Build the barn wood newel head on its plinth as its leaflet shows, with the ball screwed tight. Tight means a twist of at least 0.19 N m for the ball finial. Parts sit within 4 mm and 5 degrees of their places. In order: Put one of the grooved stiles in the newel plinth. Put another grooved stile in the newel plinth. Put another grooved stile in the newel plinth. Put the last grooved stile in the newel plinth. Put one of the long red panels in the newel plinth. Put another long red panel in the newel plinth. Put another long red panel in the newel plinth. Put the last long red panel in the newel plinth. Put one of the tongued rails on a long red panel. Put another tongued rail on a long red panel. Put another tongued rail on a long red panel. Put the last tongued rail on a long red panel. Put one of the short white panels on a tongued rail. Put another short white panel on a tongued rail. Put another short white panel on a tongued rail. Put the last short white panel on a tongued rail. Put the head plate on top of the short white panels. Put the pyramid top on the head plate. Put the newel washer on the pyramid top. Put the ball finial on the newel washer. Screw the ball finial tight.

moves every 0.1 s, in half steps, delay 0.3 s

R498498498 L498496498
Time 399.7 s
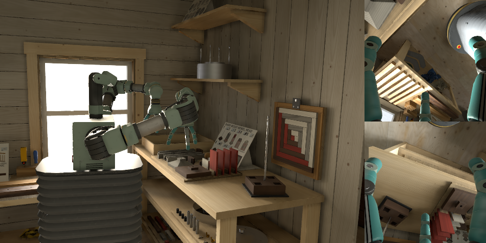C508 R505581648500600500477500597142t500418647i571541647m429541647e504533579 L461576733500600500523500403142t500582647i571459647m429459647e391516743

hold
L496496500
L494496502500498498500
L492496505500496498500
L487496509498494496500
L485496511498492496500
L483494515496492494500
L481496517496490494500e474514506
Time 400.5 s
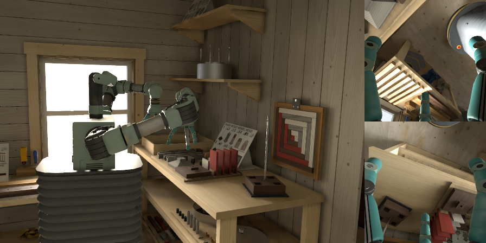C508 R505581648500600500477500597142t500418647i571541647m429541647e504533579 L460576733501600500524500403142t500582647i571459647m429459647e390516743

L479496519496490494500e470516506
L477498520495488492500e468520506
L475500520495488492500
L475502520493488491500
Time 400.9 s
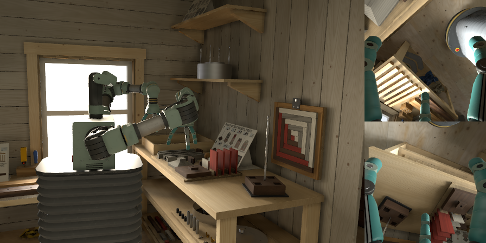C508 R505581648500600500477500597142t500418647i571541647m429541647e504533579 L458575736504600498529497404142t500582647i571459647m429459647e385520744

L475504518491488491500
L477508518491488489500
L479512517489488489500
L483514513489488489500
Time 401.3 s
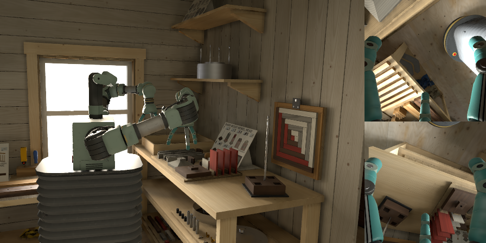C508 R504581648500600500477500597142t500418647i571541647m429541647e504533579 L454576740510599495536492407142t500582647i571459647m429459647e378524746

L487516507487490491500
L492518503487492491500
L498522500487494489500e491562517
L504522496487496489500e497566518
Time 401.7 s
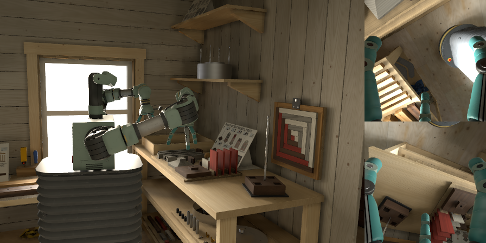C508 R504581648500600500477500597142t500418647i571541647m429541647e504533579 L450578743517598489542482411142t500582647i571459647m429459647e371534748

L511522491487498489500e507568519
L517520485487500491500e517570519
L525516480487502491500e529568520
L532514474489506491500e535562518
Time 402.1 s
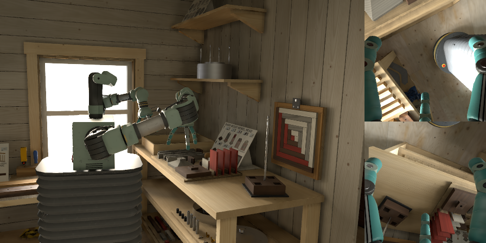C508 R505581648500600500477500597142t500418647i571541647m429541647e504533579 L450582744524595481544472415142t500582647i571459647m429459647e368544751

L536510470491508491500e541556519
L536508466490510493500e547548515
L539504463492510495500
L539504459494512498500
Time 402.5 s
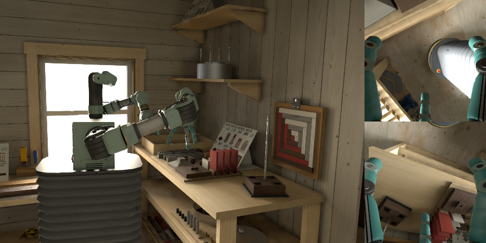C508 R505581648500600500477500597142t500418647i571541647m429541647e504533579 L455585741530592473541462417142t500582647i571459647m429459647e371555754

Re500504504 L537502456498514500500e563524510
L533500456500514504500e564514504
Re500502504 L531496456504516506500e564500504
L527494456505516508500e566494502
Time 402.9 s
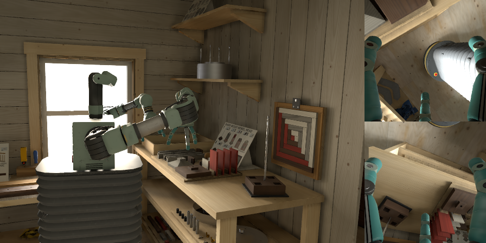C508 R505581648500600500477500597142t500418647i571541647m429541647e504533579 L462587735531589467535457417142t500582647i571459647m429459647e380563756

L521492459507514509500e560486500
L519490463509514511500e556480498
L514488467511512511500e554470496
L512486471513512511500e548468495
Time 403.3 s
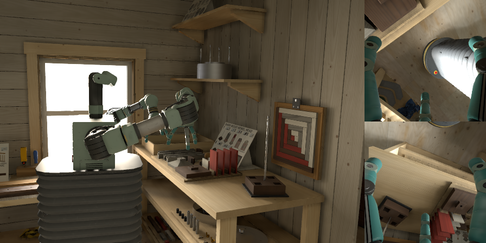C508 R505581648500600500477500597142t500418647i571541647m429541647e504533579 L468587728524590465528459413142t500582647i571459647m429459647e390564758

L510482475513510509500e545464493
L507480478515508509500e539460493
L503478482517506509500e537456490
L501478486517504509500e531456490
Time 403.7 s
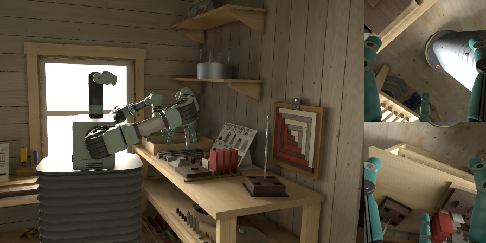C508 R505581648500600500477500597142t500418647i571541647m429541647e504533579 L471586722516594469524466409142t500582647i571459647m429459647e400559757

L499476490517504509500e529454488
L498476494518502507500e521452487
L496476496518502507500e517454487
L494476498516500505500e513456487
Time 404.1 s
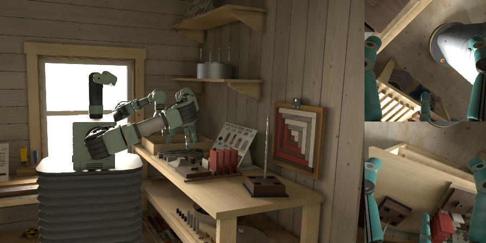C508 R505581648500600500477500597142t500418647i571541647m429541647e504533579 L472583719509597478521476405142t500582647i571459647m429459647e406552756

L494478500516500505500e511462489
L494478502514498505500e509464489
L494480502512498505500e507466488
L494482502512498503500
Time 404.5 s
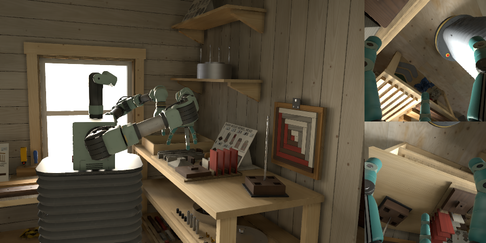C508 R505581648500600500477500597142t500418647i571541647m429541647e504533579 L471580719504599488521487403142t500582647i571459647m429459647e409544754

L494482502510498503500
L494486502508498503500
L494488502506498502500
L496492500
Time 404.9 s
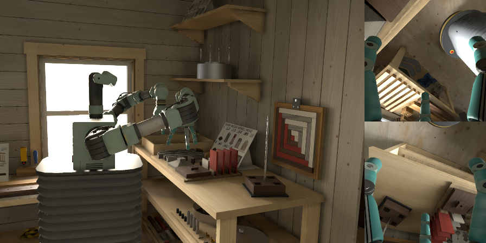C508 R505581648500600500477500597142t500418647i571541647m429541647e504533579 L471576720501600495522495403142t500582647i571459647m429459647e409538752

hold
hold
hold
hold
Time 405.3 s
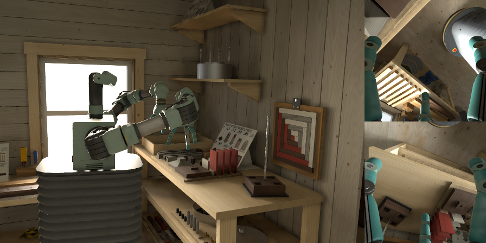C508 R505581648500600500477500597142t500418647i571541647m429541647e504533579 L470575721500600499523499403142t500582647i571459647m429459647e409536751

hold
L496494496
hold
L496494496
hold
L498496496
hold
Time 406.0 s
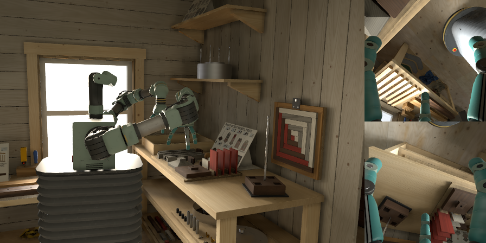C508 R505581648500600500477500597142t500418647i571541647m429541647e504533579 L470574721500600499523500403142t500582647i571459647m429459647e409535751

Le500492498
R498492496 L498492498
R498480496e500484502 L498480498e502478498
R498464496e500468502 L498464498e504466498
R498448498e500454504 L498448496e504452498
R498438498e498446504 L498438496e504446498
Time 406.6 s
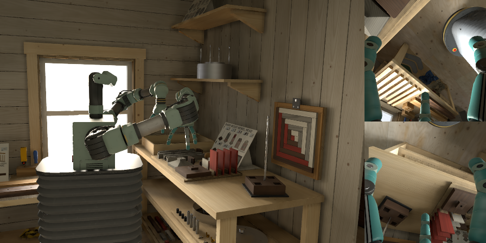C508 R505581648500600500477500597142t500418647i571541647m429541647e504533579 L470574721500600500523500403142t500582647i571459647m429459647e409534751

R498438498e498444504 L498438498e504444498
R498440498e498444504 L498440498e504444498
R498446498e500448504 L498444498e504448498
R498448498e500452504 L498446498e504450498
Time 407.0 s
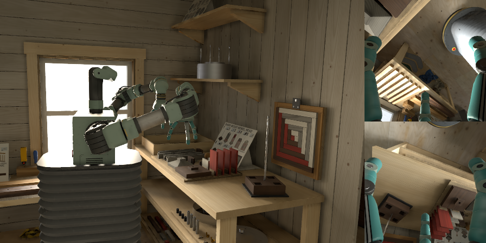C508 R505573648500600500477500597142t500418647i571541647m429541647e503526579 L470566721500600499523499403142t500582647i571459647m429459647e409527751

R498448498e500454504 L498448498e504452498
R498452498e502456504 L498452496e504454500
R498450498e502454502 L498450496e504452500
R496450496e502452502 L498448496e504450500
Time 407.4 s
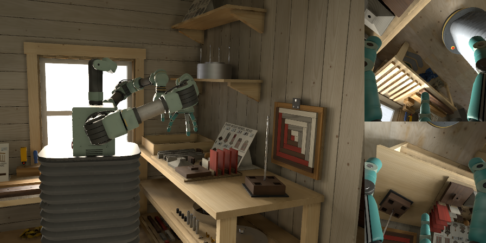C508 R505563648500600500477500597142t500418647i571541647m429541647e503516579 L470556721500600499523499403142t500582647i571459647m429459647e409517750

R498446496e500450502 L498446498e504448500
R498444496e500448502 L496444498e504448498
R498448498e500452504 L496448498e504450500
R498460498e504460502 L498458498e504456502
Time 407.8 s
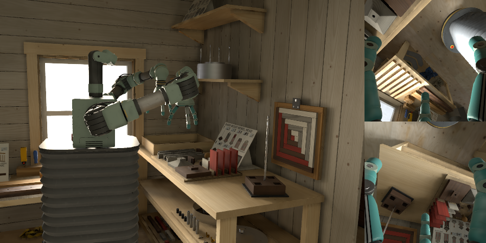C508 R505554648500600500477500597142t500418647i571541647m429541647e503507579 L470547721500600499523500403142t500582647i571459647m429459647e409508750

R498476498 L498474498
hold
hold
L498496496
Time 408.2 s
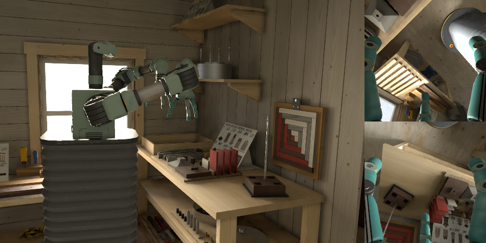C508 R505546648500600500477500597142t500418647i571541647m429541647e503498579 L470539721500600500523500403142t500582647i571459647m429459647e409499751

hold
hold
hold
B504503506
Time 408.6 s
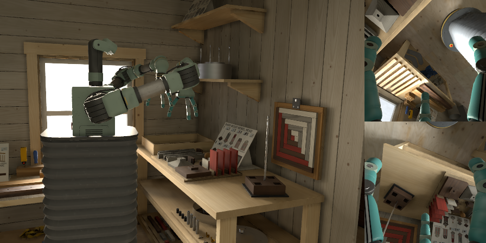C508 R505545648500600500477500597142t500418647i571541647m429541647e504497579 L470538721500600499523499403142t500582647i571459647m429459647e409498751

B514511521
R500498502 B525521538
B532528548
B533529548
L497502510500500500500 B527523540
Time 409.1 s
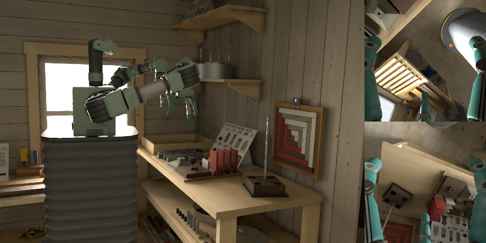C508 R505544652500600501474499597142t500418647i571541647m429541647e506497584 L468537723500600500526500403142t500582647i571459647m429459647e407498754

B515513523
B508506513
L488480465 B513508518
B524513532
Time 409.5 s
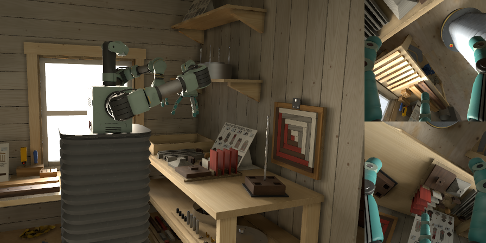C508 R510546685499600499462501592142t500418647i571541647m429541647e519497614 L464539751499600499539499408142t500582647i571459647m429459647e398498768

B533518543
B536520546
B532518539
B520512525
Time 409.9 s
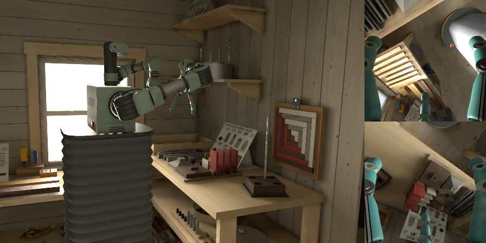C508 R507542690500600502456499590142t500418647i571541647m429541647e524496626 L457535753501600502544501410142t500582647i571459647m429459647e393498773

B509505512
B510504513
B519507525
B530510538
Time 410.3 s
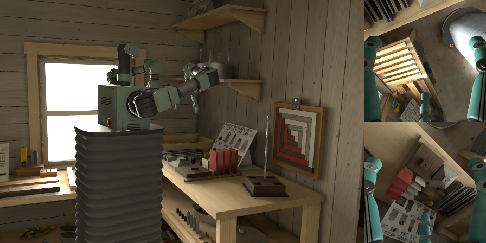C508 R511546722499600498446501584142t500418647i571541647m429541647e532497652 L454540779499600498555499416142t500582647i571459647m429459647e385498782

B537512544
B537514543
B529510533
B516505518
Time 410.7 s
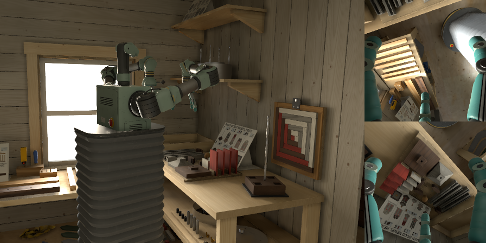C508 R508543726500600501440499580142t500418647i571541647m429541647e537497666 L447535779501600502560501420142t500582647i571459647m429459647e382498786

hold
hold
hold
hold
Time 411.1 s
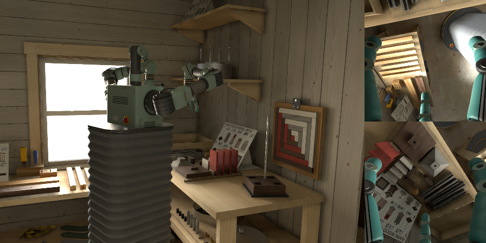C508 R510546753499600498432501573142t500418647i571541647m429541647e542497688 L444540799499600498568500427142t500582647i571459647m429459647e375498792

hold
hold
hold
hold
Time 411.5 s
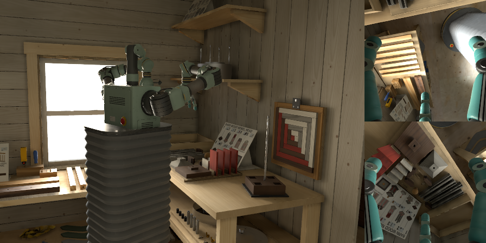C508 R507543747500600501432500574142t500418647i571541647m429541647e541497688 L441536793500600501568500427142t500582647i571459647m429459647e375498792

hold
hold
hold
L504502502t500499500i499501500m501501500
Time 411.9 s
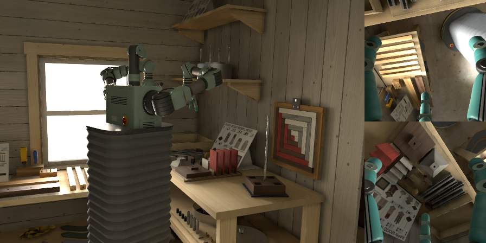C508 R509545750500600499432500574142t500418647i571541647m429541647e542497688 L443538796500600500568500427142t500582647i571459647m429459647e375498792

L512514503500502500500t500491500i492505500m508505500
R500498496 L524528504500504500500t500488500i490506500m510506500
L541554509500506500500t500489500i490505500m510505500
L557576514500508500500t500492500i491505500m509505500
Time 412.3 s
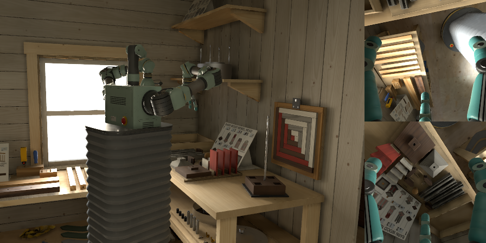C508 R508544749500600500432500574142t500418647i571541647m429541647e542497688 L442538795500600500568500427142t500582647i571459647m429459647e375498792

L571596521500512500500t500494500i490506500m510506500
L579606523502514498500t500495500i490506500m510506500
L582612526502514498500t500495500i491506500m509506500
L584614526500512498500t500493500i490506500m510506500
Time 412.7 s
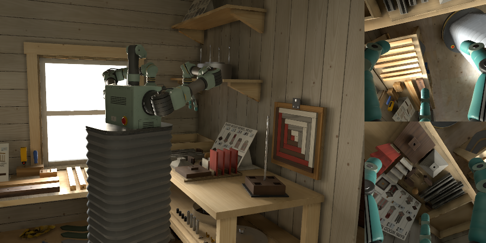C508 R508544749500600500432500574142t500418647i571541647m429541647e542497688 L449546797500600500566500425120t500568647i559466647m441466647e380501795

L585614524500512498500t500492500i490506500m510506500
L583612524500512498500t500492500i490505500m510505500
L583612524502514498500t500492500i490506500m510506500
L582612526502514498500t500491500i496502500m504502500
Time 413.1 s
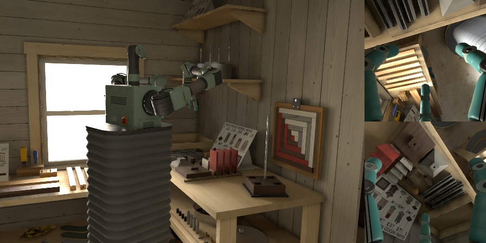C508 R508544749500600500432500574142t500418647i571541647m429541647e542497688 L463566803499600500559500419096t500561647i547473647m453473647e393508799

L584614526502514498500t500492500i495503500m505503500
L584614526502512498500t500489500
L584612526502512498500t500497499i493504498m507504498
L582612526502514498500t500486497i481511494m519511494
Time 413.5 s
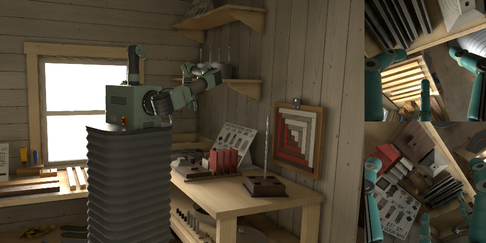C508 R508544749500600500432500574142t500418647i571541647m429541647e542497688 L478587808499600499553500415073t500550647i536479647m464479647e409518802

L580608526500514498500t500497499i498501499m502501499
L575600523500512498500t500498501i506497502m494497502
L561584518502510498500i510494503m490494503
L543568511
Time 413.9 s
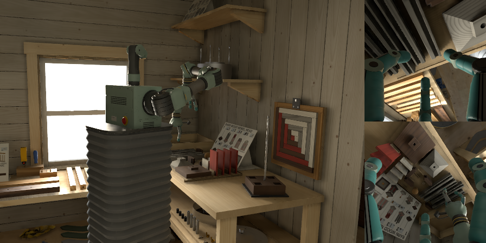C508 R508544749500600500432500574142t500418647i571541647m429541647e542497688 L493608813499600499546500411054t500541646i528484645m472484645e426530800

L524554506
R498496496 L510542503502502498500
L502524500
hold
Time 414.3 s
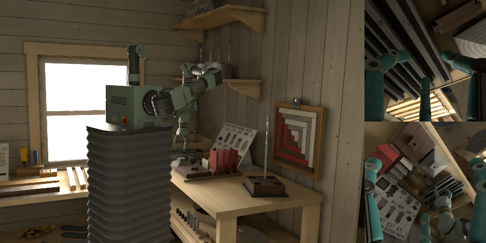C508 R509544749500600500432500574142t500418647i571541647m429541647e542497688 L504624817499600499540499408059t500539647i532481647m468481647e442542794

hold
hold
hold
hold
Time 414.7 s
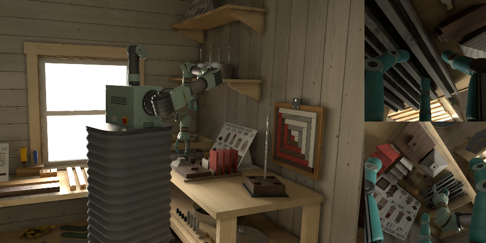C508 R508544749500600500432500574142t500418647i571541647m429541647e541496688 L506630818500600500539500408060t500539647i533481647m467481647e444546791

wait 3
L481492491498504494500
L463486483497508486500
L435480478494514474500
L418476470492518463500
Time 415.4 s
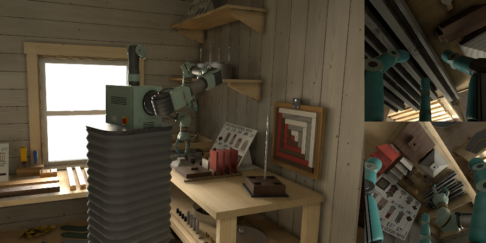C508 R508544749500600500432500574142t500418647i571541647m429541647e541496688 L506630818500600500539500408060t500539647i533481647m467481647e444546791

L398472463489522455500
L391468458485526451500
L398470461485524455500
L416474468486520463500
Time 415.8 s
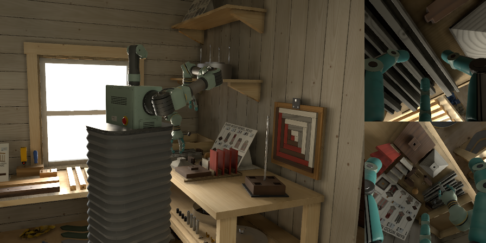C508 R508544749500600500432500574142t500418647i571541647m429541647e542496688 L495628814517598496530491405060t500539647i533481647m467481647e425545799

L443488478490514475500
L465500486493508485500
L483514491497504492500
L492524493498502496500
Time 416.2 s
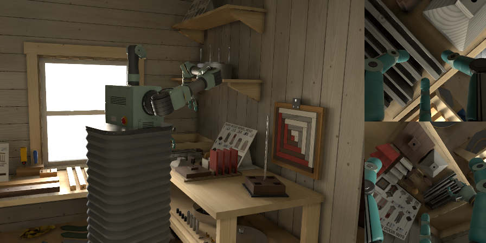C508 R508544749500600500432500574142t500418647i571541647m429541647e542496688 L479623807540590485513478403060t500539647i533481647m467481647e393546800

L496522496
hold
hold
hold
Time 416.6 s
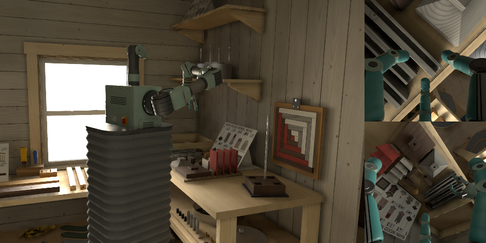C508 R509544749500600500432500574142t500418647i571541647m429541647e542497688 L476626806544588482509476403060t500539647i533481647m467481647e386548799

hold
hold
hold
L500498498
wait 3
L502512498
L502526498500502500500
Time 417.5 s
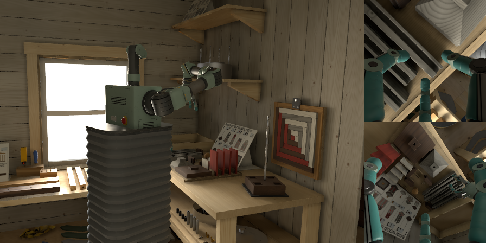C508 R508544749500600500432500574142t500418647i571541647m429541647e542497688 L476627806544588482509475404060t500539647i533481647m467481647e386549799

L500532498
L500528498
L500520496
L500512494
L500506494
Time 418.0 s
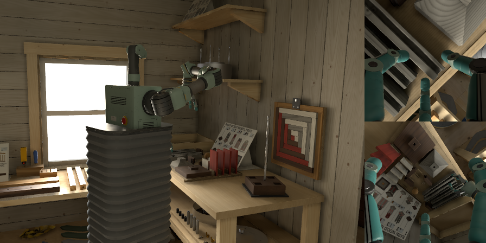C508 R508544749500600500432500574142t500418647i571541647m429541647e542497688 L476631806544588481508475403060t500539647i533481647m467481647e388551799

L501502492
L505500486
L507496478
L510496471
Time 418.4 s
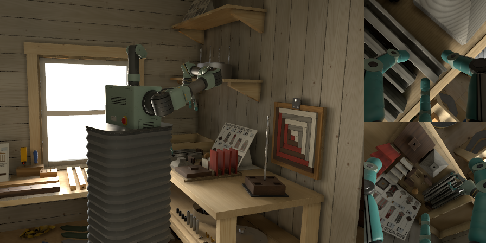C508 R508544749500600500432500574142t500418647i571541647m429541647e542497688 L476634806544588481508475403060t500539647i533481647m467481647e389553798

L512496469
L512496469
L512496469
L512496469
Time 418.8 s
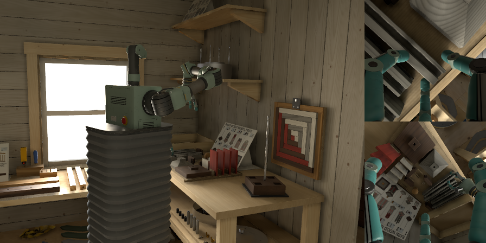C508 R508544749500600500432500574142t500418647i571541647m429541647e542497688 L477635803544588481508475403060t500539647i533481647m467481647e389553798

L510496471
L507496480
hold
hold
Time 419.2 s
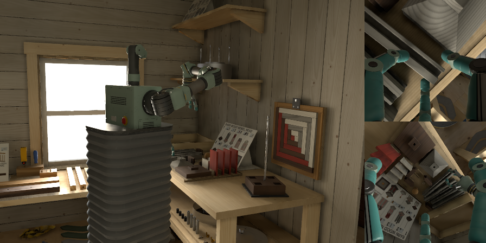C508 R508544749500600500432500574142t500418647i571541647m429541647e542497688 L480634798544588481508475403060t500539647i533481647m467481647e390553798

hold
L498488498
L498480500
L498470502
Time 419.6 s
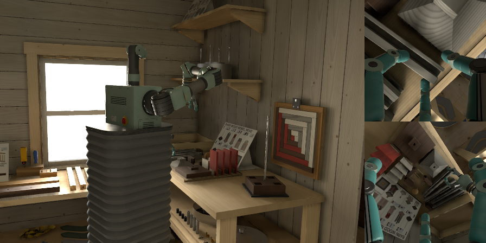C508 R508544749500600500432500574142t500418647i571541647m429541647e542497688 L481634796544588481508475403060t500539647i533481647m467481647e391553799

L498466502
L499460508500498500500
L501452516502496504500
L506440536503494508500
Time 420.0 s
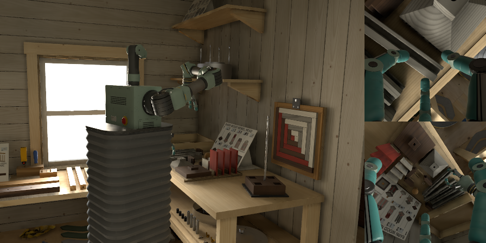C508 R508544749500600500432500574142t500418647i571541647m429541647e542497688 L480631797544588481508475403060t500539647i533481647m467481647e390552799

L508426555503490510500
L511416571505488512500e529450512
L513410577505486516500
L515420569507484519500
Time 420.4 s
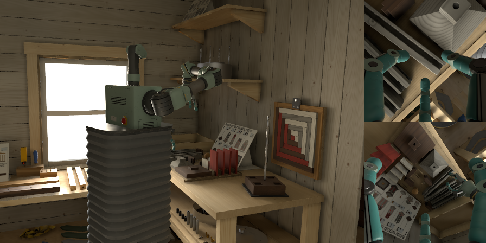C508 R508544749500600500432500574142t500418647i571541647m429541647e542497688 L481623801542589483511477403060t500539647i533481647m467481647e389548800

L518436553506482522500
L526456536506478526500
L532472526508476531500
L539490513508474531500
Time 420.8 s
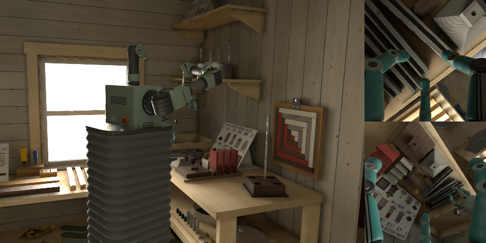C508 R508544749500600500432500574142t500418647i571541647m429541647e542496688 L483609815535593489522481404060t500539647i533481647m467481647e395539802

L542506503506476528500
L547530489504480524500
L552552479503484518500
L558574470501486516500
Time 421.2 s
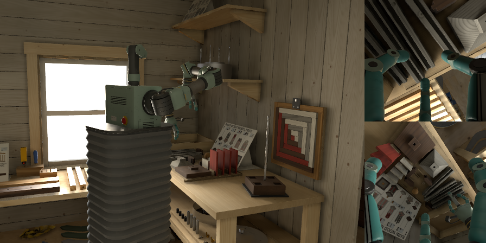C508 R508544749500600500432500574142t500418647i571541647m429541647e542496688 L488605820519598496538489408060t500539647i533481647m467481647e408533802

L564584468501488516500
L556578470501490514500
L544566475503492510500
L523550486
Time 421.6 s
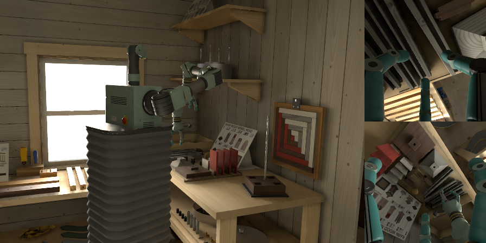C508 R508544749500600500432500574142t500418647i571541647m429541647e542496688 L497615817507600498549495413060t500539647i533481647m467481647e425536800

L509542491502498502500
L500524496
hold
hold
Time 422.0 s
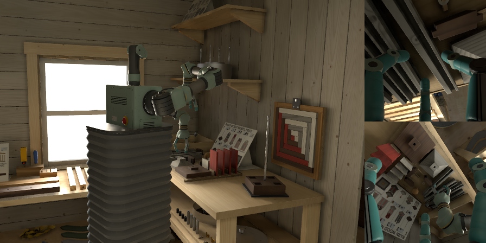C508 R509544749500600500432500574142t500418647i571541647m429541647e542496688 L505627814500600499553499415060t500539647i533481647m467481647e440544794

hold
L500508494
L500518494
L498524496
L498524498
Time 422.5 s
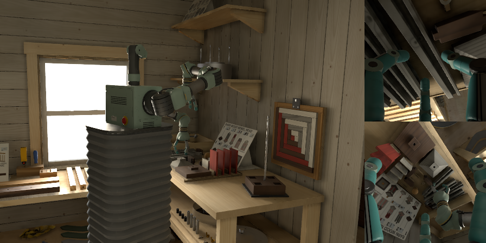C508 R508544749500600500432500574142t500418647i571541647m429541647e542496688 L505630814500600499553499415060t500539647i533481647m467481647e441546793

L498524498
L498522496
L498514496
hold
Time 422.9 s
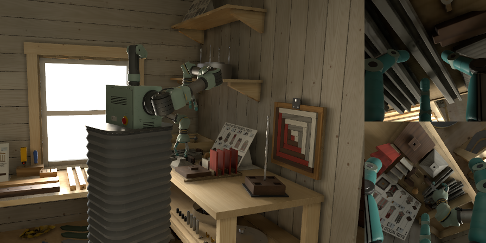C508 R508544749500600500432500574142t500418647i571541647m429541647e542496688 L505634814500600499553499415060t500539647i533481647m467481647e442549792

hold
hold
hold
hold
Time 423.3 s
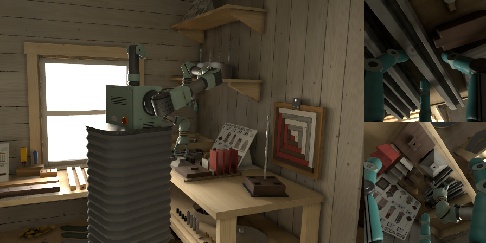C508 R508544749500600500432500574142t500418647i571541647m429541647e542496688 L505638814500600499553499415060t500539647i533481647m467481647e443551791

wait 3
Lt500497502
Lt500495501
L498496496t500487497
Lt500487497
Lt500488496
Lt500488496
Lt500488495
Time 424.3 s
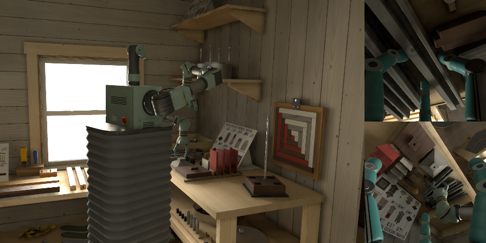C508 R508544749500600500432500574142t500418647i571541647m429541647e542496688 L505638813500600499553499415055t500530647i533481647m467481647e443551791

Lt500488495
Lt500488495
Lt500488495
hold
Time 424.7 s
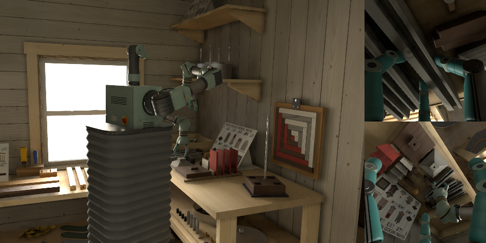C508 R508544749500600500432500574142t500418647i571541647m429541647e542496688 L505638813500600499553499415054t500525645i533477647m467477647e443551791

hold
R495482490500506500500t500508500i493496500m507496500 L498476496
R489464485500514500500t500512500i490494500m510494500 L496454496
R483446479502522500500t500511500i490494500m510494500 L494430496500502496500
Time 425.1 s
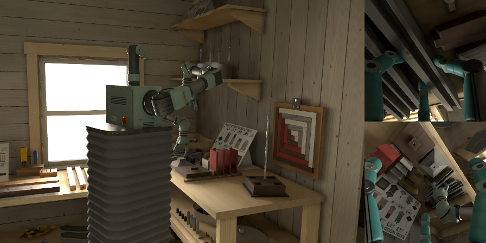C508 R508544749500600500432500574142t500418647i571541647m429541647e542496688 L505638813500600499553499415054t500523644i533476647m467476647e443551791

R480442475502524500500t500508499i491495499m509495499 L486418493502504494500
R484454477500520500500t500506500i491495500m509495500 L471414486507512484500
R489476483500512500500t500505500i491495500m510495500 L453416477512520477500
R495500492500506500500t500506500i490494500m510494500 L436420468514528465500
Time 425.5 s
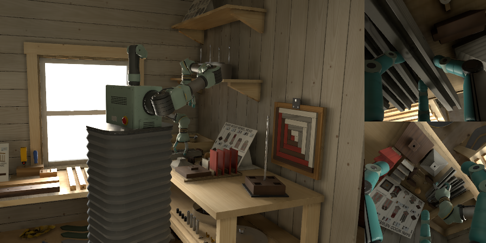C508 R507538747500600500439500579123t500430647i560535647m440535647e541493687 L504630813502600499552499415054t500523644i533476647m467476647e440547793

R496514496t500507500i490494500m510494500 L427420459515532459500
R498516496t500508500i490494500m510494500 L428424445513536453500
Rt500508500i490494500m510494500 L433432431511538451500
Rt500508500i490494500m510494500 L440442410508542446500
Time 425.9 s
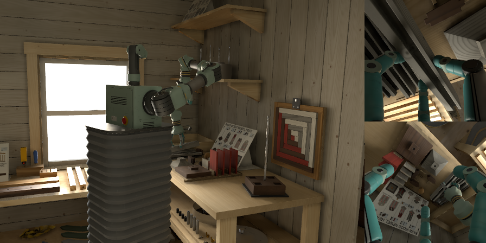C508 R505535745500600500445500584100t500438647i549528647m452528647e540490686 L496616810518598506541498409054t500523644i533476647m467476647e422538800

Rt500508500i490495500m509495500 L445450392506544442500
Rt500509500i495497500m505497500 L450456384504544440500
Rt500511500i496498500m504498500 L456460387504544440500
Rt500512500 L469466398502540446500
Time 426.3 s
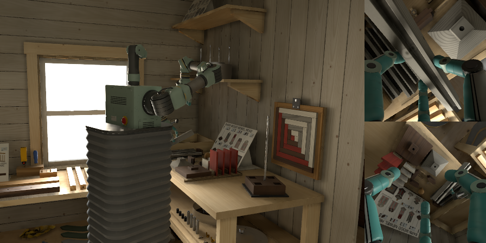C508 R505537745500600500445500584075t500448647i537521647m463521647e541492686 L486605798548587505517497402054t500523644i533475647m467476647e392537802

Rt500506499i490494497m510494497 L486472411497536452500
Rt500502500i499499500m501500500 L505478428493532457500
Rt500502500i501501500 L520484441492530463500
Rm496502501 L528486448490528465500
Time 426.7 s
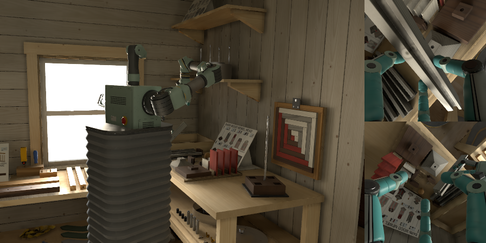C508 R505537745500600500445500584059t500461647i532518647m468518647e541492686 L479597778575566492490498400054t500523644i533475647m467475647e370540795

L529488452490524469500e549476523
L527488464492518475500e566452529
L518488477493512481500e568442527
L513490481495510486500e559450522
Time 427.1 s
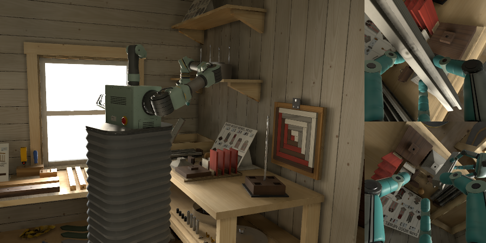C508 R505537745500600500445500584056t500463647i531518646m469518647e541492686 L483594768585546474472498404054t500523644i533475647m467475647e368542794

L511490481495510488500e551474514
L513492479495512488500e541490511
L513490479493512485500
L515490479493512485500
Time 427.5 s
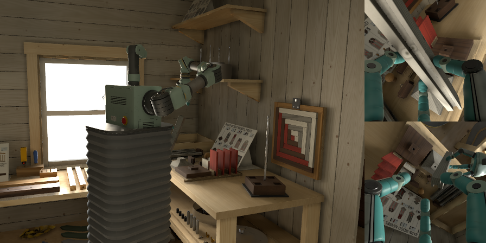C508 R505537745500600500445500584056t500464647i531518646m469518647e541492686 L486593764587535465464498407054t500523644i533475647m467475647e377534799

L518492477493512485500
L531486464488522475500e552532508
L544478449480530463500e572560505
L552468441480530465500e576558503
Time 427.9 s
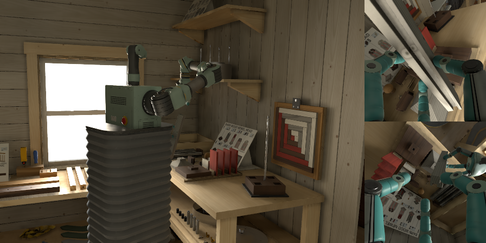C508 R505537745500600500445500584056t500464647i531518646m469518647e541492686 L489591761587526458457497410054t500523644i533475647m466475647e384533800

L552460443486522473500
L545458455493512485500
L535462464
L520474477
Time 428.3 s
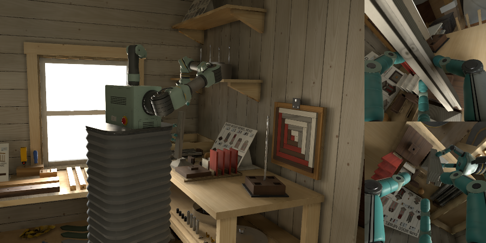C508 R505537745500600500445500584056t500464647i531518646m469518647e541492686 L497587752582505442442498418054t500523644i533475647m466475647e394540801

L509484489
hold
hold
hold
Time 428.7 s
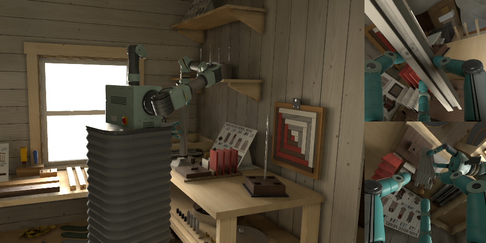C508 R505537745500600500445500584056t500464647i531518646m469518647e541492686 L503582747580500439439499420054t500523644i533475647m466475647e401542802

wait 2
R498496494
R499494492 L500498496
hold
R500496494
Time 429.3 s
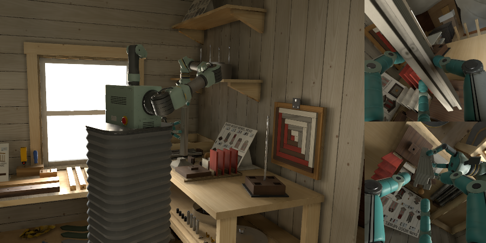C508 R505537745500600500445500584056t500464647i531518646m469518647e541492686 L503581747580500440440499420054t500523644i533475647m466475647e401542802

hold
hold
R500508500498502500500
R502516502
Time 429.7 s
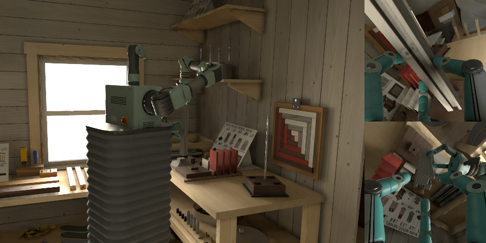C508 R505536744500600500445500584056t500464647i531518646m469518647e541492685 L503581747580500440440499420054t500523644i533475647m466475647e401542802

R502522502
R502520500
R500524498
R500530498
R500532496
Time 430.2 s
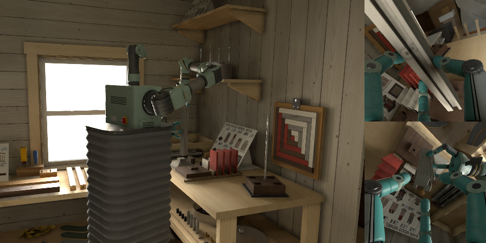C508 R505539745500600499446501584056t500464647i531518646m469518647e541493686 L503581747580500440440499420054t500523644i533475647m466475647e401542802

R500530496
R498518496
hold
hold
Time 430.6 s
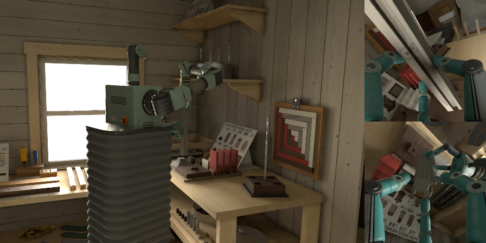C508 R505544745500600499446501584056t500464647i531518646m469518647e542497687 L503581747580500440440499420054t500523644i533475647m466475647e401542802

hold
hold
R500498496
Rt500505500i496497500m504498500
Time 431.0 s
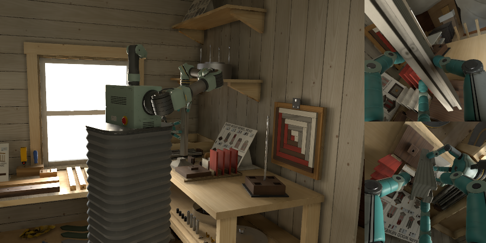C508 R505547745500600499446501584056t500464647i531518646m469518647e543499687 L503581747580500440440499420054t500523644i533475647m466475647e401542802

hold
Rt500505500m504498500
Rt500505500i496498500m504497500
Rt500505500i496498500m504497500
Rt500505500i496498500m504497500
Rt500505500i496498500m504498500
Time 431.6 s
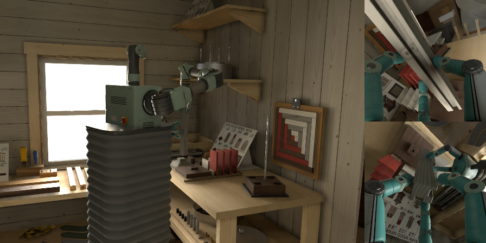C508 R505547745500600499446501584048t500469647i528516646m472516647e543499687 L503581747580500440440499420054t500523644i533475647m466475647e401542802

Rt500499500i501500500m505498500
Rt500505498i494496498m506497498
Rt500510496i488493495m512493495
Ri487493495
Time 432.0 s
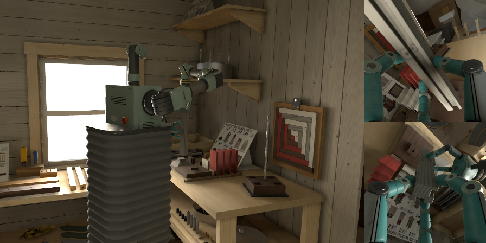C508 R505547745500600499446501584039t500473647i525515647m476514647e543499687 L503581747580500440440499420054t500523644i533475647m466475647e401542802

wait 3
Rm510495495 Lt500495498i500503500m500503500
Lt500499500i499500500m500500501
Lt500502500i501499500m499499500
L500498496t500503500i503499500m497499500
Lt500504500i505499500m496499499
Lt500513501i508498500m492498500
Lt500515502i507500500m493500500
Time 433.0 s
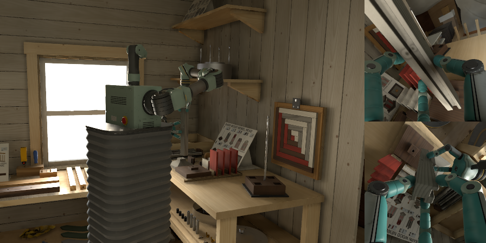C508 R505547745500600499446501584037t500474646i524514646m478512646e543499687 L503581747580500440440499420057t500524644i533474647m466474647e401542802

Lt500513502i505501500m495501500
Lt500507501i501503499m498502499
Lt500504500i499503499
R507496490 L498498500t500502500i499503500
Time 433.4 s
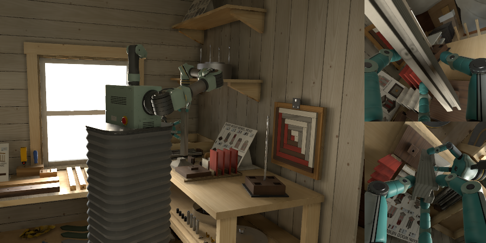C508 R505547745500600499446501584037t500474646i524514646m478512646e543499687 L503581747580500440440499420075t500538646i541473647m459473647e401542802

R522496477i488492495 L496498506m501502500
R543492457500498500500 L491496511i499502500m503503500
R563488434500496500500 L489496511i499502500m505503500
R578484413500492500500t500510496i486492494m511495496 L481496515i498501500
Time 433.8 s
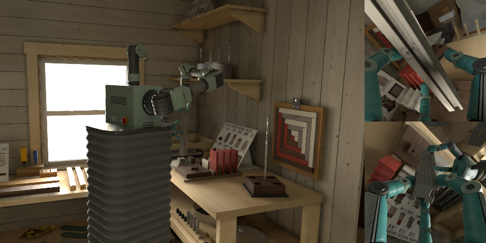C508 R506547745500600499446501584037t500474646i524514646m478512646e543499687 L503582747580500440440499420077t500543646i541476647m458475646e401542802

R587480398500490500500 L466498524i498501500
R594476388500488500500t500511496i485491493m512494495 L454500523i498501500m501501500
R596476384500488500500t500512495i484490492m514493494 L451502513
R598476384500488500500i483489492m515493494 L445504488
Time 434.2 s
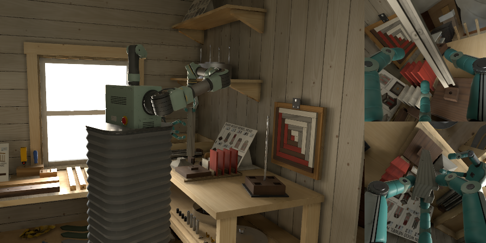C508 R517545734500600499443500582036t500474646i524514646m478512646e551498676 L500581750580500440440499420073t500543646i539477647m462478646e399541802

R600476387498488500500 L434510463
R602472391498488500500 L416516440
R602468393498490500500 L399522423e419532478
R603464397500490500500 L390522414e416530474
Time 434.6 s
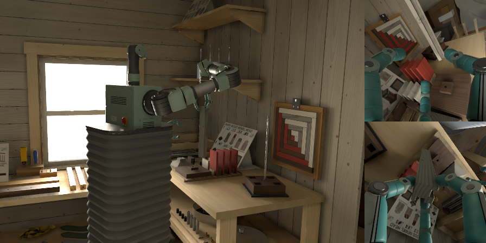C508 R535542714500600500437500578036t500475646i524514646m478512646e560497653 L491582752580500440440499420071t500543646i538478647m462478646e391539801

R605462399500488498500 L388522414
R607462401500488498500 L395514421
R607468401498486498500 L406502431
R607474399498486498500 L419486446e430496469
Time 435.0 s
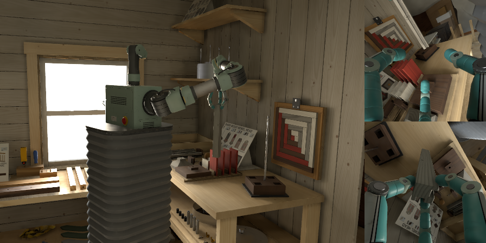C508 R554536696499600500432500574036t500475646i524514646m478512646e562495630 L474586738580500440440499420071t500543646i538478647m462478646e377544797

R605482395498484498500 L430472461
R602488391500482498500 L441462480
R600494389500482498500 L452458503
R600498389500480498500 L462456527
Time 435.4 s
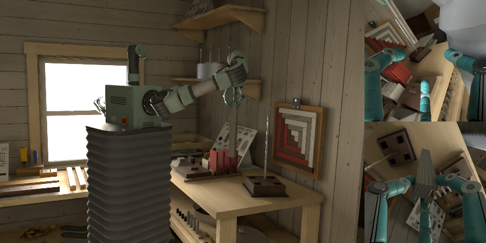C508 R573532678499600500426500567036t500475646i524514646m478512646e560493614 L458587727580500440440499420071t500543646i538478647m462478646e364545792

R600502393498480498500 L471454550
R594506408498480498500 L484456563
R585512432498480498500 L499464568
R577520459498480498500 L523476574
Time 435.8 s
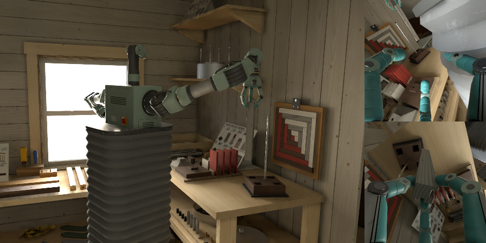C508 R592531659499600501419499558036t500475646i524514646m478512646e557494603 L449579728580500440440500420071t500543646i538478647m462478646e351539785

R573530481498478498500 L549486581
R574544507500476498500 L572494593
R574558529500472498500 L587498602
R575568547500470498500 L591498604
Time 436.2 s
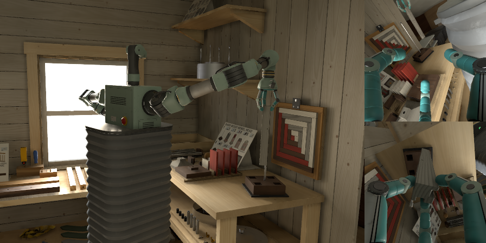C508 R607534647499600500412499548036t500475646i524514646m478512646e557495602 L450574741580500439439500420071t500543646i538478647m462478646e344535780

R572574559500468498500 L588498598
R562570556500472498500 L573498581
R545560545500478498500 L554498560
R526548528 L532496536
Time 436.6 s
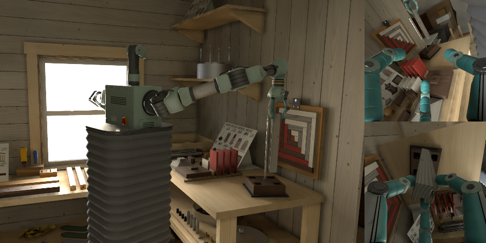C508 R621545653499600500405499532036t500475646i524514646m478512646e562499613 L465574759579500439439499421071t500543646i538478647m462478646e357536789

R509542513502494498500 L513496515
R500532502
hold
hold
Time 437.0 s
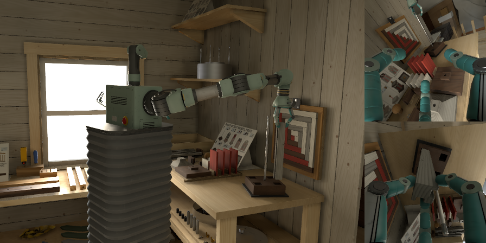C508 R629557661499600500402499520036t500475646i524514646m478512646e566505629 L475574770579500439439499421071t500543646i538478647m462478646e368537795

Rm515494494
hold
R496498500
hold
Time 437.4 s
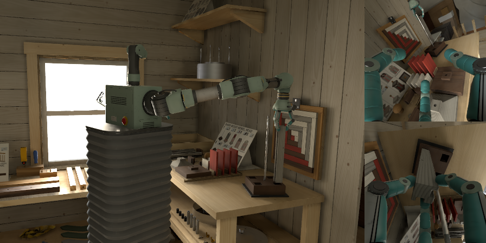C508 R629560661500600501402500520036t500475646i524514646m478512646e566508629 L475574770580500440440500420071t500543646i538478647m462478646e368537795

hold
R494496500 L496498500
R492496501
L496498500
hold
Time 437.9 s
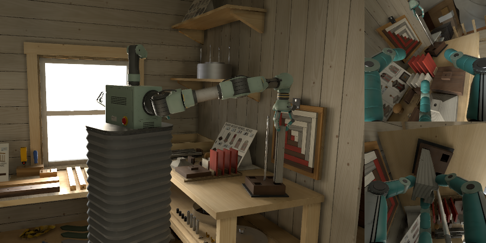C508 R629560661500600500402500520036t500475646i524514646m478513646e566508629 L475574770580500440440499420071t500543646i538478647m462478646e368537795

hold
hold
R496498496
R496502496
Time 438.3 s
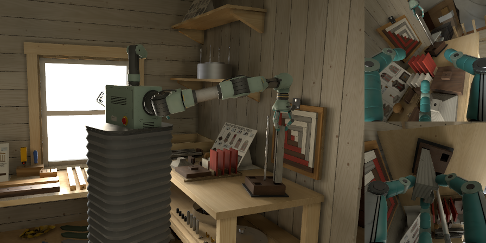C508 R629560661500600500402500520036t500475646i524514646m478513646e566508628 L475574770580500440440499420071t500543646i538478647m462478646e368537795

R496508496
R498510498500498500500
R498510498
R496510498
R496510498
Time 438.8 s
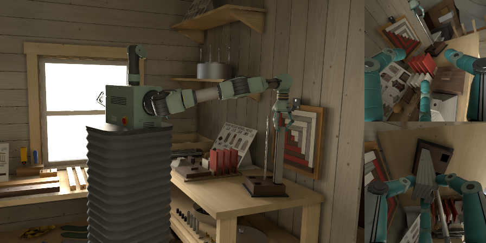C508 R629561661500600500402500520036t500475646i524514646m478513646e566508628 L475574770580500440440499420071t500543646i538478647m462478646e368537795

R496510498t501512496m514494495
R496510500
R496510500
R496510500
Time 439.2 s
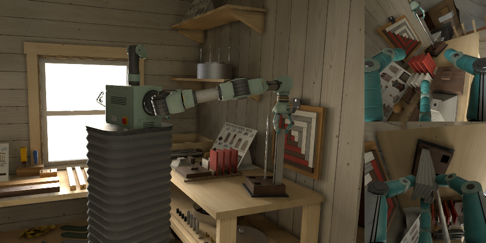C508 R629564661500600500402500519036t500475646i524514646m478513646e567510627 L475574770580500440440499420071t500543646i538478647m462478646e368537795

R496510498
R496510498
R496510498
R496510498
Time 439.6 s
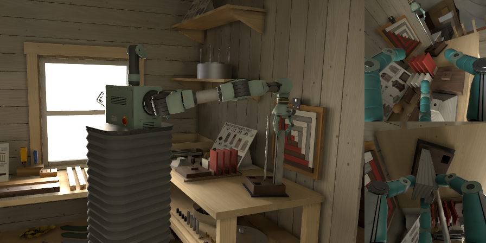C508 R629566661500600500402500519036t500475646i524514646m478513646e567511627 L475574770580500440440499420071t500543646i538478647m462478646e368537795

R496510498
R496510498
R496512498
R496512498
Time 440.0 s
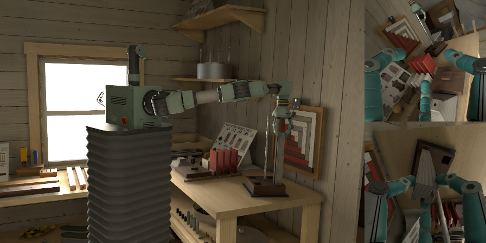C508 R629569661500600500402500519036t500475646i524514646m478513646e567512626 L475574770580500440440499420071t500543646i538478647m462478646e368537795

R496510500
R496508500
R496506500
hold
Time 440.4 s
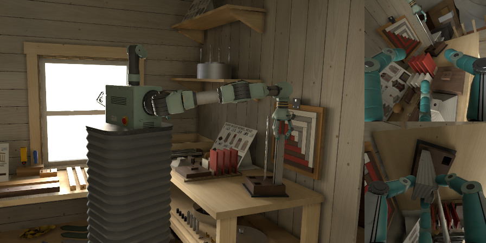C508 R629572661500600500402500519036t500475646i524514646m478513646e567514626 L475574770580500440440499420071t500543646i538478647m462478646e368537795

hold
hold
Rt501511496i484490493m513495495
Rt500505498i492495497m506497498
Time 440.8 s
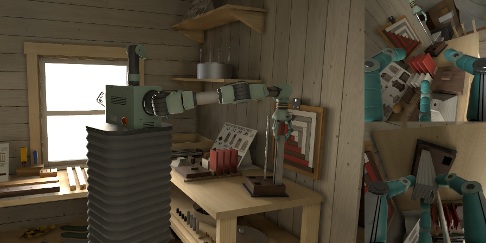C508 R629573661500600500402500519036t500475646i524514646m478513646e568514625 L475574770580500440440499420071t500543646i538478647m462478646e368537795

Rt500499500i500500501m500500501
Rt500498500i501501500m499501500
Rt500497500i502501500m498502500
Rt500497500i503502499m497502499
Rt500492500i507504500m492505500
R496496498m493504500
Ri503502500
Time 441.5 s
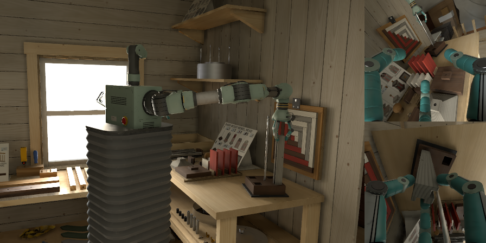C508 R629573661500600500402500519041t500472646i526515647m476514647e568515626 L475574770580500440440499420071t500543646i538478647m462478646e368537795

Rt500498500
R498496498
R498494500
hold
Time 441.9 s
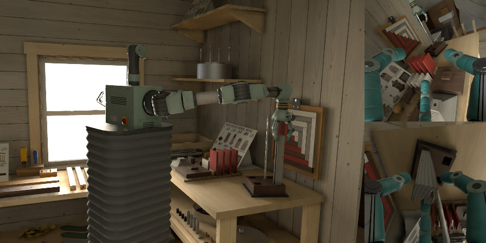C508 R629573661500600500402500519056t500464647i532518646m469518647e568515625 L475574770580500440440499420071t500543646i538478647m462478646e368537795

hold
hold
R496480496
R496460496
R496442494
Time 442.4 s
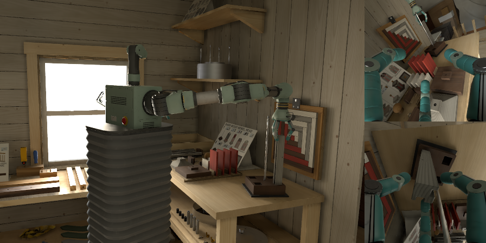C508 R629573661500600500402500519056t500464647i531518646m469518647e568514626 L475574770580500440440499420071t500543646i538478647m462478646e368537795

R497434490
R498436474
R497442458
R496446442
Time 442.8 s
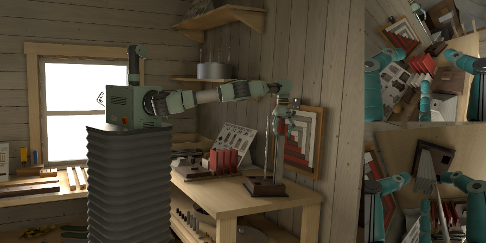C508 R629566661500600500402500519056t500464647i531518646m469518647e567512626 L475574770580500440440499420071t500543646i538478647m462478646e368537795

R493448433
R486458441
R477470458
R465484478498500500500
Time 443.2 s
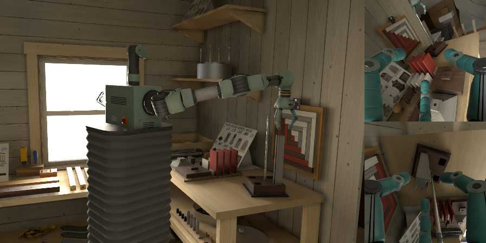C508 R629556653500600500402500519056t500464647i531518646m469518647e566506624 L475574770580500440440499420071t500543646i538478647m462478646e368537795

R454494495
R433506511
R412518528
R391528541
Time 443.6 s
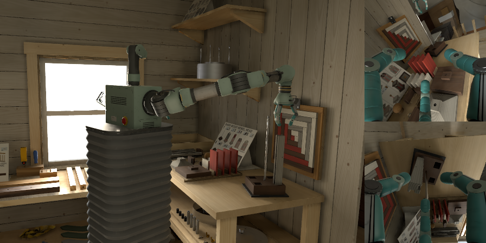C508 R626551646500600500402500519056t500464647i531518646m469518647e564503615 L475574770580500440440499420071t500543646i538478647m462478646e368537795

R380534548
R380536554
R386540558
R393548565
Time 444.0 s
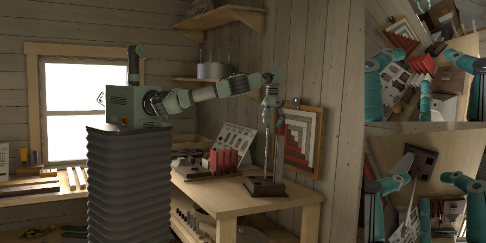C508 R610555651501600500402501519056t500464647i531518646m469518647e561505603 L475574770580500440440499420071t500543646i538478647m462478646e368537795

R399556569
R409558566
R420556559
R439544544
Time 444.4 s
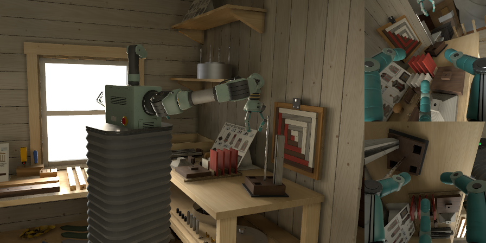C508 R590563662501600499402501519056t500464647i531518646m469518647e560510598 L475574770580500440440499420071t500543646i538478647m462478646e368537795

R456530529
R475514514
hold
hold
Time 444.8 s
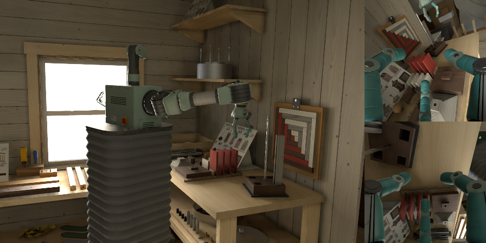C508 R577573672500600499402501519056t500464647i531518646m469518647e563514602 L475574770580500440440499420071t500543646i538478647m462478646e368537795

hold
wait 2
R500498498e500492504
R502500498 Le510494505
hold
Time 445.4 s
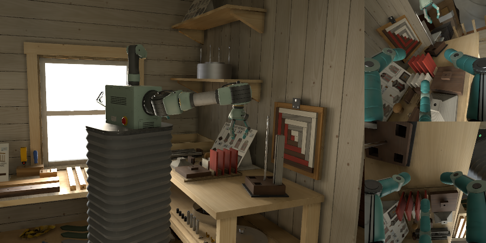C508 R575574673500600500402500519056t500464647i531518646m469518647e563515603 L475574770580500440440499420071t500543646i538478647m462478646e368537795

hold
hold
L498498498
hold
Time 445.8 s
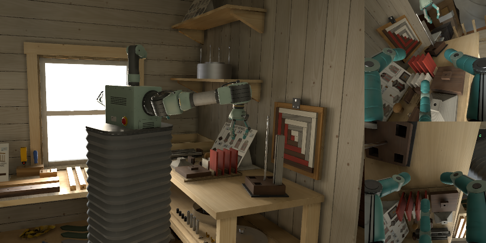C508 R575574673500600500402500519056t500464647i531518646m469518647e563514604 L475574770580500440440499420071t500543646i538478647m462478646e368537795

B502504500
B507515500
B513530500
B517540501
B518543501
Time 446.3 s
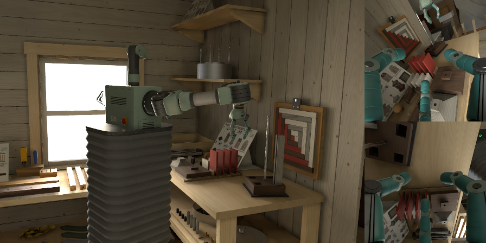C508 R575574674500600500402500519056t500464647i531518646m469518647e563514604 L474574770580500440440500420071t500543646i538478647m462478646e368537796

B517538501
B512525500
hold
hold
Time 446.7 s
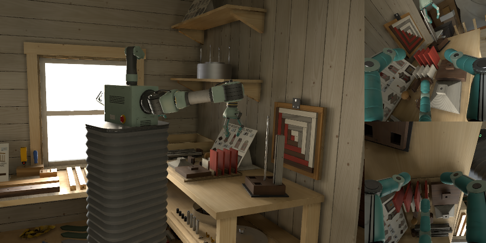C508 R569574694500600499402500519056t500464647i531518646m469518647e558513621 L468575791580500440440499420071t500543646i538478647m462478646e363537811

hold
hold
hold
hold
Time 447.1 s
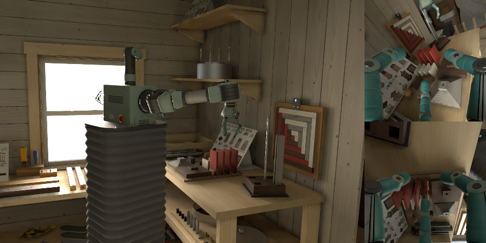C508 R568574694500600500402500519056t500464647i531518646m469518647e555514625 L467573791580500440440500420071t500543646i538478647m462478646e360536818

hold
hold
hold
hold
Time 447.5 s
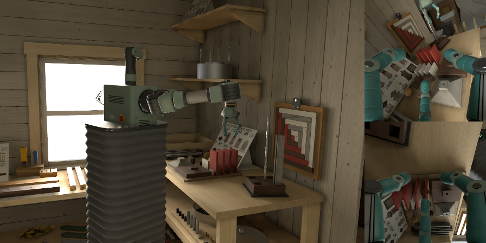C508 R568574697500600499402500519056t500464647i531518646m469518647e556514627 L467574793580500440440499420071t500543646i538478647m462478646e361537818

hold
hold
L504506506502492504500t500495500i496502500m504502500
L513516513505482512500
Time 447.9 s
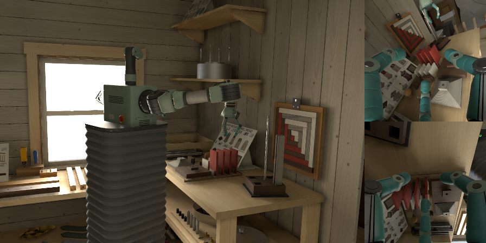C508 R568574696500600500402500519056t500464647i531518646m469518647e556514626 L467574792580500440440500420071t500543646i538478647m462478646e360537818

L527532522511470521500t500499500i498501500m501501500
L538542531516458529500t500496499i494504499m506504499
L545548541518448535500t500499500i498501500m502501500
L547548549517442541500t500496499i495503499m505503499
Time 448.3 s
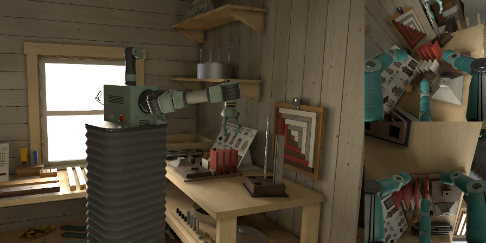C508 R568574696500600500402500519056t500464647i531518646m469518647e556514626 L468576794583504445445498416064t500539647i535480647m465480647e360536817

L542540555513442543500t500501500i501499500m499499500
L538530555509444545500
L534522556505442546500m498499501e531532510
L530516558499440546500e549536513
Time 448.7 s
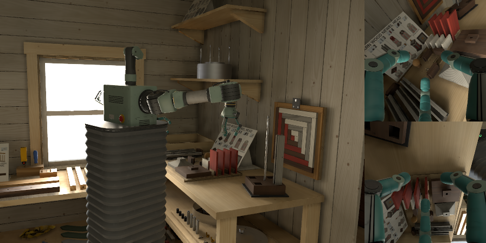C508 R568574696500600500402500519056t500464647i531518646m469518647e556514626 L477585803593528474474498403057t500537646i531482646m469482646e359537817

L522518558491438547500
L516520553483440545500t500500501
L515524549479438545500
L513526547479438545500e607484523
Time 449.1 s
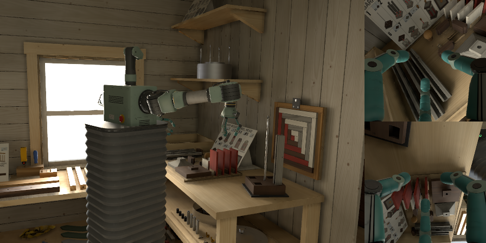C508 R568574696500600500402500519056t500464647i531518646m469518647e556514626 L483591815585553506509497400061t500539646i533481646m467481647e364542819

L513526547479438545500e611472522
L511526547477440545500
L511530547475440542500
L513536543473440540500
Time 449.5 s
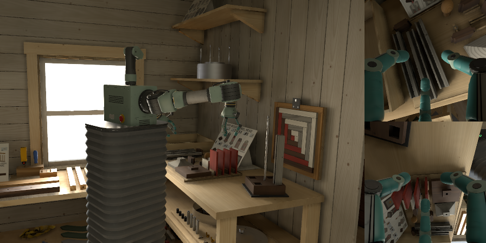C508 R568574696500600500402500519056t500464647i531518646m469518647e556514626 L485596824561575525546492412061t500539647i533481646m467481647e379542823

L514548537471440536500
L514560529468440532500
L512574523462440527500
L513584519460440523500
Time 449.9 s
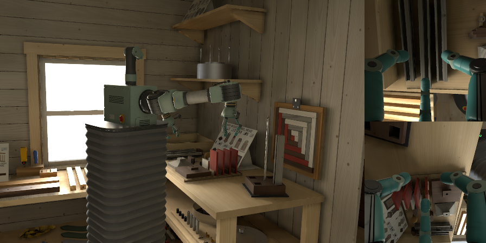C508 R568574696500600500402500519056t500464647i531518646m469518647e556514626 L487603833529592528577495436061t500539647i533481646m467481647e398538825

L511586515463446518500
L509578511469454512500
L504566506481470507500
L500550502492486503500
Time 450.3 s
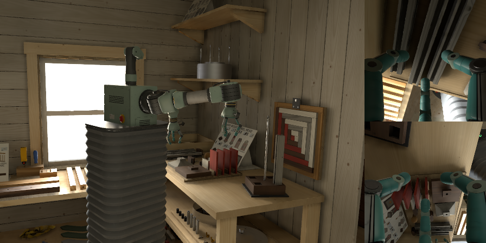C508 R568574696500600500402500519056t500464647i531518646m469518647e555514626 L489617837505599511595498469061t500539647i533481646m467481647e415542822

L498532500
hold
hold
hold
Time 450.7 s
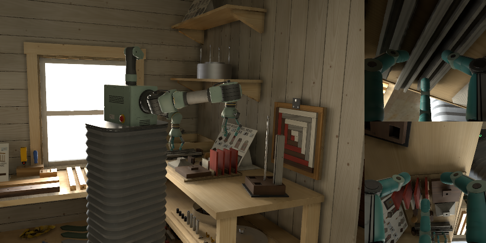C508 R568574696500600500402500519056t500464647i531518646m469518647e555514626 L490629838500600500599500486061t500539647i533481646m467481647e424550818

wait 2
L496506498
L496516498498498498500
L496524498
L498528498
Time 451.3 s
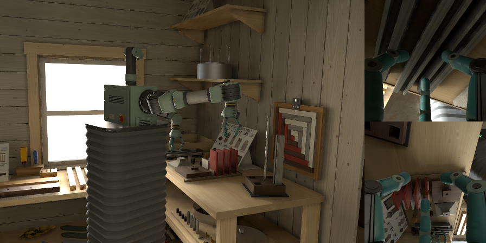C508 R568574696500600500402500519056t500464647i531518646m469518647e555514626 L490630838500600500599500486061t500539647i533481646m467481647e424552818

L498526498
L498522500
L496514500
hold
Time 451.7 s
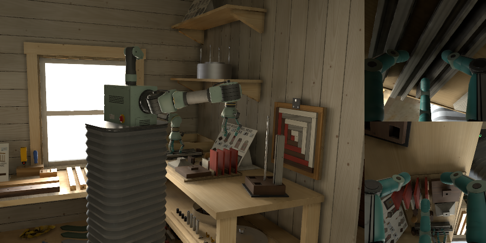C508 R568574696500600500402500519056t500464647i531518646m469518647e555514626 L490635837500600499599499486061t500539647i533481646m467481647e425554817

hold
hold
Li491505501
Li493504503
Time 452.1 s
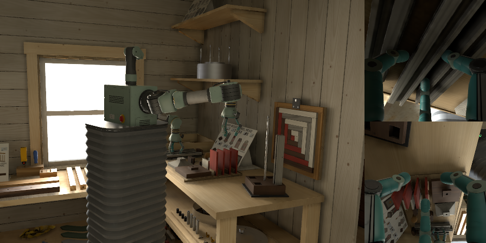C508 R568574696500600500402500519056t500464647i531518646m469518647e555514626 L490637837501600499599499486061t500539647i533481646m467481647e425556816

Li485509495
Li485509495
Li487508495
Lt500499499i490506497m502498499
Lt500498499m503498499
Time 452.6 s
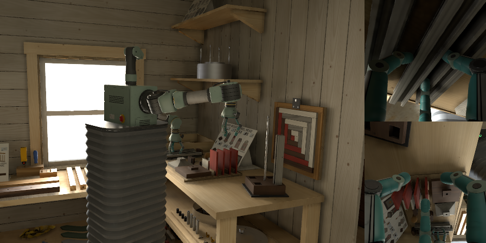C508 R568574696500600500402500519056t500464647i531518646m469518647e555514626 L490638837501600499599499486055t500539647i525485647m466481647e425556816

Li491505497
hold
L498496498
hold
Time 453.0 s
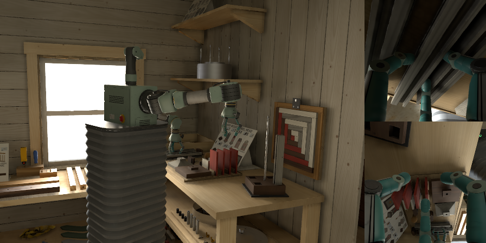C508 R568574696500600500402500519056t500464647i531518646m469518647e555514626 L490638837501600499599499486055t500540647i524486646m465482646e425556816

hold
hold
hold
L498494500
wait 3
R489482507 L498476498
R479464519 L498454498
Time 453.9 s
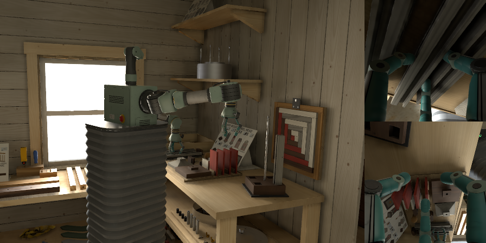C508 R568574696500600500402500519056t500464647i531518646m469518647e555514626 L490637837501600499599499486055t500539646i524486647m465482646e425556816

R464438536 L498426500500504496500
R453418549500502500500 L494406500501510490500
R442400560 L492386501502524474500
R437390568500504500500 L488374503505538458500
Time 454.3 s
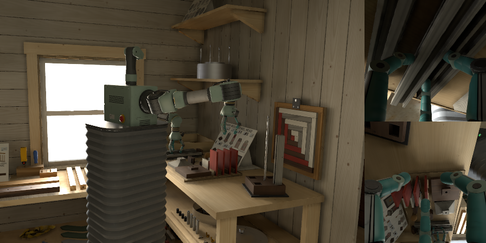C508 R566571698500600500402500519056t500464647i531518646m469518647e556513627 L490633837501600499599499486055t500539646i524486647m465482646e425554817

R431390571 L486366503506548446500
R427392573 L484364501504552442500
R421402577500504500500 L488370501502552442500
R416414581 L492382499500550442500
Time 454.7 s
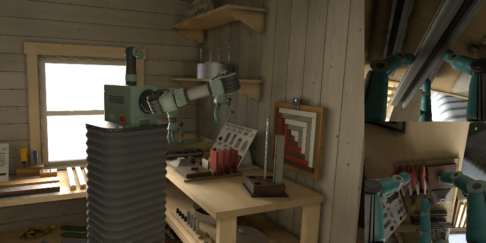C508 R557554709500600500402500521056t500464647i531518646m469518647e556504636 L489613838518598500594483470055t500539646i524486647m465482646e413545822

R412432582500504500500 L498402494498548444500
R414446580500506500500 L507422488494548445500
R425466569 L513448481488548447500
R438480556502506500500 L522466473484550447500
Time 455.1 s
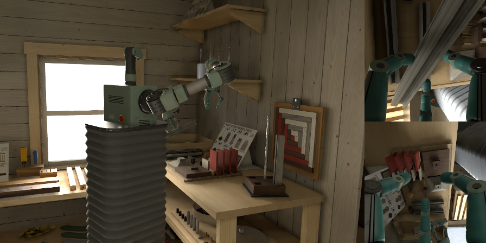C508 R542537722500600500403500523056t500464647i531518646m469518647e553492652 L489591838550586491569455443055t500539646i523486647m465482646e393541824

R453500541 L533484464479550448500
R466512528502504500500e493502542 L541496451477548450500
R479524515 L554510436477544454500
R490526505500502502500 L562522420477540460500
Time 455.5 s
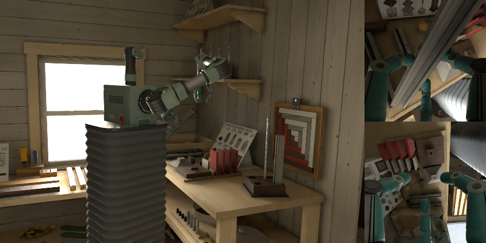C508 R529531735501600500403501526056t500464647i531518646m469518647e549486667 L492582834568565468532434432055t500539646i523485647m465482646e387545823

R496520500 L569530402478536468500
L570534388478532472500
L563530374479528479500
L549524365481524481500
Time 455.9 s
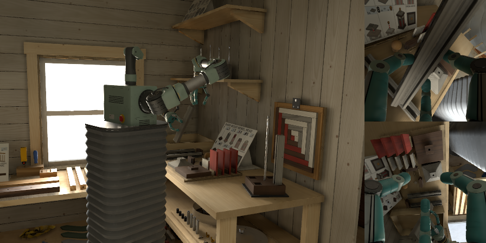C508 R526536738500600500404500527056t500464647i531518646m469518647e548487672 L502584822570540441494421439055t500539646i523485647m465482646e397557821

L534516360483520485500
L522512353483518487500
L514508353485518489500
L514506351485518489500
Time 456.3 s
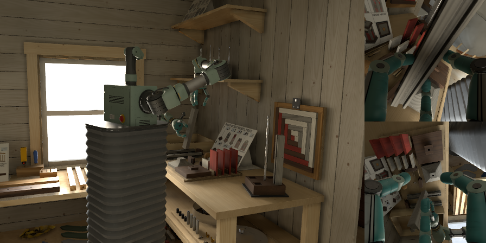C508 R526537738500600500404500527056t500464647i531518646m469518647e549488673 L513589800563523426474416452055t500539646i523485647m465482646e410568816

L514506351485518489500
L514508353485516489500
L513506367487514491500
L512500385489512491500
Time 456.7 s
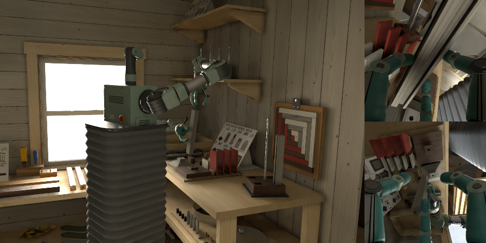C508 R526536738500600500404500527056t500464647i531518646m469518647e549488673 L516591774556511418463415463055t500539646i523485647m465482646e414578809

L514486407492510493500
R496498498 L515474425494506496500
L516466443
L515468459
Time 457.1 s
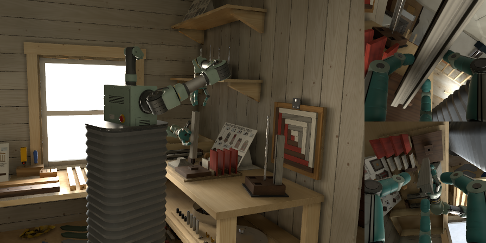C508 R526536738500600500404500527056t500464647i531518646m469518647e549488673 L519592751549501413455414474055t500539646i523485647m465482646e419588801

L508476476
L503486488
hold
hold
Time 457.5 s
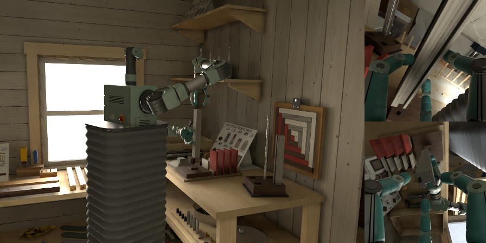C508 R526537738500600500404500527056t500464647i531518646m469518647e549488673 L522587742547499412454415476055t500539646i523485647m465482646e424589798

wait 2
R500506496502498500500
R502516494504496502500
R504520494
R502520494
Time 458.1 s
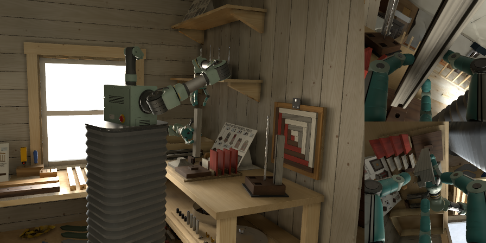C508 R526537738500600500404500527056t500464647i531518646m469518647e549488673 L523586741547499412454415476055t500539646i523485647m465482646e424589798

R500524496
R498530498
R496532500
R496530500
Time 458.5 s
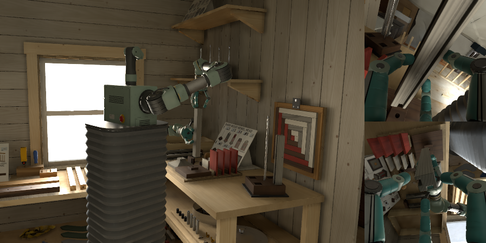C508 R527540737499600501403498526056t500464647i531518646m469518647e551490671 L523586741547499412454414476055t500539646i523485647m465482646e424589798

R496518500
hold
R498500498
hold
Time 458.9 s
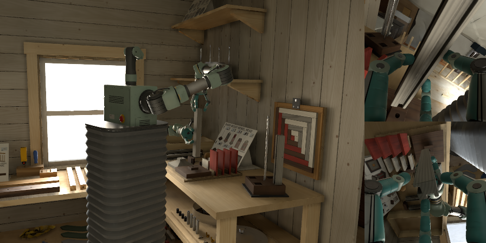C508 R526546737499600501403499526056t500464647i531518646m469518647e552494671 L523586741547499412454414476055t500539646i523485647m465482646e424589798

hold
Rt500505500i496498500m504498500
hold
Rt500505500i496498500m504498500
Rt500505500i496498500m504497500
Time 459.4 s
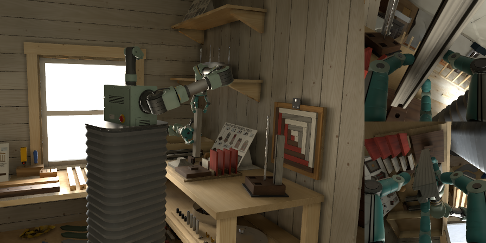C508 R527547737499600501403498526056t500464647i531518646m469518647e553495671 L523586741547499412454415476055t500539646i523485647m465482646e424589798

Rt500505500i496498500m504497500
Rt500505500i496498500m504497500
Rt500505500i496498500m504498500
Rt500501500i500499500m501500500
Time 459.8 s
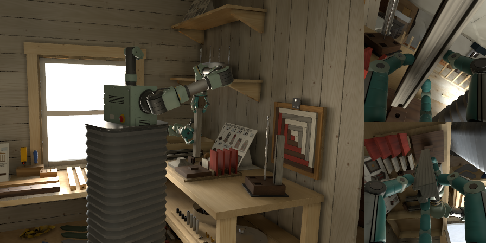C508 R527547737499600501403498526044t500471647i526516646m474515647e553495671 L523587741547499412454414476055t500539646i523485647m465482646e424589798

Rt500505498i494496498m507496497
Rt500510495i487492494m513492494
Rt500514494i483490492m517490492
Rt500513495m516491493
Ri485491493
Rm515491493
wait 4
R496496500
hold
hold
Lt500499500i496503499m502499500
Lt500499500i499500500m500500501
Lt500502500i501499500m499499500
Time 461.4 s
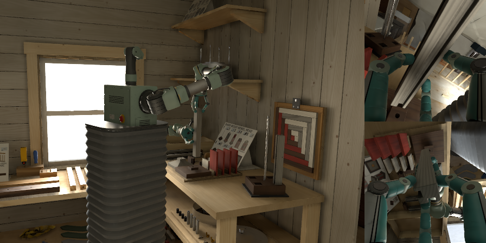C508 R526547737499600501403499526037t500475646i523514646m477514646e553495672 L523586741547499412454415476055t500539646i523485647m465482646e424589798

Lt500503500i502499500m497498500
Ri486490493m514490493 Lt500505500i503498500m496498500
Lt500506500i508496500m495497500
Li512494499m498497500
Lt500501500m501499500
Lt500498500
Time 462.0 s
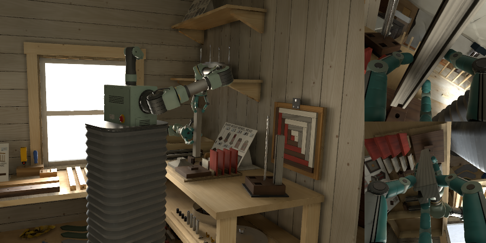C508 R526547737499600501403499526037t500474646i523514646m477513646e553495672 L523586741547499412454415476062t500543646i527483647m462480647e424589798

Lm502500500
R501496490 L494498502i501500500
R510496475 L490498505
R523490453 L483498511
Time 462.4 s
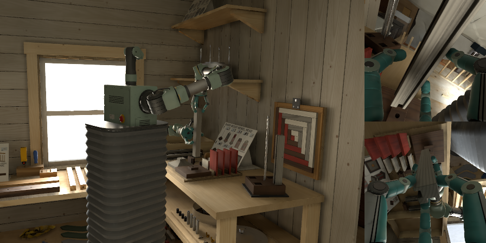C508 R526547737499600501403499526037t500474646i523514646m477513646e553495672 L523586741547499412454415476072t500545646i537478646m461479647e424589798

R537480434 L481498517
R550470419 L478498527
R558464408 L471496538
R556462416 L464494536
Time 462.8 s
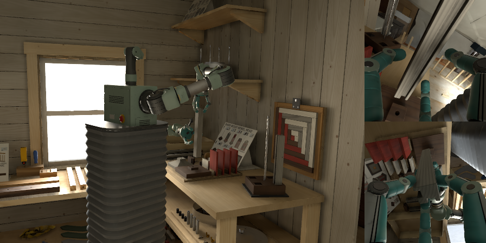C508 R529546733499600501403499526037t500474646i523514646m477513646e553495668 L521587742547499412454414476072t500544646i538478646m462478647e423589798

R543466433 L454492521
R525470460 L438488496
R507474482 L413482476
R492474503 L390476462
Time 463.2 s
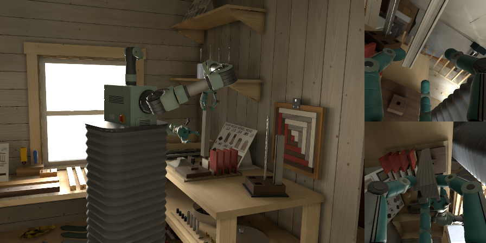C508 R540541718498600502403498526037t500474646i523514646m477513646e554494650 L516586748547499412454415476072t500544646i538478646m462478647e418588801

R476474522 L371472451e391494517
R474476532 L371470445
R482486533 L382466442
R498502524 L404458437
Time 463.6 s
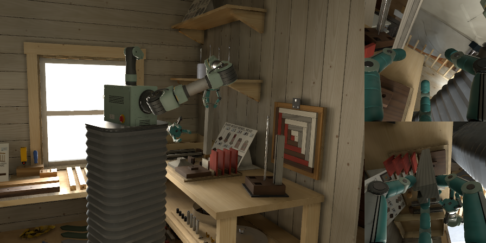C508 R541537715499600501403498526037t500474646i523514646m477513646e553492645 L501583744547500412454415476072t500544646i538478646m462478647e405589803

R517516515 L425450429
R532530508 L445446424
R538538507 L463448429
R532538508 L480458446
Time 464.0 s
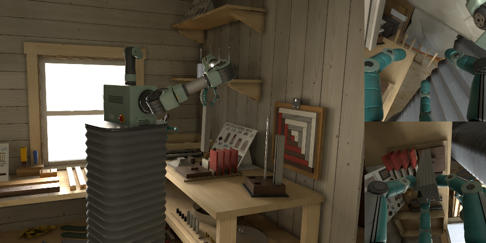C508 R539535720499600501403499526037t500474646i523514646m477513646e552490651 L481577733548499412454415476072t500544646i538478646m462478647e388586805

R515530511 L490472469
R491520519 L500486494
R466510526 L507498517
R443504536 L519514541
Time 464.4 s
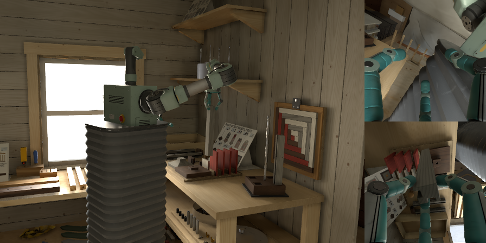C508 R545542722498600501403498526037t500474646i523514646m477513646e554494652 L475569722547499412454415476072t500544646i538478646m462478647e387584807

R425498543 L536530565
R421496543i486490494m514490494 L557540578
R434494534 L575540577
R456494521 L595538571
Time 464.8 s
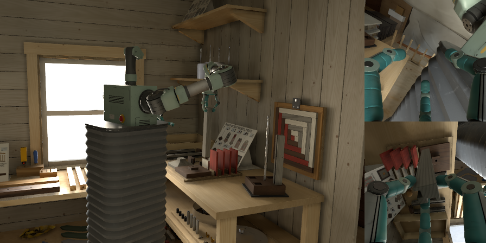C508 R540545727499600501403499526037t500474646i523514646m477513646e555495657 L478570726547499412454415476072t500544646i538478646m462478647e388584807

R479496509 L614534560
L625532553e613502492
L621528546
L602524539
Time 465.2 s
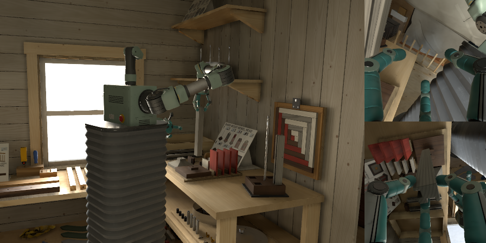C508 R529544733499600501403499526037t500474646i523514646m477513646e553494666 L492578740547499412454415477072t500544646i538478646m462478647e394587805

L574516529
L543510517
L520504507
hold
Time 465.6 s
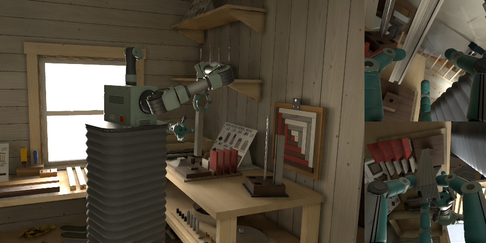C508 R529544733499600501403499526037t500474646i523514646m477513646e553494667 L512583748546499411454414477072t500544646i538478646m462478647e412587804

hold
hold
B500499501
B498495511
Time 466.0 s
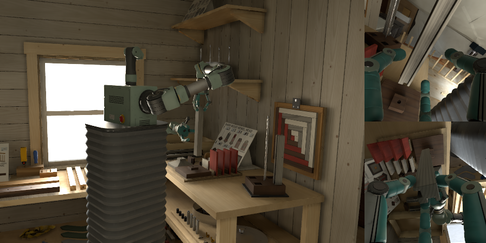C508 R529544733499600501403499526037t500474646i523514646m477513646e553494667 L516584750547499412454415476072t500544646i538478646m462478647e418586803

Ri487489494 B494487529
B490480545
B489476551
B490478548
B492484535
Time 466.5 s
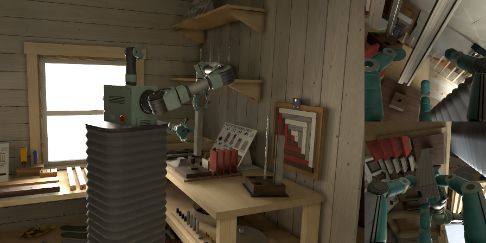C508 R528544736499600501402499522037t500474646i523514646m477513646e555494669 L514584752550499414455414475072t500544646i538478646m462478647e414586800

B496493516
hold
hold
hold
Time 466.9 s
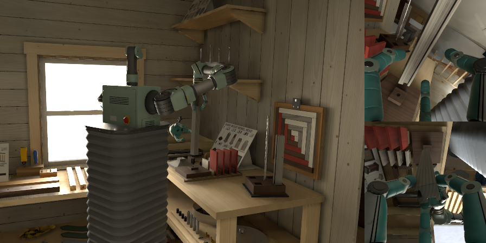C508 R524544737499600501400498508037t500474646i524513646m477513646e559494677 L508584752562500421459415468072t500544646i538478646m462478647e402587788

Rm513489494
hold
hold
hold
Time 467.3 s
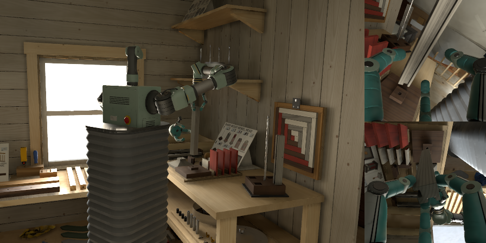C508 R523545740499600500400499508037t500474646i524513646m477513646e559494678 L508585755562499422459414469072t500544646i538478646m462478647e402586787

hold
hold
hold
hold
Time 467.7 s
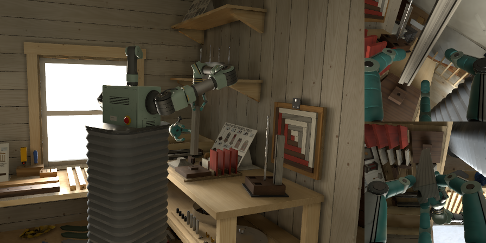C508 R523544738499600501400498508037t500474646i524513646m477512646e559494678 L508584753562499422459415468072t500544646i538478646m462478647e402586787

R511492483500490500500
R528486466500480500500
R552478439500464500500
R572470419500452500500
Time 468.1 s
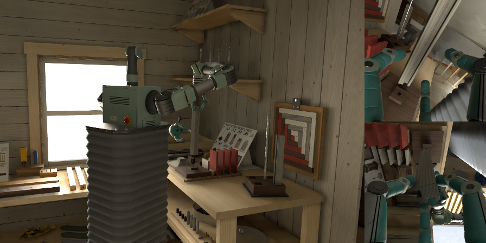C508 R523544739499600501400499508037t500474646i524513646m477512646e559494678 L508584754562499422459415468072t500544646i538478646m462478647e402586787

R587464402500442500500
R593462396500436498500
R597462396500432498500
R599462400500430498500
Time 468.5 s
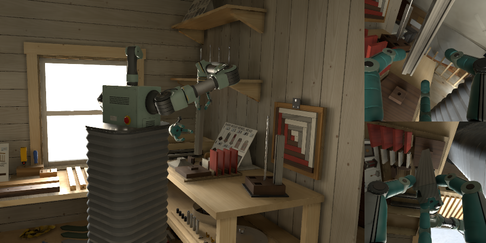C508 R532542731498600501401498489037t500474646i523513646m477512646e562493667 L508584754562499422459415468072t500544646i538478646m462478647e402586787

R602466417500428498500
R607470435498426498500
R611476457498424498500
R616480476498422498500
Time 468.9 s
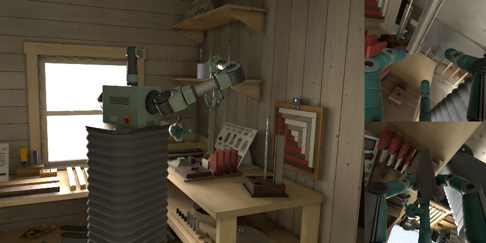C508 R549535713498600501413499451037t500474646i523513646m477512646e563493645 L508584753562499422459415468072t500544646i538478646m462478647e402587787

R615488488500420498500
R613496494500418496500
R609506495500416496500
R604514497500416496500
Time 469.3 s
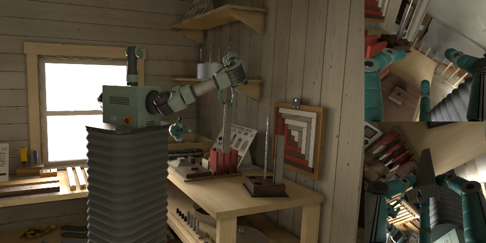C508 R569531704498600500444499417037t500474647i523513646m477512646e561492636 L508584753562499422459415468072t500544646i538478646m462478647e402586787

R600522497500418498500
R596526497500418498500e512516553
R593532490500420498500
R589536484502422498500
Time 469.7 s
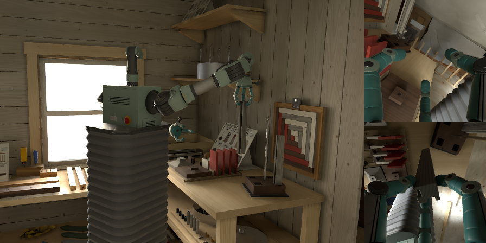C508 R590533703498600500491500400037t500474647i523513646m477512646e561490640 L508584753562499422459415468072t500544646i538478646m462478647e402586787

R588544470502430498500e517540539
R583552456502438498500
R576560441500448498500
R569562433500456498500
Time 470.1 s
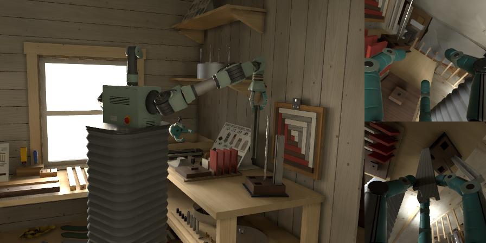C508 R607539702498600500539500408037t500474647i523513646m477512646e563493648 L508584753562499422459414468072t500544646i538478646m462478647e402586787

R552556441500468498500
R535548456500478498500
R516540477500488498500
R503536492
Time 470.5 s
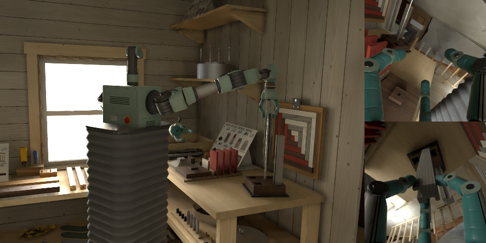C508 R622550693498600500568501426037t500474647i523513646m477512646e566501651 L508584753562499422459414468072t500544646i538478646m462478647e402586787

R496524498
hold
hold
hold
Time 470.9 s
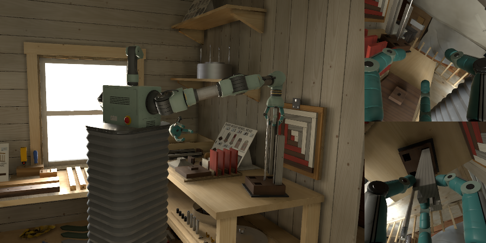C508 R628558687499600500575501433037t500474647i523513646m477512646e568506650 L508584753562499422459415468072t500544646i538478646m462478647e402586787

Rt500514494i487491494m513489493
hold
R494494500
R492494501
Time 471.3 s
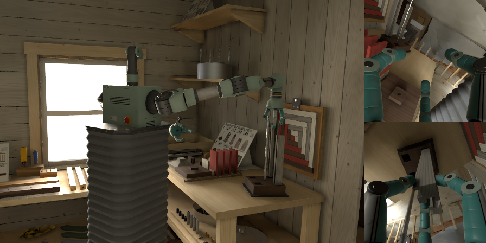C508 R628560687499600500575501433037t500474647i523513646m477512646e568507649 L508584753562499422459414468072t500544646i538478646m462478647e402586787

hold
hold
hold
hold
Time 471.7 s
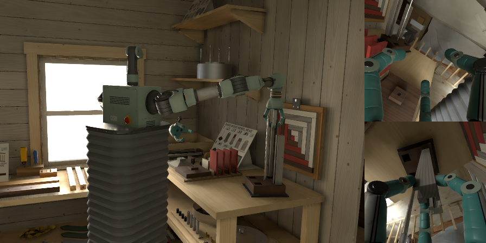C508 R627560688499600500575501433037t500474646i523513646m477512646e568507649 L508584753562499422459414468072t500544646i538478646m462478647e402586787

R494500498
R494504498500498500500
R494508498
R494510500500496498500
R494510500
R494510498
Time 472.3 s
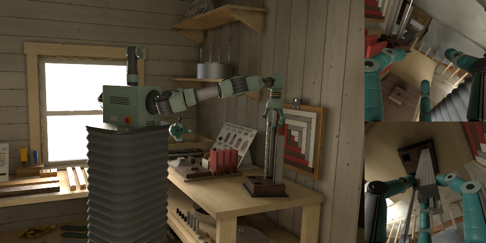C508 R627561688499600500575501434037t500474646i523513646m477512646e568507649 L508584753562499422459415468072t500544646i538478646m462478647e402586787

R494508498
R494510498
R496510500
R496510500
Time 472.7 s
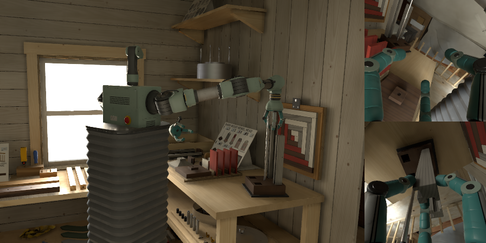C508 R627563688500600500576500435037t500474646i523513646m477512646e568508647 L508584753562499422459415468072t500544646i538478646m462478647e402586787

R496508500
R494508500
R494508500
R494508500i488490494m513490494
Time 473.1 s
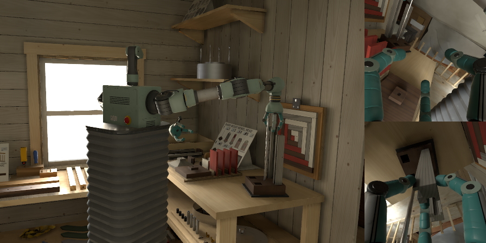C508 R627566687500600500576500435037t500474646i523513646m477512646e569510647 L508584753562499422459415468072t500544646i538478646m462478647e402586787

R496510498
R496510498
R496510498
R494508500
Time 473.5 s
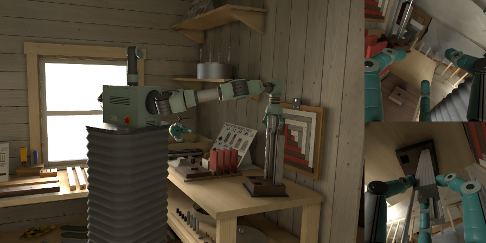C508 R627568688500600500576500435037t500474646i523513646m477512646e569511646 L508584753562499422459415468072t500544646i538478646m462478647e402586787

R494508500
R494508500
R496508500
R496506500
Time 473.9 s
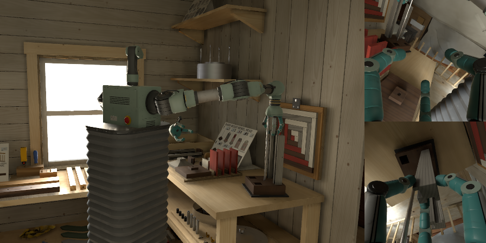C508 R627571687500600500576500435037t500474646i523513646m477512646e569512646 L508584753562499422459414468072t500544646i538478646m462478647e402586787

hold
hold
R496498498t500512496i490492496m510492496
Rt500504499i496497499m504497499
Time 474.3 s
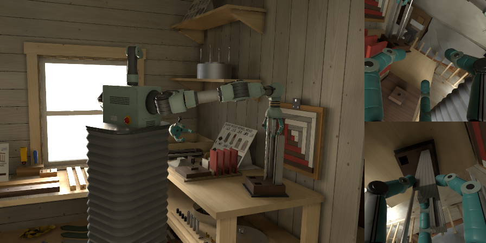C508 R627573688500600500576500435037t500474646i523513646m477512646e569513645 L508584753562499422459415468072t500544646i538478646m462478647e402586787

Rt500499500i501500500m499500500
Rt500498500i502501500m498501500
Rt500497500i503502500m497501500
Rt500497500i503502500m497502500
Rt500493500i506504500m494504500
Rm495504500
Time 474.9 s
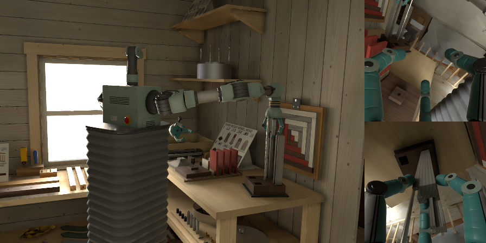C508 R627573687500600500576500435040t500471647i525514646m476513647e569513646 L508584753562499422459415468072t500544646i538478646m462478647e402586787

hold
R496492500m498502500
R496476500
R496454502
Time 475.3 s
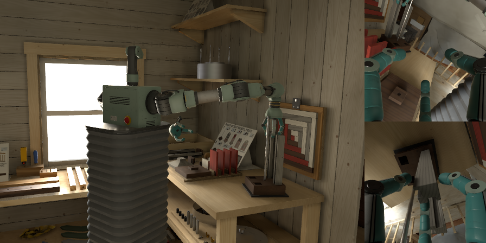C508 R627573687500600500576500435053t500465647i530517646m470516647e569513645 L508584753562499422459415468072t500544646i538478646m462478647e402586787

R496424502
R496400502
R498378500
R496368500
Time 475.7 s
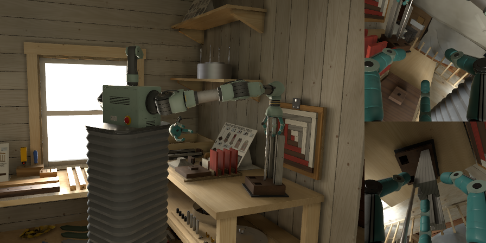C508 R627570688500600500576500435056t500464647i532518646m469518647e569512646 L508584753562499422459414468072t500544646i538478646m462478647e402586787

R490380501
R482402503
R470432506
R457454507
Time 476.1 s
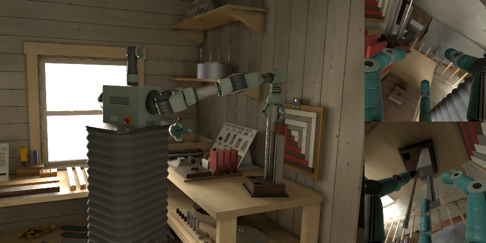C508 R627551688500600500576500435057t500464647i532518646m468518647e567502652 L508584753562499422459415468072t500544646i538478646m462478647e402586787

R439478514e497490454
R425496517e500504438
R404514526
R392526531
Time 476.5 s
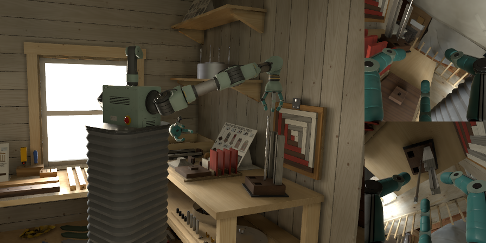C508 R624537689500600500576500435057t500464647i532518646m468518647e564495654 L508584753562499422459414468072t500544646i538478646m462478647e402586787

R387536536
R393542541
R408550552
R426558561
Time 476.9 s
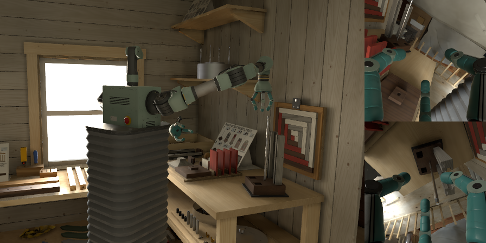C508 R609539693500600500576500435057t500464647i532518646m468518647e564496640 L508584753562499422459415468072t500544646i538478646m462478647e402587787

R437562566
R444566562
R441568546
R434570528
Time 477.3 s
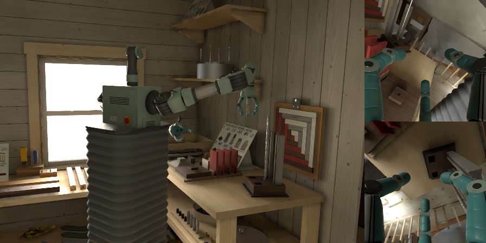C508 R592548701501600500576499435057t500464647i532518646m468518647e565502637 L508584753562499422459415468072t500544646i538478646m462478647e402587787

R423570509
R416572494
R424562491
R440548492
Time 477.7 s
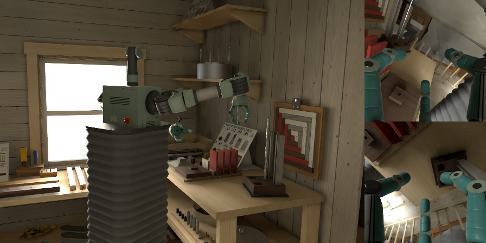C508 R582560711500600499576499435057t500464647i532518646m468518647e568507642 L508584753562499422459414468072t500544646i538478646m462478647e402587787

R464526496
hold
hold
R496498500
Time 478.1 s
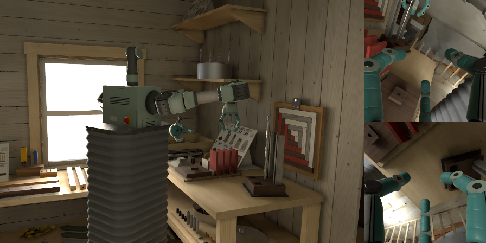C508 R569572709500600500576500435057t500464647i532518646m468518647e569513639 L508584753562499422459415468072t500544646i538478646m462478647e402587787

hold
hold
B501503494
B504509480
R496496500 B507516463
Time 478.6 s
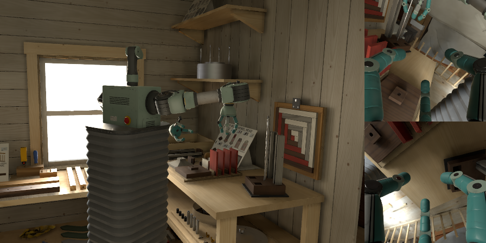C508 R567574709500600500576500435057t500464647i532518646m468518647e569514639 L508584753562499422459415468072t500544646i538478646m462478647e402587787

B510523449
B513528440
B514530435
B513529435
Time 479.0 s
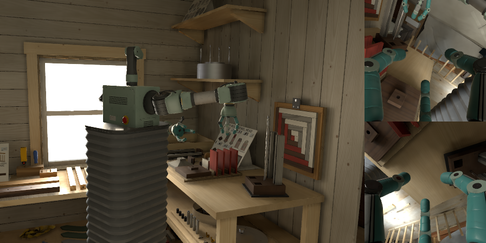C508 R567574703500600500571500429057t500464647i532518646m468518647e565514634 L512584752556499417457414472072t500544646i538478646m462478647e406587792

B512526440
B510521452
B507514467
B503507484
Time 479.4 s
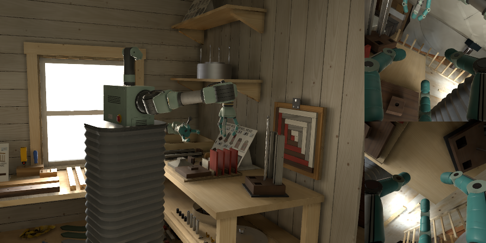C508 R563573688500600500556500417057t500464647i532518646m468518647e548514621 L518584747539499408452415480072t500544646i538478646m462478647e423587807

hold
hold
hold
hold
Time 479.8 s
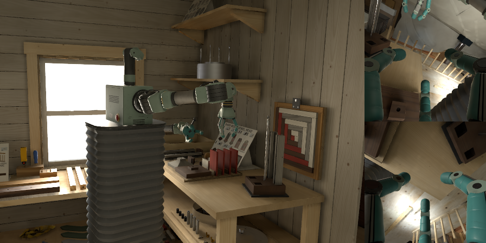C508 R562574683500600500549500413057t500464647i532518646m468518647e539514616 L521584745531499405451414485072t500544646i538478646m462478647e434587813

hold
hold
hold
hold
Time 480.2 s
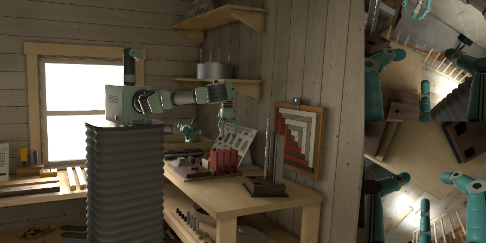C508 R562574682500600500549500413057t500464647i532518646m468518647e539514616 L521584744531499405451415484072t500544646i538478646m462478647e433587813

L493504518508496503500t500498500i498501500m502501500
L489514539520492507500t500495500i496502500m504502500
L483526573533486514500m504502500
L477536599545480519500i496503499m505503499
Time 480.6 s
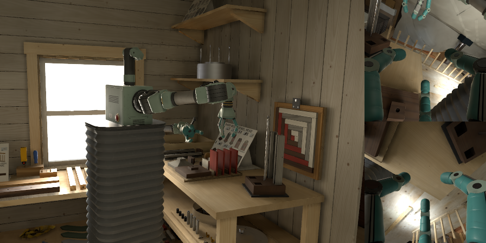C508 R562574683500600500549500413057t500464647i532518646m468518647e539514616 L521584745531499405451414484072t500544646i538478646m462478647e433587813

L474544619555476524500t500488497i485509496m516509495
L471548626560474528500t500496499i495503499m505503499
L471552630562474532500t500502500i503498501m497498501
L471554632562474534500t500506502
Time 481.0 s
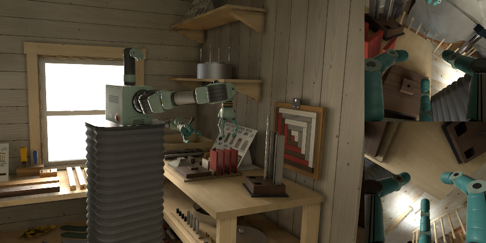C508 R562574683500600500549500413057t500464647i532518646m468518647e539514616 L519591758539522411461416462061t500539646i533481646m467481646e427580821

R498498500 L473554632560474538500
L475552633559474540500i502499501
L475554633557472542500
L477554631555472544500
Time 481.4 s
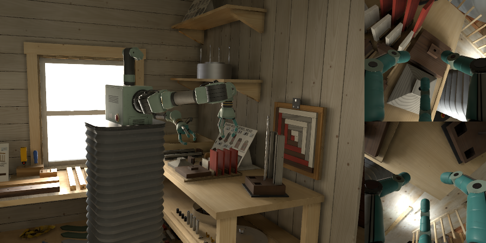C508 R562574683500600500549500413057t500464647i532518646m468518647e539514616 L514602782543560433485431429059t500538646i532481646m468481646e419564832

L477556631553472548500
L477554629551474550500
L480552621547476547500
L481546607541478543500
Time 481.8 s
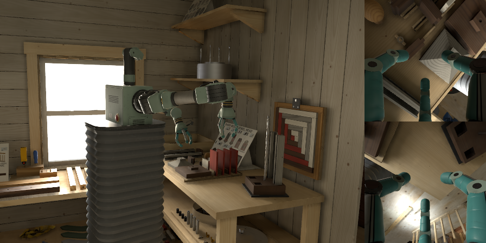C508 R562574683500600500549500413057t500464647i532518646m468518647e539514616 L509613806532588464514458410061t500539647i534481647m467481646e420552836

L487540579530482534500
L490534553520488523500
L494534526511494513500
L495534510
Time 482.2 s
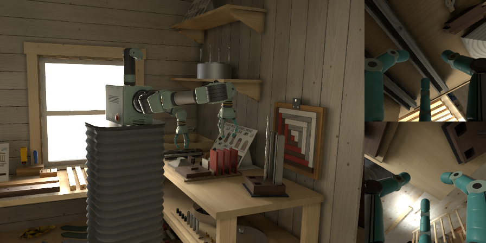C508 R562574683500600500549500413057t500464647i532518646m468518647e539514616 L505622828508599493536490407061t500539647i534481647m467481646e430545834

L496526502
hold
hold
L498498498
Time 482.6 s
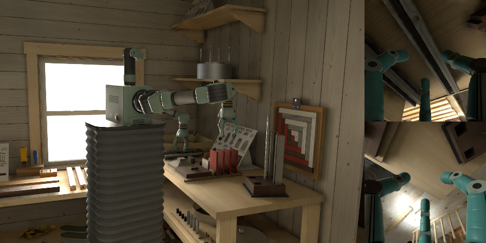C508 R562574683500600500549500413057t500464647i532518646m468518647e539514616 L504629833500600499540499408061t500539647i534481647m467481646e436546831

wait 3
L498502496
L500508494
L500510494
L500512496
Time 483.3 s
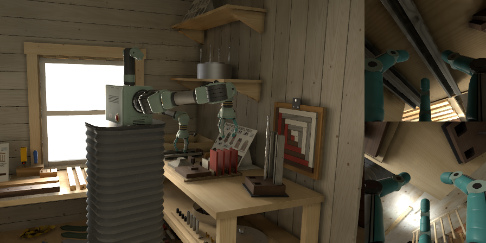C508 R562574683500600500549500413057t500464647i532518646m468518647e539514616 L504630834500600499540499408061t500539647i534481647m467481646e437548831

L500516498
L498522498
L498524498
L498524500
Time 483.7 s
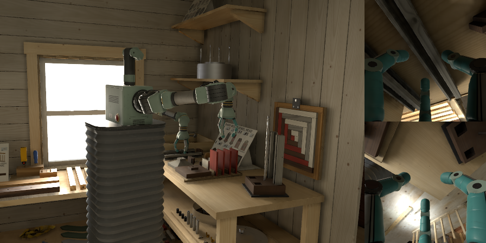C508 R562574683500600500549500413057t500464647i532518646m468518647e539514616 L504632833500600499540499408061t500539647i534481647m467481646e437549830

L498516500
hold
hold
hold
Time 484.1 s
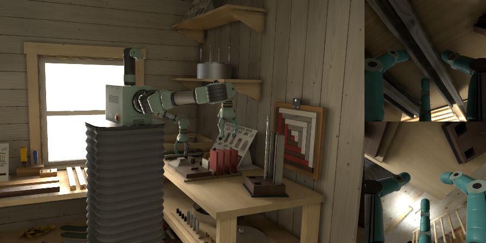C508 R562574683500600500549500413057t500464647i532518646m468518647e539514616 L504637833500600499540499408061t500539647i534481647m467481646e438551829

Lt500497502
Lt500495501
Lt500488497
Lt500487496
Lt500488496
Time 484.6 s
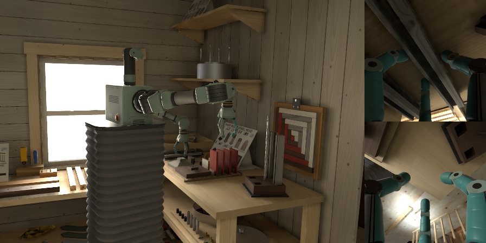C508 R562574683500600500549500413057t500464647i532518646m468518647e539514616 L504638833500600499540499408060t500537648i534481647m467481646e438552829

Lt500488495
Lt500488495
Lt500488495
Lt500488495
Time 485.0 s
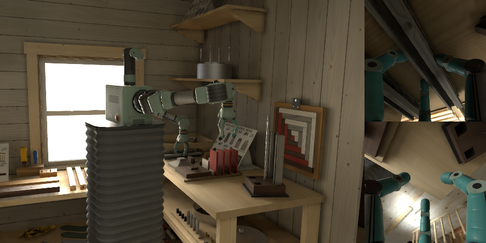C508 R562574683500600500549500413057t500464647i532518646m468518647e539514616 L504638833500600499540499408055t500527645i533479647m467479646e438552829

hold
Lt500489495m500505500
hold
hold
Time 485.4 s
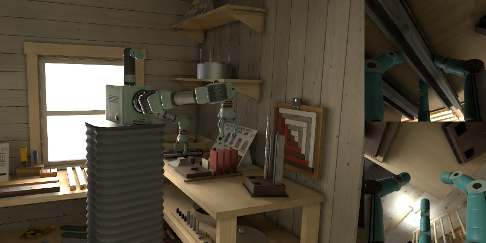C508 R562574683500600500549500413057t500464647i532518646m468518647e539514616 L504637833500600499540499408054t500524644i534476647m467476647e438552829

hold
hold
L496498500
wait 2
R491484509500506500500 L496480500
R483466519500514500500 L496460500
R472442534500524500500 L500434496500498500500
R461422547500534500500 L501420490498496504500
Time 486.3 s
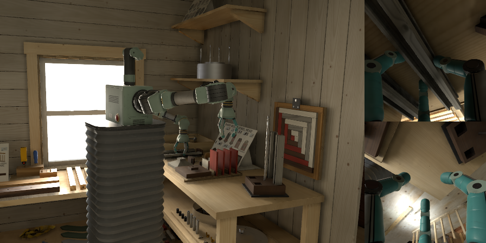C508 R562574683500600500549500413057t500464647i532518646m468518647e539514616 L504637833500600499540499408054t500523643i534476647m467476647e438552829

R454404559500542500500 L504414474493490510500
R447396567500546500500 L505416458489482517500
R443394572500550500500 L510410435482472525500
R439398576500552500500 L514402419478464533500
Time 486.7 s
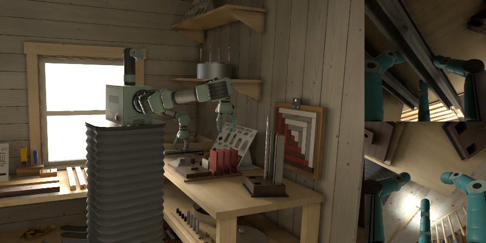C508 R558566688500600500537500407057t500464647i532518646m468518647e540510620 L504629832500600499541499409055t500523643i534475647m466476647e437547831

R436408580500556500500 L516392409475460536500
R434418584500560500500 L514392405473460536500
R434432588500566500500 L514396405471460536500
R438442588500570500500 L515408403470458534500
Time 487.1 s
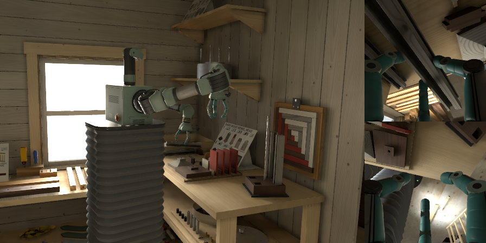C508 R548548700500600500508500400057t500464647i532518646m468518647e541500631 L506613822487599489554497416055t500523643i534475647m466476647e444538829

R444458584500570500500 L515426397464456534500
R449474577500570500500 L514446389460454531500
R456490563502564500500 L516468387454452529500
R462500552502558500500 L520486387450450525500
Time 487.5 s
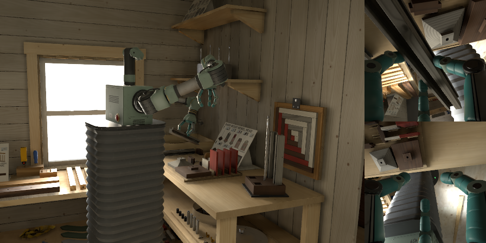C508 R537535716500600500469500405057t500464647i532518646m468518647e541492647 L509595805472590467574498433055t500523643i534475647m466476647e455531822

R471506536500546500500 L524504389446448520500
R480510525500532500500 L526514389445448518500
R489518511500518500500 L525516391443448514500
R494524504 L523512391443448510500
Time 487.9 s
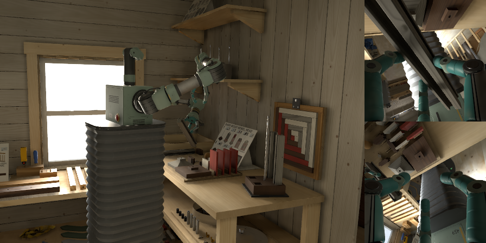C508 R529532728500600500434500425057t500464647i532518646m468518647e541490661 L513588784472572436591498458055t500523643i534475647m466476647e459537819

R496518500 L521506393441446506500
L517500395442446502500
L513494401446448498500
L510486408450452495500
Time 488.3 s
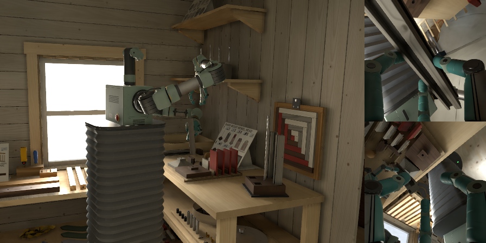C508 R527535731500600499424500435057t500464647i532518646m468518647e542492665 L519590764491543410599498488055t500523643i534475647m467475647e454557818

L511474421462464495500e457594455
L513464429476476496500
L512462443488488497500
L509466457
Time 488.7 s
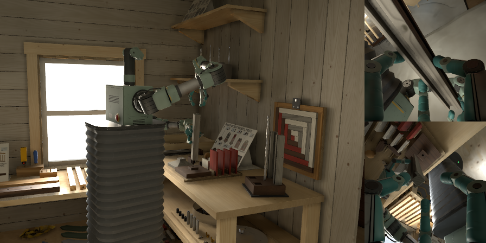C508 R527536731500600500424500435057t500464647i532518646m468518647e542493665 L523589746520512403598499520055t500523643i534475647m467475647e441580814

L506478474
hold
hold
hold
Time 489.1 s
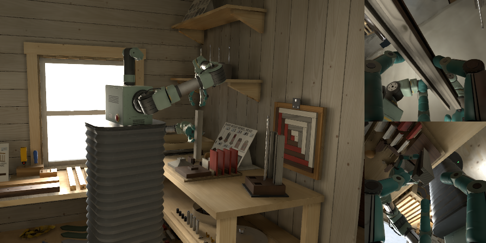C508 R527536731500600500424500435057t500464647i532518646m468518647e542493665 L526583736530501405595501530055t500523643i534475647m467475647e440588809

hold
hold
R500498498
R500500496
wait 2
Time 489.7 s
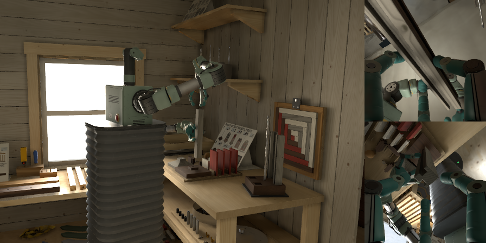C508 R527536731500600500424500435057t500464647i532518646m468518647e542493665 L526582734530500405595500530055t500523643i534475647m467475647e440588808

hold
R494510498502502502500
R492524497504504502500
R494536498
R496540498
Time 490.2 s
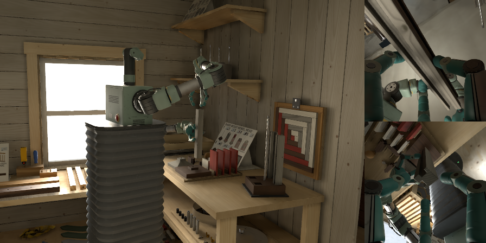C508 R527537731500600500424500435057t500464647i532518646m468518647e542493664 L526582734530500405595500530055t500523643i534475647m467475647e440588808

R496540500
R496536500
R496522500
hold
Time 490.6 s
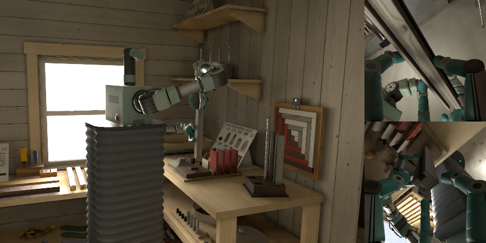C508 R527542731499600501423500436057t500464647i532518646m468518647e544498664 L526582734530501405595500530055t500523643i534475647m467475647e440588808

hold
hold
Rt500505500i497498500m504498500
R498498500i496498500
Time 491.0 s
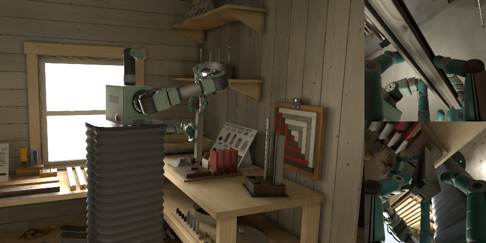C508 R527547731499600501423500436057t500464647i532518646m468518647e546501664 L526582734530500405595500530055t500523643i534475647m467475647e440588808

Rt500505500m504498500
Rt500505500i496498500m504497500
Rt500505500i497498500m504497500
Rt500505500i497498500m504498500
Rt500505500i497498501m504498500
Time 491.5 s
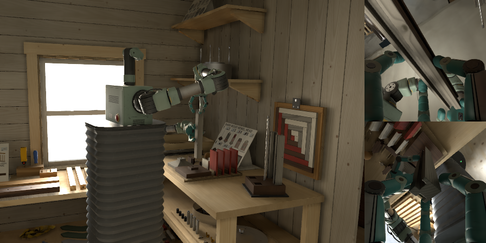C508 R527547731499600501423500436048t500469647i528517646m472516647e546501664 L526582734530500405595500530055t500523643i534475647m467475647e440588808

Rt500499500i497498500m504498500
Rt500503499i497498499m504498499
Rt500509497i491495496m510494496
Rt500514495i485492494m515491493
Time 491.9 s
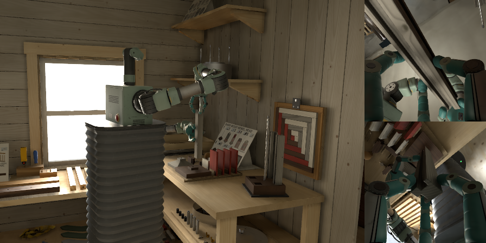C508 R527547731499600501423500436040t500473647i526515647m476514647e546501664 L526582734530501405595500530055t500522643i534475647m467475647e440588808

Rt500514494i484491493m516491492
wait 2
Rt500512495i484492493 Lt500495498i500503500m500503500
Lt500501500i499500500m500501500
Lt500502500i501499500m498499500
Lt500503500i503499500m497499500
Lt500503500i504498500m496498500
Lt500512502i507498500m493499500
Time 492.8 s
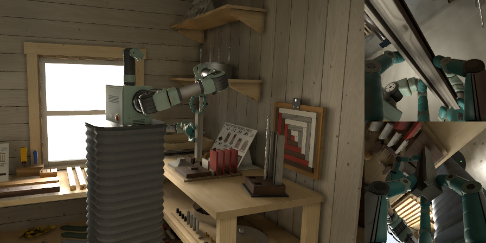C508 R527548731499600501423500436036t500476646i524514646m477513646e546501664 L526582734530500405595500530056t500524643i534475647m467474647e440588808

Lt500515503i504501500m493501500
Lt500513503i501503500m495502500
Lt500508501i498504499
Lm499502500
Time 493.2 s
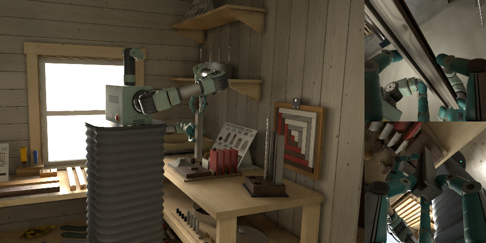C508 R527548731499600501423500436036t500476646i524514646m477513646e546501664 L526582734530500405595500530068t500532644i539473647m462472647e440588808

R501496488 L494498502t500502500i498502499
R506496472 L489498507i499502500
R519496449500504500500 L485498517
R539494430500508500500 L484496527m500501499
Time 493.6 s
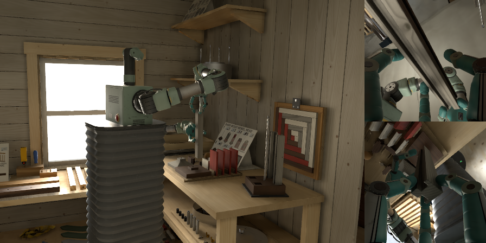C508 R527548731499600501423500436036t500476646i524514646m477513646e546501664 L526582734530500405595500530075t500543646i538477646m458474647e440588808

R560490414500512500500 L477494543m502502499
R577488399500514500500 L470488562502502500500m504503500
R588486390498514500500 L453476579504504500500
R594482388498514500500 L435458594508508503500
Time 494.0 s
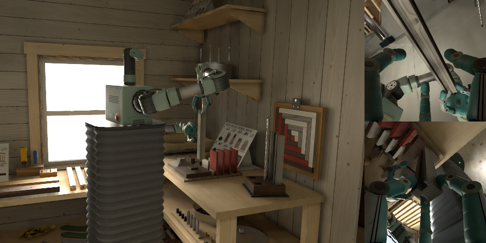C508 R532547722499600502421500439036t500476646i524514646m477513646e546502656 L524582738530500405595500530074t500543646i537478646m458476647e438587810

R598480390498514500500 L417444605510512505500
R601478395500512498500 L404436614512514505500
R605480399500512498500 L402434614514516503500
R609482401498514498500 L408434608518520501500
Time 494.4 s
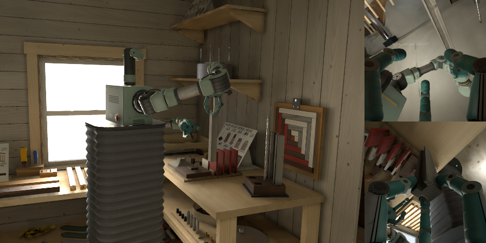C508 R548545703499600501416500446036t500476646i524514646m477513646e543502636 L515577752527504404596501527071t500543646i537478646m462478647e431583818

R613490405498516498500 L419438599524524500500
R614502410498516498500i483493493 L432444588530530498500
R614520414498516498500 L445450574536536494500
R614536418498516498500 L460456561545542491500
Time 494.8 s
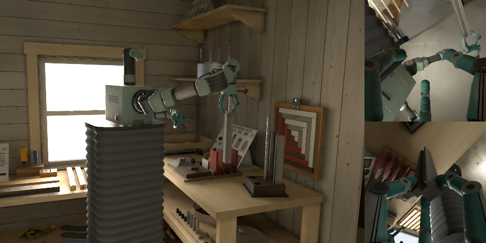C508 R568542685499600502412500453036t500476646i524514646m477513646e539502624 L498567772518514403598500518071t500543646i537478646m462478647e419569830

R607546423498516498500 L473462546551548487500
R597546432498514498500 L486468531557554486500
R576542447498510498500 L495472522563558484500
R553536463498506498500 L499474516567562483500
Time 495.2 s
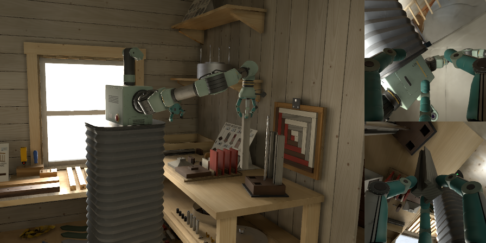C508 R589547670499600501408499462036t500476646i524515646m477513646e539504622 L488559785498536407600495496071t500543646i537478646m462478647e419553836

R527534480 L497476518567562483500
R511534491498502498500t500511496i484492493m517491492 L493476522563560482500
R500528498 L486474531559554482500
L477470547553550482500
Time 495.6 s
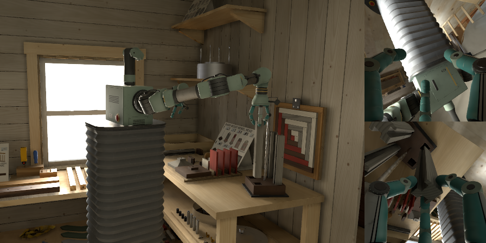C508 R602555661499600501405499468036t500476646i524515646m477513646e541507625 L487556790474569432591495459071t500543646i537478646m462478647e432533835

R496502504500500498500 L467468566545544483500
L458464585537538484500
L449460605527530484500
L442456620521524485500
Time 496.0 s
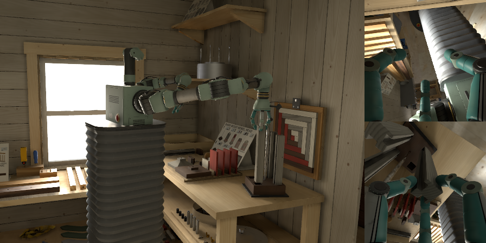C508 R603560660499600500405500468036t500476646i524514646m477513646e542510625 L485552797466590471573506432071t500543646i537478646m462478647e437512831

L441462626515520487500
L448478619511516489500
L461500606509514489500
L476524593509514489500
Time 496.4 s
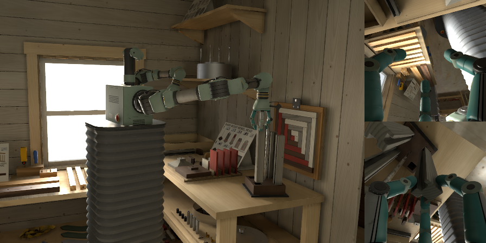C508 R603560660500600500405500468036t500476646i524514646m477513646e542510625 L476545816471596493560512421071t500543646i537478646m462478647e425499831

L490550582509512491500
L503574570507512490500
L516600557507510492500
L531626548505510490500e521584521
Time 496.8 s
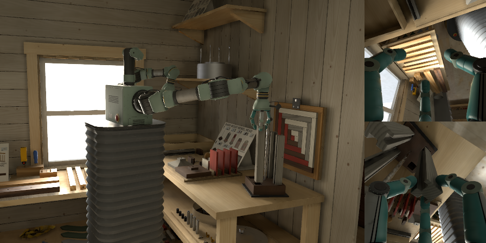C508 R603560660500600500405500468036t500476646i524514646m477513646e542510625 L470546835478597500554513417071t500543646i537478646m462478647e413496833

L541644541505510490500e533596518
L546654537505510490500e539598513
L546656535505510490500e542598507
L546656535505510490500
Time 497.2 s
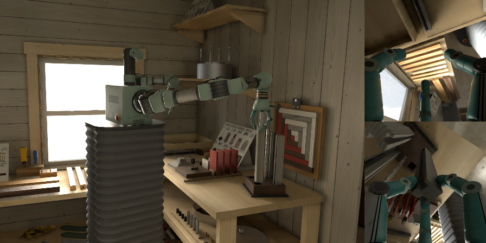C508 R603560661500600500405500468036t500476646i524514646m477513646e542510625 L474565846482598505549513414071t500543646i537478646m462478647e413507836

L546656535505510490500
L548656537507510488500
L546650535507508490500
L540638531505508490500
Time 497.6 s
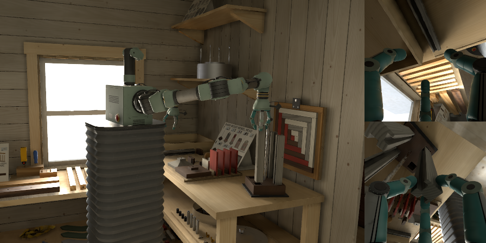C508 R603560661500600500405500468036t500476646i524514646m477513646e542510625 L482593853487599508544513411071t500543646i537478646m462478647e419524838

L531616522503506492500
L517588511502504494500
L508556505
L500528500
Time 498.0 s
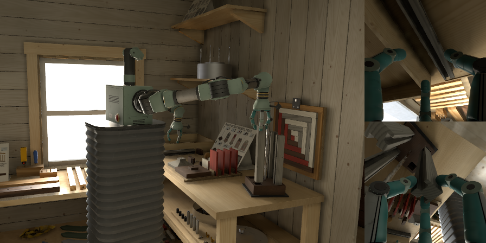C508 R603560661500600500405500468036t500476646i524514646m477513646e542510625 L490620860492599511540514409071t500543646i537478646m462478647e428540836

hold
hold
hold
hold
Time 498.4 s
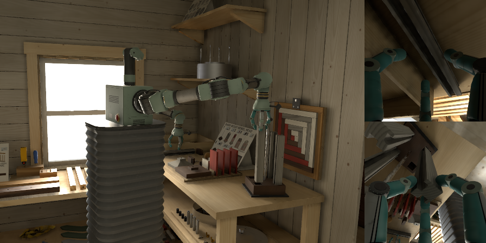C508 R603560660500600500405500468036t500476646i524514646m477513646e542510625 L492630861494599512539514409071t500543646i537478646m462478647e432548833

hold
hold
R494494502
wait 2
R496496500m518492492
hold
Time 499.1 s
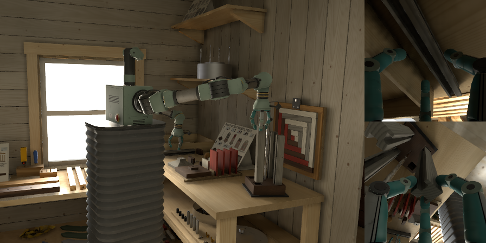C508 R603560661500600500405500468036t500476646i524514646m477513646e542510625 L492630861494599512539514409071t500543646i537478646m462478647e431548833

hold
R498498500
R500502500500500502500
R500506500
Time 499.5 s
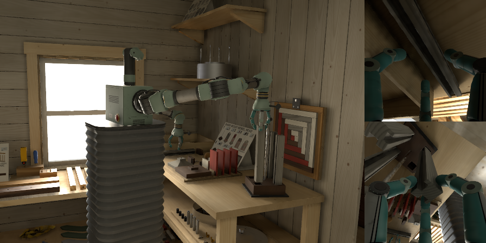C508 R603560661500600500405500468036t500476646i524514646m477514646e542510625 L492630861494599512539514409071t500543646i537478646m462478647e431548833

R500510500
R498510500
R496510500
R496508500
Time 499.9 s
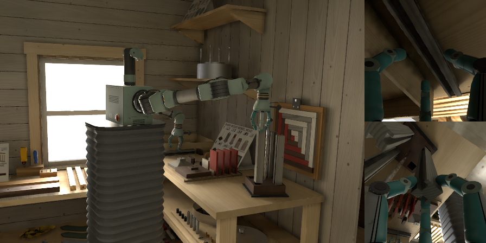C508 R603561661499600500405499468036t500476646i524514646m477514646e542511626 L492630861494599512539514409071t500543646i537478646m462478647e431548833

R496510500
R496510500
R496510500
R496510500t500510496i483492492m517491492
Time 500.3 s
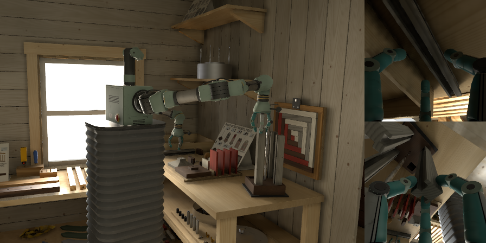C508 R604564661499600500405499468036t500476646i524514646m477514646e543512625 L492630861494599512539514409071t500543646i537478646m462478647e431548833

R496510500
R496510500
R496508500
R496508500
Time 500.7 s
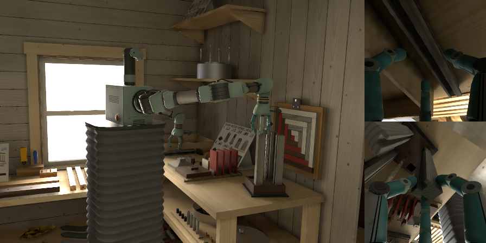C508 R604566661499600500405499468036t500476646i524514646m477514646e543513625 L492630861494599512539514409071t500543646i537478646m462478647e431548833

R496510500
R496510500
R496510500
R496508500
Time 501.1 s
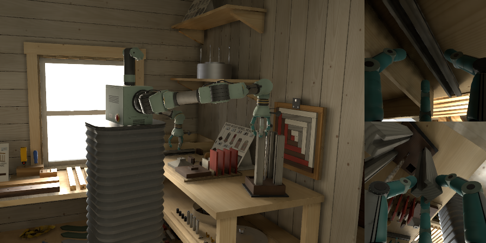C508 R604569661499600500405499468036t500476646i524514646m477513646e543515625 L492630861494599512539514409071t500543646i537478646m462478647e431548833

R496510500
R496510502
R496510502
hold
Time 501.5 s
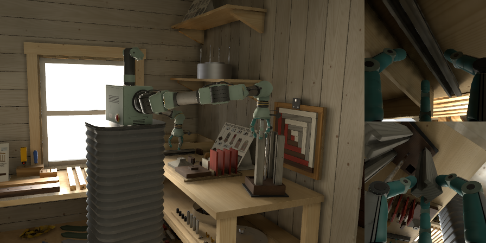C508 R604571661499600500405499468036t500476646i524514646m477513646e543516624 L492630861494599512539514409071t500543646i537478646m462478647e431548833

R496500500
hold
hold
Rt500506498i490496496m511495496 L498508498t500499500i499500500m501501500
Rt500501500i498499500m502499500 L498518498t500496499i495503499m505503499
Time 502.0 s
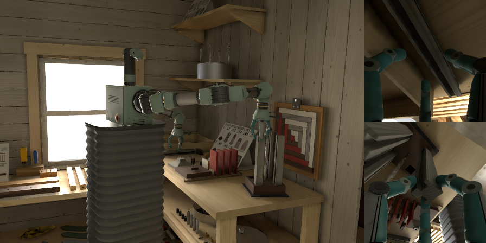C508 R603573661499600500405499468036t500476646i524514646m477513646e543517624 L492630861494599512539514409071t500543646i537478646m462478647e431548833

R498498500t500499500i501500500m499501500 L498524498500502498500t500497500i497502500m503502500
Rt500498500i502501500m498501500 L498526498i497502500m504502500
Rt500496500i503502500m497502500 L498524498t500494500i492504499m508504499
Rt500492500i505503500m495503500 L498522498t500499500i498501500m502501500
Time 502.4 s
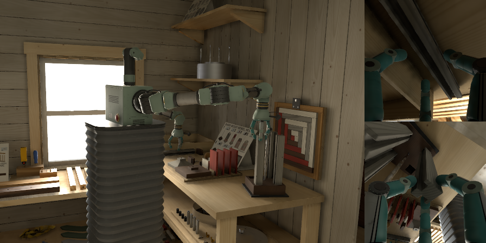C508 R603573661499600500405499468038t500475647i525515646m476514647e543517624 L492632861494599512539514409065t500541646i535480646m465480646e432549833

Rt500491500i507504500m494503500 L498512500t500495499i493504499m507504499
Ri504502500 Lt500502501i503498501m497498501
Li504498501
Lt500502501
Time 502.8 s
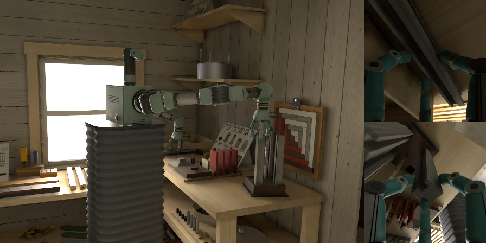C508 R604573661499600500405499468049t500468647i529517646m472516647e543517624 L493637860495599513538513409056t500537646i530482646m470482646e432552832

Li502499500m498499500
Lt500494500
Lt500496502
Lt500492500
Lt500488496
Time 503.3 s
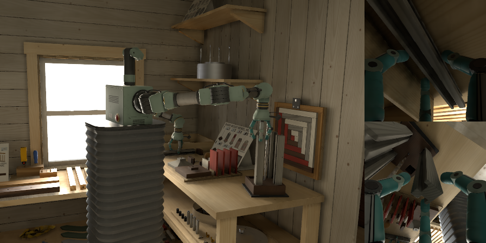C508 R604573661499600500405499468056t500464647i532518646m469518647e543517624 L492637860495599513538513409061t500538647i533480647m467481647e433552832

Lt500488496
Lt500488496
Lt500488495
Lt500488495
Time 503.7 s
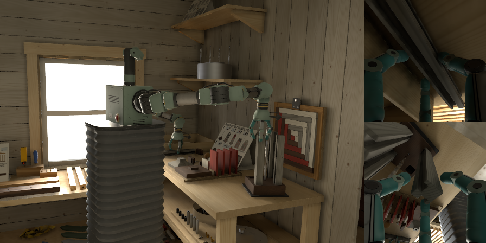C508 R604573661499600500405499468057t500464647i532518646m469518647e543517624 L492637860495599513538513409056t500530647i533480646m467481647e433552832

Lt500488495
Lt500488495
hold
hold
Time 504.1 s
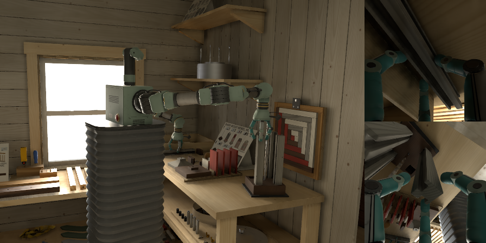C508 R604573661499600500405499468057t500464647i532518646m469518647e543517624 L492637861495599513538513409055t500525645i533477647m467477647e433552832

R496478498 L498478498
R496456498 L498458498
R494428498500502500500 L496434496500498500500
R488412495498506500500 L495422490500498502500
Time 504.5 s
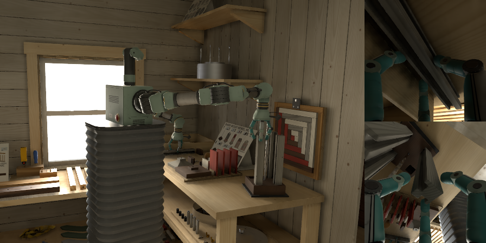C508 R604573661499600500405499468057t500464647i532518646m469518647e543517624 L492637861495599513538513409055t500524644i533476647m467476647e433552832

R477396488498514500500 L488418475498494506500
R463392483500524500500 L481420459495490508500
R455398487500526500500 L472416436493486512500
R450412497500526500500 L467408420491482515500
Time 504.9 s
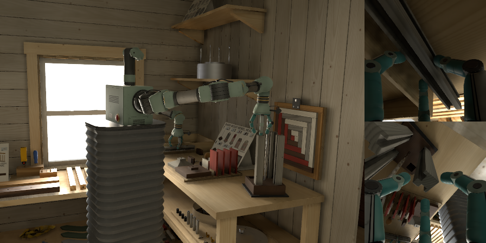C508 R603563660499600500405499469057t500464647i532518646m469518647e542512625 L492628860495599513539514409055t500524644i533476647m467476647e430547834

R447428516500522500500 L470404406489478521500
R440442534500520500500 L477406398486474523500
R428452559500518500500 L491414389482468527500
R414458578498518502500 L504420384478464529500
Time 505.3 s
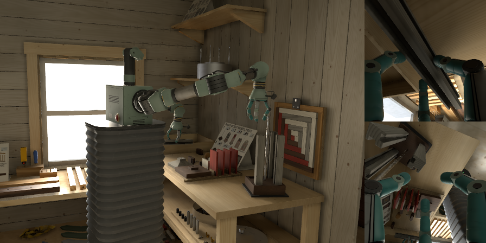C508 R597545658500600500401500483057t500464647i532518646m469518647e538503621 L488614850488599509545513412055t500524644i533475647m467476647e427537836

R403460596500518502500 L516430377472460530500e572488471
R399462601500518502500 L527440376468456532500
R399464605500518500500 L535452374464454532500
R400470607500520500500 L543460373460452529500
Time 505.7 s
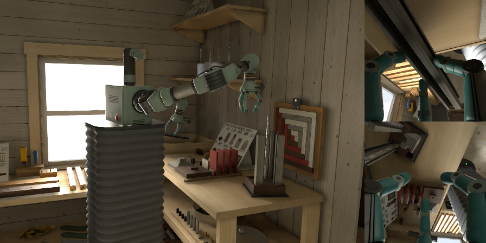C508 R585536667500600500400500495057t500464647i532518646m469518647e536499620 L486598831473596496559512420055t500523644i533475647m467476647e432528835

R402478612500522500500 L549468373456450525500
R404484614500522502500 L551476373454448523500
R404492616500520502500 L550482377450448521500
R404498616502518500500 L548488379449448517500
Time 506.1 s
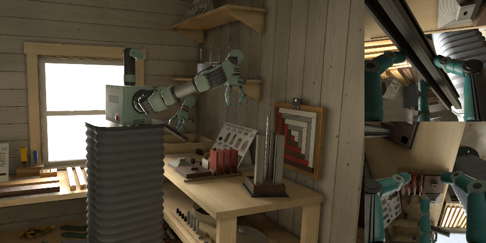C508 R567531685500600499400500507057t500464647i532518646m469518647e538496626 L492589808462586467577510436055t500523644i534475647m467476647e444530829

R402506614502516500500 L548494383447448510500
R402512610502512500500 L548500385445448506500
R407514602502510502500 L548506387444446502500
R418514591502508502500 L546510387444446498500
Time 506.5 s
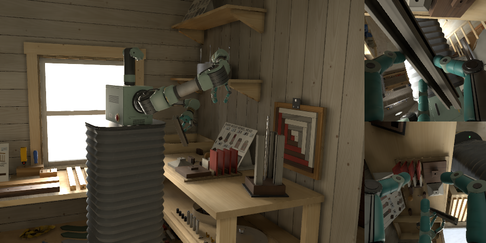C508 R551529706500600499402500519057t500464647i532518646m469518647e542495641 L502585785468566433592505461055t500523644i534475647m467476647e450542824

R437512570500508500500e506520585 L546512387444444496500e453652451
R455512547 L546512389444444494500
R474518524 L543510399448448494500
R487524509 L538504410456456495500
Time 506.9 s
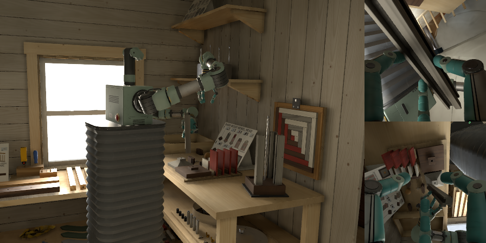C508 R534532724500600500403500526057t500464647i532518646m469518647e544497659 L512586764492539408600500491055t500523644i534475647m467475647e446564820

R496520500 L531490422468468496500
L525476432480480497500
L518466445
L511468459
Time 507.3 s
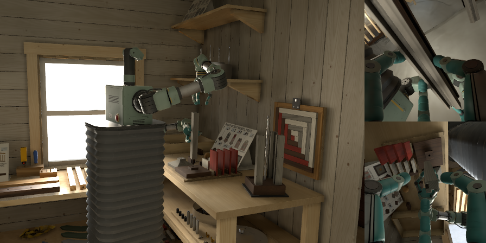C508 R528535731500600499404500528057t500464647i532518646m469518647e545500667 L521587746521509403598499521055t500523644i534475647m467475647e438588809

L504478476500498500500
hold
hold
hold
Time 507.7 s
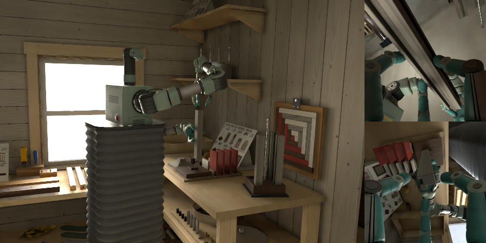C508 R529537731500600499404500528057t500464647i532518646m469518647e545501667 L526583736530500405595500530055t500523644i534475647m467475647e439594803

hold
hold
hold
R498498498
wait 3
R496512500502500500500
R494526500
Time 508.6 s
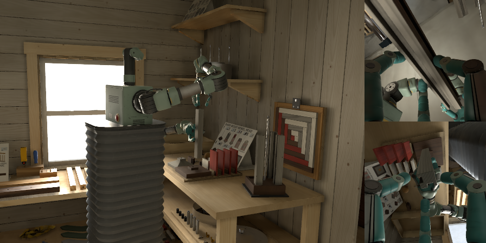C508 R529537730500600499404500528057t500464647i532518646m469518647e545501667 L526582734530501405595500530055t500523644i534475647m467475647e439594802

R494538500
R496540500502500500500
R498538500
R496534498 L498496498
R496520500
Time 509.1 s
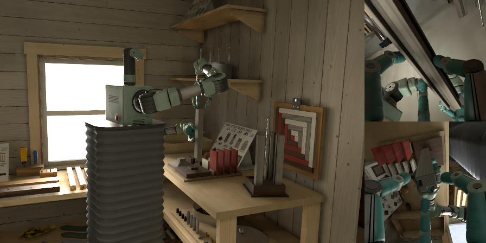C508 R528541730500600500404500528057t500464647i532518646m469518647e546504667 L526582734530501405595500530055t500523644i534475647m467475647e439594802

hold
hold
hold
R498498498t500505500i497498501m504498500
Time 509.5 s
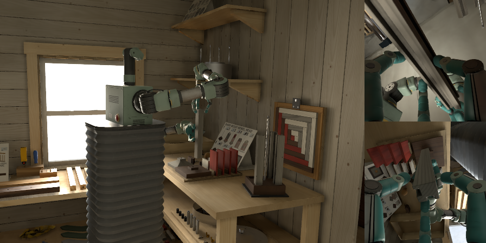C508 R528547731500600501404499528057t500464647i532518646m469518647e548510666 L526582734530501405595500530055t500523644i534475647m467475647e440594802

hold
Rt500505500i496498500m504498500
Rt500505500i495497500m504498500
Rt500505500i495497500m504498500
Rt500505500i496497500m504498500
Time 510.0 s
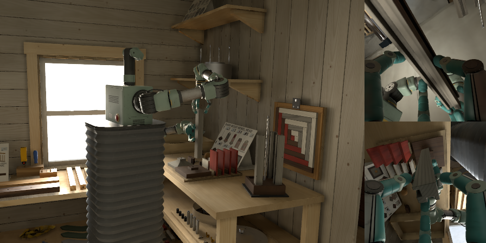C508 R528547731500600501404499528051t500467647i530517647m471517647e548510666 L526582734530501405595500530055t500523644i534475647m467475647e440594802

Rt500505500i495497500m504498500
Rt500499500i499500500m504497500
Rt500503499i496498499m503498499
Rt500509497i490494496m509494496
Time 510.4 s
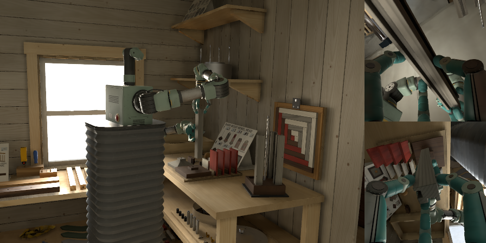C508 R528547730500600501404499528040t500473647i525514647m476514647e548510666 L526582734530501405595500530055t500523644i534475647m467475647e440594802

Rt500514495i485491493m514492494
Rt500511496i488492495m511494495
Rt500510496
hold
Ri489492495
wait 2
Lt500495498i500503500m500503500
Lt500501500i500500501m501500500
Lt500502500i501499500m499499500
Lt500502500i503499500m497499500
Lt500503500i504498499m495498500
L498498500t500513501i507498500m492498500
Ri490491495 Lt500515502i506500500m493500500
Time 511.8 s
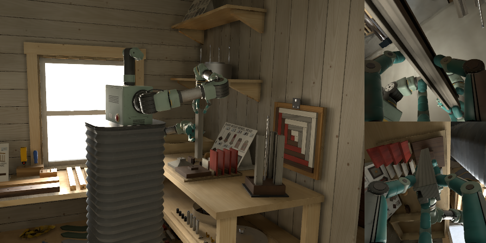C508 R528547730500600501404500528037t500474646i523514647m478513646e548510666 L526582734530500405595500530057t500525644i534474647m467474647e440594802

Lt500513502i502503500m497503500
Lt500507501i498504500m500504500
Rm509493496 Li496504500
R501496490500502500500 L494498502i497503500m501503500
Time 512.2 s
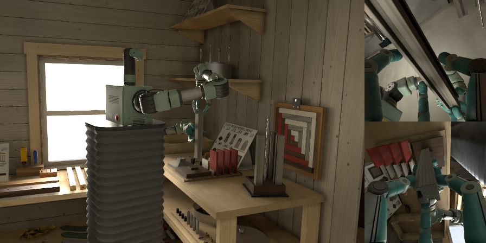C508 R528547730500600501404499528037t500474647i524514647m478514646e548510666 L526582734530500405595500530072t500536645i540473647m460473647e440594802

R506496474 L490498505t500501500m501503499
R517494451500508500500 L487498511m501503499
R533488432500520500500 L487496515m501502500
R554482417500536500500 L484496527m502501500
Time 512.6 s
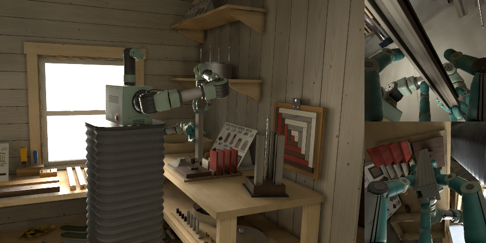C508 R529547730500600501404500528037t500474647i524513647m478513646e548510666 L526582734530500405595500530074t500543646i538477647m460476647e440594802

R572478411500554500500 L481496541
R588474410500566500500t500511496i489491495m510492496 L471496548m501500500
R596474412498572500500t500512496i487490494m511491495 L459498545
R600478419498574500500t500514495i485489493m513490494 L435498536
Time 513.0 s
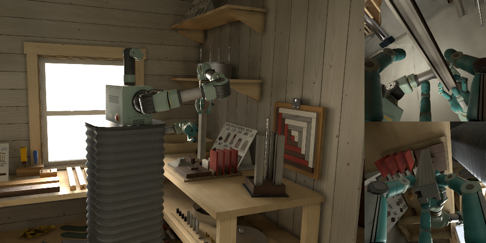C508 R534546720500600501408499539037t500474647i524513646m478513646e548510654 L524582737530501405595500530072t500543646i538478647m461478646e437593804

R597486426498576500500t500514494m514490493 L410498532502500500500
R595496436500578500500 L384496530
R592504448500578498500 L366496531504500500500
R591514458498578498500 L358498530504502502500
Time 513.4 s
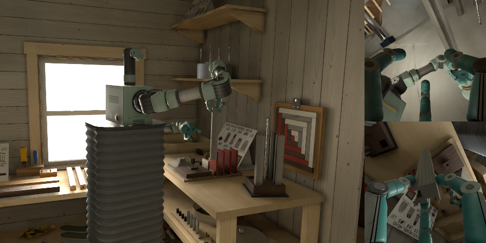C508 R552542704500600501432499573037t500474647i524513646m478513646e546508639 L517582745530501405595500530071t500543646i538478647m462479646e430593809

R588520468498576498500e505510508 L362498531508502503500
R586524474498576500500e505512512 L376498526514502505500
R586526476500576500500 L394500519524502508500
R586530474500578498500 L417502510535502510500
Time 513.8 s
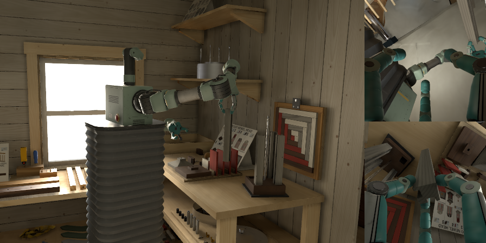C508 R569543694500600501474499597036t500474646i524513646m478513646e545510633 L495582750531503405595500531071t500543646i538478647m462479646e408592816

R586528474500578498500e510510531 L442504504547502513500
R580526473498572498500 L462508501557502516500
R572522477498564498500 L480512505561502518500
R555520482500552498500i486488493 L491518519557500518500
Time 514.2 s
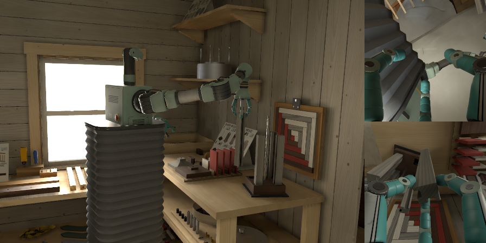C508 R585549690499600501521500598036t500474646i523513646m478513646e546512636 L476582754530517406595500531071t500543646i538478647m462479646e390583823

R539522489500536498500 L502522536547500513500
R520526493500522498500 L506530559535500510500
R506530496 L513538581526500508500
R500526498 L518542595518500505500
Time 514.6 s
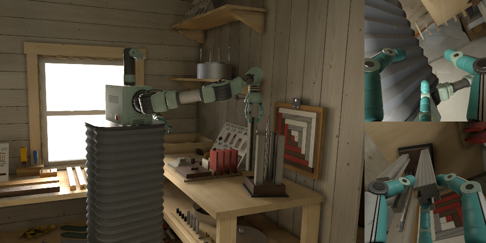C508 R599554686500600500558500581036t500474646i524513646m478513646e547513641 L471586755526551418595500530071t500543646i538478647m462478646e393571831

L525540600514500503500
R496502500 L530532590516500505500
L535520575524500506500
Rm512490494 L541506551533500510500
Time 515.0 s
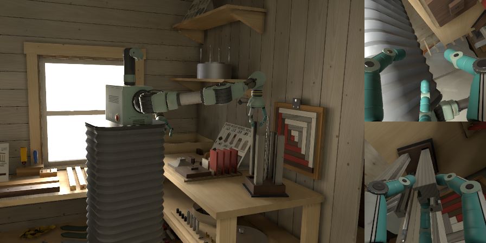C508 R602559685500600500566500575036t500473646i524513646m478513646e548517642 L473593769522566429595500530071t500543646i538478647m462478646e394565834

L546492529543500513500
L553478510555500516500
L561466492565500518500
L563460482571500521500
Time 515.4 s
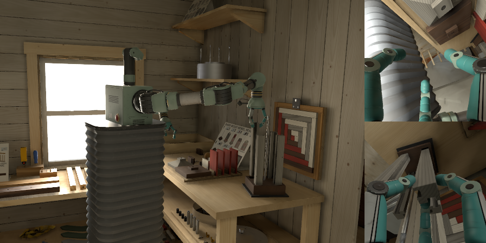C508 R602560686501600500566500575037t500473646i524513646m478513646e548518641 L479598783520576438595500530071t500543646i538478647m462478646e399562835

L562458478569500521500
L551464481559500516500
L537472486545500511500
L519482493528500506500
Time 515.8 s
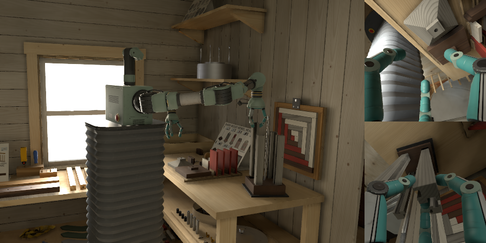C508 R602560685501600500566500575037t500473646i524513646m478513646e548518641 L489594784509594469595501530071t500543646i538478647m462478646e423551835

L506490498514500503500
hold
hold
hold
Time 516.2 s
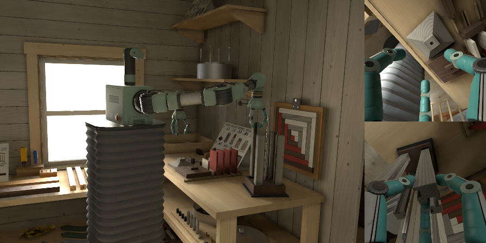C508 R602560685501600500566500575037t500473646i524513646m478513646e548518641 L497589782501600498595500530071t500543646i538478647m462478646e443538829

hold
hold
hold
hold
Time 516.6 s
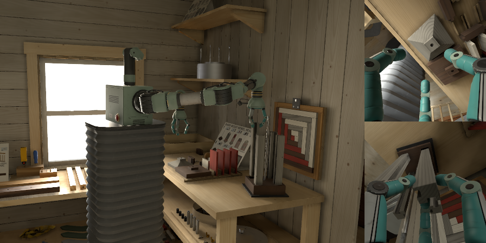C508 R602560685501600500566500575037t500473646i524513646m478513646e548518641 L497589783500600500595500530071t500543646i538478647m462478646e445537829

hold
R494498502
R494502500500502502500
R496508500m511489494
R496510500500504502500
R496510500
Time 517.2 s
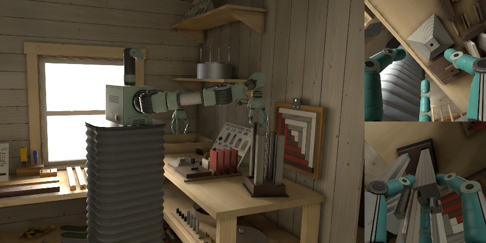C508 R602560685501600500566500575037t500473646i524513646m478513646e548518641 L497589783500600500595500530071t500543646i538478647m462478646e445537829

R494508500
R494508500
R496510500
R496510500
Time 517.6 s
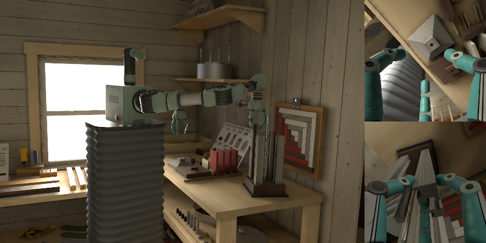C508 R602563685499600500567501574037t500473646i523513646m477512646e548519641 L497589783500600500595500530071t500543646i538478647m462478646e445537829

R496510502
R496508502
R496510502
R496510500
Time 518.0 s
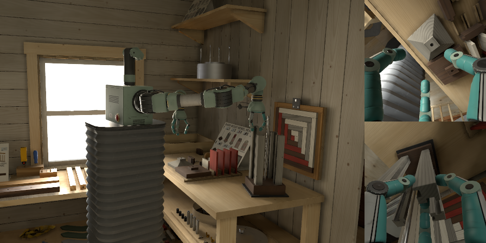C508 R602565685499600500567501574037t500473646i523513646m477512646e548521641 L497589783500600500595500530071t500543646i538478647m462478646e445537829

R496510500
R496508500
R496508500
R496510500
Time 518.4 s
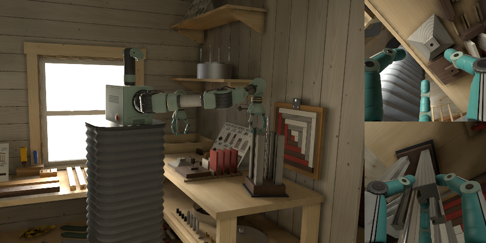C508 R602568685499600500567501574037t500473646i523513646m477512646e549522640 L497589783500600500595500530071t500543646i538478647m462478646e445537829

R496510502
R496510502
R496508502
R496508500i487488493m511491495
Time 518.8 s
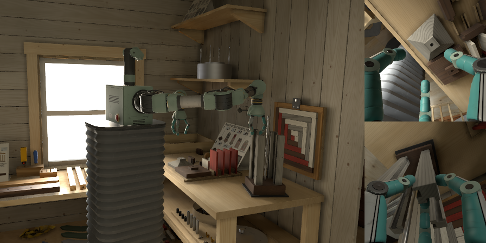C508 R602570685499600500567501574037t500473646i523513646m477512646e549524640 L497589783500600500595500530071t500543646i538478647m462478646e445537829

R496508500
hold
hold
Rt500514495i488489494m510492495
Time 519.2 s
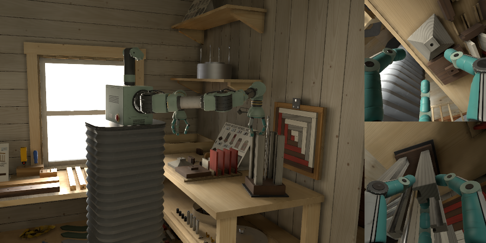C508 R602572685499600500567501574037t500473646i524512646m477512646e549525640 L497589783500600500595500530071t500543646i538478647m462478646e445537829

Rt500506498i494495498m505496498
Rt500499500i501500500m499500500
Rt500498500i502501500m498501500
Rt500497500i502501500m497501500
Rt500497500i503502500m497502500
Rt500493500i506504500m493504500
Rm494504500
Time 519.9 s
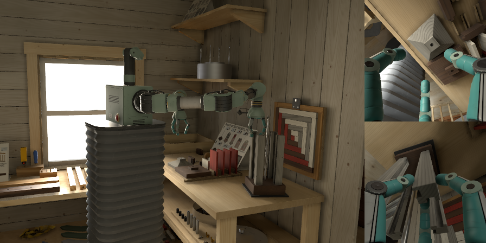C508 R602573685499600500567501574041t500471647i525514647m476513646e549526640 L497589783500600500595500530071t500543646i538478647m462478646e445537829

Ri504503500
R496494500m498502500 L498496500t500499500i498501500m501500500
R496482500 L507496490500506500500t500490500i491505500m509505500
R496462500 L519496479500512500500t500488500i489506500m510506500
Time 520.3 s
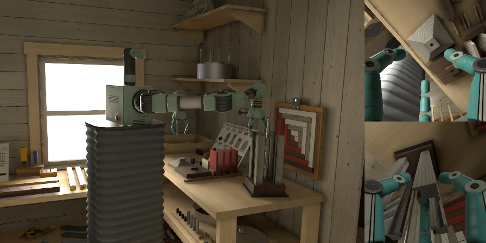C508 R602573685499600500567501574054t500464647i531517647m470516646e549526640 L497589783500600500595500530071t500543646i538478647m462478646e445537829

R494436504 L539496459500524500500t500488500i489506500m510506500
R493412508 L558494440500536500500t500489500i490506500m510506500
R487390515 L575492423500548500500t500498499i496503498m504502499
R480372525 L588490412498554500500t500499500i499501500m501500500e598486416
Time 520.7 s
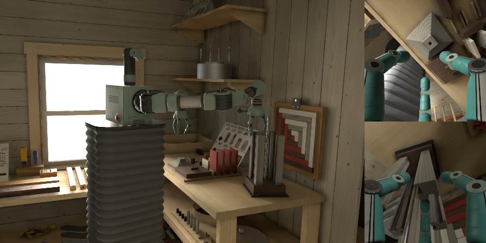C508 R602570685499600500567501574057t500463647i532518647m468518646e549524640 L500589781500600500597500526052t500533646i530483647m470483647e447537827

R474362530 L596492408498556498500t500499500i499501500m501500500e599488404
R471356536e480396563 L598496408498556498500t500494499i494504498m506503498
R471356536e469390572 L600500411500554498500t500500501i499500500m500500501
R472360534 L602506413500552498500t500499500i499501500m501501500
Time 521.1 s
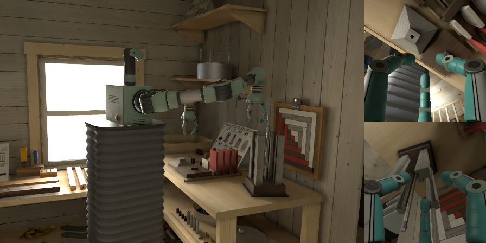C508 R600550688499600500567500574057t500463647i532518647m468518646e548513643 L514588767499600500600501497040t500528646i524486646m475486646e461534817

R468376528 L602512417500550498500t500496499i495503499m505503499
R462398522 L599520423498546498500t500499500i501500500m500500501
R451422511 L589530430500538498500t500497499i496502499m504503499
R442440504e475458488 L576536439500530498500t500502501i502498501m499499501
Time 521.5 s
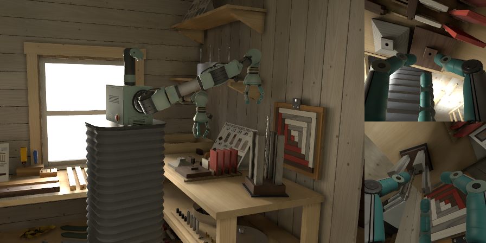C508 R596526694499600500567501574057t500463647i532518647m468518646e543494653 L533589751499600500593501464035t500526646i521488646m477487646e477531798

R434462498e480472463 L557538454500522496500t500501501
R432484491e486484447 L538534471498514496500
R431512485500500500500 L519534487
R429534479 L506534496500502498500
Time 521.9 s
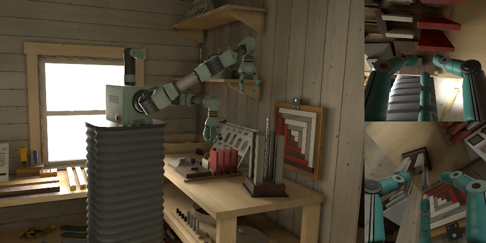C508 R588512696500600500567500574057t500463647i532518647m468518646e537483657 L549594739498600500583501444030t500524646i519489646m480488646e488532776

R434560473 L500526500
R444580470 L496514500
R450602467
R454618467
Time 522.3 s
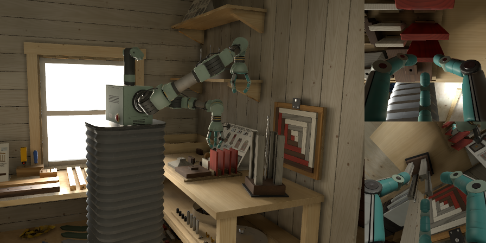C508 R576515693500600500567500574057t500463647i532518647m468518646e536483644 L554601736499600500580500440032t500524647i521488646m479488647e490536767

R454620467
R458614469502500500500
R466590474
R473566482
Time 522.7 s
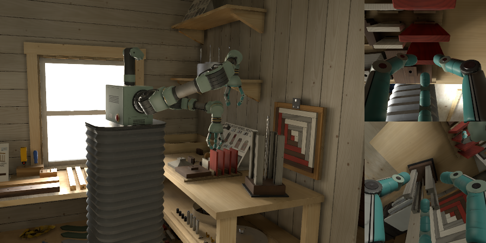C508 R568534687500600500567500574057t500463647i532518647m468518646e539497629 L554602736500600500580500440032t500524647i521488646m479488647e490537766

R483536491
hold
hold
R496498500
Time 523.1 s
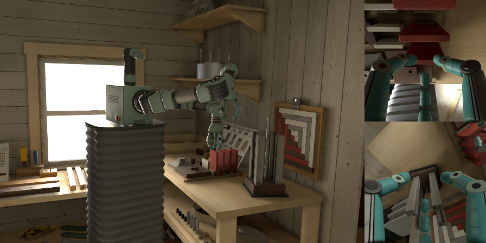C508 R563550682500600501567499574057t500463647i532518647m468518646e539510619 L554602736500600500580500440032t500524647i521488646m479488647e490537767

hold
hold
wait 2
L494496502
hold
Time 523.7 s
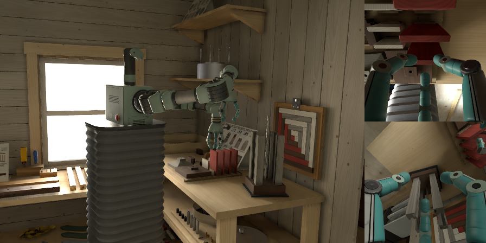C508 R562551682500600501567499574057t500463647i532518647m468518646e539512618 L554602736500600500580500440032t500524647i521488646m479488647e490537767

hold
hold
L496512502
L496524502
L494534500
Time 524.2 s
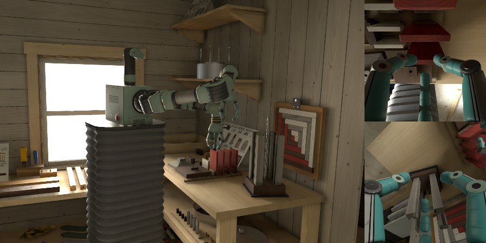C508 R562551682500600501567499574057t500463647i532518647m468518646e539512618 L553602736500600500580500440032t500524647i521488646m479488647e490537767

L494532500
L494530500
L496524500
L496516500
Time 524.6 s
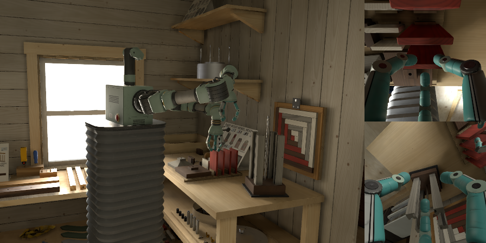C508 R562551682500600501567499574057t500463647i532518647m468518646e539512618 L553607736500600500580500440032t500524647i521488646m479488647e489539766

hold
hold
hold
Lt500495500i497502500m503502500
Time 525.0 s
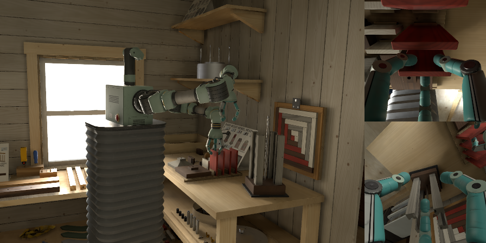C508 R562551682500600501567499574057t500463647i532518647m468518646e539512618 L553611736500600500580500440032t500524647i521488646m479488647e489543765

Lm504503500
Lt500494500i496503500m504503500
Lt500494500i496502500m504503500
Lt500495500i496502500m505503500
Lt500494500i496502500
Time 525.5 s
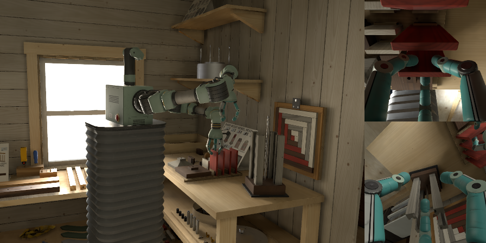C508 R562551682500600501567499574057t500463647i532518647m468518646e539512618 L553611736500600500580500440025t500520647i518489646m482489647e489543765

Lt500494499i496503500m501500499
Lt500500499i496503500m500500499
Li496503500
Li495502500
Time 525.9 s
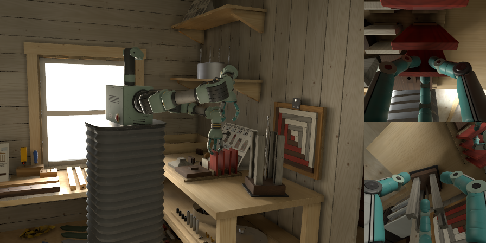C508 R562551682500600501567499574057t500463647i532518647m468518646e539512618 L553611736500600500580500440017t500514647i514491647m484491648e489543765

Li495502500
Li494502499
Li496501499
Lt500497499i494502497m506503498
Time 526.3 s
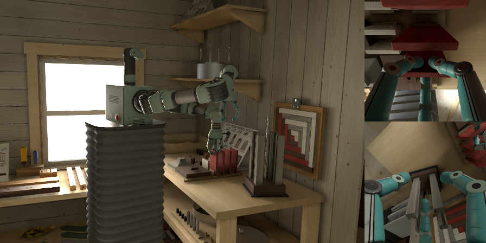C508 R562551682500600501567499574057t500463647i532518647m468518646e539512618 L553611736500600500580500440015t500515646i511495647m483491647e489543765

Lt500493497i490505494m511506495
Lt500491496i487507492m514508493
L494494502
L494476502t500494497i489503494m514508493
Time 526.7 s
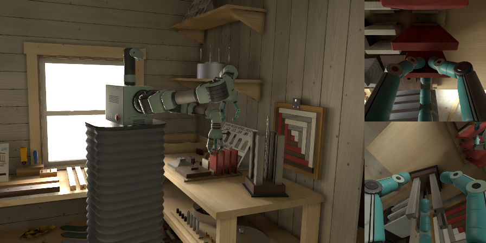C508 R562551682500600501567499574057t500463647i532518647m468518646e539512618 L553611736500600500580500440012t500514646i508497647m483491647e489543765

L496456502
L494440500i489502494
L488434497
L475434488
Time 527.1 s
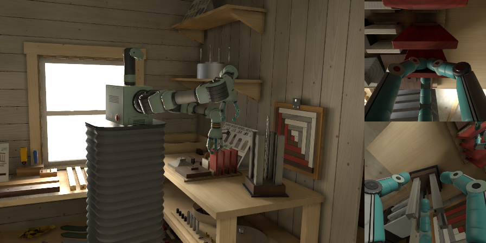C508 R562551682500600501567500574057t500463647i532518647m468518646e539512618 L553609736500600500580500440007t500511645i506500645m484492647e489542766

L459438481
L441440476e491476538
L431440477
L425446489
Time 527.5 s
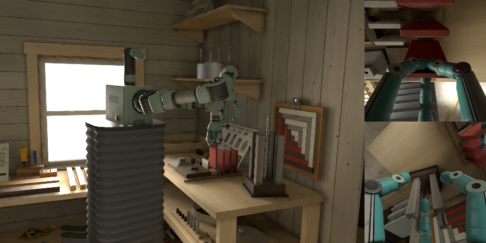C508 R562551682500600501567499574057t500463647i532518647m468518646e539512618 L551599735500600500580500440007t500511645i506500645m484492647e489535769

L421454507
L414466532
L404474556i489501495
L398482579
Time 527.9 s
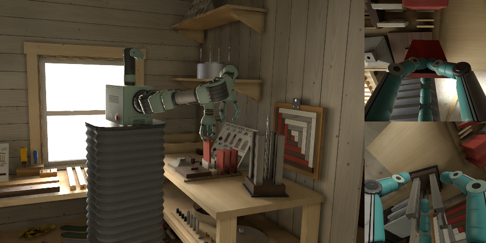C508 R562551682500600501567499574057t500463647i532518647m468518646e539512618 L540589732501600500580500440007t500511645i506500645m484492647e487530777

L397486595
L402494610
L410500618e416508609
L419506625
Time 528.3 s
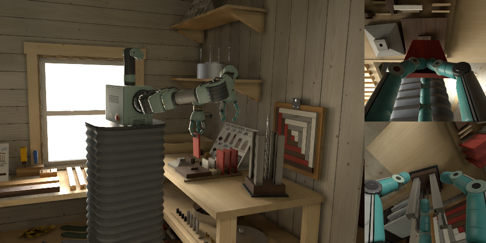C508 R562551682500600501567499574057t500463647i532518647m468518646e539512618 L524585741501600500580499440007t500511645i506500645m484492647e480528793

L425510627
L434514620
L441516608
L456514583
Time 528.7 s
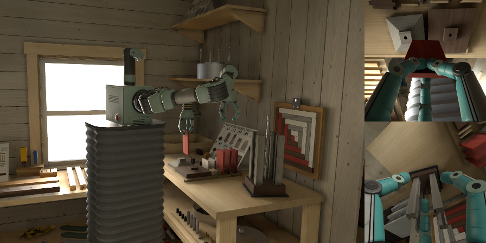C508 R562551682500600501567499574057t500463647i532518647m468518646e539512618 L508585762500600500580499440007t500511645i506500645m484492647e465529814

L470510558i489500494m514508492
L482504531
L491500513
hold
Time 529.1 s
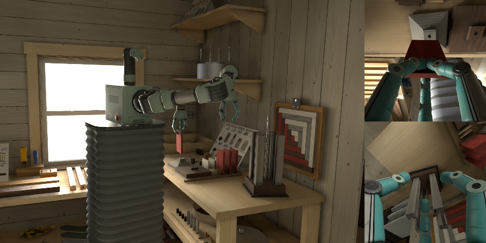C508 R562551682500600501567499574057t500463647i532518647m468518646e539512618 L498588780500600500580500440007t500511645i506500645m484492647e448529827

hold
hold
hold
hold
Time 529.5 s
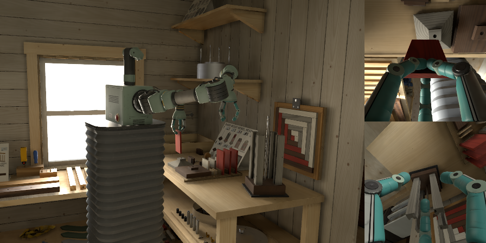C508 R562551682500600501567499574057t500463647i532518647m468518646e539512618 L497589783500600500580500440007t500510644i506499645m484492647e444530829

hold
L498498500
Li489499495
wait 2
R498492500 L498494500
R498480500e503486508 L498482500i489504494m514507493e502490500
R496462502e503470508 L498462500e500474500
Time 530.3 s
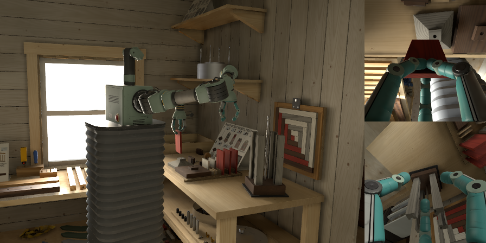C508 R562551682500600501567499574057t500463647i532518647m468518646e539512618 L497589783500600500580500440007t500510644i506499645m484492647e444530829

R496444502e503454508 L498444502e500456500
R496442502e503448508 L496440502e500448500
R496446500e504450506 L496446500i489503494e500450500
R496450500e504452506 L496450500e502452500
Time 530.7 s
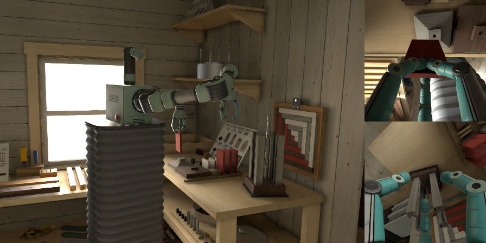C508 R562549682500600501567500574057t500463647i532518647m468518646e539510618 L497586783500600500580500440007t500510644i506500645m484491647e444528829

R498450500e504452506 L498452500e502454498
R498452500e504452506 L498450500m513508493e502454498
R496452500e504452506 L498452500i489502494e502454500
R496460500e504458504 L496460500e502460500
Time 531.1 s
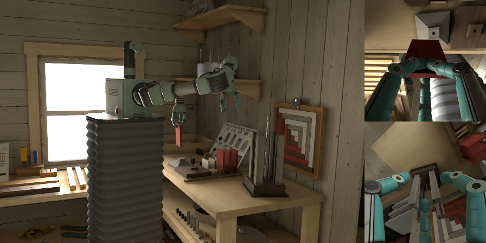C508 R562539682500600501567499574057t500463647i532518647m468518646e539501618 L497577783500600500580500440007t500510644i506500645m484491647e444518829

R496474500e504472504 L496476500e502474500
hold
hold
hold
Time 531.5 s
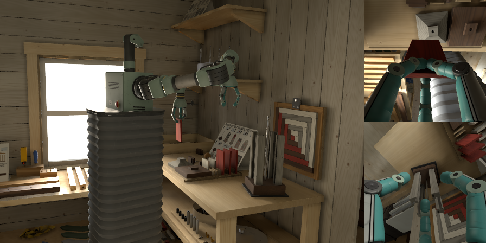C508 R562531682500600501567500574057t500463647i532518647m468518646e539492618 L497568783500600500580500440007t500510644i506500645m484492647e444510829

hold
hold
hold
B499494500
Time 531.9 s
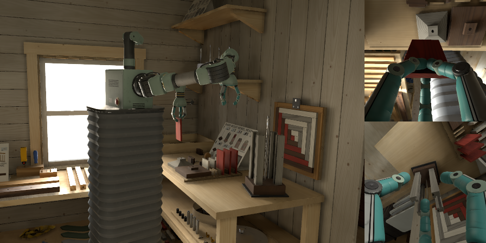C508 R562530682500600501567500574057t500463647i532518647m468518646e539491618 L497568783500600500580500440007t500510644i506500645m484492647e444509829

B497482499
B494469497
B492459496
B490451496
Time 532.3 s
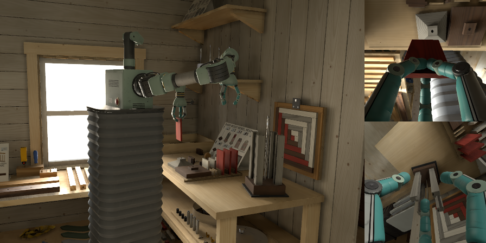C508 R562529681500600500567500574057t500463647i532518647m468518646e540491617 L498568782500600499580500440007t500510644i506500645m484492647e445509828

R501500488 B489447496
B490448496
B491453496
B493461497
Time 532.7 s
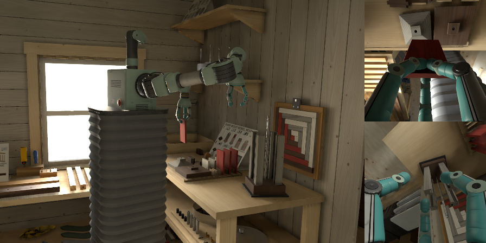C508 R570530661500600501568500573057t500463647i532518647m468518646e545491599 L506568762500600500579500439007t500510644i506500645m484492647e453509812

B494472497
B497485498
B499492499
Li488501494 B499487499
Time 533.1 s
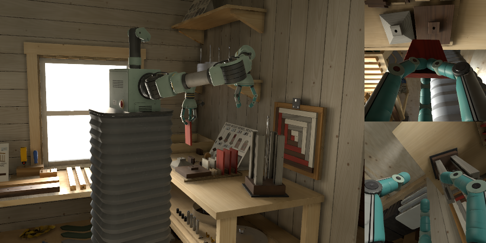C508 R575529641501600501569499572057t500463647i532518647m468518646e552491580 L513567743500600500579500439007t500510644i506500645m484492647e461509793

B497475498
B495463496
B493454495
B492448494
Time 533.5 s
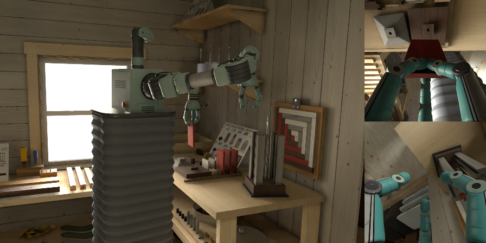C508 R580530638500600500569500572057t500463647i532518647m468518646e554491574 L517568740499600499579500438007t500510644i506499645m484492647e464509787

B493447494
L502500504500500500500 B494451495
B495460496
B496471497
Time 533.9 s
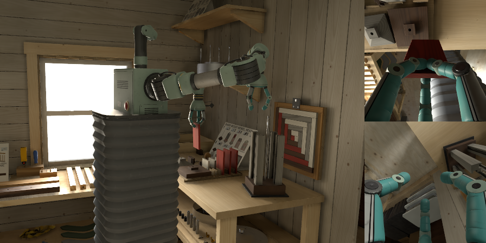C508 R587530613500600501571499571057t500463647i532518647m468518646e560491553 L526567716500600500577500437007t500510644i506499645m484492647e474508768

L487498513 B498484499
B499492499
B499489498
B497478498
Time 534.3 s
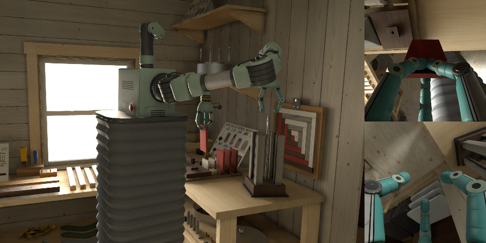C508 R594530597500600501571500570057t500463647i532518647m468518646e567491537 L534568702500600500577500436007t500510644i506499645m484492647e482509752

B496465497
B495456495
B495450494
B495448495
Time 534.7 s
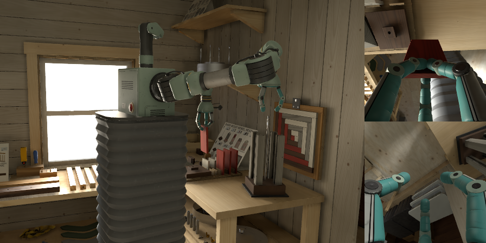C508 R594529594501600499571500570057t500463647i532518647m468518646e568491530 L535568698500600499577499436007t500510644i506499645m484492647e485509746

B495450495
B495456495
B496467496
B498478498
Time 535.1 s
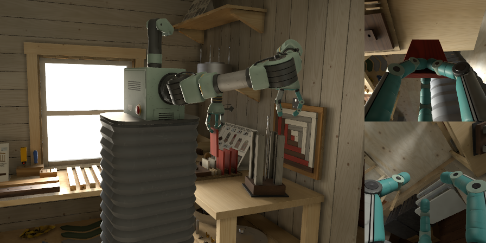C508 R605530566500600501573499569057t500463647i532518647m468518646e575491509 L547567672500600501575501434007t500510644i506499645m484492647e496508727

B500490499
B500492499
B499484498
B499471498
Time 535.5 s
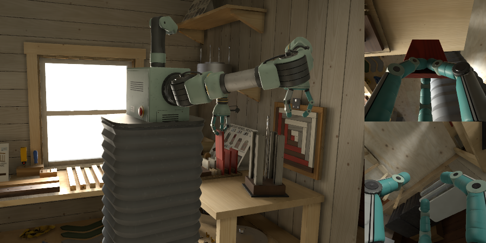C508 R609530555500600501573500568057t500463647i532518647m468518646e581490495 L553568661500600500575500434007t500510644i506499645m484492647e502509713

B500460497
B499452496
B499448495
B499448496
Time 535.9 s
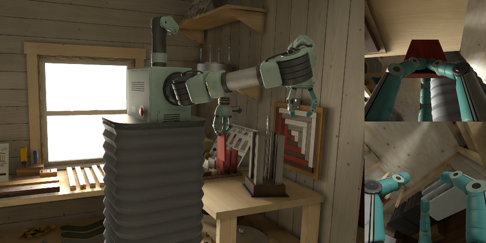C508 R611529549501600500574500568057t500463647i532518647m468518646e583491487 L555568655500600499574499433007t500510644i506499645m484492647e507509706

L493498508 B500452496
B499459497
B499470498
B500483499
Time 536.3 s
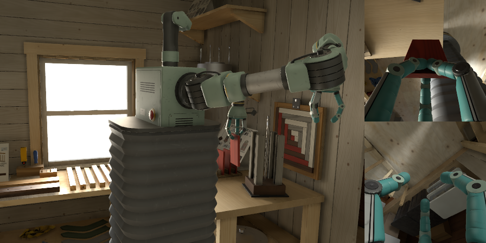C508 R623530523500600501575499567057t500463647i532518647m468518646e592491466 L569567631500600501574501432007t500510644i506499645m484492647e519509686

B501492499
B506490498
B514479497
B522467496
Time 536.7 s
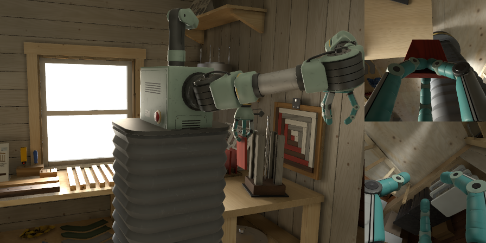C508 R627530513500600501575499566057t500463647i532518647m468518646e597491454 L574567621500600500573500432007t500510644i506499645m484492647e525509674

B528458495
B531452494
B531451494
Li487500494 B529455495
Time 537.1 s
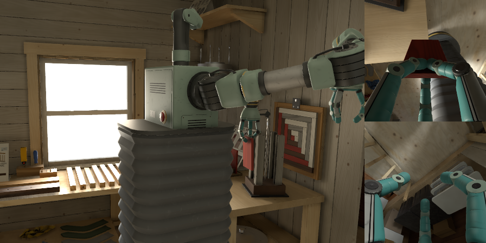C508 R636529509501600500575499566057t500463647i532518647m468518646e605491447 L583568616501600499573499431007t500510644i506499645m484492647e535509668

B524463496
B518473497
Li490504494m514507493 B510485499
B505495499
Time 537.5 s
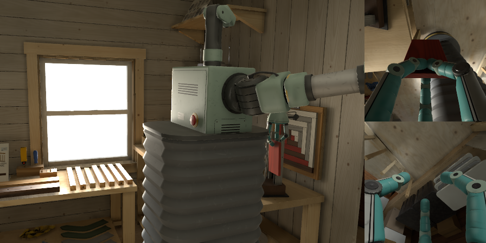C508 R659531490500600501577500564057t500463647i532518647m468518646e624491433 L609568599499600501571501430007t500510644i506499645m484492647e558509655

B509497499
Li489503494 B519493498
B529489497
B536485496
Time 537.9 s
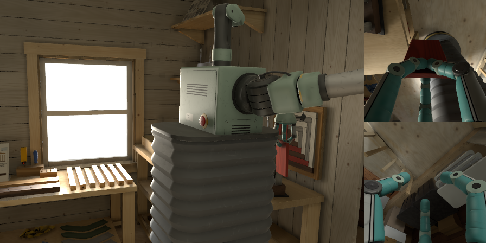C508 R663530488500600501577499564057t500463647i532518647m468518646e632491428 L613567597500600500571500430007t500510644i506500645m484491647e566509650

B542483496
B545482496
B545482495
Li489502494 B542483495
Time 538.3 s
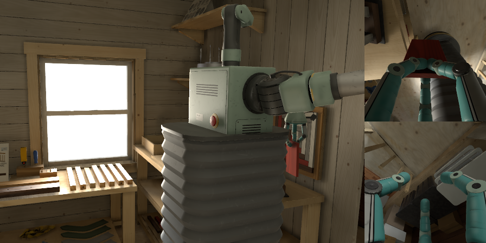C508 R677530488500600500578500563057t500463647i532518647m468518646e643491428 L628568597500600500570500429007t500510644i506500645m484491647e580509650

B538486496
Lm513508493 B531489497
B522491498
B512495499
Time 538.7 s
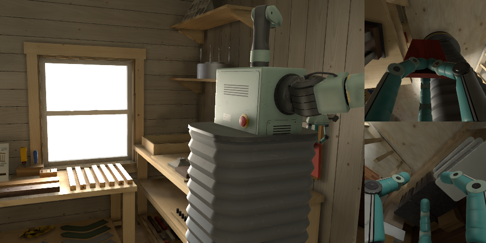C508 R698530486500600501579500562057t500463647i532518647m468518646e662491427 L651568596500600500569500428007t500510644i506500645m484491647e603509650

hold
hold
hold
hold
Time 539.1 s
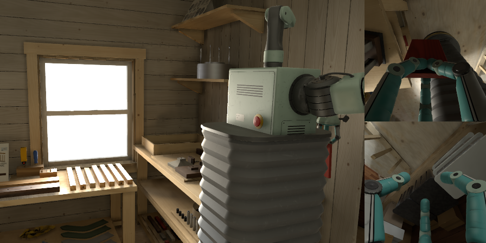C508 R707530486500600501579500562057t500463647i532518647m468518646e672491426 L660568596499600500569500427007t500510644i506500645m484492647e614508651

hold
hold
hold
hold
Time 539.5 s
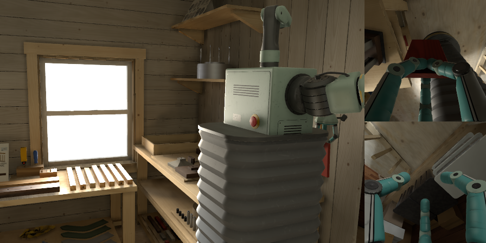C508 R705529486501600501579499562057t500463647i532518647m468518646e672491426 L658567596500600500569500428007t500510644i506500645m484492647e614509651

hold
hold
hold
hold
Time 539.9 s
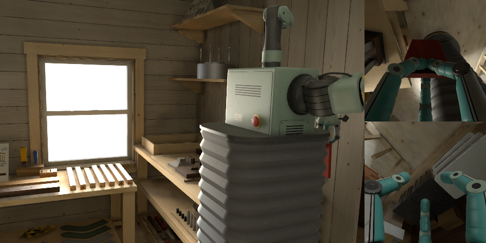C508 R706530486500600501579500562057t500463647i532518647m468518646e673491427 L659568596500600500569500428007t500510644i506500645m484492647e614509651

L495484516
L490468531500502502500
L484442557502502506500
L479424577501504508500
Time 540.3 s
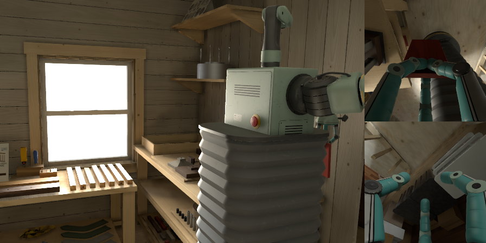C508 R706530486500600501579499562057t500463647i532518647m468518646e673491427 L659567596500600500569500428007t500510644i506500645m484492647e614509651

L474408592501504510500
L473400602501506510500
L473396606503506510500
L472398610503506510500
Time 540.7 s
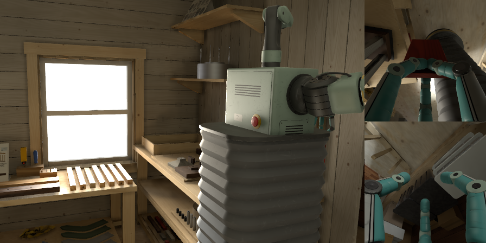C508 R706530486500600501579500562057t500463647i532518647m468518646e673491427 L656557607497600501568503426007t500510644i506500645m484492647e609502654

L472404612503504512500
L472412618503506512500
L470426624505508514500
L469440630505508516500
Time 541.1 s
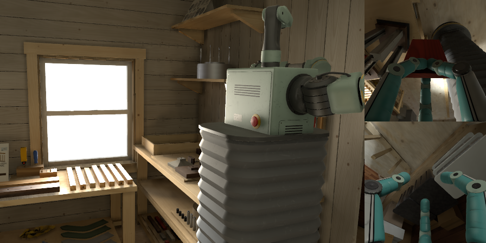C508 R706530486500600501579499562057t500463647i532518647m468518646e673491427 L651540626490600502565508424007t500510644i506500645m484492647e597489659

L469456628507508517500
L470470622507508517500
L470488610507510517500i489501494
L471504596507510519500
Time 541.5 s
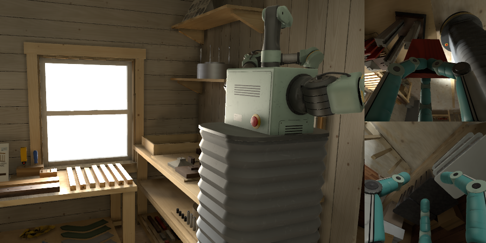C508 R706530486500600501579499562057t500463647i532518647m468518646e673491427 L646528648482598504561515422007t500510644i506500645m484492647e588477659

L477516573507508515500
L485524547505506510500
L490530523
L495534510
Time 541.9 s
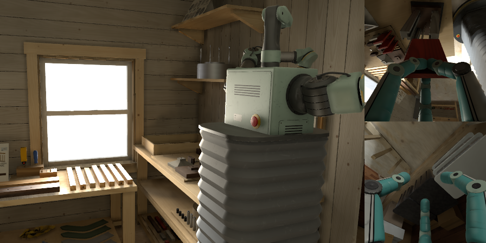C508 R706530486500600501579499562057t500463647i532518647m468518646e673491427 L641526667472596508554523419007t500510644i506499645m484492647e586472658

L496524502
hold
hold
hold
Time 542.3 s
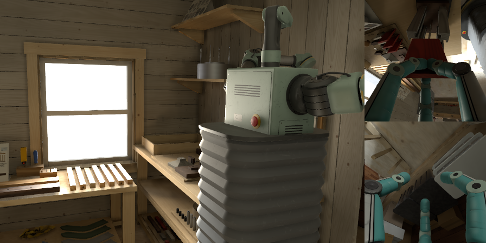C508 R706530486500600500579500562057t500463647i532518647m468518646e673491427 L639532672469594510552526419007t500510644i506499645m484492647e587474658

hold
hold
L498498498
L498498496
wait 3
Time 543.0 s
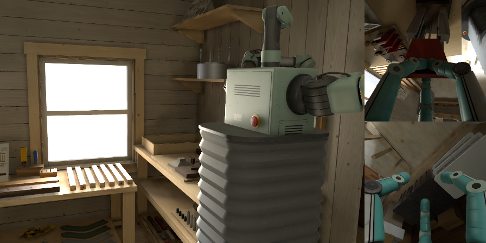C508 R706530486500600501579499562057t500463647i532518647m468518646e673491427 L639533672469594511552526419007t500510644i506499645m484492647e587475659

L494500498
L492504497502498500500
L492506497
L494504500
L500504500
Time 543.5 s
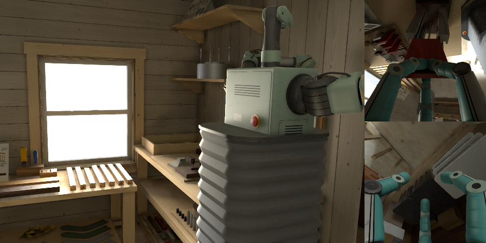C508 R706530486500600501579499562057t500463647i532518647m468518646e673491427 L639533672469594511552526419007t500510644i506499645m484492647e587475659

L504506498
L508508499
L508508499m514508493
L500504496
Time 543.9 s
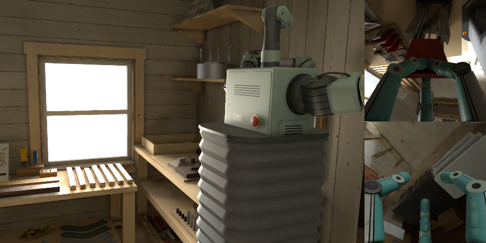C508 R706530486500600501579499562057t500463647i532518647m468518646e673491427 L639534672469594511553527419007t500510644i506499645m484492647e586476659

L492500493
L484498493
L484498495
L490498501494500500500
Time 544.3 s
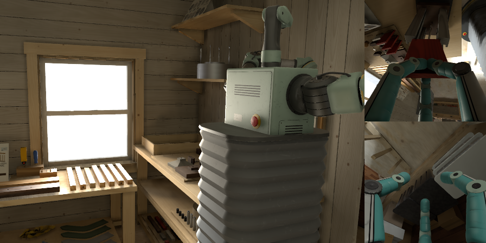C508 R706530486500600501579500562057t500463647i532518647m468518646e673491427 L640536672469594511553527419007t500510644i506499645m484492647e588477659

L499500510488500499500i490503494m514507493
L505502516486500499500
L507502519486500499500
L505502518486500499500
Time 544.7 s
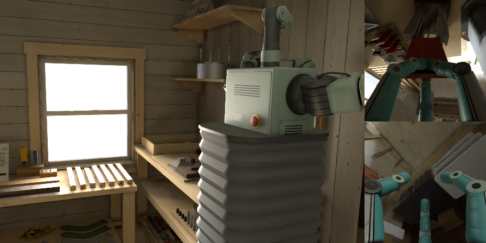C508 R706530486500600501579499562057t500463647i532518647m468518646e673491427 L638536671469595509553525419007t500510644i506499645m483492647e586477660

L505502518486500499500
L501500512490500499500
hold
hold
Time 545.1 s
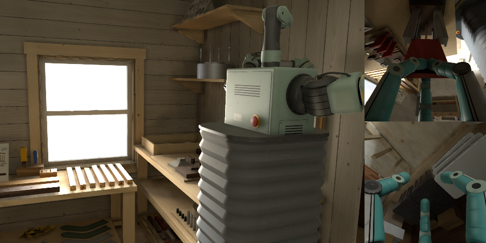C508 R706530486500600500579500562057t500463647i532518647m468518646e673491427 L640537674469595501553518417007t500510644i506500645m484491647e588479660

hold
L480500499501500488500
L464502498499498478500i489503494e427528535
L450506499500498470500e399538543
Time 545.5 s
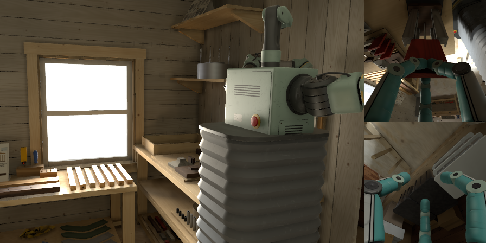C508 R706530486500600500579499562057t500463647i532518647m468518646e673491427 L640537676470595497553515416007t500510644i506500645m484491647e589479660

L448508498500498470500
L460522497
L478534497500500498500
L494558496499500514500
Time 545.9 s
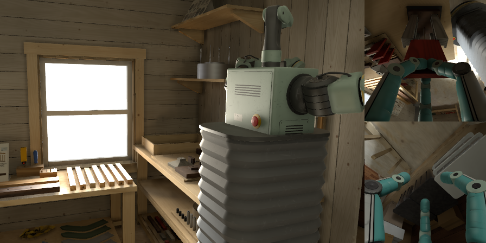C508 R706530486500600501579499562057t500463647i532518647m468518646e673491427 L635538675482598498555508417007t500510644i506500645m484492647e578483664

L502576496499500522500
L502588496498500524500
L500590498500500524500
L496592498501500522500
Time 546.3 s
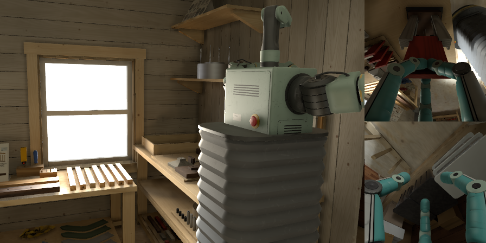C508 R706530486500600500579499562057t500463647i532518647m468518646e673491427 L631546675483598498555508417007t500510644i506500645m484491647e570488667

L496592498501500522500
L498592498501502520500
L500592498501502518500
L500592498499500514500
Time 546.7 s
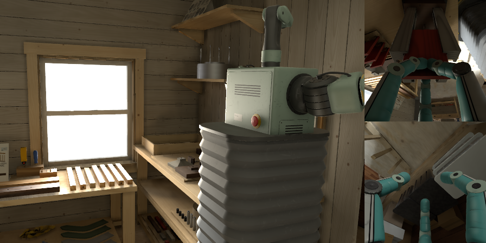C508 R706530486500600500579500562057t500463647i532518647m468518646e673491427 L632563675469595497554515417008t500510644i506501645m483491647e579494667

L498592498499500510500
L496592498
L494590498
L494580498
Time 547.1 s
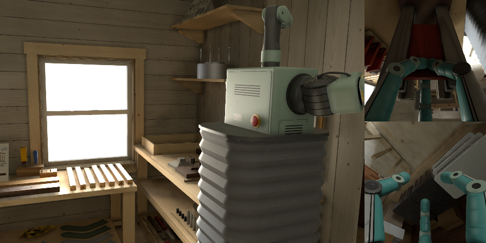C508 R706530486500600501579499562057t500463647i532518647m468518646e673491427 L632579675459591497551520417009t500510644i507501645m482491648e589502665

L496568498
L496550500
L498534500
hold
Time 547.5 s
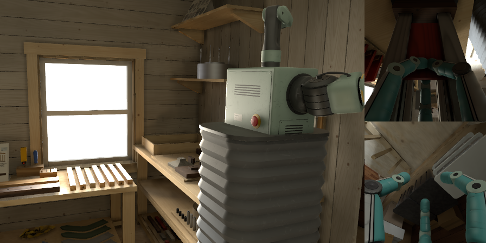C508 R706530486500600500579499562057t500463647i532518647m468518646e672491426 L632595675458591497551521416009t500511644i507501644m482491648e592512664

L496504498
hold
hold
hold
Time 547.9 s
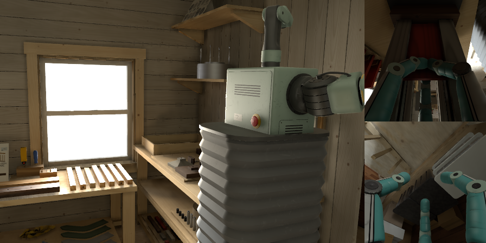C508 R706530486500600501579499562057t500463647i532518647m468518646e672491426 L632601675458591497551521416009t500511644i506501644m482491648e594517663

Li490502495
L496498498t500499499i496499498m511506494
Lt500508501i507492501m503501497
Lt500513502i514488502m498498498
L496498500t500512502i515487503m496497499
Lt500508501i513488502
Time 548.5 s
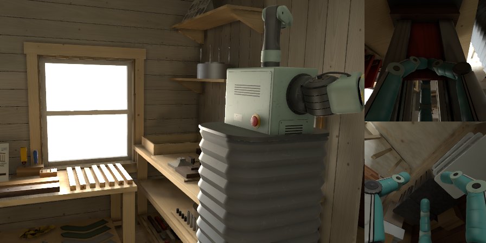C508 R706530486500600501579499562057t500463647i532518647m468518646e673491427 L632601675458591497551521416010t500511644i507501644m482490648e594517663

Li505495501
Lt500501500i501499500
hold
Li499501500
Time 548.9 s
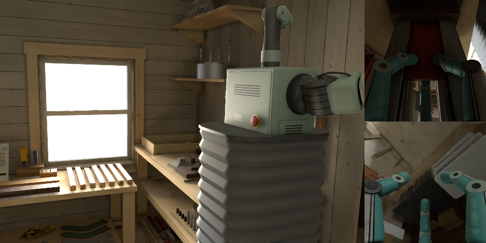C508 R706530486500600500579500562057t500463647i532518647m468518646e673491427 L631601675458591497551521416034t500525646i522487647m479488646e594517663

L500496498
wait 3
L496478500
L498456500
L502438500500500494500
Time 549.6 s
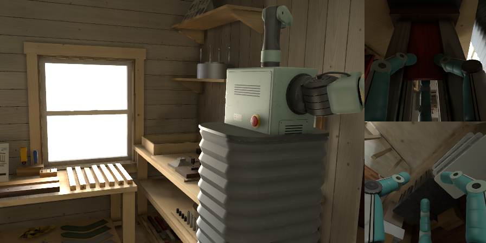C508 R706530486500600501579499562057t500463647i532518647m468518646e673491427 L632601675458591497551521416034t500525646i522488647m478487646e594517663

L508428499501500490500
L516418499501500482500
L522406499502500476500
L518390501502500474500
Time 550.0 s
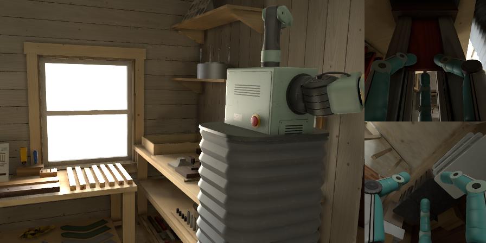C508 R706530486500600500579500562057t500463647i532518647m468518646e673491427 L632595675458591497551521416034t500525646i522488647m478487646e593513663

L510378501501500478500
L502364500499500482500
L498354500499500484500
L500348502
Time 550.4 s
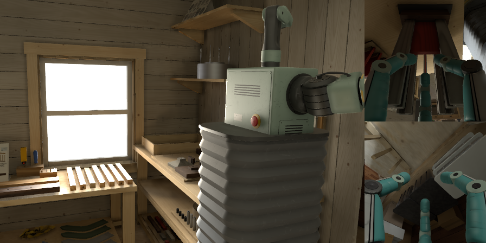C508 R706530486500600501579500562057t500463647i532518647m468518646e673491427 L636580675471596498553515417034t500525646i522488647m478487646e585504666

L502348502500500494500
L504348504500500496500
L504348504
L502346504500498498500
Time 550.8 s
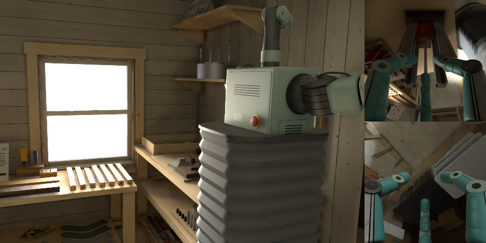C508 R706530486500600500579499562057t500463647i532518647m468518646e673491427 L637555676481598498554509417034t500525646i522488647m478487646e578492667

L502350504500500498500
L500364502
L498384498500500498500
L495412488502500498500
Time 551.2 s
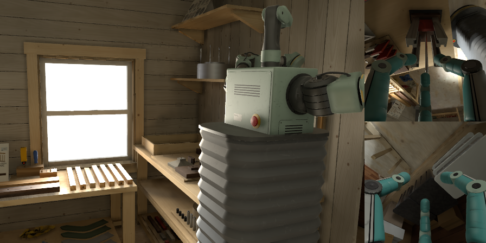C508 R706530486500600500579500562057t500463647i532518647m468518646e673491427 L638528677483599498555508417034t500525646i522488647m478487646e579477662

L488438473502500496500
L479462454
L472478438500500496500
L471498430500500494500
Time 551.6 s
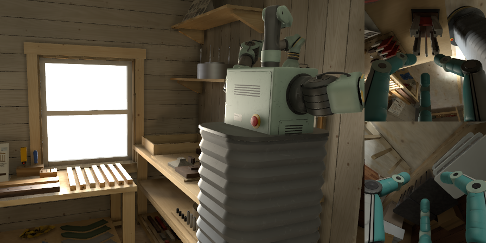C508 R706530486500600501579499562057t500463647i532518647m468518646e673491427 L638507677485599498555507417034t500525646i522488647m478487646e581464655

L471518426e462534527
L473548424498500494500e469554536
L475572422498500494500e475572540
L477594418498500494500e479578539
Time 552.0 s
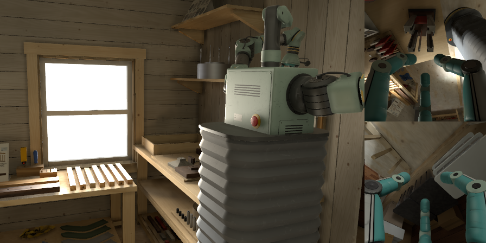C508 R706530486500600501579500562057t500463647i532518647m468518646e673491427 L635502667488599500555507417034t500525646i522488647m478487646e574462656

L477608418499498492500
L479618422
L481626431498498494500
L486632441498500494500
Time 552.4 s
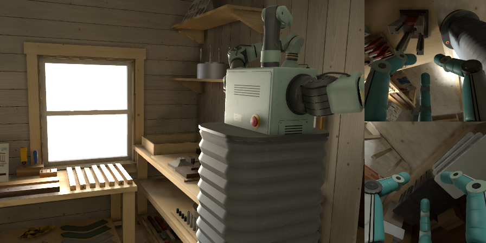C508 R706530486500600501579500562057t500463647i532518647m468518646e673491427 L631514653491600500555505417034t500525646i522488647m478487646e568473663

L491638453498500494500
L495640462500500494500
L496644466
L498644466498500496500
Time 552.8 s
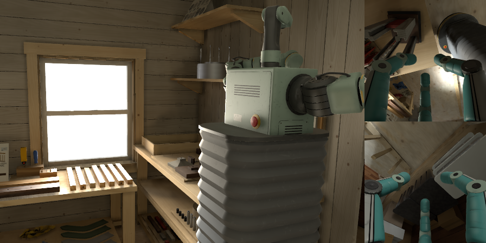C508 R706530486500600501579500562057t500463647i532518647m468518646e673491427 L629536641495600500556503417034t500525646i522488647m478487646e567487668

L498642466498500496500
L496634468498500494500
L496620472
L495592480500500496500
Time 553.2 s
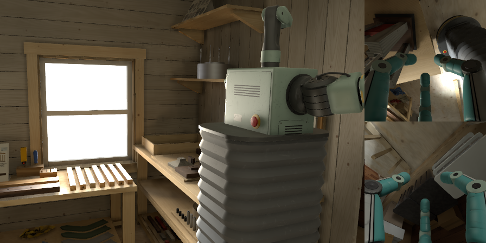C508 R706530486500600501579499562057t500463647i532518647m468518646e673491427 L629562634497600500556502417034t500525646i522488647m478487646e569500669

L497562486
L499532492
L498512496500500498500
hold
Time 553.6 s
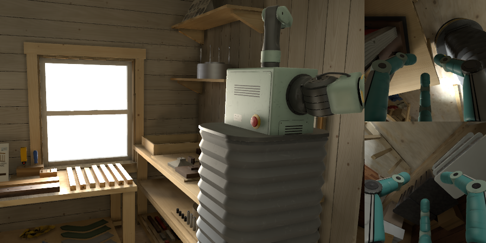C508 R706530486500600501579500562057t500463647i532518647m468518646e673491427 L628585629499600500556501417034t500525646i522488647m478487646e573512669

hold
hold
hold
hold
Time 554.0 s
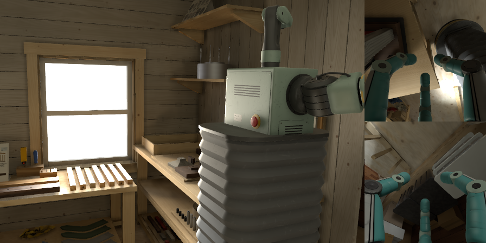C508 R706530486500600501579499562057t500463647i532518647m468518646e673491427 L629589628500600500556500417034t500525646i522488647m478487646e573514669

L496500500
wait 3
B499500500
B491502496
L498496500 B477505490
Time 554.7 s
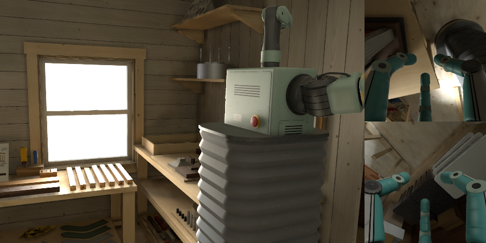C508 R706530486500600501579499562057t500463647i532518647m468518646e673491427 L628589628500600500556500417034t500525646i522488647m478487646e573514669

B462508484
B452510480
B449511478
B454510480
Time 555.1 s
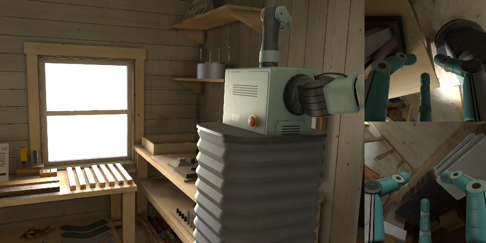C508 R701531483499600500580500560057t500463647i532518647m468518646e667491424 L626590626499600500554500416034t500525646i522488647m478487646e570514668

B465507485
B480504491
B491504495
B487508493
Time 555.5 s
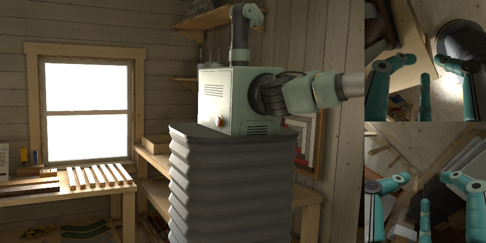C508 R672528469501600501584498555057t500463647i532518647m468518646e639491414 L607588618501600501549500413034t500525646i522488647m478487646e558514664

B474515487
B462522482
B456525479
B457524480
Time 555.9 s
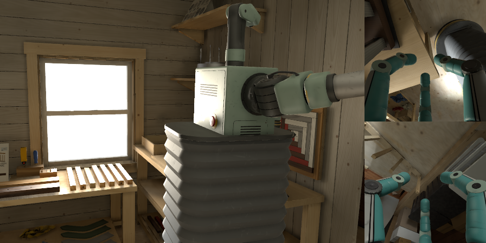C508 R670532468499600500585501553057t500463647i532518647m468518646e630491413 L608590618499600500547501412034t500525646i522488647m478487646e555514663

B466519484
B480511491
B492506495
B491510493
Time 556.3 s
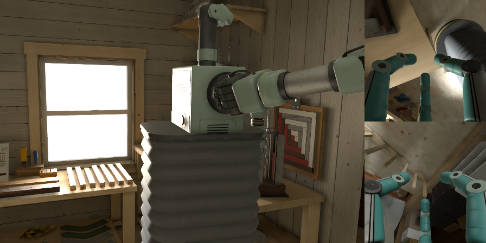C508 R639528464502600501588498548057t500463647i532518647m468518646e602491411 L586588618502600500541500409034t500525646i522488647m478487646e542514667

B481521486
B471531479
B465536477
B465534479
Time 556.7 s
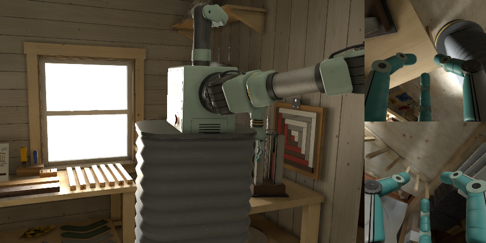C508 R639532464499600501589501546057t500463647i532518647m468518646e593491413 L588590618499600500539501408034t500525646i522488647m478487646e540514668

B472527482
B484517488
B494509494
B495513493
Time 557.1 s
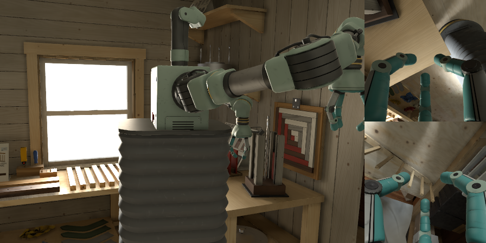C508 R609528469502600500592498540057t500463647i532518647m468518646e568491418 L571588626502600500533499406034t500525646i522488647m478487646e530514678

B490526487
B483539481
B479546479
B479545480
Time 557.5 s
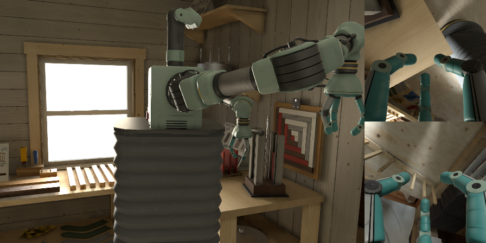C508 R610532468499600501593500537057t500463647i532518647m468518646e560491422 L574589627499600501530501405034t500525646i522488647m478487646e531514681

B483536484
B490521490
B496510495
B496512493
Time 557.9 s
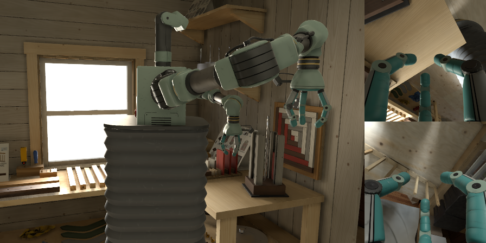C508 R588528484502600500595499532057t500463647i532518647m468518646e542490434 L563589643501600499525499403034t500525646i522488647m478487646e526514697

B491526486
B485539481
B481546479
B482546479
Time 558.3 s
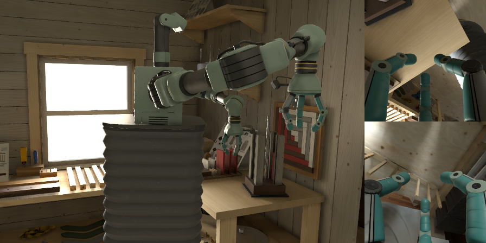C508 R588532481499600502596500529057t500463647i532518647m468518646e534491440 L567589643499600501522501402034t500525646i522488647m478487646e529514701

B485537483
B491522490
B496510494
B495512493
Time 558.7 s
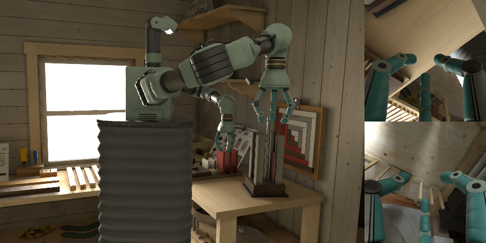C508 R570527500502600499597499524057t500463647i532518647m468518646e519490455 L559589661501600499517499401034t500525646i522488647m478487646e525514718

B489525487
B483538480
B480545477
B481544479
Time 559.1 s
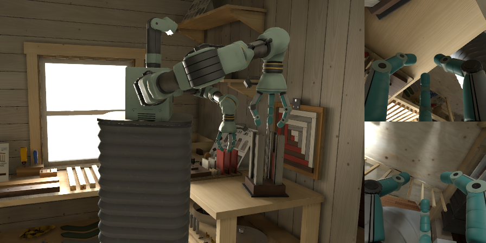C508 R568532498500600501598500521057t500463647i532518647m468518646e512491461 L561589660500600501513501401034t500525646i522488647m478487646e528514722

B485536483
B491521489
hold
hold
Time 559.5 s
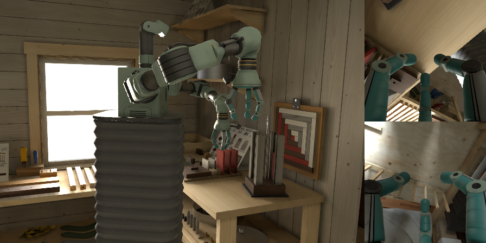C508 R552528516501600499599499515057t500463647i532518647m468518646e497490476 L555589678501600499508499400034t500525646i522488647m478487646e527514737

hold
hold
hold
hold
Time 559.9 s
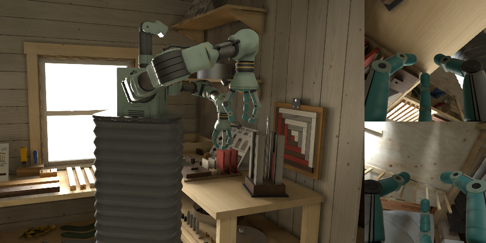C508 R552531513500600501599500513057t500463647i532518647m468518646e492491481 L557589675500600501506501400034t500525646i522488647m478487646e531514739

hold
hold
hold
L502500498
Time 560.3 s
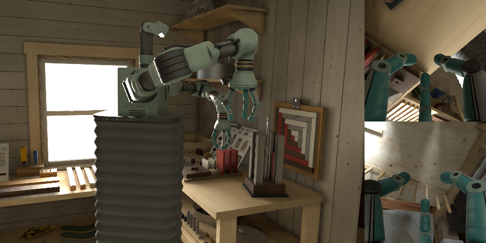C508 R551529516501600500599499513057t500463647i532518647m468518646e493491481 L556589678500600500506500400034t500525646i522488647m478487646e529514741

hold
hold
L498500524500492500500
L503502542500484500500
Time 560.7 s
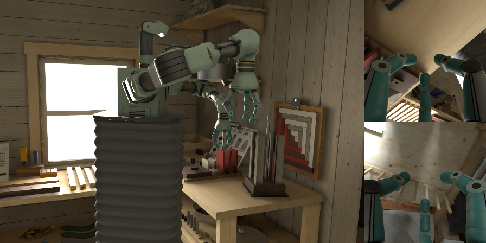C508 R552530514500600501599500513057t500463647i532518647m468518646e493491481 L557589676500600500506500400034t500525646i522488647m478487646e530514740

L509508575500472500500
L513512601500462500500
L516514625500454500500
L515516637500448498500
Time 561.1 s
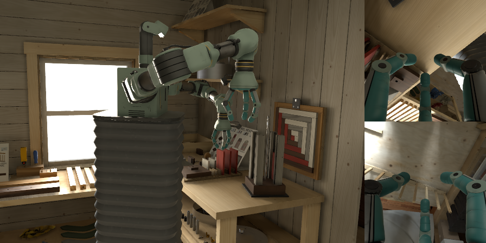C508 R551530515501600500599499513057t500463647i532518647m468518646e493491481 L557589681500600500512500401034t500525646i522488647m478487646e528514742

L514516645500444498500
R498498502 L516516645500444498500
L516516645500444500500
L516516641500446500500
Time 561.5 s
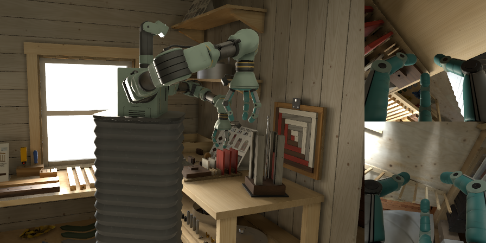C508 R551530515500600500599499513057t500463647i532518647m468518646e493491481 L560592703500600500540500408034t500525646i522488647m478487646e514514751

L515514627500452500500
L513512607502460500500
L507514575502472498500
L503518548502482498500
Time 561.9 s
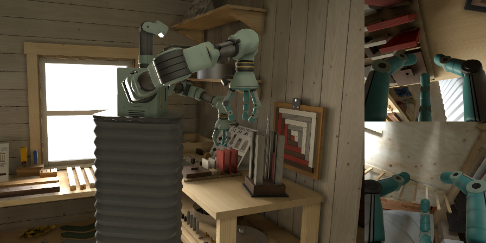C508 R552530515501600500599499513057t500463647i532518647m468518646e493491481 L563596728500600500568500427034t500525646i522488647m478487646e503514756

L500524524
L499528510500496500500
L500522504
hold
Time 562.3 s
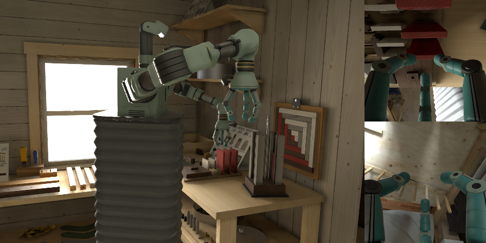C508 R552530515500600500599499513057t500463647i532518647m468518646e493491481 L564599741500600500580500439034t500525646i522488647m478487646e500515757

hold
hold
L498512496
L498524494
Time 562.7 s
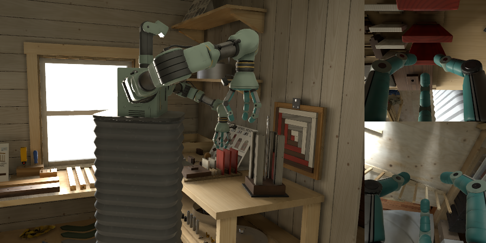C508 R552530515500600500599500513057t500463647i532518647m468518646e493491481 L564602742500600500580500440034t500525646i522488647m478487646e501516757

L498532494
L498532498500498500500
L496530500
L498528500
L498518500
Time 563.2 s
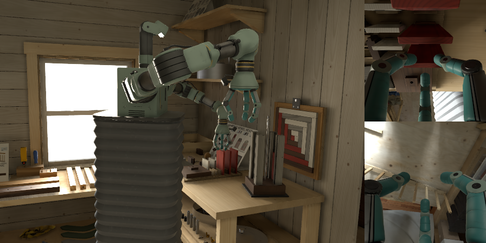C508 R552530515501600500599499513057t500463647i532518647m468518646e493491481 L564606741500600500580500440034t500525646i522488647m478487646e502517756

hold
L498500502
hold
hold
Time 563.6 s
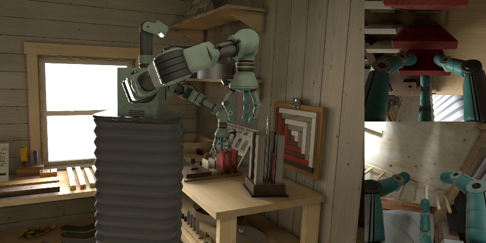C508 R552530515500600500599499513057t500463647i532518647m468518646e493491481 L564611741500600500581500441034t500525646i522488647m478487646e504519755

Lt500495500i496502500m504502500
hold
Lt500495500i496503500m504502500
Lt500495500i495503500m504503500
Lt500495500m504503500
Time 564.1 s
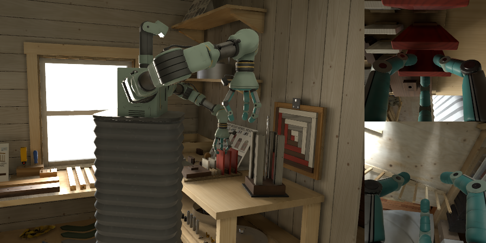C508 R552530515500600500599499513057t500463647i532518647m468518646e493491481 L564611741500600500581500441030t500523646i520488647m480488647e504519755

Lt500495500i495502500m504503500
Lt500495500i495503500m505502500
Lt500501500i495503500m500500499
Li495503500
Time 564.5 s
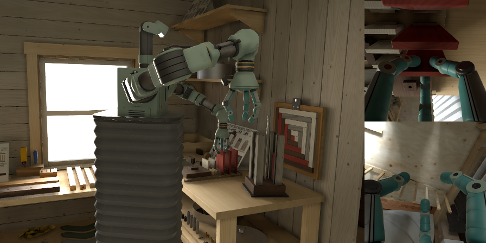C508 R552530515500600500599499513057t500463647i532518647m468518646e493491481 L564611741500600500581500441019t500516647i515491647m484491647e504519755

Li494503499m500500499
Lt500498499i497501498m502501499
Lt500494498i493503496m507504497
Lt500491496i490505493m512507494
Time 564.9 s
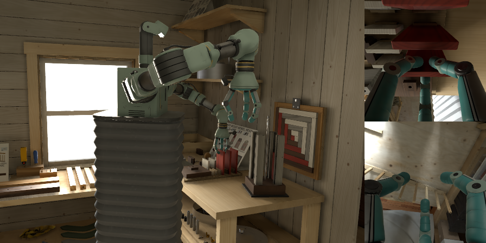C508 R552530515500600500599499513057t500463647i532518647m468518646e493491481 L564611741500600500581500441016t500516647i511495648m483491647e504519755

Lt500491496i488505493m514508493
L498488500
L498470500i491501496
L500450500t500495498m514508493
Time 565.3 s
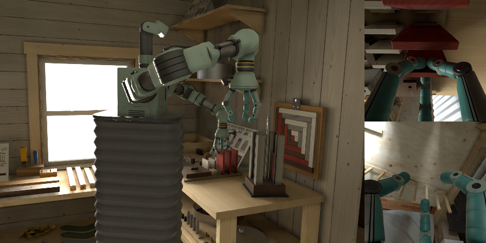C508 R552530515500600500599499513057t500463647i532518647m468518646e493491481 L564611741500600500581500441009t500511645i507499644m484491646e504519755

L500436498500498500500
L499430488500488500500
L500430472498476500500
L501428450494460502500e504478502
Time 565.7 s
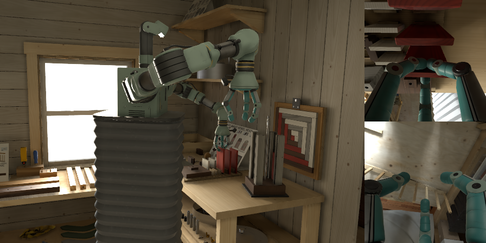C508 R552530515500600500599500513057t500463647i532518647m468518646e493491481 L564606740500600500581500441007t500511645i507499644m485491646e502517756

L503418430492444501500
L504406416490432503500i491500496
L502400408490424503500
L502398406490422503500
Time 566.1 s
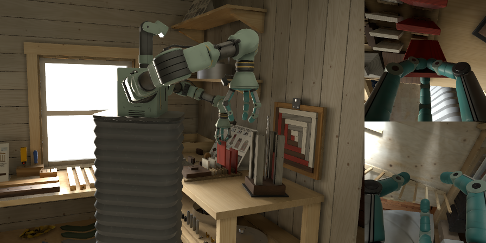C508 R551530515500600500599499513057t500463647i532518647m468518646e493491481 L565593735500600498590499455007t500511645i507499644m485491646e500514757

L502398406490422503500
L502398406490422501500i491499496
L502396406490422501500
L504398406490422501500
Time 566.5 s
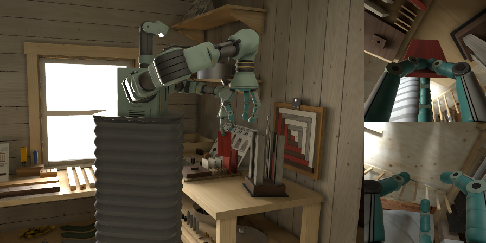C508 R552530515500600500599500513057t500463647i532518647m468518646e493491481 L566576718501600492600499500007t500511645i507499644m485491646e503511756

L506398408488422501500
L508402412488422499500i491498496m513509492
L512406419490422497500
L519412427492422495500
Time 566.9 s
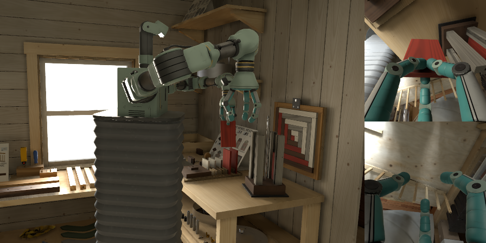C508 R552530515500600500599500513057t500463647i532518647m468518646e493491481 L567558701506599488589500546007t500510645i507499644m485491647e509507754

L528420436492422493500
L538426442495422492500e559462454
L544430449495422492500
L545438453497422490500
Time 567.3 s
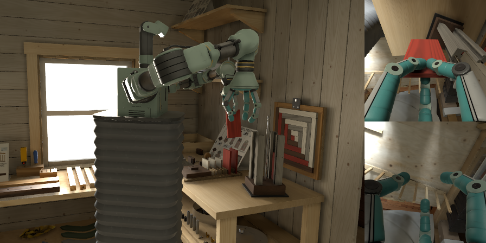C508 R552530515500600500599499513057t500463647i532518647m468518646e493491481 L571542686514598487558502582007t500510645i507499644m484491646e519503748

L547450457497420490500
L549464459497422490500
L550478465499422490500i491497497m514510492
L548490471499426490500
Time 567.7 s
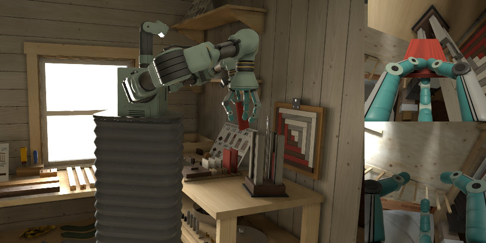C508 R552530515500600500599499513057t500463647i532518647m468518646e493491481 L579530677524597494513503599007t500510645i507499644m484491646e529496739

L542498477501434490500
L533504482501448492500i491503495m514507493
L523510488500464494500
L512520495500478496500
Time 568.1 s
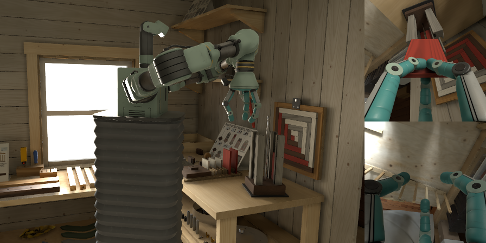C508 R552530515500600500599500513057t500463647i532518647m468518646e493491481 L588526671530595506467504594007t500510645i507498644m484491646e539491728

L504530500
L500528502
L498516504
Li491501495m512509493
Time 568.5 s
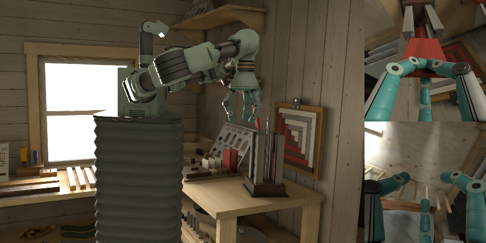C508 R552530515500600500599499513057t500463647i532518647m468518646e493491481 L593529669530594513447505585007t500510645i507499644m485491646e544491722

hold
L498498502
hold
hold
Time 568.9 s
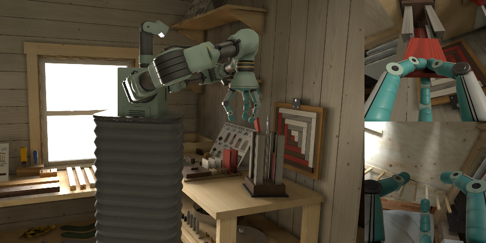C508 R552530515501600500599499513057t500463647i532518647m468518646e493491481 L593532669531594514447505585007t500510645i507499644m484491646e544494722

hold
L496498504500498500500
hold
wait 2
L502502502500496498500
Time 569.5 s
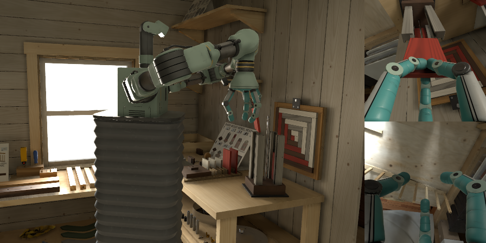C508 R552530515500600500599499513057t500463647i532518647m468518646e493491481 L593532669530594514447505584007t500510645i507499644m484491646e544494722

L504506502500494498500t500495497i491500496
L504508502502494498500
L500508502500496500500
L494508502500498500500
L490508503
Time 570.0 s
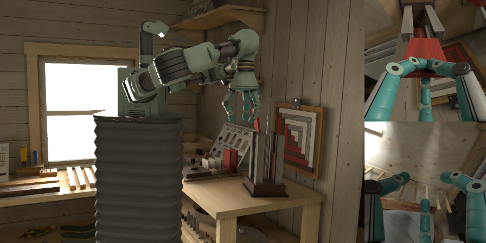C508 R552530515500600500599499513057t500463647i532518647m468518646e493491481 L593533669531594515445505583007t500510645i507499644m484491646e545494722

L486508503
L488508503
L494504502
L504502498
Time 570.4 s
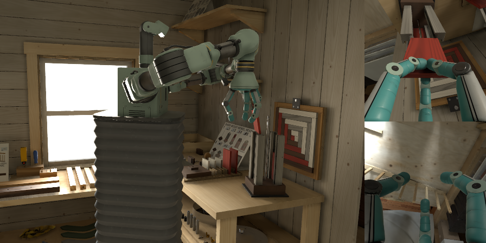C508 R552530515500600500599499513057t500463647i532518647m468518646e493491481 L593535669531594515444505582007t500510644i506499644m484491646e545495722

L508498497
L510498499
L504498506494500500500
L495500514490500499500
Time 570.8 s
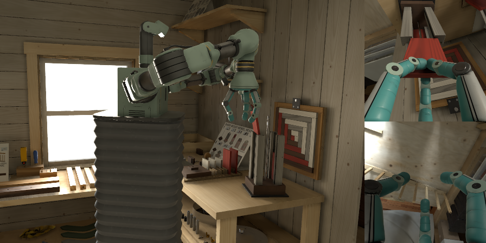C508 R551530515501600500599499513057t500463647i532518647m468518646e493491481 L592536669531594515443505582007t500510644i506499644m484491646e545496722

L489502519486500499500
L486504523484500499500
L488502523484500499500
L489502521484500499500i491499497m513509493
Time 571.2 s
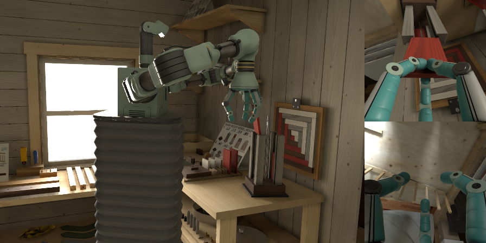C508 R552530515500600500599500513057t500463647i532518647m468518646e493491481 L594536669531594513443507582007t500510644i506499644m484491646e545497723

L493500514
hold
hold
hold
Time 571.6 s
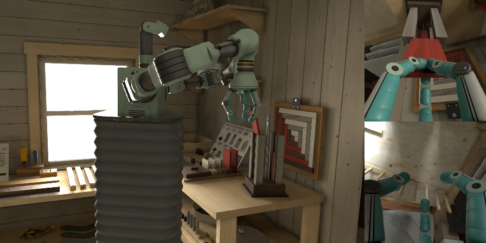C508 R551530515501600500599499513057t500463647i532518647m468518646e493491481 L592537672531595504444515581007t500510644i506499644m484491646e541501729

L512500505499500510500
L528502506499502522500
L540504505498502530500
L542508503498504530500
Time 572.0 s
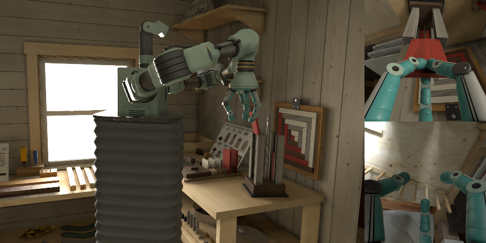C508 R552530515500600500599499513057t500463647i532518647m468518646e493491481 L592537672531595502444517581007t500510644i506499644m484492647e540502730

L532520504
L518534503500502504500
L504554504501500488500
L496574504501500478500i491502495m514507493
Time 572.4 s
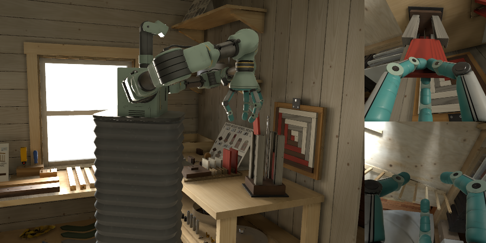C508 R551530515501600500599499513057t500463647i532518647m468518646e493491481 L597538673516599501443509581007t500510644i506499644m484492647e544500724

L494586504500500474500
L494592502500500474500
L496594502502500476500
L496594500501502478500t500496498
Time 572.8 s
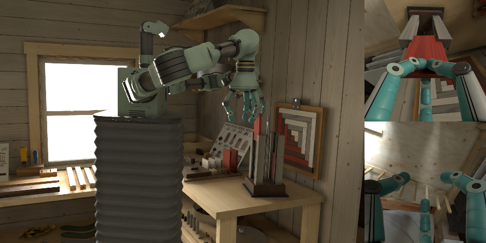C508 R552530515500600500599499513057t500463647i532518647m468518646e493491481 L600547673519598501443510582007t500510644i506499644m483492647e544506725

L496594500501502478500
L494592502501500480500
L494592504501500484500i491501496
L496592502501500490500
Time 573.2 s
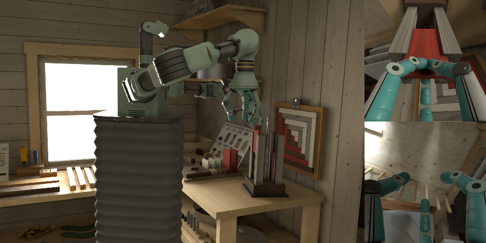C508 R551530515501600500599499513057t500463647i532518647m468518646e493491481 L600564673533594502446517582008t500510644i507500644m483491647e540518729

L498594502e490550493
L498592502
L498582502
L498570502
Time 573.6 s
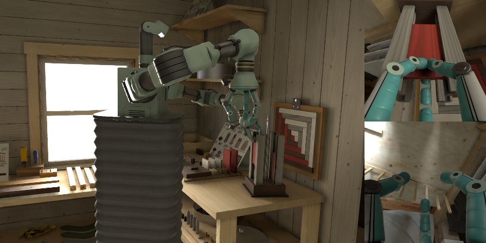C508 R551530515500600500599499513057t500463647i532518647m468518646e493491481 L599581673542591503448521583009t500510644i507501644m483491648e537529730

L498552502
L498534502
L498518502
hold
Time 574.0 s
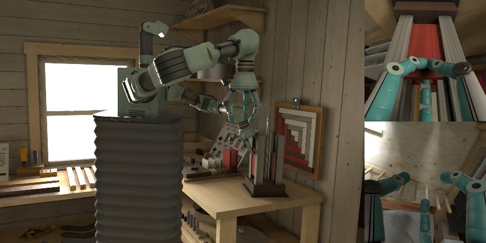C508 R552530515500600500599499513057t500463647i532518647m468518646e493491481 L599596673542591503448521583009t500510644i507501644m483490648e535537729

hold
L498500502i492501496
Lt500500499i497498498m511506494
Lt500508501i507492501m503501497
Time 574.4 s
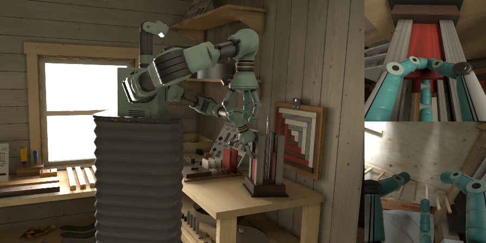C508 R551530515501600500599499513057t500463647i532518647m468518646e493491481 L599601673542591503448522583009t500510644i507501644m483491648e534540728

Lt500513503i514488503m497498499
L498498502t500512503i515488504m496497500
Lt500508502i512489503m495497500
Lt500503500i504496501m498498500
L498494504m499500500
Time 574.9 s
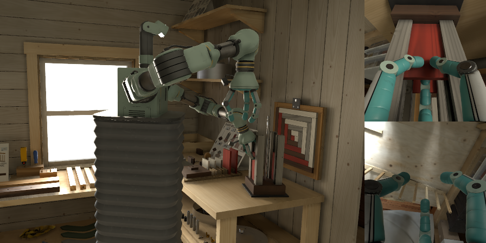C508 R552530515500600500599500513057t500463647i532518647m468518646e493491481 L600601673542591503448521583022t500520646i515493645m482490646e534540728

L498474504i499501500
L494450506
L484432505
L470428502
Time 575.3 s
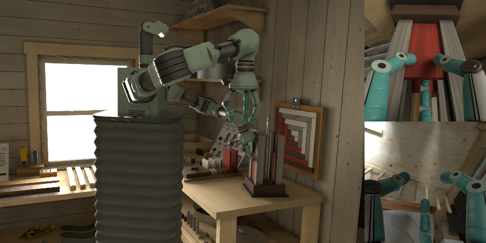C508 R552530515500600500599499513057t500463647i532518647m468518646e493491481 L599601673542591503448522583034t500525647i522487647m478488647e534540729

L458432501500506502500
L452440503500516502500
L455454507502538504500e477464537
L461468511502560504500e467466542
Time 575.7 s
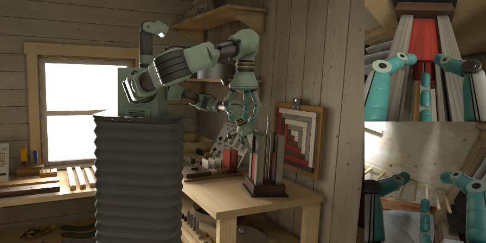C508 R552530515500600500599499513057t500463647i532518647m468518646e493491481 L596589673543590503448522583034t500525647i522488647m478488647e534535731

L465474514502578506500
L465478516502590506500
L465478518502594506500
L467480520504596506500
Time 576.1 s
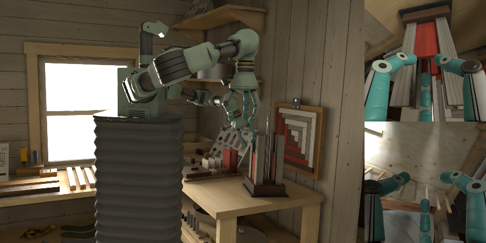C508 R551530515500600500599499513057t500463647i532518647m468518646e493491481 L589582673540591493471520594033t500525647i522488647m478488647e530529737

L468480522504596504500
L472484526504598504500
L474486530506598502500
L476490534506596502500
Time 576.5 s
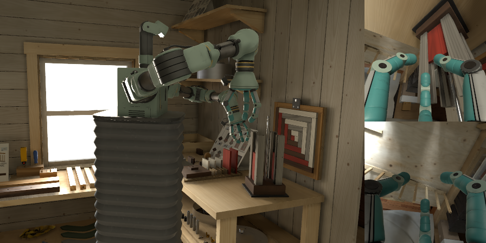C508 R551530515501600500599499513057t500463647i532518647m468518646e493491481 L582579676527593476525517595033t500525647i522488647m478488647e523524744

L477492539506596502500
L479494543506596500500
L479498551506594500500
L480502561506588500500
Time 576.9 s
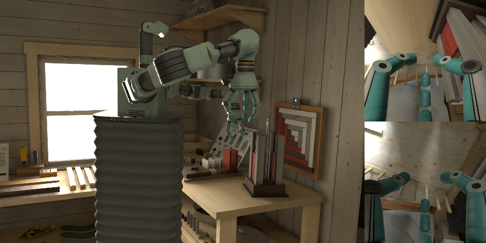C508 R552530515500600500599499513057t500463647i532518647m468518646e493491481 L578577680508595469574516565033t500525647i522488647m478488647e520520746

L478510585506578500500
L475516609506566498500
L473524632504548498500
L474528643504528498500
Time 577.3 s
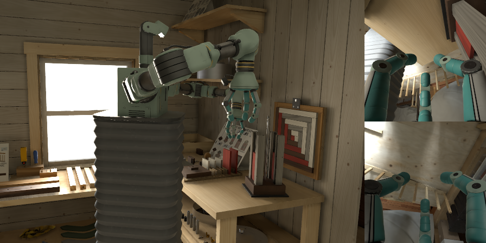C508 R552530515500600500599499513057t500463647i532518647m468518646e493491481 L573577690490596473597515517033t500525647i522488647m478488647e521517746

L483530633504504500500
L490526612506480502500
L503524580508450505500
L510520559510428507500
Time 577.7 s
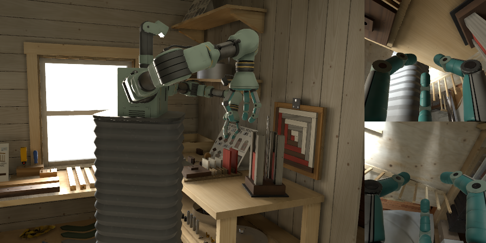C508 R551530515501600500599499513057t500463647i532518647m468518646e493491481 L569581712485596479599514491033t500525647i522488647m478488647e514515751

L515516541512414507500
L516514537512408507500e494500504
L516514535512406507500e498498502
L518516535512404507500
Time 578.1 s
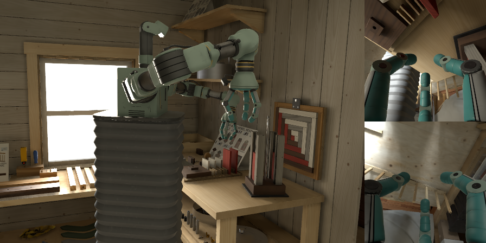C508 R552530515500600500599499513057t500463647i532518647m468518646e493491481 L569586727488597478596517522033t500525647i522488647m478488647e509516753

L518516533512404507500
L518516533512404507500
L518516533512404507500
L518516533512404507500
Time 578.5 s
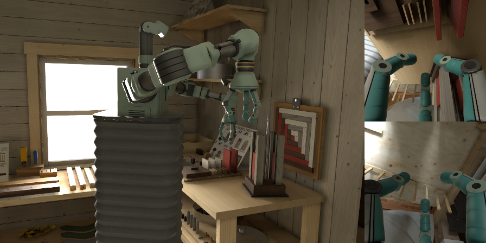C508 R551530515500600500599499513057t500463647i532518647m468518646e493491481 L573589733495598481567518572033t500525647i522488647m478488647e507516754

L518516533512404507500
L518516533512404507500
L518514533512404507500
L518514533512404507500
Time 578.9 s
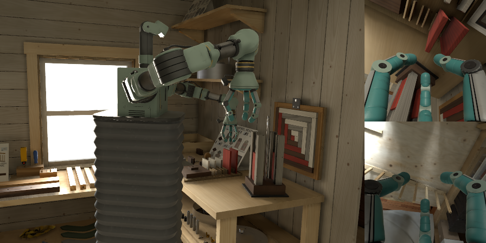C508 R552530515500600500599499513057t500463647i532518647m468518646e493491481 L577592739501599486514513598033t500525647i522488647m478488647e508517754

L518514531510406507500
L518516531510410507500
L514516525508426505500
L511516519508444503500
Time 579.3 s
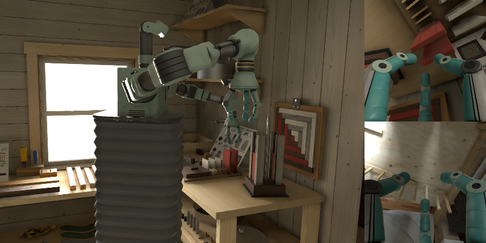C508 R552530515500600500599499513057t500463647i532518647m468518646e493491481 L580595745502600494456506590033t500525647i522488647m478488647e510519753

L505524512506466502500
L502534506
L498528504500494500500
L498514502
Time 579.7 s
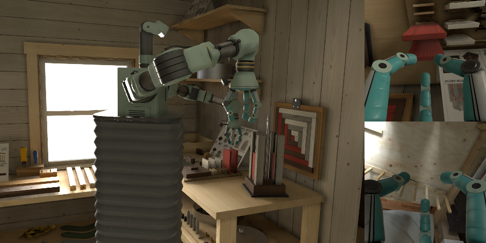C508 R552530515500600500599499513057t500463647i532518647m468518646e493491481 L583598749500600499423501563033t500525647i522488647m478488647e514521750

hold
hold
hold
hold
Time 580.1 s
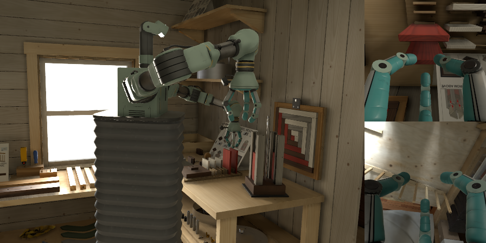C508 R552530515500600500599499513057t500463647i532518647m468518646e493491481 L583602750500600500420500559033t500525647i522488647m478488647e515523749

hold
L498498500
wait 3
L500512498
L500526498
L500534496
L498532498502500500500
L498530500
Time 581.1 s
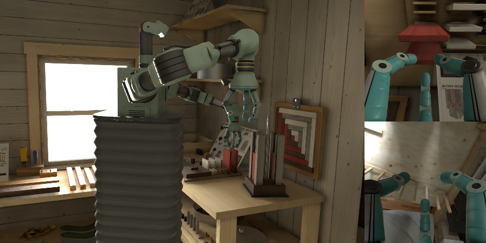C508 R552530515500600500599499513057t500463647i532518647m468518646e493491481 L583603750500600500420500559033t500525647i522488647m478488647e515523749

L498526502
L498516502
hold
L498500502
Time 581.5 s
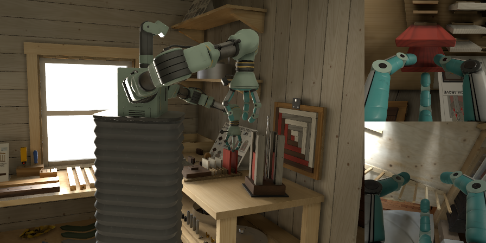C508 R552530515500600500599499513057t500463647i532518647m468518646e493491481 L583609749500600501420500560033t500525647i522488647m478488647e517526748

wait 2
Lt500495500i495503500m505502500
hold
L498498500t500495500i495503500m505503500
Lt500495500i495503500m505503500
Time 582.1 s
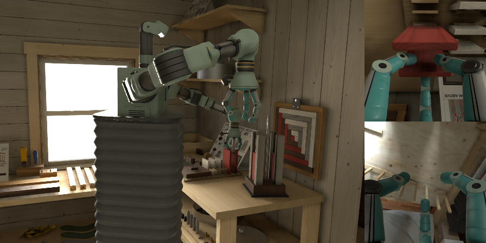C508 R552530515500600500599499513057t500463647i532518647m468518646e493491481 L583611749500600501420500560033t500525647i522488647m478488647e517528747

Lt500495500i495503500m505503500
Lt500495500i495503500m505503500
Lt500500499i495503499m501500499
Lt500501500i494503499
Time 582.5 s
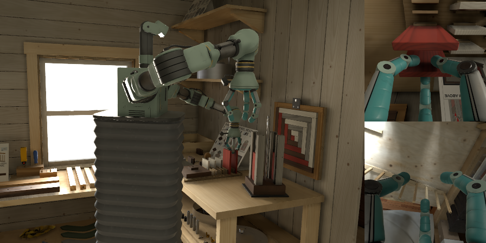C508 R552530515500600500599499513057t500463647i532518647m468518646e493491481 L583611749500600501420499560021t500519647i516491647m484491647e517528747

Li494502500
Lt500499500i498500499m503502499
Lt500495498i494502496m508505496
Lt500492496i490505493m513507494
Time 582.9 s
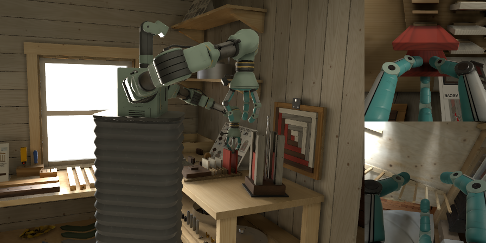C508 R552530515500600500599499513057t500463647i532518647m468518646e493491481 L583611749500600501420499560016t500517646i512494647m484491647e517528747

Lt500491496i488506493m515508493
Li489504494
L498488502i491500496m515509492
L498470502m514509492
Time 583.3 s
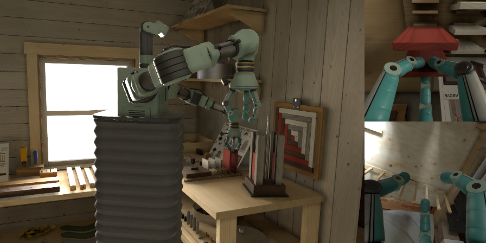C508 R552530515500600500599499513057t500463647i532518647m468518646e493491481 L583611749500600501420499560011t500514645i509497645m485492647e517528747

L498446500500502500500
L500430496500504500500i491499496e493464510
L503418486500510498500e497458510
L508412472500518498500e500462506
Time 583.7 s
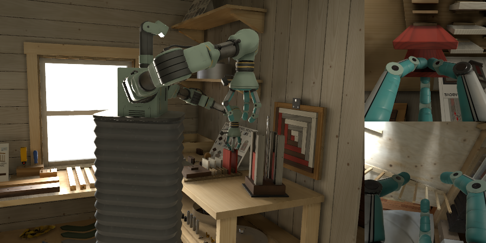C508 R552530515500600500599500513057t500463647i532518647m468518646e493491481 L583609749500600501420499559008t500512645i507500644m485491647e517527748

L515402455502528496500t500496498i492498497m514510492e504464502
L522390441502538494500
L524380436503544492500
L525374432505546492500i491497497
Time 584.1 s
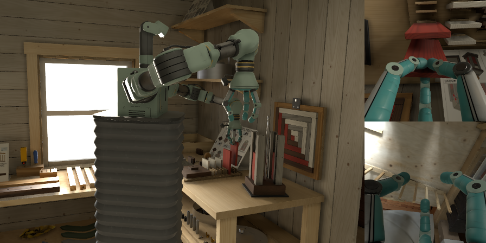C508 R551530515500600500599500513057t500463647i532518647m468518646e493491481 L584596747501600501423500564008t500511645i507500644m485491647e515520750

L527374430505548492500
L527376426503550492500
L529380424503556492500
L531384422501562490500i491496497m514511491
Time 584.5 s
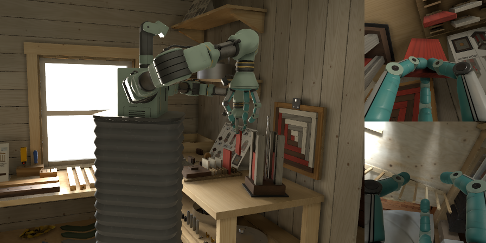C508 R552530515500600500599500513057t500463647i532518647m468518646e493491481 L589576736506600502441502581008t500511645i507500644m485492647e516513750

L533390428501566488500
L534398436499570488500
L536406446497572488500
L539412455495576488500i492502496m515508493
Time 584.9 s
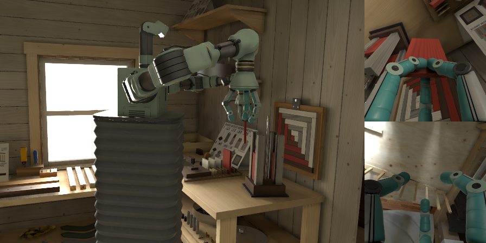C508 R552530515500600500599500513057t500463647i532518647m468518646e493491481 L595555722512599501472502596008t500511645i507499644m485492647e522505746

L539418461493576487500
L537426462493574487500
L531440462493572487500
L523458461493570487500i491500496m513509492
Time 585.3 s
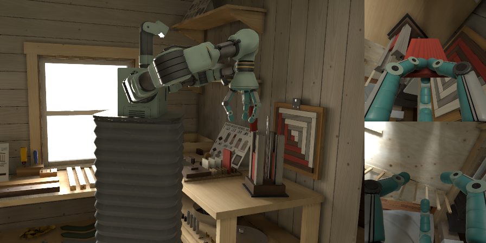C508 R552530515500600500599499513057t500463647i532518647m468518646e493491481 L602538711518598494516504599008t500511645i507499644m485492647e528498741

L517478463493566489500
L511494463491562491500
L506506468490554493500
L504516476492540495500
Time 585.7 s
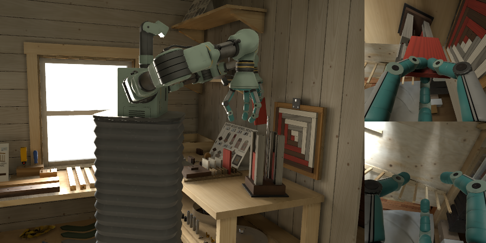C508 R552530515500600500599499513057t500463647i532518647m468518646e493491481 L608527704519596481557505582008t500512645i507501644m486491647e533492735

L501524486496524496500
L498530496t500495497i490499496m513510492
L496528502
L496518504
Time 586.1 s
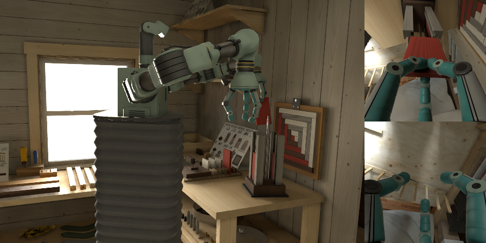C508 R552530515500600500599499513057t500463647i532518647m468518646e493491481 L610527697515594470582505558008t500512645i507501644m486492647e536493732

hold
hold
hold
L498502498498496502500
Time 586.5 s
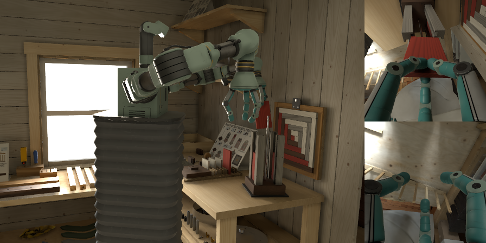C508 R552530515500600500599499513057t500463647i532518647m468518646e493491481 L610532696514594469584505554008t500512644i507501644m485492647e536496733

L498506496498494502500
L498508496498494500500t500495498i490498496m513510492
L498508498500496500500
L498508504
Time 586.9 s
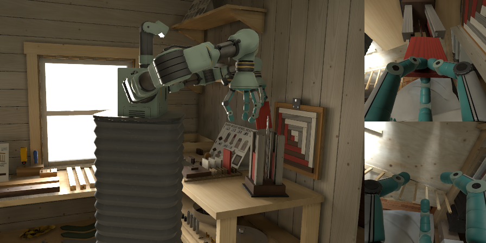C508 R552530515500600500599499513057t500463647i532518647m468518646e493491481 L610532696514594469583505555008t500512644i507501644m485492647e536496733

L497508510500498500500
L497508514
L495508514
L493506508
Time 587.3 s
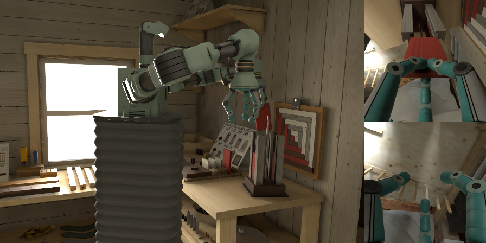C508 R552530515500600500599499513057t500463647i532518647m468518646e493491481 L610534695515594469582506557008t500512645i507500644m485492647e536497733

L494502498
L493498491
L495498490
L500500496500500506500i491497496
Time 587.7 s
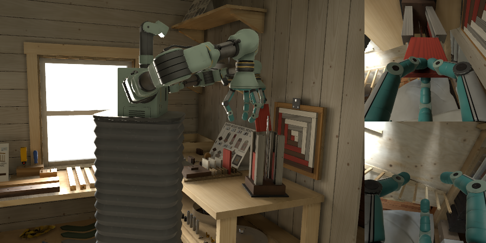C508 R552530515500600500599499513057t500463647i532518647m468518646e493491481 L610536697515594469582506557007t500512645i507500644m485492647e535498734

L510500505499500510500
L515502511499500514500
L517502511499500514500
L515504511499500516500
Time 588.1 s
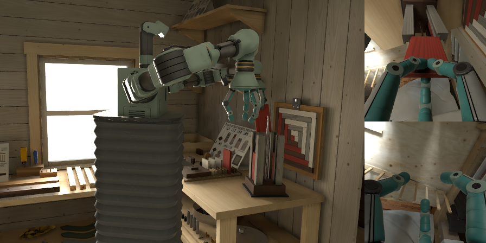C508 R551530515501600500599499513057t500463647i532518647m468518646e493491481 L610536695513594469582507557007t500511644i507500644m485492647e536498733

L513500511499500514500
L507498509499500510500
L502498506
hold
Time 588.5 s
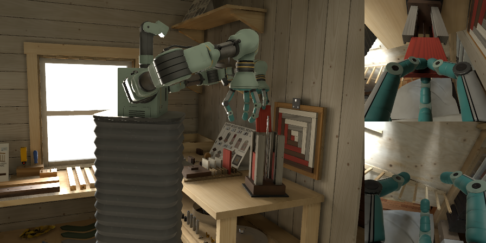C508 R552530515500600500599499513057t500463647i532518647m468518646e493491481 L613537697504595468581515557007t500511644i507500644m485492647e541496727

hold
hold
hold
hold
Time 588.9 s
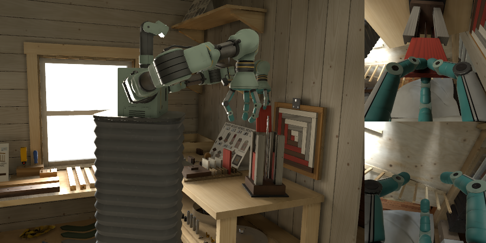C508 R552530515500600500599499513057t500463647i532518647m468518646e493491481 L614537698501595468580518557007t500511644i507500644m485492647e544495723

Li491497497m514511491
hold
L496498504
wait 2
L497500488510502499500
L500502472522504499500
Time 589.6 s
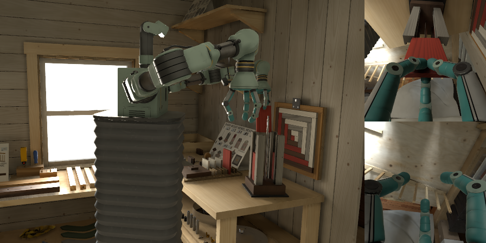C508 R552530515500600500599499513057t500463647i532518647m468518646e493491481 L614537698501595468580518557007t500511644i507500644m485492647e544495723

L501504460530504500500
L501508458532504500500
L500520468
L499534482504502500500
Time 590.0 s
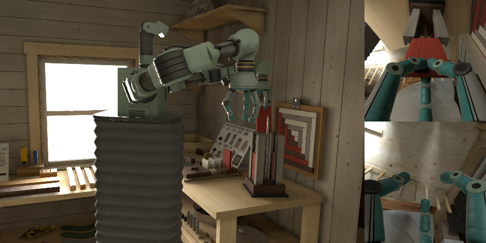C508 R551530515500600500599499513057t500463647i532518647m468518646e493491481 L614537696501596473581515557007t500511644i507500644m485492647e544494722

L496556498488500499500i492501496m515507492
L496574506478500499500
L495588508474498496500
L496592506474498496500
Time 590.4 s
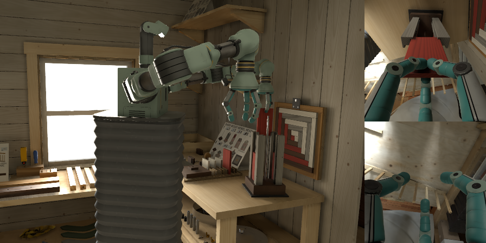C508 R552530514500600501599500513057t500463647i532518647m468518646e493491481 L615541690501599487582507557008t500511644i507500644m484492647e547493718

L496594504476498496500
L496594504478500499500
L496594504478500499500m515509492
L496594504480500497500
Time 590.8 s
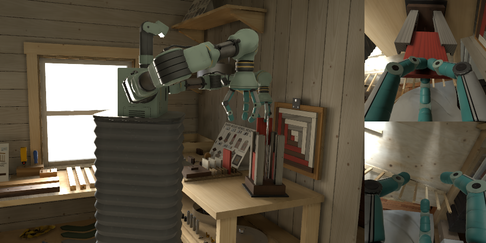C508 R551530515501600500599499513057t500463647i532518647m468518646e493491481 L614556690502596474582514556008t500511644i507501643m485491647e545505723

L496594504484498497500
L496592504m516509491
L498592502494500500500
L498590500
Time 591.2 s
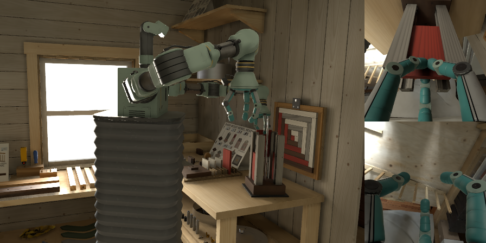C508 R552530515500600500599499513057t500463647i532518647m468518646e493491481 L614573690503592462582520554008t500511644i507501643m484491648e543517726

L498584502
L498570502
L496552502
L496534502
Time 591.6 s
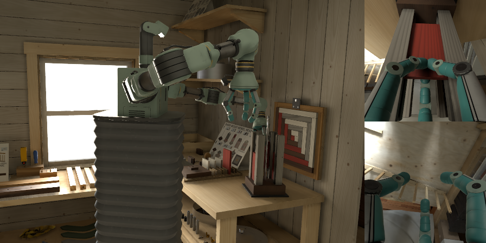C508 R551530515501600500599499513057t500463647i532518647m468518646e493491481 L614589690503591458582522554009t500511644i507501643m484491648e543526724

L496516500
hold
L496502502
hold
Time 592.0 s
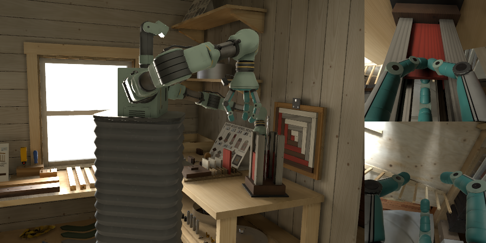C508 R552530515500600500599499513057t500463647i532518647m468518646e493491481 L614600690503591458582522553009t500511644i507501643m484491648e543532721

hold
L496500502t500496498i493501497
Lt500500499i498498499m511506493
L496498502t500508501i508492502m502501496
Lt500512502i514488503m496497498
Lt500512502i515487504m495497499
Li512488503m495497500
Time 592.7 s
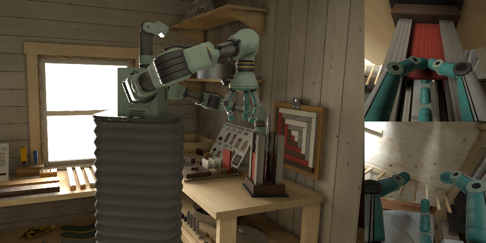C508 R551530515500600500599499513057t500463647i532518647m468518646e493491481 L614601690504591458582521554009t500511644i507501643m483491648e543532721

Li504495502
L498498502i500499500m499499500
Lt500500501
hold
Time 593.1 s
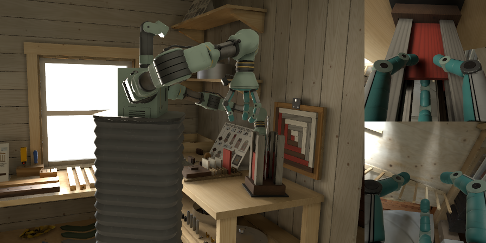C508 R552530515500600500599500513057t500463647i532518647m468518646e493491481 L614601690504591458582522553032t500524646i521489646m479488646e543532721

Lt500499500
L498488502
L498470504
L497452508
L497444512
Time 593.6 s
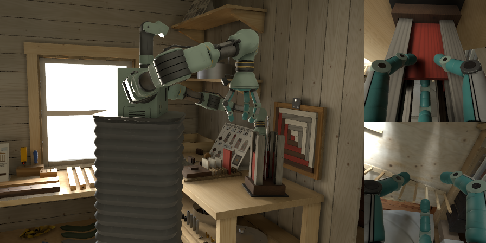C508 R552530515500600500599499513057t500463647i532518647m468518646e493491481 L614601690504591458582522553034t500525647i522487646m478487646e543532721

L494438524
L495432544
L494420562502506498500
L495408578504514498500
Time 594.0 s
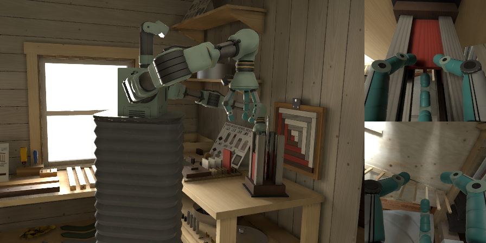C508 R552530515500600500599499513057t500463647i532518647m468518646e493491481 L614594691504591458582521553034t500524646i522487646m478487646e543529723

L492406582508520501500
L487418579508524501500
L477438573510530501500
L463456572512534499500
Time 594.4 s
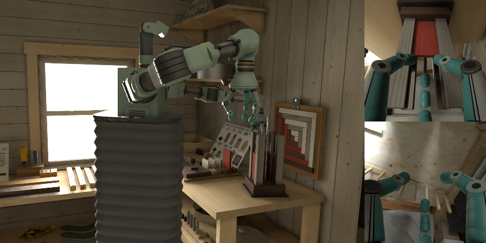C508 R552530515500600500599499513057t500463647i532518647m468518646e493491481 L614581700503591459584520551033t500524646i522487646m478487646e541521727

L455472567514538497500
L452484557514542497500
L453498541514546495500
L458510527517552493500
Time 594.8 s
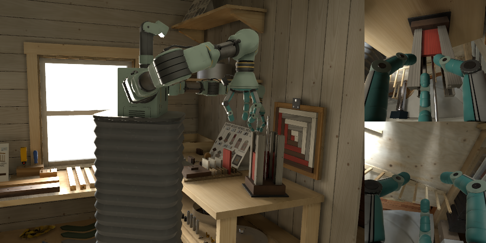C508 R552530515500600500599499513057t500463647i532518647m468518646e493491481 L610569713497593464591517537033t500524646i522487646m478487646e542512728

L459524519517558491500
L457532519517562489500
L448544529517562489500
L439556544515558487500
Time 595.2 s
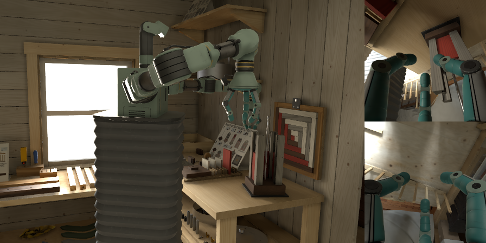C508 R551530515501600500599499513057t500463647i532518647m468518646e493491481 L602568722491596475599512512033t500524646i522487646m478487646e537509734

L432568560513552487500
L425580573511548489500
L425582577509544489500
L429580573507540488500
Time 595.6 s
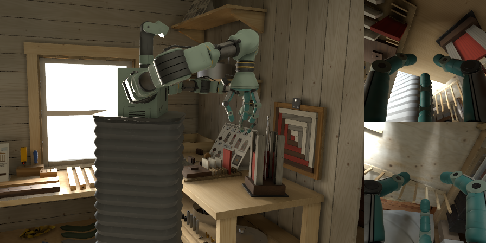C508 R552530515500600500599500513057t500463647i532518647m468518646e493491481 L594576727491599489597506476033t500524646i522488646m478487646e529510741

L440568562505532490500
L455556545505522492500
L470546528502514496500
L485542515
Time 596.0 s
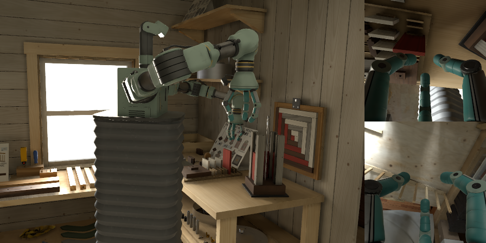C508 R551530515501600500599499513057t500463647i532518647m468518646e493491481 L581590740496600497586502450033t500524646i522488646m478487646e515514750

L494532506
L498518502
hold
hold
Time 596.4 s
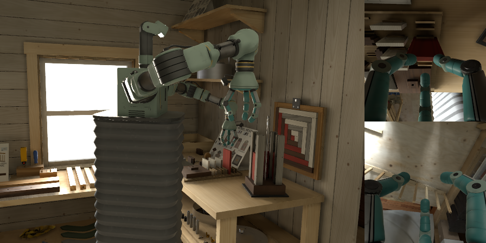C508 R551530515500600500599499513057t500463647i532518647m468518646e493491481 L575600746499600500580500441033t500524646i522488646m478487646e509517753

hold
hold
hold
L500498500
hold
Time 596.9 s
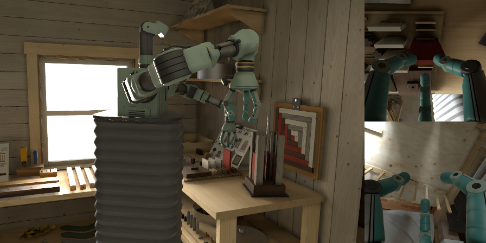C508 R552530515500600500599499513057t500463647i532518647m468518646e493491481 L575602746499600499580500440033t500524646i522488646m478487646e510518753

hold
L498510500500502498500
L498522498
L498532498
L498532500
L498530500
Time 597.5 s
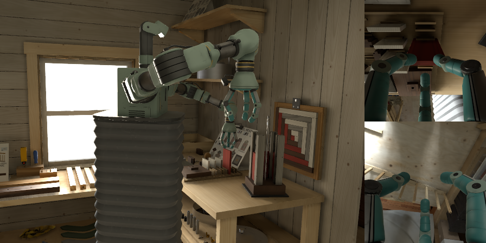C508 R552530515500600500599499513057t500463647i532518647m468518646e493491481 L575603746500600500580500440033t500524646i522488646m478487646e510518753

L498526500
L498516500
L498508502
hold
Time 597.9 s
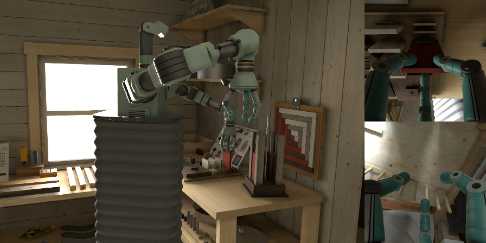C508 R552530515500600500599499513057t500463647i532518647m468518646e493491481 L575609745500600500580500440033t500524646i522488646m478487646e511520752

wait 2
Lt500495500i496502500m503502500
hold
Lt500495500i496502500m503502500
Lt500495500i496502500m503502500
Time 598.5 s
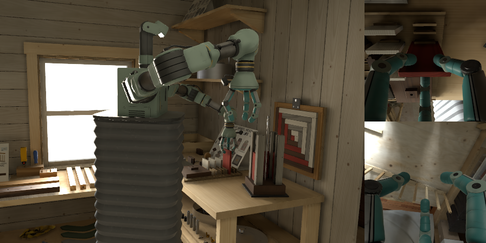C508 R552530515500600500599499513057t500463647i532518647m468518646e493491481 L575611745500600500580500440033t500524646i522488646m478487646e512521751

Lt500495500i496502500m503502500
Lt500495500i496502500m503502500
Lt500495500i496503500m504502500
Lt500495500i496503500m504502500
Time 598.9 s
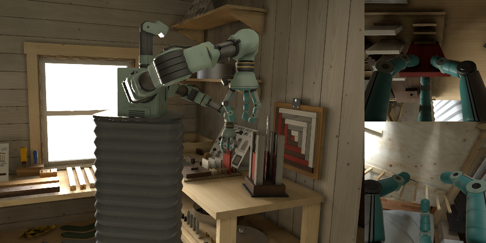C508 R552530515500600500599499513057t500463647i532518647m468518646e493491481 L575611745500600500580500440024t500518646i517490646m482489646e512521751

Lt500497500i496503500m499500500
Lt500501500i495502500
Li495502500
Li495502500
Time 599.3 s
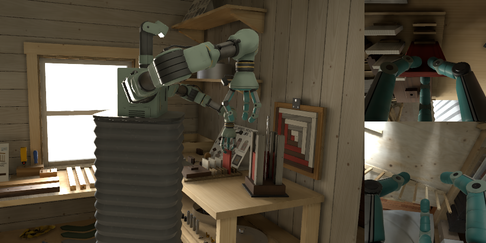C508 R552530515500600500599499513057t500463647i532518647m468518646e493491481 L575611745500600500580500440015t500513647i513493647m484490647e512521751

Lt500499499i499500499m501500499
Lt500495498i495503497m506503498
Lt500491496i491505494m511506495
Lt500490495i488506492m514508493
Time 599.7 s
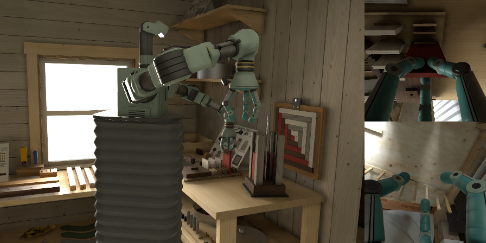C508 R552530515500600500599499513057t500463647i532518647m468518646e493491481 L575611745500600500580500440013t500514647i509495647m482490647e512521751

L498488500t500492496
L498470500i490504494
L498448500
L498434498
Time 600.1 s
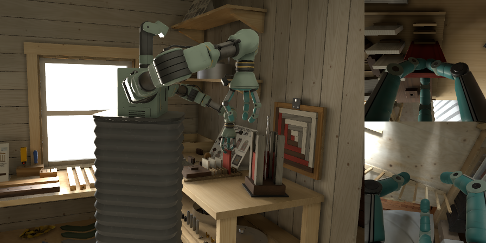C508 R552530515500600500599499513057t500463647i532518647m468518646e493491481 L575611745500600500580500440007t500509645i506498645m483491646e512521751

L501426486502504500500
L502424470502508502500
L506418448500512502500
L507406430500516504500i491503495e519468493
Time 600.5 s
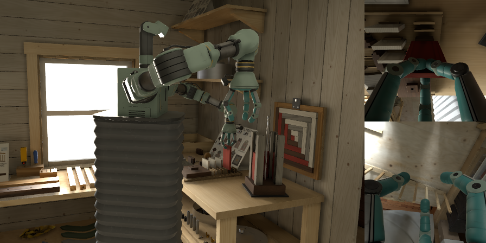C508 R552530515500600500599500513057t500463647i532518647m468518646e493491481 L575602745500600500580500440007t500509645i506498645m483491646e510518753

L508394418500520504500e525462490
L508386412502522504500
L508384410502522504500
L506384410500522504500
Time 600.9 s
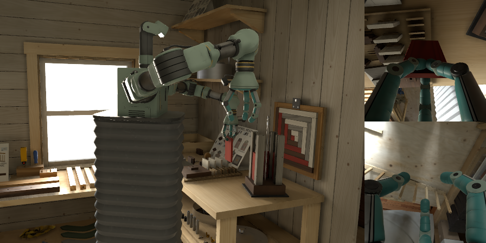C508 R552530515500600500599500513057t500463647i532518647m468518646e493491481 L577587735499600500575501434007t500509645i506498645m484491646e510514753

L508384410500522506500
L508384410500524506500
L508388406502526506500
L507394402502530506500
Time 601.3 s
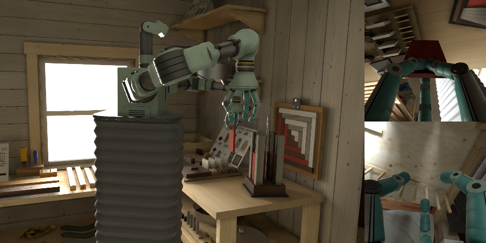C508 R552530515500600500599499513057t500463647i532518647m468518646e493491481 L578567719497600501565503424007t500509645i506498645m484491646e516507750

L507402394502536506500
L510412386504542506500
L514424379503552508500m513508494
L519434375505560508500
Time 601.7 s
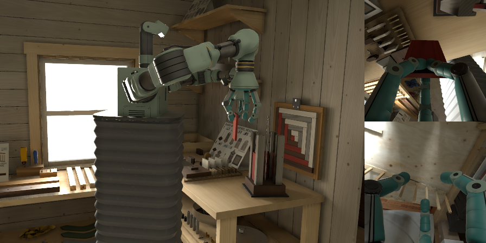C508 R552530515500600500599500513057t500463647i532518647m468518646e493491481 L580548702494600503551506414007t500509645i506498645m484491646e525497743

L527442372507566509500i491502496
L531448370509572509500m513508493
L536454378512572507500
L539462392510572507500i490502495
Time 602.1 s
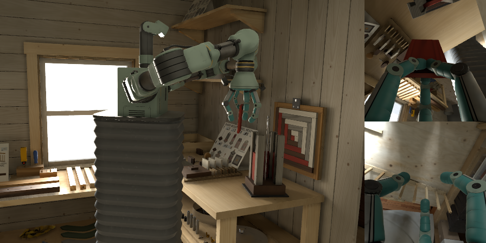C508 R552530515500600500599500513057t500463647i532518647m468518646e493491481 L584534680491599508520510403007t500509645i506498645m484491646e538486728

L544470413510568505500
L549480433510568505500
L557490452512568503500
L568498469512570501500
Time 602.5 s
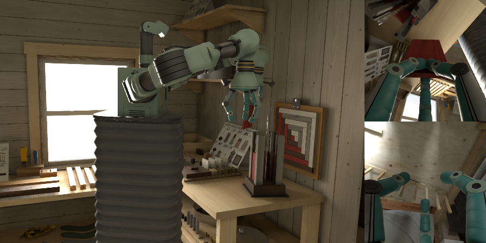C508 R552530515500600500599500513057t500463647i532518647m468518646e493491481 L591527659492598519476517404007t500509645i506498645m484491646e548475704

L573502483512570499500
L569506493510564499500
L554510498508550499500
L536514500506536498500
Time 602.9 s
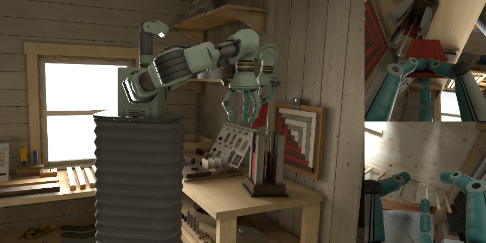C508 R551530515501600500599499513057t500463647i532518647m468518646e493491481 L603525651500596528439522424007t500509645i506498645m484491646e552470686

L520522501504520498500
L508530503502510498500
L500528502
hold
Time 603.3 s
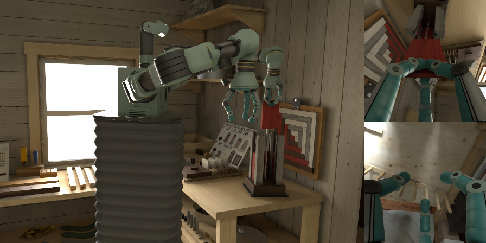C508 R552530515500600500599499513057t500463647i532518647m468518646e493491481 L613528650509594532420525446007t500509645i506498645m484491646e553472678

hold
L498498504
hold
hold
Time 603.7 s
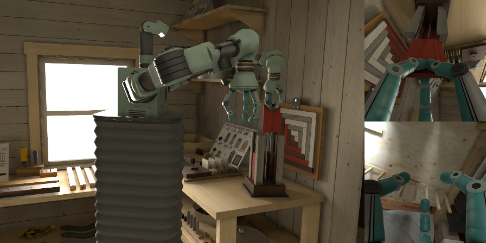C508 R552530515500600500599499513057t500463647i532518647m468518646e493491481 L614532650510594532418526449007t500509645i506498645m484491646e555475678

hold
L496498504
hold
L496498504i491502496m513509493
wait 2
L498504504500498498500
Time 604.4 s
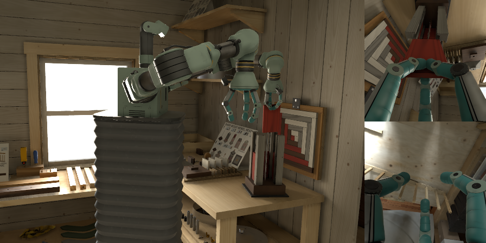C508 R552530515500600500599499513057t500463647i532518647m468518646e493491481 L613532650510594532418526449007t500509645i506498645m484491646e555475679

L498510504500496494500
L498514500
L496512496
L497510492
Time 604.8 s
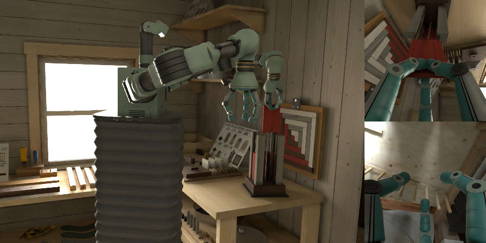C508 R552530515500600500599499513057t500463647i532518647m468518646e493491481 L614533650510594532419527448007t500509645i506498645m483491646e555475679

L497510492
L496506500
L493502508
L491498513
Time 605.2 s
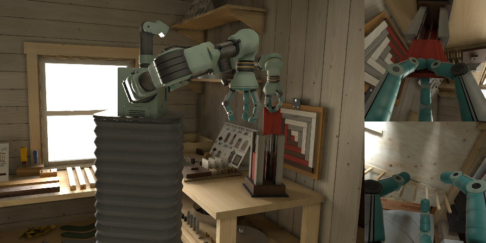C508 R552530515500600500599499513057t500463647i532518647m468518646e493491481 L614535649512594533420528447007t500509645i506498645m483491646e555476679

L491496515
L499498510500498506500i490504494m513507494
L508500503499498512500
L514504495499500514500
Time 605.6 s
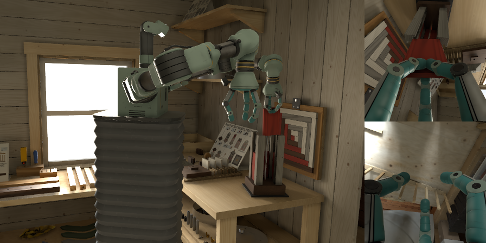C508 R552530515500600500599500513057t500463647i532518647m468518646e493491481 L613536649512594533420528447007t500509645i506498645m483491647e555477680

L517502493499500514500m513507493
L518502495499500514500
L514502497499500514500
L508500499
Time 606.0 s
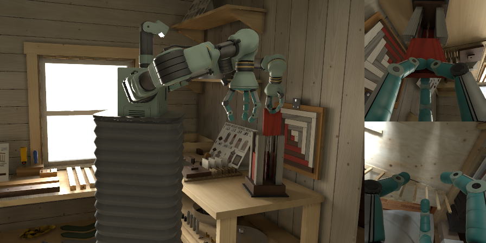C508 R552530515501600500599499513057t500463647i532518647m468518646e493491481 L615537650505595532419523447007t500509645i506498645m483491647e556478677

hold
hold
hold
hold
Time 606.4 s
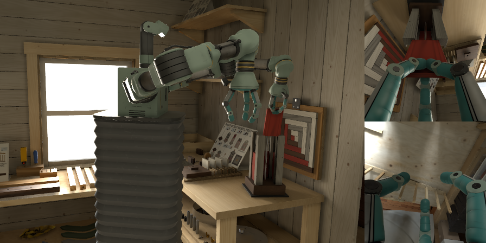C508 R552530515500600500599500513057t500463647i532518647m468518646e493491481 L618537648499595531417516446007t500509645i506498645m484491647e557481667

hold
L497502520488500501500
L495504538478498501500
L494504554468498500500m512507494
L494508556468498498500
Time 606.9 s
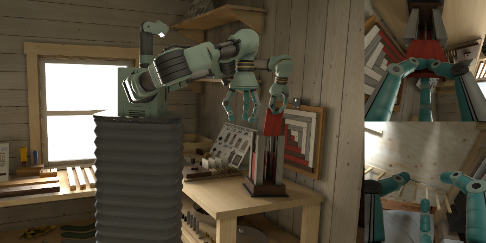C508 R552530515501600500599499513057t500463647i532518647m468518646e493491481 L618537648499595532417517447006t500509645i506498645m484491647e557481667

L495520544
L496534524494500500500
L496554506510500501500
L496574500522500501500
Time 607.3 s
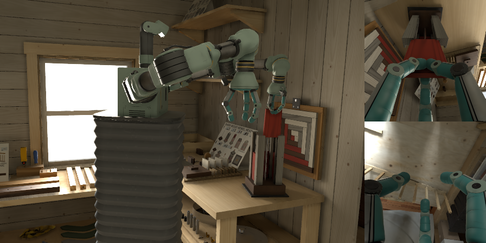C508 R551530515501600500599499513057t500463647i532518647m468518646e493491481 L617538655499599516418508444006t500509645i506499645m484491647e557481682

L496588498526500502500
L496592500524500500500e519560459
L496594504522500499500m513507493
L494594504522502499500
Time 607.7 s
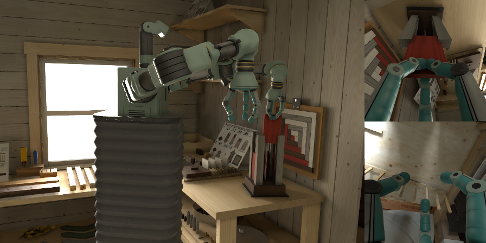C508 R551530515501600500599499513057t500463647i532518647m468518646e493491481 L617547658498598518418509444007t500509645i506499645m483491647e558486684

L494592502522502499500
L494592500520502499500
L496594500514500499500
L498594502510500499500
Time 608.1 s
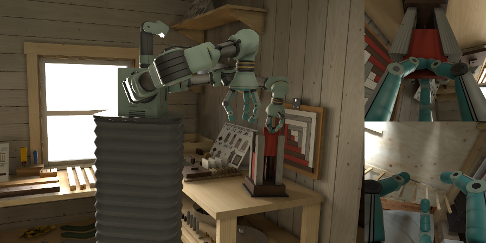C508 R552530515500600500599500513057t500463647i532518647m468518646e493491481 L617564658498595532418516446007t500509645i507499645m483490647e560496679

L498594504
L496590504
L494582506
L496570504
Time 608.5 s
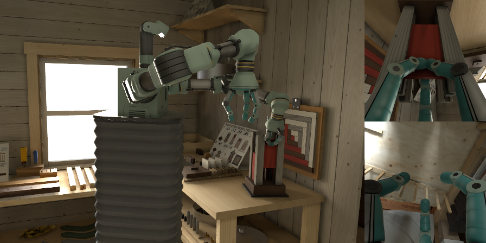C508 R552530515500600500599499513057t500463647i532518647m468518646e493491481 L617581657498591541417522448008t500509645i507500645m482490648e562507672

L496552504
L496534504
L496516504
L496506504
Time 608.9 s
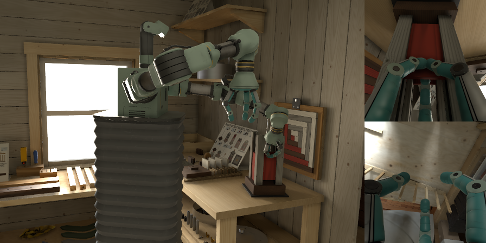C508 R551530515500600500599499513057t500463647i532518647m468518646e493491481 L617596657498591542417522448008t500509645i507500645m482490648e561518669

hold
hold
hold
Lt500495497i492501495m513507493
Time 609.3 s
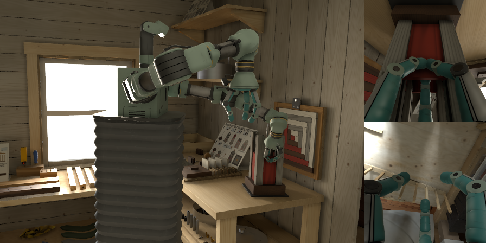C508 R551530515501600500599499513057t500463647i532518647m468518646e493491481 L617601657498591542417522448008t500509645i506500645m481490648e561522667

L496500504t500503500i501496499m507504496
Lt500512501i511490501m500500498
Lt500515502i514488503m497498500
Lt500513502i514488503m497498500
Lt500506501
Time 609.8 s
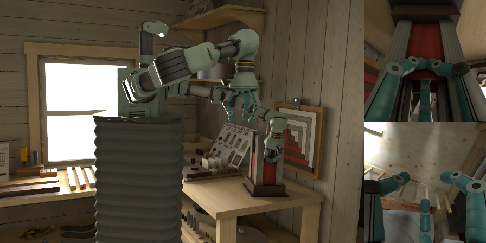C508 R551530515501600500599499513057t500463647i532518647m468518646e493491481 L617601657498591542417522448009t500509645i507499644m481490647e561522667

Li503498500
hold
Li499501500
hold
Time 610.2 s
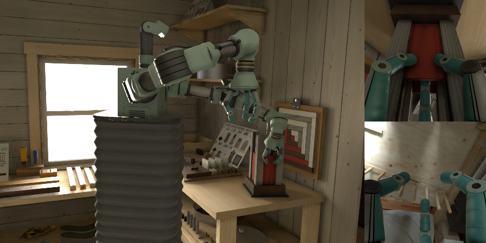C508 R552530515500600500599500513057t500463647i532518647m468518646e493491481 L617601658498591542417522449034t500525647i522487647m479488647e561522667

L496496502
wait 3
L496476504
L494456502
L494442498
L495440490498500500500
L498436476
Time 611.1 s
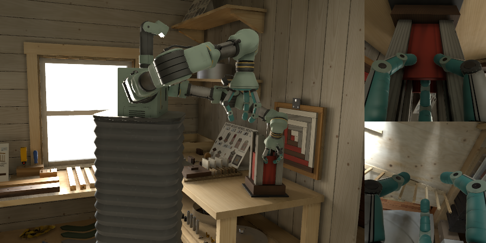C508 R552530515500600500599499513057t500463647i532518647m468518646e493491481 L617600657498591542417522449033t500525647i521487647m479488647e561521667

L498428464498498500500
L498418466
L499408478498496502500
L500388494498492502500
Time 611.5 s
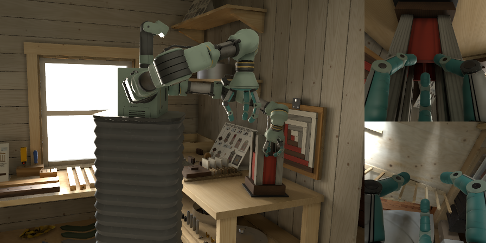C508 R551530515500600500599499513057t500463647i532518647m468518646e493491481 L617590655499591542417522448033t500525647i521487647m479488647e562513669

L500368504496490502500
L497352510496488500500
L495352512496488502500
L489370513494486502500
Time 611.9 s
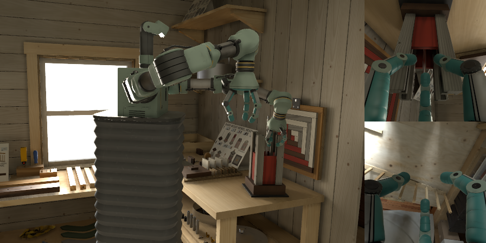C508 R552530515500600500599500513057t500463647i532518647m468518646e493491481 L617574650497591541418521446033t500525647i521487647m479488647e561504665

L481396515494484502500e490454501
L468426522492480499500e494460534
L458450527490476499500
L445474536488472499500
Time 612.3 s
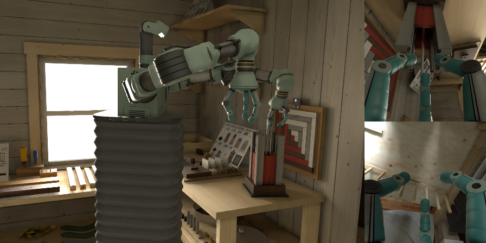C508 R551530515501600500599499513057t500463647i532518647m468518646e493491481 L617549651494592538422519440033t500525647i521487647m479488647e559489665

L431494541486466501500
L412518554484458501500
L399538565480450499500
L396554579480450499500
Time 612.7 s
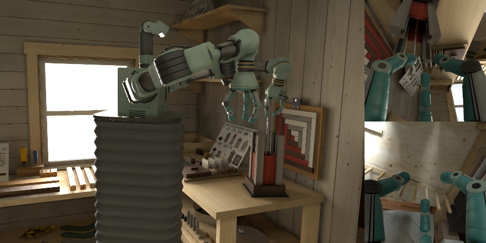C508 R552530515500600500599500513057t500463647i532518647m468518646e493491481 L611539655490594531432516429033t500525647i521487647m479488647e557481676

L402562590480452499500
L415566600482456497500
L430570610484462497500
L444572618486466497500
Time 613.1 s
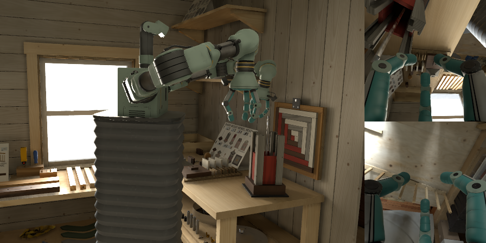C508 R552530515500600501599499513057t500463647i532518647m468518646e493491481 L594545665484597517454508412033t500525647i521487647m479488647e552484703

L453576625488472497500
L457576629490474495500
L457578629492476495500
L455578627492476493500
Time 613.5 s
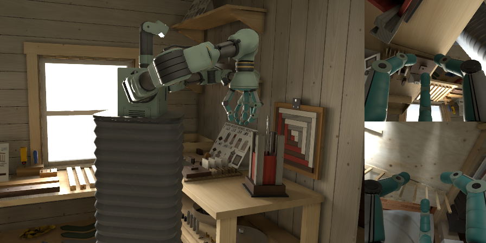C508 R551530515501600500599499513057t500463647i532518647m468518646e493491481 L581557683484599503477499403033t500525647i521487647m479488647e539496729

L453578627492476493500
L449580625492476493500
L448580623494476494500
L446582621494478494500
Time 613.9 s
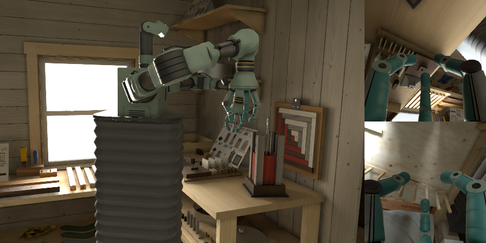C508 R552530515501600500599499513057t500463647i532518647m468518646e493491481 L574571705487599495492494400033t500525647i521487647m479488647e522505746

L446582621494478494500
L444582620495478492500
L444582620495478492500
L442582620495478492500
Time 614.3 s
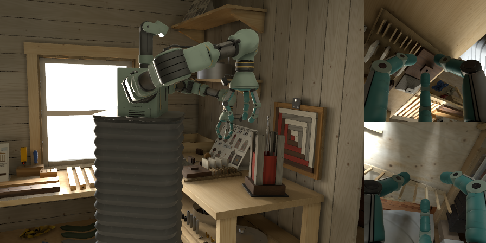C508 R551530515501600500599499513057t500463647i532518647m468518646e493491481 L565586726492599489507490401033t500525647i521487647m479488647e505511755

L444582620495478492500
L444582618495478492500
L444580616494478494500
L446576611496478494500
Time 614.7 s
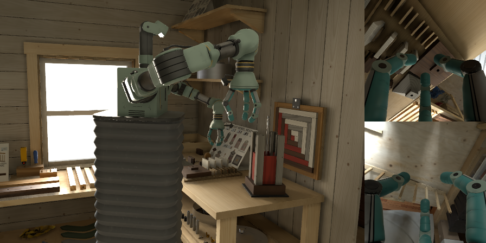C508 R551530515501600500599499513057t500463647i532518647m468518646e493491481 L555601747498599485520486403033t500525647i521487647m479488647e492513759

L453570601496480494500
L465558580498486494500
L474546558498490494500
L486540531
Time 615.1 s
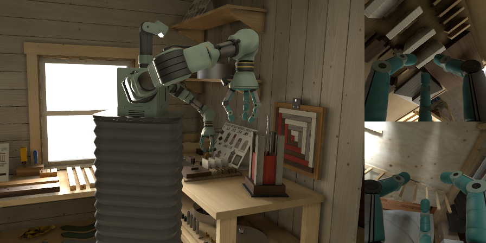C508 R551530515501600500599499513057t500463647i532518647m468518646e493491481 L545616768504598481532481407033t500525647i521487647m479488647e490515760

L491538513
L496526502
L498512500
hold
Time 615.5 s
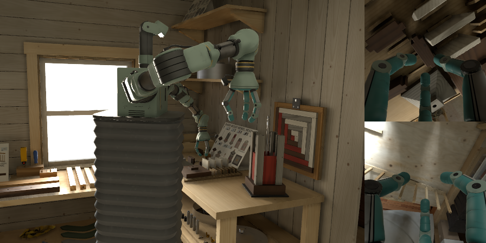C508 R552530515500600500599499513057t500463647i532518647m468518646e493491481 L540625779508598480538479410033t500525647i521487647m479488647e494521758

hold
hold
hold
L500500500
L500500498
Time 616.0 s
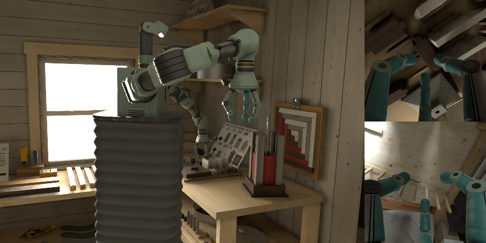C508 R552530515500600500599499513057t500463647i532518647m468518646e493491481 L540629780509598481538479410033t500525647i521487647m479488647e496523757

L500500498
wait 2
Lt500504500i503498500m497498500
Lt500511500i510495500m490494500
hold
Li507496500
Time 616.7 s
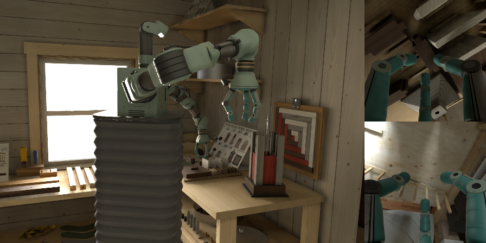C508 R552530515500600500599499513057t500463647i532518647m468518646e493491481 L540629779509598481538479410033t500525647i521487647m479488647e496523757

hold
hold
L498500500
L500512498
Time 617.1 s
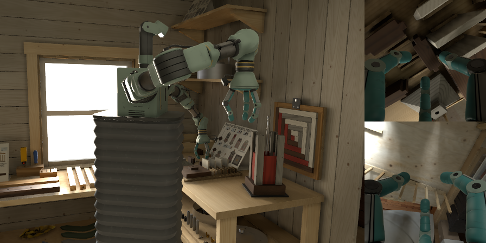C508 R552530515500600500599499513057t500463647i532518647m468518646e493491481 L540629779509598481538479410054t500535647i530483647m470483647e496523757

L500524498502498502500
L500532498
L500532500
L498530500
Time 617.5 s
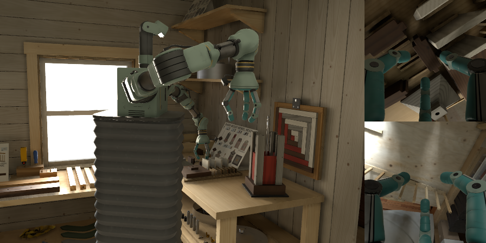C508 R551530515500600500599499513057t500463647i532518647m468518646e493491481 L540630779509598481538479410056t500536647i531482647m469482647e496524757

L498526500
L498518500
hold
hold
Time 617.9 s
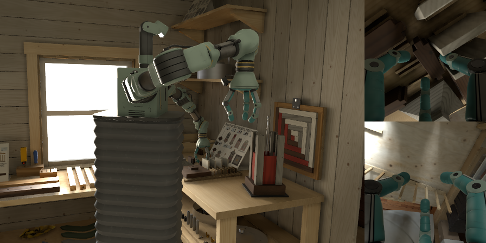C508 R552530515500600500599500513057t500463647i532518647m468518646e493491481 L540636779508598481539480410056t500536647i531482647m469482647e500529755

hold
Lt500496500i497502500m503502500
Lt500497501i498501501m502501501
Li498501501m502501501
Lt500497501i498501501m502501501
Lt500497501i497502500m503502500
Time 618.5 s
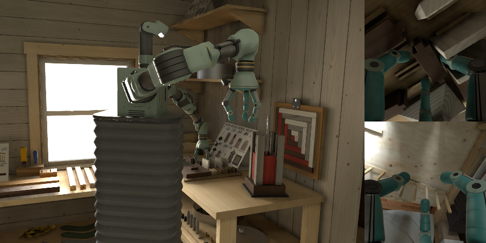C508 R552530515500600500599499513057t500463647i532518647m468518646e493491481 L540638779508598481539480410055t500535647i531482647m469482647e501531754

Lt500496501i497502500m504502500
Lt500496500i496502500m504502500
Lt500495500i496502500m504502500
Lt500493499i496502500m504502500
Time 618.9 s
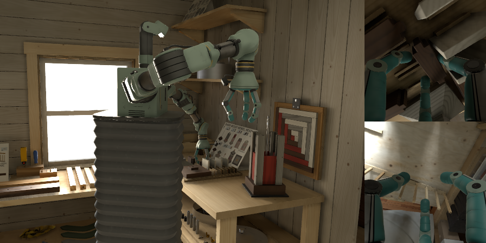C508 R552530515500600500599499513057t500463647i532518647m468518646e493491481 L540638779508598481539480410048t500531648i528484648m472484648e501531754

Lt500493498i496502499m504503499
Lt500493498i496503499m505503499
Li496504498m505504498
Li496505498m504505498
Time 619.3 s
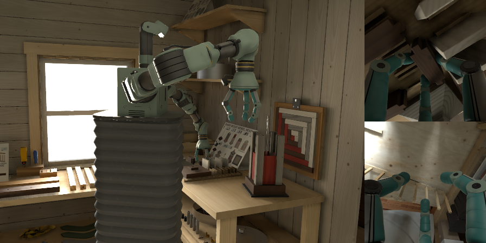C508 R552530515500600500599499513057t500463647i532518647m468518646e493491481 L540638779508598481539480410039t500527649i524486648m476486648e501531754

Li497506498m503506498
Lm503507498
L498492502i498506499e506492500
L498480502
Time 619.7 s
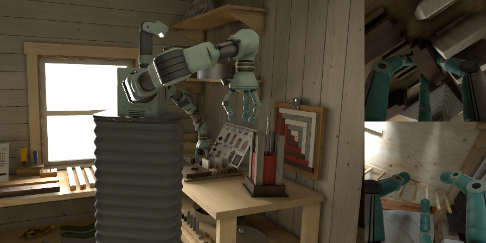C508 R552530515500600500599499513057t500463647i532518647m468518646e493491481 L540638779508598481539480410035t500526649i521486647m479486647e501531754

L500462500
L498448500
L498446500
L498454500
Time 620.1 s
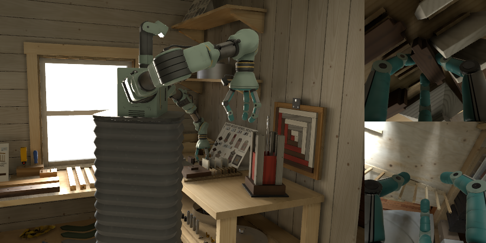C508 R552530515500600500599499513057t500463647i532518647m468518646e493491481 L540637779508598482539480410034t500527649i521488647m480488647e501530755

L498470500
hold
hold
hold
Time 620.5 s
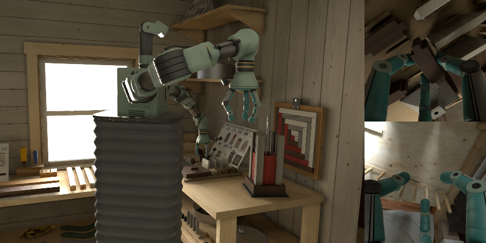C508 R551530515500600500599499513057t500463647i532518647m468518646e493491481 L540629779508598482539480410034t500527649i521488647m480488647e496522757

L498478502
L498456502
L496440500
L497434492498494500500
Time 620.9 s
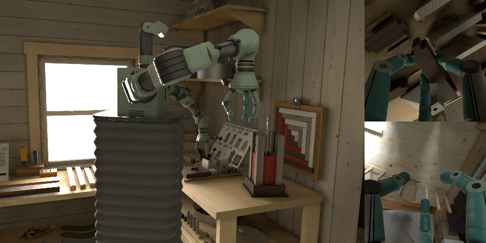C508 R552530515500600500599500513057t500463647i532518647m468518646e493491481 L540627779508598481539480410034t500527649i521488647m480488647e495521758

L498432472498486500500
L498428448498476500500
L499416422498466500500
L500404406498458500500
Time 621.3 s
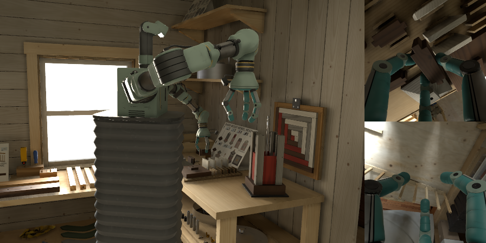C508 R552530515500600500599500513057t500463647i532518647m468518646e493491481 L540617778508598481541480411034t500527649i521488647m480488647e489516760

L501396396496452500500
L501396392496450500500
L506400388496446500500e452486501
L512408385496444500500e470498500
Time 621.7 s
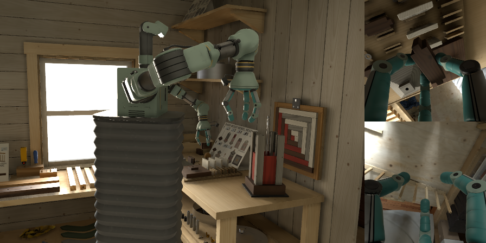C508 R552530515500600500599500513057t500463647i532518647m468518646e493491481 L541602765512598483558479422034t500527649i521488647m480488647e476510762

L522416381494440500500
L528426378494436500500
L539436374494432498500
L547444371496430498500
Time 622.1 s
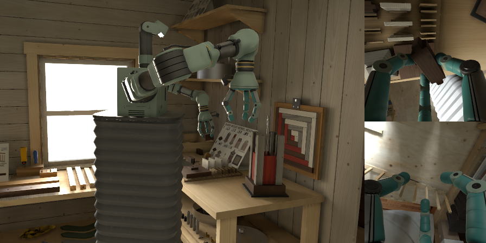C508 R552530515500600500599499513057t500463647i532518647m468518646e493491481 L543585745518597486580477445034t500527649i521488647m480488647e466506762

L555448369496428498500
L561450372496428498500
L567452374496428496500
L570452378496428496500
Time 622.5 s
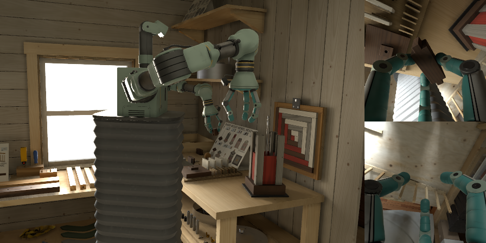C508 R551530515500600500599499513057t500463647i532518647m468518646e493491481 L551574722524597492595475482034t500527649i521488647m480488647e473508762

L576452381496428496500
L580450385496430496500e675492408
L584450385498432494500e666480389
L588450388500432494500
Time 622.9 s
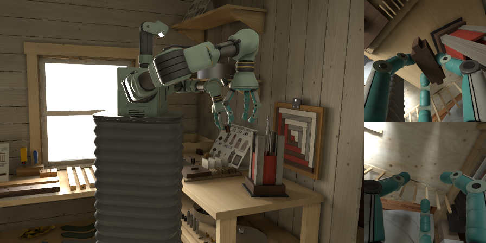C508 R552530515500600500599500513057t500463647i532518647m468518646e493491481 L563565700527596502593473525034t500527649i521488647m480488647e501511757

L590452392500432494500
L589456396498430496500
L591466406500430496500e598456360
L596476420500428494500e579450363
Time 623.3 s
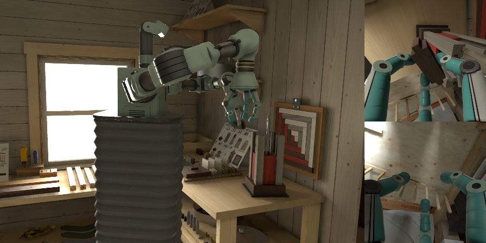C508 R552530515500600500599500513057t500463647i532518647m468518646e493491481 L577558683527596511577471557034t500527649i521488647m480488647e531508739

L601488437502426494500e565458364
L602496451502424494500e553470365
L595504462502430494500e543488373
L584506472502438494500e532500382
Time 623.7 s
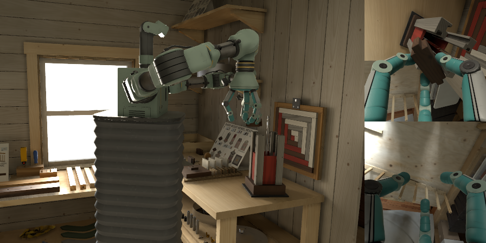C508 R552530515500600500599500513057t500463647i532518647m468518646e493491481 L597551664521595524540470587034t500527649i521488647m480488647e550501715

L561510482500456494500e522506409
L537518492500472496500e516512435
L516526499500486496500e508516466
L504532502500494498500e505516480
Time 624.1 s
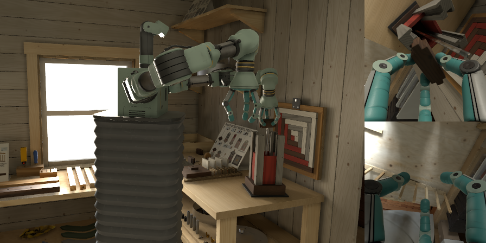C508 R552530515500600500599500513057t500463647i532518647m468518646e493491481 L613552657511594532500468595034t500527649i521488647m480488647e558497693

L500524504e503514490
hold
L498502502
hold
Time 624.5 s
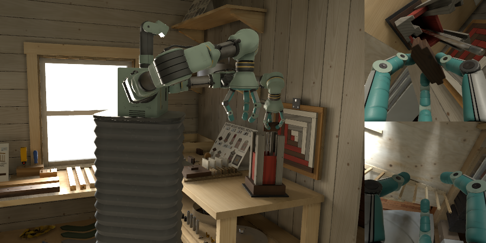C508 R551530515501600500599499513057t500463647i532518647m468518646e493491481 L617557656509594534490467594034t500527649i521488647m480488647e560499686

hold
hold
hold
L496496506
hold
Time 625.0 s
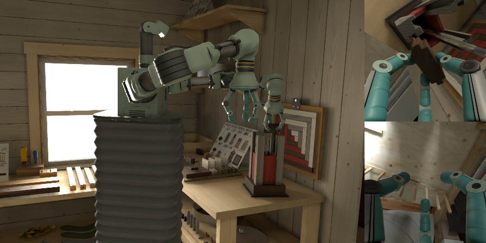C508 R552530515500600500599499513057t500463647i532518647m468518646e493491481 L617558656509594534490467594034t500527649i521488647m480488647e560500686

L496496506
hold
hold
hold
L498506504500498498500
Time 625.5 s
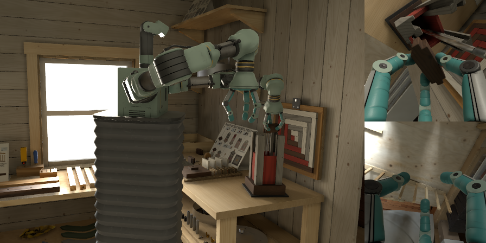C508 R552530515500600500599499513057t500463647i532518647m468518646e493491481 L617558657509594533490467594034t500527649i521488647m480488647e560500686

L498514504500496498500
L498518500
L498514496
L499510492
L496508494
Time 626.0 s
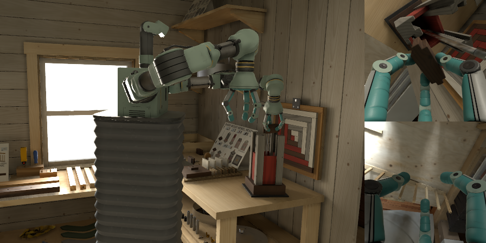C508 R552530515500600500599499513057t500463647i532518647m468518646e493491481 L617559657509594534489467594034t500527649i521488647m480488647e560501687

L496504500
L493502508
L491498513
L491498513
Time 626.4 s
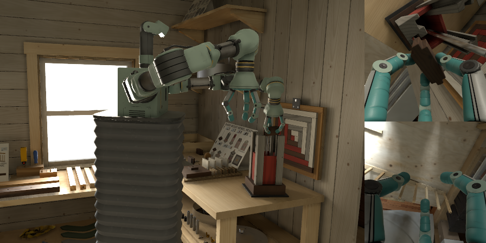C508 R552530515500600500599499513057t500463647i532518647m468518646e493491481 L617562656509594534489467594034t500527649i521488647m480488647e560502685

L493498508500500504500
L498500500499500508500
L502502496499500512500
L502504494499500512500
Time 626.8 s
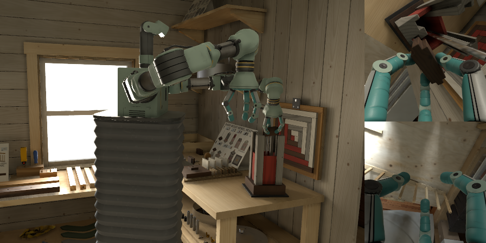C508 R552530515500600500599499513057t500463647i532518647m468518646e493491481 L616562657509594534489467594034t500527649i521488647m480488647e560502687

L502504496499500514500
L500502496499500512500
L500500498
hold
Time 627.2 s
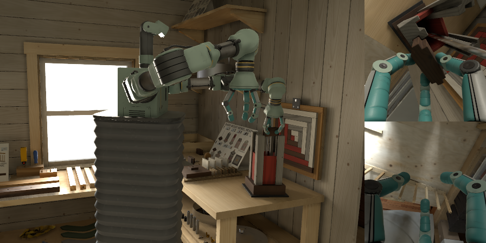C508 R552530515500600500599499513057t500463647i532518647m468518646e493491481 L616563656504594533490467594034t500527649i521488647m480488647e561503683

hold
hold
L497502510488502499500
L497506516478502501500
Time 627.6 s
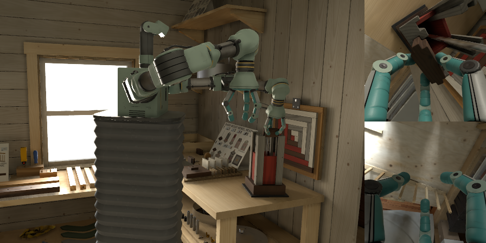C508 R552530515500600500599499513057t500463647i532518647m468518646e493491481 L617563655498594533492467594034t500528649i521488647m480488647e561503679

L499512522470500500500
L499522520472500500500
L497544514480500499500
L497564508492500499500
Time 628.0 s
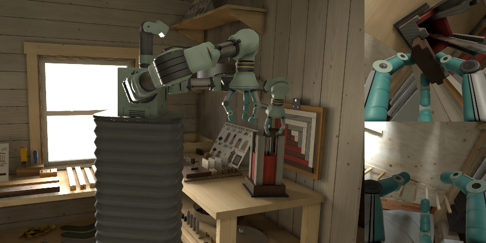C508 R552530515501600500599499513057t500463647i532518647m468518646e493491481 L617564656499596528493472596034t500528649i521488647m480488647e561504683

L498580502500500500500
L498586502506500500500
L496582502
L496570504504500500500
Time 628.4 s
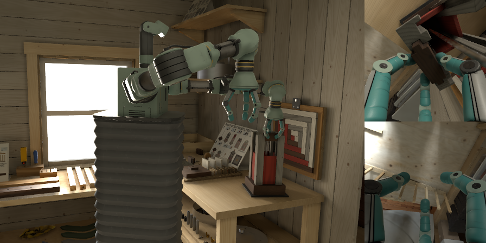C508 R551530515501600500599499513057t500463647i532518647m468518646e493491481 L617571658499599515493485599034t500528649i521488647m480488647e560510690

L498552504
L498534504502500498500
L496518504
hold
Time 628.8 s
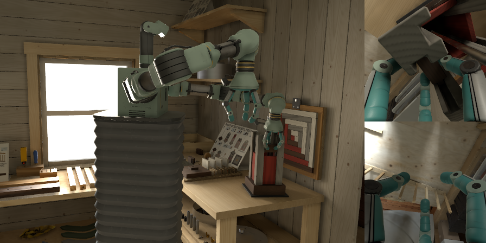C508 R552530515500600500599500513057t500463647i532518647m468518646e493491481 L617585658498598518493482598034t500528649i520488647m480488646e560519688

hold
hold
Lt500496499i499502500m501503500
L498498504t500499500i500500501m500500501
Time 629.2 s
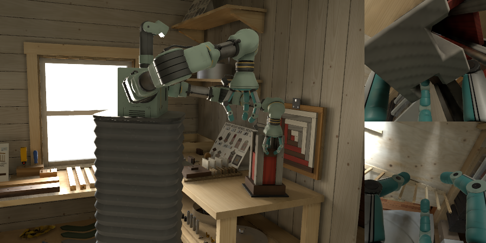C508 R551530515501600500599499513057t500463647i532518647m468518646e493491481 L617590658499598519493481598033t500528649i520488647m481488646e560521687

Lt500502500i502499500m499499500
L498498502t500503500i503499500m497499500
Lt500504499i504499499m496499499
Lt500507499i508497500m492497500
Lt500505498i508496500m491496500
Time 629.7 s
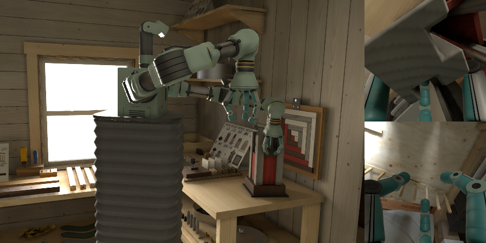C508 R552530515500600500599499513057t500463647i532518647m468518646e493491481 L617590658499598519493481598036t500530649i521487647m480487647e560521687

Lt500502498i505497500
Lt500499499m497499500
L496484504t500498499
L496466504
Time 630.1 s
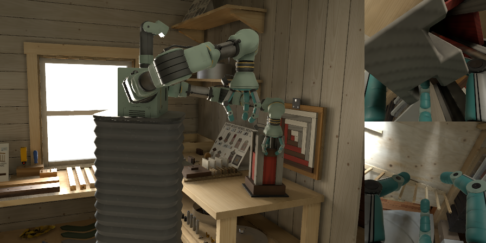C508 R552530515500600500599499513057t500463647i532518647m468518646e493491481 L617590658499598519493481598051t500536648i528484647m472484647e560521687

L494450500t500498499
L494446494
L496438476
L495430456t500501500
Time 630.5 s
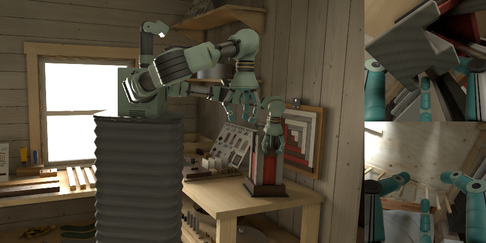C508 R552530515500600500599500513057t500463647i532518647m468518646e493491481 L617587658499598519493481598051t500533646i529483647m470483647e560520687

L488414435498502502500
L477404424
L467394420498500500500
L462390417496500500500
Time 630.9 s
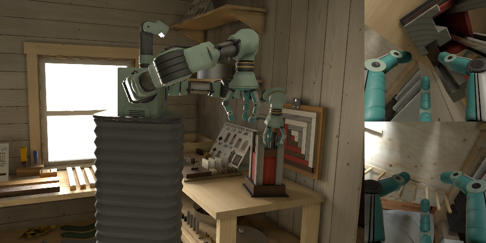C508 R552530515501600500599499513057t500463647i532518647m468518646e493491481 L616576652499598519493481598051t500533646i529483647m470483647e560513685

L458388417
L458390417496500500500
L453402425496500500500
L448418432
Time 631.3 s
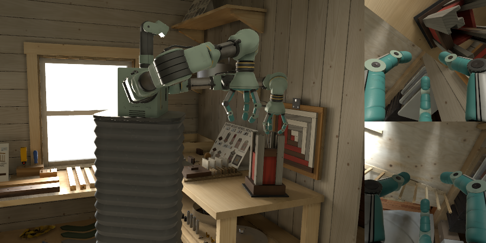C508 R552530515500600500599500513057t500463647i532518647m468518646e493491481 L612557637499599517493483598051t500533646i529483647m470483647e561502678

L440438446496500502500
L433454457
L422472469e498498506
L413488478496500500500
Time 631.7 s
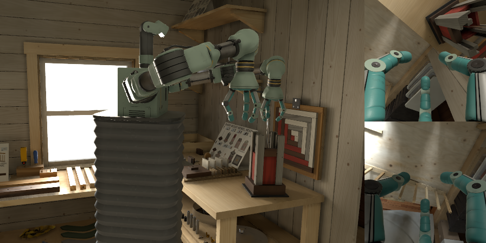C508 R552530515500600500599499513057t500463647i532518647m468518646e493491481 L604541623500599515493485599051t500533646i529483647m470483647e560491670

L399508489
L384526498
L375540506498500502500
L375546510496500502500
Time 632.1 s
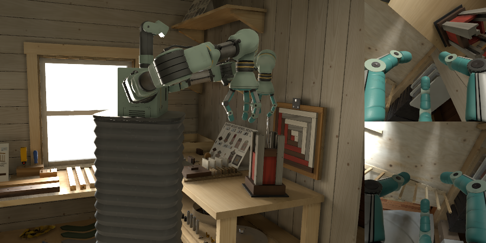C508 R551530515500600500599499513057t500463647i532518647m468518646e493491481 L590536617500599513493487599051t500533646i529483647m470483647e559489671

L391544513
L415540516
L444536524498500502500
L468536534
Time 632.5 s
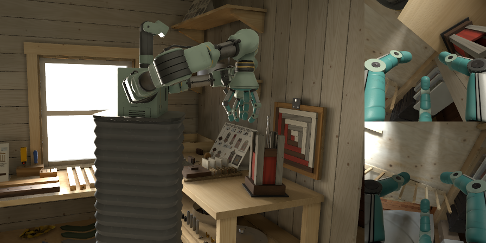C508 R551530515500600500599499513057t500463647i532518647m468518646e493491481 L569543617500599512493488599051t500533646i529483647m470483647e561496678

L490546551498500502500
L509558569496500502500
L522578584494500500500
L526592592492500499500
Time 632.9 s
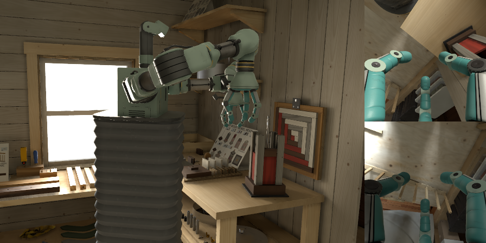C508 R552530515500600500599499513057t500463647i532518647m468518646e493491481 L560550621500599511494490599051t500533646i529483647m470483647e561504683

L526604594492500499500
L526608592492500499500
L524604586492500499500
L523596578492500499500
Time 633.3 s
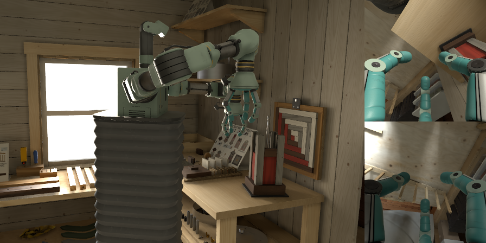C508 R552530515500600500599499513057t500463647i532518647m468518646e493491481 L563565635500600507493493600051t500533646i529483647m470483647e557515698

L518576563494500500500
L513554547494500500500
L506530528
hold
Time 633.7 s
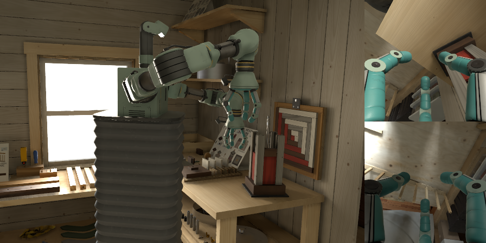C508 R552530515501600500599499513057t500463647i532518647m468518646e493491481 L568583649499600502493498600051t500534646i529483647m470483647e549527714

hold
hold
hold
B498503500
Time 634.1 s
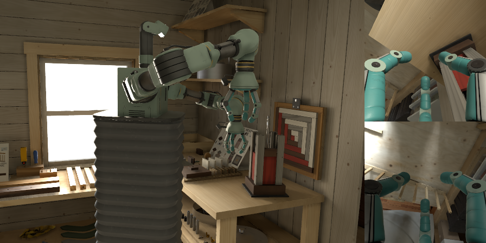C508 R552530515500600500599499513057t500463647i532518647m468518646e493491481 L569589654500600500494500600051t500534646i529483647m470483647e544531720

B495509500
L498498506 B490518500
B485527501
B481534501
B478541500
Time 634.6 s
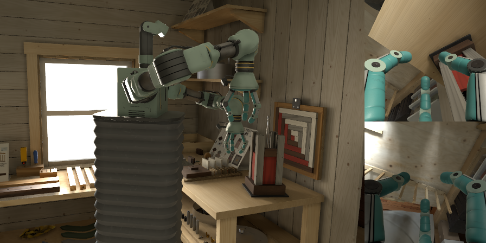C508 R551530515500600501599500513057t500463647i532518647m468518646e492491483 L569589655500600500494500600051t500534646i529483647m470483647e543531722

B474547500
B471552500
B469555500
B468558500
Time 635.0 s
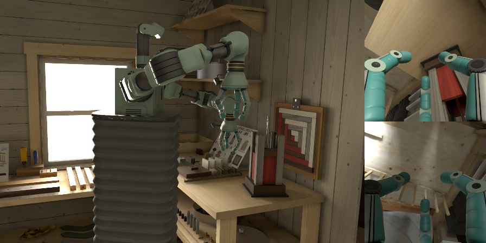C508 R546530533500600500599500514057t500463647i532518647m468518646e487491498 L563589672499600500493500600051t500534646i529483647m470483647e536531738

B467559501
B467560501
B467559501
B469557501
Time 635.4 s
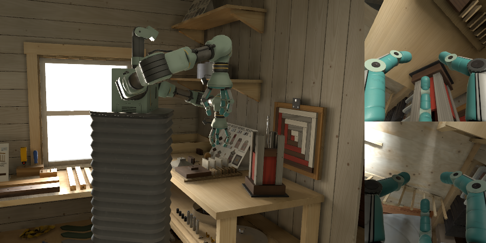C508 R535530557501600501599499513057t500463647i532518647m468518646e475491522 L552589696500600500493500600051t500534646i529483647m470483647e527531762

B470554501
B473548501
B477541500
B481535500
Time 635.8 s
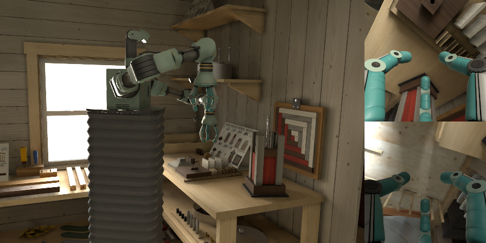C508 R523529586501600500599499514057t500463647i532518647m468518646e466491550 L540589725500600499493501600051t500534646i529483647m470483647e515531789

B485528500
B489520501
B493511500
hold
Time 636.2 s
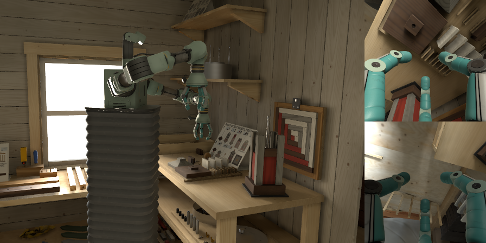C508 R516530605500600500599500514057t500463647i532518647m468518646e457491570 L533589744500600500493500600051t500534646i529483647m470483647e507531809

hold
hold
hold
hold
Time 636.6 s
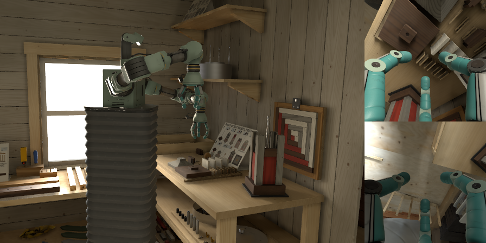C508 R513529612501600500599499514057t500463647i532518647m468518646e455491576 L530589751500600499493501600051t500534646i529483647m470483647e504531815

hold
hold
hold
hold
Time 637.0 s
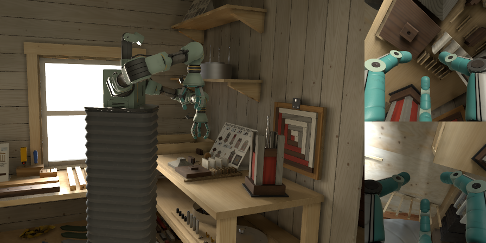C508 R514530610500600501599500514057t500463647i532518647m468518646e455491576 L530589749500600500493500600051t500534646i529483647m470483647e504531815

L499504518500496498500t500502501i502499500m498499500
L499510540500492498500
L501520576498484496500
L503528602496478496500t500501500
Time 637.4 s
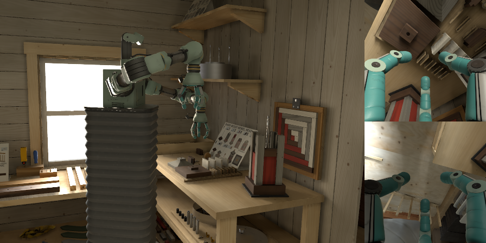C508 R513530610501600500599499514057t500463647i532518647m468518646e455491576 L530589750500600500493500600051t500534646i529483647m470483647e504531815

L504534625496472494500
L505538635499470492500
L504540641499470492500
L504540641499470492500
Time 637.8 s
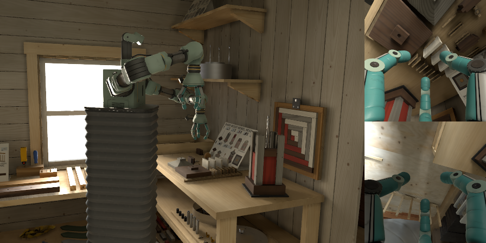C508 R513530610500600500599500514057t500463647i532518647m468518646e455491576 L531592760501600499485501599055t500535647i531482647m469482647e497532824

L504540641499468492500
L504540641501468492500
L504540641501468492500
L504540641501470492500
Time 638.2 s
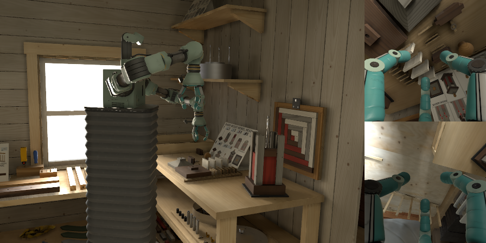C508 R513530610501600500599499514057t500463647i532518647m468518646e455491576 L531600785506600498467503594056t500536647i531482647m469482647e481533838

L504540641501470492500
L504540641501470492500
L504540641503468492500e473490514
L504540641503468492500e481494509
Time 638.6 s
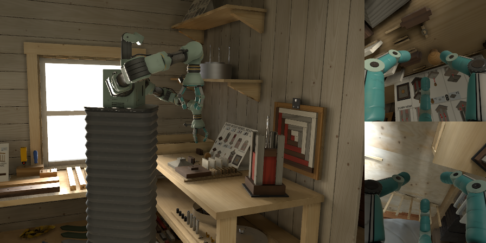C508 R513530610501600500599499514057t500463647i532518647m468518646e455491576 L532607810510599500449506586056t500536647i531482647m469482647e468530846

L505540639503468492500
L505540637503470492500
L504536625503472492500
L503532608505476492500
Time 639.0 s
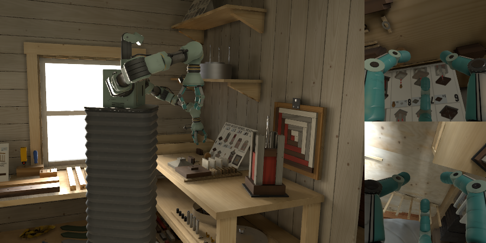C508 R513530611500600500599499514057t500463647i532518647m468518646e455491576 L534615835515599503434508575056t500536647i531482647m469482647e462528849

L501526578504482494500
L500524552502488496500
R496498498 L498528526
L499530510
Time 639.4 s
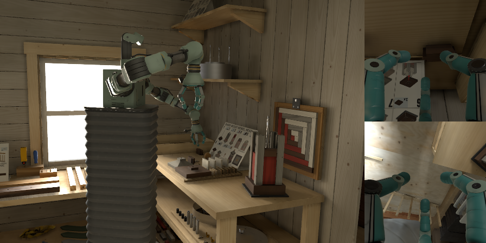C508 R513530611500600500599499514057t500463647i532518647m468518646e455491576 L534622858518598507422510562056t500536647i531482647m469482647e462531849

L498522502
hold
L498500498
hold
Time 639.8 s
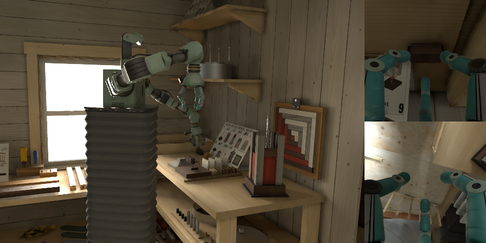C508 R513530611500600500599500514057t500463647i532518647m468518646e455491576 L535628865519598508419511558056t500536647i531482647m469482647e463535847

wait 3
L498496496
L498496494
hold
hold
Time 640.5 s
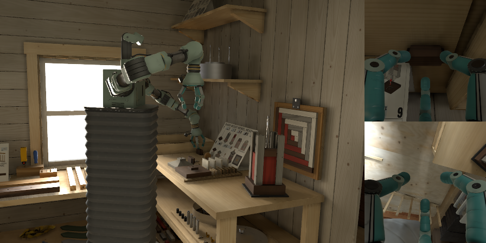C508 R513530611500600500599499514057t500463647i532518647m468518646e455491576 L535630865519598509419510558056t500536647i531482647m469482647e464536847

hold
L498508502
L498518504
L496528504502502498500
L496530502
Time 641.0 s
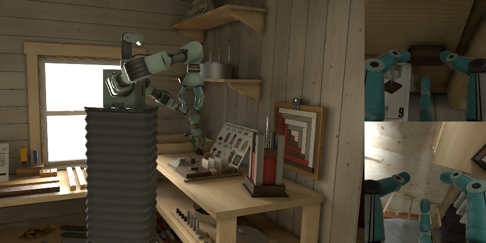C508 R513530611500600500599500514057t500463647i532518647m468518646e455491576 L535629865519598509419510558056t500536647i531482647m469482647e464536847

L498528500
L498524500500500500500
L498514500
L498506498
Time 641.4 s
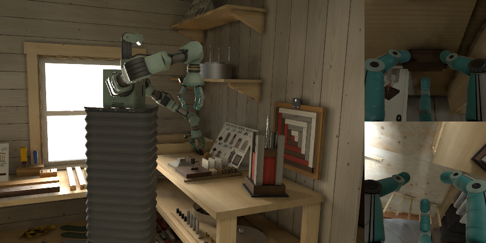C508 R513530611500600500599500514057t500463647i532518647m468518646e455491576 L535634866519598509420510559056t500536647i531482647m469482647e465539845

hold
hold
hold
Lt500492501i496503501m504502502
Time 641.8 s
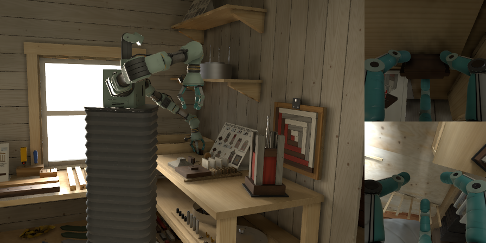C508 R513530611500600500599500514057t500463647i532518647m468518646e455491576 L535638866519598509420510559056t500536647i531482647m469482647e466542844

hold
Lt500492500i495503500
Lt500493499i494503500m505503500
Li494503499m506503499
Li494503499m506503499
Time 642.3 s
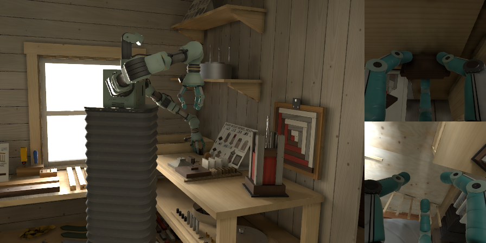C508 R513530611500600500599500514057t500463647i532518647m468518646e455491576 L535638866519598509420510559047t500529648i528484648m471484648e466542843

Lt500497499m506503499
Lt500496499i494503499
Lt500495499i493502499
Lt500494499i493501499
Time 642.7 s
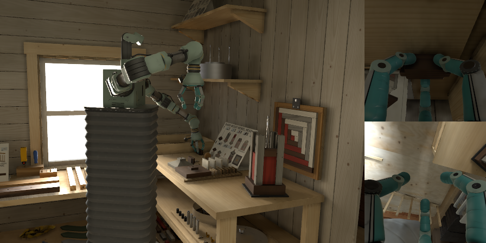C508 R513530611500600500599500514057t500463647i532518647m468518646e455491576 L535638866519598509420510559037t500524647i523488647m475485648e466542843

Li493500499
Lt500498499i494499499
hold
L498494500
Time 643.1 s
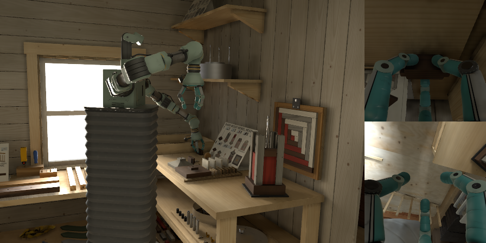C508 R513530611500600500599500514057t500463647i532518647m468518646e455491576 L535638866519598509420510559032t500521647i519490647m474485649e466542843

L498476500
L496456498
L494434498500502500500
L488424493500508500500
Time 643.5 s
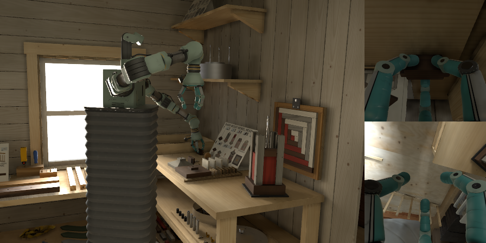C508 R513530611500600500599500514057t500463647i532518647m468518646e455491576 L535638866519598509420510559032t500520646i518490647m474485649e466542843

L475414484500522500500
L460406473500536500500
L444394464498552500500
L435382457498562500500
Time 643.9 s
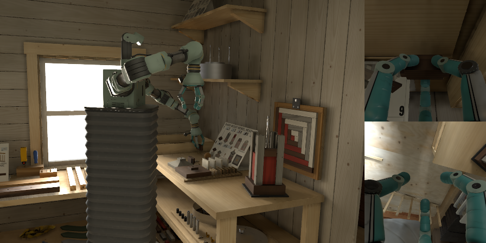C508 R513530611500600500599500514057t500463647i532518647m468518646e455491576 L534627865520598509422510561032t500520646i518490647m474485649e463535847

L427374455498568500500
L425372453498570500500
L427376451498572500500
L429382449500572500500
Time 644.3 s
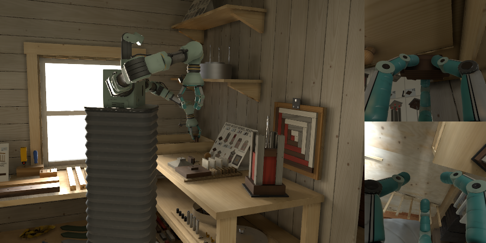C508 R513530611500600500599500514057t500463647i532518647m468518646e455491576 L525608859521598502445510583032t500520646i518490647m474485649e452519854

L429394447500576502500e434426498
L429406447498578502500
L433420447498580502500
L435432449498582500500
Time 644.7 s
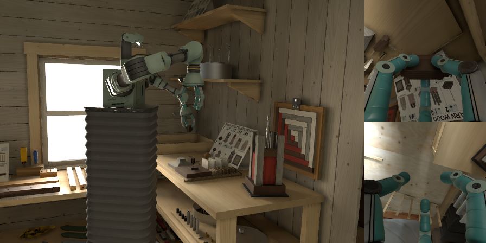C508 R513530611500600500599500514057t500463647i532518647m468518646e455491576 L512587850521598493484510598031t500520646i518490647m474485649e438499856

L441442452498582500500
L445450454498582500500
L447458456498582500500
L447466456498582502500
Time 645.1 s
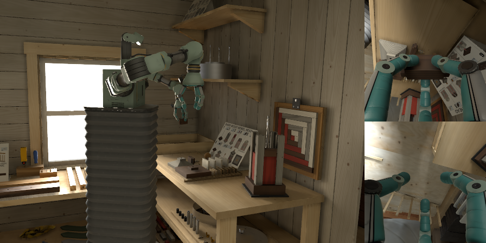C508 R513530611500600500599500514057t500463647i532518647m468518646e455491576 L501573840514598485533510594031t500520646i518490647m474485649e428488855

L449470456500582500500
L449476456500582500500
L449482458500582500500e496488496
L449488458498580502500
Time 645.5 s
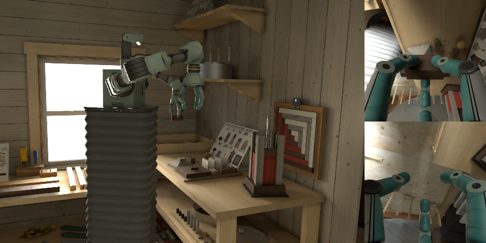C508 R513530611500600500599500514057t500463647i532518647m468518646e455491576 L491567832505598479574511566031t500520646i518490647m474485649e424482853

L453492461498576500500
L456494465500568500500
L466496472500554500500
L475496478500538500500
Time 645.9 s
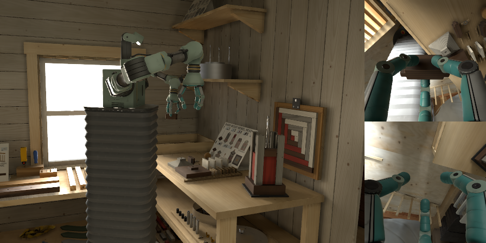C508 R513530611500600500599500514057t500463647i532518647m468518646e455491576 L482564825494598479597511523031t500520646i518490647m474485649e422479851

L485498489
L492498495498508500500
hold
hold
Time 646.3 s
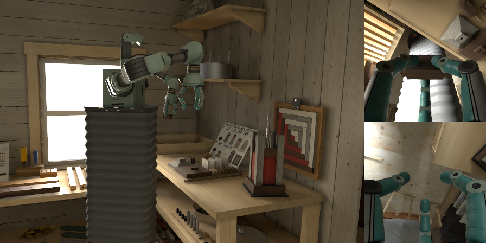C508 R513530610500600500599500514057t500463647i532518647m468518646e455491576 L477564820488598483599510491031t500520646i518490647m474485649e423477851

hold
hold
hold
hold
L496498500502500500500
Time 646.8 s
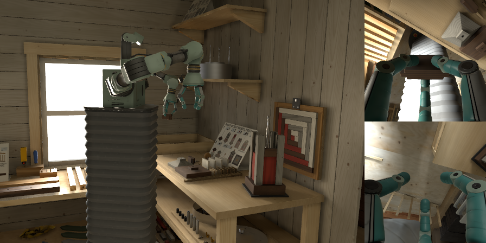C508 R513530611500600500599500514057t500463647i532518647m468518646e455491576 L476564820488598482599510490031t500520646i518490647m474485649e423477851

hold
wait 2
B502497496
B508489486
B517477472
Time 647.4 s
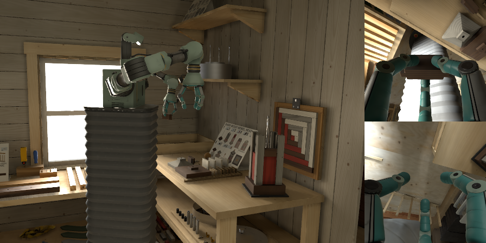C508 R513530611500600500599500514057t500463647i532518647m468518646e455491576 L476564820488598483599511490031t500520646i518490647m474485649e423477851

B524465458
B529456449
B532452444
B532453444
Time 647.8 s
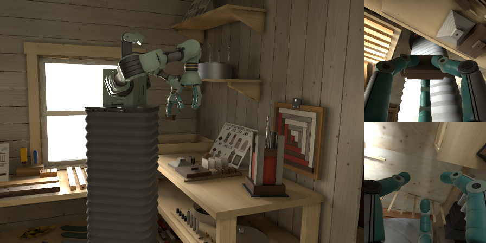C508 R510529600501600499600499508057t500463647i532518647m468518646e452491569 L486564811487598483598510484031t500520646i518490647m474485649e432477845

B529458449
B524466459
B516477472
B508488485
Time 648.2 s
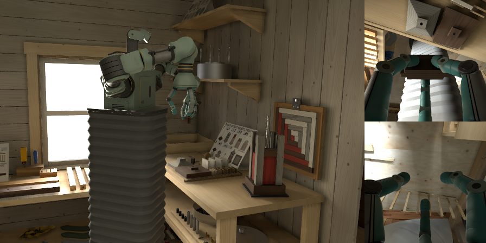C508 R502531560500600501600500491057t500463647i532518647m468518646e438491543 L512563772484598487594511468031t500520646i518490647m474485649e463477819

B507493490
B515490482
L499500508498500500500 B526481467
B536473454
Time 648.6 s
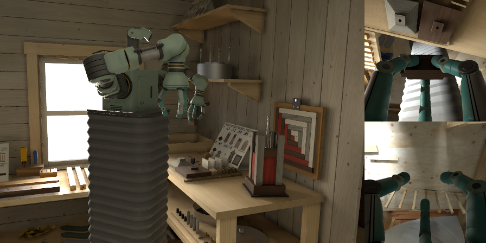C508 R495531544500600501599500484057t500463647i532518647m468518646e429491530 L521563755483598488591511461031t500520646i518490647m474485649e478477803

B543467446
B546464443
L499496490 B544465444
B538470451
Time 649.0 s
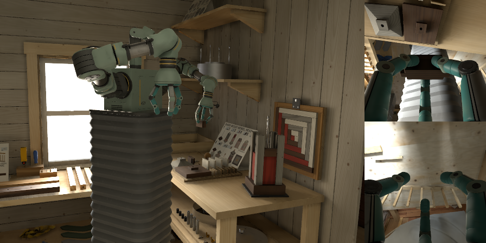C508 R487529529501600499596499474057t500463647i532518647m468518646e422491520 L537564736482598488587510451031t500520646i518490647m474485649e496477787

B529477462
B518487477
B508495490
B508497490
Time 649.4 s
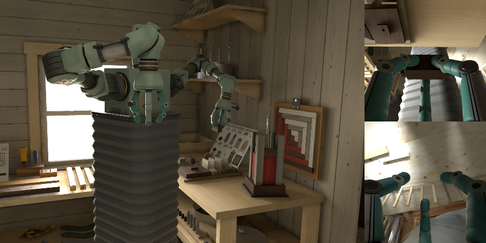C508 R474531496501600501591500458057t500463647i532518647m468518646e408491502 L555563692480598493578511438031t500520646i518490647m474485649e525477753

B518494480
B530489468
B539485458
B545482451
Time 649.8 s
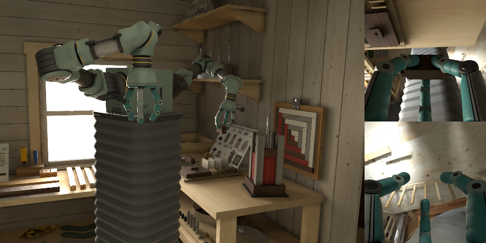C508 R469528494501600499589499455057t500463647i532518647m468518646e403491497 L560564686480598492575510435031t500520646i518490647m474485649e531476742

B548481448
B547482449
B543484454
B534486461
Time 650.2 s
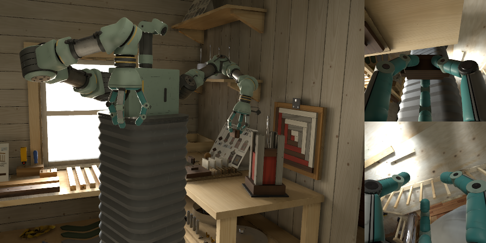C508 R460530473500600500582500443057t500463647i532518647m468518646e395491489 L575564652479598496565511425031t500520646i518490647m474485649e553477716

B524490472
B513495485
hold
hold
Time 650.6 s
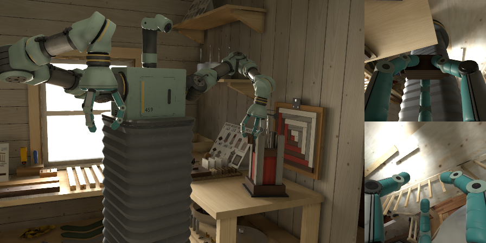C508 R446530456501600500574499433057t500463647i532518647m468518646e382491480 L583564619478598498555511417031t500520646i518490647m474485649e571476684

hold
hold
hold
hold
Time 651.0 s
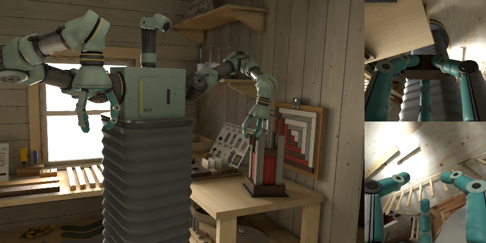C508 R445530455501600500573499432057t500463647i532518647m468518646e381491479 L584564615478598498554511417031t500520646i518490647m474485649e574476677

hold
hold
hold
hold
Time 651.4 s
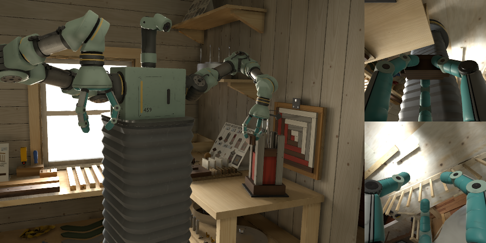C508 R444530454501600500573500432057t500463647i532518647m468518646e381491479 L584564615479598499554511417031t500520646i518490647m474485649e574477677

hold
hold
L518496507500500502500
L539492513
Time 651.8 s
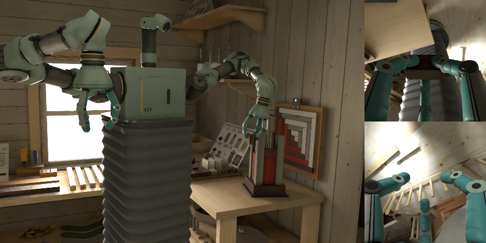C508 R445530455501600500573499432057t500463647i532518647m468518646e381491479 L584564615479598498554511417031t500520646i518490647m474485649e574476677

L571486521502500504500
L596478529504500506500
L613468542505498508500
L619460552503498508500
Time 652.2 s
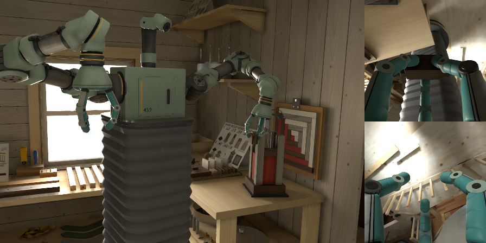C508 R445530455501600500573499432057t500463647i532518647m468518646e381491479 L588563616478597499554511417031t500520646i518490647m474485649e574476677

L616454566504500506500
L607452577504500506500
L596456593505500508500
L587462604505500508500e526502466
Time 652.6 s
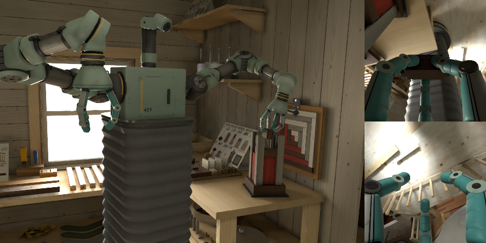C508 R445530455501600500573499432057t500463647i532518647m468518646e381491479 L608557624473596501554516417031t500520646i518490647m474485649e578476673

L574472615505500508500
L562484622505500510500
L547500630507498511500
L533514629507500509500
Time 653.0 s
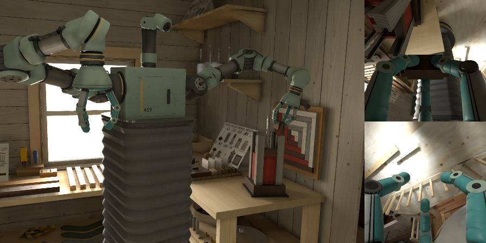C508 R445530455501600500573499432057t500463647i532518647m468518646e381491479 L624549640468595503553521418031t500520646i518490647m474485649e581474668

L524520618506500506500
L515522601504500506500
L509522575504500504500
L505526548
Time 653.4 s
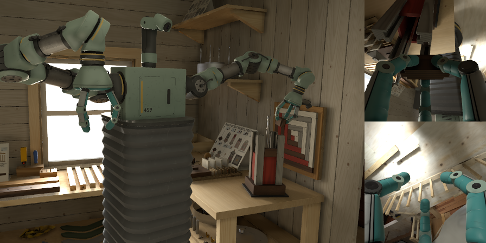C508 R445530455501600500573499432057t500463647i532518647m468518646e381491479 L632549662462592506553527419031t500520646i518490647m474485649e586478663

L502532526
L501534512
L500526506
hold
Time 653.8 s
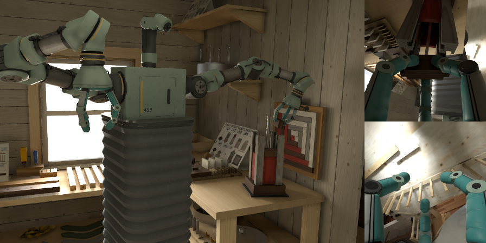C508 R445530455501600500573499432057t500463647i532518647m468518646e381491479 L634554674460591507552529420031t500520646i518490647m474485649e589485662

hold
hold
hold
hold
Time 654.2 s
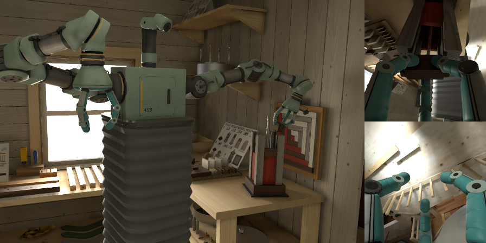C508 R445530455501600500573499432057t500463647i532518647m468518646e381491479 L634558675460591508552530420031t500520646i518490647m474485649e590488663

hold
L502502504
hold
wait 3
L496506502
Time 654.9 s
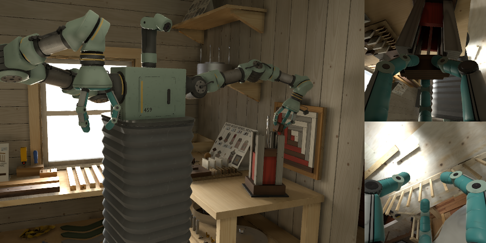C508 R445530455501600500573499432057t500463647i532518647m468518646e381491479 L634558675460591508552530420031t500520646i518490647m474485649e590488663

L492510501500502502500
L492512501
L496510502502502500500
L502510502
L508508503
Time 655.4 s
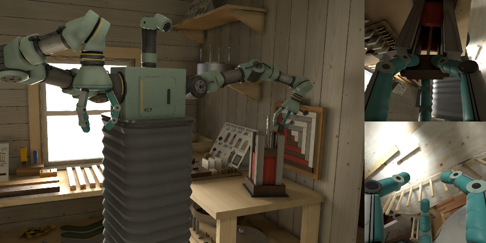C508 R445530455501600500573499432057t500463647i532518647m468518646e381491479 L633559675459591508551530420031t500520646i518490647m474485649e590488663

L512510505
L510510505
L502508502
L494504500
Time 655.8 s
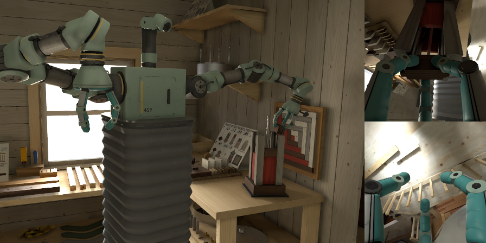C508 R445530455501600500573499432057t500463647i532518647m468518646e381491479 L634560674460591509551531420031t500520646i518490647m474485649e590489663

L488502497
L486500497498500500500
L492500499494500500500
L500502504490500499500
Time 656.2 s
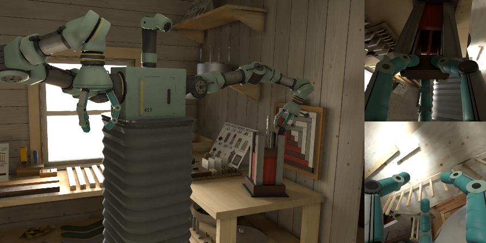C508 R445530455501600500573500432057t500463647i532518647m468518646e381491479 L634562674459591509551531420031t500520646i518490647m474485649e591491662

L505506508488500499500
L507506509486500501500
L507506509486500501500
L507504509488500499500
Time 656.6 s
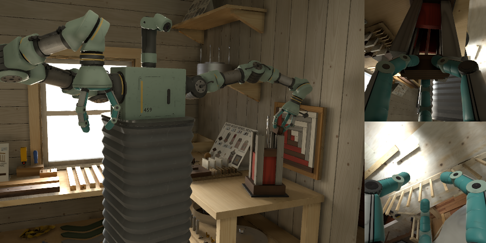C508 R445530455501600500573499432057t500463647i532518647m468518646e381491479 L633562674460591506551528418031t500520646i518490647m473485649e590489663

L504504506492500499500
hold
L500502504498500500500
hold
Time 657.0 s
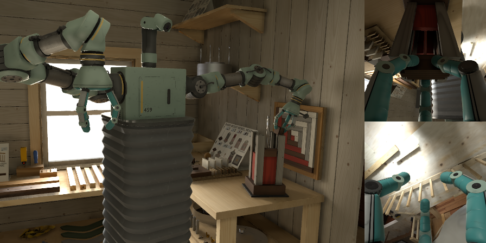C508 R445530455501600500573499432057t500463647i532518647m468518646e381491479 L635563674460592499551521417031t500520646i518490647m473485649e591494663

hold
hold
L496500504501502490500
L492502505501502478500
L486502505500500468500e442416552
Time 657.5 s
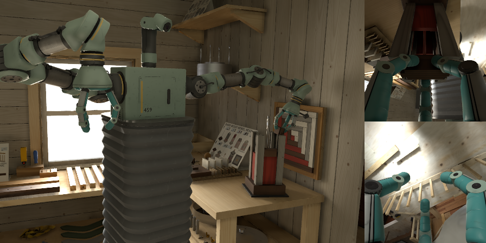C508 R445530455501600500573499432057t500463647i532518647m468518646e381491479 L635563674460592497551520416031t500520646i517490647m473485649e591495663

L481506507498500466500
L483514507498500470500
L488524503499500478500
L496546502
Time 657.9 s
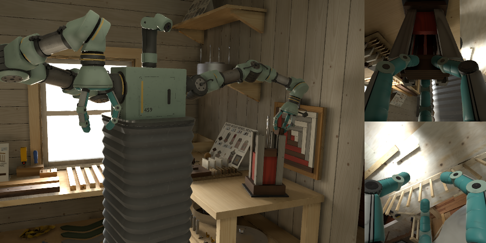C508 R445530455501600500573500432057t500463647i532518647m468518646e381491479 L635564674470595499552516416031t500520646i517490647m473485649e586486668

L500566502500500498500
L504584502498500504500
L504588504500500506500
L502578504
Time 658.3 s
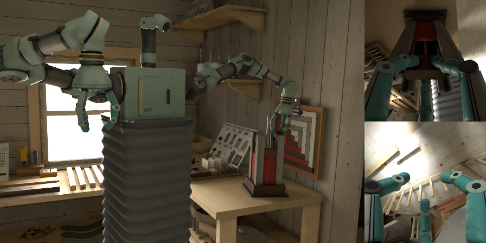C508 R444530455501600500573499432057t500463647i532518647m468518646e381491479 L632567675484599499554508416031t500520646i517490647m473485649e578480675

L498564504500500504500
L498546504
L500532504
L502518504
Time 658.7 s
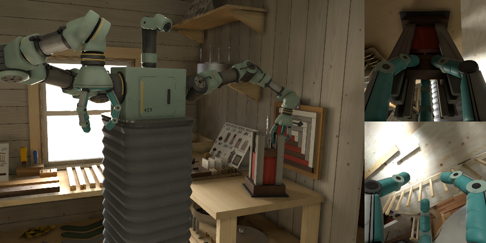C508 R445530455501600500573500432057t500463647i532518647m468518646e381491479 L633582675482598499554509416031t500520646i517490647m473485649e583490673

hold
hold
hold
Lt500501500i501499500m503502499
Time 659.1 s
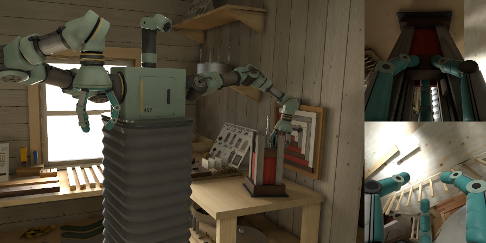C508 R445530455501600500573499432057t500463647i532518647m468518646e381491479 L633589675481598498554509416031t500520646i517490647m473485649e585494672

L500500504t500501500i499500500m501500500
Lt500501500i501499500m499499500
Lt500503500i502498500m498499500
Lt500504500i504497500m497498499
Lt500508500i509495500m495497499
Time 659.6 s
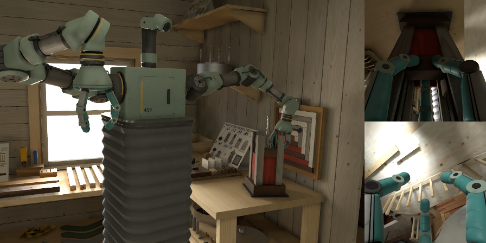C508 R445530455501600500573499432057t500463647i532518647m468518646e381491479 L633589675481598498554509416033t500521646i518490647m473484649e585494672

Lt500509500i510495500m497498498
Lt500507500m500500498
Li504498500m502501499
L502498502t500502500m502501499
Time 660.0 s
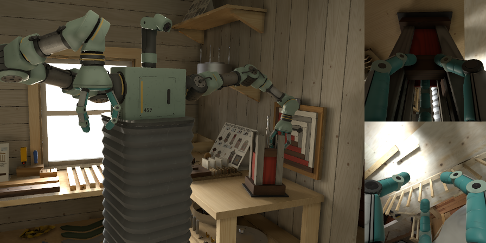C508 R445530455501600500573499432057t500463647i532518647m468518646e381491479 L633589675481598498554509416044t500527646i523486647m469482649e585494672

L502482502
L502460502
L508440505500500498500
L516428505500500496500
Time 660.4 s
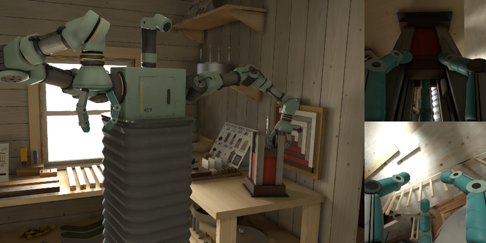C508 R445530455501600500573499432057t500463647i532518647m468518646e381491479 L633588675481598498554509416051t500533646i529483647m470483647e585494672

L532414504501500492500
L542404503499500490500
L540414501501500490500
L530434494501500492500
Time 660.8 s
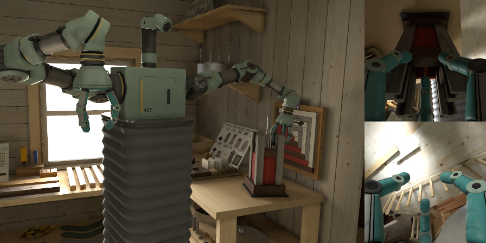C508 R445530455501600500573499432057t500463647i532518647m468518646e381491479 L634578675482598499554508416051t500533646i529483647m471483646e583489673

L519466481500498494500
L512488465500498494500
L504512436500496494500e500498498
L500528406501494492500
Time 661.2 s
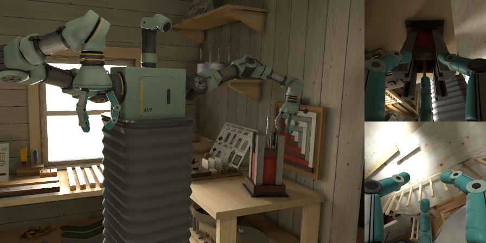C508 R445530455501600500573499432057t500463647i532518647m468518646e381491479 L641564674488599499554506416051t500533646i529483647m471483646e582483672

L498540380501492490500
L495546365501490490500
L490548359501490490500
L484558357499490492500
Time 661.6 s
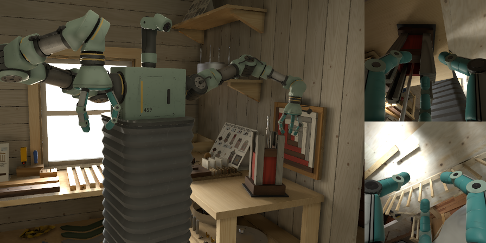C508 R445530455501600500573499432057t500463647i532518647m468518646e381491479 L642566661492600500557504418051t500533646i529483647m471483646e581482671

L479550362499490492500
L471548364498490494500
L461546365498490496500
L453544367498490498500
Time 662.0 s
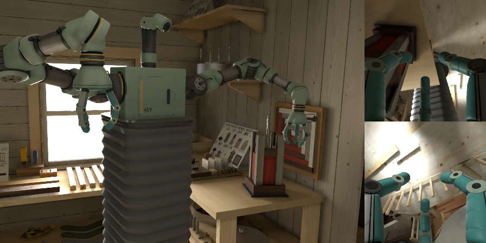C508 R445530455501600500573500432057t500463647i532518647m468518646e381491479 L641574636498600500562502421051t500533646i529483647m471483646e585485668

L445540370498490500500
L438534378500488500500
L430524385500488500500e519660459
L421514390498488498500
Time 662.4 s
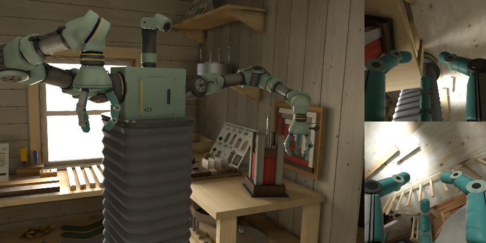C508 R445530455501600500573499432057t500463647i532518647m468518646e381491479 L634583611500600500566500425051t500533646i529483647m471483646e591495663

L413498396498492498500
L402488401500492500500
L392474408500492500500
L386466414500492500500
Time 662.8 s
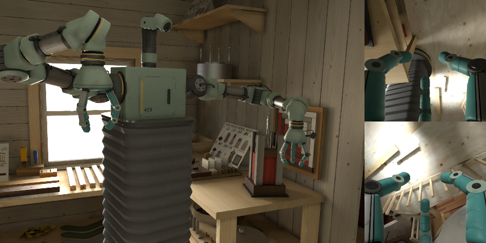C508 R445530455501600500573500432057t500463647i532518647m468518646e381491479 L622587589500600500571500430051t500533646i529483647m471483646e595519657

L381460418500492500500
L381458422500492502500e521514393
L387460426500492502500e522496389
L400464435500494502500e519482395
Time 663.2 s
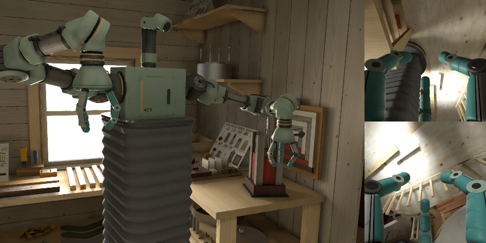C508 R445530455501600500573499432057t500463647i532518647m468518646e381491479 L603582572501600500575500433051t500533646i529483647m471483646e598532644

L421472451500496502500e512488411
L446480466500496500500e507490430
L471488484e503496458
Le501498478
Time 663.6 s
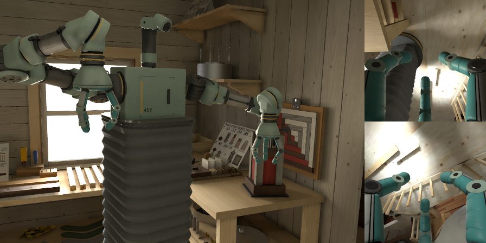C508 R445530455501600500573500432057t500463647i532518647m468518646e381491479 L583576558500600500577500437051t500533646i529483647m471483646e601533627

L498498502498500502500
hold
hold
B500500501
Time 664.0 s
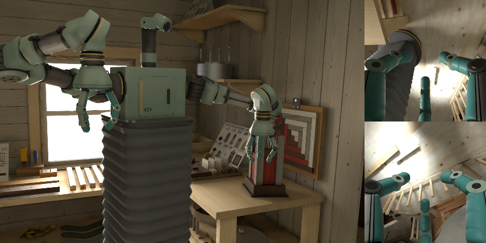C508 R445530455501600500573499432057t500463647i532518647m468518646e381491479 L578574554501600501578500438051t500533646i529483647m471483646e602531619

B496501510
B490503526
B484505543
B479507556
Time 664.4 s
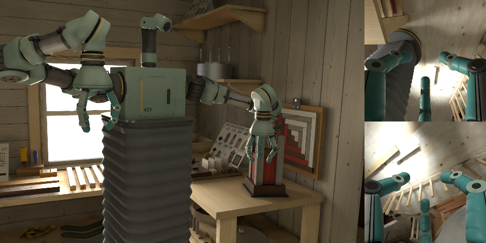C508 R445530455501600500573499432057t500463647i532518647m468518646e381491479 L578574555500600500579500438051t500533646i529483647m471483646e602531620

B477507563
B477507562
B480506554
B484505542
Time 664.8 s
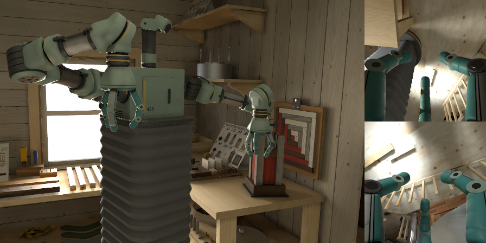C508 R463530462501600500582499443057t500463647i532518647m468518646e393491476 L581574579500600500586500450051t500533646i529483647m471483646e597531642

B491502525
B496501512
B495504516
B489508532
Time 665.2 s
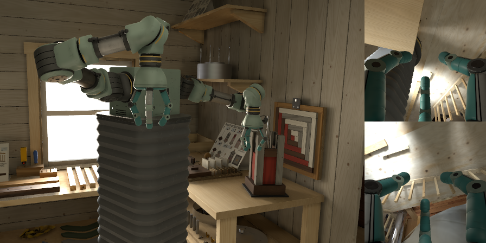C508 R480530472500600500590499456057t500463647i532518647m468518646e411491475 L579574605500600499593500463051t500533646i529483647m471483646e585531671

B484511548
B481513559
B479514562
B480513558
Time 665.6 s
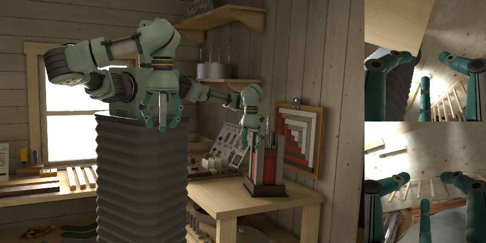C508 R490531475500600501593500462057t500463647i532518647m468518646e419491476 L579574615500600501595500470051t500533646i529483647m471483646e580531682

B483511549
B489507534
B495503516
B497503512
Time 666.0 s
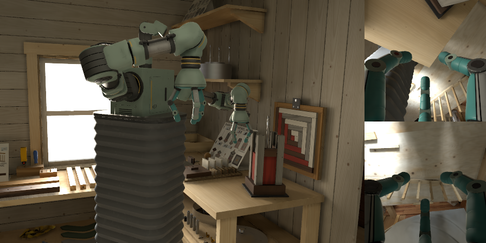C508 R509529497501600500598499479057t500463647i532518647m468518646e440491481 L572574650500600499599500487051t500533646i529483647m471483646e562531713

B494508524
B490513542
B486517555
B484519562
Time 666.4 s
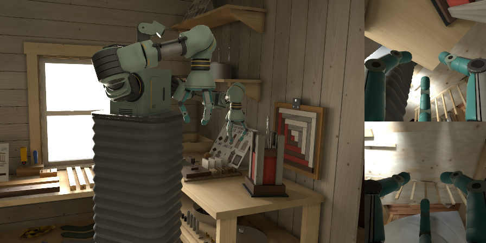C508 R516531500500600501599500486057t500463647i532518647m468518646e449491484 L569574658500600500600500493051t500533646i529483647m471483646e554531724

B483520561
B486517553
B490513540
B495507523
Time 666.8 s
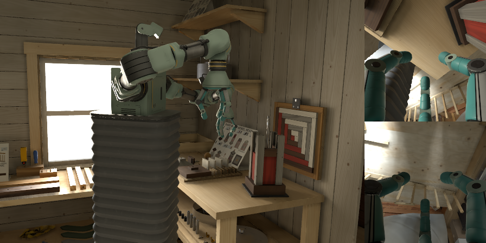C508 R532529524501600500600499502057t500463647i532518647m468518646e469491494 L558574688500600500599500510051t500533646i529483647m471483646e534531748

hold
hold
hold
hold
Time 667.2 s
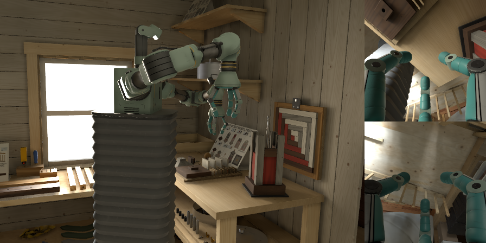C508 R541529539500600500599500513057t500463647i532518647m468518646e482491504 L550574705500600499598500520051t500533646i529483647m471483646e517531764

hold
hold
hold
hold
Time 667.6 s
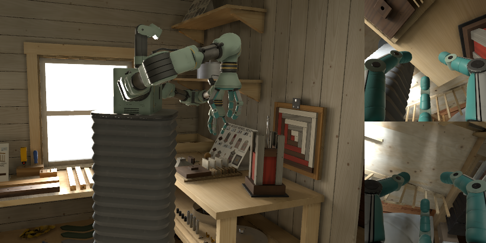C508 R541530537500600501599500512057t500463647i532518647m468518646e482491504 L551574703500600500598500520051t500533646i529483647m471483646e517531764

hold
hold
hold
hold
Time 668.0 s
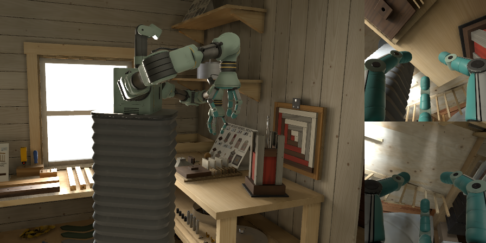C508 R541530538501600500599499512057t500463647i532518647m468518646e482491504 L551574704500600500598500520051t500533646i529483647m471483646e517531764

L487488517498504500500t500503500i502499500m498499500
L476476534498510500500
L458460559496518502500i502499500
L445448578496524504500
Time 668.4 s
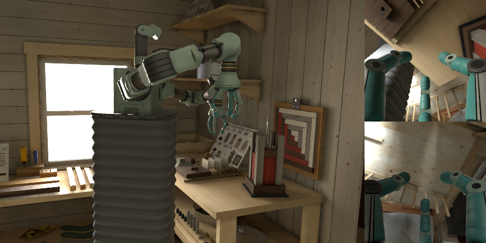C508 R541530538500600500599500512057t500463647i532518647m468518646e482491504 L551574704500600500598500520051t500533646i529483647m471483646e517531764

L433442598494530504500
L428442609494532504500
L426454617492536505500
L426470621492536505500
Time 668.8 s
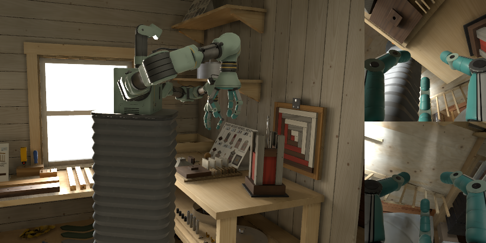C508 R541530538500600500599500512057t500463647i532518647m468518646e482491504 L543567715499600498600501509056t500536646i531482647m469482646e508525772

L427494623494538506500
L429514623494538506500
L438536622494536506500
L446554619494532506500e422448497
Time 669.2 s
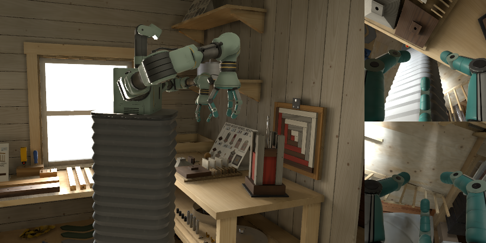C508 R541530538501600500599499512057t500463647i532518647m468518646e482491504 L530560735495600493599504487056t500536646i531482647m469482646e483510783

L456574615496530506500
L464588610498526504500
L477598605498524504500
L485604599498522504500
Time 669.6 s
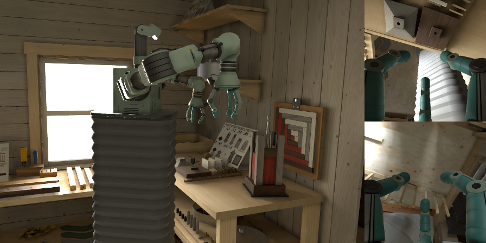C508 R541530538501600500599499512057t500463647i532518647m468518646e482491504 L519567757490599491594506466056t500536646i531482647m469482646e461494785

L500612592500520504500
L508616589500518502500
L516620583500518502500
L521620582500516502500
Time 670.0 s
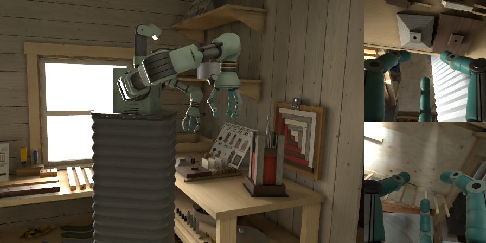C508 R541530538500600500599500512057t500463647i532518647m468518646e482491504 L515585775485598490587508452056t500536646i531482647m469482646e460494785

L523618578500516502500
L521612574500514502500
L518596559502512502500
L513578545502510500500
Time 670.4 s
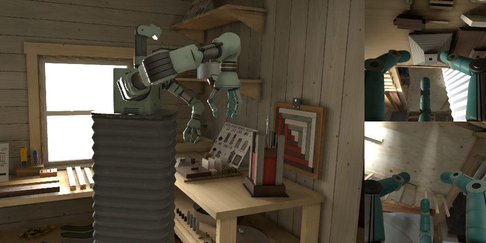C508 R541530538500600500599499512057t500463647i532518647m468518646e482491504 L518607791482598491582509443056t500536646i531482647m469482646e471505785

L506560524
L501546510
L500528502
hold
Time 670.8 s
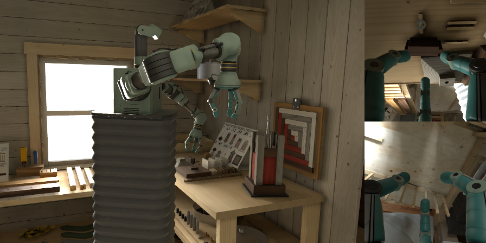C508 R541530538500600500599500512057t500463647i532518647m468518646e482491504 L521624802480598492577510437056t500536646i531482647m469482646e483520783

L498500498
hold
hold
hold
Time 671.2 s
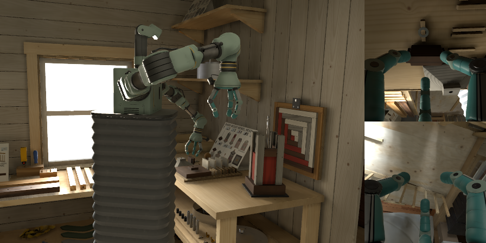C508 R541530538500600500599499512057t500463647i532518647m468518646e482491504 L522629802481598492577510437056t500536646i531482647m469482646e486526781

hold
L498496498
L498494496
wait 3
L498510498
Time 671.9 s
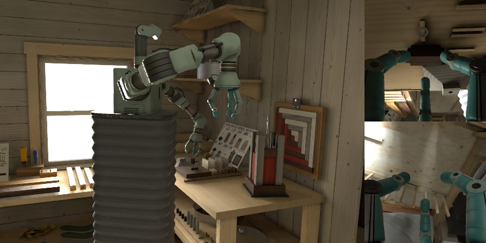C508 R541530538500600500599500512057t500463647i532518647m468518646e482491504 L522629802481598492577510437056t500536646i531482647m469482646e486525781

L496522498500498500500
L496532498
L496532500
L498528500
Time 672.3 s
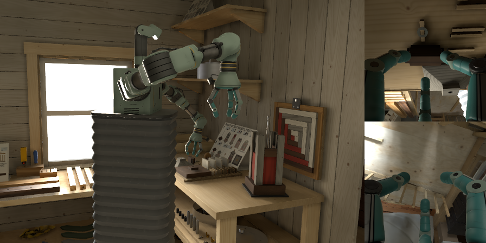C508 R541530538500600500599500512057t500463647i532518647m468518646e482491504 L522630802481598492577510437056t500536646i531482647m469482646e486525781

L498524498
L498514498
L498506498
hold
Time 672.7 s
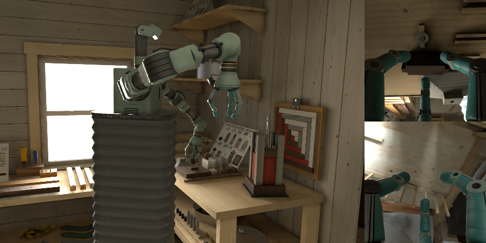C508 R541530538500600500599500512057t500463647i532518647m468518646e482491504 L521636802481598492577510438056t500536646i531482647m469482646e488530779

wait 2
Lt500494502i495502501m504502502
hold
Lt500493501i495503501
Lt500491499i494504499m505503500
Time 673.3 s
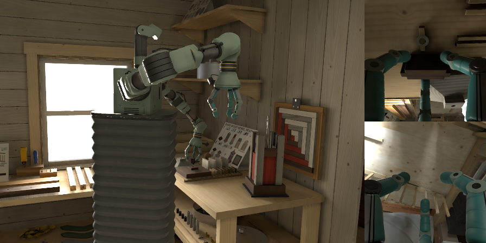C508 R541530538500600500599500512057t500463647i532518647m468518646e482491504 L522638802481598492577510438056t500536646i531482647m469482646e489532779

Li494504499m506503500
Lt500495499i494503499m506503500
Lt500496499m506503499
Lt500495499i495502499m507504499
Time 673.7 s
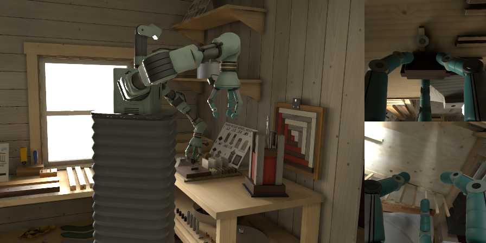C508 R541530538500600500599500512057t500463647i532518647m468518646e482491504 L522638802481598492577510438043t500528648i526485648m473484648e489532779

Lt500494499i493503499
Li493502498
Lt500496498i493501498
Lt500498498i494499498
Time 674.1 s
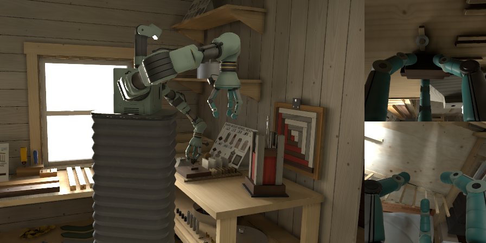C508 R541530538500600500599500512057t500463647i532518647m468518646e482491504 L522638802481598492577510438035t500523647i522488647m475485649e489532779

hold
L498494498
L498478498
L498458498
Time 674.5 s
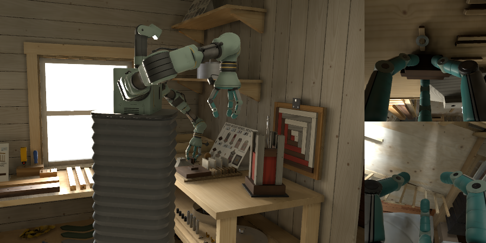C508 R541530538500600500599500512057t500463647i532518647m468518646e482491504 L522638802481598492577510438031t500520646i518490646m474485650e489532779

L498442498
L501436492
L505442478498496500500
L513448459498490502500
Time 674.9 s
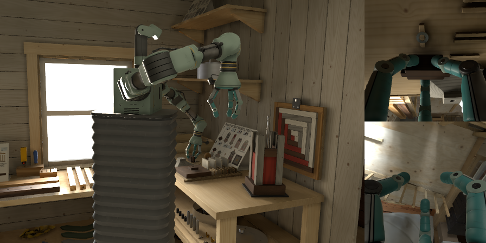C508 R541530538500600500599500512057t500463647i532518647m468518646e482491504 L522634802481598492577510438031t500520645i518490646m474485650e488530780

L523448433498484502500
L532440410496480502500
L537434392496476502500
L540428382496474502500
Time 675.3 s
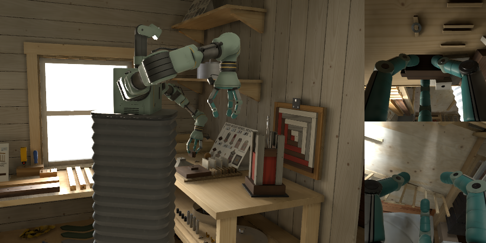C508 R541530538500600500599499512057t500463647i532518647m468518646e482491504 L523624797481598491580510440031t500520645i518490646m474485650e484522782

L542426379496474502500
L542426379494474502500
L542426379494472502500
L542428379494472504500
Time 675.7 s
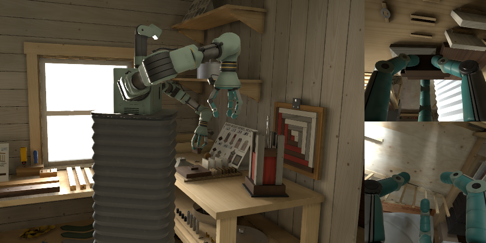C508 R541530538500600500599500512057t500463647i532518647m468518646e482491504 L531613779482597486587510452031t500520645i518490646m474485650e483517783

L544426379494472504500
L544426379494472502500e543508487
L548426381496472502500
L550426383494470502500
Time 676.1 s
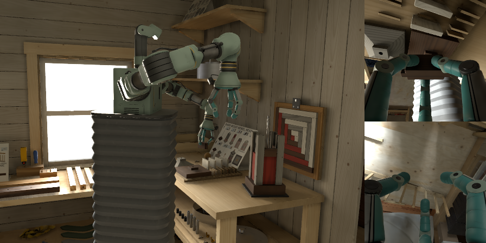C508 R541530538500600500599500512057t500463647i532518647m468518646e482491504 L539600757483597480594509467031t500520645i518490646m474485650e484516783

L556426388494470502500
L561424394494468500500
L571422401494468500500
L578424409494466500500
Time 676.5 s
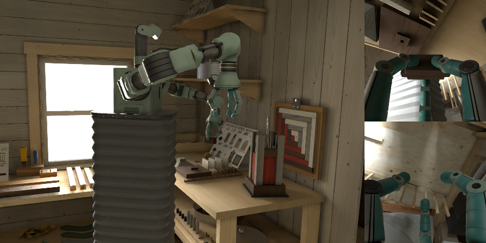C508 R541530538500600500599500512057t500463647i532518647m468518646e482491504 L549588736487596475598510484031t500520645i518490646m474485650e492518780

L590424420492466499500
L599424429492464499500
L605424437492464497500
L608426439494464498500
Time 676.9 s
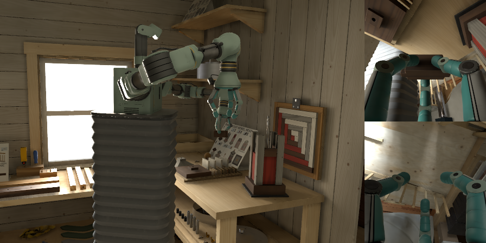C508 R541530538500600500599500512057t500463647i532518647m468518646e482491504 L562575719492595469599509504031t500520645i518490646m474485650e504520775

L610434439494464498500
L614444438494466498500
L617456436494466496500
L616464438496468496500
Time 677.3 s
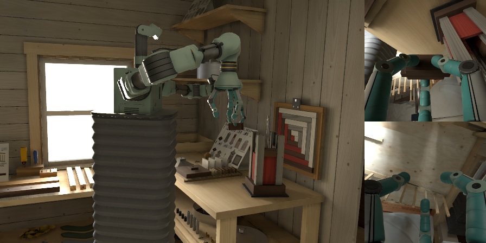C508 R541530538500600500599500512057t500463647i532518647m468518646e482491504 L582562707500593464596509525031t500520645i518490646m474485650e519520765

L604474447496472496500
L583482458496478496500
L556496472498486496500
L533506482498490498500
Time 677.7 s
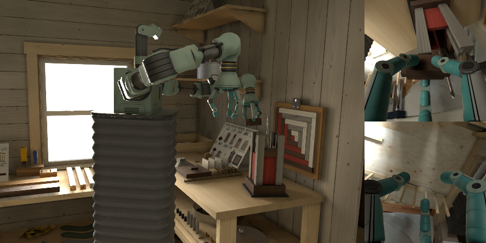C508 R541530538500600500599500512057t500463647i532518647m468518646e482491504 L603554696509592462589510544031t500520645i518490646m474485650e534517750

L515520493
L504528498500498498500
L500522502
hold
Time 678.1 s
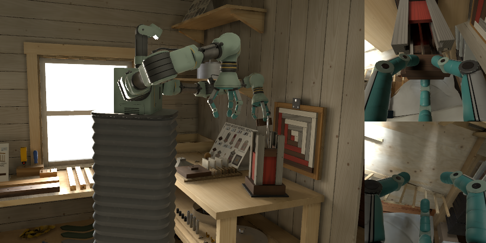C508 R541530538500600500599499512057t500463647i532518647m468518646e482491504 L614554691513591462585510552031t500520645i518490646m474485650e541515739

L498502502
hold
hold
hold
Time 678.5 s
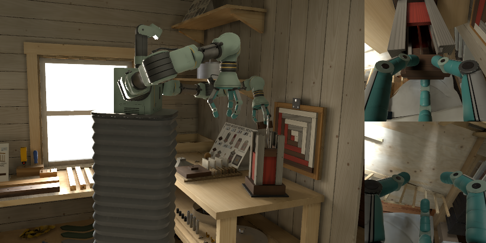C508 R541530538500600500599499512057t500463647i532518647m468518646e482491504 L615558691514591462585509552031t500520645i518490646m474485650e541517739

hold
L496498502
L496498504
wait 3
L494502498498500502500
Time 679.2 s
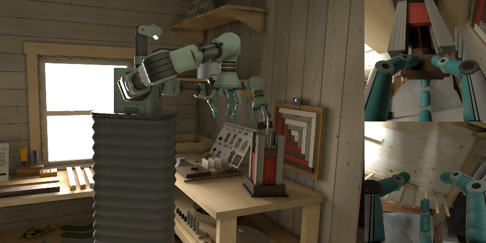C508 R541530538500600500599499512057t500463647i532518647m468518646e482491504 L615558691514591462585509552031t500520645i518490646m474485650e541518739

L494506496
L494508494
L496506498
L496506504
L495508510
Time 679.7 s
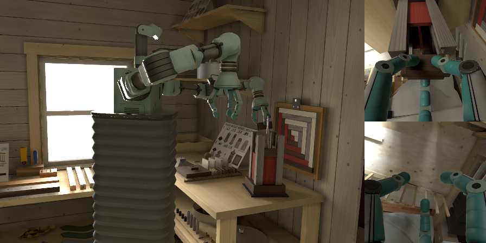C508 R541530538500600500599499512057t500463647i532518647m468518646e482491504 L614559691513591461585510552031t500520645i518490646m474485650e541518739

L495508512
L495508512
L494504504
L492500495
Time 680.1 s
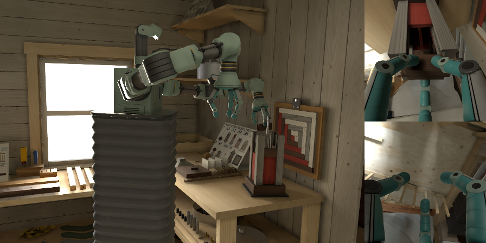C508 R541530538500600500599499512057t500463647i532518647m468518646e482491504 L614561692513591461585510552031t500520645i518490646m474485650e541519739

L493496487
L493496487
L494498494500502504500
L498500502499500510500
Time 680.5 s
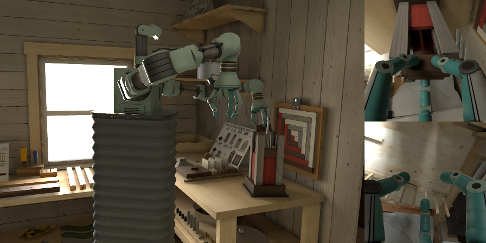C508 R541530538500600500599499512057t500463647i532518647m468518646e482491504 L613562692513591461585510552031t500520645i518490646m474485650e540520740

L501502508499500512500
L501502510499500514500
L501502510499500512500
L499500508499500512500
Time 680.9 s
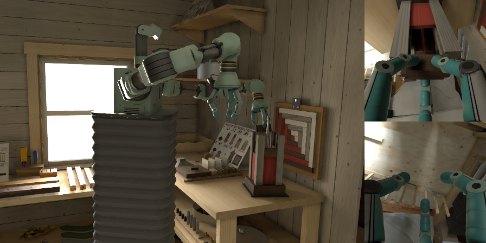C508 R541530538500600500599499512057t500463647i532518647m468518646e482491504 L613562691510591461585513552031t500520645i518490646m474485650e541520738

hold
L498498504
hold
hold
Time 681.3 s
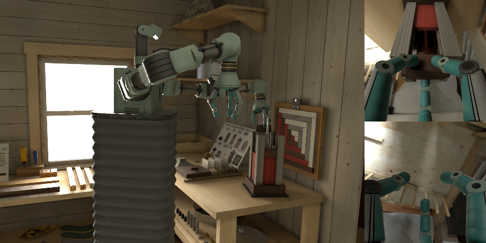C508 R541530538500600500599500512057t500463647i532518647m468518646e482491504 L614563693503592460583520551031t500520645i518490646m474485650e543517734

hold
L496498496510500501500
L497502492522500501500
L499502486532500502500
L499506484534500500500
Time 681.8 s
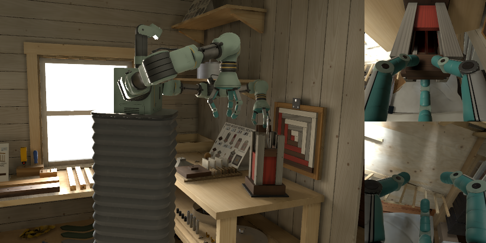C508 R541530538500600500599499512057t500463647i532518647m468518646e482491504 L614563693502592460583521551031t500520645i518490646m474485650e544517733

L499512488530500500500
L497522492522500499500
L496542498
L496562500502500500500
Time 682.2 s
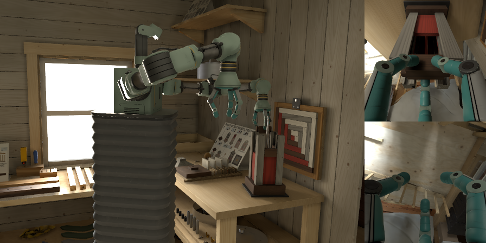C508 R541530538500600500599499512057t500463647i532518647m468518646e482491504 L614564691501597475583513554031t500520645i518490646m474485650e546514728

L496580504496500500500
L498584504494500500500
L498576504494500500500
L496562502
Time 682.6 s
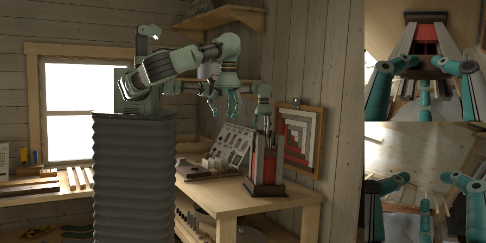C508 R541530538501600500599499512057t500463647i532518647m468518646e482491504 L614571690501599485583508555031t500520645i518490646m474485650e547516725

L496544500
L496530500
hold
hold
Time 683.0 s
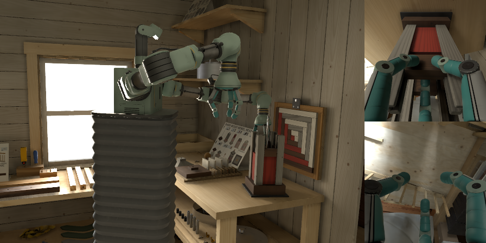C508 R541530538500600500599500512057t500463647i532518647m468518646e482491504 L615585691500598481583510555031t500520645i517490646m474485650e547524724

hold
L496502502
hold
Lt500502502i502499501m506503499
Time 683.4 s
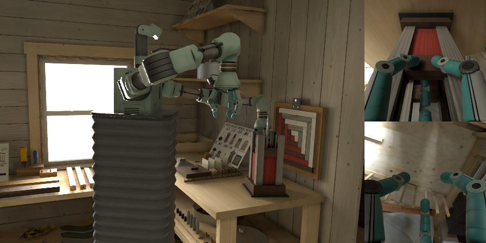C508 R541530538501600500599499512057t500463647i532518647m468518646e482491504 L614589690501598481583510555031t500520645i517490646m474485650e547526724

L496500502t500501500i501499500m502501499
L496498502m499500500
Lt500501499i501499500m498499500
Lt500503500i502498500m497498500
Lt500504500i504497500m496498499
Lt500510501i509494501m495497498
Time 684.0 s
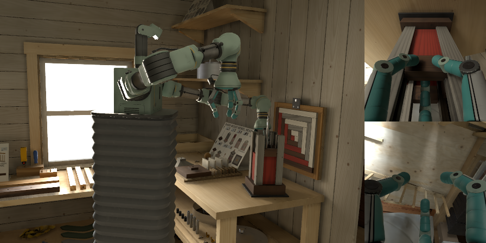C508 R541530538500600500599500512057t500463647i532518647m468518646e482491504 L614589690501598481583510555033t500521645i518490646m473484650e546527724

Lm498499498
Lm500500498
Lt500503500i503498500m502501498
L496494502
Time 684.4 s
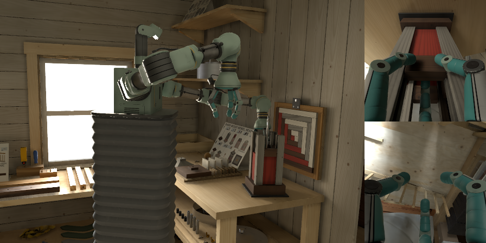C508 R541530538500600500599499512057t500463647i532518647m468518646e482491504 L614589690501598481583510555046t500529646i524486646m469482649e546527724

L496480502
L496462504
L495448510498500500500
L495442518
L494438534
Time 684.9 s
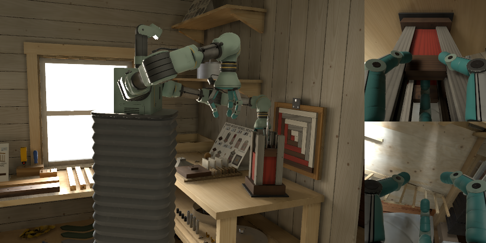C508 R541530538500600500599499512057t500463647i532518647m468518646e482491504 L614588691501598481583510555051t500533646i529483647m470483646e546526724

L495434546500506498500
L493438548504520500500
L493444544506538500500
L493448540508556501500
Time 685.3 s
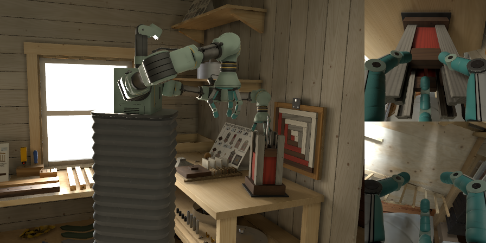C508 R541530538500600500599499512057t500463647i532518647m468518646e482491504 L614579693501598480583510555051t500533646i529483647m470483646e546521727

L493448540510568501500
L493448540512576499500
L493446540514578499500
L491448540514580499500
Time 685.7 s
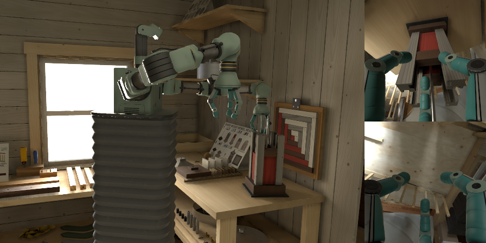C508 R541530538501600500599499512057t500463647i532518647m468518646e482491504 L613569701497599484592509538051t500533646i529483647m470483646e546513729

L487452537512580499500
L484462531512580499500
L482470525510578497500
L479480517510578495500
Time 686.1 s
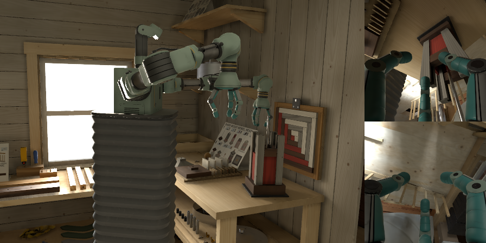C508 R541530538500600500599500512057t500463647i532518647m468518646e482491504 L613560709492600494599507492051t500533646i529483647m470483646e547504726

L475488512510578495500
L472498502509580493500e479500543
L468508496509578493500
L465516490507578490500
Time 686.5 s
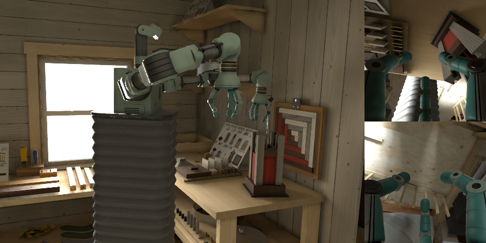C508 R541530538500600500599499512057t500463647i532518647m468518646e482491504 L610555713494600505585508447051t500533646i529483647m470483646e545498730

L463522487507578490500
L460530491505574490500
L458540499503566492500
L455552513503554492500
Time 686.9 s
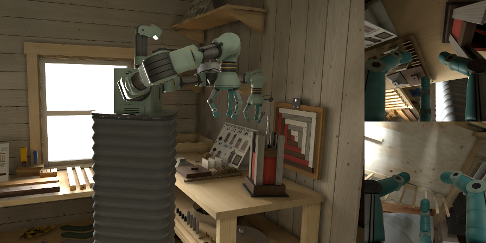C508 R541530538500600500599500512057t500463647i532518647m468518646e482491504 L606556713503599512550509414051t500533646i529483647m470483646e541498739

L452564527500544494500
L449580545500534496500
L444594560500524496500
L441598574500516498500
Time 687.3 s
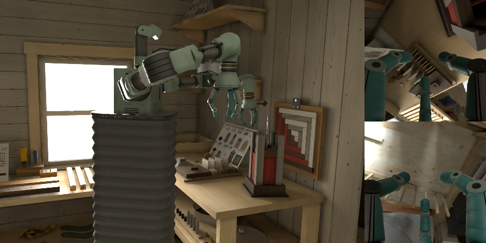C508 R541530538500600500599499512057t500463647i532518647m468518646e482491504 L599563712513598511511510401051t500533646i529483647m470483646e535502749

L438598584500512498500
L437588594
L437582602498506500500
L434572610
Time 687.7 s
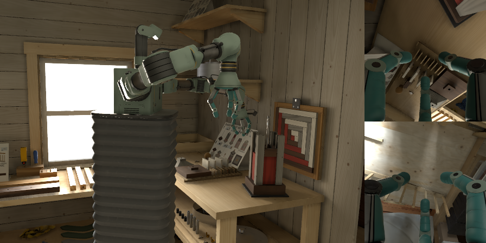C508 R541530538500600500599499512057t500463647i532518647m468518646e482491504 L590579722518598509494511401051t500533646i529483647m470483646e525510760

L434568614
L434564618
L436562618
L436562618
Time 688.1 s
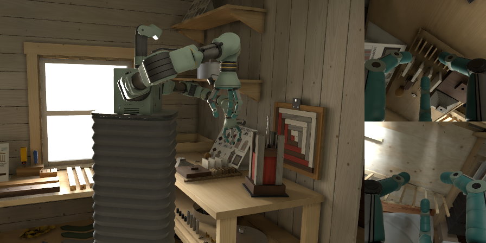C508 R541530538500600500599499512057t500463647i532518647m468518646e482491504 L579594739518598508490510401051t500533646i529483647m470483646e511516771

L436562618
L436562618
L436560616
L438556610
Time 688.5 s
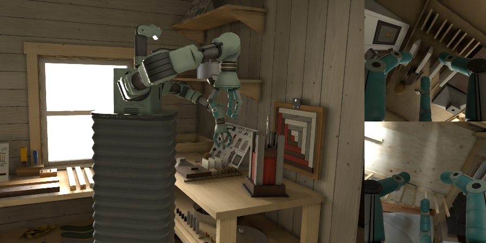C508 R541530538501600500599499512057t500463647i532518647m468518646e482491504 L568606760518598508489510401051t500533646i529483647m470483646e497518778

L443552600
L457544579502500498500
L468538556
L482534529
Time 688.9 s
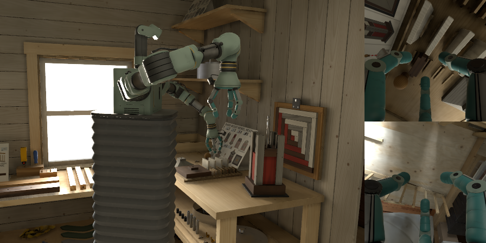C508 R541530538500600500599499512057t500463647i532518647m468518646e482491504 L556618781518598507489509401051t500533646i529483647m470483646e489518781

L491534511
L496524502
hold
hold
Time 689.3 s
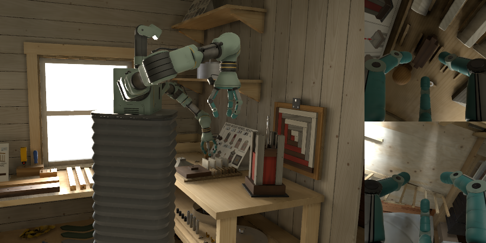C508 R541530538500600500599499512057t500463647i532518647m468518646e482491504 L550626792518598508490510401051t500533646i529483647m470483646e488520782

hold
hold
hold
L500496498
L500496496
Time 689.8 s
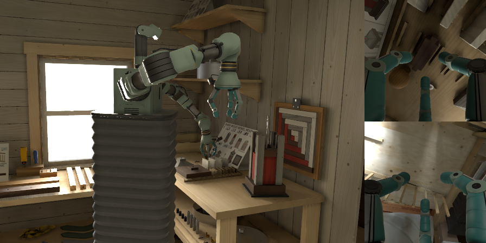C508 R541530538500600500599500512057t500463647i532518647m468518646e482491504 L550629793518598508489510401051t500533646i529483647m470483646e489522781

hold
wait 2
L498510498
L498524498
L498532498498502498500
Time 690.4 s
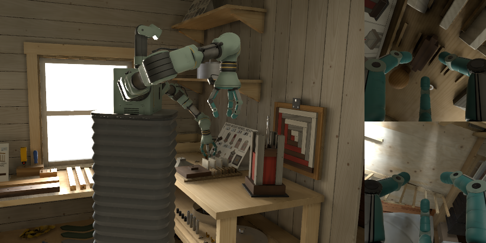C508 R541530538500600500599500512057t500463647i532518647m468518646e482491504 L550629792518598508490510401051t500533646i529483647m470483646e489522781

L498532500
L498528500500500498500
L498526500
hold
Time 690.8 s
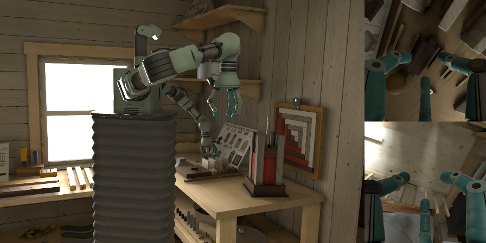C508 R541530538500600500599499512057t500463647i532518647m468518646e482491504 L550634792519598508489510401051t500533646i529483647m470483646e491524780

L498506500
hold
hold
L498496498
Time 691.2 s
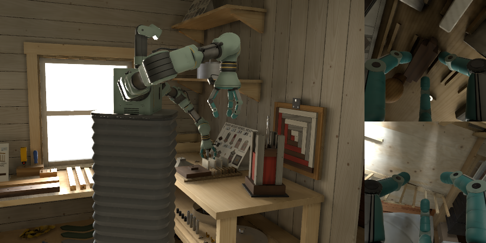C508 R541530538500600500599500512057t500463647i532518647m468518646e482491504 L550638792519598508489510401051t500533646i529483647m470483646e493527779

hold
Lt500494501i496503501m505503501
Li496502501m504502501
Lt500493500i496502501m505503500
Lt500494500i496502501m506503500
Li496502501m506503500
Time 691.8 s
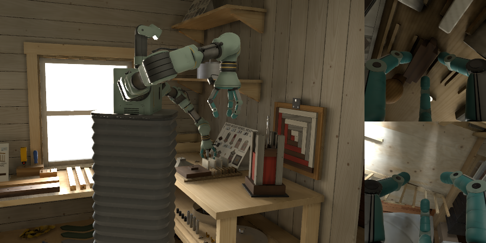C508 R541530538500600500599500512057t500463647i532518647m468518646e482491504 L550638792519598508489510401047t500530647i527484647m472484647e493527778

Lt500497500i496503501
Lt500496499i495504500m503502499
Lt500495498m504502498
Lm505502498
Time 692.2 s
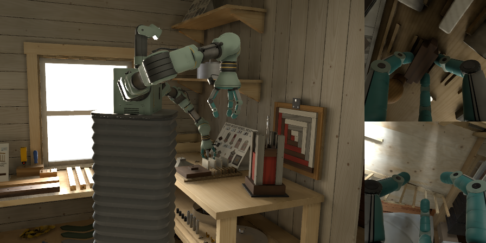C508 R541530538500600500599500512057t500463647i532518647m468518646e482491504 L550638792519598508489510401037t500524647i526485649m478487647e493527779

Lt500496499m505502498
hold
Lt500499500m503500499
hold
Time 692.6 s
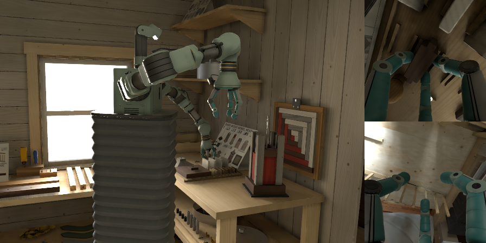C508 R541530538500600500599500512057t500463647i532518647m468518646e482491504 L550638792519598508489510401032t500521646i526485650m482490646e493527779

hold
L498478500
L498456500
L498426500
L496408498
L492400495500502498500
L486400493498506496500
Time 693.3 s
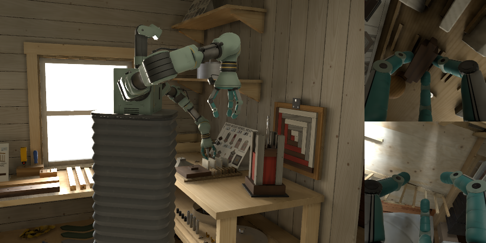C508 R541530538500600500599500512057t500463647i532518647m468518646e482491504 L550634792519598508489510401032t500521646i526485650m482490646e492525779

L475394490498512494500
L465388484497516490500
L466392474497518490500
L475400462497516490500e427466509
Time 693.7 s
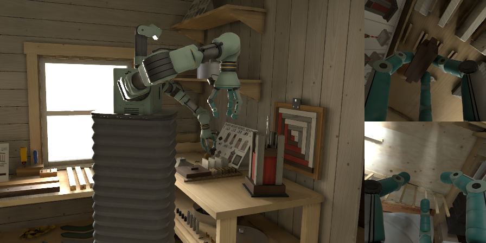C508 R541530538500600500599500512057t500463647i532518647m468518646e482491504 L549617792521597507487510401032t500521646i526485650m482490646e483516783

L492412443497514492500e452482505
L505418426497510492500
L518418407497510492500
L525418393496510494500
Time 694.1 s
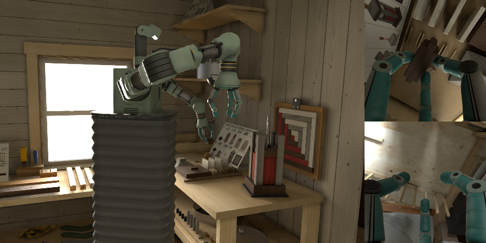C508 R541530538501600500599499512057t500463647i532518647m468518646e482491504 L544599787528596504478510403032t500521646i526485650m482490646e468507786

L530416386496510494500
L530414382496510494500
L530416382496510494500
L534420382498510494500
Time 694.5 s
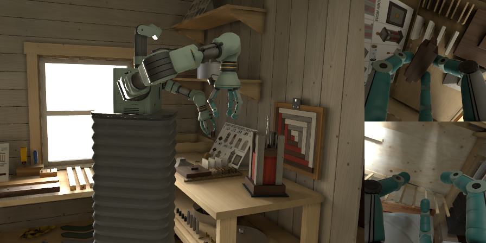C508 R541530538500600500599500512057t500463647i532518647m468518646e482491504 L548584770532595500472509404032t500521646i526485650m482490646e464506786

L540430380498510494500
L548438379496510494500
L556448378496510494500
L563456376496508494500e625520464
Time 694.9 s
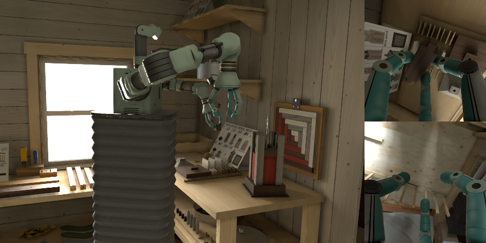C508 R541530538500600500599500512057t500463647i532518647m468518646e482491504 L555570749536593497467509406032t500521646i526485650m482490646e471507785

L567462376496506496500e634512451
L567466374498506496500e637510437
L569472374e637508425
L569476372
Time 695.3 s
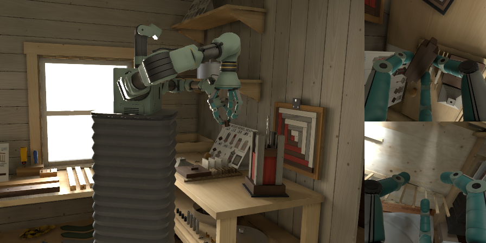C508 R541530538500600500599500512057t500463647i532518647m468518646e482491504 L566561728539592493462509408032t500521646i526485650m482490646e489511782

L571478373
L569480372
L569480374
L566480380
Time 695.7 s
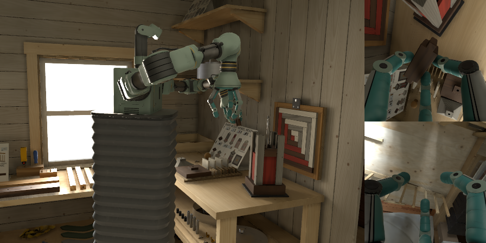C508 R541530538500600500599500512057t500463647i532518647m468518646e482491504 L579557705539592492460509409032t500521646i526485650m482490646e513512770

L559482396
L546486413
L530496442
L518506465
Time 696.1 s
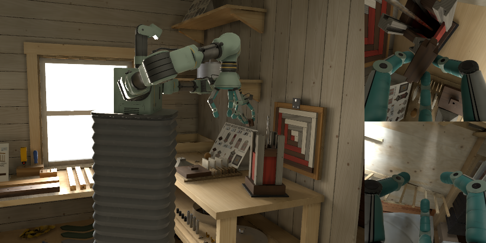C508 R541530538500600500599500512057t500463647i532518647m468518646e482491504 L592554683539592492460509409032t500521646i526485650m482490646e533511752

L507520484
L502528496
L498522500
hold
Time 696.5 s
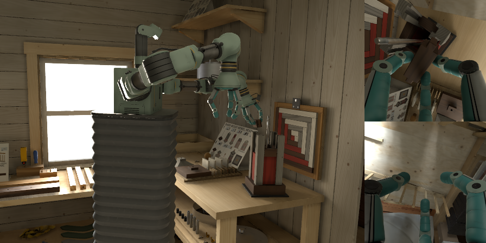C508 R541530538500600500599499512057t500463647i532518647m468518646e482491504 L598554673539592492460509409032t500521646i526485650m482490646e541510740

hold
L498498502
hold
hold
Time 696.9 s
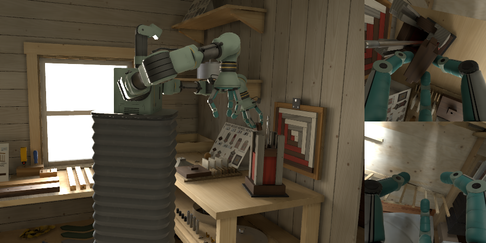C508 R541530538500600500599499512057t500463647i532518647m468518646e482491504 L598558672539591492460509409032t500521646i526485650m482490646e541513739

hold
L498496504
L498498506
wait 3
L500504502500500498500
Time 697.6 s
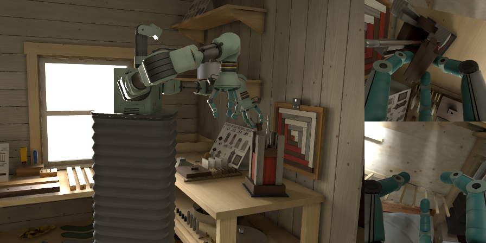C508 R541530538500600500599499512057t500463647i532518647m468518646e482491504 L598558673540591492460509409032t500521646i526485650m482490646e541513739

L500510502502502498500
L496514502
L490512501502500498500
L486510501
L486508503
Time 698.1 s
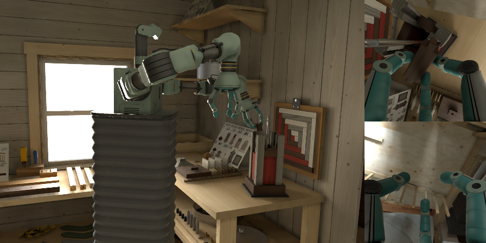C508 R541530538500600500599499512057t500463647i532518647m468518646e482491504 L599559673540591492460509409032t500521646i526485650m482490646e541513739

L494504506
L504500506
L510498507
L512498507
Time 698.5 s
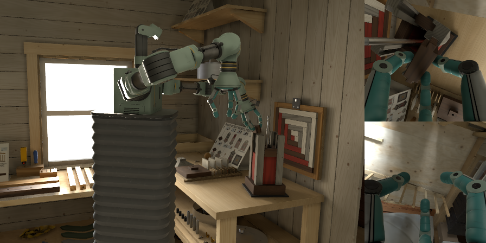C508 R541530538500600500599499512057t500463647i532518647m468518646e482491504 L597561673541591493460511409032t500521646i526485650m482490646e541514740

L504498504504500500500
L496500502508500501500
L490500497512500501500
L488502495512500501500
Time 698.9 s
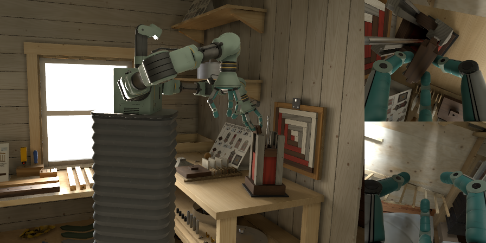C508 R541530538500600500599499512057t500463647i532518647m468518646e482491504 L598562674541591493460510409032t500521646i526485650m482490646e541515740

L488500495514500499500
L488502497512500499500
hold
L494498502504500500500
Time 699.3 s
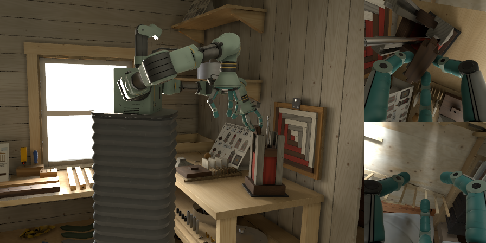C508 R541530538500600500599499512057t500463647i532518647m468518646e482491504 L598562674540592498460516410032t500521646i526485650m482491646e542513738

hold
hold
L498498502
hold
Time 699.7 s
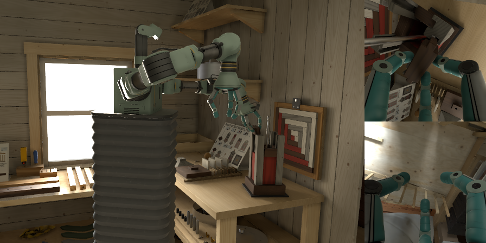C508 R541530538500600500599499512057t500463647i532518647m468518646e482491504 L597563673540591503460521411032t500521646i526485650m482490646e543511736

hold
hold
L496500500
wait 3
L504498502499500512500
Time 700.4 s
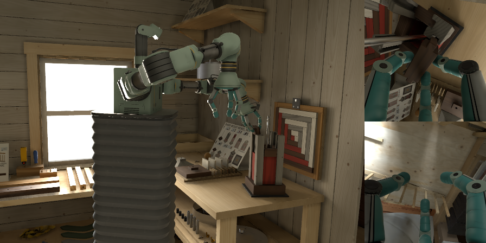C508 R541530538500600500599499512057t500463647i532518647m468518646e482491504 L597563673540591504460521411032t500521646i526485650m482490646e543511735

L508500503499500522500
L514502501500500532500
L514504499500500534500
L512510501498500530500
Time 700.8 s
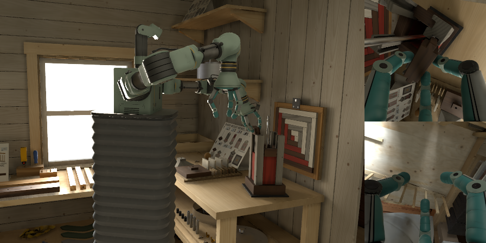C508 R541530538500600500599499512057t500463647i532518647m468518646e482491504 L597563673539592504460520411032t500521646i526485650m482490645e544511735

L508520501499502522500
L502542502
L498562502500500502500
L496578504500500496500
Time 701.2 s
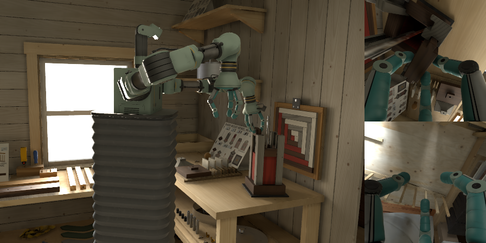C508 R541530538500600500599499512057t500463647i532518647m468518646e482491504 L599565673520598503457512411032t500521646i526485650m482490645e546510729

L496582502500500494500e496562496
L498576502500500494500
L498564502498500494500
L498546502
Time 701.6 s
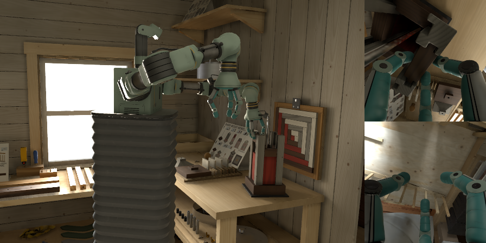C508 R541530538501600500599499512057t500463647i532518647m468518646e482491504 L599575673516599503456509411032t500521646i526485650m482490646e547515727

L496530502
L498514502
L498504502
hold
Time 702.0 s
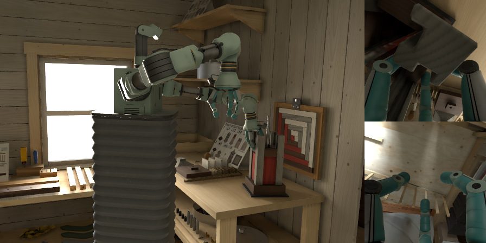C508 R541530538500600500599500512057t500463647i532518647m468518646e482491504 L599587673519598503456511411032t500521646i526485650m482490645e546524728

hold
Lt500501500i496503499m498498501
L498498502i499501500m499499500
Li501500500
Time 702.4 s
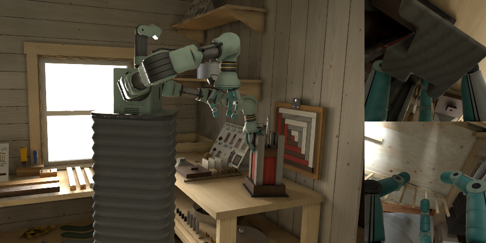C508 R541530538501600500599499512057t500463647i532518647m468518646e482491504 L599589673519598502456511411031t500521646i526485650m482491645e545525728

Lt500502500i502499500m499499500
Lt500503500i503498499m498498500
Lt500504500i504498499m496498500
Lt500510500i506496498m491494501
Li503498498
Li500500498
L498496504i498501498
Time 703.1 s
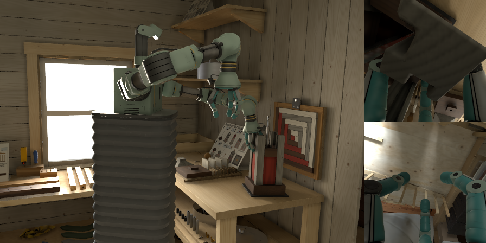C508 R541530538500600500599499512057t500463647i532518647m468518646e482491504 L599589673519598502456511411040t500526646i530483650m478488646e545525728

Li498501499
hold
L498496502i499500500
hold
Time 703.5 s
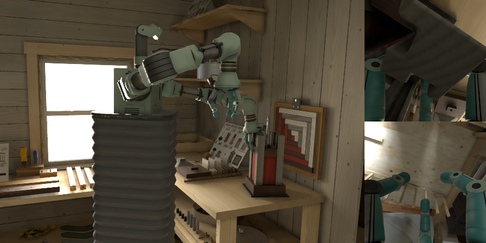C508 R541530538500600500599499512057t500463647i532518647m468518646e482491504 L599589673519598502456511411051t500533646i531483647m472484647e545525728

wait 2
L498478502
L496458502
L488444501
L476442500
L456432499500498500500
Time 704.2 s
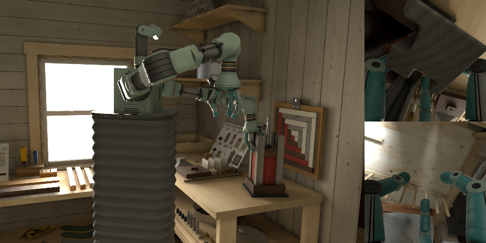C508 R541530538500600500599500512057t500463647i532518647m468518646e482491504 L599587673519598502456511411051t500534646i530483647m471484647e545525728

L436418500500494502500
L424406503500486502500
L419406509500480504500
L429420519500476504500e490462523
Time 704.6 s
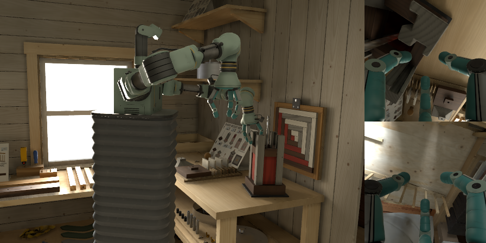C508 R541530538500600500599500512057t500463647i532518647m468518646e482491504 L595576672519598502457511411051t500534646i530483647m471484647e545518730

L442436532500474504500
L456456553500470506500
L465470576498466506500
L471486600498460506500
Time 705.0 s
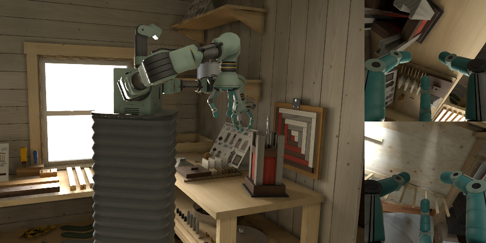C508 R541530538501600500599499512057t500463647i532518647m468518646e482491504 L581561674517598504467510406051t500534646i529483647m471484647e543509735

L476500617498454506500
L481522627498452506500
L487542629496450506500
L493560630496450506500
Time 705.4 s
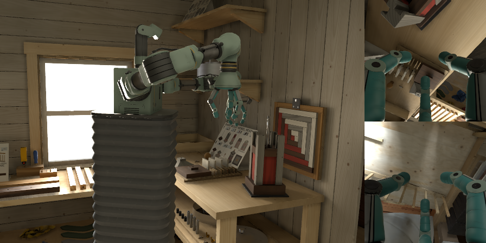C508 R541530538500600500599499512057t500463647i532518647m468518646e482491504 L575557688513599506488508401051t500534646i529483647m471484647e538507745

L495568630496450506500
L495576628496452506500
L491580626496454504500
L488588619496456502500
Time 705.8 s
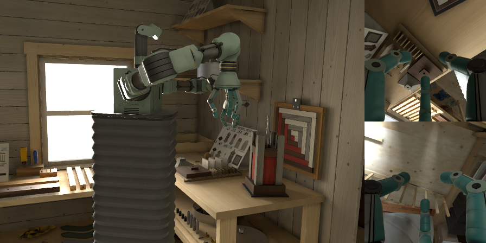C508 R541530538501600500599499512057t500463647i532518647m468518646e482491504 L573565711507600507519505402051t500534646i529483647m471484647e526511760

L484592615496458502500
L482598611496460502500
L481600609496462502500
L479604607496464500500
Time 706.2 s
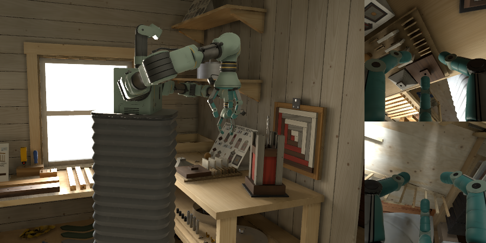C508 R541530538500600500599499512057t500463647i532518647m468518646e482491504 L571580733503600505546503411051t500534646i529483647m471484647e513517770

L479602605496464500500
L479600601496466500500
L482592595496468500500
L485578577498474500500
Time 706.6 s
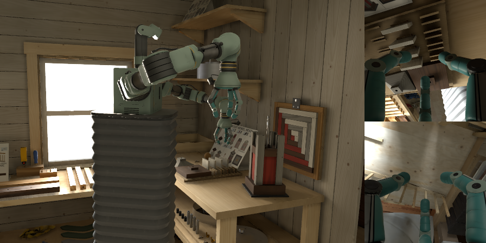C508 R541530538501600500599499512057t500463647i532518647m468518646e482491504 L568599752501600503565501424051t500534646i529483647m471484647e504522774

L488562553498480500500
L492550530
L495540512
L498526502
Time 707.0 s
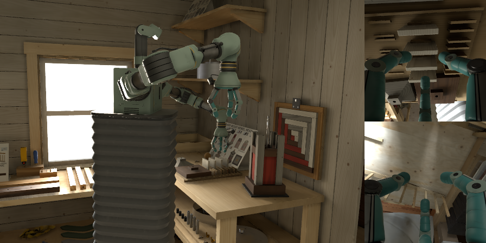C508 R541530538500600500599499512057t500463647i532518647m468518646e482491504 L565615768500600500578500438051t500534646i529483647m471484647e501527775

hold
hold
hold
hold
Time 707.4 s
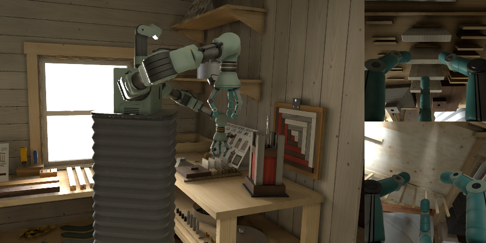C508 R541530538500600500599500512057t500463647i532518647m468518646e482491504 L565622770500600500580500440051t500534646i529483647m471484647e501531774

hold
L498496498
L498496496500498500500
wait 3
Lt500496500i496503500m504502500
Li495503500
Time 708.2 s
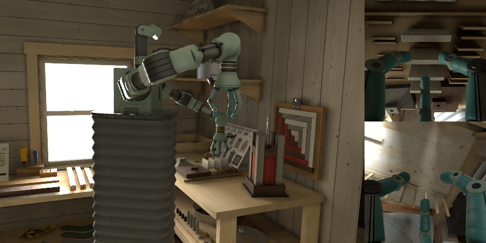C508 R541530538500600500599500512057t500463647i532518647m468518646e482491504 L565622770500600500580500441051t500534646i529483647m471484647e502531774

Lt500496500i495503500m504502500
Lt500496500i495503500m504502500
Lt500496500i496502500m504502500
Lt500500501i498501499m501501500
Lt500496499i494503498m505503498
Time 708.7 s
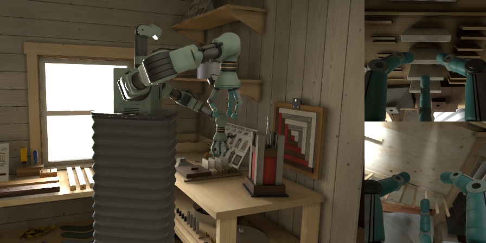C508 R541530538500600500599500512057t500463647i532518647m468518646e482491504 L565622770500600500580500441043t500530646i525486647m475485647e502531774

Lt500498500i499500500m501501500
L496500500t500496499i496502499m504502499
L496510498t500501501i501499501m499499501
L496522496500502498500t500500501i502499501
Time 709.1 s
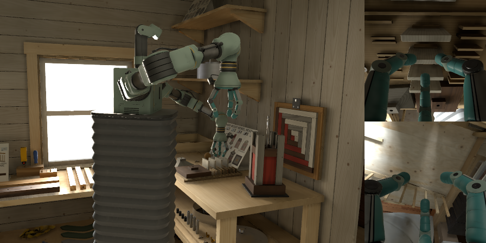C508 R541530538500600500599500512057t500463647i532518647m468518646e482491504 L565622770500600500580500441035t500527647i521488646m478487646e502531774

L498528496i502499501
L498530498m499500500
L498528498
L498524500
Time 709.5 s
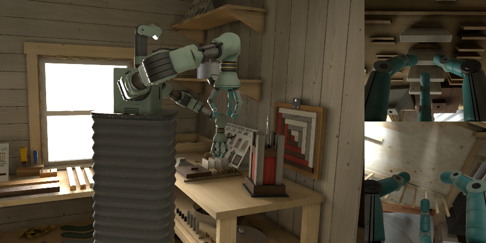C508 R541530538500600500599499512057t500463647i532518647m468518646e482491504 L564624770500600500580500440032t500525647i520488646m480488646e502532773

L498516500
hold
hold
hold
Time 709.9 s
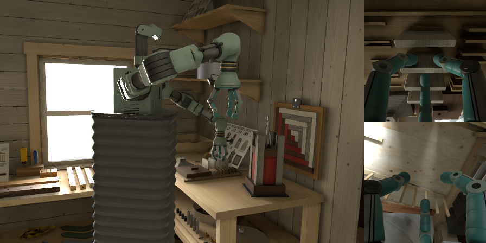C508 R541530538500600500599500512057t500463647i532518647m468518646e482491504 L565630770500600500580500440033t500524647i521488647m479488646e503535772

Lt500494500i496503500m503502501
Li495503500m504502501
Lt500493499m504502500
Lt500494499i495503499m506503499
Lt500494500i495503500m506503500
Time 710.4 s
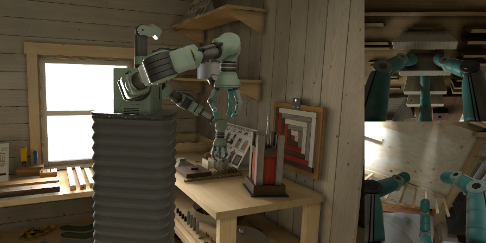C508 R541530538500600500599500512057t500463647i532518647m468518646e482491504 L565631770500600500580499440031t500523647i520488647m479488647e503536771

Lt500495500i495503500m505503500
Lt500501500i496502500m500500499
Li495503500m500500499
Li494503500
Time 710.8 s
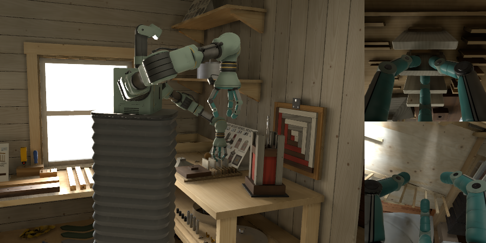C508 R541530538500600500599500512057t500463647i532518647m468518646e482491504 L565631770500600500580500440017t500515647i514492647m484491647e503536771

hold
Li493503499
Lt500497499i494502497m505503498
Lt500493497i490504494m510506495
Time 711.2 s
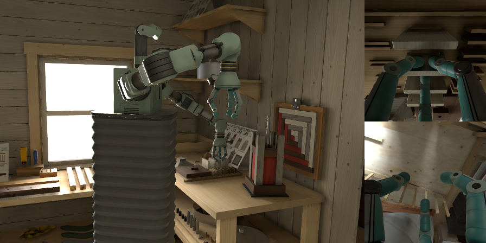C508 R541530538500600500599500512057t500463647i532518647m468518646e482491504 L565631770500600500580500440015t500516647i511495648m483490647e503536771

Lt500490496i487506491m515508493
Lt500492496m514507493
hold
L496494498
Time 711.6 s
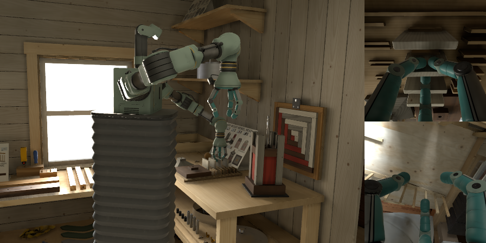C508 R541530538500600500599500512057t500463647i532518647m468518646e482491504 L565631770500600500580500440010t500513646i507498647m483491647e503536771

L498476498
L498456500
L500440498
L501434492500498500500
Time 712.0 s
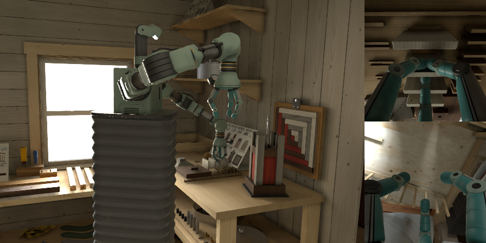C508 R541530538500600500599500512057t500463647i532518647m468518646e482491504 L565631770500600500580500440007t500511645i506500645m484492647e503536771

L508434476500496500500i489503494
L515438457500492502500
L527432434498488504500
L536422412496484504500m513508493
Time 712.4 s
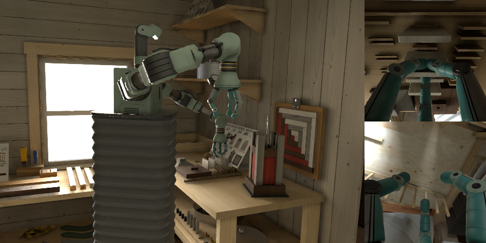C508 R541530538500600500599500512057t500463647i532518647m468518646e482491504 L565622769501600500580499440007t500511645i506500645m484491647e501531774

L543412399496482504500
L543408393496480504500
L546406391496480504500
L545406393496480504500
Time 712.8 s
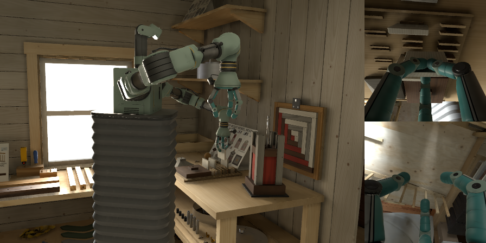C508 R541530538500600500599500512057t500463647i532518647m468518646e482491504 L569611759499600499584500446007t500511645i506500645m484491647e504528773

L549406395496478504500
L553406397494478504500i489502494
L559406400494476504500
L563404404494474504500
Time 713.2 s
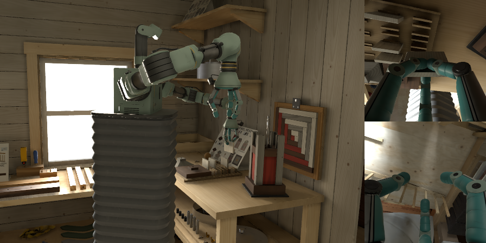C508 R541530538500600500599500512057t500463647i532518647m468518646e482491504 L578595740498600496590500456007t500511645i506500645m484492647e514525768

L564402408492468503500
L564398414490462503500
L563394422488456503500
L563390428486452503500
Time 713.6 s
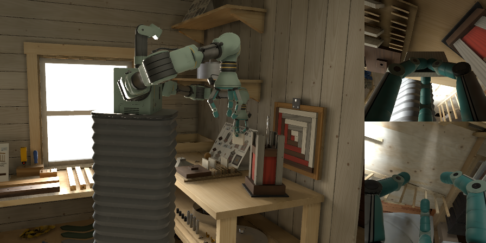C508 R541530538500600500599500512057t500463647i532518647m468518646e482491504 L589578722496600492595501470007t500511645i506500645m484492647e527521758

L558396436486450501500
L552408441486448501500
L542430449486448499500
L533450454484448499500
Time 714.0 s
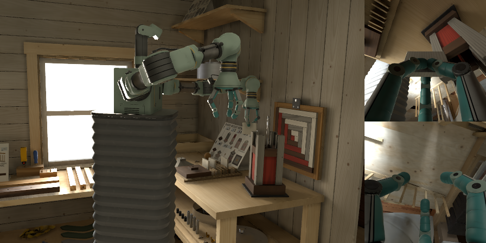C508 R541530538500600500599500512057t500463647i532518647m468518646e482491504 L601560708497599484600502495007t500511645i506500645m484492647e538513745

L523472459484448497500
L516488465484450497500
L510504473488460497500
L505514482492472497500
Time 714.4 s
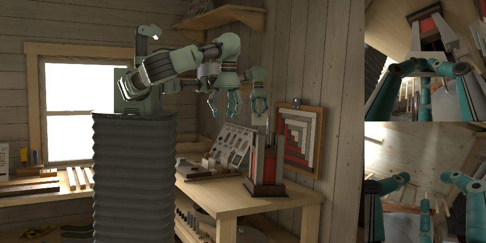C508 R541530538500600500599499512057t500463647i532518647m468518646e482491504 L610547698504597475596503527007t500511645i506500645m484492647e543507736

L501524490496484498500m514508493e502532494
L500530496e500532494
L498524500e503524492
hold
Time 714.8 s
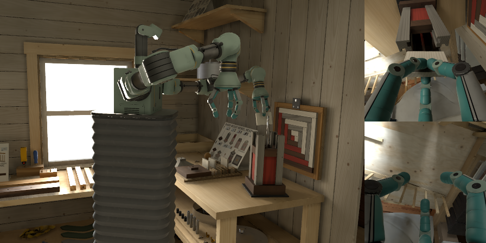C508 R541530538500600500599499512057t500463647i532518647m468518646e482491504 L613547692512595470586505550007t500511645i506500645m484492647e543512736

hold
hold
hold
hold
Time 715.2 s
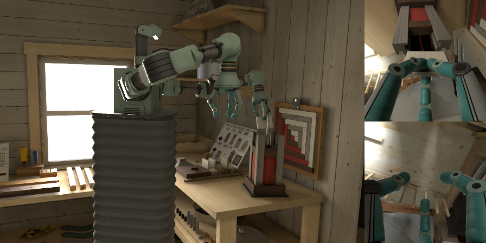C508 R541530538500600500599500512057t500463647i532518647m468518646e482491504 L614551692514594470585505553007t500511645i506500645m484492647e543516736

hold
L496498502
L496498504
hold
L496498502
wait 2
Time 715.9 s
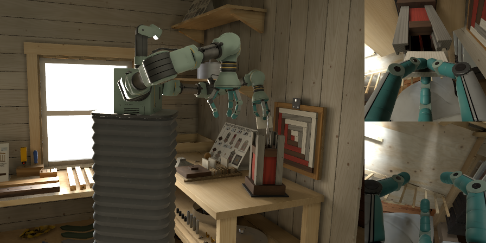C508 R541530538500600500599499512057t500463647i532518647m468518646e482491504 L613551692514594470585505553007t500511645i506500645m484492647e543516736

hold
L496508500500498500500
L496516502498496500500
L496518504
L495514510
L495508512
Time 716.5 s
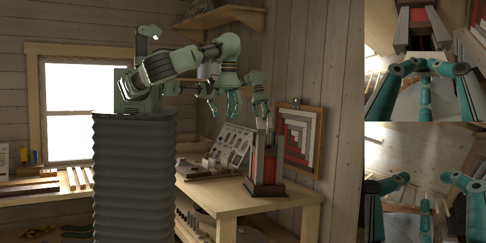C508 R541530538500600500599499512057t500463647i532518647m468518646e482491504 L613552692514594470584505553007t500511645i506500645m484492647e543516736

L495508512
L494504502
L492502493
L493498489
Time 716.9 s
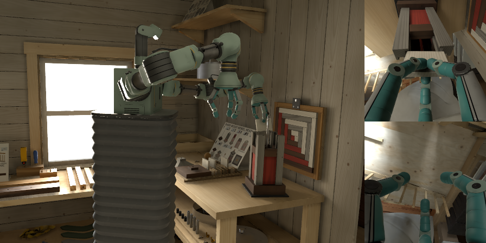C508 R541530538500600500599500512057t500463647i532518647m468518646e482491504 L613555693514594469584505554007t500511645i506500645m484492647e542519738

L493496489
L496498496500500506500
L502500502499500512500
L506502506499500514500
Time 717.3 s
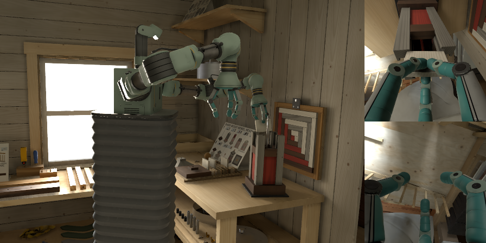C508 R541530538500600500599499512057t500463647i532518647m468518646e482491504 L612556692514594469584505554007t500511645i506500645m484492647e541520738

L505502508499500514500
L505502508499500514500
L503502510501500514500
L501500508501500510500
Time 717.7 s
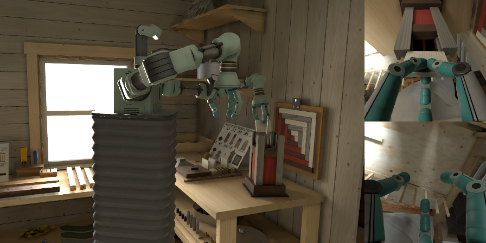C508 R541530538500600500599499512057t500463647i532518647m468518646e482491504 L613556692508595469583511554007t500511645i506500645m484492647e543518735

Li490501495
hold
hold
L497498492512500501500
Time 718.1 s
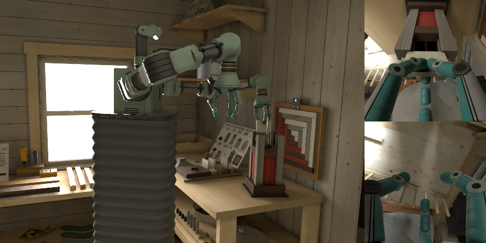C508 R541530538500600500599500512057t500463647i532518647m468518646e482491504 L614557694501595469582517554007t500511645i506500645m484492647e546515730

L497502484522500499500
L498506476532500500500
L498512476532498500500
L497528480
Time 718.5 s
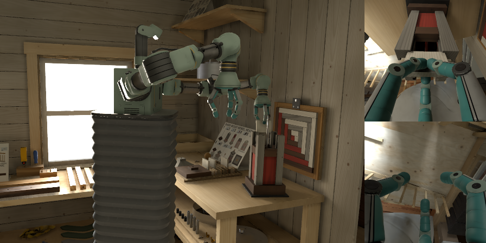C508 R541530538500600500599499512057t500463647i532518647m468518646e482491504 L614557693500596472582516555007t500511644i506500645m484492647e546514729

L497544492506498498500
L496560502494500498500m514508492
L496562506488500497500
L496552504
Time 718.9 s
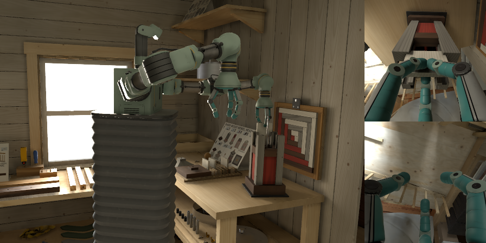C508 R541530538500600500599499512057t500463647i532518647m468518646e482491504 L614561689500599488582507557007t500510644i506500645m484492647e549512722

L496536502494500500500
L496518500
hold
L496502500i489503494m514507493
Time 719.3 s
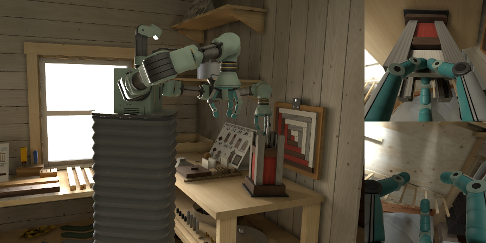C508 R541530538500600500599500512057t500463647i532518647m468518646e482491504 L614571690501599483582509557007t500510644i506500645m484492647e547520724

hold
hold
L496500502t500496498i492502496m511505495
Lt500499500i497501499m504502499
Lt500501500i501500500m499500500
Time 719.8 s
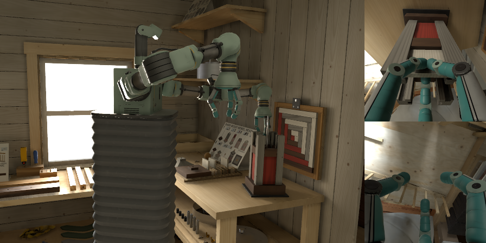C508 R541530538501600500599499512057t500463647i532518647m468518646e482491504 L614573689501598483582509557007t500510644i506500645m484492647e547521724

Lt500502500i502499500m498499500
L496498502t500503500i503498500m497499500
Lt500504500i504498500m497498500
Lt500510501i514490501m494496500
Li512490501m497497499
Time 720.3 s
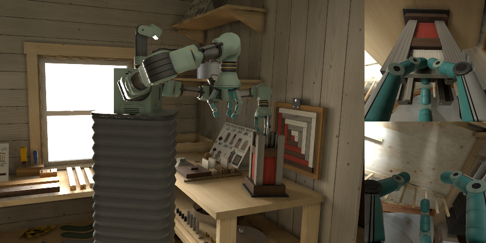C508 R541530538500600500599500512057t500463647i532518647m468518646e482491504 L614573689501598482582509557011t500512645i507500645m482491647e547521724

Lt500507501m500499499
Lt500503501i504496501
L498488502
L498468502i501499500
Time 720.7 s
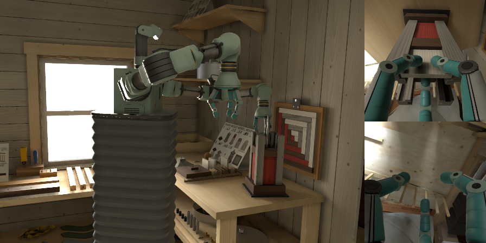C508 R541530538500600500599499512057t500463647i532518647m468518646e482491504 L614573689501598482582509557028t500521646i517492646m477488647e547521725

L495448508i500499500
L493436518
L484428531500506500500
L473420542502516500500
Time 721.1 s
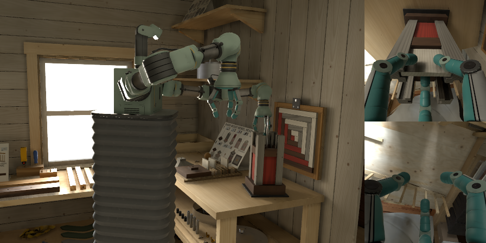C508 R541530538500600500599499512057t500463647i532518647m468518646e482491504 L614571690501598482582509557032t500524647i521489647m479488646e547520725

L461420549504524500500
L454428553504526500500
L446448550504526500500
L441470548502524500500e472492556
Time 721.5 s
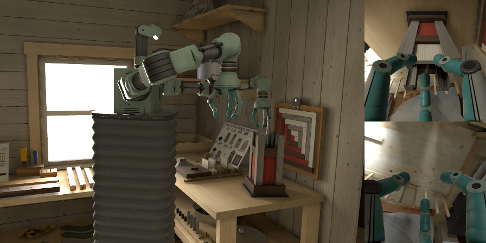C508 R541530538500600500599500512057t500463647i532518647m468518646e482491504 L612559694501599483584509554032t500524647i521488647m479488646e546513729

L427496547502526500500e461512568
L410522554504530500500
L394542559504534498500
L381552564504536498500
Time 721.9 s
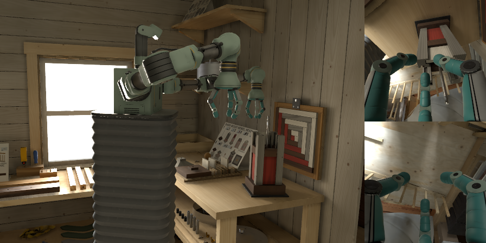C508 R541530538500600500599499512057t500463647i532518647m468518646e482491504 L604549703499599485591507540032t500524647i521488647m479488646e541507739

L375552566504538498500
L375554566504538500500
L389556563504536500500
L412558560504534500500
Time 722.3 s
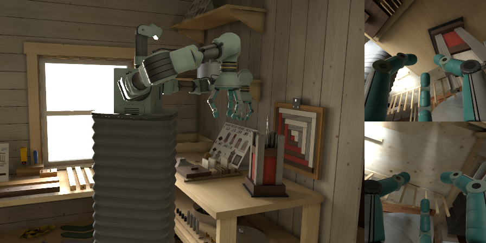C508 R541530538500600500599500512057t500463647i532518647m468518646e482491504 L587555712497599488598505522032t500524647i521488647m479488646e529512756

L438566562504534498500
L461578568504536498500
L483590577504538498500
L500600588504540496500
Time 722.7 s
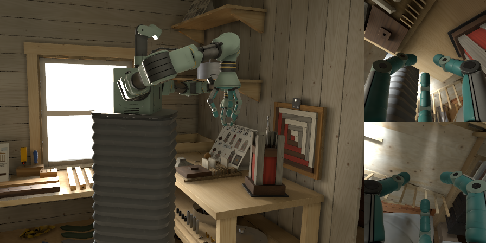C508 R541530538501600500599499512057t500463647i532518647m468518646e482491504 L567566724496600492600504499032t500524647i521488647m479488646e513516770

L515604599504538496500
L527604604502536494500
L535600607502534494500
L539598607502532494500
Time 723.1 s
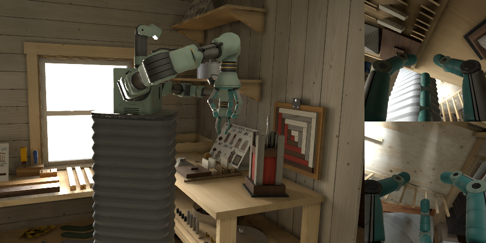C508 R541530538500600500599499512057t500463647i532518647m468518646e482491504 L562581737496600496597503476032t500524647i521488647m479488646e504519775

L539594605504530494500
L539590601504528494500
L532580584502524496500
L524566564502520496500
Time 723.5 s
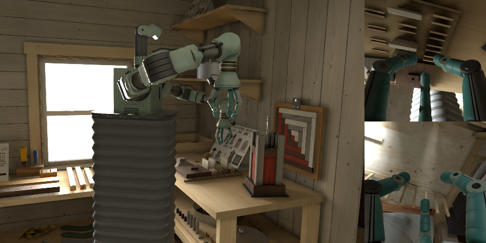C508 R541530538501600500599499512057t500463647i532518647m468518646e482491504 L568600756497600497590501456032t500524647i521488647m479488646e503523775

L515552539
L507544520502506496500
L502532506
hold
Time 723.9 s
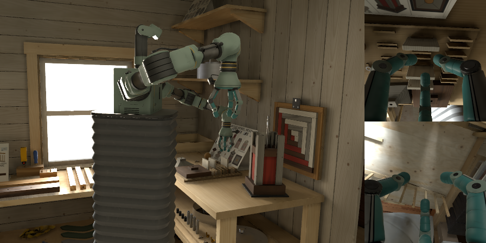C508 R541530538500600500599500512057t500463647i532518647m468518646e482491504 L574615772499600499582500443032t500524647i521488647m479488646e509531770

hold
L498498498500500500500
hold
hold
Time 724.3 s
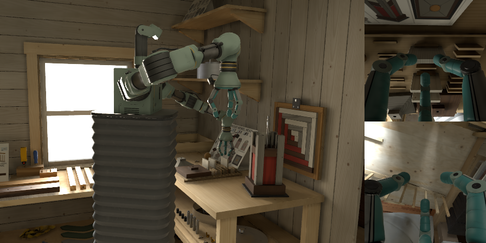C508 R541530538500600500599500512057t500463647i532518647m468518646e482491504 L575622775500600500580500440032t500524647i521488647m479488646e510535768

L498496500
hold
L498502498
L500514496
L500526496
L498530498
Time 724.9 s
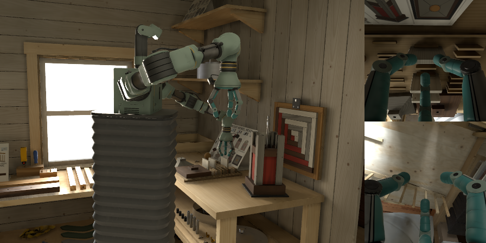C508 R541530538500600500599500512057t500463647i532518647m468518646e482491504 L575622775500600500580500440032t500524647i521488647m479488646e511535767

L498530498
L498526498
L498520498
hold
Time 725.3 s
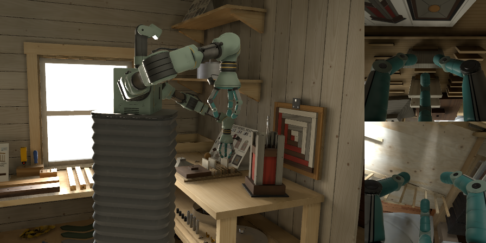C508 R541530538500600500599499512057t500463647i532518647m468518646e482491504 L575626774500600500580500440032t500524647i521488647m479488646e512537765

hold
hold
hold
hold
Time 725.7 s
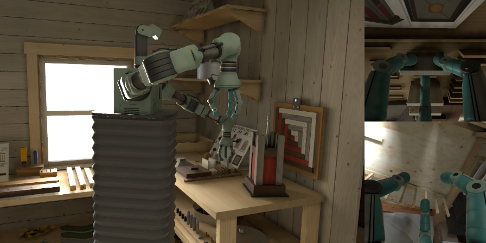C508 R541530538500600500599500512057t500463647i532518647m468518646e482491504 L576631774500600500580500440032t500524647i521488647m479488646e513540764

L498496498
L498496496
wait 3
Lt500496500i497502500m503502500
Lt500495500i496502500m504502500
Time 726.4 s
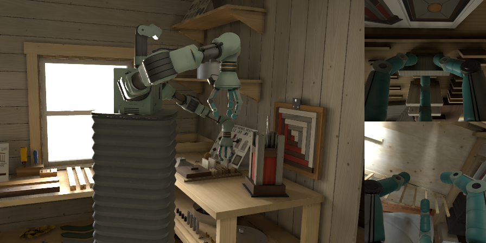C508 R541530538500600500599500512057t500463647i532518647m468518646e482491504 L576631774500600500580500440032t500524647i521488647m479488646e513540763

Lt500495500i496502500m504502500
Lt500495500i496502500m504502500
Lt500495500i496503500m504502500
Lt500495500i496503500m504502500
Lt500495500i496503500m504503500
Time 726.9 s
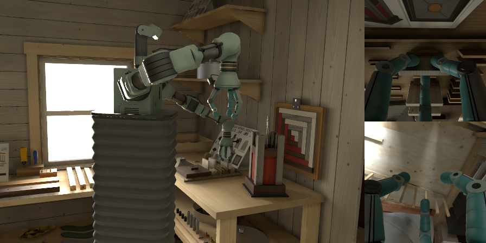C508 R541530538500600500599500512057t500463647i532518647m468518646e482491504 L576631774500600500580500440023t500519647i517490647m482490646e513540763

Lt500501500i495502500m500500499
Li495502500
Li495502499m500500499
Li494503500
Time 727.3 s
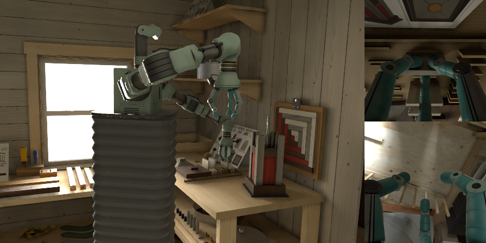C508 R541530538500600500599500512057t500463647i532518647m468518646e482491504 L576631774500600500580500440015t500514647i513493647m484491647e513540763

Lt500496498i495502497m505503498
Lt500492497i491504495m510505496
Lt500489495i488506491m514508493
L498494500i489504493
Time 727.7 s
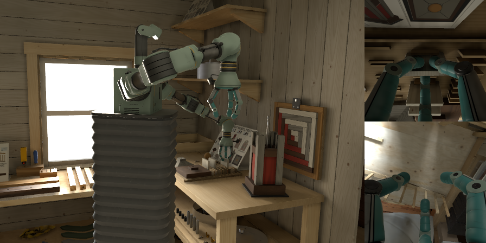C508 R541530538500600500599500512057t500463647i532518647m468518646e482491504 L576631774500600500580500440015t500516647i509496648m483490647e513540764

L498478500
L498460500i491501496m514508493
L496442498
L494436494t500495498m513508493
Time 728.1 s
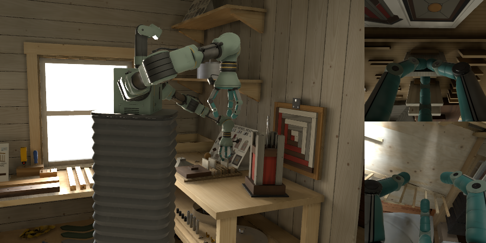C508 R541530538500600500599500512057t500463647i532518647m468518646e482491504 L576631774500600500580500440007t500510644i506499644m484491646e513540763

L491440481
L484450467
L476450442
L467446420
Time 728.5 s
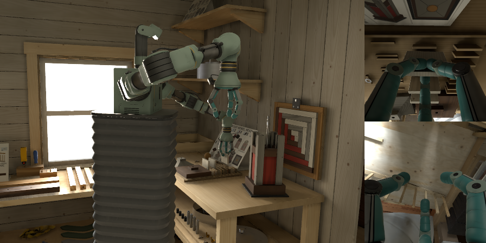C508 R541530538500600500599500512057t500463647i532518647m468518646e482491504 L575621774500600500580500440007t500510645i506499644m484491646e511535767

L461436401
L455432391
L454428387500500500500
L454428385i491500496m513509492
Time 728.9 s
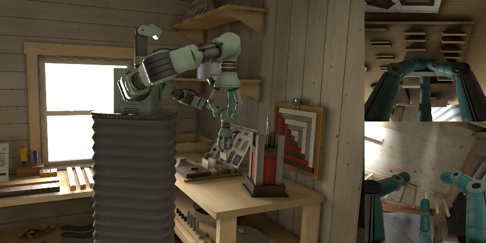C508 R541530538500600500599500512057t500463647i532518647m468518646e482491504 L572613763500600500580500440007t500510645i506499644m484491646e506529772

L454428385
L454428385
L454428385
L454428385
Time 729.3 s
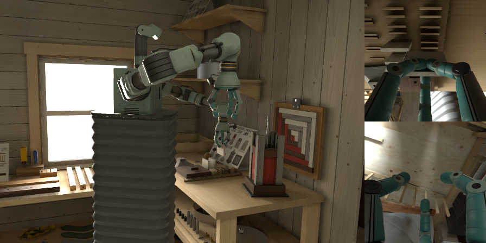C508 R541530538500600500599500512057t500463647i532518647m468518646e482491504 L564600743501600500580500440007t500510645i506499644m484491646e503524775

L454428385t500494497i491499496m513509493
L454428387
L457434395500500500500
L462442407
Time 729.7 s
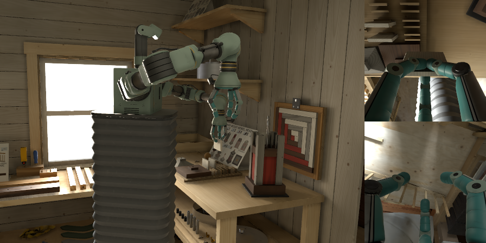C508 R541530538500600500599500512057t500463647i532518647m468518646e482491504 L557588722501600500580500440007t500510645i506499644m484491646e507522773

L471456430
L479468452
L488482475
Li491498496
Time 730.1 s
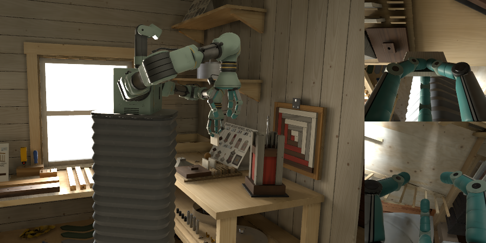C508 R541530538500600500599500512057t500463647i532518647m468518646e482491504 L550577704501600500580499440007t500510645i506499644m484491646e516522767

L496496498
hold
Li491503495m513508493
hold
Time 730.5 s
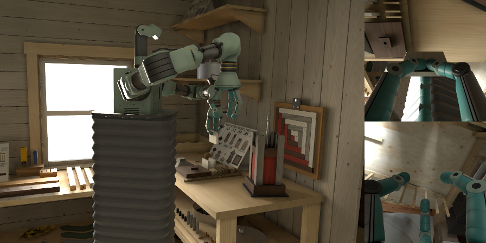C508 R541530538500600500599499512057t500463647i532518647m468518646e482491504 L548574699501600500580500440007t500510645i506498644m484491646e520521763

hold
L498498502
hold
hold
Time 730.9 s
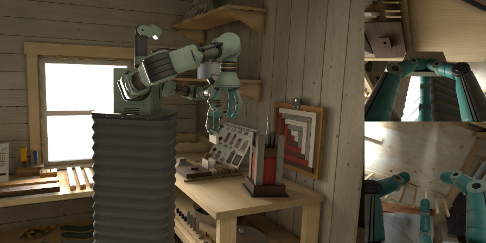C508 R541530538500600500599499512057t500463647i532518647m468518646e482491504 L548574699501600500580500440007t500510645i506499644m484491646e520521763

L498500502 B502497495
B509488481
L498498498 B517478464
B520472454
B519473457
B514481471
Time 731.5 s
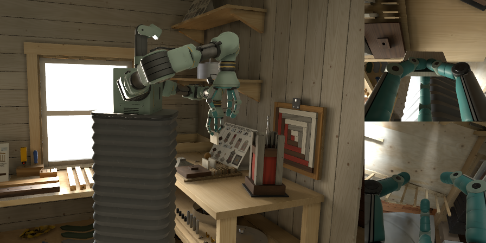C508 R539529535501600500599499510057t500463647i532518647m468518646e480491501 L550574696501600499579499439007t500510645i506499644m484491646e524521759

B508490484
B509491483
B517484469
B523477457
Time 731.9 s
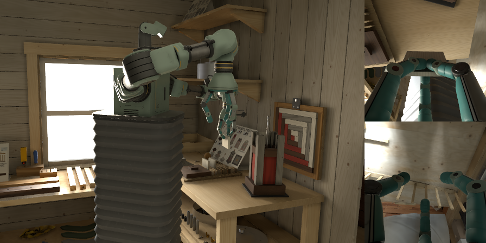C508 R533531508500600502600500498057t500463647i532518647m468518646e470491486 L562574667501600501571501430007t500510645i506499644m484491646e544521737

B523476457
B518481468
B510489483
B510491485
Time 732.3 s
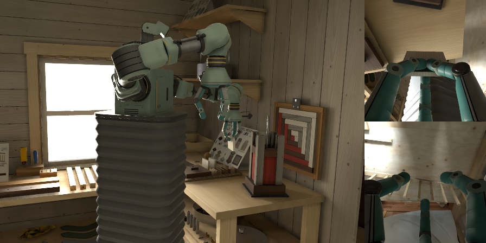C508 R527528502501600498599499490057t500463647i532518647m468518646e462491477 L569575656501600498565498424007t500510645i506499644m484491646e557521721

B517486472
Li490501495 B525481459
B527480457
B522483467
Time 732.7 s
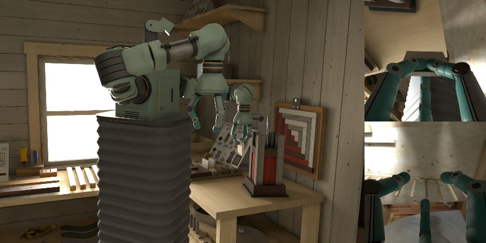C508 R520531481500600501598500482057t500463647i532518647m468518646e454491469 L575574633501600501559500419007t500510645i506499644m484491646e567521706

B511490484
hold
hold
hold
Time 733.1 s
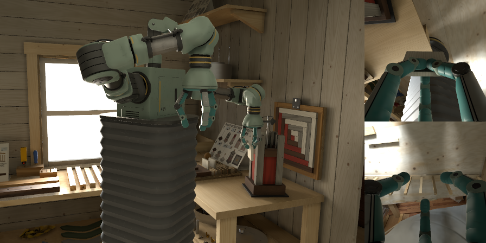C508 R513531465500600500596500471057t500463647i532518647m468518646e444491459 L584575610500600500549500413007t500510645i506499644m484491646e584521680

hold
hold
hold
hold
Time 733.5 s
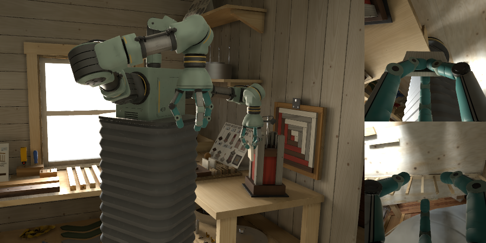C508 R509528467501600499596499471057t500463647i532518647m468518646e442491458 L582574611501600499549499413007t500510645i506499644m484491646e583521681

hold
Lm512509493
hold
hold
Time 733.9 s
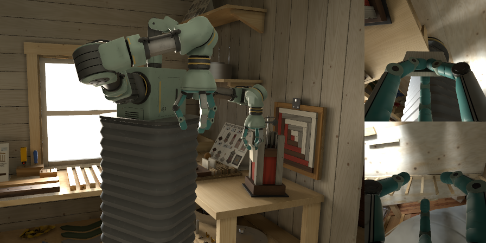C508 R512531464500600501596500471057t500463647i532518647m468518646e443491458 L584575608500600500549500413007t500510645i506499644m484491646e584521679

L515488509500500502500
L533476516502498504500
L558456534504498506500
L577440551505496508500
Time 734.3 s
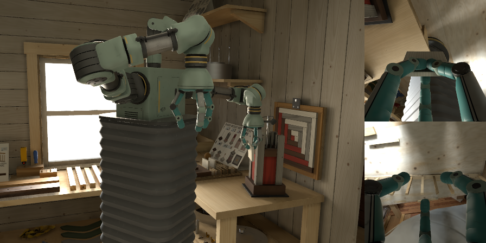C508 R510529465501600500596499471057t500463647i532518647m468518646e443491458 L582574610501600500549499413007t500510645i506499644m484491646e584521679

L590430568505496510500
L599426577505496512500
L603428583505496512500
L600430589505496512500
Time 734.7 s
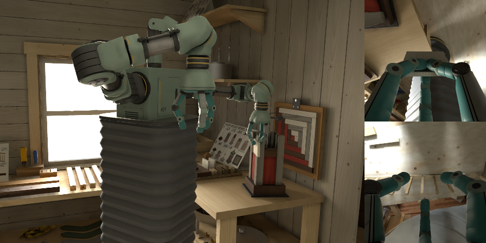C508 R511530464500600500596500471057t500463647i532518647m468518646e443491458 L592568614497600502550503413007t500510645i506499644m484491646e583516683

L596438597505496512500
L591444604507496515500
L585450610507496515500
L580456614507496513500
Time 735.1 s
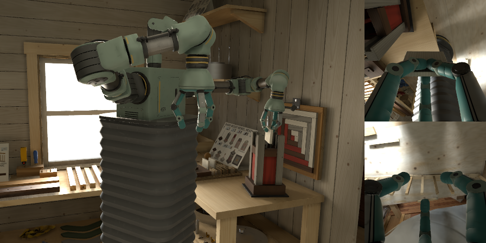C508 R511530465501600500596499471057t500463647i532518647m468518646e443491458 L609556629489599504552509415007t500510645i506499644m484491646e581508687

L568468615507496513500
L554480614507496513500
L541494609507496513500e510464467
L529504598507496513500
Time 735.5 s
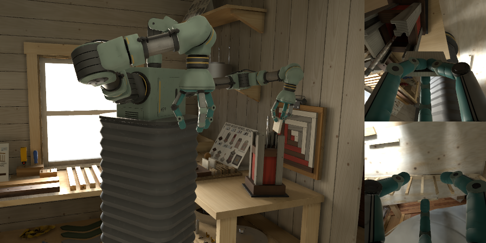C508 R511530465501600500596500471057t500463647i532518647m468518646e443491458 L625547648479598507553517417007t500510645i506499644m484491646e581499686

L519510575
L509518551504498504500
L502526526
L497532512
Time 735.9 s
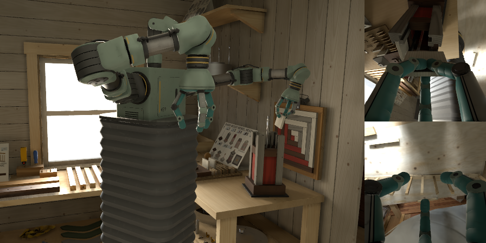C508 R511530465501600500596499471057t500463647i532518647m468518646e443491458 L633545668471595509554524419007t500510645i506499644m484491646e582493682

L496522502
L496510500
R496498500 Li490500495
hold
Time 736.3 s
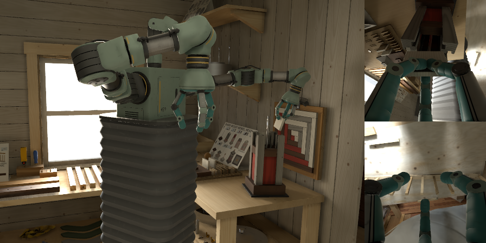C508 R511530465501600500596500471057t500463647i532518647m468518646e443491458 L635550675468594510554526420007t500510645i506499644m484491646e583495680

hold
Li491503495m513507493
hold
L494496498
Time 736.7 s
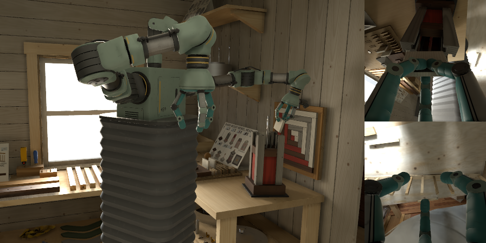C508 R511530465501600500596500471057t500463647i532518647m468518646e443491458 L635552675468594510554526420007t500510645i506499644m484491646e583496681

hold
L494496498
hold
hold
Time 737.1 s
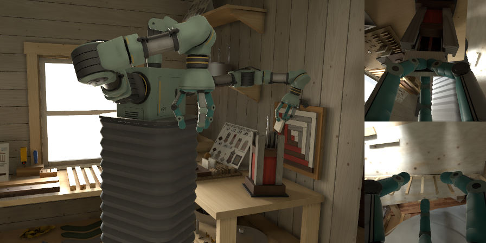C508 R511530465501600500596500471057t500463647i532518647m468518646e443491458 L635552675469594510554526420007t500510645i506499644m484491646e583496681

L492500497
L490504495498498500500
L490506495
L494506498
L498506498
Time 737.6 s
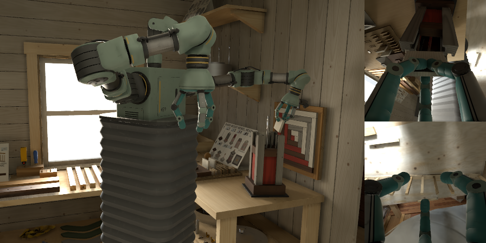C508 R511530465501600500596500471057t500463647i532518647m468518646e443491458 L634552674469594510554526420007t500510645i506499644m484491646e583496681

L504508500i491502495m512509493
L506508500
L506508500
L498504498
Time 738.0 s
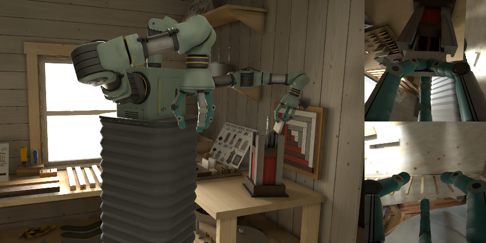C508 R511530465501600500596499471057t500463647i532518647m468518646e443491458 L634553674468594509555526420007t500510645i506499644m484491646e583497682

L490500495
L486496493
L484496495
L490498499494500500500
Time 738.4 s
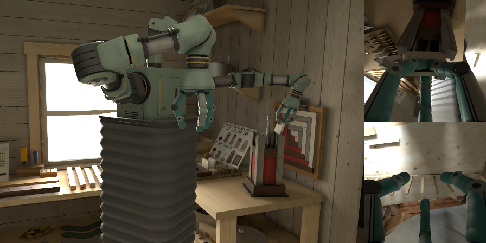C508 R511530465500600500596500471057t500463647i532518647m468518646e443491458 L635555674468594509554526420007t500510645i506499644m484491646e584498680

L498500504490500499500m513507493
L504502506486500501500
L503502508486500499500
L503502508484500499500
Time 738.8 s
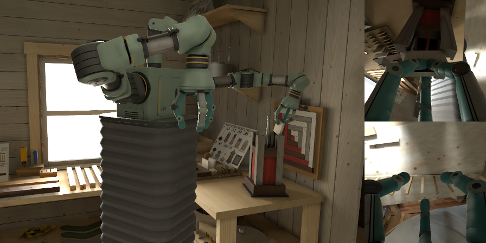C508 R511530465501600500596499471057t500463647i532518647m468518646e443491458 L634555673469595508555525420007t500510645i506499644m484491646e582498683

L503500510486500499500
L501500508490500499500
hold
hold
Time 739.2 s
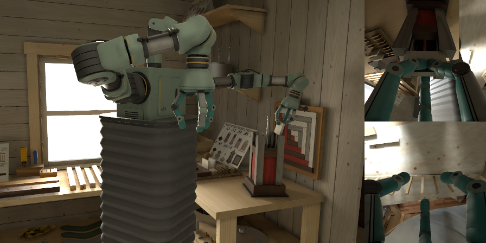C508 R511530465501600500596500471057t500463647i532518647m468518646e443491458 L635556674469595500555518418007t500510645i506499644m484491646e583500683

hold
L486500499501500488500
L478502501502500476500
L470506502502498468500
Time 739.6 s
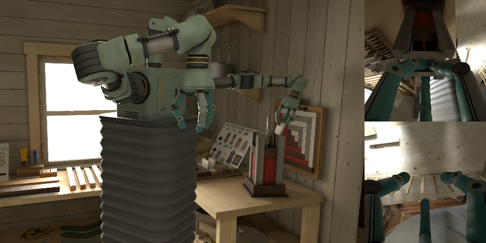C508 R511530465501600500596499471057t500463647i532518647m468518646e443491458 L636557675469595496554514417007t500510645i506499644m484491646e583500682

L470512502500498468500
L478528501
L488544499500498494500
L496558496502500506500
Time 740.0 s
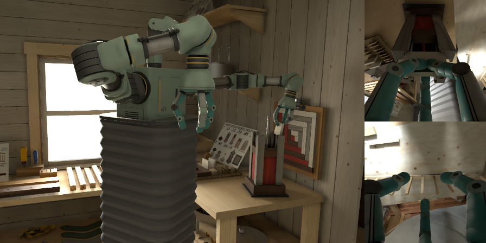C508 R511530465500600500596500471057t500463647i532518647m468518646e443491458 L633557675480598497556509417007t500510645i506499644m484491646e576502693

L498562496501500510500
L498552498
L496536502500500504500
Lm513509493
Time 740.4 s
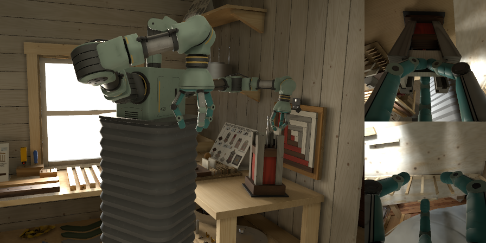C508 R511530465501600500596499471057t500463647i532518647m468518646e443491458 L631565675487599497557505418007t500510645i506499644m484491646e572506699

L494504502
L496500500
hold
hold
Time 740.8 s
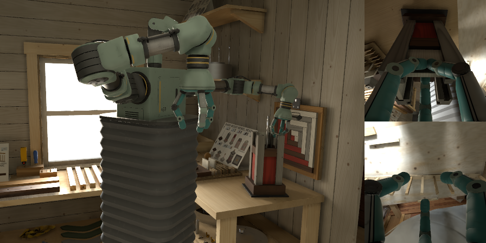C508 R511530465500600500596500471057t500463647i532518647m468518646e443491458 L631573674483599497557508418007t500510645i506500644m484491646e574508697

Lm513508494
Lt500496498i493501497m510506495
Lt500499500i498500499m503502499
L496498502t500501500i501500500m499500500
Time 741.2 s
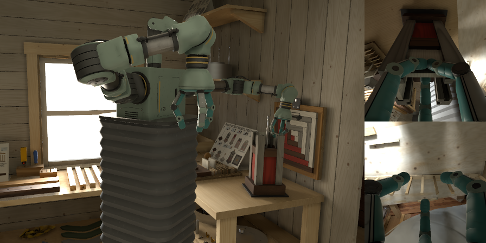C508 R511530465501600500596499471057t500463647i532518647m468518646e443491458 L631573674483599497557507418007t500510645i506500644m484491646e574508697

Lt500502500i502499500m498499500
Lt500503500i503499500m498499500
Lt500504500i504498500m497498500
Lt500511501i511492502m494496500
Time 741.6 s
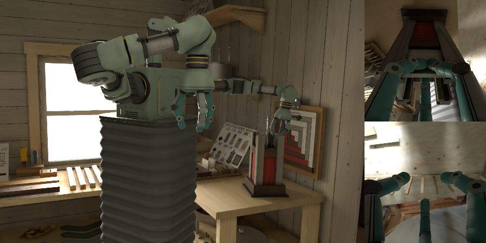C508 R511530465501600500596500471057t500463647i532518647m468518646e443491458 L631573674483599497557508418010t500511645i507499644m482490647e574508697

Li511491502m496497500
Lt500507501i509492502m499499500
L498492498t500503501
L498478498m502501500
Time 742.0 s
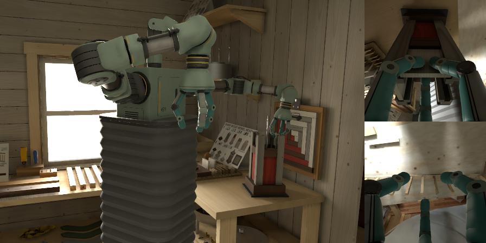C508 R511530465500600500596500471057t500463647i532518647m468518646e443491458 L631573675483599497557508418023t500519646i514495645m478488647e574508697

L498460498
L504444500t500501500i501499500
L512438499
L525434488
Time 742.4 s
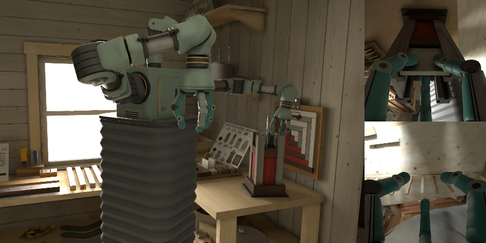C508 R511530465501600500596500471057t500463647i532518647m468518646e443491458 L631571674483599497557508418032t500524647i521489646m478488647e574508697

L534432476500498498500
L545424463
L549418453500498496500
L540420449502498496500
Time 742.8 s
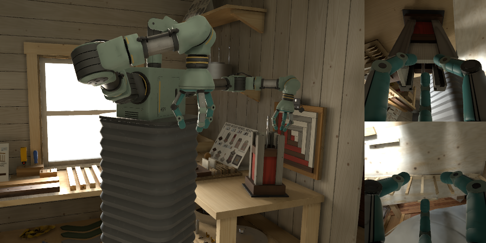C508 R511530465501600500596499471057t500463647i532518647m468518646e443491458 L634560673483599497557507418033t500525647i521488646m479488647e575504695

L522432447502498496500
L498446444502498496500
L476454436500496494500
L451460425500496494500
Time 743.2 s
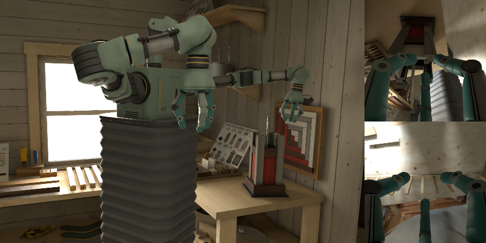C508 R511530465500600500596500471057t500463647i532518647m468518646e443491458 L643547666485599497558507419033t500525647i521488646m479488647e582497683

L429464419500494494500
L407466424503494492500
L392468433503492492500
L387478448501492492500
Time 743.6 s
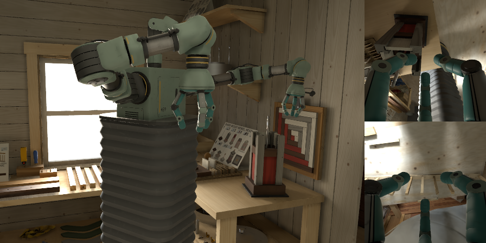C508 R511530465501600500596500471057t500463647i532518647m468518646e443491458 L639540653488599498560505420033t500525647i521488646m479488647e582493682

L392492463500494494500
L401514477500494496500
L409532486500496496500
L410558494500496496500
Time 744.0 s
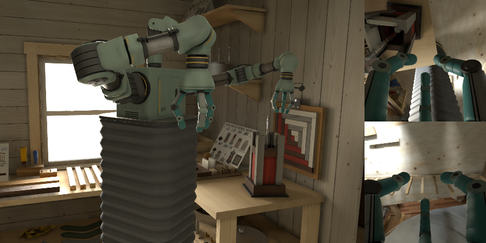C508 R511530465501600500596500471057t500463647i532518647m468518646e443491458 L621535642494600499564503423033t500525647i521488646m479488647e577494690

L410576502500496496500
L411586506
L417582508500496498500
L435564508
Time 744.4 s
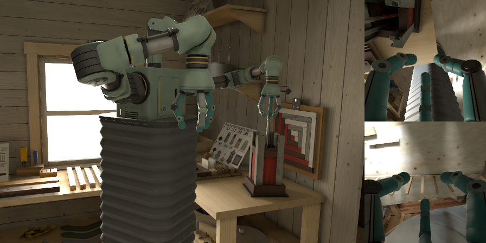C508 R511530465501600500596500471057t500463647i532518647m468518646e443491458 L605542639498600500566501425033t500525647i521488646m479488647e573499697

L454546505
L474524502500500500500
hold
hold
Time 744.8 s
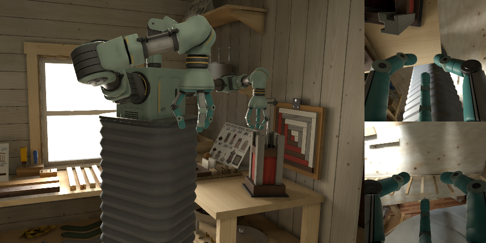C508 R511530465501600500596499471057t500463647i532518647m468518646e443491458 L592556640499600500567501426033t500525647i521488646m479488647e567505704

hold
hold
hold
hold
L500498502
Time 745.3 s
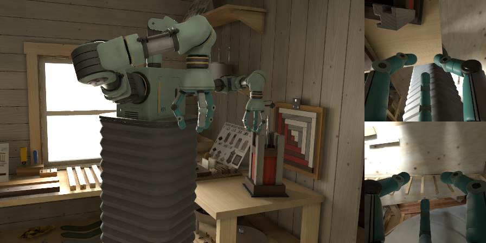C508 R511530465501600500596500471057t500463647i532518647m468518646e443491458 L590558640499600500567501426033t500525647i521488646m479488647e566506705

hold
L500498502
hold
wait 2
B494505505
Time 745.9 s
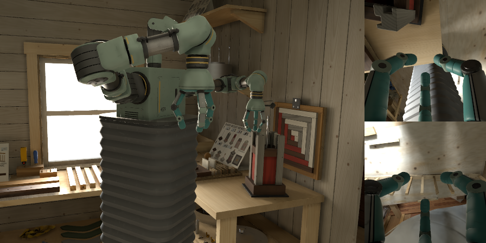C508 R511530465501600500596500471057t500463647i532518647m468518646e443491458 L591559640499600500567501426033t500525647i521488646m479488647e566506705

B483513513
B472522521
B463529528
B456533533
B453535535
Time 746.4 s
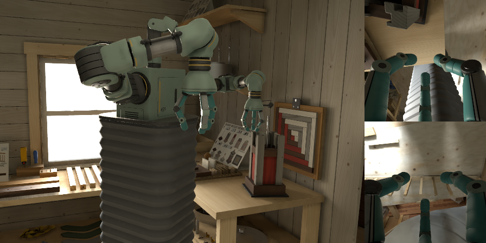C508 R513531469500600501596500473057t500463647i532518647m468518646e444491462 L588558646499600501569502428033t500525647i521488646m479488647e563506711

B455534534
B461530530
B469523524
B479515516
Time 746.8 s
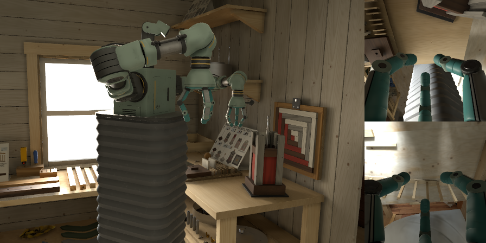C508 R515529500501600500599499483057t500463647i532518647m468518646e448491481 L572558684499600500576500435033t500525647i521488646m479488647e542507741

B491507506
hold
hold
hold
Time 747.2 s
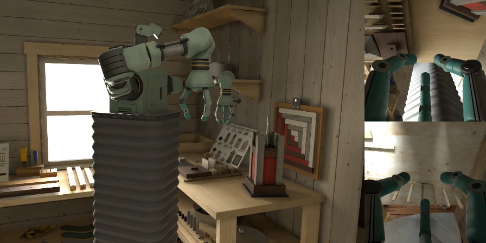C508 R516529517501600500599499489057t500463647i532518647m468518646e451491496 L562558704499600500580500440033t500525647i521488646m479488647e527506761

hold
hold
hold
hold
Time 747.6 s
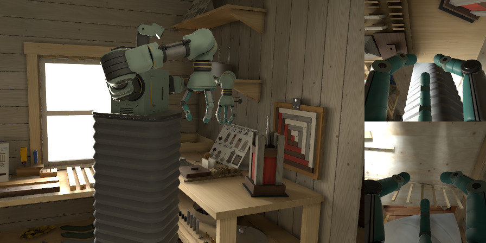C508 R517530515500600501599500489057t500463647i532518647m468518646e451491497 L563558702499600501580501440033t500525647i521488646m479488647e527506762

hold
hold
hold
hold
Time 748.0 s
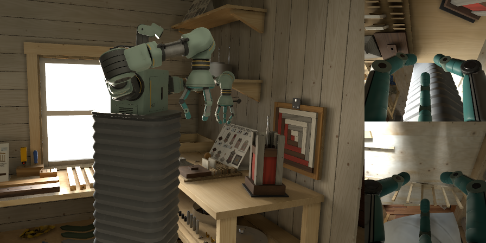C508 R516529516501600500599499489057t500463647i532518647m468518646e450491497 L562559703499600500580501440033t500525647i521488646m479488647e526506763

R496498502
R496508502e508510501 L496508500e506510496
R496524500e508524501 L496524498e506524496
R496546496e506542500 L498542498e506538496
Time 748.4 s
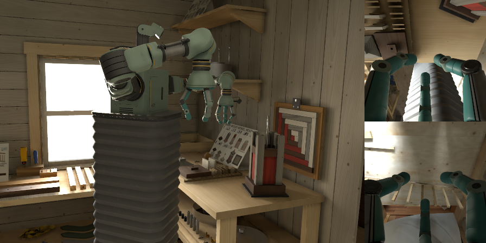C508 R516530516500600500599500489057t500463647i532518647m468518646e450491496 L562558703499600500580501440033t500525647i521488646m479488647e526506762

R498556496e506552500 L498552498e504550496
R498558498e506556500 L498554498e504554496
R496550500e508552501 L496550500e504554496
R496542500e508546501 L496544500e504546496
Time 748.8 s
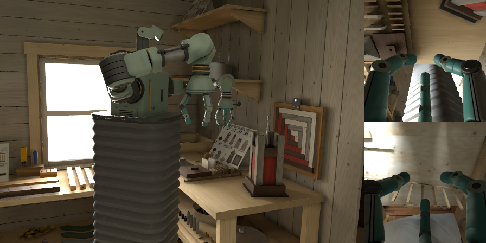C508 R516535516500600500599500489057t500463647i532518647m468518646e450495496 L562564703499600500580501440033t500525647i521488646m479488647e526510762

R496536500e508540503 L496538500e504540496
R496532500e508538503 L498530498e506542496
R498520498e508526503 L498518498e506532496
hold
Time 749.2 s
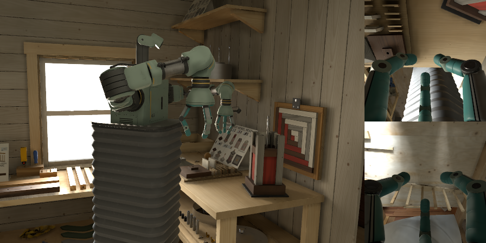C508 R516544516500600500599500489057t500463647i532518647m468518646e450504496 L562573703499600500580501440033t500525647i521488646m479488647e526519763

hold
R496500500
hold
hold
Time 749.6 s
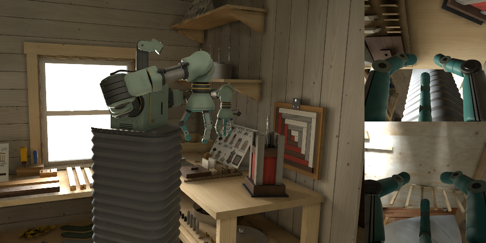C508 R516548516501600500599499489057t500463647i532518647m468518646e451509496 L562577703499600500580501440033t500525647i521488646m479488647e526525762

L489504515
L479512537
L467524568
L460536593
L452546613e386518552
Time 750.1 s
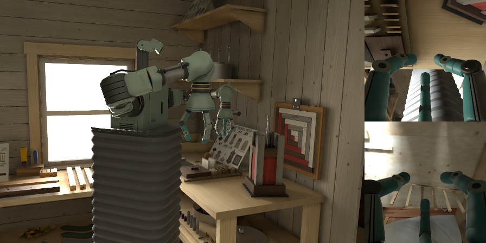C508 R516548516500600500599500489057t500463647i532518647m468518646e451509496 L562577703499600500580501440033t500525647i521488646m479488647e526525763

L452554623e379518546
L454562623e379516538
L458570621e390512527
L464580618e406508520
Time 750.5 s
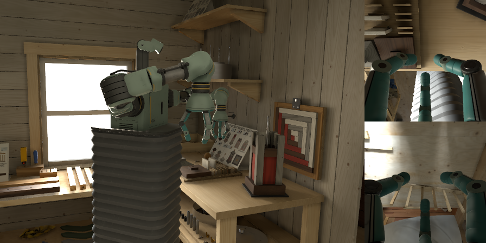C508 R516548516501600500599499489057t500463647i532518647m468518646e451509496 L556583718499600500580501440033t500525647i521488646m479488647e510527771

L468588612500500498500e425506511
L471596602e443512506
L474596590
L479586571
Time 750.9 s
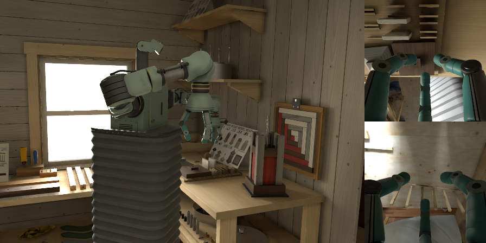C508 R516548516501600500599499489057t500463647i532518647m468518646e451509496 L548595740499600500580501440033t500525647i521488646m479488647e489529777

L483572549502498498500
L488558527
L493546512
L498528502
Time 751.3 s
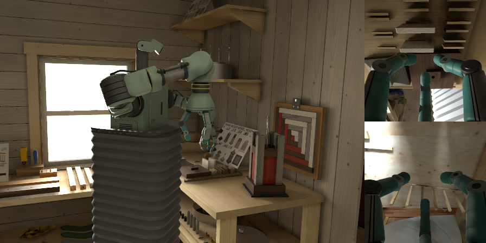C508 R516548516501600500599499489057t500463647i532518647m468518646e451509496 L544611755499600500580500440033t500525647i521488646m479488647e480531778

hold
hold
hold
L498510498e508510499
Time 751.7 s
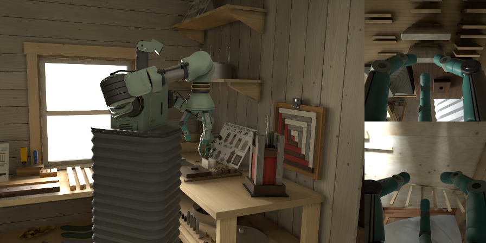C508 R516548516500600500599500489057t500463647i532518647m468518646e451510496 L543622761500600500580500440033t500525647i521488646m479488647e481532778

L498522498
L498530498
L498530498
L498528500
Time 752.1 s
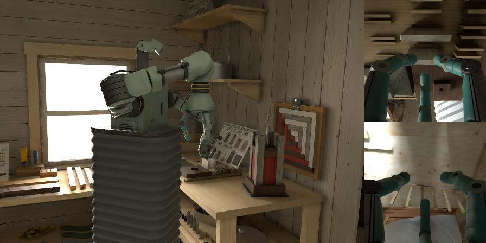C508 R516548516500600500599500489057t500463647i532518647m468518646e451510496 L543624760500600500580500440033t500525647i521488646m479488647e481533777

L498524500
L498514500
hold
L496500500
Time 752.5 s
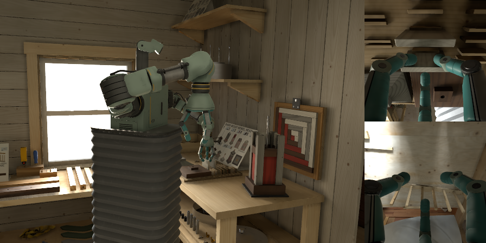C508 R516548516501600500599500489057t500463647i532518647m468518646e451510496 L543629760500600500580500440033t500525647i521488646m479488647e484534777

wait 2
Lt500496500i497501500m504502500
Lt500495500i496502500m505503500
Lt500495500m505503500
Lt500495500i496502500m505503500
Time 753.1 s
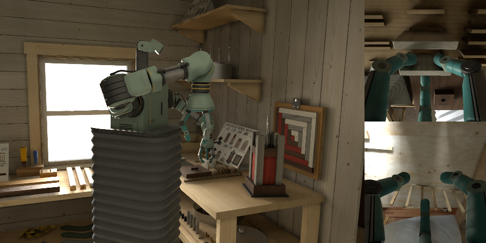C508 R516548516500600500599500489057t500463647i532518647m468518646e451510496 L543631760500600500580500440033t500525647i521488646m479488647e485535777

Lt500495500i496502500m505503500
Lt500495500i496502500m505503500
Lt500501500i496502500m501500499
Lt500501500i496502500
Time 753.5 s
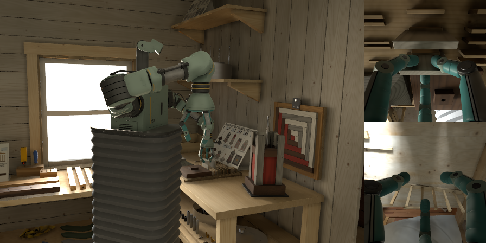C508 R516548516500600500599500489057t500463647i532518647m468518646e451510496 L543631760500600500580500440022t500519647i518490646m484491647e485535777

Li495502500
Li495502500
Lt500497499i497501498m504502498
Lt500494497i493503496m509505496
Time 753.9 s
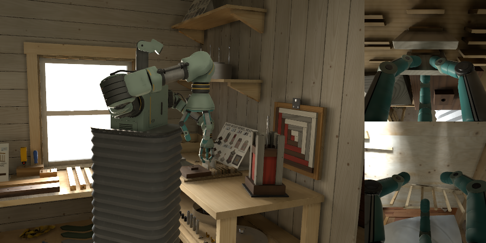C508 R516548516500600500599500489057t500463647i532518647m468518646e451510496 L543631760500600500580500440018t500518647i514492647m485491647e485535777

Lt500490495i489506493m513507493
Lt500491496i489505494m514508493
L498494498
L498478498t500495498i493499497
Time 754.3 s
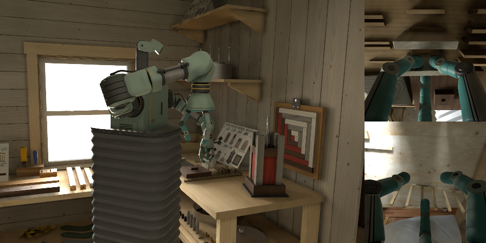C508 R516548516500600500599500489057t500463647i532518647m468518646e451510496 L543631760500600500580500440014t500516646i511494646m485491647e485535777

L498458498m513509493
L498438496500498498500e478494502
L501426492498492500500i493498498m513510493e478494502
L503420478496478500500
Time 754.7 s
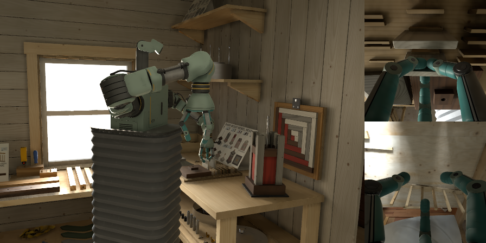C508 R516548516500600500599500489057t500463647i532518647m468518646e451510496 L543630760500600500580500440008t500512644i508499644m485491647e485534777

L509416462496460502500i493497498m513510492
L512406449494442504500
L514396439492430503500e516498499
L515390433490426503500i493496498m513511492e522504498
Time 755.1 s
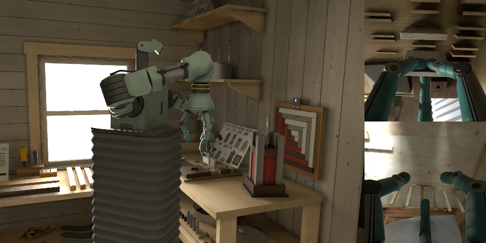C508 R516548516500600500599500489057t500463647i532518647m468518646e451509496 L543618759501600499583499445008t500511644i508499644m485491647e480533778

L515388431490424503500e528502498
L517388431490422503500e536504496
L519390429490422503500i493495498
L523394425490422501500
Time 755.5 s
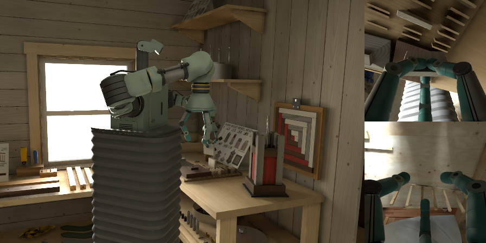C508 R516548516500600500599500489057t500463647i532518647m468518646e451510496 L546601749500600495598499481008t500511644i508499644m485491647e481533778

L529402422490422501500
L536408418490422499500i493501496m514508493
L546412415490424497500
L554418409492424495500
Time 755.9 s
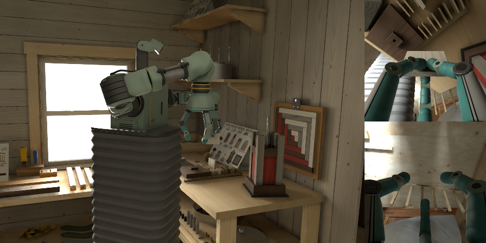C508 R516548516500600500599500489057t500463647i532518647m468518646e451509496 L550582736503599489596500528008t500511644i507498644m485492647e487533777

L563424406492424493500
L569428402492424493500
L575432399493424491500
L577438397495424492500
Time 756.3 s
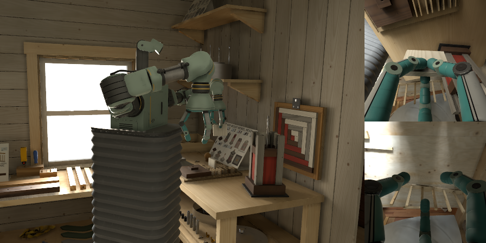C508 R516548516500600500599500489057t500463647i532518647m468518646e451509496 L559566722510599487573502569008t500511644i508499643m485491647e502529774

L577444397497422492500
L573454397497422490500e608446409
L569464398497422490500i493499497m513509493
L567474398499424488500
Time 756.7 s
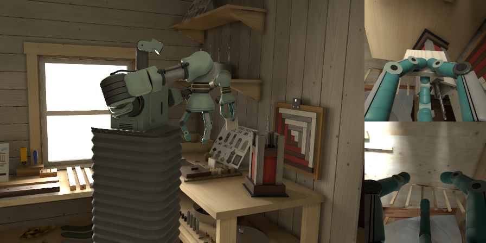C508 R516548516500600500599500489057t500463647i532518647m468518646e451509496 L573554704520597490534502594008t500511644i508500643m485491647e523521764

L563480400499424488500
L556486410501432490500
L547492425501442492500i492498497m513510492
L532500446500460494500
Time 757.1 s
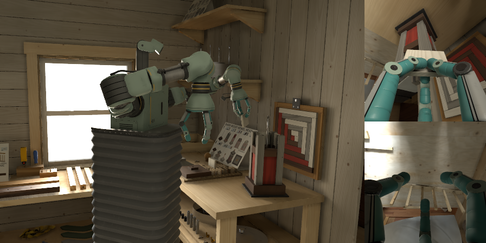C508 R516548516500600500599500489057t500463647i532518647m468518646e451509496 L587548687528596501487503599008t500511644i508500643m485491647e542511747

L518510467500474494500
L507522484
L500528494
L498522498
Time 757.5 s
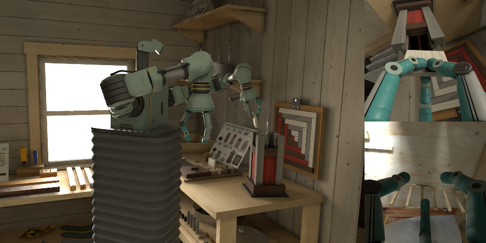C508 R516548516500600500599500489057t500463647i532518647m468518646e451509496 L597546673530595512452504588008t500511644i507499643m485491647e553507730

hold
hold
hold
Li492497497m513510492
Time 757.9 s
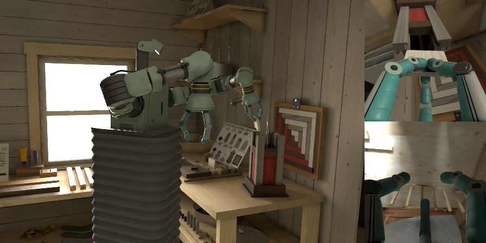C508 R516548516501600500599499489057t500463647i532518647m468518646e450509496 L598551671530594514447504585008t500511644i507499643m485491647e555509728

L496498500
L494498500
hold
hold
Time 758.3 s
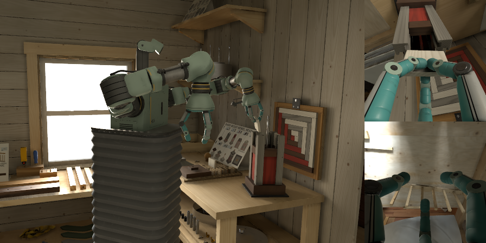C508 R516548516500600500599500489057t500463647i532518647m468518646e451509496 L598551671531594514448504585008t500511644i507499643m485492647e555510728

L496498500
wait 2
L498502498500496500500
L500506496498492498500
L500508496t500495497i492496497m513511492
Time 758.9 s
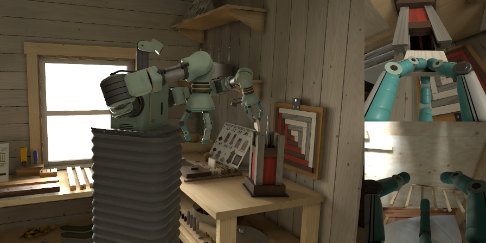C508 R516548516500600500599500489057t500463647i532518647m468518646e451509496 L598551671531594514448504585008t500511644i507499643m485492647e555510728

L498508496500496498500
L494508498
L490508499
L486508499t500496498i493501497m514507493
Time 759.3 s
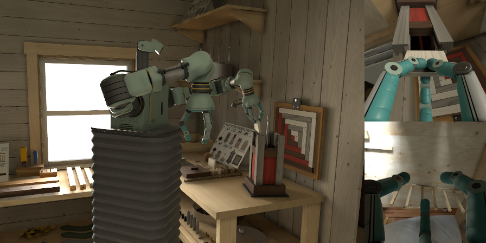C508 R516548516500600500599500489057t500463647i532518647m468518646e451509496 L598553671531594514445506583008t500511644i507499643m485492647e555511727

L486506499
L492504495
L502500494
L509498493
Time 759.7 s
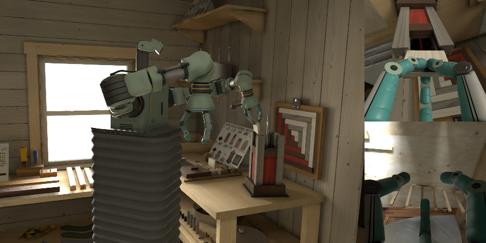C508 R516548516500600500599500489057t500463647i532518647m468518646e451509496 L597555671531594515445505583008t500511644i507499643m485491647e556512728

L508498495498500500500
L502500498494500500500m513509492
L494500504490500499500
L489502507486500499500
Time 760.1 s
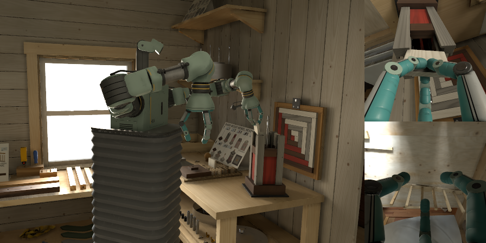C508 R516548516500600500599500489057t500463647i532518647m468518646e451509496 L598555670531594515444505583008t500511644i508500643m485491647e556512727

L487502509484500499500
L487502509484500499500i492499496m512509493
L487502507486500499500
L492500503490500499500
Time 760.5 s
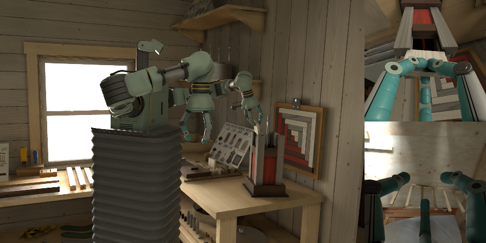C508 R516548516500600500599500489057t500463647i532518647m468518646e451509496 L598556671531595509444511582008t500511644i508500643m486491647e555514729

hold
hold
hold
hold
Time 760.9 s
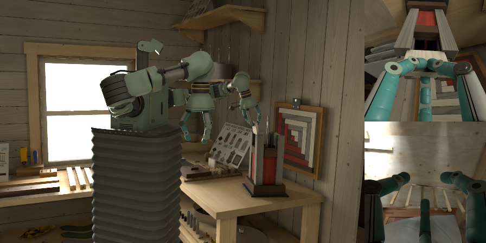C508 R516548516501600500599499489057t500463647i532518647m468518646e451509496 L596557672532595501444517581008t500511644i507500643m485492647e553518734

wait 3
L504498498499500512500i492498497m512510493
L512500501498498524500
L520504501498498532500
L520512501498498532500
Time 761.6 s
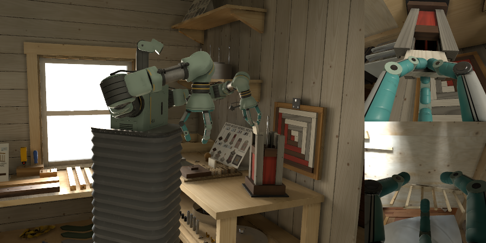C508 R516548516500600500599500489057t500463647i532518647m468518646e451509496 L596557672531595501444518581008t500511644i507500643m485492647e552518735

L514528499
L506546500502498506500
L498558500502500494500
L496562500503500488500
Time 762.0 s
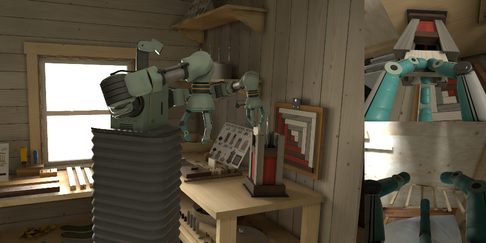C508 R516548516501600500599500489057t500463647i532518647m468518646e451509496 L600559672513599500441508580008t500511644i507500643m485492647e555517731

L494552498501500490500
L496536498
L496518498
L498506498500500498500
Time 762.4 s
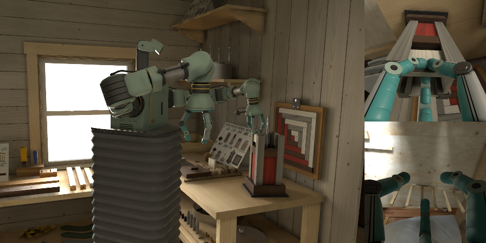C508 R516548516500600500599500489057t500463647i532518647m468518646e451509496 L600569672516599501441509580008t500511644i507500643m485492647e555523731

L496500500
hold
hold
hold
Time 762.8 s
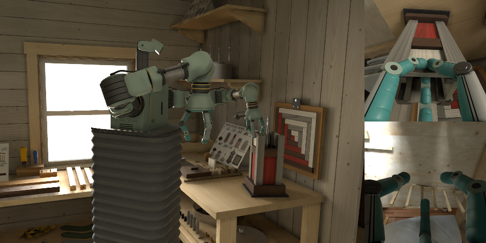C508 R516548516501600500599499489057t500463647i532518647m468518646e451509496 L600573672517598501441510580008t500511644i507500643m485492647e555526732

Lt500497499i495499498m510508495
L498498500t500499499i498499499m503503498
Lt500501500i501500500m499500500
Lt500502500i502499500m498499500
Lt500504500i503498500m498499499
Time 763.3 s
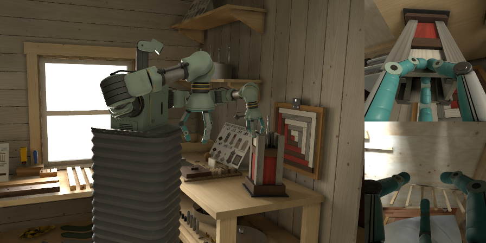C508 R516548516500600500599500489057t500463647i532518647m468518646e451509496 L600573672518598501441510580008t500511644i507500643m484492647e555526732

L496496498t500505500i504497500m497498499
Lt500509501i510493502m495497499
Lt500508502i510492503m497498500
Lt500506502i508493503
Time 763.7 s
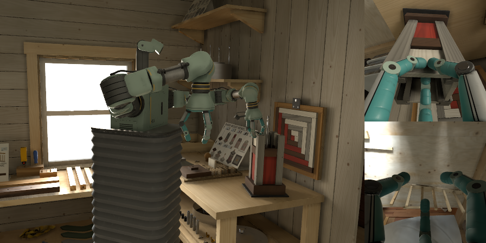C508 R516548516500600500599500489057t500463647i532518647m468518646e451509496 L600573672517598501441510580013t500514644i509498643m482490647e555526732

L496484498i504495502m500499500
L494464500t500502501i502497501
L488446499
L480438501500502500500
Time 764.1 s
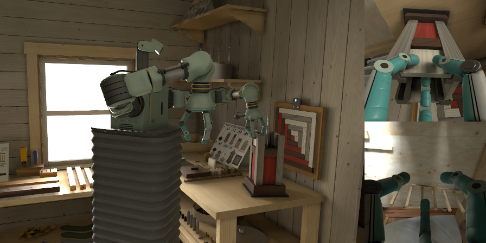C508 R516548516500600500599500489057t500463647i532518647m468518646e451509496 L600572672517598501441510580030t500523646i519490645m479488647e555526732

L463436510500512502500
L448436523500526502500
L437438536500538502500
L435444546502546502500
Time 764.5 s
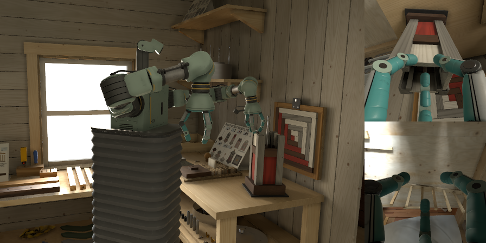C508 R516548516500600500599500489057t500463647i532518647m468518646e451509496 L598564672518598501442510581032t500524646i520488646m479488646e554522732

L436460554502554504500
L438480558502560504500
L440496564504568506500
L439506570504574504500
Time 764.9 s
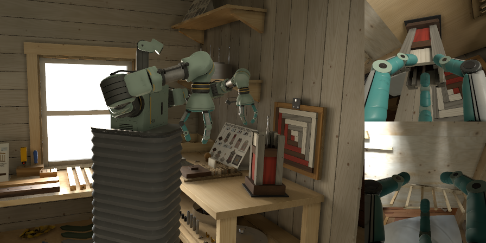C508 R516548516500600500599500489057t500463647i532518647m468518646e451509496 L588553679516599497462509592032t500524647i520488646m479488646e549516739

L439512576504578504500
L438518580504580504500
L440528584504582504500
L444540586504582504500
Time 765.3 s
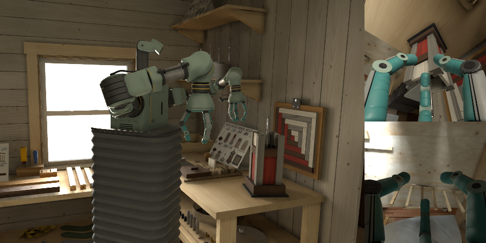C508 R516548516500600500599500489057t500463647i532518647m468518646e451509496 L577553690511599493503507600032t500524647i520488646m479488646e539517751

L450556589504582504500
L454570593506582502500
L459580595506582500500
L463588598506582500500
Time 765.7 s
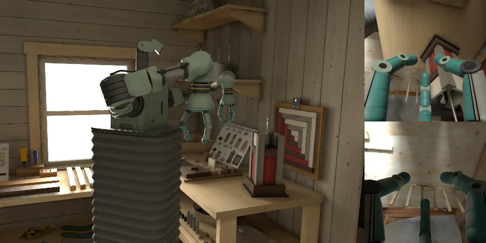C508 R516548516501600500599499489057t500463647i532518647m468518646e451509496 L567559705505599491551506586032t500524647i520488646m479488646e525521763

Re508502501 L469592598506582498500e422530531
L475596601506582498500
L481598599504582496500
L483600601504582496500
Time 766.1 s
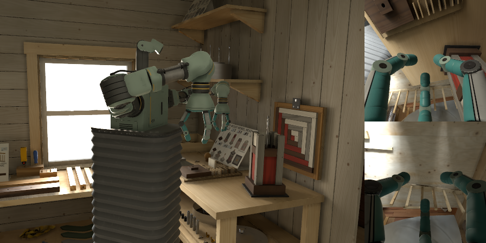C508 R516548516501600500599499489057t500463647i532518647m468518646e451509496 L560574723500600493586504551032t500524647i520488646m479488646e509527771

L485602601504582496500
L485602601504582494500
L485600597504580494500e474506504
L486596595504578494500e482508503
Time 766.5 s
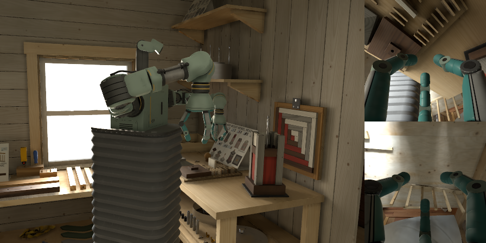C508 R516548516500600500599500489057t500463647i532518647m468518646e451510496 L557592741498600496600502503032t500524647i520488646m479488646e496531775

L489582579504566496500
L490568561504550496500
L493554538502532496500
L497546518
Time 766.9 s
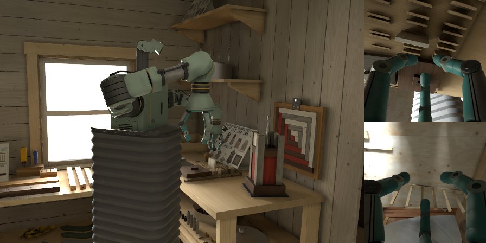C508 R516548516501600500599500489057t500463647i532518647m468518646e451510496 L554610758499600498590500456032t500524647i520488646m479488646e489531777

L498530504
L498514500
hold
hold
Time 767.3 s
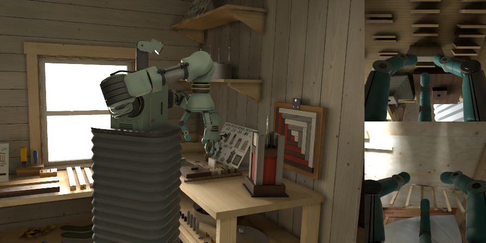C508 R516548516501600500599499489057t500463647i532518647m468518646e451510496 L554621765500600500580500440032t500524647i520488646m479488646e490532777

L496512498502500500500
L498524498
L498532498
L498530498
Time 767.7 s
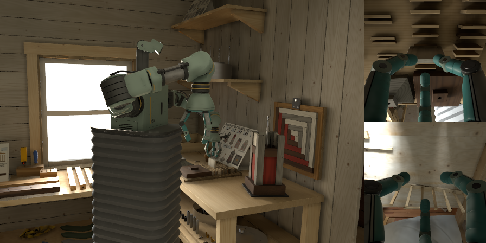C508 R516548516500600500599500489057t500463647i532518647m468518646e451510496 L554622765501600500580499440032t500524647i520488646m479488646e491532776

L496528498
L496526500
L498516500
hold
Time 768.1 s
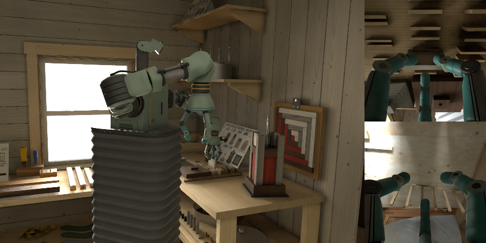C508 R516548516500600500599500489057t500463647i532518647m468518646e451510496 L554628765500600501580500440032t500524647i520488646m479488646e494532776

hold
hold
Lt500496500i497501500m503502500
Lt500495500i497502500m504502500
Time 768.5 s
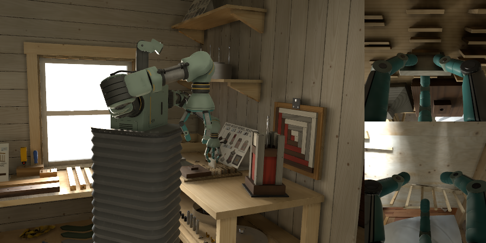C508 R516548516500600500599500489057t500463647i532518647m468518646e451510496 L554631765500600501580500440032t500524647i520488646m479488646e496532775

Lt500495500i497502500m504502500
Lt500495500i497502500m504502500
Lt500495500i497502500m504503500
Lt500495500i497502500m504503500
Lt500495500i496502500m504503500
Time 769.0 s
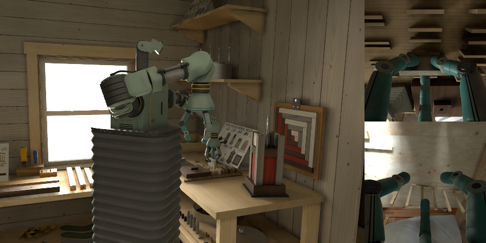C508 R516548516500600500599500489057t500463647i532518647m468518646e451510496 L554631765500600501580500440024t500519647i518490646m482490646e496532775

Lt500501500m500500499
Li496502500m500500499
Lt500501499i496502500
Li496502500
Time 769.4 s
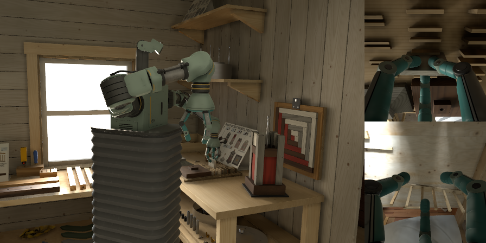C508 R516548516500600500599500489057t500463647i532518647m468518646e451510496 L554631765500600501580500440016t500514647i514492646m485491647e496532775

Li495502500
Lt500497499i496502498m504502498
Lt500494498i492504495m509505496
Lt500491496i489506492m513508493
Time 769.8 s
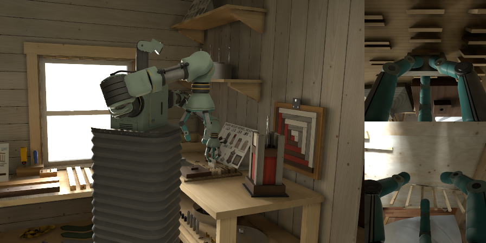C508 R516548516500600500599500489057t500463647i532518647m468518646e451510496 L554631765500600501580500440016t500516646i511494647m483491647e496532775

hold
L498494500t500493497m513508493
L498476498i492500497
L498456498m514508493
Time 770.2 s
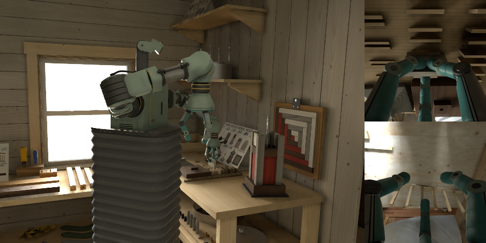C508 R516548516500600500599500489057t500463647i532518647m468518646e451510496 L554631765500600501580500440008t500511645i507499644m485491646e496532775

L498438496t500495497m513508493
L499430490500502502500
L502428472500508502500
L505428450500514504500e506498498
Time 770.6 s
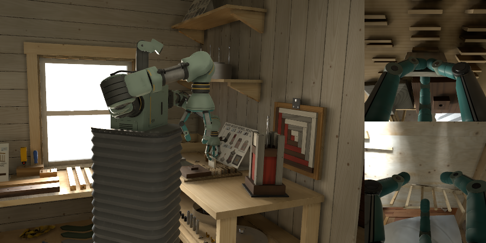C508 R516548516500600500599500489057t500463647i532518647m468518646e451510496 L554627765500600501580500440007t500510645i507499644m485491646e494532776

L511418427502520504500
L514406407502526504500
L515396395502530506500t500495498i492499497m513509493
L515392391502530506500
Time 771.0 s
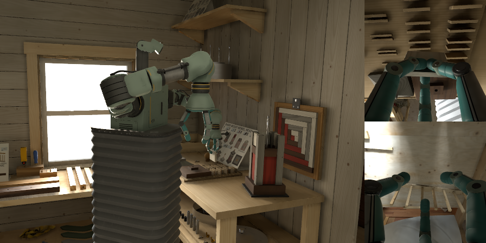C508 R516548516500600500599500489057t500463647i532518647m468518646e451510496 L555614759499600501577501436007t500510644i507499644m485491646e491530776

L515392391502530506500
L515392391502530506500
L516392389502532506500
L516394387502534506500
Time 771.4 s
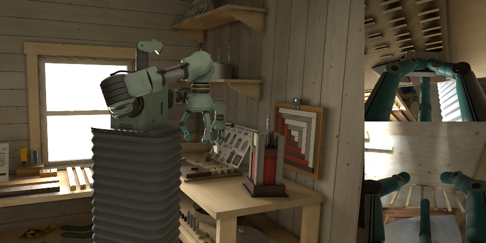C508 R516548516500600500599500489057t500463647i532518647m468518646e451510496 L558596741496600502564504423007t500510645i507499644m485491646e498528775

L516398383501536508500i492498497
L516404381501538508500
L519412375503542508500e620462416
L523418371506548506500
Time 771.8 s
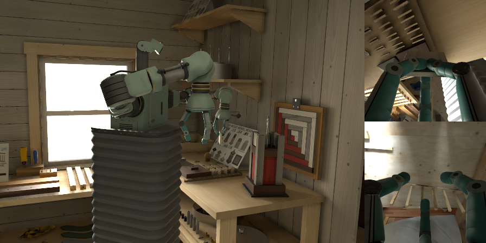C508 R516548516500600500599500489057t500463647i532518647m468518646e451510496 L562578722494600504547507412007t500510645i507499644m485491646e513527770

L531424370508552507500
L539430370508556507500
L549436371508560507500
L557440372510564507500i492497497m513510492
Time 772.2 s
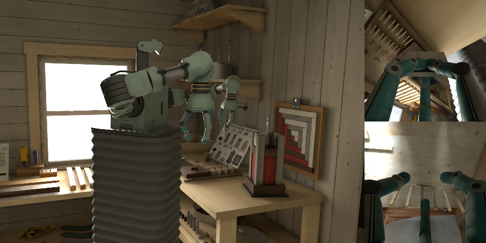C508 R516548516500600500599500489057t500463647i532518647m468518646e451510496 L566562700491599509521511403007t500510645i507499644m484491646e534521756

L560446378510564507500
L566452386510564505500
L573462403510562503500i492502496m513507494
L584472421510560501500
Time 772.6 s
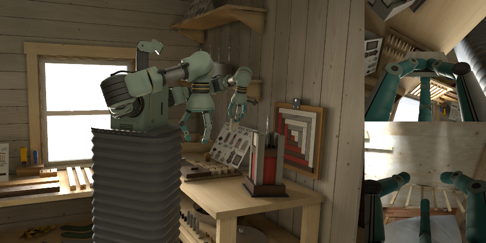C508 R516548516500600500599500489057t500463647i532518647m468518646e451510496 L576551677491598518484516403007t500510645i507498644m484491646e551508733

L598484443510562501500
L613494458510562499500e515486391
L614500470510560499500e515502399
L604506479508552497500
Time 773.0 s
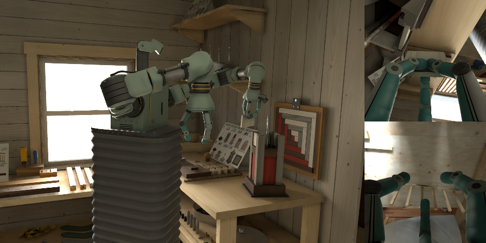C508 R516548516500600500599500489057t500463647i532518647m468518646e451510496 L590545661497596527448521417007t500510645i507499644m485491647e558496710

L577512487506538496500
L550518495504526498500
L524528500502514498500m513509493
L508534503
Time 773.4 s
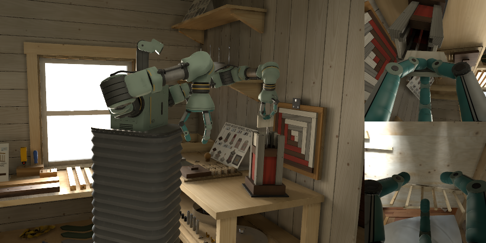C508 R516548516500600500599500489057t500463647i532518647m468518646e451510496 L611545655507595532423525441007t500510645i507499644m485491647e560494693

L500526502
hold
hold
hold
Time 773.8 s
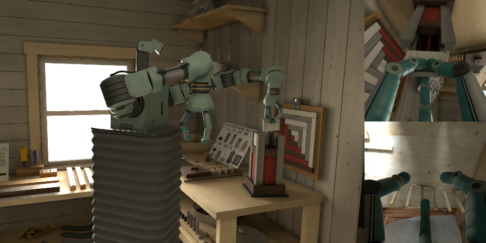C508 R516548516501600500599500489057t500463647i532518647m468518646e451510496 L616550655510594532419526448007t500510645i507499644m485491647e562497689

L496498500
hold
Lt500495497i491500496m512509493
L496498502
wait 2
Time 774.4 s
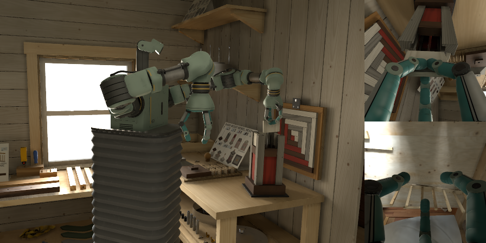C508 R516548516501600500599500489057t500463647i532518647m468518646e451510496 L616551655510594532419526448007t500510645i507499644m485491647e562498689

L496506504500498498500
L498514504500496498500
L498516500500496498500
L498512494
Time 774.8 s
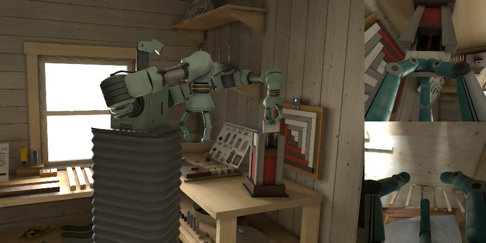C508 R516548516500600500599500489057t500463647i532518647m468518646e451510496 L616551655510594532419527448007t500510644i506499644m484492647e562498689

L497508490
L497508490
L494506498
L492502505
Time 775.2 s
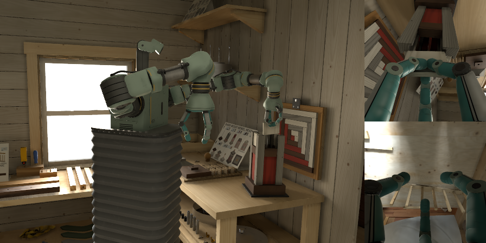C508 R516548516500600500599500489057t500463647i532518647m468518646e451510496 L616554655510594532420527446007t500510644i506499644m484492647e563500690

L489498511
L491496511
L496500506500500506500
L502502498499500510500i492501496m514507493
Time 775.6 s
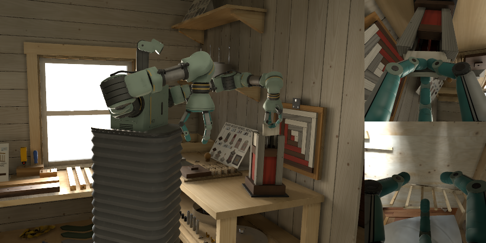C508 R516548515500600500599500489057t500463647i532518647m468518646e451510496 L616556655510594533420527446007t500510644i506499644m484492647e563501689

L504504494501500514500
L505504492501500514500
L505504492499500516500
L505502492499500514500
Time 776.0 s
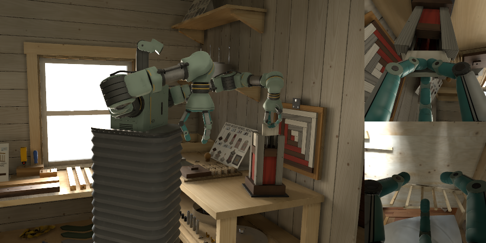C508 R516548516501600500599499489057t500463647i532518647m468518646e451510496 L616556655507594532419524446007t500510644i506499644m484491647e563501689

hold
L498498498500500504500
hold
hold
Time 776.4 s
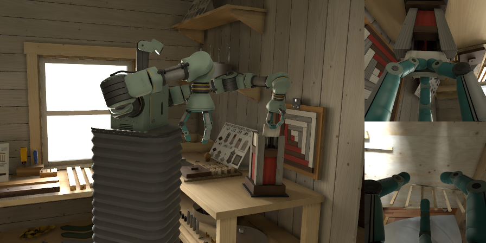C508 R516548516500600500599500489057t500463647i532518647m468518646e451510496 L617557654498595532418516446007t500510644i507499644m485491647e563502682

hold
L495502510488500499500
L497506518476498498500
L496508528468498498500
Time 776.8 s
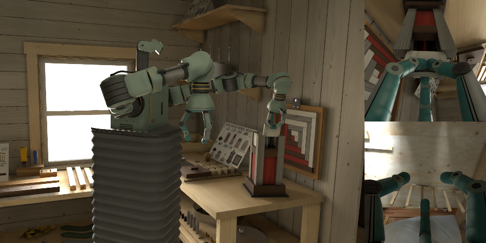C508 R516548516501600500599500489057t500463647i532518647m468518646e451510496 L617557654497595532417515446007t500510644i507499644m485491647e563502680

L496514528468498498500
L495528520
L495546510492498497500m512509493
L496560500504500498500
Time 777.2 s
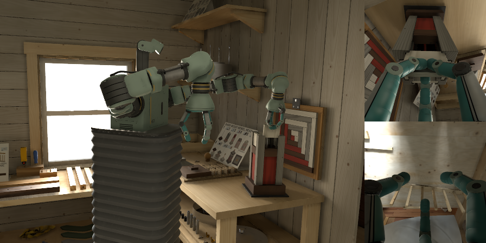C508 R516548515501600500599499489057t500463647i532518647m468518646e450510496 L617558656498598519418509444007t500510644i507500644m485491647e564504689

L496562498510500499500
L496552498
L496536500
L496518502
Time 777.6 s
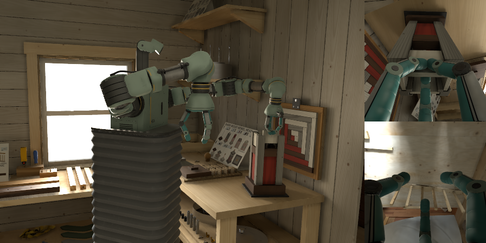C508 R516548516500600500599500489057t500463647i532518647m468518646e451510496 L617567658499599514418507443007t500510644i507500643m484492647e564509697

hold
L496504502502500500500
hold
hold
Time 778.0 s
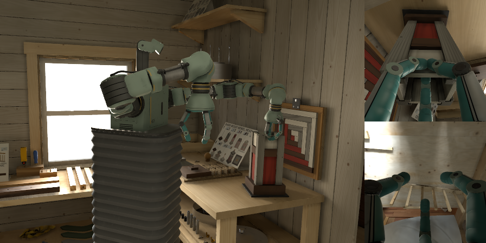C508 R516548516501600500599500489057t500463647i532518647m468518646e451510496 L617573658499599517418509443007t500510644i506500643m484492647e565513696

L496500502t500496498i494501497m510506495
L496500502t500499499i498500499m504502498
Lt500501500i501500500m499500500
Lt500502500i502499500m498499500
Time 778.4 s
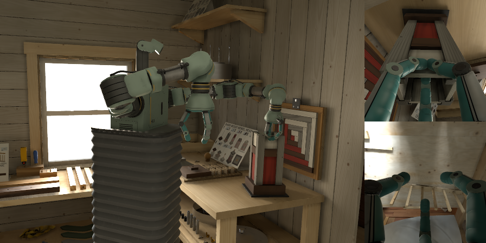C508 R516548516501600500599499489057t500463647i532518647m468518646e451510496 L617573658499598517418509443007t500510644i506500643m484492646e565513696

Lt500503500i503498500m497499500
Lt500504500i504498500m497498500
Lt500510501i511492502m494496500
Lt500509502i511491503m497498500
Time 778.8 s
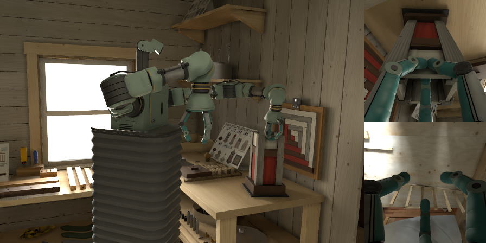C508 R516548516500600500599500489057t500463647i532518647m468518646e451510496 L617573658499598518418509443011t500512644i508499643m482491647e565513696

Lt500507502i509492503m500499500
L496494500
L496480500i502497501m501500500
L494462498t500501500
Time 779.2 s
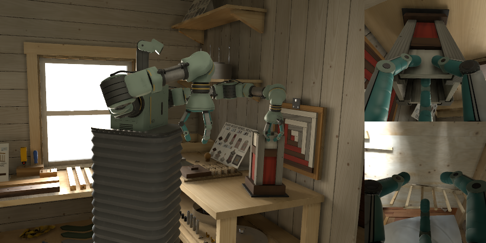C508 R516548516500600500599500489057t500463647i532518647m468518646e451510496 L617573658499598518418509443029t500522646i518492645m477488647e565513696

L494446494498498500500
L493440487
L483444481498494498500e497478480
L467446478498490498500e497478490
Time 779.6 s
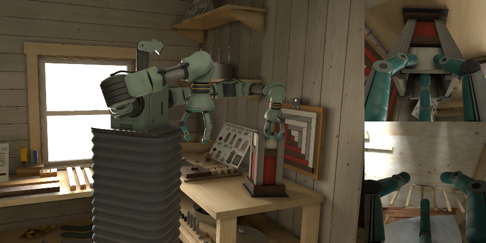C508 R516548516500600500599500489057t500463647i532518647m468518646e451510496 L617569658499598517418509443032t500524647i521488647m479488647e565511696

L450444475498482500500e494480500
L436438476496476500500e491472509
L433448483496474500500
L438462496496474500500
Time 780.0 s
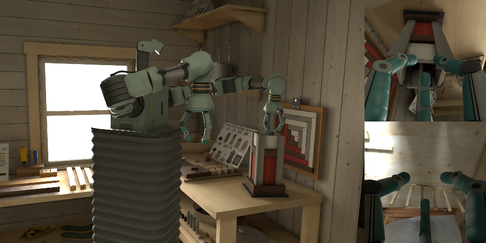C508 R516548516500600500599500489057t500463647i532518647m468518646e451510496 L614560655499599516421509439032t500524646i521488647m479488647e564506695

L445486514496478500500
L446504530496478500500
L442528556496478500500
L436546580498474500500
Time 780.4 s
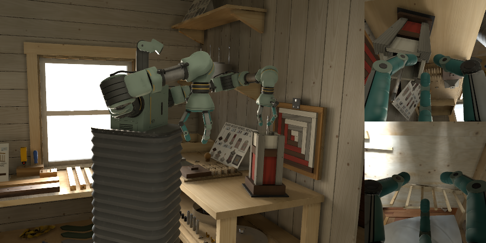C508 R516548516501600500599499489057t500463647i532518647m468518646e451510496 L603552652497599513431508428032t500524646i521488647m479488647e562502699

L429560597496472500500
L427568605496470500500
L424570609496468498500
L422570609496468498500
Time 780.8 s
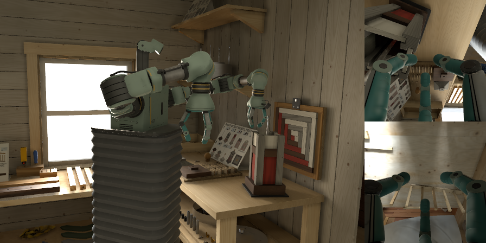C508 R516548516500600500599500489057t500463647i532518647m468518646e451510496 L593557662496599511443507418032t500524646i521488647m479488647e560506714

L421570605496468498500
L419570603496468498500
L417572601496466498500
L415572600496466498500
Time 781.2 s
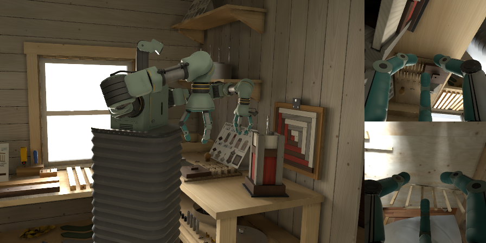C508 R516548516501600500599500489057t500463647i532518647m468518646e451510496 L580570681496600507460505409032t500524646i521488647m479488647e551517737

L413572598496466498500
L411574594496468498500
L408574590498472498500
L406576586498474498500
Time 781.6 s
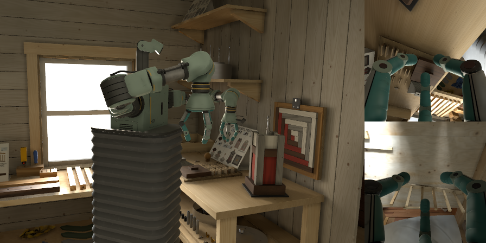C508 R516548516500600500599500489057t500463647i532518647m468518646e451510496 L565583699497600504479503402032t500524646i521488647m479488647e534526756

L402578580498478498500
L401580575498480496500
L399582575498480496500
L401582573498480498500e398480525
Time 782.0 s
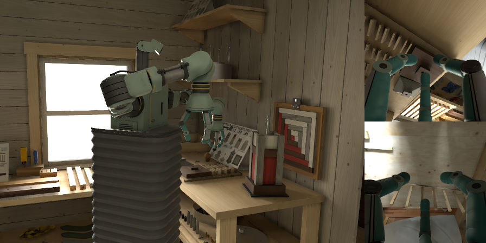C508 R516548516501600500599500489057t500463647i532518647m468518646e451510496 L549597715498600502497502400032t500524646i521488647m479488647e513528770

L405576570498482498500e409484516
L414570562498484498500e421490511
L432558550500488498500e441496508
L452548535500492498500
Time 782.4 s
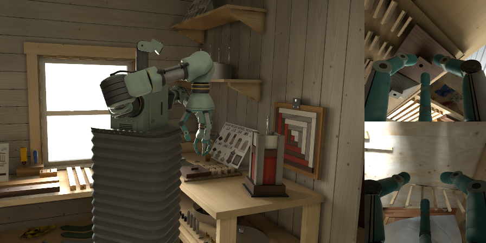C508 R516548516500600500599500489057t500463647i532518647m468518646e451510496 L532613729499600500509500400032t500524646i521488647m479488647e492525776

L473540518
L485538507500498500500
L494526502
hold
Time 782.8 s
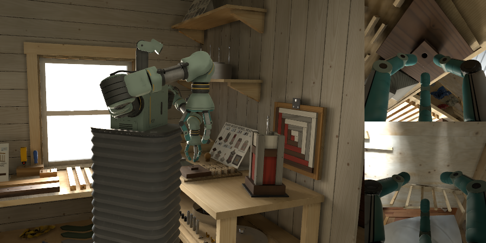C508 R516548516501600500599500489057t500463647i532518647m468518646e451510496 L521623737501600500516500401032t500524646i521488647m479488647e480524778

hold
hold
hold
hold
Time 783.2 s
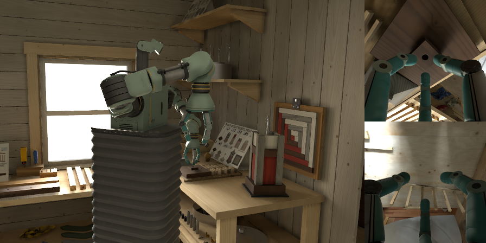C508 R516548516500600500599500489057t500463647i532518647m468518646e451510496 L520628738500600500517500401032t500524646i521488647m479488647e481525778

L500498498
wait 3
Lt500503500i503498500m497498500
Lt500512500i510494500m490494500
Lt500520500i517490500m483490500
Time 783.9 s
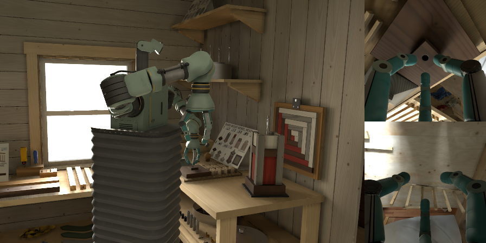C508 R516548516500600500599500489057t500463647i532518647m468518646e451510496 L520628738500600500517500401032t500524646i521488647m479488647e481525778

Lt500520500i518490500m482490500
hold
hold
hold
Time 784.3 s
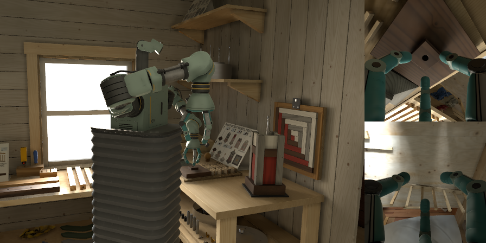C508 R516548516500600500599500489057t500463647i532518647m468518646e451510496 L520628738500600500517500401060t500539647i532481647m467481647e481525778

hold
hold
L500506498
L500516498
L500526498
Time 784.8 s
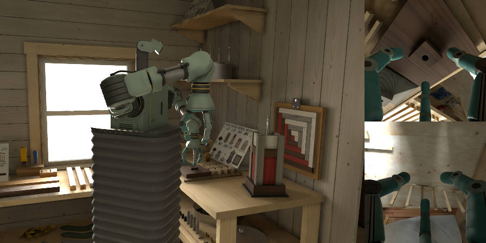C508 R516548516500600500599500489057t500463647i532518647m468518646e451510496 L520628738500600500517500401080t500548647i541476647m458476647e481525778

L498528500
L498526500e537504492
L498522500
L498516498
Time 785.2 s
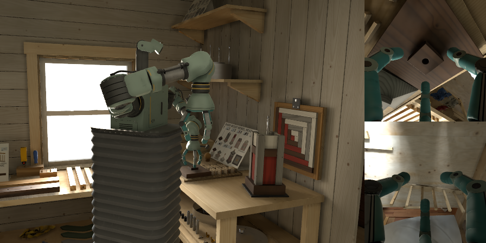C508 R516548516500600500599500489057t500463647i532518647m468518646e451510496 L520631737500600500517500401080t500548647i541476647m458476647e484526777

hold
hold
hold
Lt500497500i497502500m503501500
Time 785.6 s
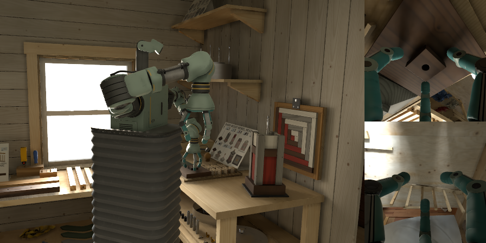C508 R516548516500600500599500489057t500463647i532518647m468518646e451510496 L520635737500600500517500401080t500548647i541476647m458476647e489527777

Lt500495500i496503500m504502500
Lt500495500i496502500m505502500
Lt500495500i495502500m504502500
Lt500495500i495502500m504503500
Lt500495500i496503500m504503500
Lt500495500i496503500m505503500
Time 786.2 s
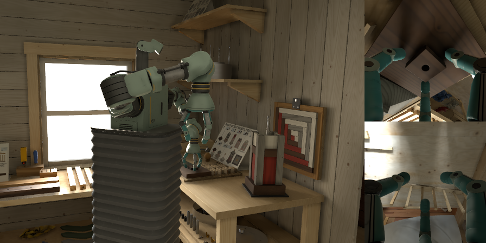C508 R516548516500600500599500489057t500463647i532518647m468518646e451510496 L520635737500600500517500401072t500544647i538478647m461478647e489527777

Lt500495500i495503500m501500500
Lt500495500i495503500
Lt500495500i495503500
Lt500495500i495503500
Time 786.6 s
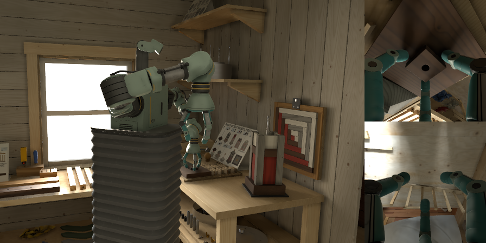C508 R516548516500600500599500489057t500463647i532518647m468518646e451510496 L520635737500600500517500401062t500538647i533481647m465480647e489527777

Lt500500499i495503500
Lt500495498i493504498m507504498
L496498500t500482494i479512490m524514492
Lt500471488i466519479m537521482
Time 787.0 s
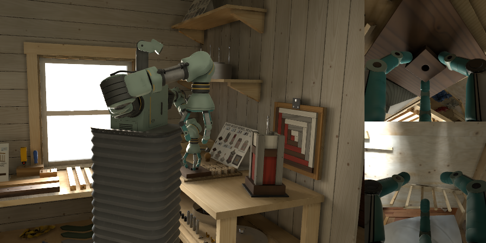C508 R516548516500600500599500489057t500463647i532518647m468518646e451510496 L521635737500600500517500401055t500533647i528484647m464479647e489527777

Lt500468485i463521475m541523478
L498494498
L498480498m540524477
L498460498
L500440496i463519475m539525477
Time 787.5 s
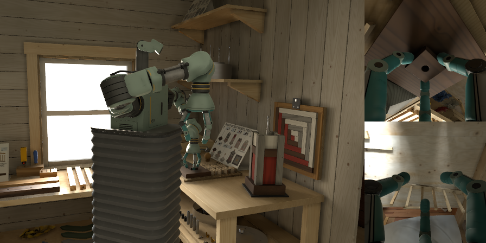C508 R516548516500600500599500489057t500463647i532518647m468518646e451510496 L520635737500600500517500401050t500530646i526486646m466480646e489527777

L505424490500498500500
L518418475500494500500
L531418462500488500500
L548412443500482500500
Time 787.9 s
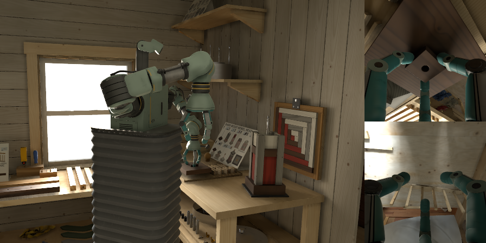C508 R516548516500600500599500489057t500463647i532518647m468518646e451510496 L521629737500600500517500401050t500530646i526486646m466480646e485525777

L559404432500478500500e555518492
L565398422502476500500e575528489
L565394422502476500500e589526482
L566394420500474500500
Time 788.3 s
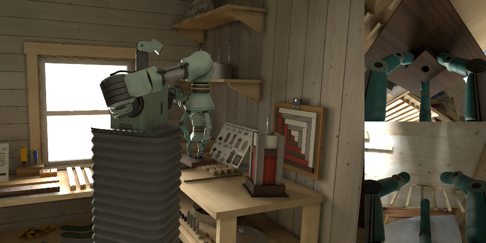C508 R516548516500600500599500489057t500463647i532518647m468518646e451510496 L527614730500600500525500403050t500530646i525486646m466480646e484522777

L565392422500474500500
L565392422500474500500i464519477m540524478
L564392420500476500500
L564390420500476500500
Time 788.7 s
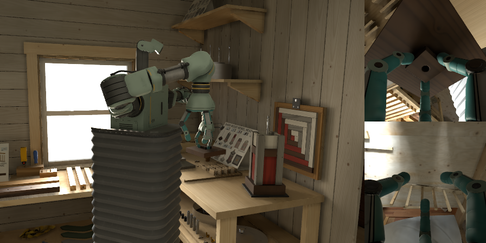C508 R516548516500600500599500489057t500463647i532518647m468518646e451510496 L540596717500600500539500408050t500530646i525486646m466480646e498526775

L561390422500474500500
L557388422500474500500
L555386424500474500500
L553384423500476498500
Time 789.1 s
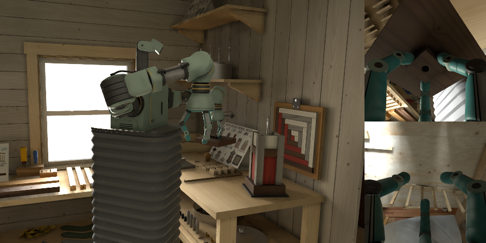C508 R516548516500600500599500489057t500463647i532518647m468518646e451510496 L552577703500600500553500415050t500530646i525485646m466480646e519526767

L551382423500476498500
L549382423500476498500
L549384427500474500500
L550396439502474500500e539418422
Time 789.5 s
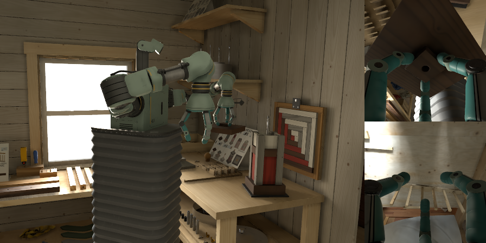C508 R516548516500600500599500489057t500463647i532518647m468518646e451510496 L563557690500600500566500425050t500530646i525485646m466480646e537521754

L553410454500476500500i463518476m540525477e525422434
L564426472500474498500e514430445
L575436489500470498500e507436450
L594446500500466498500e510444447
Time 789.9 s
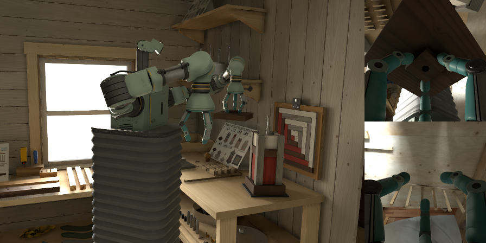C508 R516548516500600500599500489057t500463647i532518647m468518646e451510496 L572538678499600500577501436050t500530646i525485646m466480646e548509739

L608456507500462498500e514452437
L616472502500460498500
L619486494502460498500
L609498485502466498500
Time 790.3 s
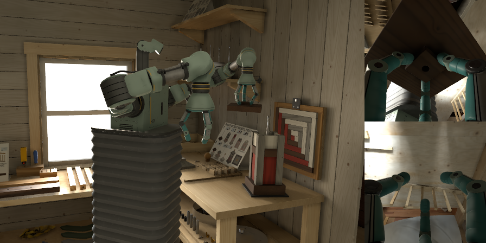C508 R516548516501600500599499489057t500463647i532518647m468518646e451510496 L587528676499600500587501451050t500530646i525485646m465481646e550497730

L593508482502472498500i464519477m540523478
L565516486500480498500
L541524491500488498500
L516530495500494498500
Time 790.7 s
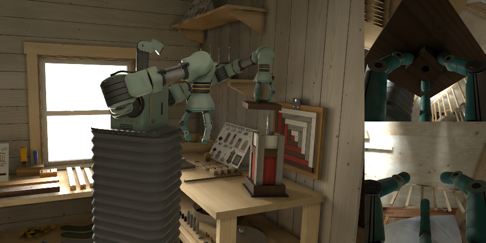C508 R516548516500600500599500489057t500463647i532518647m468518646e451510496 L608525675499600500596501473050t500530646i525485646m465481646e554491716

L504534498
L496524500
L496512500500500498500
hold
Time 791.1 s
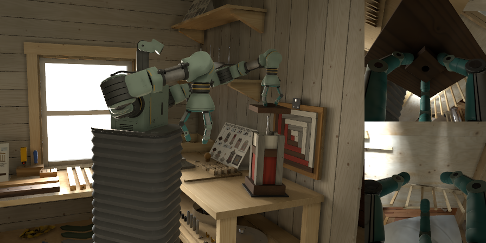C508 R516548516500600500599500489057t500463647i532518647m468518646e451510496 L616530674499600500598501480050t500530646i525485646m466480646e558493707

hold
hold
hold
hold
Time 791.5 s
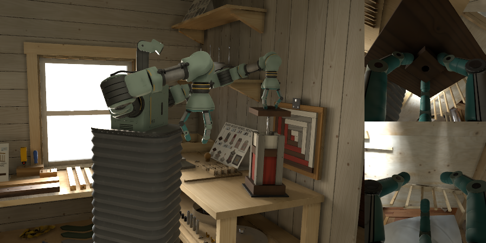C508 R516548516501600500599500489057t500463647i532518647m468518646e451510496 L616533674500600500598500481050t500530646i525485646m466480646e558496709

L492496499
hold
L492496499
hold
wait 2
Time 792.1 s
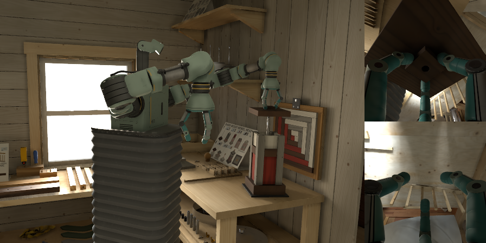C508 R516548516500600500599500489057t500463647i532518647m468518646e451510496 L616533674500600500598500481050t500530646i525485646m466480646e558496709

L494500498
L494504498498500500500
L494508498
L494510500498502498500
L494510500498502498500
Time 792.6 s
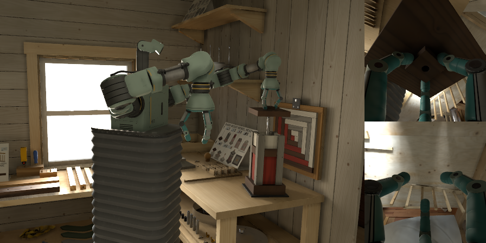C508 R516548516500600500599500489057t500463647i532518647m468518646e451510496 L616534674500600500598500481050t500530646i525485646m466480646e558496709

L494508500
L496508498
L496510498t499471486i464518478
L496508498
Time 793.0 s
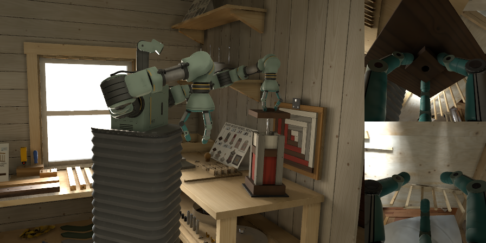C508 R516548516500600500599500489057t500463647i532518647m468518646e451510496 L616536674501600499598499480050t500530646i525485646m466480646e558498711

hold
L494498500
hold
hold
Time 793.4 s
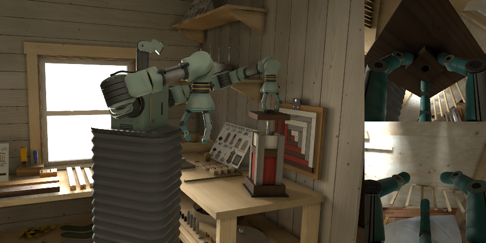C508 R516548516500600500599500489057t500463647i532518647m468518646e451510496 L616538674501600499598499480050t500530646i525485646m466480646e559500712

hold
L496510498
L496526498
L496546500
L496558500498500498500
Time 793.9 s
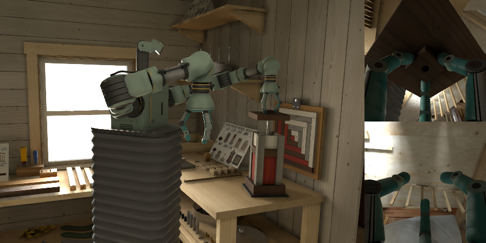C508 R516548516500600500599500489057t500463647i532518647m468518646e451510496 L616539674501600499598499480050t500530646i525485646m466480646e559500713

L496564502t499471486i465518478m541523477
L494562502
L494552500
L496538498
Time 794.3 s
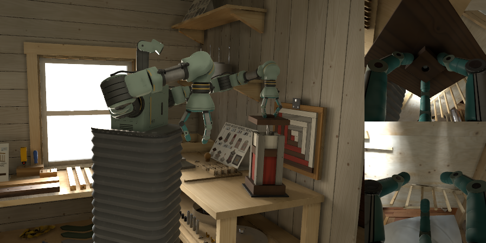C508 R516548516500600500599500489057t500463647i532518647m468518646e451510496 L616546674501600499598499480050t500530646i525485646m466480646e559505715

L496520498
hold
hold
hold
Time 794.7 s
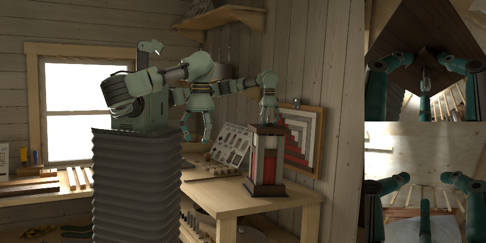C508 R516548516500600500599500489057t500463647i532518647m468518646e451510496 L616557674501600498598498480050t500530646i525485646m466480646e560512718

L496496500
hold
L498496500
hold
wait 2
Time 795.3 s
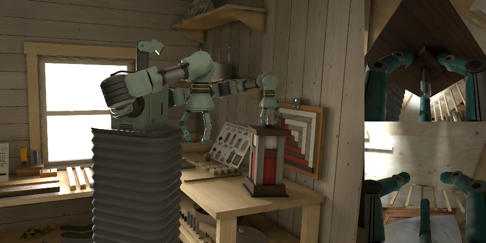C508 R516548516500600500599500489057t500463647i532518647m468518646e451510496 L616558674501600498598498480050t500530646i525485646m466480646e560513718

L496496498t499471486i465517479
L494498498
L494500496e507512488
L494504498
L496508498502500500500
L496510500
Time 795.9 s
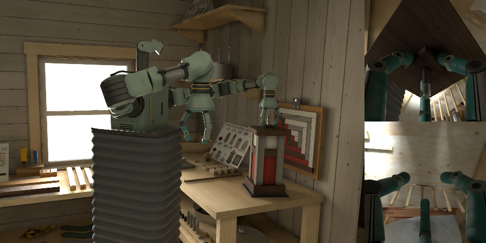C508 R516548516500600500599500489057t500463647i532518647m468518646e451510496 L616558674501600498598498480050t500530646i525485646m466480646e560513718

L496508500
hold
hold
Lt499478490i472513486m532519485
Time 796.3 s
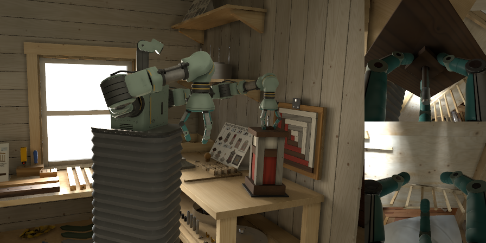C508 R516548516500600500599500489057t500463647i532518647m468518646e451510496 L616561674501600499598499480050t500530646i525485646m466480646e560515718

Lt500492498i490505497m512507497
Lt500501500i501500500m500499500
Lt500502500i502499500m499499500
L496498498t500503500i502499500m498499500
Lt500503500i503498500m497498500
Lt500514500i513492500m490494500
Lt500514500i516491500
Li516491500m495497500
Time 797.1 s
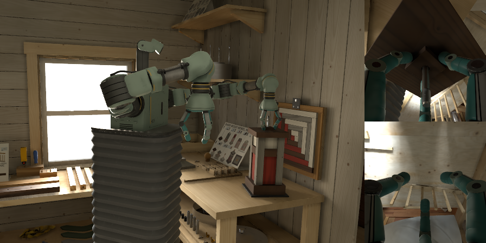C508 R516548516500600500599500489057t500463647i532518647m468518646e451510496 L616561674501600499598499480057t500534646i528484646m463478646e560516718

Li512493500m501501500
L496494500m503502500
L496478500
L496460502i498501500
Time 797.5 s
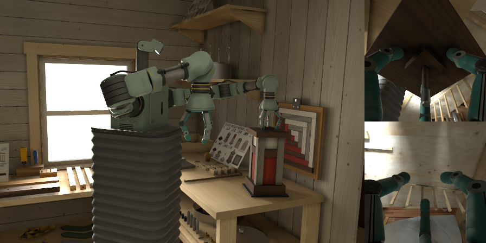C508 R516548516500600500599500489057t500463647i532518647m468518646e451510496 L616561674501600499598499480084t500547646i543475646m455474647e561516718

L491448507i495503500
L487448515i494503500
L475454536
L464462558i498501500
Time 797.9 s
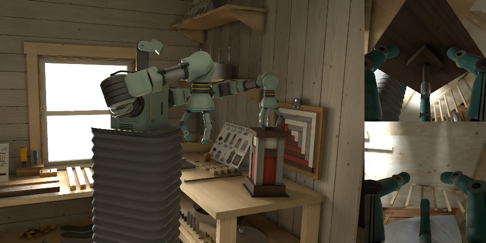C508 R516548516500600500599500489057t500463647i532518647m468518646e451510496 L616557674501600499598499480085t500548646i547473646m457475647e560514718

L451470575500502500500
L442480582500504500500
L432500582500510500500
L427520577500516500500
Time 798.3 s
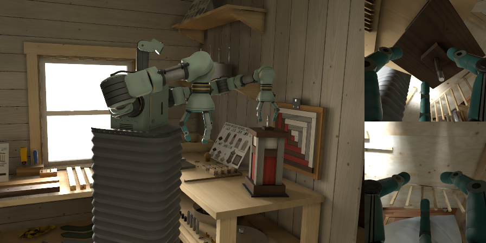C508 R516548516500600500599500489057t500463647i532518647m468518646e451510496 L612549681501600499598498480081t500548646i542475646m458475647e557509723

L415542574500522502500
L405558576500528502500
L396568581500530502500
L394572583500532502500
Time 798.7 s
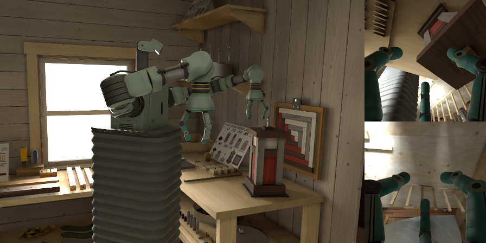C508 R516548516501600500599499489057t500463647i532518647m468518646e451510496 L600550696502600499596498473081t500548646i542475646m458475647e549510739

L394572583500534500500
L396570583500536500500
L396570585500540500500
L396568585500544502500
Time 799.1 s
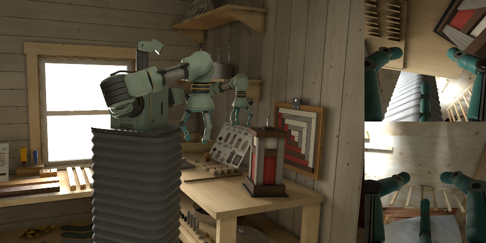C508 R516548516500600500599500489057t500463647i532518647m468518646e451510496 L582563710501600498590498455081t500548646i542475646m458475647e534519756

L396568587502550502500
L398566589502554500500
L398564591500560500500e363524537
L398562591500564500500e364516527
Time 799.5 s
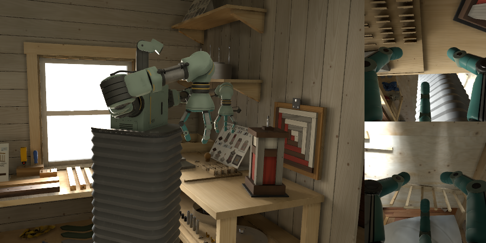C508 R516548516500600500599500489057t500463647i532518647m468518646e451510496 L564576725501600498575498434081t500548646i542475646m458475647e513526770

L400562587500568500500e367510517
L400562583502572500500e373502507
L402562580502574500500e382494500
L405564578500576500500e388486494
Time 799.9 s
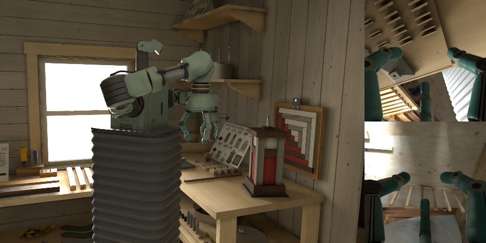C508 R516548516501600500599500489057t500463647i532518647m468518646e451510496 L546588741500600498546499411081t500548646i542475646m458475647e487531777

L405564574500578500500e399482489
L405564572500580500500e409482488
L407562568500580500500e419484484
L407562566500580498500e431486481
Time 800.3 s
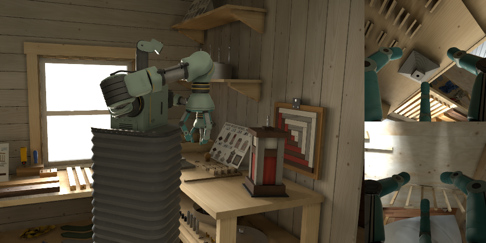C508 R516548516500600500599500489057t500463647i532518647m468518646e451510496 L529600756500600499502499400081t500548646i542475646m458475647e465530777

L414558562500576498500e439488482
L420554557502570498500e463474487
L437546544502556500500e488468495
L456538529502540500500e506470500
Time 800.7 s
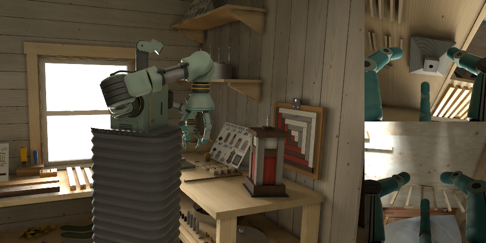C508 R516548516501600500599500489057t500463647i532518647m468518646e451510496 L513612768500600499455499411081t500548646i542475646m458475647e449527774

L475538516500522500500e520484505
L488536505e528492508
L494522502e524494508
Le516498505
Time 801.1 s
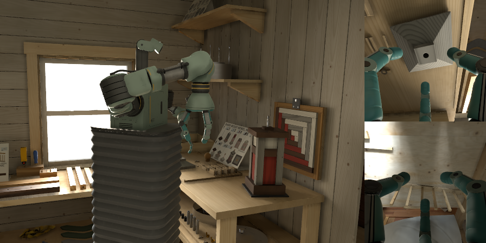C508 R516548516501600500599499489057t500463647i532518647m468518646e451509496 L502620775499600500429499430081t500548646i542475646m458475647e443522772

hold
hold
hold
hold
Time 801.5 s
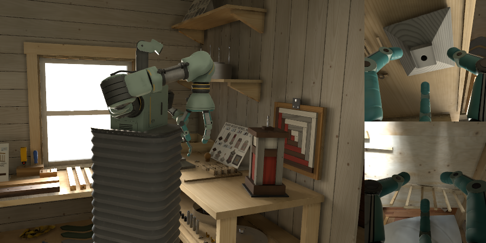C508 R516548516500600500599500489057t500463647i532518647m468518646e451510496 L501624776499600499427499431081t500548646i542475646m458475647e446521773

hold
hold
L500498498
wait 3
L498506500502500498500
L500516500
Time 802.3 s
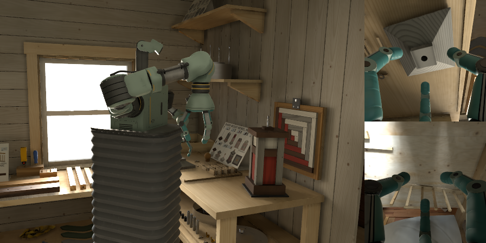C508 R516548516500600500599500489057t500463647i532518647m468518646e451510496 L502624776499600500427499431081t500548646i542475646m458475647e447521773

L500524500
L500528500
L498526500
L496524500
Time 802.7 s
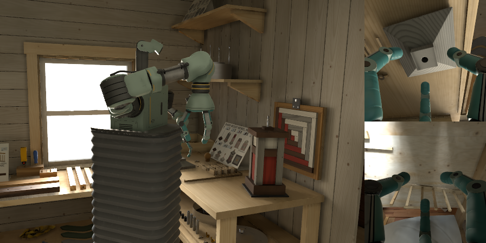C508 R516548516501600500599500489057t500463647i532518647m468518646e451510496 L502626776500600500427500431081t500548646i542475646m458475647e447522773

L498514498
L498506498
hold
hold
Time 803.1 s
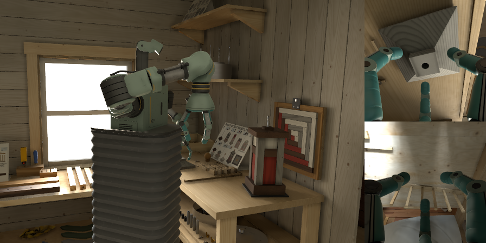C508 R516548516500600500599500489057t500463647i532518647m468518646e451510496 L502631776500600500427500431081t500548646i542475646m458475647e449525774

Lt500496500i496502500m504502500
Lt500495500i496503500
Li496503500m504503500
Lt500496500i496503500m504503500
Lt500496500i496502500m504503500
Lt500496500i496502500m505502500
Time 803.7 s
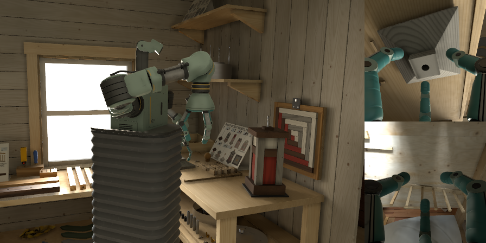C508 R516548516500600500599500489057t500463647i532518647m468518646e451510496 L502632776500600500427500431076t500545646i540477646m460477647e449525774

Lt500496500i496502500m505502500
Lt500496500i496502500m505502500
Lt500496500i496502500m504503500
Lt500496500i496502500m504503500
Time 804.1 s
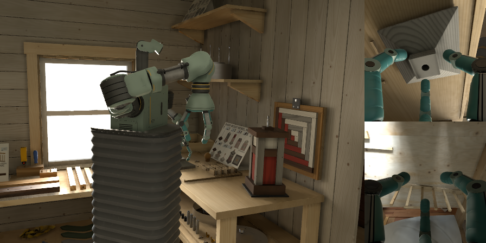C508 R516548516500600500599500489057t500463647i532518647m468518646e451510496 L502632776500600500427500431066t500540646i536479646m464480647e449525774

Lt500496500i501500500m504503500
Lt500496501i501500500m505503500
Lt500496501m505503500
Lt500496500m505503500
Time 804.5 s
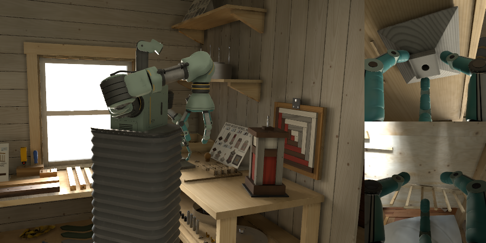C508 R516548516500600500599500489057t500463647i532518647m468518646e451510496 L502632776500600500427500431056t500535646i532481647m470482647e449525774

Lt500494500m505503500
Lt500499500i499500500m501500500
Lt500488495i484509495m515509493
Lt500476489i469518486m529517483
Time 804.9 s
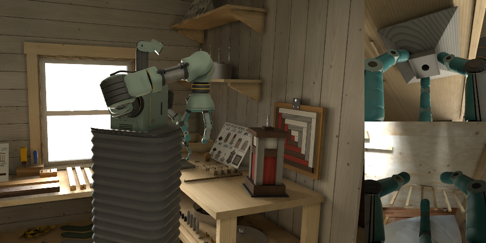C508 R516548516500600500599500489057t500463647i532518647m468518646e451510496 L502632776500600500427500431049t500530647i533481647m475486647e449525774

L498496500t500468483i460523477m538522473
L498478500t500470484m537520474
L498458498e494476498
L502440494500498500500e488468495
L507434490500492500500
L521442481500480500500
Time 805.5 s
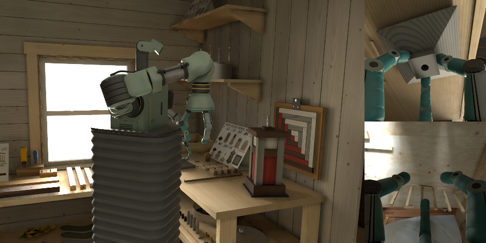C508 R516548516500600500599500489057t500463647i532518647m468518646e451510496 L502631776500600500427500431043t500527646i531482646m477488646e449525774

L536450468500466500500
L559454454500450500500e537510511
L574452443500436500500e551520514
Re504494502 L585450434500426498500e563528516
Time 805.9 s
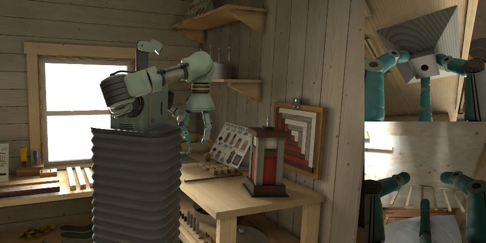C508 R516548516500600500599500489057t500463647i532518647m468518646e451510496 L504621775500600500431500428043t500527646i531481646m477487646e447519773

L589448428500422498500e573526517
L591448428500420500500e587528516
L591448428500420500500e597528513
L589448428500420500500e602528509
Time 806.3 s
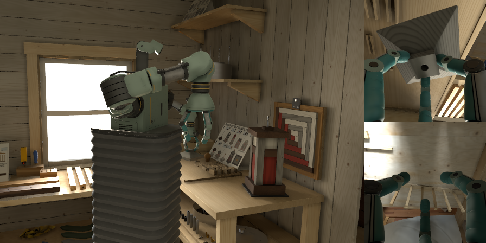C508 R516548516500600500599500489057t500463647i532518647m468518646e451510497 L516613766500600500460500408043t500527645i531481646m477487646e454522775

L585446428500420500500e604524503
L577444427500420500500e604518497
L567442424502420500500i462524477m537518474e603514493
L553440421502420498500
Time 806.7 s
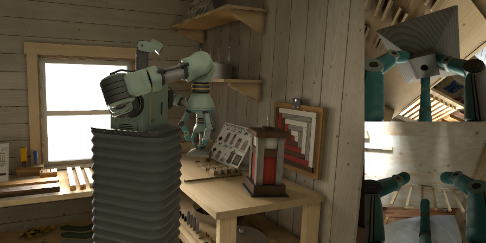C508 R516548516500600500599500489057t500463647i532518647m468518646e451509497 L533605753499600500509500400043t500527645i531481646m477487646e470526778

L540438419500420498500
L524434415500420498500
L512430413500420500500
L498428410500420500500
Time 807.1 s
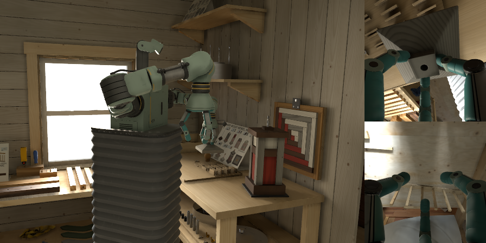C508 R516548516500600500599500489057t500463647i532518647m468518646e451509497 L546595740499600501555501416043t500527645i532482646m478487646e487529777

L486426409500418500500
L476424406500418500500
L474422408500420500500t500472485i461522477
L480420410500420500500
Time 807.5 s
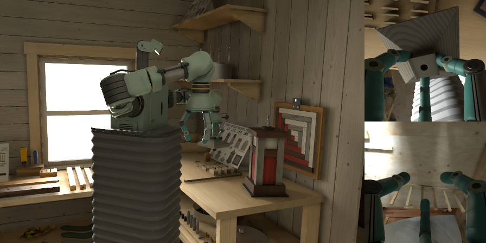C508 R516548516500600500599500489057t500463647i532518647m468518646e451509497 L550584725500600500588501452043t500527645i532482646m478487646e500529774

L492418415500420500500
L507416420500420500500e592456444
L521416427500422502500e588454440
L539412432500422500500e583450435
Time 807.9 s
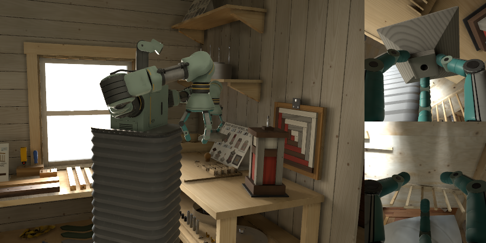C508 R516548516500600500599500489057t500463647i532518647m468518646e451509497 L547570709500600500600500500043t500527645i532482646m478487646e514526769

L554412440500422500500
L572410445500422500500
L583408452500422500500
L595406456500422498500
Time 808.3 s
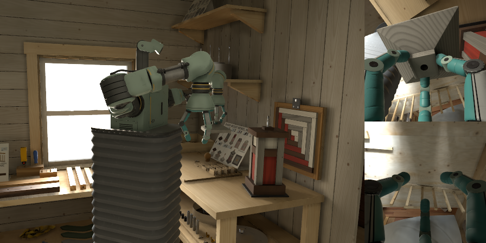C508 R516548516500600500599500489057t500463647i532518647m468518646e451509497 L550556696499600500589500546043t500526645i532482646m478487646e530518759

L603408459500424498500e545432423
L607408459500424498500e535420420
L607412461500426498500e530416414
L607424465500430498500e528426410
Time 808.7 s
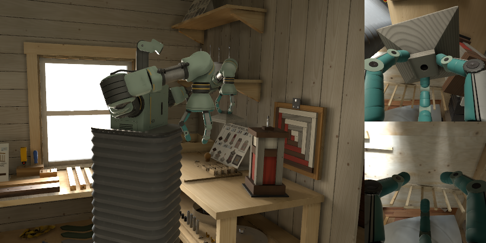C508 R516548516500600500599500489057t500463647i532518647m468518646e451509497 L565540687499600500557501582043t500526645i532482646m478487646e541508747

L606444467500438498500
L612470470500442498500
L616490472500448498500
L610504475502454498500
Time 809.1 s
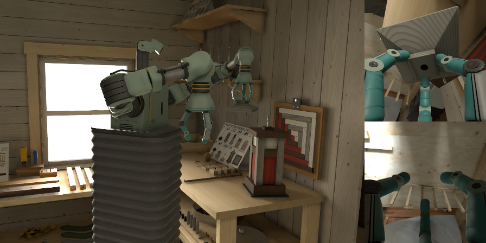C508 R516548516501600500599499489057t500463647i532518647m468518646e450509497 L585525680499600499514501599043t500526645i532482646m478487646e547494733

L596510478502462496500t500472486i460521477
L567518485502474496500
L541526491500484496500
L516532497
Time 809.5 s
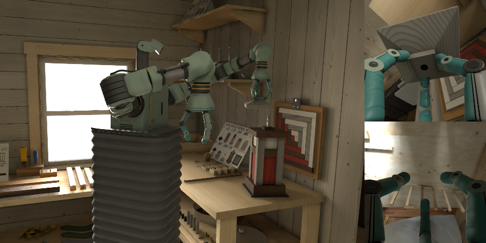C508 R516548516500600500599500489057t500463647i532518647m468518646e450509497 L606522676499600499480501598043t500526645i532482646m478487646e553489715

L504534500
L496524502500500500500
L496512500
hold
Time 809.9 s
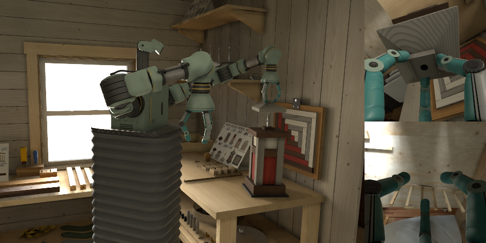C508 R516548516500600500599500489057t500463647i532518647m468518646e450509496 L616526673500600500468500595043t500526645i532481646m478487646e557492706

hold
hold
hold
hold
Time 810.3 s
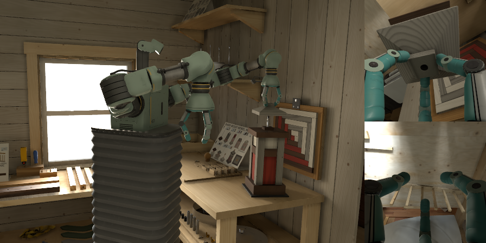C508 R516548516501600500599499489057t500463647i532518647m468518646e450509497 L616530674500600500468500595043t500526645i532481646m478487646e558494708

L492496501
hold
hold
hold
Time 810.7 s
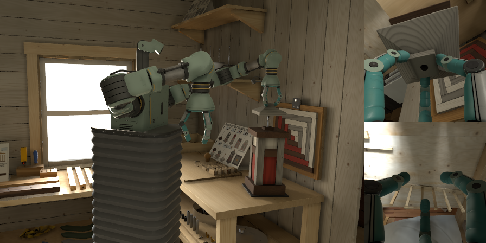C508 R516548516500600500599500489057t500463647i532518647m468518646e450509497 L616530674500600500468500595043t500526645i532481646m478487646e558494708

L494498498
L494502498
L494506500
L496508500
L496510500
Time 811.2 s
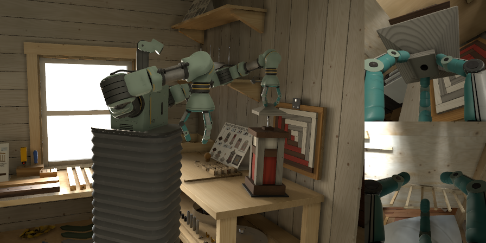C508 R516548516500600500599500489057t500463647i532518647m468518646e450509497 L616530674500600500468500595043t500526645i532481646m478487646e558494708

L496510500
L496510500
L496510500498500500500i461523476m537518474
L496510500
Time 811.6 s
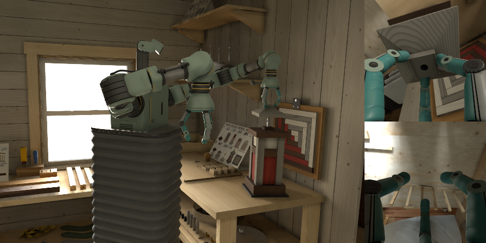C508 R516548516500600500599500489057t500463647i532518647m468518646e450509497 L616532674500600500468500595043t500526645i532481646m478487646e558496709

L496510500
L496510498
L496510498t501473487
L496508498
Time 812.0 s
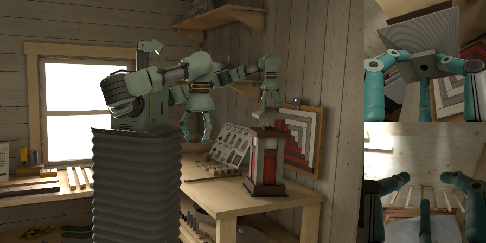C508 R516548516500600500599500489057t500463647i532518647m468518646e450509497 L616535674500600499468501595043t500526645i532482646m478487646e559498710

L496504500
hold
hold
hold
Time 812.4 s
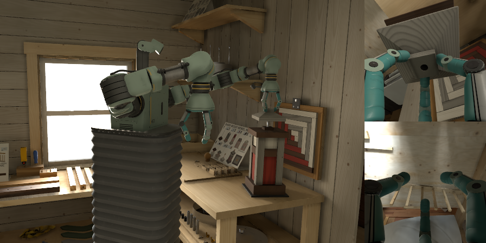C508 R516548516500600500599500489057t500463647i532518647m468518646e450509497 L616537674500600499468501595043t500527646i532482646m478487646e559499711

L494514500
L492532499
L492544499500498500500
L494538502
L494528500
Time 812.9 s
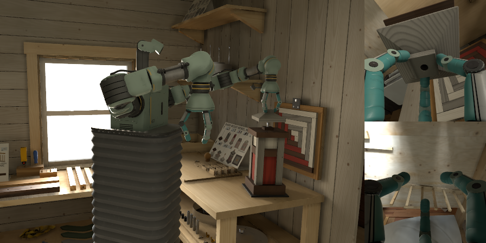C508 R516548516501600500599500489057t500463647i532518647m468518646e450509497 L616539674500600499468501595043t500527646i532482646m478487646e559500711

hold
hold
hold
hold
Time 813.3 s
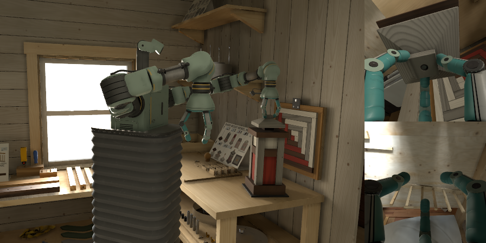C508 R516548516500600500599500489057t500463647i532518647m468518646e450509497 L616546674500600499467501594043t500527646i532482646m478487646e560505714

L496496498
L496498496t501473487i460521476m536518475
L496502496500500502500
L496506498
L496508500
L496510500
L496510500
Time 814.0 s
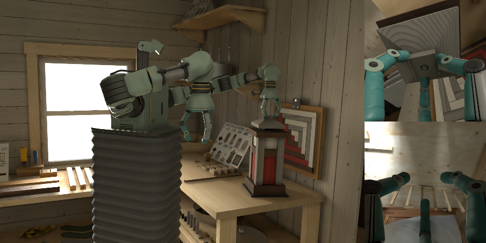C508 R516548516500600500599500489057t500463647i532518647m468518646e450509496 L616546674500600499467501594043t500527646i532482646m478487646e560506714

L496510500
L496510498
L494508498
hold
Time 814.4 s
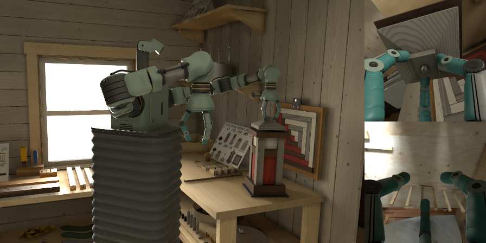C508 R516548516500600500599500489057t500463647i532518647m468518646e450509496 L616549674499600499467501594043t500527646i532481646m478487646e560507714

hold
hold
Lt501479491i468517484m528514483
Lt500493498i488506497m511505496
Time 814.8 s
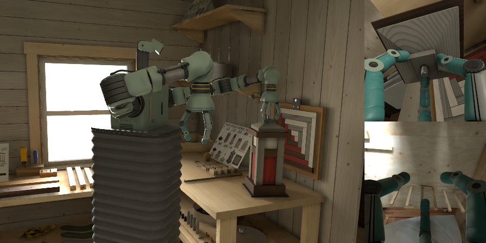C508 R516548516500600500599500489057t500463647i532518647m468518646e450509497 L616550674499600499467501594043t500527646i532481646m478487646e560509715

L496498500t500501500i501500500m499500500
Lt500502500i501499500m499499500
Lt500503500i502499500m498499500
Lt500504500i502498500m497498500
Lt500514500i510494500m485492500
Lt500517500i513493500m483490500
Li509495500m486493500
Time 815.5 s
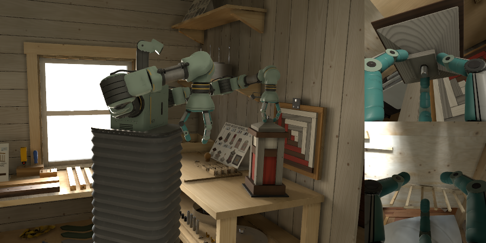C508 R516548516500600500599500489057t500463647i532518647m468518646e450509497 L616550674499600499467501594049t500529646i534480646m476485646e560509715

L498496498i502499500
Li497502500
hold
hold
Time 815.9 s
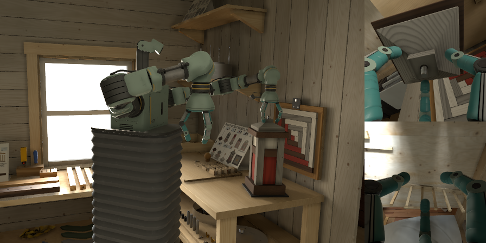C508 R516548516500600500599500489057t500463647i532518647m468518646e450509497 L616551674499600499467501594080t500546646i545474646m461477646e560509715

hold
Lt500503501i501500501m498499501
Lt500511503i508495502m491495502
Lt500521503i518489502m481489502
Lt500525501i524486500m476486500
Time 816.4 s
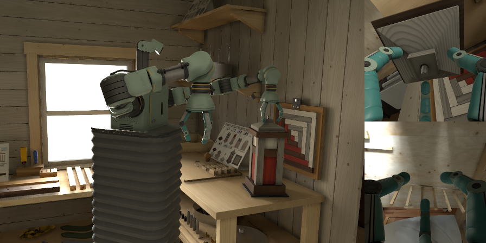C508 R516548516500600500599500489057t500463647i532518647m468518646e450509497 L616550674499600499467501594081t500548646i542476647m458476646e560509714

Lt500521498i520488498m480488498
Lt500514498
Lt500508498
Li502499499
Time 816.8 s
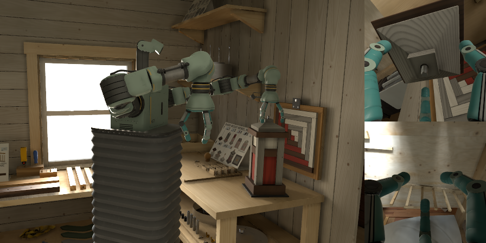C508 R516548516500600500599500489057t500463647i532518647m468518646e450509497 L616550674499600499467501594129t500572649i563463649m437464649e560509714

Lt500500499
L494488500t500490500i493504500m507504500
L494470500t500487500i490506500m510506500
L490454501t500488500i490506500m510505500
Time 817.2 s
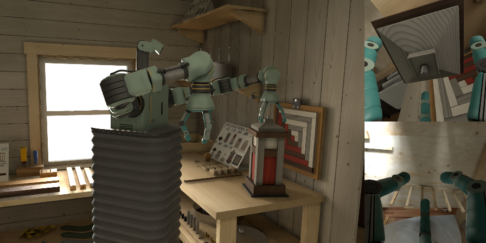C508 R516548516500600500599500489057t500463647i532518647m468518646e450509497 L616550674499600499467501594142t500583647i571459647m430459647e560509714

L485450507502502498500t500492500i491506500m509505500
L473456518502504498500t500494500i491506500m509505500
L456466535500508500500t500495500i491506500m509506500
L434472554500510500500t500495500i491505500m509505500
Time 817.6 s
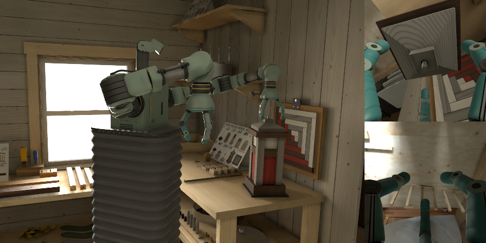C508 R516548516500600500599500489057t500463647i532518647m468518646e450509497 L616545674499600499467501594122t500569647i560465647m440465647e560506714

L415476572500514500500t500494500i490505500m509505500
L404484584500514500500t500493500i490505500m510505500
L404500588500514500500t500492499i490506499m510506499
L408522590500512502500t500491500i490506495m510506496
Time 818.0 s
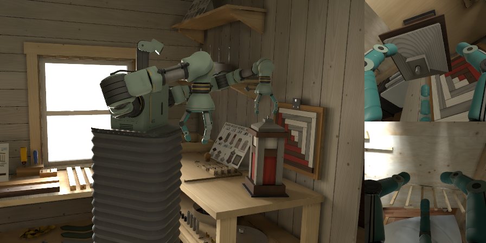C508 R516548516500600500599500489057t500463647i532518647m468518646e450509497 L608540681500600499472501596101t500562647i549472647m451472647e556503722

L412542592502510502500t500491500i490506491m510506491
L413556594502508502500t500492500i489506487m511507487
L415564596500508500500t500489494i490506490m510506490
L415568596500508500500t500488490i491505494m509505494
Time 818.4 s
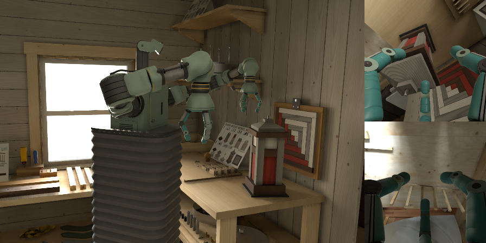C508 R516548516501600500599499489057t500463647i532518647m468518646e450509497 L591541697500600499480501598074t500552647i536479644m463479645e545505741

L415568598500508500500t500488488i491505498m509505498
L417570599502508502500t500488491i495503500m505503499
L419570599502506502500t500491495i496502500m504502500
L423572599500508502500t500493498
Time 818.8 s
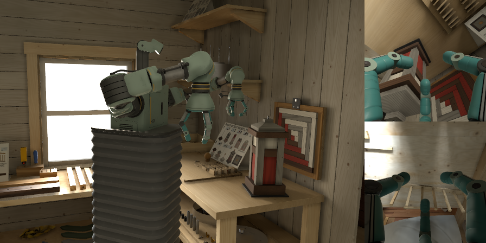C508 R516548516500600500599500489057t500463647i532518647m468518646e450509497 L576553714501600499485501599046t500537639i524486633m476486633e530516759

L427574599500508500500t500495500
L431576600500510500500t500496500
L433578602502510500500t500501500i497502499m503502499
L437582604502510500500t500498500i500500501m500501500e390542521
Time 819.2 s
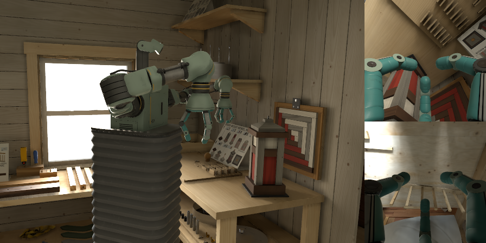C508 R516548516501600500599500489057t500463647i532518647m468518646e450509497 L562566732500600499489501599031t500526632i519489632m480489633e511527771

L443584604502512500500i501500500e399538513
L447586603500512498500m499499500e407536506
L449586603500512500500e422532501
L451588603502510498500e428530497
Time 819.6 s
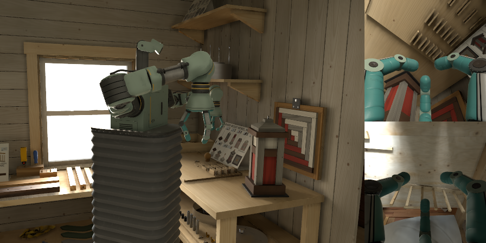C508 R516548516501600500599499489057t500463647i532518647m468518646e450509496 L551581750500600500495500600028t500524633i518489632m482490632e489535776

L455590603502508498500e444530494
L457592603502508498500e454530493
L461592604500508500500e468532492
L461594602502508500500e479536491
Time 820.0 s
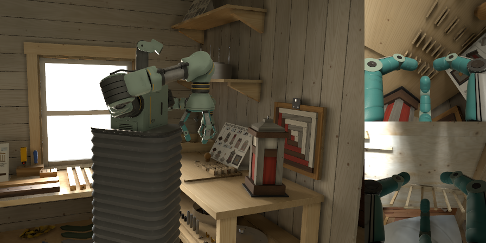C508 R516548516501600500599499489057t500463647i532518647m468518646e451509497 L542597769500600500503500600028t500522633i519489632m481489632e473542777

L463596602502508498500
L465594598502506498500
L468590592502506498500
L473578578
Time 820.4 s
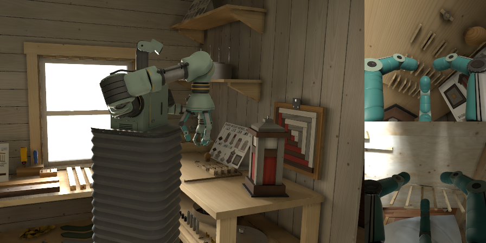C508 R516548516501600500599500489057t500463647i532518647m468518646e451509497 L535614787500600499508501600028t500522633i519489632m481489632e466547775

L480562559502504500500
L487550537e523530492
L493542518
L496532506
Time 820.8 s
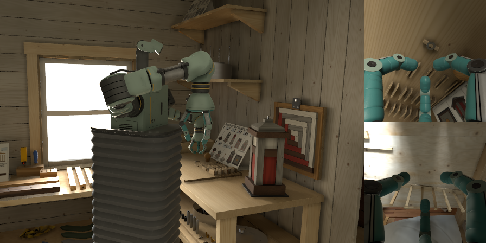C508 R516548516501600500599499489057t500463647i532518647m468518646e451509497 L530630803500600500511500599028t500522633i519489632m481489632e467553774

L496516500
hold
hold
hold
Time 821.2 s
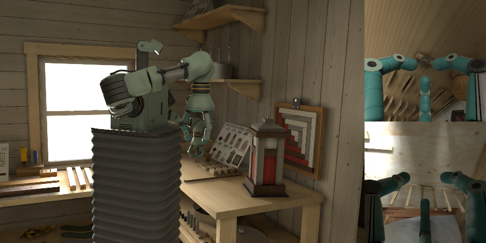C508 R516548516500600500599500489057t500463647i532518647m468518646e451509497 L529638806500600500512500599028t500522633i519489632m481489632e470558773

hold
hold
hold
L500498498
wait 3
L500508498
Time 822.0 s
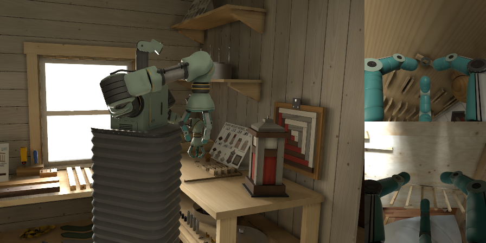C508 R516548516501600500599500489057t500463647i532518647m468518646e451509497 L529638806500600500512500599028t500522633i519489632m481489632e470558772

L500518498
L500524496
L500520498500500498500
L498516498
L498514498
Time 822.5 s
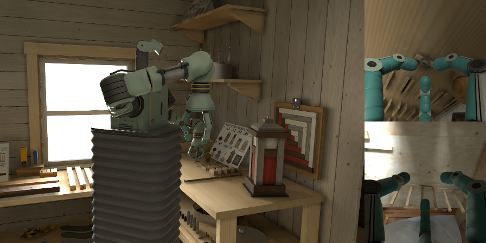C508 R516548516501600500599500489057t500463647i532518647m468518646e451509497 L529640806500600500512500599028t500522633i519489632m481489632e471559772

hold
L498504500
hold
hold
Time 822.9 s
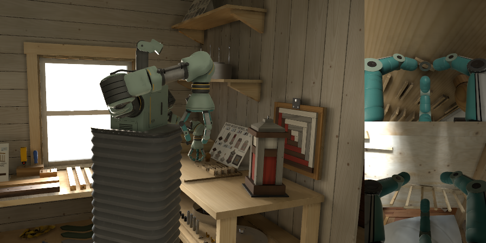C508 R516548516501600500599500489057t500463647i532518647m468518646e451509497 L530644806501600500512500599028t500522633i519489632m481489632e472561771

Li500500501
Lt500496500i497502501m503502500
Lt500495500i496502501m504503500
Lt500495500
Lt500496500i496502500m504502500
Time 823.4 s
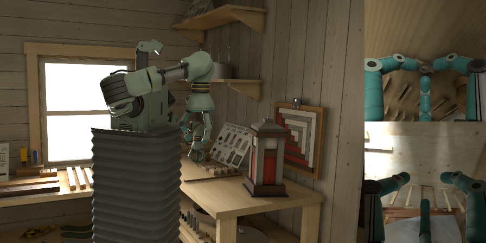C508 R516548516500600500599500489057t500463647i532518647m468518646e451509497 L530644806501600500512500599028t500522633i519489632m481489632e472562771

Lt500496500i496502500m504502500
Lt500496500i496502500m504502500
Lt500496500i496502501m504502500
Lt500500499i499500500m501501499
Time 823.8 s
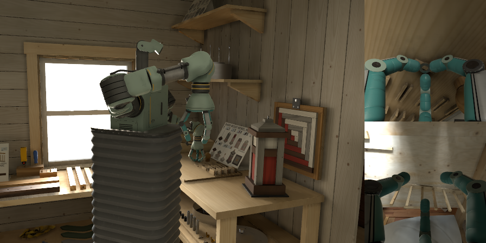C508 R516548516501600500599500489057t500463647i532518647m468518646e451509497 L530644806501600500512500599017t500516633i515492632m486492633e472562771

Lt500498498i497502498m504502497
Lt500497497i496503496m505503496
Lt500497498
hold
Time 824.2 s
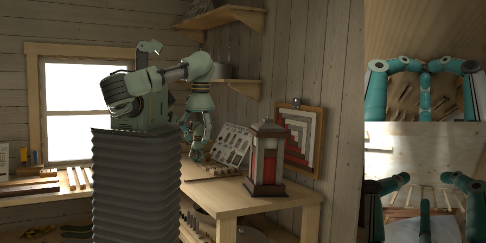C508 R516548516501600500599500489057t500463647i532518647m468518646e451509497 L530644806501600500512500599013t500514633i513492633m487493633e472562771

hold
L498488498
L498482498
L498476500
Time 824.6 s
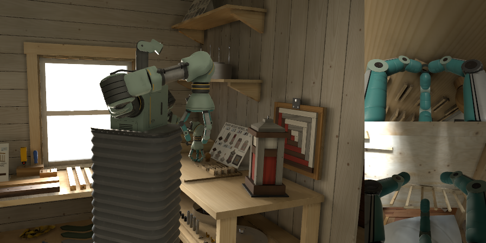C508 R516548516500600500599500489057t500463647i532518647m468518646e451509497 L530645806501600500512500599013t500514633i513493632m487493633e472562771

L496474500
L498474498
L498476498
L498482498
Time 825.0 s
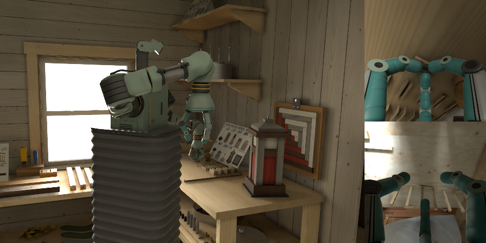C508 R516548516500600500599500489057t500463647i532518647m468518646e451509497 L530642806501600500512500599013t500514633i513493632m487493633e472560772

hold
hold
hold
L498478500
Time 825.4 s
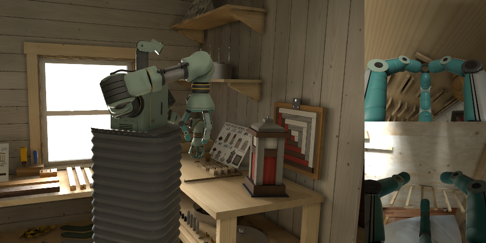C508 R516548516500600500599500489057t500463647i532518647m468518646e451509497 L530639806501600500512500599013t500514633i513493632m487493633e471558772

L498458498500502500500
L501442488
L506438472500506500500
L516432449500510500500e491470507
L525424428500514500500e493468508
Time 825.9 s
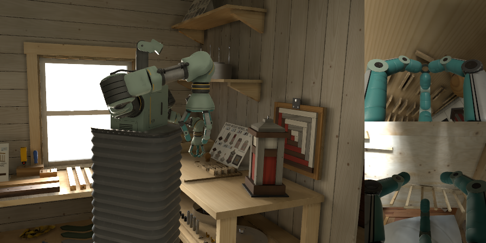C508 R516548516500600500599500489057t500463647i532518647m468518646e451509497 L530636806501600500512500599013t500514633i513493632m487493633e470556773

L530412408498518500500e499466508
L535404396498520500500e511458511
L538400390500522502500e521460509
L538400390500522502500
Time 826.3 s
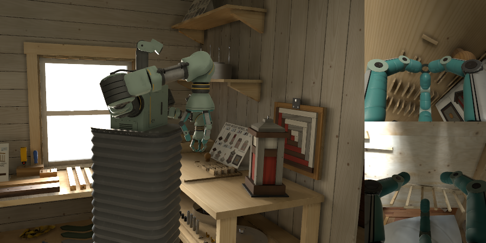C508 R516548516500600500599500489057t500463647i532518647m468518646e451509497 L533624799501600501517499598013t500514633i513493632m487493633e467550775

L538398390498522500500
L536398390498522500500
L538398390498522500500
L538400390500522502500e578466501
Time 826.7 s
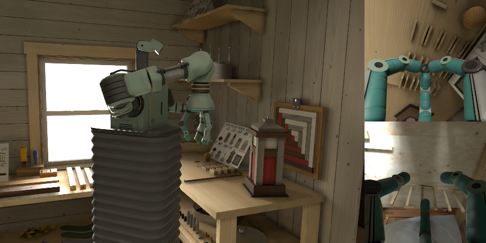C508 R516548516500600500599500489057t500463647i532518647m468518646e451509497 L540607780501600501530499595013t500514633i513493632m488493633e469543776

L542402391500522502500i495501497m504502497
L546404389498522500500
L552406389498524500500
L558410390498524500500
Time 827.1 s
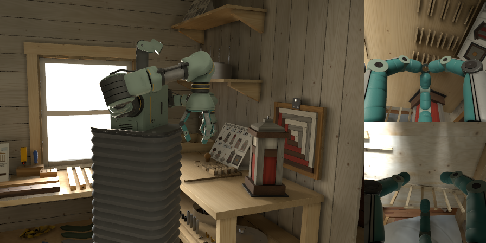C508 R516548516500600500599500489057t500463647i532518647m468518646e451509496 L547589761501600500542499591013t500514633i513493632m488493632e478536777

L563414392500526502500
L569418392500526502500
L573422393500528500500
L577424393498528500500
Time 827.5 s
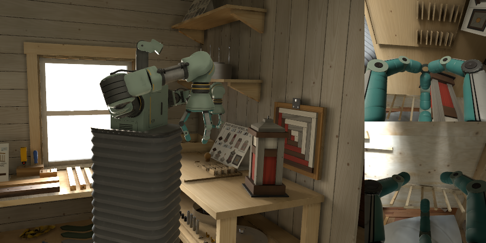C508 R516548516500600500599500489057t500463647i532518647m468518646e451509497 L557572741501600500555500584013t500514632i513492632m487493632e497530775

L583428395498528500500e622452420
L587430396500528500500e616444410
L589432398500528498500e607440403
L591436396500528498500e597436394
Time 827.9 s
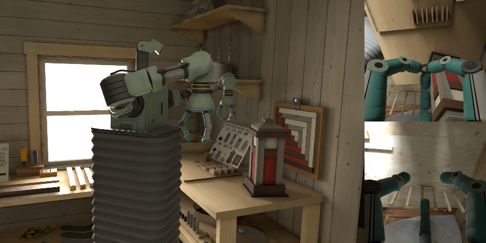C508 R516548516500600500599500489057t500463647i532518647m468518646e451509497 L571559723500600500568500573012t500514632i513492632m487493632e520524766

L591444394500526498500
L593452394500526498500
L594462392500524498500
L594472392500524498500
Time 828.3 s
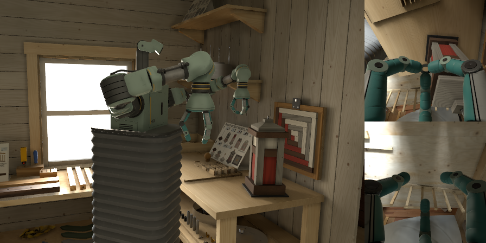C508 R516548516501600500599500489057t500463647i532518647m468518646e451509497 L587547705499600499580501560012t500514632i513492632m487493632e539513750

L583482403500520498500
L568488420500518498500t500499499i496502498m505501497
L546498445500512498500
L526510468
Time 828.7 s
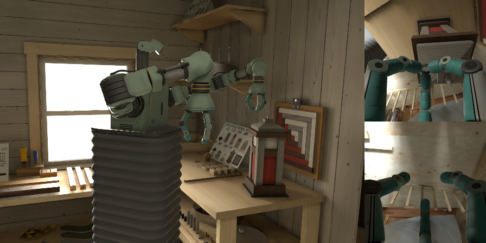C508 R516548516500600500599500489057t500463647i532518647m468518646e450509497 L605540686499600500588501547012t500514632i513492632m487493632e553504728

L511526485
L502532494498502498500
L498526500
hold
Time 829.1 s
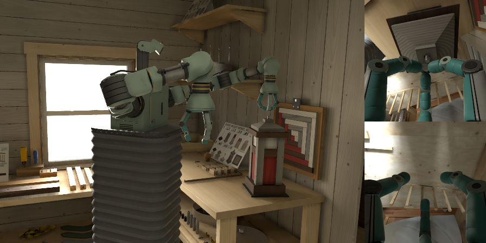C508 R516548515500600500599500489057t500463647i532518647m468518646e450509497 L615539674499600500592501540012t500514632i513493632m488493632e559501712

hold
L496498498
hold
hold
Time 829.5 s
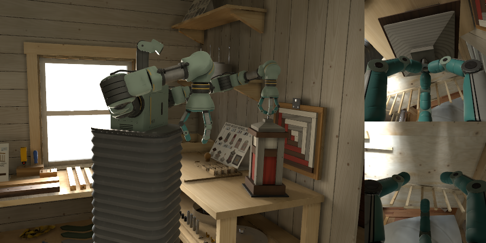C508 R516548516501600500599499489057t500463647i532518647m468518646e450509497 L616544674500600499592500539012t500514632i513493632m488493632e560504713

hold
hold
L494498500i495502497
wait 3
L494504500
L494510498
L494514498
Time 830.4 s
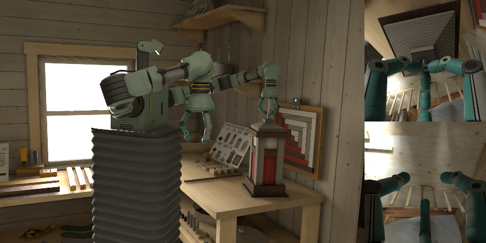C508 R516548516500600500599500489057t500463647i532518647m468518646e450509497 L616544674500600499592500539012t500514632i513493632m488493632e560505713

L494512498
hold
hold
Lt500500501i496502497m504499498
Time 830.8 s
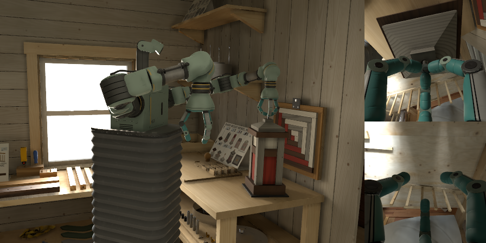C508 R516548516500600500599500489057t500463647i532518647m468518646e450509497 L616546674500600499592500539012t500514632i513493632m488493632e560506714

hold
hold
L496504500t500499500m503500499
L496510502
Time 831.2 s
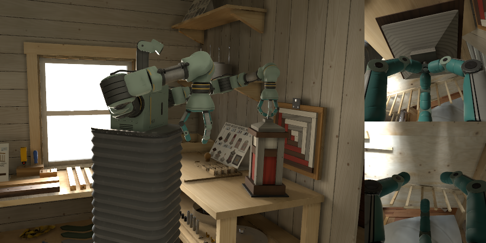C508 R516548516500600500599500489057t500463647i532518647m468518646e450509497 L616547674500600499592500539012t500514633i513493632m488493632e560506714

L496514502
L496512502
L496508500
Lt500499498i497501498m502502498
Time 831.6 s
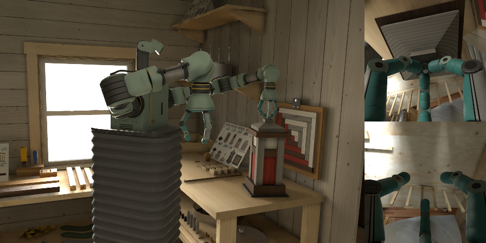C508 R516548516500600500599500489057t500463647i532518647m468518646e450509497 L616548674500600499592500539012t500514633i513493632m488492632e560507715

hold
hold
hold
L496496500t500499500i498501499m502501499
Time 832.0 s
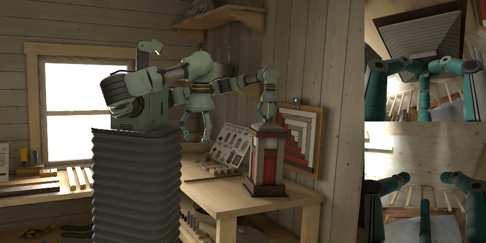C508 R516548516500600500599500489057t500463647i532518647m468518646e450509497 L616550674500600499592500539012t500514633i513493631m488492632e560508715

Li499500500m501500500
Lt500501500i501500500m499500500
L496496500t500503500i502499500m498499500
Lt500504500i504498500m497498500
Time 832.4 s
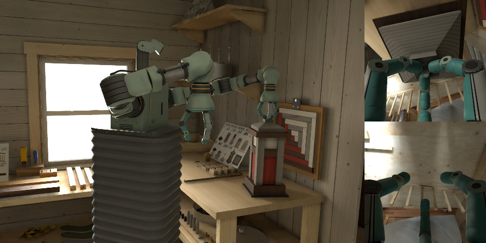C508 R516548516500600500599500489057t500463647i532518647m468518646e450509497 L616550674500600499592500539013t500514632i512493631m488492632e560508715

Lt500504500i503498500m497498500
Lt500503500m497498500
L496494498t500504500i503498501m496498500
L496478498t500511500i510494501m489495500
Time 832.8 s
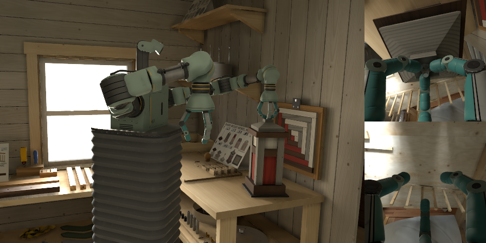C508 R516548516500600500599500489057t500463647i532518647m468518646e450509497 L616550674500600499592500539018t500518632i515492631m486491632e560508715

L496458498t500515504i517490509m483491508
L494446500t500516510i517490511m483491511
L488446503500498500500t500511509
L473458514502494500500
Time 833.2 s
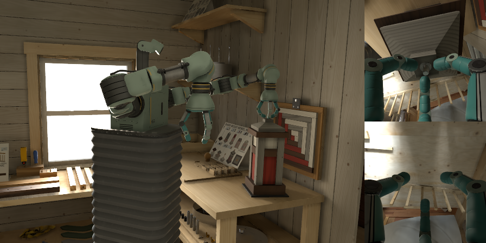C508 R516548516500600500599500489057t500463647i532518647m468518646e450509497 L616548674500600499592500539034t500526633i521488633m479487633e560508715

L456468529502488500500t500503502
L428472549500482500500t500501500
L405472564500476500500
L391476577500470500500t500501500
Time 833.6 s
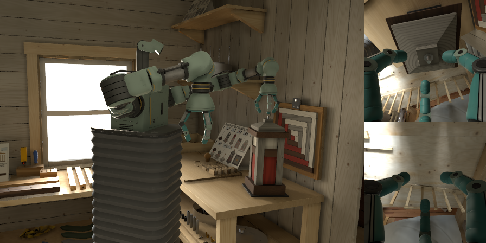C508 R516548516500600500599500489057t500463647i532518647m468518646e450509497 L613540675500600500591500541065t500539643i535480643m464479643e559502714

L384486584500466500500
L386502588500460502500
L388520589500456502500e429532603
L394540591500450502500e423542599
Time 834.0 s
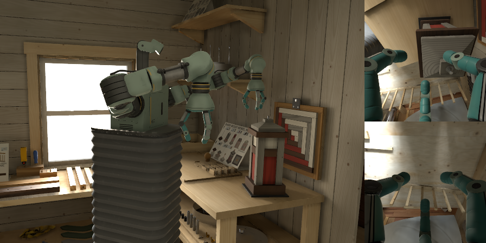C508 R516548516501600500599500489057t500463647i532518647m468518646e450509497 L597536687501600500584499554066t500541643i535479643m464479643e551502731

L395554593500446502500
L399562595500444502500
L405566598500444502500
L413568600500442502500
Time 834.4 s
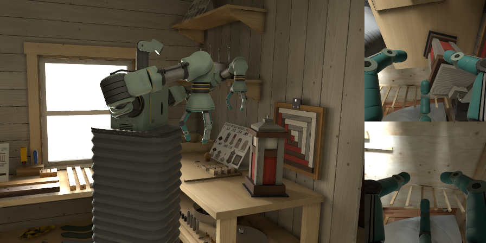C508 R516548516501600500599500489057t500463647i532518647m468518646e450509497 L578540703501600500566499575066t500541643i535479643m464479643e538507750

L421568603500442502500
L431570608502440502500
L440570612502440502500e387554546
L450572617502438502500e379536540
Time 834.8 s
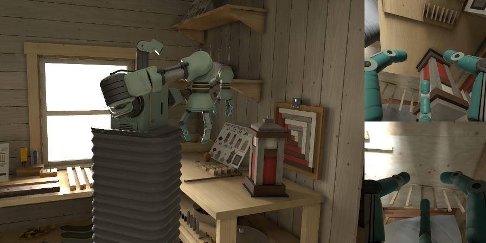C508 R516548516501600500599499489057t500463647i532518647m468518646e450509497 L562552720501600499536500593066t500541643i535479643m464479643e520520766

L456572621502436500500e382512530
L464572624502436500500e392510521
L470574624500436500500
L477576625500434500500
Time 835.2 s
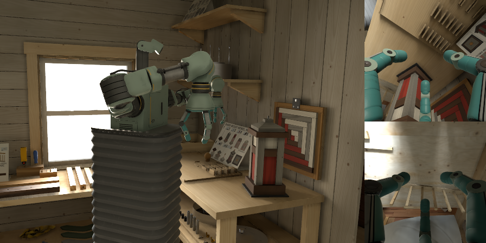C508 R516548516501600500599499489057t500463647i532518647m468518646e450509496 L552566741500600500499500600066t500541643i535479643m464479643e498531775

L482582623502434500500
L488584621502434500500
L492586620502434498500e484546495
L498588618502432498500
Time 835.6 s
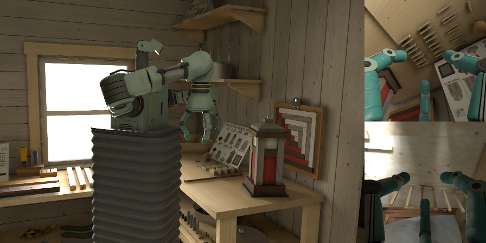C508 R516548516501600500599499489057t500463647i532518647m468518646e451509496 L547580763499600499459501591066t500541643i535479643m464479643e480534777

L502590616502432498500
L508592617502432500500
L512592615502432500500e551542487
L513588609502434500500
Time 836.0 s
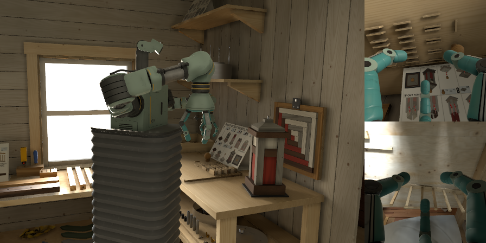C508 R516548516501600500599499489057t500463647i532518647m468518646e451509497 L545596785500600499426500567066t500541643i535479643m464479643e475542777

L513580597502440498500
L511566577502454498500
L508552555502466498500
L504542530
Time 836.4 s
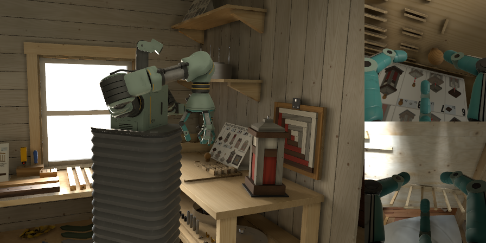C508 R516548516501600500599499489057t500463647i532518647m468518646e451509497 L547613805499600498405500531066t500541643i535479643m464479643e483549775

L501536514504492498500
L500522502
hold
L498498498500500500500
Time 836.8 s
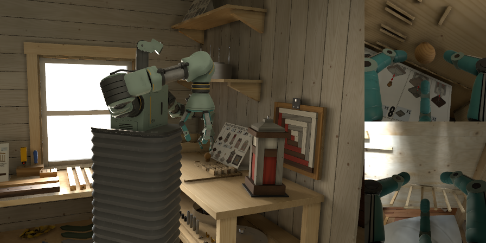C508 R516548516500600500599500489057t500463647i532518647m468518646e451509497 L548623815499600499401500512066t500541643i535479643m464479643e493552773

hold
hold
L496496498
hold
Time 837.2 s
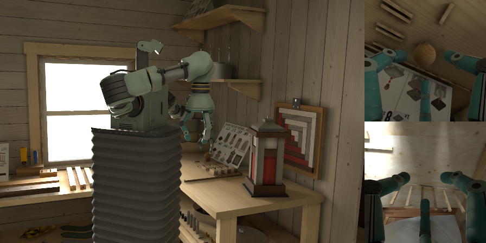C508 R516548516501600500599500489057t500463647i532518647m468518646e450509496 L549625815500600500401500512066t500541643i535479643m464479643e494553772

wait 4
Le504512494
Le505522490
Le507528488
Le509526489
Le511528487
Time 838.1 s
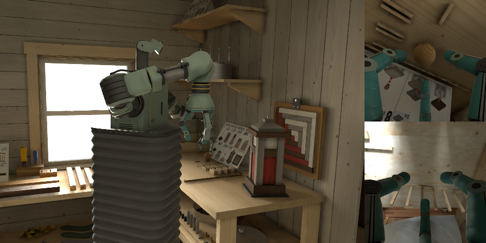C508 R516548516500600500599500489057t500463647i532518647m468518646e451509496 L549625815499600500401500512066t500541643i535479643m464479643e494554772

hold
Le509518489
hold
hold
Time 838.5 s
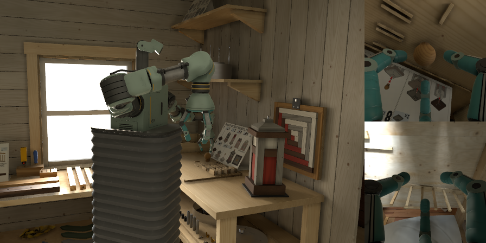C508 R516548516500600500599500489057t500463647i532518647m468518646e451509497 L549625815500600500401500512066t500541643i535479643m464479643e495559770

hold
hold
L498510498
L498526498e510500495
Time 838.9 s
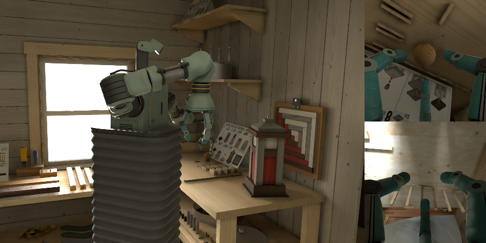C508 R516548516501600500599500489057t500463647i532518647m468518646e451509497 L549625815500600500401500512066t500541643i535479643m464479643e495561769

L498538496e510500495
L498538498502500498500e512504497
L498534498
L498530500
L498526498
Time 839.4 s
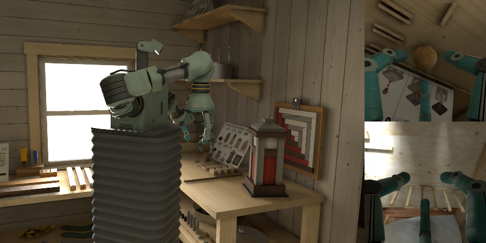C508 R516548516500600500599500489057t500463647i532518647m468518646e451509496 L549630815499600499401500512066t500541643i535479643m464479643e496561769

L496522498
L496514498
hold
hold
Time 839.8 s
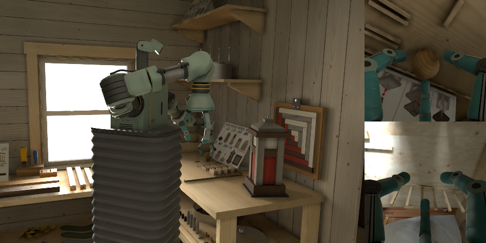C508 R516548516501600500599499489057t500463647i532518647m468518646e451509496 L549636815500600500401500512066t500541643i535479643m464479643e498563768

hold
Lt500497497i496502495m504502495
Lt500495494i496503494m505503494
Lt500495494i496502494m504502494
Lt500496495i496502494m504502494
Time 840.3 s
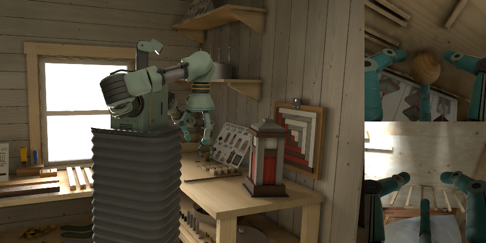C508 R516548516500600500599500489057t500463647i532518647m468518646e451509496 L549638815500600500401500512066t500541643i535479643m464479643e499564767

Li496502495m504502495
Li496503497m504502497
Lt500499498i496503498m504502498
Lt500497497m504502499
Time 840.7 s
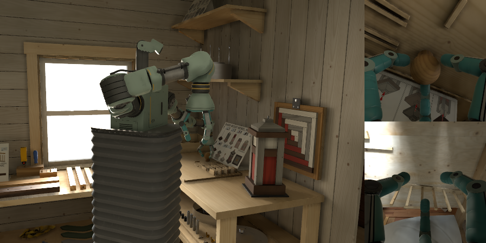C508 R516548516500600500599500489057t500463647i532518647m468518646e451509496 L549638815500600500401500512052t500535636i529483635m471483635e499564767

Lt500496498i495503500m505503500
Lt500496499i498501500
Li495502498m505503498
Lt500489496i485508490m514509490
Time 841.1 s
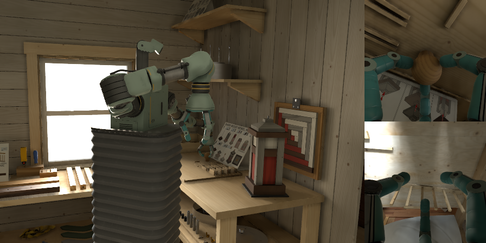C508 R516548516500600500599500489057t500463647i532518647m468518646e451509496 L549638815500600500401500512044t500533633i525486632m475485633e499564767

Lt500482491i477513482m523513482
Lt500480490i476514482m524514481
L496492498
L496476498
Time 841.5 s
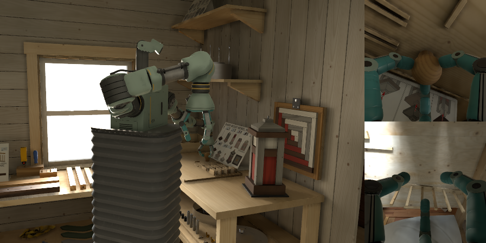C508 R516548516500600500599500489057t500463647i532518647m468518646e451509496 L549638815500600500401500512040t500531633i523487632m477487632e499564767

L496456498
L497436492e476462522
L497428482
L497424460500502500500
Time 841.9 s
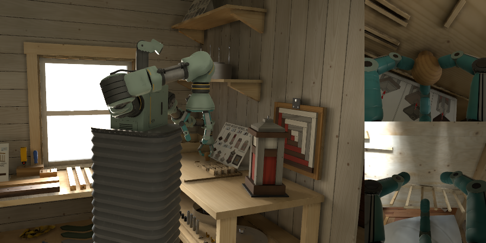C508 R516548516500600500599500489057t500463647i532518647m468518646e451509497 L549636815500600500401500512040t500530633i523487631m477486632e498564767

L494426439500504500500
L492420415500508500500e442456524
L493412399498510500500e448448523
L492408385498510500500e457454517
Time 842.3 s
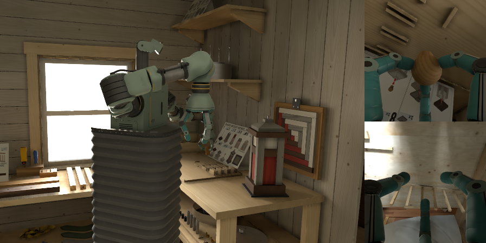C508 R516548516500600500599500489057t500463647i532518647m468518646e450509496 L549624811500600501401500513040t500530633i523486631m477486632e491557771

L492404381498510500500e471462512
L492402379498510502500e483466509
L494402379498510502500e502472506
L494402379498510502500
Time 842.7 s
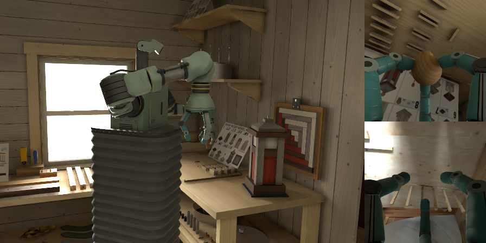C508 R516548516500600500599500489057t500463647i532518647m468518646e451509496 L549609793501600501402501518040t500530633i523486631m477486632e480550775

L496402381498510500500
L500402382498512500500
L506404382498512500500e562470498
L518406381498512502500
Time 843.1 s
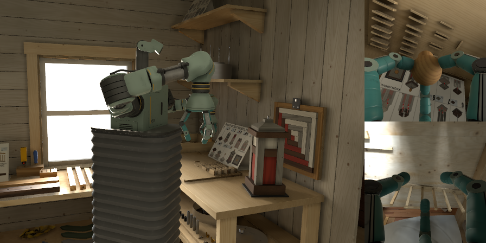C508 R516548516500600500599500489057t500463647i532518647m468518646e451509497 L548592772500600501403500524040t500530633i523486631m477486632e478545776

L530410382498512502500
L542412383498512500500
L550414383500514500500
L558416386500514500500
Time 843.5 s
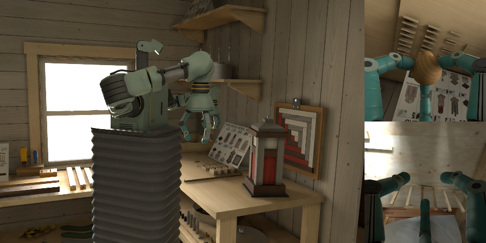C508 R516548516500600500599500489057t500463647i532518647m468518646e451509497 L550576751500600501405500531040t500530633i523486631m477486632e486539776

L564418390500514500500
L571420393498512500500
L577422395498512500500
L583424397498514500500e610426419
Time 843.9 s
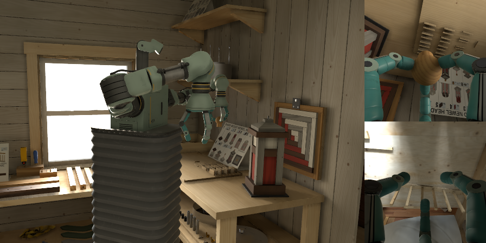C508 R516548516500600500599500489057t500463647i532518647m468518646e451509497 L560561731500600501408500539040t500530633i523486631m477486632e506529773

L585430400500514500500e602426411
L589434400500512498500
L593440398500512498500
L597448398498512498500
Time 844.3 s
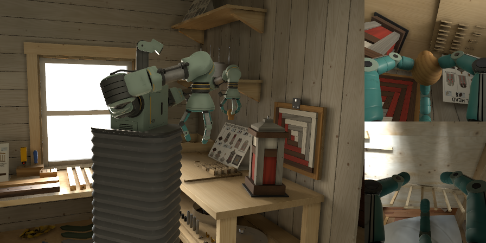C508 R516548516500600500599500489057t500463647i532518647m468518646e451509497 L575548713500600500411500546040t500530633i523486631m477486632e527517761

L597454398500512498500
L599458398500512498500
L599460400500512498500
L586468412500510498500
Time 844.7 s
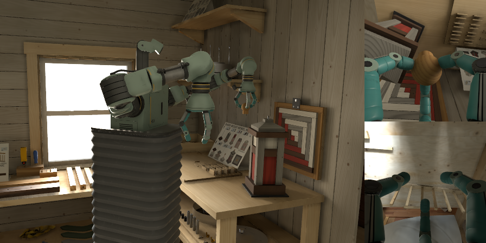C508 R516548516500600500599500489057t500463647i532518647m468518646e450509497 L593538695499600500415499553040t500530633i523486631m477486632e543505743

L571474429500508498500t500481489i477514484m524513483
L547488451
L528504472
L511520487500502498500
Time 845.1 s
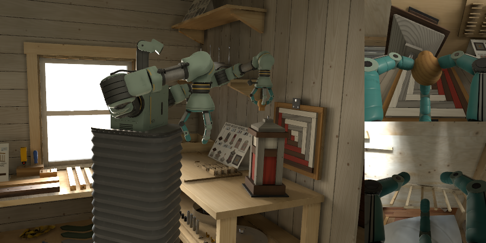C508 R516548516500600500599500489057t500463647i532518647m468518646e450509497 L610531678499600500419499558040t500530633i523486631m477486632e555496720

L502530496
L498524500
hold
hold
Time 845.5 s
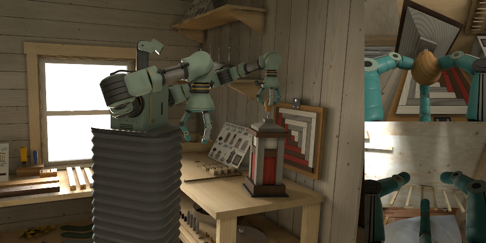C508 R516548516501600500599500489057t500463647i532518647m468518646e450509496 L616533673500600500420499560040t500530633i524486632m477486632e558495708

hold
hold
L496502500
L496508500
L496512500
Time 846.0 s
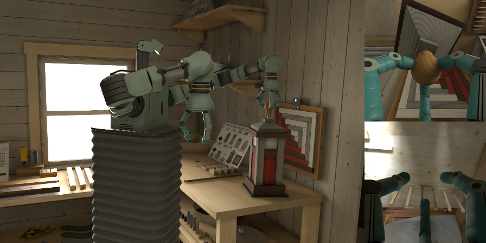C508 R516548516501600500599500489057t500463647i532518647m468518646e450509497 L616535673500600500420500560040t500530633i524486632m477486632e559498709

L496512500
L496510498
L496510498
L494512498
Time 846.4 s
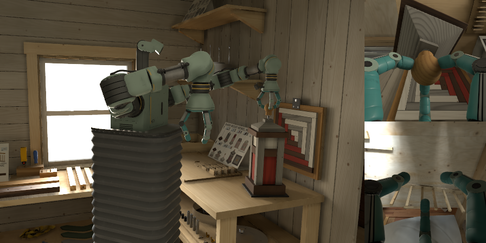C508 R516548516500600500599500489057t500463647i532518647m468518646e450509496 L616537673500600500420500560040t500530633i524486632m477486632e559499710

L496512500
L496512500
L496510498
L496498498
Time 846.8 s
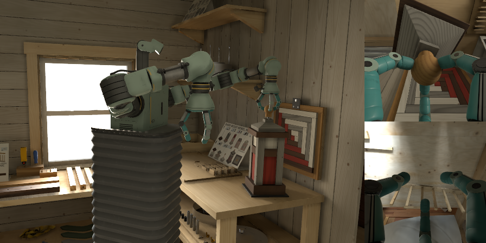C508 R516548516501600500599500489057t500463647i532518647m468518646e450509496 L616539673500600500420500560040t500530633i524486632m477486632e559500711

hold
hold
hold
hold
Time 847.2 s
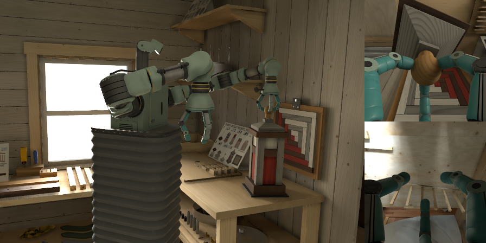C508 R516548516501600500599499489057t500463647i532518647m468518646e450509497 L616540674500600500420500560040t500530632i524486632m477486632e559501711

hold
L494498498498514500500i476514482
L492498497498532500500
L492498499498568500500
L492498499500598500500
L492498499500620500500
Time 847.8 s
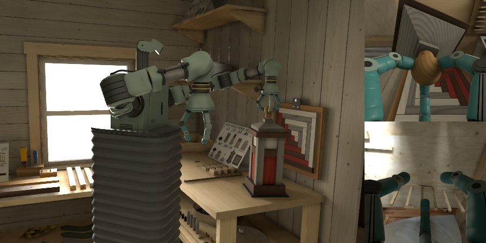C508 R516548516500600500599500489057t500463647i532518647m468518646e450509497 L616540673500600500421500561040t500530632i523486632m477486632e559501711

L492498499500628500500
L492498499498630500500
L492498499498630500500
L492498501498630500500
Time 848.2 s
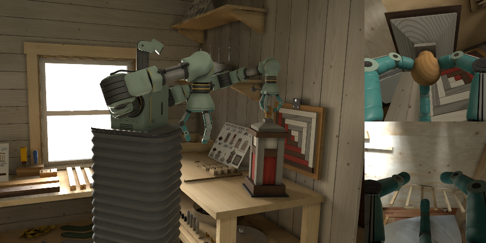C508 R516548516500600500599500489057t500463647i532518647m468518646e450509497 L616540673500600500461500592040t500529632i523486632m477486632e559499712

L492498501500630500500
L494498502500628500500
L494498502500628500500
L494498502500630500500
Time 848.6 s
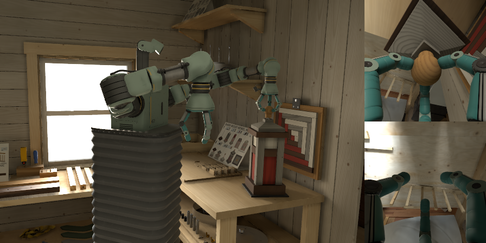C508 R516548516500600500599500489057t500463647i532518647m468518646e450509496 L616540673500600500539500592040t500529632i523486632m477486632e558497712

L496498502500630500500
L496498502500630500500
L496498502500628500500
L496498502500628500500
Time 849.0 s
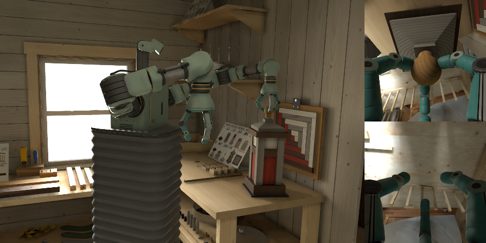C508 R516548516500600500599500489057t500463647i532518647m468518646e450509496 L615540674500600500593500537040t500529632i523486632m477486632e557495712

L498498502502628500500
L498498500502630500500
L498498500500630500500
L498498500500630500500
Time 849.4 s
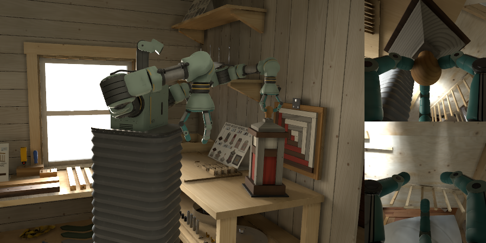C508 R516548516501600500599500489057t500463647i532518647m468518646e450509496 L615540674500600500592500460040t500530632i523486632m477486632e556493712

L498498500500628500500
L498498498500628500500
L498498498500628500500
L496498498500630500500
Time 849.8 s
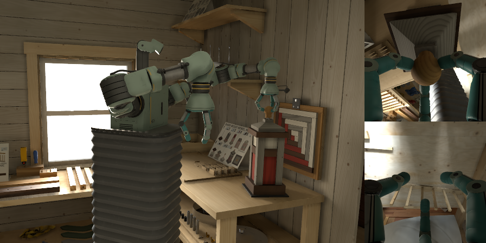C508 R516548516501600500599500489057t500463647i532518647m468518646e450509496 L616540674500600500536500407040t500529632i523486632m477486632e556491711

L496498498500630498500
L496498496500628500500
L496498496500622500500
L494498498500584500500
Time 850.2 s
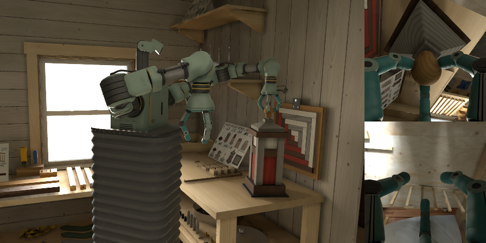C508 R516548516501600500599500489057t500463647i532518647m468518646e450509497 L616540674500600500459500409040t500529632i523486632m477486632e555490711

L494498498500544498500
hold
hold
L494498498500500500500
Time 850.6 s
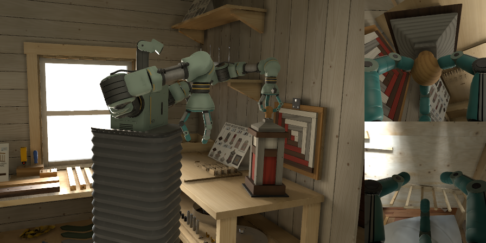C508 R516548516500600500599500489057t500463647i532518647m468518646e450509497 L616540674500600500409500458040t500529632i523486632m477486632e555489710

hold
hold
L494498498500486500500t500486493i481512487m519511488
L494498500500466500500t500495498i493505497m507504497
L494498500500430500500t500501500i500499500m499500500
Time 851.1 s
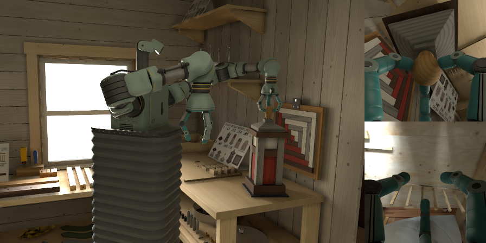C508 R516548516500600500599500489057t500463647i532518647m468518646e450509497 L616540674500600500407500464040t500529632i523486632m477485632e555489710

L492498499500398500500t500502500i501499500m498499500
L494500500500378500500t500503501i502498500m497499500
L494500500500370500500t500504501i503498501m497499501
L494498500500368498500t500503502i504498503m495499503
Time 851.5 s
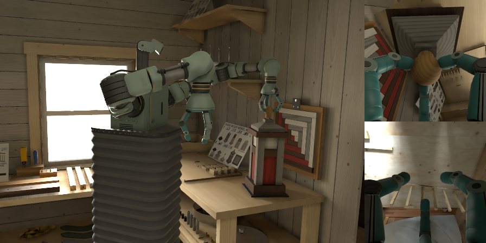C508 R516548516500600500599500489057t500463647i532518647m468518646e450509496 L616540674500600500420500440042t500531633i525485632m476484632e555489710

L494496500502368498500
L494496500500368500500
L496498500500368500500t500500501
L496498500500368500500
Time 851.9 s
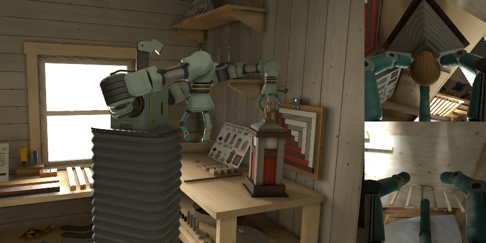C508 R516548516500600500599500489057t500463647i532518647m468518646e450509497 L616540674500600500486500401051t500534634i529483634m472483634e555490711

L496498498500368500500e511518491
L494498498500370500500
L496498498502370500500
L496498498502370500500
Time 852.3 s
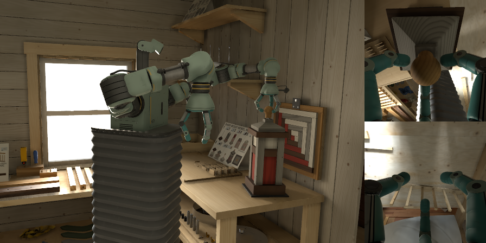C508 R516548516500600500599500489057t500463647i532518647m468518646e450509496 L615540674500600500562500421053t500534635i530483635m470483635e556491711

L496498498502368500500
L494498498500368500500
L496498500500368500500
L496498498500368500500
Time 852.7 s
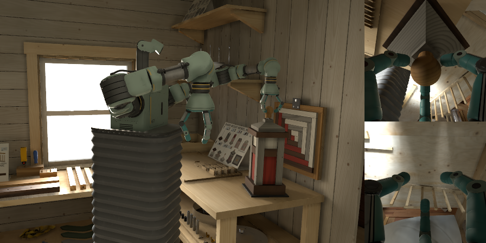C508 R516548516500600500599500489057t500463647i532518647m468518646e450509497 L616540674499600500599501490053t500534635i530483635m470483635e557494711

L496498498502368500500
L496498498502370500500
L496498498500370500500
L496498500500368498500
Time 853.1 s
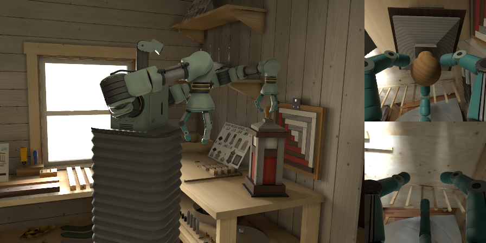C508 R516548516501600500599500489057t500463647i532518647m468518646e450509497 L615540674499600499576501565053t500534635i530483635m470483635e557495712

L496498500500368498500
L496498500500368500500
L496498500500370500500
L496496500500370500500
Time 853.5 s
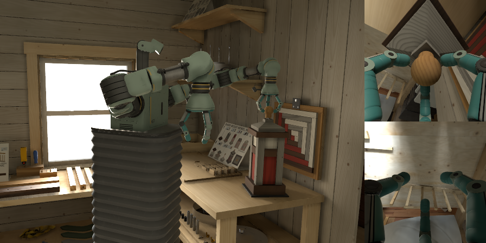C508 R516548516500600500599500489057t500463647i532518647m468518646e450509497 L616541673500600500505500600053t500534635i530483635m470483635e558497712

L496498500500368500500
L496498500500368500500
L496498500500376500500e513520485
L496498500500414500500
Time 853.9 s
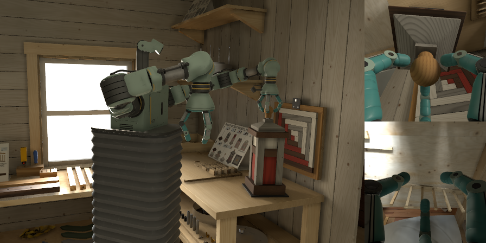C508 R516548516500600500599500489057t500463647i532518647m468518646e450509497 L616540674500600500432501573053t500534635i530483635m470483635e558500713

L496498500500456500500
L496498500
hold
hold
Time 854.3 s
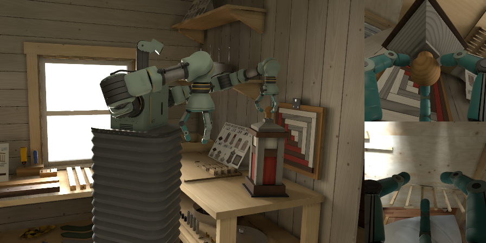C508 R516548516500600500599500489057t500463647i532518647m468518646e450509497 L616540674500600500401500516053t500534635i530483635m470483635e559502712

L496496498500502500500t500494497i496503497m505503497
L496496498500504500500
Li496502498
L496498498500504500500t500503501i497502499m504502499
L496498500500504500500t500500501i495503498m505503498
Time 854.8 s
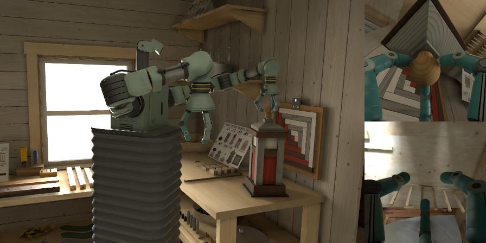C508 R516548516500600500599500489057t500463647i532518647m468518646e450509497 L616540674500600500401500513048t500531634i528484634m472484634e560503712

L496498500500506500500t500491497i485508492m515508492
L494498498500516500500t500482492i477513484m523513484
L494498498500534498500t500481490i475514481m525514481
L494496498500568498500t500484492i477513484m523512484
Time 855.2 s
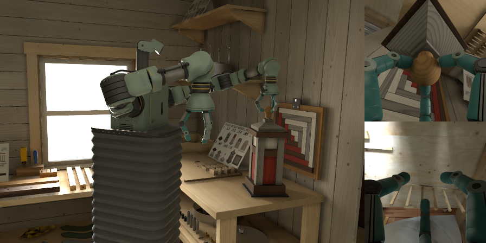C508 R516548516500600500599500489057t500463647i532518647m468518646e450509497 L616540674500600500401500516043t500531634i526486633m475486633e560503712

L494496498500600500500t500488494i482511488m519510488
L494496498500620500500
L494496498500628500500t500486493i480513486m522511486
L494496500500630500500t500484491i478514483m524512483
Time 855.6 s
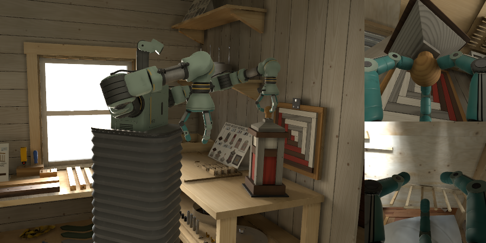C508 R516548516500600500599500489057t500463647i532518647m468518646e450509497 L616541674500600500409500542040t500529633i524486632m476487632e559502712

L494496500498632500500t500483491i477514482m525512482
L494496500498632500500
L494496500498632500500
L494496500500630498500
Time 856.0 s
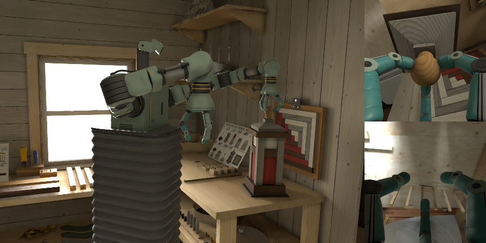C508 R516548516500600500599500489057t500463647i532518647m468518646e450509497 L616541674499600500465500594040t500529633i524486632m476487632e559499712

L494496500500630498500
L494496500500630500500
L494496500498630500500
L494496500498630500500
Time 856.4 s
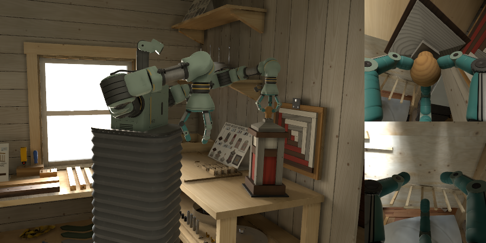C508 R516548516500600500599500489057t500463647i532518647m468518646e450509496 L616541674500600500543500590040t500529633i524486632m476487631e558497712

L494496500500632500500
L494496500500632500500
L494496500500630500500
L494496502500630500500
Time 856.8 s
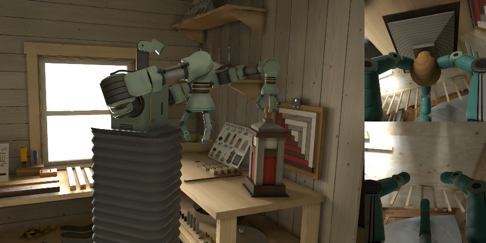C508 R516548516500600500599500489057t500463647i532518647m468518646e450509496 L616541674500600500595500532040t500529633i524486631m476487631e557495712

L494496502500630500500m525511483
L496496500500632500500
L496496500500632502500
L496496500500630500500
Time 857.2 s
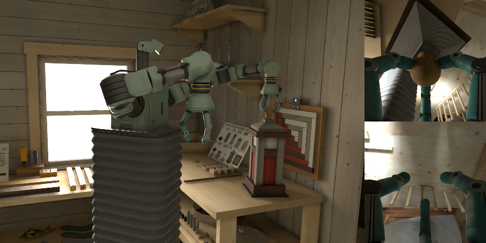C508 R516548516500600500599500489057t500463647i532518647m468518646e450509496 L616541674500600500589500454040t500529633i524486631m476487631e556493712

L496496500500630500500
L496496500500630500500
L496496500500632500500
L496496500500630500500
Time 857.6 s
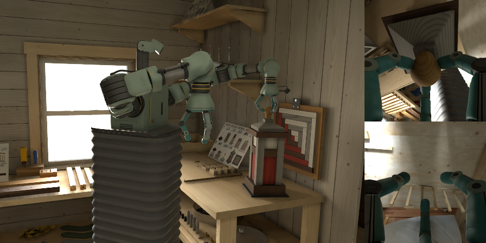C508 R516548516500600500599500489057t500463647i532518647m468518646e450509496 L616541674500600500529500404040t500529633i524486631m476487631e556491711

L496496500500630500500
L496496498500630500500
L496496498500624498500
L496496498500588498500
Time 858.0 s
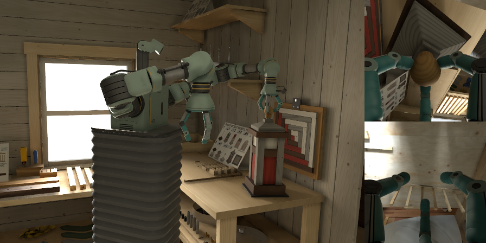C508 R516548516500600500599500489057t500463647i532518647m468518646e450509497 L616541674500600500451500413040t500529633i524486631m476487631e555490711

hold
Lt500484492i478513485m524510485
Lt500488495i482511489m520508489
Lt500489495i483510490m519507490
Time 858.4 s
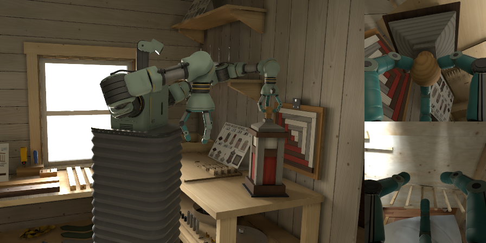C508 R516548516500600500599500489057t500463647i532518647m468518646e450509497 L616541674500600500408500461040t500529633i524486632m476487631e555489711

L496496500502498500500t500491495i485508492m516506492
L494496500502486500500t500497499i494503498m506502498
L494496498500468500500t500501500i499500500m499500500
L494498498500432500500t500502500i501499500m498500500
L494498500500400500500t500503500i502499500m498499500
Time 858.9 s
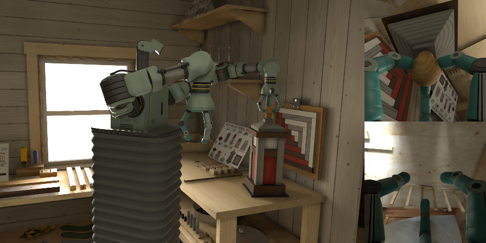C508 R516548516500600500599500489057t500463647i532518647m468518646e450509497 L616541674500600500407500463040t500529633i525486632m476486632e555489711

L496498500500378500500t500504502i503498502m497499501
L496498500500372500500t500502501i503497503m496498503
L496498500500370500500
L494498500502370500500i501499501
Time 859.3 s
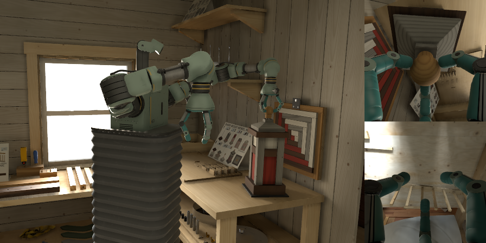C508 R516548516500600500599500489057t500463647i532518647m468518646e450509497 L616541674500600500426500433045t500531633i527485633m474485633e555490711

L494498500502368500500
L494498500502368500500
L496498500500368498500t500501501e510518495
L496498500500370498500
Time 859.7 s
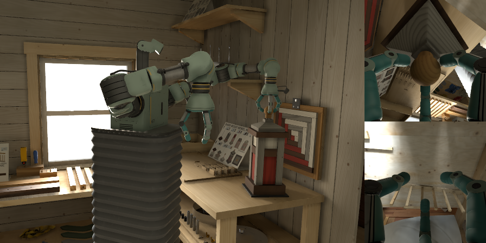C508 R516548516500600500599500489057t500463647i532518647m468518646e450509496 L616541674500600500495500400052t500533635i530483636m470483635e555491711

L494498500500370500500
L494498498500370500500
L494498498500368500500
L496498498502368500500
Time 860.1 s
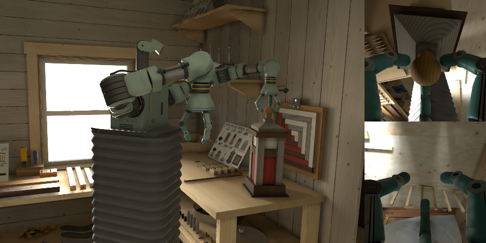C508 R516548516500600500599500489057t500463647i532518647m468518646e450509497 L616541674500600500569500427052t500534635i530483636m470483636e556493712

L496498498502368500500
L496498498500368500500
L496498498500370500500
L496498500500370500500
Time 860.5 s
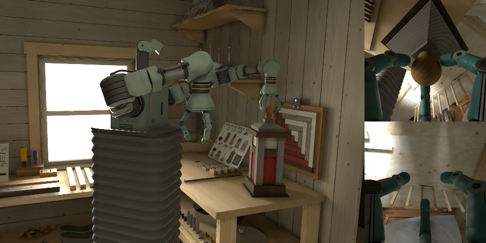C508 R516548516501600500599500489057t500463647i532518647m468518646e450509497 L615541674500600500600500499052t500534636i530483636m470483636e557494712

L496498498500370500500
L496498498500368500500
L496498498500368500500
L496498500502368500500
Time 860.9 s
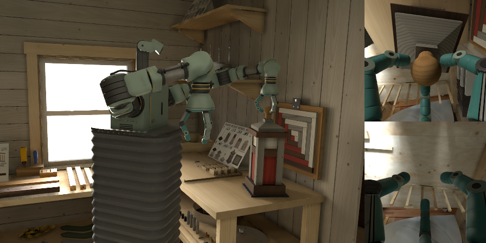C508 R516548516501600500599500489057t500463647i532518647m468518646e450509497 L615541674499600500570501572052t500534636i530483636m470483636e557496712

L498498500502370500500
L496496500500370500500
L496496498500370500500
L496498500500368500500
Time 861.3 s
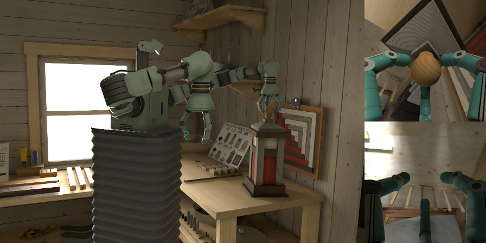C508 R516548516501600500599500489057t500463647i532518647m468518646e450509497 L616541674500600499496501600052t500534636i530483636m470483636e558498712

L496498500500368500500
L496498500500376500500
L496498500500414500500
hold
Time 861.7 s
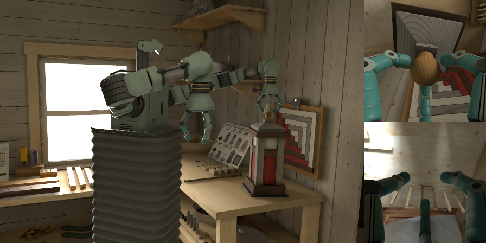C508 R516548516500600500599500489057t500463647i532518647m468518646e450509497 L616541674500600500426500567052t500534636i530483636m470483636e559500712

hold
hold
hold
Lt500495497i496502497m504502497
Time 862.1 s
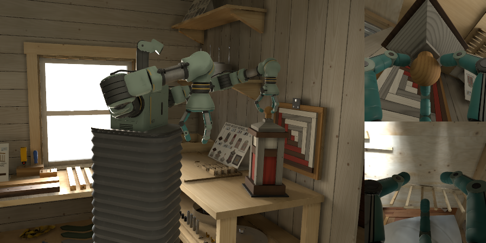C508 R516548516500600500599500489057t500463647i532518647m468518646e450509497 L616541674500600499401500516052t500534636i530483636m470483636e559502712

hold
L496498500500502500500i496502498m504502498
L496498500500504500500t500501500i497502499m503502499
Lt500503502i499501500m501500500
L496498498500506498500t500495499i490506495m510506495
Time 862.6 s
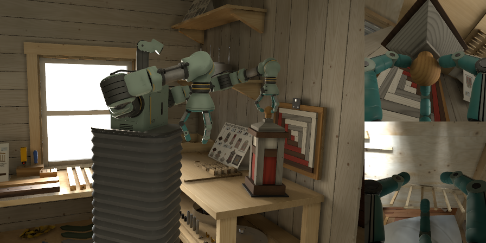C508 R516548516500600500599500489057t500463647i532518647m468518646e450509497 L616541674500600499401500515046t500531633i527484633m473484633e559502712

L494498498500518498500t500485494i480512487m520511487
L494498500500534500500t500480489i474515480m526514480
L494496500500568500500t500482490i476514481m525513481
L494496498500600500500t500483491i476514482m525513482
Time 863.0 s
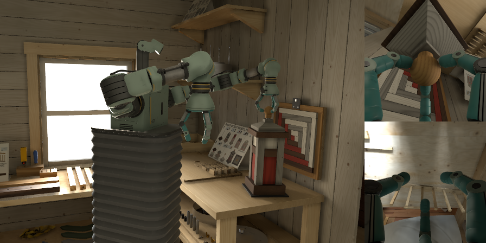C508 R516548516500600500599500489057t500463647i532518647m468518646e450509497 L616541674500600500401500517044t500531634i525485633m475486633e559502712

L494494498500622498500m524513483
L494494498500628498500
L494494500500630500500
L494494500500630500500
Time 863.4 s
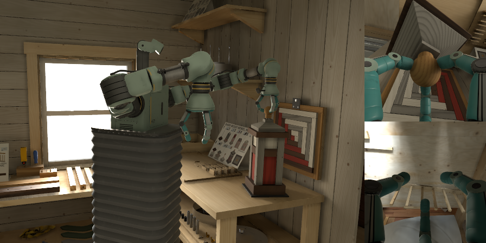C508 R516548516500600500599500489057t500463647i532518647m468518646e450509497 L616541674500600499414500551040t500529633i524486631m476487631e559501713

L494494500500632500500
L494494500498632500500
L494496500498632500500
L494496500498630500500
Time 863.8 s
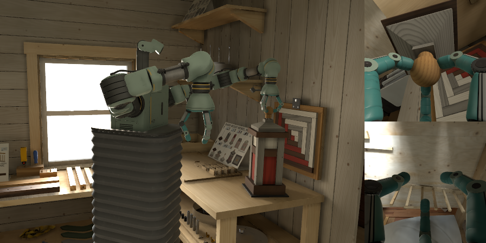C508 R516548516500600500599500489057t500463647i532518647m468518646e450509497 L616541674499600500476500597040t500529633i523486631m475487631e558498712

L494494500500630498500
L494494500500630500500
L494496500500630500500
L494496500498630500500i477515483m525512483
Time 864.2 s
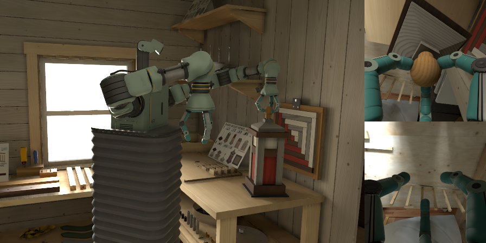C508 R516548516500600500599500489057t500463647i532518647m468518646e450509496 L616541674499600500553501585040t500529633i523486631m475487631e557496712

L494494500498632500500
L494496500500632500500
L494496500500632500500
L494496500500630500500
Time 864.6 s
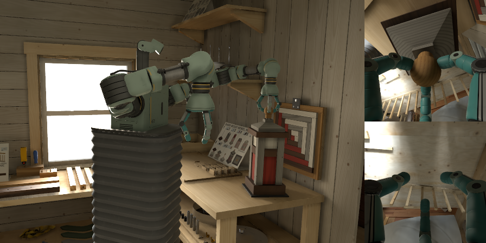C508 R516548516500600500599500489057t500463647i532518647m468518646e450509496 L616541674500600500598500521040t500529633i523486631m476487631e557494712

L496496500500630500500
L496496500500630500500
L496496500500632500500
L496496500500632500500
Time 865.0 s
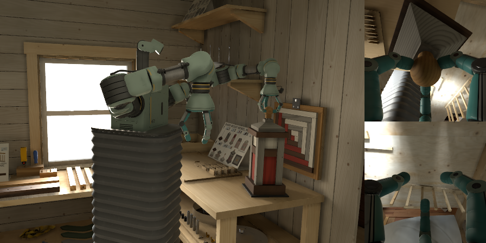C508 R516548516500600500599500489057t500463647i532518647m468518646e450509497 L616541674500600500583500444040t500529633i524486631m476487631e556492712

L496496500500630500500
L496496500502630500500
L496496500502630500500
L496496498500632500500
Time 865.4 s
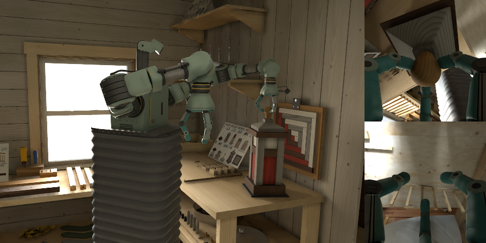C508 R516548516500600500599500489057t500463647i532518647m468518646e450509497 L616541674500600500517500401040t500529633i524486631m476487631e555491712

L496496498500632500500
L496496498500624500500
L494496498500586500500
L494494500500544500500
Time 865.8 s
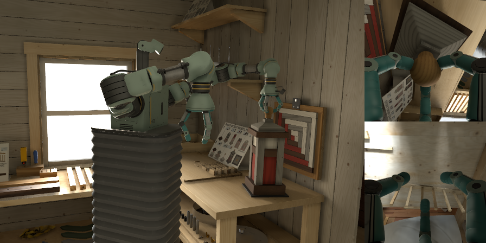C508 R516548516500600500599500489057t500463647i532518647m468518646e450509497 L616541674500600500441500419040t500529633i524486631m476487631e555490711

Lm525511483
hold
hold
hold
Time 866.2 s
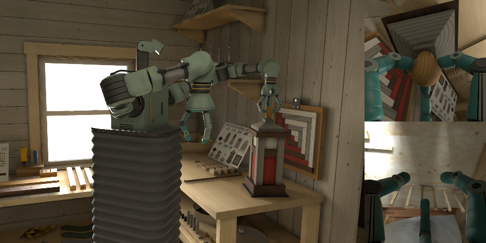C508 R516548516500600500599500489057t500463647i532518647m468518646e450509497 L616541674500600499407500464040t500529633i524486631m476487631e555489711

hold
L494496498502486498500t500491496i486508493m514507493
L494496500502466498500t500500499i499500500m501500500
L494496500502432500500t500501500i500499500m499500500
L494496500500400500500t500503500i501499500m498499500
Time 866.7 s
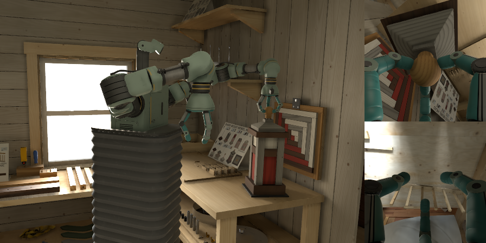C508 R516548516500600500599500489057t500463647i532518647m468518646e450509497 L616541674500600499406500465040t500529633i524486632m477486631e555489711

L496498500500378500500t500504501i501499501m497499501
L496498500500370500500t500504501i503498503m496498503
L494498500500368500500t500502501i504497503m496498503
L494498500500368500500i503498502
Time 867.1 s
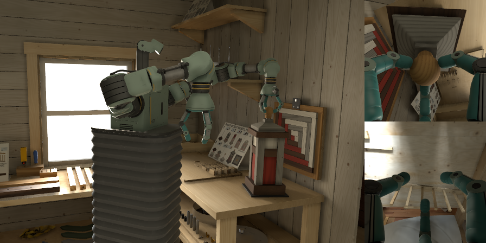C508 R516548516501600500599499489057t500463647i532518647m468518646e450509496 L616541674500600500424500435044t500531633i527485633m475485632e555489711

L494498500502368500500i501499501e509516493
L496498500502368500500
L496498498500368500500t500500501
L496500498500368498500
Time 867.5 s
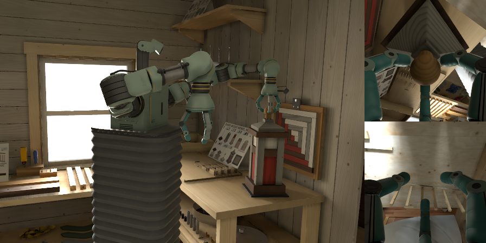C508 R516548516501600500599500489057t500463647i532518647m468518646e450509497 L616541674500600500494500400052t500534634i530483635m471483635e555490711

L494498498500370498500
L494498498502370500500
L494496498500368500500
L496498498500368500500
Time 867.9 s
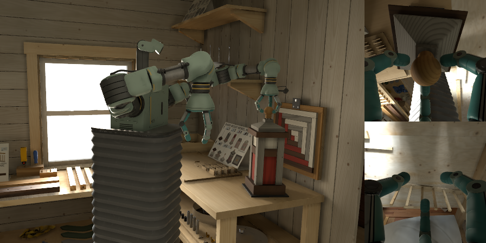C508 R516548516501600500599500489057t500463647i532518647m468518646e450509497 L616541674500600500568500427053t500534635i530483636m470483635e556493712

L496498498500368500500
L496498498500368500500
L496498498500368500500
L496498500500370500500
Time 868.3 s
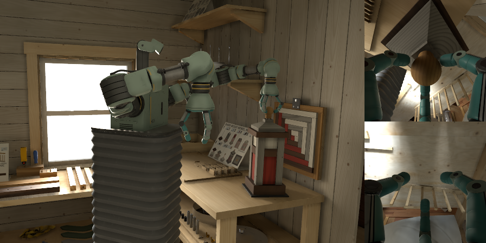C508 R516548516500600500599500489057t500463647i532518647m468518646e450509496 L615541674500600500600500499053t500534635i530483636m470483635e557494712

L496498500500370500500
L496498500502368500500
L496498498502368500500
L496498498500368500500
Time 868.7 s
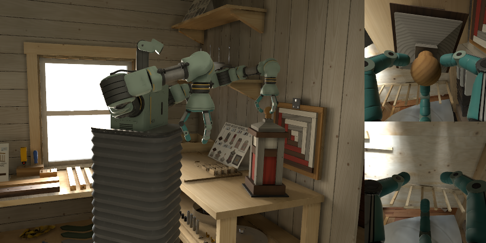C508 R516548516501600500599500489057t500463647i532518647m468518646e450509496 L616541674500600499570501572053t500534635i530483636m470483635e557496712

L496498498500368500500
L496496500500368500500
L496496500500368500500
L498498500500370500500
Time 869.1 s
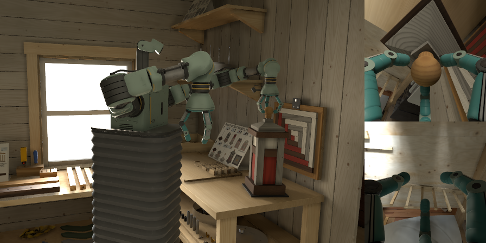C508 R516548516501600500599500489057t500463647i532518647m468518646e450509496 L616541674500600500497500600053t500534635i530483636m470483635e558498712

L498498500500370500500
L496498500500376500500
L496498500500412500500
hold
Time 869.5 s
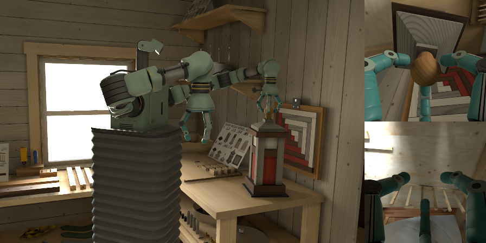C508 R516548516501600500599500489057t500463647i532518647m468518646e450509496 L616541674500600500425500566053t500534635i530483636m470483635e559500713

hold
hold
hold
Lt500495497i496503496m504503497
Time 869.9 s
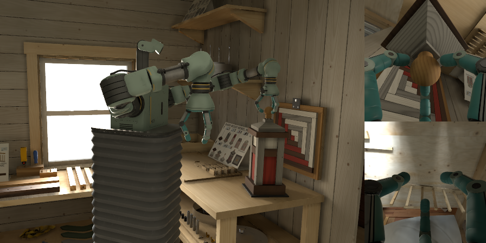C508 R516548516500600500599500489057t500463647i532518647m468518646e450509496 L616541674500600499401500515053t500534635i530483636m470483635e559502713

L494498498500502500500
L494498498500504500500i496502498m504503498
Lt500502501i496502500m504502500
L496498500500504498500t500503502i499500500m501500500
L496498500500506498500t500495499i490506494m511506494
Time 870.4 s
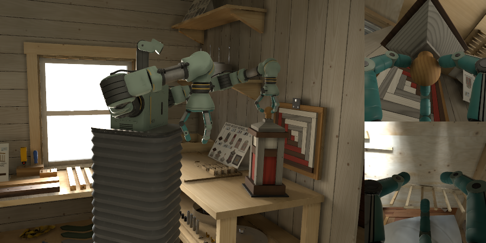C508 R516548516500600500599500489057t500463647i532518647m468518646e450509496 L616541674500600499401500514046t500531633i527485633m473485633e559502713

L496498500500518500500t500485493i480511486m520511486
L494498498500534500500t500480489i475515480m526515480
L494496498500568500500t500482490i476514482m524514482
L494494498500600500500t500482491i477514483m524513483
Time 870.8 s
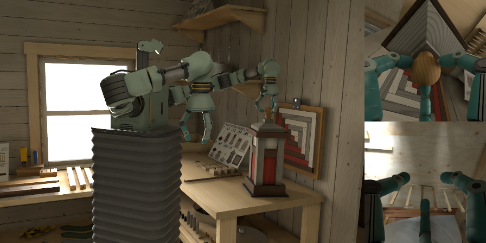C508 R516548516500600500599500489057t500463647i532518647m468518646e450509496 L616541674501600499401501517044t500531634i526485633m475486633e559502713

L494494498500622500500i477514484
L494494500500630498500
L494494500498630498500
L494494500498630500500
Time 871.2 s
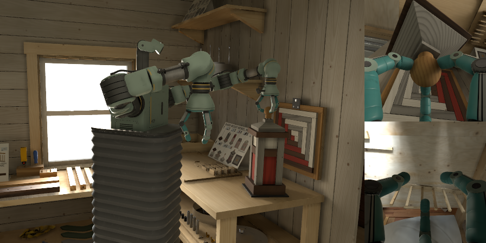C508 R516548516500600500599500489057t500463647i532518647m468518646e450509496 L616542674500600500414500550040t500529633i524486631m476487631e559501713

L494494500500630500500
L494494500500632500500
L494494500500632498500
L494494500498632500500
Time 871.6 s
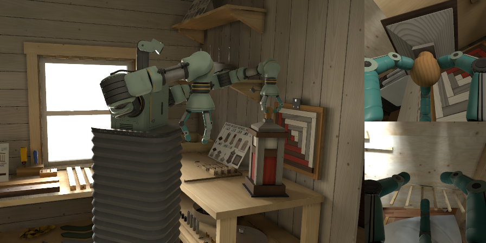C508 R516548516500600500599500489057t500463647i532518647m468518646e450509496 L616542674500600499476501597040t500529633i524486631m476487631e558498713

L494494500498630500500
L494496500498630500500
L494496500500632500500
L494494500500632500500
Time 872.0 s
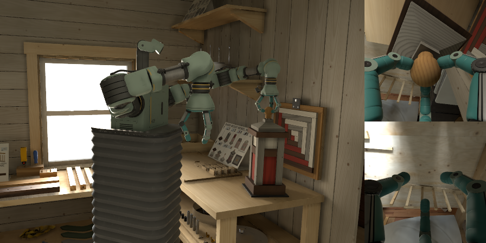C508 R516548516500600500599500489057t500463647i532518647m468518646e450509496 L616542674500600500553500585040t500529633i524486631m476487631e557496712

L494494500500632500500
L494496500498630500500
L494496500500632500500
L494496500500632500500
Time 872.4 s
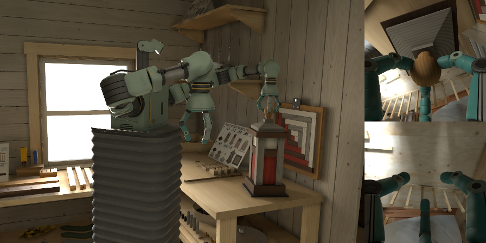C508 R516548516500600500599500489057t500463647i532518647m468518646e450509496 L616542674499600500598500520040t500529633i524486631m476487631e557494712

L496496500500632500500
L496496500500630502500
L496496500500630500500
L496496500500632500500
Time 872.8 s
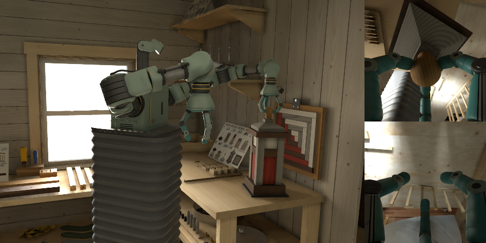C508 R516548516500600500599500489057t500463647i532518647m468518646e450509496 L616542674500600500582500443040t500529633i524486631m476487631e556492712

L496496500500632500500
L496496500500632500500
L496496500500630500500
L496496498500630500500
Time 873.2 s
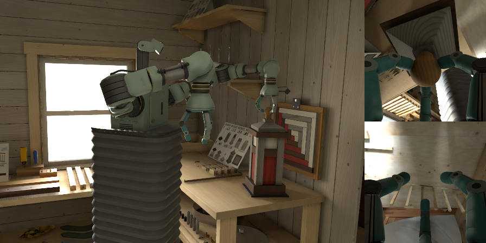C508 R516548516500600500599500489057t500463647i532518647m468518646e450509496 L616542674500600500516500401040t500529633i524486631m476487631e555491712

L496496498502630500500
L494496498500624500500m524512484
L494494498500588500500
hold
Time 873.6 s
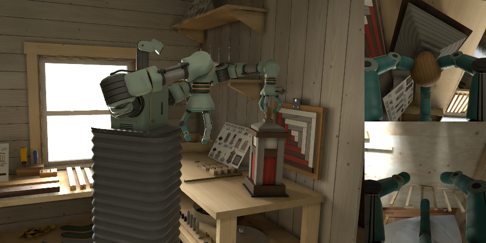C508 R516548516500600500599500489057t500463647i532518647m468518646e450509496 L616542674500600500440500420040t500529633i524486631m476487631e555490711

hold
hold
hold
L494496500500486498500t500487493i482511489m519510489
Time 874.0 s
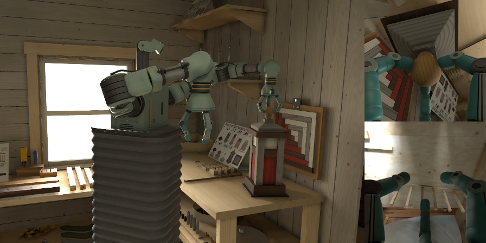C508 R516548516500600500599500489057t500463647i532518647m468518646e450509496 L616542674500600500406500465040t500529633i524486631m476486631e555489711

L494496500500468498500t500495498i493504497m507504497
L494496500502432500500t500501500i500500501m499500500
L494496500502400500500t500502500i501499500m498500500
L494498500502378500500t500503500i501499500m497499500
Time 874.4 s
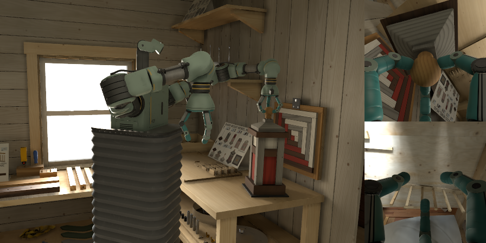C508 R516548516500600500599500489057t500463647i532518647m468518646e450509496 L616542674500600500407500464040t500529633i524486631m476486631e555489711

L494498500500370500500t500503501i502498502m497499502
L496498500500368500500t500503501i503497503m496498503
L496498500500368500500i504497504m497498503
L496498500500368498500i502499501e511516493
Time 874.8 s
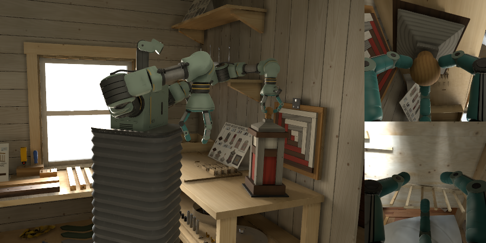C508 R516548516501600500599500489057t500463647i532518647m468518646e450509496 L616541674500600500437500422045t500531633i527485632m474485632e555490711

L494498500502368498500
L494498500500368500500
L494498498500368500500t500500501
L496498498500368500500
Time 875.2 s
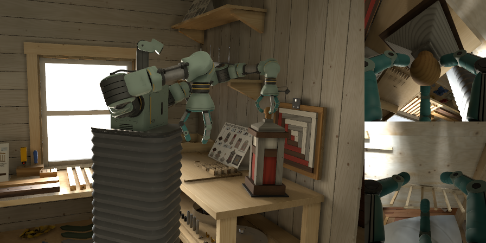C508 R516548516501600500599500489057t500463647i532518647m468518646e450509496 L616541674500600500513500401053t500534634i530482636m470483635e556491711

L496498498500370500500
L496498498502370500500
L494498498502368500500
L494498498500368500500
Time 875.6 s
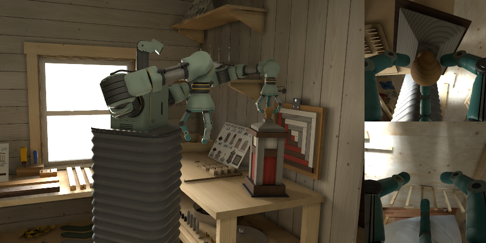C508 R516548516500600500599500489057t500463647i532518647m468518646e450509496 L615542674500600500581500441053t500534635i530483635m470483635e556493712

L496496498500368500500
L496496500500368500500
L496496500500368500500
L496498500502368500500
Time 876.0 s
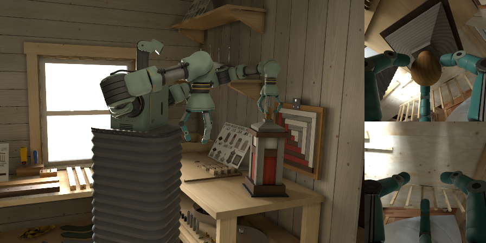C508 R516548516501600500599500489057t500463647i532518647m468518646e450509497 L615542674499600500598501518053t500534635i530483635m470483635e557494712

L496500498502368500500
L496498498500368500500
L498498498500370498500
L498498500500370500500
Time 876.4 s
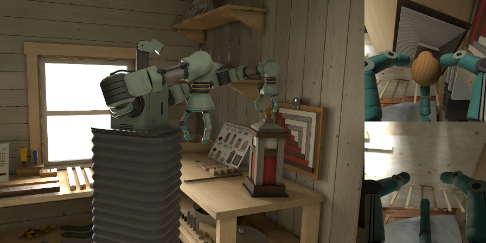C508 R516548516501600500599500489057t500463647i532518647m468518646e450509496 L615541674500600499555501584053t500534635i530483635m470483635e557496713

L496498500500368500500
L496498500500368500500
L496498500500368500500e511522489
L496498500500368500500
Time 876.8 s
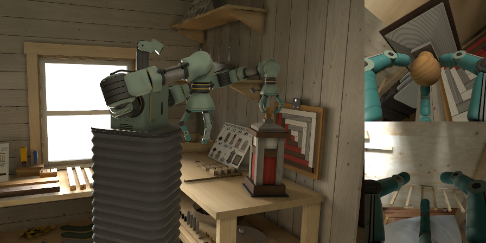C508 R516548516500600500599500489057t500463647i532518647m468518646e450509496 L616542674500600500478500597053t500534635i530483635m470483635e558498713

L496498500500376500500
L496498500500414500500
L496496498500456500500
hold
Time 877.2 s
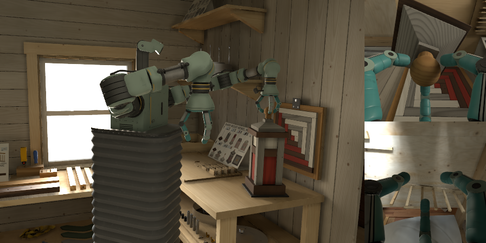C508 R516548516500600500599500489057t500463647i532518647m468518646e450509497 L616542674500600499414500551053t500534635i530483635m470483635e559501713

hold
hold
L496498500500502500500t500497498i496502497m503502497
L496498500500504500500t500495497i495503497m504502497
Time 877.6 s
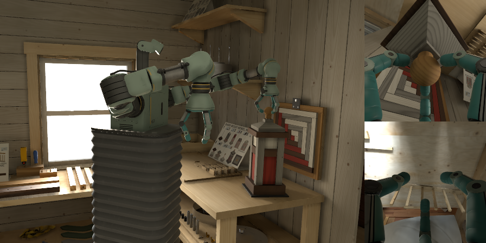C508 R516548516500600500599500489057t500463647i532518647m468518646e450509497 L616541674500600499401500514053t500534635i530483635m470483635e559502713

Lm504502498
L494498500500504500500i496502500m503502500
L496498500500504500500t500503502i500501500m505503500
L496498500500506500500t500499500i495503497m505503497
L496498498500516500500t500490496i485509490m515509490
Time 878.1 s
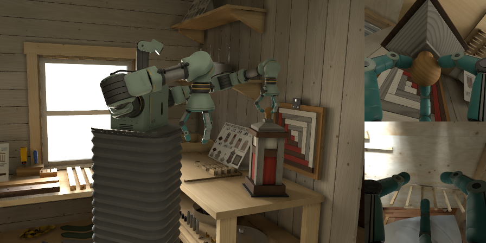C508 R516548516501600500599500489057t500463647i532518647m468518646e450509497 L616541674500600499401500516045t500531633i526485633m473485633e559502713

L494498498500534500500t500481491i476514483m523513483
L494496498500568498500t500481490i475515481m525513481
L494496498500600498500t500482491i476514483m525512482
L494496498500622498500
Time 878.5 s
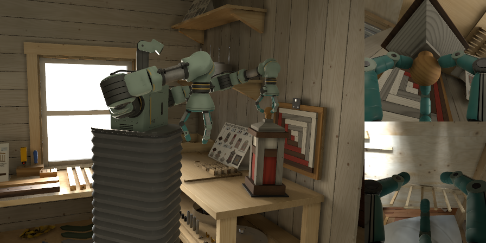C508 R516548516500600500599500489057t500463647i532518647m468518646e450509497 L616542674500600499402500520042t500530633i525486632m476487632e559502713

L494496498500630500500
L494496498500632500500i477515483
L494496498500630500500
L492496499498630500500
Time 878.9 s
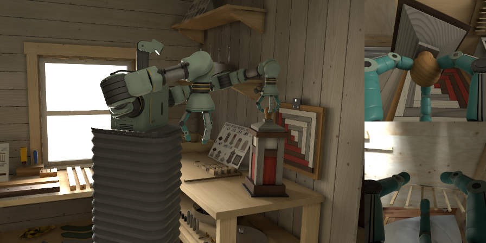C508 R516548516500600500599500489057t500463647i532518647m468518646e450509497 L616542674500600500426500567040t500529633i524485631m476487631e559501713

L492496499498630500500
L492496499498632500500
L492496499500632498500
L494496500500632500500
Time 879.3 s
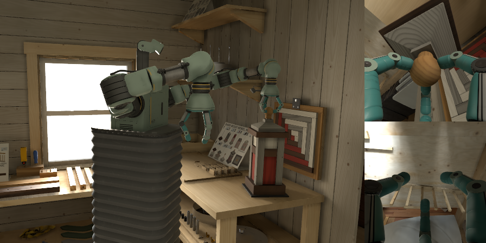C508 R516548516500600500599500489057t500463647i532518647m468518646e450509497 L616542674499600500496500600040t500529633i524486631m476487631e558498712

L494496500498630500500
L494496502498630500500
L494496502498630500500
L494496502500632500500
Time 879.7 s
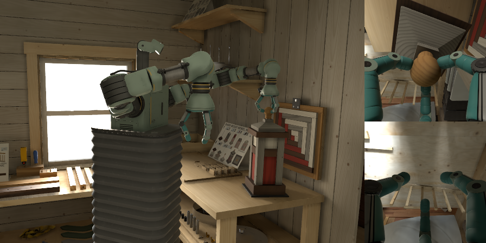C508 R516548516500600500599500489057t500463647i532518647m468518646e450509497 L616542674500600500570500572040t500529633i524486631m476487631e557496712

L494496502500632500500
L494496502500632500500m525511483
L496496502500630500500
L496496500500630500500
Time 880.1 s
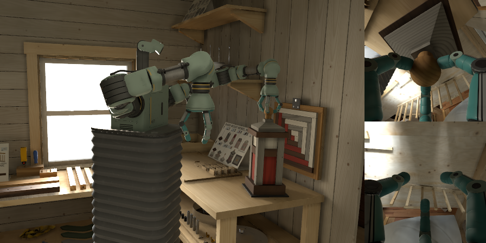C508 R516548516500600500599500489057t500463647i532518647m468518646e450509497 L616542674500600500600500500040t500529633i524486631m476487631e557494712

L496496500500630500500
L496496500500632500500
L496496500500632500500
L496496500500632500500
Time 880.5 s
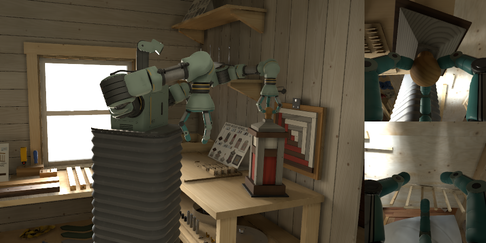C508 R516548516500600500599500489057t500463647i532518647m468518646e450509497 L616542674500600500569500428040t500529633i524486631m476487631e556492712

L496496500500630500500
L496496500502630500500
L496496500502630500500
L496496498502632500500
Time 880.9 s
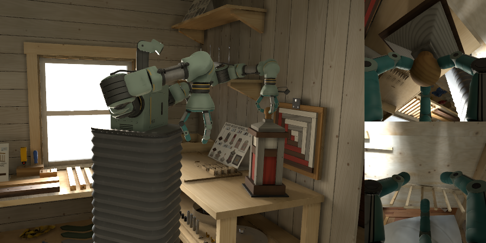C508 R516548516500600500599500489057t500463647i532518647m468518646e450509497 L616542674500600500496500400040t500529633i524486631m476487631e555491712

L496496498500624500500
L496496498500588500500
hold
hold
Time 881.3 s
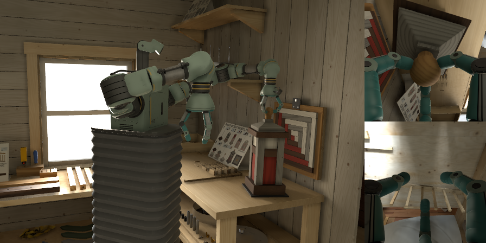C508 R516548516500600500599500489057t500463647i532518647m468518646e450509497 L616542674500600500425500433040t500529633i524486631m476487631e555490711

hold
hold
L494496498500486500500t500487493i481511488m520509488
L494496498500468500500t500495498i493504497m508503497
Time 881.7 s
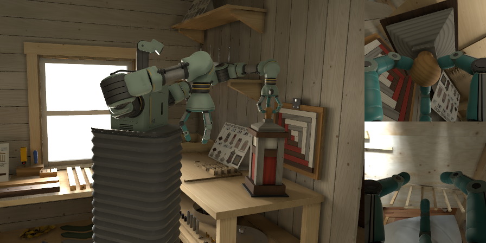C508 R516548516500600500599500489057t500463647i532518647m468518646e450509497 L616542674500600500406500466040t500529633i524486631m476487631e555490711

L494496498502434500500t500501500i500500501m500500501
L496496500502404498500t500502500i501499500m498500500
L496498500502384498500t500503500i501499500m497499499
L496498500500376500500t500504502i502498502m497499501
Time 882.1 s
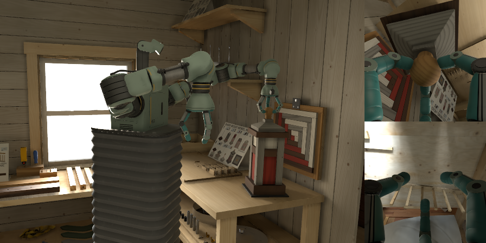C508 R516548516500600500599500489057t500463647i532518647m468518646e450509497 L616542674500600500409500459040t500529633i525486632m476486632e555490711

L494498500500374500500t500504503i504498504m496498503
L494498500500374500500t500502502i503498503
L494498500500374500500
L496498500500374500500
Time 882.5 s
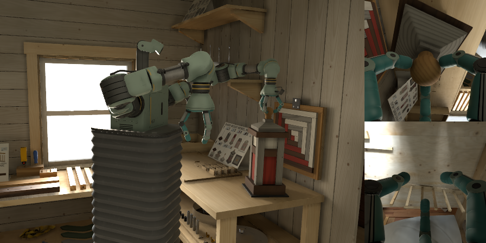C508 R516548516500600500599500489057t500463647i532518647m468518646e450509497 L616542674500600500451500413047t500533634i527484633m473485632e555490711

L496498500500374500500t500500499
L494498500502374500500
L494498498502374500500
L494498498502382500500
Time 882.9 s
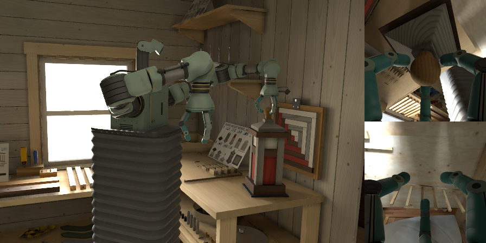C508 R516548516500600500599500489057t500463647i532518647m468518646e450509497 L616542674500600500526500403052t500534636i530483635m470483635e556491711

L496498498500418500500t500500501
L496496500500458498500
hold
hold
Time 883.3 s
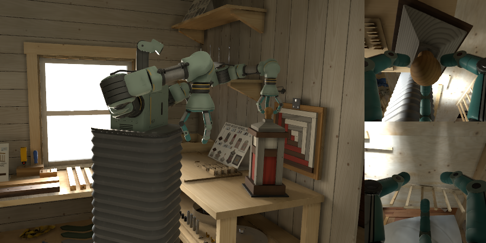C508 R516548516501600500599500489057t500463647i532518647m468518646e450509497 L615542674499600500586501448052t500534635i530483635m470483635e556492711

hold
L496498498500502500500t500497497i497502497m504502497
Lt500495497i496503497
L496498498500504500500m504502498
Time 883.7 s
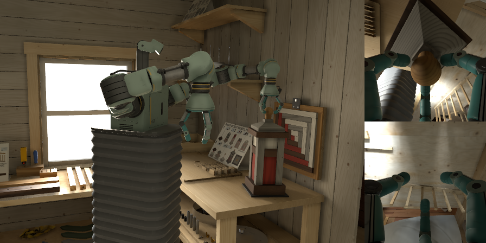C508 R516548516501600500599500489057t500463647i532518647m468518646e450509497 L615542674500600500594500465052t500535636i530483635m470483635e556493712

L494498500500504500500i497502499m504502499
L494498500500504500500t500503502i495503500m505502500
L494498500500506500500t500498500i494503497m505503497
L496498500500518500500t500489495i485509491m515508491
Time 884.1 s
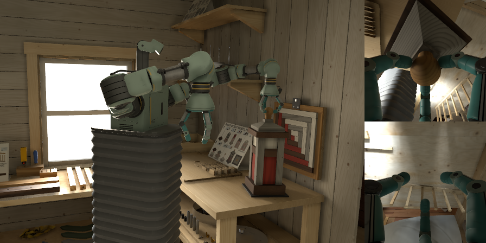C508 R516548516500600500599500489057t500463647i532518647m468518646e450509497 L616542674500600500593500464045t500531633i526485633m474485633e556493712

L496498500500528500500t500480490i477513483m523513483
L496498498500534500500t500480490i476514482m524513482
L496496498500534500500
L496496500500534500500
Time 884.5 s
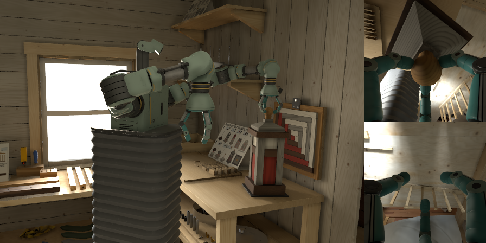C508 R516548516501600500599500489057t500463647i532518647m468518646e450509497 L615542674500600500590500457041t500531634i524486632m476487632e556493712

L496496500500534500500
L496496498500534500500
L496496498500534500500
L496496498500534500500
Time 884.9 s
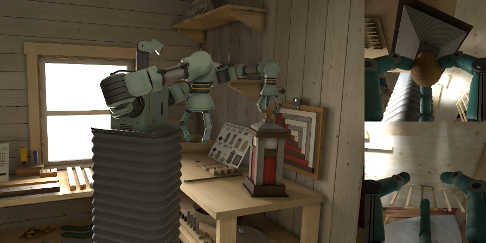C508 R516548516500600500599500489057t500463647i532518647m468518646e450509497 L615542674500600500580500439040t500530633i523486631m477487631e556492712

L496496498500532500500
L496496498502532500500
L496496498502532500500
L496496498500534500500
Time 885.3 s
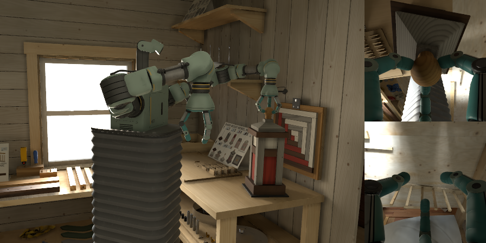C508 R516548516500600500599500489057t500463647i532518647m468518646e450509497 L616542674500600500565500424040t500530633i523486631m477487631e556492712

L496496498500534500500
L496496500500534500500
L494496498500532500500
L494496498500532500500
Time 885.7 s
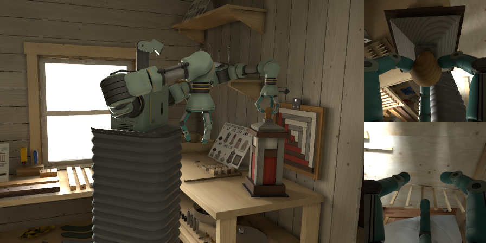C508 R516548516500600500599500489057t500463647i532518647m468518646e450509497 L616542674500600500549500413040t500529633i523486631m477486631e556492711

L494496498500532500500
L494496498500534500500
L494496498500534500500
L494496498502534500500
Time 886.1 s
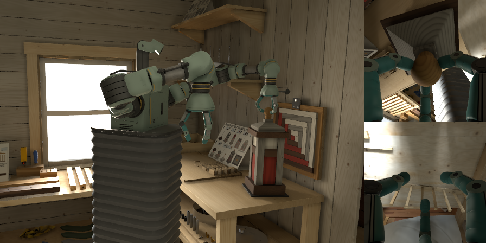C508 R516548516500600500599500489057t500463647i532518647m468518646e450509497 L616542674500600500530500405040t500530633i523486631m477487631e556491712

L494496498502532500500
L494496498500532500500
L494496498500534500500
L494496498500534500500
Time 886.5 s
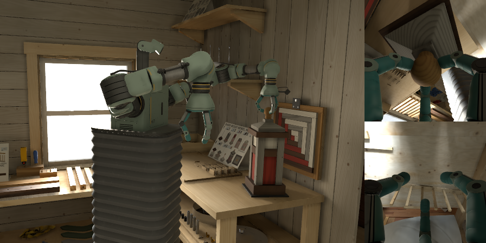C508 R516548516500600500599500489057t500463647i532518647m468518646e450509497 L616542674500600500510500401040t500529633i523486631m477487631e555491711

L494496498500534498500
L494496498500534498500
L494496498500534500500
L494496498500534500500t500482490i478515483m524512483
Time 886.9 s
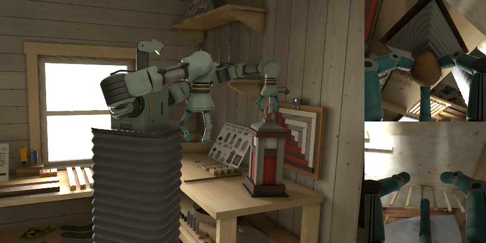C508 R516548516500600500599500489057t500463647i532518647m468518646e450509497 L616542674500600500490500401040t500529633i523486631m477487631e555491711

L494496498500532500500
L494496498500532500500
L494496498502534500500
L494496498502534500500
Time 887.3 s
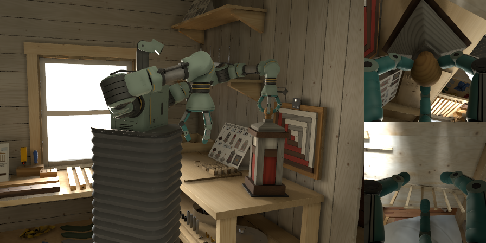C508 R516548516500600500599500489057t500463647i532518647m468518646e450509497 L616542674500600500470500405040t500529633i523485631m476487631e555491711

L494496498500532500500
L494496498500526500500
L494496498500520500500
L494496498500514498500
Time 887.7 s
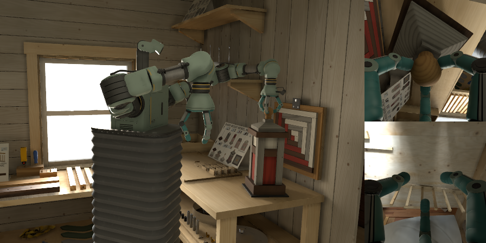C508 R516548516500600500599500489057t500463647i532518647m468518646e450509497 L616542674500600500451500413040t500529633i523485631m476487631e555490711

L494496498500512498500
L494496500500512500500
L494496500500514500500
L494496498500514500500
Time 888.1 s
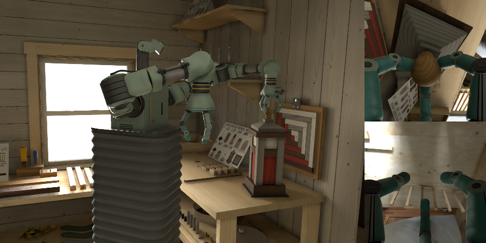C508 R516548516500600500599500489057t500463647i532518647m468518646e450509497 L616542674500600500442500418040t500529633i522485631m476487631e555490711

L494496498500512500500i479517484m525511484
L494496500500512500500
L494496500500512498500
L494496500500514498500
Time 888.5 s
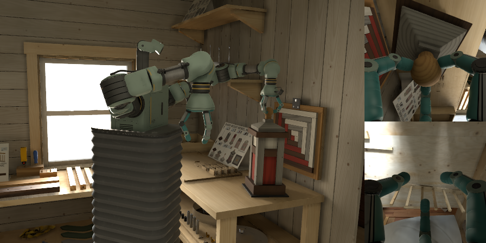C508 R516548516500600500599500489057t500463647i532518647m468518646e450509497 L616542674500600500436500423040t500529633i522485631m476487631e555490711

L494496500500514498500
L494496500500514500500
L494498500500496500500m526510483
hold
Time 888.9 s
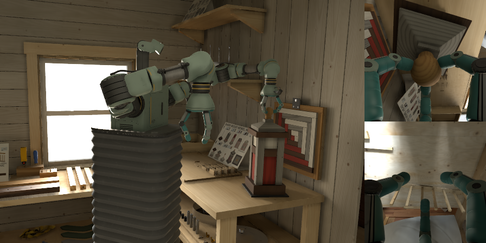C508 R516548516500600500599500489057t500463647i532518647m468518646e450509497 L616542674500600500431500427040t500529633i522485632m476487631e555490711

hold
hold
hold
L496496498t500488494i486511491m516507491
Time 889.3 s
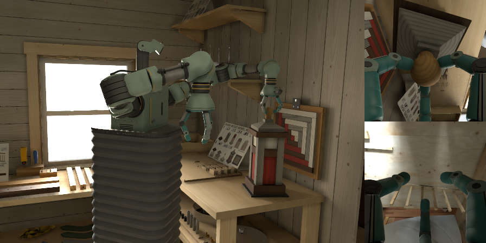C508 R516548516500600500599500489057t500463647i532518647m468518646e450509497 L616542674500600500432500426040t500529633i523486632m477486631e555490711

Lt500498499i497502499m503502499
Lt500501500i501500500m499500500
Lt500502500i502499500m499499500
L494496500t500503501i502499500m498498500
Lt500504502i505498504m495497504
Lt500507506i508496508m492495508
Lt500505505m494497507
Li503498504
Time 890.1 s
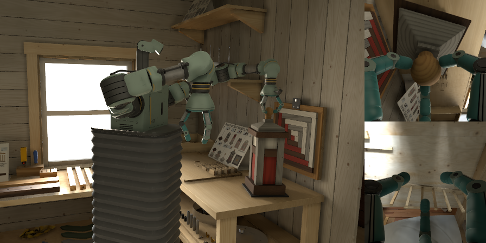C508 R516548516501600500599500489057t500463647i532518647m468518646e450509497 L616542674500600500432500427045t500532634i526484632m474485632e555490711

Lt500500501i500500501
L496488498t500500501
L496470498t500499500
L496448498
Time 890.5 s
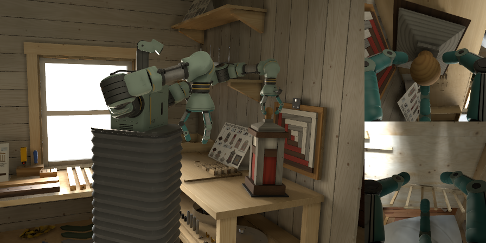C508 R516548516500600500599500489057t500463647i532518647m468518646e450509497 L616542674500600500432500427061t500539640i533480640m467481640e555490711

L496430498t500500499
L490424493
L483426487
L468424476
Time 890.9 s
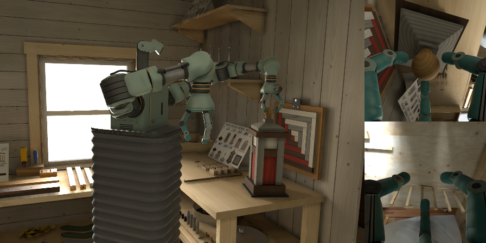C508 R516548516500600500599500489057t500463647i532518647m468518646e450509497 L616538674500600500432500427059t500537640i533481640m467481640e554488710

L453412461
L439398450
L432386441
L428382439
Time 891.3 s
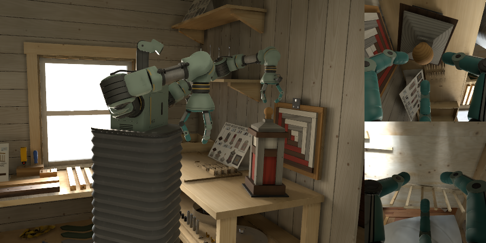C508 R516548516500600500599500489057t500463647i532518647m468518646e450509497 L614525672500600500432500427060t500538639i533481640m467481640e552481705

L426380439
L426384441
L424390445
L419404452
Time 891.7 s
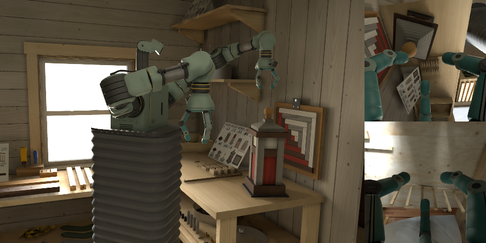C508 R516548516500600500599500489057t500463647i532518647m468518646e450509497 L604506662501600500432500427060t500538639i533481640m467481640e546470697

L412422464
L403442477
L391460489
L378474500
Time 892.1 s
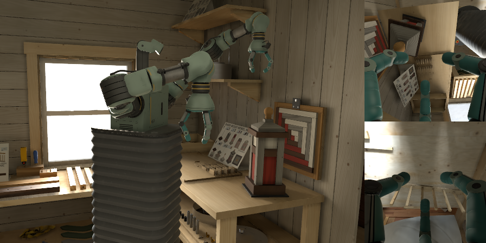C508 R516548516500600500599500489057t500463647i532518647m468518646e450509497 L591486652501600500432500427060t500538639i533481640m467481640e536459685

L365488509
L365498515
L374508522
L394520529e495516580
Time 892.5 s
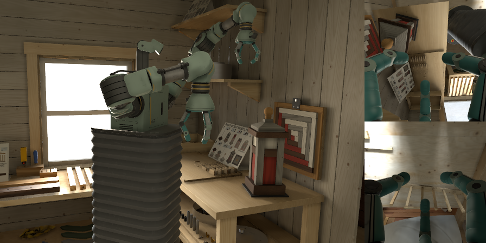C508 R516548515500600500599500489057t500463647i532518647m468518646e450509497 L573477649501600500432500427060t500538639i533481640m467481640e526452691

L409532538
L431542543
L455546543
L483552539
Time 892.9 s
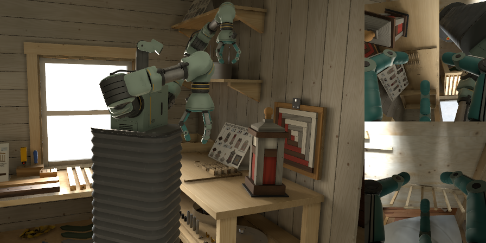C508 R516548516501600500599499489057t500463647i532518647m468518646e450509497 L551479652501600500432501427060t500538639i533481640m467481640e520451708

L510560535
L534576536
L553592544
L565606549
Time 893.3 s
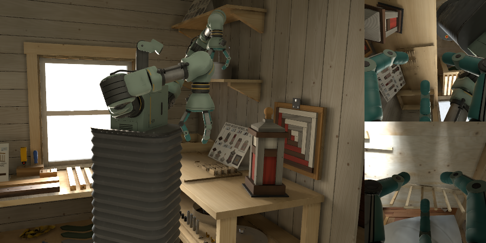C508 R516548516501600500599499489057t500463647i532518647m468518646e451509497 L542487660501600500432500427060t500538639i533481640m467481640e522457721

L571612553
L569608551
L565600547
L554582538
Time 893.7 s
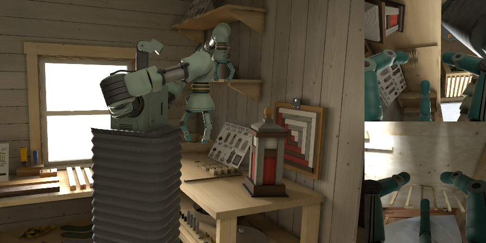C508 R516548516500600500599500489057t500463647i532518647m468518646e451509497 L551502667500600500432500427060t500538639i533481640m467481640e529468730

L538562527
L521536515
L510516507
hold
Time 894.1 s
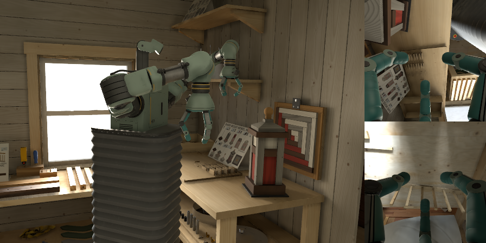C508 R516548516500600500599500489057t500463647i532518647m468518646e451509497 L563521676500600500432500427060t500538639i533481640m467481640e534480738

hold
hold
hold
hold
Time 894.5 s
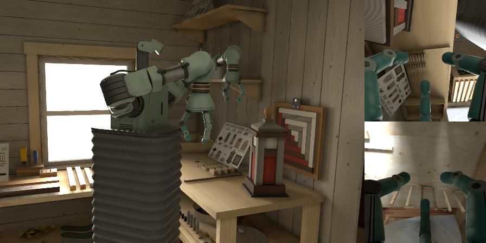C508 R516548516500600500599500489057t500463647i532518647m468518646e451509497 L566526678500600500432500427060t500538639i533481640m467481640e535483740

hold
hold
hold
hold
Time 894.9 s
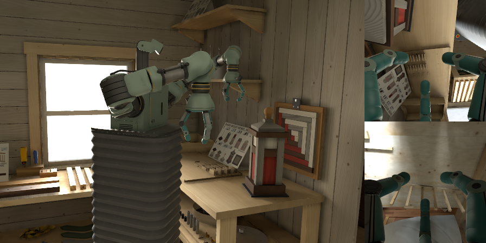C508 R516548516501600500599500489057t500463647i532518647m468518646e450509497 L566526678500600500432500427060t500538639i533481640m467481640e535483740

hold
hold
hold
hold
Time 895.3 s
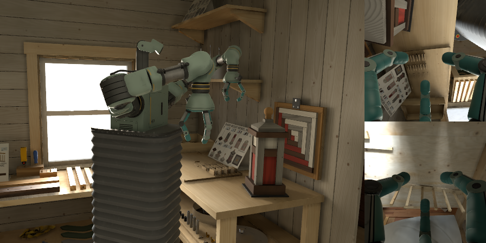C508 R516548516500600500599500489057t500463647i532518647m468518646e451509497 L566526678500600500432500427060t500538639i533481640m467481640e535483740

done
